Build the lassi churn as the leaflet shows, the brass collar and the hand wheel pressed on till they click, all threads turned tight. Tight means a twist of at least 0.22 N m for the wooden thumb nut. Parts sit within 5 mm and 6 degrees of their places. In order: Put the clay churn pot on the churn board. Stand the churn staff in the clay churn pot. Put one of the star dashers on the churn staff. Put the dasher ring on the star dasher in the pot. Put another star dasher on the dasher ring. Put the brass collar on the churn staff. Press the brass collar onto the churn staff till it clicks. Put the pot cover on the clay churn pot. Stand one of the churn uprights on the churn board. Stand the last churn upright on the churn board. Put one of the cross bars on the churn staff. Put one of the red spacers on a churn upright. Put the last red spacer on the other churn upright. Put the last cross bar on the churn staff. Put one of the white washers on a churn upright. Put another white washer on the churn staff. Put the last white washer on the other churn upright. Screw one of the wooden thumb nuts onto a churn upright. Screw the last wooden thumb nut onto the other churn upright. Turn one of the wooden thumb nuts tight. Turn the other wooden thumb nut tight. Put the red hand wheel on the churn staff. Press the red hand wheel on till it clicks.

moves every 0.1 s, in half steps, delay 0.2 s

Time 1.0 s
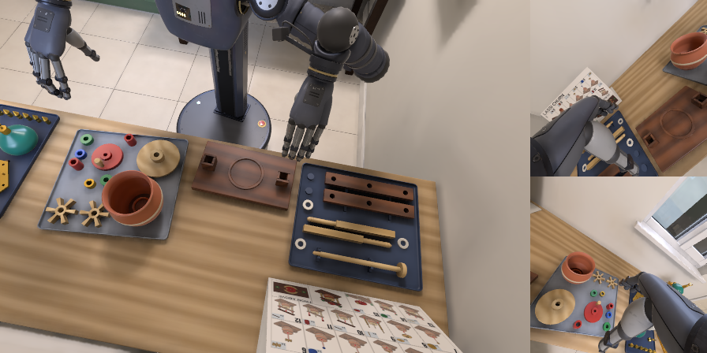C565 R404623367500600500468500405096t515488623i521606624m504606625r487607622l472604602e344597430 L525633342500600501532499595096t515512623i521394624m504394625r487393622l472396602e581636402

hold
R500494500 L500494500
R500480500e500482500 L500480500e500482500
R500464500e500464500 L500466500e500464500
R500460503e500458500 L499460502e502458501
R500468503e500466500 L499468502e502466501
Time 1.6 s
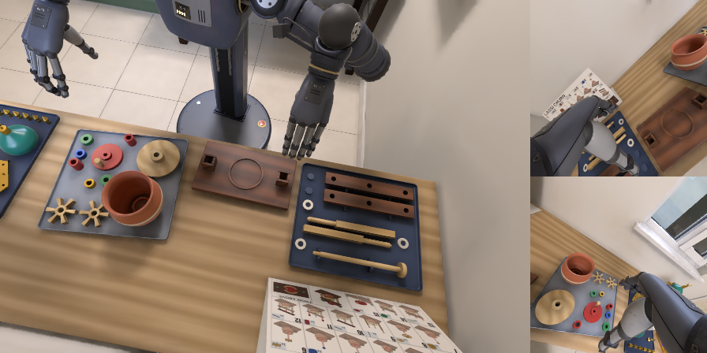C565 R403620367500600500468500405096t515488623i521606624m504606625r487607622l472604602e344596430 L525630342500600501532499595096t515512623i521394624m504394625r487393622l472396602e581635402

R500484500e501480498 L500482500
hold
hold
hold
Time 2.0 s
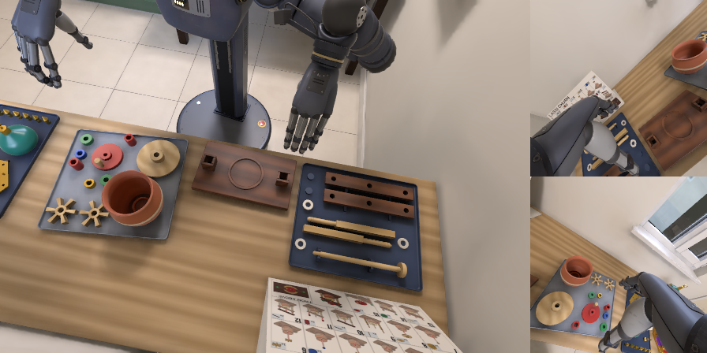C565 R404615367500600500468500405096t515488623i521606624m504606625r487607622l472604602e344588430 L525624342500600501532499595096t515512623i521394624m504394625r487393622l472396602e581628402

hold
hold
B494500504
B480500513
B465499524
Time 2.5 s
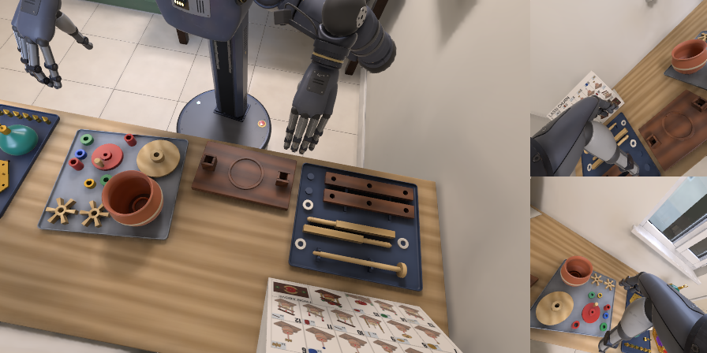C565 R404615367500600500468500405096t515488623i521606624m504606625r487607622l472604602e344589430 L525624342500600501532499595096t515512623i521394624m504394625r487393622l472396602e581628402

L507494514 B453499533
B446498536
R502496504 B444498536
B449498533
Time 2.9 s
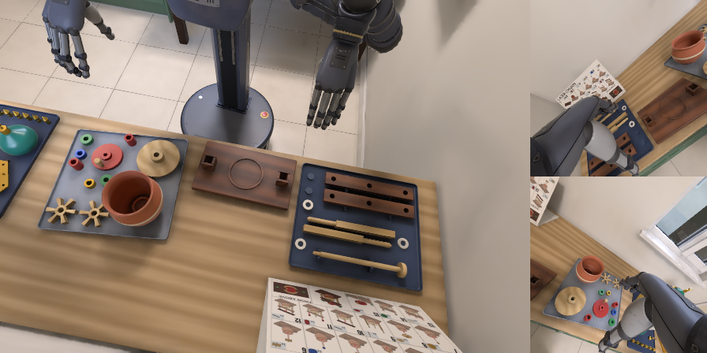C565 R420615381500600500477500403096t515488623i521606624m504606625r487607622l472604602e354589438 L543624367500600501523499597096t515512623i521394624m504394625r487393622l472396602e593628432

B459499526
B473499517
R495504493 L495502493 B488500508
B498500507
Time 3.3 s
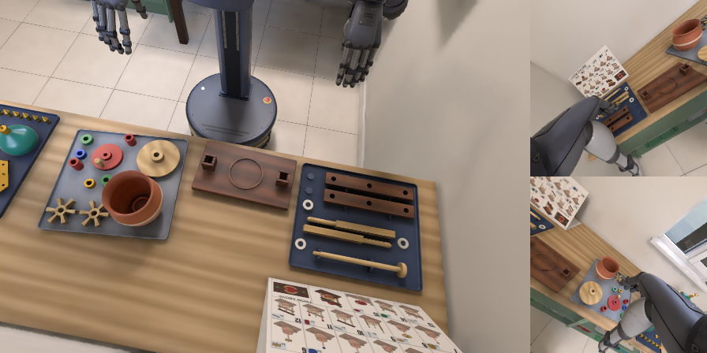C565 R433614396500600500485499401096t515488623i521606624m504606625r487607622l472604602e363588446 L557624392500600500515500599096t515512623i521394624m504394625r487393622l472396602e601628460

B502500516
L501502498 B502500531
R506496505 B502500544
L508498506 B502500554
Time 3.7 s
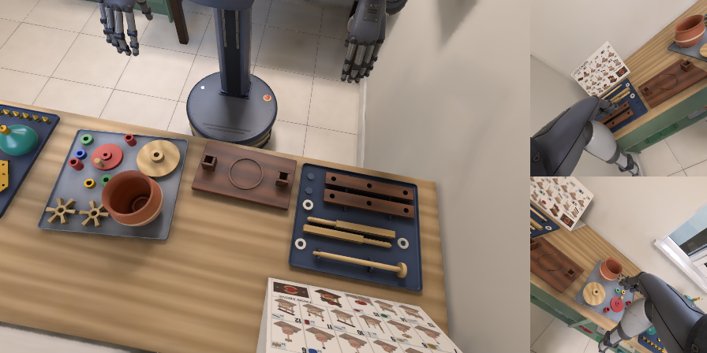C565 R436615393500600500488500401096t515488623i521606624m504606625r487607622l472604602e364589444 L560624393500600501512499599096t515512623i521394624m504394625r487393622l472396602e602628463

B502500562
R500502497 B502500569
B503500573
B503500576
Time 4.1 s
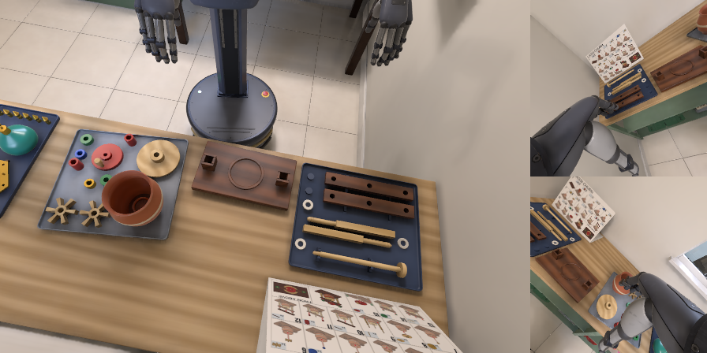C565 R457615389500600500505500400096t515488623i521606624m504606625r487607622l472604602e376588428 L580624410500600501495499600096t515512623i521394624m504394625r487393622l472396602e609628483

B503500577
L500500503 B503500577
B503500573
B502500567
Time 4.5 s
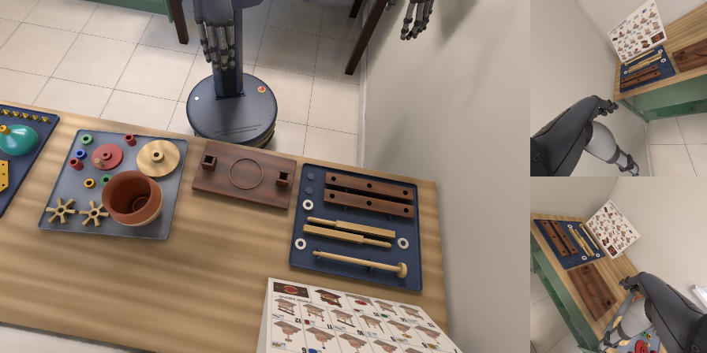C565 R490615388500600500530500405096t515488623i521606624m504606625r487607622l472604602e405588403 L603624440499600500470499595096t515512623i521394624m504394625r487393622l472396602e612628521

L498500499 B502500560
B502500551
B502500540
B501500528
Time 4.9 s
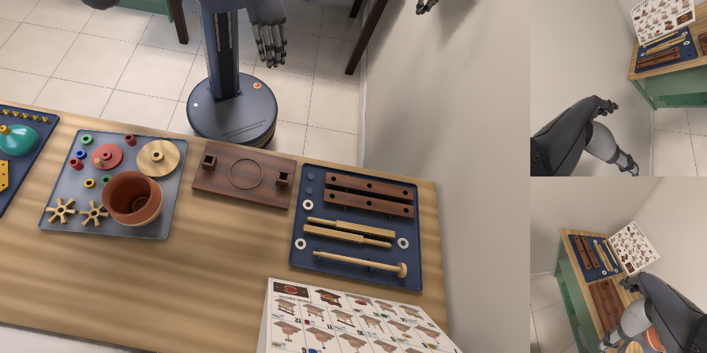C565 R511615392500600500545500411096t515488623i521606624m504606625r487607622l472604602e422588394 L614624462499600500454500589096t515512623i521394624m504394625r487393622l472396602e609628541

L497498497 B500500515
R496500499 L498498496 B502500502
B509500487
B519500471
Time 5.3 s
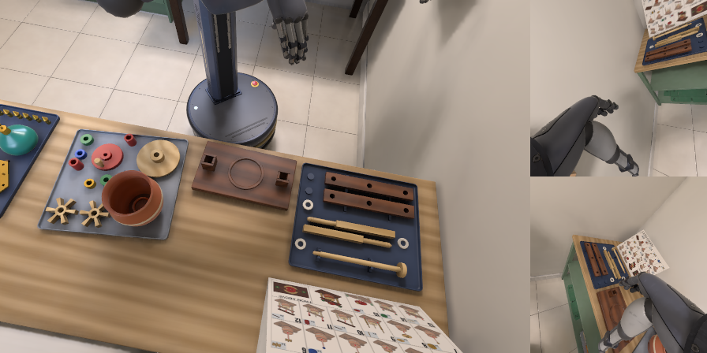C565 R520615395500600500552500414096t515488623i521606624m504606625r487607622l472604602e433588389 L617624472499600500448500586096t515512623i521394624m504394625r487393622l472396602e606628553

R499502492 L499502492 B529499457
B537498445
R498502493 L499502492 B544498437
B548497432
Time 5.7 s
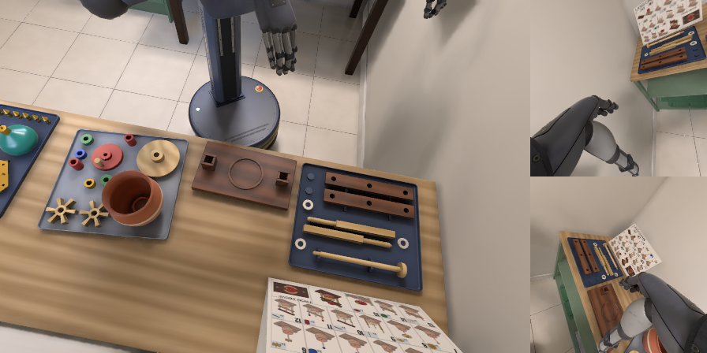C565 R512614383500600500543500410096t515488623i521606624m504606625r487607622l472604602e427589386 L617624449499600500457500590096t515512623i521394624m504394625r487393622l472396602e613628536

B550497428
B549497428
B546497433
B540497440
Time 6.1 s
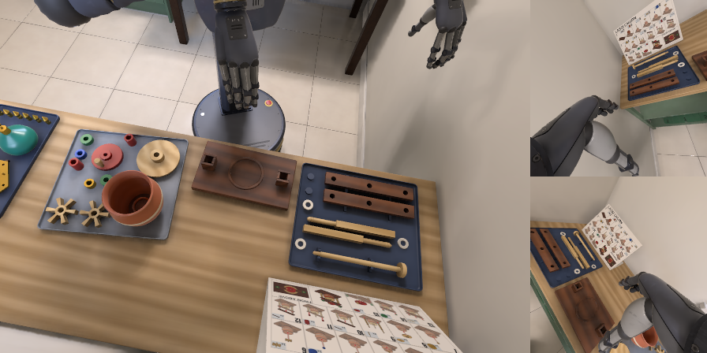C565 R493615358500600500523500403096t515488623i521606624m504606625r487607622l472604602e411589380 L610624401499600501476499597096t515512623i521394624m504394625r487393622l472396602e624628489

B533498452
B524499466
L502498507 B515499481
L504498508
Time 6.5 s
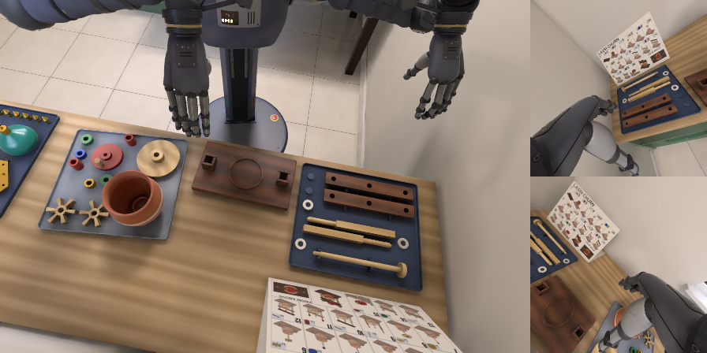C565 R474615341500600500507500400096t515488623i521606624m504606625r487607622l472604602e396589377 L596624365500600501493499600096t515512623i521394624m504394625r487393622l472396602e625628446

R503498505
hold
hold
hold
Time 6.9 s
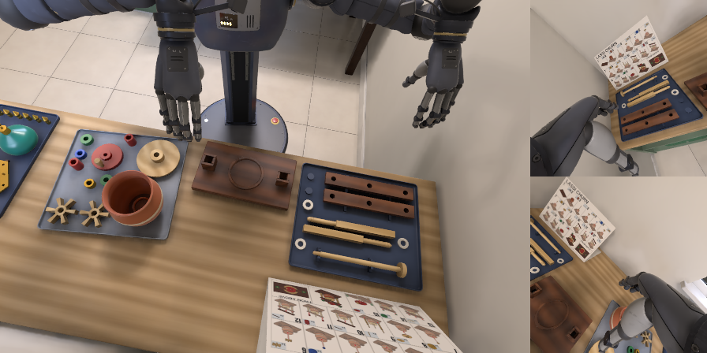C565 R472615340500600500505500400096t515488623i521606624m504606625r487607622l472604602e393589376 L595624361500600501495499600096t515512623i521394624m504394625r487393622l472396602e624628438

hold
hold
hold
Ri500501500 B500500500
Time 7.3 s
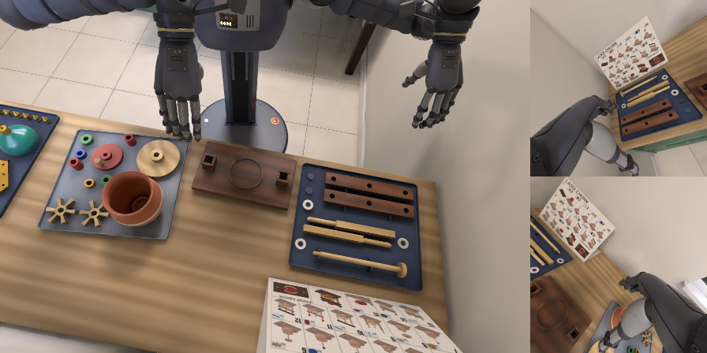C565 R472615340500600500505500400096t515488623i521606624m504606625r487607622l472604602e393589376 L594624361500600501495499600096t515512623i521394624m504394625r487393622l472396602e624628438

Rt500495498i500507497m500503498r500501499
Rt497486493i500515491m500511494r500507496l500503498
Rt500480487i500520487m500515490r500516491l500508495
Rt500482486i500518486m500516488r500517489l498515487
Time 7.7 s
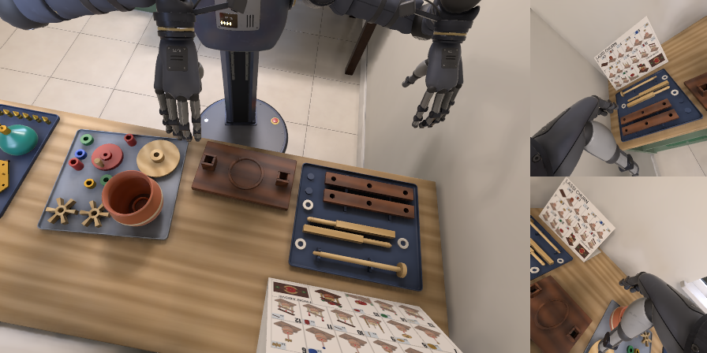C565 R472615340500600500505500400096t514482621i521612621m504611623r487609620l472605602e393589377 L594624361500600501495499600096t515512623i521394624m504394625r487393622l472396602e624628438

Ri500511490m500514489r500515488l498516485
Rt501495495
Rr500505495l499506493
hold
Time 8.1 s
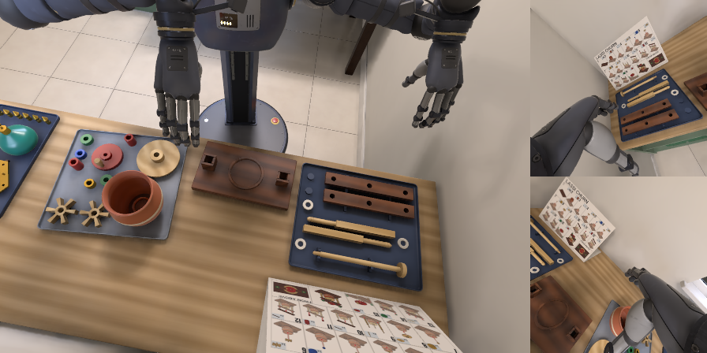C565 R472615340500600500505500400096t514465607i521629608m504628610r487627608l470621588e393589377 L594624361500600501495499600096t515512623i521394624m504394625r487393622l472396602e624628438

hold
R503502503501500498500
R509506505505498494500
R517512511510498488500e494506500
R523516517514498480500e493506502
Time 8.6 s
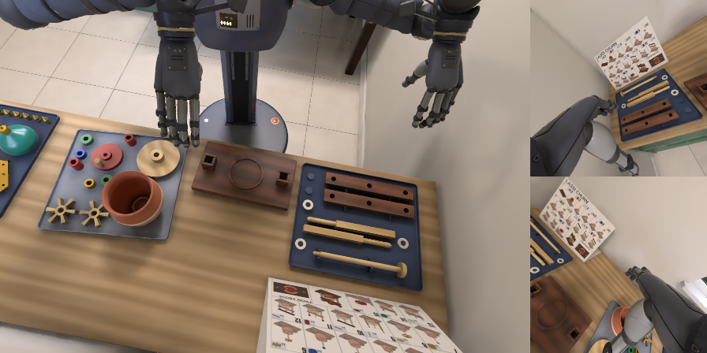C565 R472615340500600500505500400096t515463607i521630607m504630608r487630605l469625583e393589376 L594624361500600501495499600096t515512623i521394624m504394625r487393622l472396602e624628438

R530516523518496476500e490510502
R538516529523496470500e492514501
R544514535530498465500e490518499
R549510541535498459500e486520501
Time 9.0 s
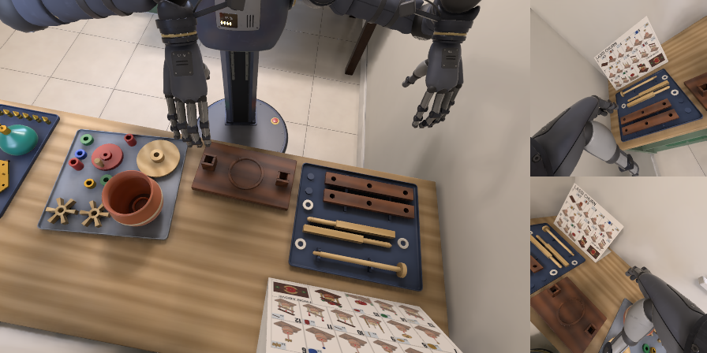C565 R478618344513599510508509401096t516463607i521630607m504630608r487630604l469625583e392590377 L594624361500600500495499600096t515512623i521394624m504394625r487393622l472396602e624628438

R554504548539500454500e485522503
R556492552545504449500e485524503
R557478551552508444500e485526503
R554462545560514441500e479526506
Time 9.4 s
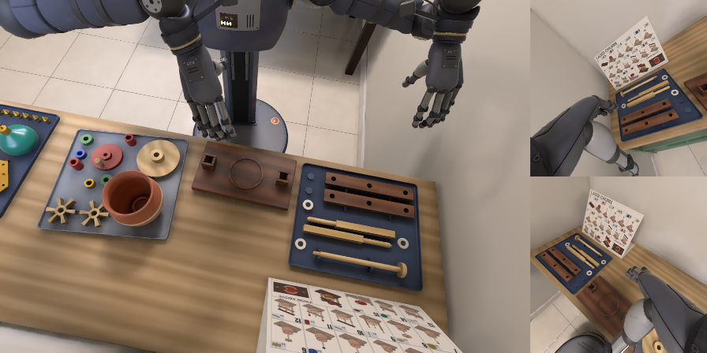C565 R489620354540585534515530406096t516463607i521630607m504630608r487630604l469625583e390594377 L594624361500600501495499600096t515512623i521394624m504394625r487393622l472396602e624628438

R549446538567518439500e478528508
R541432526573522436500e477532509
R529420509578526435500e477536509
R514412486585530436500e478534510
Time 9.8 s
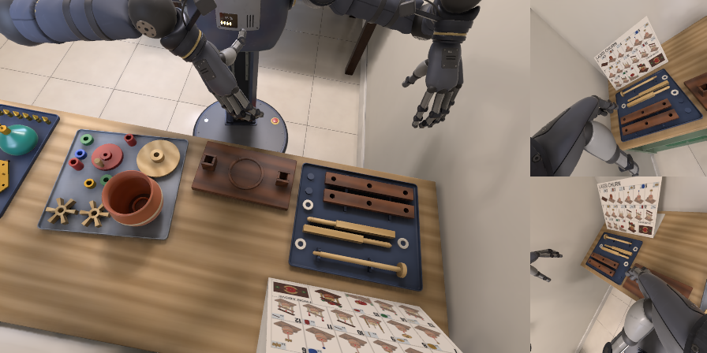C565 R502610365572540556526560424096t516463607i521630607m504630608r487630604l469625583e386600378 L594624361500600501495499600096t515512623i521394624m504394625r487393622l472396602e624628438

R499410457591534435500e477536512
R483416431598538436500e478532513
R463428404603540437500e477532515
R445446383607542438500e480534514
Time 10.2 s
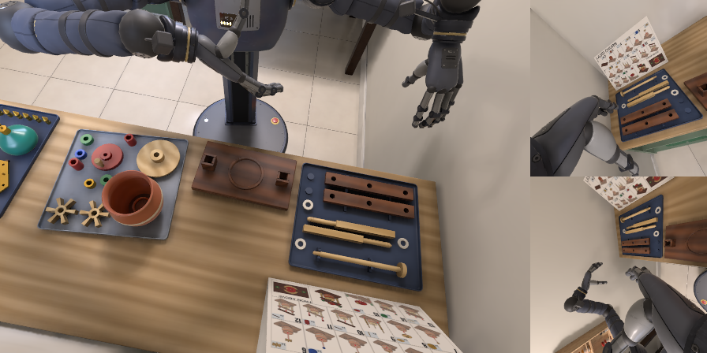C565 R507590361586469541547579461096t516463607i521630607m504630608r487630604l469625583e381607380 L594624361500600501495499600096t515512623i521394624m504394625r487393622l472396602e624628438

R426464367610544438500e479528516
R410484359612544435500
R397506361612542432500
R390530370610542428500
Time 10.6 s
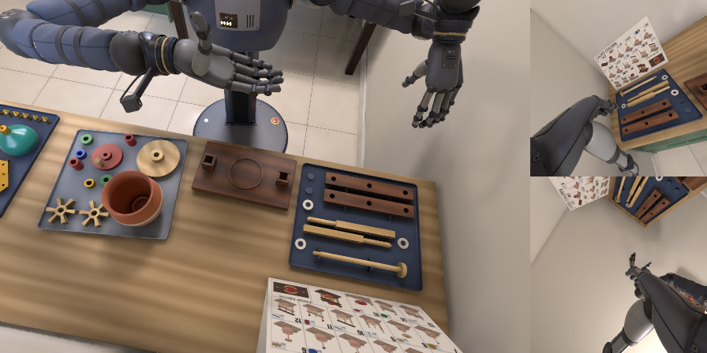C565 R495576335562427471576565501096t516463607i521630607m504630608r487630604l469625583e377613383 L594624361500600501495499600096t515512623i521394624m504394625r487393622l472396602e624628438

R385550388606542427500
R387570407603542425500
R389582430597542425500e494512508
R397592452592544425500e488506511
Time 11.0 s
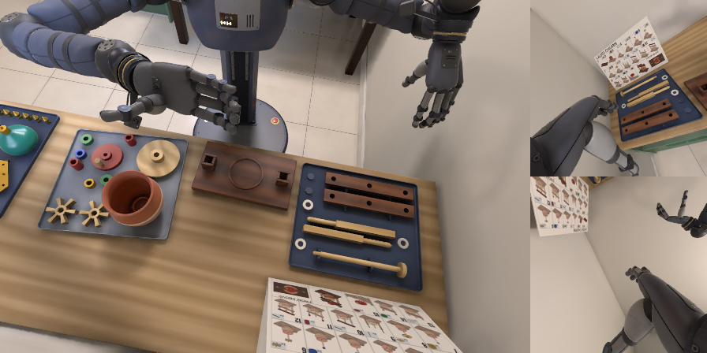C565 R470582304511461409599511507096t516463607i521630607m504630608r487630604l469625583e374617385 L594624361500600501495499600096t515512623i521394624m504394625r487393622l472396602e624627438

R407594474585546427500e489506509
R418592491578548429500e496508505
R428588508571548434500e495508506
R439582522566548440500
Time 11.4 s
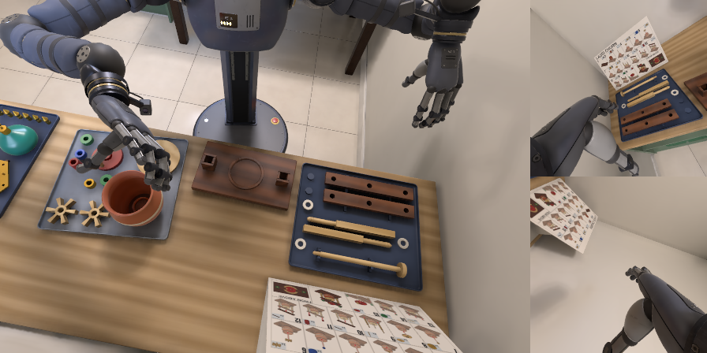C565 R446604293477533408587465466096t516463607i521630607m504630608r487630604l469625583e372619387 L594624361500600500495500600096t515512623i521394624m504394625r487393622l472396602e624628438

R449576530561546447500
R458564535554544454500
R465556538548542462500
R472546539543540468500
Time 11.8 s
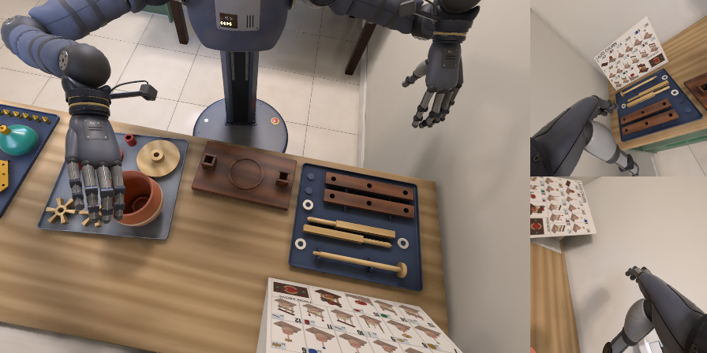C565 R432626299479585451544464418096t516463606i521630607m504630608r487630604l469625583e371621389 L594624361500600500495499600096t515512623i521394624m504394625r487393622l472396602e624628438

R478538539539536473500
R482530537532530477500
R486524532527524484500
R489518525520518488500
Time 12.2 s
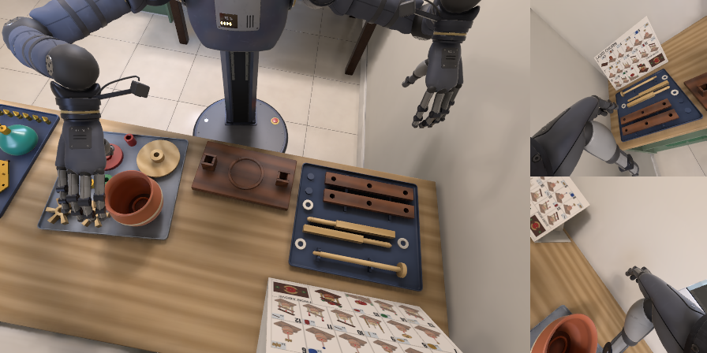C565 R427636309492598484512485402096t516463606i521630607m504630608r487630604l469625583e370623390 L594624361500600501495499600096t515512623i521394624m504394625r487393622l472396602e624628438

R493512518515514492500
R495506512510510495500
R498502506
hold
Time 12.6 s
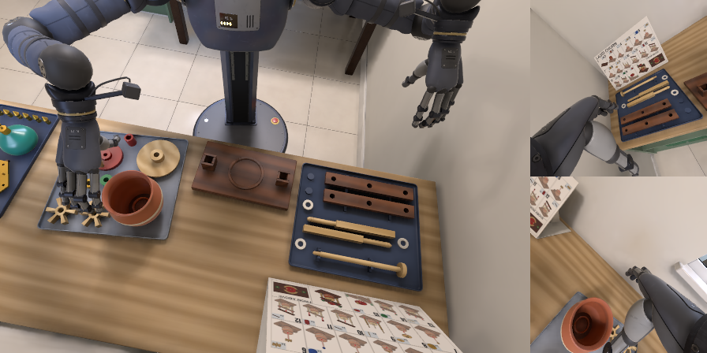C565 R425640315500600499498499400096t516463607i521630607m504630608r487630604l469625583e370623390 L594624361500600501495499600096t515512623i521394624m504394625r487393622l472396602e624628438

hold
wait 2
Li501500500r500511501l500502501
Li502500500m501500500r500542494l502524507
Li502500500m502500500r502563467l506554496
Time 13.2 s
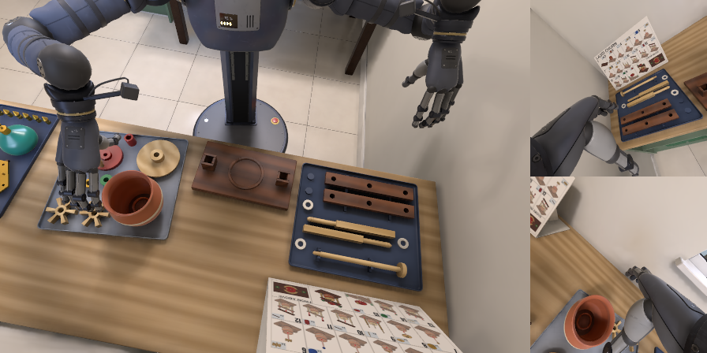C565 R424640315500600500497500400096t516463607i521630607m504630608r487630604l469625583e370623390 L594624361500600501495499600096t515512623i521394624m504394625r487396622l472396603e624628438

Lm502500500r503549448l507560468
Lr502521458l505536455
Ll501510466
hold
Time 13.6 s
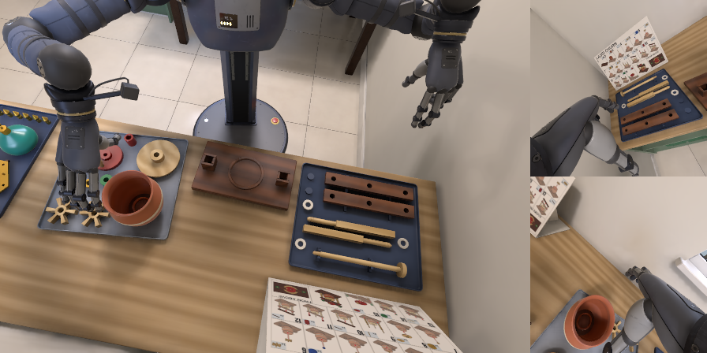C565 R424640315500600500497500400096t516463607i521630607m504630608r487630604l469625583e370623390 L594624361500600501495499600096t515512623i523394624m506394625r490460579l478460585e624628438

Rt500501501i500499501m500499501r500500501l500500501 Lt500499500i500502501m500501500r500499495l500499494
R500504500 L498506496t500491501i500512501m500509500
R500512500i500499501r500499501 L496516492t500488501i500514501m500512500
R500526500502500501500 L493536481t500485501i501511500m500512500
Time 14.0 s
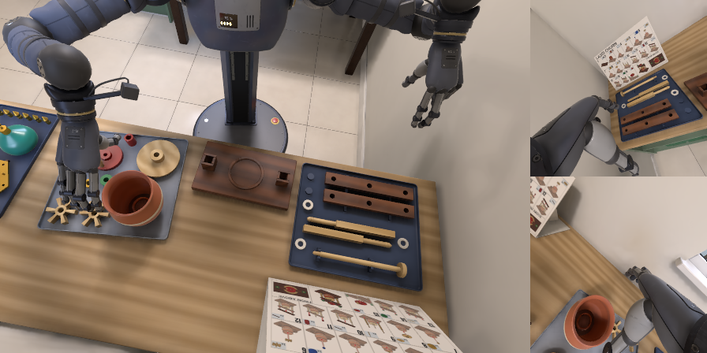C565 R424640315500600500497500400096t516464607i521630607m504630609r487631605l469625583e370623390 L594624361500600500495500600096t515511623i523396625m506395625r490460568l478461561e624628438

R500542500 L490556468t500487500i501510500m500512500
R500550500 L488574458t500487500i500511500m500512500
R500550500 L485586453t500486500i500511500m500512500
R500542500 L481588445500500497500t500488500i500511500m500512500
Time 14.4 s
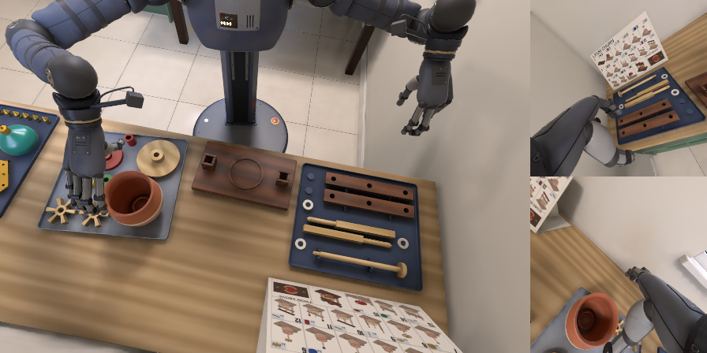C565 R424647315500600500497500400096t516464607i521629608m504629609r487630606l470624585e369625391 L593634356500600501495499600066t515493624i524414626m506411625r490460566l478461560e623631437

R500530500 L478582439499502492500t500490500i500512500m500512500
R498516499 L474570428497504485500t500491500i500506500m500511500
L469558419497506476500t500498500i500506500m500505500
L465550411498508472500t500497500m500504500
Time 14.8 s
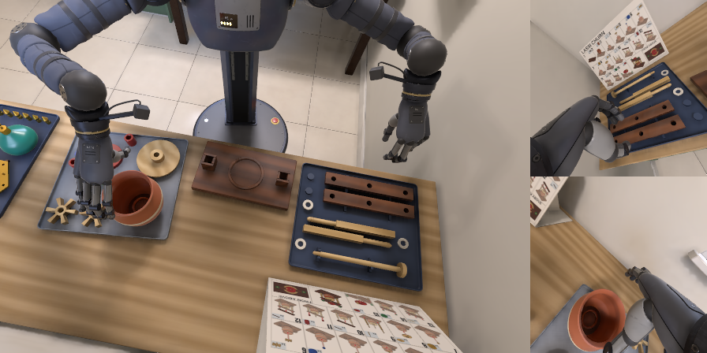C565 R425655315500600500497500400096t516464607i521629608m504629609r487630606l470623585e368628393 L589652343504600501496499600036t515479624i524428626m506427625r490460566l478461560e620641431

L464544407496508468500t500496499i500504499m500503499
L463540404496510465500t501483496i499509498m500509497r500500498l501500498
L463538404496510465500t500496499i500503499m500502499r500500499l501500500
L463540404496510465500t500504501i500497500m500498501r500500501
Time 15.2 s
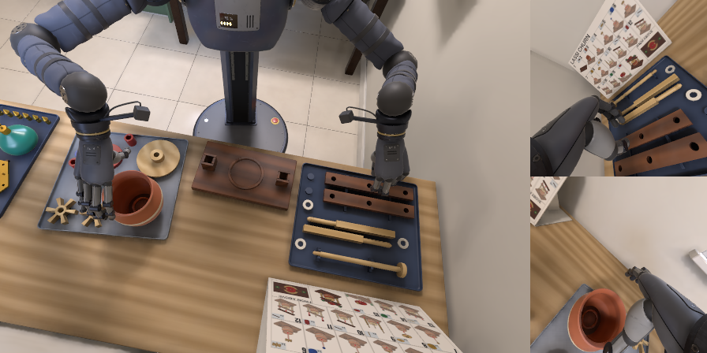C565 R424655315500600500497500400096t516464607i521629608m504629609r487630606l470623585e368629393 L582664321528596498503501600020t515470623i524435625m506435624r490460566l479461559e607650410

L463542404496508465500i500495501r500500501l500500501
L463542404496508465500i500497501
L463540404496510465500
L465538411496510468500
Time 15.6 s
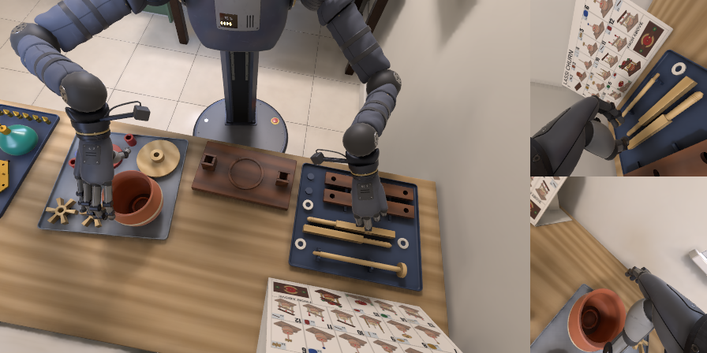C565 R424655315499600500497500400096t516464607i521629608m504629609r487630606l470623585e368629393 L575672300551586494510501600026t515473624i523433625m506433625r490460566l479461560e592652394

L472534421496508471500
L479526441497506476500
L487516460497504485500
L495510478498502493500
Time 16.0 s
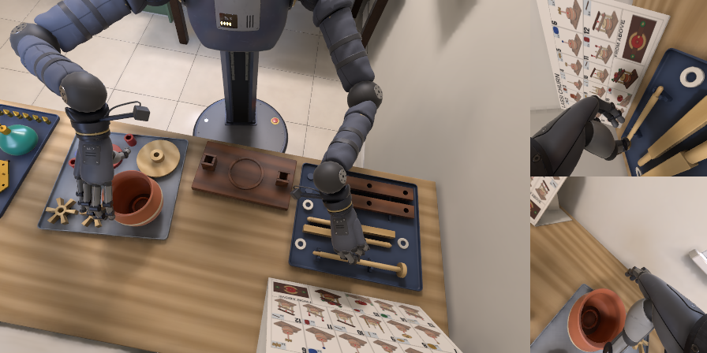C565 R424655315500600500497500400096t516464607i521629608m504629609r487630606l470623585e368629393 L569679285566574490515500599026t515474624i524433626m506433625r490460566l479461560e580651385

hold
L501500498
hold
hold
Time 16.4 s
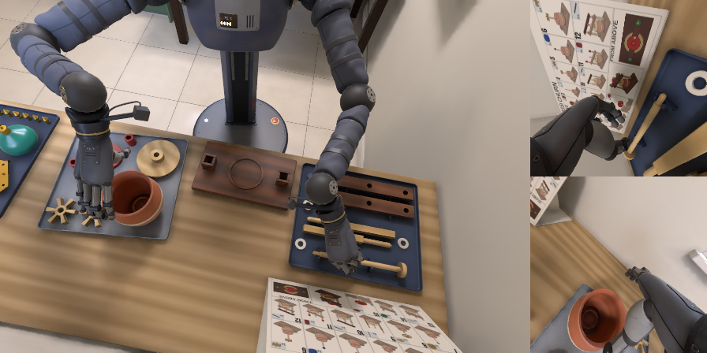C565 R424655315500600500497500400096t516464607i521629608m504629609r487630606l470623585e368629393 L568680281570571488517500599026t515474624i524433626m506433625r490460566l479461560e574650382

R500506500
R502512501
R500524503
R499538502e495506509
R500550500
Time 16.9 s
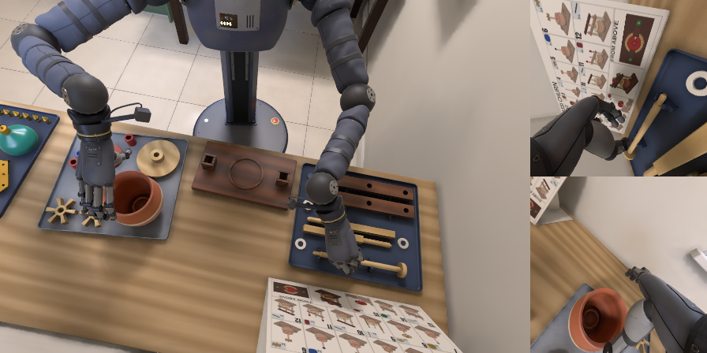C565 R425658315500600500497500400096t516464607i521629608m504629609r487630606l470623585e368630393 L568680280570571488517500599026t515474624i524433626m506433625r490460566l479461560e574650382

R502554501
R502552501
R500544500t499501500i500499501m500499501r500499501l501499501
R500532500t499505505i500495505m500495505r500495504l502495505
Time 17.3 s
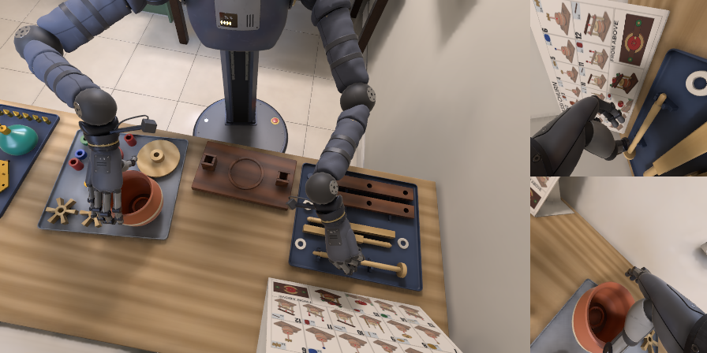C565 R425669315500600500497500400096t516464607i521629608m504629609r487630606l470623585e368633395 L568681281570571488517500599026t515474624i524433626m506433625r490460566l479461560e574650382

R500520500i500494505r500495504l502495506
R500510500t500504504i500493505m500494505r500495504l501495505
Rt500501500i500493505m500493504r500495504l500495505
Rt500498497m500493504r500495504
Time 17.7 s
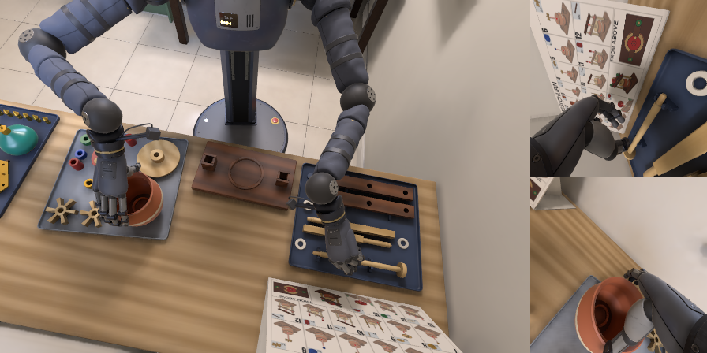C565 R424674315500600500497500400096t515468611i521624613m504625614r487625609l472617592e368635396 L568680281570571488517500599026t515474624i524433626m506433625r490460566l479461560e574650382

Ri500495504m500494504r500495504l500495504
Ri500499500m500495503r500495503l500495503
Rm500495503r500495503l500491506
Rm500495503r500495503l500493505
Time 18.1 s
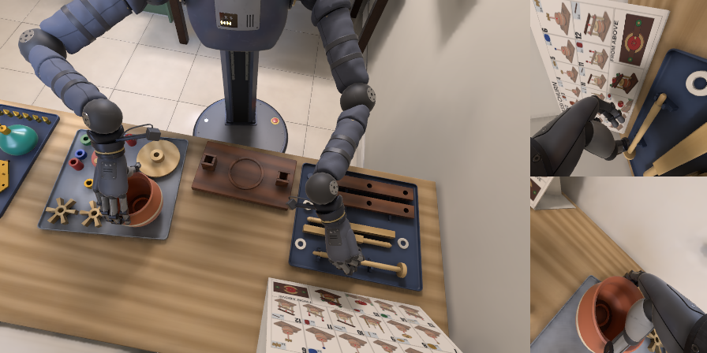C565 R425674315500600500497500400096t515466609i521619617m504616620r488618615l472608599e368635396 L568680281570571488517500599026t515474624i524433626m506433625r490460566l479461560e574650382

Rm500496503r500496503l500499501
Rt500505503i500498501m500500499l500506496
Rt500505504m500500499
Rt500505504i500497502m500499500r500499501l500503498
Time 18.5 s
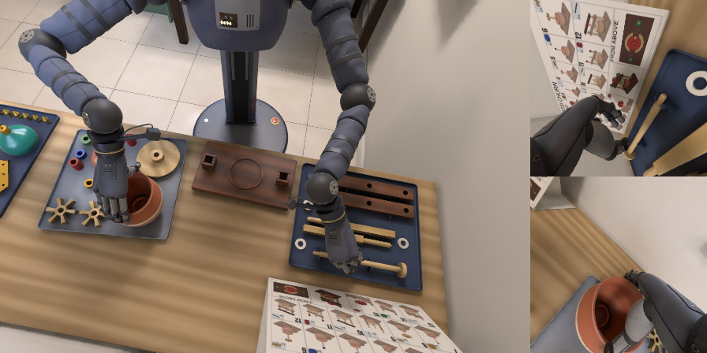C565 R425674315500600500497500400096t515467609i521618616m504613622r488613618l472605602e368635396 L568680281570571488517500599026t515474624i524433626m506433625r490460566l479461560e574650382

Rm500497501r500498501
Rr500497501
Rt500501501i500496503m500495502r500497501l500498501
R499502502t501501501i500495503m500495502l500497502
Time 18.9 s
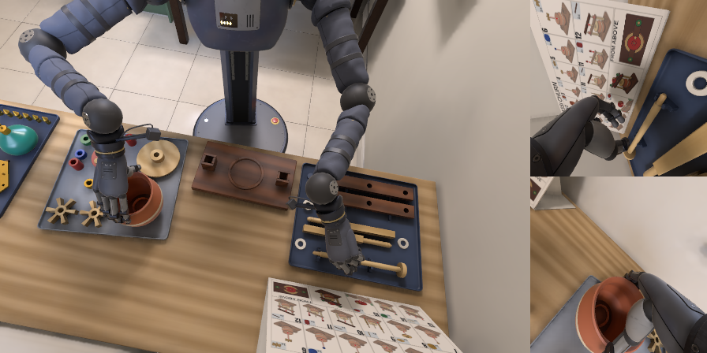C565 R425674315500600500497500400096t514472614i521617617m504613621r488612619l472608600e368635396 L568680281570571488517500599026t515474624i524433626m506433625r490460566l479461560e574650382

Ri500494503m500495502
hold
hold
hold
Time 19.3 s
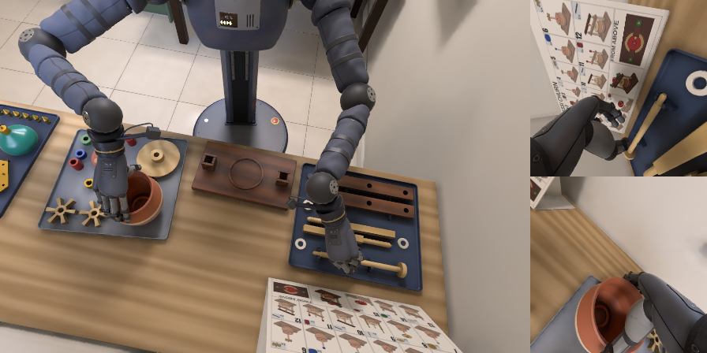C565 R424674315500600500497500400096t516472614i521615619m504611623r488610620l473605602e367635396 L568680281570571488517500599026t515474624i524433626m506433625r490460566l479461560e574650382

hold
R501500498
R501498498
R501492498
R501486498
R501482498t499503501i500496502m501495502l499499500
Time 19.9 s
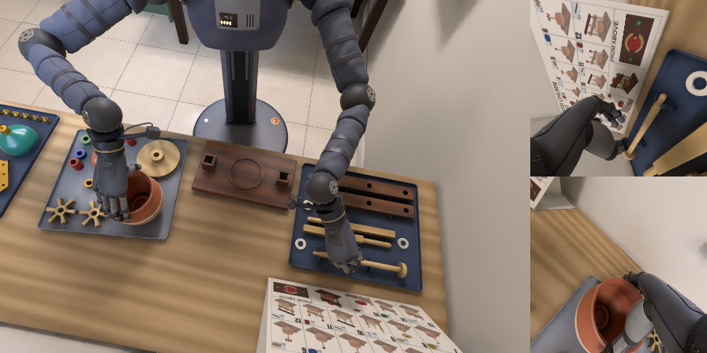C565 R424673315500600500497500400096t516472614i521614619m504611623r488610620l472605602e367635396 L568680281570571488517500599026t515474624i524433626m506433625r490460566l479461560e574650382

R500482500t499504501
R499484502t499504502i500498501m501495502
R500488500t499504502i500496501m500495501l500501499
Rt499505503i500495502m500494502r500499500
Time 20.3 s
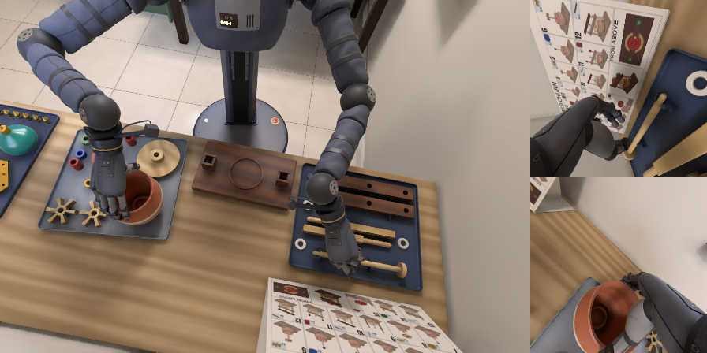C565 R425670315500600501497501400096t515476615i521610621m504608625r488610620l472601604e368634395 L568680280570571488517500599026t515474624i524433626m506433625r490460566l479461560e574650382

R500498500t501510504i500496502m500496500
Rt501510504i500496502
Rt500510504m500495501l499502499
Rm500495501r500501500l499503499
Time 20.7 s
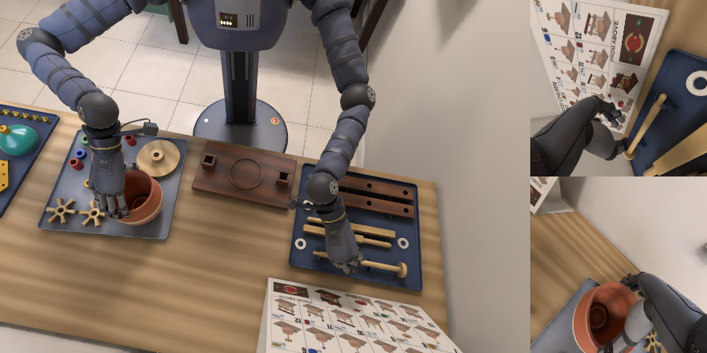C565 R425669315500600501497501400096t516481618i521607623m504606625r488609620l473600605e368633395 L568680280570571488517500599026t515474624i524433626m506433625r490460566l479461560e574650382

Rt499499500i500503499m500503498r500506497l498509495
Rt499486493i500516490m500514491r500514491l498518487
Rt500479488i500522485m500523485r500515489l498518485
Rt500482487i500518486m500517488r500515488l498515485
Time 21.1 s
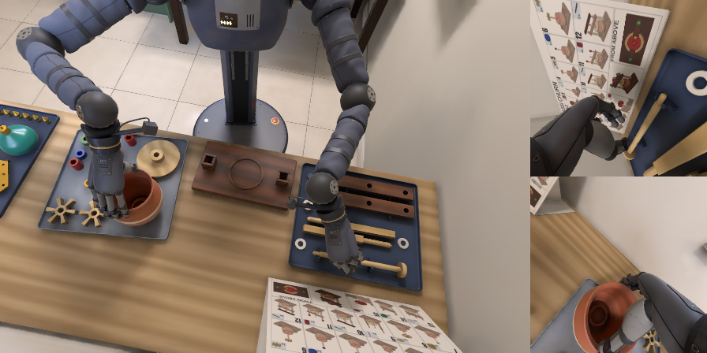C565 R425668315500600501497501400096t515484620i521608622m504607624r488613618l472606601e368633395 L568680281570571488517500599026t515474624i524433626m506433625r490460566l479461560e574650382

Rm500511491
Rt500497496
Rm500503498
hold
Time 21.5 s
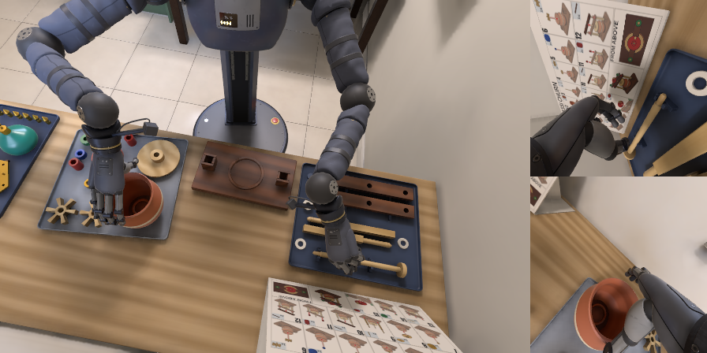C565 R424669315500600500497500400096t515464607i521629607m504629609r488630605l470623586e368633395 L568680281570571488517500599026t515474624i524433626m506433625r490460566l479461560e574650382

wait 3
R500502500
R502506501l500502498
R500510503
R502514504
R502516504
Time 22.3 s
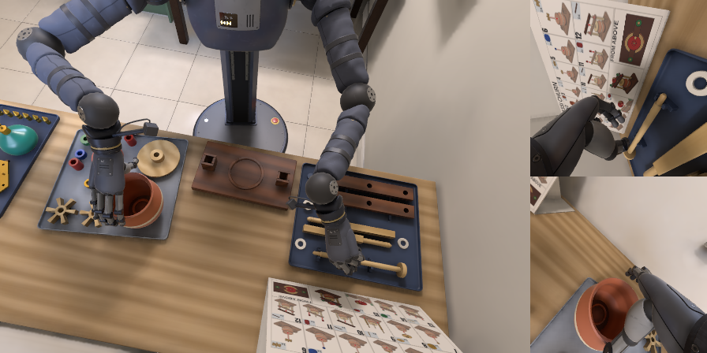C565 R425670315500600500497500400096t515463606i521629607m504631608r488631604l470624584e368634396 L568680281570571488517500599026t515474624i524433626m506433625r490460566l479461560e574650382

R500516503
R500512503
R502508501
hold
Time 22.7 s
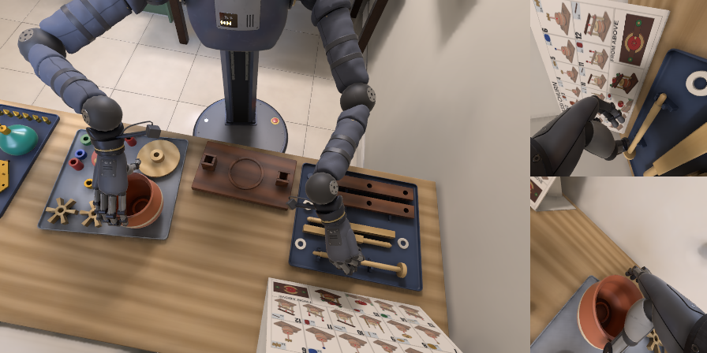C565 R425673316500600500497500400096t515463606i521629607m504631608r488631604l469625583e367635396 L568680281570571488517500599026t515474624i524433626m506433625r490460566l479461560e574650382

hold
Rt500504504i500496504m500496504r500496504l501497504
Rt500505505i500495505m500495505r500495505l501496505
Rm500495505
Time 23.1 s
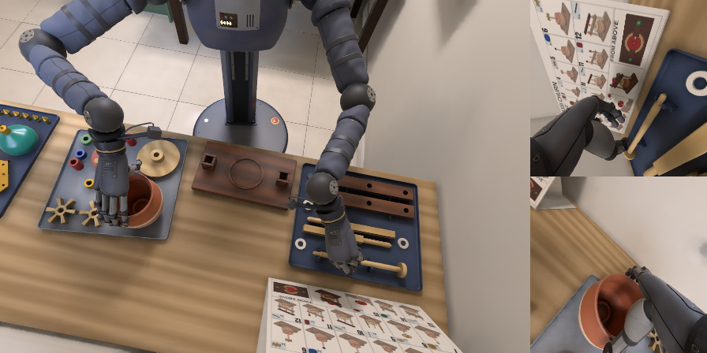C565 R425674316500600500497500400096t515463606i521629607m504630608r488631604l469625583e367635396 L568680281570571488517500599026t515474624i524433626m506433625r490460566l479461560e574650382

Rt500503503i500495504m500494504r500495504l501495505
Rt500503502i500495504m500494504r500495504l501495505
Rt500503502i499500500m500494504r500495504l501496504
Rt500503502i500501499m500495504r500495504l501497503
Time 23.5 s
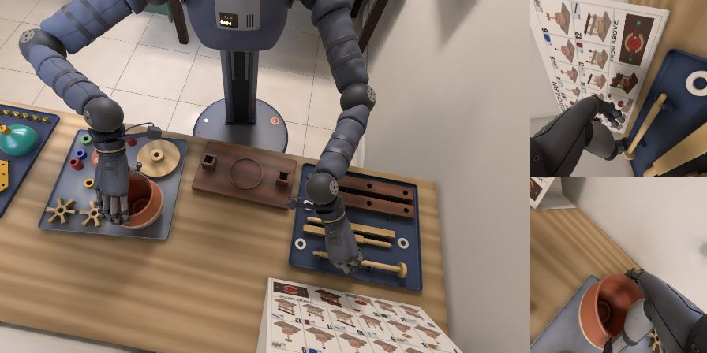C565 R425674316500600500497500400096t515469612i521624612m504623615r488624610l471619590e367635396 L568680281570571488517500599026t515474624i524433626m506433625r490460566l479461560e574650382

Rt500503502m500495504r500495504l500496504
Rt500503502m500500499r500499500l500495504
Rt500503502l500495504
Rt500503502l500495503
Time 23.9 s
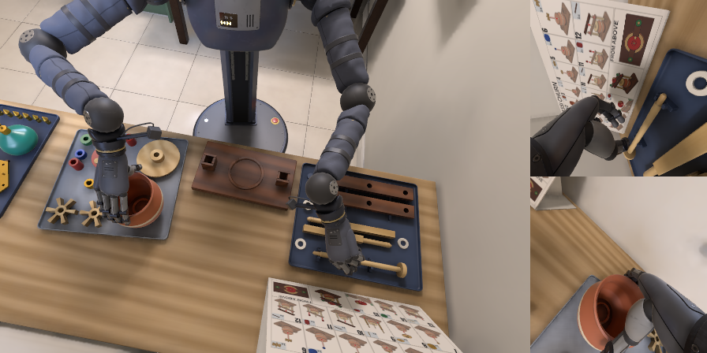C565 R425674316500600500497500400096t515474615i521625612m504618619r488619615l472613596e368635396 L568680280570571488517500599026t515474624i524433626m506433625r490460566l479461560e574650382

Rt500504502m500501500l500495504
Rt500504502m500501500l500495504
Rl500499500
Rt500502501l500501499
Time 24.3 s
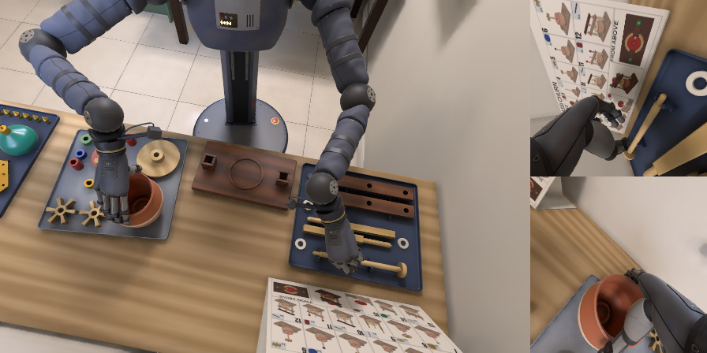C565 R425674316500600500497500400096t515478617i521625611m504620617r488620613l472608600e367635396 L568680281570571488517500599026t515474624i524433626m506433625r490460566l479461560e574650382

Rl500501499
Rt500502501
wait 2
Rt500499500i500499500m500499500r500501500l500505496
Rt500503501i500496502m500498501r500500501
Rr500499500
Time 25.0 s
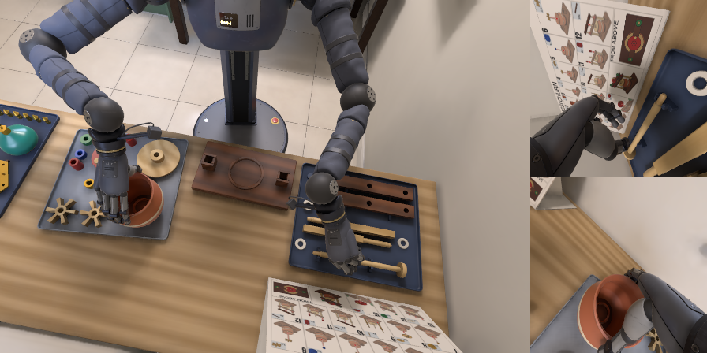C565 R425674316500600500497500400096t515480619i521625611m504620617r488620613l472609599e367635396 L568680281570571488517500599026t515474624i524433626m506433625r490460566l479461560e574650382

Rr500498501
Rm500499500
Rt500504501
Rt500505501i500498501m500498500
Rt500505502i500497502r500499501
Rt500505502m500498501r500498501
Rt500506502i500497502m500498501r500497501
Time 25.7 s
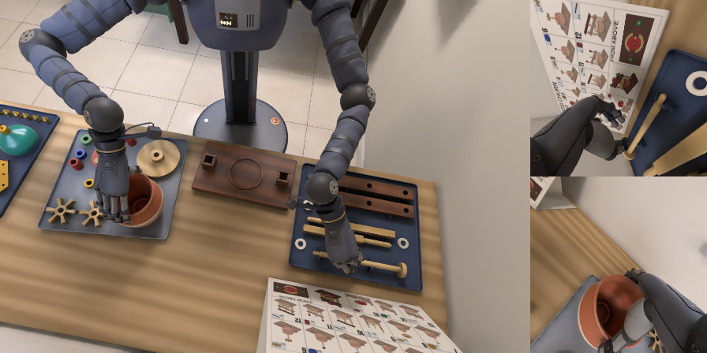C565 R425674316500600500497500400096t515483619i521621613m504618617r488619614l472613595e367635396 L568680281570571488517500599026t515474624i524433626m506433625r490460566l479461560e574650382

Rt500508503i499496502m500497501
Rt500509503
R499500502t499510503i500495502m500496501r500499501
R499498502t499511503
R500494500i500494503m500495502r501498501
R500486500t500511503r501496502l500500501
R500480500t500512503i499494503
R500474500t500514504i499493504m500494502
R502474501t499515504r500496501
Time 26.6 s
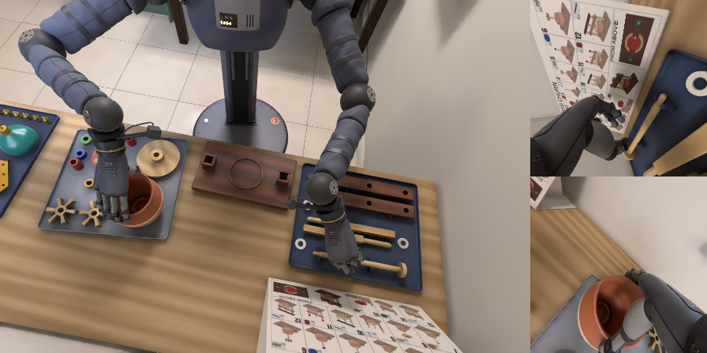C565 R425673316500600501497501400096t515486620i521620614m504617619r488618615l472614595e367635396 L568681280570571488517500599026t515474624i524433626m506433625r490460566l479461560e574650382

R500476500t499517504i499492504m500493502l500499501
R500482500t498519504
Rt499520504i500491503r501498501
hold
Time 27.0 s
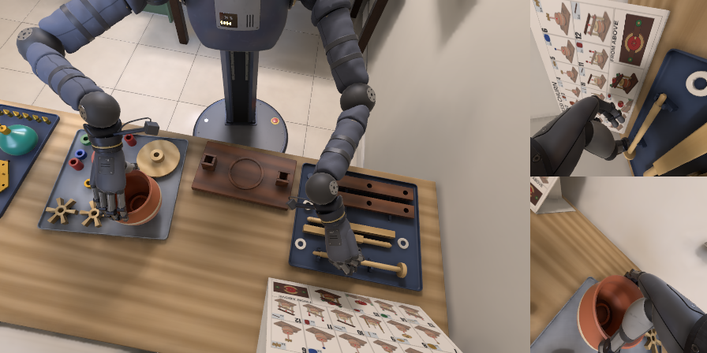C565 R425669316500600500497500400096t515486620i521620615m504616619r487617615l472613596e367634396 L568680280570571488517500599026t515474624i524433626m506433625r490460566l479461560e574650382

Rt499521504i500490504m501492501
Rt499522504r500496502l500499500
Rt499523504i499489505m501491502
hold
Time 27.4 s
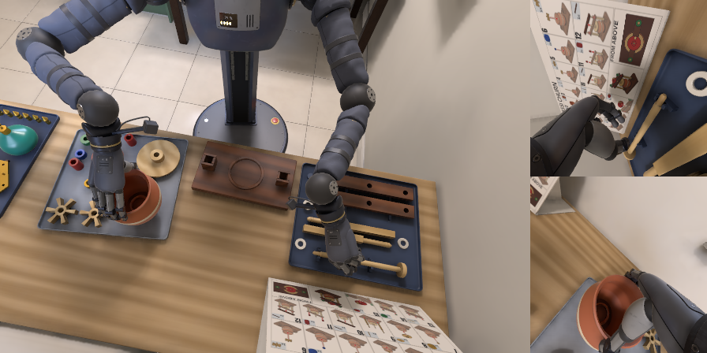C565 R425668316500600500497500400096t515488621i522619614m504616619r488618615l472612597e367633396 L568680280570571488517500599026t515474624i524433626m506433625r490460566l479461560e574650382

Rt499525504i499488505m501490502r501495502l500501500
R503494503
Rt499527504i499487505r501494502
hold
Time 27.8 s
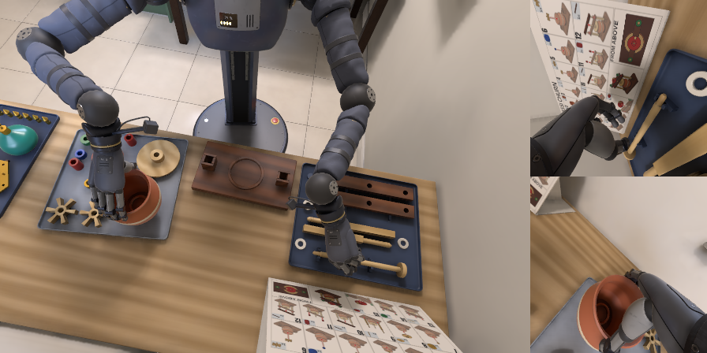C565 R425668316500600500497500400096t515488621i522619614m504616619r488617615l472612596e367633396 L568681280570571488517500599026t515474624i524433626m506433625r490460566l479461560e574650382

Rt500529504i499486505m500489502l500499501
Rt500530504i499485506m501488503
R502492501t500532504l500500499
R503486503
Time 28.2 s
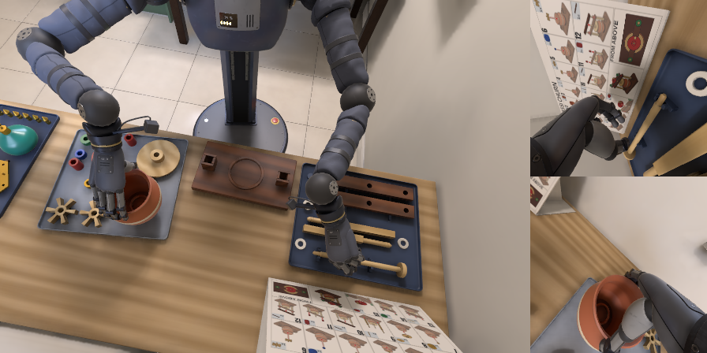C565 R425668316500600500497500400096t515488621i522619615m504616619r488617615l472612597e368633396 L568681280570571488517500599026t515474624i524433626m506433625r490460566l479461560e574650382

R515478507t499534504i498484506
R531470513e507488485
R551468520500498500500
R571468528
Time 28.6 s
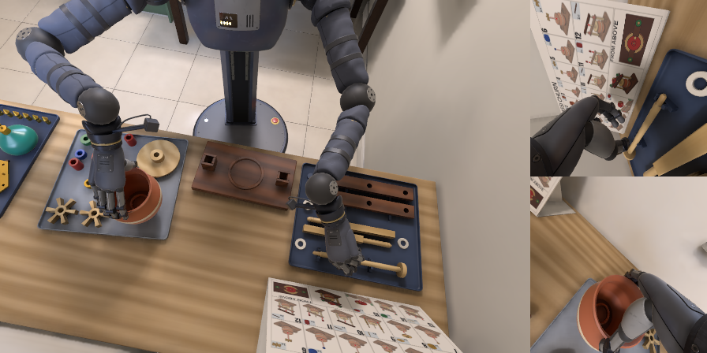C565 R426666317500600500497500400096t515488621i522619615m504616619r488617615l473609599e368633395 L568681280570571488517500599026t515474624i524433626m506433625r490460566l479461560e574650382

R587470534
R594472535
R597476537500498500500
R597478537e557496451
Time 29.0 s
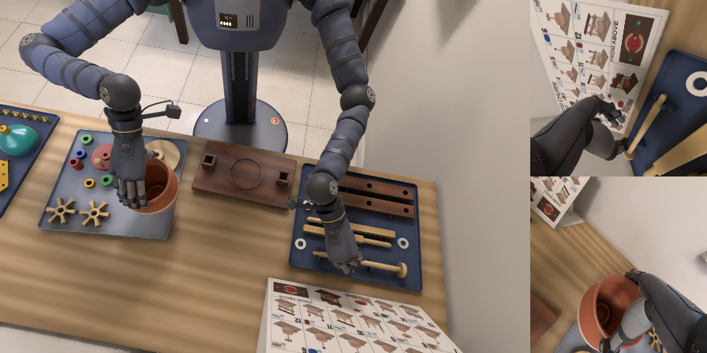C565 R443660323500600500498500400096t515489621i521619615m504616619r488617615l473609599e377632385 L568680280570571488517500599026t515474624i524433626m506433625r490460566l479461560e574650382

R596480539500498500500e565492450
R597482540500498500500e575494451
R597484540e580500455
R597484540500498500500e583490457
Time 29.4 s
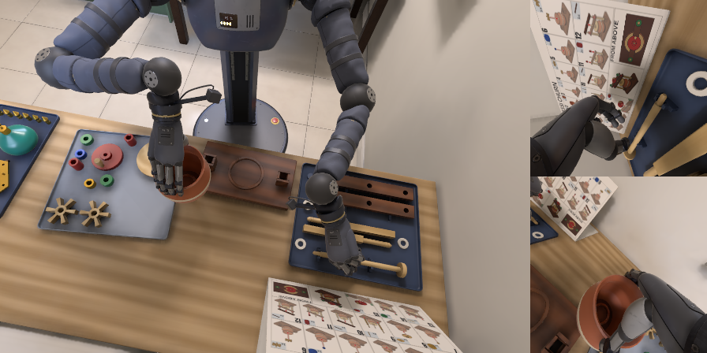C565 R461656330500600500499500400096t515489621i521619615m504616619r488617615l473609599e387632377 L568680280570571488517500599026t515474624i524433626m506433625r490460566l479461560e574650382

R596486539500496500500e578464461
R596488539e572438464
R585496535i498485506m501487503e570434473
R571506531e562460482
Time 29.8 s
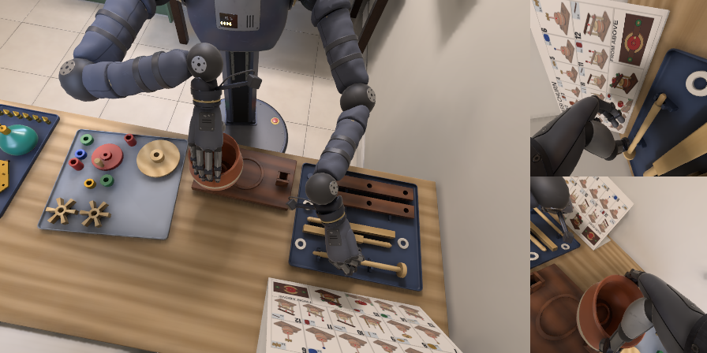C565 R484654339500600500501500400096t515489621i521619615m504616619r488617615l473609599e408625366 L568681280570571488517500599026t515474624i524433626m506433625r490460566l479461560e574650382

R550518521500498500500e543490489 L499500502
R528528513
R512526505
R503520503
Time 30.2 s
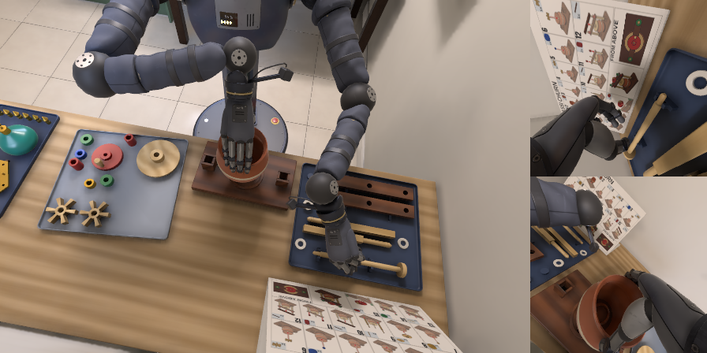C565 R498657345500600500502500400096t515489621i521619615m504616619r488617615l473610599e418621364 L568681281570571488517500599026t515474624i524433626m506433625r490460566l479461560e574651382

R500512503
hold
hold
hold
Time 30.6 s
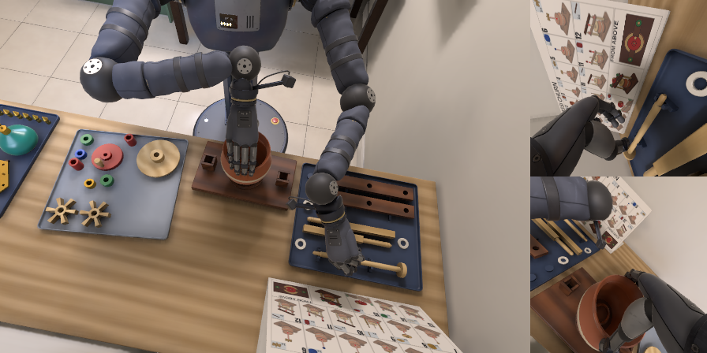C565 R499662345500600500502500400096t515489621i521619615m504616619r488617615l473610598e418623364 L568680280570571488517500599026t515474624i524433626m506433625r490460566l479461560e574650382

R500500500t498533504
R501504498
R500510497
R500514497
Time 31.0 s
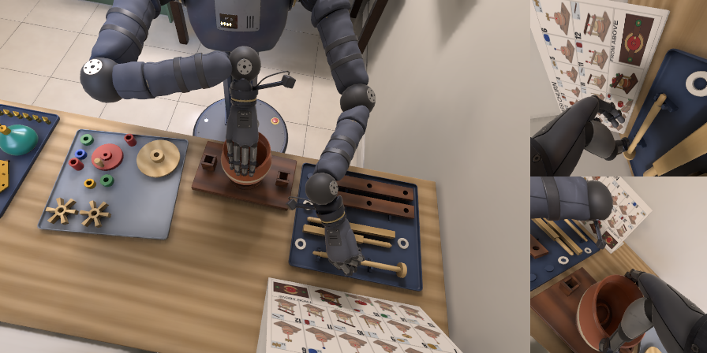C565 R499662345500600500502500400096t515489621i521619615m504616619r488617615l473610598e418624364 L568681280570571488517500599026t515474624i524433626m506433625r490460566l479461560e574650382

R498518499
R500518500
R500514500i499486505
R500510500
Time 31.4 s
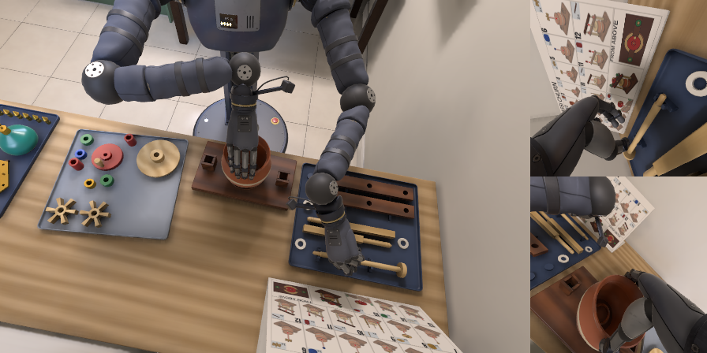C565 R499666344500600501502501400096t515488621i521619615m504616619r488617615l473610598e418626364 L568681280570571488517500599026t515474624i524433626m506433625r490460566l479461560e574650382

R500508500
R500502500
R500502500
hold
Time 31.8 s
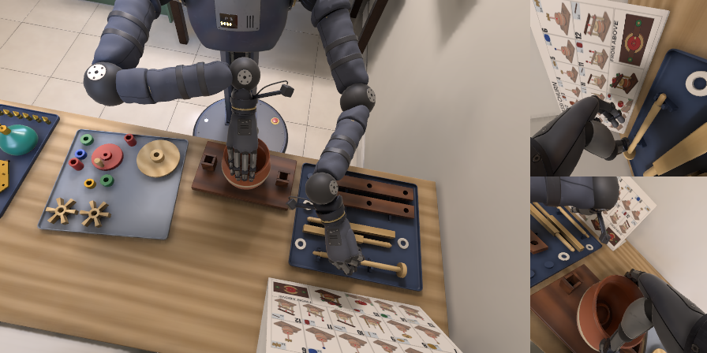C565 R499668344500600500502500400096t514488621i521619615m504616619r488617615l472610598e418627364 L568680281570571488517500599026t515474624i524433626m506433625r490460566l479461560e574650382

hold
R500506500t499517504i499493503m501493502r500497501l500501499
Rt501500500i500500501m500500501r500500501l500500501
Rt498499500i500502499m500502499r500502499l500502499
Rt505498499i500502498m500503498r500503498l500503497
Rt505497499i500503496m500504496r500504496l500505496
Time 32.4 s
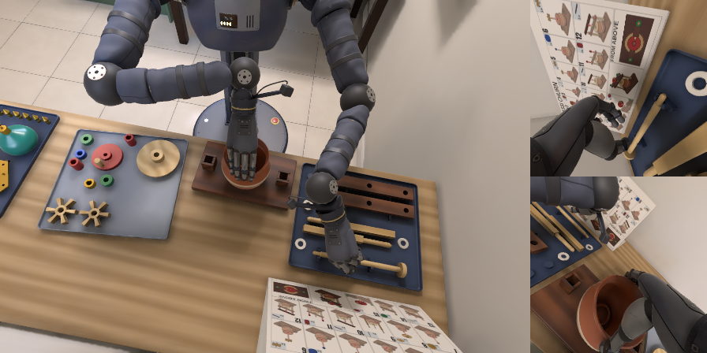C565 R499669344500600500502500400096t514486620i521621614m504617619r487618615l473610599e418627364 L568680281570571488517500599026t515474624i524433626m506433625r490460566l479461560e574650382

Rt501493497i500506495m500509493r500508493l500509492
Rt497483487i500506496m500511491r500510492l497513487
Rt495484488i500505497r500508494
Rt499489492
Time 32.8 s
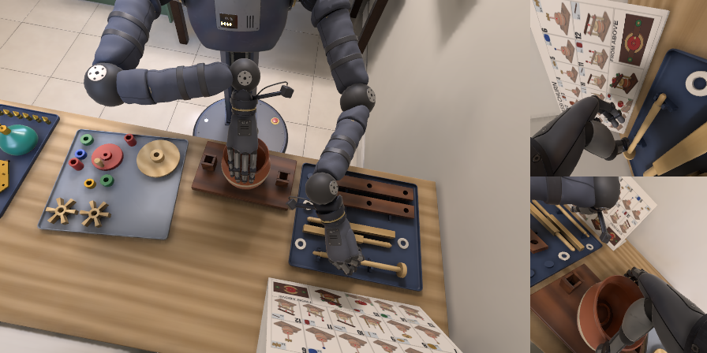C565 R499669344500600500502500400096t516475616i521626609m504626612r487627608l471620589e418628364 L568681281570571488517500599026t515474624i524433626m506433625r490460566l479461560e574650382

Rt505494495
Ri500501499l500501499
hold
R500496500
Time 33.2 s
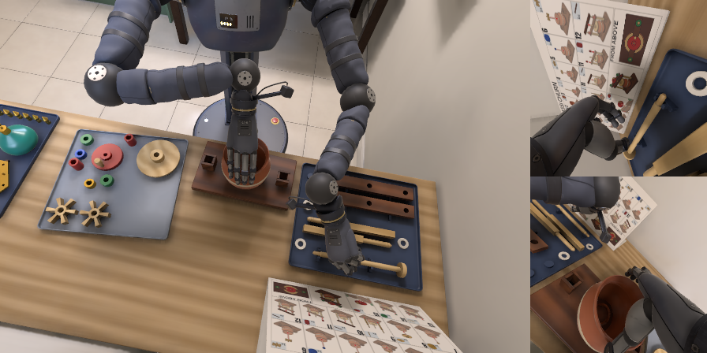C565 R499669344500600500502500400096t515464607i522629607m504630608r487631605l469625584e418628364 L568681281570571488517500599026t515474624i524433626m506433625r490460566l479461560e574650382

R500490500
R500478500
R500468500
R500460500
R500458500e503472497
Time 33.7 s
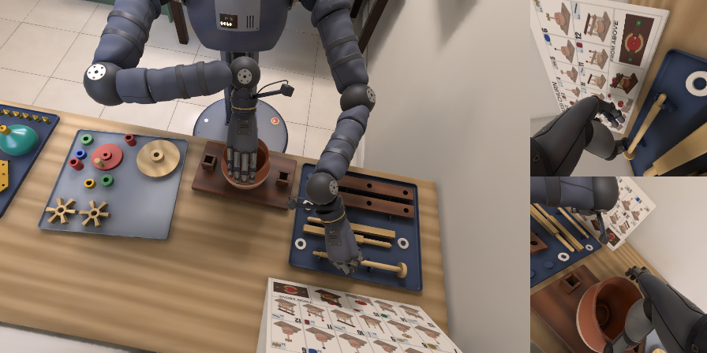C565 R499667344500600500502500400096t515464607i522630607m504630608r487631605l469625583e418627364 L568681280570571488517500599026t515474624i524433626m506433625r490460566l479461560e574650382

R500464500
R500476500
R499488502
hold
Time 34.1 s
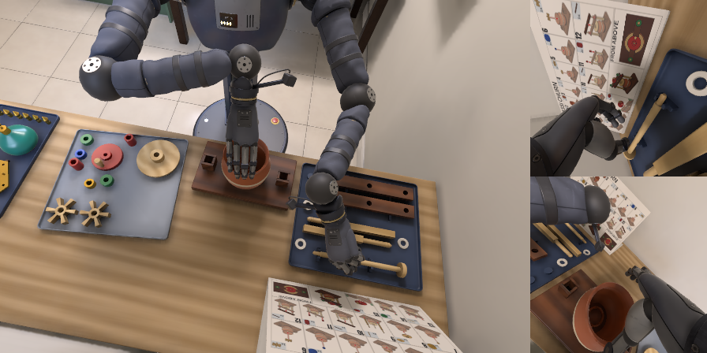C565 R499658344500600500502500400096t515464607i522630607m504630608r487631605l469625583e418621364 L568680281570571488517500599026t515474624i524433626m506433625r490460566l479461560e574650382

R500498500
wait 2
Ri499499501m500499501
Rt500504505i497494507m500480507r500492504l500499502
Rt500512511i495486513m500444503r500455510l502479517
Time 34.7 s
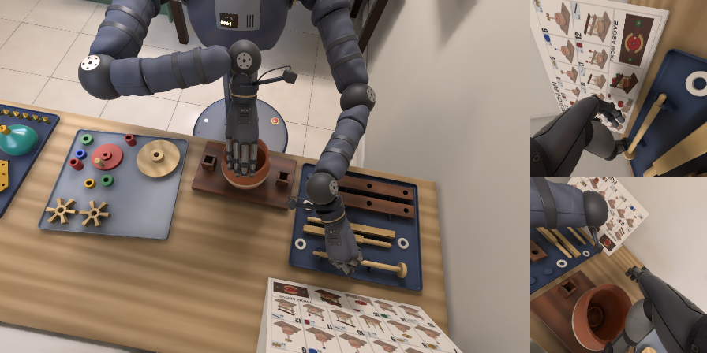C565 R499657344500600500502500400096t515464607i521629607m504630608r487631605l469625583e419621364 L568681281570571488517500599026t515474624i524433626m506433625r490460566l479461560e574650382

Rt500519514i495480514m502424477r501420488l505442519
Rt503518511i497481510m502440461r502427464l509421489
Rt500512506m503473468r505461457l507441460
Rr502490475l506476460
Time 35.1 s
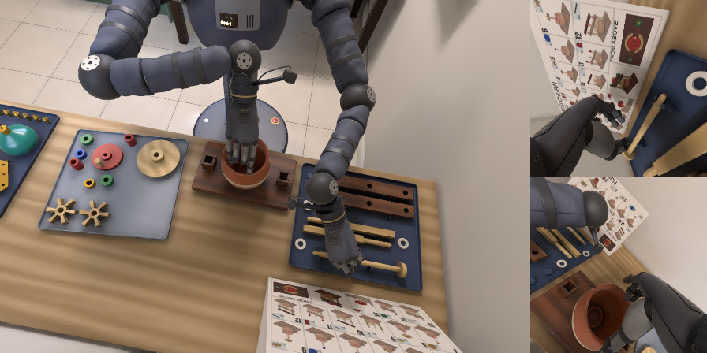C565 R499657344500600500502500400084t516482621i516610622m505551591r488551594l473563601e419621364 L568681281570571488517500599026t515474624i524433626m506433625r490460566l479461560e574650382

Rm500498494l501496483
Rm500499497l501500497
R494498498t500513502i500492502r500500496l500500497 L500502500
R481496495500502497500t500517502i500489502 L500508500
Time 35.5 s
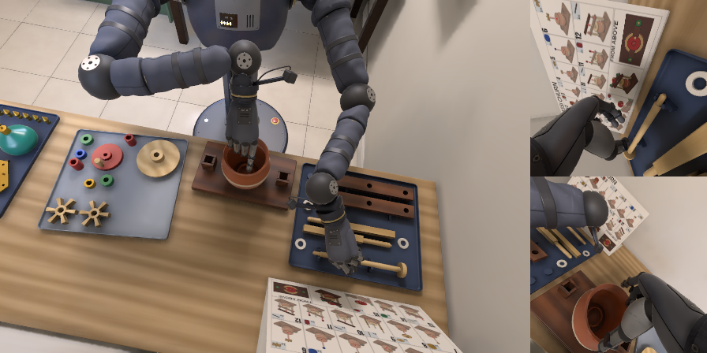C565 R499657344500600500502500400073t515487623i515606624m506544575r490541570l479539563e419621364 L568680281570571488517500599026t515474624i524433626m506433625r490460566l479461560e574650382

R462494489500502494500t500514501i500488501 L499518502
R440494481499502492500t500510500i500489500 L499528502
R420498474501502490500t500510500i500490500 L498534499
R405504470501502490500t500511500i500489500e397510539 L498540499
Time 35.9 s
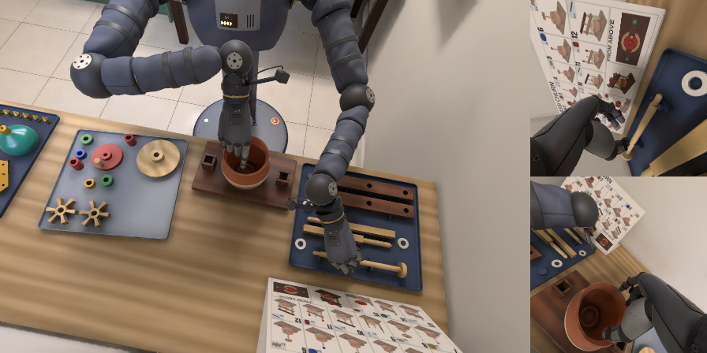C565 R494656343502600500501500400049t515504625i516592626m506544574r490541566l478539560e414621365 L568683281570571488517500599026t515474624i524433626m506433625r490460566l479461560e573651382

R399514467501502490500t500503500i500490500e389510551 L499538502500502500500
R398522469501502490500t500502500i500496500 L502532501
R398528469499504492500t500502500i500497500 L500522500
R399532467498502493500 L499518502
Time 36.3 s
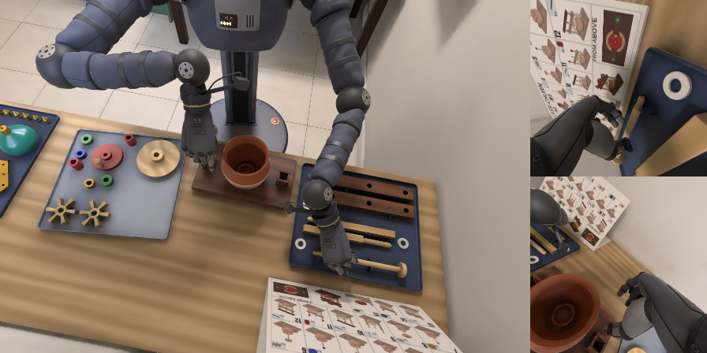C565 R474658336510599500500500400033t515513625i516579626m506544574r490541566l478539560e393624372 L568691280570571488517500598026t515474624i524433626m506433625r490460566l479461560e572654383

R398530466500502494500t500499500 L500510500
R398530466501502493500t500504499i500494499m500500499r500500499l500500499
R399532467499502492500t500502500i499500500m500499500r500499500l501500500e440500568 Lt500495500i500505500m500505500
R399532467498502493500t500501500e450496562
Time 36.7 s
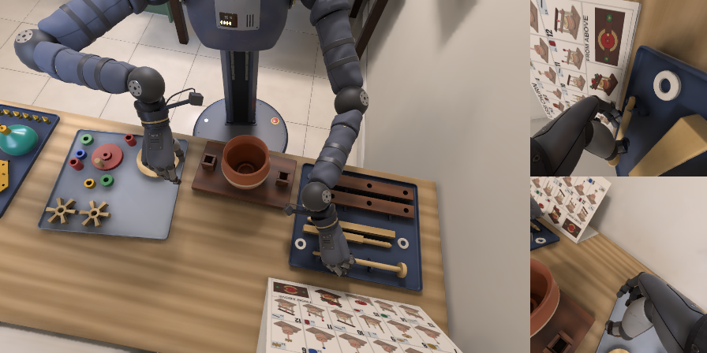C565 R449665328516599500498500400030t515515625i516576626m506544574r490541566l478539559e370628390 L568695280570571488517500598026t515474624i524433626m506433625r490460566l479461560e571655383

R399530467500502494500e457492558 Lt500495500i500506500m500505500
R399530467501502493500 Lt500496500i500506500m500505500
R399530467499502492500m500501500r500501500 Lt500496500i500506500m500505500
R398532469498502493500 Lt500496500i500506500m500505500
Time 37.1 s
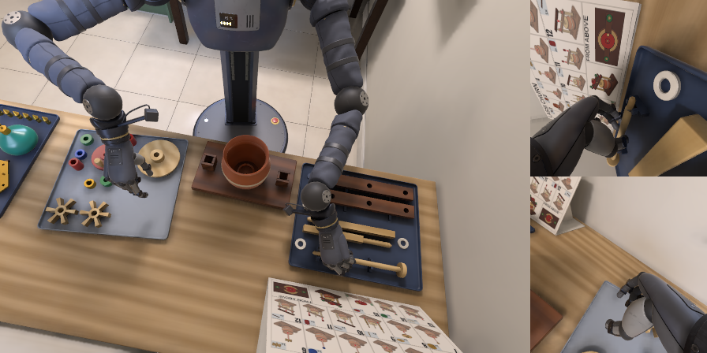C565 R430671321520598500497500400029t515516625i515577626m506543574r490540566l479539560e363627400 L568694281570571488517500598015t515469624i524439626m506439625r490460566l479461560e571655383

R398532469500504494500 Lt500501500m500505500
R399532467500504494500 Lt500498499i500502499m500501499
R406528468498502493500 Lt501492498i499503499m500501499r500500499l500500499
R415524473500502494500 Lt501487497i499505498m500503498r500500497l500500497
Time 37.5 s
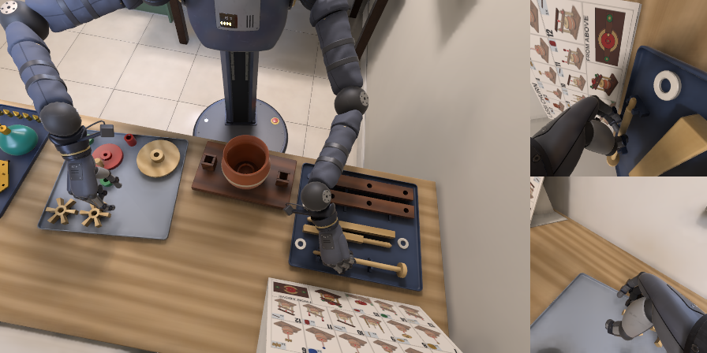C565 R409678314526597499495500400029t515516625i515577626m506544574r490540566l479539560e358627409 L568694280570571487517500598010t515468625i524443626m506444626r490460566l479461560e571655383

R433520480500502497500 Lt501487496i499506498m500504498l501500497
R458514485500500497500 Li498508497m500506498r500500497
R478508492 Lr500500497l501499497
R491502498 Lt501489497
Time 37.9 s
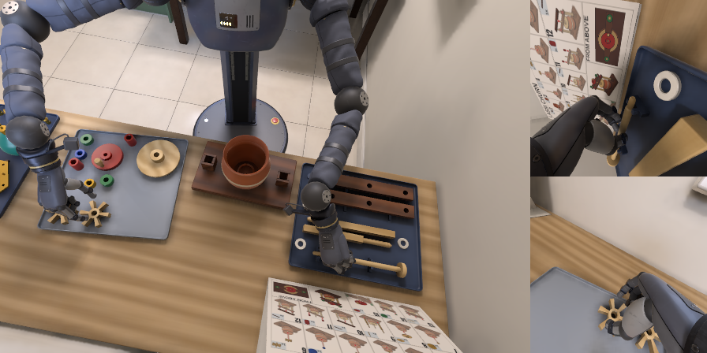C565 R392683309529596498494500400029t515516625i515577626m506544574r490540566l479539560e357628411 L568694280570571488517500598007t515465624i524443626m506443625r490460563l479461557e571655383

Lr500500497l500500498
Lr500499497l500500498
hold
L500496500
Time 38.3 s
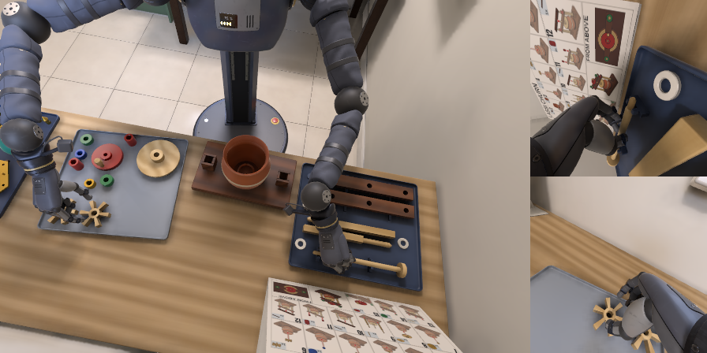C565 R390684308530595498494500400029t515516625i515577626m506544574r490540566l479539560e357628411 L568694281570571488517500598007t515466624i524443626m506444625r490460560l479460554e571655383

L500488500m499504498r500499498l500499498
L500476500
R500500500 L502462501
L502450501t502488496r499499499l500499499e511478493
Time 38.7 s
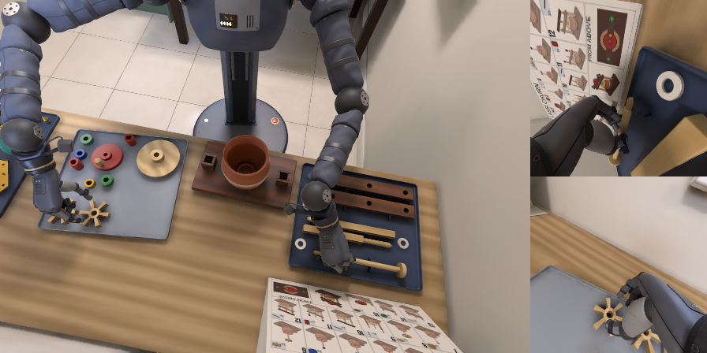C565 R390684308530595499494500400029t515516625i515577626m506544574r490540566l479539560e357628411 L568692280570571487518500598007t515466624i524443626m506444625r490458557l478459551e572654383

L500440500e512472492
L500434500
L500434500
L499432502
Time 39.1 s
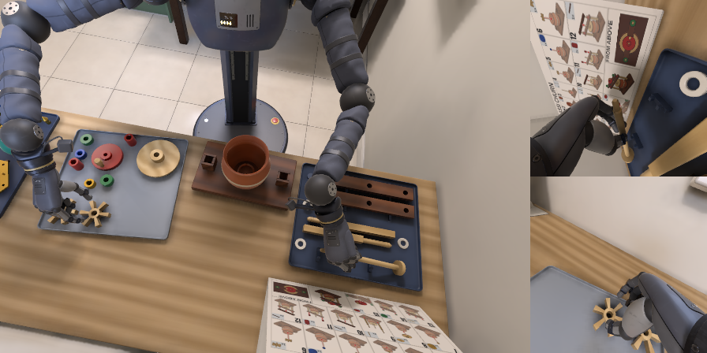C565 R390684308530595498494500400029t515516625i515577626m506544574r490540566l479539560e357628410 L568682281570571487518500598006t515465624i524443626m506444625r490458556l478458551e574651382

L496434507502500501500
L486434517502500507500
L476434529502502513500
L465434541505504519500
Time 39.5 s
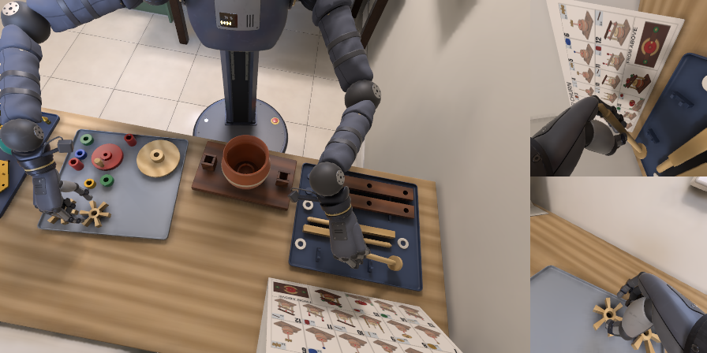C565 R390684308530595499494500400029t515516625i515577626m506544574r490540566l479539560e357628410 L567668282569572488518500598006t515465624i524443626m505445625r490458556l478458551e575646381

L455436554507506526500
L450436560507506529500
L446436561507504529500e510488501
L444436563507504532500
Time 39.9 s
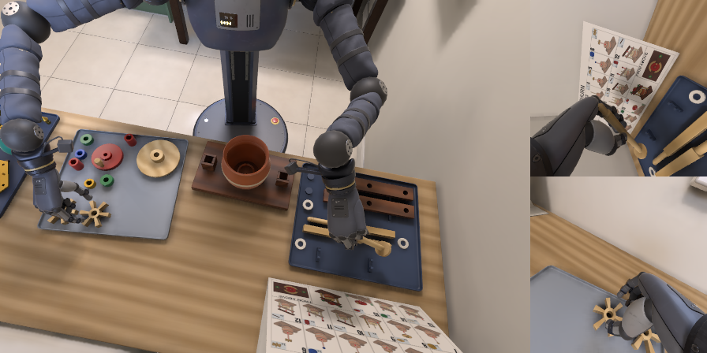C565 R390684308530595499494500400029t515516625i515577626m506544574r490540566l479539560e357628410 L558654291556582488521500598006t515465624i524443626m505445625r490458556l478458551e579643381

L444436563507506532500
L444438563508506531500
L444438563508506531500
L444438563507506532500
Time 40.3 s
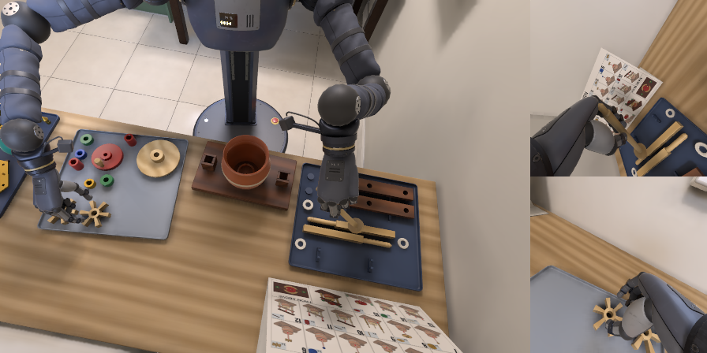C565 R390684308530595499494500400029t515516625i515577626m506544574r490540566l479539560e357628410 L544639306533594490526501597006t515465624i524443626m505445625r490458556l478458551e579641380

L446438561507506532500e502472491
L446438561508506531500e518454494
L444440563508506531500e525446498
L438448561508506531500e526448501
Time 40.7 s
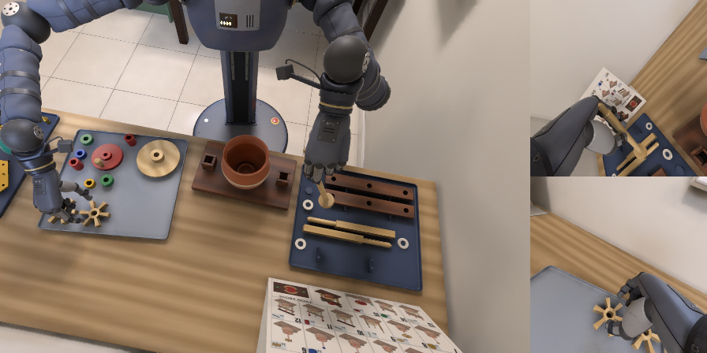C565 R390684308530595499494500400029t515516625i515577626m506544574r490540566l479539560e357628410 L532626320511599493530503595006t515465624i524443626m505445625r490458556l478458551e579635379

L431458557508506528500e518452500
L422470555508508525500t502490497i499509497r500499500e511458499
L416482553509508523500e495478493
R500500500 L419490549508508522500
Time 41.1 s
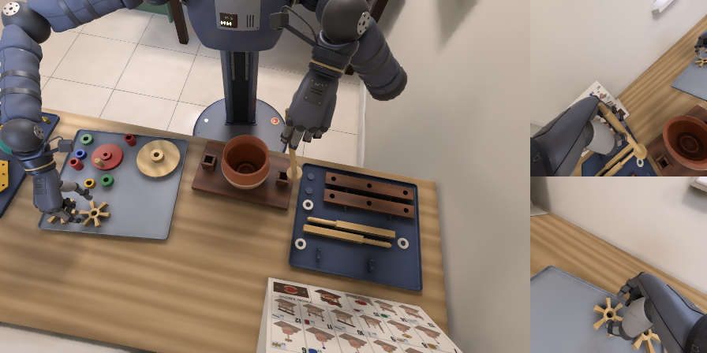C565 R390684308530595498494500400029t515516625i515577626m506544574r490540566l479539560e357628410 L516617332491600498534505594005t515465624i524443626m505445625r490457556l478458551e583625379

L426496542506508518500
L442496532506506515500
L461498522505504510500
L478498513503502505500
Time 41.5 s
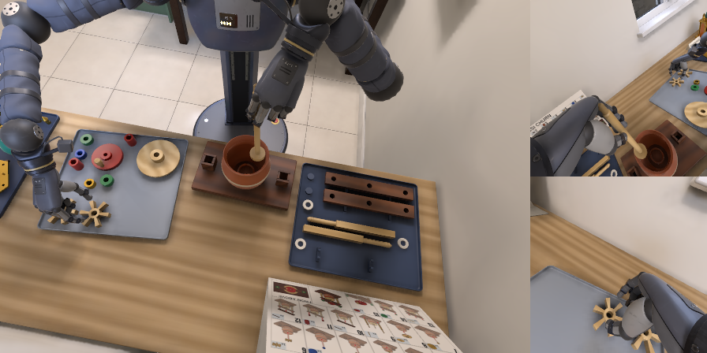C565 R390684308530595499494500400029t515516625i515577626m506544574r490540566l479539560e357628410 L502615341479598503538506592005t515465624i525444626m505445625r490457556l478458550e579625376

hold
hold
hold
hold
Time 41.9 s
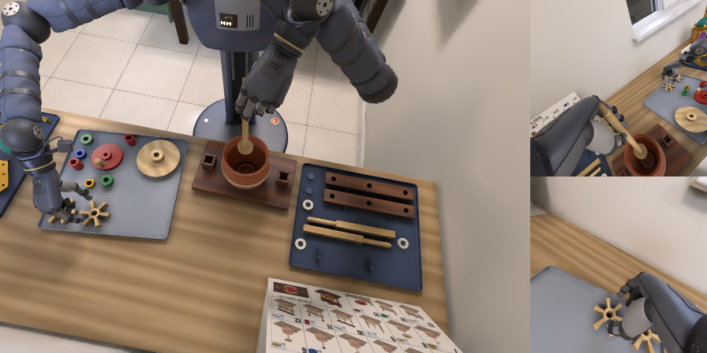C565 R390684308530595498494500400029t515516625i515577626m506544574r490540566l479539560e357628410 L497615343476597505539505592005t515465624i525444626m505445625r490457556l478458550e576626375

L502508501
L502520501499500502500
L503538500
L503554500497500500500
L503568500
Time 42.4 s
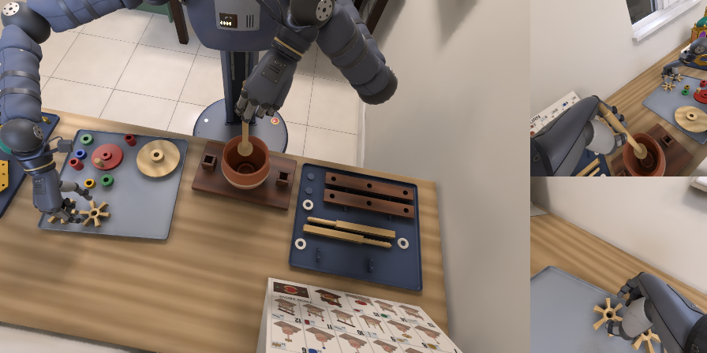C565 R390684308530595498494500400029t515516625i515577626m506544574r490540566l479539560e357628410 L498619343475597504539506592005t515465624i525444626m505445625r490457556l478458550e577629376

L504576501t503490497i497509497m501502499
L503574500
L502568501497500500500
L502558501
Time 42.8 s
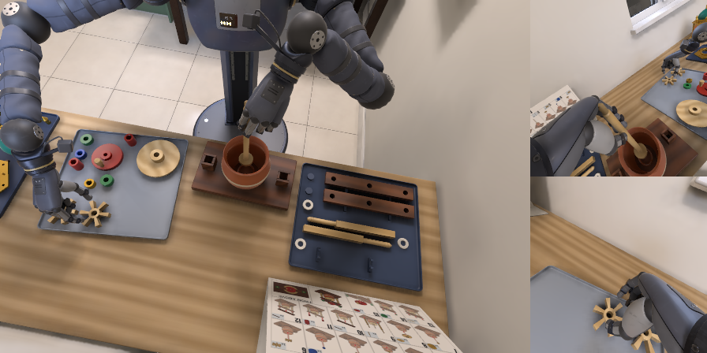C565 R390684308530595499494500400029t515516625i515577626m506544574r490540566l479539560e357628410 L498633343475597503539507592005t515465624i524444626m506445625r490457556l478458550e580637380

L502546501
L500530500
L500518500
L500508500
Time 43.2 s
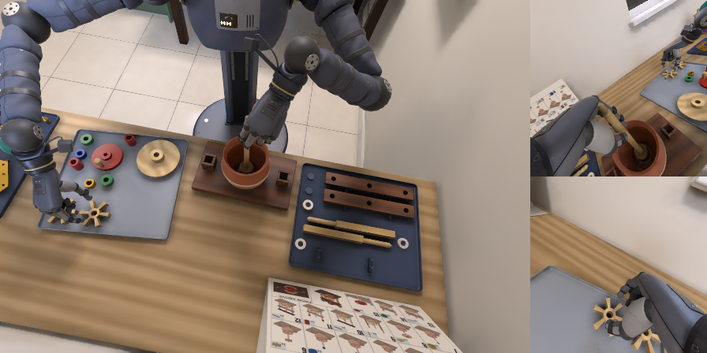C565 R390684308530595498494500400029t515516625i515577626m506544574r490540566l479539560e357628410 L498645343475597502539508592006t515465624i524444626m506445625r490457556l478458550e583646385

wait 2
L500500500
L500504500
L500508500
L499510502
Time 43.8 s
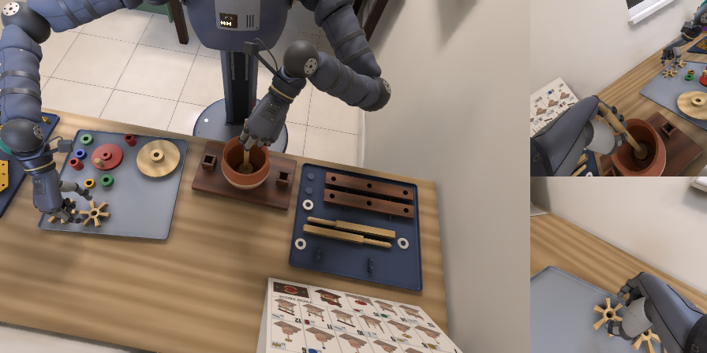C565 R390684308530595498494500400029t515516625i515577626m506544574r490540566l479539560e357628410 L498646343475597502539508592006t515465624i524444626m506445625r490457556l478458550e584647386

L499512502
L500514500
L502512501
L502510501
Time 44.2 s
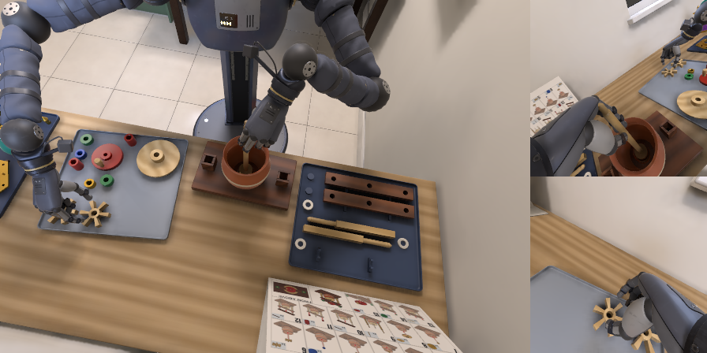C565 R390684308530595498494500400029t515516625i515577626m506544574r490540566l479539560e357628410 L498648343475597502539508592006t515465624i524444626m506445625r490457556l478458550e584648386

L500508500
L500506500
hold
hold
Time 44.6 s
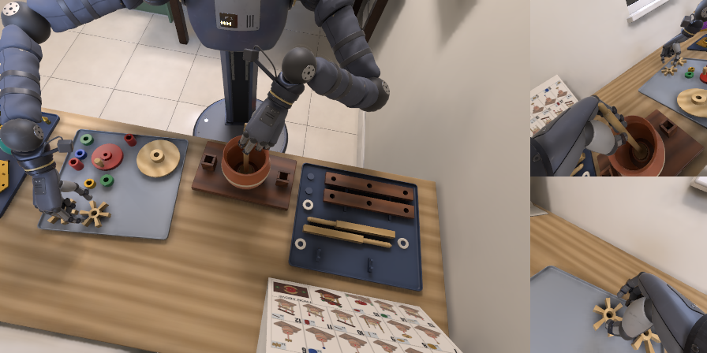C565 R390684308530595498494500400029t515516625i515577626m506544574r490540566l479539560e357628410 L498651343475597502539508592006t515465624i524444626m506445625r490457556l478458550e584650387

Lt502492498i498508497m500501500
Lt501497499i499503499
Lt500501500i500499500m500499500
Lt500502500i500498500m500498500
Lt500503500i500497500m500496500
Lt500504500i500496500m500495500
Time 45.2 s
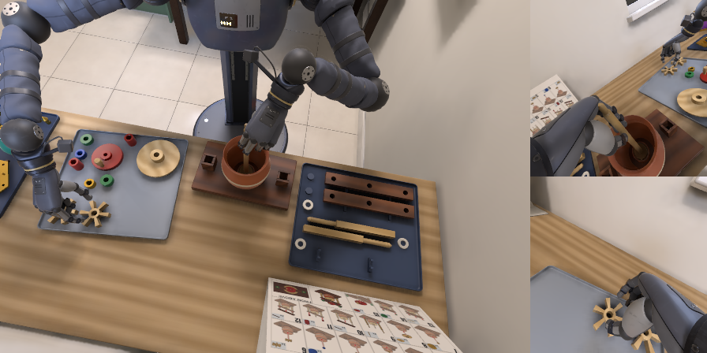C565 R390684308530595498494500400029t515516625i515577626m506544574r490540566l479539560e357628410 L498651343475597502539508592008t515466624i524442626m506444625r490457556l478458550e584650388

Lt500511500i500487499m500488500r500502503l500501503
Lt500508500i499489499r500501503
Lm500492500r500502506l501502506
Li500498500r500500504l501501503
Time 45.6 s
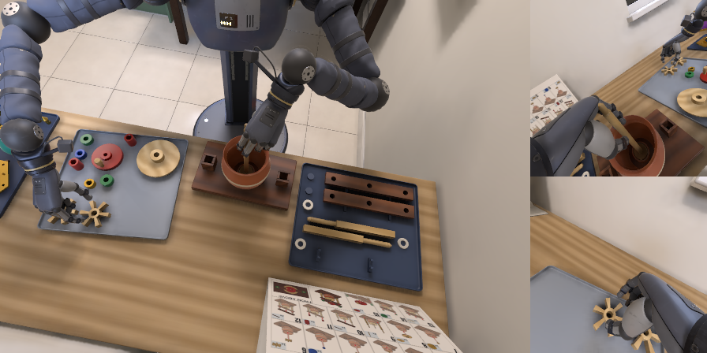C565 R390684308530595498494500400029t515516625i515577626m506544574r490540566l479539560e357628410 L498651343475597502539508592025t515474624i524433626m506435625r490458558l478459552e584650388

Lr500500504
L506498500r500500502l500500502
L513494500i500501500r500500502l500500503
L523490498r500500502l500500502
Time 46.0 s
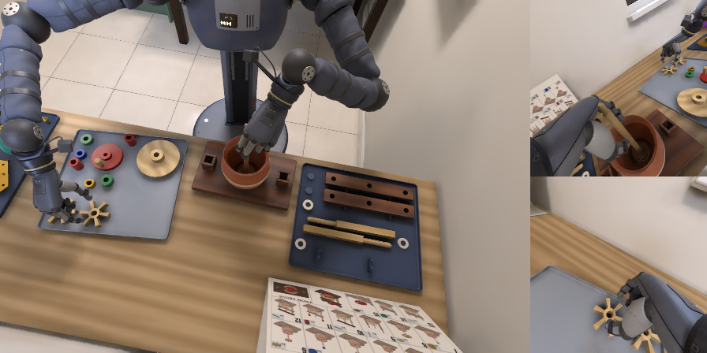C565 R390684308530595498494500400029t515516625i515577626m506544574r490540566l479539560e357628410 L498651343475597502539508592033t515477624i524429625m506429625r490459563l478460556e584650388

L531486497l501500502
L537484497r500501501
L535484498
L525488498
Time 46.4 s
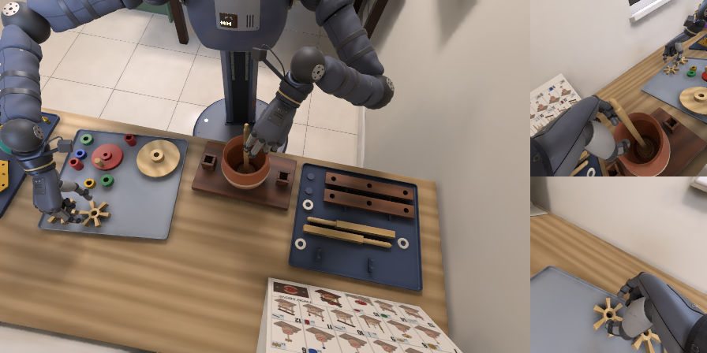C565 R390684308530595498494500400029t515516625i515577626m506544574r490540566l479539560e357628410 L504649343475597502539508592032t515477624i524430625m506429625r490459565l479461559e587649389

L517492499
hold
hold
hold
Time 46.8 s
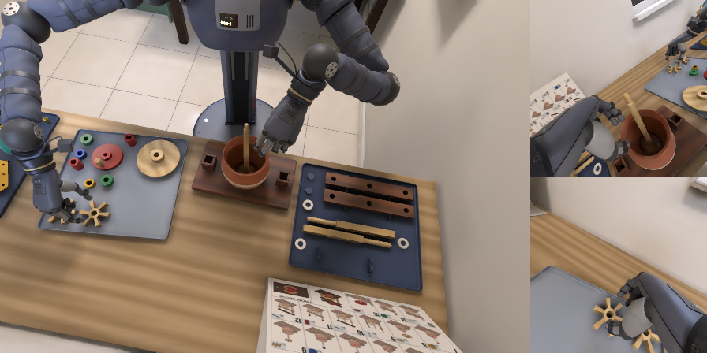C565 R390684308530595498494500400029t515516625i515577626m506544574r490540566l479539560e357628410 L509646343475597502539508592032t515477624i524430625m506429625r490460566l479461560e591647391

Lt500501501i500498501m500501500
Lt500508502i499489502m499508496
Lt500521502i496477502m498521479
Lt500529499i495471498m500526460
Lt500526497i494478496m502516461
Li494489496m501505477
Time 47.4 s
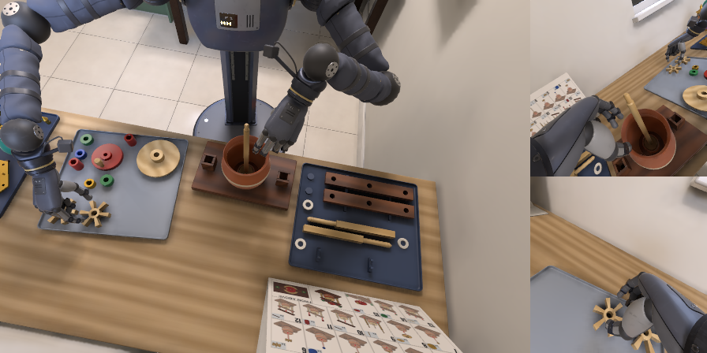C565 R390684308530595498494500400029t515516625i515577626m506544574r490540566l479539560e357628410 L509646343475597502539508592043t515486626i523417628m504441617r490460566l479461560e592647391

Lm500501491
Lm500500495
Li500497499m500499496
hold
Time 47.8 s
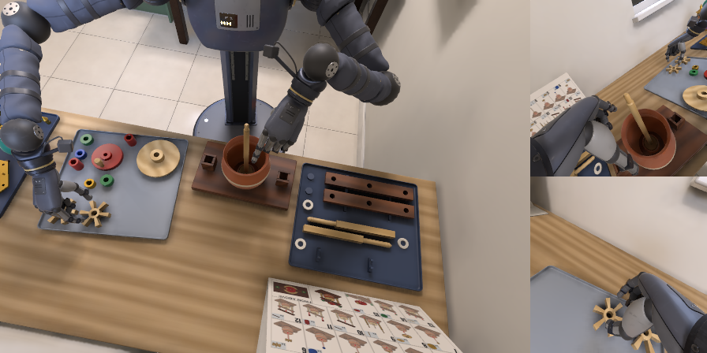C565 R390684308530595498494500400029t515516625i515577626m506544574r490540566l479539560e357628410 L509646343475597502539508592069t515512623i515397625m506457577r490460566l479461560e592647391

hold
hold
hold
R500508500 L511504493t500488502i500507502
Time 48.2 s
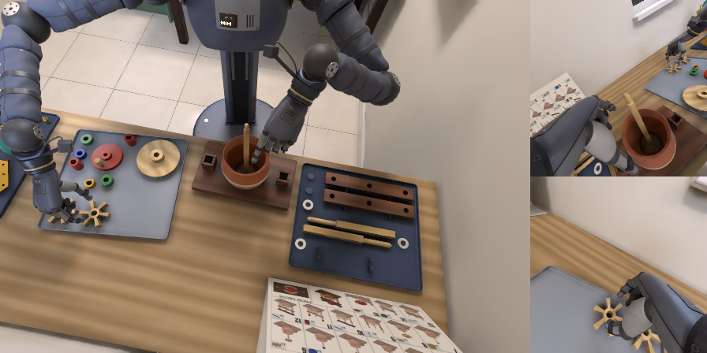C565 R390684308530595498494500400029t515516625i515577626m506544574r490540566l479539560e357628410 L509646343475597502539508592072t515512623i515394624m506456574r490460566l479461560e592647391

R500518500 L523510485501498498500t500484502i500512502
R502532501500502500500 L540520474501496498500t500486501i500512501
R502540501 L555528463501494498500t500491500i500506499
R500544503 L568534453501494496500t500491499i500503498
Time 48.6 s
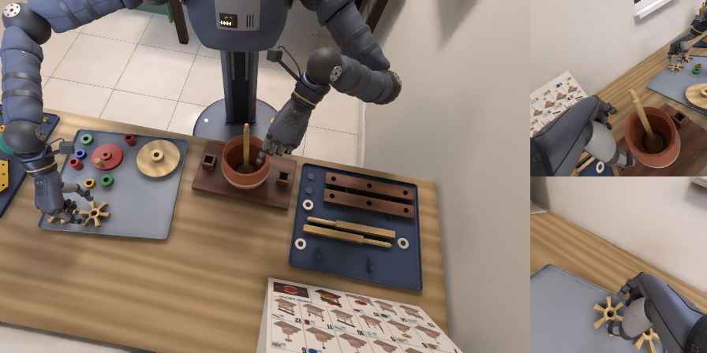C565 R390687308530595498493500400029t515516625i515577626m506544574r490540566l479539560e358629410 L513649340476597502538507592050t515497625i515408627m506456574r490460566l479461560e594648394

R502542501t500505500i500494500 L578538448501492496500t500489500i500507499
R500532500i500493500e504506495 L583540445501492496500t500489500i500510500
R500518500t500505500i500493500e501498498 L583540445501492496500t500490500i500512500
R500506500t500505500i500493500 L583540445501492496500t500492500i500512500
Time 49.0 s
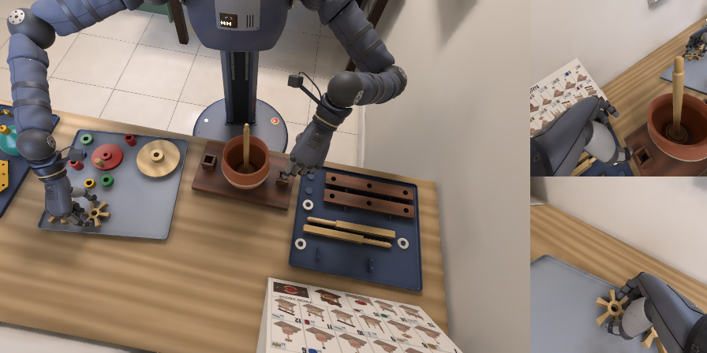C565 R391696308530595498493500400024t515520625i515573626m506544574r490540566l479539560e358632409 L529657329478598502533505594034t515485625i515416626m506456574r490460566l479461560e600648400

Rt499505500i500493500 L582540443501492496500t500492500i500512500
Rt500505500i501493500 L582540443501492496500t500500499i500503500
Rt500506499i500497499 L582540443501492496500t501494499i501507499m500500499r500500499l500500499
Rt500502499i500495499 L583540445501492496500t500499500i500502500m500500501r500500501l500501500
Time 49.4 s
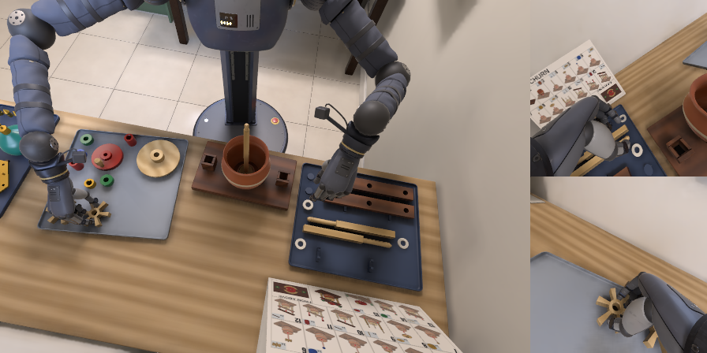C565 R391697308530595498493500400017t515524625i515567626m506544574r490540566l479539560e359632409 L547665317481598503528503596019t515477625i515429626m506456574r490460566l479461560e602648402

Rt501507499i501491498m500500499r500500499l500500499 L582538446501492496500t500496500i500506499m500500499r500500499l500500499
Rt501511497i502486496m500500497r500500497l500500498 L580538445501492496500t500499500i499502500m500500501r500500501l500500501
Rt501516496i502484495m500500497l500500497 L580538445500492494500t500497499i500503499m500500499l501500500
Rm500500497r500500497 L572536451500492494500t501493498i501507498m500500498r500500498l500500499
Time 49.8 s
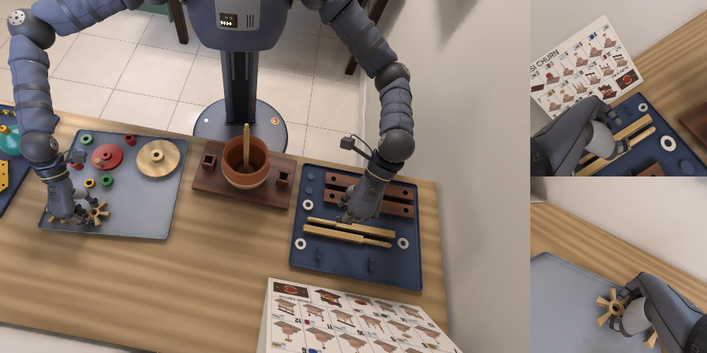C565 R391697308530595498493500400016t515524625i515565626m506544574r490540566l479539559e359632409 L563673306483598503523501597014t515474624i516434625m506456574r490460565l479461559e601648401

Rm500500497r500500497l501501497 L562530458500494497500t500499500i500501500m500500501r500500499l501500500
Rm500500497r500500497 L544520469500496497500t500497500i500503500m500500499r500500499l500500499
Rm500500497r500500497l501501498 L527512481500496497500t500493499i501507499m500500497r500500497l500500497
Rm500500497r500500497l500500498 L512506492t499503501i499497501m500500501r500500501l500500501
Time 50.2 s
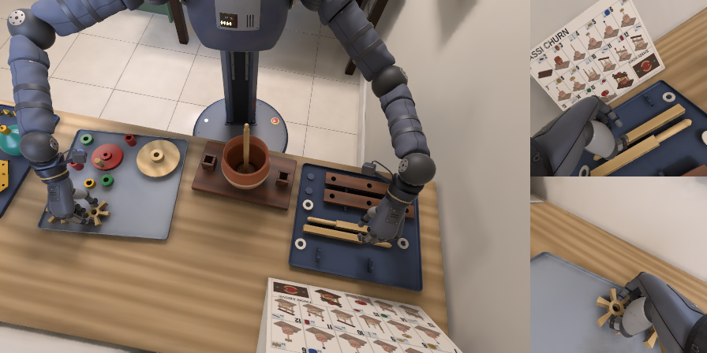C565 R391697308530595498493500400015t515525624i515564626m507544569r490540561l479540555e359632409 L579681296485599503519500598008t516470623i516437625m506457573r490460565l479461559e597646396

hold
Rm500500497r500501497l500500498 L500500500m500500502l500500502
Lm500500501r500500501
Rm500500497l500501499
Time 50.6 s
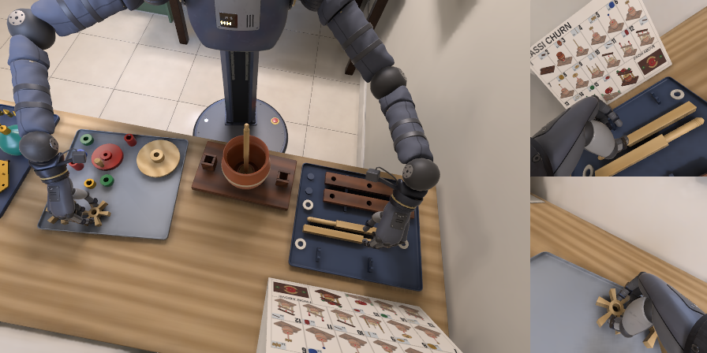C565 R390697308530595498493500400015t515525624i515564626m507544566r490540558l479540553e359632409 L580681294486599503518500598012t515472624i515435625m506457574r490460566l479461559e596646395

hold
R500496500t502515497m500501498r499501499l500501499
R500488500
R503474503
R509460505
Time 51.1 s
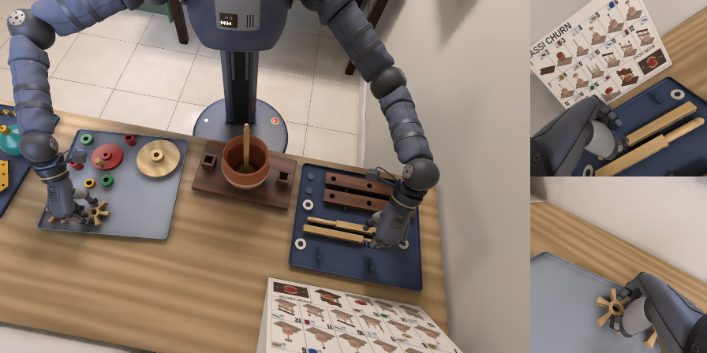C565 R391697308530595498493500400015t515525624i515564626m507545563r490541557l478541551e359632409 L580681294486599503517500598012t515473624i515434626m506457574r490460566l478461559e596646395

R524452509
R545450515
R566452524500502500500
R582458530
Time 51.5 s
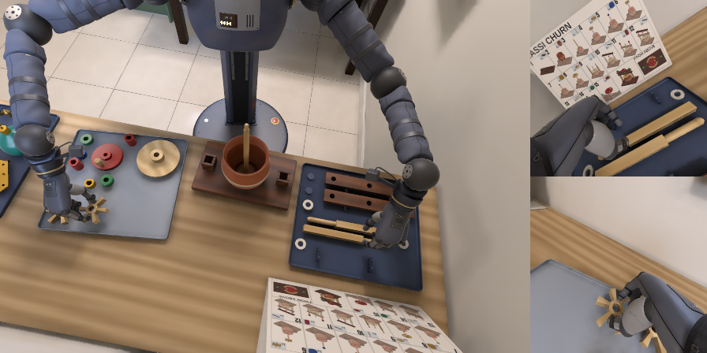C565 R394688310530595498493500400015t515525625i515564626m507545562r490542556l478541551e357628411 L580681294486599503517500598012t515473624i515434626m506457574r490460566l478461559e596646395

R592462533500502500500
R598464536500502500500
R599464534
R598464533501502498500e513498472
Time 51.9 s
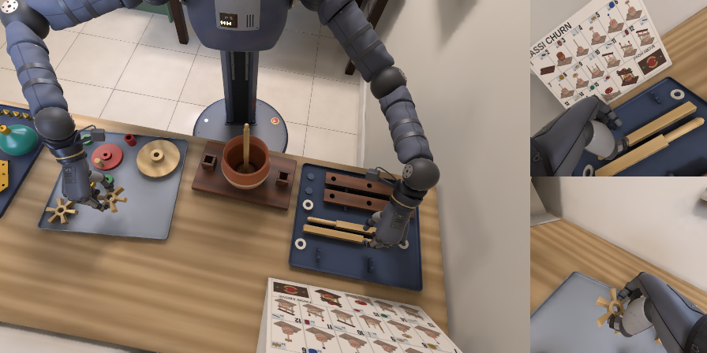C565 R412679316530596497491500400015t515525625i515564626m507545562r490542556l478541551e357627410 L580681295486599503517500598012t515473624i515434626m506457574r490460566l478461559e596646395

R597464534501504498500e517496464
R598464536
R598464536500502500500
R597464534500502500500
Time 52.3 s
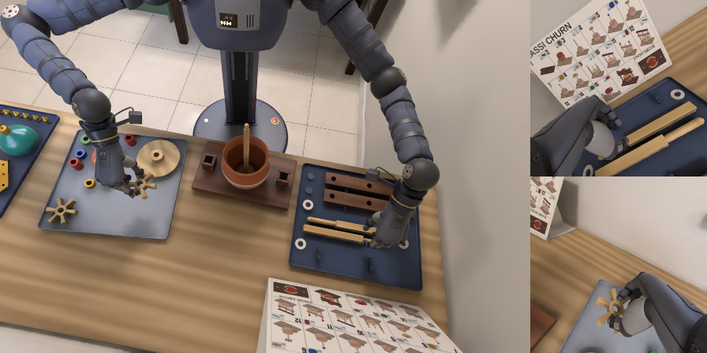C565 R433671324530595496489500401015t515525625i515564626m507545562r490542556l478541551e361628403 L580682294486599503517500598012t515473624i515434626m506457574r490460566l478461559e596646395

R595464533
R595460533
R588450529
R577440526500498500500e553476443
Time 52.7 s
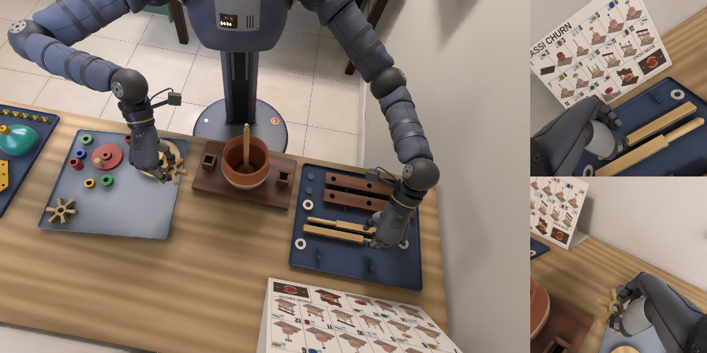C565 R451664330530595496488499401015t515525625i515564626m507545562r490542556l478541551e368629394 L580681294486599503517500598012t515473624i515434626m506457574r490460566l478461559e596646395

R567426520500494500500
R558414515500490500500
R552408510501490498500
R549404510503490500500
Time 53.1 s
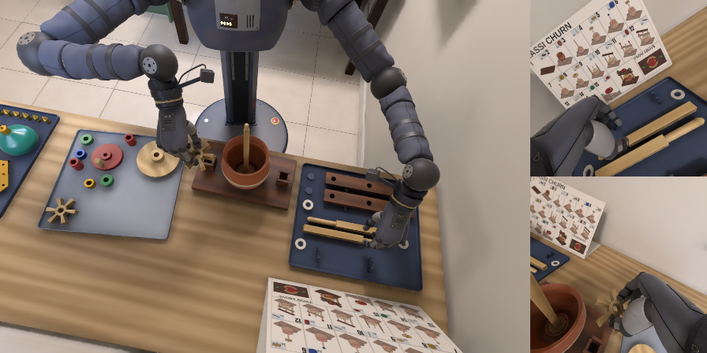C565 R470649336530595496491499400015t515525625i515564626m507545562r490542556l478541551e382622379 L580681294486599503517500598012t515473624i515434626m506457574r490460566l478461559e596646395

R546408510500490500500
R542418509500490500500e541450477
R532438506500492500500e531460485
R520458504500494500500e521472491
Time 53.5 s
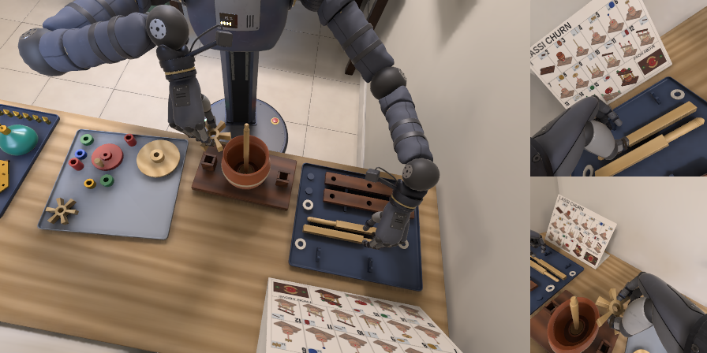C565 R480630339530595499498500400015t515525625i515564626m507545562r490542556l478541551e392612372 L580681294486599503517500598012t515473624i515434626m506457574r490460566l478461559e596646395

R512478502
R504490501
R500498500
hold
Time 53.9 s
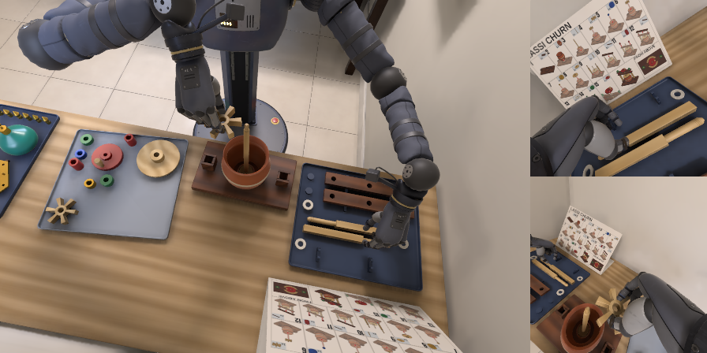C565 R484622339530595500501500400015t515525625i515564626m507545562r490542556l478541551e395608371 L580681294486599503517500598012t515473624i515434626m506457574r490460566l478461559e596646395

hold
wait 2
R497502500
hold
R500500500t500515496i502486496r500501500
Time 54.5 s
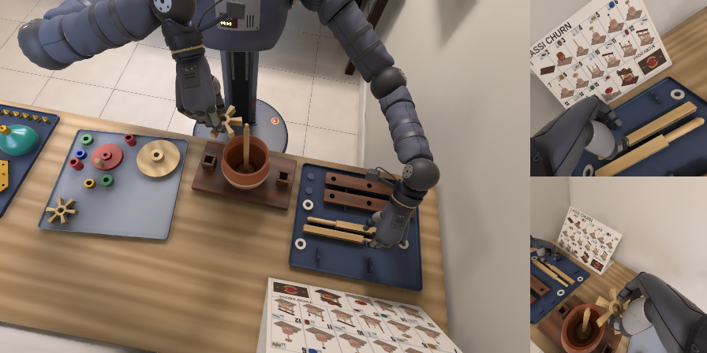C565 R484621339530595500501500400015t515525625i515564626m507545562r490542556l478541551e395608371 L580681294486599503517500598012t515473624i515434626m506457574r490460566l478461559e596646395

hold
hold
R506500502
R515502504499500502500
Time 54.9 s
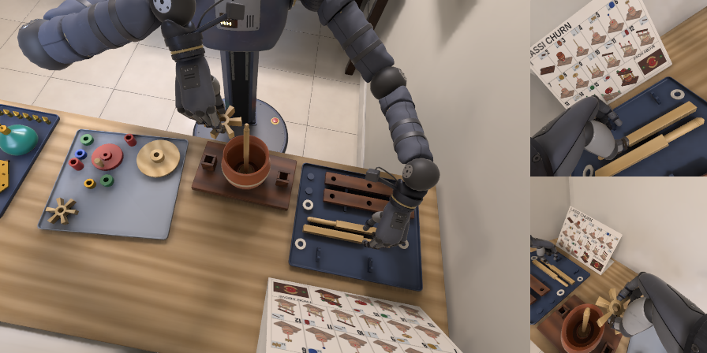C565 R484622339530595500501500400015t514525624i515565626m507545562r490542556l478541551e395608371 L580681294486599503517500598012t515473624i515434626m506457574r490460566l478461559e596646395

R529502509500500503500
R541502514500500503500
R544504513499500504500
R542506512499500504500
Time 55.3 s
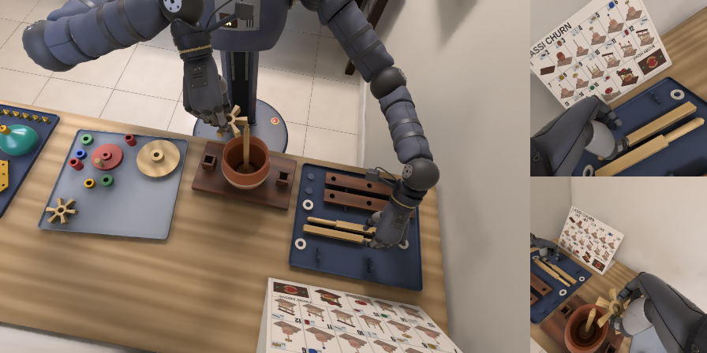C565 R489622341529596500501500400015t514525624i515565626m507545562r490543556l478541551e398607370 L580681294486599503517500598012t515473624i515434626m506457574r490460566l478461559e596646395

R532506509500500503500
R519506505
R507506504
R502506501
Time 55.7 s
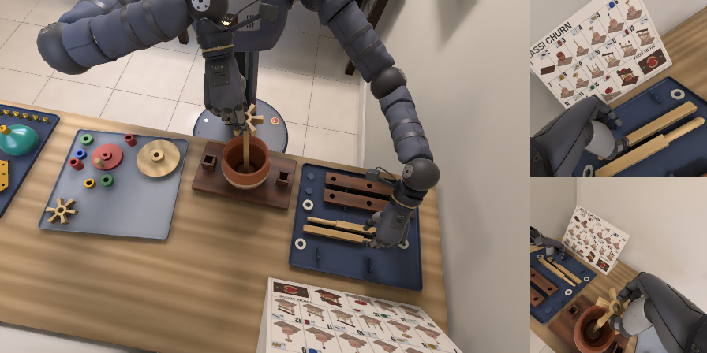C565 R497623343526596500501500400015t514525624i515565626m507545562r490543556l478541551e408606366 L581681294486599503517500598012t515473624i515434626m506457574r490460566l478461559e596646395

R499508502
R500512500
R500518500
R500526500t502515497
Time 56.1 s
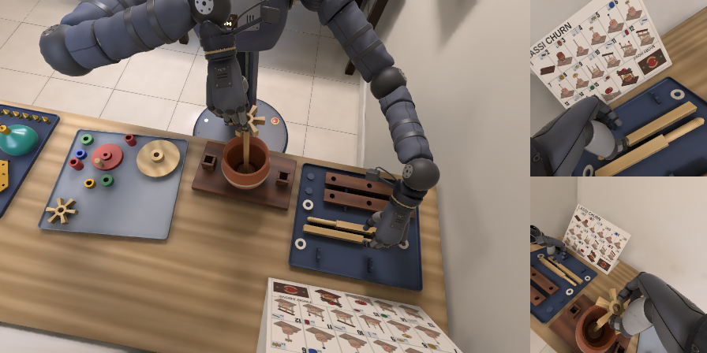C565 R497625343527596500501500400015t514525624i515565626m507545562r490543556l478541551e408607366 L580681294486599503517500598012t515473624i515434626m506457574r490460566l478461559e596646395

R499538502
R499550502
R500562500e490528502
R500572500
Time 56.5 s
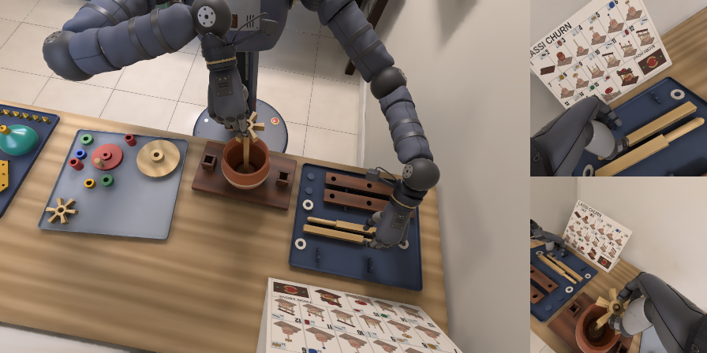C565 R497632343527596500501500400015t515525625i515565626m507545562r490543556l478541551e407610366 L580681294486599503517500598012t515473624i515434626m506457574r490460566l478461559e596646395

R500578500
R498580499
R499582502
R499580502
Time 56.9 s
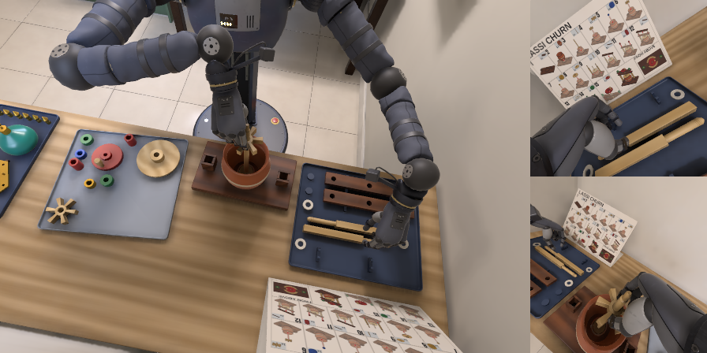C565 R497648343526596500501500400015t515525625i515565626m507545562r490543556l478541551e405618367 L580681294486599503517500598012t515473624i515434626m506457574r490460566l478461559e596646395

R500570500e496536507
R500560500e495524506
R500544500e496518505
R499528502e499518504
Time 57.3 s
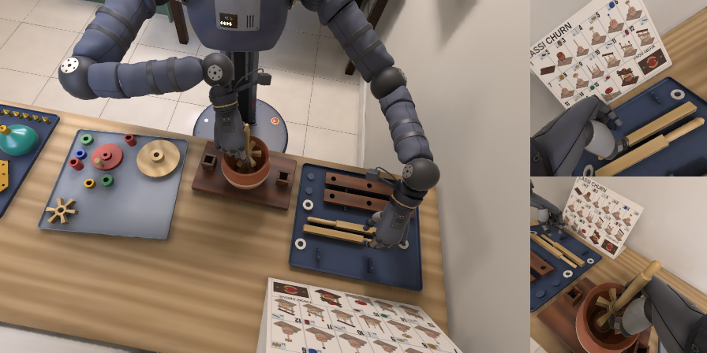C565 R497665343527596500501500400015t515525625i515565626m507545562r490543556l478541551e403628369 L580681294486599503517500598012t515473624i515434626m506457574r490460566l478461559e596646395

R500510500 L500498500
hold
R500500500
hold
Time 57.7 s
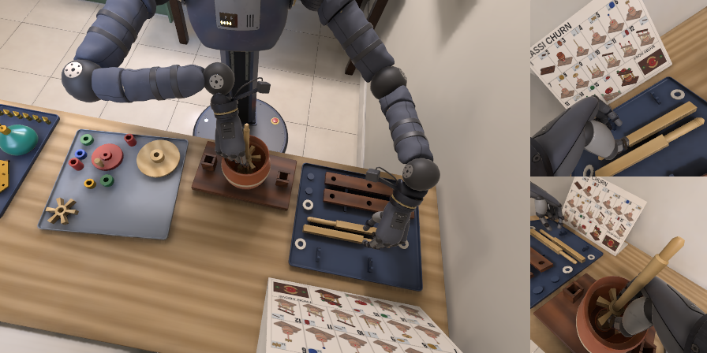C565 R497669343527596500501500400015t515525625i515565626m507545562r490543556l478541551e403631369 L580681294486599503517500598012t515473624i515434626m506457574r490460566l478461559e596646395

Rt502511497i502489497
Rt500504499i500496499
Rt500499500i500501500
Rt500498500i500502500
Rt500497500i500503500
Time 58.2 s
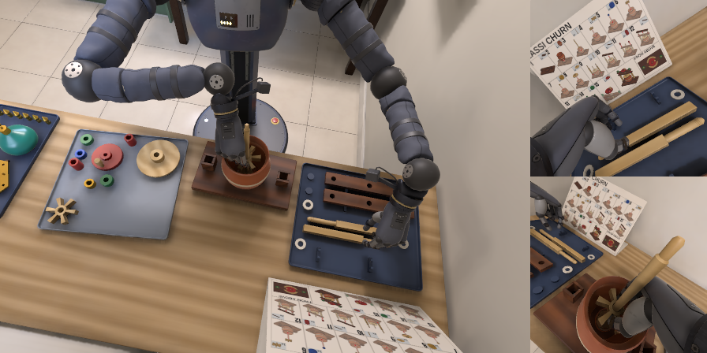C565 R497669343527596500501500400017t515524625i515566626m507545562r490543556l478541551e403631369 L580681294486599503517500598012t515473624i515434626m506457574r490460566l478461559e596646395

Rt500496500i500504500
Rt500495500i500506500m500499505r500499502l500500503
Rt500499500m500498507r500498506l500499503
Rt500501500m500499508r500500505l501498506
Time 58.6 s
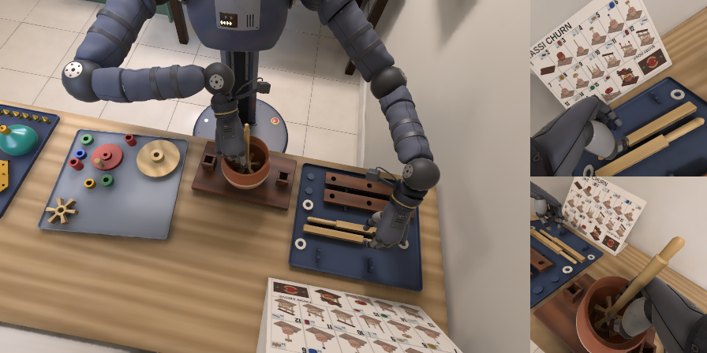C565 R497669343527596500501500400022t515520625i515570626m507545562r490543556l478541551e403631369 L580681294486599503517500598012t515473624i515434626m506457574r490460566l478461559e596646395

Rm500500506r500500503l500499503
R500498500m499500505r500500502l500500503
R500490500t500501500i500499500m499500502r500500502l500500502
R497478500m500500502r500500502
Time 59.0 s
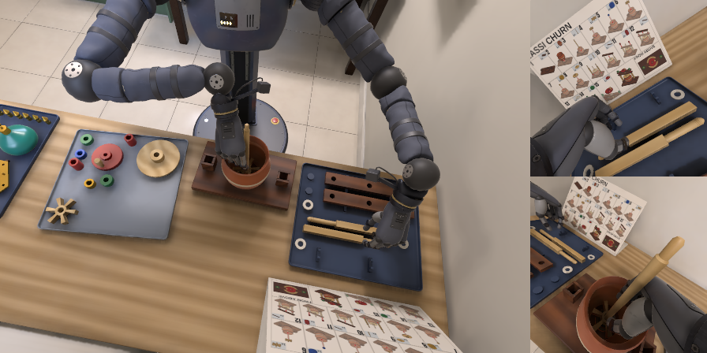C565 R497669343527596500501500400023t515520625i515573626m506543573r490541562l478540557e403631369 L580681294486599503517500598012t515473624i515434626m506457574r490460566l478461559e596646395

R487464500r500500502
R474454499t500498500i500502500l501500501
R453454500500502500500
R433464499500504500500r500499501e441474523
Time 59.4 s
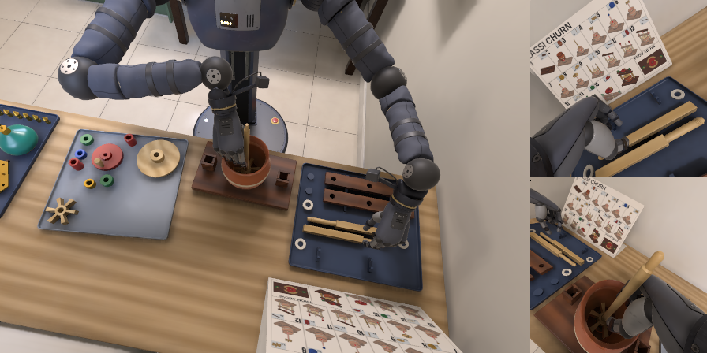C565 R494662343527596500501500400023t515520625i515573626m506543574r490541565l478540559e401627369 L581681294486599503517500598012t515473624i515434626m506457574r490460566l478461559e596646395

R416482497500506500500l500499501
R406500497501508498500r500499501
R399518496501510498500
R397526495500512500500
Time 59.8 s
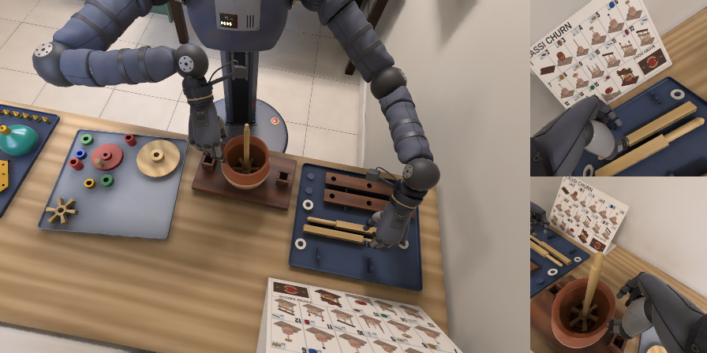C565 R480657342527596499498500400025t515519625i515575626m506543574r490540566l479539560e390624374 L581681294486599503517500598012t515473624i515434626m506457574r490460566l478461559e596646395

R397528495500512500500e423504573
R399528496500512500500e427496577
R399530496500514500500e433492580
R400530494500514500500
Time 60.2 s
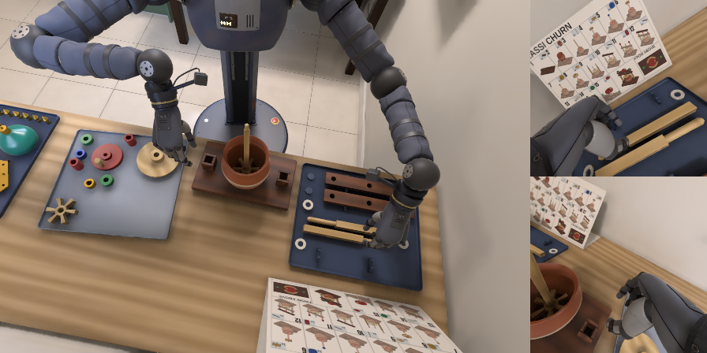C565 R458663341527596497489500401026t515519625i515575626m506543574r490540566l479539560e372626388 L580681294486599503518500598012t515473624i515434626m506457574r490460566l478461559e596646395

R400530494500512500500
R397528495500512500500
R398526500500514500500
R400526504500516500500
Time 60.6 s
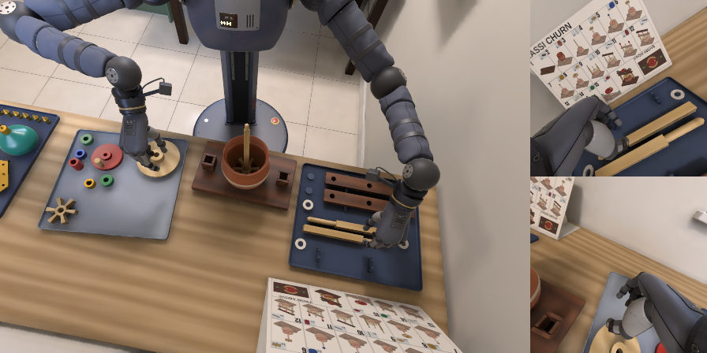C565 R434670339527596494479500402026t515519625i515575626m506543574r490540566l479539560e357624410 L580681294486599503517500598012t515473624i515434626m506457574r490460566l478461559e596646395

R402524511498520499500
R401522518498524499500
R402518527500526500500
R402518533500528500500
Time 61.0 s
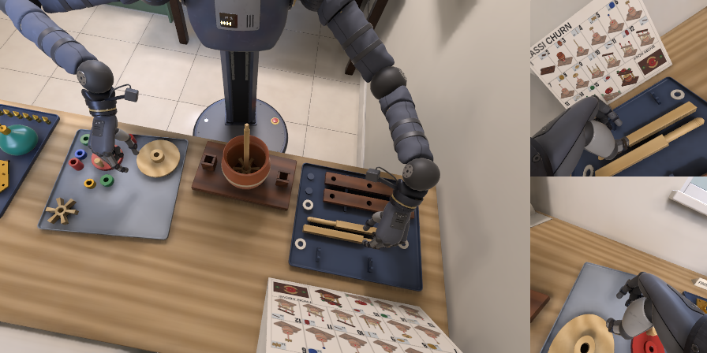C565 R415675341527596490467500406026t515519625i515575626m506543574r490540566l479539560e352621423 L580681294486599503517500598012t515473624i515434626m506457574r490460566l478461559e596646395

R402518535500530500500
R402518535500530500500
R402518535498528499500
R405516535498528499500e503476555
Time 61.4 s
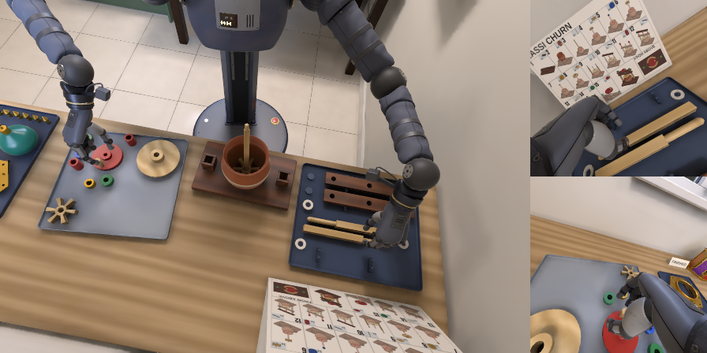C565 R391679348524596484445500416026t515519625i515575626m506543574r490540566l479539560e348613443 L580681294486599503517500598012t515473624i515434626m506457574r490460566l478461559e596646395

R413516532500526500500e504486545
R427512525500522500500
R449510517500516500500
R467506511500510500500
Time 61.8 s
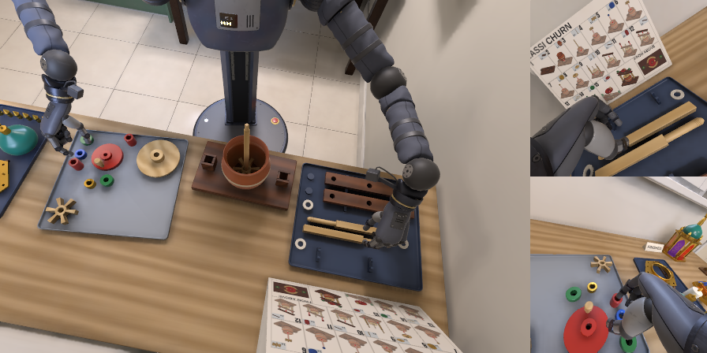C565 R374682354522595479432500427026t515519625i515575626m506543574r490540566l479539560e349610451 L580681295486599503517500598012t515473624i515434626m506457574r490460566l478461559e596646395

R485502506
R495500503500502500500
hold
hold
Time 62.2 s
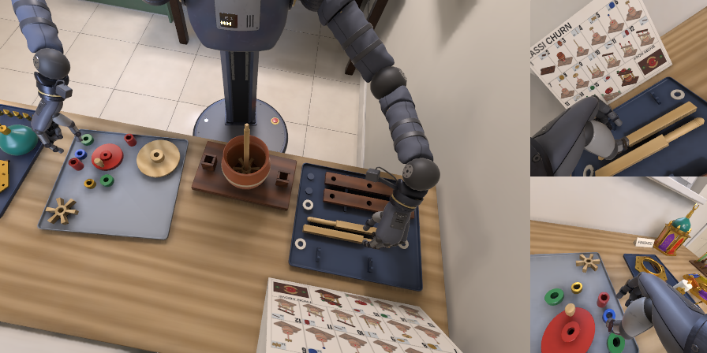C565 R367683356521595478427500431026t515519625i515575626m506543574r490540566l479539560e349608455 L580681294486599503517500598012t515473624i515434626m506457574r490460566l478461559e596646395

R503510500
R503520500
R500532500
R500542500502500501500
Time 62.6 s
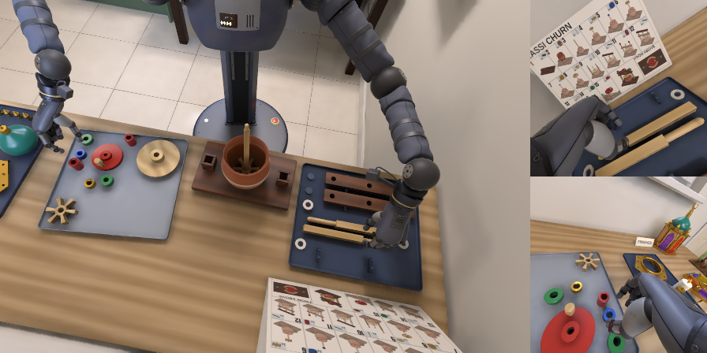C565 R368685356521595478427500431026t515519625i515575626m506543574r490540566l479539560e349608454 L580681294486599503517500598012t515473624i515434626m506457574r490460566l478461559e596646395

R502546501
R503542500t500505500i500494500
R500532500t500506500i500493500
R500520500t500506500i500493500
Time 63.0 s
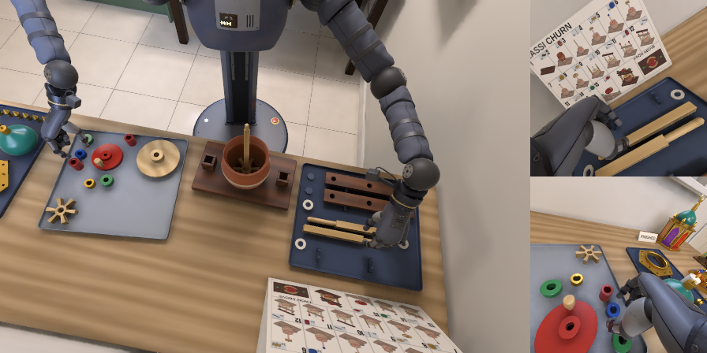C565 R368694356520596479427500431024t515520625i515574626m506543574r490540566l479539560e349610450 L580681294486599503517500598012t515473624i515434626m506457574r490460566l478461559e596646395

Rt500505500i500493500
Rt500505500i500493500
R500500500t500503499i500495499
Rt501508498i501491497m500500498r500500498l500501498
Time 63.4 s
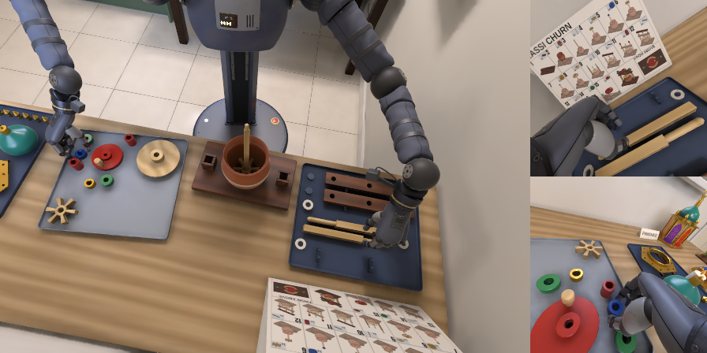C565 R368697356520596479427500431015t515525625i515567627m507543574r490540566l479539560e349611449 L580681294486599503517500598012t515473624i515434626m506457574r490460566l478461559e596646395

Ri501492497m500500497r500500497l501500497
Rt501507498i501495498m500500497r500500497l501500497
R500498500m500500497r500500497l501501497
R500490500i501494499m500500497r500500497l500500498
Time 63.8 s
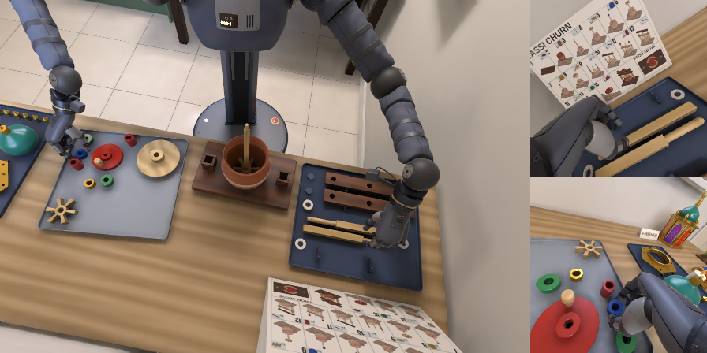C565 R368697356520596479427500431015t515525625i515565625m507544572r490540564l479539558e349611449 L580681294486599503517500598012t515473624i515434626m506457574r490460566l478461559e596646395

R502480501t500506499m500500497l500501498
R507468498500498500500
R516458493500494500500m500500497r500501499l500501499
R535454483500488500500
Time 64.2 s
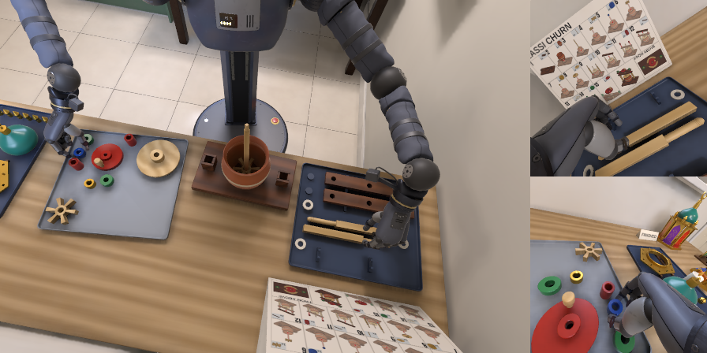C565 R368693356520596479428500431015t515525624i515566626m507544568r490540560l479540554e349610450 L580681294486599503517500598012t515473624i515434626m506457574r490460566l478461559e596646395

R554456473500482500500
R576462462500478500500r500501499l500500499
R589468457500474500500
R594470456500470500500
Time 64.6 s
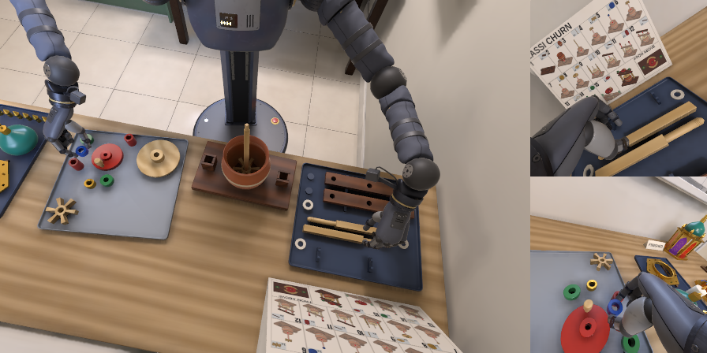C565 R379684351522596481436500423015t515525624i515566626m507544566r490541560l478541554e349611447 L580681295486599503517500598012t515473624i515434626m506457574r490460566l478461559e596646395

R593470458500468500500
R591466467498466499500
R587462477498466499500
R583456486500464500500
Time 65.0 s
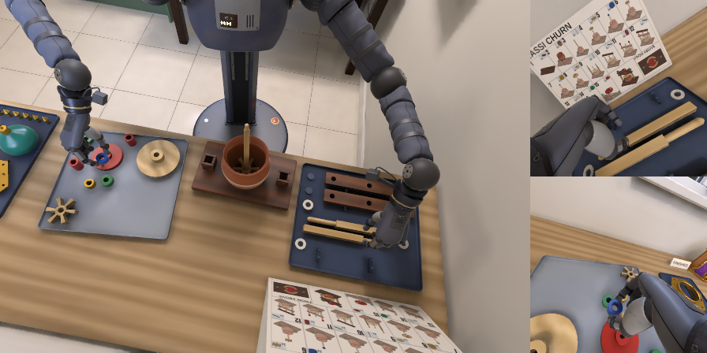C565 R399677343526596487456500410015t515525624i515566626m507544566r490542559l478540553e349617435 L580681294486599503517500598012t515473624i515434626m506457574r490460566l478461559e596646395

R579452493501462498500
R578452498501462498500
R577452499500462500500e509502458
R577450499498462499500e513498453
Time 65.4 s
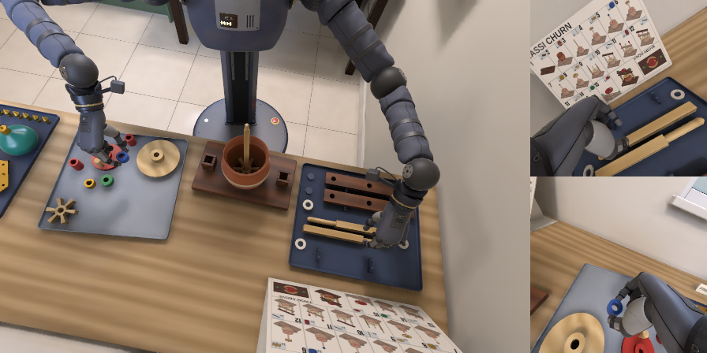C565 R415669341529596494479500402015t515525624i515566626m507544566r490542559l478540553e350619428 L580681294486599503517500598012t515473624i515434626m506457574r490460566l478461559e596646395

R578450498498462499500e514496449
R578452498500462500500e519500443 Le503496500
R576452496500462500500
R577452499501462498500
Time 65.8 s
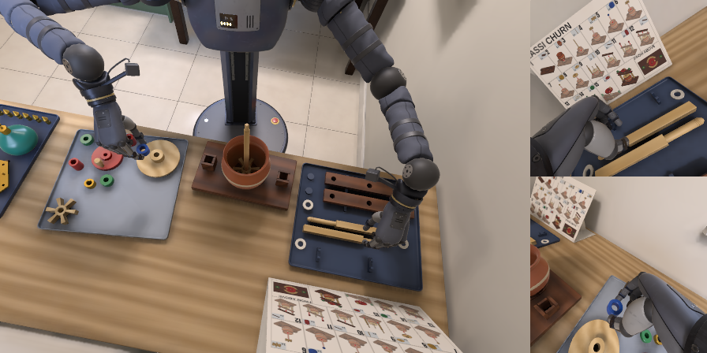C565 R434657341529596503511499401015t515525624i515566626m507544566r490542559l478540553e354619415 L580681295486599503518500598012t515473624i515434626m506457574r490460566l478461559e596646395

R577450499500462500500
R578450498500462500500
R579452499500462500500
R579452499501462498500
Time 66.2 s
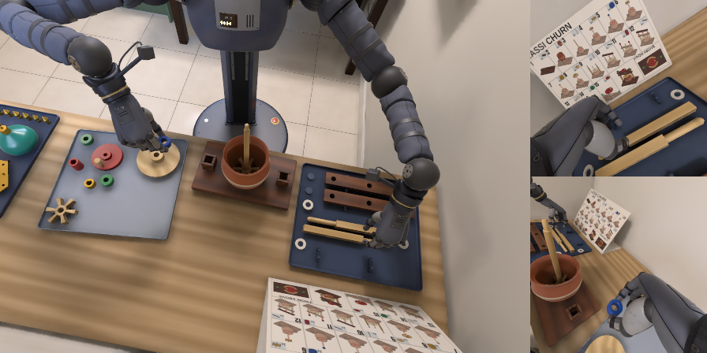C565 R450646341527596511539500408015t515525624i515566626m507544566r490542559l478540553e361618401 L580681294486599503517500598012t515473624i515434626m506457574r490460566l478461559e597646395

R578450498500462497500
R577450499498462499500e556480437
R578452500500464500500e563476438 Le500500500
R579452499500464500500e570478439 Le500500500
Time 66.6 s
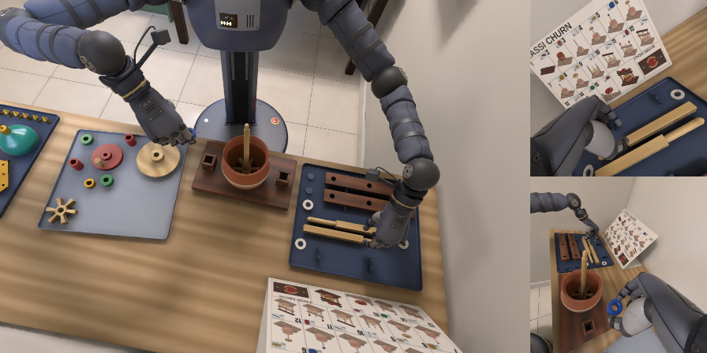C565 R465637341524595518560500420015t515525624i515566626m507544566r490542559l478540553e370617390 L580681294486599503517500598012t515473624i515434626m506457574r490460566l478461559e597646395

R578452498500464500500e573482444
R569456498498466499500e571478453
R560464501498470499500
R541474501500480500500
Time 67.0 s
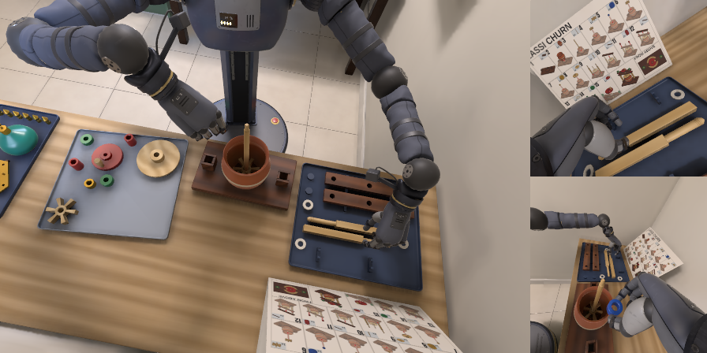C565 R483626341517596524582500442015t515525624i515566626m507544566r490542559l478540553e388611374 L581681294486599503517500598012t515473624i515434626m506457574r490460566l478461559e597646395

R526482501500488500500
R510492501
R503498500
hold
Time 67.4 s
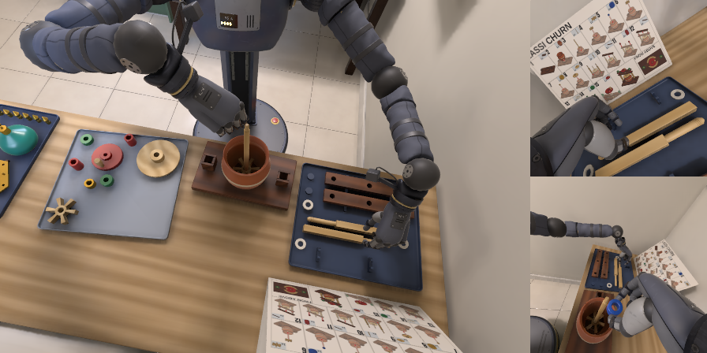C565 R490622341514596526588500452015t515525624i515566626m507544566r490542559l478540553e396609371 L581681294486599503517500598012t515473624i515434626m506457574r490460566l478461559e597646395

hold
R506502502498500499500
R515502504
R523504507497500497500
R528506508498500496500
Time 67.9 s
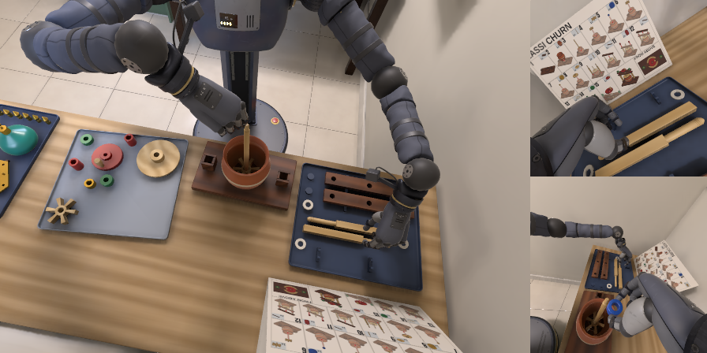C565 R491622341515596525587499451015t515525624i515566626m507544566r490542559l478540553e396609370 L580681294486599503517500598012t515473624i515434626m506457574r490460566l478461559e597646395

R526510506498500496500
R520510504497500497500
R510510503
R503512503
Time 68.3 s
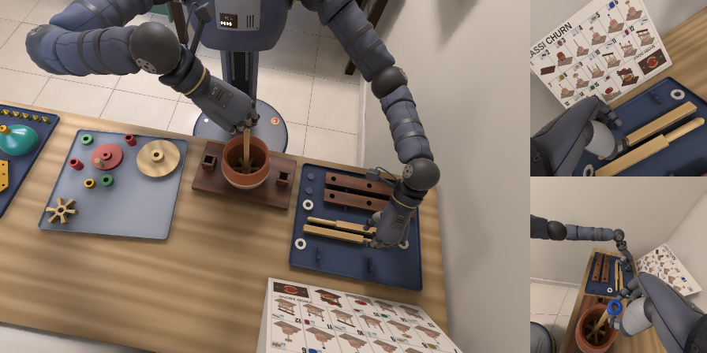C565 R496623342517596524587497451015t515525624i515566626m507544566r490542559l478540553e398610369 L581681294486599503517500598012t515473624i515434626m506457574r490460566l478461559e597646395

R500516500
R500522500
R500532500
R500546500
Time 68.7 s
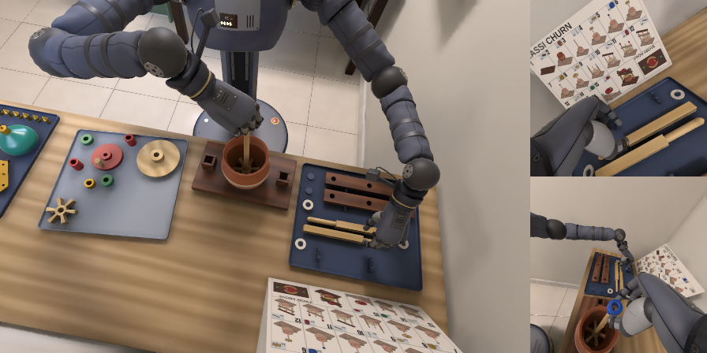C565 R497626343517596523587496452015t515525624i515566626m507544566r490542559l478540553e398612369 L580681294486599503517500598012t515473624i515434626m506457574r490460566l478461559e597646395

R497562500
R497572500e486534507
R500580500e488538508
R502584501e491540508
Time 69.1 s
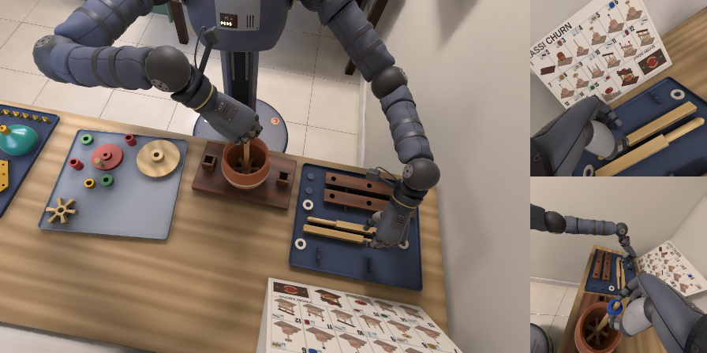C565 R497635343517596523587496452015t515525624i515566626m507544566r490542559l478540553e397617370 L581681294486599503517500598012t515473624i515434626m506457574r490460566l478461559e597646395

R500586500e492542509
R497586500e491544511
R500574500e495536509
R502564501e496528507
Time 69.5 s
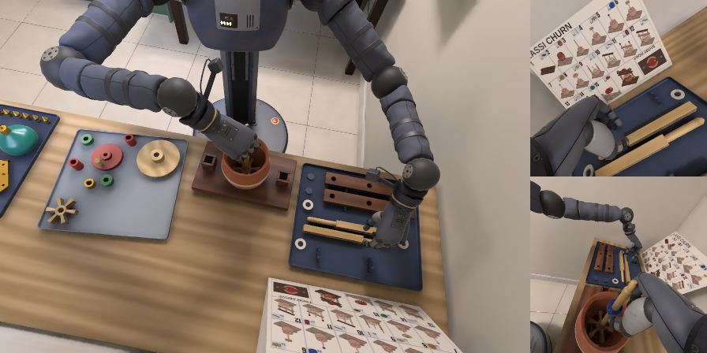C565 R497654343517596523587496451015t515525624i515566626m507544566r490542559l478540553e395626372 L581681295486599503517500598012t515473624i515434626m506457574r490460566l478461559e597646395

R500544500e498522506
R500530500e499516504
R500514500
hold
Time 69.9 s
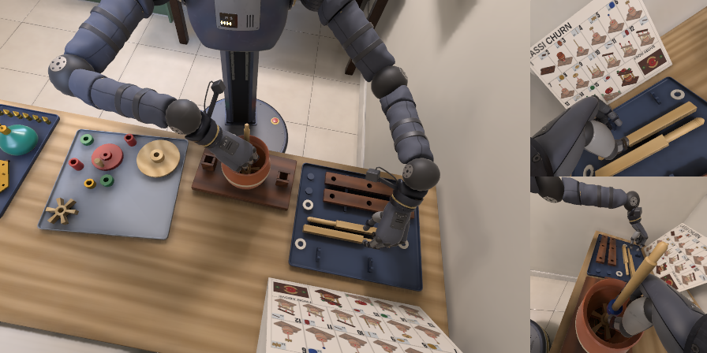C565 R497668343517596523587496452015t515525624i515566626m507544566r490542559l478540553e394633373 L581681294486599503517500598012t515473624i515434626m506457574r490460566l478461559e597646395

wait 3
Rt500503499i500497499
Rt501500500i500499500
Rt500499500i500502500
Rt500497500i500503500
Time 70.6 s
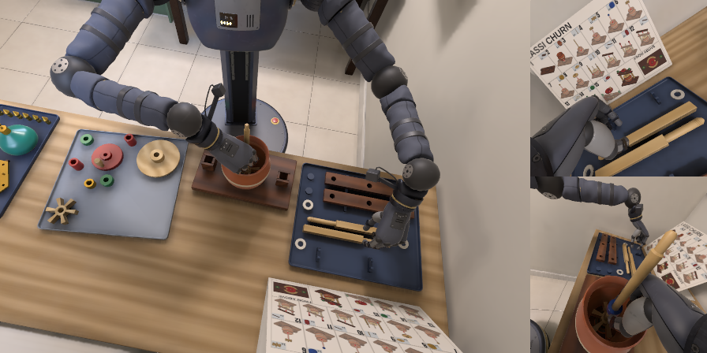C565 R497669343517596523587496451015t515525624i515566626m507544566r490542559l478540553e394633373 L580681294486599503517500598012t515473624i515434626m506457574r490460566l478461559e597645395

Rt500496500i500504500
Rt500496500i500505500m500500502r500500502l500500502
Rt500499500m500500505r500498503l500500503
Rm500500506r500498503l500500503
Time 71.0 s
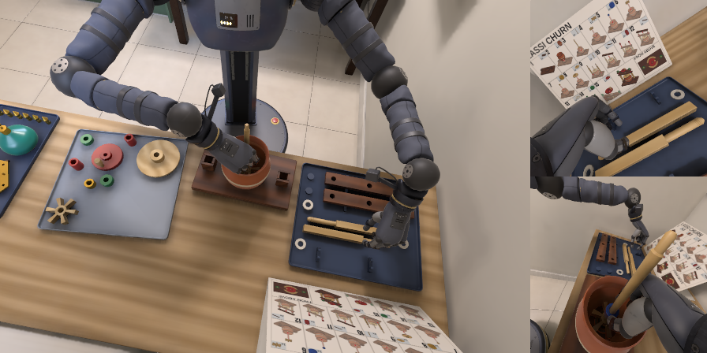C565 R497669343517596523587496451020t515522624i515569626m507544566r490542559l478540553e394633373 L580681294486599503517500598012t515473624i515434626m506457574r490460566l478461559e597645395

R500494500m500500505r500499503
R500484500l500500502
R497470495i500499500m499500502r500500502
R492458485r500500502
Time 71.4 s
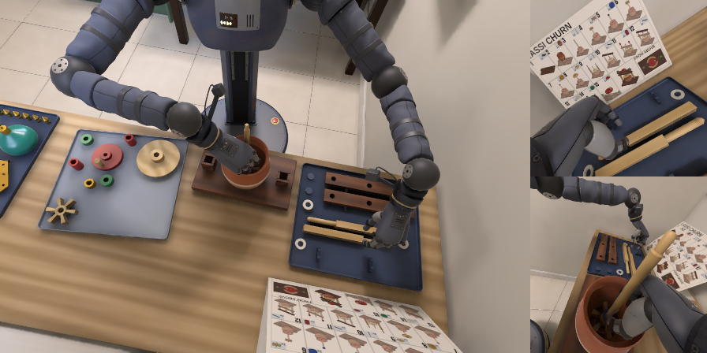C565 R497668343517596523587496451023t515521624i515573626m507543573r490540563l478540557e394632373 L580681294486599503517500598012t515473624i515434626m506457574r490460566l478461559e597645395

R476454472500502500500t500495500i500504500l501499502
R460456461500506500500r500501501
R438472458500510500500
R420492461500516500500
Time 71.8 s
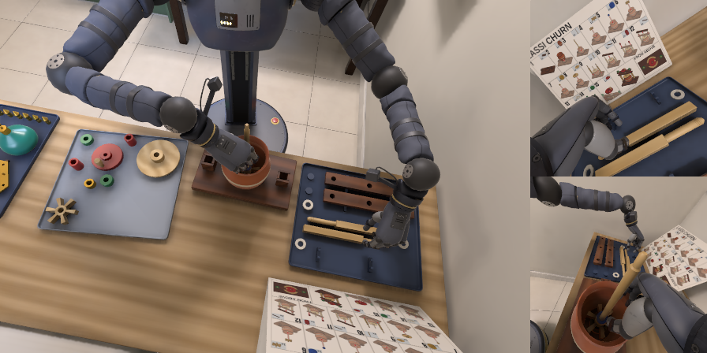C565 R495661339518596523587496451024t515520624i515574626m506543574r490540565l478540558e394629373 L581681294486599503517500598012t515473624i515434626m506457574r490460566l478461559e597645395

R408508470503520500500e439494538
R400516476503524500500
R396522480502526501500
R395524482502528501500
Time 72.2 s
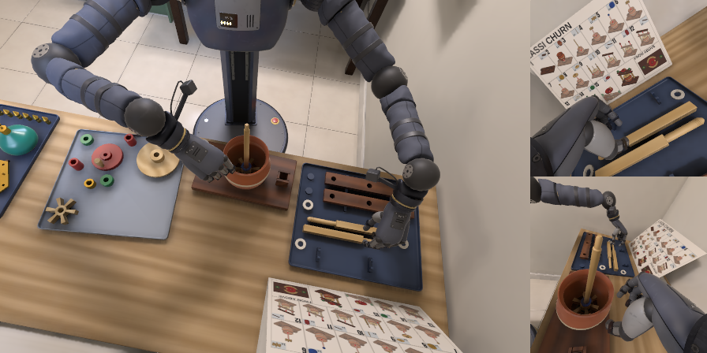C565 R479658331520596521581496442029t515516624i515577626m506543574r490540566l479539560e384627378 L580681294486599503517500598012t515473624i515434626m506457574r490460566l478461559e597646395

R395524482500528500500
R395524482500526500500
R395524482502526501500
R395524482502526501500e459494555
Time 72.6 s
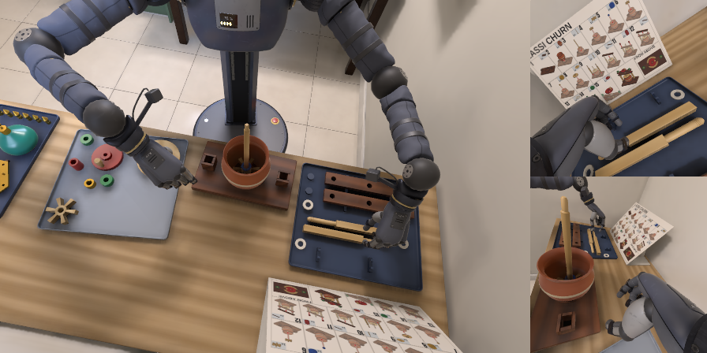C565 R457663327524595518568496426029t515516624i515577626m506543574r490540566l479539560e371628390 L580681294486599503517500598012t515473624i515434626m506457574r490460566l478461559e597646395

R395524482502528501500e463492553
R395522482502528501500e470488545
R395524482502526501500
R396522480500526500500
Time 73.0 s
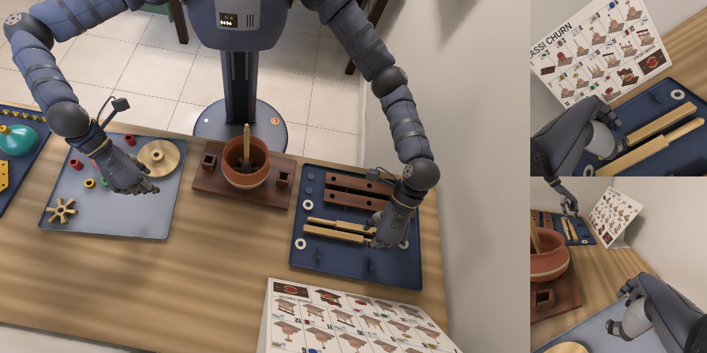C565 R431669322527595513549498413029t515516624i515577626m506543574r490540566l479539560e360627404 L580681294486599503517500598012t515473624i515434626m506457574r490460566l478461559e597646395

R396524483500528500500
R395524482502528501500
R395524482502526501500
R396524480500526500500
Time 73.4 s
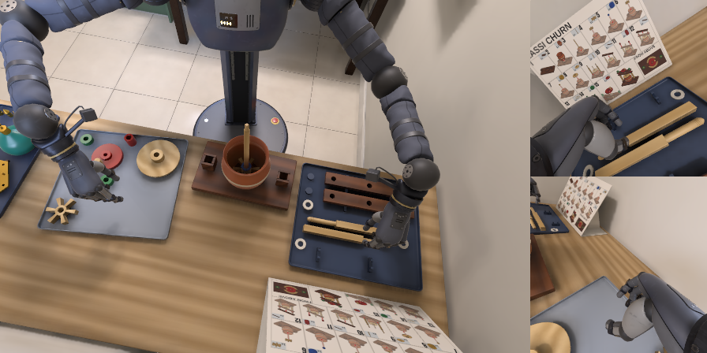C565 R412673318529595508533498406029t515516624i515577626m506543574r490540566l479539560e357626410 L580681294486599503517500598012t515473624i515434626m506457574r490460566l478461559e597646395

R395524482500528500500
R396524483502528501500
R404520484502526501500
R415518486502522501500e501500496
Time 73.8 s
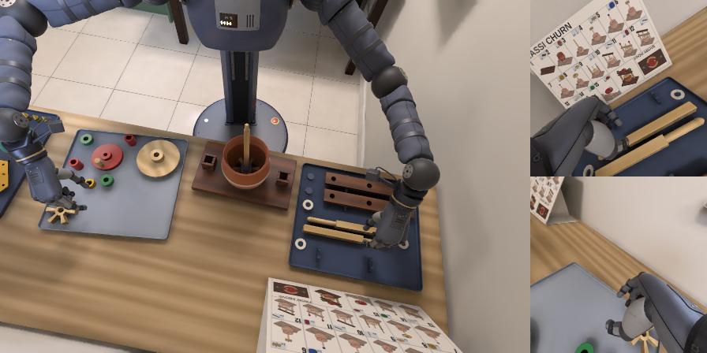C565 R386679314531595502511499401029t515516624i515577626m506543574r490540566l479539560e355627415 L580681294486599503517500598012t515473624i515434626m506457574r490460566l478461559e597646395

R432514487500518500500e501498496
R455510491500512500500
R475506495
hold
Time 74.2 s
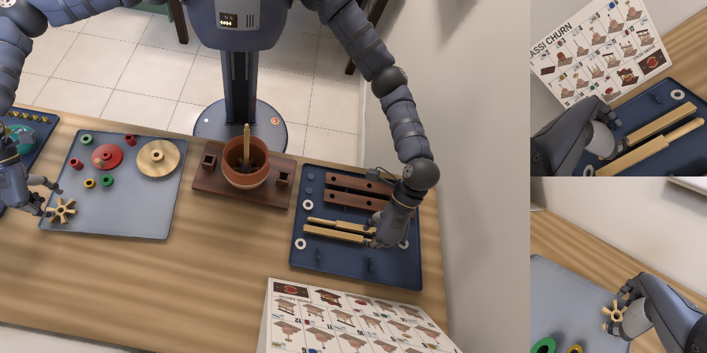C565 R369683310531595499496500400029t515516624i515577626m506543574r490540566l479539560e355627414 L580681294486599503517500598012t515473624i515434626m506457574r490460566l478461559e597646395

hold
hold
R500500500500502500500
hold
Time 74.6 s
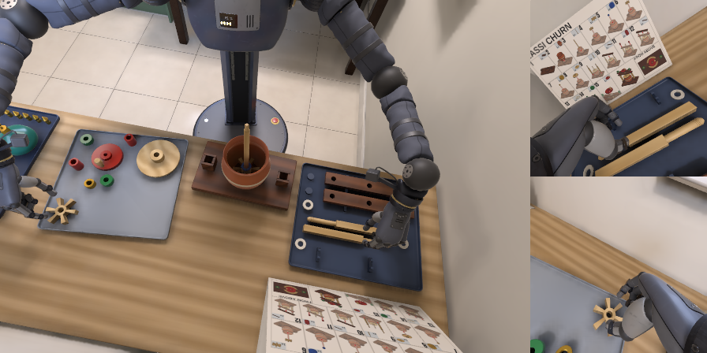C565 R367683310531595499495500400029t515516624i515577626m506543574r490540566l479539560e356627414 L580681294486599503517500598012t515473624i515434626m506457574r490460566l478461559e597646395

hold
R502508501
R502518501499500502500
R500534500
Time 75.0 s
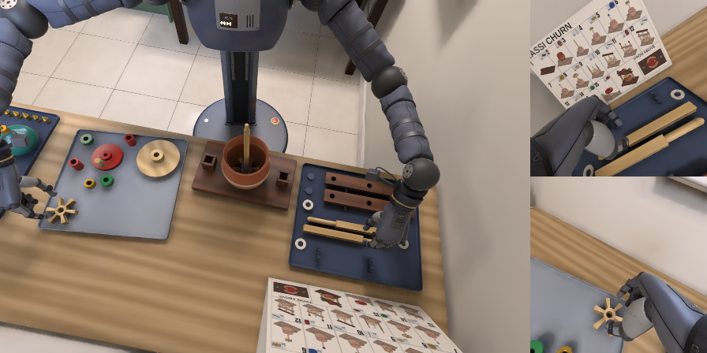C565 R367683310531595498494500400029t515516624i515577626m506543574r490540566l479539560e356627414 L580681294486599503517500598012t515473624i515434626m506457574r490460566l478461559e597646395

R500544500
R500546500502502501500
R500542500t500505500i500494499
R502532501t500506500
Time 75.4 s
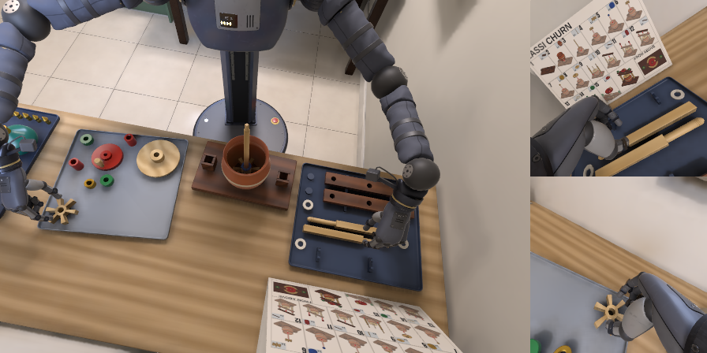C565 R367691310530595498494500400029t515516624i515577626m506543574r490540566l479539560e356630413 L580681294486599503517500598012t515473624i515434626m506457574r490460566l478461559e597646395

R500518500i500494500
R499508502t500504500i500496500
Rt500504500i500496500
Rt500504500i500495500
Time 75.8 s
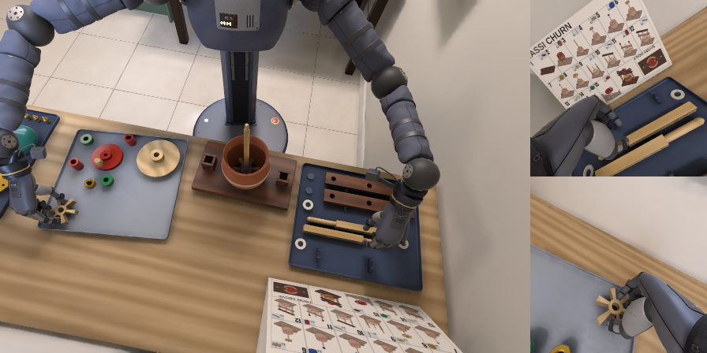C565 R367697310530596498493500400021t515522624i515571625m506543574r490540566l479539560e357632412 L580681294486599503517500598012t515473624i515434626m506457574r490460566l478461559e597646395

R500498500t500504500
Rt500504500i499500500
Rt500505500i500501500
Rt500505500
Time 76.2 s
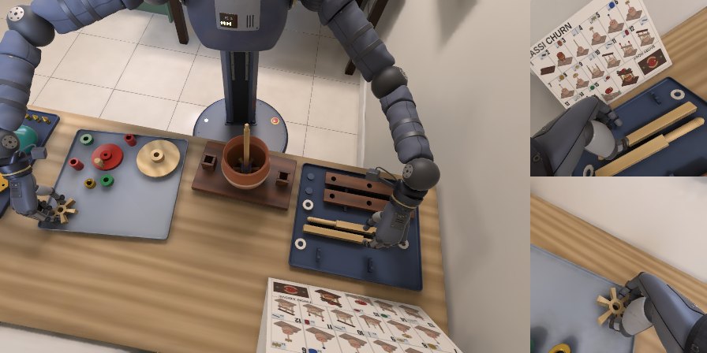C565 R367697310530596498493500400016t515525624i515568626m506543574r490540566l479539560e357632412 L580681294486599503517500598012t515473624i515434626m506457574r490460566l478461559e597646395

Rt500506500
R500498500t500506500
R500492500t500503499i500496499
R502482501t501506498i501490498m500500499r500500499l500500499
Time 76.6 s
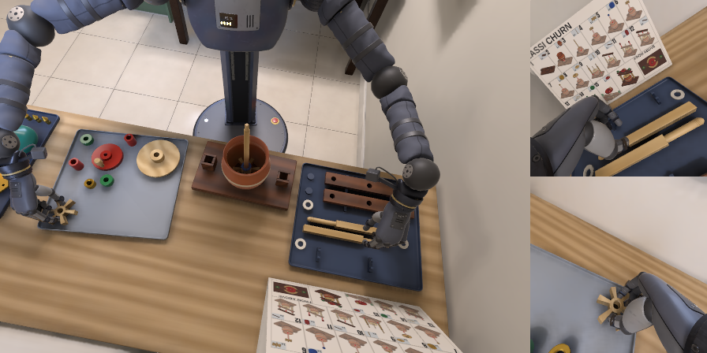C565 R367697310530596498493500400014t515528625i515571626m506544574r490540566l479539560e357632412 L580681294486599503517500598012t515473624i515434626m506457574r490460566l478461559e597646395

R506466505t501511496i501485496m500500497r500500497l500500497
R515456510t501514496i501485496
R532450521m500500497r500500497l501500497
R550450534i502487497m500500497r500500497
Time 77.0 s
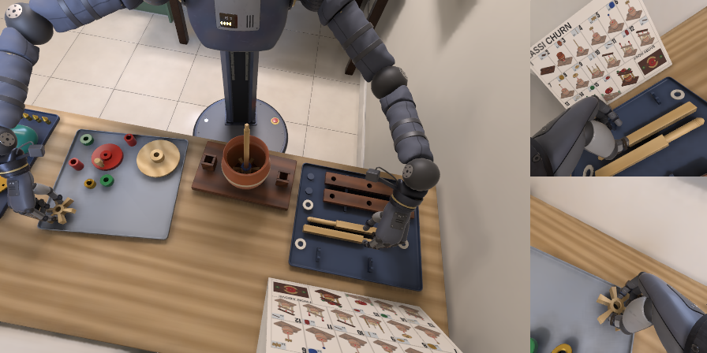C565 R368692311529596498493500400013t515529624i515569625m506544572r490540564l479540558e356629414 L580681294486599503517500598012t515473624i515434626m506457574r490460566l478461559e597646395

R567456548500502500500m500500497l501501498
R580462557m500500497r500500497l500500498
R587466558
R590464555m500500497r499501497l500500498
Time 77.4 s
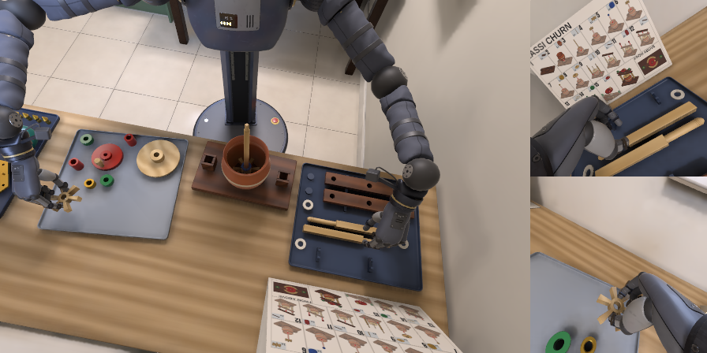C565 R377683317529596498492500400012t515529624i515569625m506544569r491540561l479540555e353625421 L580681294486599503517500598012t515473624i515434626m506457574r490460566l478461559e597646395

R589460546
R590454536m500500497l500501498
R594448525
R596444516501498498500m500501498r500501499l500501499e507500467
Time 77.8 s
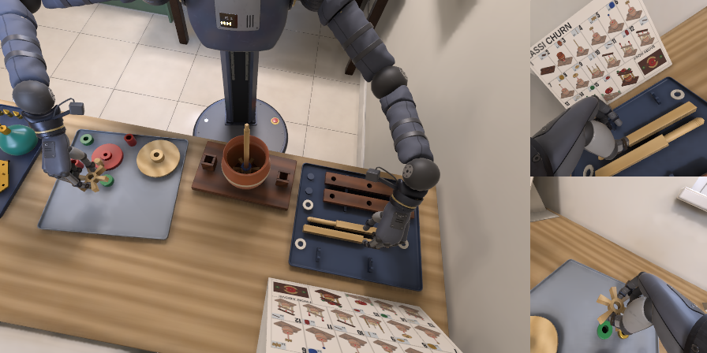C565 R399674330529596497492500400012t515529624i515569625m506544565r490541557l479540552e351620427 L580681294486599503517500598012t515473624i515434626m506457574r490460566l478461559e597646395

R595444512501496498500e512498455
R594442509500496500500e517506446
R594442509500496500500r500501499e522506437
R594442509501496498500
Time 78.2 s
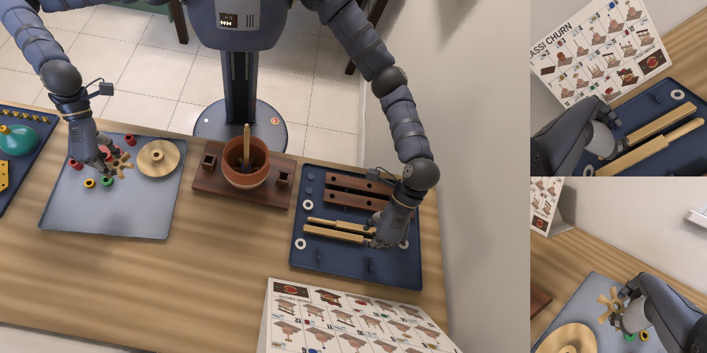C565 R416663333530596498493500400013t515529624i515569625m506545563r490542557l478541551e352620421 L580681294486599503517500598012t515473624i515434626m506457574r490460566l478461559e597646395

R593440508500496500500
R594442509500496500500
R594442509500496500500
R594442509501496498500
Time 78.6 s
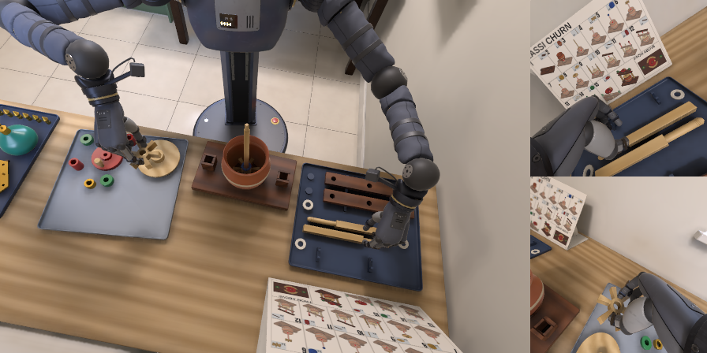C565 R437651335529596498496500400013t515529624i515569625m506545563r490543556l478541551e358621407 L580681294486599503517500598012t515473624i515434626m506457574r490460566l478461559e597646395

R594442509501496498500
R594440509500496500500
R594440509500496500500
R593442510500496500500e583456436
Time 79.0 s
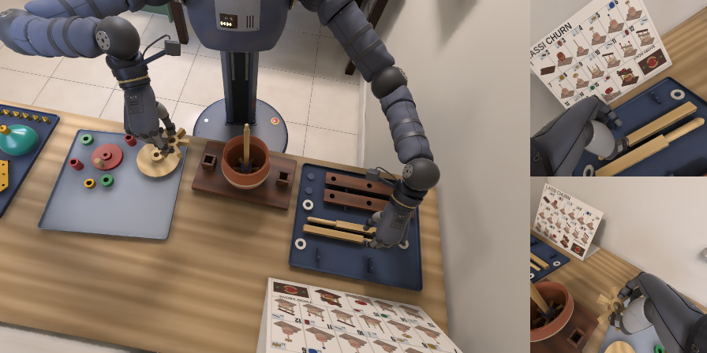C565 R457638337530595500498500400013t515529624i515569625m506545563r490543556l478541551e370618389 L580681294486599503517500598012t515473624i515434626m506457574r490460566l478461559e597646395

R584448508e575458448
R570456507500498500500e563462462
R550470506
R530480505498498499500
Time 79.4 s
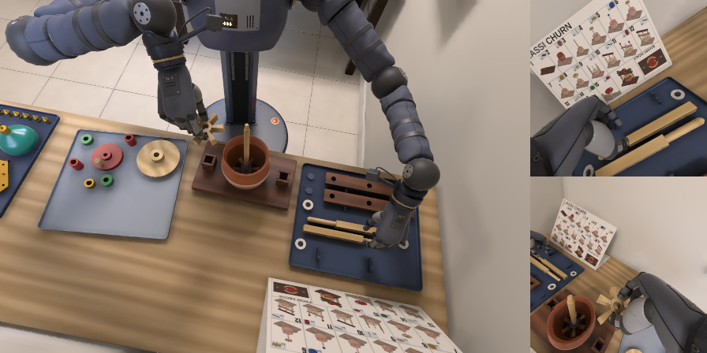C565 R477626339529596500501500400013t515529624i515569625m506545563r490543556l478541551e387610375 L581681294486599503517500598012t515473624i515434626m506457574r490460566l478461559e597646395

R514490502
hold
hold
hold
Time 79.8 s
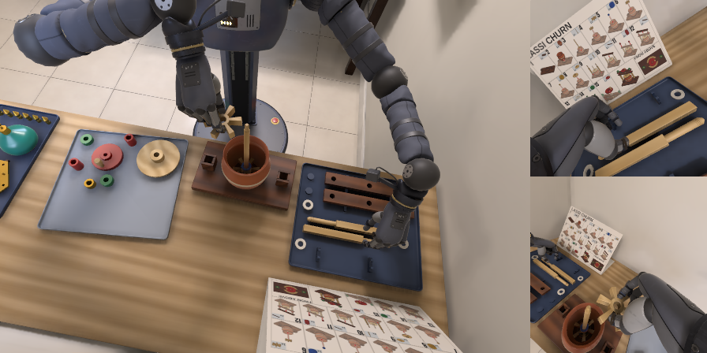C565 R485621340530595500502500400013t515529624i515569625m506545563r490543556l478541551e395606371 L581681294486599503517500598012t515473624i515434626m506457574r490460566l478461559e597645395

R506500502502500501500
R515502504500500503500
R529502509500500506500
R539504512501500508500
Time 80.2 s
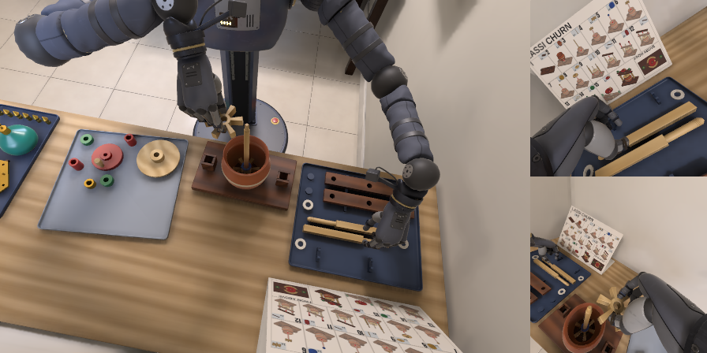C565 R486621341529596501502500400013t515529624i515569625m506545563r490543556l478541551e396606371 L580681294486599503517500598012t515473624i515434626m506457574r490460566l478461559e597645395

R545506515501500508500
R542506512499500507500
R531506510500500506500
R518506507
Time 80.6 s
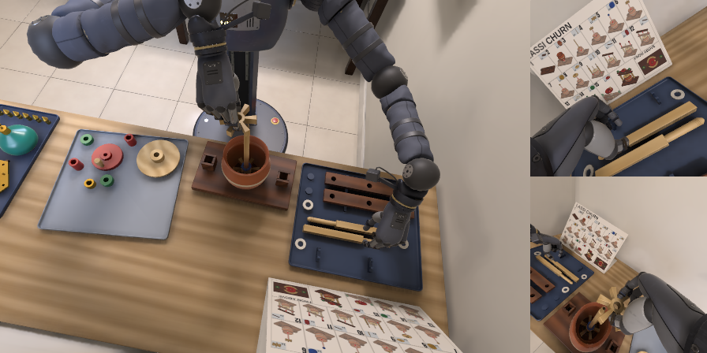C565 R494623343524597501502501400013t515529624i515569625m506545563r490543556l478541551e404603368 L581681294486599503517500598012t515473624i515434626m506457574r490460566l478461559e597645395

R507506504
R502506501
R500510500
R500512500
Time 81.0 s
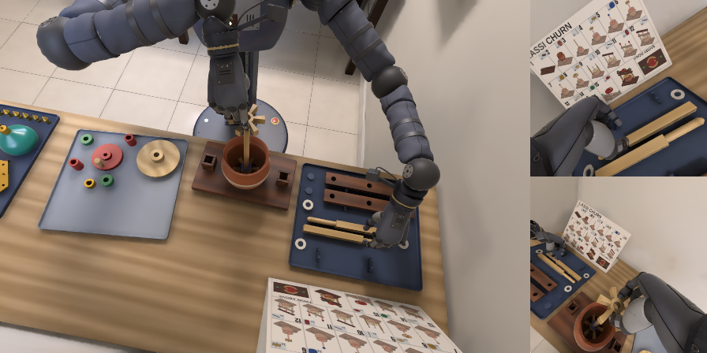C565 R497624344522598501502501400013t515529624i515569625m506545563r490543556l478541551e409603366 L580681294486599503517500598012t515473624i515434626m506457574r490460566l478461559e597645395

R500518500
R500526500
R499538502
R497550500
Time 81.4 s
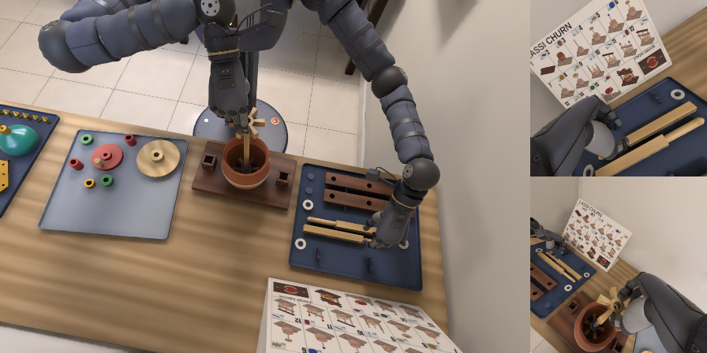C565 R497628344522598501502501400013t515529624i515569625m506545563r490543556l478541551e408605366 L581681294486599503517500598012t515473624i515434626m506457574r490460566l478461559e597645395

R498564499e489530501
R500574500
R500576500
R500580500
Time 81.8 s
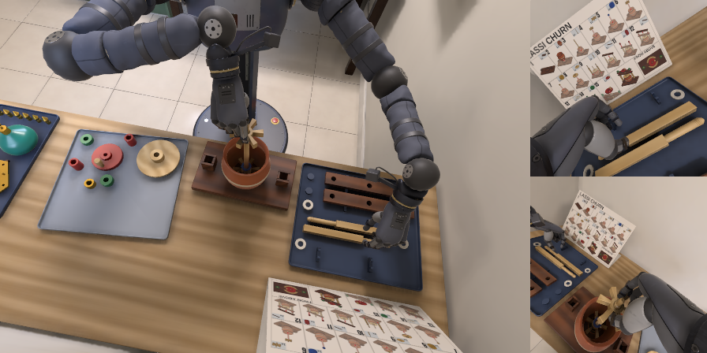C565 R497639344522598501502501400013t515529624i515569625m506545563r490543556l478541551e407610366 L580681294486599503517500598012t515473624i515434626m506457574r490460566l478461559e597645395

R500580500
R499578502
R499572502e496534505
R499562502
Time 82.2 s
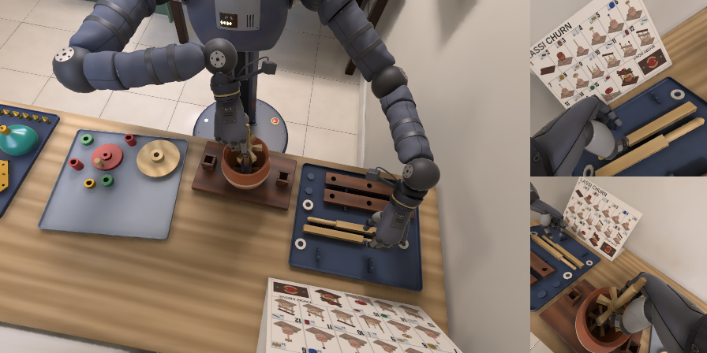C565 R497658344522597501502501400013t515529625i515569625m506545563r490543556l478541551e405622367 L581681294486599503517500598012t515473624i515434626m506457574r490460566l478461559e597645395

R500544500
R500526500
R500512500
hold
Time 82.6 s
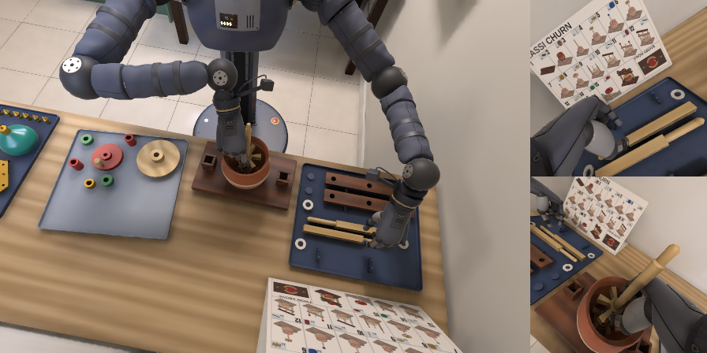C565 R497668344522597501502501400013t515529624i515569625m506545563r490543556l478541551e405627368 L581681294486599503517500598012t515473624i515434626m506457574r490460566l478461559e597646395

R500500500
hold
Rt501511497i501490498
Rt500504499i500497499
Rt500499500i500501500
Rt500498500i500502500
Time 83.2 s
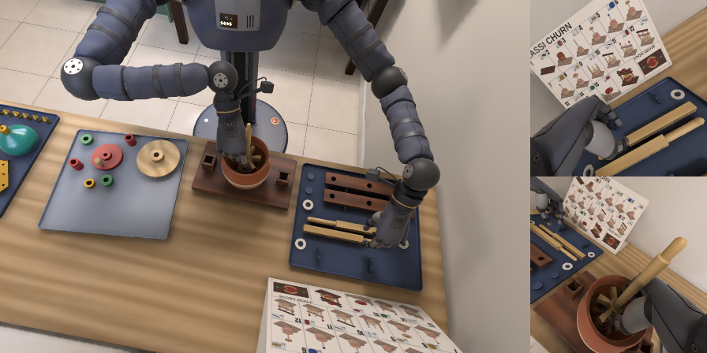C565 R497669344522597501502501400013t515529624i515569625m506545563r490543556l478541551e405628368 L581681294486599503517500598012t515473624i515434626m506457574r490460566l478461559e597646395

Rt500497500i500503500
Rt500496500i500504500
Ri500503500
Rt500496500i500501500m500499502r500499502l500499502
R500498500i500498500m500499506r500499504
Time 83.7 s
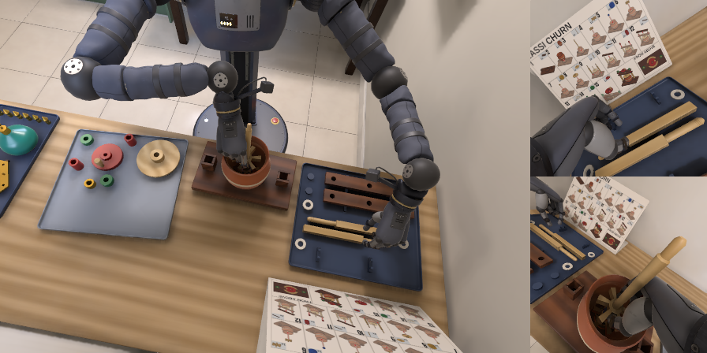C565 R497669344522597501502501400020t515524625i515574625m506545563r490543556l478541551e405628368 L580681294486599503517500598012t515473624i515434626m506457574r490460566l478461559e597646395

R500490500i500498500m500498507l501498505
R497480500m500500506r500499506l501499503
R489466501m500500505
R476454501m500501503r500499505l500500502
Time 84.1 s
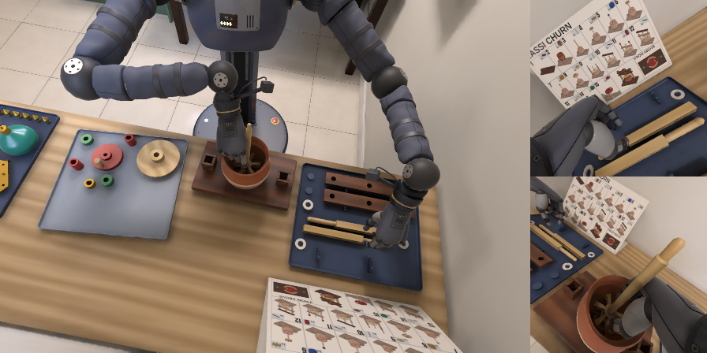C565 R497668344522597501502501400022t515521625i515573625m506543568r490541559l478540554e405627368 L580681294486599503517500598012t515473624i515434626m506457574r490460566l478461559e597646395

R456452500m500500502r500500502e457472514
R434462497t500498500i500502500m500500502r500500502l500500502e437476525
R419480494l500500502e422486536
R407500492501498498500e409500552
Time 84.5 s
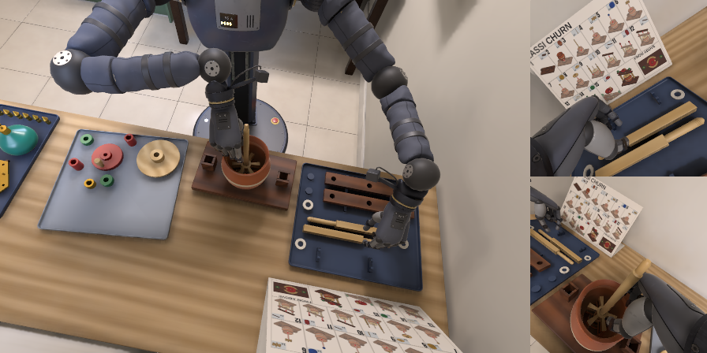C565 R492660344522598501502501400022t515521625i515572625m506543573r490540565l478539557e400623369 L581681294486599503517500598012t515473624i515434626m506457574r490460566l478461559e597646395

R403514491e405508564
R401522490500498497500l501500501e410510573
R401526490e417506577
R401526490500498497500
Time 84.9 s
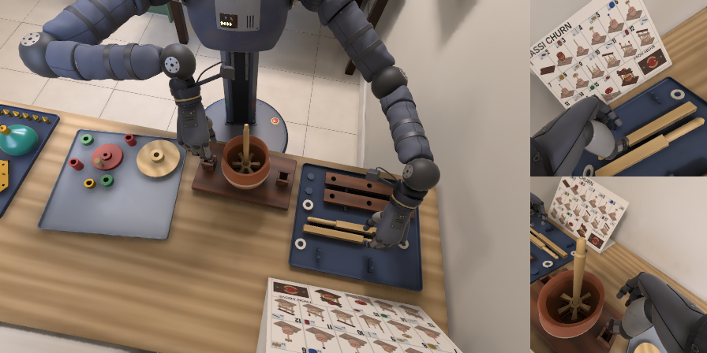C565 R470659342523597502503501400024t515519625i515574625m506543574r490540566l478539559e376622383 L580681294486599503517500598012t515473624i515434626m506457574r490460566l478461559e597645395

R402528488
R401526487500498497500
R400526489
R401526490500498497500
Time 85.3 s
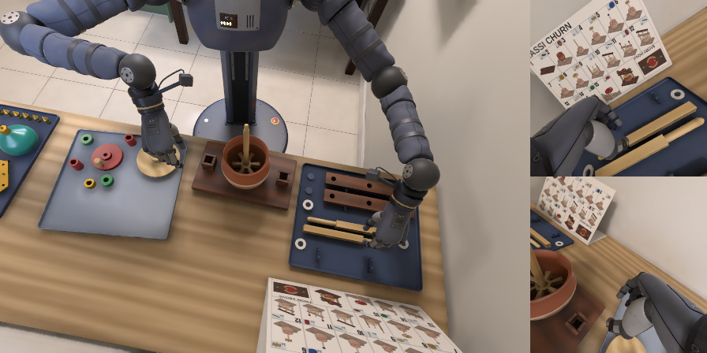C565 R449665339525597502504501400025t515519625i515575625m506543574r490540566l479539560e361623401 L580681294486599503517500598012t515473624i515434626m506457574r490460566l478461559e597646395

R401526490500496497500
R401526490
R402526488500498500500
R402526488501498498500
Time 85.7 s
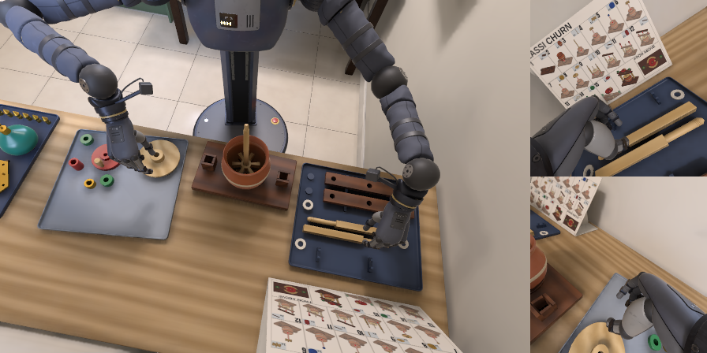C565 R430670337527596502506501400025t515519625i515575625m506543574r490540566l479539560e355622414 L580681294486599503517500598012t515473624i515434626m506457574r490460566l478461559e597646395

R400526489500498497500
R400526489
R401528490498498499500
R404526490
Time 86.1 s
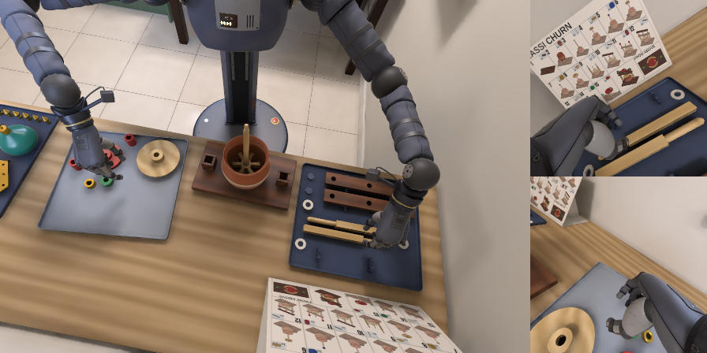C565 R409675335528596503508501400025t515519625i515575625m506543574r490540566l479539560e351620426 L580681294486599503517500598012t515473624i515434626m506457574r490460566l478461559e597646395

R414524490501498498500
R426520492501498498500
R447514495
R466508497
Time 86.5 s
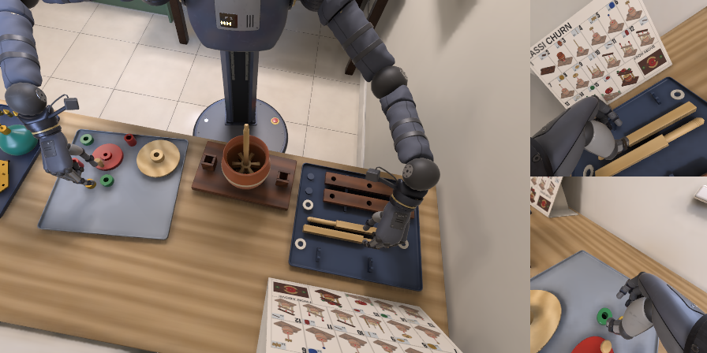C565 R387682332530595503509501400025t515519625i515575625m506543574r490540566l479539560e350619430 L580681294486599503517500598012t515473624i515434626m506457574r490460566l478461559e597646395

R486502498
R496500499
hold
hold
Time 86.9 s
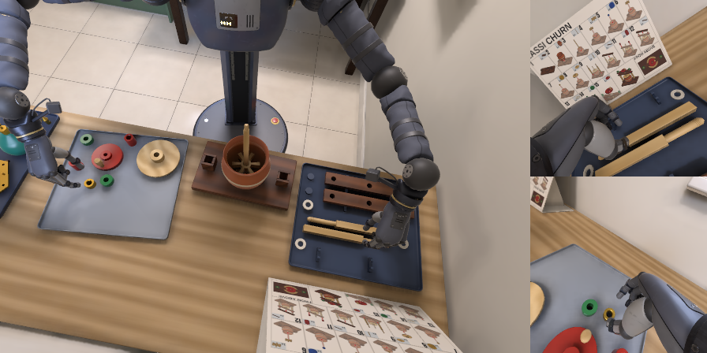C565 R380683332530595503509501400025t515519625i515575625m506543574r490540566l479539560e350619430 L580681294486599503517500598012t515473624i515434626m506457574r490460566l478461559e597646395

R502508501498498499500
R502518501
R500532500
R501544498
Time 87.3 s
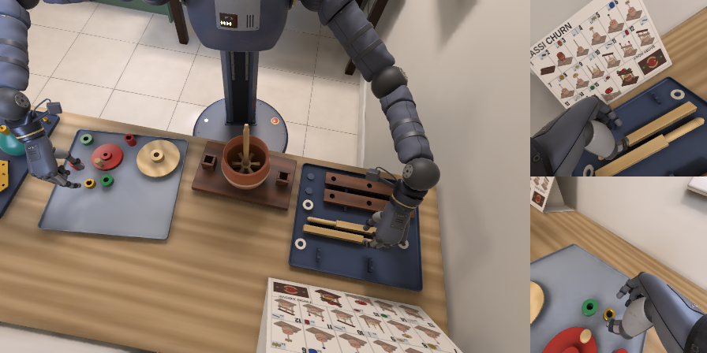C565 R381685332530595503510500401025t515519625i515575625m506543574r490540566l479539560e350620430 L580681294486599503517500598012t515473624i515434626m506457574r490460566l478461559e597646395

R501548498
R502544501t500505500i500496500
R500532503t500506500i500495500e502504488
R500518500i500495500e501496493
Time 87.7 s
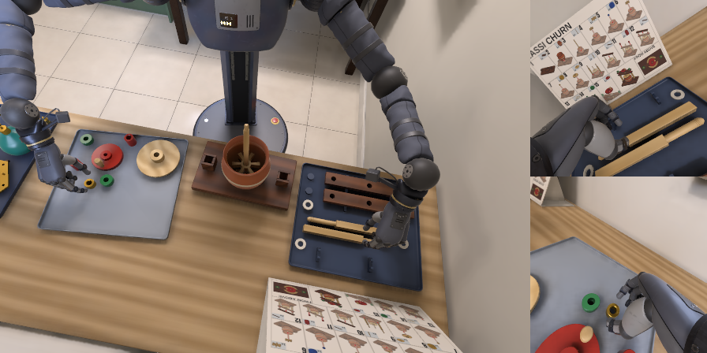C565 R381694332530595503510500401023t515520625i515574625m506543574r490540566l479539560e351622428 L580681294486599503517500598012t515473624i515434626m506457574r490460566l478461559e597646395

R501506498499498502500t500505500i500495500e501498496
Rt500505500i500495500
R499500502500500500500t500505500i500495500
Rt500501500i500499500
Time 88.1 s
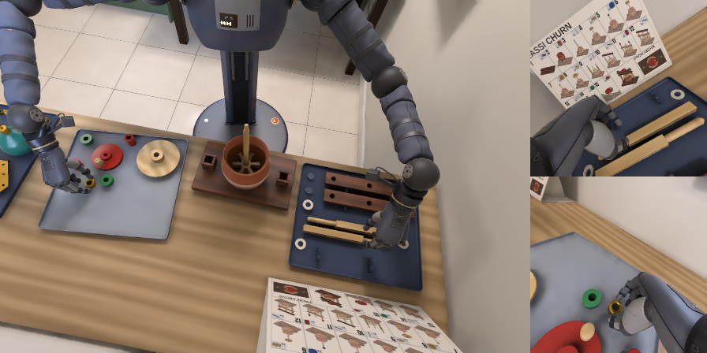C565 R381697331530595503511500401014t515526625i515568625m506543574r490540566l479539560e351622427 L580681294486599503517500598012t515473624i515434626m506457574r490460566l478461559e597646395

R500500500t500505498i500495498m500500499r500500499l500500499
Rt501510497i501490497m500500497r500500497l500500497
R500498500t501513496i502487496
R500490500i502488497m500500497r500500497l501500497
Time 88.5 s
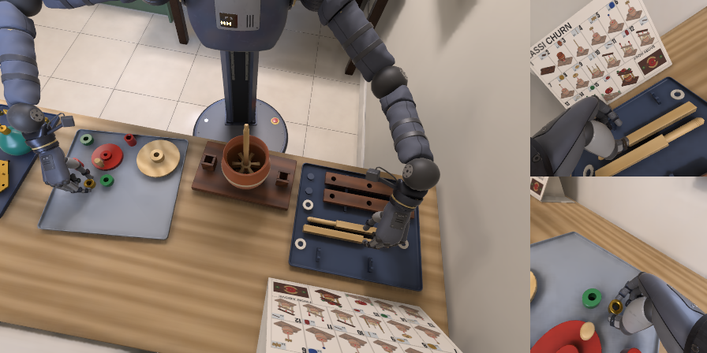C565 R381697332530595503511500401012t515528624i515567625m506543574r490540566l479539559e351622427 L580681294486599503517500598012t515473624i515434626m506457574r490460566l478461559e597646395

R502480501m500500497r500500497
R509466502m500500497r500500497l501501498
R516454503500502500500m500500497r500500497l500500498
R536444507500504500500
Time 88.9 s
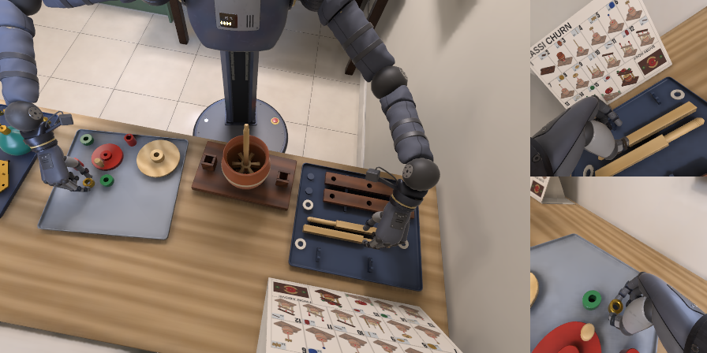C565 R381693332530595503511500401011t515529624i516566625m506543569r490540561l479540555e350621428 L580681294486599503517500598012t515473624i515434626m506457574r490460566l478461559e597646395

R556442511500504500500t501511497m500500497r500500497l500500498
R576446515500506500500
R590450518500508500500m500500497r500501498l500501498
R598450517501508498500
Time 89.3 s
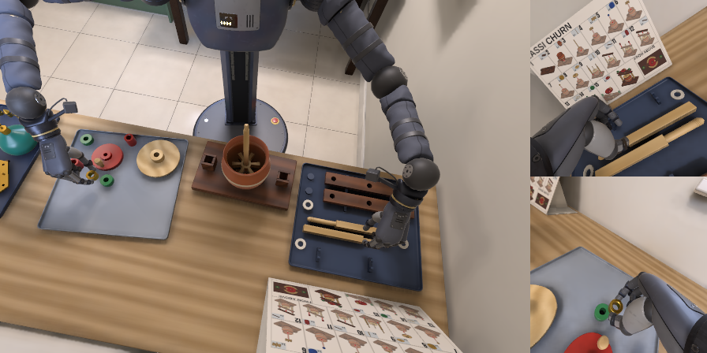C565 R390683333530595502508500400011t515529624i516566625m506543566r491540558l479540553e350619430 L580681294486599503517500598012t515473624i515434626m506457574r490460566l478461559e597646395

R599448516501506498500
R596446513500504500500m500501499r499501499l500501499
R596444510
R594442509501502498500
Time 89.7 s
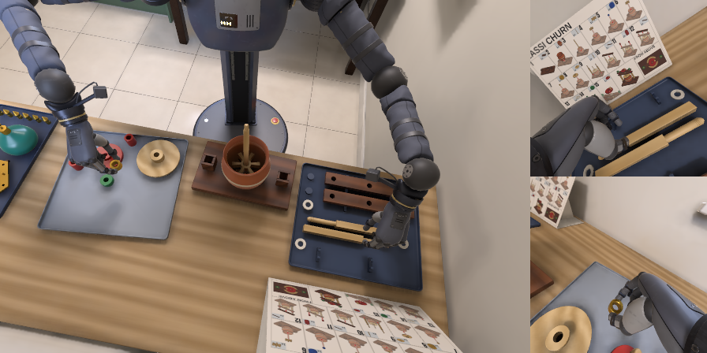C565 R411672337530595501503500400011t515529624i516566625m506543564r491541557l479541552e350618429 L580681294486599503517500598012t515473624i515434626m506457574r490460566l478461559e597646395

R594440506m500501499r500502499e521500434
R594442506e528496427
R594442506e530488424
R594440506e541488417
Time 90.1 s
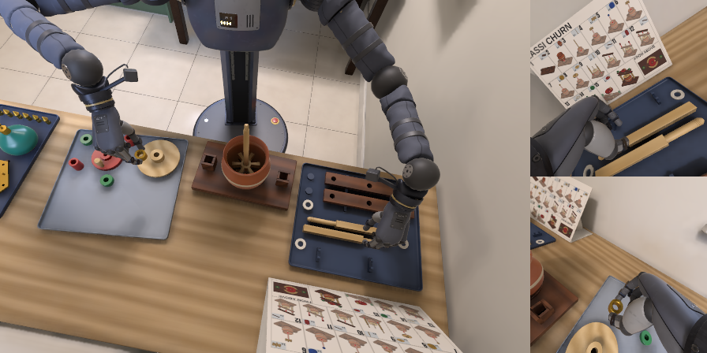C565 R434658339530595500502500400012t515529624i516566625m506545562r490543556l478541551e355619413 L580681294486599503517500598012t515473624i515434626m506457574r490460566l478461559e597645395

R594440506e548486415
R594440506e558482413
R594440506e565474416
R594440506e573466420
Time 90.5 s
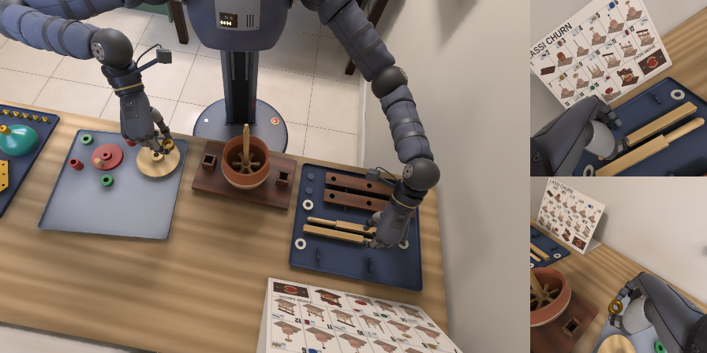C565 R451647340530595500502500400012t515529624i516566625m506545562r490543556l478541551e362617400 L580681294486599503517500598012t515473624i515434626m506457574r490460566l478461559e597645395

R594440506
R594442506
R591442506
R581446506
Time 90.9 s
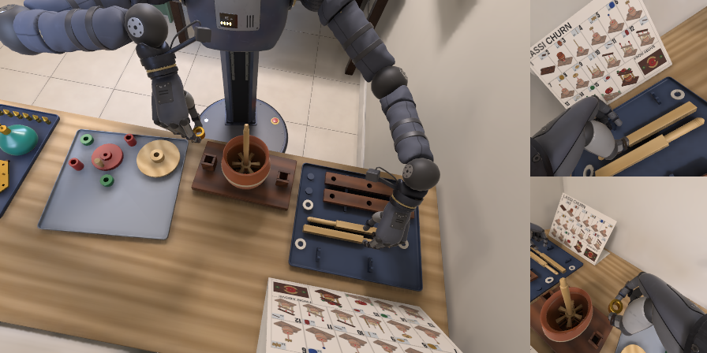C565 R474632342530595501502500400012t515529624i516566625m506545562r490543556l478541551e382608379 L580681294486599503517500598012t515473624i515434626m506457574r490460566l478461559e597646395

R570454507
R551468504
R531480503e529476490
R513490500e513486498
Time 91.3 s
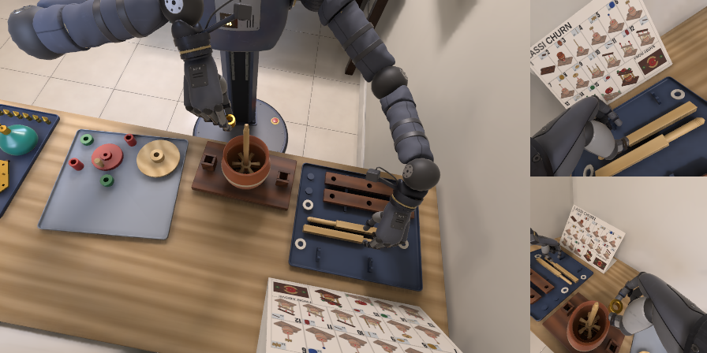C565 R490623343530595501502500400012t515529624i516566625m506545562r490543556l478541551e397601371 L581681294486599503517500598012t515473624i515434626m506457574r490460566l478461559e597646395

hold
hold
hold
R506502502497500500500
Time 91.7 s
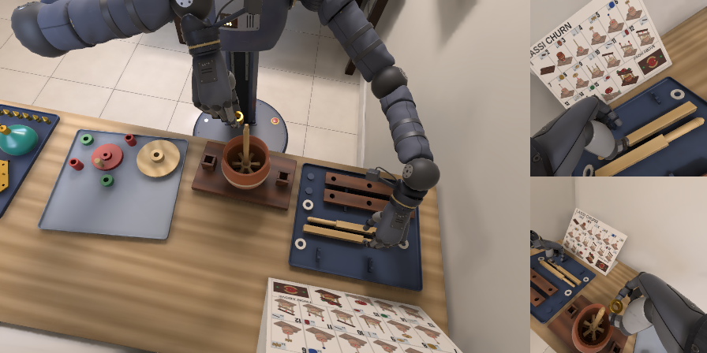C565 R491621343530595501502500400012t515529624i516566625m506545562r490543556l478541551e399599371 L580681294486599503517500598012t515473624i515434626m506457574r490460566l478461559e597646395

R515504504494500500500
R519506505493500502500
R520506507493500502500
R517508504493500502500
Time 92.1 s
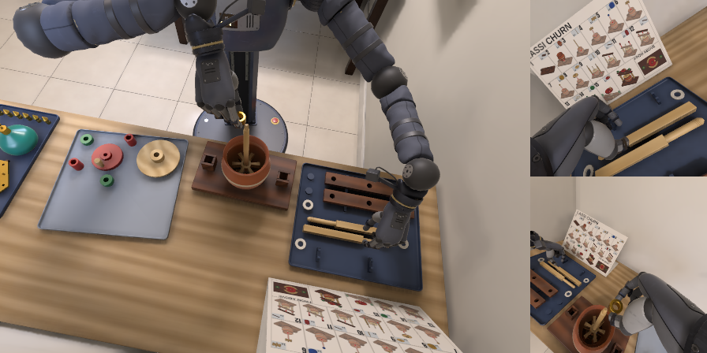C565 R494622343530595498502497400012t515529624i516566625m506545562r490543556l478541551e401599370 L580681294486599503517500598012t515473624i515434626m506457574r490460566l478461559e597646395

R513510503
R506512502
R502514501
R499520502
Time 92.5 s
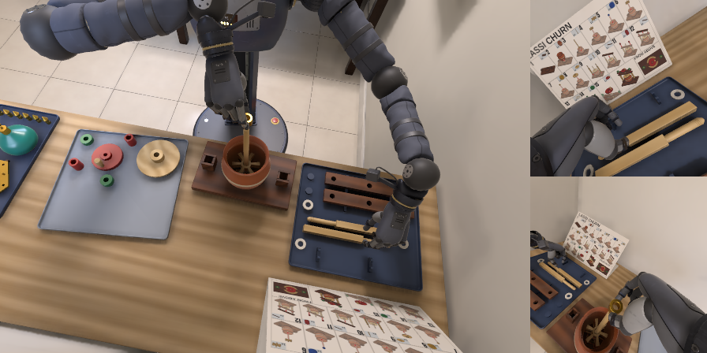C565 R497624344529596495502494400012t515529624i516566625m506545562r490543556l478541551e403599369 L581681294486599503517500598012t515473624i515434626m506457574r490460566l478461559e597646395

R497528500
R498540499
R500552500
R500564500
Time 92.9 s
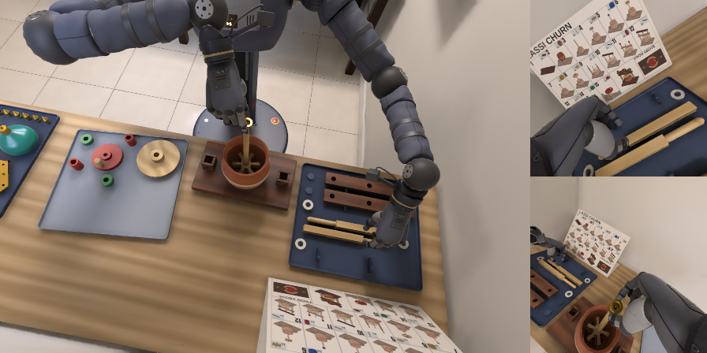C565 R497629344529596495502494400012t515529624i516566625m506545562r490543556l478541551e403601369 L581681294486599503517500598012t515473624i515434626m506457574r490460566l478461559e597646395

R500574500e496532499
R499578502
R499580502
R502582501
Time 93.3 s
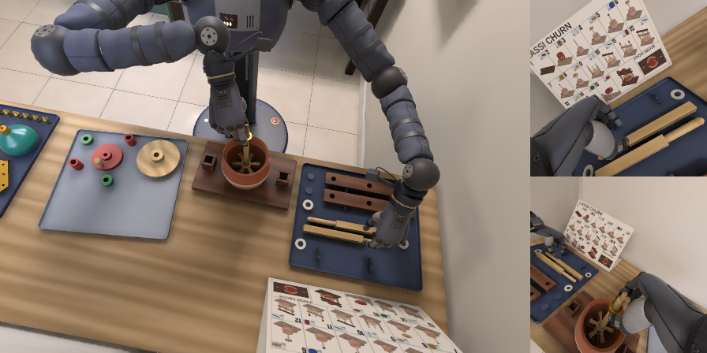C565 R497644344529596495502494400012t515529624i516566625m506545562r490543556l478541551e402609368 L580681294486599503517500598012t515473624i515434626m506457574r490460566l478461559e597646395

R500580500
R500572500
R499560502e500530503
R499544502e500520503
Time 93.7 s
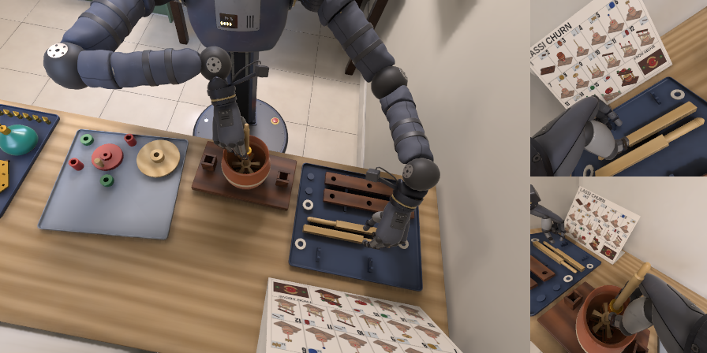C565 R497661344529596495502494400012t515529624i516566625m506545562r490543556l478541551e401619368 L580681294486599503517500598012t515473624i515434626m506457574r490460566l478461559e597646395

R500528500e502512501
R500512500
hold
hold
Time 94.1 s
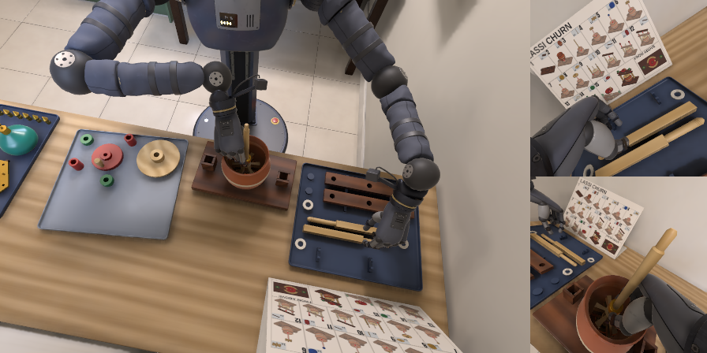C565 R497670344529596495502494400012t515529624i516566625m506545562r490543556l478541551e401624369 L580681294486599503517500598012t515473624i515434626m506457574r490460566l478461559e597646395

hold
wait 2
R500500500t501505499i501493499
Rt500501500i500499500
Rt500499500i500501500
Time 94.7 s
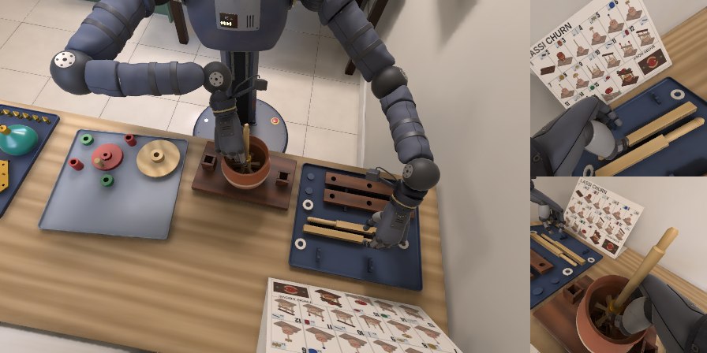C565 R497670344529596495502494400012t515529624i516567625m506545562r490543556l478541551e401624369 L580681294486599503517500598012t515473624i515434626m506457574r490460566l478461559e597646395

Rt500498500i500503500
Rt500497500i500503500
Rt500497500
Rt500496500m500499505r500498504l500500503
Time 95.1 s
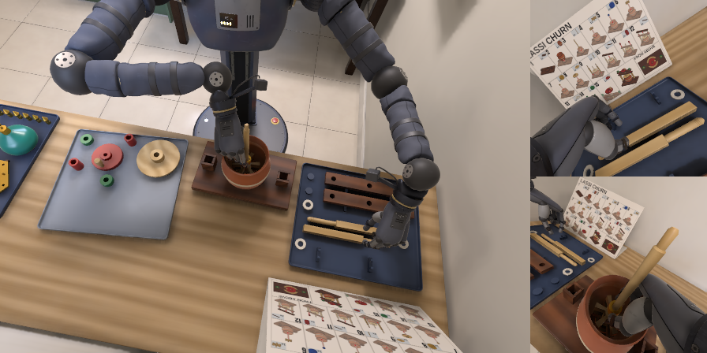C565 R497670344529596495502494400016t515526624i515570626m506545562r490543556l478541551e401624369 L581681294486599503517500598012t515473624i515434626m506457574r490460566l478461559e597646395

Ri500501500m500498507r500499504l500499503
Rm500499508r500498507l501498506
Rt500499500m500500506r500499504l500499504
R498500499502500501500t500505500i500494500m500500505r500499506l501499505
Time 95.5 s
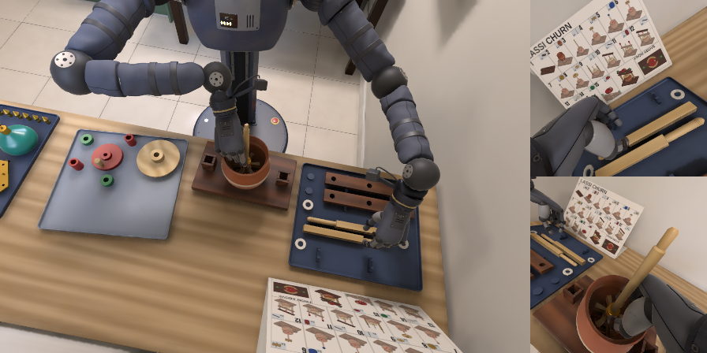C565 R497670344529596495502494400019t515523624i515571626m506543568r490542559l478541554e401624369 L581681294486599503517500598012t515473624i515434626m506457574r490460566l478461559e597646395

R498500496506500502500t500505500i500494500
R498500496509500502500i500494500
Rt500504500i500494500
Ri500494500
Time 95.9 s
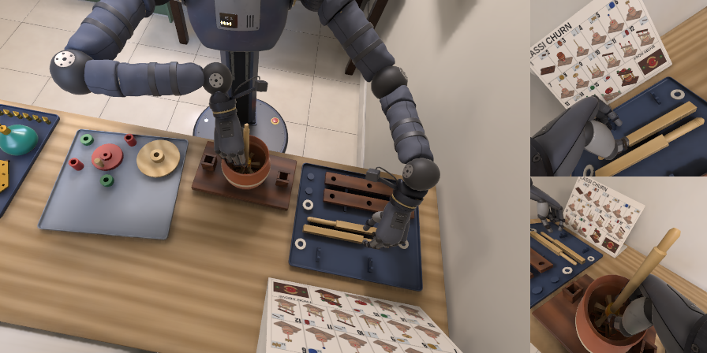C565 R496670343528596498502498400012t515527624i516566626m506543574r490540566l479539559e401624369 L581681294486599503517500598012t515473624i515434626m506457574r490460566l478461559e597646395

Rt500504500i500494500
Rt500504500i501494500
Rt500504500i501493500
Rt500504500i500498499
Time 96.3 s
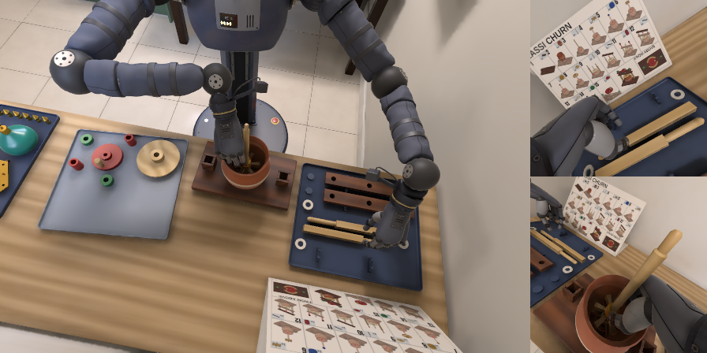C565 R496670343528596499502498400006t515531624i516560626m506543574r490540566l479539560e401623369 L580681294486599503517500598012t515473624i515434626m506457574r490460566l478461559e597646395

R503500500499500504500t500503499i501494498r500500499
R507500501498500509500t500508497i501491496m500500498r500500497l500500498
R512502502498500512500t501511496i502487495m500500497l500500497
R510506501498500512500m500500497r500500497
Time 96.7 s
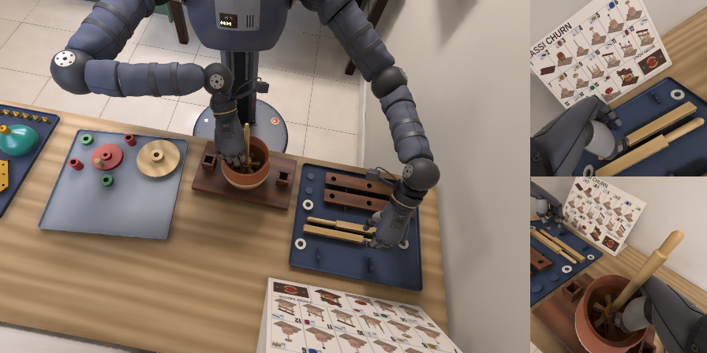C565 R497670343526597498502498400003t515532624i516558626m506543574r490540566l479539559e402623368 L580681294486599503517500598012t515473624i515434626m506457574r490460566l478461559e597646395

R507514501498500509500m500500497r500500497l501501497
R502522501i502489496m500500497r500500497
R500528503m500500497r500500497l501501498
R500536503m500500497r500500497l500500498
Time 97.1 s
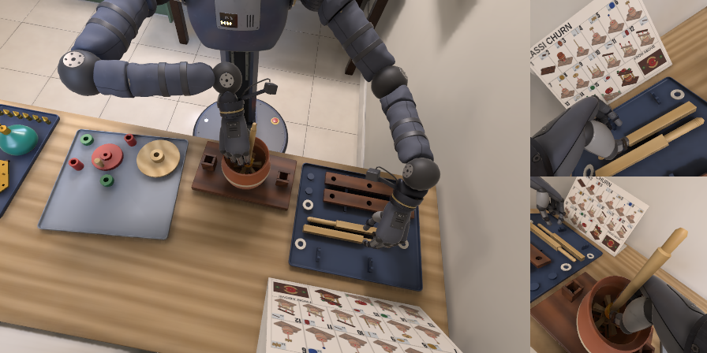C565 R498670343519598496502495400002t515532624i516556625m506543570r490540561l479540555e407622366 L580681295486599503517500598012t515473624i515434626m506457574r490460566l478461559e597646395

R500540503
R500542503i502488496m500500497r500501497l500500498
R503544503
Rm500500497l500501499
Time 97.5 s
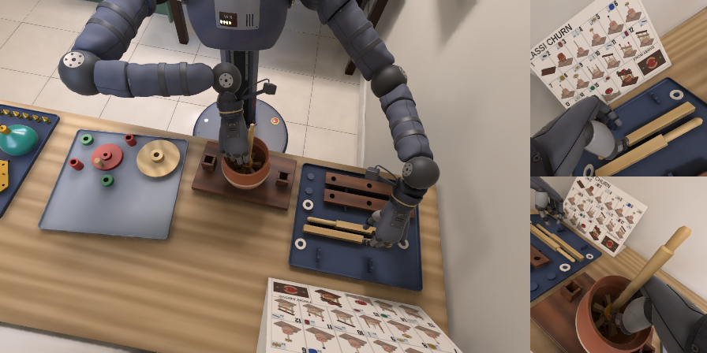C565 R498671343520598495502494400002t515533624i516556625m507544566r490540558l479540553e407623367 L580681295486599502518500598012t515473624i515434626m506457574r490460566l478461559e597646395

hold
Rm500501498r499501499l500501499
hold
R503538503
R502530504
R503518503
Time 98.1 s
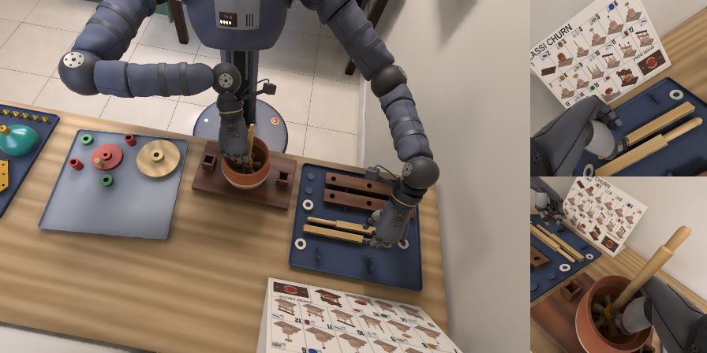C565 R498671343520598495502494400003t515532624i516556625m507545563r490542556l478541551e407623367 L580681295486599502518500598012t515473624i515434626m506457574r490460566l478461559e597646395

R503508503
R502504504t501506499i501494499e501492498
R502504504t500501500i500501500
Rt500499500i500502500
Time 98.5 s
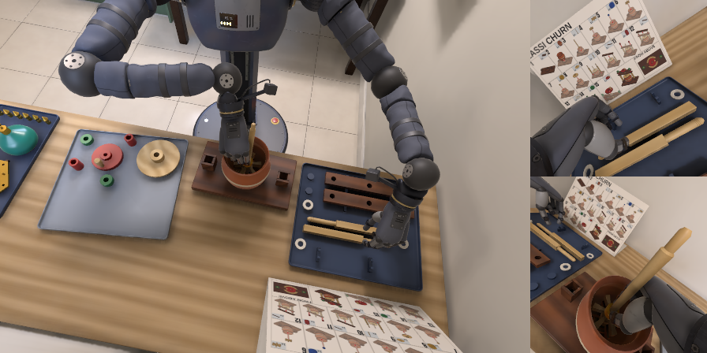C565 R498670343519598496502496400003t515532624i516555625m507545563r490542556l478541551e407623366 L581681295486599503517500598012t515473624i515434626m506457574r490460566l478461559e597646395

Rt500498500i499503500
Rt500496500i499504500
Rt500492500i499512500m500500502r500499502l500499501
Ri499513500m500497504r500497503l501497503
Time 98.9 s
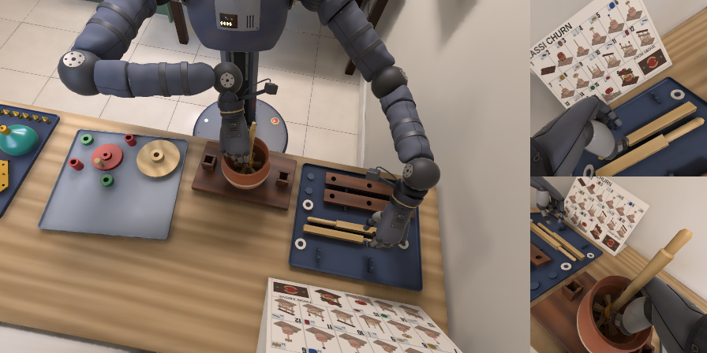C565 R498670343519598497502496400006t514530624i516558625m507545563r490542556l478541551e407621366 L581681295486599503517500598012t515473624i515434626m506457574r490460566l478461559e597646395

Rt501496500i500512500m500499507r500499506l500498505
Ri500504500m500500506r500500504l500499503
Ri500499500m500501506r500500503l500500502
R500496500500500497500i500498500m500500504r500500502l501500502
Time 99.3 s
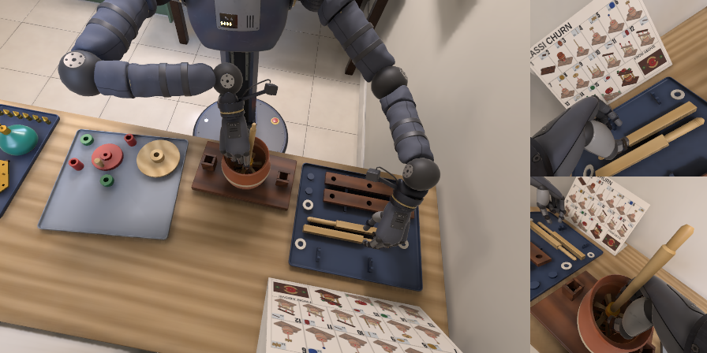C565 R498671343519598497502496400019t515523624i515572625m507543569r490540561l478539555e407622366 L581681294486599503517500598012t515473624i515434626m506457574r490460566l478461559e597646395

R497488500501500496500r500500502
R492476501502500494500r500500502l501500502
R486462498503500490500m499500501r500500502l500500502
R472454500503500487500r500500502
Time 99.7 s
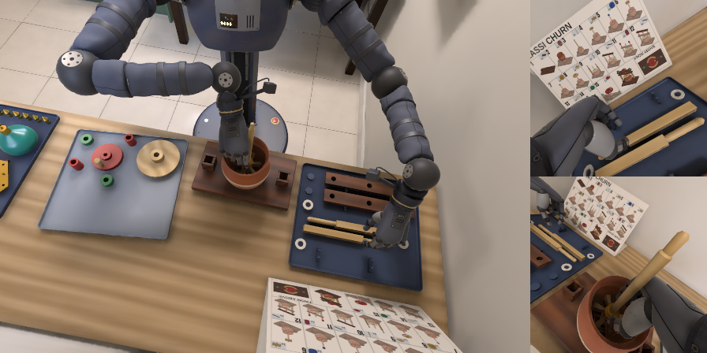C565 R498668343521598498502497400019t515523624i515570625m507543573r490540564l479539558e405621367 L581681294486599503517500598012t515473624i515434626m506457574r490460566l478461559e597646395

R453454500505498488500l500500501
R435464503504494493500t500491500i500509500
R420482505501490496500i500510500e411488550
R410504511501486498500t500492500e398496566
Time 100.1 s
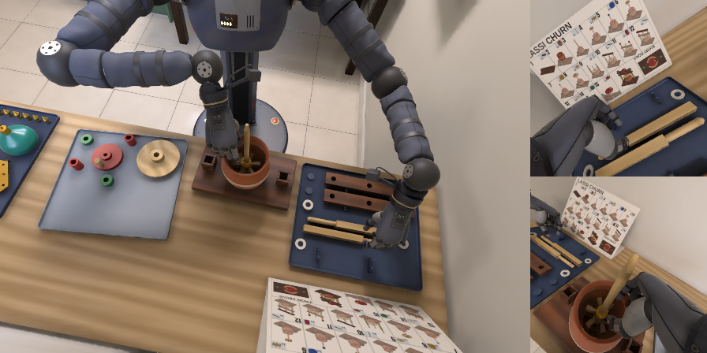C565 R489659343529596501504500400022t515521624i515573625m506543574r490540566l478539559e392619372 L581681294486599503518500598012t515473624i515434626m506457574r490460566l478461559e597646395

R403522515500482500500
R404532518500480500500
R404540521500478500500
R405540519500476500500
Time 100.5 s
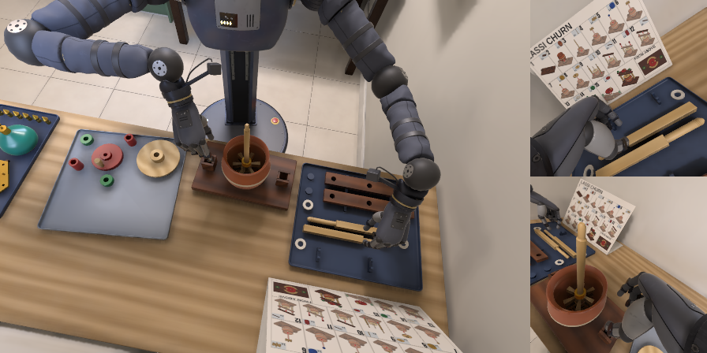C565 R471662346530595504514499401033t515513624i515580625m506543574r490540566l478539559e376619383 L581681294486599503517500598012t515473624i515434626m506457574r490460566l478461559e597645395

R404540518500478500500
R404538518500478500500
R402540520502476501500
R409536518502478501500
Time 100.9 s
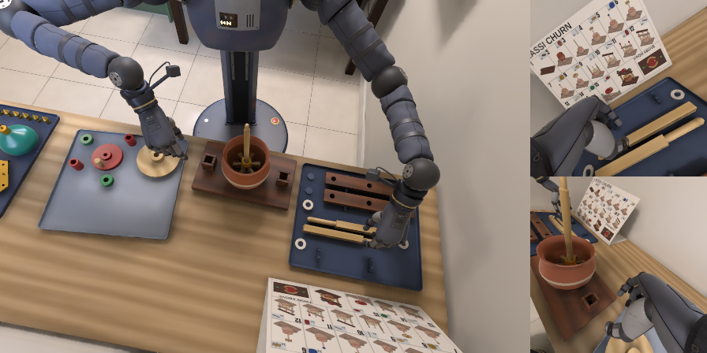C565 R450670350529595508530499405034t515513624i515580625m506543574r490540566l478539559e359621405 L580681294486599503518500598012t515473624i515434626m506457574r490460566l478461559e597645395

R419532515500482500500
R437526512500484500500
R458518509500488500500
R478510505
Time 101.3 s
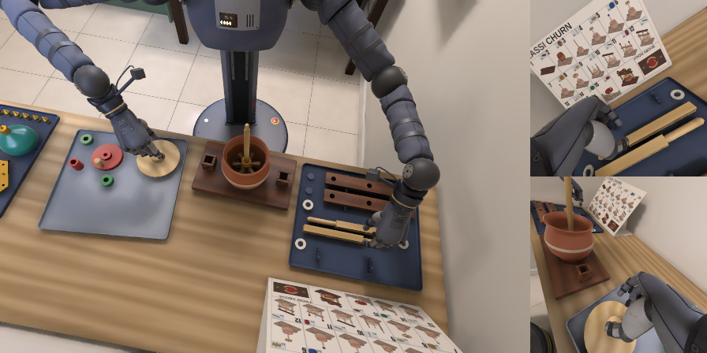C565 R430678354527595513545500411034t515513624i515580625m506543574r490540566l478539559e351619426 L580681295486599503517500598012t515473624i515434626m506457574r490460566l478461559e597645395

hold
hold
hold
R500508500
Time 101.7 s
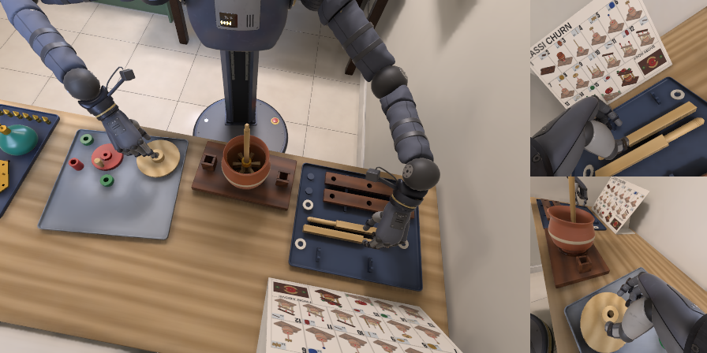C565 R427679355527595514548500412034t515513624i515580625m506543574r490540566l478539559e350618428 L580681294486599503517500598012t515473624i515434626m506457574r490460566l478461559e597645395

R498518499
R498532499
R500542500
R502546501
R501544498t500505500i500496500
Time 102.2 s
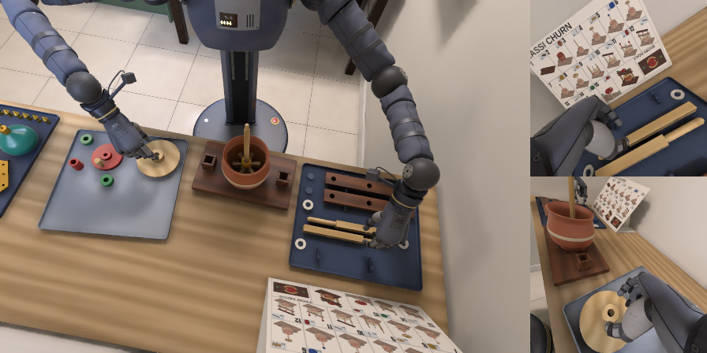C565 R427684355527595514547500412034t515513624i515580625m506543574r490540566l478539559e351620427 L580681294486599503517500598012t515473624i515434626m506457574r490460566l478461559e597645395

R501532498499500502500t500506500i500495500
R500520500i500495500
Rt500504500i500495500
Rt500503500i500495500
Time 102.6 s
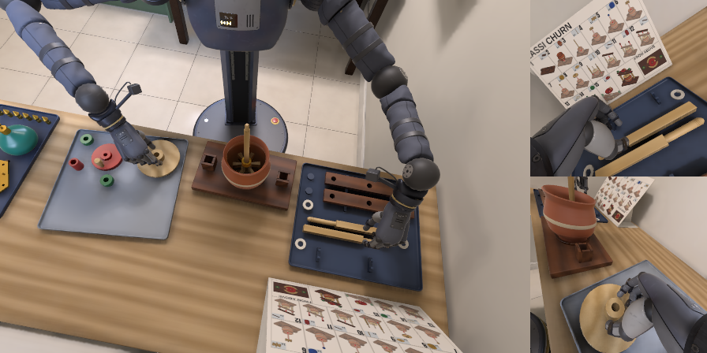C565 R428692355526595514548500412029t515517624i515577625m506543574r490540566l478539559e351621425 L580681294486599503517500598012t515473624i515434626m506457574r490460566l478461559e597645395

R500500500t500503500i500496500
Rt500504500i499500500
Rt500506499i500493499m500500499
Rt501514497i502485497m501500497r500500497l501501498
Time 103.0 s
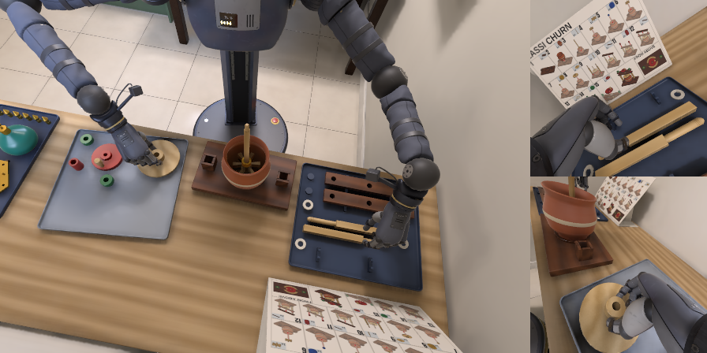C565 R427693354526596514548500412023t515520624i515573625m506543574r490540566l478539559e351622425 L580681294486599503517500598012t515473624i515434626m506457574r490460566l478461559e597645395

R500498500t502520495i503478494
R500492500m500500497r500500497l501500497
R500482500t501521495i502478494m500500497r500500497l500500498
R503466500i502479494m500500497l500500498
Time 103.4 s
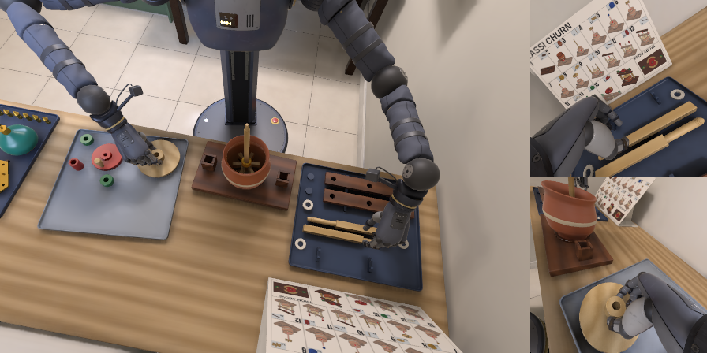C565 R427693355526596514548500412020t515522624i516571625m507543571r490540563l479540557e351622424 L580681294486599503517500598012t515473624i515434626m506457574r490460566l478461559e597645395

R508452499m500500497r500500497l500500498
R521438497
R532430496m500500497r500501497l501501498
R548424493e506484468
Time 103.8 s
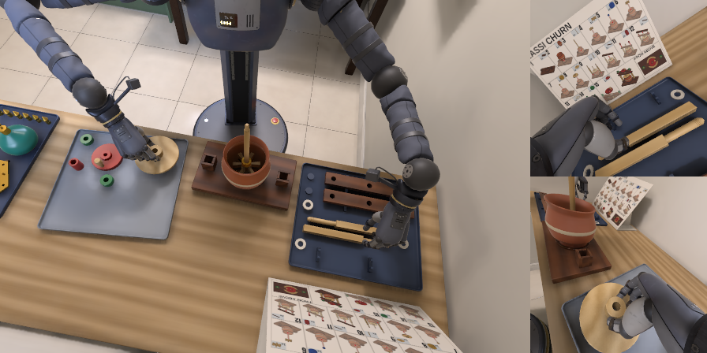C565 R429683354526596514547500412020t515522624i515570625m506543567r490540560l479539554e351620425 L580681294486599503517500598012t515473624i515434626m506457574r490460566l478461559e597645395

R559424492500502500500m500500497r500501498l500501498e513486456
R563422490
R565426492503502500500
R564424489m500502499r500501499l500501499
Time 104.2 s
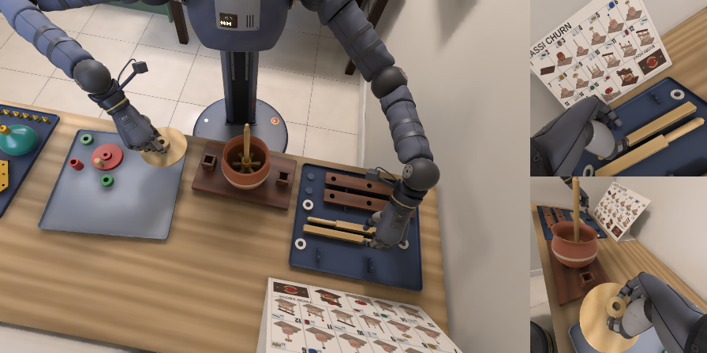C565 R439669353526596513547500412020t515522624i515570625m506543564r490541558l479541552e352618420 L580681294486599503517500598012t515473624i515434626m506457574r490460566l478461559e597646395

R564422489500502500500
R561422486
R558422484t501522494r499501499e535468440
R552420479500498500500e542462441
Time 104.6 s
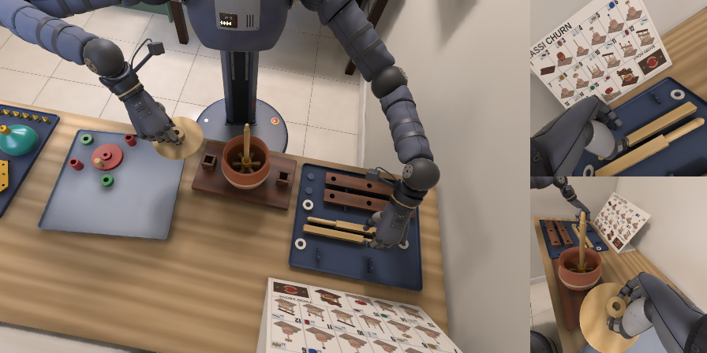C565 R455650350526596514545500411021t515522624i515570625m506545563r490542556l478542551e360614403 L580681294486599503517500598012t515473624i515434626m506457574r490460566l478461559e597646395

R549416473500496500500e539462447
R546416471498494499500e545464449
R543418468498492499500e546462455
R537424471500494500500
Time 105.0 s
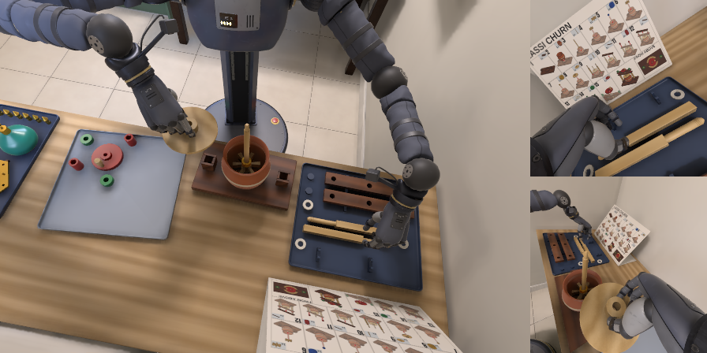C565 R464635345526596514547500412021t515522624i515571625m506545563r490542556l478542551e367608394 L580681294486599503517500598012t515473624i515434626m506457574r490460566l478461559e597646395

R531434476500496500500
R523454482500496500500
R513470490
R507486495
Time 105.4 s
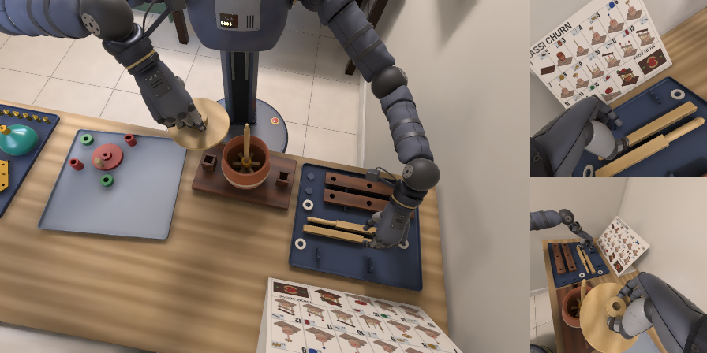C565 R472620340525596515551500414021t515522624i515571625m506545563r490542556l478542551e376600385 L581681294486599503517500598012t515473624i515434626m506457574r490460566l478461559e597646395

hold
hold
hold
R506500502
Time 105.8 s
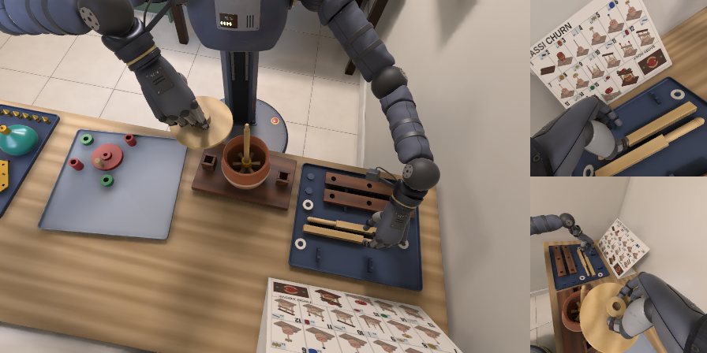C565 R473617339525596515551500414021t515522624i515571625m506545563r490542556l478542551e379598383 L580681294486599503517500598012t515473624i515434626m506457574r490460566l478461559e597646395

R516500503
R530502505
R543502508
R553502511501500498500
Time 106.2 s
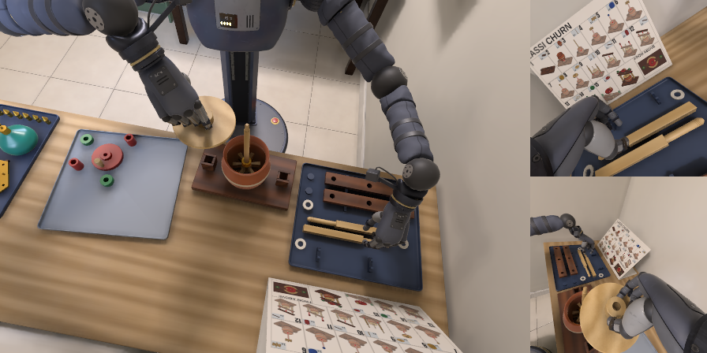C565 R477618339525596515552500414021t515522624i515571625m506545563r490542556l478542551e381598382 L580681294486599503517500598012t515473624i515434626m506457574r490460566l478461559e597646395

R561502512
R562504510e541484477
R558504512498500499500
R546502510
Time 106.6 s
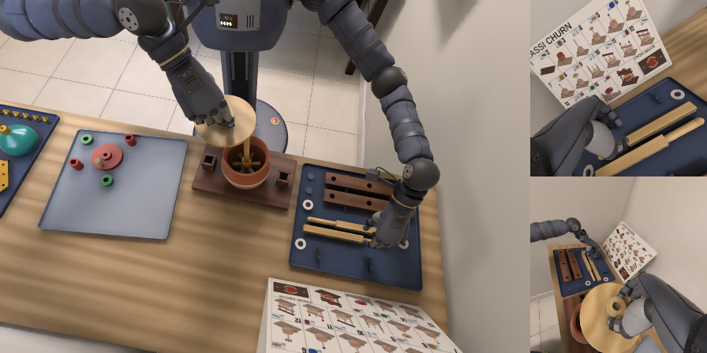C565 R489619341526595516552501414021t515522624i515571625m506545563r490542556l478542551e389595377 L580681294486599503517500598012t515473624i515434626m506457574r490460566l478461559e597646395

R533504507
R519504503
R507504501
R502506501
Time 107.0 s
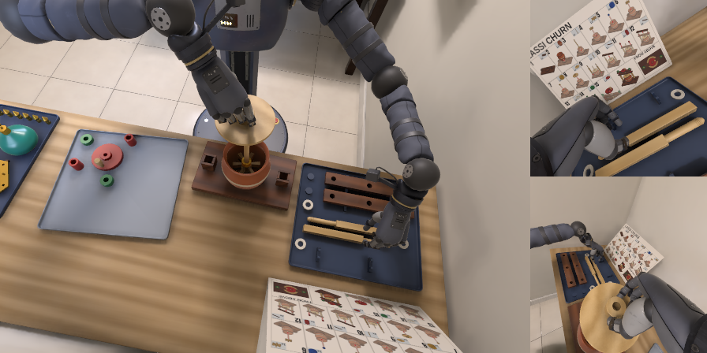C565 R497619343526595515552500414021t515522624i515571625m506545563r490542556l478542551e395594374 L581681294486599503517500598012t515473624i515434626m506457574r490460566l478461559e597645395

R499506502
R499508502
R500512500
R500520500
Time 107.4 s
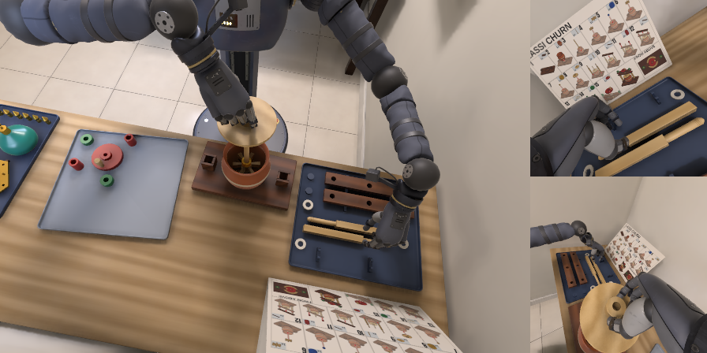C565 R497621343526595515552500414021t515522624i515571625m506545563r490542556l478542551e395595374 L580681294486599503517500598012t515473624i515434626m506457574r490460566l478461559e597645395

R500528500
R499542502
R500556500
R500568500e494528498
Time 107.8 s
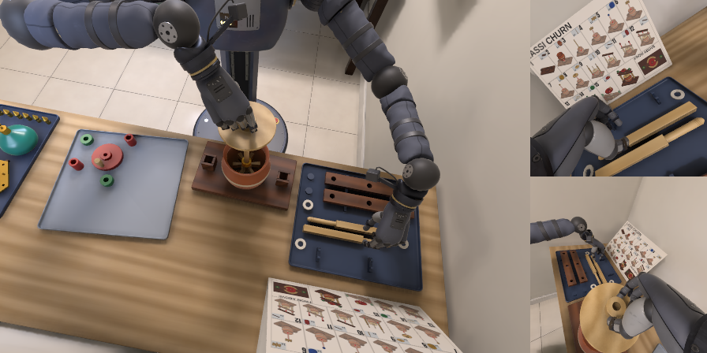C565 R497627343526595515552500414021t515522624i515571625m506545563r490542556l478542551e394598373 L581681294486599503517500598012t515473624i515434626m506457574r490460566l478461559e597645395

R500576500e490530499
R499580502
R499580502
R500572500
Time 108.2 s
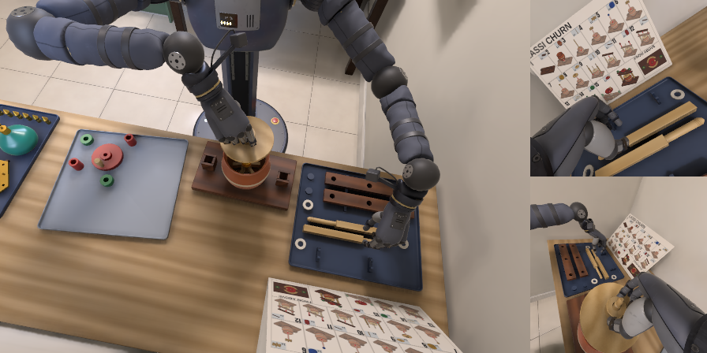C565 R497644343526595516552500414021t515522624i515571625m506545563r490542556l478542551e392605373 L581681294486599503517500598012t515473624i515434626m506457574r490460566l478461559e597646395

R500562500
R500544500
R499528502
R499512502
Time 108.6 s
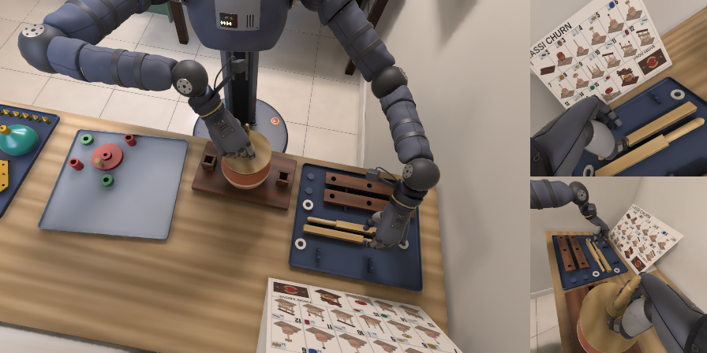C565 R497657343526595516552500414021t515522624i515571625m506545563r490542556l478542551e392613372 L580681294486599503517500598012t515473624i515434626m506457574r490460566l478461559e597646395

hold
hold
Rt500516496i503484496r500501500
Rt500506499i501495499r500501500
Rt500499500i500501500r500499500
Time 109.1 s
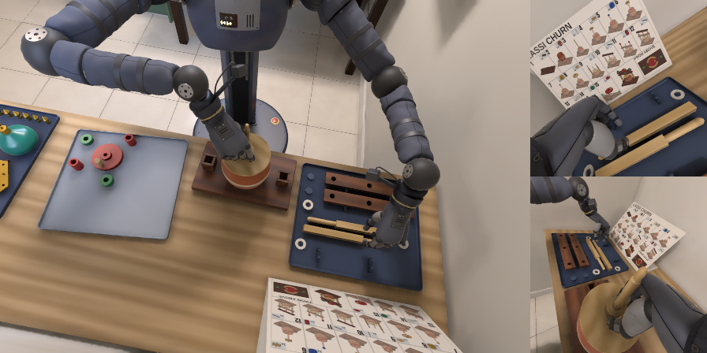C565 R497659343526595515552500414021t515522624i515571625m506545563r490542556l478542551e392614372 L581681294486599503517500598012t515473624i515434626m506457574r490460566l478461559e597646395

Rt500498500i499502500r500499500
Rt500497500i499503500
Rt500496500i500503500
Rt500494500i500505500m500499505r500500503l501498502
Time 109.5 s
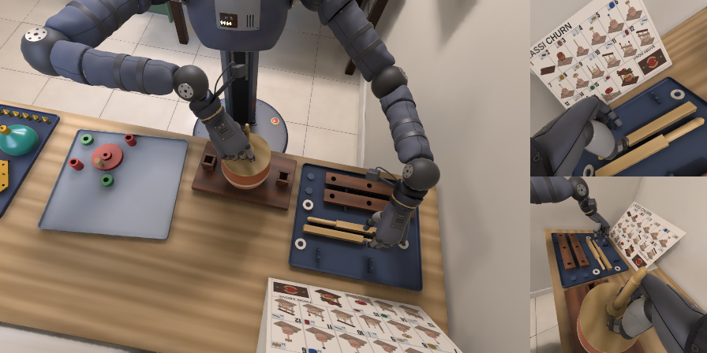C565 R497659343526595515552500414024t515520624i515573625m506545563r490542556l478542551e392614372 L581681294486599503517500598012t515473624i515434626m506457574r490460566l478461559e597646395

Rt500496500m500499506r500499504l501497503
Ri500503500m500500506r500499507l500498505
Rm500500506
Rm500499505r500500504l500500502
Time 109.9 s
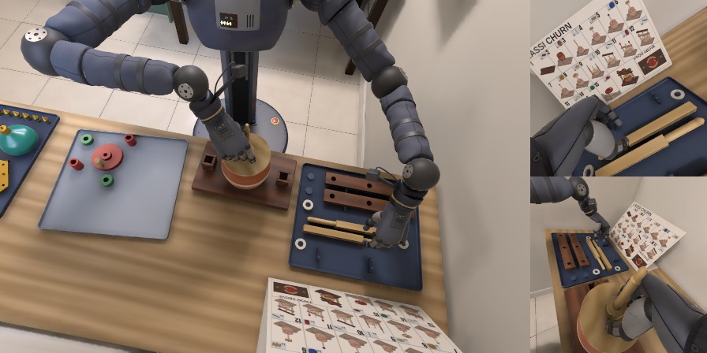C565 R497659343526595515552500414031t515515624i515578625m506544567r490541559l479540553e392614372 L580681294486599503517500598012t515473624i515434626m506457574r490460566l478461559e597646395

R500494500l501500502
R497484497m500500502r500500502
R488472493l501500502e493480505
R478466486e480476512
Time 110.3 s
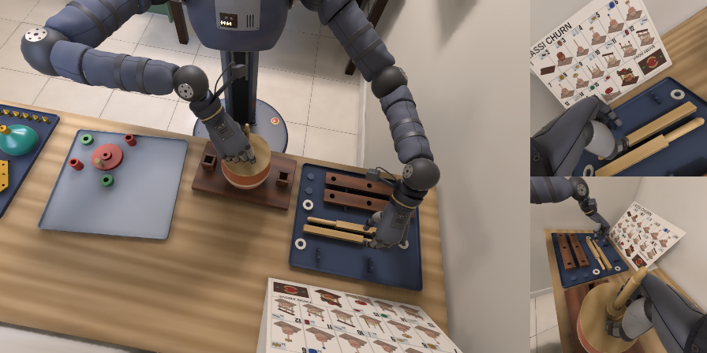C565 R497658343526595516552500414032t515514624i515579625m506543573r490541564l478539557e392614372 L580681294486599503517500598012t515473624i515434626m506457574r490460566l478461559e597646395

R469466481l500500501
R464468480l500500501
R470476483
R481486489
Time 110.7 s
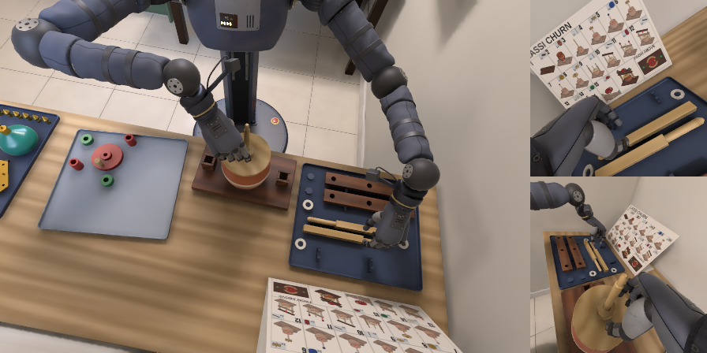C565 R493652340526595515552500414032t515514624i515579625m506544574r490541566l479539559e389610374 L580681295486599503517500598012t515473624i515434626m506457574r490460566l478461559e597646395

R490494494
hold
hold
hold
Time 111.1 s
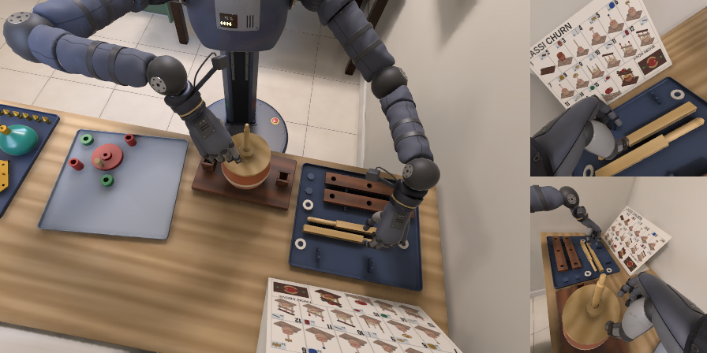C565 R488648338526595515552500414032t515514624i515579625m506544574r490541566l479539560e386609376 L580681294486599503517500598012t515473624i515434626m506457574r490460566l478461559e597646395

R490504505500498500500t500502500i500498500 L500508500
R475510511499494502500t501506500i501494500m500500499r500500499l500500499 L500520500
R453516518497490503500t500501500i500499500m499500500r500500501l500501500 L500534500
R437522525495486503500t500506500i500495500m500500499r500500499l500500499 L500542500
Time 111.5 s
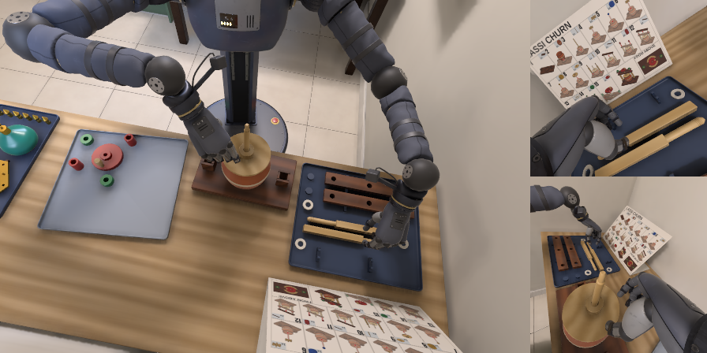C565 R486649339525595516553500415029t515516624i515577625m506544574r490541566l479539559e383610378 L581683294486599503517500598012t515473624i515434626m506457574r490460566l478461559e596646395

R419530531493484505500t500499500i499500500m500500501r500500501l500500501 L499546502
R408534538494482508500t500504500i500495500m501500500r500500499l501500500e428512570 L500542500
R404534539494480508500t500499500i500501500m500500501r500500501e433508577 L500532500
R404536539494478508500 L500518500
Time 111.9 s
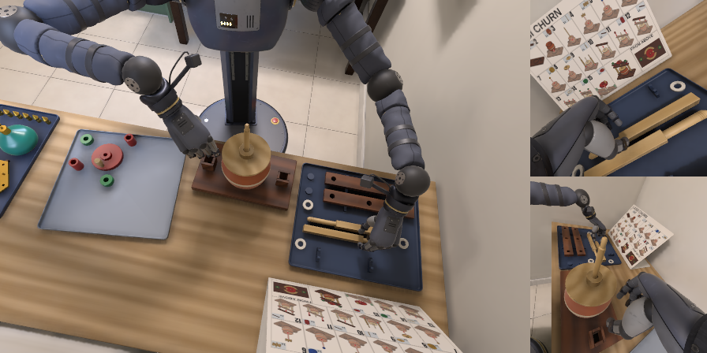C565 R469655345520597514563498422025t515519624i515574625m506544574r490540566l479539559e370613390 L581693294486599503518500598012t515473624i515434626m506457574r490460566l478461559e595650395

R402538538492478506500 L498512499498500499500
R404536537492480506500 L498508496
R404534537494480508500 L498508496
R404534539492480509500 L500506494t500495500i500505500
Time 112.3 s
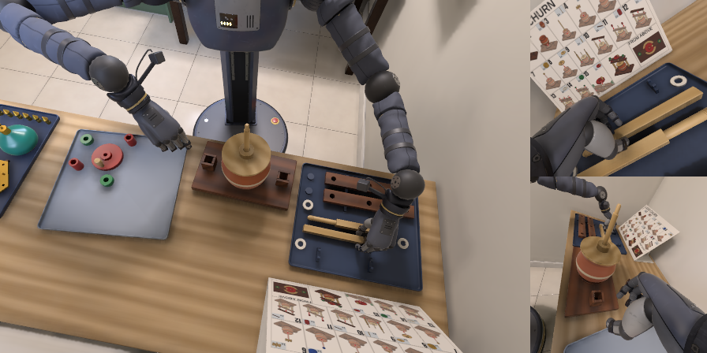C565 R450662352514598511573497431026t515519624i515575625m506544575r490540566l479539559e360615404 L581696294486599502517500598013t515473624i515434626m506457574r490460566l478461559e594651396

R402536538492480509500 L501504496t500494500
R402536538494478508500 Li501506500
R404536537492478506500 L500500500t500498499i500503499
R407536536492480506500 Lt501494498i501507498m500500499r500500499l501500499
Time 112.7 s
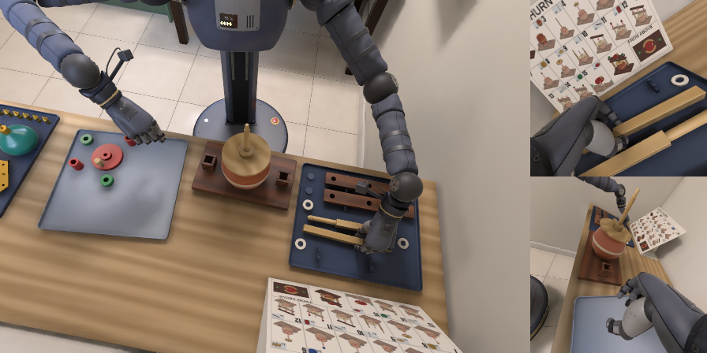C565 R427671361507600506583498445026t515519624i515575625m506544575r490540566l479539559e350617429 L580697293487599502517500598008t515470625i515437626m506457574r490460566l478461559e593651395

R416532534494482508500 Lt502489497i502511496m500500497r500500497l501500497
R427526530494484508500 Lt502488496i502512496
R446520520496488505500 Lt501488497m500500497r500500497l501500497
R466512513497492503500 Lm500500497r500500497
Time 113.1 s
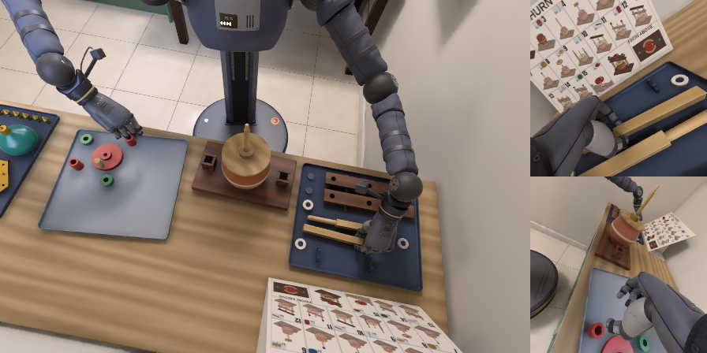C565 R408678368502600501590499456026t515519624i515575625m506544575r490540566l479539559e348615444 L580697293487599502517500598007t515469624i516439625m507456572r490460563l479461557e593651395

R485506506 Lm500500497r500500497l501499498
R496502502 Lm500500497r500500497l500500498
hold
Lm500500497r500499497l500500498
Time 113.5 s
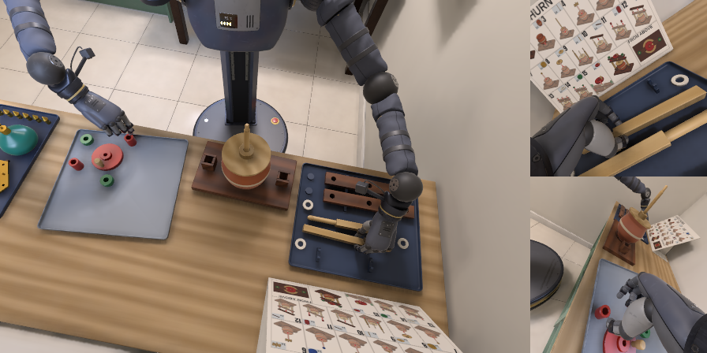C565 R403680370500600500591500459026t515519624i515575625m506544575r490540566l479539559e348614447 L580697293487599502517500598007t515469624i516439625m507456568r490460560l479461554e593651395

L500498500
L500492500t501490497i501510497m500500497l500499498
L500482500i501509497m500500497r499499499
L500468500t501491498m500499498l500499499
L500454500m500499498r500499499l500499499
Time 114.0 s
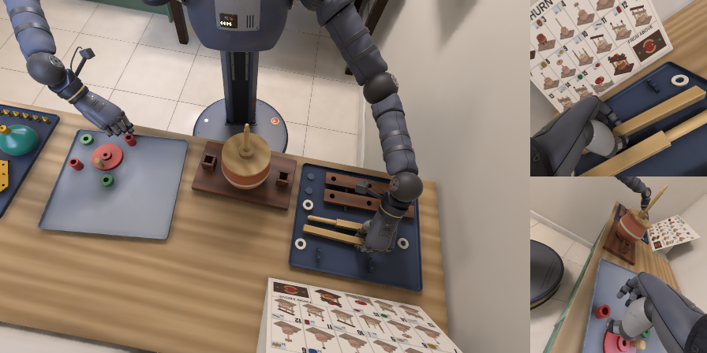C565 R404680370500600500591500459026t515519624i515575625m506544575r490540566l479539559e348614447 L580696293487599502517500598007t515469624i515439625m507456565r490459557l479460552e593651395

L500442500i501508498r500499499
L499436502r500498499l500499500
L500432500
L500434500
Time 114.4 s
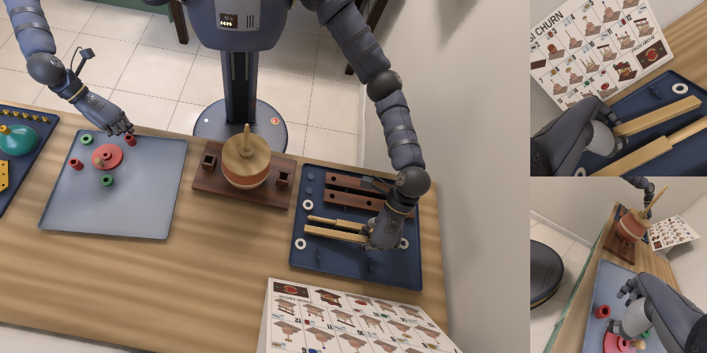C565 R404680370500600500591500459026t515519624i515575625m506544575r490540566l479539559e348614447 L580687293487599502517500598007t515469624i515439625m507455563r490458556l478459551e595648394

L502438501m500500501
L502448501
L500464500t500492498
L498476499
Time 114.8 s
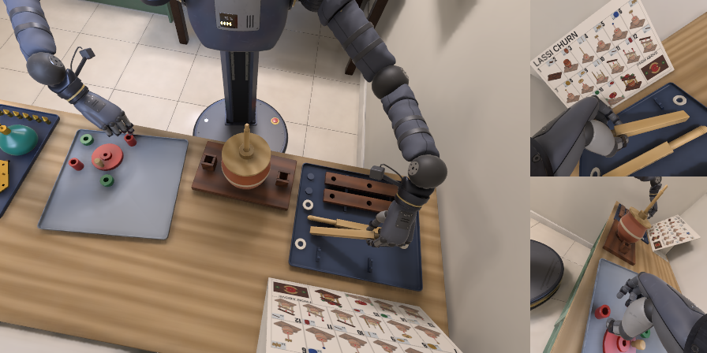C565 R404680370500600500591500459026t515519624i515575625m506544575r490540566l479539559e348614447 L581672293487599502517500598007t515469624i515438626m507455563r490457556l478458551e596642393

hold
L500496500
hold
hold
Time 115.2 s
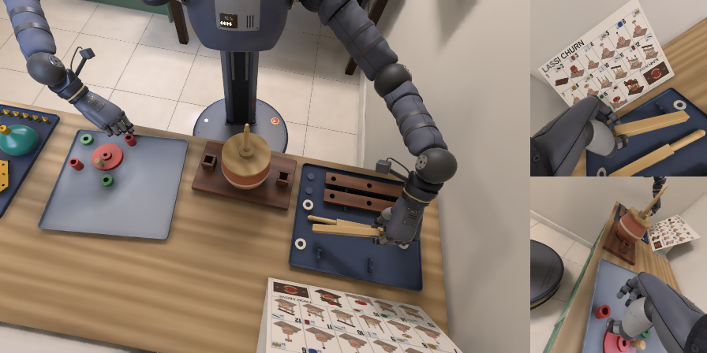C565 R404680370500600500591500459026t515519624i515575625m506544575r490540566l479539559e348614447 L580668293487599502517500598007t515469624i515438626m507455563r490457556l478458551e596641392

L490492505t501489497i502511497e506494505
L479484509498502499500i502512496
L462470515497506495500
L447458523496508492500t501488496
L433444527495510490500
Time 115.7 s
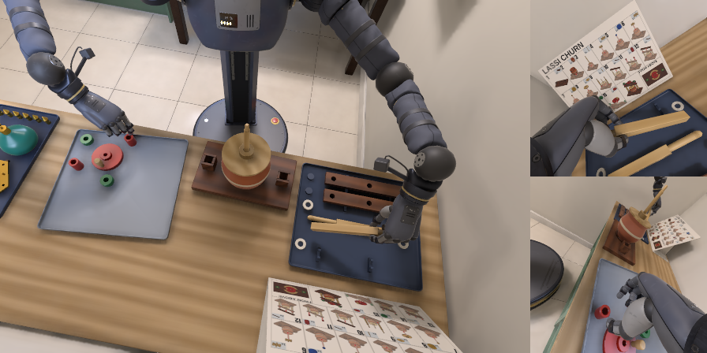C565 R404680370500600500591500459026t515519624i515575625m506544575r490540566l479539559e348614446 L577666294488599502518501598007t515469624i516439625m507455563r490457556l478458551e597640393

L425438531495512490500
L418436533495514490500
L418436533495514488500
L419434531495512488500
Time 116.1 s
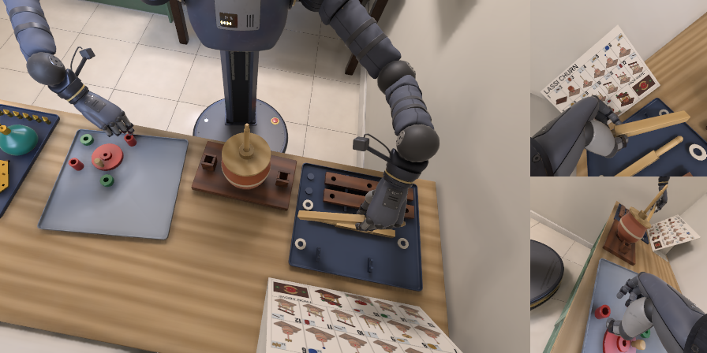C565 R404680370500600500591500459026t515519624i515575625m506544575r490540566l479539559e348614446 L563654300495600498526503596007t515469624i516439625m507455563r490457556l478458551e597638392

L419436531495512490500
L418436533495512490500
L419436534495512488500
L420436532495512488500
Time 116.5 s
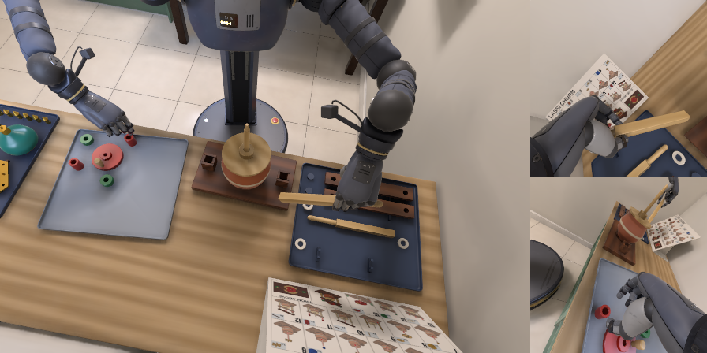C565 R404680370500600500591500459026t515519624i515575625m506544575r490540566l479539559e348614446 L548642306503600495535504594007t515469624i516439625m507455563r490457556l478458551e594634388

L419436531495514490500e465456468
L419436531495514490500
L419436534493512489500
L419436534495512488500
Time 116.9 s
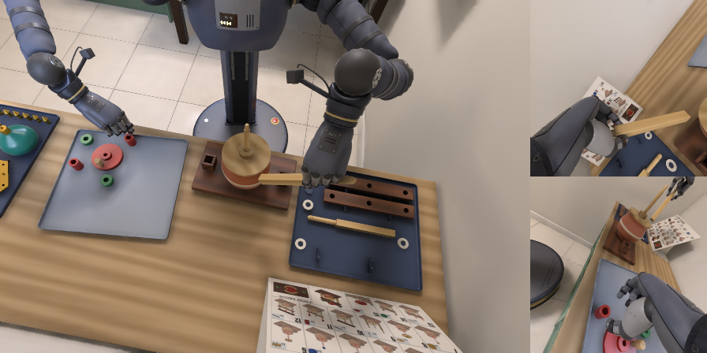C565 R404680370500600500591500459026t515519624i515575625m506544575r490540566l479539559e348614447 L528626313511599489545505589007t515469624i516439625m507455563r490457556l478458551e585624379

L419436534495512488500
L420436532495512490500
L420436532495512490500
L420438532493512489500
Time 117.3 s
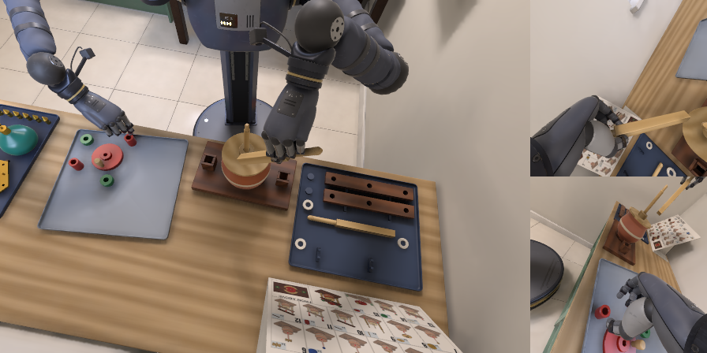C565 R404680370500600500591500459026t515519624i515575625m506544575r490540566l479539559e348614447 L513614319518597484552504585007t515469624i516439625m507455563r490457556l478458551e576616374

L422440534493514489500e449420496
L428452533493516489500e468414507
L440466531492518491500e483430511
L454492529488522493500e492468506
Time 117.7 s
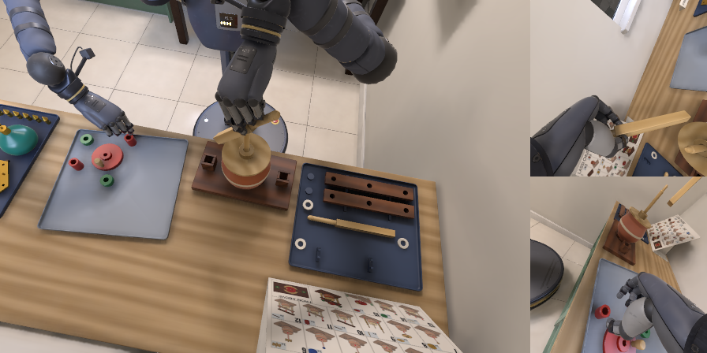C565 R403680369500600500591500459026t515519624i515575625m506544575r490540566l479539559e348614447 L494599327525594477561503579007t515469624i516439625m507455563r490457556l478458551e561597372

L466512528487528494500
L475528526485530496500
L481536526485532496500
L482542527485532496500
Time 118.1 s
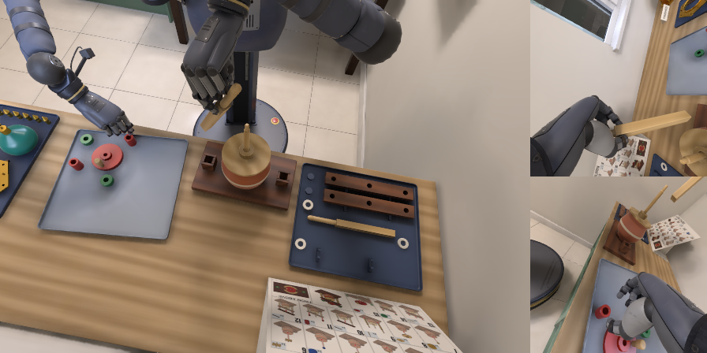C565 R403680370500600500591500459026t515519624i515575625m506544575r490540566l479539559e348614447 L485598332526590466573505568007t515469624i516439625m507455563r490457556l478458551e560594372

L482542527485532496500
L482542527485534496500
L484540526485534496500
L484540526485532496500
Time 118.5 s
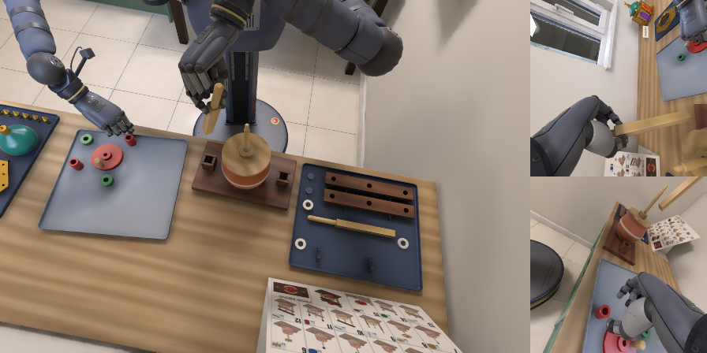C565 R404680370500600500591500459026t515519624i515575625m506544575r490540566l479539559e348614447 L480607338518584449588509546007t515469624i516439625m507455563r490457556l478458551e566603372

L482540527485532496500
L482542527485532496500
L482542527484532494500
L484542526484532494500
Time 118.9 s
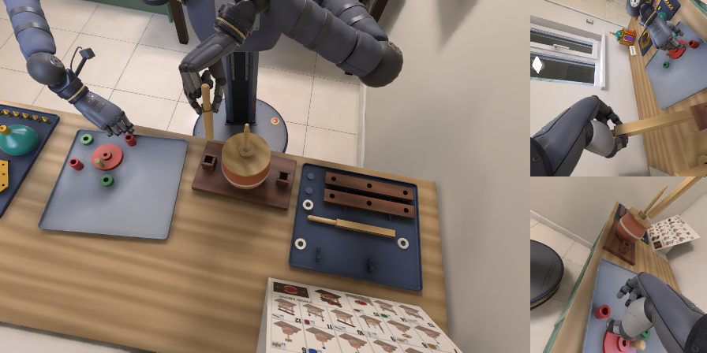C565 R404680370500600500591500459026t515519624i515575625m506544575r490540566l479539559e348614447 L476616343507577436597509522007t515469624i516439625m507455563r490457556l478458551e570611372

L484542526485532496500
L483544523487530497500
L486544520487528497500
L490548515490522497500
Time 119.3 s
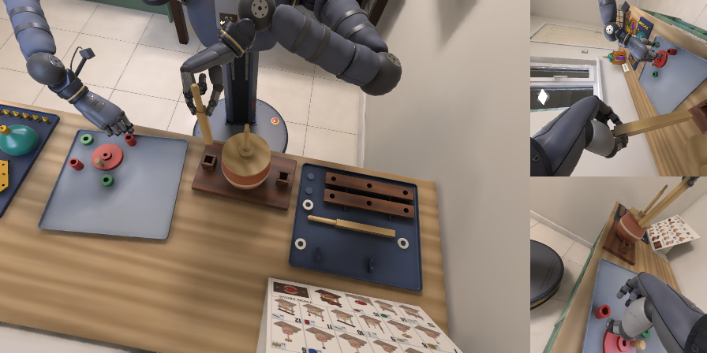C565 R404680370500600500591500459026t515519624i515575625m506544575r490540566l479539559e348614447 L472624347495570429600507500007t515469624i516439625m507455563r490457556l478458551e573617373

L494548510494514498500
L498544506498508499500
L499538502
L500528500
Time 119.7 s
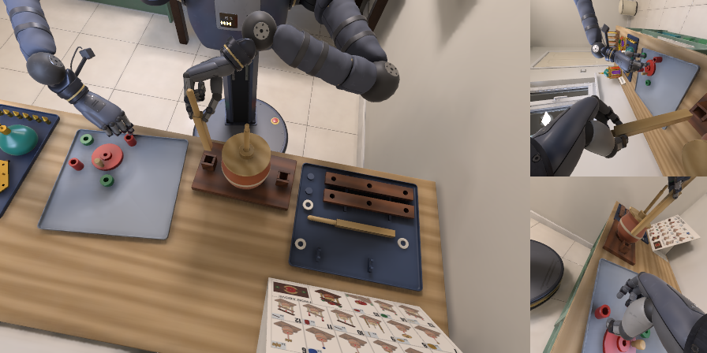C565 R404680370500600500591500459026t515519624i515575625m506544575r490540566l479539559e348614447 L469635351484564425598504483007t515469624i516439625m507455563r490457556l478458551e576626375

L500514500
L500504500
hold
hold
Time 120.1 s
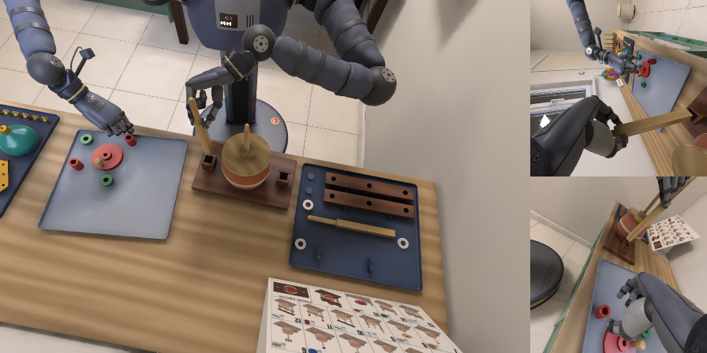C565 R404680370500600500591500459026t515519624i515575625m506544575r490540566l479539559e348614447 L469640351484565425598504482007t515469624i516439625m507455563r490457556l478458551e577629376

L502502501497500500500
L502506501494502500500
L502510501493502502500
L502512501492502504500
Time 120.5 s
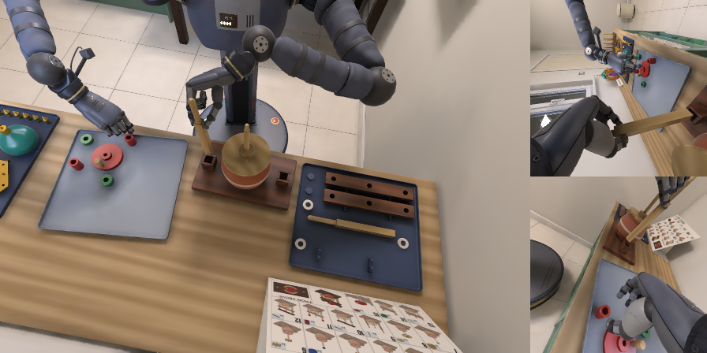C565 R404680370500600500591500459026t515519624i515575625m506544575r490540566l479539559e348614447 L469640351483563424598504481007t515469624i516439625m507455563r490457556l478458551e577630376

L500510503492502504500
L502506501493502502500
L502504501
hold
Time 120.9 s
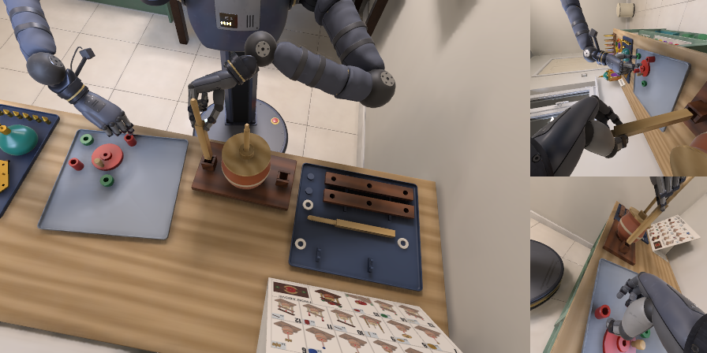C565 R404680370500600500591500459026t515519624i515575625m506544575r490540566l479539559e348614447 L469642351481558421598505480007t515469624i516439625m507455563r490457556l478458551e578633378

hold
hold
hold
L498500499
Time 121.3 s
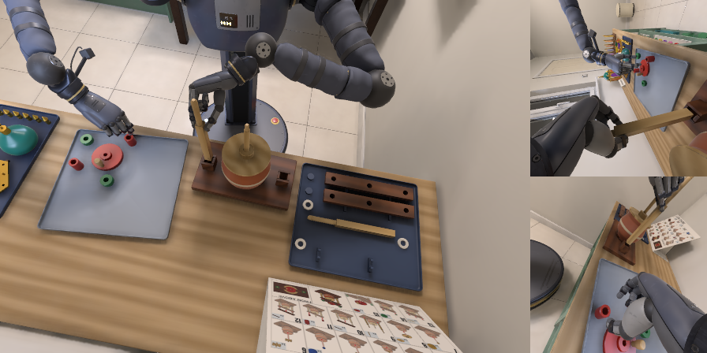C565 R404680370500600500591500459026t515519624i515575625m506544575r490540566l479539559e348614447 L469643351481558421598504480007t515469624i516439625m507455563r490457556l478458551e579634378

L498504499
L498508499e500496500
L499512502e502502501
L500514500
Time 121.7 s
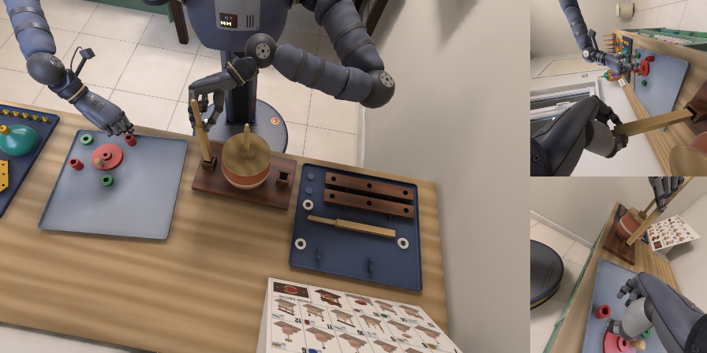C565 R404680370500600500591500459026t515519624i515575625m506544575r490540566l479539559e348614447 L469644351481558421598504480007t515469624i516439625m507455563r490457556l478458551e579634378

L500514500
L500512500
L502508501
L502504501
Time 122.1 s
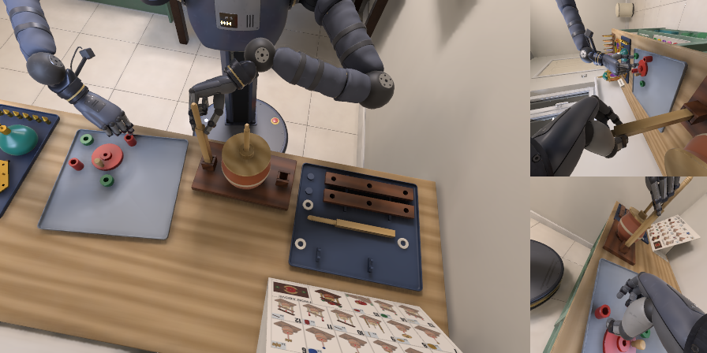C565 R404680370500600500591500459026t515519624i515575625m506544575r490540566l479539559e348614447 L469646351481558421598504480007t515469624i516439625m507455563r490457556l478458551e579635378

hold
L500500500
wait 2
L500504500500502500500
L502508501
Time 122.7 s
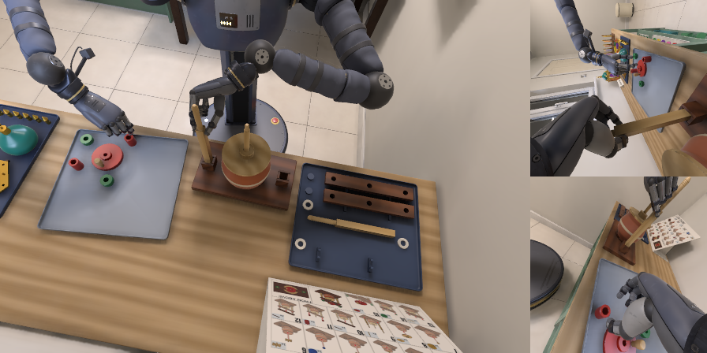C565 R404680370500600500591500459026t515519624i515575625m506544575r490540566l479539559e348614447 L469647351481558421598504480007t515469624i516439625m507455563r490457556l478458551e579636379

L502514501499502502500
L502518501499502502500
L502522501500502500500
L500524500
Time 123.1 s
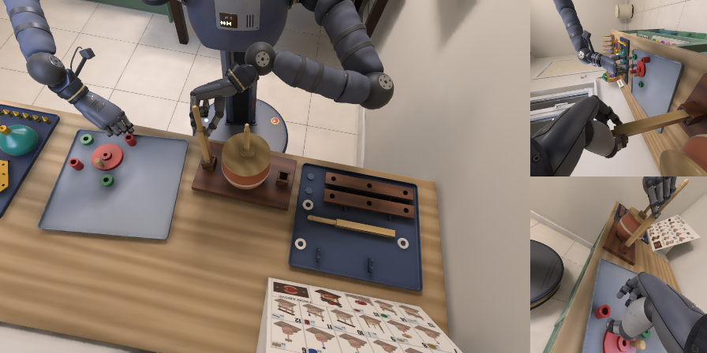C565 R404680370500600500591500459026t515519624i515575625m506544575r490540566l479539559e348614447 L469649351480557421598505478007t515469624i516439625m507455563r490457556l478458551e580638380

L500522500
L500516500t501491498i501508498
L500508500t500497499i500503499
Lt500501500i500499500
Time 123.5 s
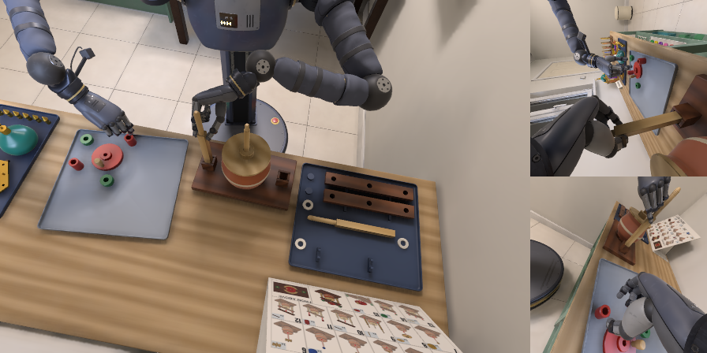C565 R404680370500600500591500459026t515519624i515575625m506544575r490540566l479539559e348614447 L469654351479558421597505478007t515469624i515439625m507455563r490457556l478458551e580641381

Lt500502500i500498500
Lt500503500i500497500
Lt500504500i500496500
Lt500506500i500493500m500500502r500502503l501502502
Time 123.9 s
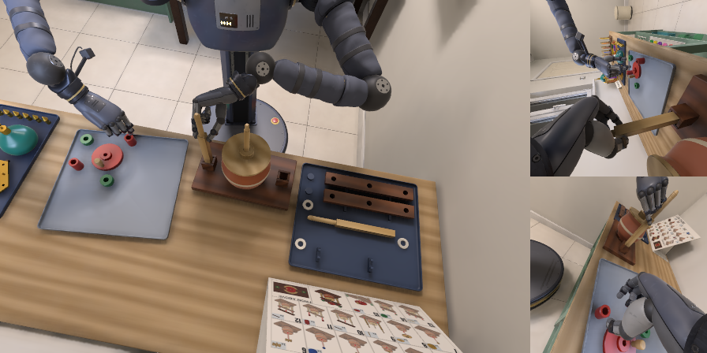C565 R404680370500600500591500459026t515519624i515575625m506544575r490540566l479539559e348614447 L469655351479558421597505478010t515471624i515437626m507455563r490457556l478458551e580641381

Lm500501507r500501503l501503503
Lm500502508r500502506l501502506
Lm499501507r500501504
L500498503m499500504l500500503
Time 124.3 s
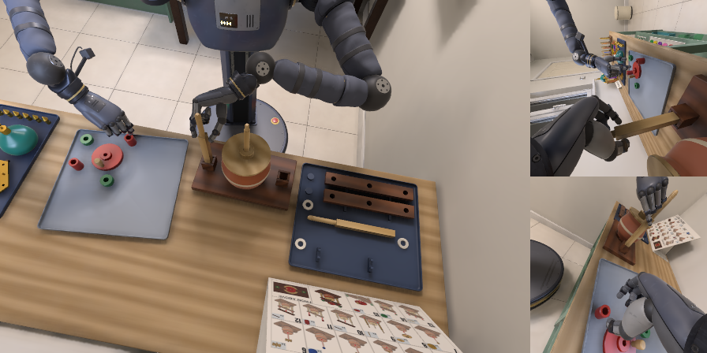C565 R404680370500600500591500459026t515519624i515575625m506544575r490540566l479539559e348614447 L469655351479558421597505478018t515476624i515430626m507456566r490458558l479460553e580641381

L504496508r500500502l500500502
L506492515r500500502l500500502
L509482526m500500501r500500502
L515472531502496501500r500501503
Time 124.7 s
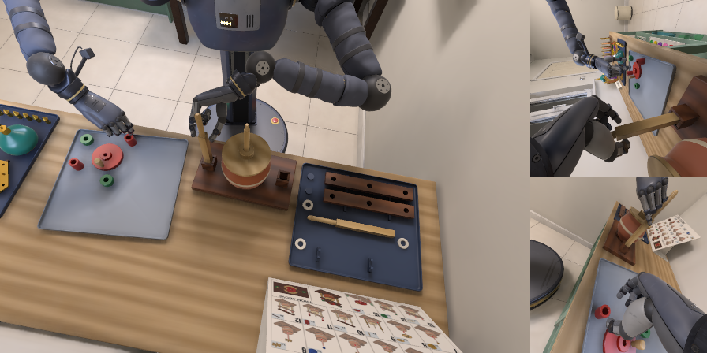C565 R404680370500600500591500459026t515519624i515575625m506544575r490540566l479539559e348614447 L470654352479558421597505478020t515477624i515429626m506457573r490459563l479461558e581641381

L525456523504492501500t501495499i500505499r500501501
L533442507507488498500t500498500i499502500r500500501
L541428485510484498500t500497500i500504499
L546420468511480499500t500501501i500499500
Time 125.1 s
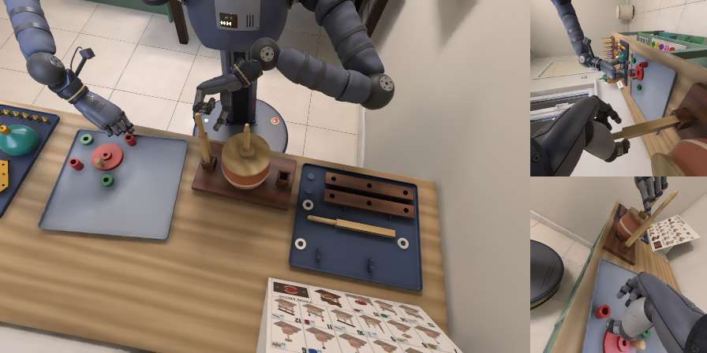C565 R404680370500600500591500459026t515519624i515575625m506544575r490540566l479539559e348614447 L474647357482559421598506482016t515475624i515431625m506457574r490460566l478461559e583636381

L547416456513478498500
L550416453513476498500
L551420452513476500500
L553430453513476500500
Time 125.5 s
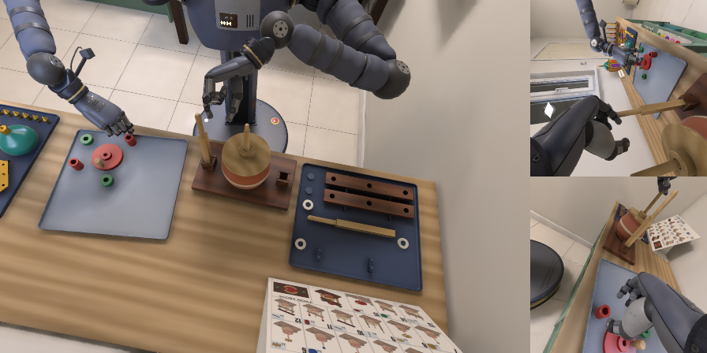C565 R404680370500600500591500459026t515519624i515575625m506544575r490540566l479539559e348614447 L484630350494566425600505497017t515475625i515431625m506457574r490460566l478461559e586622380

L556456455513474500500
L557486457513472503500
L563520459512468507500
L566546462512466510500e541522529
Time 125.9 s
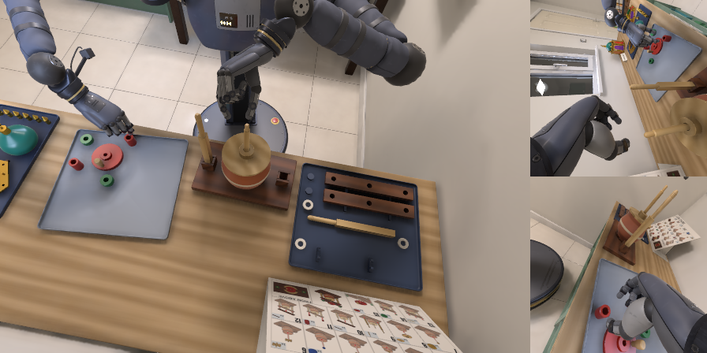C565 R404680370500600500591500459026t515519624i515575625m506544575r490540566l479539559e348614447 L496618341507573432599505516017t515476625i515431625m506457574r490460566l478461559e590615382

L569562464512466510500e543530533
L569566464512466510500
L568566463512466510500
L568566463512466510500
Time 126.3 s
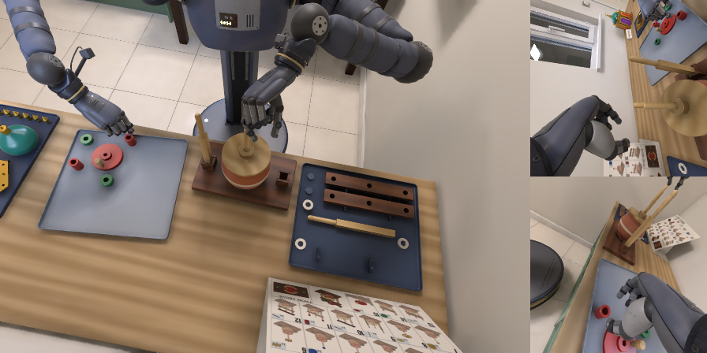C565 R404680370500600500591500459026t515519624i515575625m506544575r490540566l479539559e348614447 L509627334516579441592509537017t515476625i515431625m506457574r490460566l478461559e596619387

L569568464512466510500
L571568463512466510500
L571566463511466509500
L571566463511466509500
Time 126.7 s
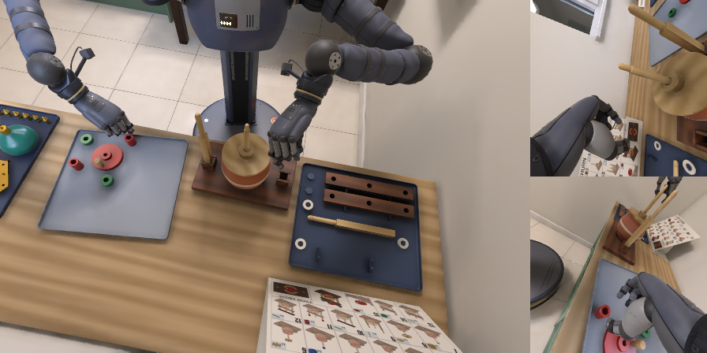C565 R404680370500600500591500459026t515519624i515575625m506544575r490540566l479539559e348614447 L526643325524586456577511563017t515476625i515431625m506457574r490460566l478461559e603628395

L569566464512466510500
L571566463512466510500
L571566463512466510500
L571568463512466510500
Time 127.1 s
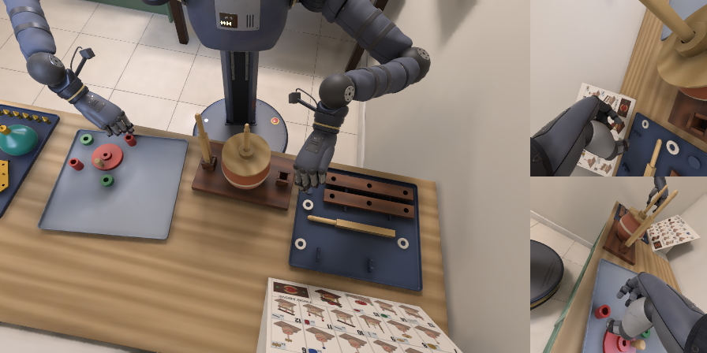C565 R404680370500600500591500459026t515519624i515575625m506544575r490540566l479539559e348614447 L540656319526591468560510579017t515476625i515431625m506457574r490460566l478461559e605633398

L571568463512466510500e500514506
L569566464512468510500
L564558468511470509500
L554550473508474506500
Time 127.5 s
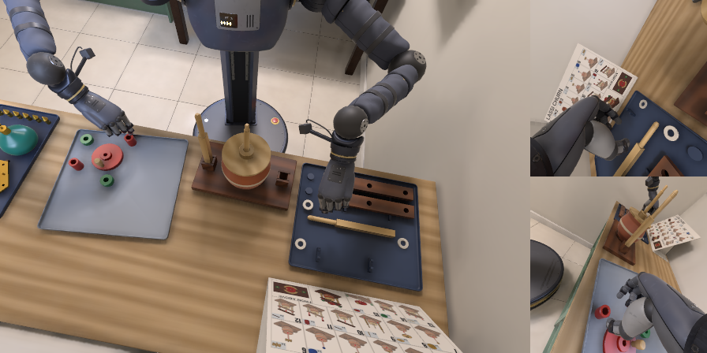C565 R404680370500600500591500459026t515519624i515575625m506544575r490540566l479539559e348614447 L557673311524596486534505594017t515476625i515431625m506457574r490460566l478461559e606637401

L538534480505482504500
L523522488503488503500
L511510496
L504502498
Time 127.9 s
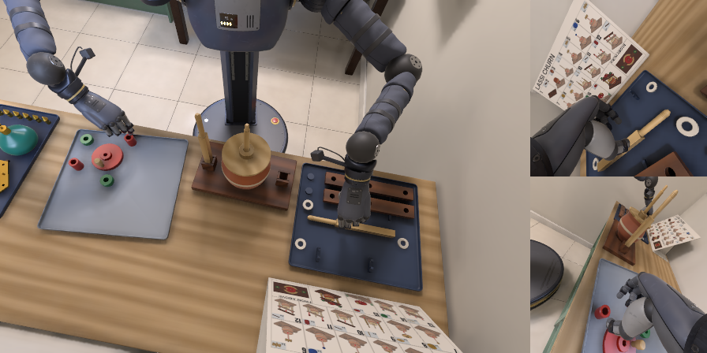C565 R404680370500600500591500459026t515519624i515575625m506544575r490540566l479539559e348614447 L567682306521598495519501598017t515476625i515431625m506457574r490460566l478461559e604640400

L500498500500500500500
hold
L500500500
L500508500
L500518503
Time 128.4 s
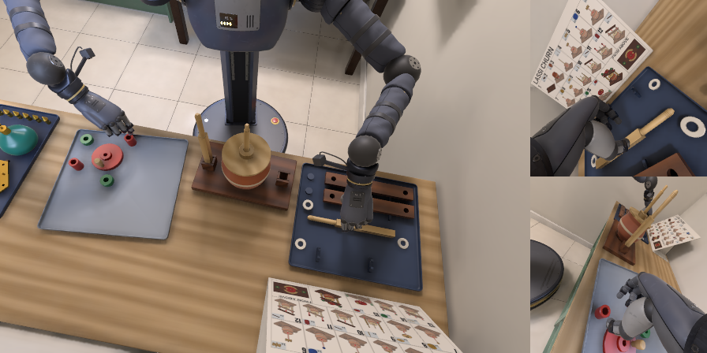C565 R404680370500600500591500459026t515519624i515575625m506544575r490540566l479539559e348614447 L568683305521598496516500599017t515476625i515431625m506457574r490460566l478461559e604640400

L502532504
L502542504502502501500
L502546504
L500542503
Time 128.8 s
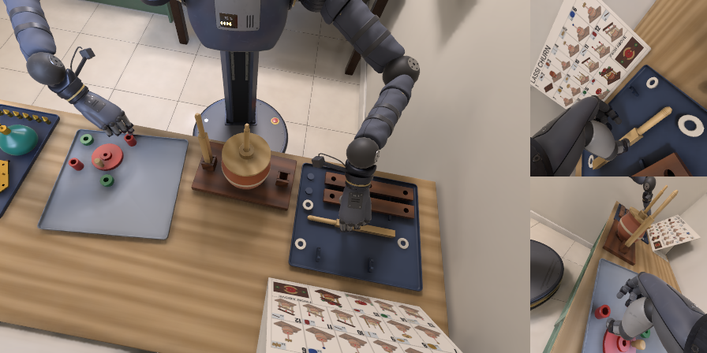C565 R404680370500600500591500459026t515519624i515575625m506544575r490540566l479539559e348614447 L568687306521598496516500599017t515476625i515431625m506457574r490460566l478461559e604641400

L500532503
L500518500
L500508500
hold
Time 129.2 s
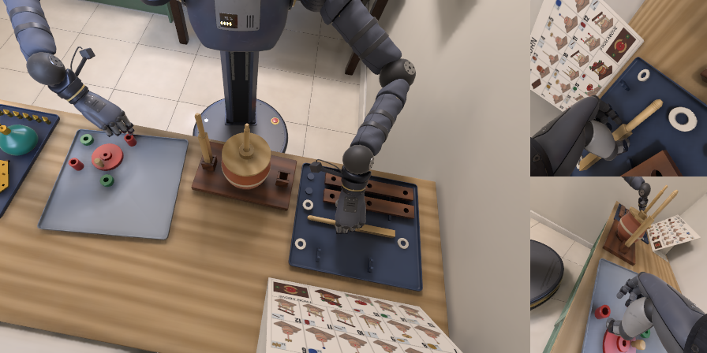C565 R404680370500600500591500459026t515519624i515575625m506544575r490540566l479539559e348614447 L568696306520598497517500598017t515476625i515431625m506457574r490460566l478461559e603645401

hold
Lt500495500i499503500
Lt500494500i500504500
Lt500494500i500504500
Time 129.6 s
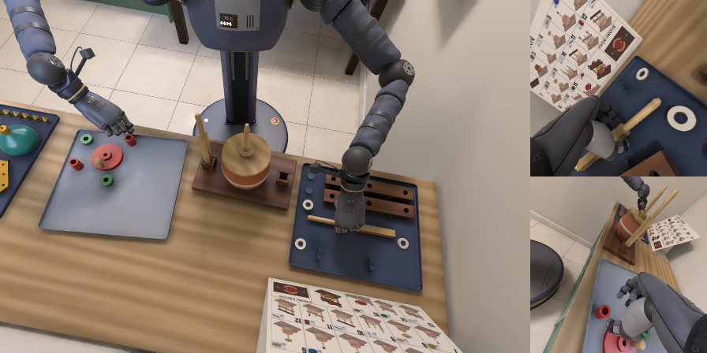C565 R404680370500600500591500459026t515519624i515575625m506544575r490540566l479539559e348614447 L568697306520598497517500598017t515475625i515431625m506457574r490460566l478461559e603645402

Lt500495500i500505500
Lt500495500i500504500
Lt500495500i500505500
Lt500496499i500503499
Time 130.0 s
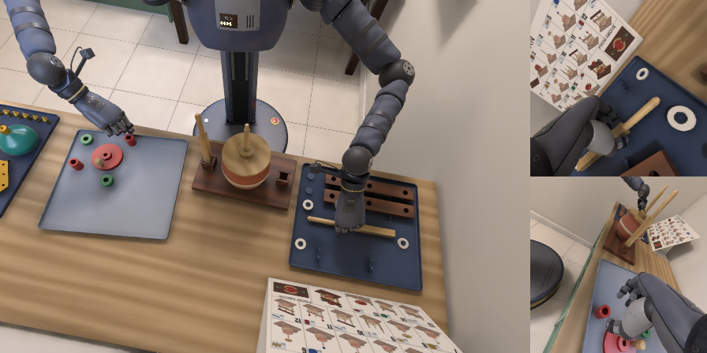C565 R404680370500600500591500459026t515519624i515575625m506544575r490540566l479539559e348614447 L568697306520598497517500598008t515468625i515435626m506457574r490460566l478461559e603645402

Lt501492497i501508497m500500498r500500498l500500499
Lt501488496i502512496m500500497r500500497l501500497
Li502511497m500500497r500500497
Lm500500497r500500497l501499497
Lm500500497r500500497
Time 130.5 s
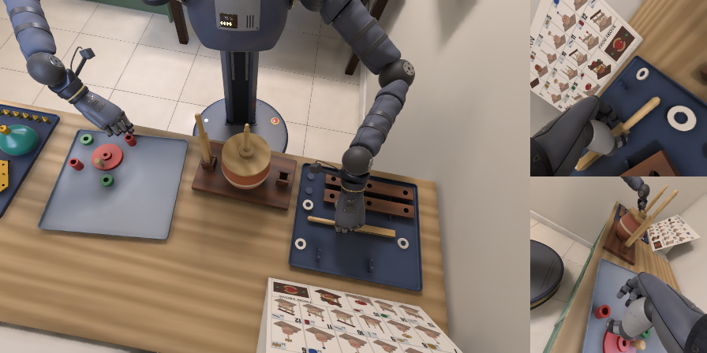C565 R404680370500600500591500459026t515519624i515575625m506544575r490540566l479539559e348614447 L568697306520598497517500599005t515467625i516437625m506457571r490460563l479461557e603645402

Li501511497m500500497r500500497l500500498
Lm500500497r500500497l500500498
hold
Lm500500497r500499497l500499498
L500492500t501490497i502510497m500500497l500499498
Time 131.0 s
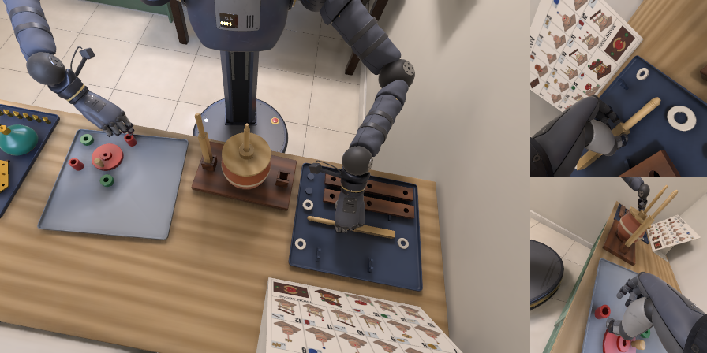C565 R404680370500600500591500459026t515519624i515575625m506544575r490540566l479539559e348614447 L568697306520598497517500599005t515467625i515437625m506456567r490460559l479460554e603645402

L500482500i501509497
L500468500t501491497m500499498r499499499l500499499
L500458500i501508498
L500444500m500499499r499498499e507474495
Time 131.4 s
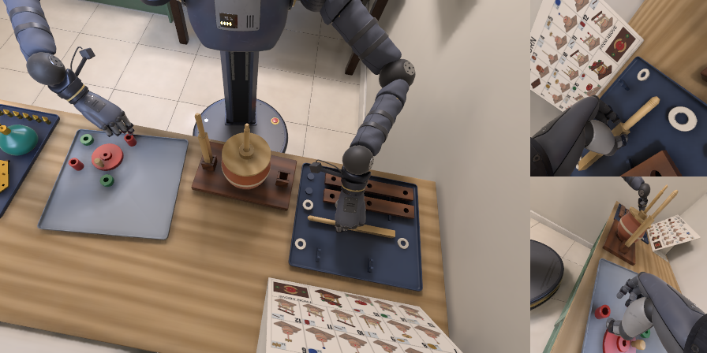C565 R404680370500600500591500459026t515519624i515575625m506544575r490540566l479539559e348614447 L568694306520598497517500599005t515467624i515437625m506456564r490459557l478459552e603644401

L500436500e508468494
L502434501
L500434500t500493498
L500434500
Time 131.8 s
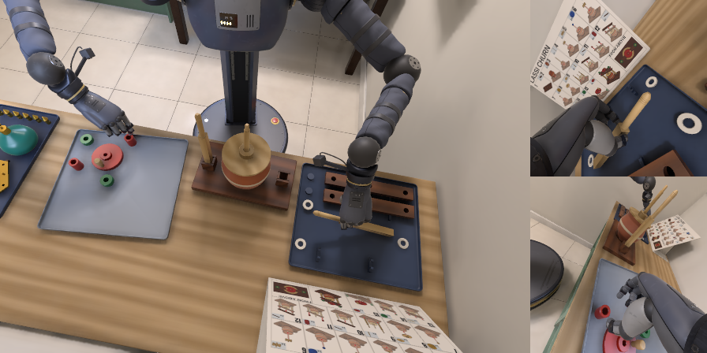C565 R404680370500600500591500459026t515519624i515575625m506544575r490540566l479539559e348614447 L568682306520598497517500599006t515467624i515436625m506455563r490457556l478458551e605638400

L500436500
L500434500
L500434500
L500442500
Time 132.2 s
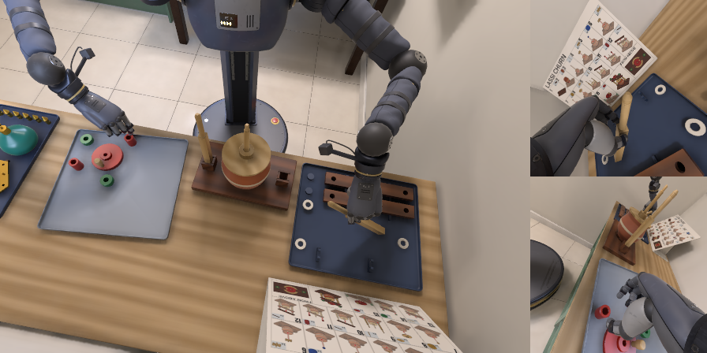C565 R404680370500600500591500459026t515519624i515575625m506544575r490540566l479539559e348614447 L568670306520598497517500598006t515467624i515436625m506455563r490457556l478458551e605635399

L500452500
L500464500
L500476500
L500490500
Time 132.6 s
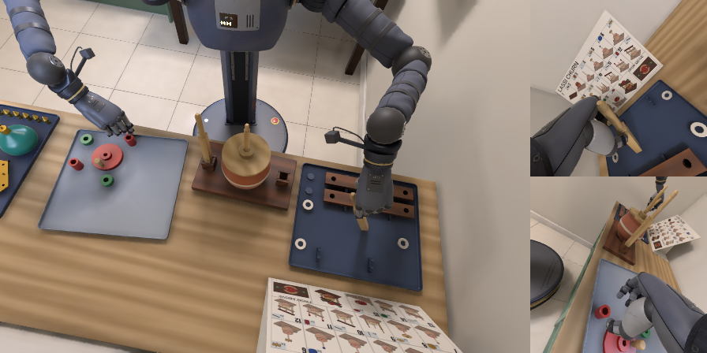C565 R404680370500600500591500459026t515519624i515575625m506544575r490540566l479539559e348614447 L568658306520598497517500598006t515467624i515436625m506455563r490457556l478458551e605630397

hold
hold
L492494506500500503500t501491497i502510497m500500501
L481488516500500506500t501489497i502511497
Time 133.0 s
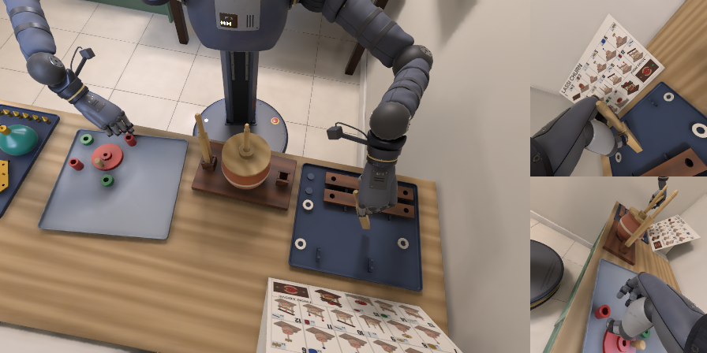C565 R404680370500600500591500459026t515519624i515575625m506544575r490540566l479539559e348614447 L568655306520598497517500598006t515467624i515436625m506455563r490457556l478458551e605629397

L466476528502500510500i502512497m500499500
L454468539503500515500m500500499
L439460548502502520500e508488506
L432456555503502521500
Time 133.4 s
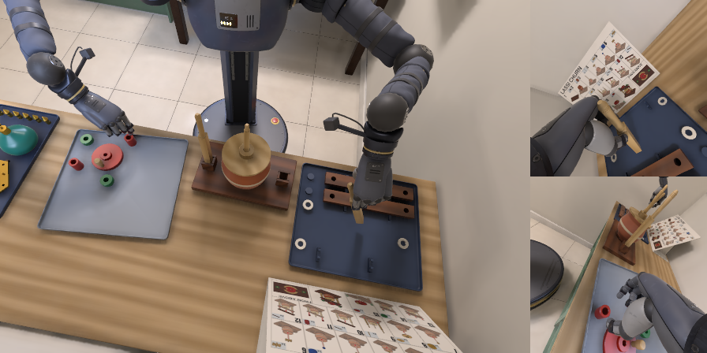C565 R404680370500600500591500459026t515519624i515575625m506544575r490540566l479539559e348614447 L561650312513599498517500598006t515467624i516437625m506455563r490457556l478458551e605629397

L430452559503502524500
L428452557505502525500
L428452557503502524500
L430454556503504524500
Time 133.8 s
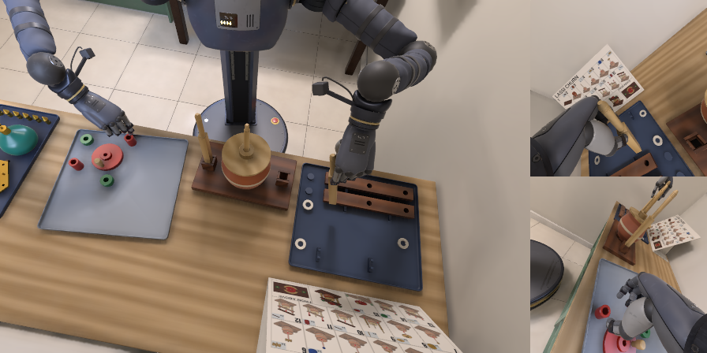C565 R404680370500600500591500459026t515519624i515575625m506544575r490540566l479539559e348614446 L548642322498600499519501598006t515467624i516437626m506455562r490457556l478458551e606627398

L434462554505504522500
L442472548505502519500
L453492537503502515500
L469512524501500511500
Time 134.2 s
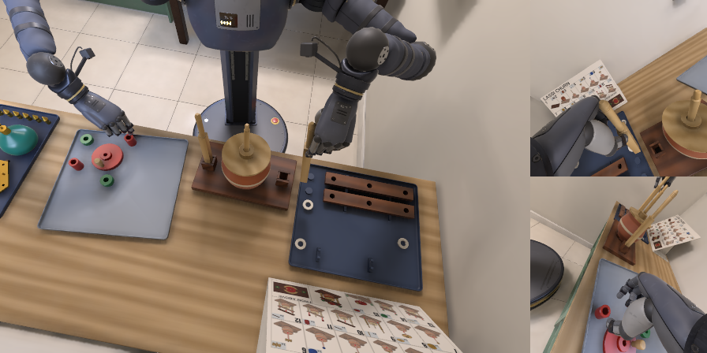C565 R404680370500600500591500459026t515519624i515575625m506544575r490540566l479539559e348614446 L532633334482598502520502598006t515467624i516437626m506455562r490457556l478458551e605626396

L484526513502500507500
L496530505
L499524502
L500516500
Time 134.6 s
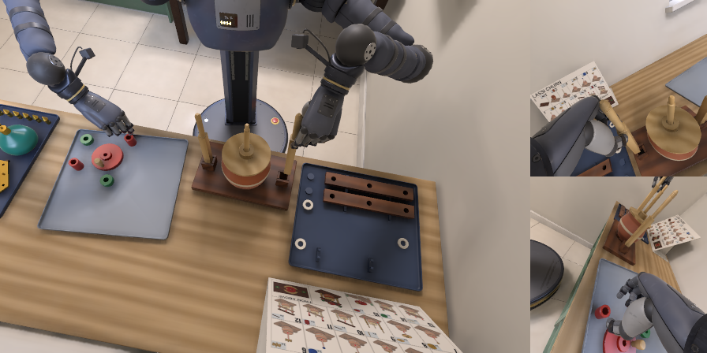C565 R404680370500600500591500459026t515519624i515575625m506544575r490540566l479539559e348614446 L526636339475597503520502598006t515467624i516437626m506455562r490457556l478458551e605629396

hold
L500502500
hold
hold
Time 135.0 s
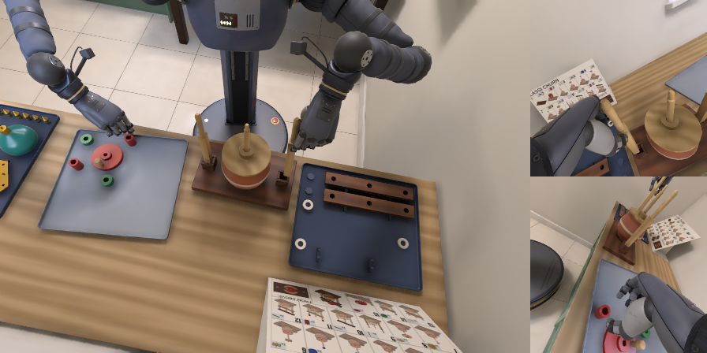C565 R404680370500600500591500459026t515519624i515575625m506544575r490540566l479539559e348614446 L526638339475597503520502598006t515467624i516437626m506455562r490457556l478458551e605631398

L501502498500500503500
L503504500500500506500
L503508500502500507500
L503508500502498507500
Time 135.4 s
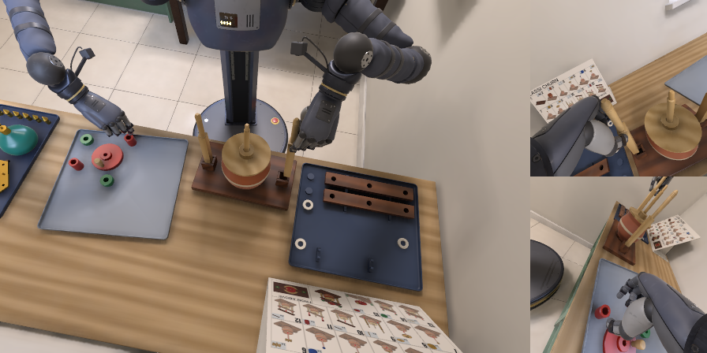C565 R404680370500600500591500459026t515519624i515575625m506544575r490540566l479539559e348614447 L526639339473596503520503598006t515467624i516437626m506455562r490457556l478458551e606631398

L501508498502498507500
L501506498500500506500
hold
hold
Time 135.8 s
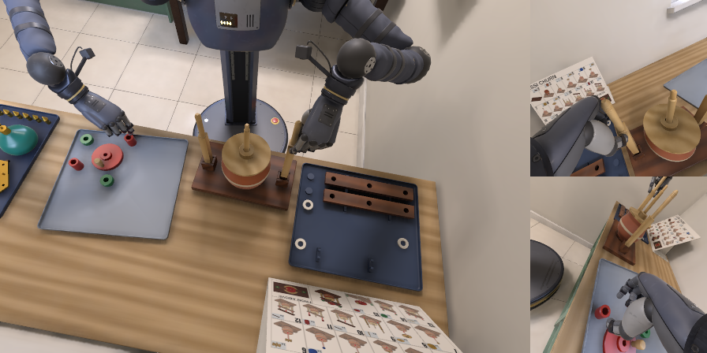C565 R404680370500600500591500459026t515519624i515575625m506544575r490540566l479539559e348614447 L526641338469595504520502598006t515467624i516437626m506455562r490457556l478458551e606633400

hold
L500500500
L500502500t502489497
L502506501
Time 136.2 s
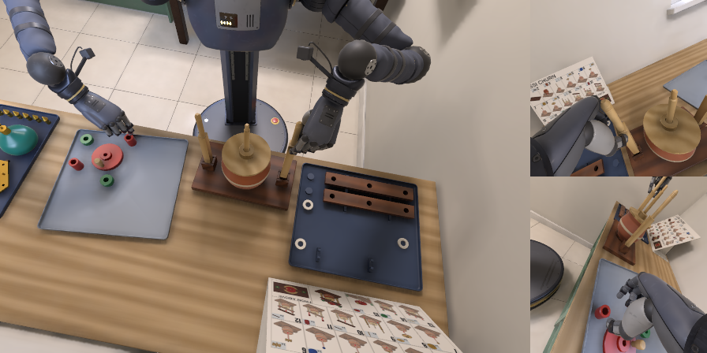C565 R404680370500600500591500459026t515519624i515575625m506544575r490540566l479539559e348614446 L526641338468595504520502598006t515467624i516437626m506455562r490457556l478458551e607633400

L502510501
L500512500
L500514500
L500512500
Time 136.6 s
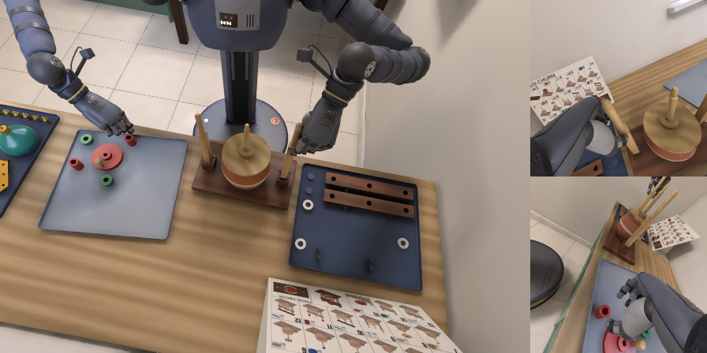C565 R404680370500600500591500459026t515519624i515575625m506544575r490540566l479539559e348614446 L527642338468595504520502598006t516467624i516437626m506455562r490457556l478458551e607634401

L500510500
L500508500
L500506500
hold
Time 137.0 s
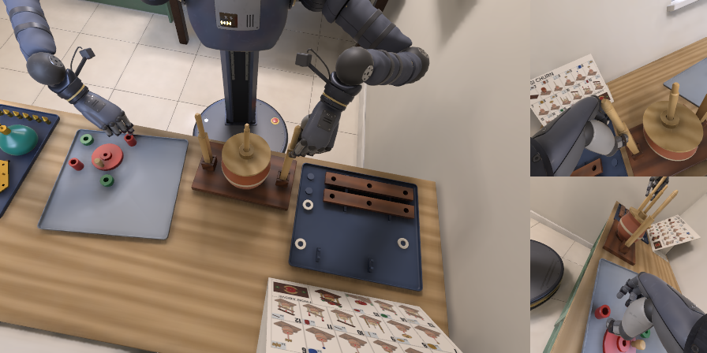C565 R404680370500600500591500459026t515519624i515575625m506544575r490540566l479539559e348614446 L526645338468595504520502598006t516467624i516437626m506455562r490457556l478458551e607635402

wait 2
L502502501
L503508500
L503514500
L501518498e506502508
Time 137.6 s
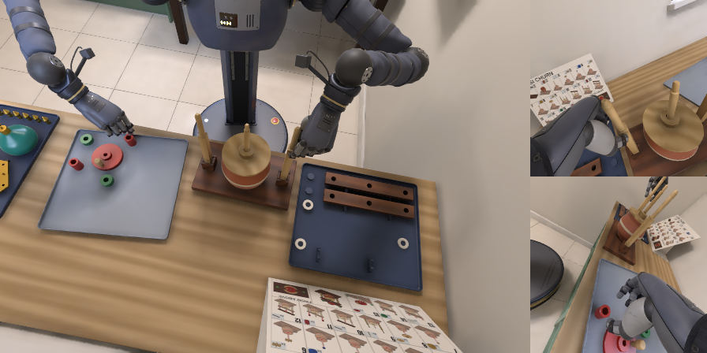C565 R404680370500600500591500459026t515519624i515575625m506544575r490540566l479539559e348614446 L527646338468595504520502598006t516467624i516437626m506455562r490457556l478458551e608636402

L500522500
L500524500
L500522500
L500518500t501492498i500508497
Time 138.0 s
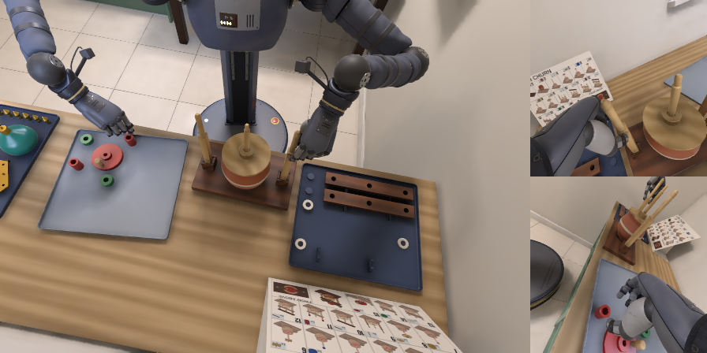C565 R404680370500600500591500459026t515519624i515575625m506544575r490540566l479539559e348614446 L527650338468595504520502598006t516467624i516437626m506455562r490457556l478458551e608637404

Lt500497499i500503499
Lt500501500i500499500
Lt500502500i501498500
Lt500503500i500497500
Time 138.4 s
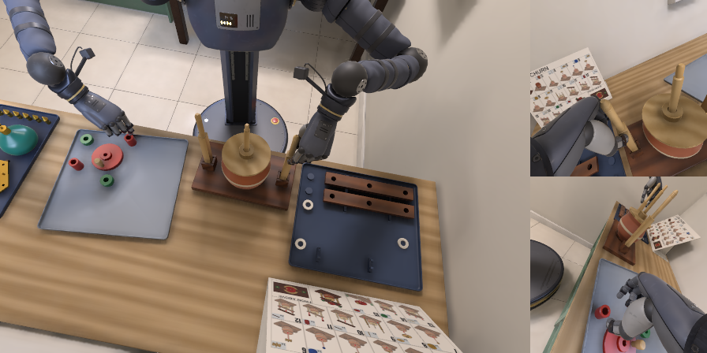C565 R404680370500600500591500459026t515519624i515575625m506544575r490540566l479539559e348614447 L527653338468595504520502598007t516467624i515437625m506455562r490457556l478458551e608638405

Lt500504500i500496500
Lt500508500i500494500m500501505r500502504l501502502
Li500496500m500501506r500501503l501502505
Lm500500507r500502507l500501504
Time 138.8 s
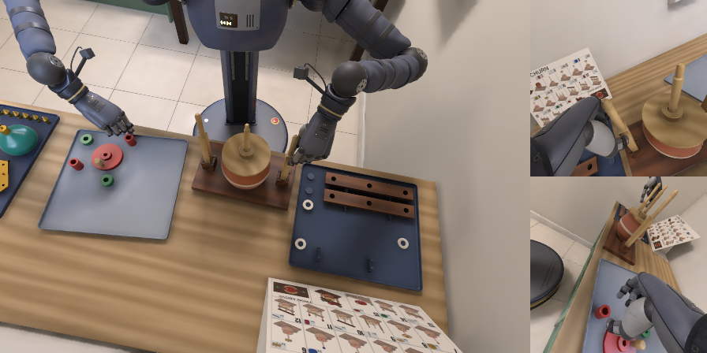C565 R404680370500600500591500459026t515519624i515575625m506544575r490540566l479539559e348614447 L527653338468595504520502598012t515471624i516433625m506455562r490457556l478458551e608638405

Lm500500506l500501503
Lm500500505r500500503l500500502
L502492501m500500502r500500502
L502480501m500500502r500500502l501500502
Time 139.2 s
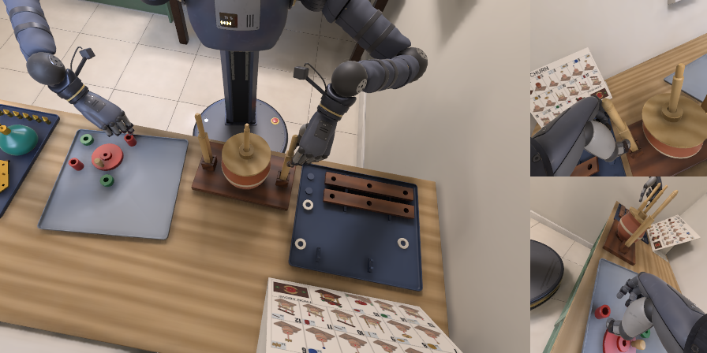C565 R404680370500600500591500459026t515519624i515575625m506544575r490540566l479539559e348614447 L527653338468595504520502598020t515477624i516429625m506456571r490460563l478461556e608638405

L506462500i499500500
L507444498r500500502l500500502
L508424499r500500501l500500501
L508414499
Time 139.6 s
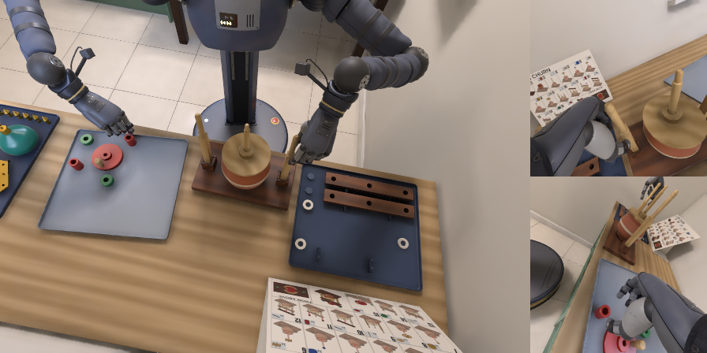C565 R404680370500600500591500459026t515519624i515575625m506544575r490540566l479539559e348614447 L528648338468595504520503598020t515478624i515429625m506457574r490460565l479461558e608635403

L510414498
L508426499
L507446501
L506466500
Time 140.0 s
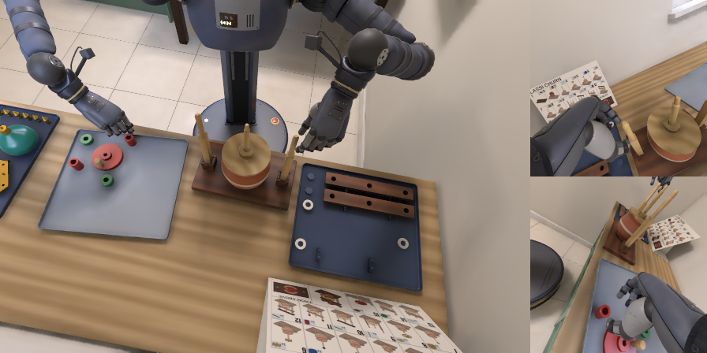C565 R404680370500600500591500459026t515519624i515575625m506544575r490540566l479539559e348614447 L529632338468595504520503598020t515478624i515429625m506457574r490460566l478461559e607629399

L503484500
hold
hold
hold
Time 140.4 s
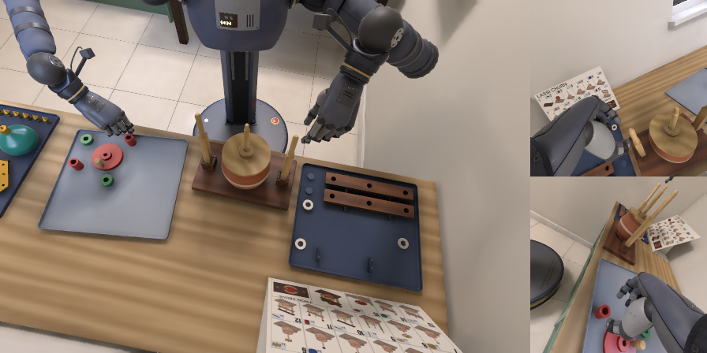C565 R404680370500600500591500459026t515519624i515575625m506544575r490540566l479539559e348614447 L530624338468595504520502598020t515478624i515429625m506457574r490460566l478461559e606625397

L500500500
Li500499500
Lt499505501i501493501m499500507
Lt499517502i502482502m499494526
Lt500527500i505474500m498470544
Lt500528497i504477498m503445541
Li504486497m501449523
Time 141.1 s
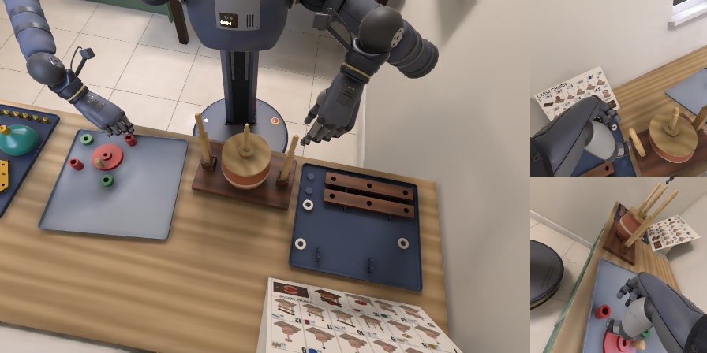C565 R404680370500600500591500459026t515519624i515575625m506544575r490540566l479539559e348614447 L530624338468595504520502598031t515484626i516419627m504457585r490460566l478461559e606625397

Lt500509498i503493498m500469504
Lm500485499
hold
hold
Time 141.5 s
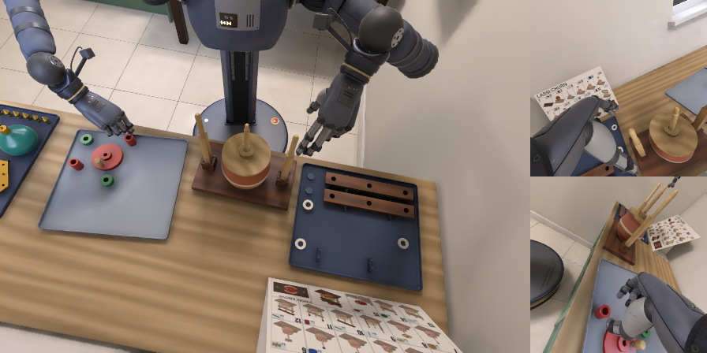C565 R404680370500600500591500459026t515519624i515575625m506544575r490540566l479539559e348614447 L530624338468595504520502598096t515512623i523395625m506399625r490460566l478461559e606625397

L510506498t500494501i501506500m500508500
L519516495t500488501i501512500m500513500
L537530490500498494500t500486501i500512500m500513500
L553542487499498492500t500487500i500512500m500513500
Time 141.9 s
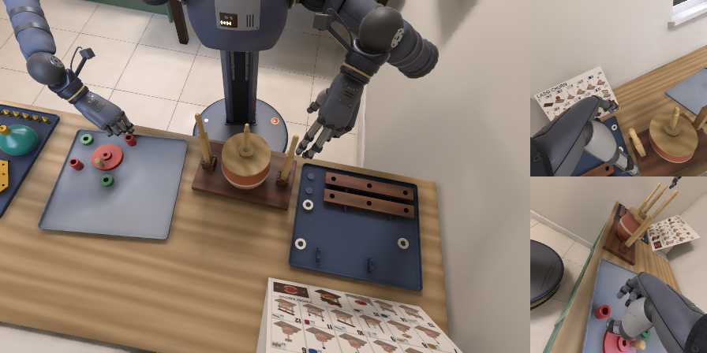C565 R403680370500600500591500459026t515519624i515575625m506544575r490540566l479539559e348614447 L532625337468595504520502598094t515508624i524400626m507399625r490460566l478461559e607626399

L565556484499500492500t500487500i500513500m500512500
L574562481498500490500t500487500i500513500m500512500
L578564479499498489500t500497500i500501500m500501500e530508549
L579564480499498489500t500494500i500502500m500502500r500500498l501500499
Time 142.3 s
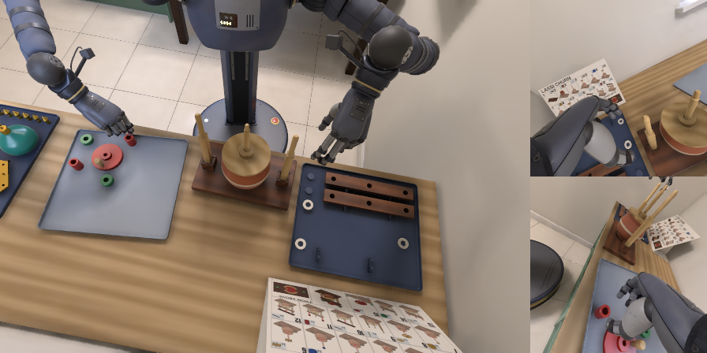C565 R404680370500600500591500459026t515519624i515575625m506544575r490540566l479539559e348614447 L544635334473596503519502598059t515491624i524417625m507416625r490460566l478461559e612629407

L579566480498498487500t500497500i500503500m500505500r501500500l501500501
L578566479498500487500t500496500i500505500m500505500
L576566481499500489500t500501500i500501500m499500500r500500501l500500501
L578566479499498489500t500495500i500502500m500501500r499500499l500500499
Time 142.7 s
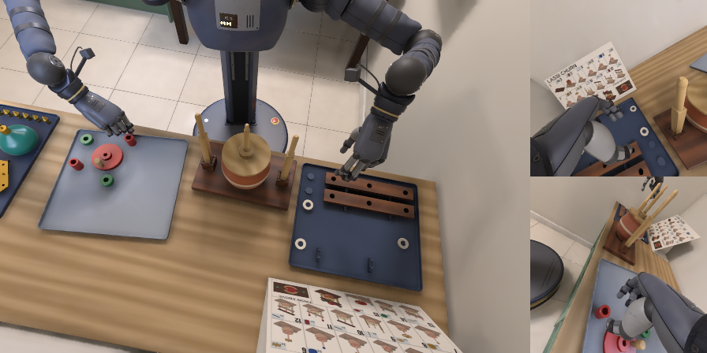C565 R404680370500600500591500459026t515519624i515575625m506544575r490540566l479539559e348614447 L561649330482598502518501598048t515485624i524422625m507421625r490460566l479461559e617631416

L579566480499498489500t500498500i500501500m500502500r499500500l500500499
L578564482499498489500t500497500i500502500
L576564481498498487500t500501500i500499500l500500501
L576564481496498489500i500499500
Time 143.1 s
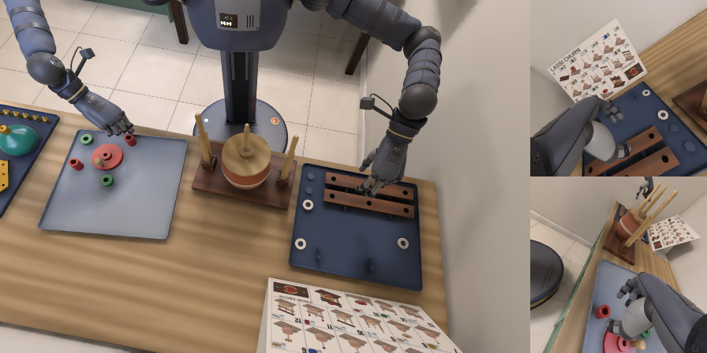C565 R404680370500600500591500459026t515519624i515575625m506544575r490540566l479539559e348614447 L578663326490599502518500598043t515482624i524424625m506423625r490460566l479461559e619633421

L569558483498500490500
L560550485499500492500
L542536488500500494500
L526522493500498494500
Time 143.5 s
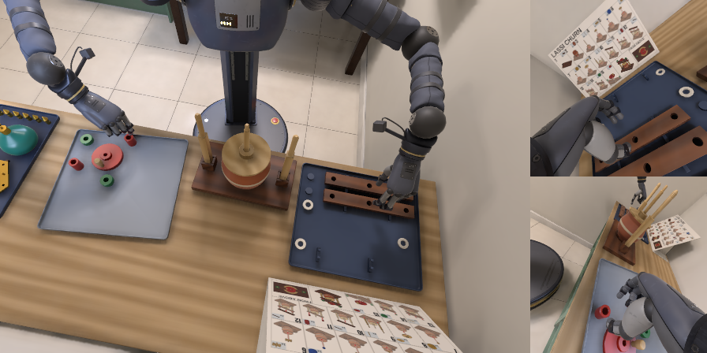C565 R404680370500600500591500459026t515519624i515575625m506544575r490540566l479539559e348614447 L594676322497600500517500598044t515483624i524423625m506424625r490460566l478461560e619635422

L511508496
hold
hold
L500508500
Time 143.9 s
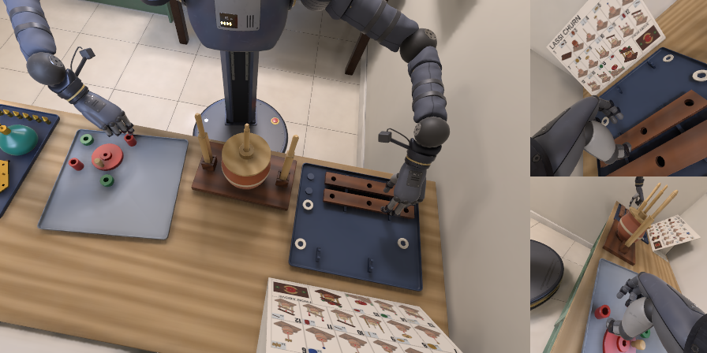C565 R404680370500600500591500459026t515519624i515575625m506544575r490540566l479539559e348614447 L599680320500600500517500599044t515483624i524423625m506424625r490460566l478461560e618636422

L500518500
L500532500
L498542499500502500500
L498548499
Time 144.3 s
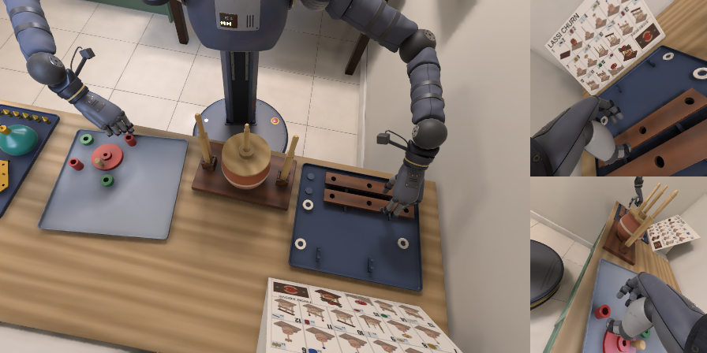C565 R404680370500600500591500459026t515519624i515575625m506544575r490540566l479539559e348614447 L599684320500600500516500599044t515483624i524423625m506424625r490460566l478461560e618637422

L500544500e497508500
L502532501
L500518500
L498510499
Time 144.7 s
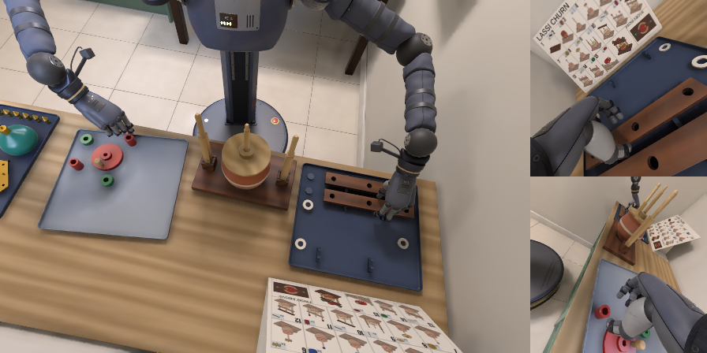C565 R404680370500600500591500459026t515519624i515575625m506544575r490540566l479539559e348614447 L599693320500600500517500598044t515483624i524423625m506424625r490460566l478461560e617639422

L498506496t500496500i500504500m500504500
L498504496t500495500i500505500m500505500
L498504496t500499500i500505500m500505500
Lt500502500i500505500m500500501
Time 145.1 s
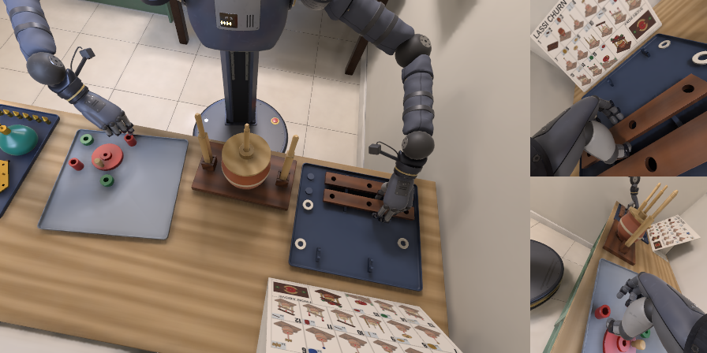C565 R404680370500600500591500459026t515519624i515575625m506544575r490540566l479539559e348614447 L599695320500600500517500598041t515481624i524425625m506426625r490460566l478461560e617640422

Li500505500m500499500
Lt500495499i500501499m500502499
Lt501485498i499503499m500506498r500500498l501500498
Lt502478495i499507498m500510497r500500497l501500497
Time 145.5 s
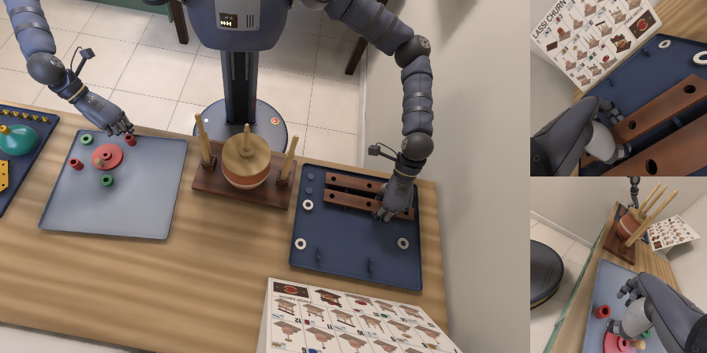C565 R404680370500600500591500459026t515519624i515575625m506544575r490540566l479539559e348614447 L599695319500600500517500598039t515483625i524430626m506427625r490460566l478461560e616641421

Lt502478495i499510498m500510497
Li499511498m499511497r500500497l501500497
L500492500r500500497
L500482500l501500498
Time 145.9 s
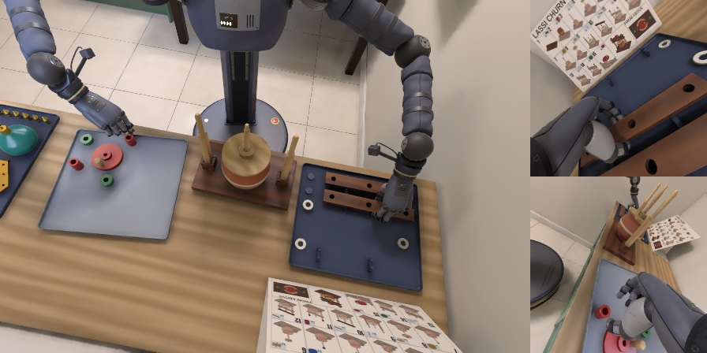C565 R404680370500600500591500459026t515519624i515575625m506544575r490540566l479539559e348614447 L599695319500600500517500598035t515479624i524429625m507429625r490460563l479461557e616641421

L496464499r500500497l500500498
L487450500
L469438500r500499497l500500498
L452434501
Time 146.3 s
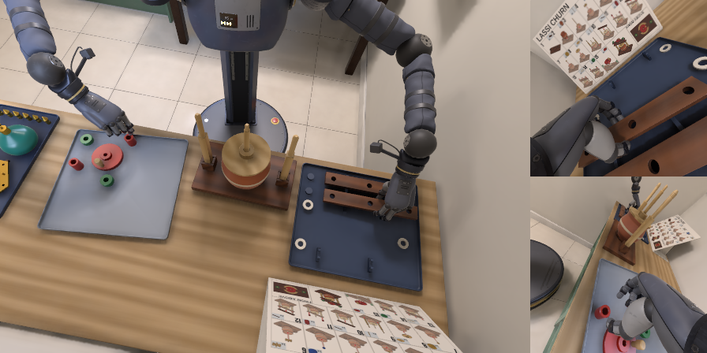C565 R404680370500600500591500459026t515519624i515575625m506544575r490540566l479539559e348614447 L598690319500600500517500598035t515479624i524430625m506429625r490460560l479461554e617639421

L435432500r500499498l500499498
L422434500
L413434500500502503500
L412434502r500499499l500499499
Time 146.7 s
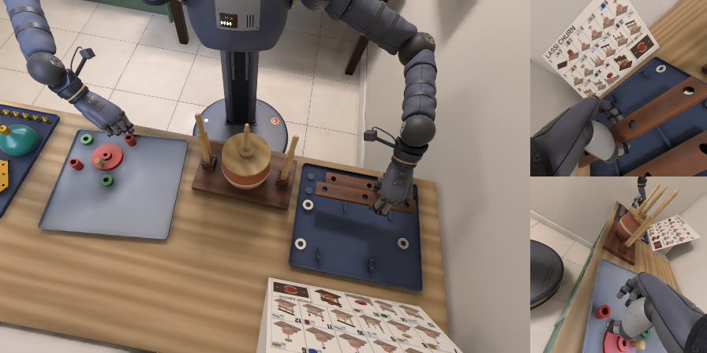C565 R404680370500600500591500459026t515519624i515575625m506544575r490540566l479539559e348614447 L584675319500600500517500598035t515479624i524430625m506429625r490459557l478460552e616636417

L414434503e481488458
L415436502e476484451
L413436500r499498499l500499500
L412436502500502500500
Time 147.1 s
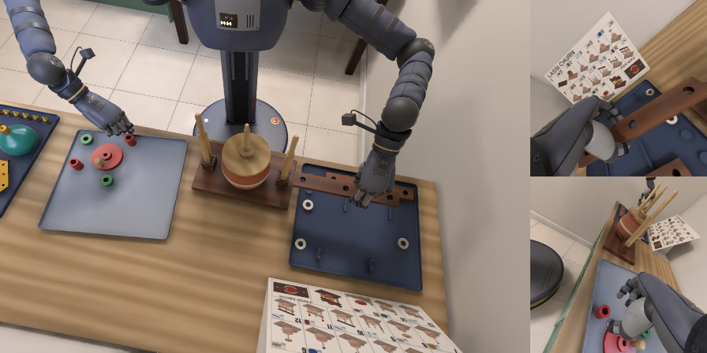C565 R404680370500600500591500459026t515519624i515575625m506544575r490540566l479539559e348614447 L566661319500600500518500598035t515479624i524430625m506429625r490458556l478459551e612634409

L413434500
L415434502
L414436503
L414438506
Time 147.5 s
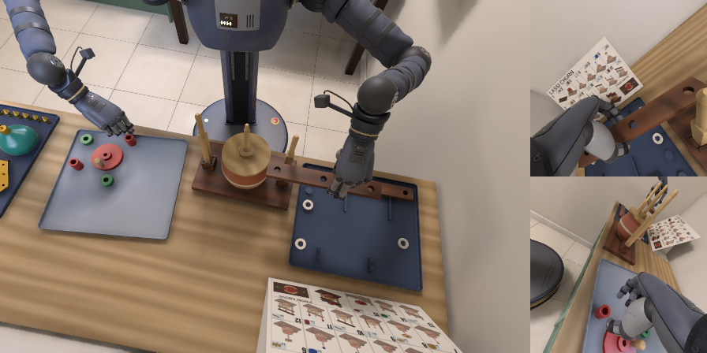C565 R404680370500600500591500459026t515519624i515575625m506544575r490540566l479539559e348614447 L549648319500600500519500598035t515479624i524430625m506429625r489457555l478458551e606632399

L415440514500502500500
L417442524
L419444537e454466461
Re500506500 L422448546e459462468
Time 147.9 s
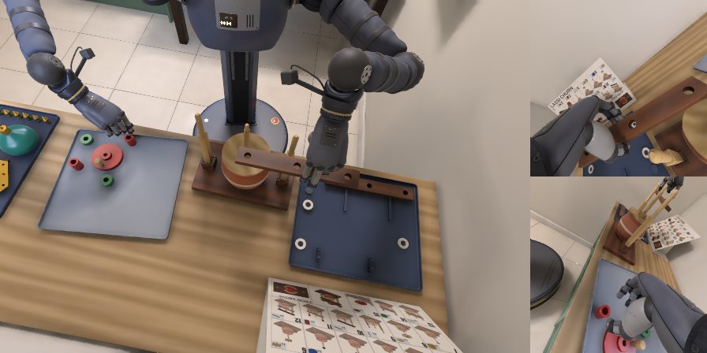C565 R404680370500600500591500459026t515519624i515575625m506544575r490540566l479539559e348614447 L529634322500600500520500598035t515479624i524430625m506429625r489457555l478458551e593625385

L430454546502502501500
L441462539
L458472528
L473484519e486478491
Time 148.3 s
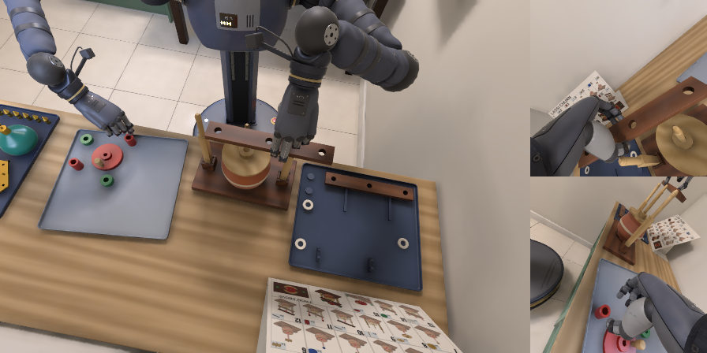C565 R403680370500600500591500459026t515519624i515575625m506544575r490540566l479539559e348615447 L515625331500600500520500598035t515479624i524430625m506429625r489457555l478458551e586619380

L487492510e497482497
L497496503
hold
hold
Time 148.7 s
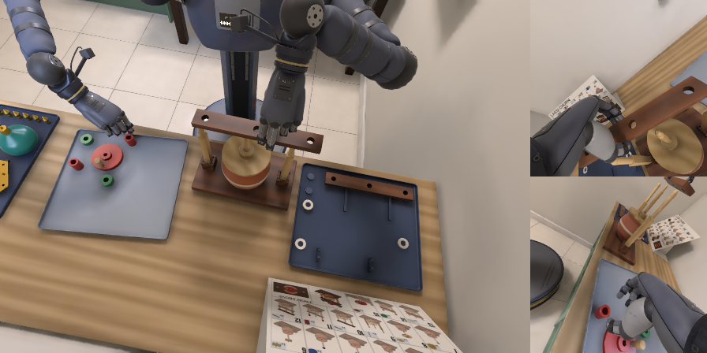C565 R404680370500600500591500459026t515519624i515575625m506544575r490540566l479539559e348615447 L510622334500600500520500598035t515479624i524430625m506429625r489457555l478458551e582615377

L498500506499500502500
L493500512500498503500e509488505
L486502520499498504500e509482505
L482504527499498507500e503490503
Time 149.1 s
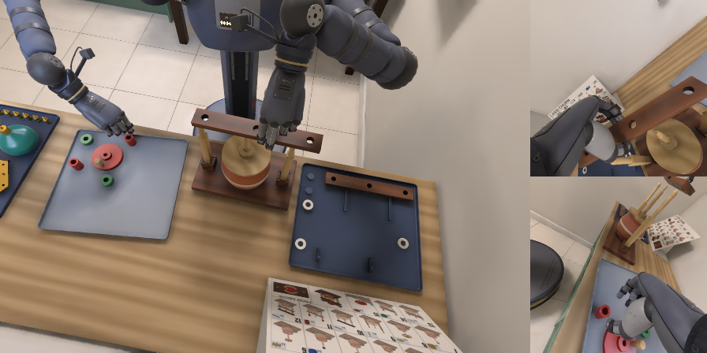C565 R404680370500600500591500459026t515519624i515575625m506544575r490540566l479539559e348614447 L509622335499600500520500598035t515479624i524430625m506429625r489457555l478458551e582614377

L480506530499498507500t500479495i499511497
L482506527500498506500
L489508517
L495506509
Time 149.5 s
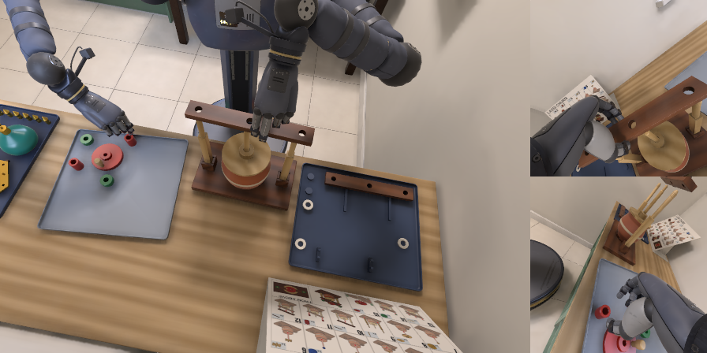C565 R404680370500600500591500459026t515519624i515575625m506544575r490540566l479539559e348614447 L506623340495600499518502598035t514479624i524430625m506429625r489457555l478458551e583613378

L499506504
L499508502
L500512500
L500512500
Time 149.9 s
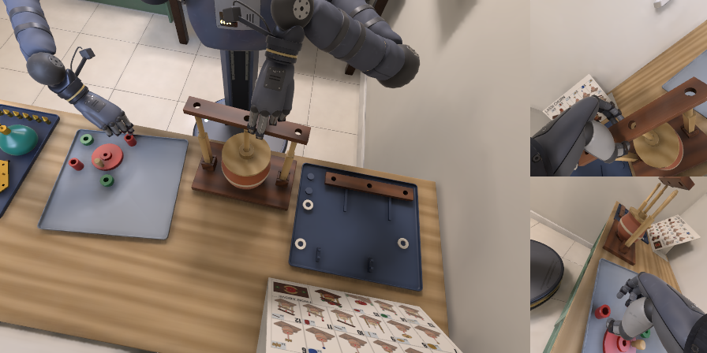C565 R404680370500600500591500459026t515519624i515575625m506544575r490540566l479539559e348614447 L504625342494600500518501598035t514479624i524430625m506429625r489457555l478458551e583614378

L500514500t503479495m500511497
L500514500
L502512501
L502506501
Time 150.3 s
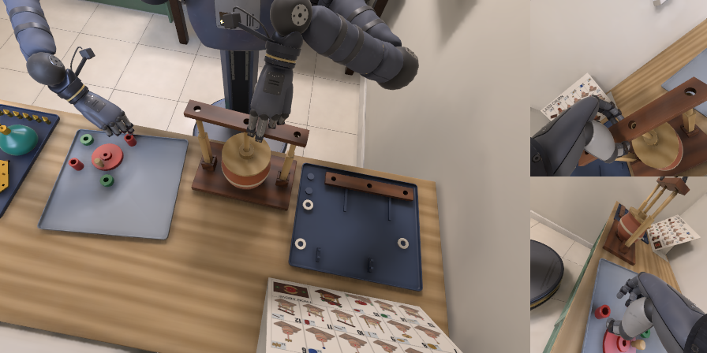C565 R404680370500600500591500459026t515519624i515575625m506544575r490540566l479539559e348614447 L504628342494600500518501598035t514479624i524430625m506429625r489457555l478458551e583616378

L500502500
L500500500
hold
hold
L500502500
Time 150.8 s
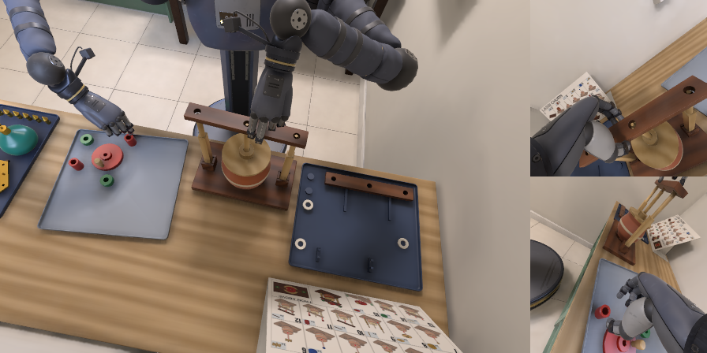C565 R404680370500600500591500459026t515519624i515575625m506544575r490540566l479539559e348614447 L504629342494600500518501598035t515479624i524430625m506429625r489457555l478458551e583617378

L500508500
L500518500501500498500
L500526500
L500536500501500498500
L500546500
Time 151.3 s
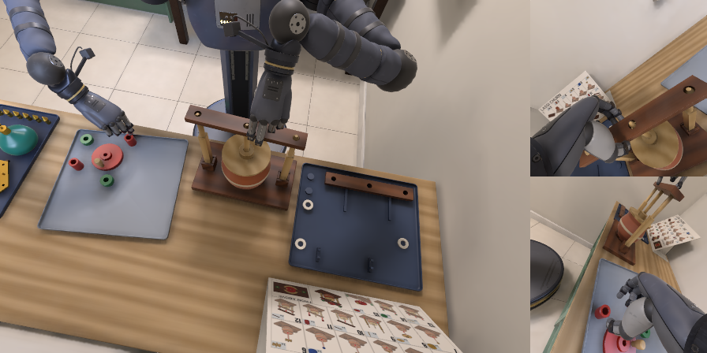C565 R404680370500600500591500459026t515519624i515575625m506544575r490540566l479539559e348614447 L504632342495600500518501598035t515479624i524430625m506430625r489457555l478458551e584618378

L500550500501500498500
L500548500
L500540500
L502530501
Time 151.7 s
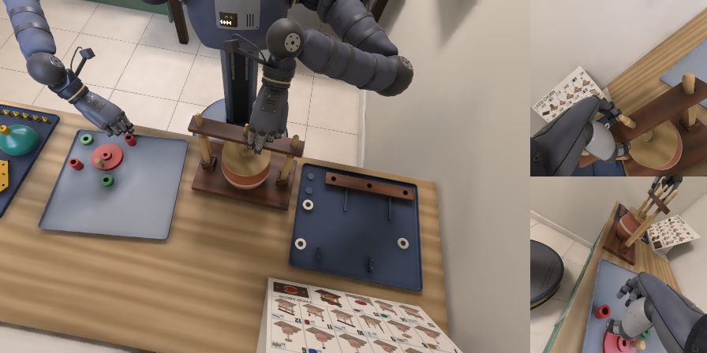C565 R404680370500600500591500459026t515519624i515575625m506544575r490540566l479539559e348614447 L504642342496600501518500598035t515479624i524430625m506430625r489457555l478458551e584623379

L502520501
L499510502t501484496i499508498m500508497
L499504502t500494499i500503499m500503499
Lt500501500i500499500m500499500
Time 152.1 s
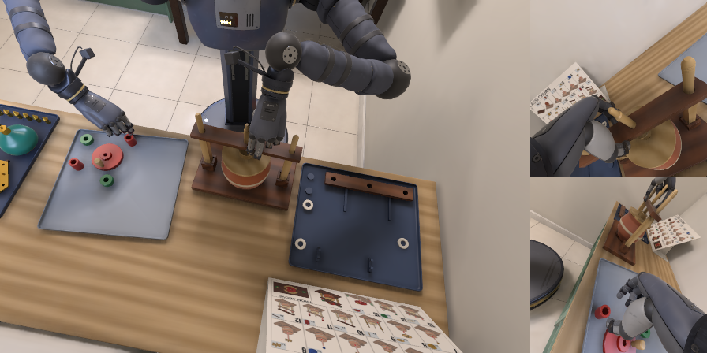C565 R404680370500600500591500459026t515519624i515575625m506544575r490540566l479539559e348614447 L504648342496600501518500598035t515479624i524430625m506430625r489457555l478458551e586627380

L500500500t500502500i500498500m500498500
Lt500503500i500497500m500497500
Lt500503500i500496500m500496500
Lt500506500i500492500m500493500r500502504l501502503
Lt500504500m500494500l500501503
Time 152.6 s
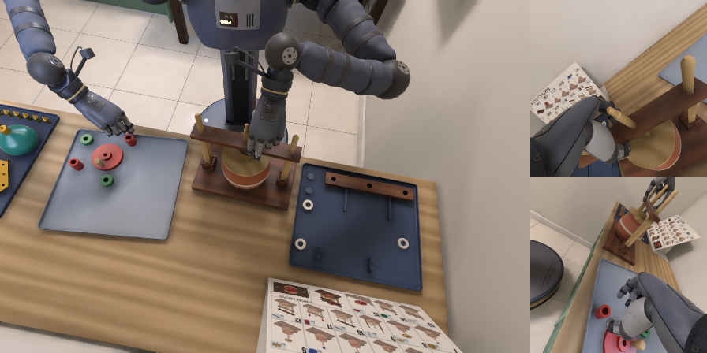C565 R404680370500600500591500459026t515519624i515575625m506544575r490540566l479539559e348614447 L504648342496600501518500598041t515483624i524427625m506427625r489457555l478458551e585628380

Lt500502500r500502507l500501504
Lr500500504
L500498500r500500504l502502504
L500490500l501502503
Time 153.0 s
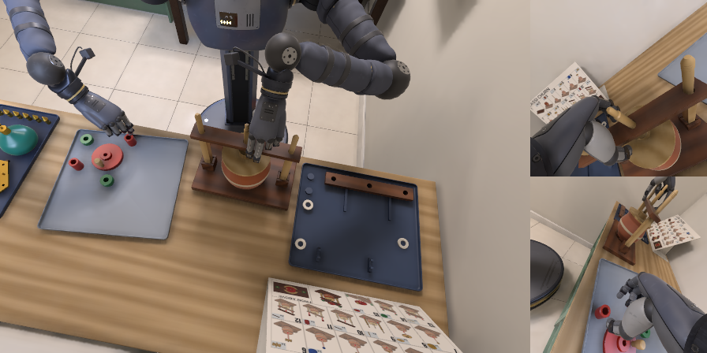C565 R404680370500600500591500459026t515519624i515575625m506544575r490540566l479539559e348614447 L504648342496600501518500598052t515487624i524420625m506420625r490459560l478459554e585628380

L500480500r500500502l501501503
L500462500r500500502e498470493
L500446500e496460492
L502432501r500501501e488462490
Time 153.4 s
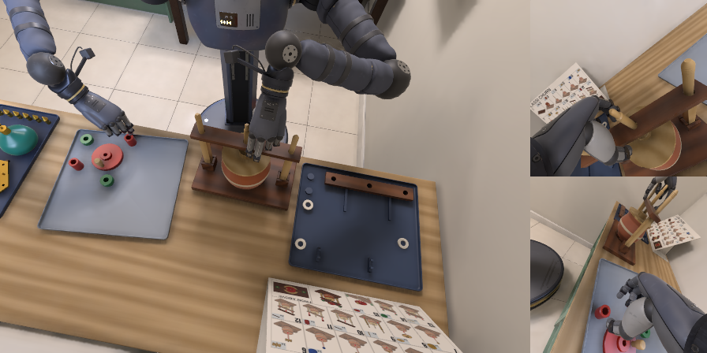C565 R404680370500600500591500459026t515519624i515575625m506544575r490540566l479539559e348614447 L504646342496600501518500598052t515487624i524420625m506420625r490459565l479461559e585625380

L502424501e485456490
L500428500
L500438500e493454496
L500458500e497458500
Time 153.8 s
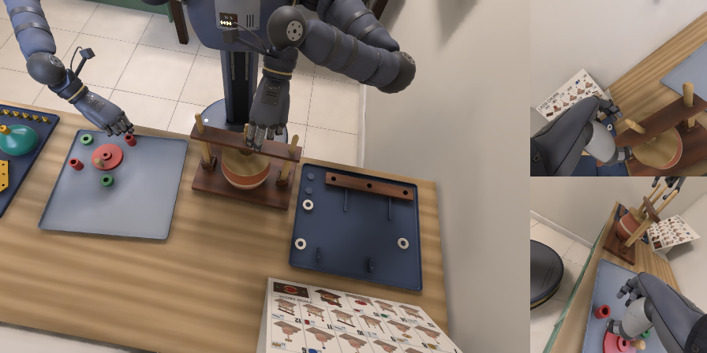C565 R404679370500600500591500459026t515519624i515575625m506544575r490540566l479539559e348614447 L504630342496600501518500598052t515487624i524420625m506420625r490460566l479461559e583616378

L500472500e505466504
L500486500
hold
hold
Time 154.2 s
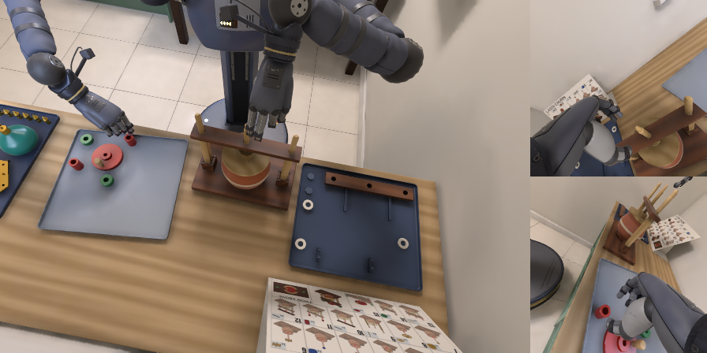C565 R404680370500600500591500459026t515519624i515575625m506544575r490540566l479539559e348615447 L504623342496600501518500598052t515487624i524420625m506420625r490460566l479461559e583609378

hold
R502508501 L514500499t500499500
R503518500 L529500496t501494500i499503500m500502500r500500499
R503532500 L552500494498498499500t500499500i499500500m500500501r501500500
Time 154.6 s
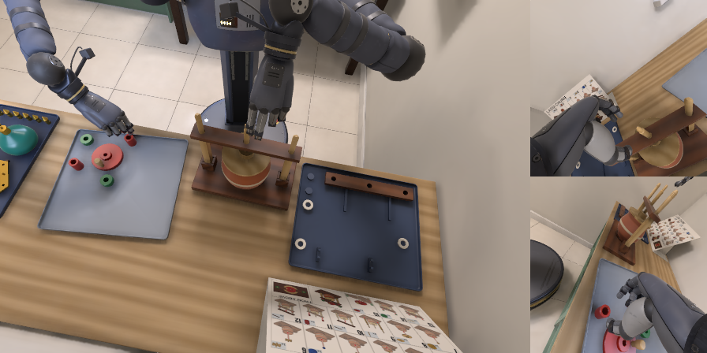C565 R404680370500600500591500459026t515519624i515575625m506544575r490540566l479539559e348614447 L505622342496600501518500598052t515487624i524420625m506420625r490460566l479461559e584609378

R501542498 L572502490i500501500m500501500
R501546498 L590508487t500502500
R501542498t500504500i500496500 L598514489501500498500
R502532501t500505500i500495500 L600530490500500497500r499500500
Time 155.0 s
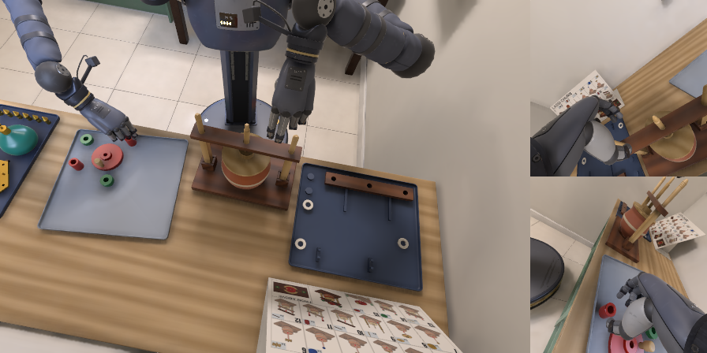C565 R404689369500600500591500459026t515519624i515575625m506544575r490540566l479539559e348615444 L519623340497600500517500598050t515485624i524421625m506421625r491460566l479461559e594612385

R500520500t500505500i500495500 L596542492m500499500
R500508500t500504500i500495500 L590556495e566530574
Rt500504500i500495500e500502500 L586564497e556526576
Rt500504500i500495500 L585568496e551526577
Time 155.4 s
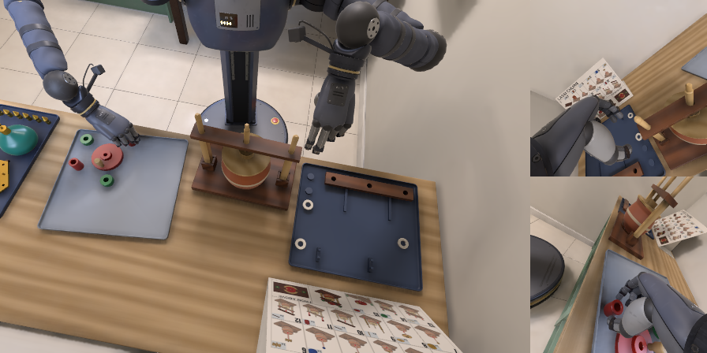C565 R404694369500600500591500459018t515524624i515570625m506544574r490540566l479539559e348616442 L540632338498600500518500598050t515486624i524421625m506421625r490460566l479461559e608618399

Rt500504500i500495500 L585568496
Rt500500499i500499500 L586572497500500497500
Rt500504499i500495499m500500499r500500499 L585570496
Rt501510498i502490497m500500497r500500497l500500498 L585570496i500499500
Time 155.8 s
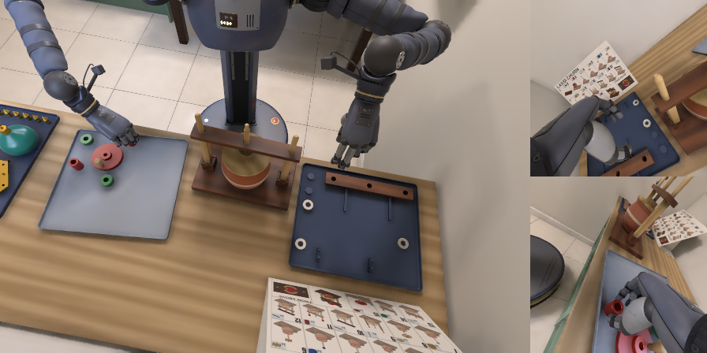C565 R404693369500600500591500459013t515527625i515566626m506544575r490540566l479539559e348616442 L556645337498600500518500598050t515486624i524421625m506420625r490460566l479461559e616622412

Rt501513497i502487496 L583568497
Rm500500497r500500497l501500497 L585568498
Rt501513497m500500497r500500497 L586568497
Rm500500497r500500497l501500498 L585568496498498499500
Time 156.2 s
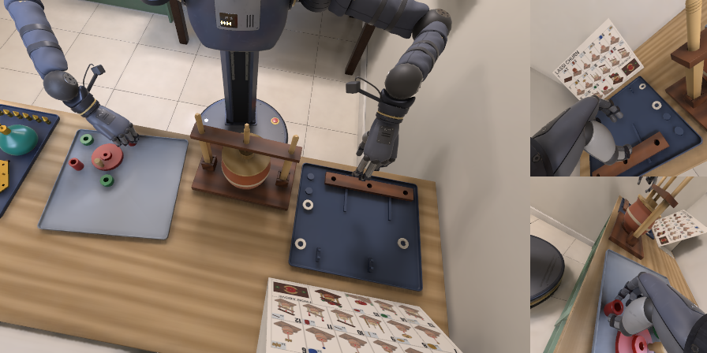C565 R404693369500600500591500459012t515527624i516564625m506544572r490540564l479539557e348616442 L574660337499600500518500598050t515486624i524421625m506420625r490460566l479461559e622624426

Rm500500497r500500497l500500498 L582568496
L576562496
Rm500500497r500501497l500500498 L565552497
L545536499
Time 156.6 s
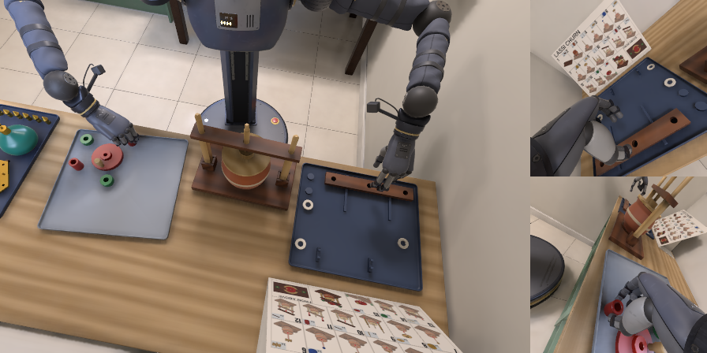C565 R404693369500600500591500459012t515527624i515564625m506544568r490540560l479539554e348616442 L592674336499600500517500599050t515486624i524420625m506420625r490460566l479461559e624624435

Rm500500497r500501498l500501498 L527524499501500498500
L513512498
Rm500501498r499501498 L503504500
hold
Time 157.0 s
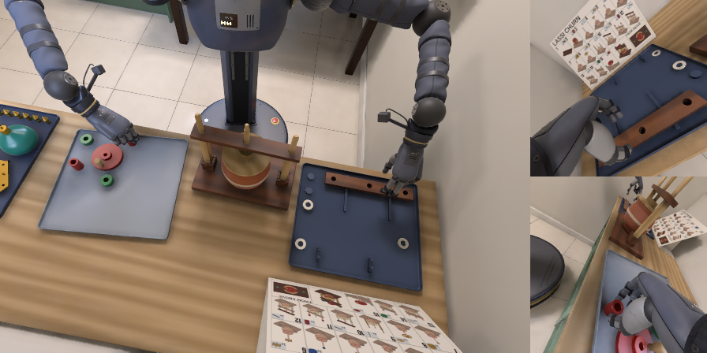C565 R404693369500600500591500459012t515527624i515564625m507544564r490541557l479540552e348616442 L602682335499600500517500599050t515486624i524420625m506420625r490460566l479461559e624625436

Rm500501499r499501499l500501499
hold
R500492500
R500482500
R504466501
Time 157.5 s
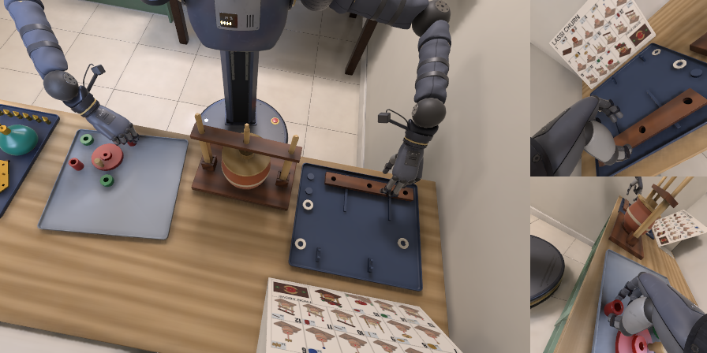C565 R404693369500600500591500459012t515527624i515564625m507545563r490542556l478541551e348616442 L602682336500600500517500599050t515486624i524420625m506420625r490460566l479461559e624625436

R511452499
R527438496
R542430494
R559426492
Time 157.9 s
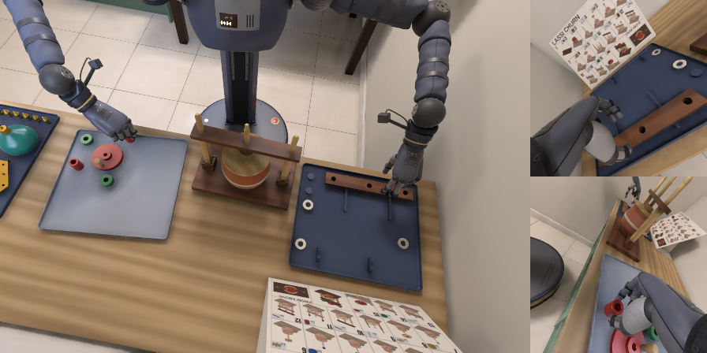C565 R405687369500600500591500459012t515527624i515564625m507545563r489542556l478541551e348615444 L601682336500600500517500599050t515486624i524420625m506420625r490460566l479461559e624625436

R570428491
R576428491
R577428489
R577426489
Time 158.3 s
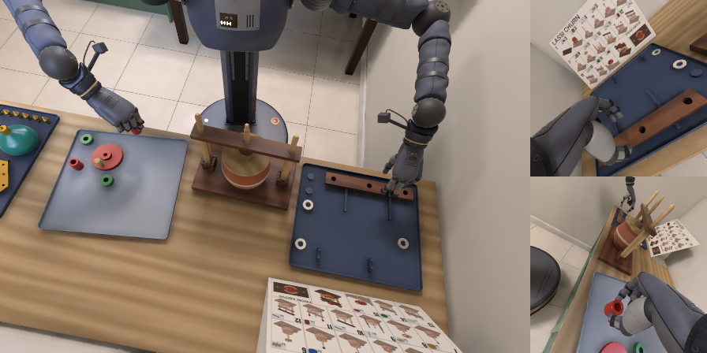C565 R419669368500600500591500459012t515527624i515564625m507545563r489542556l478541551e349615436 L602682336500600500517500599050t515486624i524420625m506420625r490460566l479461559e624625436

R577426489
R577428489e520482420 Le500502500
R577428489e527472418
R576426491500502500500
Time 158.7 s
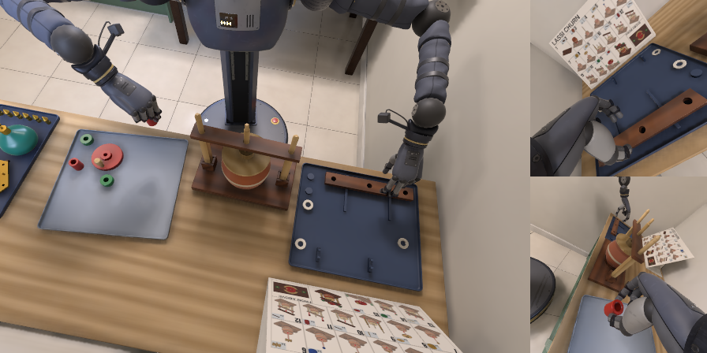C565 R433655366500600500591500459012t515527624i515564625m507545563r489542556l478541551e351615425 L601682336500600500517500599050t515486624i524420625m506420625r490460566l479461559e624625436

R577428492
R577428489
R577426489
R577428489
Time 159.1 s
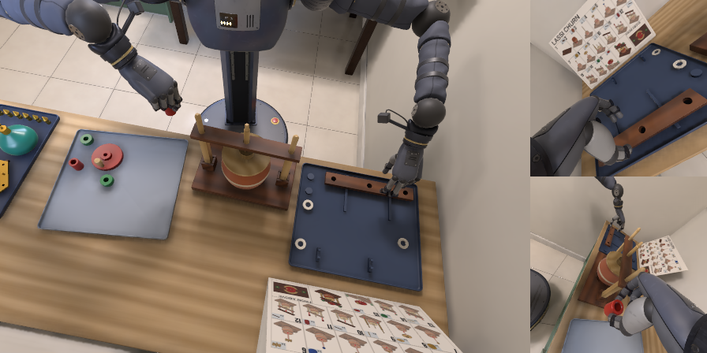C565 R450640363500600500591500459012t515527624i515564625m507545563r489542556l478541551e358608407 L601682336500600500517500599050t515486624i524420625m506420625r490460566l479461559e624625436

R577430489e561450437
R580438486e567448442
R582450480500502500500e572454446
R586468473500504500500e576464447 Le501494498
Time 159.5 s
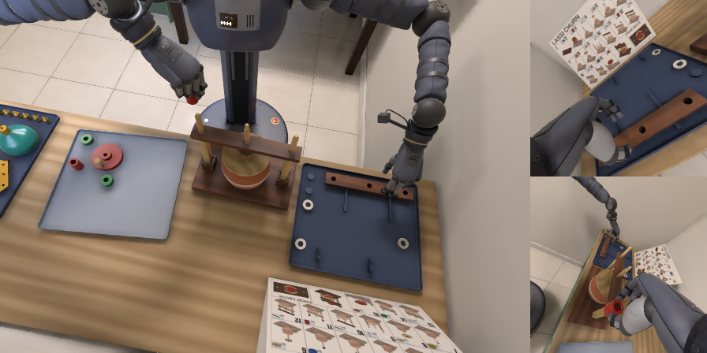C565 R467624361500600500591500459012t515527624i515564625m507545563r489542556l478541551e371599391 L602682336500600500517500599050t515486624i524420625m506420625r490460566l479461559e624625436

R589484465e581472451
R593496458498504499500e583478455
R594504456498506499500e584484459
R594506454498506499500e589488463
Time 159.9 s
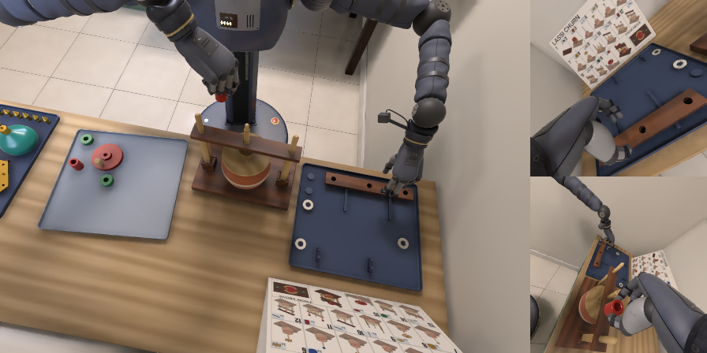C565 R485616355499600500590501457012t515527624i515564625m507545563r489542556l478541551e388590379 L602681335500600500517500599050t515486624i524420625m506420625r490460566l479461559e624624436

R594508454498504499500e591494467 L500500500
R584508459498504499500e584496474
R571506466498504499500e572498482
R549504476e550500490
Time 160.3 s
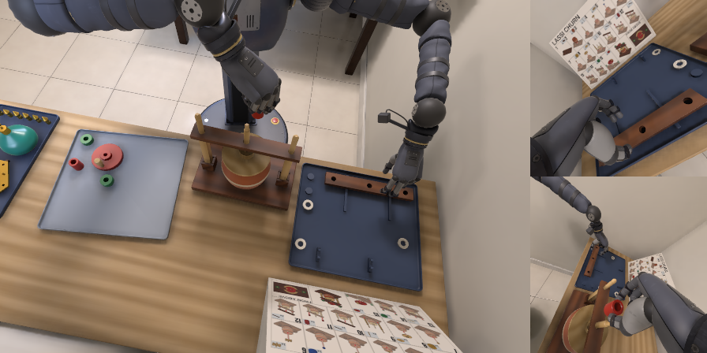C565 R506617346499600500589501454012t515527624i515564625m507545563r489542556l478541551e408587371 L602682336500600500517500599050t515486624i524420625m506420625r490460566l479461559e624624436

R530502483
R512500492
R503500497
hold
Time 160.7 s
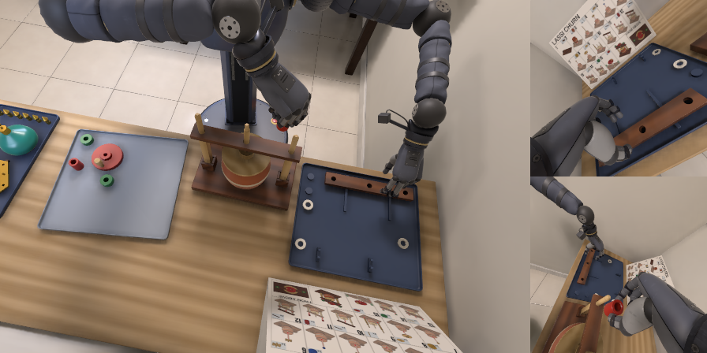C565 R518618340500600500588500452012t515527624i515564625m507545563r489542556l478541551e420587368 L602682335500600500517500599050t515486624i524420625m506420625r490460566l479461559e624624436

hold
R506502500500502500500
R514502496
R524504494
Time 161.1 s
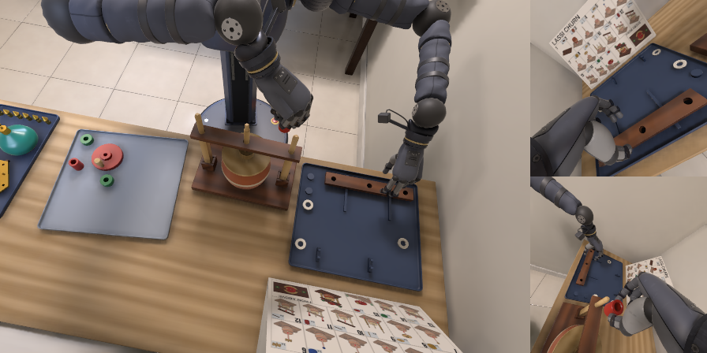C565 R518618340500600500588500452012t515527624i515564625m507545563r489542556l478541551e420587368 L602682335500600500517500599050t515486624i524420625m506420625r490460566l479461559e624624436

R529506493
R525508495497500500500t502513497r500501500
R519508495
R510508498
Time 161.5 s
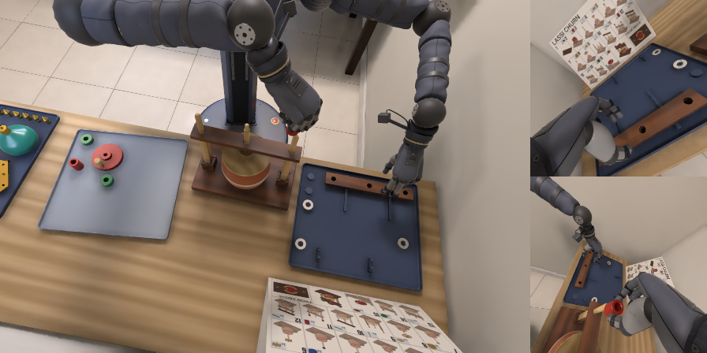C565 R524620338500600499587500452012t515527624i515564625m507545563r490542556l478541551e426587367 L602682335500600500517500599050t515486624i524420625m506420625r490460566l479461559e624624436

R504508498
R500512500
R500516500
R500522500
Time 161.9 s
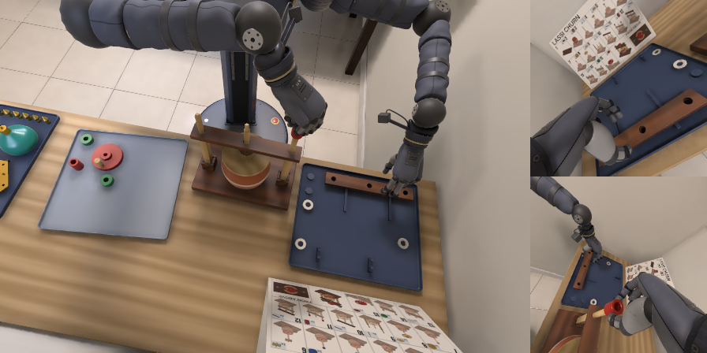C565 R526622338500600499587500451012t516528624i515565625m507545563r490543556l478541551e427588367 L602682335500600500517500599050t515486624i524420625m506420625r490460566l479461559e624624436

R499528502
R499534502e495510496
R500538500e495510496
R500542500
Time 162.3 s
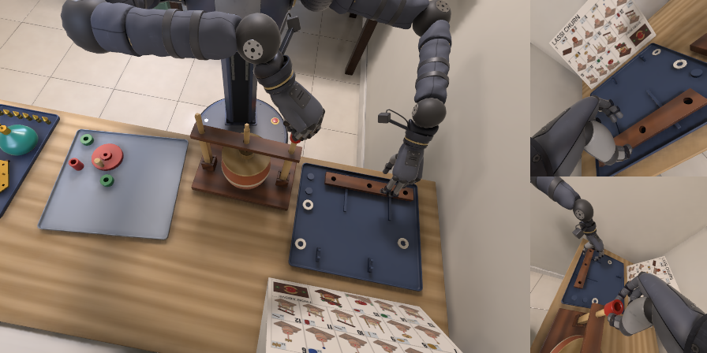C565 R526628338500600499587500451012t516528624i515565625m507545563r490543556l478541551e426591366 L602682335500600500517500599050t515486624i524420625m506420625r490460566l479461559e624624436

R500544500
R498540499
R497534500
R499524502
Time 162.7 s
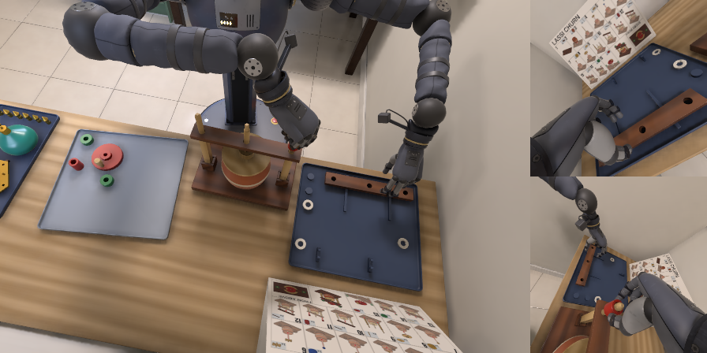C565 R526636338500600499587500452012t516528624i515565625m507545563r490543556l478541551e426594365 L602682335500600500517500599050t515486624i524420625m506420625r490460566l479461559e624624436

R500514500
R500510500
Rt498513496
hold
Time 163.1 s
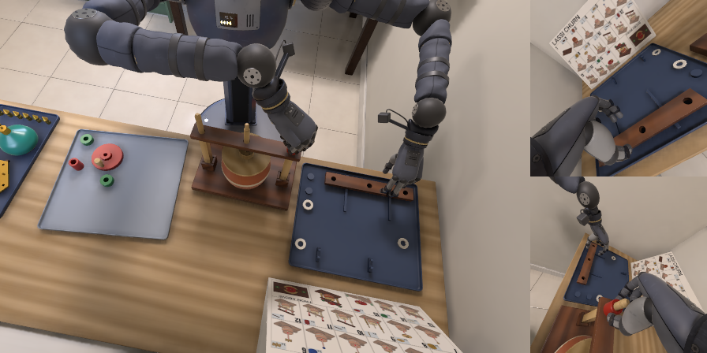C565 R526640338500600499587499451013t518527624i515564625m506545562r490543556l478541551e425597365 L602681336500600500517500599050t515486624i524420625m506420625r490460566l479461559e624624436

hold
Rt499507499i501494499
Rt501500500i500500501m500500501
Rt500499500i500501500
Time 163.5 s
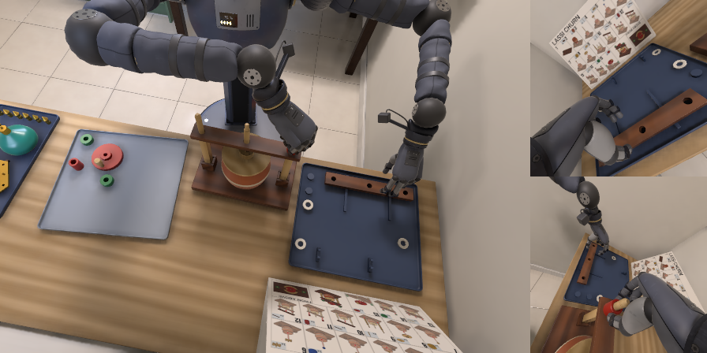C565 R526640338500600499587499451013t517527624i516564625m506545562r490543556l478541551e425597365 L602682336500600500517500599050t515486624i524420625m506420625r490460566l479461559e624624436

Rt500497500i500502500
Rt500497500i500504499
Rt499495500i500506500m500500502r500499502l500499501
Rt498496500m500498507r500500504l501497503
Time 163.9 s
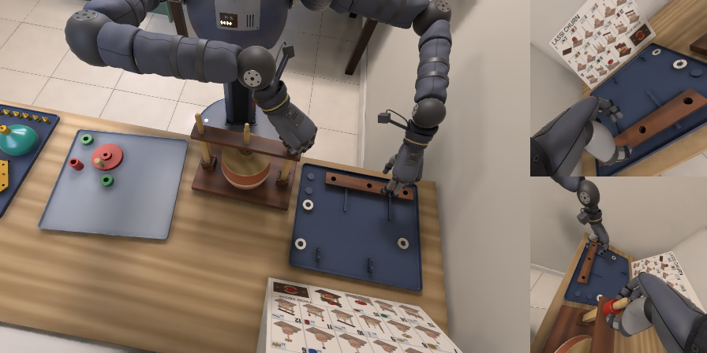C565 R526641338500600499587500451017t518524624i516567625m506546562r490543556l478541551e425597365 L602682335500600500517500599050t515486624i524420625m506420625r490460566l479461559e624624436

Ri500503500m500499506r500500504l501498505
Rt498499500m500499510r500499503
Ri500501500m500501508r500497504
R500496500m500500507r500498504l500500502
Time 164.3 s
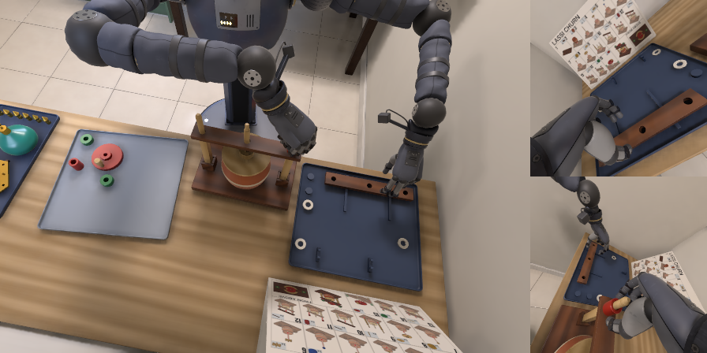C565 R525641338500600499587500451023t516520624i515572625m506544569r490543560l479539555e425597365 L602682335500600500517500599050t515486624i524420625m506420625r490460566l479461559e624624436

R497486497m499500506r500499503
R490474487r500500502l500500502
R479466475m500499500r500500502
R463468469t500498500i500502500l501500502
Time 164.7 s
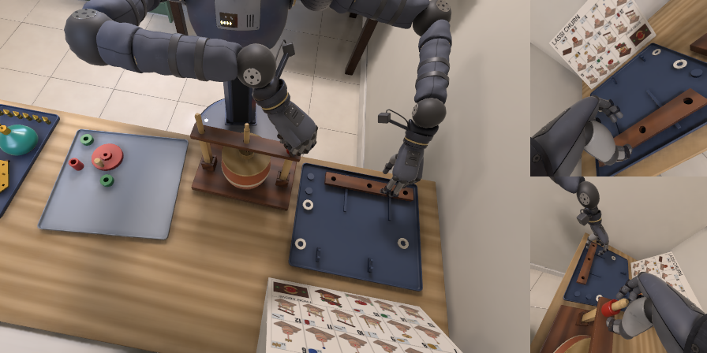C565 R525639337500600499588500452023t515520624i516573625m506544579r490540564l478539557e425596365 L602682335500600500517500599050t515486624i524420625m506420625r490460566l479461559e624624436

R443478468i499502500m500499498e461494506
R423494477m500500498e440500509
R409512494m500500498e420512514
R400526504e408522519
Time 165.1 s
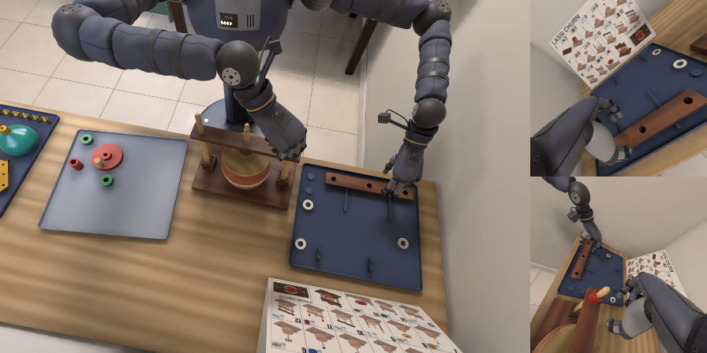C565 R516633331500600499587500451025t515519624i515575625m506543577r490540566l479539559e420595366 L602682335499600500517500599050t515486624i524420625m506420625r490460566l479461559e624624436

R396532509502502501500m500500499e404524527
R396534512m500501499e406526534
R396534515e408526540
R396534512e410524547
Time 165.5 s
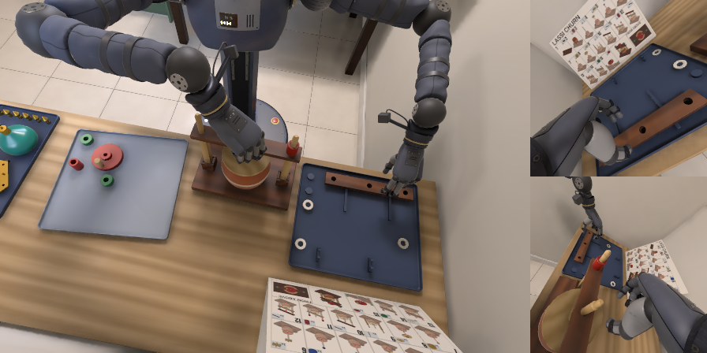C565 R491640332500600499587500451026t515518624i515575625m506543575r490540566l479539559e396600372 L602682335500600500517500599050t515486624i524420625m506420625r490460566l479461559e624624436

R396534512
R395534513
R396532515501502498500
R396532512
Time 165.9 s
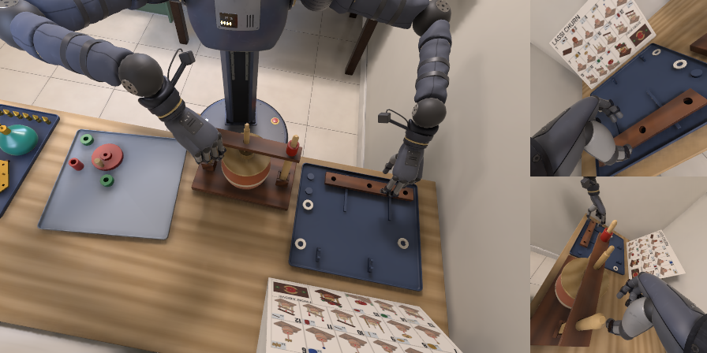C565 R469647335500600499587500451026t515518624i515575625m506544575r490540566l479539559e377606383 L602682335500600500517500599050t515486624i524420625m506420625r490460566l479461559e624624436

R396534512
R397534513502500501500e446514570
R396532512
R396532512502502501500
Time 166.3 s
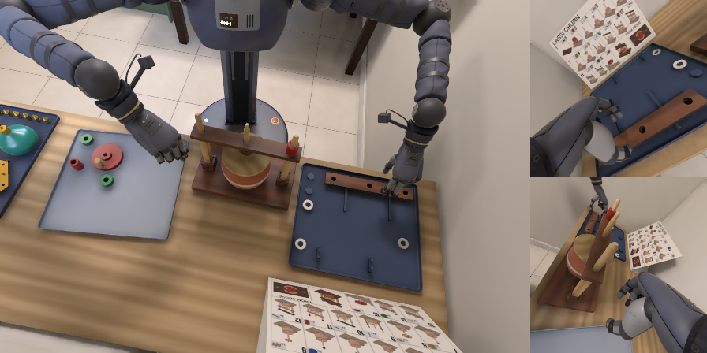C565 R449654337500600499586499450026t515518624i515575625m506544575r490540566l479539559e366611394 L602682335500600500517500599050t515486624i524420625m506420625r490460566l479461559e624624436

R396534512
R396534512
R396532512e473504566
R395534513500502500500
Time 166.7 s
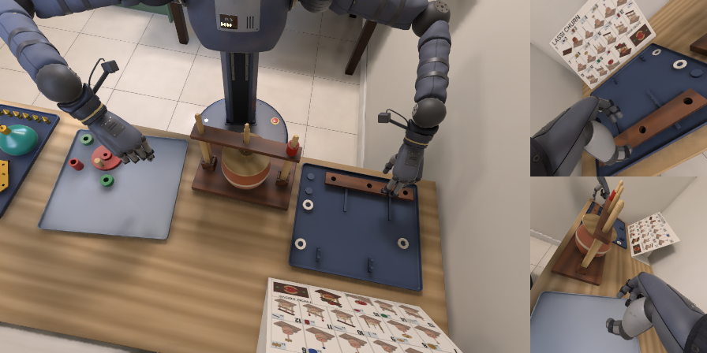C565 R424662340500600500586500449026t515518624i515575625m506544575r490540566l479539559e355615413 L602681335500600500517500599050t515486624i524420625m506420625r490460566l479461559e624625436

R395534513
R396534512
R397532510
R396534512
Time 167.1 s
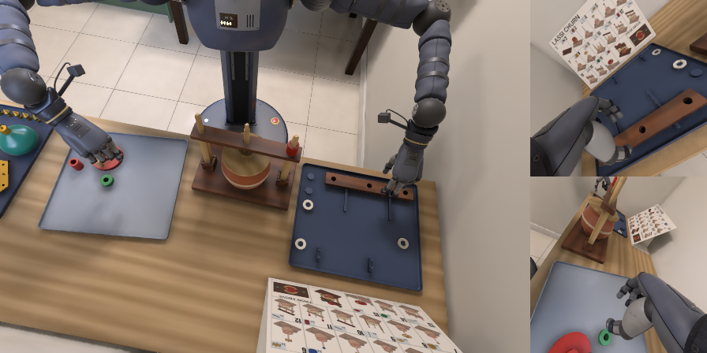C565 R401669343501600500585499448026t515518624i515575625m506544575r490540566l479539559e351616426 L602682336500600500517500599050t515486624i524420625m506420625r490460566l479461559e624624436

R396534515502502501500
R403532513
R414528509
R433522509
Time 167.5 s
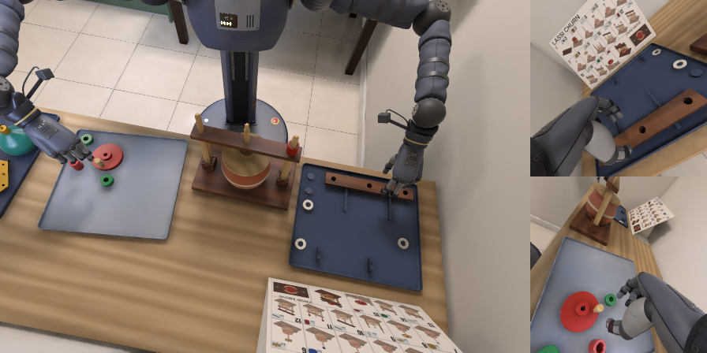C565 R379676345500600500585500447026t515518624i515575625m506544575r490540566l479539559e349616432 L602682336500600500517500599050t515486624i524420625m506420625r490460566l479461559e624624436

R454514505
R475508502
R492502501
hold
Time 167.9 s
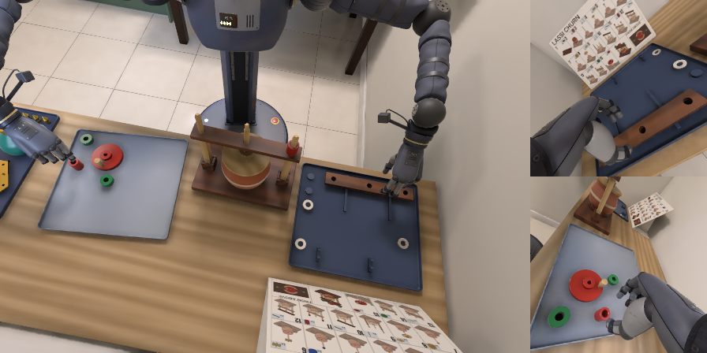C565 R369679346500600500585500447026t515518624i515575625m506544575r490540566l479539559e349617433 L602682335500600500517500599050t515486624i524420625m506420625r490460566l479461559e624624436

hold
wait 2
R500508500
R500520500
R500534500
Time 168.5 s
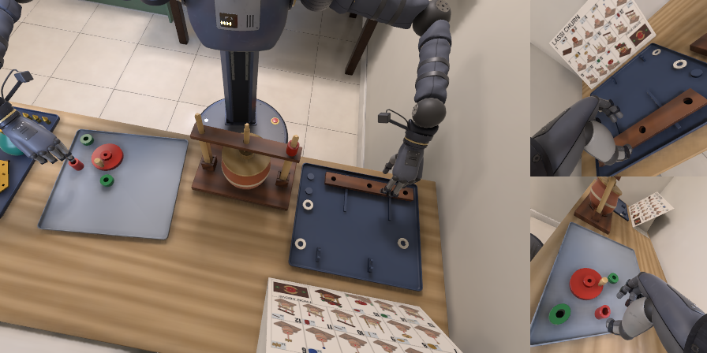C565 R368679346500600500585500447026t515518624i515575625m506544575r490540566l479539559e349617433 L602682335500600500517500599050t515486624i524420625m506420625r490460566l479461559e624624436

R501542498
R501546498
R500544500t500505500i500495500
R500532500
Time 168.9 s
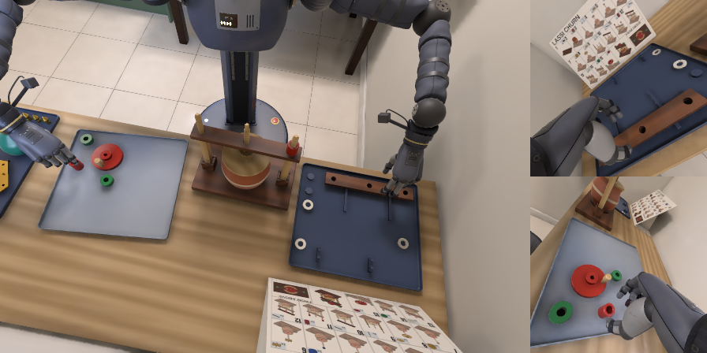C565 R368687346500600500585500447026t515518624i515575625m506544575r490540566l479539559e350618431 L602682335500600500517500599050t515486624i524420625m506420625r490460566l479461559e624624436

R500518500t500505500i500494500
R500508500t500505500i500494500
Rt500504500i500494500
Rt500505500i500494500
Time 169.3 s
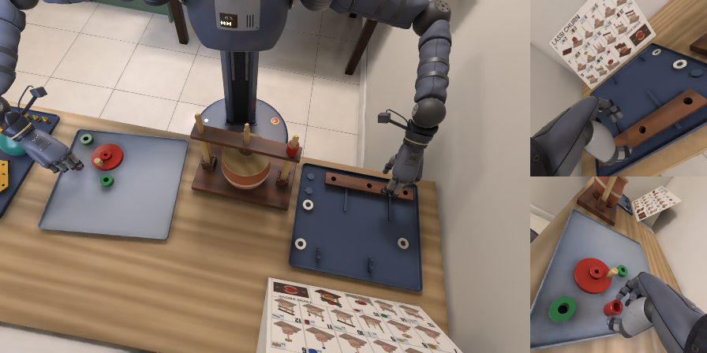C565 R369693346500600500585500447018t515523625i515570626m506544575r490540566l479539559e350619430 L602682335500600500517500599050t515486624i524420625m506420625r490460566l479461559e624624436

Rt500501500i500498500
Rt500505498i501494498m500500499r500500499
Rt501510497i502490497m500500497r500500497l500500498
R500498500t501514496i502487496l501500497
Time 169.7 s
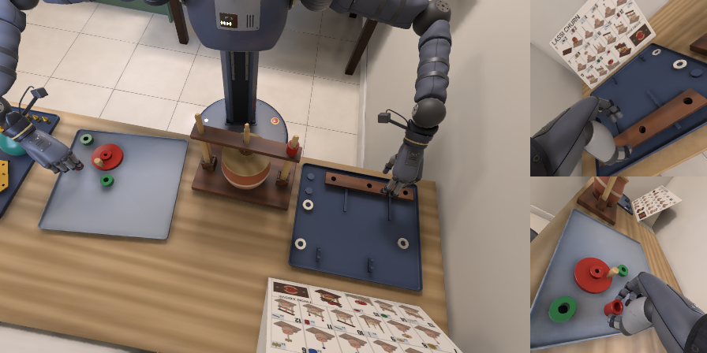C565 R369693346500600500585500447014t515526625i515566626m506544575r490540566l479539559e350619430 L602682335500600500517500599050t515486624i524420625m506420625r490460566l479461559e624624436

R500490500m500500497r500500497
R502480501m500500497r500500497l501501497
R507466501m500500497r500500497
R514452502m500500497r500500497l500500498
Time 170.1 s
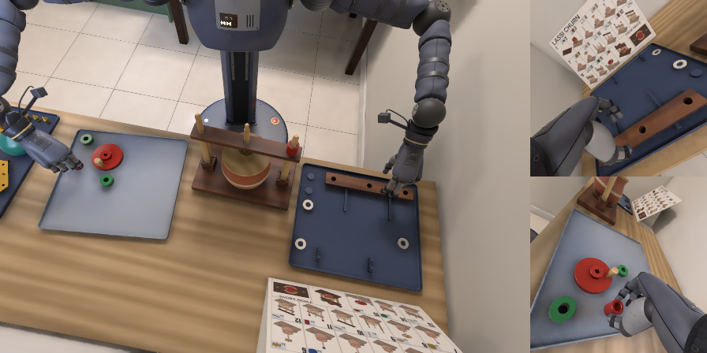C565 R369692346500600500585500447012t516527624i516565625m506544571r490540563l479539557e350619430 L602682335500600500517500599050t515486624i524420625m506420625r490460566l479461559e624624436

R533442501m500500497r500500497l500500498
R551436501
R571434500m500500497r500501497l500501498
R582436499500498500500
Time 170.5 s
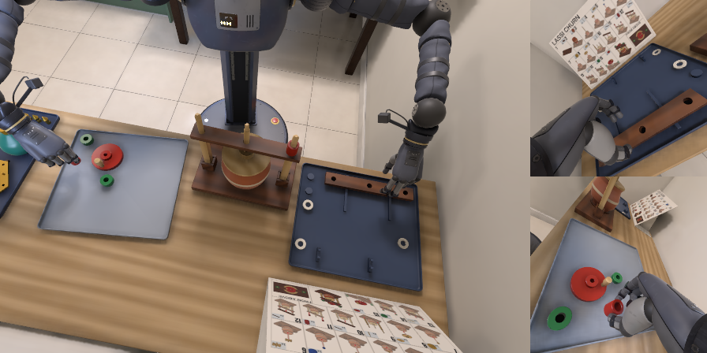C565 R372683346500600500585500447012t516527624i516565625m506544568r490540560l479539554e349617432 L602682335500600500517500599050t515486624i524420625m506420625r490460566l479461559e624624436

R589438499m500500497
R591440501m500501498r500501499l500501499
R591440501
R591438501500498497500e506490471 Le501500498
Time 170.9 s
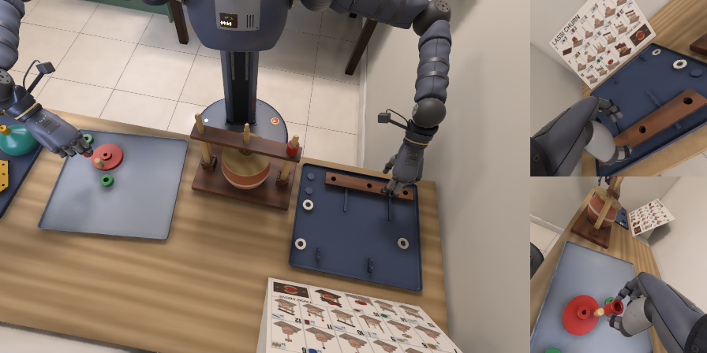C565 R389669346499600500586500448012t516527624i515565625m506544564r490541557l479540552e349616433 L602682335500600500517500599050t515486624i524420625m506420625r490460566l479461559e624624436

R591438501m500500499r499502499e508486462
R591438501500498500500
R591440501
R591438501
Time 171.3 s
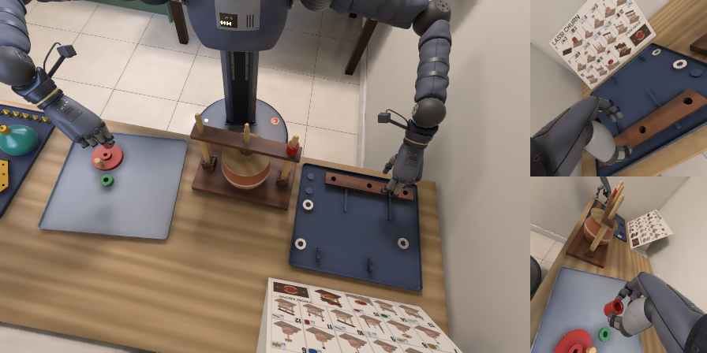C565 R411654346500600500586500449013t516527624i515565625m506545563r490542556l478541551e351614424 L602681335500600500517500599050t515486624i524420625m506420625r490460566l479461559e624624436

R591438501
R591438501e527474437
R589438499498498499500e534466435
R591438501
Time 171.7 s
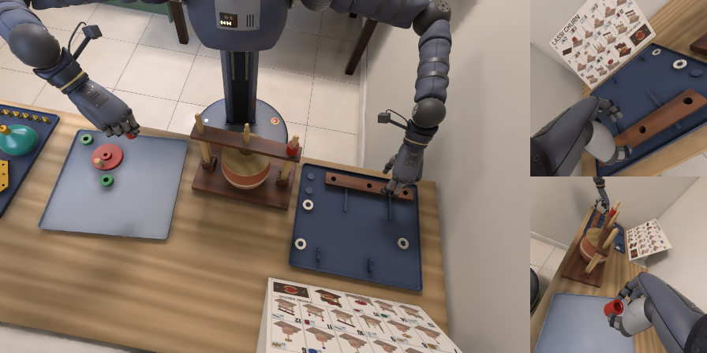C565 R431641347500600500586500449013t516527624i515565625m506545562r490543556l478541551e356610411 L602682335500600500517500599050t515486624i524420625m506420625r490460566l479461559e624624436

R590440502501498498500
R588440501
R581446500
R570454501
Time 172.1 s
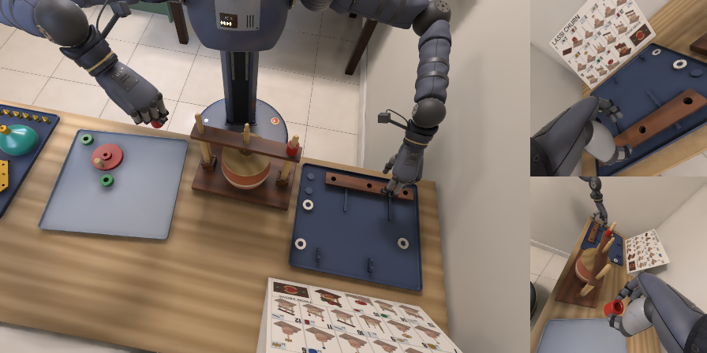C565 R448630347500600500587500451013t516527624i515565625m506545562r490543556l478541551e363604400 L602682335500600500517500599050t515486624i524420625m506420625r490460566l479461559e624624436

R548466502e534468472
R528478500
R513490500
R503498500500498500500
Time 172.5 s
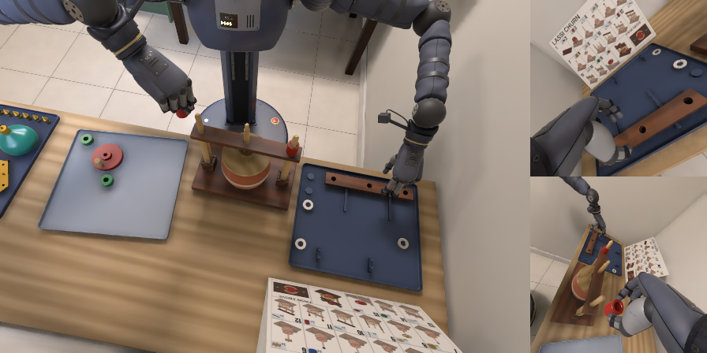C565 R463620347500600500587500451013t516527624i515565625m506545562r490543556l478541551e373597390 L602682335500600500517500599050t515486624i524420625m506420625r490460566l479461559e624624436

hold
hold
R505502504498500499500
R512504507
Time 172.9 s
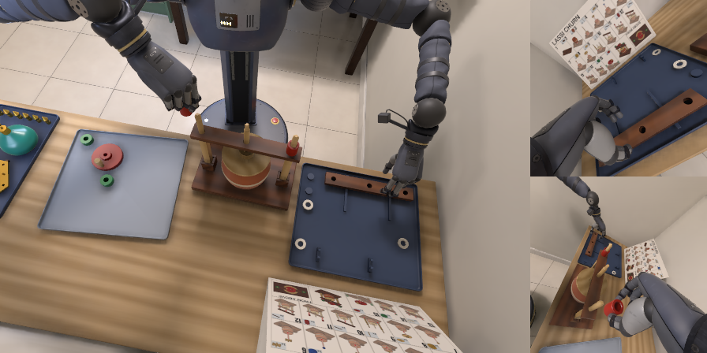C565 R464618347500600500587500451013t516527624i515565625m506545562r490543556l478541551e374596389 L602682335500600500517500599050t515486624i524420625m506420625r490460566l479461559e624624436

R515506510497500497500
R518508510497500497500
R515510507497500497500
R510512506
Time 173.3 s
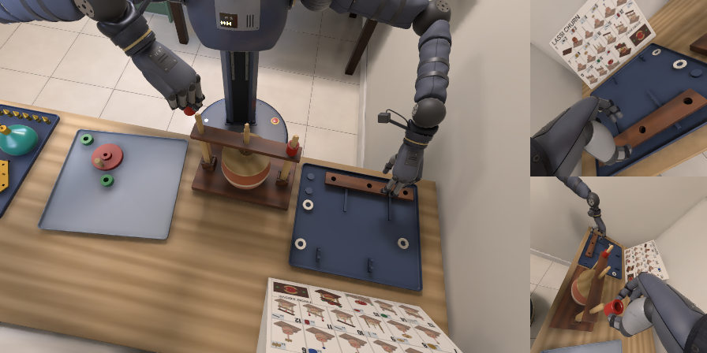C565 R466619348501600499587498452013t516527624i515565625m506545562r490543556l478541551e374596388 L602682335500600500517500599050t515486624i524420625m506420625r490460566l479461559e624624436

R505512504
R502516501
R500522500
R500526500
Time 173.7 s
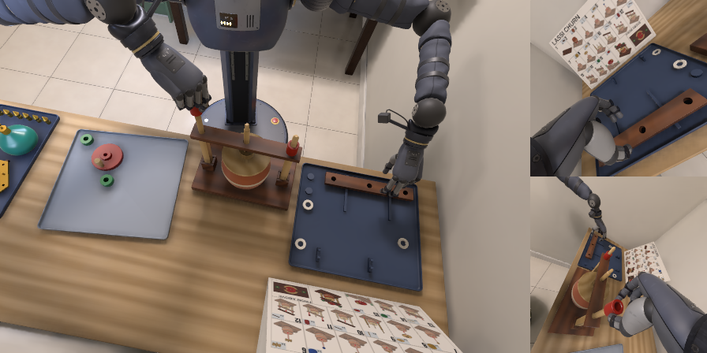C565 R469622349502600498587497452013t516527624i515565625m506545562r490543556l478541551e374597388 L602682335500600500517500599050t515486624i524420625m506420625r490460566l479461559e624624436

R500532500
R500538500
R499544502
R500548500
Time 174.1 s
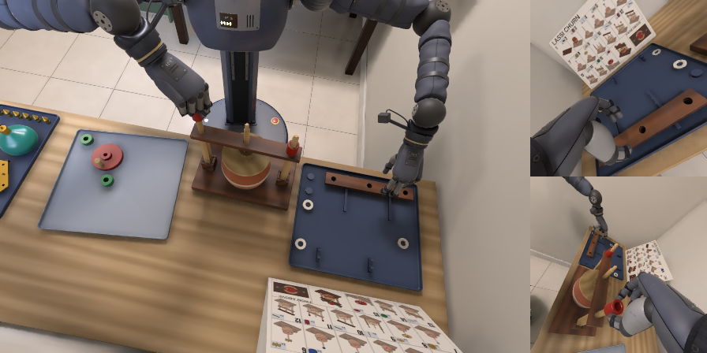C565 R469628349502600498587497452013t516527624i515565625m506545562r490543556l478541551e373600388 L602682335500600500517500599050t515486624i524420625m506420625r490460566l479461559e624624436

R500544500
R500536500e495508503
R499526502
R499516502
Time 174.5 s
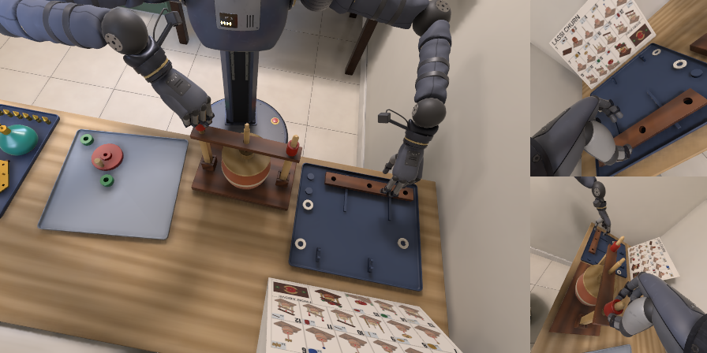C565 R469637349502600498587497452013t516527624i515565625m506545562r490543556l478541551e372604388 L602682335500600500517500599050t515486624i524420625m506420625r490460566l479461559e624624436

hold
hold
hold
Rt499509498i501489497l500501500
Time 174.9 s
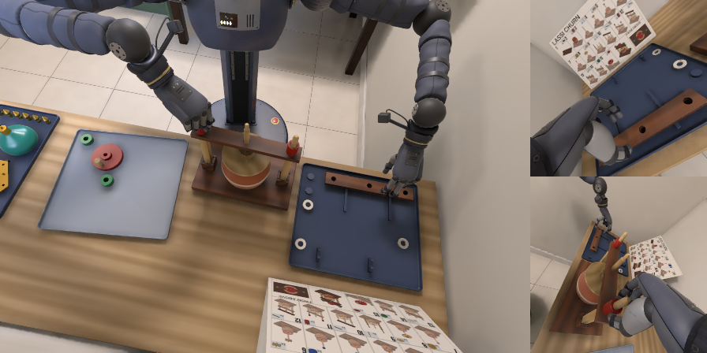C565 R469641349502600498587497451012t516527624i515565625m506545562r490543556l478541551e372605389 L602682336500600500517500599050t515486624i524420625m506420625r490460566l479461559e624624436

Rt500505499i501493498
Rt500502500i500498500l501500500
Rt500499500i500501500l500499500
Rt500498500i500502500
Rt500497500i500503500
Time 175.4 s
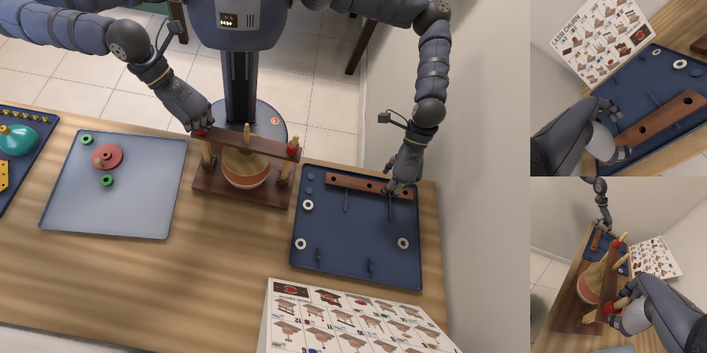C565 R469641349502600498587497452014t516526624i515566626m506545562r490543556l478542551e372605388 L602682335500600500517500599050t515486624i524420625m506420625r490460566l479461559e624624436

Rt500496500i500504500
Ri500505500m500499505r500498504l501499504
Rt499497500i500504500r500499503l501499503
Ri500503500m500499510r500498506l501499506
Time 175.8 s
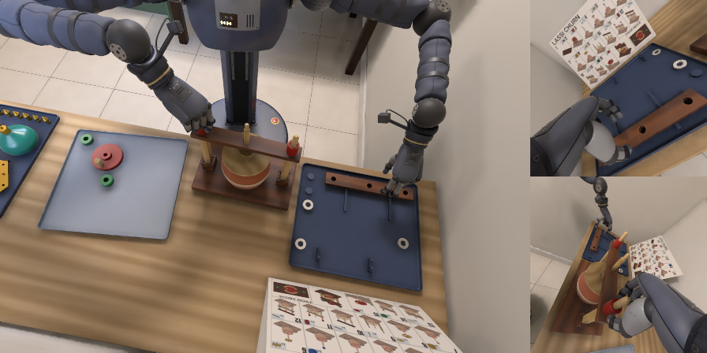C565 R469641349502600498587497452019t516523624i515569625m506545562r489543556l477541551e372605388 L602682335500600500517500599050t515486624i524420625m506420625r490460566l479461559e624624436

Rr500500504l501500503
Rm500500507r500500504l500500503
R501492498m500501508r500500502l500500502
R498484496r500500502
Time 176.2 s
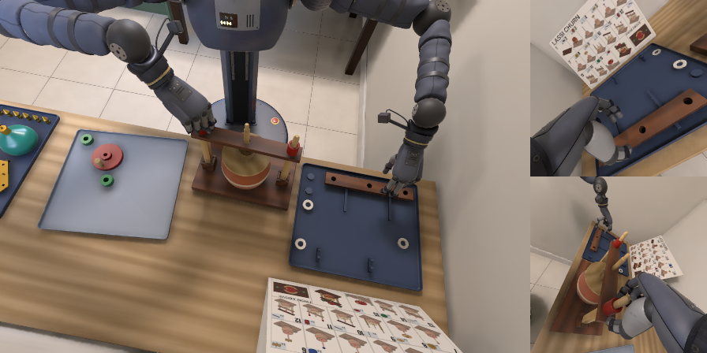C565 R469641350502600498587497452022t515521624i515573625m506543572r490541562l478540557e372605389 L602682335500600500517500599050t515486624i524420625m506420625r490460566l479461559e624624436

R493474486m499502504r500500502
R487468478m500501498l501500501
R482466469m500500496r500499501
R480468465m500499496l501499501
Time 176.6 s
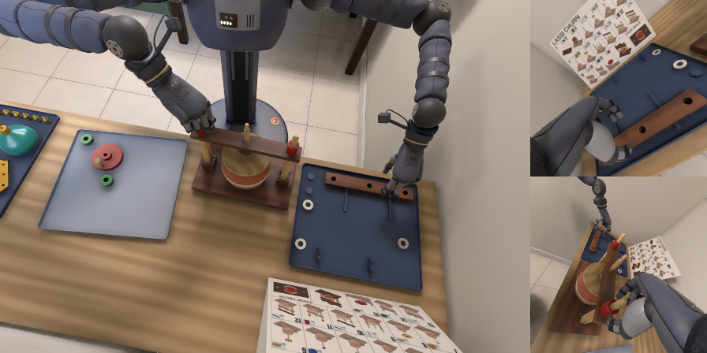C565 R468638348502600498587497451023t515521624i515573625m506544579r490541565l478540559e372604388 L602682335500600500517500599050t515486624i524420625m506420625r490460566l479461559e624624436

R483478470
R488486480
Rm500500499
R497498497
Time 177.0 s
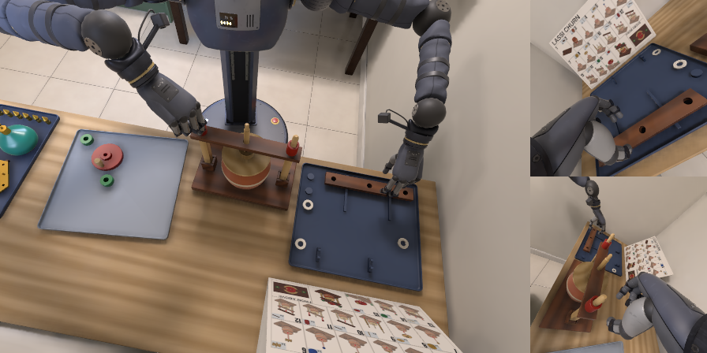C565 R465631341502600498587497452023t515521624i515573625m506544575r490540566l479539560e373602388 L602682335500600500517500599050t515486624i524420625m506420625r490460566l479461559e624624436

hold
R500500500
hold
Rt500496501i500505501m500500504
Rt500486502i502515502m499501521
Rt500476501i505525501m498522542
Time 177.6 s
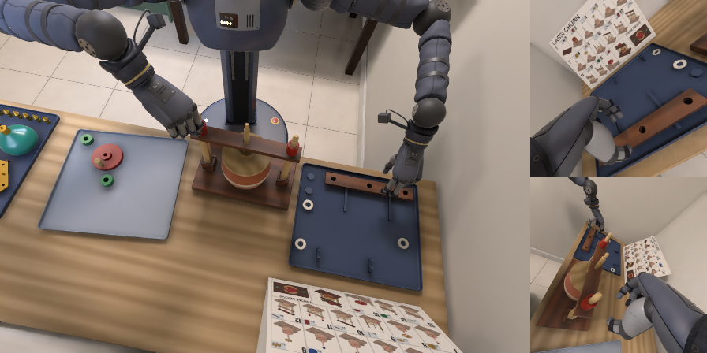C565 R464631340502600498587497452025t515520624i515575626m506544575r490540566l479539560e373602388 L602682335500600500517500599050t515486624i524420625m506420625r490460566l479461559e624624436

Rt500474498i504523498m498555543
Rt500482497i506516497m501557526
Rm502536506
Rt500496499m502515500
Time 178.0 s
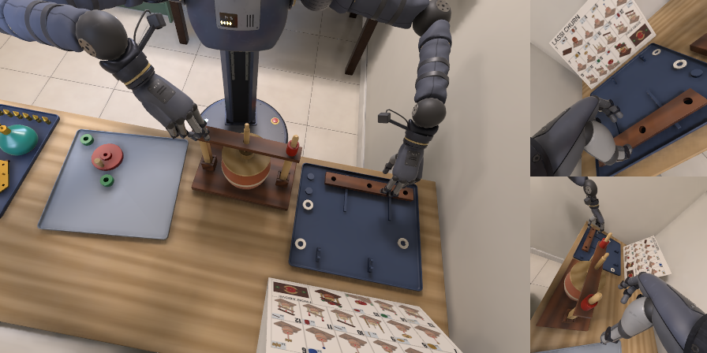C565 R464631340502600498587497452082t515494625i520601626m504581624r490540566l479539560e373602388 L602682335500600500517500599050t515486624i524420625m506420625r490460566l479461559e624624436

hold
R497500500t500503501i501496501m500494500 L500502500
R490506499t500511502i501488501m500489500 L500508500
R480514499t500511501m500489500 L500518500
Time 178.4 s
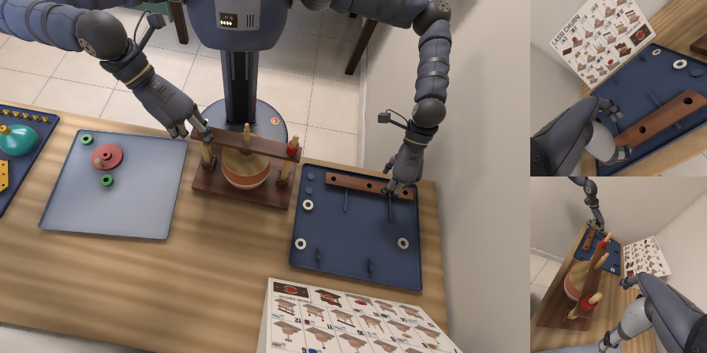C565 R464631340502600498587497452096t515488623i523604625m506605626r490540566l479539560e373602388 L602682335500600500517500599050t515486624i524420625m506420625r490460566l479461559e624624436

R463528497500498500500t500512500i500494499m500488500 L500532500
R446540496500494500500t500509499i500493499m500488500 L500542500
R430550493502494501500t500510500i500491500m500488500 L500546500498500499500
R420556493502494501500t500511500i500490500m500495500e464524546 L499542502t500496500i500504500m500504500
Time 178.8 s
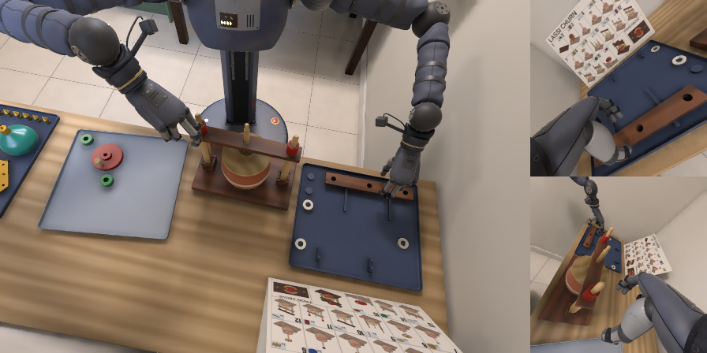C565 R456636340502600498588497453070t515504624i524590626m506587625r490540566l479539560e368606392 L602688335500600500517500599050t515486624i524420625m506420625r490460566l479461559e624626436

R419560494502492501500t500505500i500496500m500495500 L499532502t500495500i500505500m500505500
R419558494499492502500t500503500i500496500 L500518500t500495500i500505500m500505500
R419560494500492500500t500499500i500499500m500499500 L500508500t500496500i500505500m500505500
R417560493502492501500t500506499i500496499m500498499l500500499 Lt500496500i500505500m500505500
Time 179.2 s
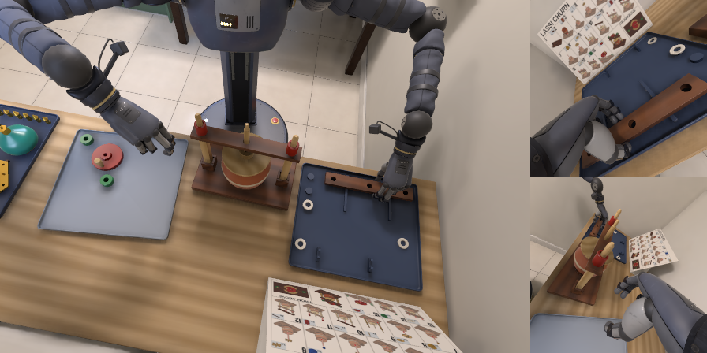C565 R439649338502600498591498458053t515512624i524581626m506579626r490540566l479539560e360612402 L602695335500600500517500599041t515481624i524425625m506425625r490460566l479461559e624628435

R418560491502492501500t500503500i500498500m500499500l500501500 L500500500t500496500i500505500m500505500
R420560493500494503500t500506500i500496500m500497500 Lt500496499i500501499m500501499
R419560494500494503500t500499500i499500500m500501500l500500501e487508528 Lt501487497i499504499m500504498r500499498l500499498
R419558494500492500500i500501500m500501500 Lt502479495i499508498m500508497r500500497l501500497
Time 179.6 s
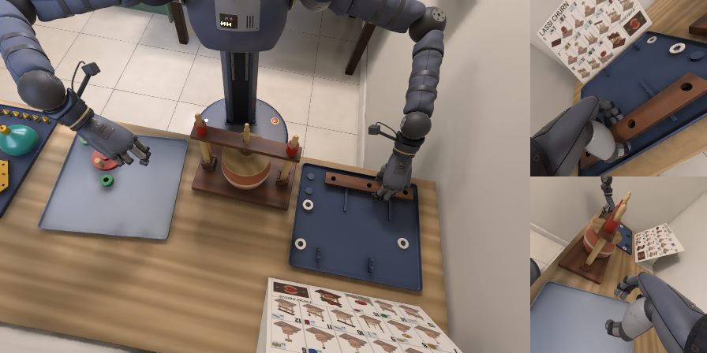C565 R421662337501600499593499463046t515517624i524578626m506577625r490540566l479540560e356617410 L602695335500600500517500599037t515481625i524428625m506428625r490460566l479461559e624629435

R420558493500492500500 Lt502479495i499510498m499510497r500500497l501500497
R420560493502494501500 Li499511498m499511497r500500497l501500498
R427552493502494501500l501500499 Lr500500497l500500498
R439544495500494503500 Lt501479495r500500497l500500498
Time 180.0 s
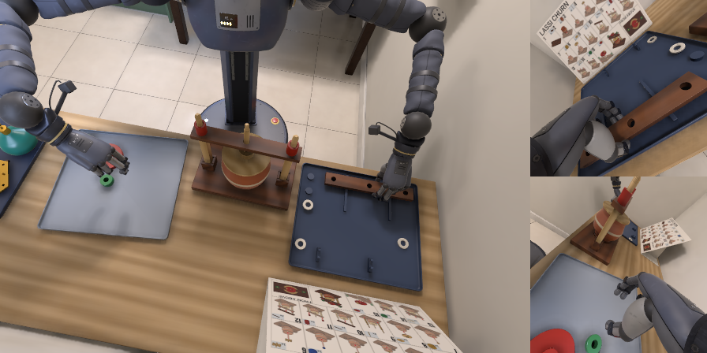C565 R404675335501600500595499468048t515515624i524578626m506578625r490540566l478539560e355620414 L602696335500600500517500599035t515478624i524428625m506428625r490460563l479461556e624628435

R457532498 Lr500500497l500500498
R474520499500496500500
R487510500500498500500 Lr500499497l500499498
hold
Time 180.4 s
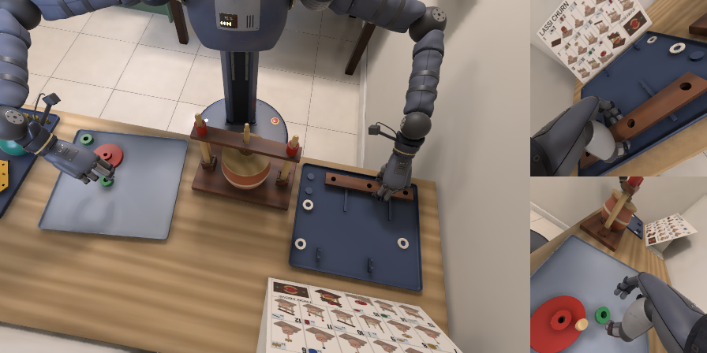C565 R394682334500600500596500471049t515515624i524578626m506578625r490540566l479539559e355621414 L602695335500600499517500599035t515478624i524428625m506429625r490460559l479461553e624628435

R500500500
Lr500499499l500499499
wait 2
L500490500r500499499l500499499
L500480500
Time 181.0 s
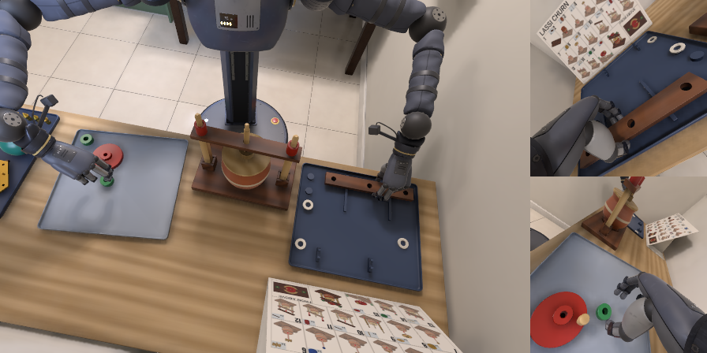C565 R393682334500600500596500471049t515515624i524578626m506578625r490540566l479539559e355622414 L602695335500600500517500599035t515478624i524429625m506429625r490459557l478459551e624628435

L495466496
L486454491
L472444484
L457440474
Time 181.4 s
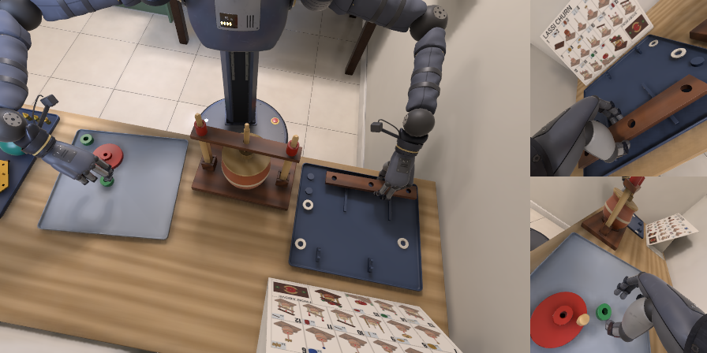C565 R393682334500600500596500471049t515515624i524578626m506578625r490540566l479539559e355622414 L601689335500600499517501599035t515478624i524428625m506428625r490458556l478458550e624627435

L440440463
L427444454e482506440
L422448450
L422448450
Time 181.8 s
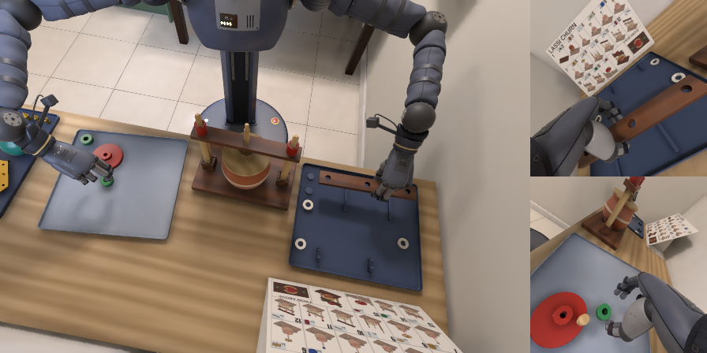C565 R393682334500600500596500471049t515515624i524578626m506578625r490540566l479539559e355622414 L591678328500600499517501599035t515478624i524428625m506428625r490458556l478458550e622628430

L422448450
L422446450
L421446451500502500500
L419446453
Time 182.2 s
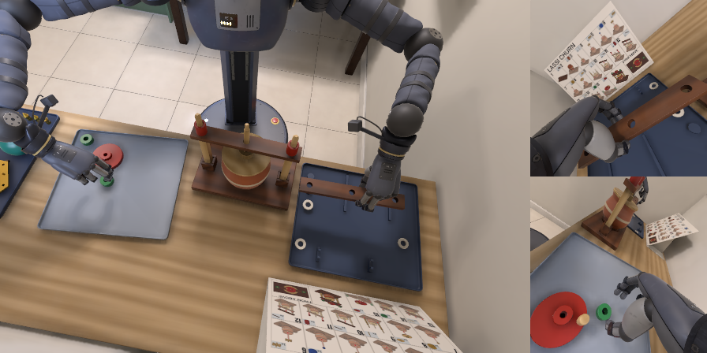C565 R393682334500600500596500471049t515515624i524578626m506578625r490540566l479539559e355621414 L572666316500600500517500599035t515478624i524428625m506428625r490458556l478458550e614630410

L422446463
L423446477
L425444499
L426442519e476472469
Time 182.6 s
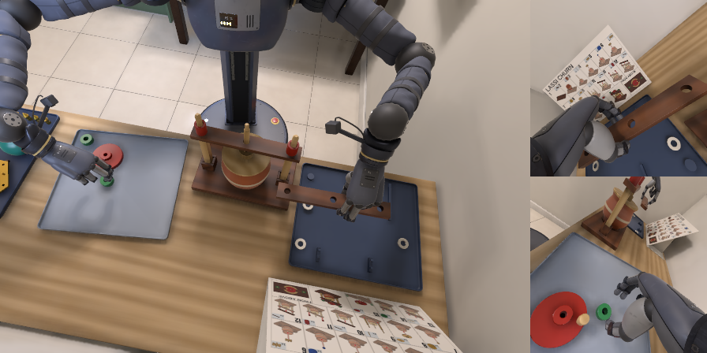C565 R393682334500600500596500471049t515515624i524578626m506578625r490540566l479539559e355621414 L557656308500600500518500598035t515478624i524428625m506428625r490458556l478458550e606628398

L428440539499502502500
L426440550
L428442554
L428442554
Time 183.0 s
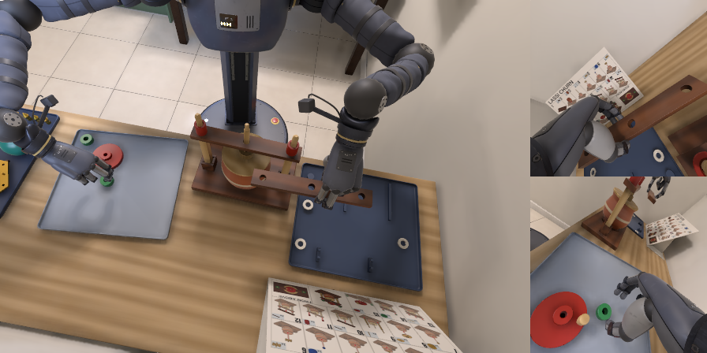C565 R393682334500600500596500471049t515515624i524578626m506578625r490540566l479539559e355622414 L539642315500600499519501598035t515478624i524428625m506428625r490458556l478458550e600622390

L429442553
L428442552500502500500
L434448547
L445456540502502501500
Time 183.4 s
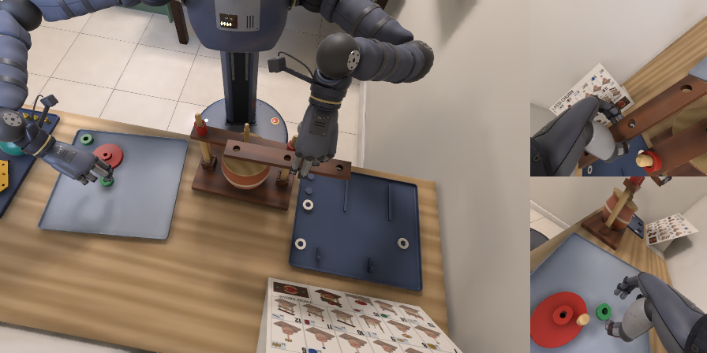C565 R393682334500600500596500471049t515515624i524578626m506578625r490540566l479539559e355622414 L523629326500600499519501598035t515478624i524428625m506428625r490458556l478458550e593616384

L463468529
L476478519
L489490509
hold
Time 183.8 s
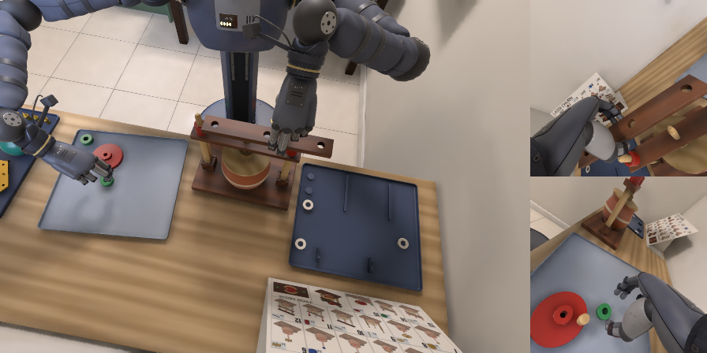C565 R393682334500600500596500471049t515515624i524578626m506578625r490540566l479539559e355622414 L514622333500600499520501598035t515478624i524428625m506428625r490458556l478458550e587611381

hold
L496500505
L488500511502500501500
L476502522e491492495
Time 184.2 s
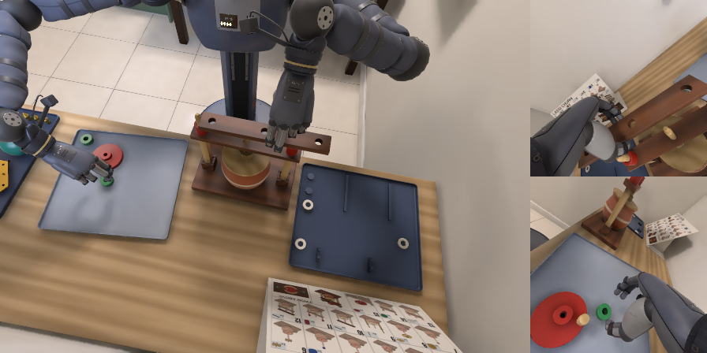C565 R393682334500600500596500471049t515515624i524578626m506578625r490540566l479539559e355622414 L514622333500600500520501598035t515478624i524428625m506428625r490458556l478458550e587611380

L468504528502500504500
L467506533
L470508530502502504500
L478508520502502504500
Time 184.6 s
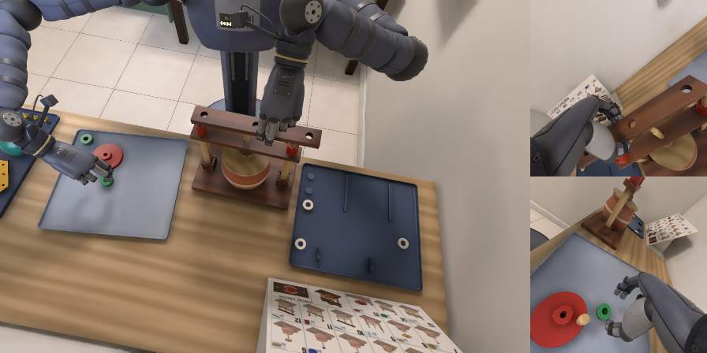C565 R393682334500600500596500471049t515515624i524578626m506578625r490540566l479539559e355622414 L508623339498600501520500598035t515478624i524428625m506428625r490458556l478458550e585610379

L487506512
L495506506
L499508502
L500510500
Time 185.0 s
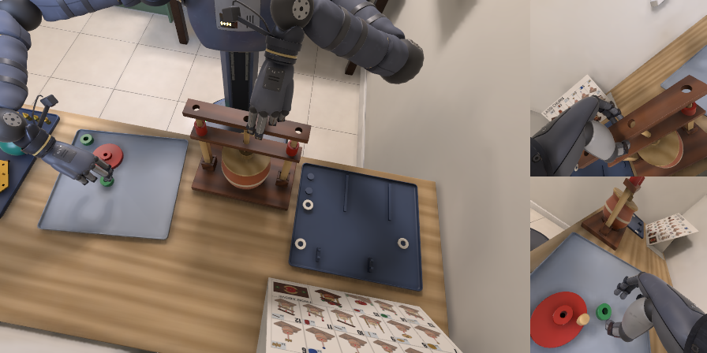C565 R393682334500600500596500471049t515515624i524578626m506578625r490540566l479539559e355622414 L504624342496600501520500598035t515478624i524428625m506428625r490458556l478458550e583611378

L500512500
L502514501
L502516501
L500512500
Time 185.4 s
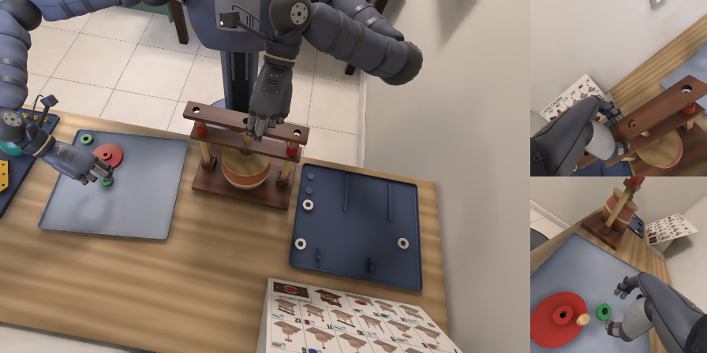C565 R393682334500600500596500471049t515515624i524578626m506578625r490540566l479539559e355622414 L504627342496600501521499598035t515478624i524428625m506428625r490458556l478458550e584613378

L500508500
hold
hold
hold
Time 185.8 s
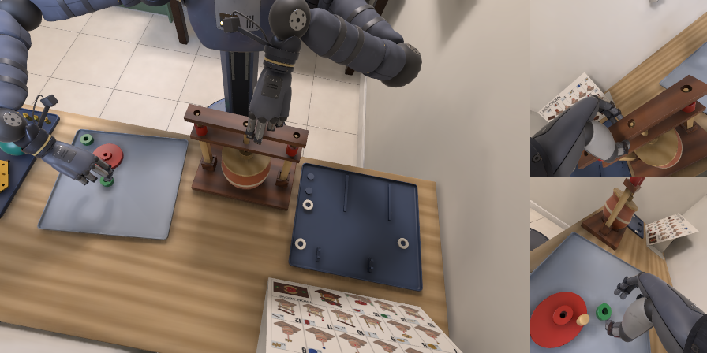C565 R393682334500600500596500471049t515515624i524578626m506578625r490540566l479539559e355622414 L504630342496600501521500598035t515478624i524428625m506428625r490458556l478458550e584614378

L502502501
L500506500
L500514500500500503500
L500520500
L502524501
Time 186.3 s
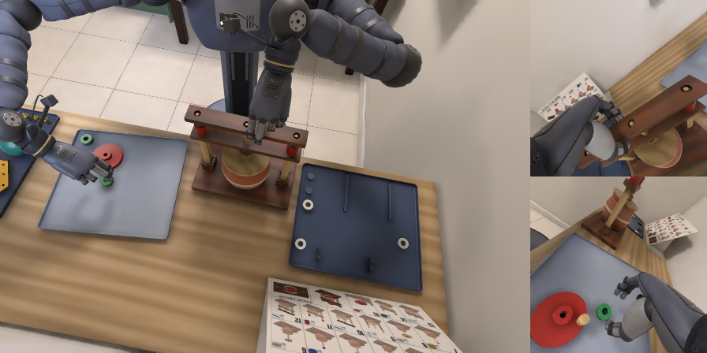C565 R393682334500600500596500471049t515515624i524578626m506578625r490540566l479539559e355622414 L504630342496600501521500598035t515478624i524428625m506428625r490458556l478458550e584615379

L502522501
L500516500
L500510500t502484497i499508498m500508498r500499500
Lt500495499i500503499m500503499
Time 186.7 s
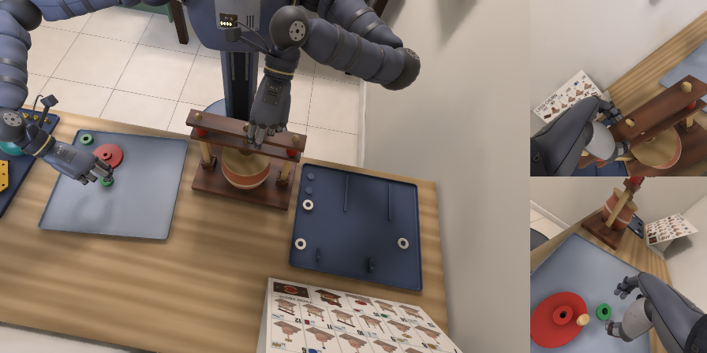C565 R393682334500600500596500471049t515515624i524578626m506578625r490540566l479539559e355622414 L504635342495600501520500598035t515478624i524428625m506428625r490458556l478458550e586618379

Lt500501500i500499500m500499500r500501500
Lt500502500i500498500m500498500r500501500
Lt500502500i500497500m500497500
Lt500503500i500496500m500496500
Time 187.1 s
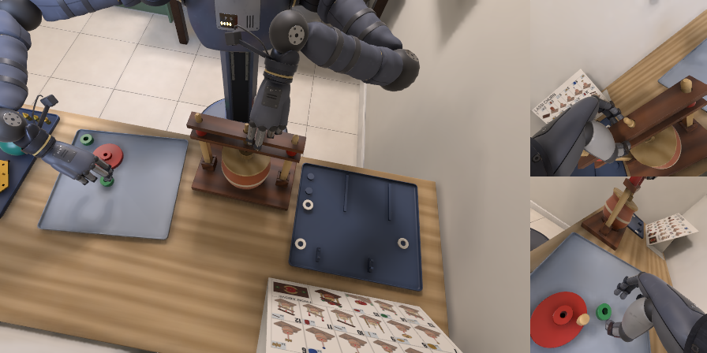C565 R393682334500600500596500471049t515515624i524578626m506578625r490540566l479539559e355622414 L504636342495600501521500598039t515481624i524427625m506427625r490458556l478458550e586619379

Lt500506500i500494500m500494500r500502503l501502504
Lm500495500r500501506l500501503
Lr500501505l501502505
Ll500501503
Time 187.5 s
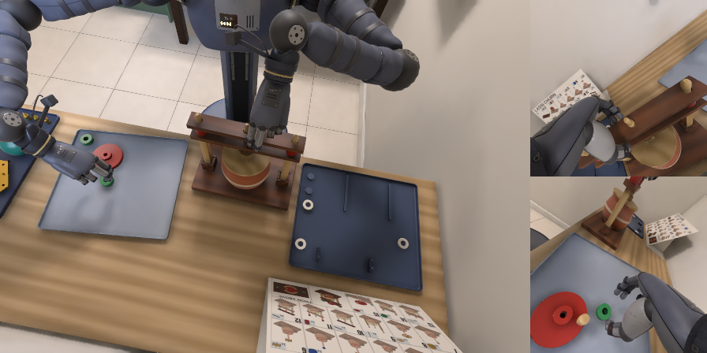C565 R393682334500600500596500471049t515515624i524578626m506578625r490540566l479539559e355622414 L504636342495600501521500598050t515486624i524421625m506421625r491460559l478459553e586619379

L500498500r500500502
L500492500r500500502l500500502
L500484500
L500470500r500500502
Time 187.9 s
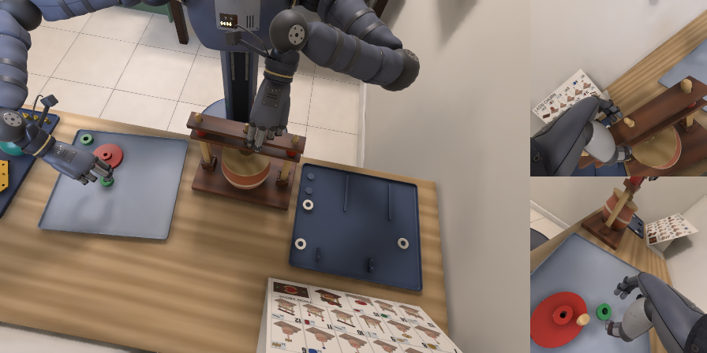C565 R393682334500600500596500471049t515515624i524578626m506578625r490540566l479539559e355622414 L504636342495600501520500598052t515487624i524420625m506420625r491460562l478461556e586619379

L499458502r500500502l500500502
L499452502
L500452500r500500502
L502466501l501500501
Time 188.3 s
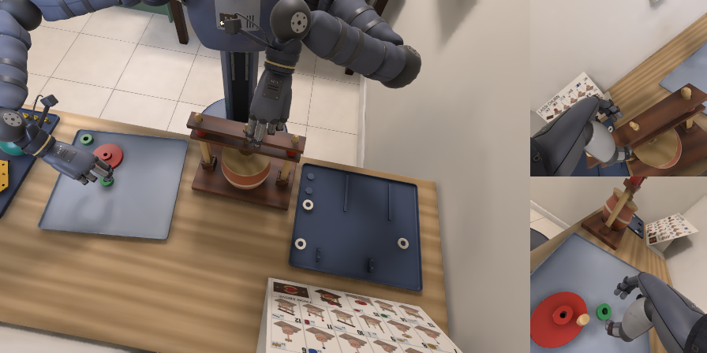C565 R393682334500600500596500471049t515515624i524578626m506578625r490540566l479539559e355622414 L504627342495600501521500598052t515487624i524420625m506420625r491460565l478461559e584614378

L500478500
L500488500
hold
hold
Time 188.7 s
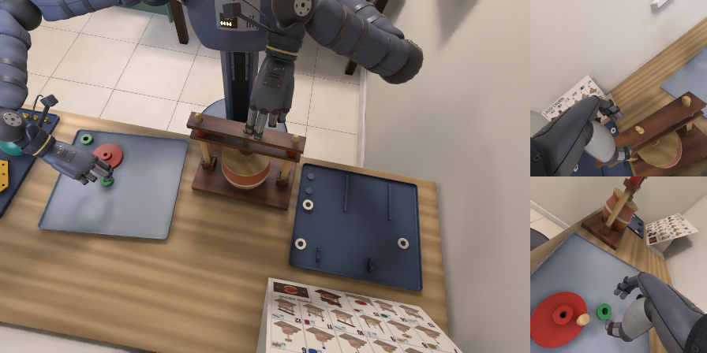C565 R393682334500600500596500471049t515515624i524578626m506578625r490540566l479539559e355622414 L504622342495600501521500598052t515487624i524420625m506420625r491460566l479461560e583611378

hold
Li499498500
Lt500506501i498492502m499510497
Lt500515501i495483501m499529479
Lt501521499i494479498m500534460
Lt501518498i494484497m500521461
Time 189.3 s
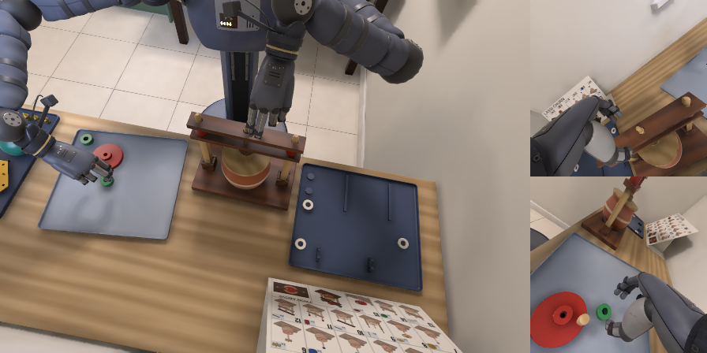C565 R393682334500600500596500471049t515515624i524578626m506578625r490540566l479539559e355622414 L504622342495600501521500598057t515494625i521410627m505435618r491460567l479461560e583611378

Lt500511498m501508476
Lm501501489
Lm501501494
Lm500500496
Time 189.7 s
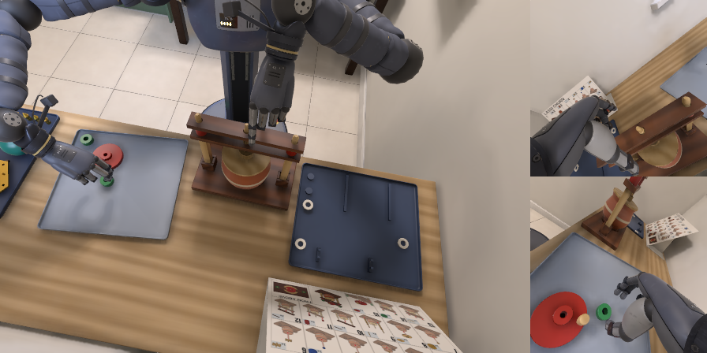C565 R393682334500600500596500471049t515515624i524578626m506578625r490540566l479539559e355622414 L504622342495600501521500598071t515512623i516394624m506457579r491460567l479461560e583611378

L505498497t500487502i500508502
L513494490500502500500t500483500i500511501
L527486484500506500500t500486498i500512501e521492512
L543480476500512500500t500491492i500512493
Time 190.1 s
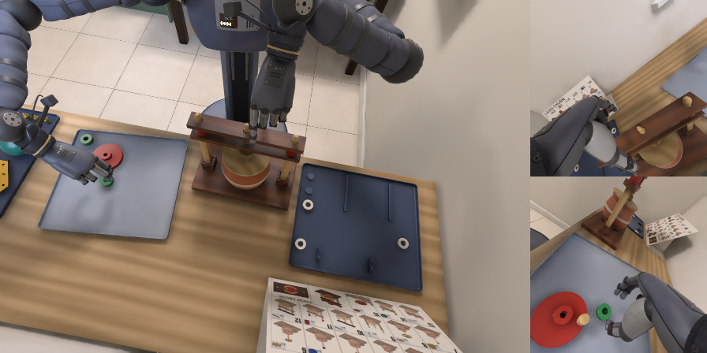C565 R393682334500600500596500471049t515515624i524578626m506578625r490540566l479539559e355622414 L505622342495600501521500598062t515505624i515400625m506457574r491460567l479461560e583611378

L562482479498516499500t501489486i500513487
L577492489498518499500t501490486i501512484
L584504506498518499500t500496495i500506494
L587516524500520497500t500495497i500503498m500500499r500500499l500500499
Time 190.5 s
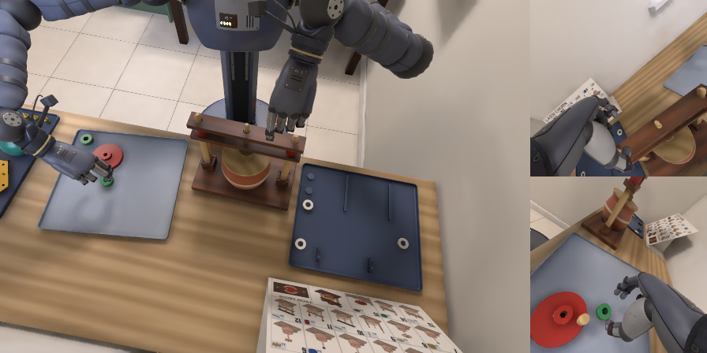C565 R393682334500600500596500471049t515515624i524578626m506578625r490540566l479539559e355622414 L518618337496600501532500595033t516486611i516420613m506457574r491460567l479461560e593611384

L591526535500520497500t500498497i500501497m500500501l500501500
L590528539498520496500i500502496m500500501
L585532535498518496500t500501500i500498500
L575540526500516497500t500499500i500501500
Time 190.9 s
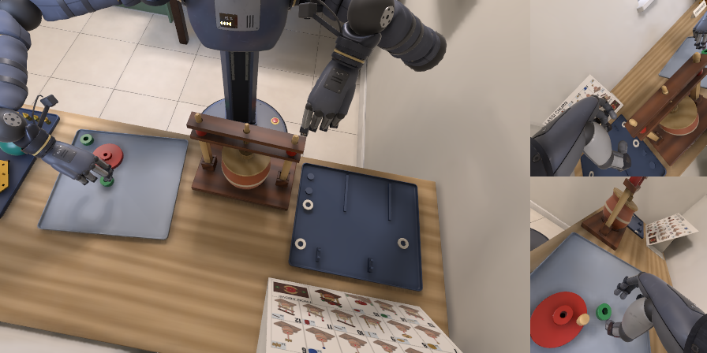C565 R393682334500600500596500471049t515515624i524578626m506578625r490540566l479539559e355622414 L537623344498600501545500589027t516483607i516424608m506457575r491460566l479461560e608618399

L556550511501512498500l500499500
L536562494500508500500t500499499
L518574476500504500500e511520525
L503584463
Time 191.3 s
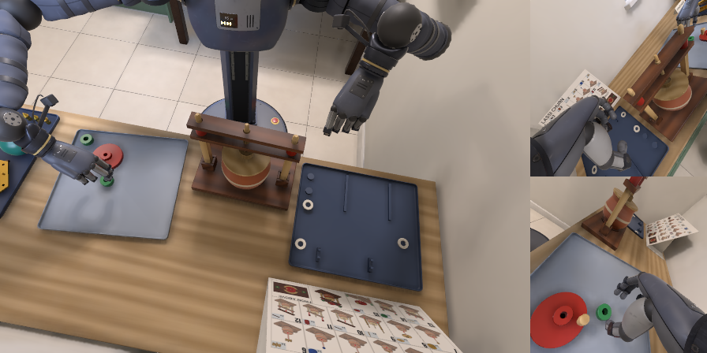C565 R393682334500600500596500471049t515515624i524578626m506578625r490540566l479539559e355622414 L549632347499600500553500585027t516482607i516424608m506457575r491460566l479461560e615621410

L493590455
L490592453498498499500
L490592453
L490590453
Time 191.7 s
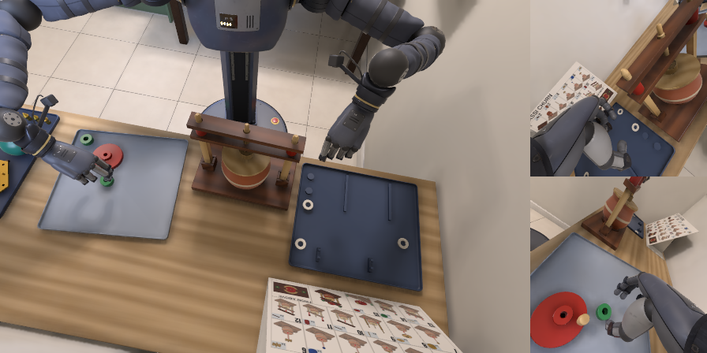C565 R393682334500600500596500471049t515515624i524578626m506578625r490540566l479539559e355622414 L549653337500600501554500584026t516482607i516425608m506457575r491460566l479461560e615629412

L490590453500498500500
L492590454
L492586457
L493576462
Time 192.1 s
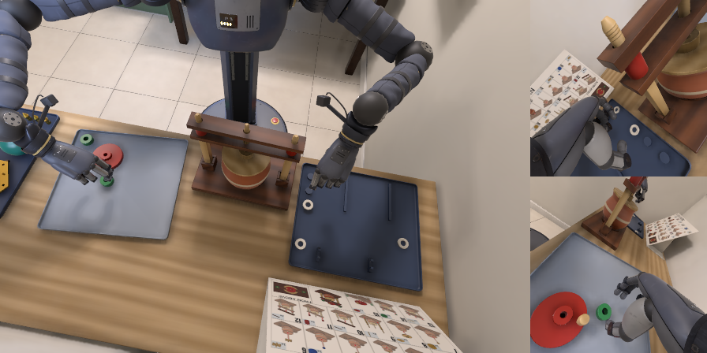C565 R393682334500600500596500471049t515515624i524578626m506578625r490540566l479539559e355622414 L547672327500600501553499585026t516482607i516425608m506457575r491460566l479461560e611638408

L493558471497498500500
L495538481e486512491
L498522490e494502495
L498508496
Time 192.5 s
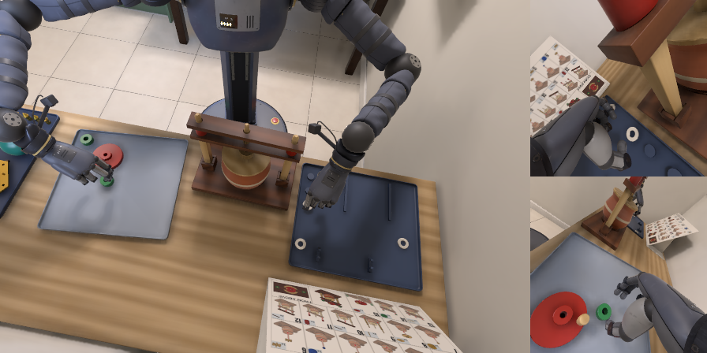C565 R393682334500600500596500471049t515515624i524578626m506578625r490540566l479539559e355622414 L546685321500600500552500585026t516482607i516425608m506457575r491460566l479461560e607643405

hold
hold
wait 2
L500506500
L501512498
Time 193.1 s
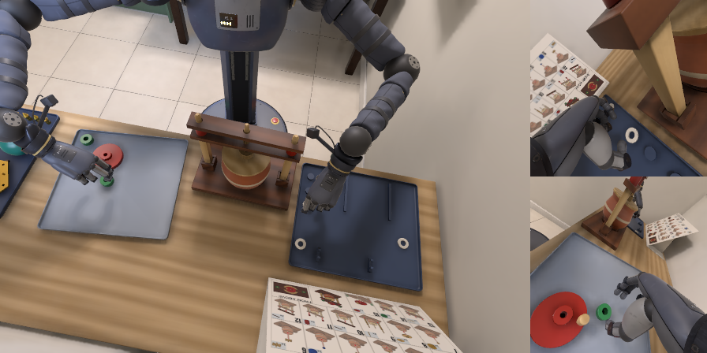C565 R393682334500600500596500471049t515515624i524578626m506578625r490540566l479539559e355622414 L546686320500600500552500585026t516482607i516425608m506457575r491460566l479461560e606643404

L501524498501500498500
L502532501
L502538501
L500540500
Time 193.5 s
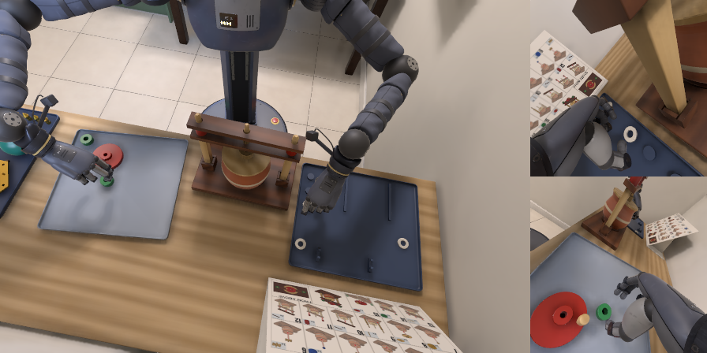C565 R393682334500600500596500471049t515515624i524578626m506578625r490540566l479539559e355622414 L546691320500600500552500585026t516482607i516425608m506457575r491460566l479461560e606645405

L500536500
L500528500t501496500i501505500
L500518500t501495500
L500512500i501505500
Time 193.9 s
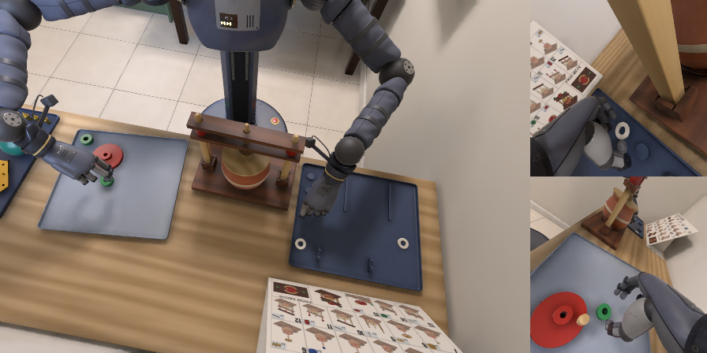C565 R393682334500600500596500471049t515515624i524578626m506578625r490540566l479539559e355622414 L546698320500600500552499585026t516482607i516425608m506457575r491460566l479461560e605647405

Lt500498500i500505500
Li501505500
Lt500497500i500505500
Lt500500499i500501499m500500499
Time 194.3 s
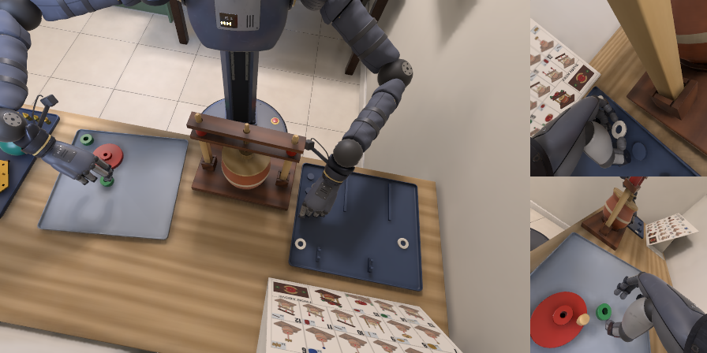C565 R393682334500600500596500471049t515515624i524578626m506578625r490540566l479539559e355622414 L546700320500600500552500585018t517477607i517432608m506457575r491460566l479461560e604648405

Lt500498499i500503498m500500498r499500499l500500499
Lt500495498i501505497m500500497r500500497l500500497
Lm500500497r500500497l501500497
L500498500t501494498i501506498m500500497r500500497
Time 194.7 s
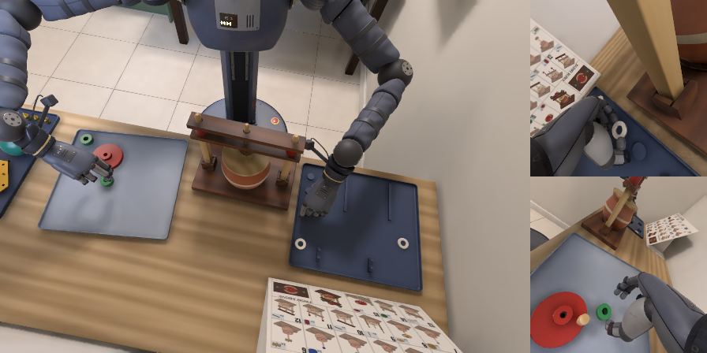C565 R393682334500600500596500471049t515515624i524578626m506578625r490540566l479539559e355621414 L546700320500600500552500585016t517476606i517434607m506457573r490460564l479461558e604648405

L500492500i501506499m500500497r500500497l501499498
L500480500m500500497l500500498
L498466499m500500497r500500497l500500498
L496448499t499495498m500500497l500500498
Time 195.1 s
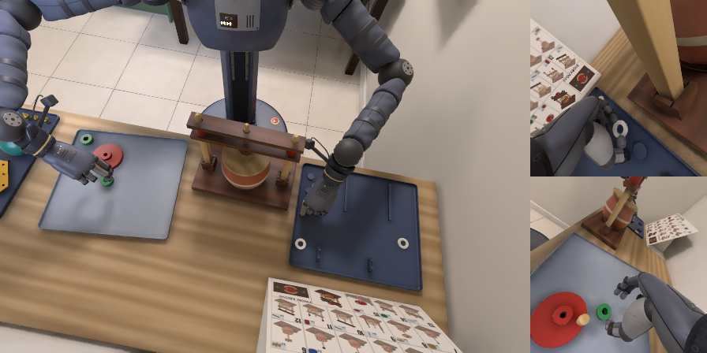C565 R393682334500600500596500471049t515515624i524578626m506578625r490540566l479539559e355622414 L546698320500600500552500585014t518475607i518434607m506456569r490460561l479460555e605648405

L491430498m500500497r500499497l500499498
L488416495
L484406494t500495497m500499497l500499498
L480402493r499499499e493460471
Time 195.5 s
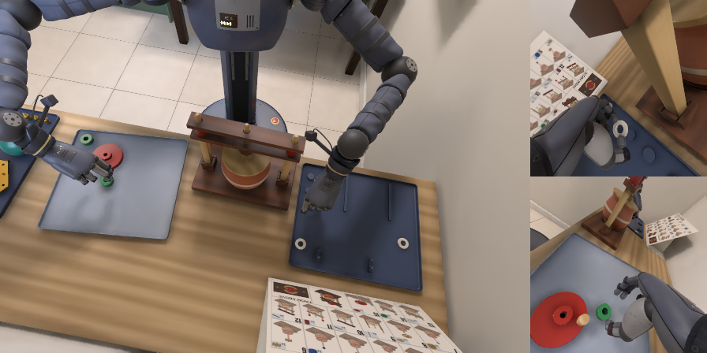C565 R393682334500600500596500471049t515515624i524578626m506578625r490540566l479539559e355622414 L545687319500600500552500585014t517474607i518434608m506456565r491459558l479459553e605645404

L478400492
L478398492
L478400492r500499499l500499499
L479400490
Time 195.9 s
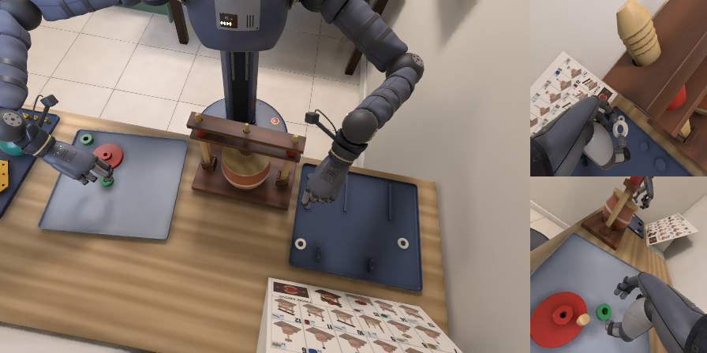C565 R393682334500600500596500471049t515515624i524578626m506578625r490540566l479539559e355622414 L540663318500600500552500585015t518474607i518434608m506455563r490459557l478459551e603635397

L478400492
L470410498
L458422506
L445442519
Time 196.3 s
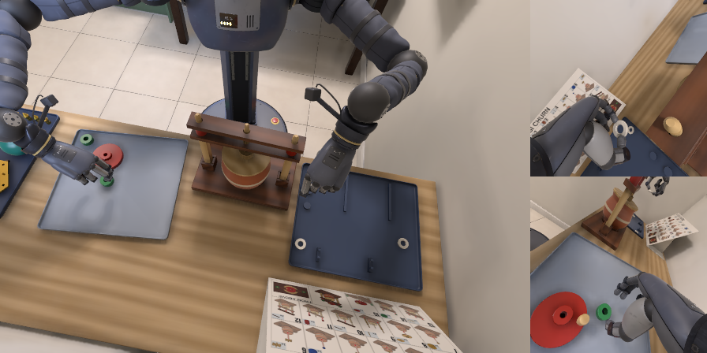C565 R393682334500600500596500471049t515515624i524578626m506578625r490540566l479539559e355622414 L535642316500600500552500585015t518474607i518434608m506455563r490458556l478458551e598626389

L433460530e474474475
Re500496500 L421478541500498500500e474478478
L413486547e462488473
L409488549500498500500e456492471
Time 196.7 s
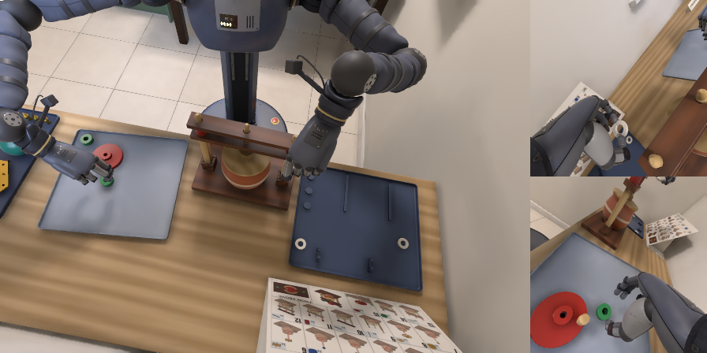C565 R393683334500600500596500471049t515515624i524578626m506578625r490540566l479539559e355622414 L523633321500600500552500586015t518474607i518434608m506455563r490458556l478458551e593622385

L409492552e452488470
L409490552502498501500
L409490549
L411490550500498500500
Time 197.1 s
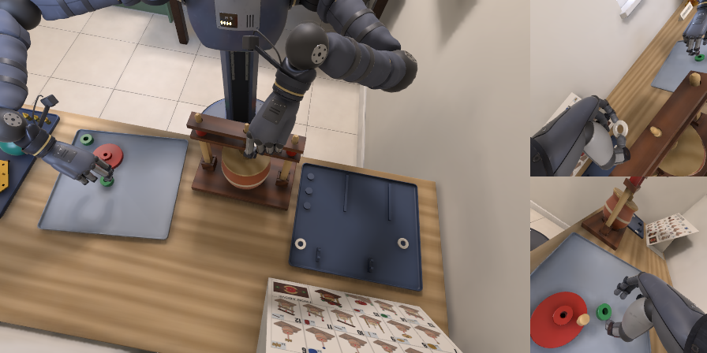C565 R393683334500600500596500471049t515515624i524578626m506578625r490540566l479539559e355621414 L501630333500600500550500587015t518474607i518434608m506455563r490458556l478458551e581618377

L412490549
L420490545
L432492537
L451494527500498500500
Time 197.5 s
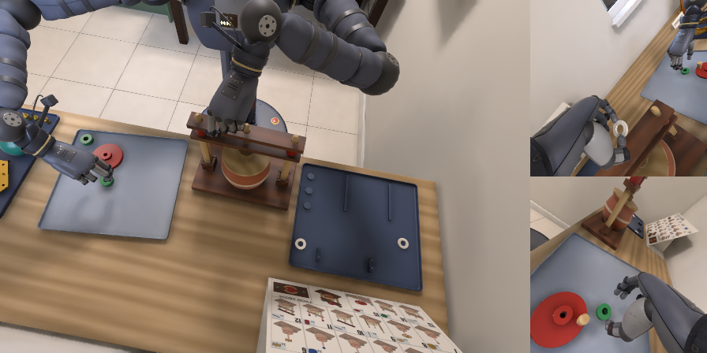C565 R393682334500600500596500471049t515515624i524578626m506578625r490540566l479539559e355621414 L484628342501600500549499587015t518474607i518434608m506455563r490458556l478458551e571615372

L470496517
L488498508
hold
hold
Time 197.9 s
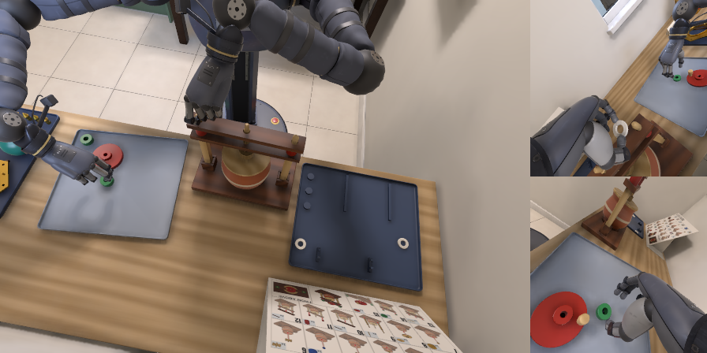C565 R393682334500600500596500471049t515515624i524578626m506578625r490540566l479539559e355621414 L475627347501600500548500588015t518474607i518434608m506455563r490458556l478458551e561613370

hold
L495500503502500501500e502486501
L488500505503500500500e497480500
L482502506504500498500e490476499
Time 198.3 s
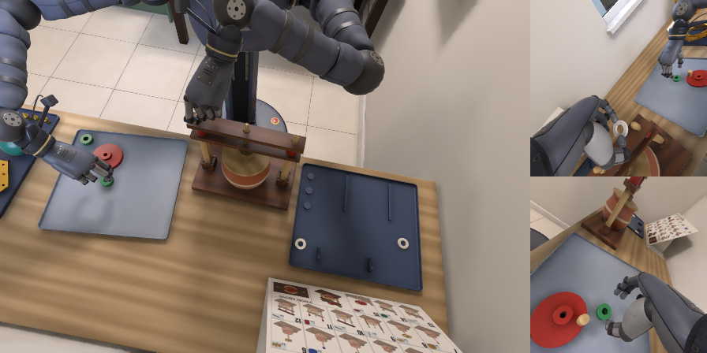C565 R393683334500600500596500471049t515515624i524578626m506578625r490540566l479539559e355621414 L474627347500600501548499588015t518474607i518434608m506455563r490458556l478458551e560611370

L481504507505500497500e486480498
L485506506
L489508504
L496510502
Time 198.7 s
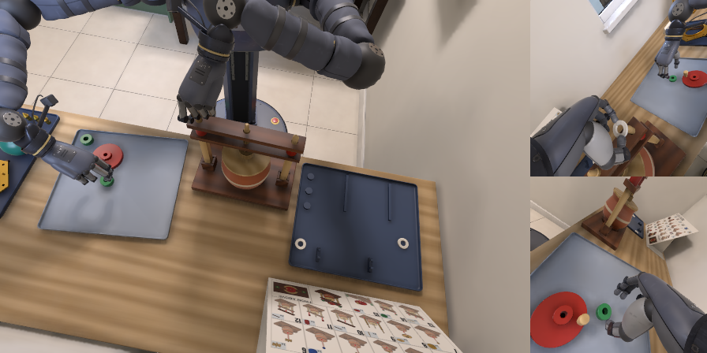C565 R393682334500600500596500471049t515515624i524578626m506578625r490540566l479539559e355621414 L471628349502600504548496587015t518474607i518434608m506455563r490458556l478458551e558608369

L500512500
L502518501t499495496r500499500
L500522500
L500524500501500498500
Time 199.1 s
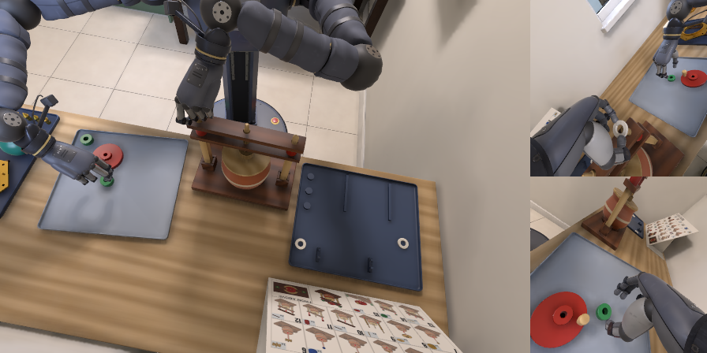C565 R393682334500600500596500471049t515515624i524578626m506578625r490540566l479539559e355621414 L470631349502600504548496587014t518474607i518434608m506455563r490458556l478458551e557609369

L502524501
L502518501
L500512500
hold
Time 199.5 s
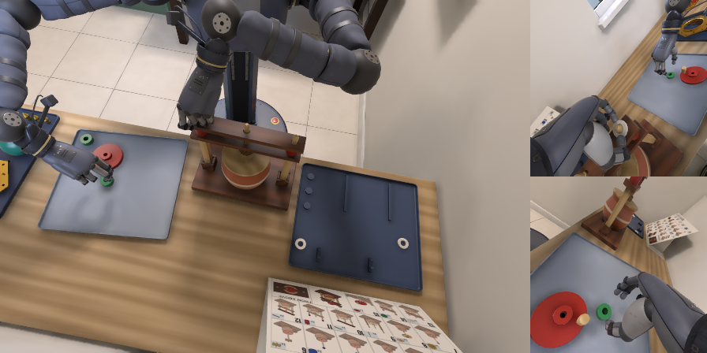C565 R393682334500600500596500471049t515515624i524578626m506578625r490540566l479539559e355621414 L470636349503600504548495587014t517474607i518434608m506455563r490457556l478458551e558612369

hold
hold
Lt500497498i501503499
Lt500500501i500501500
Lt500502500i500499500
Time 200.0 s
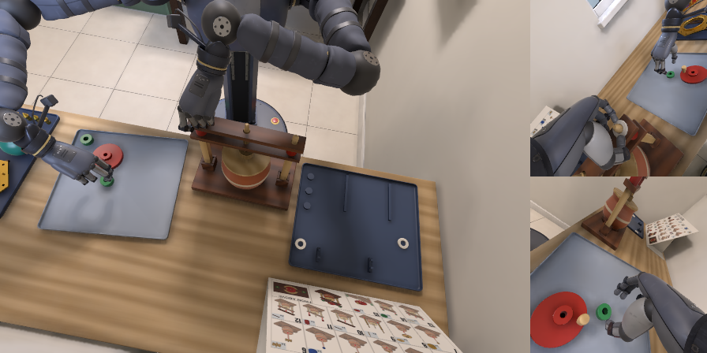C565 R393682334500600500596500471049t515515624i524578626m506578625r490540566l479539559e355621414 L470637349503600504548495587015t517474607i518434608m506455563r490457556l478458551e558613369

Lt499503500i499497500
Lt499504499i499496500
Lt499507500i499492500m500501503r500501502l500501501
Lt499505500m500500506r500503503l501503503
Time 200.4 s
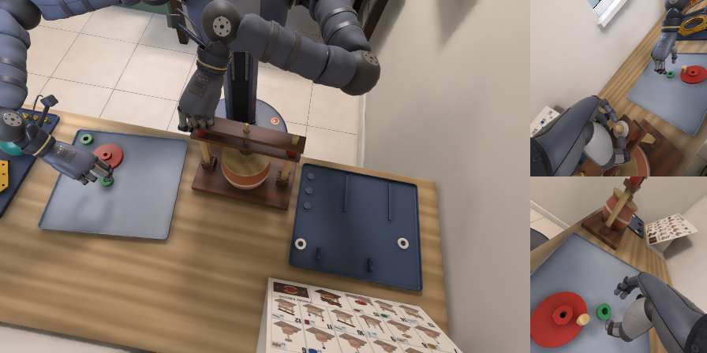C565 R393682334500600500596500471049t515515624i524578626m506578625r490540566l479539559e355621414 L470637349503600504548495587019t517477607i517431608m506455563r490457556l478458551e558613369

Lm500500506r500502506l501503505
Lm500500506r500501504l501501506
Lm500501505l500500504
L500496500m500500504r500500502l500500503
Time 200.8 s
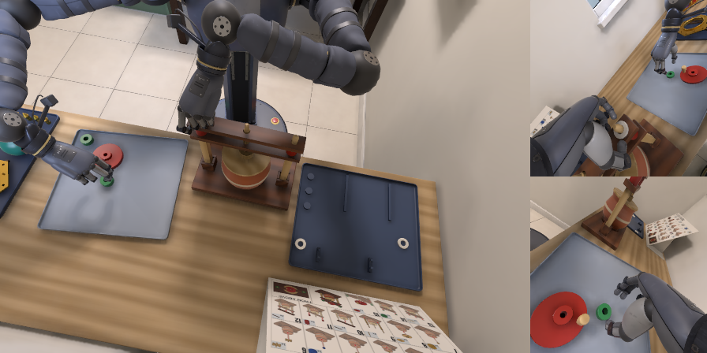C565 R393682334500600500596500471049t515515624i524578626m506578625r490540566l479539559e355621414 L470637349503600504548495587027t516482607i516424608m506456569r490460561l479461555e558613369

L500486500r500500502
L505472497m500500501r500500502
L512460492r500500502l501500501
L525456479499498502500r500500502
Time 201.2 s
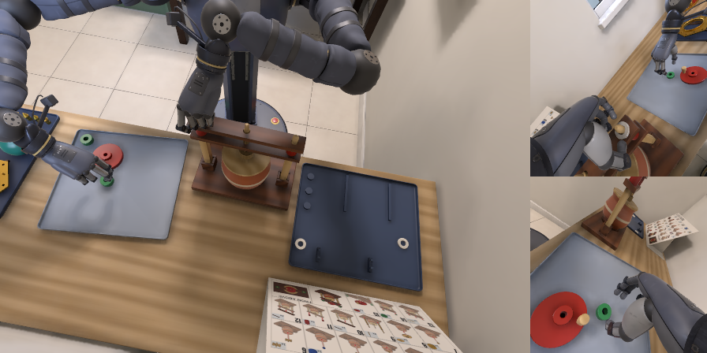C565 R393682334500600500596500471049t515515624i524578626m506578625r490540566l479539559e355621414 L470635349503600504548495587027t516482607i516424608m506456574r490460563l478461559e558612369

L542460465499496502500r500500502
L558470452
L569486443500496500500
L573504438499496502500
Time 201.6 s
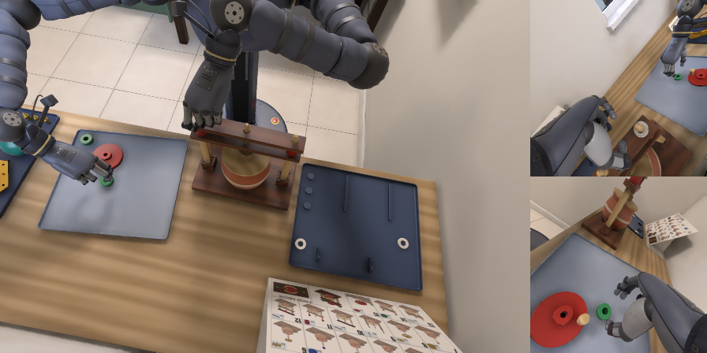C565 R393682334500600500596500471049t515515624i524578626m506578625r490540566l479539559e355621414 L479625342502600504547496588027t516482607i516424608m506457574r490460566l479461559e563608370

L571522437499496502500e554518517
L570536439
L569546440497498500500
L567550442
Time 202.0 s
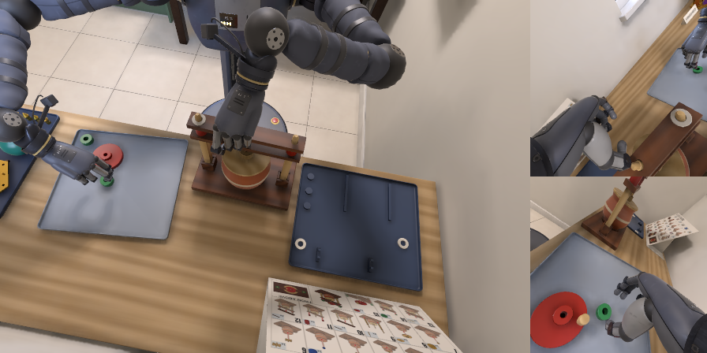C565 R393682334500600500596500471049t515515624i524578626m506578625r490540566l479539559e355621414 L494629328501600503545496589027t516482607i516424608m506457574r490460566l479461559e574612374

L568552445
L568552445497500500500
L567552442
L567552442
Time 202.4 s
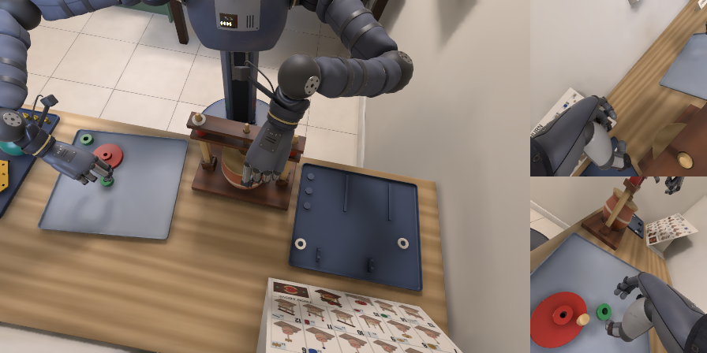C565 R393682334500600500596500471049t515515624i524578626m506578625r490540566l479539559e355621414 L509640316501600502544498590027t516482607i516424608m506457574r490460566l479461559e583620378

L566552443497498503500
L564556446
L560560451
L552570457497498500500e508524509
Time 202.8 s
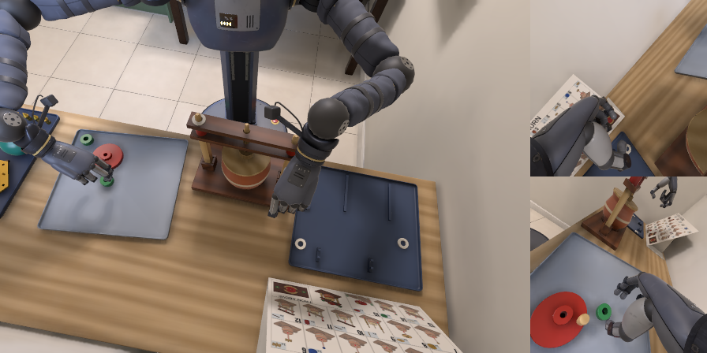C565 R393682334500600500596500471049t515515624i524578626m506578625r490540566l479539559e355621414 L521650305499600501544499590027t516482607i516424608m506457574r490460566l479461559e586624380

L542580465
L536588470498498499500
L532592475
L529588478500498500500
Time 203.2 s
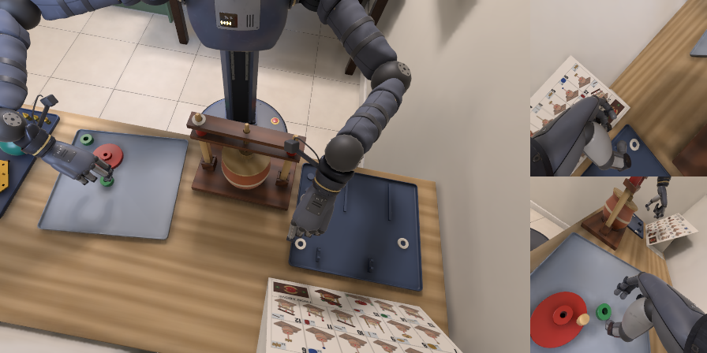C565 R393682334500600500596500471049t515515624i524578626m506578625r490540566l479539559e355621414 L532666296499600500543500590027t516482607i516424608m506457574r490460566l479461559e588630382

L527580481500496500500
L520562486
L513540490
L507522495
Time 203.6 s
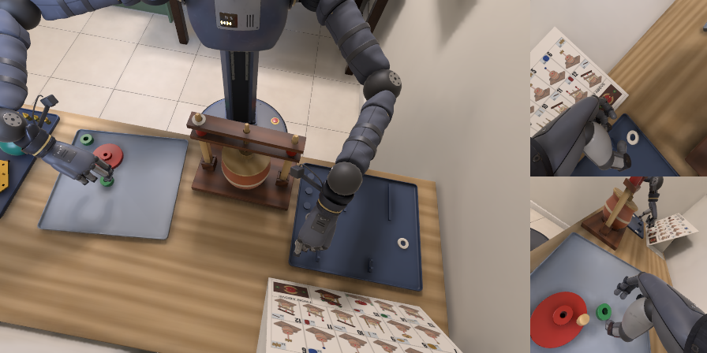C565 R393682334500600500596500471049t515515624i524578626m506578625r490540566l479539559e355621414 L538686291499600501541500591027t516482607i516424608m506457574r490460566l479461559e586640384

hold
hold
L500498500
hold
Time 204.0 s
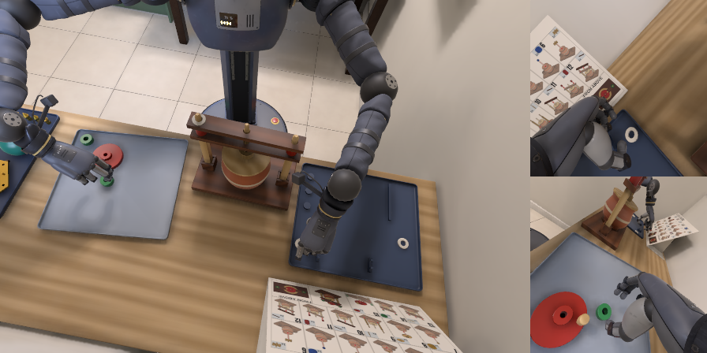C565 R393682334500600500596500471049t515515624i524578626m506578625r490540566l479539559e355621414 L539689291500600500541500591027t516482607i516424608m506457574r490460566l479461559e585641384

L500504500
L500512500
L500524500
L500538500
L500546500e494512500
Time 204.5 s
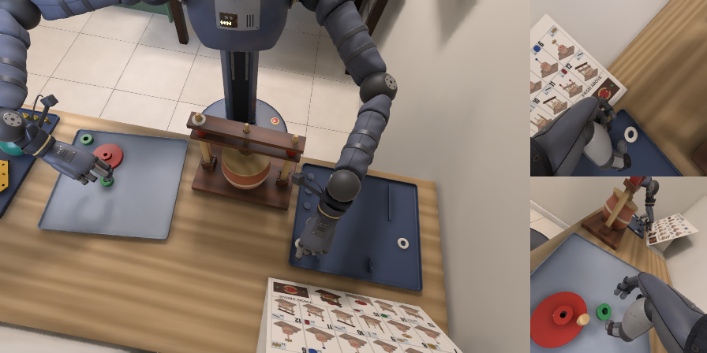C565 R393682334500600500596500471049t515515624i524578626m506578625r490540566l479539559e355621414 L539690291500600500541500591027t516482607i516424608m506457574r490460566l479461559e585641384

L501546498
L501534498t501495500i500505500
L500524500498500499500
L500514500i501505500
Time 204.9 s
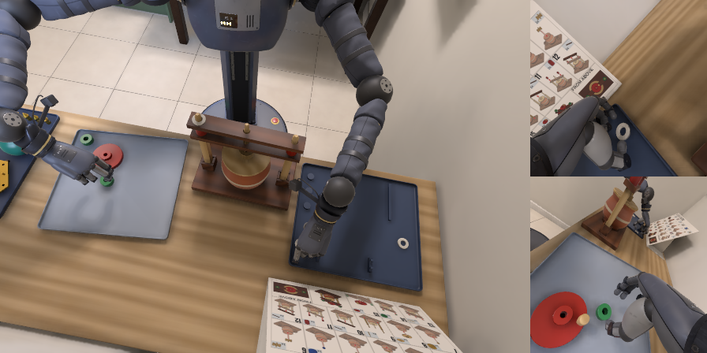C565 R393682334500600500596500471049t515515624i524578626m506578625r490540566l479539559e355621414 L539700290500600500541500591027t516482607i516424608m506457574r490460566l479461559e583644384

Li501505500
Li501505500
Lt500502500i501505500
Lt499504500i500505500
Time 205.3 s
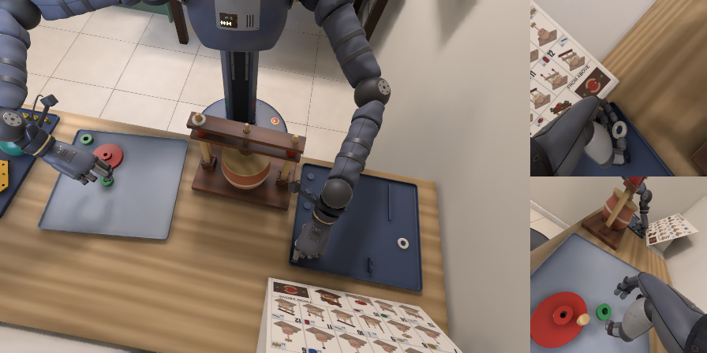C565 R393682334500600500596500471049t515515624i524578626m506578625r490540566l479539559e355621414 L539702290500600499541500591018t517477607i517432608m506457574r490460566l479461559e583646384

Lt500500499i500501500
Lt500496499i500501499m500500499r500500499l500500499
L502500501t501493498i501503498m500500497r500500497l500500497
L500496500t500496499i500503499
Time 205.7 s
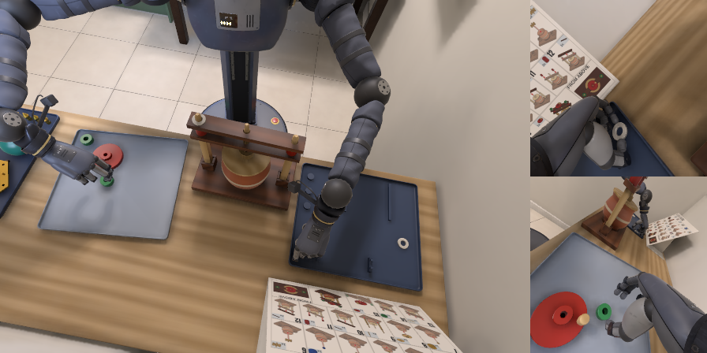C565 R393682334500600500596500471049t515515624i524578626m506578625r490540566l479539559e355621414 L539702290500600500541500591017t517478606i518435607m506457574r490460566l479461559e583646384

L500486500m500500497r500500497l500500497
L499472502i501505498m500500497r500500497
L496456505t500496499i501507497m500500497r500500497l501499498
L491442511
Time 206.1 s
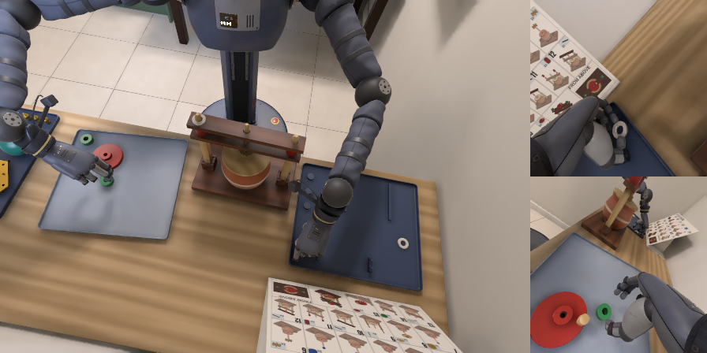C565 R393682334500600500596500471049t515515624i524578626m506578625r490540566l479539559e355621414 L539700290500600500541500591015t517476606i517434608m506457570r490460562l479461556e583645384

L485428518t500495498i501508497m500500497r500500497l501499498
L474418528
L469414537500502500500m500500497r500499498l500500498
L464412540e518462500
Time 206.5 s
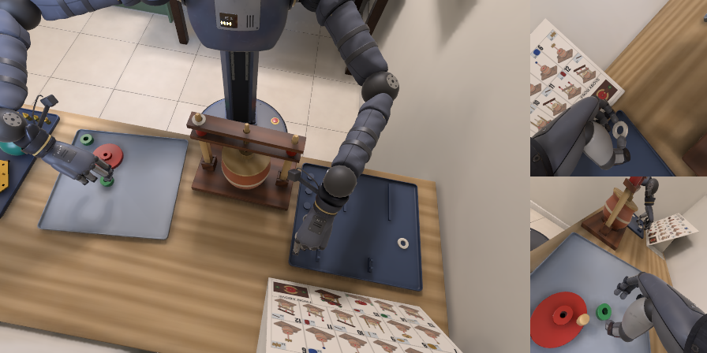C565 R393682334500600500596500471049t515515624i524578626m506578625r490540566l479539559e355621414 L536685294500600499541500591015t517475607i517434608m506456566r491460559l479460553e587640385

L464414543502502501500m500499498r499499498l500499499
L462414542502504501500
L462414542
L461414543t499495497m500499499r500498499l500499499
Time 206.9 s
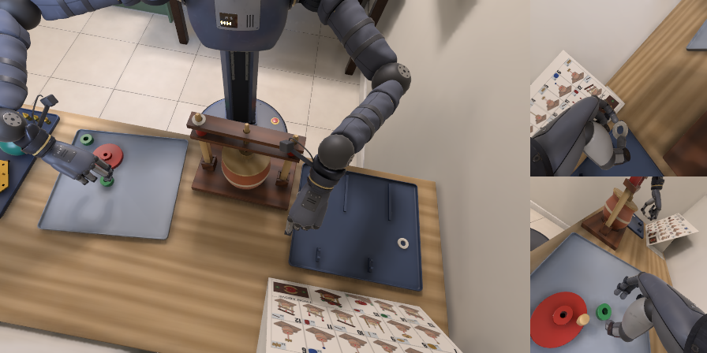C565 R393682334500600500596500471049t515515624i524578626m506578625r490540566l479539559e355621414 L528666303500600499543501590015t517475607i517434608m506456564r490459557l479459552e591632385

L460418547503502500500
L459422552503504500500
L455430559500504500500e498462493
L453436565500504500500e494468492
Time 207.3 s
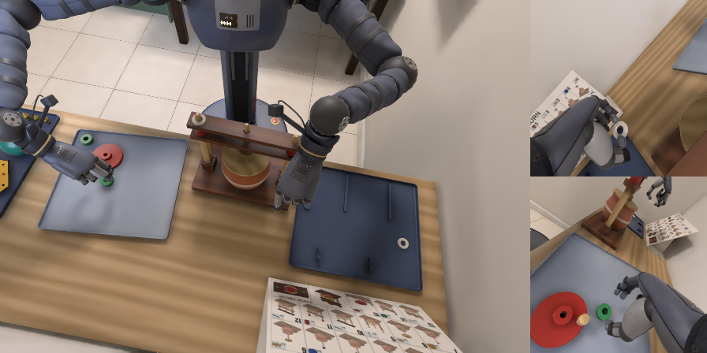C565 R393682334500600500596500471049t515515624i524578626m506578625r490540566l479539559e355621414 L519648313500600500544500590016t517475607i517434608m506455563r490457556l478458551e590625383

L452440569500504500500e488472490
L451442571502504501500e488468490
L455448566
L461452559501504498500
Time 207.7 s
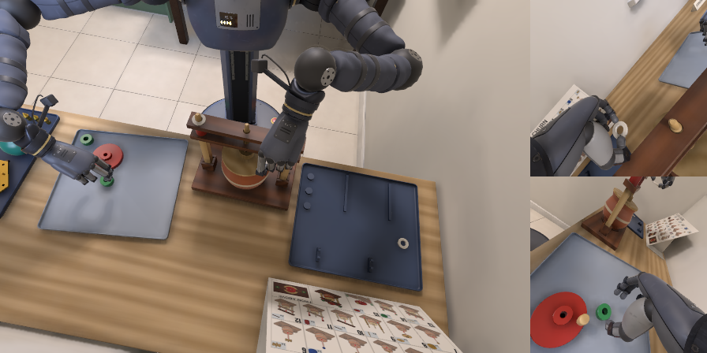C565 R393682334500600500596500471049t515515624i524578626m506578625r490540566l479539559e355621414 L509635328500600499547501588016t517475607i517434608m506455563r490457556l478458551e588618381

L469462547
L479476532
L487488518
hold
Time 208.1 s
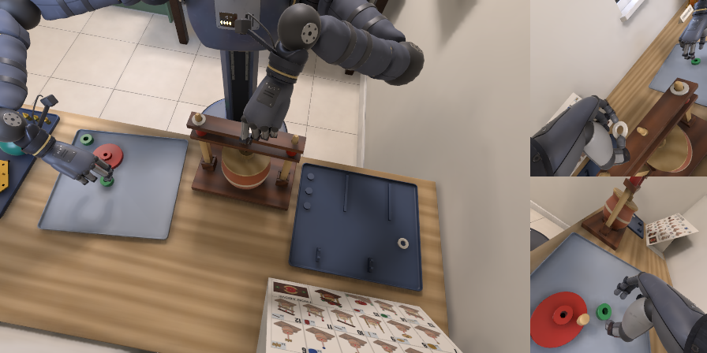C565 R393682334500600500596500471049t515515624i524578626m506578625r490540566l479539559e355621414 L502627337501600499548500588016t517475607i517434608m506455563r490457556l478458551e585614379

L500498500
hold
hold
L496500505
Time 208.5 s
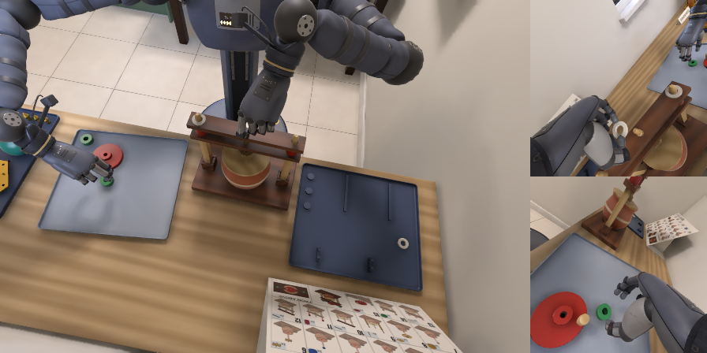C565 R393682334500600500596500471049t515515624i524578626m506578625r490540566l479539559e355621414 L501626339501600500548500588016t517475607i517434608m506455563r490457556l478458551e584612378

L491500511
L489502517
L487504518
L487508515
L491510511
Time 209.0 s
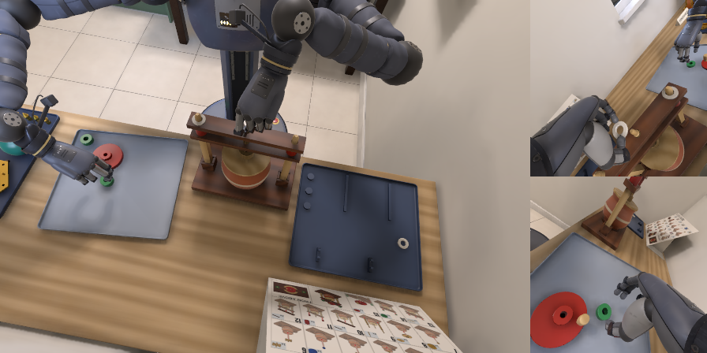C565 R393682334500600500596500471049t515515624i524578626m506578625r490540566l479539559e355621414 L500626341500600500548500588016t517475607i517434608m506455563r490457556l478458551e583612378

L496512505
L499514502
L502518501
L502524501
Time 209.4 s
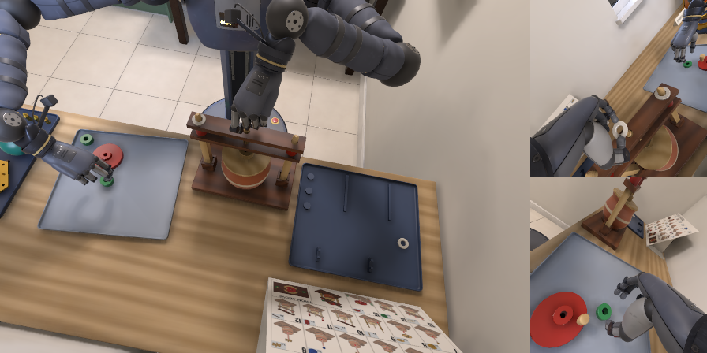C565 R393682334500600500596500471049t515515624i524578626m506578625r490540566l479539559e355621414 L498629343501600500548500588016t517475607i517434608m506455563r490457556l478458551e582614377

L500526500
L500524500
L500520500
L500514500
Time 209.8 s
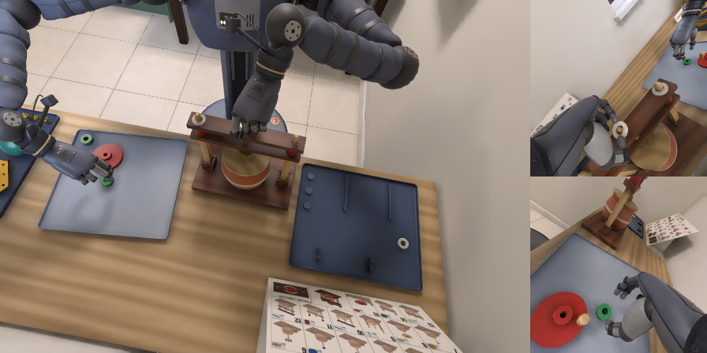C565 R393682334500600500596500471049t515515624i524578626m506578625r490540566l479539559e355621414 L498634343501600500548500588016t517475607i517434608m506455563r490457556l478458551e583617378

L500506500
hold
hold
Lt499497499i501504499
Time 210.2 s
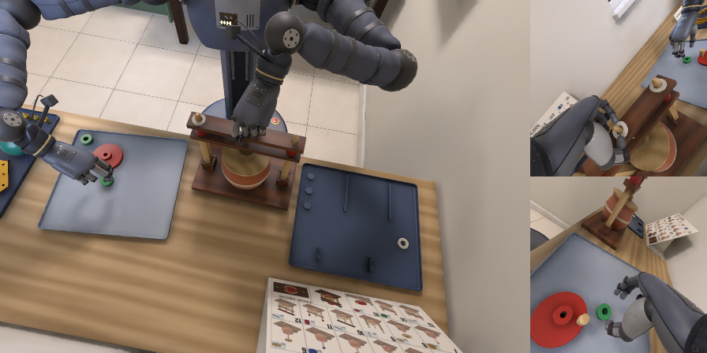C565 R393682334500600500596500471049t515515624i524578626m506578625r490540566l479539559e355621414 L498636343501600500548500588016t517475607i517434608m506455563r490457556l478458551e584618378

Lt499500500i500501500
Lt500502500i500498500
Lt500503500i499497500
Lt500504500i499496500
Lt500506499i499492499m500501505r500501502l500501501
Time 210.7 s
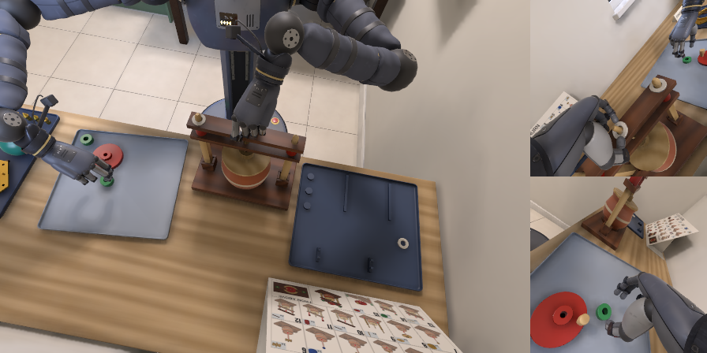C565 R393682334500600500596500471049t515515624i524578626m506578625r490540566l479539559e355621414 L498636343501600500548500588017t516476607i517434608m506455563r490457556l478458551e584618378

Lt500504499m500501506r500502506l501502505
Lm500500506r500501504l500502504
Lm500500506r500503504l500501506
Lm500501505r500502504l500501504
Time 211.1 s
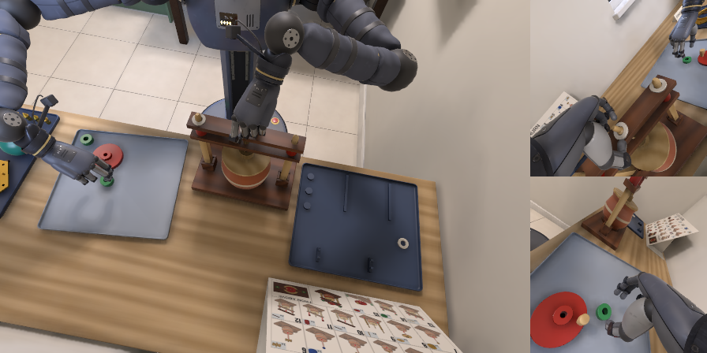C565 R393682334500600500596500471049t515515624i524578626m506578625r490540566l479539559e355621414 L498636343501600500548500588027t516482607i516425608m506456568r490459560l479460554e584618378

L502496501l501501503
L502486501m500500502
L506474500m500500501r500499501l500500501
L515464497500502500500r500499501
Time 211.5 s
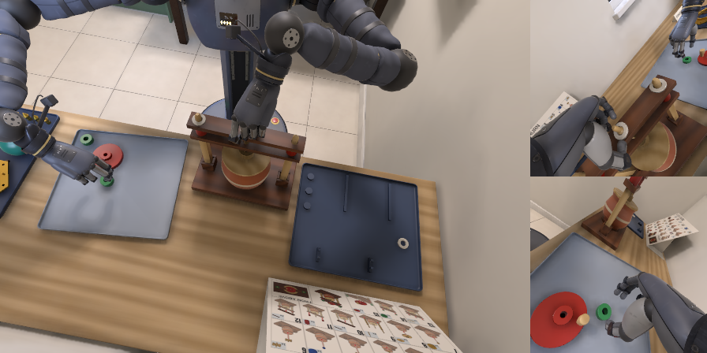C565 R393682334500600500596500471049t515515624i524578626m506578625r490540566l479539559e355621414 L498636343501600500548500588027t516482606i516424607m506457573r490461564l479461559e584617378

L535464493r500499501
L556472487499502502500r500500501
L577486484502504501500
L593500479502506501500
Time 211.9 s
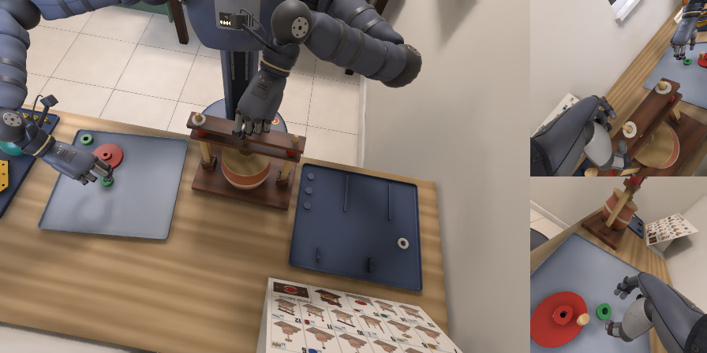C565 R393682334500600500596500471049t515515624i524578626m506578625r490540566l479539559e355621414 L503629342500600500549500587027t516482606i516424607m506456574r490460565l478461560e588615381

L603506477500506500500e569512555
L603508477500506500500
L602512476
L598520473500498500500
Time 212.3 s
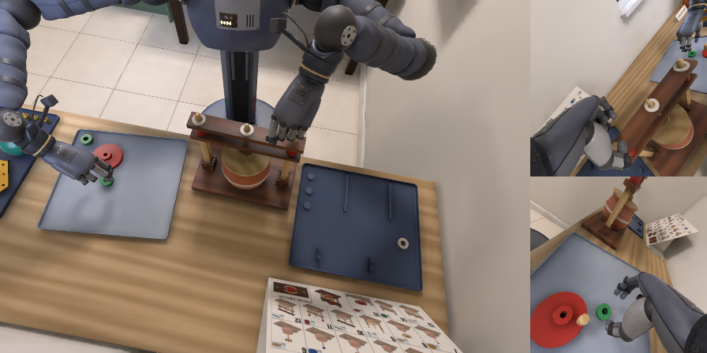C565 R393683334500600500596500471049t515515624i524578626m506578625r490540566l479539559e355621414 L523629338500600500553500585027t516482606i516424607m506456574r490460566l478461560e602617392

L591530470498492499500
L586540466500488500500
L582548462500482500500
L579554459500478500500
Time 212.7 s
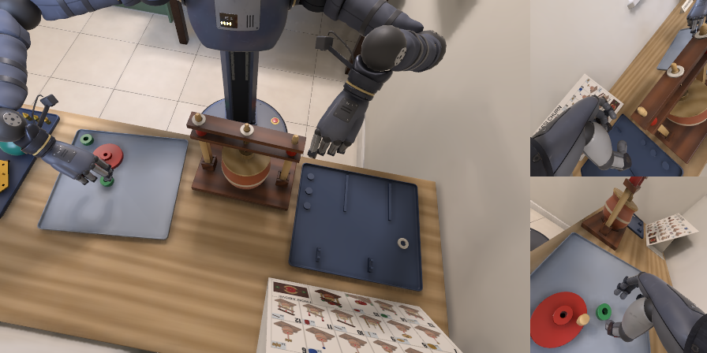C565 R393682334500600500596500471049t515515624i524578626m506578625r490540566l479539559e355621414 L541632333499600500551501586027t516482606i516424607m506456574r490460566l478461560e609620400

L576558459501476498500
L577560458500476497500e513514524
L577560458498476499500e510510519
L576560459500476500500
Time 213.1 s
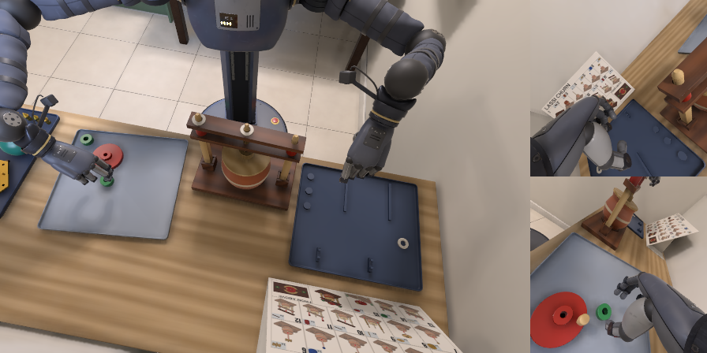C565 R393682334500600500596500471049t515515624i524578626m506578625r490540566l479539559e355621414 L559644324499600500538500593027t516482606i516424607m506456574r490460566l478461560e613625406

L576560459500476500500
L577558458498476499500
L577558458498476499500
L576560459498476499500
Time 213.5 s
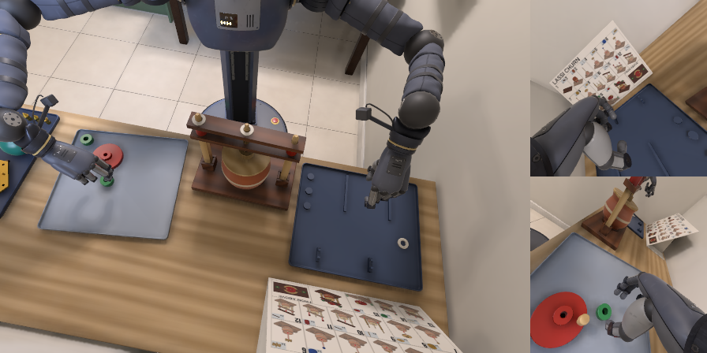C565 R393682334500600500596500471049t515515624i524578626m506578625r490540566l479539559e355621414 L577658314499600501519500598027t516482606i516424607m506456574r490460566l478461560e614628409

L576560459498476499500
L574558458500476500500
L576558457500476500500
L576560457498476499500
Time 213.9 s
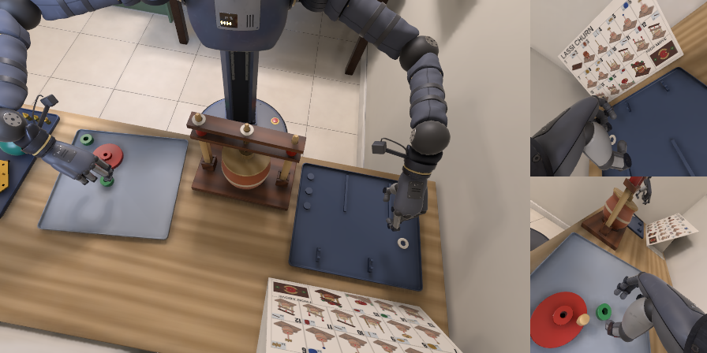C565 R393682334500600500596500471049t515515624i524578626m506578625r490540566l479539559e355621414 L594671305500600500501500600027t516482606i516424607m506456574r490460566l478461560e611632406

L570556460498478499500
L562548466498480499500
L549536473498484499500
L532522480497490500500
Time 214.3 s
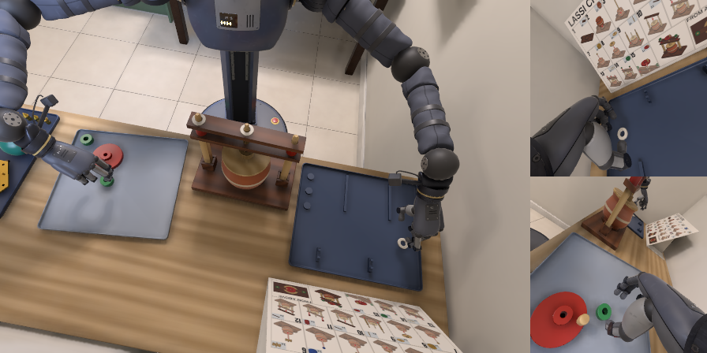C565 R393682334500600500596500471049t515515624i524578626m506578625r490540566l479539559e355621414 L608683297499600501486499599027t516482606i516424607m506456574r490460566l478461560e607635401

L516510487497494500500
L507504495
L501500498
hold
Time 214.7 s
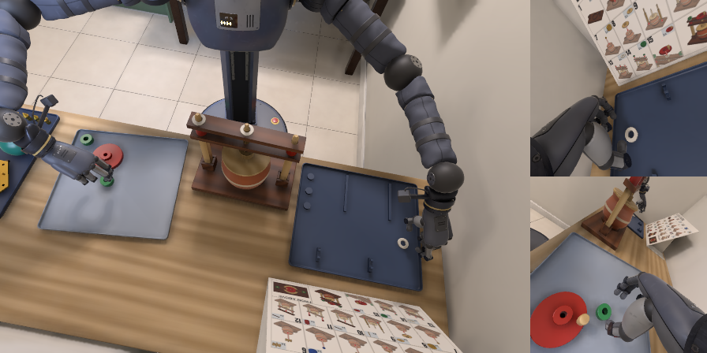C565 R393682334500600500596500471049t515515624i524578626m506578625r490540566l479539559e355621414 L616688293499600500477500597027t516482606i516424607m506456574r490460566l478461560e602637396

hold
L498508499
L500518500501500498500
L499532502
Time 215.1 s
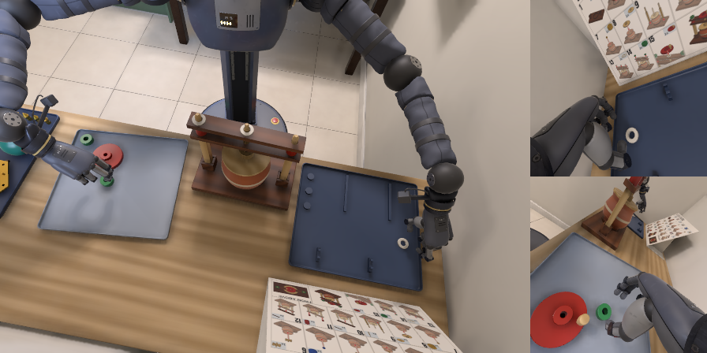C565 R393682334500600500596500471049t515515624i524578626m506578625r490540566l479539559e355621414 L616689293499600499477501597027t516482606i516424607m506456574r490460566l478461560e602637396

L499542502e494508495
L500546500
L501542498500498500500t500496500i500504500
L498534499t501495500i501505500
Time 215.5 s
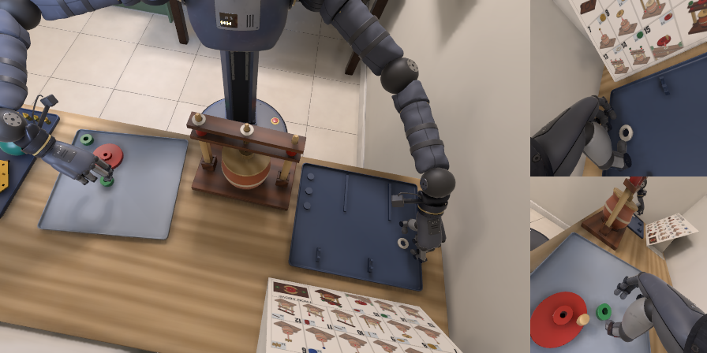C565 R393682334500600500596500471049t515515624i524578626m506578625r490540566l479539559e355621414 L616697293500600500477500597027t516482606i516424607m506456574r490460566l478461560e600639395

L498520499i501505500
L502508501i500505500
Lt500499500i500505500
Lt500499500i501505500
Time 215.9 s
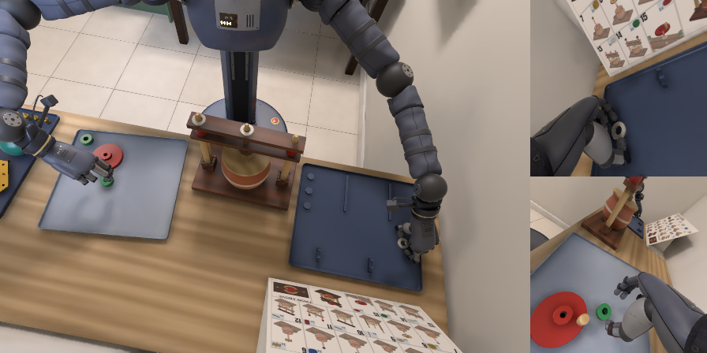C565 R393682334500600500596500471049t515515624i524578626m506578625r490540566l479539559e355621414 L616702293500600500476500597019t517477606i517430607m506456574r490460566l478461560e598641394

Lt500497500i500505500
Lt500499500i500501500
Lt500497499i500502499m500500498r500499499l501500499
Lm500500497r500500497l501500497
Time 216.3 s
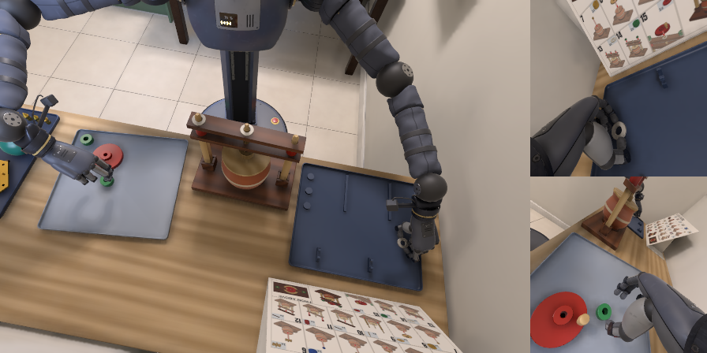C565 R393682334500600500596500471049t515515624i524578626m506578625r490540566l479539559e355621414 L616702293500600500476500597016t517477607i517434608m506457574r490460566l478461560e598641394

L500498500t500495498i501505498m500500497
L500492500i501506498m500500497r500500497l500500497
L499480502t500495498i501507498m500500497r500500497
L496468502t500494498m500500497r500500497l501499498
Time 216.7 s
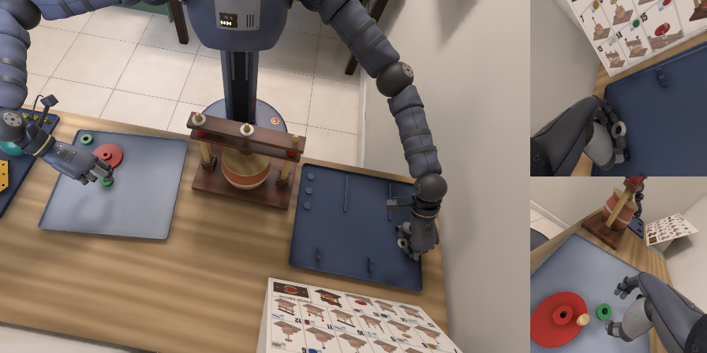C565 R393682334500600500596500471049t515515624i524578626m506578625r490540566l479539559e355621414 L616702293500600500476500597015t517475607i517433607m506456571r490460563l479461557e598641394

L486454507500502500500
L474444512i501508497m500500497r500500497l500499498
L458438522500502500500
L440436531502504501500m500500497r500499498l500500498
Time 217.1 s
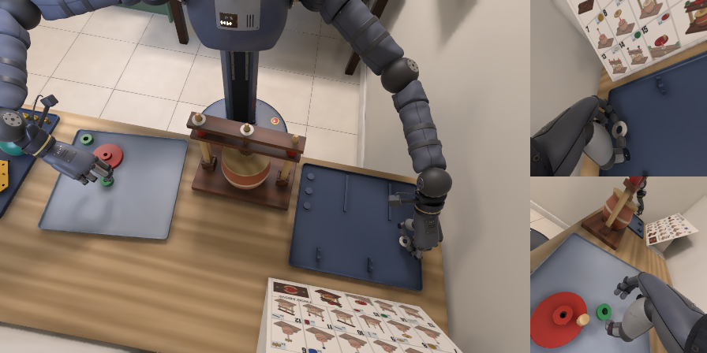C565 R393682334500600500596500471049t515515624i524578626m506578625r490540566l479539559e355621414 L613692294500600500477500597015t517475607i517434608m506456567r491460559l479460554e603638398

L431438536502506501500
L425440539500506500500i501507497m500499498r499499499l500499498
L422440539500506500500e522478521
L421440538502506501500
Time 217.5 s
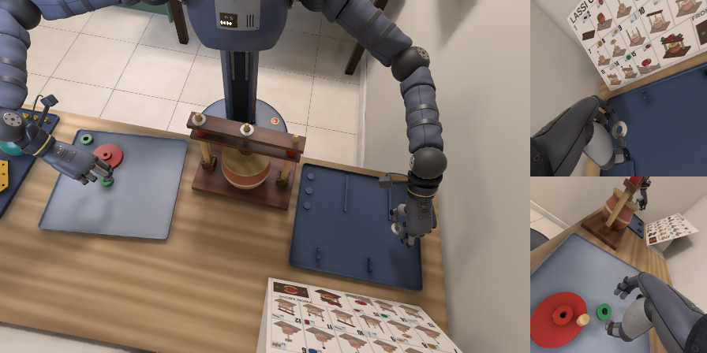C565 R393682334500600500596500471049t515515624i524578626m506578625r490540566l479539559e355621414 L599679301501600500481500598015t517475607i517434608m506456564r490459557l479460552e609635404

L421440538502506501500m500499499r500499499
L421440538502506501500
L421440538502506501500
L422440539502506501500r500498499l500499500
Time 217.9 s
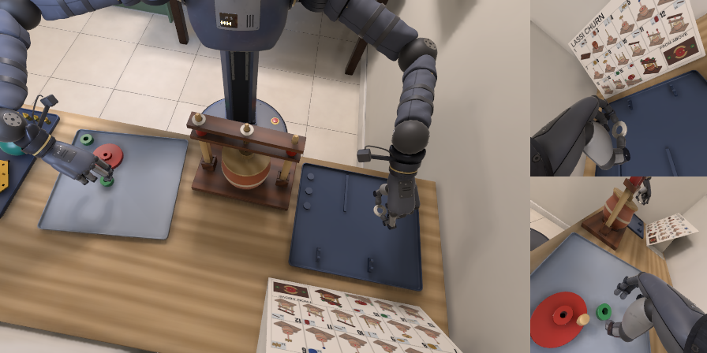C565 R393682334500600500596500471049t515515624i524578626m506578625r490540566l479539559e355621414 L582666310501600500485501599016t517475607i517434608m506455563r490458556l478459551e612631407

L422440539502506501500
L421440538502506501500
L421442538502506501500e488478477
L424442538502506501500
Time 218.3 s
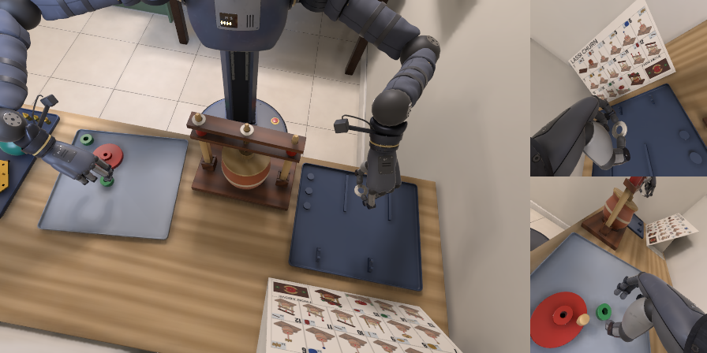C565 R393682334500600500596500471049t515515624i524578626m506578625r490540566l479539559e355621414 L566653318500600500489500599016t517475607i517434608m506455563r490457556l478458551e611628404

L424440538500506500500
L422440539500506500500
L422440539502506501500
L424442538502506501500
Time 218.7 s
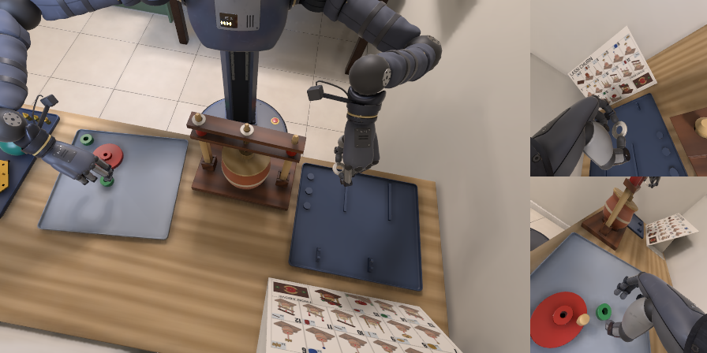C565 R393682334500600500596500471049t515515624i524578626m506578625r490540566l479539559e355621414 L551642325500600500493500600016t517475607i517434608m506455563r490457556l478458551e608624399

L430448533500506500500
L441456529500506500500
L459468521
L476480513
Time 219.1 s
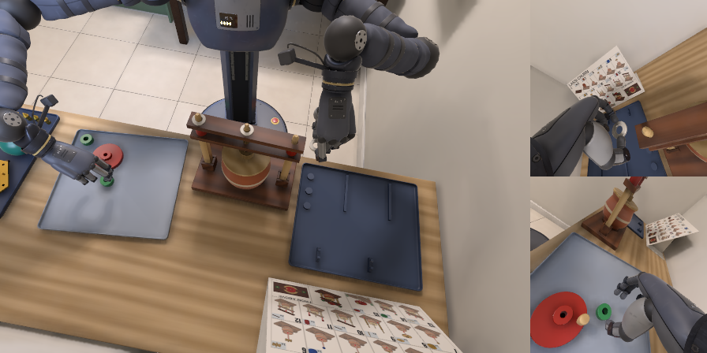C565 R393682334500600500596500471049t515515624i524578626m506578625r490540566l479539559e355621414 L534629334500600500497500600016t517475607i517434608m506455563r490457556l478458551e599618389

L489490507
hold
L500500500
hold
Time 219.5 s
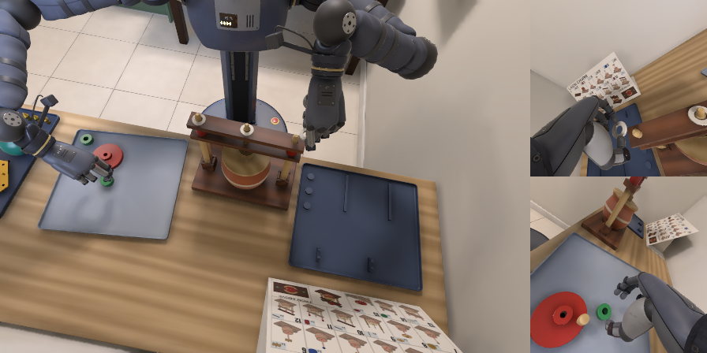C565 R393682334500600500596500471049t515515624i524578626m506578625r490540566l479539559e355621414 L531627335500600500498500600016t517475607i517434608m506455563r490457556l478458551e597616387

hold
L495502503e498492499
L488502505
L482502509
Re500500500 L481506510e495490496
L485508508e502484501
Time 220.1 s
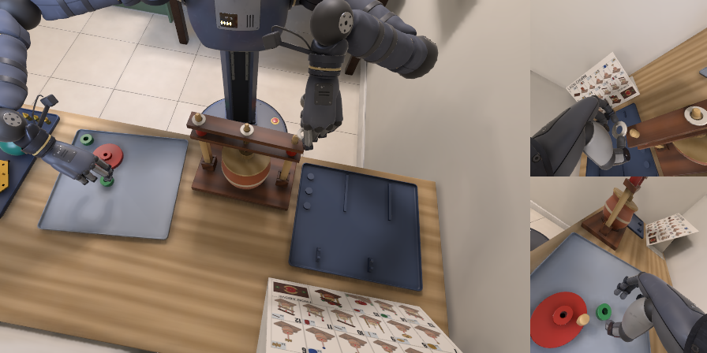C565 R393682334500600500596500471049t515515624i524578626m506578625r490540566l479539559e355621414 L528627336500600500498500600016t517475607i517434608m506455563r490457556l478458551e596615386

L489508507e503486503
L495512503
L499514502
L500518500
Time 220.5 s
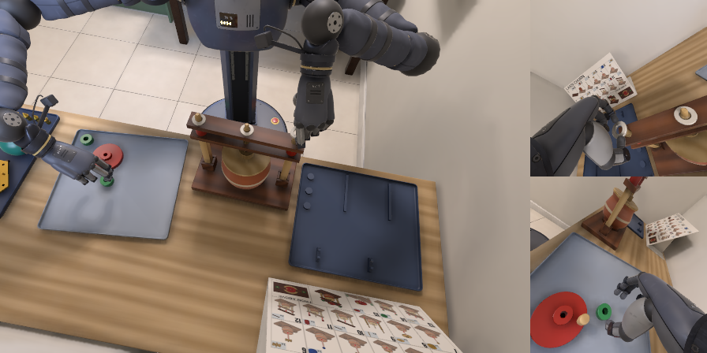C565 R393683334500600500596500471049t515515624i524578626m506578625r490540566l479539559e355621414 L526629338500600500498500600016t517475607i517434608m506455563r490457556l478458551e596613386

L500522500
L500524500
L502524501
L502518501
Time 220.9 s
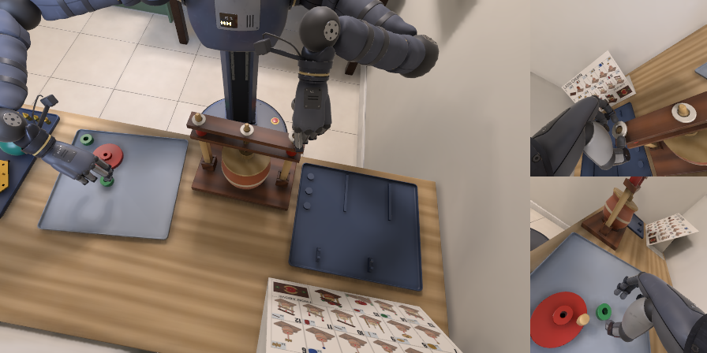C565 R393682334500600500596500471049t515515624i524578626m506578625r490540566l479539559e355621414 L526634338500600500498500600016t517475607i517434608m506455563r490457556l478458551e597615387

L500512500
L500506500
hold
L500500500
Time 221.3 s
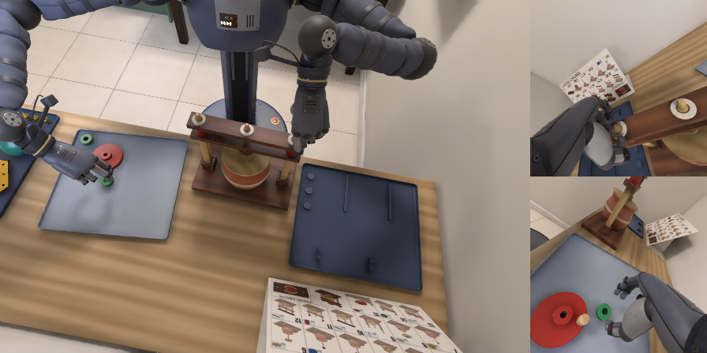C565 R393682334500600500596500471049t515515624i524578626m506578625r490540566l479539559e355621414 L526637338500600500498500600016t517475607i517434608m506455563r490457556l478458551e597617387

hold
Lt501496498i501506498
Lt500498499i500502499
Lt500501500i500499500
Lt499503500i500498500
Lt499504500i499496500
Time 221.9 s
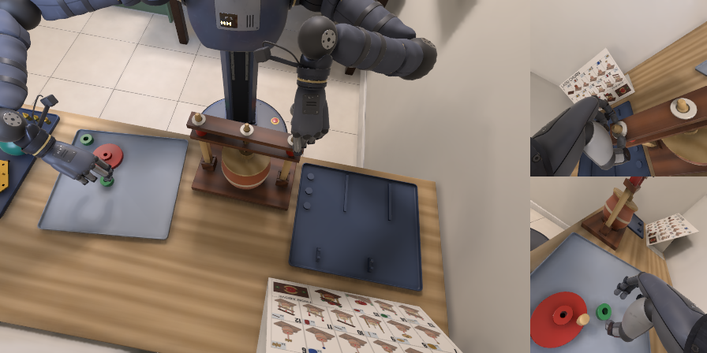C565 R393682334500600500596500471049t515515624i524578626m506578625r490540566l479539559e355621414 L526637338500600500498500600016t517475607i517434608m506455563r490457556l478458551e597617387

Lt499507500i499492500m500501504r500502504l501502502
Lt499505500m500502507l500501503
Lm500502507r500502507l501502505
L500498500t500500499m500500506r500500504l500501504
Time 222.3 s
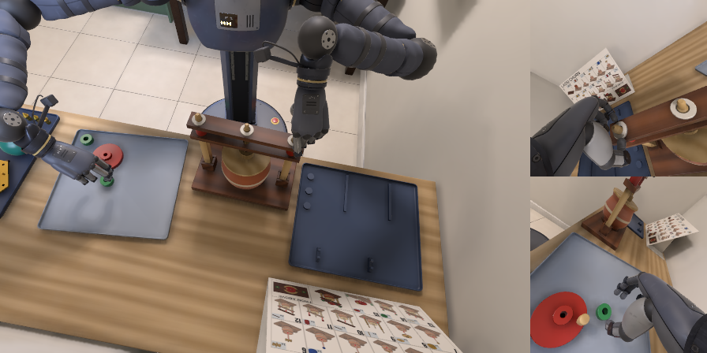C565 R393682334500600500596500471049t515515624i524578626m506578625r490540566l479539559e355621414 L526637338500600500498500600023t516479607i517429608m506455564r490457557l478458551e597617387

L500490500m500500505r500500504
L500478500l500500502
L502468501r500500502
L502462501l500500502
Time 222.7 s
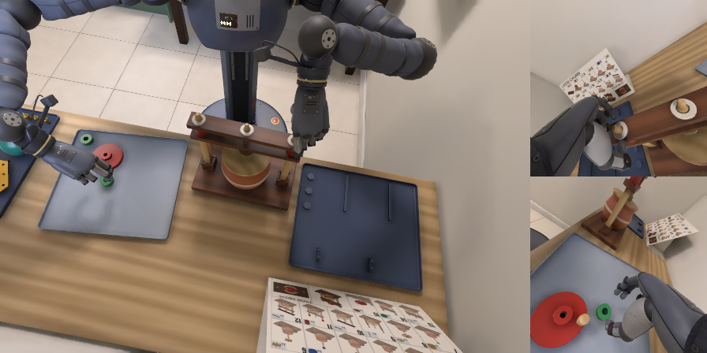C565 R393682334500600500596500471049t515515624i524578626m506578625r490540566l479539559e355621414 L526636338500600500498500600026t516482606i516425608m506456572r490459563l478460557e597617387

L500464500r500501501
L500472500r500501501l501500501
L500484500
Ll501501501
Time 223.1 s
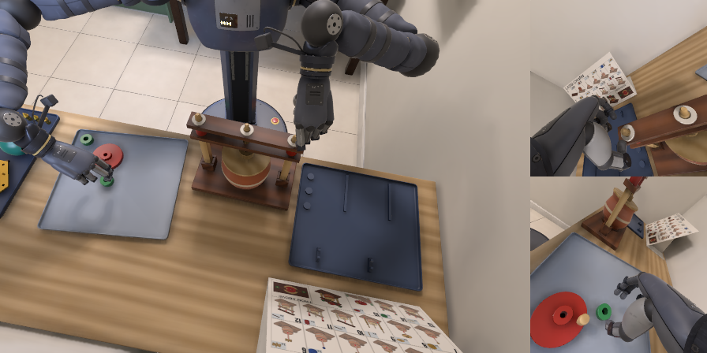C565 R393682334500600500596500471049t515515624i524578626m506578625r490540566l479539559e355621414 L526629338500600500498500600026t516482606i516425608m506457574r490459565l478460559e596613386

hold
hold
Lt500500501i500499501m500500501
Lt501504509i500493510m499499512
Lt502513515i502481516m499486534
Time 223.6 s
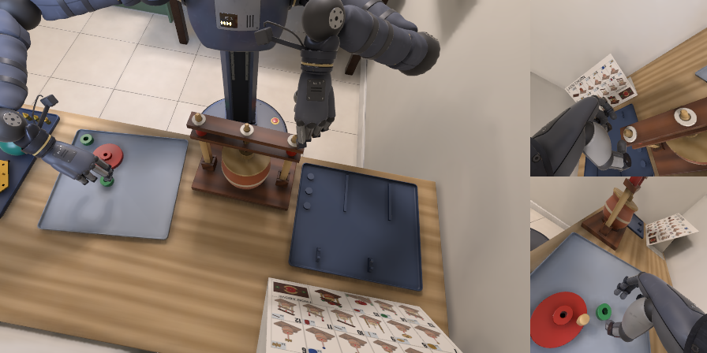C565 R393682334500600500596500471049t515515624i524578626m506578625r490540566l479539559e355621414 L526627338500600500498500600026t516482606i516425608m506457574r490460566l479461560e595612386

Lt499524515i504475513m499463546
Lt500525508i507480505m501443536
Lt499515502i504493501m501454516
Lt499507499i503497500m501473502
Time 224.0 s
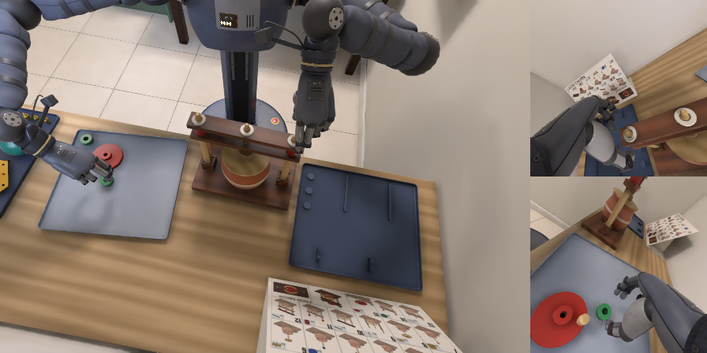C565 R393682334500600500596500471049t515515624i524578626m506578625r490540566l479539559e355621414 L526627338500600500498500600082t517505624i520397625m505421624r490460566l479461560e595612386

Lm501490498
hold
R500504500 L506500500500502500500
R500512500 L517498499
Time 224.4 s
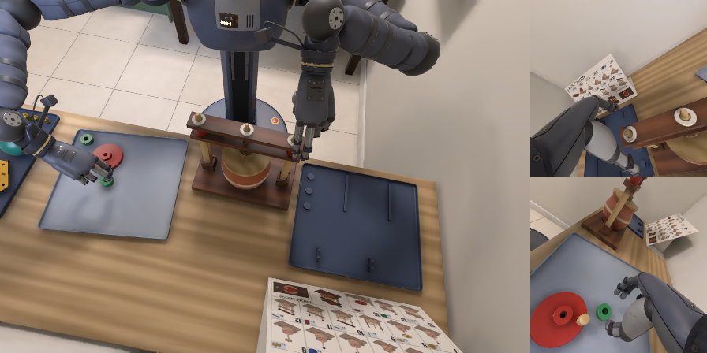C565 R393682334500600500596500471049t515515624i524578626m506578625r490540566l479539559e355621414 L526627338500600500498500600096t516512623i523395625m507394625r490460566l479461560e595612386

R501524498 L537496497500504500500
R503538500 L556496495500506500500
R503546500 L577494492500510500500
R502544501 L593492492500512500500e558504562
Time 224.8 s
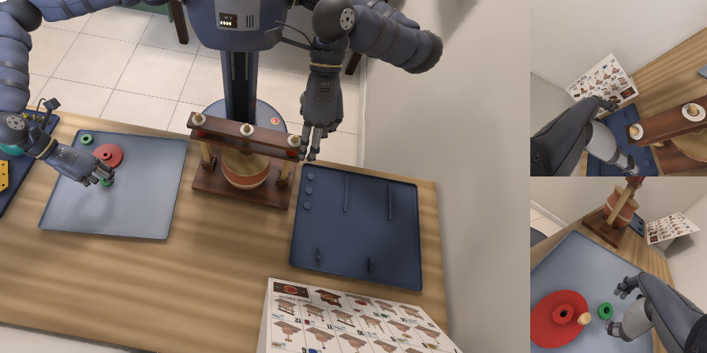C565 R393686334500600500596500471049t515515624i524578626m506578625r490540566l479539559e355622413 L531626337500600500500500600096t516512623i523395625m507394625r490460566l479461560e598613388

R500536500t500505500i500495500m500495500 L600492490500512500500
R500524500 L603492490500510500500
R500514500i500494500m500495500 L603492490501510498500
Rt500504500i500494500m500495500 L603490490501512498500
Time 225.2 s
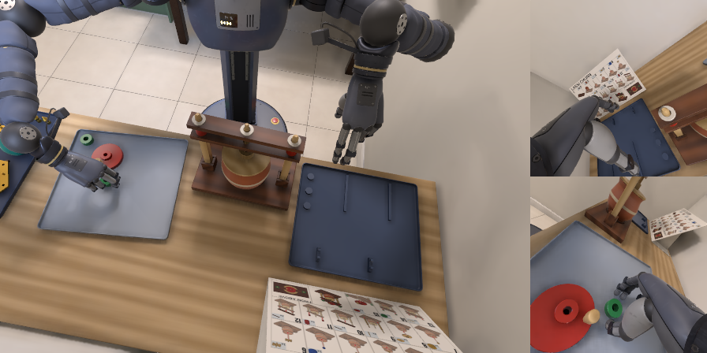C565 R394695334500600500596500471044t515517624i524576626m506576625r490540566l479539559e356625412 L551625335500600500509500600096t516512623i523395625m507394625r490460566l479461560e609614400

Ri500494500m500495500 L600492490500512500500
Rt500503500i500494500m500495500 L600492490500512500500
Rt500503500i500494500m500495500 L594492491500510500500
Rt500499500i500499500m500495500 L584492490498510499500
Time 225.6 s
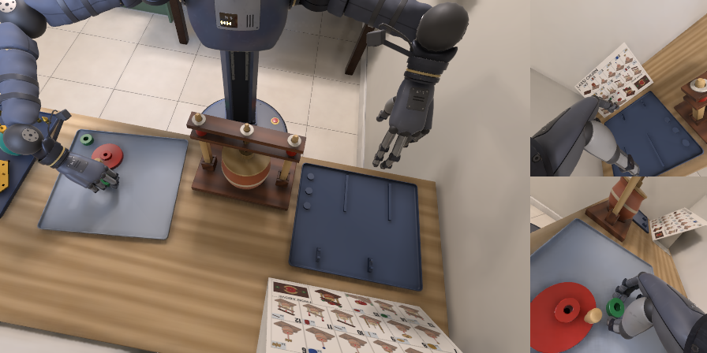C565 R394696334500600500596500471032t515522624i524568626m506569625r490540566l479539559e356625412 L573623333500600501517499599096t516512623i523395625m507394625r490460566l479461560e617615412

Rm500495500 L566494493498508499500
Rt500505499i499496499m500499499 L545496496500504500500
Rt501513498i499493498m500498498r500500498l500500498 L524498499500502500500
Rr500500497 L508500499
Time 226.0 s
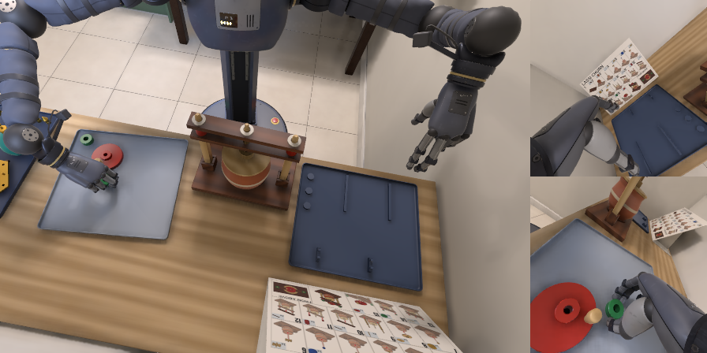C565 R394696334500600500596500471030t515520624i524566626m506565626r490540566l479539559e356625412 L590621331500600500524500597096t516512623i523395625m507394625r490460566l479461560e619616417

Rt501512498i499493499m500496499r500500497l501500497
Rt501512498i499492498m500495499r500500497
Rr500500497l501501498
R500496500t501513497m500495498r500500497l500500498
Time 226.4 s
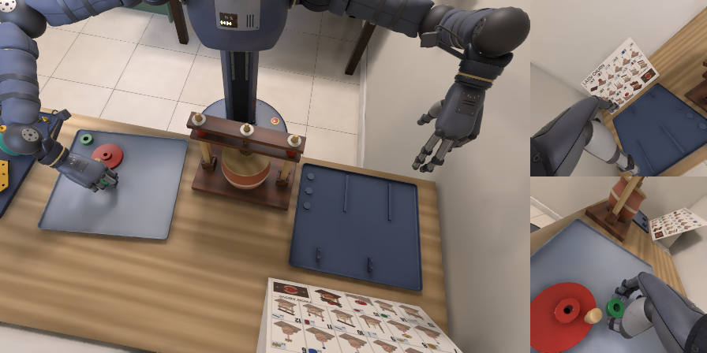C565 R394696334500600500596500471028t515523624i524565626m506565625r490540562l479539556e356625412 L591621331500600500524500597096t516512623i523395625m507394625r490460566l479461560e619616418

R500488500i499492498r500501497l500500498
R504474501t502514497r500501497l500500498
R510458501500498500500l500501498
R524446499t502515497i498491497r500501498l500501498
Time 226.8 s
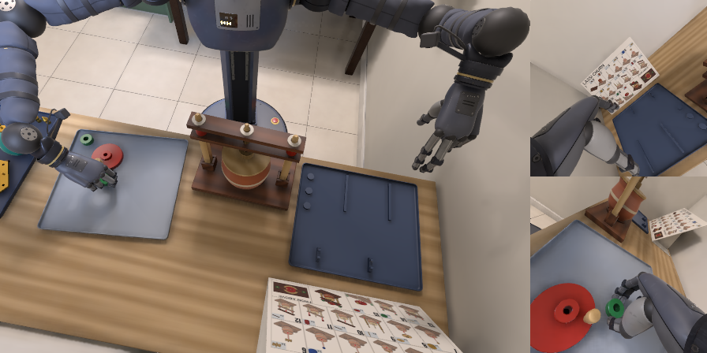C565 R394693334500600500596500471027t515523624i524565626m506565625r490541559l479540554e356624412 L591621331500600500524500597096t516512623i523395625m507394625r490460566l479461560e619616418

R543440499500498500500
R564436499500496500500m500495498r500501499l500501499
R579438499500494500500t502516496r500501499l500501499e508482478
R591440498500494500500
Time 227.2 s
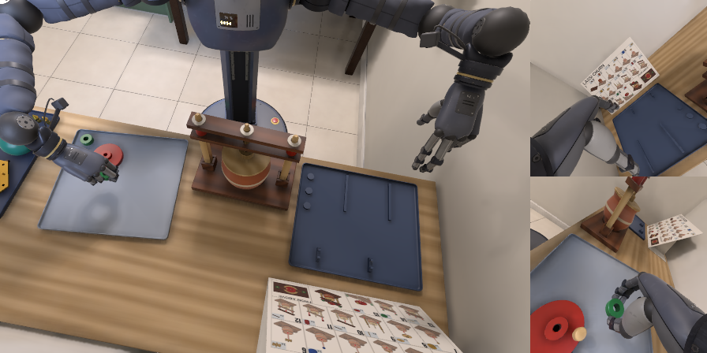C565 R400683334500600500596500473027t515523624i524565625m506565625r490541557l478541552e356622412 L591621331500600500524500597096t516512623i523395625m507394625r490460566l479461560e619616418

R593442498500494500500i499490497r499501499
R595442499501494498500m500494498
R592440499501494498500t502516496
R592442499500492500500t502517496e528478451
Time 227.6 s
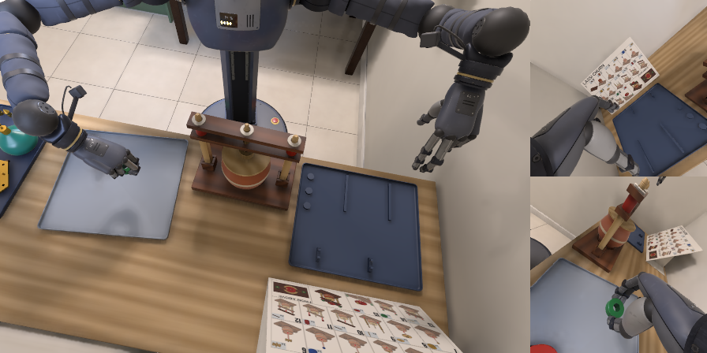C565 R422668334500600500597500478027t515523624i524565625m506565625r490543556l478542551e359619404 L591621331500600500524500597096t516512623i523395625m507394625r490460566l479461560e619616418

R593440498500494500500 Le503494503
R595440499500494500500
R592442499500494500500
R592444499500494500500
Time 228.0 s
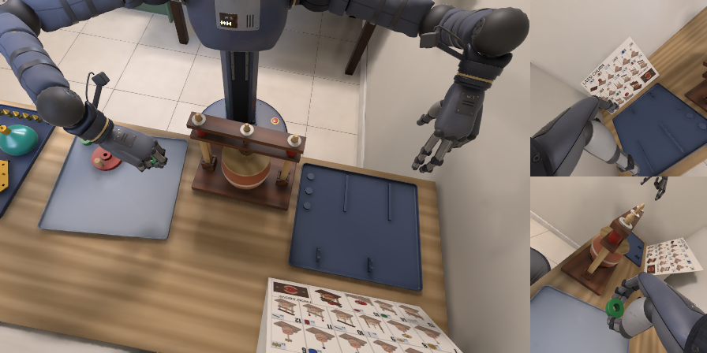C565 R442655333500600500598500482027t515523624i524565625m506565625r489543556l478542551e366613394 L591621331500600500524500597096t516512623i523395625m507394625r490460566l479461560e620615418

R592442499500494497500
R593440498498494499500
R592442499500494500500e565462450
R595446499500494500500
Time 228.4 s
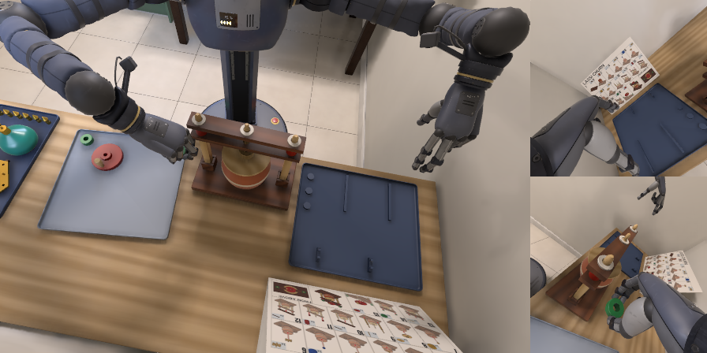C565 R460644333500600500599500486027t515523624i524565625m506565625r489543556l478542551e374610385 L591621331500600500524500597096t516512623i523395625m507394625r490460566l479461560e620615418

R597450500500492500500
R599454500498492499500 L500498500
R601460501498492499500e583470463
R602464503500492500500e587470468
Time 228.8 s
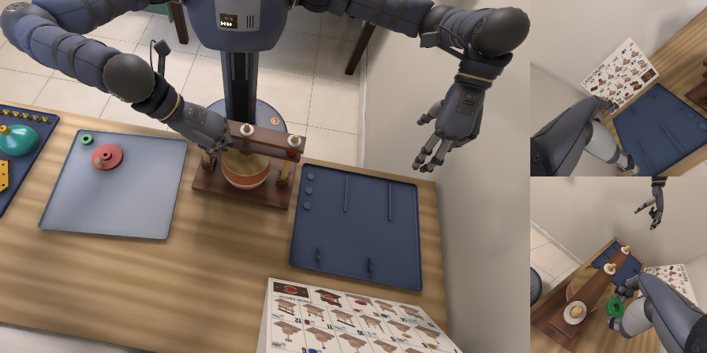C565 R481633333500600500600500492027t515523624i524565625m506565625r489543556l478542551e390603375 L591621331500600500524500597096t516512623i523395625m507394625r490460566l479461560e619615418

R604466504500492500500e594474472
R600470503498492499500e591478479
R588474501498494499500e583482486
R567478501498494499500e567484491
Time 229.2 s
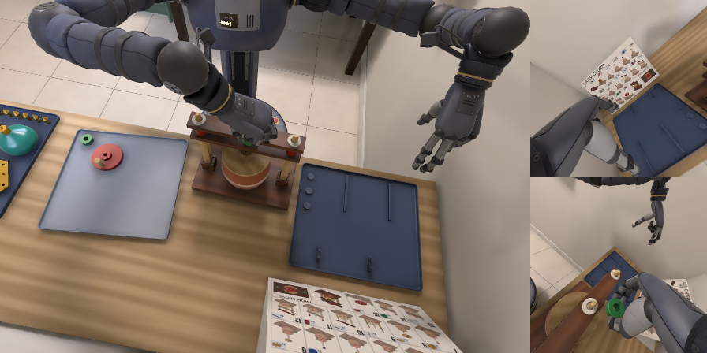C565 R503625334499600500600501498027t515523624i524565625m506565625r489543556l478542551e409597368 L591621331500600500524500597096t516512623i523395625m507394625r490460566l479461560e619615418

R543484502
R523492501
R508496499
hold
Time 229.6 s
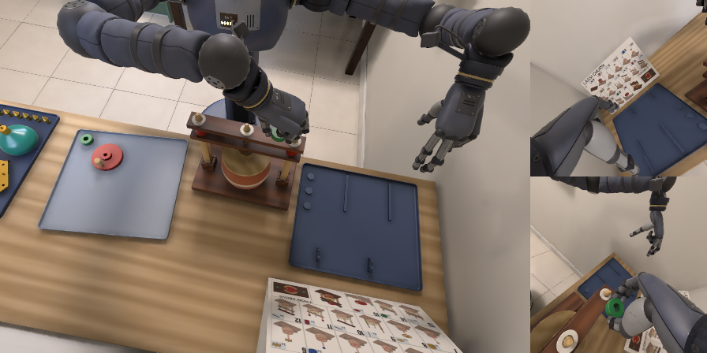C565 R516621334500600500600500502027t515523624i524565625m506565625r489543556l478542551e423593366 L592621331500600500524500597096t516512623i523395625m507394625r490460566l479461560e619615418

hold
hold
R505502504
R513502506
R524504509
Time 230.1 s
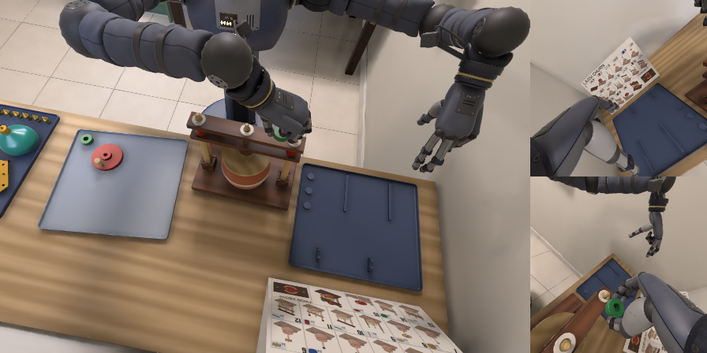C565 R517621334500600499600500501027t515523624i524565625m506565625r489543556l478542551e425593366 L591621331500600500524500597096t516512623i523395625m507394625r490460566l479461560e620615418

R531504513
R534506516
R531508513
R519508508
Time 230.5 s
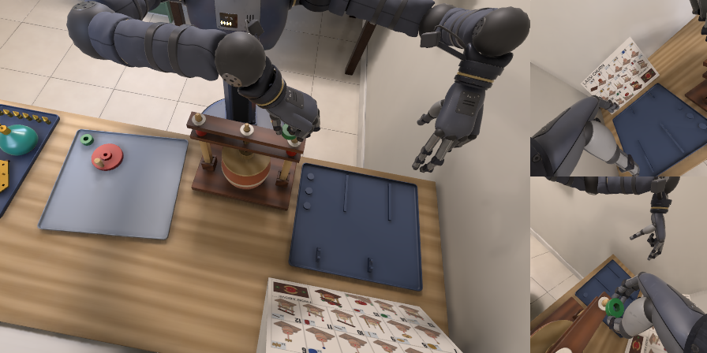C565 R522622336500600499600500501027t515523624i524565625m506565625r489543556l478542551e428593365 L591621331500600500524500597096t516512623i523395625m507394625r490460566l479461560e620615418

R507506504
R502506501
R500508500
R500512500
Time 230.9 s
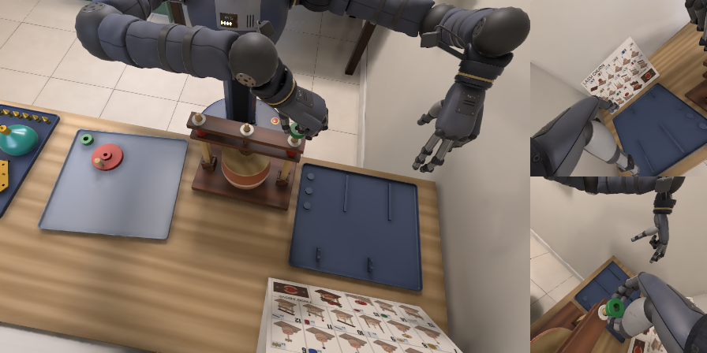C565 R526624338500600499600500501027t515523624i524565625m506565625r489543556l478542551e431594365 L591621331500600500524500597096t516512623i523395625m507394625r490460566l479461560e620615418

R500514500
R500516500
R499516502
R499512502
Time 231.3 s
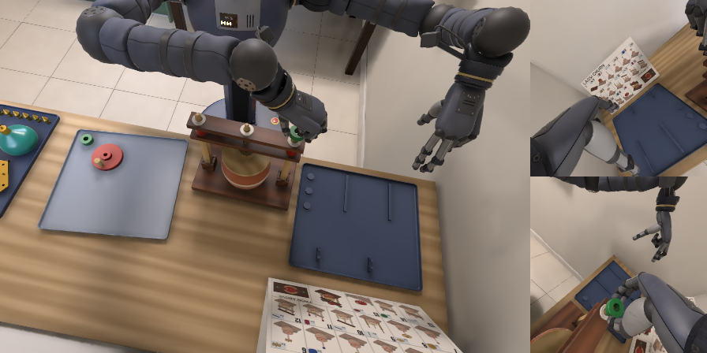C565 R526627338500600499600500501027t515523624i524565625m506565625r489543556l478542551e431595365 L591621331500600500524500597096t516512623i523395625m507394625r490460566l479461560e620615418

R498508499t503517496i498489497e500498500
Re500498500
R500504500
hold
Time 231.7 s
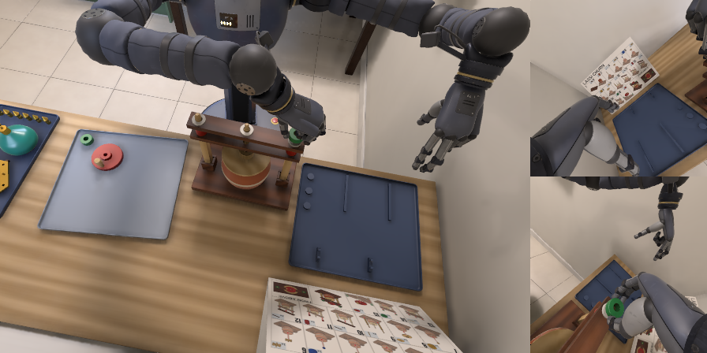C565 R526628338500600499600500501027t515523624i524565625m506565625r489543556l478542551e430596365 L591621331500600500524500597096t516512623i523395625m507394625r490460566l479461560e619615418

hold
R500504500502538501500e484464510
R500504500502576501500
R499504502500592500500e481414531
R499504502498594499500
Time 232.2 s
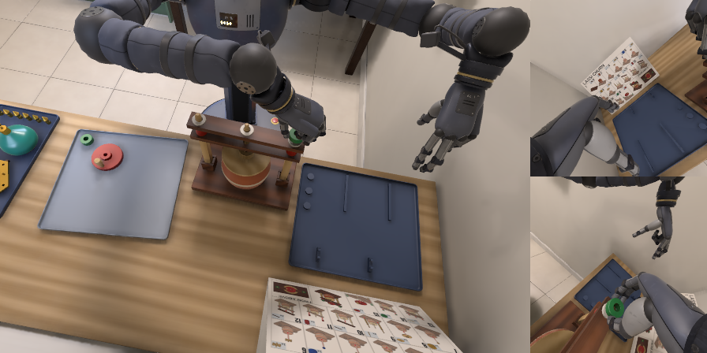C565 R526628338500600500600500491027t515523624i524565625m506565625r489543556l478542551e429593365 L591621331500600500524500597096t516512623i523395625m507394625r490460566l479461560e620615418

R500504500500594500500
R502504501500596500500e552422544
R500504500500594500500t503513497i499492498m500496499
R500502500497562500500t501504499i500497499m500499499
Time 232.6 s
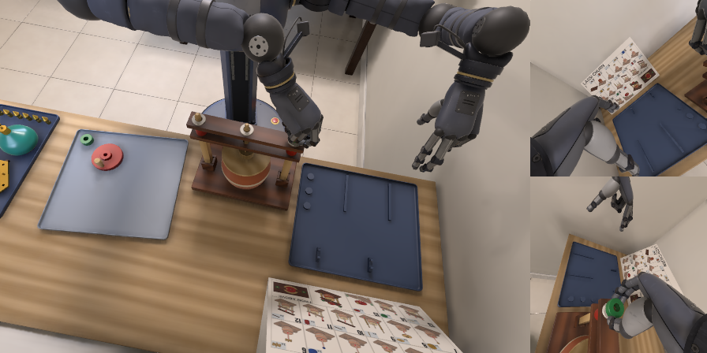C565 R526628338500600500565500424027t515523624i524565625m506565625r489543556l478542551e432571375 L591621331500600500524500597096t516512623i523395625m507394625r490460566l479461560e619615418

Rt500499500i500501500m500501500
R498502499500504500500t500498500i500502500m500502500
R498502499t501497500i500504500m500503500
Rt501496500i500504500m500504500
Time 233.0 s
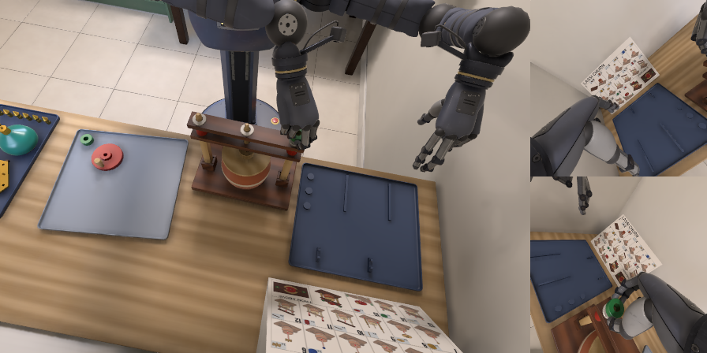C565 R526629338501600499534499406030t514521624i524566626m506566625r489543556l478542551e438567378 L592621331500600500524500597096t516512623i523395625m507394625r490460566l479461560e619615418

Rt500492500i499511500m500511500r500500503l501499504
Rt500496500r500499503l500499503
Rr500498506l501498506
Rr500499503l500499503
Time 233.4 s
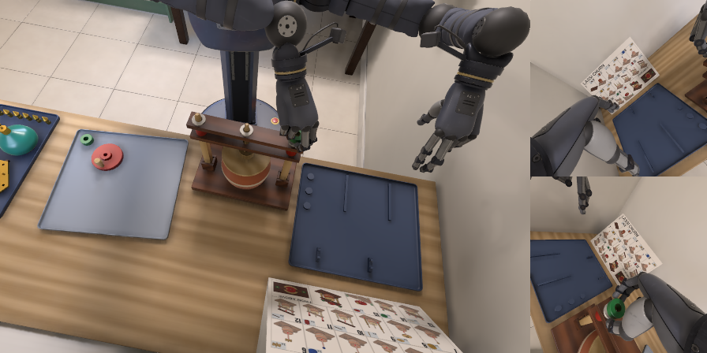C565 R526629338501600499534499406041t515517624i524572626m506572625r489542556l478541552e438567378 L592621331500600500524500597096t516512623i523395625m507394625r490460566l479461560e619615418

R499498502l500500503
R499490502r500500502l501500502
R496480502l501500502
R481474505500496500500r500500502
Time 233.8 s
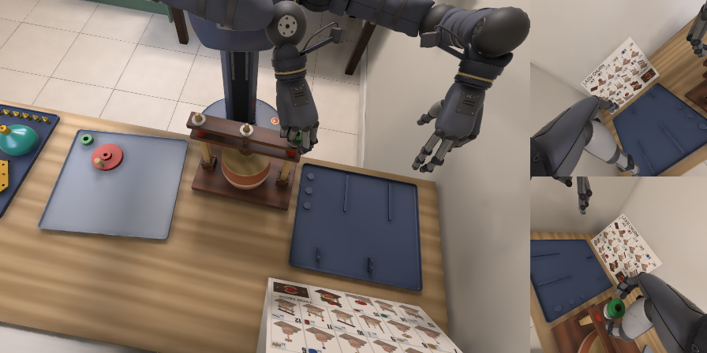C565 R526628338501600499534499406049t515515624i524579626m506578625r490541562l478540557e438567378 L591621331500600500524500597096t516512623i523395625m507394625r490460566l479461560e619615418

R462470507500492500500r500500502l500500501e457484508
R437474512500486500500e428486510
R416482518500482500500r500500502e404494511
R403490523502478501500e388506512
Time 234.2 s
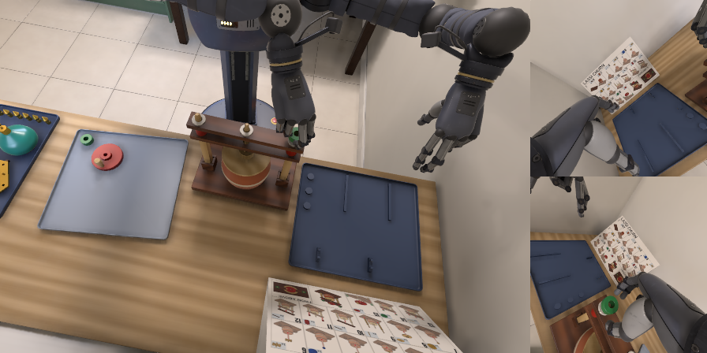C565 R522624338501600499537499407049t515515624i524579626m506578625r490541564l478539559e433565379 L592621331500600500524500597096t516512623i523395625m507394625r490460566l479461560e620615418

R396494525502476501500r500499501e381514517
R393500525502476501500e378524523
R393500525500476500500e381532530
R393500525500476500500e385540537
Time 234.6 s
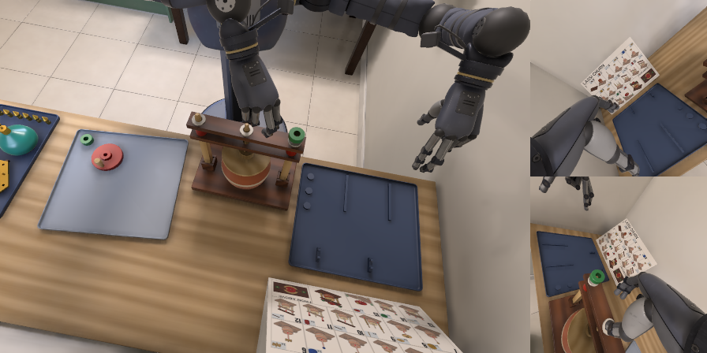C565 R499621344500600499553499415049t515515624i524579626m506578625r490540566l478539559e404567384 L591621331500600500524500597096t516512623i523395625m507394625r490460566l479461560e620615418

R393500525502476501500e392546545
R394500523502476501500e399550551
R394500523502476501500e405554556
R394502523502476501500e413558560
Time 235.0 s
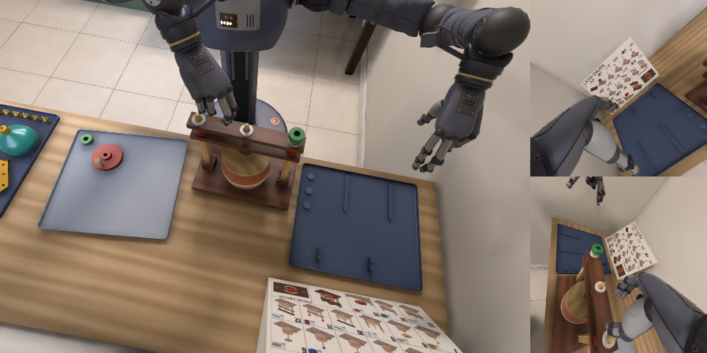C565 R479621348501600499565499424049t515515624i524579626m506578625r490540566l478539559e385574390 L591621331500600500524500597096t516512623i523395625m507394625r490460566l479461560e620615418

R394506523502478501500e422562562
R398516521502478501500e433560564
R404530518502478501500
R409546518502478501500
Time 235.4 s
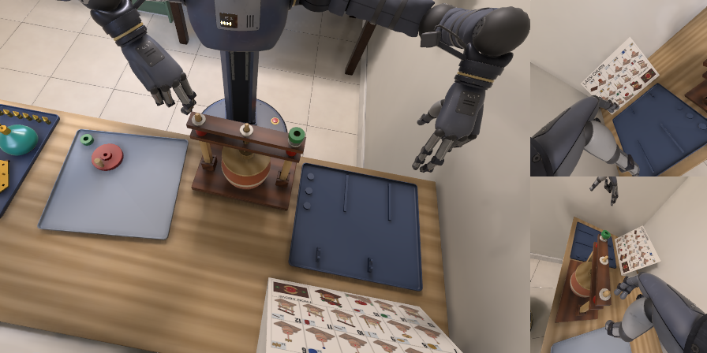C565 R456622353501600500577499437049t515515624i523579626m506578625r490540566l478539559e366586403 L591621331500600500524500597096t516512623i523395625m507394625r490460566l479461560e619615418

R412558517500480500500
R413564516500482500500
R415566514502482501500
R415566514502480501500
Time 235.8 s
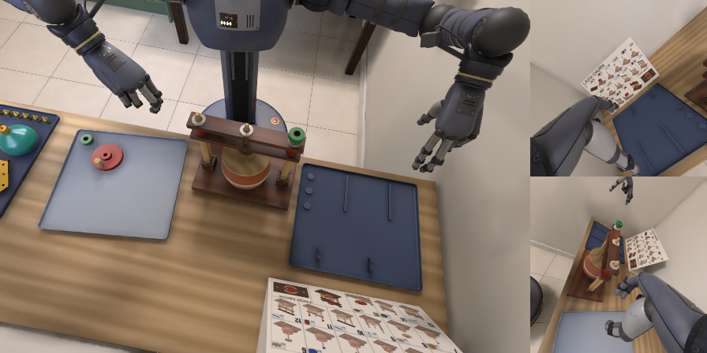C565 R434633358501600500587499451049t515515624i523579626m506578625r490540566l478539559e353604421 L591621331500600500524500597096t516512623i523395625m507394625r490460566l479461560e620615418

R415566514499480502500
R415566514499482502500
R416566516502482501500
R416566516502480501500
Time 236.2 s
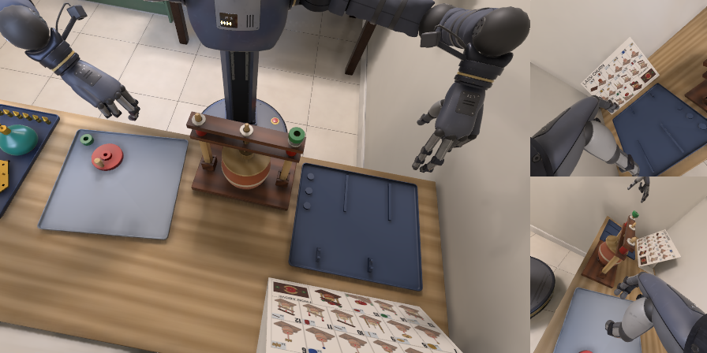C565 R418645360501600500593499462049t515515624i523579626m506578625r490540566l478539559e350611431 L591621331500600500524500597096t516512623i523395625m507394625r490460566l479461560e620615418

R415566514499480502500
R415566514499480502500
R415566514500482500500
R415566514500482500500
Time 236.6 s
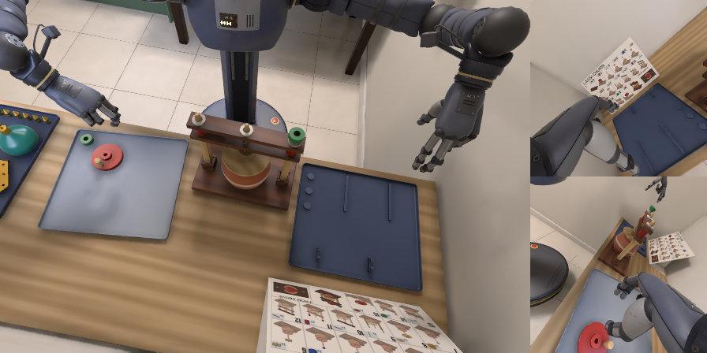C565 R397661364500600500597500477049t515515624i523579626m506578625r490540566l478539559e349616441 L591621331500600500524500597096t516512623i523395625m507394625r490460566l479461560e620615418

R416566516499482502500
R425560515500482503500
R436550511502484501500
R455534507500490500500
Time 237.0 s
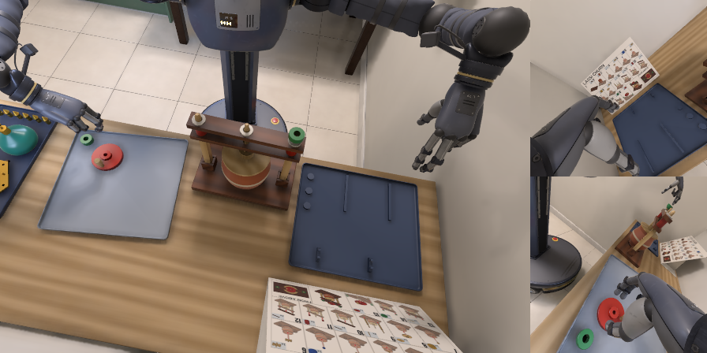C565 R379676367501600500600499490049t515515624i523579626m506578625r490540566l478539559e348617443 L591621331500600500524500597096t516512623i523395625m507394625r490460566l479461560e620615418

R472522505499494502500
R487510502
hold
R500500500
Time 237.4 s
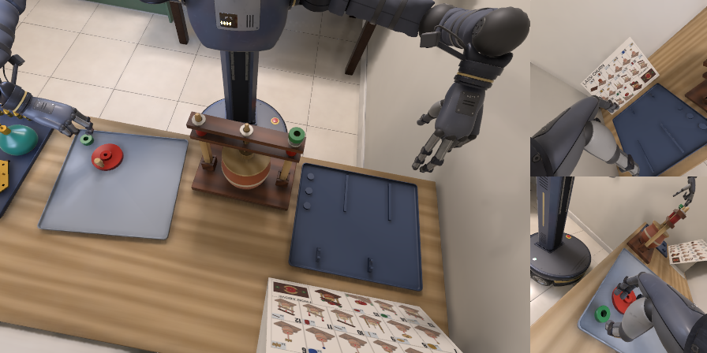C565 R370683369500600500600500497049t515515624i523579626m506578625r490540566l478539559e349617441 L591621331500600500524500597096t516512623i523395625m507394625r490460566l479461560e620615418

hold
L498498499t499496501i501504500m500505500
R500508500 L490492499500498500500t499488501i501512500m500513500
R501518498 L479484500500494500500t500488501i500510500m500513500
R501532498 L459470502500490500500t500488500i500507499m500513500
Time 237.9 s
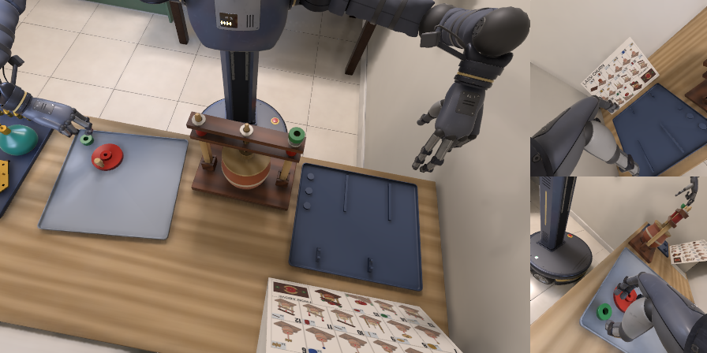C565 R370683369500600500600500497049t515515624i523579626m506578625r490540566l478539559e349617441 L591621331500600500524500597096t515510624i524399626m507397625r490460566l479461560e619615417

R501542498 L441456502501484498500t500488500i500510499m500513500
R500546500 L423444501500480500500t500487500i500511500m500512500
R500542500t500504500i500496500m500496500 L412436502500476500500t500494500i500511500m500505500
R500530500t500505500i500495500 L411436503500476500500t500496500i500505500m500505500
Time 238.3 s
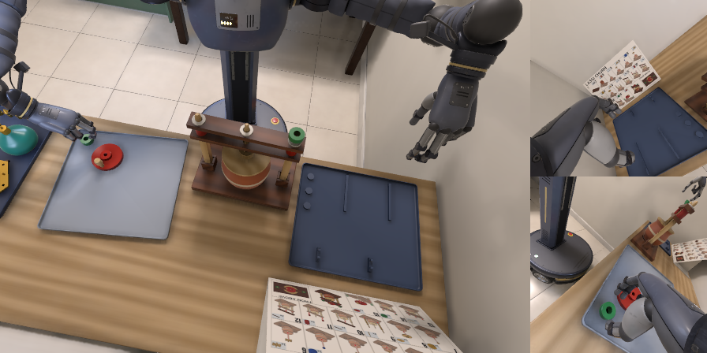C565 R370689369500600500600500497049t515515624i523579626m506578625r490540566l478539559e349617439 L583615331500600500517500599068t515495624i524411625m507413625r490460566l479461560e617613413

R500518500i500495500m500496500 L412442505500476500500t500497500i500503500
R502508501t500504500i500494500m500496500 L417460506500472500500t500501500m499500500e456450455
R502502501t500503500i500494500m500496500 L420480505500470500500t500495500i500504500m500502500r500500499l500500499e460448466
Rt500503500i500494500m500496500 L425504508500468500500t500498500i500501500m500501500r500500501l500499500e468452479
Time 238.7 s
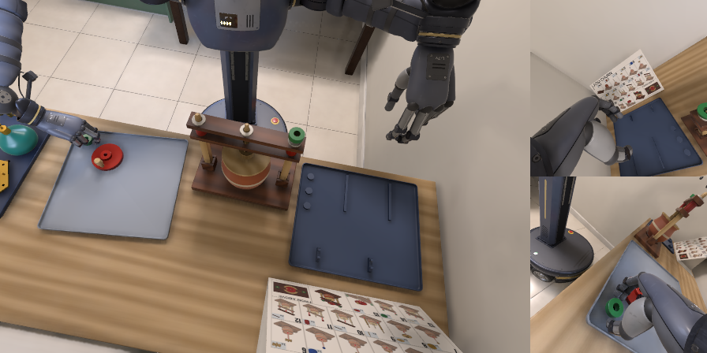C565 R370696369500600500600500497039t515519624i523573626m506574625r490540566l478539559e349617437 L562601332500600500496500600050t515487624i524421625m507421625r490460566l479461560e606602398

Rt500504500i500494500m500496500 L430526512500464500500t500494500i500502500m500503500r500500499l500500499e473458485
R500500500i500494499m500496500 L434540513500462503500t500501500i500498500m500499500r500500501l500500501e472458487
Rt500499500i500499499m500496500 L434546513500462503500t500501500m500499500e464460483
Rm500496500 L434546513502462501500e457458480
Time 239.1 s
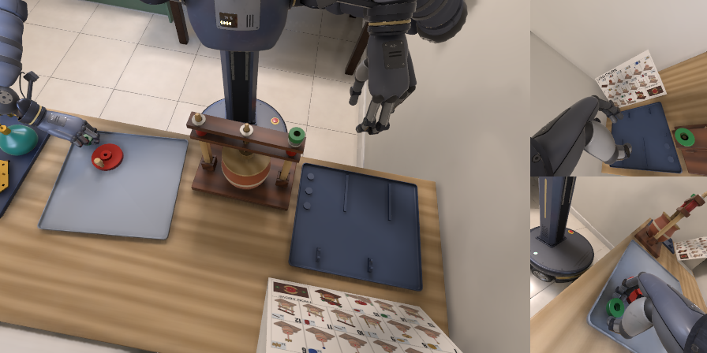C565 R370696369500600500600500497031t515522624i524567626m506569625r490540566l478539559e349617437 L546603334501600500471500596045t515483625i524424625m506423625r490460566l479461559e599592394

Rt500503500i500499500m500501500 L434546513500462500500e448456477
Rt501511498i499495499m500499499r500500499l501500499 L438540511500466500500l500500499e447452482
Rt501515497i499493499m500496498r500500497l501500497 L450534510500472500500e451456487
L465524507499480502500e462468492
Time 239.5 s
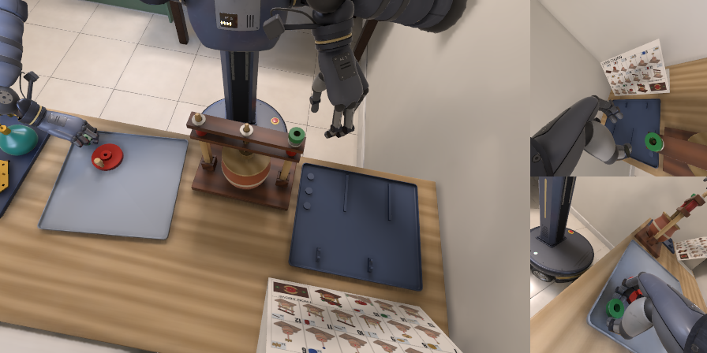C565 R370696369500600500600500497031t515520625i524567625m506566625r490540566l478539559e349617437 L534612336500600500448500586048t515485625i524422625m506422625r490460566l479461560e592585390

Ri499492498m500494498r500500497l501500497 L481516505500486503500e475480495
Rr500500497 L493508502502494501500
Rl500500498 L497500500
Rt501513497i499492498r500500497l500500498
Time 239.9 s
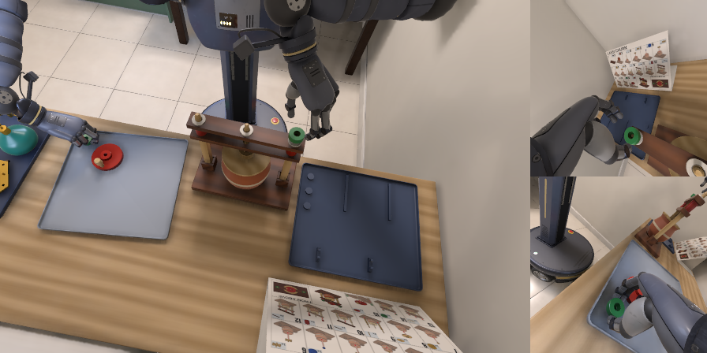C565 R370696369500600500600500497029t515523624i524566626m506567625r490540563l479539556e349617437 L526618338500600500435500576048t515485625i524422625m506422625r490460566l479461559e584578388

Rt501514497l500501498
R500498500r500501497l500501498
R500492500i499491498m499494498l500501498 L503504500
R500482500t502515497r500501498 L503508500e500492506
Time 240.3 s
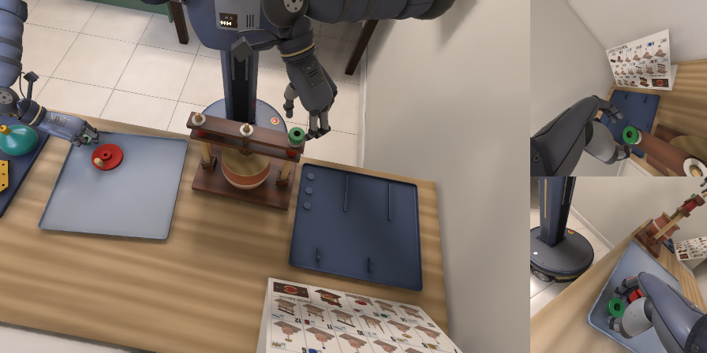C565 R370696369500600500600500497028t515523624i524566625m506567625r490540560l479540554e349617437 L525618338500600500435500576048t515485625i524422625m506422625r490460566l479461559e583578388

R507466498r500501499l500501499 L502516501e499488507
R515450497i498491497m500494498l500501499 L499520502e500490506
R532440493500498500500 L502526501e500490506
R550436487t502516496r500501499 L503530500e499488507
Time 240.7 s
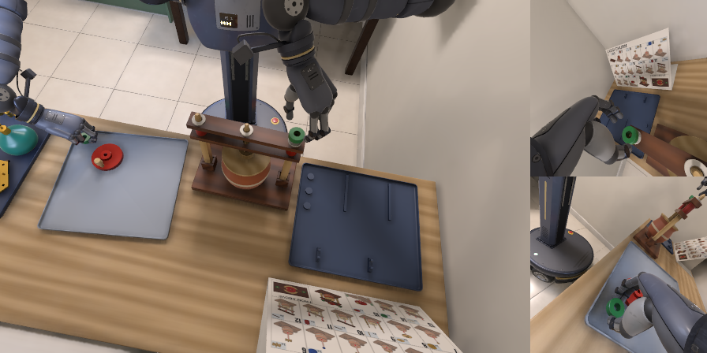C565 R371691368500600500600500497028t515523624i524566626m506566625r490541557l478541551e349617439 L526620338500600501435500576048t515485625i524422625m506422625r490460566l479461559e583576389

R569436483t502517496m500494498 L503528500e500496503
R581436479i499490497r500501499 L503524500e501504498
R587438477m500493498r499501499 L503516500
R587440477500498500500 L501512498
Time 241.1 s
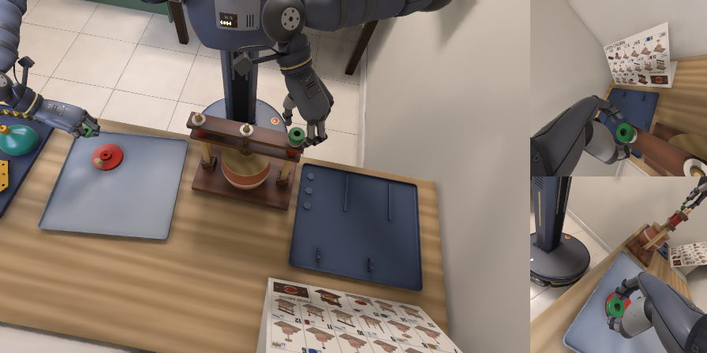C565 R383677366500600500600500498028t515523624i524566625m506566625r490542556l478542551e349616438 L526626338500600500435500576048t515485625i524422625m506422625r490460566l479461559e583575390

R587438477 L500506500
R587438477
R588438480
R588438480500498497500
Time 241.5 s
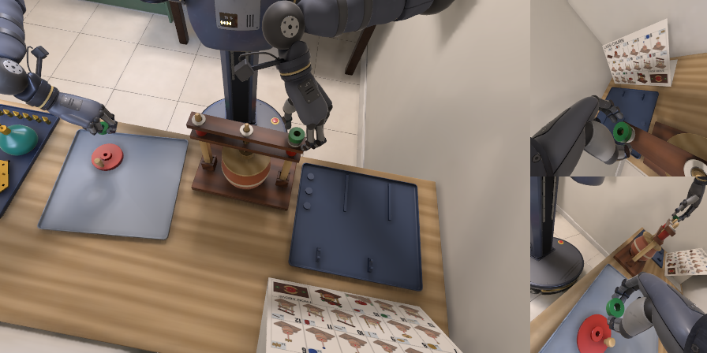C565 R402664360499600500600501499028t515523624i524566625m506566625r489543556l478542551e350613429 L526628338500600500435500576048t515485625i524422625m506422625r490460566l479461559e584576389

R589440478e520470439
R587440477e524464437
R587438477500500500500e530464434
R587438477500498500500e533460436
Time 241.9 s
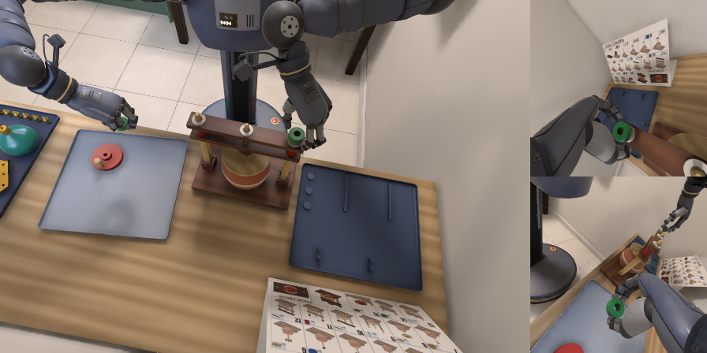C565 R421651356500600500600500500028t515523624i524566625m506566625r489543556l478542551e354607416 L526628338500600500435500576048t515485625i524422625m506422625r490460566l479461559e584576389

R589438478e540460434
R588438480e546460436
R586438478e549460439
R586440478e555458441
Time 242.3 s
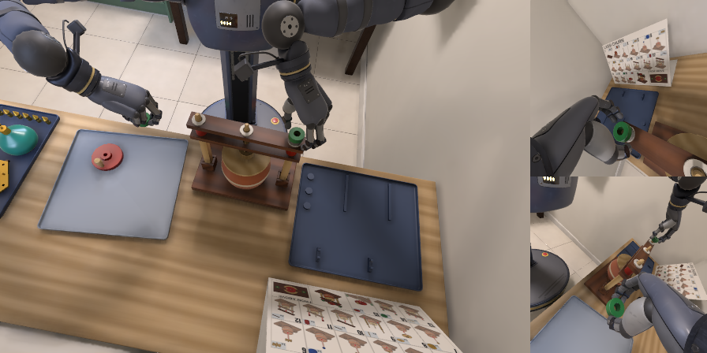C565 R440637351500600500600500501028t515523624i524566625m506566625r489543556l478542551e363599401 L526628338500600500435500576048t515485625i524422625m506422625r490460566l479461559e584576389

R579446480498498499500e553462450
R567454483e550466459
R547466487
R528478492
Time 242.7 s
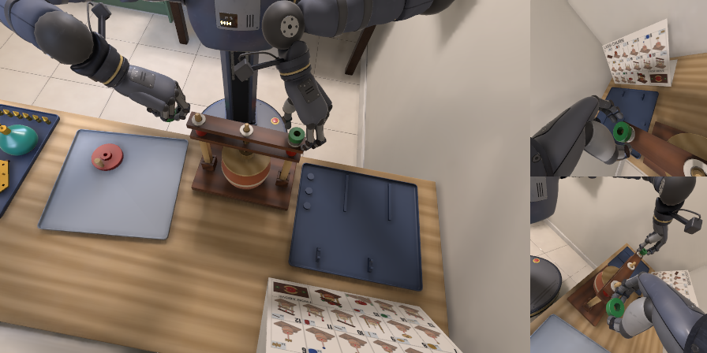C565 R457625347500600500600500502028t515523624i524566625m506566625r489543556l478542551e374590390 L526628338500600500435500576048t515485625i524422625m506422625r490460566l479461559e584576389

R513490498
hold
hold
hold
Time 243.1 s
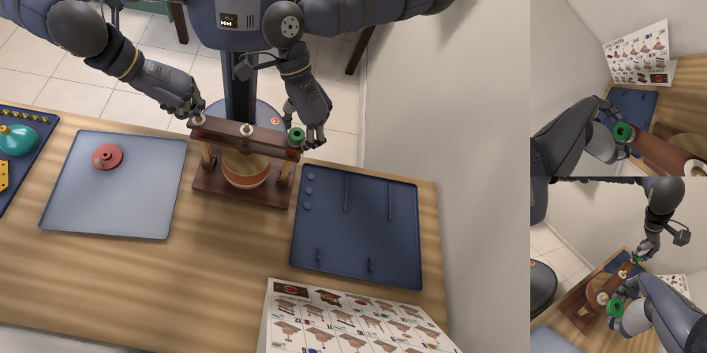C565 R463621345500600500600500502028t515523624i524566625m506566625r489543556l478542551e377588388 L526628338500600500435500576048t515485625i524422625m506422625r490460566l479461559e584576389

R505502504
R512502507
R518504513
R524506515
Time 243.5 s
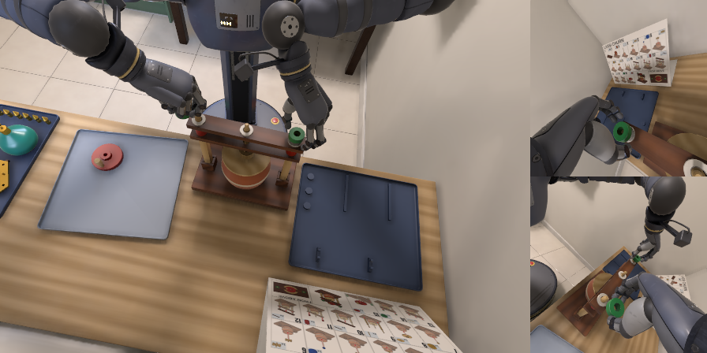C565 R464621346500600500600500502028t515523624i524566625m506566625r489543556l478542551e377588388 L526628338500600500435500576048t515485625i524422625m506422625r490460566l479461559e584576389

R524508515
R518510513
R509510508
R503510503
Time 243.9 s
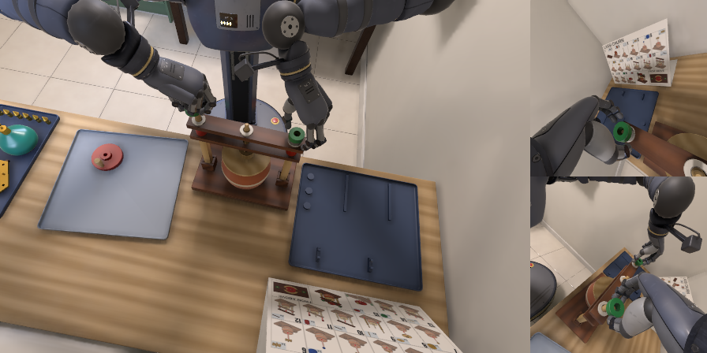C565 R469623349500600500600500502028t515523624i524566625m506566625r489543556l478542551e379588387 L526628338500600500435500576048t515485625i524422625m506422625r490460566l479461559e584576389

R500512500
R500514500
R500516500
R500516500e499500502
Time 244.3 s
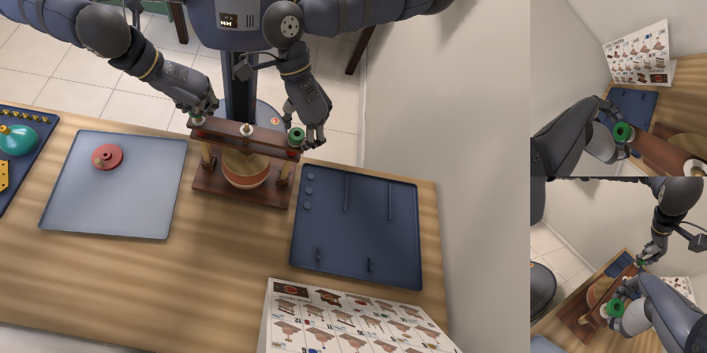C565 R469626349500600500600500502028t515523624i524566625m506566625r489543556l478542551e379589387 L526628338500600500435500576048t515485625i524422625m506422625r490460566l479461559e584576389

R500514500
R500508500
hold
hold
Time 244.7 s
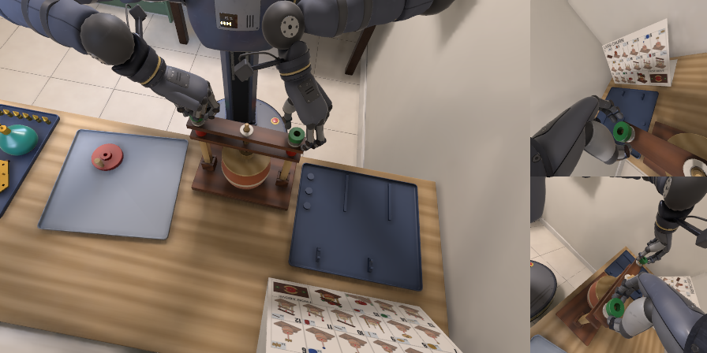C565 R469628349500600500600500502028t515523624i524565625m506566625r489543556l478542551e378589387 L526628338500600500435500576048t515485625i524422625m506422625r490460566l479461559e584576389

hold
Rt502519495i498488496r500501500 Lt500495500i500505500m500505500
Rt502520495m500493497
Lt500495500i500505500m500505500
Lt500496500i500505500m500504500
Lt500496500i500505500m500504500
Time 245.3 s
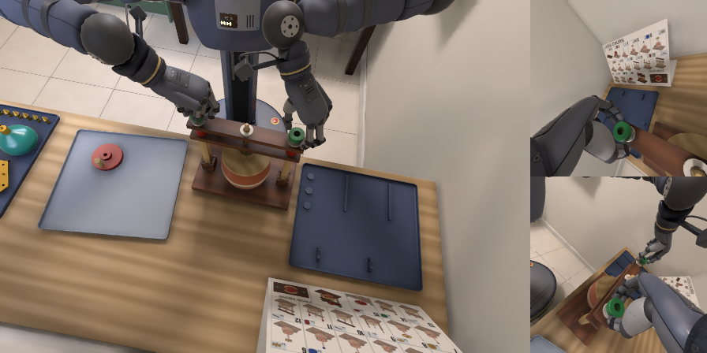C565 R469628349500600500600500502027t515523624i524565625m506566625r490543556l478542551e378589387 L526628338500600500435500576041t515481625i524425625m506425625r490460566l479461559e584576389

Lt500496500i500505500m500504500
Lt500495500i500505500m500504500
Lt499500500i500503500m500504500
Lt500501500i500500499m500504501
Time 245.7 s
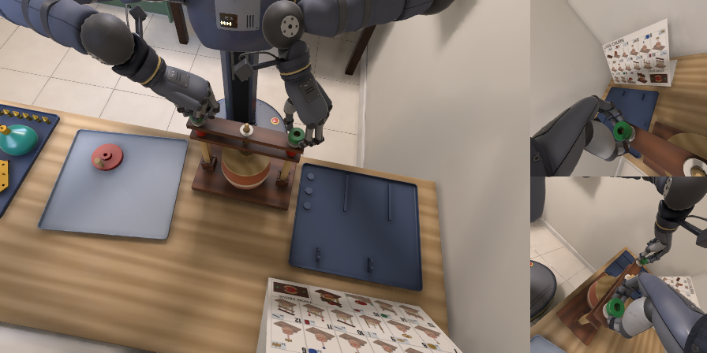C565 R469628349500600500600500502027t515523624i524565625m506566625r490543556l478542551e378589387 L526628338500600500435500576032t515477625i524431625m506430625r490460566l479461559e584576389

Lt500497499i500502499m500499500
Lt501488498i499505499m500502499r500500499
Lt501482496i499509499m500505498r500500497l501500497
Lt501480495i499510498m500508497
Li499511497r500500497
R500504500502518501500 L500500500500524500500t502481495i498512497m500508497r500500497l501500497
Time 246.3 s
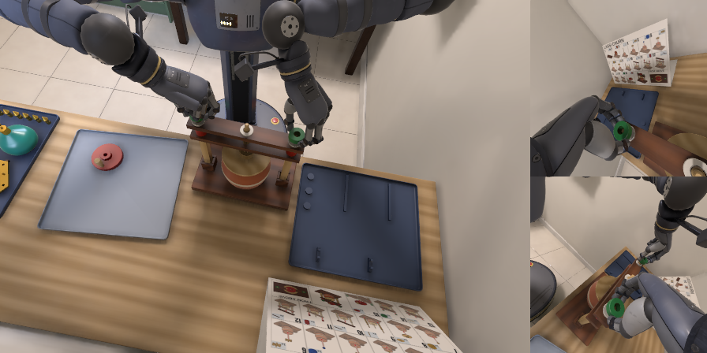C565 R469628349500600500600500502027t515523624i524565625m506566625r490543556l478542551e378589387 L526628338500600500435500576027t515475624i524432626m506434625r490460564l479461558e584576390

R498504499502552501500 L500500500500568500500t502480495r500500497
R499502502500576500500e479462540 L502500501500598500500t502479494m499508497r500500497l500500498e580536541
R500502503500582500500 L503500503500610500500r500500497l500500498
R500504500500582500500t505520495i497488497 L502500501500610500500i499512497
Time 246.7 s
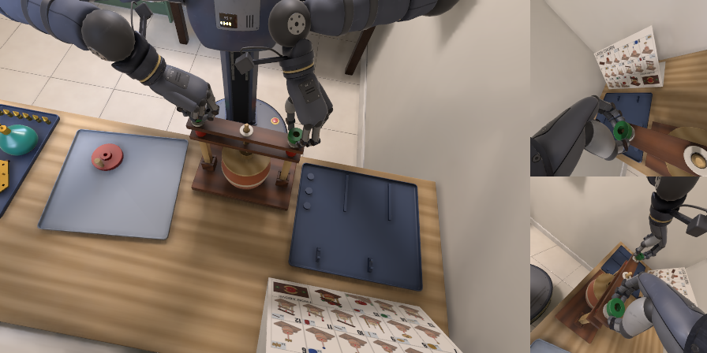C565 R469628349500600500597500478027t514523624i524565625m506566624r490543556l478542551e376585391 L526628338500600501462499593027t515475625i524433626m506434625r491460561l480461554e593580394

R500502497500580500500e516440527 L500500500499606502500i499513496r499499498l500499498e557550535
R500502500500576500500 L500500497499600502500
R499502502500574500500 L501498498500598500500
R500502500500574500500e547440506 L501498498500598500500r500499499l500499499
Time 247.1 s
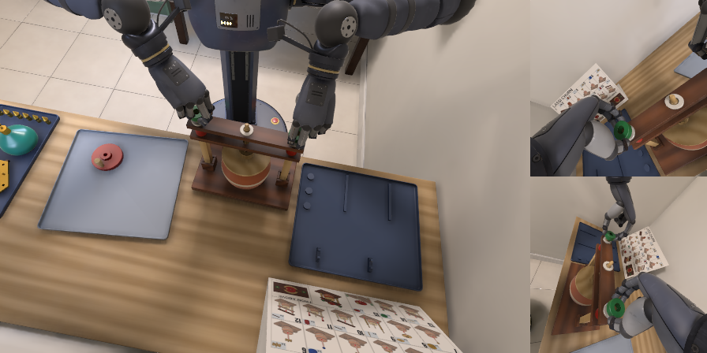C565 R469628349500600501573500432028t515523624i523565625m506566624r490543556l478542551e377576396 L526628338501600501530499595026t515475624i524433626m505435625r490460558l479461552e604589400

R498502499500576500500 L500500497502598501500
R500502500499576502500 L498500499500600500500
R500502500499580502500e580446495 L500500500500604500500r500499499l500499500
R500502500500582500500 L500500500500608500500
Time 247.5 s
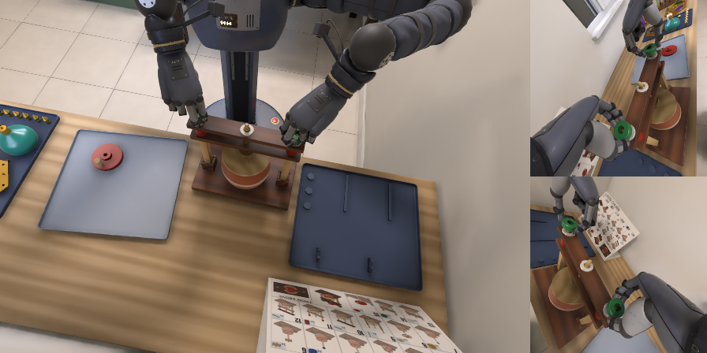C565 R469628349501600500520500402028t515523624i523565625m506566624r490543556l478542551e390561398 L526628338501600501590499543026t515475624i525433626m505435625r490459557l478459551e604599397

R500502500502584501500e593458492 L500498500500610500500
R500502500502584501500 L498500499500612500500r500499499
R500502500500584500500e590476489 L498500499498612499500
R500502500500582500500t502517496i499489497m500494499 L500498500498608499500t501482495i498511497m501506498
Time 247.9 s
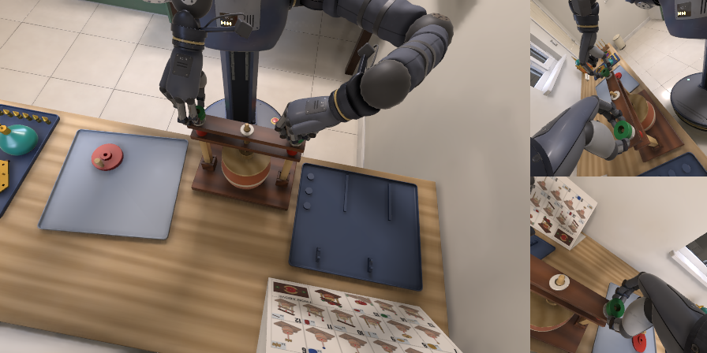C565 R469628349500600500461500408028t515523624i523565625m506566624r490543556l478542551e408552396 L526628338500600500594500466026t515475624i525433626m505435625r490458556l478458551e590603383

R500502503500554500500t501507499i499496499m500498500 L500498500500572497500t500492498i499505499m500503499e439484473
Rt500499500i500501500m500501500 L500498500500528497500t500501500i500499500m500499500r500501500
Rt501498500i500502500m500502499 L502500501t500502500i500498500m499498500e497484500
R500502503501496498500t501497500i500503500m500503500 L502504501500496500500t500503500i500497500m500497500e508486506
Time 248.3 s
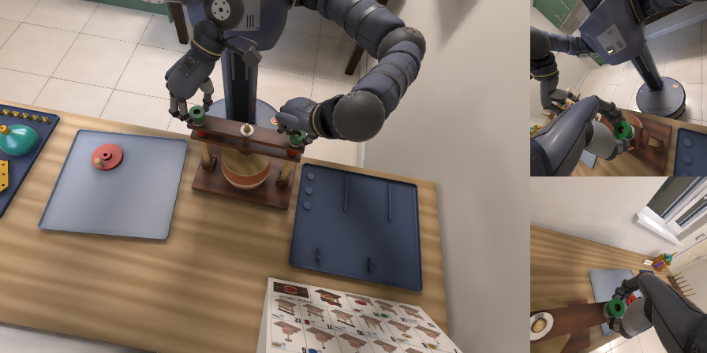C565 R469629349500600499423499436029t515522624i523566625m506566625r490543556l478542551e419551395 L526628337500600500556500417027t515475624i525432626m506434625r490457556l478458551e578601377

R500502500501464498500t500497500i500504500m500504500 L503504500500464500500t500504500i500497500m500496500e534492518
R500502500500422500500t500495500i500509500m500507501r500498503l500499503 L503504500500424500500t500506500i500493500m500492500r500501502l501502502
R500498500500400500500t500498500i500507500m500506500r500499503e401522516 L500500503500400500500i499494500m501493500r500501506l501502503
R500498503500396500500t500499500m500504500r500498506l501498506 L497498503500394500500i499497500r500501505l500502506
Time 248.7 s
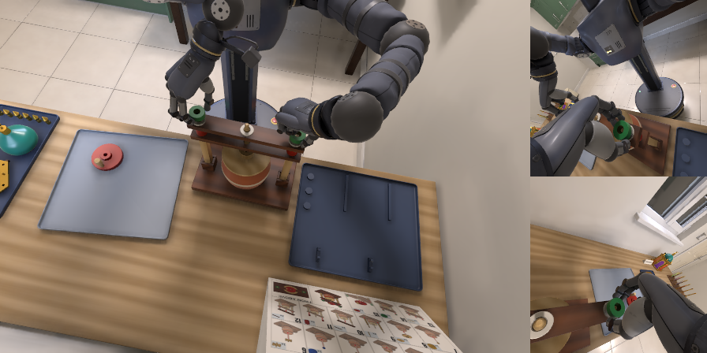C565 R469629349501600500436500423037t515519624i524570626m506571625r490543556l478542551e412552395 L526629337500600500569500428035t515479625i525428626m505430625r490458556l478458551e585600380

R499498502500396500500m500502500r500500504l501499503 L499498502499394502500t500501500
R499500502500396500500r500500502l500500503e393564509 L500498500499394502500r500500502l500500503
R498500499498400499500r500500502l500500502 L500500500499398502500r500500502l501500502
R500498500498406499500e426568503 L500498500499404502500r500500502
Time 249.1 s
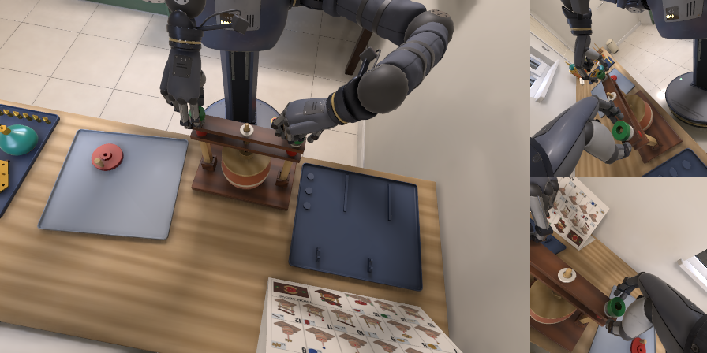C565 R469629350500600501508501400044t515517624i524576626m506576625r490541562l478540556e389562397 L526629338501600500600499497044t515483625i524424626m506424625r490460562l478461557e601599393

R500500500500408500500r500500502e441580487 L499498502499408502500r500500502l500500502
R501500498500408500500r500500502l501500501e452604467 L499498502500410503500r500500502l500500501
R498502496501408498500e469618456 L500500500500410503500r500500502
R497502497501408498500e492604454 L498500499500408500500
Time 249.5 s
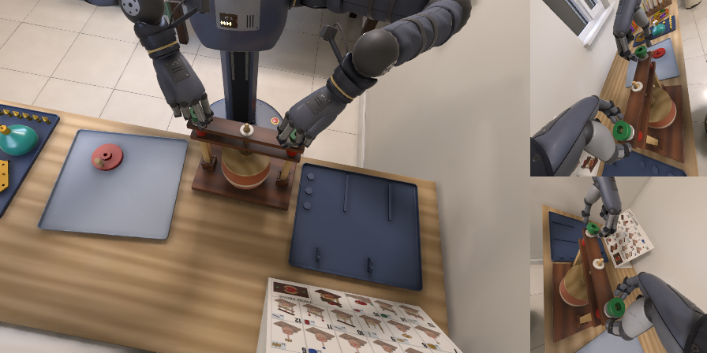C565 R469629350500600500564500423044t515517624i524576626m506576625r490541564l478540558e378574397 L526629338501600500583499556044t515483625i524424626m506424625r490460564l479461559e606595400

R498500499500406500500r500499501l500499501 L498500499500404500500
R500500500500400500500 L500498500499400502500
R502500501500396500500t500505500i500495500m500496500 L500500500499396502500t500495500i500505500m500504501e438444468
R500500500500394500500i500494500m500495500 L500500500500394500500t500494500i500506500
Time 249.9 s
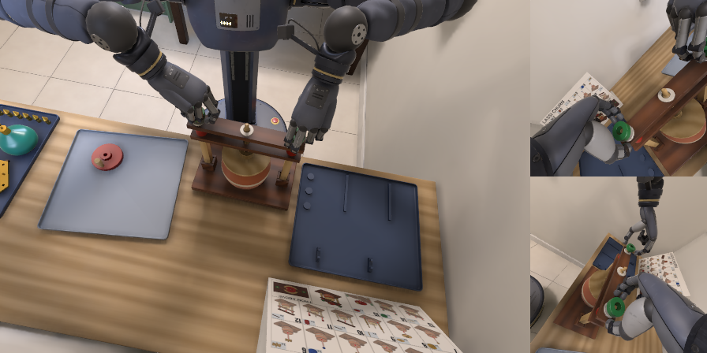C565 R469629349500600500599500490044t515517624i524576626m506576625r490541566l478539560e378597384 L526629338500600500520500598044t515483625i524424626m506424625r490460566l479461559e601583400

R500500500498402499500t500505500i500494500m500495500e569512449 L498500499501400498500i500507500m500505500
R501500498498438499500t500504500i500494500m500495500 L498500499501436498500t500495500i500507500m500506500
R500500500499476502500t500504500i500494500m500495500 L500500500500476500500t500496500i500507500m500506500
Rt500504500i500499500m500495500 Lt500500499i500504500m500506500
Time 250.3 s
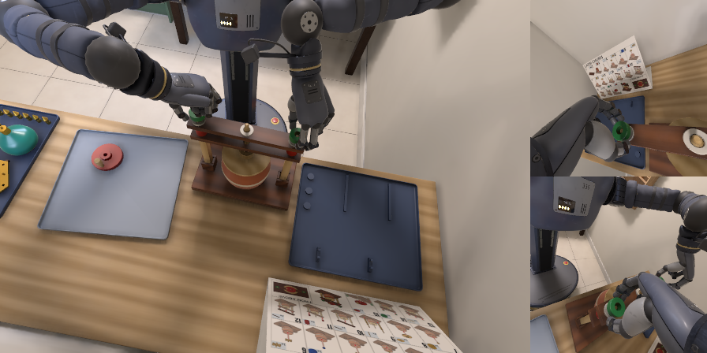C565 R469629349500600500581499558033t515522624i524570626m506571625r490540566l478539560e390600375 L526629337500600500450500587033t515478625i524431626m506429626r490460566l479461559e587574393

Rt500504499i500497499m500499499 Lt501494499i499503499m500502499
Rt501512497i499494498m500496498r500500498l501501498 L499500502t501485497i499506498m500504498r500500498l500500498
Rt501519495i499490497m500493497r500500497 Lt502477494i499509497m500507496r500500497l501500497
Rt501520494i499490497m500491497r500500497l501501497 Lt502478494i499510497m499508496
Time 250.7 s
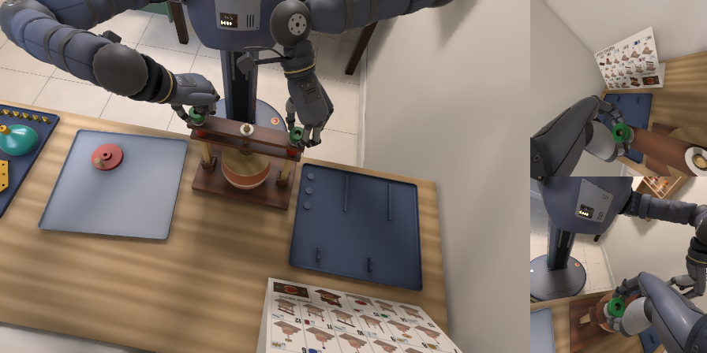C565 R469629350499600500578500562030t515523625i524567626m506568625r490540566l478539560e390600375 L526629338500600499446501584030t515478625i524434626m506432626r490460566l479461559e586574393

Ri499489497m500490497r500500497 Lt502478494i498511496m499510496r500500497l501499497
Rt502519495r500500497l501500498 Li498511497r500500497
Rr500500497l500500498 Ll500500498
Rr500500497l500500498 Lt502485497i498508498m500508498r499500497l500500498
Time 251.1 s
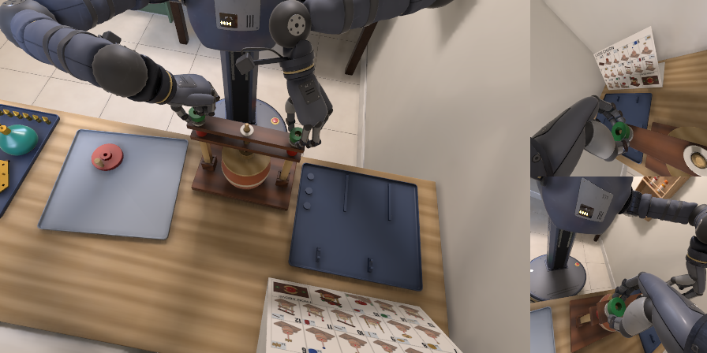C565 R469629349499600500579500562027t515525624i524566625m506568625r490540562l479540556e390600375 L526629338500600500446500584027t515475624i524435625m506432625r491460562l479460556e586574393

Ll500500498
Rr500501497l500501498 Lr500499497l500499498
Ll500499498
hold
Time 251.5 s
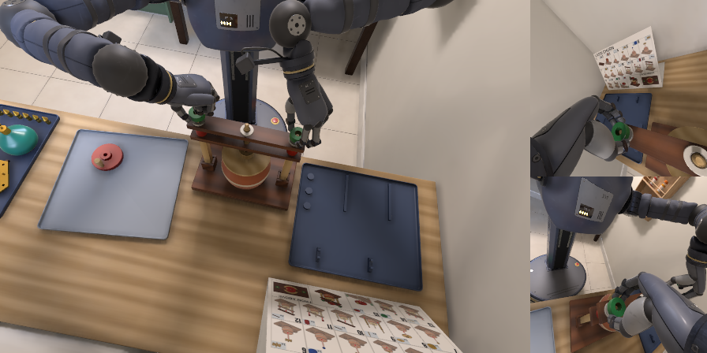C565 R469629349499600500579500562027t515525624i524566625m506568625r490540559l479540554e390600375 L526629338500600500446500584028t515476624i524435626m506432625r490460559l479460553e586574393

Rr500501499l500501498 L502498501r499499499l500499499
hold
hold
R502500501500544500500t503519495r500501499 L502498501500538500500t501484496r500498499
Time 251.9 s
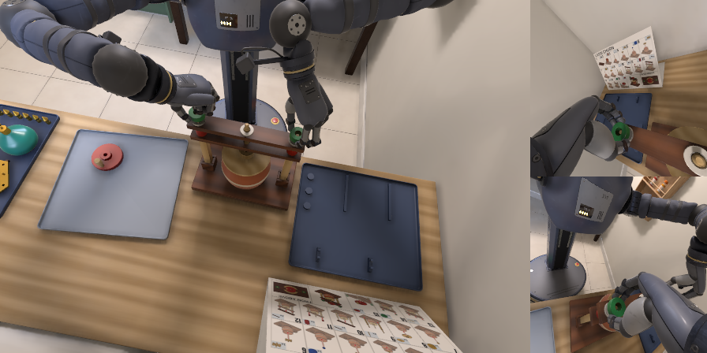C565 R469629349500600500579500562027t515525624i524566625m506568625r490542557l478541552e390600375 L526629338500600500446500584028t515476625i524435626m506432626r490459557l478459551e586574393

R500500500500588500500e436486545 L502498501500578500500e563528534
R499498502500604500500 L502498504500592500500t500484496
R500498503500604500500 L502498504500594500500t498482495i499508498m501508497
R500500500498602499500e456462552 L501498498500590500500t498480494i499509497
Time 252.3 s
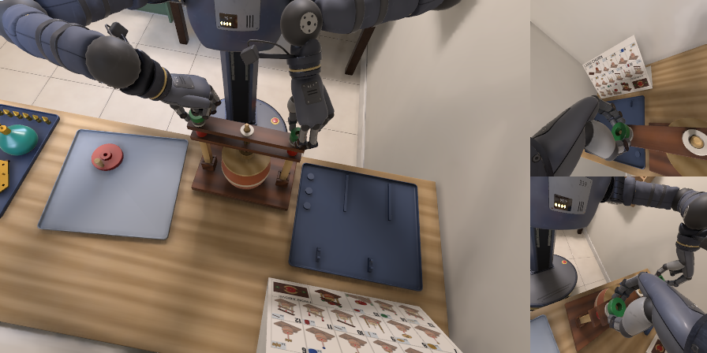C565 R469629349499600500597501526026t515525624i524566625m507568625r490543556l478542551e381598382 L526629338500600500480500598026t517476625i524436625m506433625r490457556l478458551e596579398

R498500499498598499500e472444549 L503498497500588500500t498479494i499510497m500509496
R499498502498596499500 L503498500499586502500t497479494
R499498502500594500500 L503498500499582502500
R499500502500594500500 L504498498500582500500e508532494
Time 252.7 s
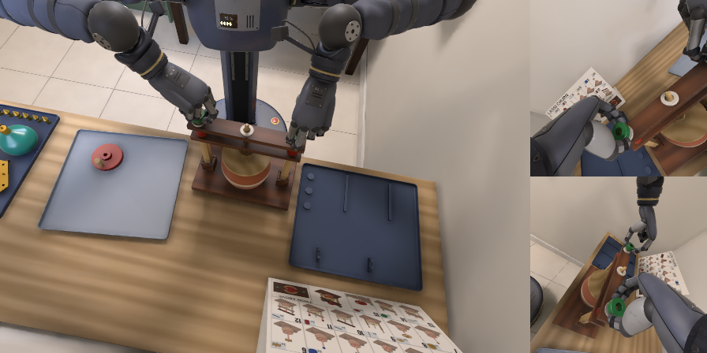C565 R469629349500600500593500463026t515526624i525566625m507568625r490543556l478542551e375591390 L526629338501600501536499593026t517475624i524436625m507433625r490457556l478458551e604587402

R497500500500596500500 L504498498500584500500
R497498500500598500500e556432492 L503498500500586500500
R497498500499602502500 L503498500500590500500
R498498499499604502500 L504498498500594500500
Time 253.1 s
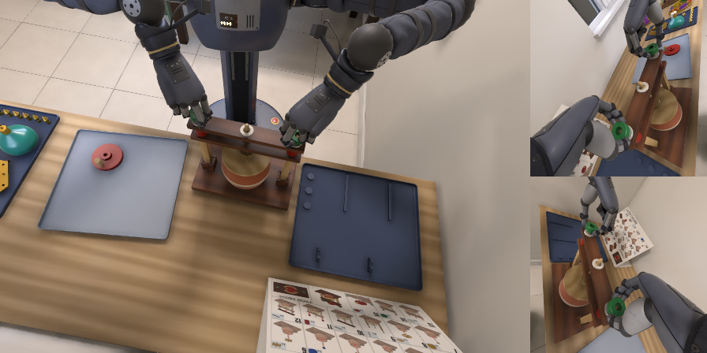C565 R469629349501600501540500408026t517526624i525566625m507568625r490543556l478542551e382576391 L526629338501600500587499549026t517474624i525435625m506432625r490457556l478458551e605596399

R498498499499606502500e600440480 L503498500500594500500t497482494m500512496e450516447
R497498500500606500500e608440489 L501498498500594500500
R499498502500606500500e606452492 L500498500500594500500
R499498502499588502500t500511498i498494499m499494498 L499498502501580498500t499489497i499506498m500507497
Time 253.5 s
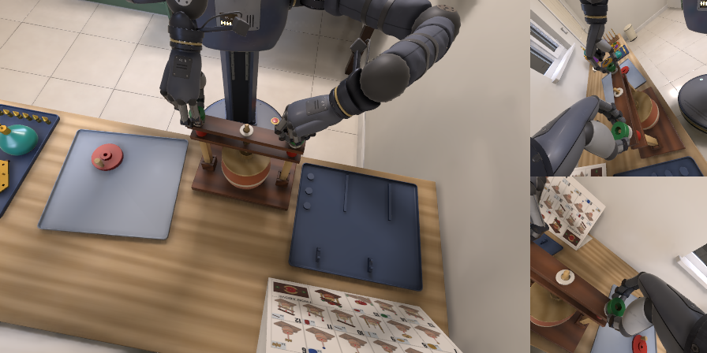C565 R469629349501600500465500406026t517526624i525566625m507568625r490543556l478542551e402563388 L526629338500600500599500483025t515474624i524435625m506431625r490457556l478458551e595600388

R499498502499546502500t500502500i500499500m500499500 L499498502501544498500t501498500i500501500m500501500
Rt501499500i500501500m500501500 Lt501501500i500498500m500499500
Rt501498500i501503500m500503500 Lt501502500i500496500m500497500
R500502503500482500500t501497500i500504500m500504500 L499502502500484500500t500503500i500496500m500496500
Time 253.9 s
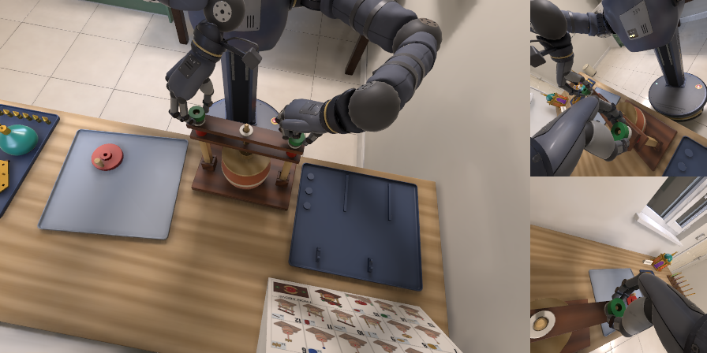C565 R469629349500600499424500435028t516524625i525566626m506568626r490543556l478542551e413560387 L526629338500600500581500442028t515475624i525435625m506431626r490457556l478458551e587601382

R501502498500442500500t500495500i500508500m500506500r500499501l500499501 L500502500500448500500t500505500i500491500m500494500r500501501l500501501
R501502498501410498500t499495500i499507500m500506500r500497503e417520514 L501502498500420500500t500506500i500491500r500501502e561494549
R499500502500398500500r500498506l501498505 L499498502500410500500t500504500i499494500r500502506l501502505
R499498504500396500500t499498500l501499504 L497496503499408502500r500501504l501501504
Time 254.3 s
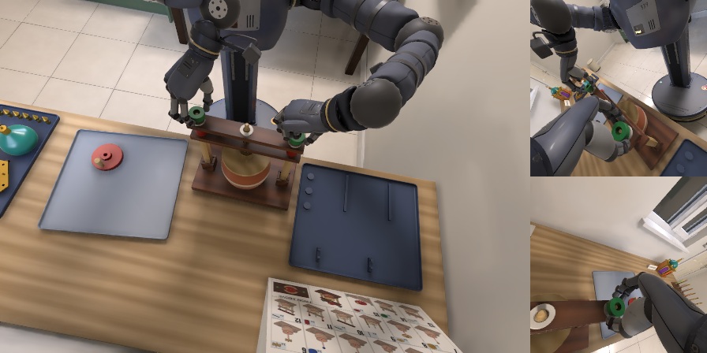C565 R469629349500600500445500416039t517520625i525573626m506574626r490542557l478541551e404562388 L526629338500600500593500463038t515480624i525428625m506425626r490457556l478459551e594601387

R499500502500396500500r500500503e400558523 L499498502499406502500r500503504l501502503e552480557
R500500500500398500500t499500500r500500502l501499503 L500500500499408502500r500502503l500501504
R500500500498400499500r500500502 L502500501500412503500r500501503l500500504
R498498499500404497500r500500502l500499502 L500498500500416503500e513464532
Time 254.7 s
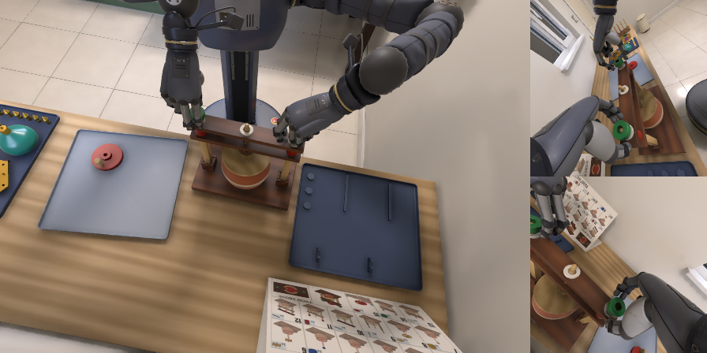C565 R469629349500600500518500402044t516517625i524576626m506577625r490540562l479540556e383573392 L526629338501600500595499531044t515483624i524424625m506424626r490460562l479461556e605596398

R498498499501408498500r500500502l500500502 L500498500502418501500r500500502
R500500500500410500500r500500502e479572482 L499498502500418500500r500499501
R501500498500406500500e494596461 L499500502500416500500r500499501
R500502497500398500500 L498500499500410500500
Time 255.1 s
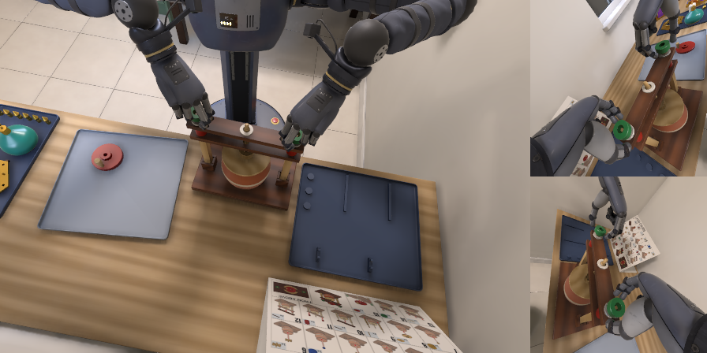C565 R469629350500600500577501437044t515517625i524576626m506577625r490540565l479539559e375588391 L526629338500600500559500580044t515483624i524424625m506424626r490461565l478461560e606589403

R497502497501396498500 L500500497502408501500
R500500500500396500500t500503500i500497500m500497500 L498500499502406501500t500497500i500503500m500503500e441450468
R502500501500396500500t500506500i500494500m500495500 L500500500500406500500t500495500i500505500m500506500
R503500500500398500500m500495500 L500500500500410500500t500495500i500505500
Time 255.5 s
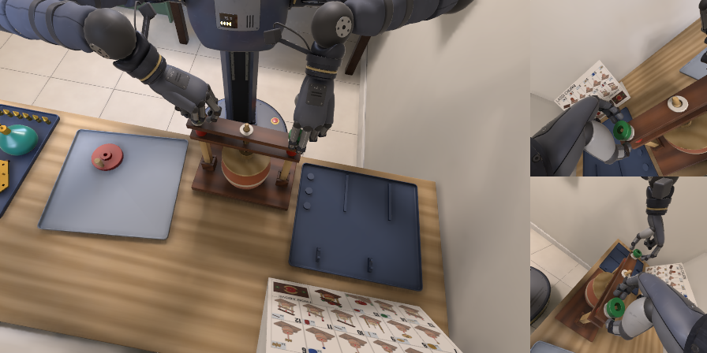C565 R469629349500600501600500505044t515518625i524576626m506577625r490540566l479539559e380601381 L526629338500600500498500600044t515483624i524424625m506424626r490460566l478461560e597579399

R501500498500428500500t500505500i500494500m500495500 L500500500500438500500t500496500i500505500m500506500e445472475
R500500500500468500500t500505500i500494500m500495500 L500500500500472500500t500496500i500505500m500506500
Rt500505500i500494500m500495500 Lt500496500i500505500m500506500
R500500503499502502500t500500499i500499500m500497500 Lt500501500i500505500m500501500
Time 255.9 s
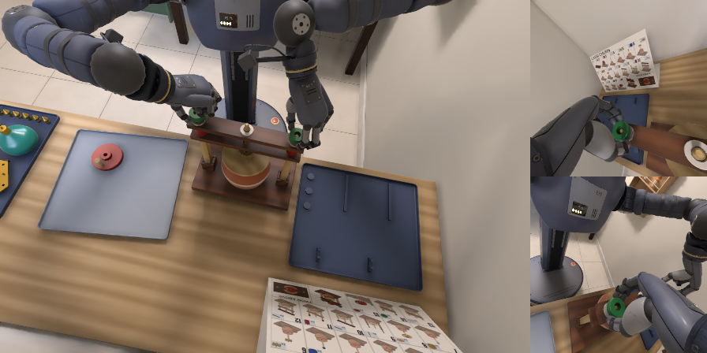C565 R469629349500600501580500560032t515523625i524570626m506571625r490540566l479539559e390604374 L526629338500600500449500586033t515478624i524430625m506430626r490460566l478461560e587573394

Rt500508498i499496499m500497499 Lt501493498i500503499m500503498
R501500498500500500500t501517496i499493498m500494498r500500497l500501498 Lt501485496i499505498m500506497r500500497l501500497
R500500500t502523494i498490497m500491496l501500497 Lt501482496i499506498m500507497
R500500500500504500500i498490497r500500497l501500497 L499498502500504500500t501486497m500506498r500500497
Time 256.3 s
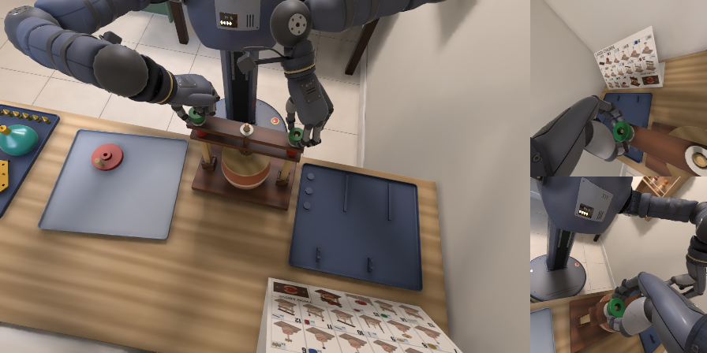C565 R469629349499600500579500562028t515524624i524567626m506568626r490540566l479539559e391604374 L526629338500600500446500584029t515477624i524433625m506434625r490460566l478461560e586573393

R499500502500536500500i498489497m499490496r500500497l501501497 L499498502500532500500t501486497m500507498r500500497l501500498
R500500500499576502500r500500497l500500498e440490541 L500500500500568500500i499507498l501500498
R499498502499600502500r500500497l500500498 L502498501500588500500t501485497i499508498r500500497l500500498
R500498503498604499500r500500497l500500498 L500498503500592500500t501484496r500500497l500500498e567544535
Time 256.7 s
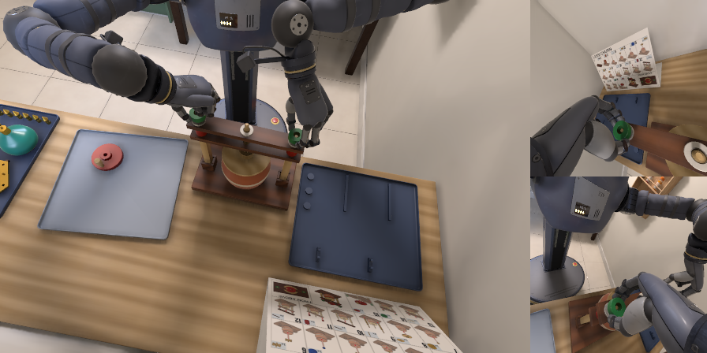C565 R469629349499600501588500547026t515526624i524566626m506568625r491540561l479540555e385603377 L526629338500600500461500592027t515475624i524433625m507434625r490460561l479461556e592576396

R500500500498604499500 L502498501500592500500t501482495i499509498m499508497l500500498
R500500500498602499500e467458543 L500498500500590500500t501481495i498510498r500499498l500499498
R500498500500598497500r499501498l500501499 L500498500499588502500i498510497l500499498
R502498501501596498500 L502498501499586502500
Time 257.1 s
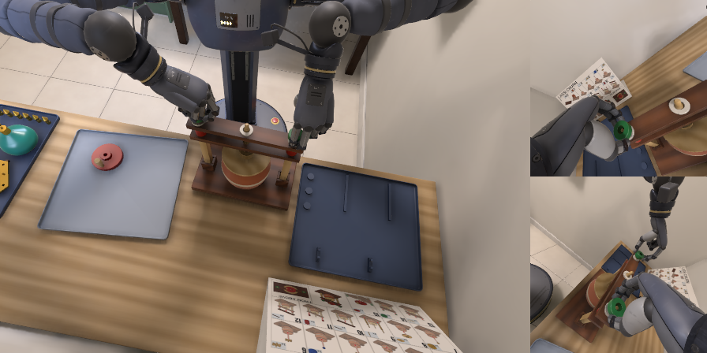C565 R469630349499600500596501473026t515526624i524566626m506568625r491540558l479540553e375597388 L526629338500600501527499596027t516475624i524432625m506434625r490460558l479460553e604586402

R500498500500596500500 L501500498500586500500t500481495i499511497r499499499l500499499
R500498500500598500500r500502499l500501499e537442490 L501498498498588499500e494532479
R500498500500602500500 L500498500498590499500
R500498500500604500500 L500500500500592500500r500499499l500499499
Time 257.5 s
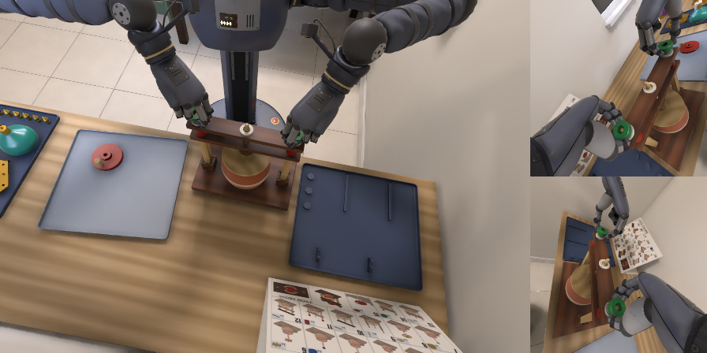C565 R469630349500600500555500417026t515526624i524566626m506568625r490541557l478541552e378586389 L526629338500600501579500561026t516474624i524432625m506435625r490459557l478459552e606594401

R500498500500606500500e587440471 L502500501500594500500e460522451
R500498500500606500500 L502500501500594500500
R500498500500606500500e599454476 L502500501498594499500
R500498503500604500500e603438495 L500500500500594497500
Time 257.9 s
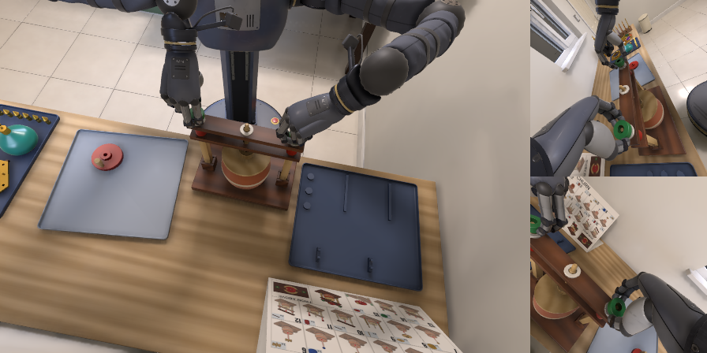C565 R469630349501600500482500402026t515526624i524566626m506568625r490542556l478541551e395574383 L526629338500600500600500498026t516474624i524432625m506434625r490458556l478458551e598599391

R499498502499584502500e589432515 L500498500500576497500
R499496502499544502500 L500498503500540500500
R497496503500514500500 Lt499482495m500509497r500499500
hold
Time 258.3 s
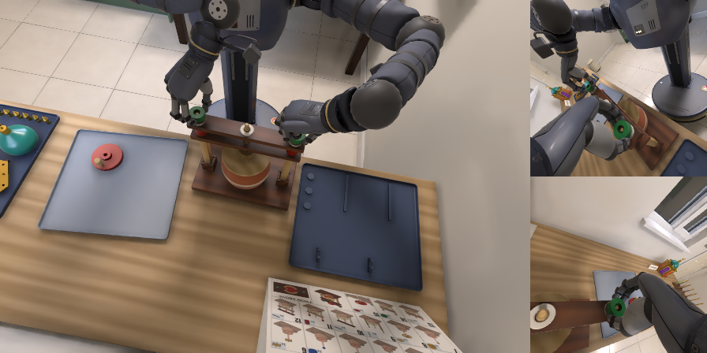C565 R469630349500600500428500431026t515525624i524566626m506567625r490542556l478541551e410565383 L526629338500600500584500445026t516474624i524432625m506434625r490458556l478458551e588600382

L500498500
hold
hold
R499498502500498500500t501512497i499494498m500495498 Lt500490497i499506498m500505498
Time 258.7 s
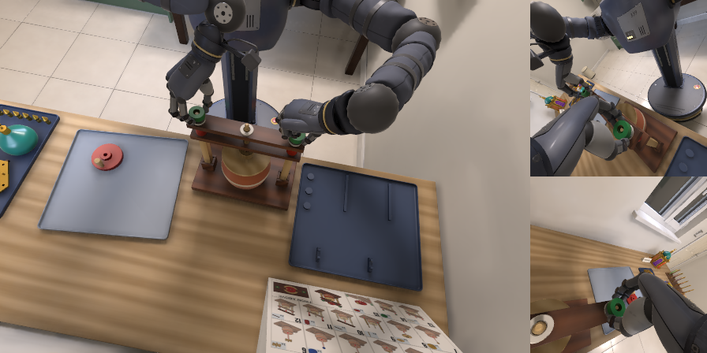C565 R469629349500600499423500436026t515525625i524566626m506567625r490542556l478541551e412563383 L526629338499600500580501441026t514474624i524432625m506434625r490457556l478458551e587601382

R499500502500496500500t500501500i500499500m500499500 L502498501498498499500t500499500i500501500m500501500
Rt500499500i500501500m500501500 L502500501498496499500t500501500i500499500m500499500
R499502502500490500500t500498500i500503500m500503500 L502502501498490499500t500502500i500498500m500498500
R500502500500454500500t500498500i500504500m500504500 L502502501501460498500t500503500i500497500m500497500
R500500500500416500500t500494500i500508500m500507500r500499502l500499501e428516518 L500500500500426500500t501507500i500493500m500492500r500501502l500501501e556494542
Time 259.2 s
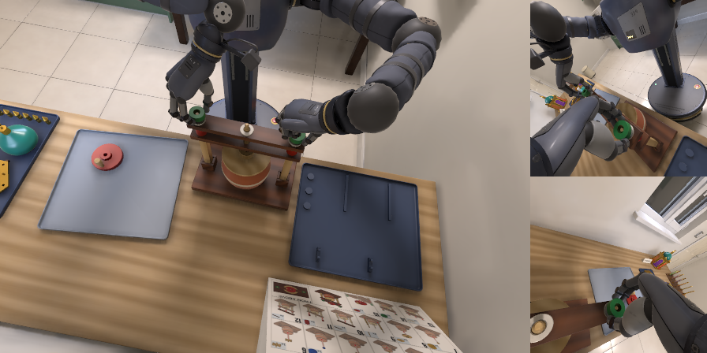C565 R469629349500600499424500434030t516523625i524567626m506568625r490542556l478541551e411564383 L526629338499600500582500442030t514476624i524430626m506432626r490457556l478458551e588601382

R500500503500400500500i500508500m500506500r500499504 L499498502500410500500i500494500m500491499r500503503l500502504
R500498503500396500500i500505500l501498505 L499498504500408500500i500497500m500494499r500502506l501503504
R499500502501396498500t500499500r500499506l501499504e401554524 L499498502499408502500m501499500r500501504l501501505e553480558
R498500499501396498500 L498500499499408502500r500500503
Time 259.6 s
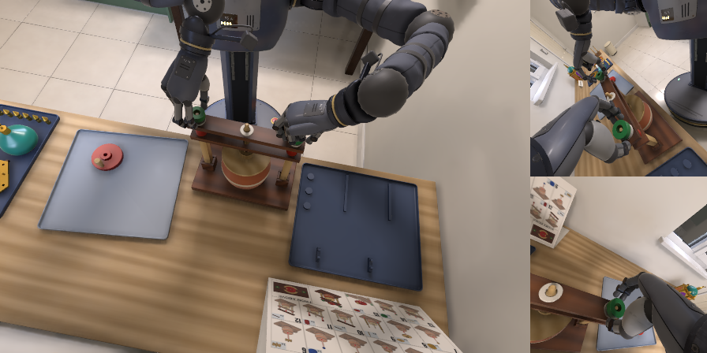C565 R469630349500600500465500406042t515518625i524575626m506575625r490541558l478541552e399567386 L526630338501600500598500483042t515481624i524424626m506425626r490459558l478459552e597600389

R500500500498398499500r500499505l500500502 L500500500499408502500r500500502l500500503
R500500500498400499500r500500502e440562518 L499498502499410502500r500500502e516464537
R500500500501404498500r500500502l500500502 L499498502499416502500r500500502l500500502
R501498498501408498500 L500498500502418501500r500500502
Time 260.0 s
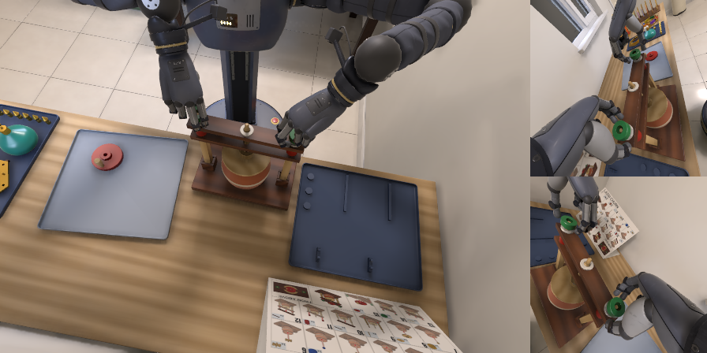C565 R469630350499600500548500412045t515517625i524576626m506576625r490540565l479539557e377583391 L526630338500600500583500556044t515483624i524424626m507423625r490460563l478461558e606593402

R500500497501408498500l500500502e492580472 L500500500502416501500r500500502l501500501e482454500
R500500497500404500500 L498500499500414500500
R497502497500400500500 L498500499500412500500
R500500500498398499500 L500500500500408500500e444448474
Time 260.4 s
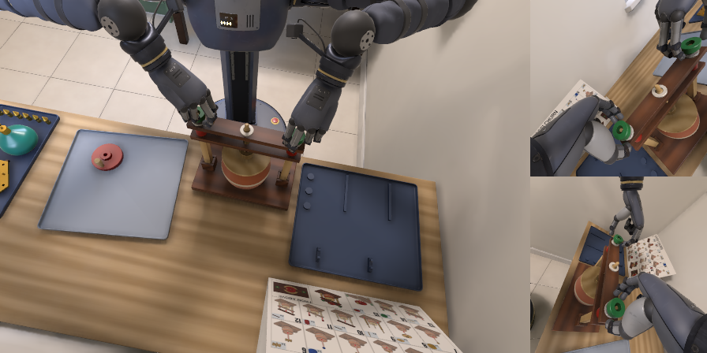C565 R469629350499600500590501455045t515517625i524576626m506576625r490540566l478539559e374593389 L526630338500600500542500591044t515483624i524424626m507424625r490460565l478461559e605586403

R502500501500396500500t500506500i500494500m501495500l501500500 L500500500500406500500t500495500i500506500m500505500
R502500501500394500500 L500498500500406500500
R501500498500418500500t500506500i500494500m500495500 L500500500502428501500i500506500m500505500e438468471
R501502498500458500500t499506500i500493500m500495500 L500500500500464500500t500496500i500506500m500506500
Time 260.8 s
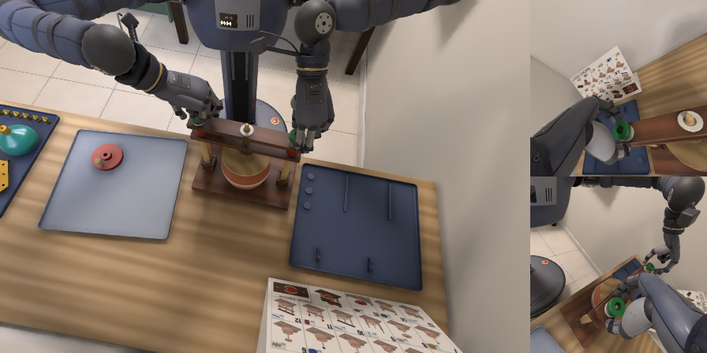C565 R469629350500600500593500538039t515520625i524573626m506574625r490540566l479539559e387604376 L526629338500600500469500595039t515480624i524427626m507426626r490460566l479461559e590574396

Rt499505500i500494500m500495500 Li500506500m500505500
Rt500501500i500499500m500495500 Lt500496500i500507500m500506500
Rt500507498i499496499m500498499 Li499503499m500502499
Rt501515496i499493498m500496498r500500497l500500498 L498502499502500501500t501488498i499505498m499504498r500500498l500500498
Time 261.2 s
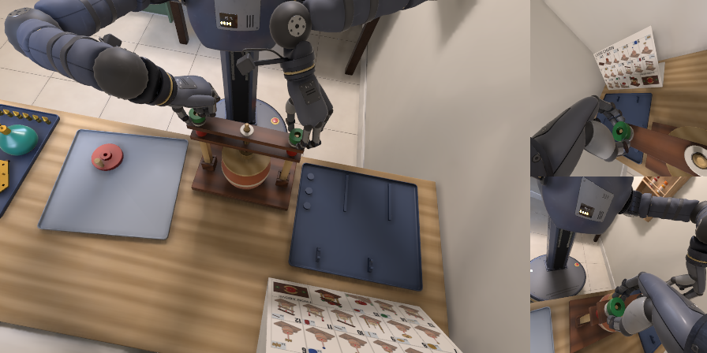C565 R469630349500600500578500562030t515524625i524568626m507569626r490540566l479539559e391604374 L526629338500600499446501584030t515477624i524433626m507432626r490460566l479461559e585571394

Rt502522494i498489497m499492497 Lt502480495i498508497m499507497r500500497
R500498500500502500500t502522494i498488497m499490497r500500497l500500497 L500500500t502479494i499510497m499509496r500500497l501500497
R500498500500524500500r500500497 L502500501500522500500t502479494i499511497m500511496r500500497
R500500500500566500500r500500497l501501498e452488533 L502500501500558500500r500500497l501500498
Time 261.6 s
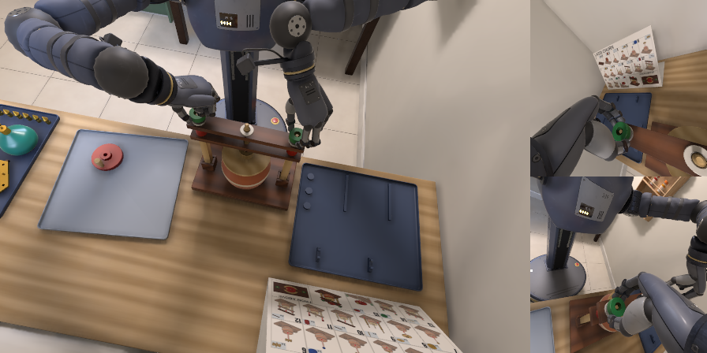C565 R469630349500600500578500562027t515526624i524567626m506568625r490540564l479539557e391604374 L526630338500600500446500584027t515476624i524434625m506433625r490460563l479461558e585571394

R499500502499594502500m500490496r500500497l501501498 L500498503500584500500i498511497r500500497l500500498
R500498503500604500500 L500498503500592500500t500480494r500500497l500500498e570544535
R500498500498604499500r500500497l500500498 L500498500498592499500
R500498500498600499500 L500498500497590500500m500510497r500499497l500499498
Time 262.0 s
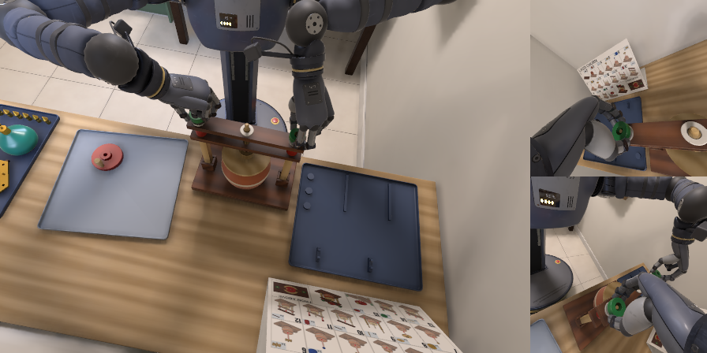C565 R469630349499600500597501526027t514526625i524566626m506568625r490540561l479540555e382602380 L526630338500600501480499598026t516475624i525435625m506433625r490460560l479461555e594576398

R499498502498596499500r500501498l500500498 L501498498499586502500
R502498501500594500500e495452522 L503498500500584500500
R500498500500596500500 L503498500500586500500r499499499l500499499
R500498500500598500500r499501499l500501499 L501498498500588500500e503534487
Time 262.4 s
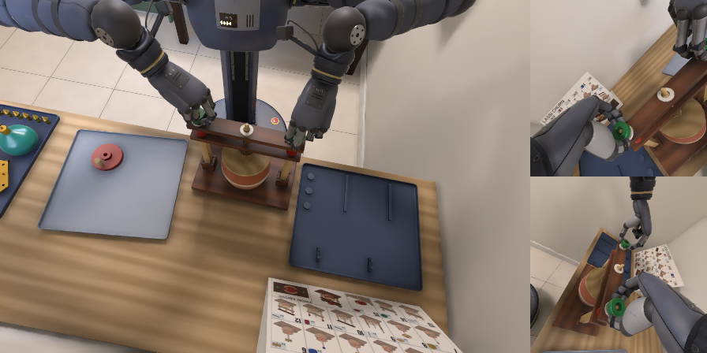C565 R469630349500600500584500446027t514526625i524566626m506568625r491541558l479540552e374593389 L526630338500600500551500586026t517475624i525434625m506433625r491459557l479460552e606589403

R500498500500600500500 L501498498502588501500
R500498500500602500500e565438476 L501498498502590501500t498481495r500498499l500499499
R500498500500604500500i498488496r500501499 L501498498500594500500
R500498500500606500500 L503498500500596500500
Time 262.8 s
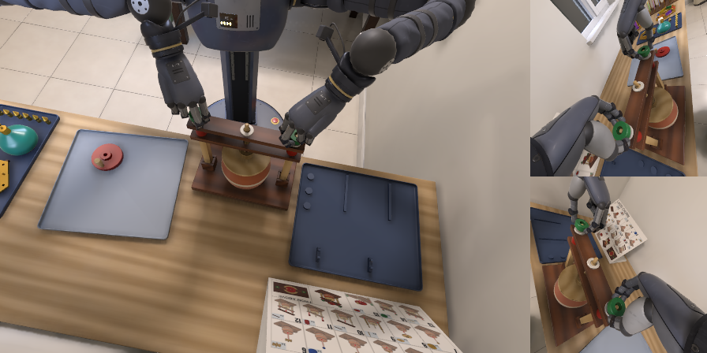C565 R469630349500600500528500404027t515526625i524567626m506568625r490541557l478541551e384581386 L526630338500600500592500539026t517475624i525434626m506433626r490458556l478459552e604596398

R499498502500606500500e598450473 L502498501500594500500e443512444
R499498502500606500500e601444489 L500498500501594498500
R499498502500598500500t502516496i499491498m500493498e599430510 L500498500501588498500t500485496i498509498m500508497
R499496502500560500500t501506499i500497499m500498499 L500498503501556498500t500495499i499503499m500503499
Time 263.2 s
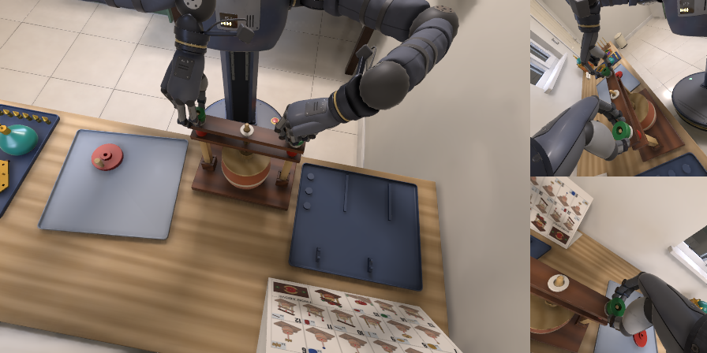C565 R469630349501600500461500408027t515526625i524566626m506568625r490542556l478541551e398573382 L526630338500600500598500479026t515475624i525434626m506433626r490457556l478458551e597599389

Rt500499500i500501500m500501500e524478509 L500498503t500501500i500499500m500499500
R499500502t500498500i499502500m500502500 L499500502t500502500i500498500m500498500
R499502502t500497500i499503500m500503500 L499500502500498500500t500503500i500497500m500497500
Rt500497500i500504500m500504500 L500502500500498500500t500504500i500496500m500496500
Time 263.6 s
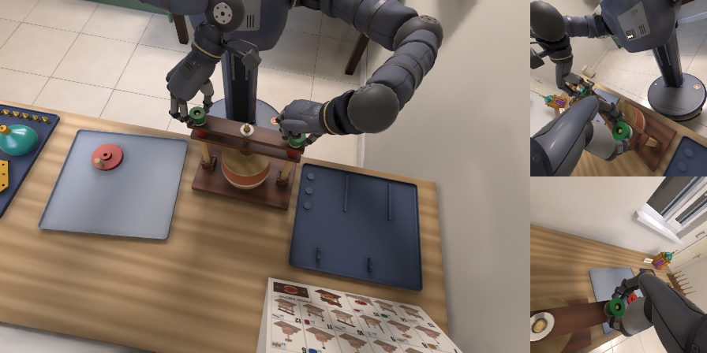C565 R469630349501600499424500435030t515523625i525568626m506569625r490542556l478541551e412563384 L526630338500600500581500441030t515476625i524433626m506431626r490457556l478458551e587600382

Rt500493500i500509500m500506500r500500503l500500503 Lt500506500i500491500m500493500r500502504l501502503
Rt500495500i500507500r500499504l500499503 Lt500504500i500493500r500501503l500501503
Ri500503500r500498507l501498506 Lr500502507l501502505
Rl500498504 L499498502i499499500r500501504l500501503
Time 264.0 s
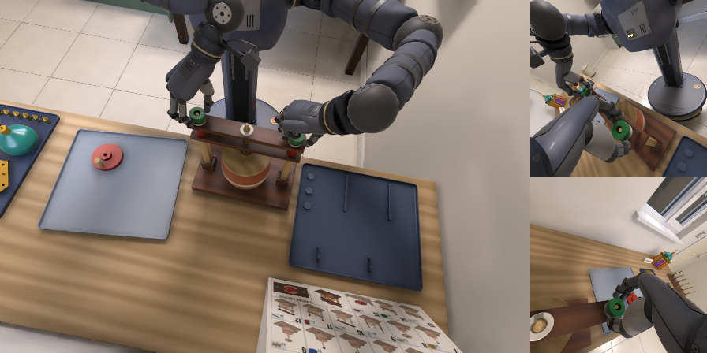C565 R469630349501600500424500434042t515518625i524575626m506575625r490542558l478541553e412563384 L526630338500600500581500442041t515482624i524426626m506425626r490458558l478459553e588600382

Rr500499505l500500503
R500500500500476500500r500500502l500500502 L500500500500480500500r500500502l500500502
R500500500500436500500t500501500r500500502 L500500500500442500500
R499498502500406500500 L502498501500416500500r500500502e564492551
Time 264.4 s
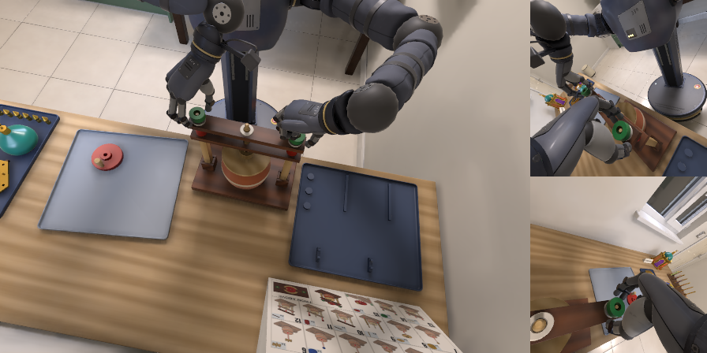C565 R469630349501600500425500434045t515517625i524576626m506576625r490540564l478539557e412563384 L526630338500600500581500442045t515483624i524423626m507423626r490459562l478460556e587600382

R499498502500398500500l501500501e404534524 L500496503499408502500r500500502l500500502
R499498502500396500500 L499498502499408502500
R499500502498396499500 L499500502499408502500l501500501
R500502500498398499500e414562524 L500500500500410500500
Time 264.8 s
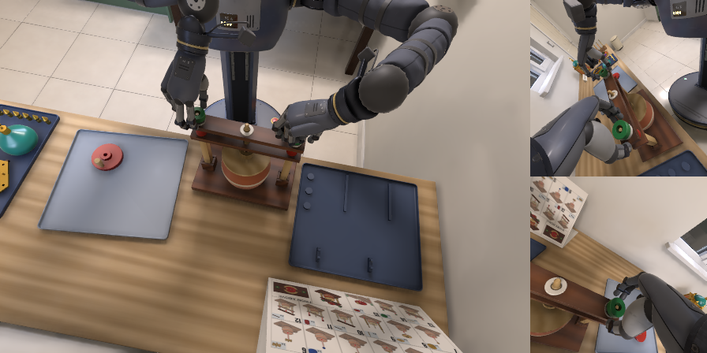C565 R469630349500600501474501403044t515517625i524576626m506576625r490540566l479539559e396568387 L526630338501600500600499491045t515483624i523423626m506423626r490459565l478460558e599598391

R498500499498402499500 L500498500502412501500
R500498500500406500500 L499498502500416503500l500501500e510458532
R500500500500408500500 L499500502499418502500
R501500498500408500500e482568485 L500500500500418500500
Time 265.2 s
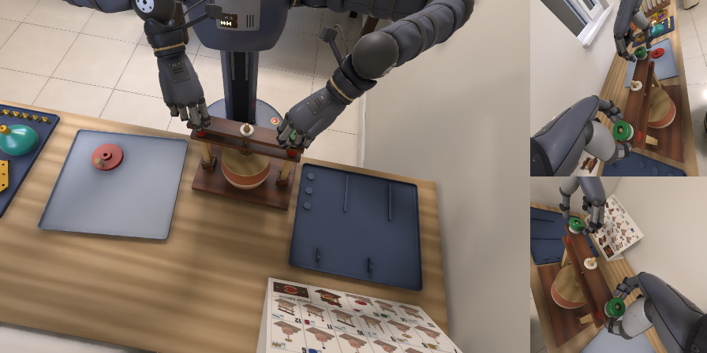C565 R469630350500600500555500416044t515517625i524576626m506576625r490540566l479539559e376584392 L526630338500600500579499561045t515483624i523423626m506423626r490459566l479460559e606591403

R500500497501406498500e500582466 L498500499502416501500
R497502497501402498500 L498500499502414501500
R498502499500398500500 L498500499500410500500
R502500501498396499500t500505500i500495500m500496500 L500498500500408500500t500496500i500504500m500504500
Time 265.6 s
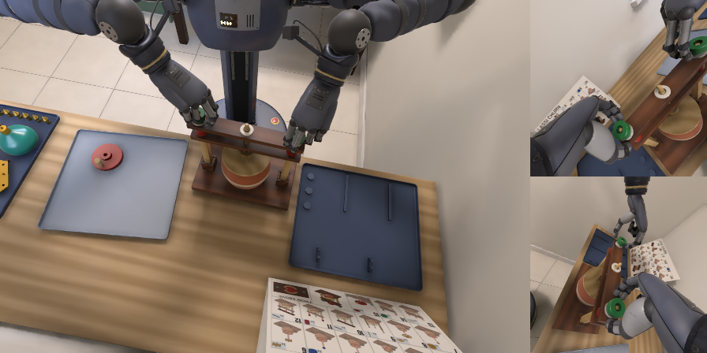C565 R469630350500600500592501462044t515517625i524576626m506576625r490540566l479539559e375595388 L526630338500600500537500593045t515483624i523423626m506423626r490459566l479461559e604584404

R502500501500396500500t500506500i500494500m500495500 L500498500500406500500t500495500i500506500m500506500e426448467
R500500500500400500500t500506500i500493500m500495500 L500500500500410500500t500495500i500506500m500506500
R501500498500434500500t500506500i500493500m500495500 L500500500500440500500t500496500i500506500m500506500
R501500498500474500500t500506500i500493500m500495500 L500500500500476500500t500496500i500506500m500506500
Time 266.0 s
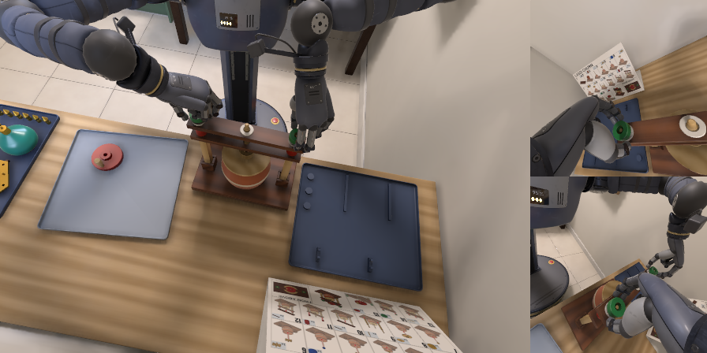C565 R469630350500600501590500544035t515522625i524571626m506572625r490540566l479539559e388604375 L526630338500600500463500593036t515479624i523428626m506428626r490459566l479461559e588571396

Rt500501499i499498499m500495500e503492500 Lt500496500i500507500m500506500
R500500503t500508498i499495499m500497499r500500499 Lt500497499i500503499m500502499
Rt501517496i499492498m500495498r500500497l500500498 Lt501488497i499505498m500505497r500500498l500499499
Rt502524493i498489497m500492496 Lt501480495i499508497m499507496r500500497l501500497
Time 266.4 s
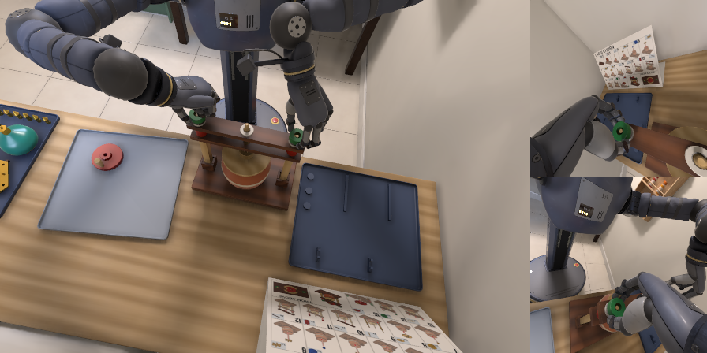C565 R469630349500600501579499562029t515523625i524567626m506568626r490540566l479539559e391604374 L526630338500600500446500584030t515478625i524433626m506433626r490459566l479461559e585570395

Rr500500497l500500497 Lt502479494i499510497m499509496l501499497
R502498501497506500500i498488496m499490496r500500497 L499498502500506500500i499511497m500510497r500500497
R502498501499540502500r500500497l501501498 L499498502500536500500m500509497r500500497l501500498
R500500500500580500500r500500497l501501498 L499498502500570500500l500500498e558526528
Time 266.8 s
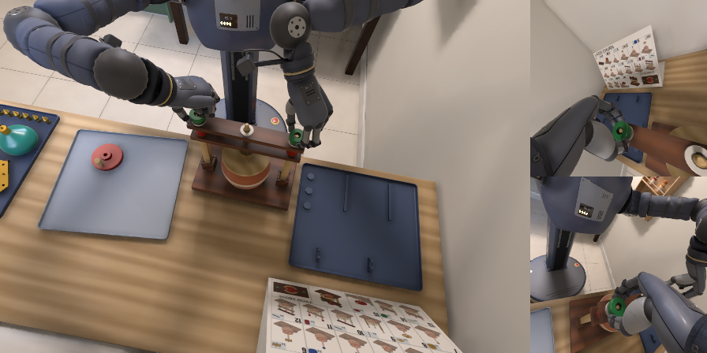C565 R469630349500600501579500562027t515526624i524566626m506569625r490540563l479539557e391604374 L526630338500600500446500584027t515475624i524433625m506434625r490459563l479461557e585571395

R499498502500600500500 L502498501500588500500t501480495r500500497l500500498
R499498502500604500500i498489497r500501497l500500498e439474553 L503498503500592500500
R500498500498600499500 L502498501500590500500r500499497l500499498
R500498500498596499500l500500498 L500498500499588502500
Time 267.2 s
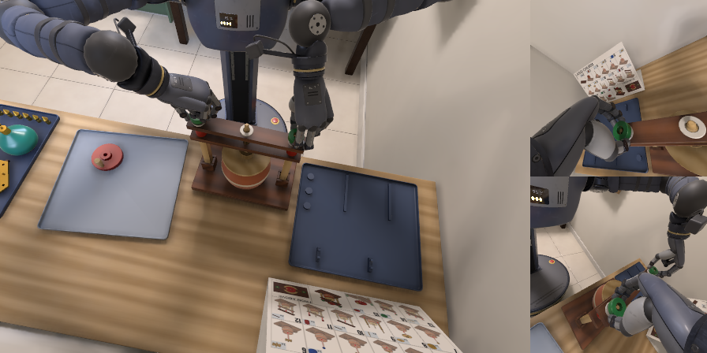C565 R469630349499600501600501508026t514526624i524566625m505569625r490540560l479540554e378601383 L526630338500600500495500600027t516475624i524433625m506434625r490459559l479460554e599579401

R500498503500596500500r499501498l500501498e485454530 L500498500499586502500e534544513
R500498503500596500500 L502498501500584500500t500480494r499499499l500499498
R502498501500596500500 L502498501500586500500
R500498500500598500500r500502499l500501499 L501498498502588501500
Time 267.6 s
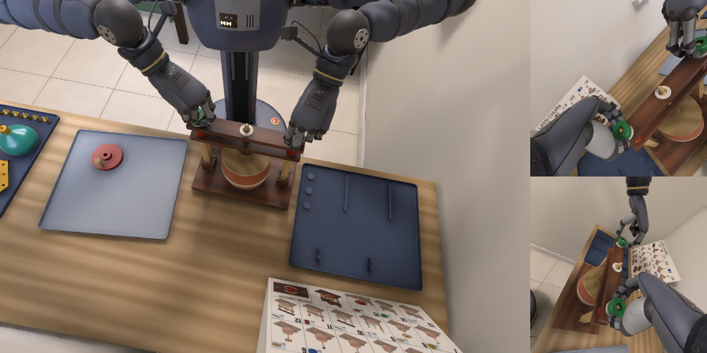C565 R469630349500600500585501448026t514526624i524566626m505569625r490541557l479541552e374594389 L526630338500600500550500587027t516475624i524433625m506434625r490459557l479459552e605586404

R500498500500602500500e555438481 L501498498502590501500i498512497r500499499e486534467
R500498500500604500500 L500500500500592500500
R500498500500606500500 L502500501500592500500
R500498500500606500500e594446472 L502500501501594498500e448518443
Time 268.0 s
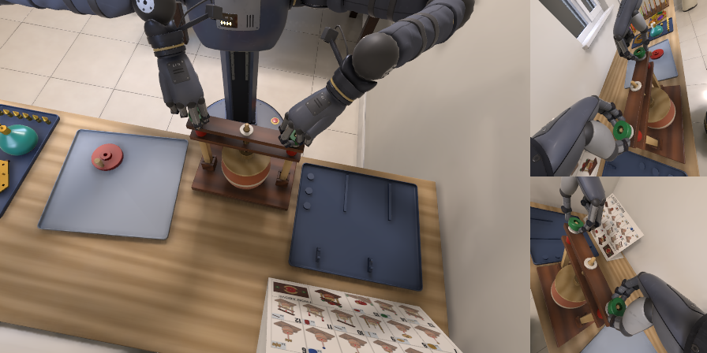C565 R469630349500600500530500405026t515526624i524566626m505569625r490543556l478542551e381583387 L526630338500600500592500539027t516475624i524433626m506434625r490458556l478458551e605594399

R498498499500606500500 L502500501501594498500
R499498502500604500500e602438497 L502498501501594498500
R497498503499584502500t501512497i499493498m500494498e588432517 L502498501501578498500t499490497i499507498m500505498
R497496503499544502500t500501500i500499500m500499500 L500498503503540497500t500499500i500501500m500501500
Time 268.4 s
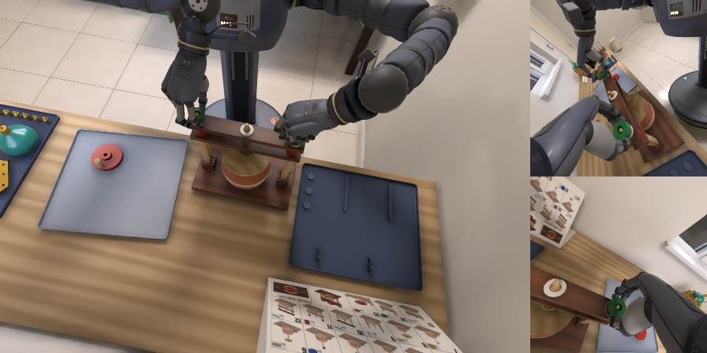C565 R469630349501600500446501416026t515526624i524566626m505569625r490543556l478542551e406568382 L526630338499600499593500464027t516474624i524432626m506434625r490457556l478458551e592599385

Rt500499500i500502500m500502500 Lt501501500i500499500m500499500
R497500500t500498500i500503500m500503500 L500500503t501503500i500498500m500498500
Rt500498500i500504500m500504500 L500502500501498498500t501504500i500497500m500497500
Rt500495500i500509500m500507500r500499502l500499501 L502502501500498500500t500507500i500492500m500493500r500501502l500501501
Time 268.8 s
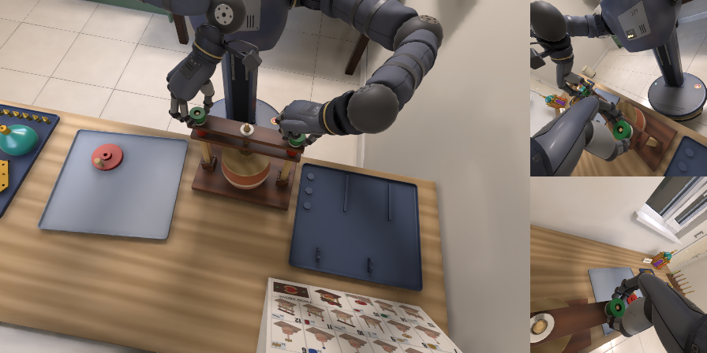C565 R469630349500600499424499435031t515523625i525568626m506570625r490543556l478542551e412564383 L526630338500600500581500441030t516476624i524430626m506432626r490457556l478458551e587600382

R502502501500498500500t500494500i499508500m500505500r500498504l500498504 Lt499505500i500493499m500493499r500500504l500501503
Ri499505500r500499503l501497504 Li499496499r500501504l501502506
Rt500498499m501500500r500499506l501499505 Li499500500m500498500r500502506
R500498500500480500500 L498500499500482500500l500500502
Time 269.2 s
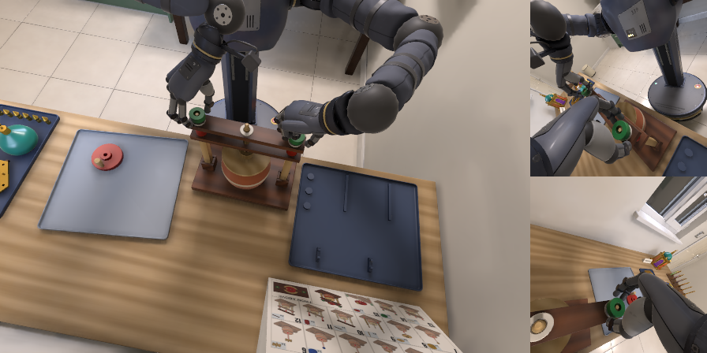C565 R469631349500600499424500434044t515518625i524576626m506576625r490541559l478540553e412564383 L526630338500600500582500442043t516482624i524423625m506425625r490458559l478460553e588600382

R500500500501440498500l500500503e448506511 L500500500500448500500i500501500r500501504l500500502e540492531
R500500500501408498500r500500502 L502498501500420500500
R497498503500398500500r500500502l500500502 L499496504500408500500r500500502l501501503
R497500503500396500500e401546524 L497498503499406502500l500500502e555484559
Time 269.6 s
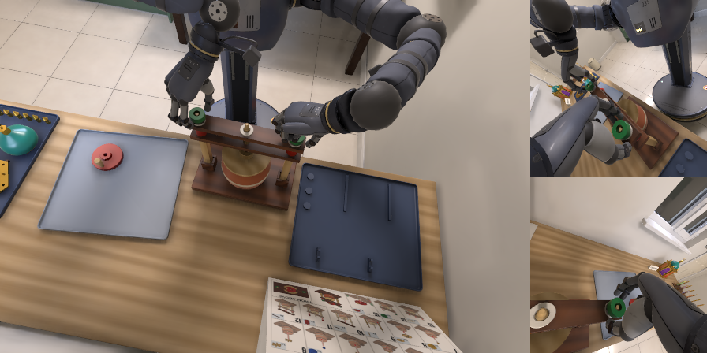C565 R469631349501600500446501416045t515517624i524577626m507576625r490541564l478539558e402566385 L526630337500600500593500464044t515483624i524424626m506423625r490460564l478461557e595599388

R500500500500396500500r500500501l501500501 L498500499499408502500l500500501
R500500500498398499500 L500500500500410503500
R500500500498402499500e428562523 L500498500500412503500e522466542
R500500500500404500500 L499498502500416500500
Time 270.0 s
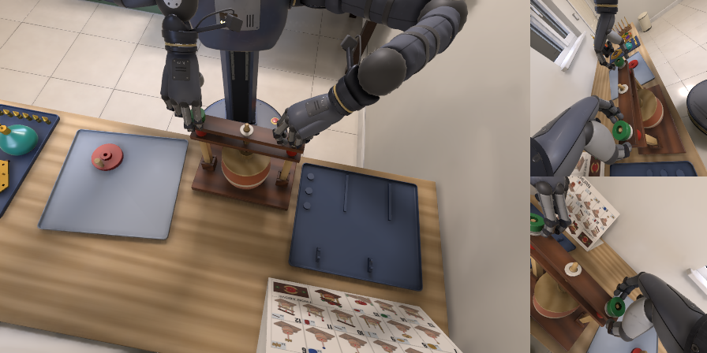C565 R469631350500600501511501401045t515517624i524577626m507576625r490541565l478539559e387574389 L526630338501600500597499524044t515483624i524424625m506423625r490460566l478461559e603596397

R498498499501408498500 L499498502500418500500
R500498497501410498500e478568486 L500500500502418501500
R500500497498406499500e497578469 L500500500502416501500
R498502499500402500500 L500500500500414500500
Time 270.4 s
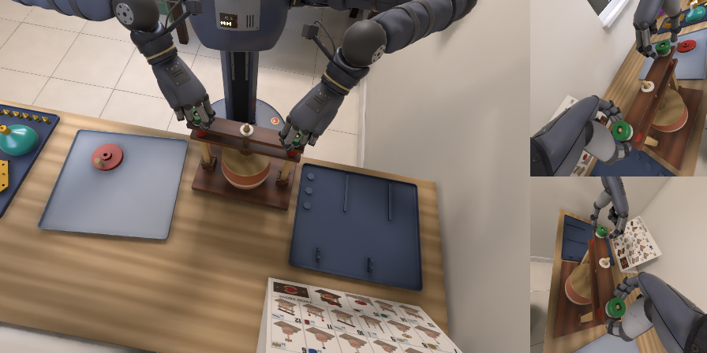C565 R469630350499600501573501432045t515517624i524577626m507576625r490541566l479539559e375586392 L526630338501600500564500576044t515483624i524424625m506423625r490460566l478461559e606588404

R498502499500400500500 L498500499500410500500e450446479
R500500500500396500500t500502500i500496499m500498500 L498500499500408500500t500498500i500502500m501502500
R502500501500396500500t500504500i500494499m500495500 L500500500500406500500t500495500i500505500m501505500e426450467
R503500500500398500500i500494500 L501500498500408500500i500505500m500505500
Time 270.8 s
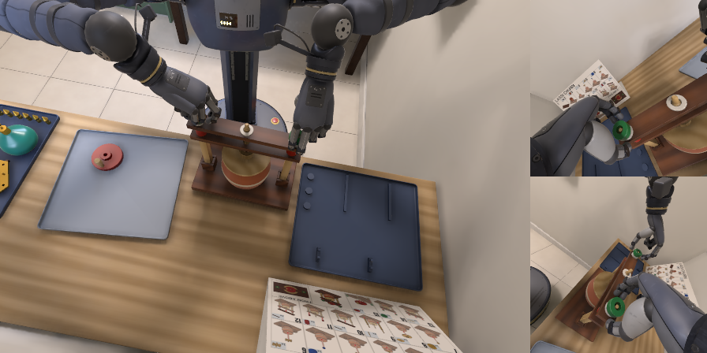C565 R469630349499600500600501496045t515517624i524577626m507576625r490541566l479539559e377600384 L526630338500600500506500600044t515483624i524424625m506423625r490460566l478461559e599578402

R501500498500430500500t500504500i500496500m500495500 L500498500500438500500t499496500i500505500m500505500
R500500500500470500500i500496500m500495500 L499500502500474500500t499497500i500505500m500505500
Rt500503500i500495500m500495500 Lt500497500i500505500m500505500
R500500503t500503500m500498500 Lt500501500i500505500m500505500
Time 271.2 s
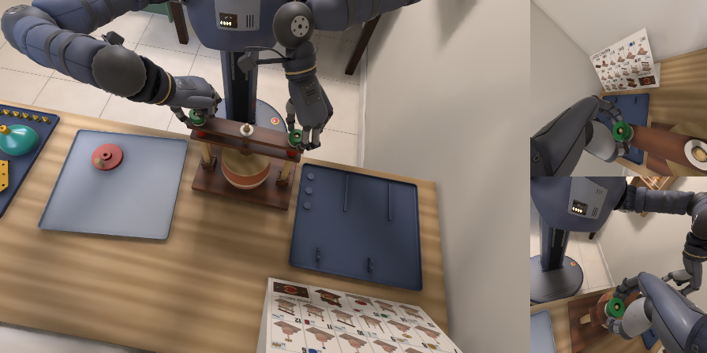C565 R469630349500600501581500559035t515521624i524570625m507571625r490541566l479539559e390604374 L526630338500600500449500586034t515478624i524429625m506429625r490460566l478461559e585570395

Rt500499500i499500500 Li500500499m500505500
R500500500500500500500t500506499i499498499m500497499 Lt500493499i500503499m500502499
R500500500t501514497i499494498m499493497r500500497l500500497 Lt501483497i499505499m500504498r500500497l501499498
R500500500500504500500t501520495i499491497m499491496 L500500500500502500500t501482496i499507498
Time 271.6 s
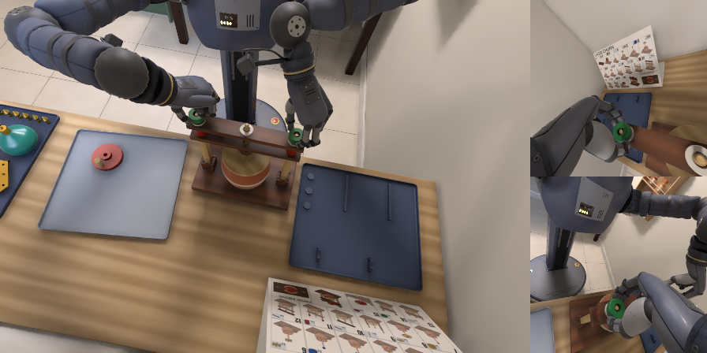C565 R469630349500600500579500562032t515521624i523568625m507568625r490541566l479539559e391604374 L526630338500600500447500585031t515480624i524433625m506434626r490460566l478461559e585569395

R500500500500536500500m500491497r500500497 L500500500500532500500t501486497m499506498r500500497l501499497e525508513
R500500500500576500500i499491498m500490497r500500497l501501498 L500500500500568500500t501486497i499509498m499508497r500500497
R499498502499600502500t502518496l501501498e433480551 L500500503500588500500t501484496r500500497l500500498
R499498502500604500500r500500497l500501498 L503500503500594500500t500482496i499510498m500509497r500500497l500500498
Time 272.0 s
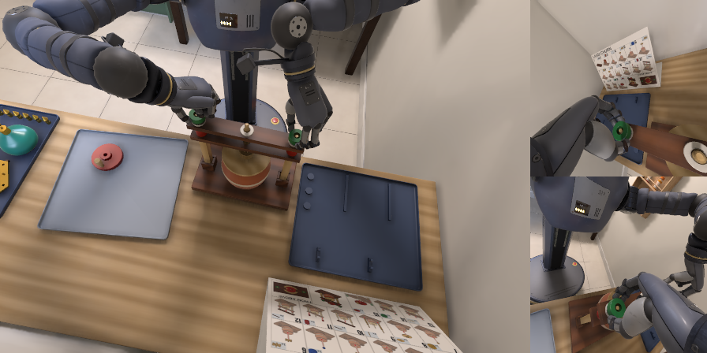C565 R469631349500600501585500553028t515524624i523566625m506567625r490541563l479539557e388604375 L526630338500600500454500589028t515476624i524433625m506433625r490460563l479460557e587570396

R500500500498602499500l500500498e452466551 L503500500500592500500t500480494i498511497r500500497l500500498e561548530
R500500500498600499500r500501497l500500498 L501500498500588500500m500509497l500499498
R499500502498598499500 L500500500500586500500r500499498l500499498
R500500500500596500500r500501498l500501498 L503500500499584502500r500499498l500499498
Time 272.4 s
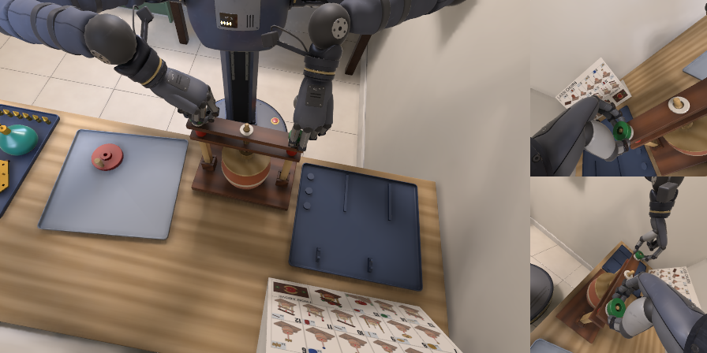C565 R469631349499600500598501483027t515524624i524566625m506567625r490541559l479541554e376599386 L526630338500600501519499598027t516476624i524434625m506434625r490460560l479460554e601580403

R500500500500596500500e517446504 L504500498499586502500
R500498500500598500500r499501499 L504500498500588500500
R500498500500600500500 L503498500500590500500t499481495r499499499l500500499
R500500500500604500500e572438474 L501500498500592500500e474530457
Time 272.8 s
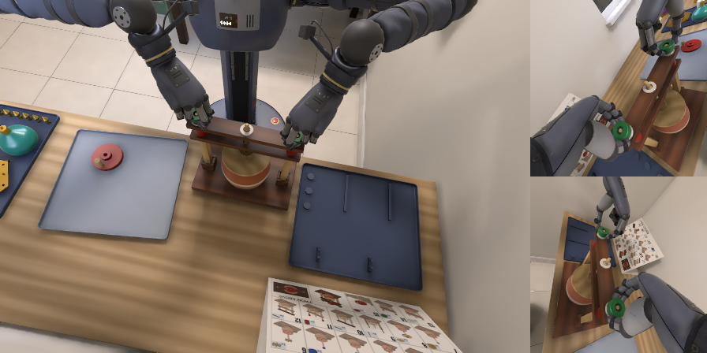C565 R469631349500600500556500417027t515525624i524566625m506567625r490542557l478541552e378586389 L526630338500600500578500562027t516475624i524433625m506434625r490459557l478458552e606592402

R500498500500606500500 L501500498501592498500
R499498502499606502500 L503500500501594498500m500510496r500498499
R500498500499604502500e598454473 L503500500503594500500e440514441
R500498500502604501500e602440494 L500500500501594498500
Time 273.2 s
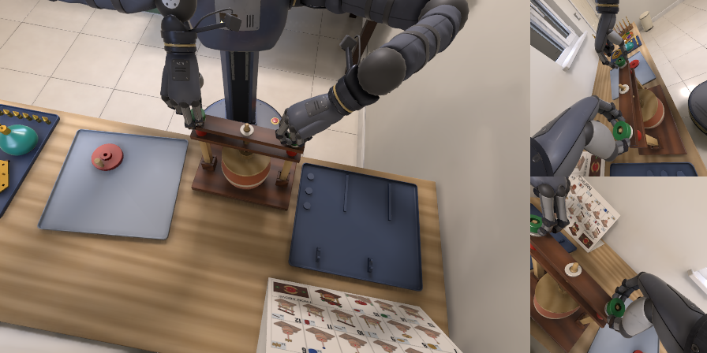C565 R469631349501600500493500400027t516525624i524566625m506567625r490542556l478541551e390577384 L526630338500600499600500508027t516475624i524433625m506433625r490458556l478458551e602596395

R499498502500588500500t500511498i499494499m500494498e591432514 L500498500500580500500t499489497i499507498m500506498
R500498503500548500500t500502500i500499500m500499500 L502498501500544500500t500498500i500501500m500501500r500501500
Rt500499500i500502500m500501500 Lt500501500i500499500m500499500
R499500502500500500500t501498500i500503500m500503500 L499500502t500502500i500497500m500497500
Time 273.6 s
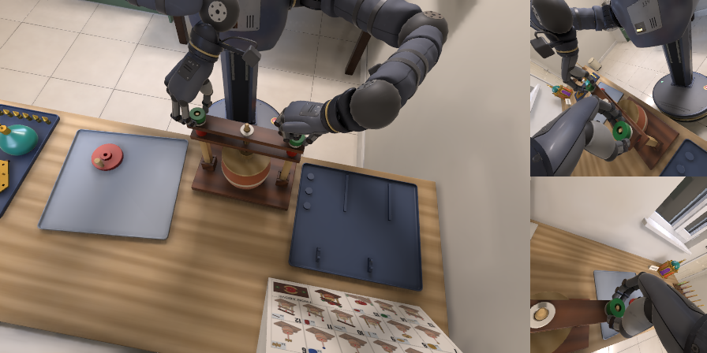C565 R469631349500600499425500434028t516524624i524566625m506567626r490542556l478541551e412564383 L526630338499600500582501443028t515476624i524433625m506433625r490457556l478458551e588599382

Rt501497500i500504500m500504500 L499502502501498498500t500503500i500496500m500497500
R500500500500498500500t500495500i500507500m500507500r500499501l500499501 Lt500505500i500493500m500493500r500500502l500501501
Ri500506500r500499504l500499504 Lt500505500i500493500m500493500r500501504
R500500500i500504500l500499503 Li500496500l500501504
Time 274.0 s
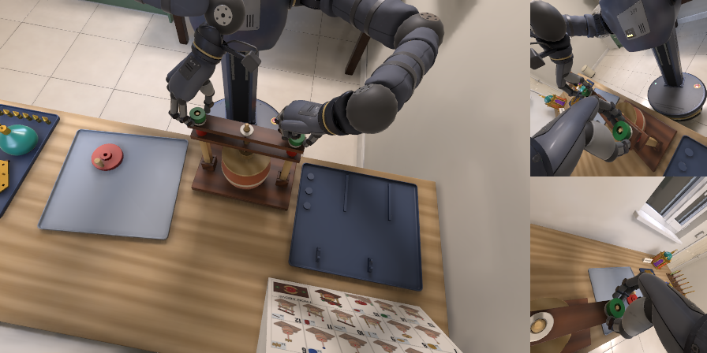C565 R469631349500600499424500435034t516521624i524570626m506570626r490542556l478541551e412564383 L526630338500600500581500441033t515478624i524430626m506430626r490458556l478458551e588599382

Rt499499500r500499507l501498503 Lr500501506l501501503
R500500500500484500500l501498503 L500498500500486500500l501501506
R500500500500444500500l501499503e454506514 L500498500500450500500l501501504
R500500500500410500500r500500502 L500498500500420500500r500500502l501500504
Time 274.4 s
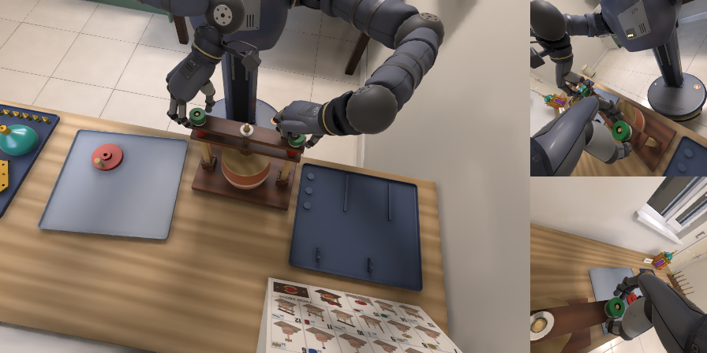C565 R469631349500600500425500433044t515517624i524576626m506576626r490540563l478539556e411564383 L526630338500600500582500443044t515483624i524424626m506423626r490459562l478460555e588599383

R499498504500398500500l500500502e403532523 L500498503499408502500r500500502l500500502e564488557
R497500503500396500500 L499498502497408500500
R499500502498396499500l500501501e402554527 L499500502499408502500
R498502499500398497500 L500500500499408502500
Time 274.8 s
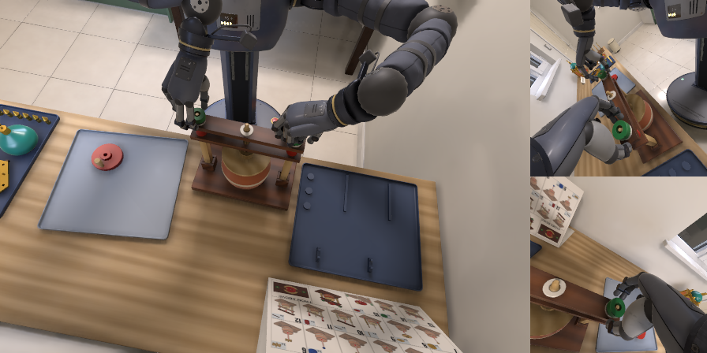C565 R469631349500600500471500404044t515517624i524576626m506576626r490540566l479538558e397568386 L526630338500600500599500488045t515483624i524424626m506423626r490459565l479461559e598598391

R500500500501402498500 L500498500500412503500e524464543
R500500500500404500500 L499498502502416501500
R498500499498408499500 L499498502500418500500
R500500497501410498500e478566489 L500500500500418500500
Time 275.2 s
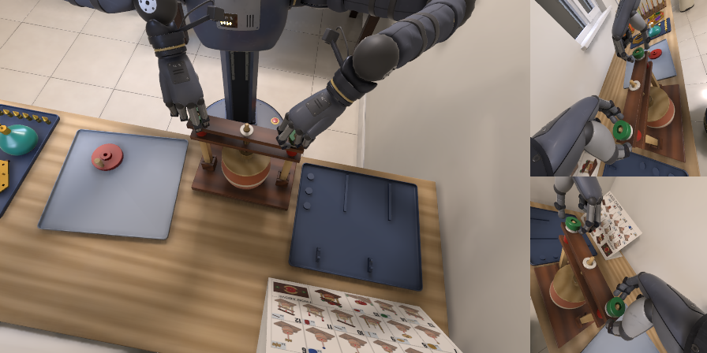C565 R469631350500600501544500410044t515517624i524576626m506576626r490540566l478539559e379580391 L526630338500600500585500552045t515483624i524424626m506423626r490459565l478461559e606592401

R500500497501406498500e496580471 L498500499502416501500
R498502499500402500500 L498500499502414501500
R498502499500400500500 L498500499500410500500e450444482
R500500500500398500500t500502500i500498500m500497500 L500498500500408500500t500498500i500502500m500502500
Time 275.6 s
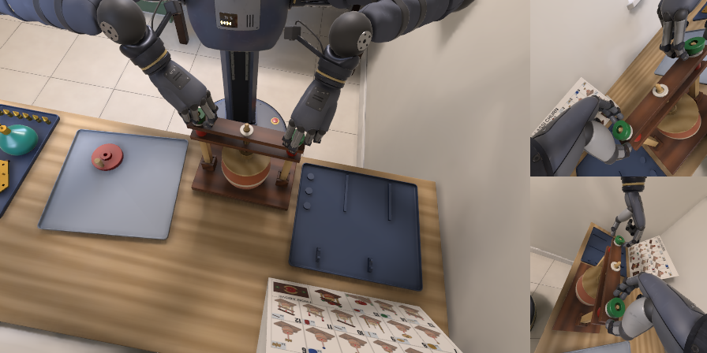C565 R469630350500600501591500458044t515517624i524576626m506576626r490540566l478539559e374594389 L526630338500600501540499592045t515483624i524424626m506423626r490459565l478461559e604583404

R502500501498396499500t500505500i500494500m500494500 L500498500500408500500t500495500i500506500m500506500e426446469
R503500500498396499500t500505500m500494500 L500500500500408500500
R501500498500424500500t500505500i500494500m500494500 L500500500500432500500t499495500i500506500m500506500
R500500500500466500500t500504500i500494500m500494500 L500502500500470500500t499496500i500506500m500506500
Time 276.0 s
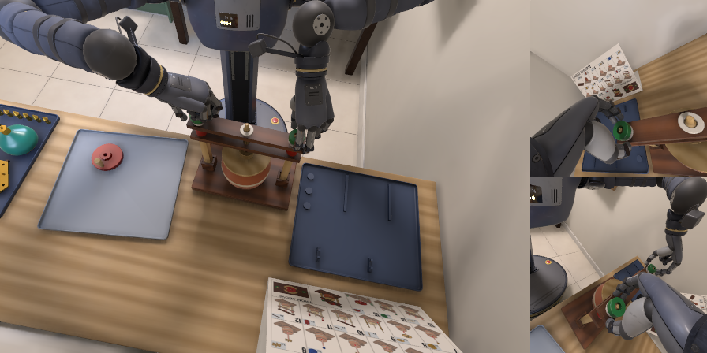C565 R469631350500600500595500532040t515519625i524573626m506573626r490540566l478539559e383603379 L526630338500600500474500597040t516481624i524426626m506426626r490459565l478461559e592571399

Rt500505500i500494500m500494500 Lt500496500i500506500m500506500
Rt500503499i499498499m500498499 Lt500501500i500501500m500506500
Rt501511497i499496498m500496497r500500498l501500499 Lm500506500
Rt501519495i499493497m500493496r500500497l501500497 L498500499t500495499i499504499m500501499
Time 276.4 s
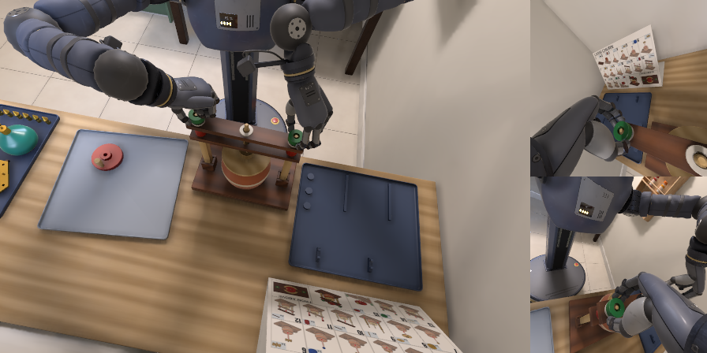C565 R469631349501600500579499562030t515522625i524567626m506567626r490540566l478539559e390604374 L526630338500600500447500585029t515478625i524433626m506434626r490459565l478461559e584568396

Rt501521494i499490497m500491496r500500497 Lt501486497i499508498m500503497r500500499l501500499
R502498501499502502500t501520495r500500497l501500497 Lt501482496i499509498m500505497r500500497l501500497
R502498501499530502500r500500497 L499498502500524500500
R500498500500568500500m499491497r500500497l500500498e449488536 L499498502500556500500m500506498r500500497l501500497e549520523
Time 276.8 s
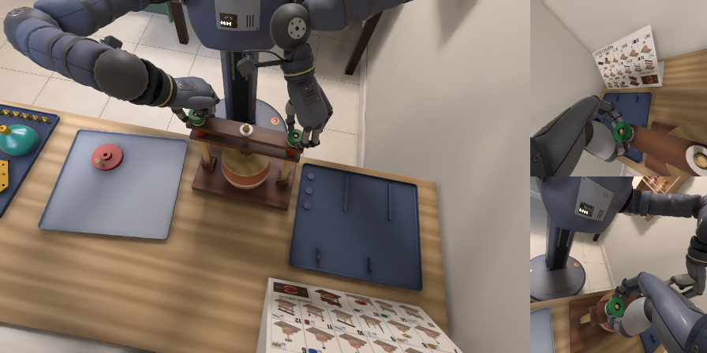C565 R469631349500600500579500562027t515524624i524567625m506566625r490540563l479539557e390604374 L526630338500600500447500585028t515477624i524434626m506436625r490459565l479461559e584568396

R499498502500590500500r500500497l500500498 L500498503500574500500i498510497r500500497
R499498502500596500500 L500498503500578500500t502484496l500500498
R499498502500598500500t504518495i498489497r500501497l500501498e450470550 L502498501500580500500t502483496r500500497l500500498e559542529
R500498500498598499500 L502498501500580500500t502481495i499511497m500507497l500500498
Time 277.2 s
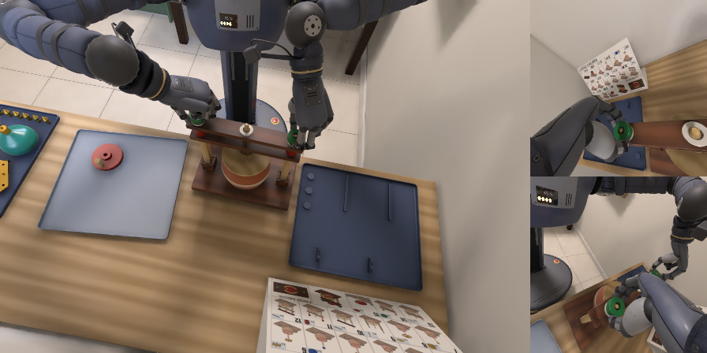C565 R469631349499600500597501525026t513525624i525567625m506566625r490540560l479540554e382602380 L526630338500600500478500598026t515476624i524434626m506436625r490459561l479461556e592572399

R500498503498596499500 L502498501499578502500t501479494i499512496m500508497r500499497l500499498
R500498503498596499500t505518495r500501499l500501499 L500498500499576502500l500499498
R500498500500596500500 L500498500500578500500
R500498500501596498500e529444496 L502498501500578500500r499499499l500499499e512536492
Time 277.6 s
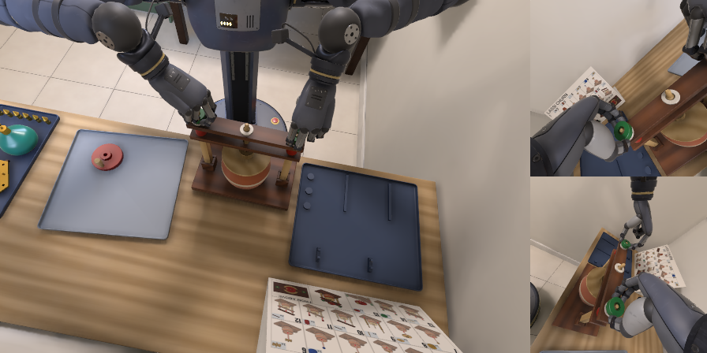C565 R469631349500600500589500455026t514525624i525567625m506566625r490541557l478541552e374595389 L526631338500600500535500594026t516476624i524434626m506437625r490459558l479460553e603582404

R500498500498574499500t505519495m500493498r499502499 L502498501500560500500
R502496501498536499500
L500498503498508499500
Lt497480494i498514496r500499499l500499499
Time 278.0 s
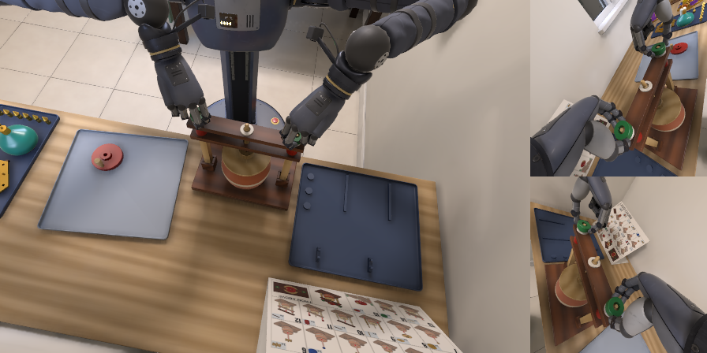C565 R469631349501600499542499409025t512525624i525566625m506565625r490542556l478541551e378585389 L526631338500600500579500562026t518475624i524433626m506437625r490458557l478459551e606590403

R502498501t509519495
hold
Rt506514497i498493498m500495498 Lt497486497i498510498m500505499
Rt501504500i499498500m500499500 Lt499496499i500503499m500501499
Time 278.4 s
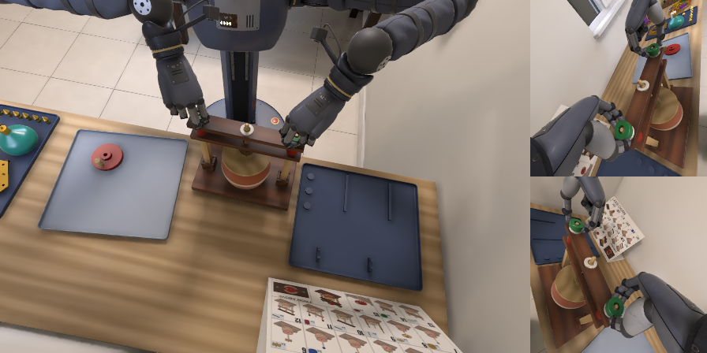C565 R469631349501600499541499409025t512525624i525566625m506565625r490543556l478541551e378585389 L526631338500600500579500561026t518475624i524433626m506437625r490457556l478458551e606590403

Rt500499500i500501500m500501500 Lt500501500i500499500m500499500
Rt500498500i500502500m500503500 Lt500502500i500498500m500498500
Rt500498500i500504500m500504500 Lt500503500i500497500m500497500
Rt501497500i500505500m500505500 Lt500504500i500496500m500495500r500501501l500501501
Rt502495500i500506500m500507500r500499502l500499504 Lt499504500i500494500m500490500r500501502l501502504
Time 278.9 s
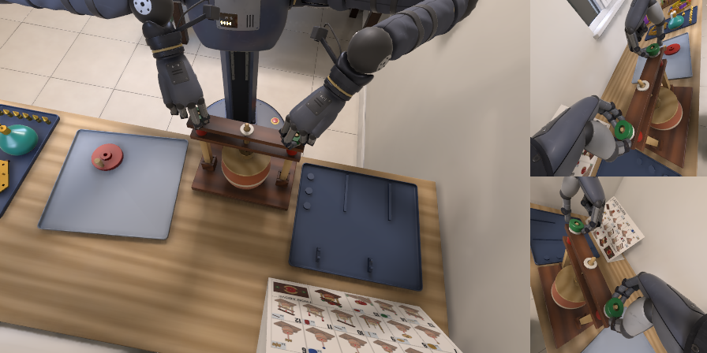C565 R469631349501600500541499409030t511522624i525568625m506566625r490543556l478541551e379585389 L526630338500600500579500561030t518477624i524431626m506435625r490457556l478458551e606590403

Rt503497500m500506500r500498506l500499503 Lt498502500i500496500m500489500r500502506l501503504
Rr500499504l501498506 Lt498501500m500495500r500501504l501501505
Ri499501500r501497504l501499504
Rt501506500i499495500m501496500r500499506l501499504 Lt499494500i499507499m500505500r500500506l500500504
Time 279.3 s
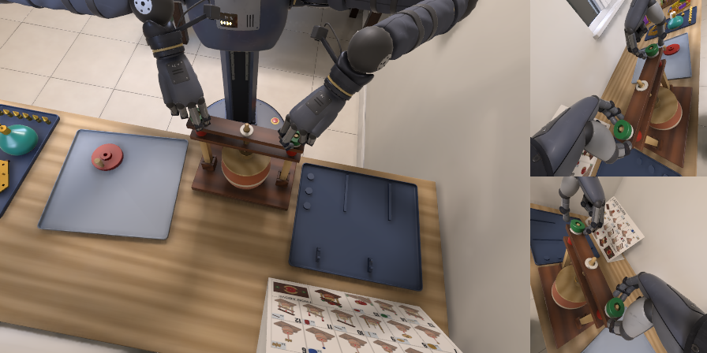C565 R469631349501600500541499409041t514518624i525574625m506574625r490541560l478540554e379585389 L526630338500600500579500561042t516481624i524425626m506423625r490459560l478461554e606590403

Ri499496500 Lt499494500
Ri500496500m500495500r500501503 Li500506500m501505500
Rt500499500i500496500m500495500 Lt500496500i500499500m501505500r500500501l501500501
Rt500499500i500496500m500495500 Li500499500m500505500
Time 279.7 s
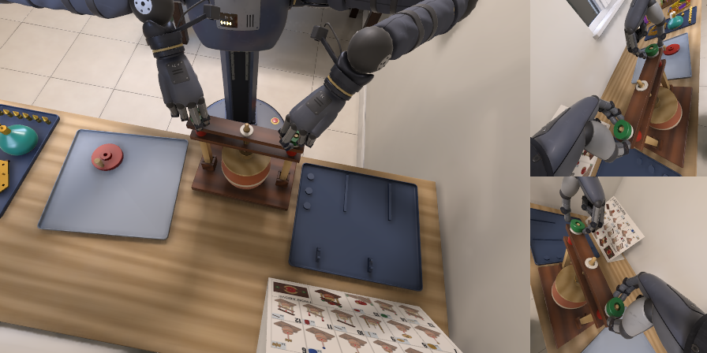C565 R469631349501600500541499409034t515522624i524571625m507572625r490540566l479539559e379585389 L526630338500600500579500561034t515477624i524429625m506427625r490460565l478461559e606590403

Ri500496500m500495500 Lt500501500m500505500
Rt500502500i500501500m499500500 Lt500493498i499505499m500503498r500500499
Rt502518496i499494498m499494497r500500498l500500499 Lt502479494i499512497m500508496r500500497l500500498
Rt503533489i498486496m499487494r500500497l500500497 Lt503470490i498515496m499512495
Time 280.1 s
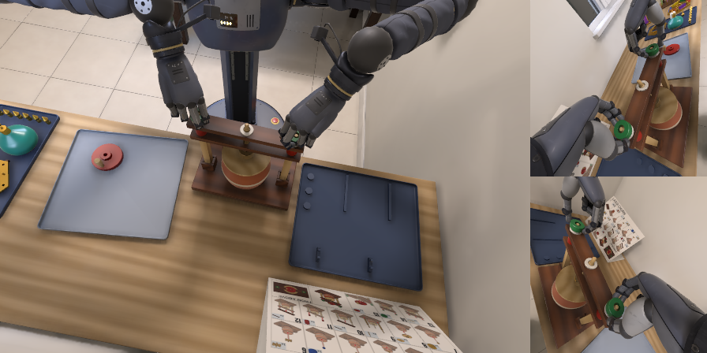C565 R469631349501600500541499409031t515521625i524567625m506566625r490540566l479539559e379585389 L526630338500600500579500561030t515476624i524428625m506432626r490459566l479461560e606590403

Rt505540484i498481494m500482492r500500497l501500497 Lt503473491m499511496r500500497l501500497
R500498500500508500500t505538484r500500497 L499498502500508500500t503470489i498516496m499512496r500500497
R500498500502538501500t506538484i497480493m499481492r500500497l501501498 L499498502500538500500t503467486i498518495m500514495r500500497l501499498
R502500501502568501500r500500497l501501498 L499500502500568500500t504464484i498521494m500515494r500500497l500500498
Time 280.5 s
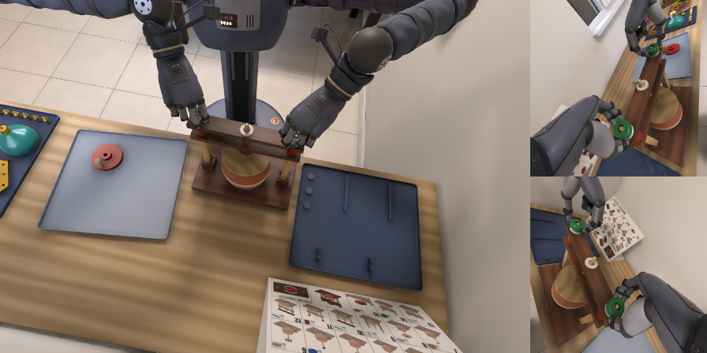C565 R469631349501600500540499408026t514525624i524566625m506565624r490540563l479539557e379585389 L526630338500600500580500561026t515473624i523430625m506434624r490460563l479461557e606590403

R503500500499582502500r500500497l500500498e569450477 L500502500500584500500r500500497l500500498e475526458
R501498498499578502500t510539484r500500497l500500498 L499502502501580498500t500464484i498522493l500500498
R497498497500550500500 L496500505503550500500t496465484r500499497l500499498
Rt516540483i498483494r500501498l500501498 L498500506
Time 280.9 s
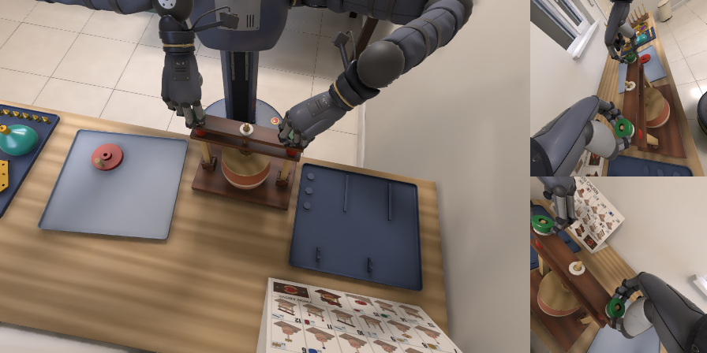C565 R469631350501600500494500400025t507525624i523564625m505566625r490540560l479540554e391576384 L526630337500600499599500517025t522472624i523428626m505436624r490460559l479460554e602595395

Lt492465484i499524492m501512494l500499498
hold
Rt518540482i496484494r499501499l500501499 Lt490465484r499499499l500499499
Rt514530490i497489496m501486494 Lt492474490i500517495m501508496r500499499
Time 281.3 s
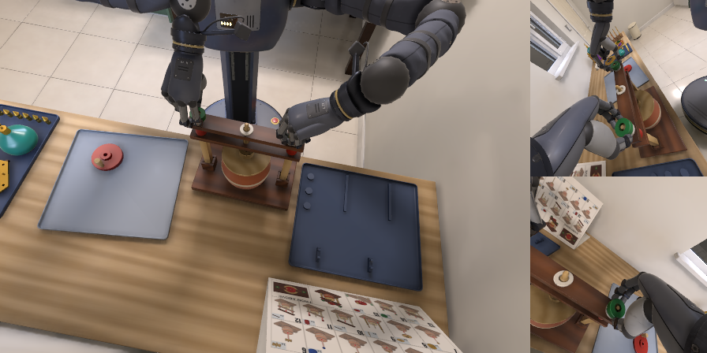C565 R469631350501600500480500402025t506525623i525563624m505566625r491541557l479541552e393575383 L526630337499600500600501504024t523472624i521429625m505437624r490459557l478459551e601596394

Rt504509499i499497499m500496499r501500500 Lt497492498i500505499m500502499r500500501
Rt499500500i500501500m499501500r501499501l500499501 Lt500501500i500499500m500499500r500501501l500501501
Rt499499500i500502500m499502500 Lt500502500i500498500m500498500
Rt500499499i500504500m500504500 Lt500503500i500497500m500496500
R499500502t501497499i500505500m500505500 Lt499504500i500496500m500495500
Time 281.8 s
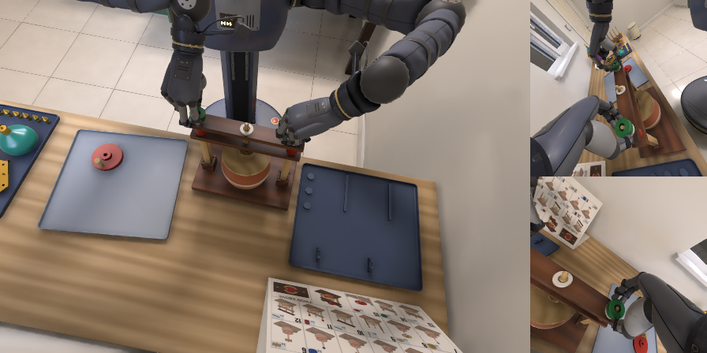C565 R469631349501600500480500402030t506521624i525565625m504567625r491541558l478540552e393575383 L526630337500600500600500503029t524474624i521426626m504435624r490459557l478459552e601596394

Rt506494500i500509500m501507500r499500503l501499502 Lt495508500i501495500m501492500r500500502l501500502
Rt507496501i499508501r499499504l501499505 Lt494506501i502499500m502492501r500499504l501501505
Rt506499501i499504501 Lt494504501i502502500m502495501r500500505
Rt504501500m501501500r500500502l500499503 Lt496501500r500500503l500500503
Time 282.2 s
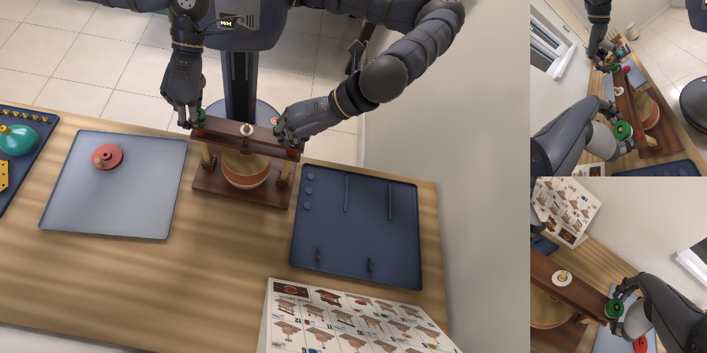C565 R469631349501600500479500402041t509517624i525572625m505573625r490540559l479540553e393575383 L526630338500600500600500503040t521480624i522422625m505427624r490459559l478460553e601596394

Rt503507500i499495500m501496500r500501505l500500503 Lt497494500i501504500m500505500r500501505l500501504
Rt502506500i500494500l500500503 Li500505500m500505500
Ri500494500m500496500r500500503 Li500505500m500505500
Rt500503500i500495500m500496500 Lt500495500i500505500m500505500
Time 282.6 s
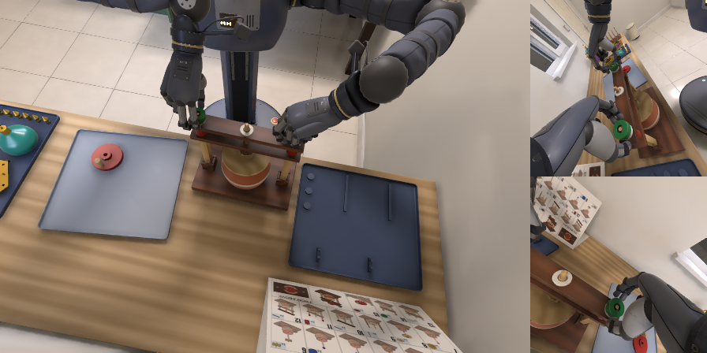C565 R469631349501600500479500402037t515520624i524572626m506573625r490540565l479539558e393575383 L526630338500600500600500503038t515479625i524426626m506427625r490460565l478461559e601596394

Rt500503500i500499499m500496500 Lt500495500i500506500m500505500
Rt500499500m500496500 Lt500499500i500501500m500501500
Rt500501500i500498500m500501500 Lt501484495i499508498m500507497r500500498l501499498
Rt501516496i499490498m500494497r500500498l500500499 Lt503469488i498515495m499514494r500500497
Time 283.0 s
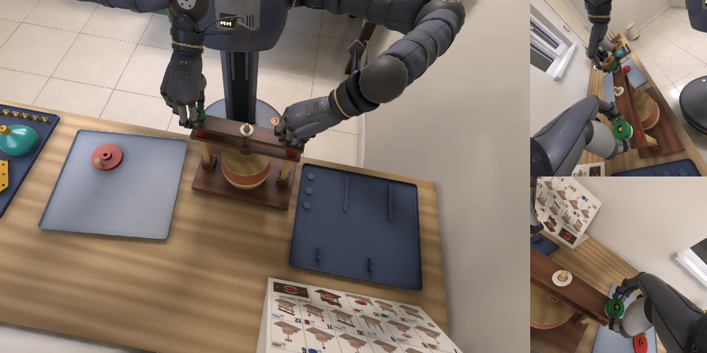C565 R469631349501600500480500402031t515523624i524569625m506568625r490540566l479539560e393575383 L526630338500600500600500503030t515475625i524430626m506431626r490460566l478461560e601596394

Rt503531490i498484496m499487495r500500497l501500497 Lt505461482i497521493m499519491r500500497l501500497
Rt503534487i497482494m499484493r500500497 Lt505462483m499519492r500500497l501500497
R499498502500508500500t504534487i497482494m499483493r500500497l501501497 L500498500498508499500i497521493m500520492r500500497
R499500502500538500500t504535486i497481494m500482493r500500497 L500500500498538499500r500500497l500500498
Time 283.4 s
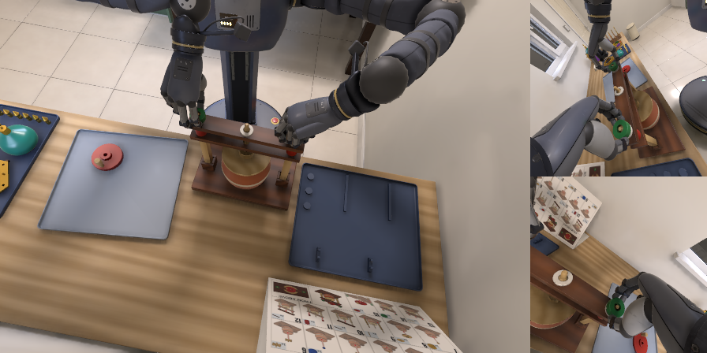C565 R469631349501600500480500402027t515525624i524567625m506567624r490540564l479539558e393575383 L526630338500600501600500503026t514472624i524431625m506432625r490460563l479461557e601596394

R500500500500570500500t505537484i497479493m500481492r500500497l500500498e565470484 L500500500500568500500r500500497l500500498e457508458
R498500499500584503500t507538484i497481493m499481492r500500497l500500498e581458490 L500500500501582498500
R496500499500578503500t512539484i496483494l500500498e579448506 L500500503501578498500i498524493m499517493r500499497l500499498
R497498500499550502500t516539483r500501497l500501498 L502500507501548498500t499465484i498525492m499515493l500499498
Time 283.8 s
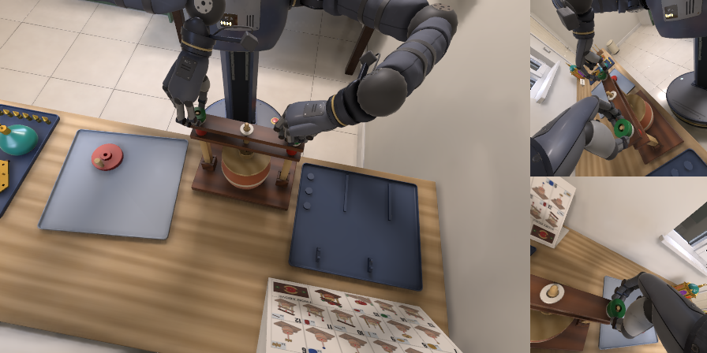C565 R469631349500600500442500418025t506525623i525563625m507566624r490540560l479540554e405570381 L526630337500600500593500462024t520471624i523429625m506435625r490460559l479461554e593598386

Rt518539483m499485494l500501498 L505498507500518500500t495465484m500513494l500499498
hold
Rt520539483r499501499l500501499 Lt492465484r499499499l500499499
R500498497500498500500 L505500507501500498500
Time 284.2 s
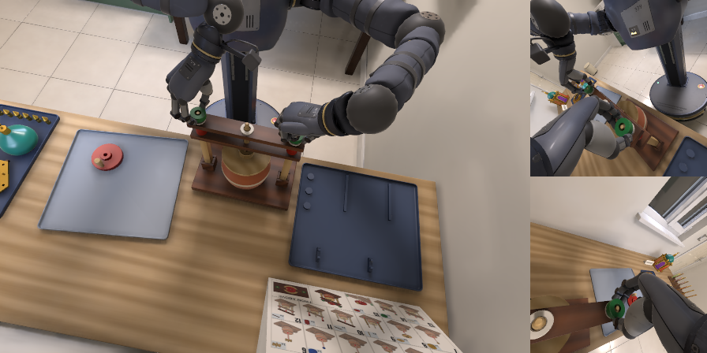C565 R469631350500600500426500432023t505526623i524563625m506564624r490541557l479541552e411566382 L525630337499600500583500445023t523471623i522429626m505437624r490459557l478459552e588598383

R500502497500486500500t521539483i497483493r500501499l500501499e488498505 L505502507501486498500t491465484r500499499
R500504497498476499500t516529491i498488496m500489496 L505504507501476498500t494474491i500518495m500508496
R501504498498482499500t504509499i499496499m500497499 L505504507500484500500t499492498i500505499m500503499
Rt497500499i500501500m500501500r500499501l500499501 Lt503500500i499499500m500499500r500501500
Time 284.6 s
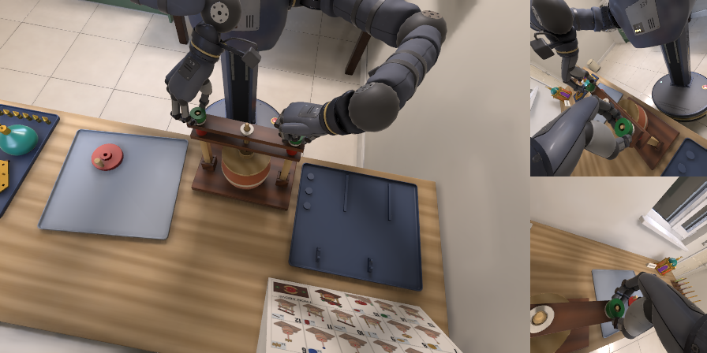C565 R469631350500600499434500425023t508526623i524564625m506564624r490542556l478542551e408565383 L526630337500600500589500454024t520471624i522429626m505437624r490458556l478459551e590598384

Rt497499499i500502500m500503500 Lt503502500i499497500m500499500
Rt498498499i500503500m500504500 Lt502502500i500497500m500497500
Rt501497500i500504500m500505500 L502502504501500498500t501504500i500496500m500496500r500500501l500500501
Rt506491501i500510500m500510501r500500503l500500502 Lt497510500i501492500m501489500r500501502
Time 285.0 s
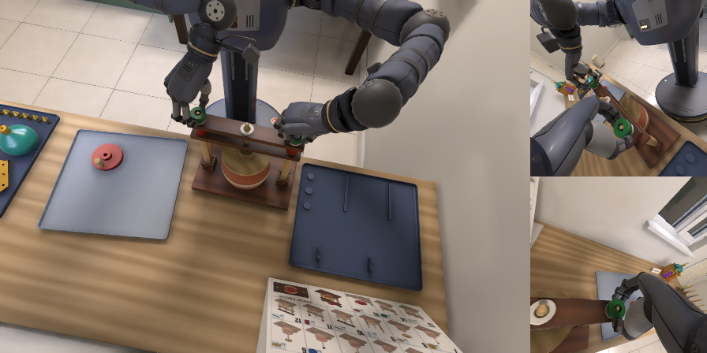C565 R469631349500600499436500423028t505523623i524566625m506566624r490541557l478541552e408566383 L526631337499600500589500455029t522474624i521426626m504434625r490459556l478459551e591598385

Rt508493501r500499504l500499503 Lt495509500i501495500m502488500r500500505l501502505
Rt507496501i500506500r500498504 Lt494506500i502500500m502491500r500501504l500501503
Rt504500500i500503500r500500505l501498503 Lm501498500l501503504
R500498500t503501500l501499503 L500498500t497501500m500502500r500499504l501502503
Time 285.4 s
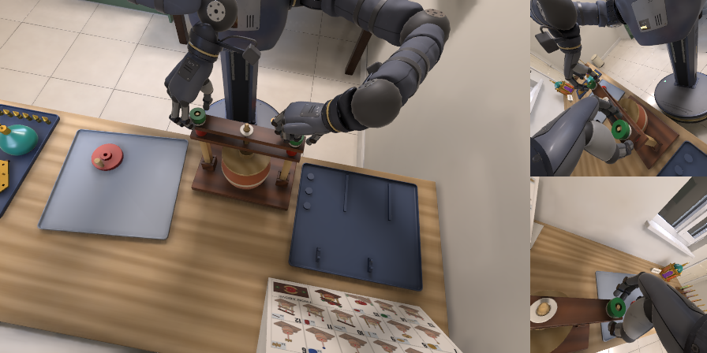C565 R469631349500600499436500423046t512515624i524576625m506576625r490539561l478540555e408566383 L526631338500600500589500455048t518483624i523420626m506420625r490460561l478460555e591598385

R499488502r500501503l501499503 L500490500r500499504
R496478502500498500500t501505500i500496500m501495500r500500502l500500503 L501478498500498500500
R487474500500494500500 L506470500500494500500r500500502l500499501
R473476498500488500500t500504500i500496500 L513466500500490500500
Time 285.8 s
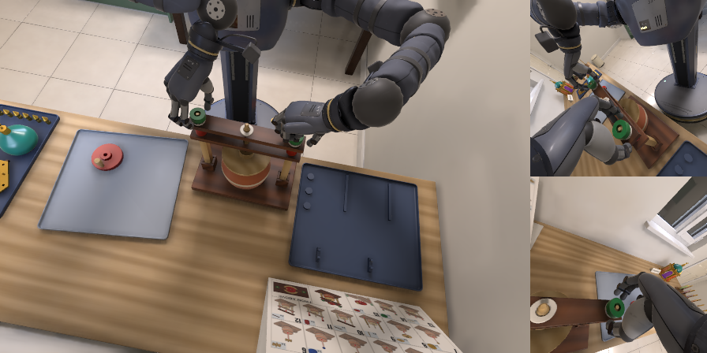C565 R469629349500600499436500423044t515517624i524576625m506575625r490540565l479539558e407565384 L526629338500600500590500456047t515484624i524422626m506422625r490459565l479462558e591598385

R454486498500480500500t500503500i500497500m500498500 L524470499500482500500l500499501
R440500499500472500500t500503500i499499500m500498500 L534476497500474500500e528486526
R428514499500466500500t501516497i499492499m499492498r500501498l501501498 L539488497500468500500l500500501e535490532
R420524498500464500500t500504500i500498500m500498500r499500500l501500500 L542496496500466500500
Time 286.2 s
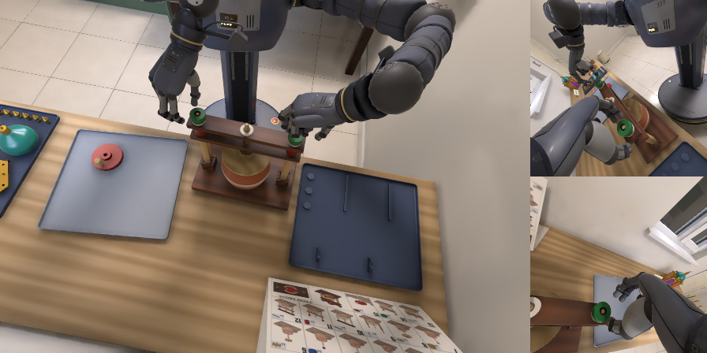C565 R460626349501600499448500415035t515522624i524572625m507571625r490540566l478539560e395567388 L531623337500600500595500468047t515484624i524422626m506422625r491459566l479461559e595595389

R416530497500462500500t501515497i499492499m500493498r500500498l500500498e394556554 L546498495500464500500
R416530497500462500500t500493502i500503501m500505501r500500501l500500501 L546500495500464500500
R418528499500462500500m500505501l500500501 L548500496500464500500
R419528500500462500500t499490502 L548498496500464500500
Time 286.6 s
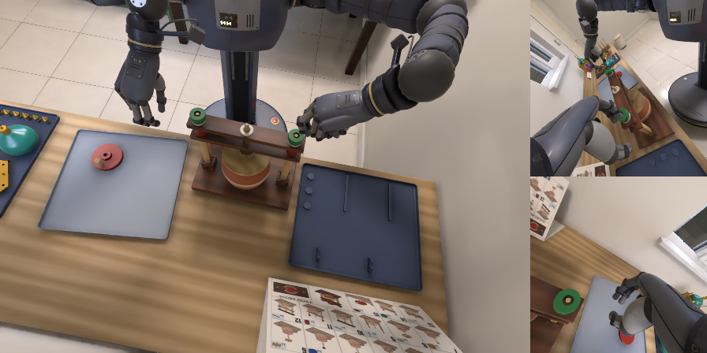C565 R442632348501600500473500404018t516533623i523566625m506565624r490540565l479539558e372579400 L541622336500600500600500494047t515484624i524422626m506422625r491459566l479461560e603595396

R418528499499462502500 L546498495500464500500
R416530497499462502500 L545498496500464500500
R416530497500462500500 L545498496500464500500
R419530497500462500500 L548498496498462499500e525498539
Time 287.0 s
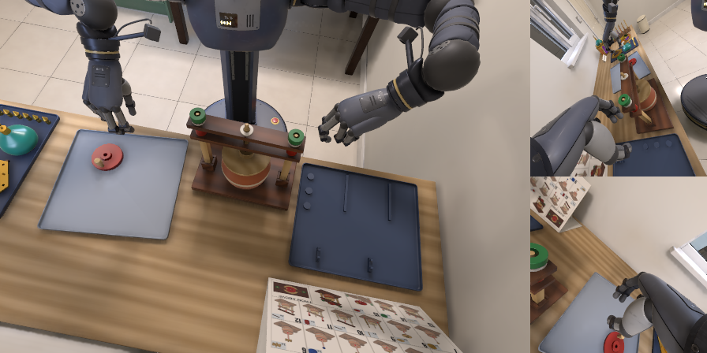C565 R427637348501600500498500400032t515523625i523570626m506571625r490540566l479539559e359593412 L550622335500600500598500517047t515484624i524422626m506422625r491459566l479461560e608596402

R422540500502464501500 L548500496498464499500e522496536
R426550498499466502500 L546498495500464500500
R432564497499468502500 L546500495500464500500
R434576497500468500500 L546500495500464500500
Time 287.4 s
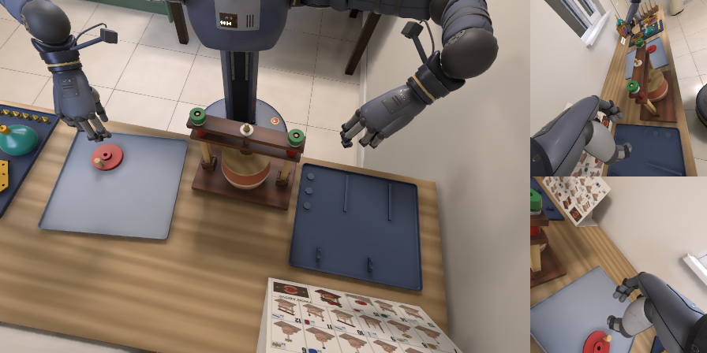C565 R408647347501600500528500404033t515523625i523570626m506571625r490540566l479539560e350611432 L561622334500600500588500547047t515484624i524422626m506422625r491459566l479461560e614596412

R436586498500470500500 L546498495500464500500
R440590499499472502500 L545498496500464500500
R448582500499476502500 L545498496500464500500
R454568498499480502500 L548498496498464499500
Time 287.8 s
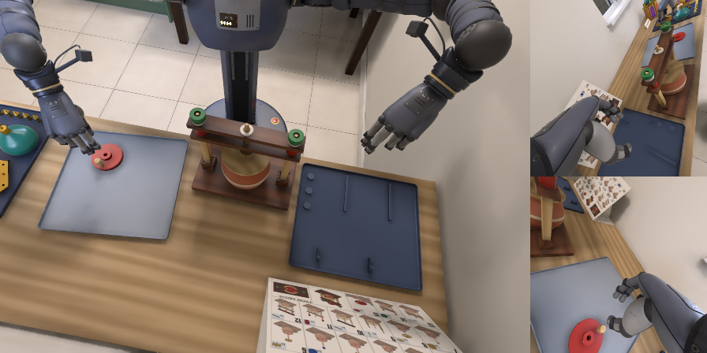C565 R396662347501600500546500411033t515523625i523570626m506571625r490540566l479539560e349616438 L570621333500600500575500566047t515484624i524422626m506422625r491459566l479461560e617597416

R469548500500484500500 L548500496498464499500
R482530500500490500500 L546500495500464500500
R493512499 L546498495500464500500e506496518
L546498495500464500500
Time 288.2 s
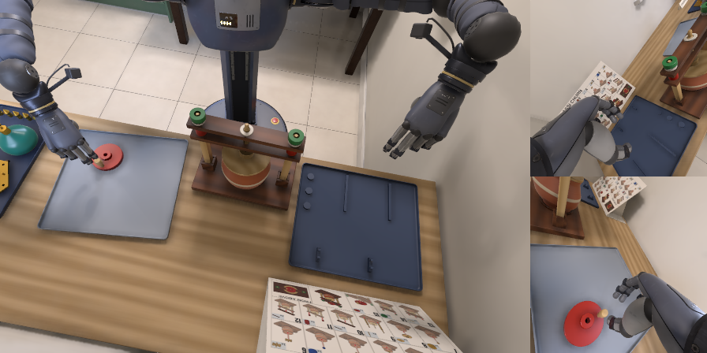C565 R387675347501600500558500418033t515523625i523570626m506571625r490540566l479539560e349617440 L580621333500600500554500584047t515484624i524422626m506422625r491459566l479461560e619598422

L539498497500468500500
L534500497500474500500
L525500498498482499500
L514500499501488498500
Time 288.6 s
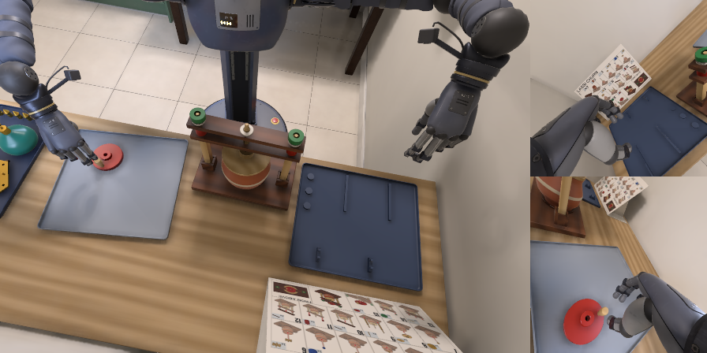C565 R387676347501600500558500419033t515523625i523570626m506571625r490540566l479539560e349617440 L590621331499600500530500595047t515484624i524422626m506422625r491459566l479461560e621599426

L506500500
hold
hold
R500500500
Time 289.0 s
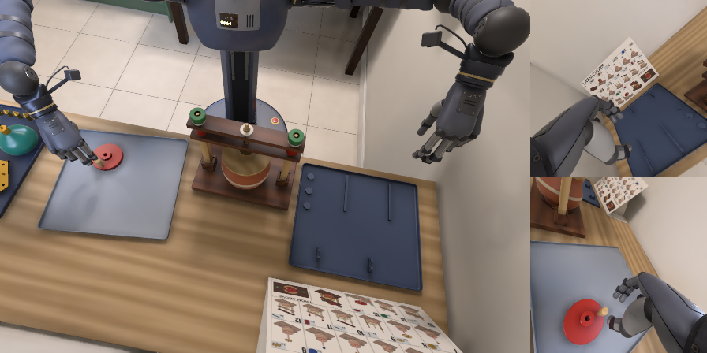C565 R387676347501600500558500419033t515523625i523570626m506571625r490540566l479539560e349617440 L592621331500600501525499597047t515484624i524422626m506422625r491459566l479461560e621599426

hold
R500502500
R500510500
R500520500
R501532498500498503500
R501542498
R501546498
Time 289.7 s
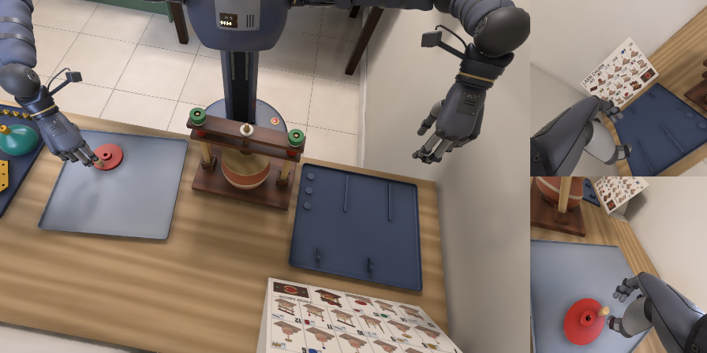C565 R387679347501600500558500419033t515523625i523570626m506571625r490540566l479539560e349617439 L592621331500600501525499597047t515484624i524422626m506422625r491459566l479461560e621599426

R500542500t500506500i500494500m500495500
R502530501
R500516500t500506500i500494500m500495500
R500506500t500505500i500494500m500495500
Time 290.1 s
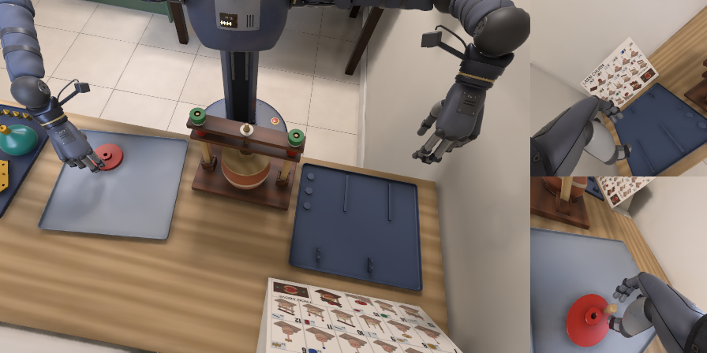C565 R387689346499600500559501419027t515526625i523567626m506568625r490540566l479539560e349616436 L592621331500600501525499597047t515484624i524422626m506422625r491459566l479461560e621599426

R500502500t500504500i500494500m500495500
Rt500505500i500494500m500495500
Rt500505500i500494500m500495500
Rt500500499i500499499m500495500
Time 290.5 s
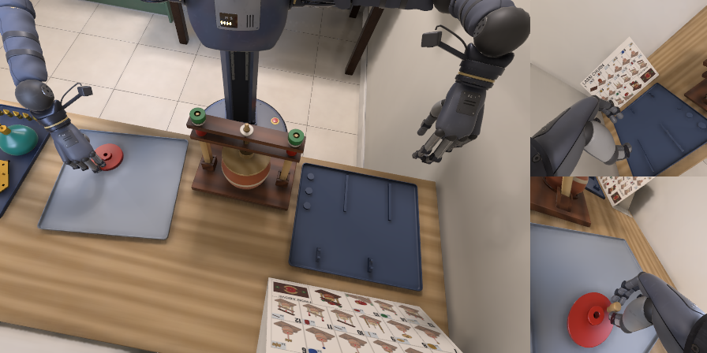C565 R387690346500600500559500419014t515532625i524560626m506562625r490540566l479539560e349616436 L592621331500600501525499597047t515484624i524422626m506422625r491459566l479461560e621599426

Rm500495500
R500498500t501509498i499494499m500498499
R500490500t501517496i499491498m500497498r500500497l500500498
R500480500t501518495i499491497m499496497l501500497
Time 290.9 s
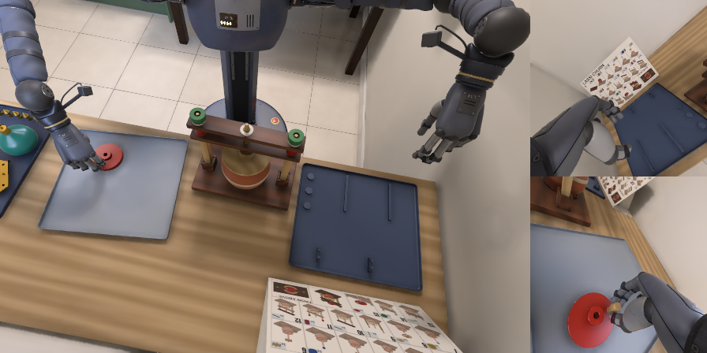C565 R387690346499600500559501419013t515531625i524559625m506558626r490540566l479539560e349616436 L592621331500600501525499597047t515484624i524422626m506422625r491459566l479461560e621599426

R503464500500502500500i498491497m499494497r500500497
R510446501500506500500t503515495r500500497l501501497
R520432501500514500500r500500497
R530422499500522500500t503516495i498489496m500493497r500500497l500500498
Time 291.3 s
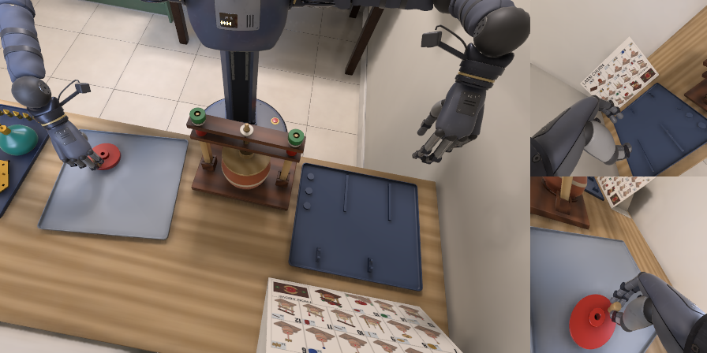C565 R387686346500600500559501419009t514534624i525557626m506559625r490540563l479539557e349617437 L592621331500600501525499597047t515484624i524422626m506422625r491459566l479461560e621599426

R541418498500528500500t503518494i497488495m500492496r500500497l500500498
R547418497500534500500t503520493i497487495l500500498
R549418497500536500500t504520493r500501498l500501498
R552416497500538500500l500501498
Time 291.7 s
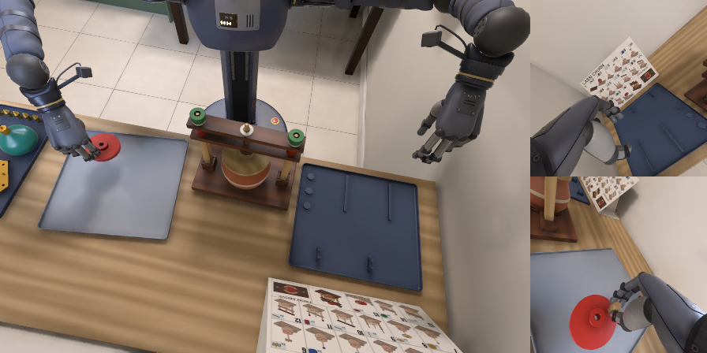C565 R393670346499600500546500411009t514534624i525557626m506558625r490540559l479540554e349616439 L592621331500600501525499597047t515484624i524422626m506422625r491459566l479461560e621599426

R552416497501538498500r499501498
R552416497501538498500
R551418498501538498500e516452440
R551416498500536500500r500502499l500501500
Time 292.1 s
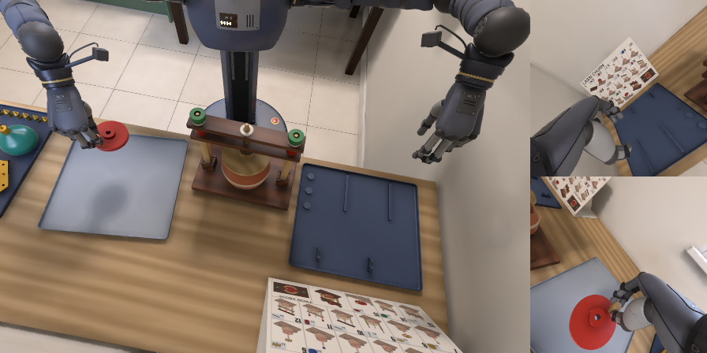C565 R405650346500600500517500401009t514534624i525557626m506558625r490541557l479541551e350611429 L592621331500600501525499597047t515484624i524422626m506422625r491459566l479461560e621599426

R551416498500536500500
R554418498500538500500
R554420498501538498500
R557422498503536500500
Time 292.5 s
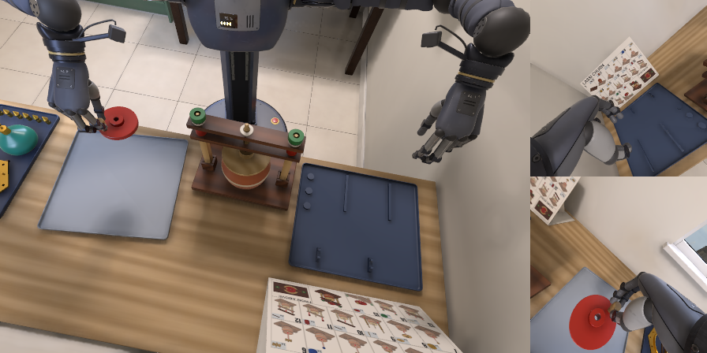C565 R415634345500600500493500400008t514534624i525557626m506558625r490543556l478542551e354601419 L592621331500600501525499597047t515484624i524422626m506422625r491459566l479461560e621599426

R564436499502536501500e563420438
R574452499500538500500e574420440
R585472498500538500500e584430437
R595488499500536500500e597434438
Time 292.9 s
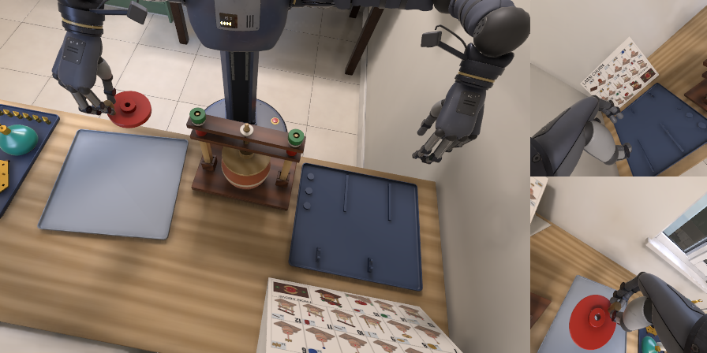C565 R429617345500600500462500407008t514534624i525557626m506558625r490543556l478542551e369581402 L592621331500600501525499597047t515484624i524422626m506422625r491459566l479461560e621599426

R601498498500536500500t505520493i496487495e610424454
R602500500500538500500e622416470
R602500503500538500500e632422483
R602502503498536499500e632438489
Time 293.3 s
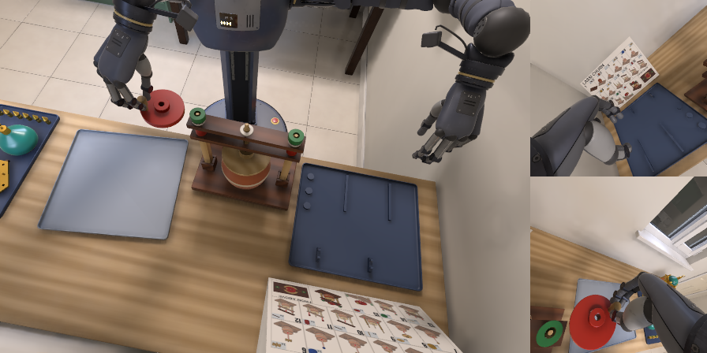C565 R450615345499600500438500421009t515534624i524557626m506558625r490543556l478542551e393565392 L592621331500600501525499597047t515484624i524422626m506422625r491459566l479461560e621599426

R591502501498532499500e622454498
R575502501501526498500e601472498
R552502500501518498500e569488496
R531500500498512499500e539498494
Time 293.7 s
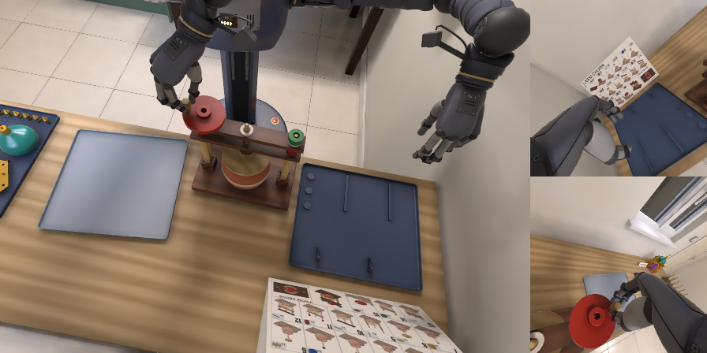C565 R470615345499600500420500440009t515534625i524558626m506558625r490543556l478542551e419554390 L592621331500600501525499597047t515484624i524422626m506422625r491459566l479461560e621599426

R513500500
hold
hold
hold
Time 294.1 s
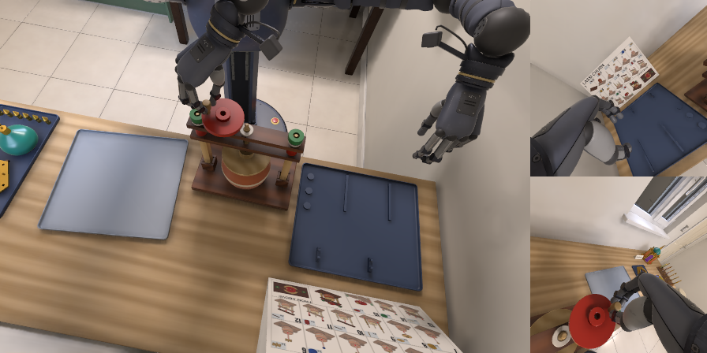C565 R477615345500600500416500446009t515534625i524558626m506558625r490543556l478542551e425554389 L592621331500600501525499597047t515484624i524422626m506422625r491459566l479461560e621599426

R504500501
R513500500498500499500i497485494
R527500502495502496500
R537502503494504495500
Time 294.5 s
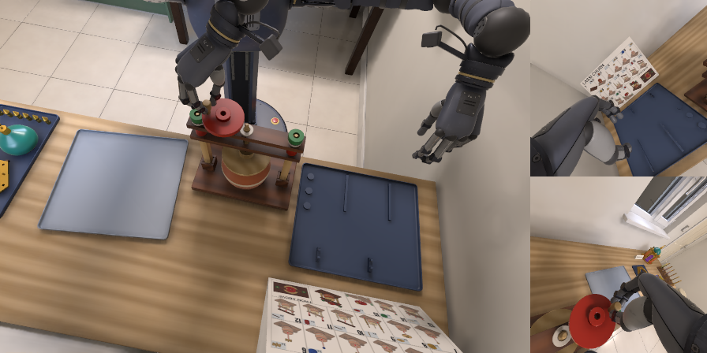C565 R477615345500600500416500446009t515534625i524558626m506558625r490543556l478542551e425554389 L592621331500600501525499597047t515484624i524422626m506422625r491459566l479461560e621599426

R543504502493504496500
R541504504494502498500
R530504502495502496500
R518506500
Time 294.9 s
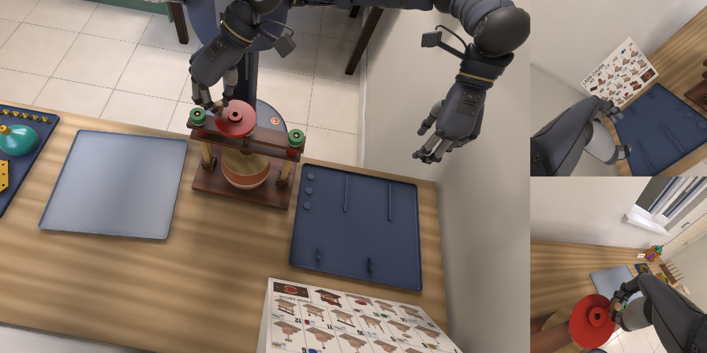C565 R485616345503600495415500448009t515534625i524557626m506558625r490543556l478542551e432555389 L592621331500600501525499597047t515484624i524422626m506422625r491459566l479461560e621599426

R507506501498500499500
R502506501
R500506500
R500510500
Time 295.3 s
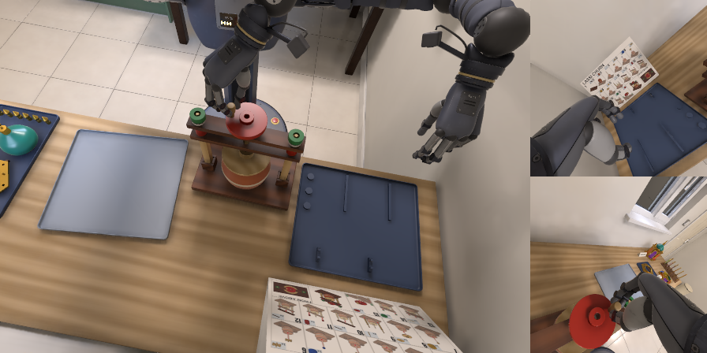C565 R489617346504600494414500448009t515534625i524557626m506558625r490543556l478542551e434555388 L592621331500600501525499597047t515484624i524422626m506422625r491459566l479461560e621599426

R499514502
R497518500e503500500
R498518499
R500518500
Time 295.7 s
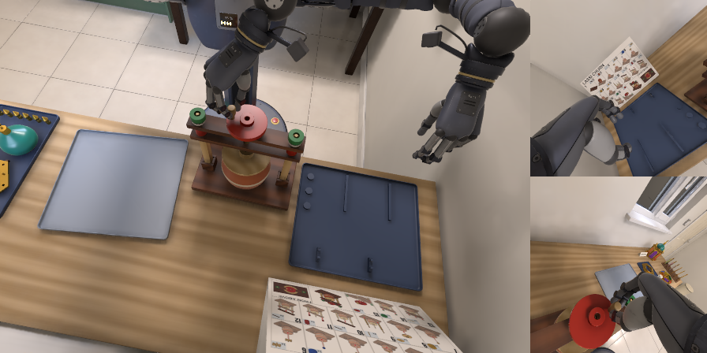C565 R489620346504600494414500448009t515534625i524557626m506558625r490543556l478542551e435556388 L592621331500600501525499597047t515484624i524422626m506422625r491459566l479461560e621599426

R499516502
R499510502t504519493m500493497
R500504500
hold
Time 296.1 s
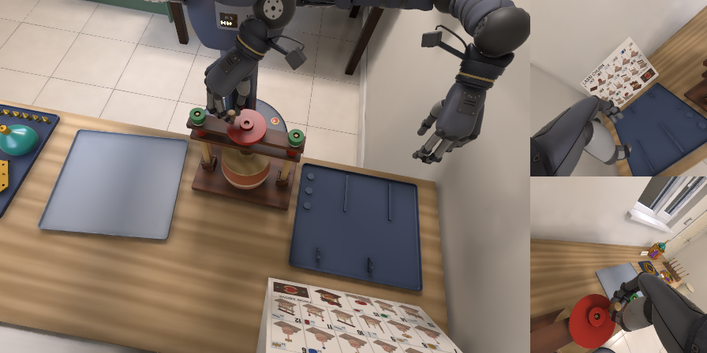C565 R489623346504600494414500448009t515534625i524557626m506558625r490543556l478542551e435556387 L592621331500600501525499597047t515484624i524422626m506422625r491459566l479461560e621599426

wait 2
Rt502510497i498492497m500497498
Rt500500501i500499500m500499500
Rt500499500i500502500m500502500
Rt500498500i500503500m500503500
Rt500497499i500504500m500504500
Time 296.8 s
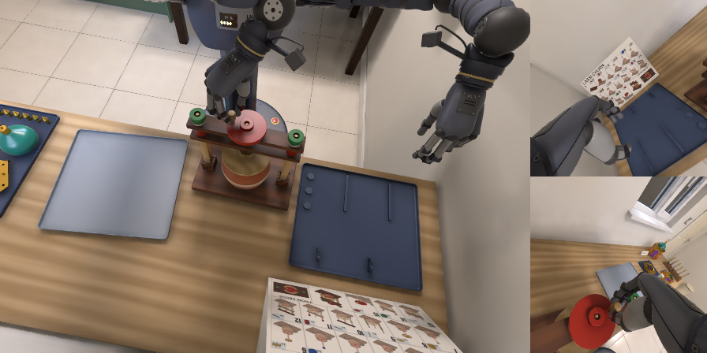C565 R489624346504600493414500448011t514532625i524558626m506559625r490543556l478542551e435557387 L592621331500600501525499597047t515484624i524422626m506422625r491459566l479461560e621599426

Rt501493499i500510499m500508500r500499502l500499501
Rt501490499i500513499m500511500r500497503l500500503
Rt500492500i500509499r500498506l500499504
Rr500499504
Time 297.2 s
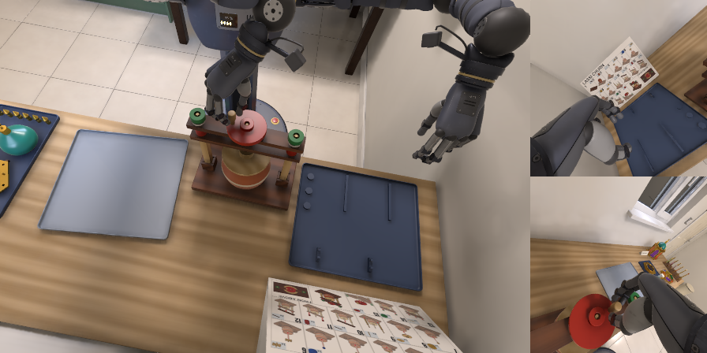C565 R489624346504600494414500448028t515525624i524568625m506568625r490541558l478541552e435557387 L592621331500600501525499597047t515484624i524422626m506422625r491459566l479461560e621599426

Rl501497504
R500496500r500500502l501498503
R500492500r500500502l501499503
R500486500500498500500r500500502
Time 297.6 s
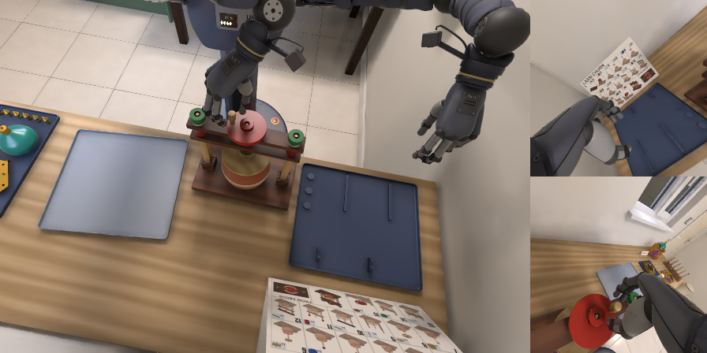C565 R489624345504600494414500448037t515521624i524572625m506572625r490540562l479539557e435557387 L592621331500600501525499597047t515484624i524422626m506422625r491459566l479461560e621599426

R503482500502494501500r500500502
R510484498505486504500r500500502l500500501
R515488497508480506500r500500502
R518494494506474508500
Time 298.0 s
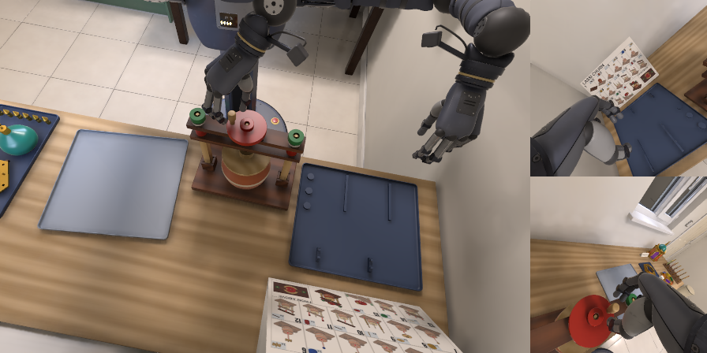C565 R490620345503600495417500444037t515521624i524572625m506572625r490540565l479539559e435556387 L592621331500600501525499597047t515484624i524422626m506422625r491459566l479461560e621599426

R522498492508470509500
R524502494509470508500
R522506495509472508500
R517512496508476506500
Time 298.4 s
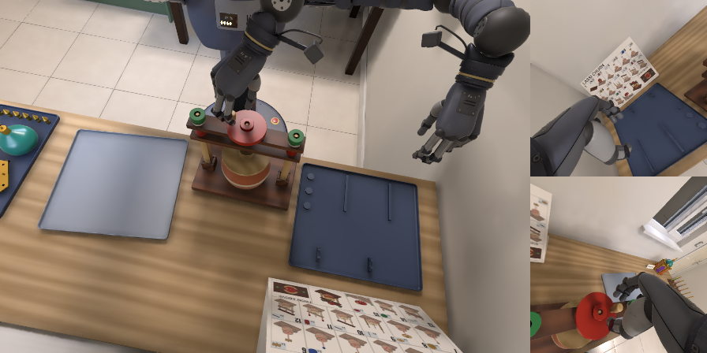C565 R494620344498600501429499430037t515521624i524572625m506572625r490540566l479539560e437557386 L592621331500600501525499597047t515484624i524422626m506422625r491459566l479461560e621599426

R513520498505482504500
R507528498503488503500e505506494
R503532500e505508494
R500530500e502508494
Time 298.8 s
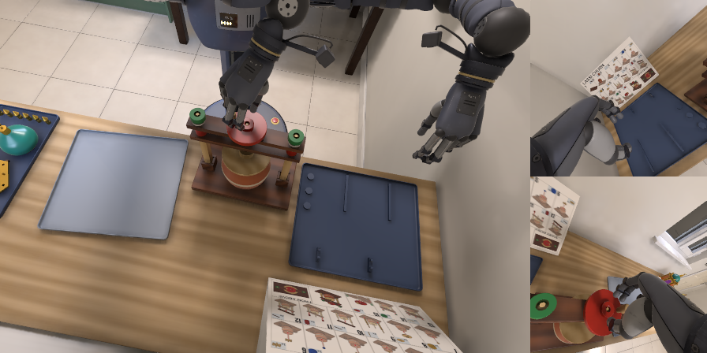C565 R497624344493600505442500419037t515521624i524572625m506572625r490540566l479539560e439560384 L592621331500600501525499597047t515484624i524422626m506422625r491459566l479461560e621598426

R500526500
R500522500
R499524502i500500501
R499530502t501501500
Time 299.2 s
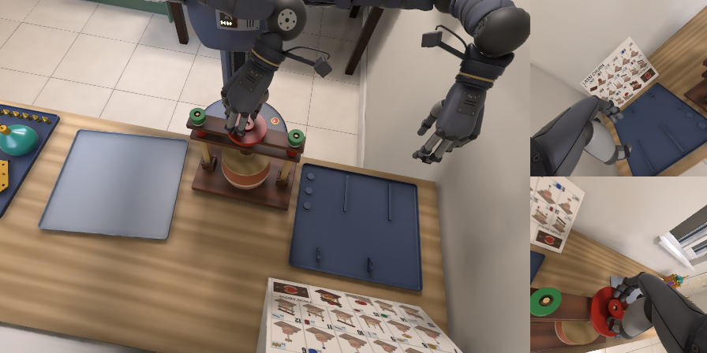C565 R497628344493600505442500419037t514521624i524572625m506572625r490540566l479539560e440561383 L592621332500600501525499597047t515484624i524422626m506422625r491459566l479461560e621598426

R498532499t501502500i500501501
R498536499t502508499i500498500m500497499r500500499l500500499 L501502496500500500500
R498538499t502513498i499496499m500495499r500500497l501500497
R498540499t502514498i499495499m500494499
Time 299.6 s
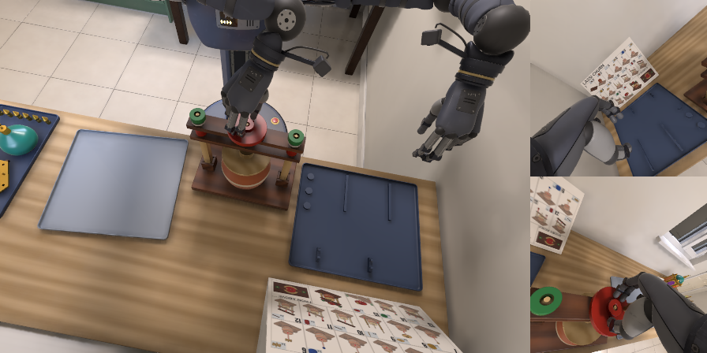C565 R497629344494600503442499419037t514521624i524572625m506572625r490540566l479539560e440561383 L592621332500600500525500597047t515484624i524422626m506422625r491459566l479461560e621598426

Rr500500497l501501497
Rt503512499m500498500r500500497l501500497
Rt503510499i500494500m500499500r500500497l500500498
Rt503508499i500495500m500500499r500500497l500500498
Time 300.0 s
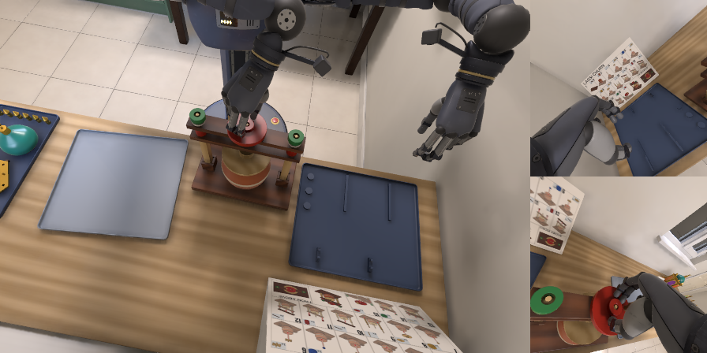C565 R498629344494600503442499419034t513522624i523573625m506568624r490540562l479539556e440562382 L592621332500600500525500597047t515484624i524422626m506422625r491459566l479461560e621599426

R497536497t502506499i500496500m500501500r500501497l500501498
R497530497t502504500i500497501r500501499l500501499
R496518499m500502501r499501500l500501500
R497502500i500497500
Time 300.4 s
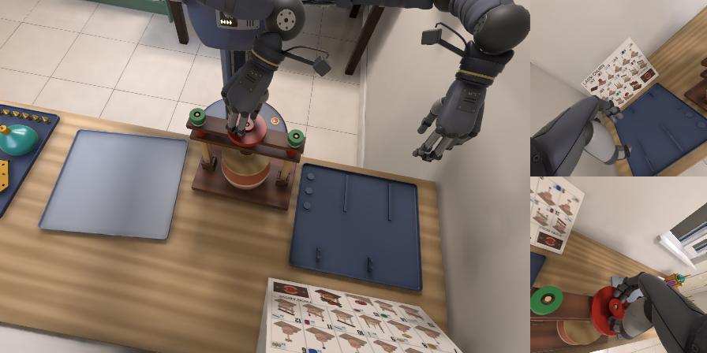C565 R498629344494600504442499419034t513522624i523573625m506569624r490541559l479540553e439562382 L592621332500600500525500597047t515484624i524422626m506422625r491459566l479461560e621599426

R497478500t502503500r500501501l500500501 L498500496
R496450502t501502500m500499500r500500502l500500502
R485436506501498498500t500496500i500502500m500502500r500499507l501499506e479474522
R467444509501494498500e461472522
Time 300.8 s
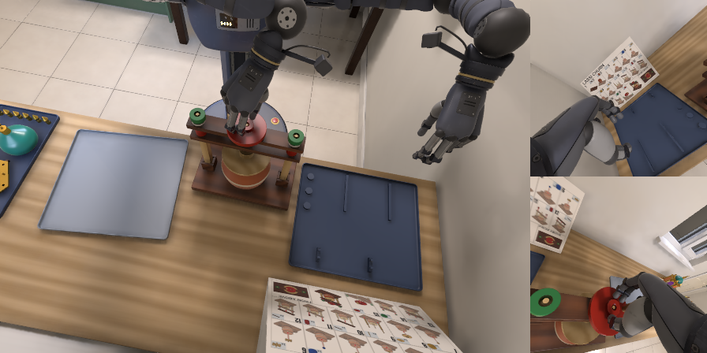C565 R497626343493600505442500419030t515525624i523570625m506570625r490541560l478540554e439561383 L592621331500600501525499597047t515484624i524422626m506422625r491459566l479461560e621599426

R444464510498490499500l501499503
R422484512498488499500l500500501
R406498518500486497500
R400504520500484497500e384502525
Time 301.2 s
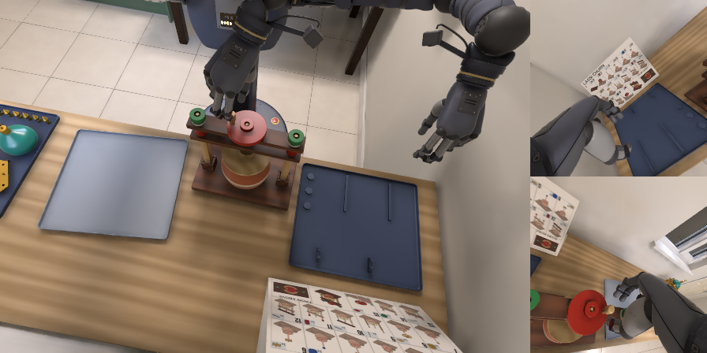C565 R486615346493600504447500415036t515521624i524572625m506572625r490540566l479539559e425555388 L592621331500600500525500597047t515484624i524422626m506422625r491459566l479461560e621599426

R397506520500482497500e381510533
R397508520500482497500e380520537
R397508520498482499500
R397508520500484500500
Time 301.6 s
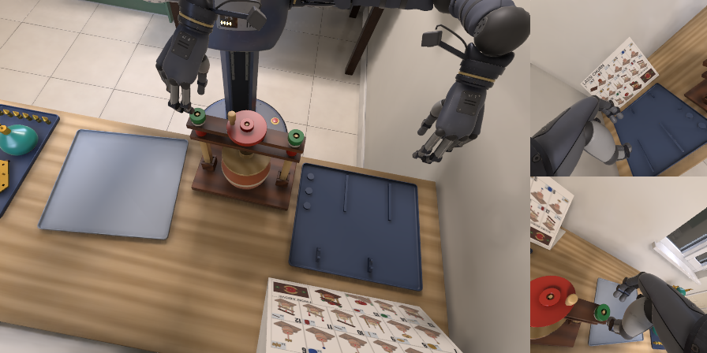C565 R464616350496600503459501409036t515521624i524572625m506572625r490540566l479539560e399558395 L592621331500600500525500597047t515484624i524422626m506422625r491459566l479461560e621599426

R397508520501484498500
R397508520500482497500
R397508520500482497500e395572571
R397508520498484499500e406580578
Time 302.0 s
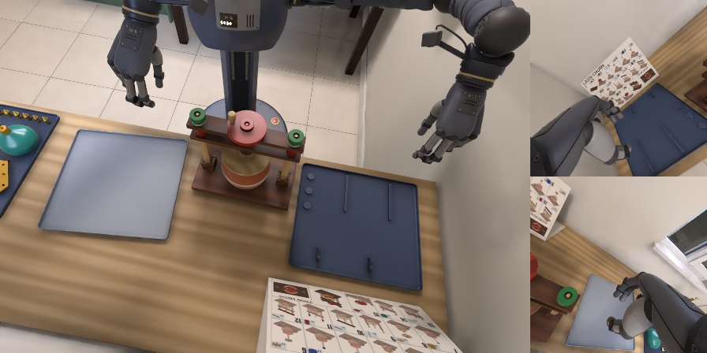C565 R445618354497600502469501405036t515521624i524572625m506572625r490540566l479539560e381565402 L592621331500600500525500597047t515484624i524422626m506422625r491459566l479461560e621599426

R397508520498484499500e416594578
R397508520498482499500e429604578
R404508518501484498500
R413508516501486498500
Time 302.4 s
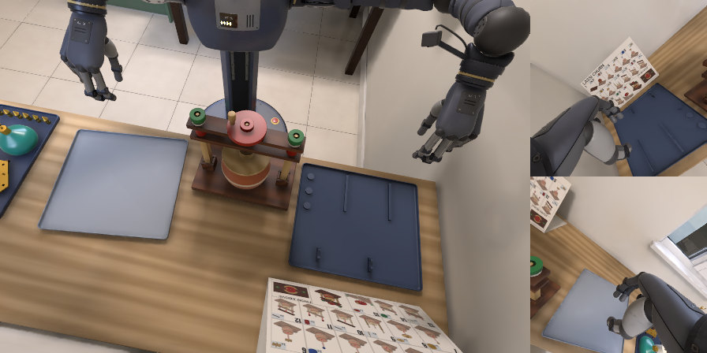C565 R420620358499600500484500401036t515521624i524572625m506572625r490540566l479539560e356589423 L592621331500600500525500597047t515484624i524422626m506422625r491459566l479461560e621599426

R433506511500488500500
R455502509500492500500
R476500506500496500500
R490500502
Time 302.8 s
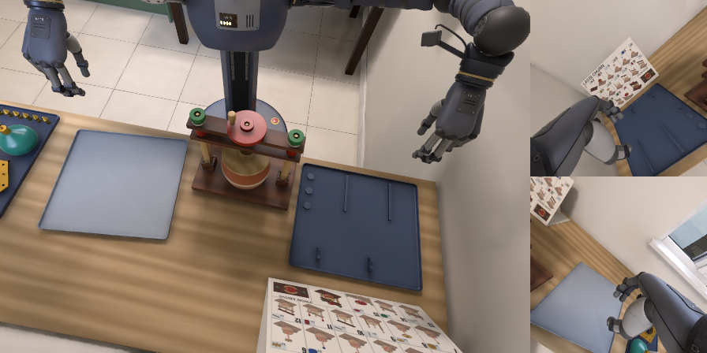C565 R406621361500600500492500400036t515521624i524572625m506572625r490540566l479539560e350603432 L591621331500600500525500597047t515484624i524422626m506422625r491459566l479461560e621599426

hold
hold
hold
hold
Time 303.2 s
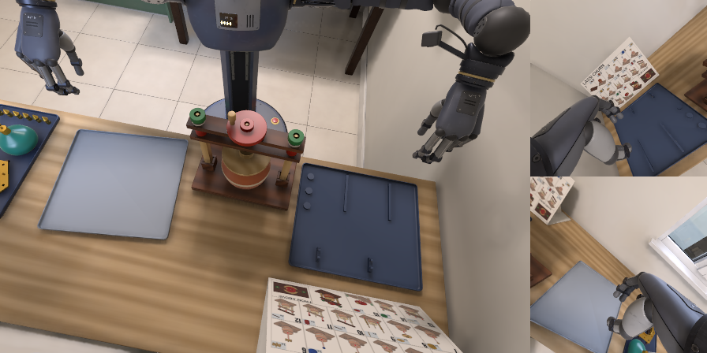C565 R404621361500600500493500400036t515521624i524572625m506572625r490540566l479539560e350607434 L592621331500600500525500597047t515484624i524422626m506422625r491459566l479461560e621599426

hold
hold
hold
hold
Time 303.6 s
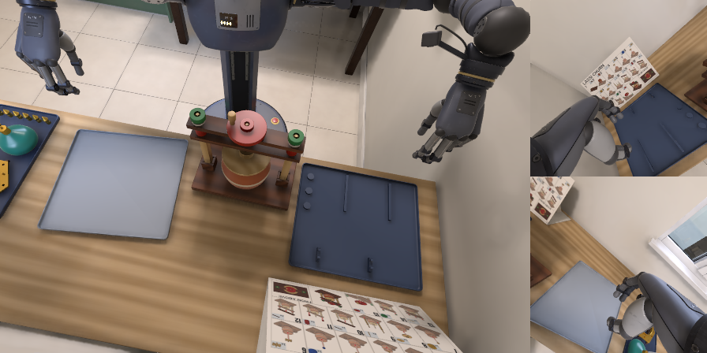C565 R404621361500600501493501400036t515521624i524572625m506572625r490540566l479539560e350606434 L592621331500600500525500597047t515484624i524422626m506422625r491459566l479461560e621599426

hold
hold
hold
hold
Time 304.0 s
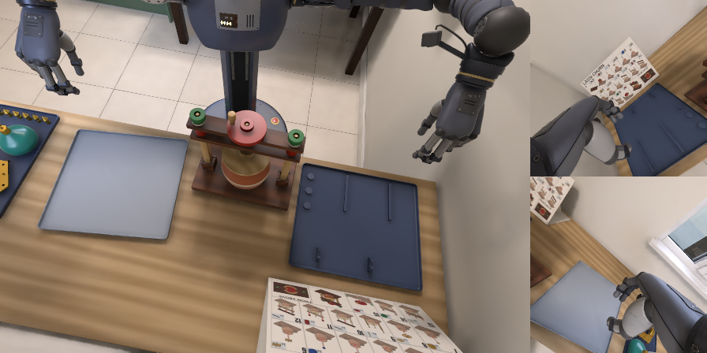C565 R404621361500600501493501400036t515521624i524572625m506572625r490540566l479539560e350606434 L592621331500600500525500597047t515484624i524422626m506422625r491459566l479461560e621599426

done
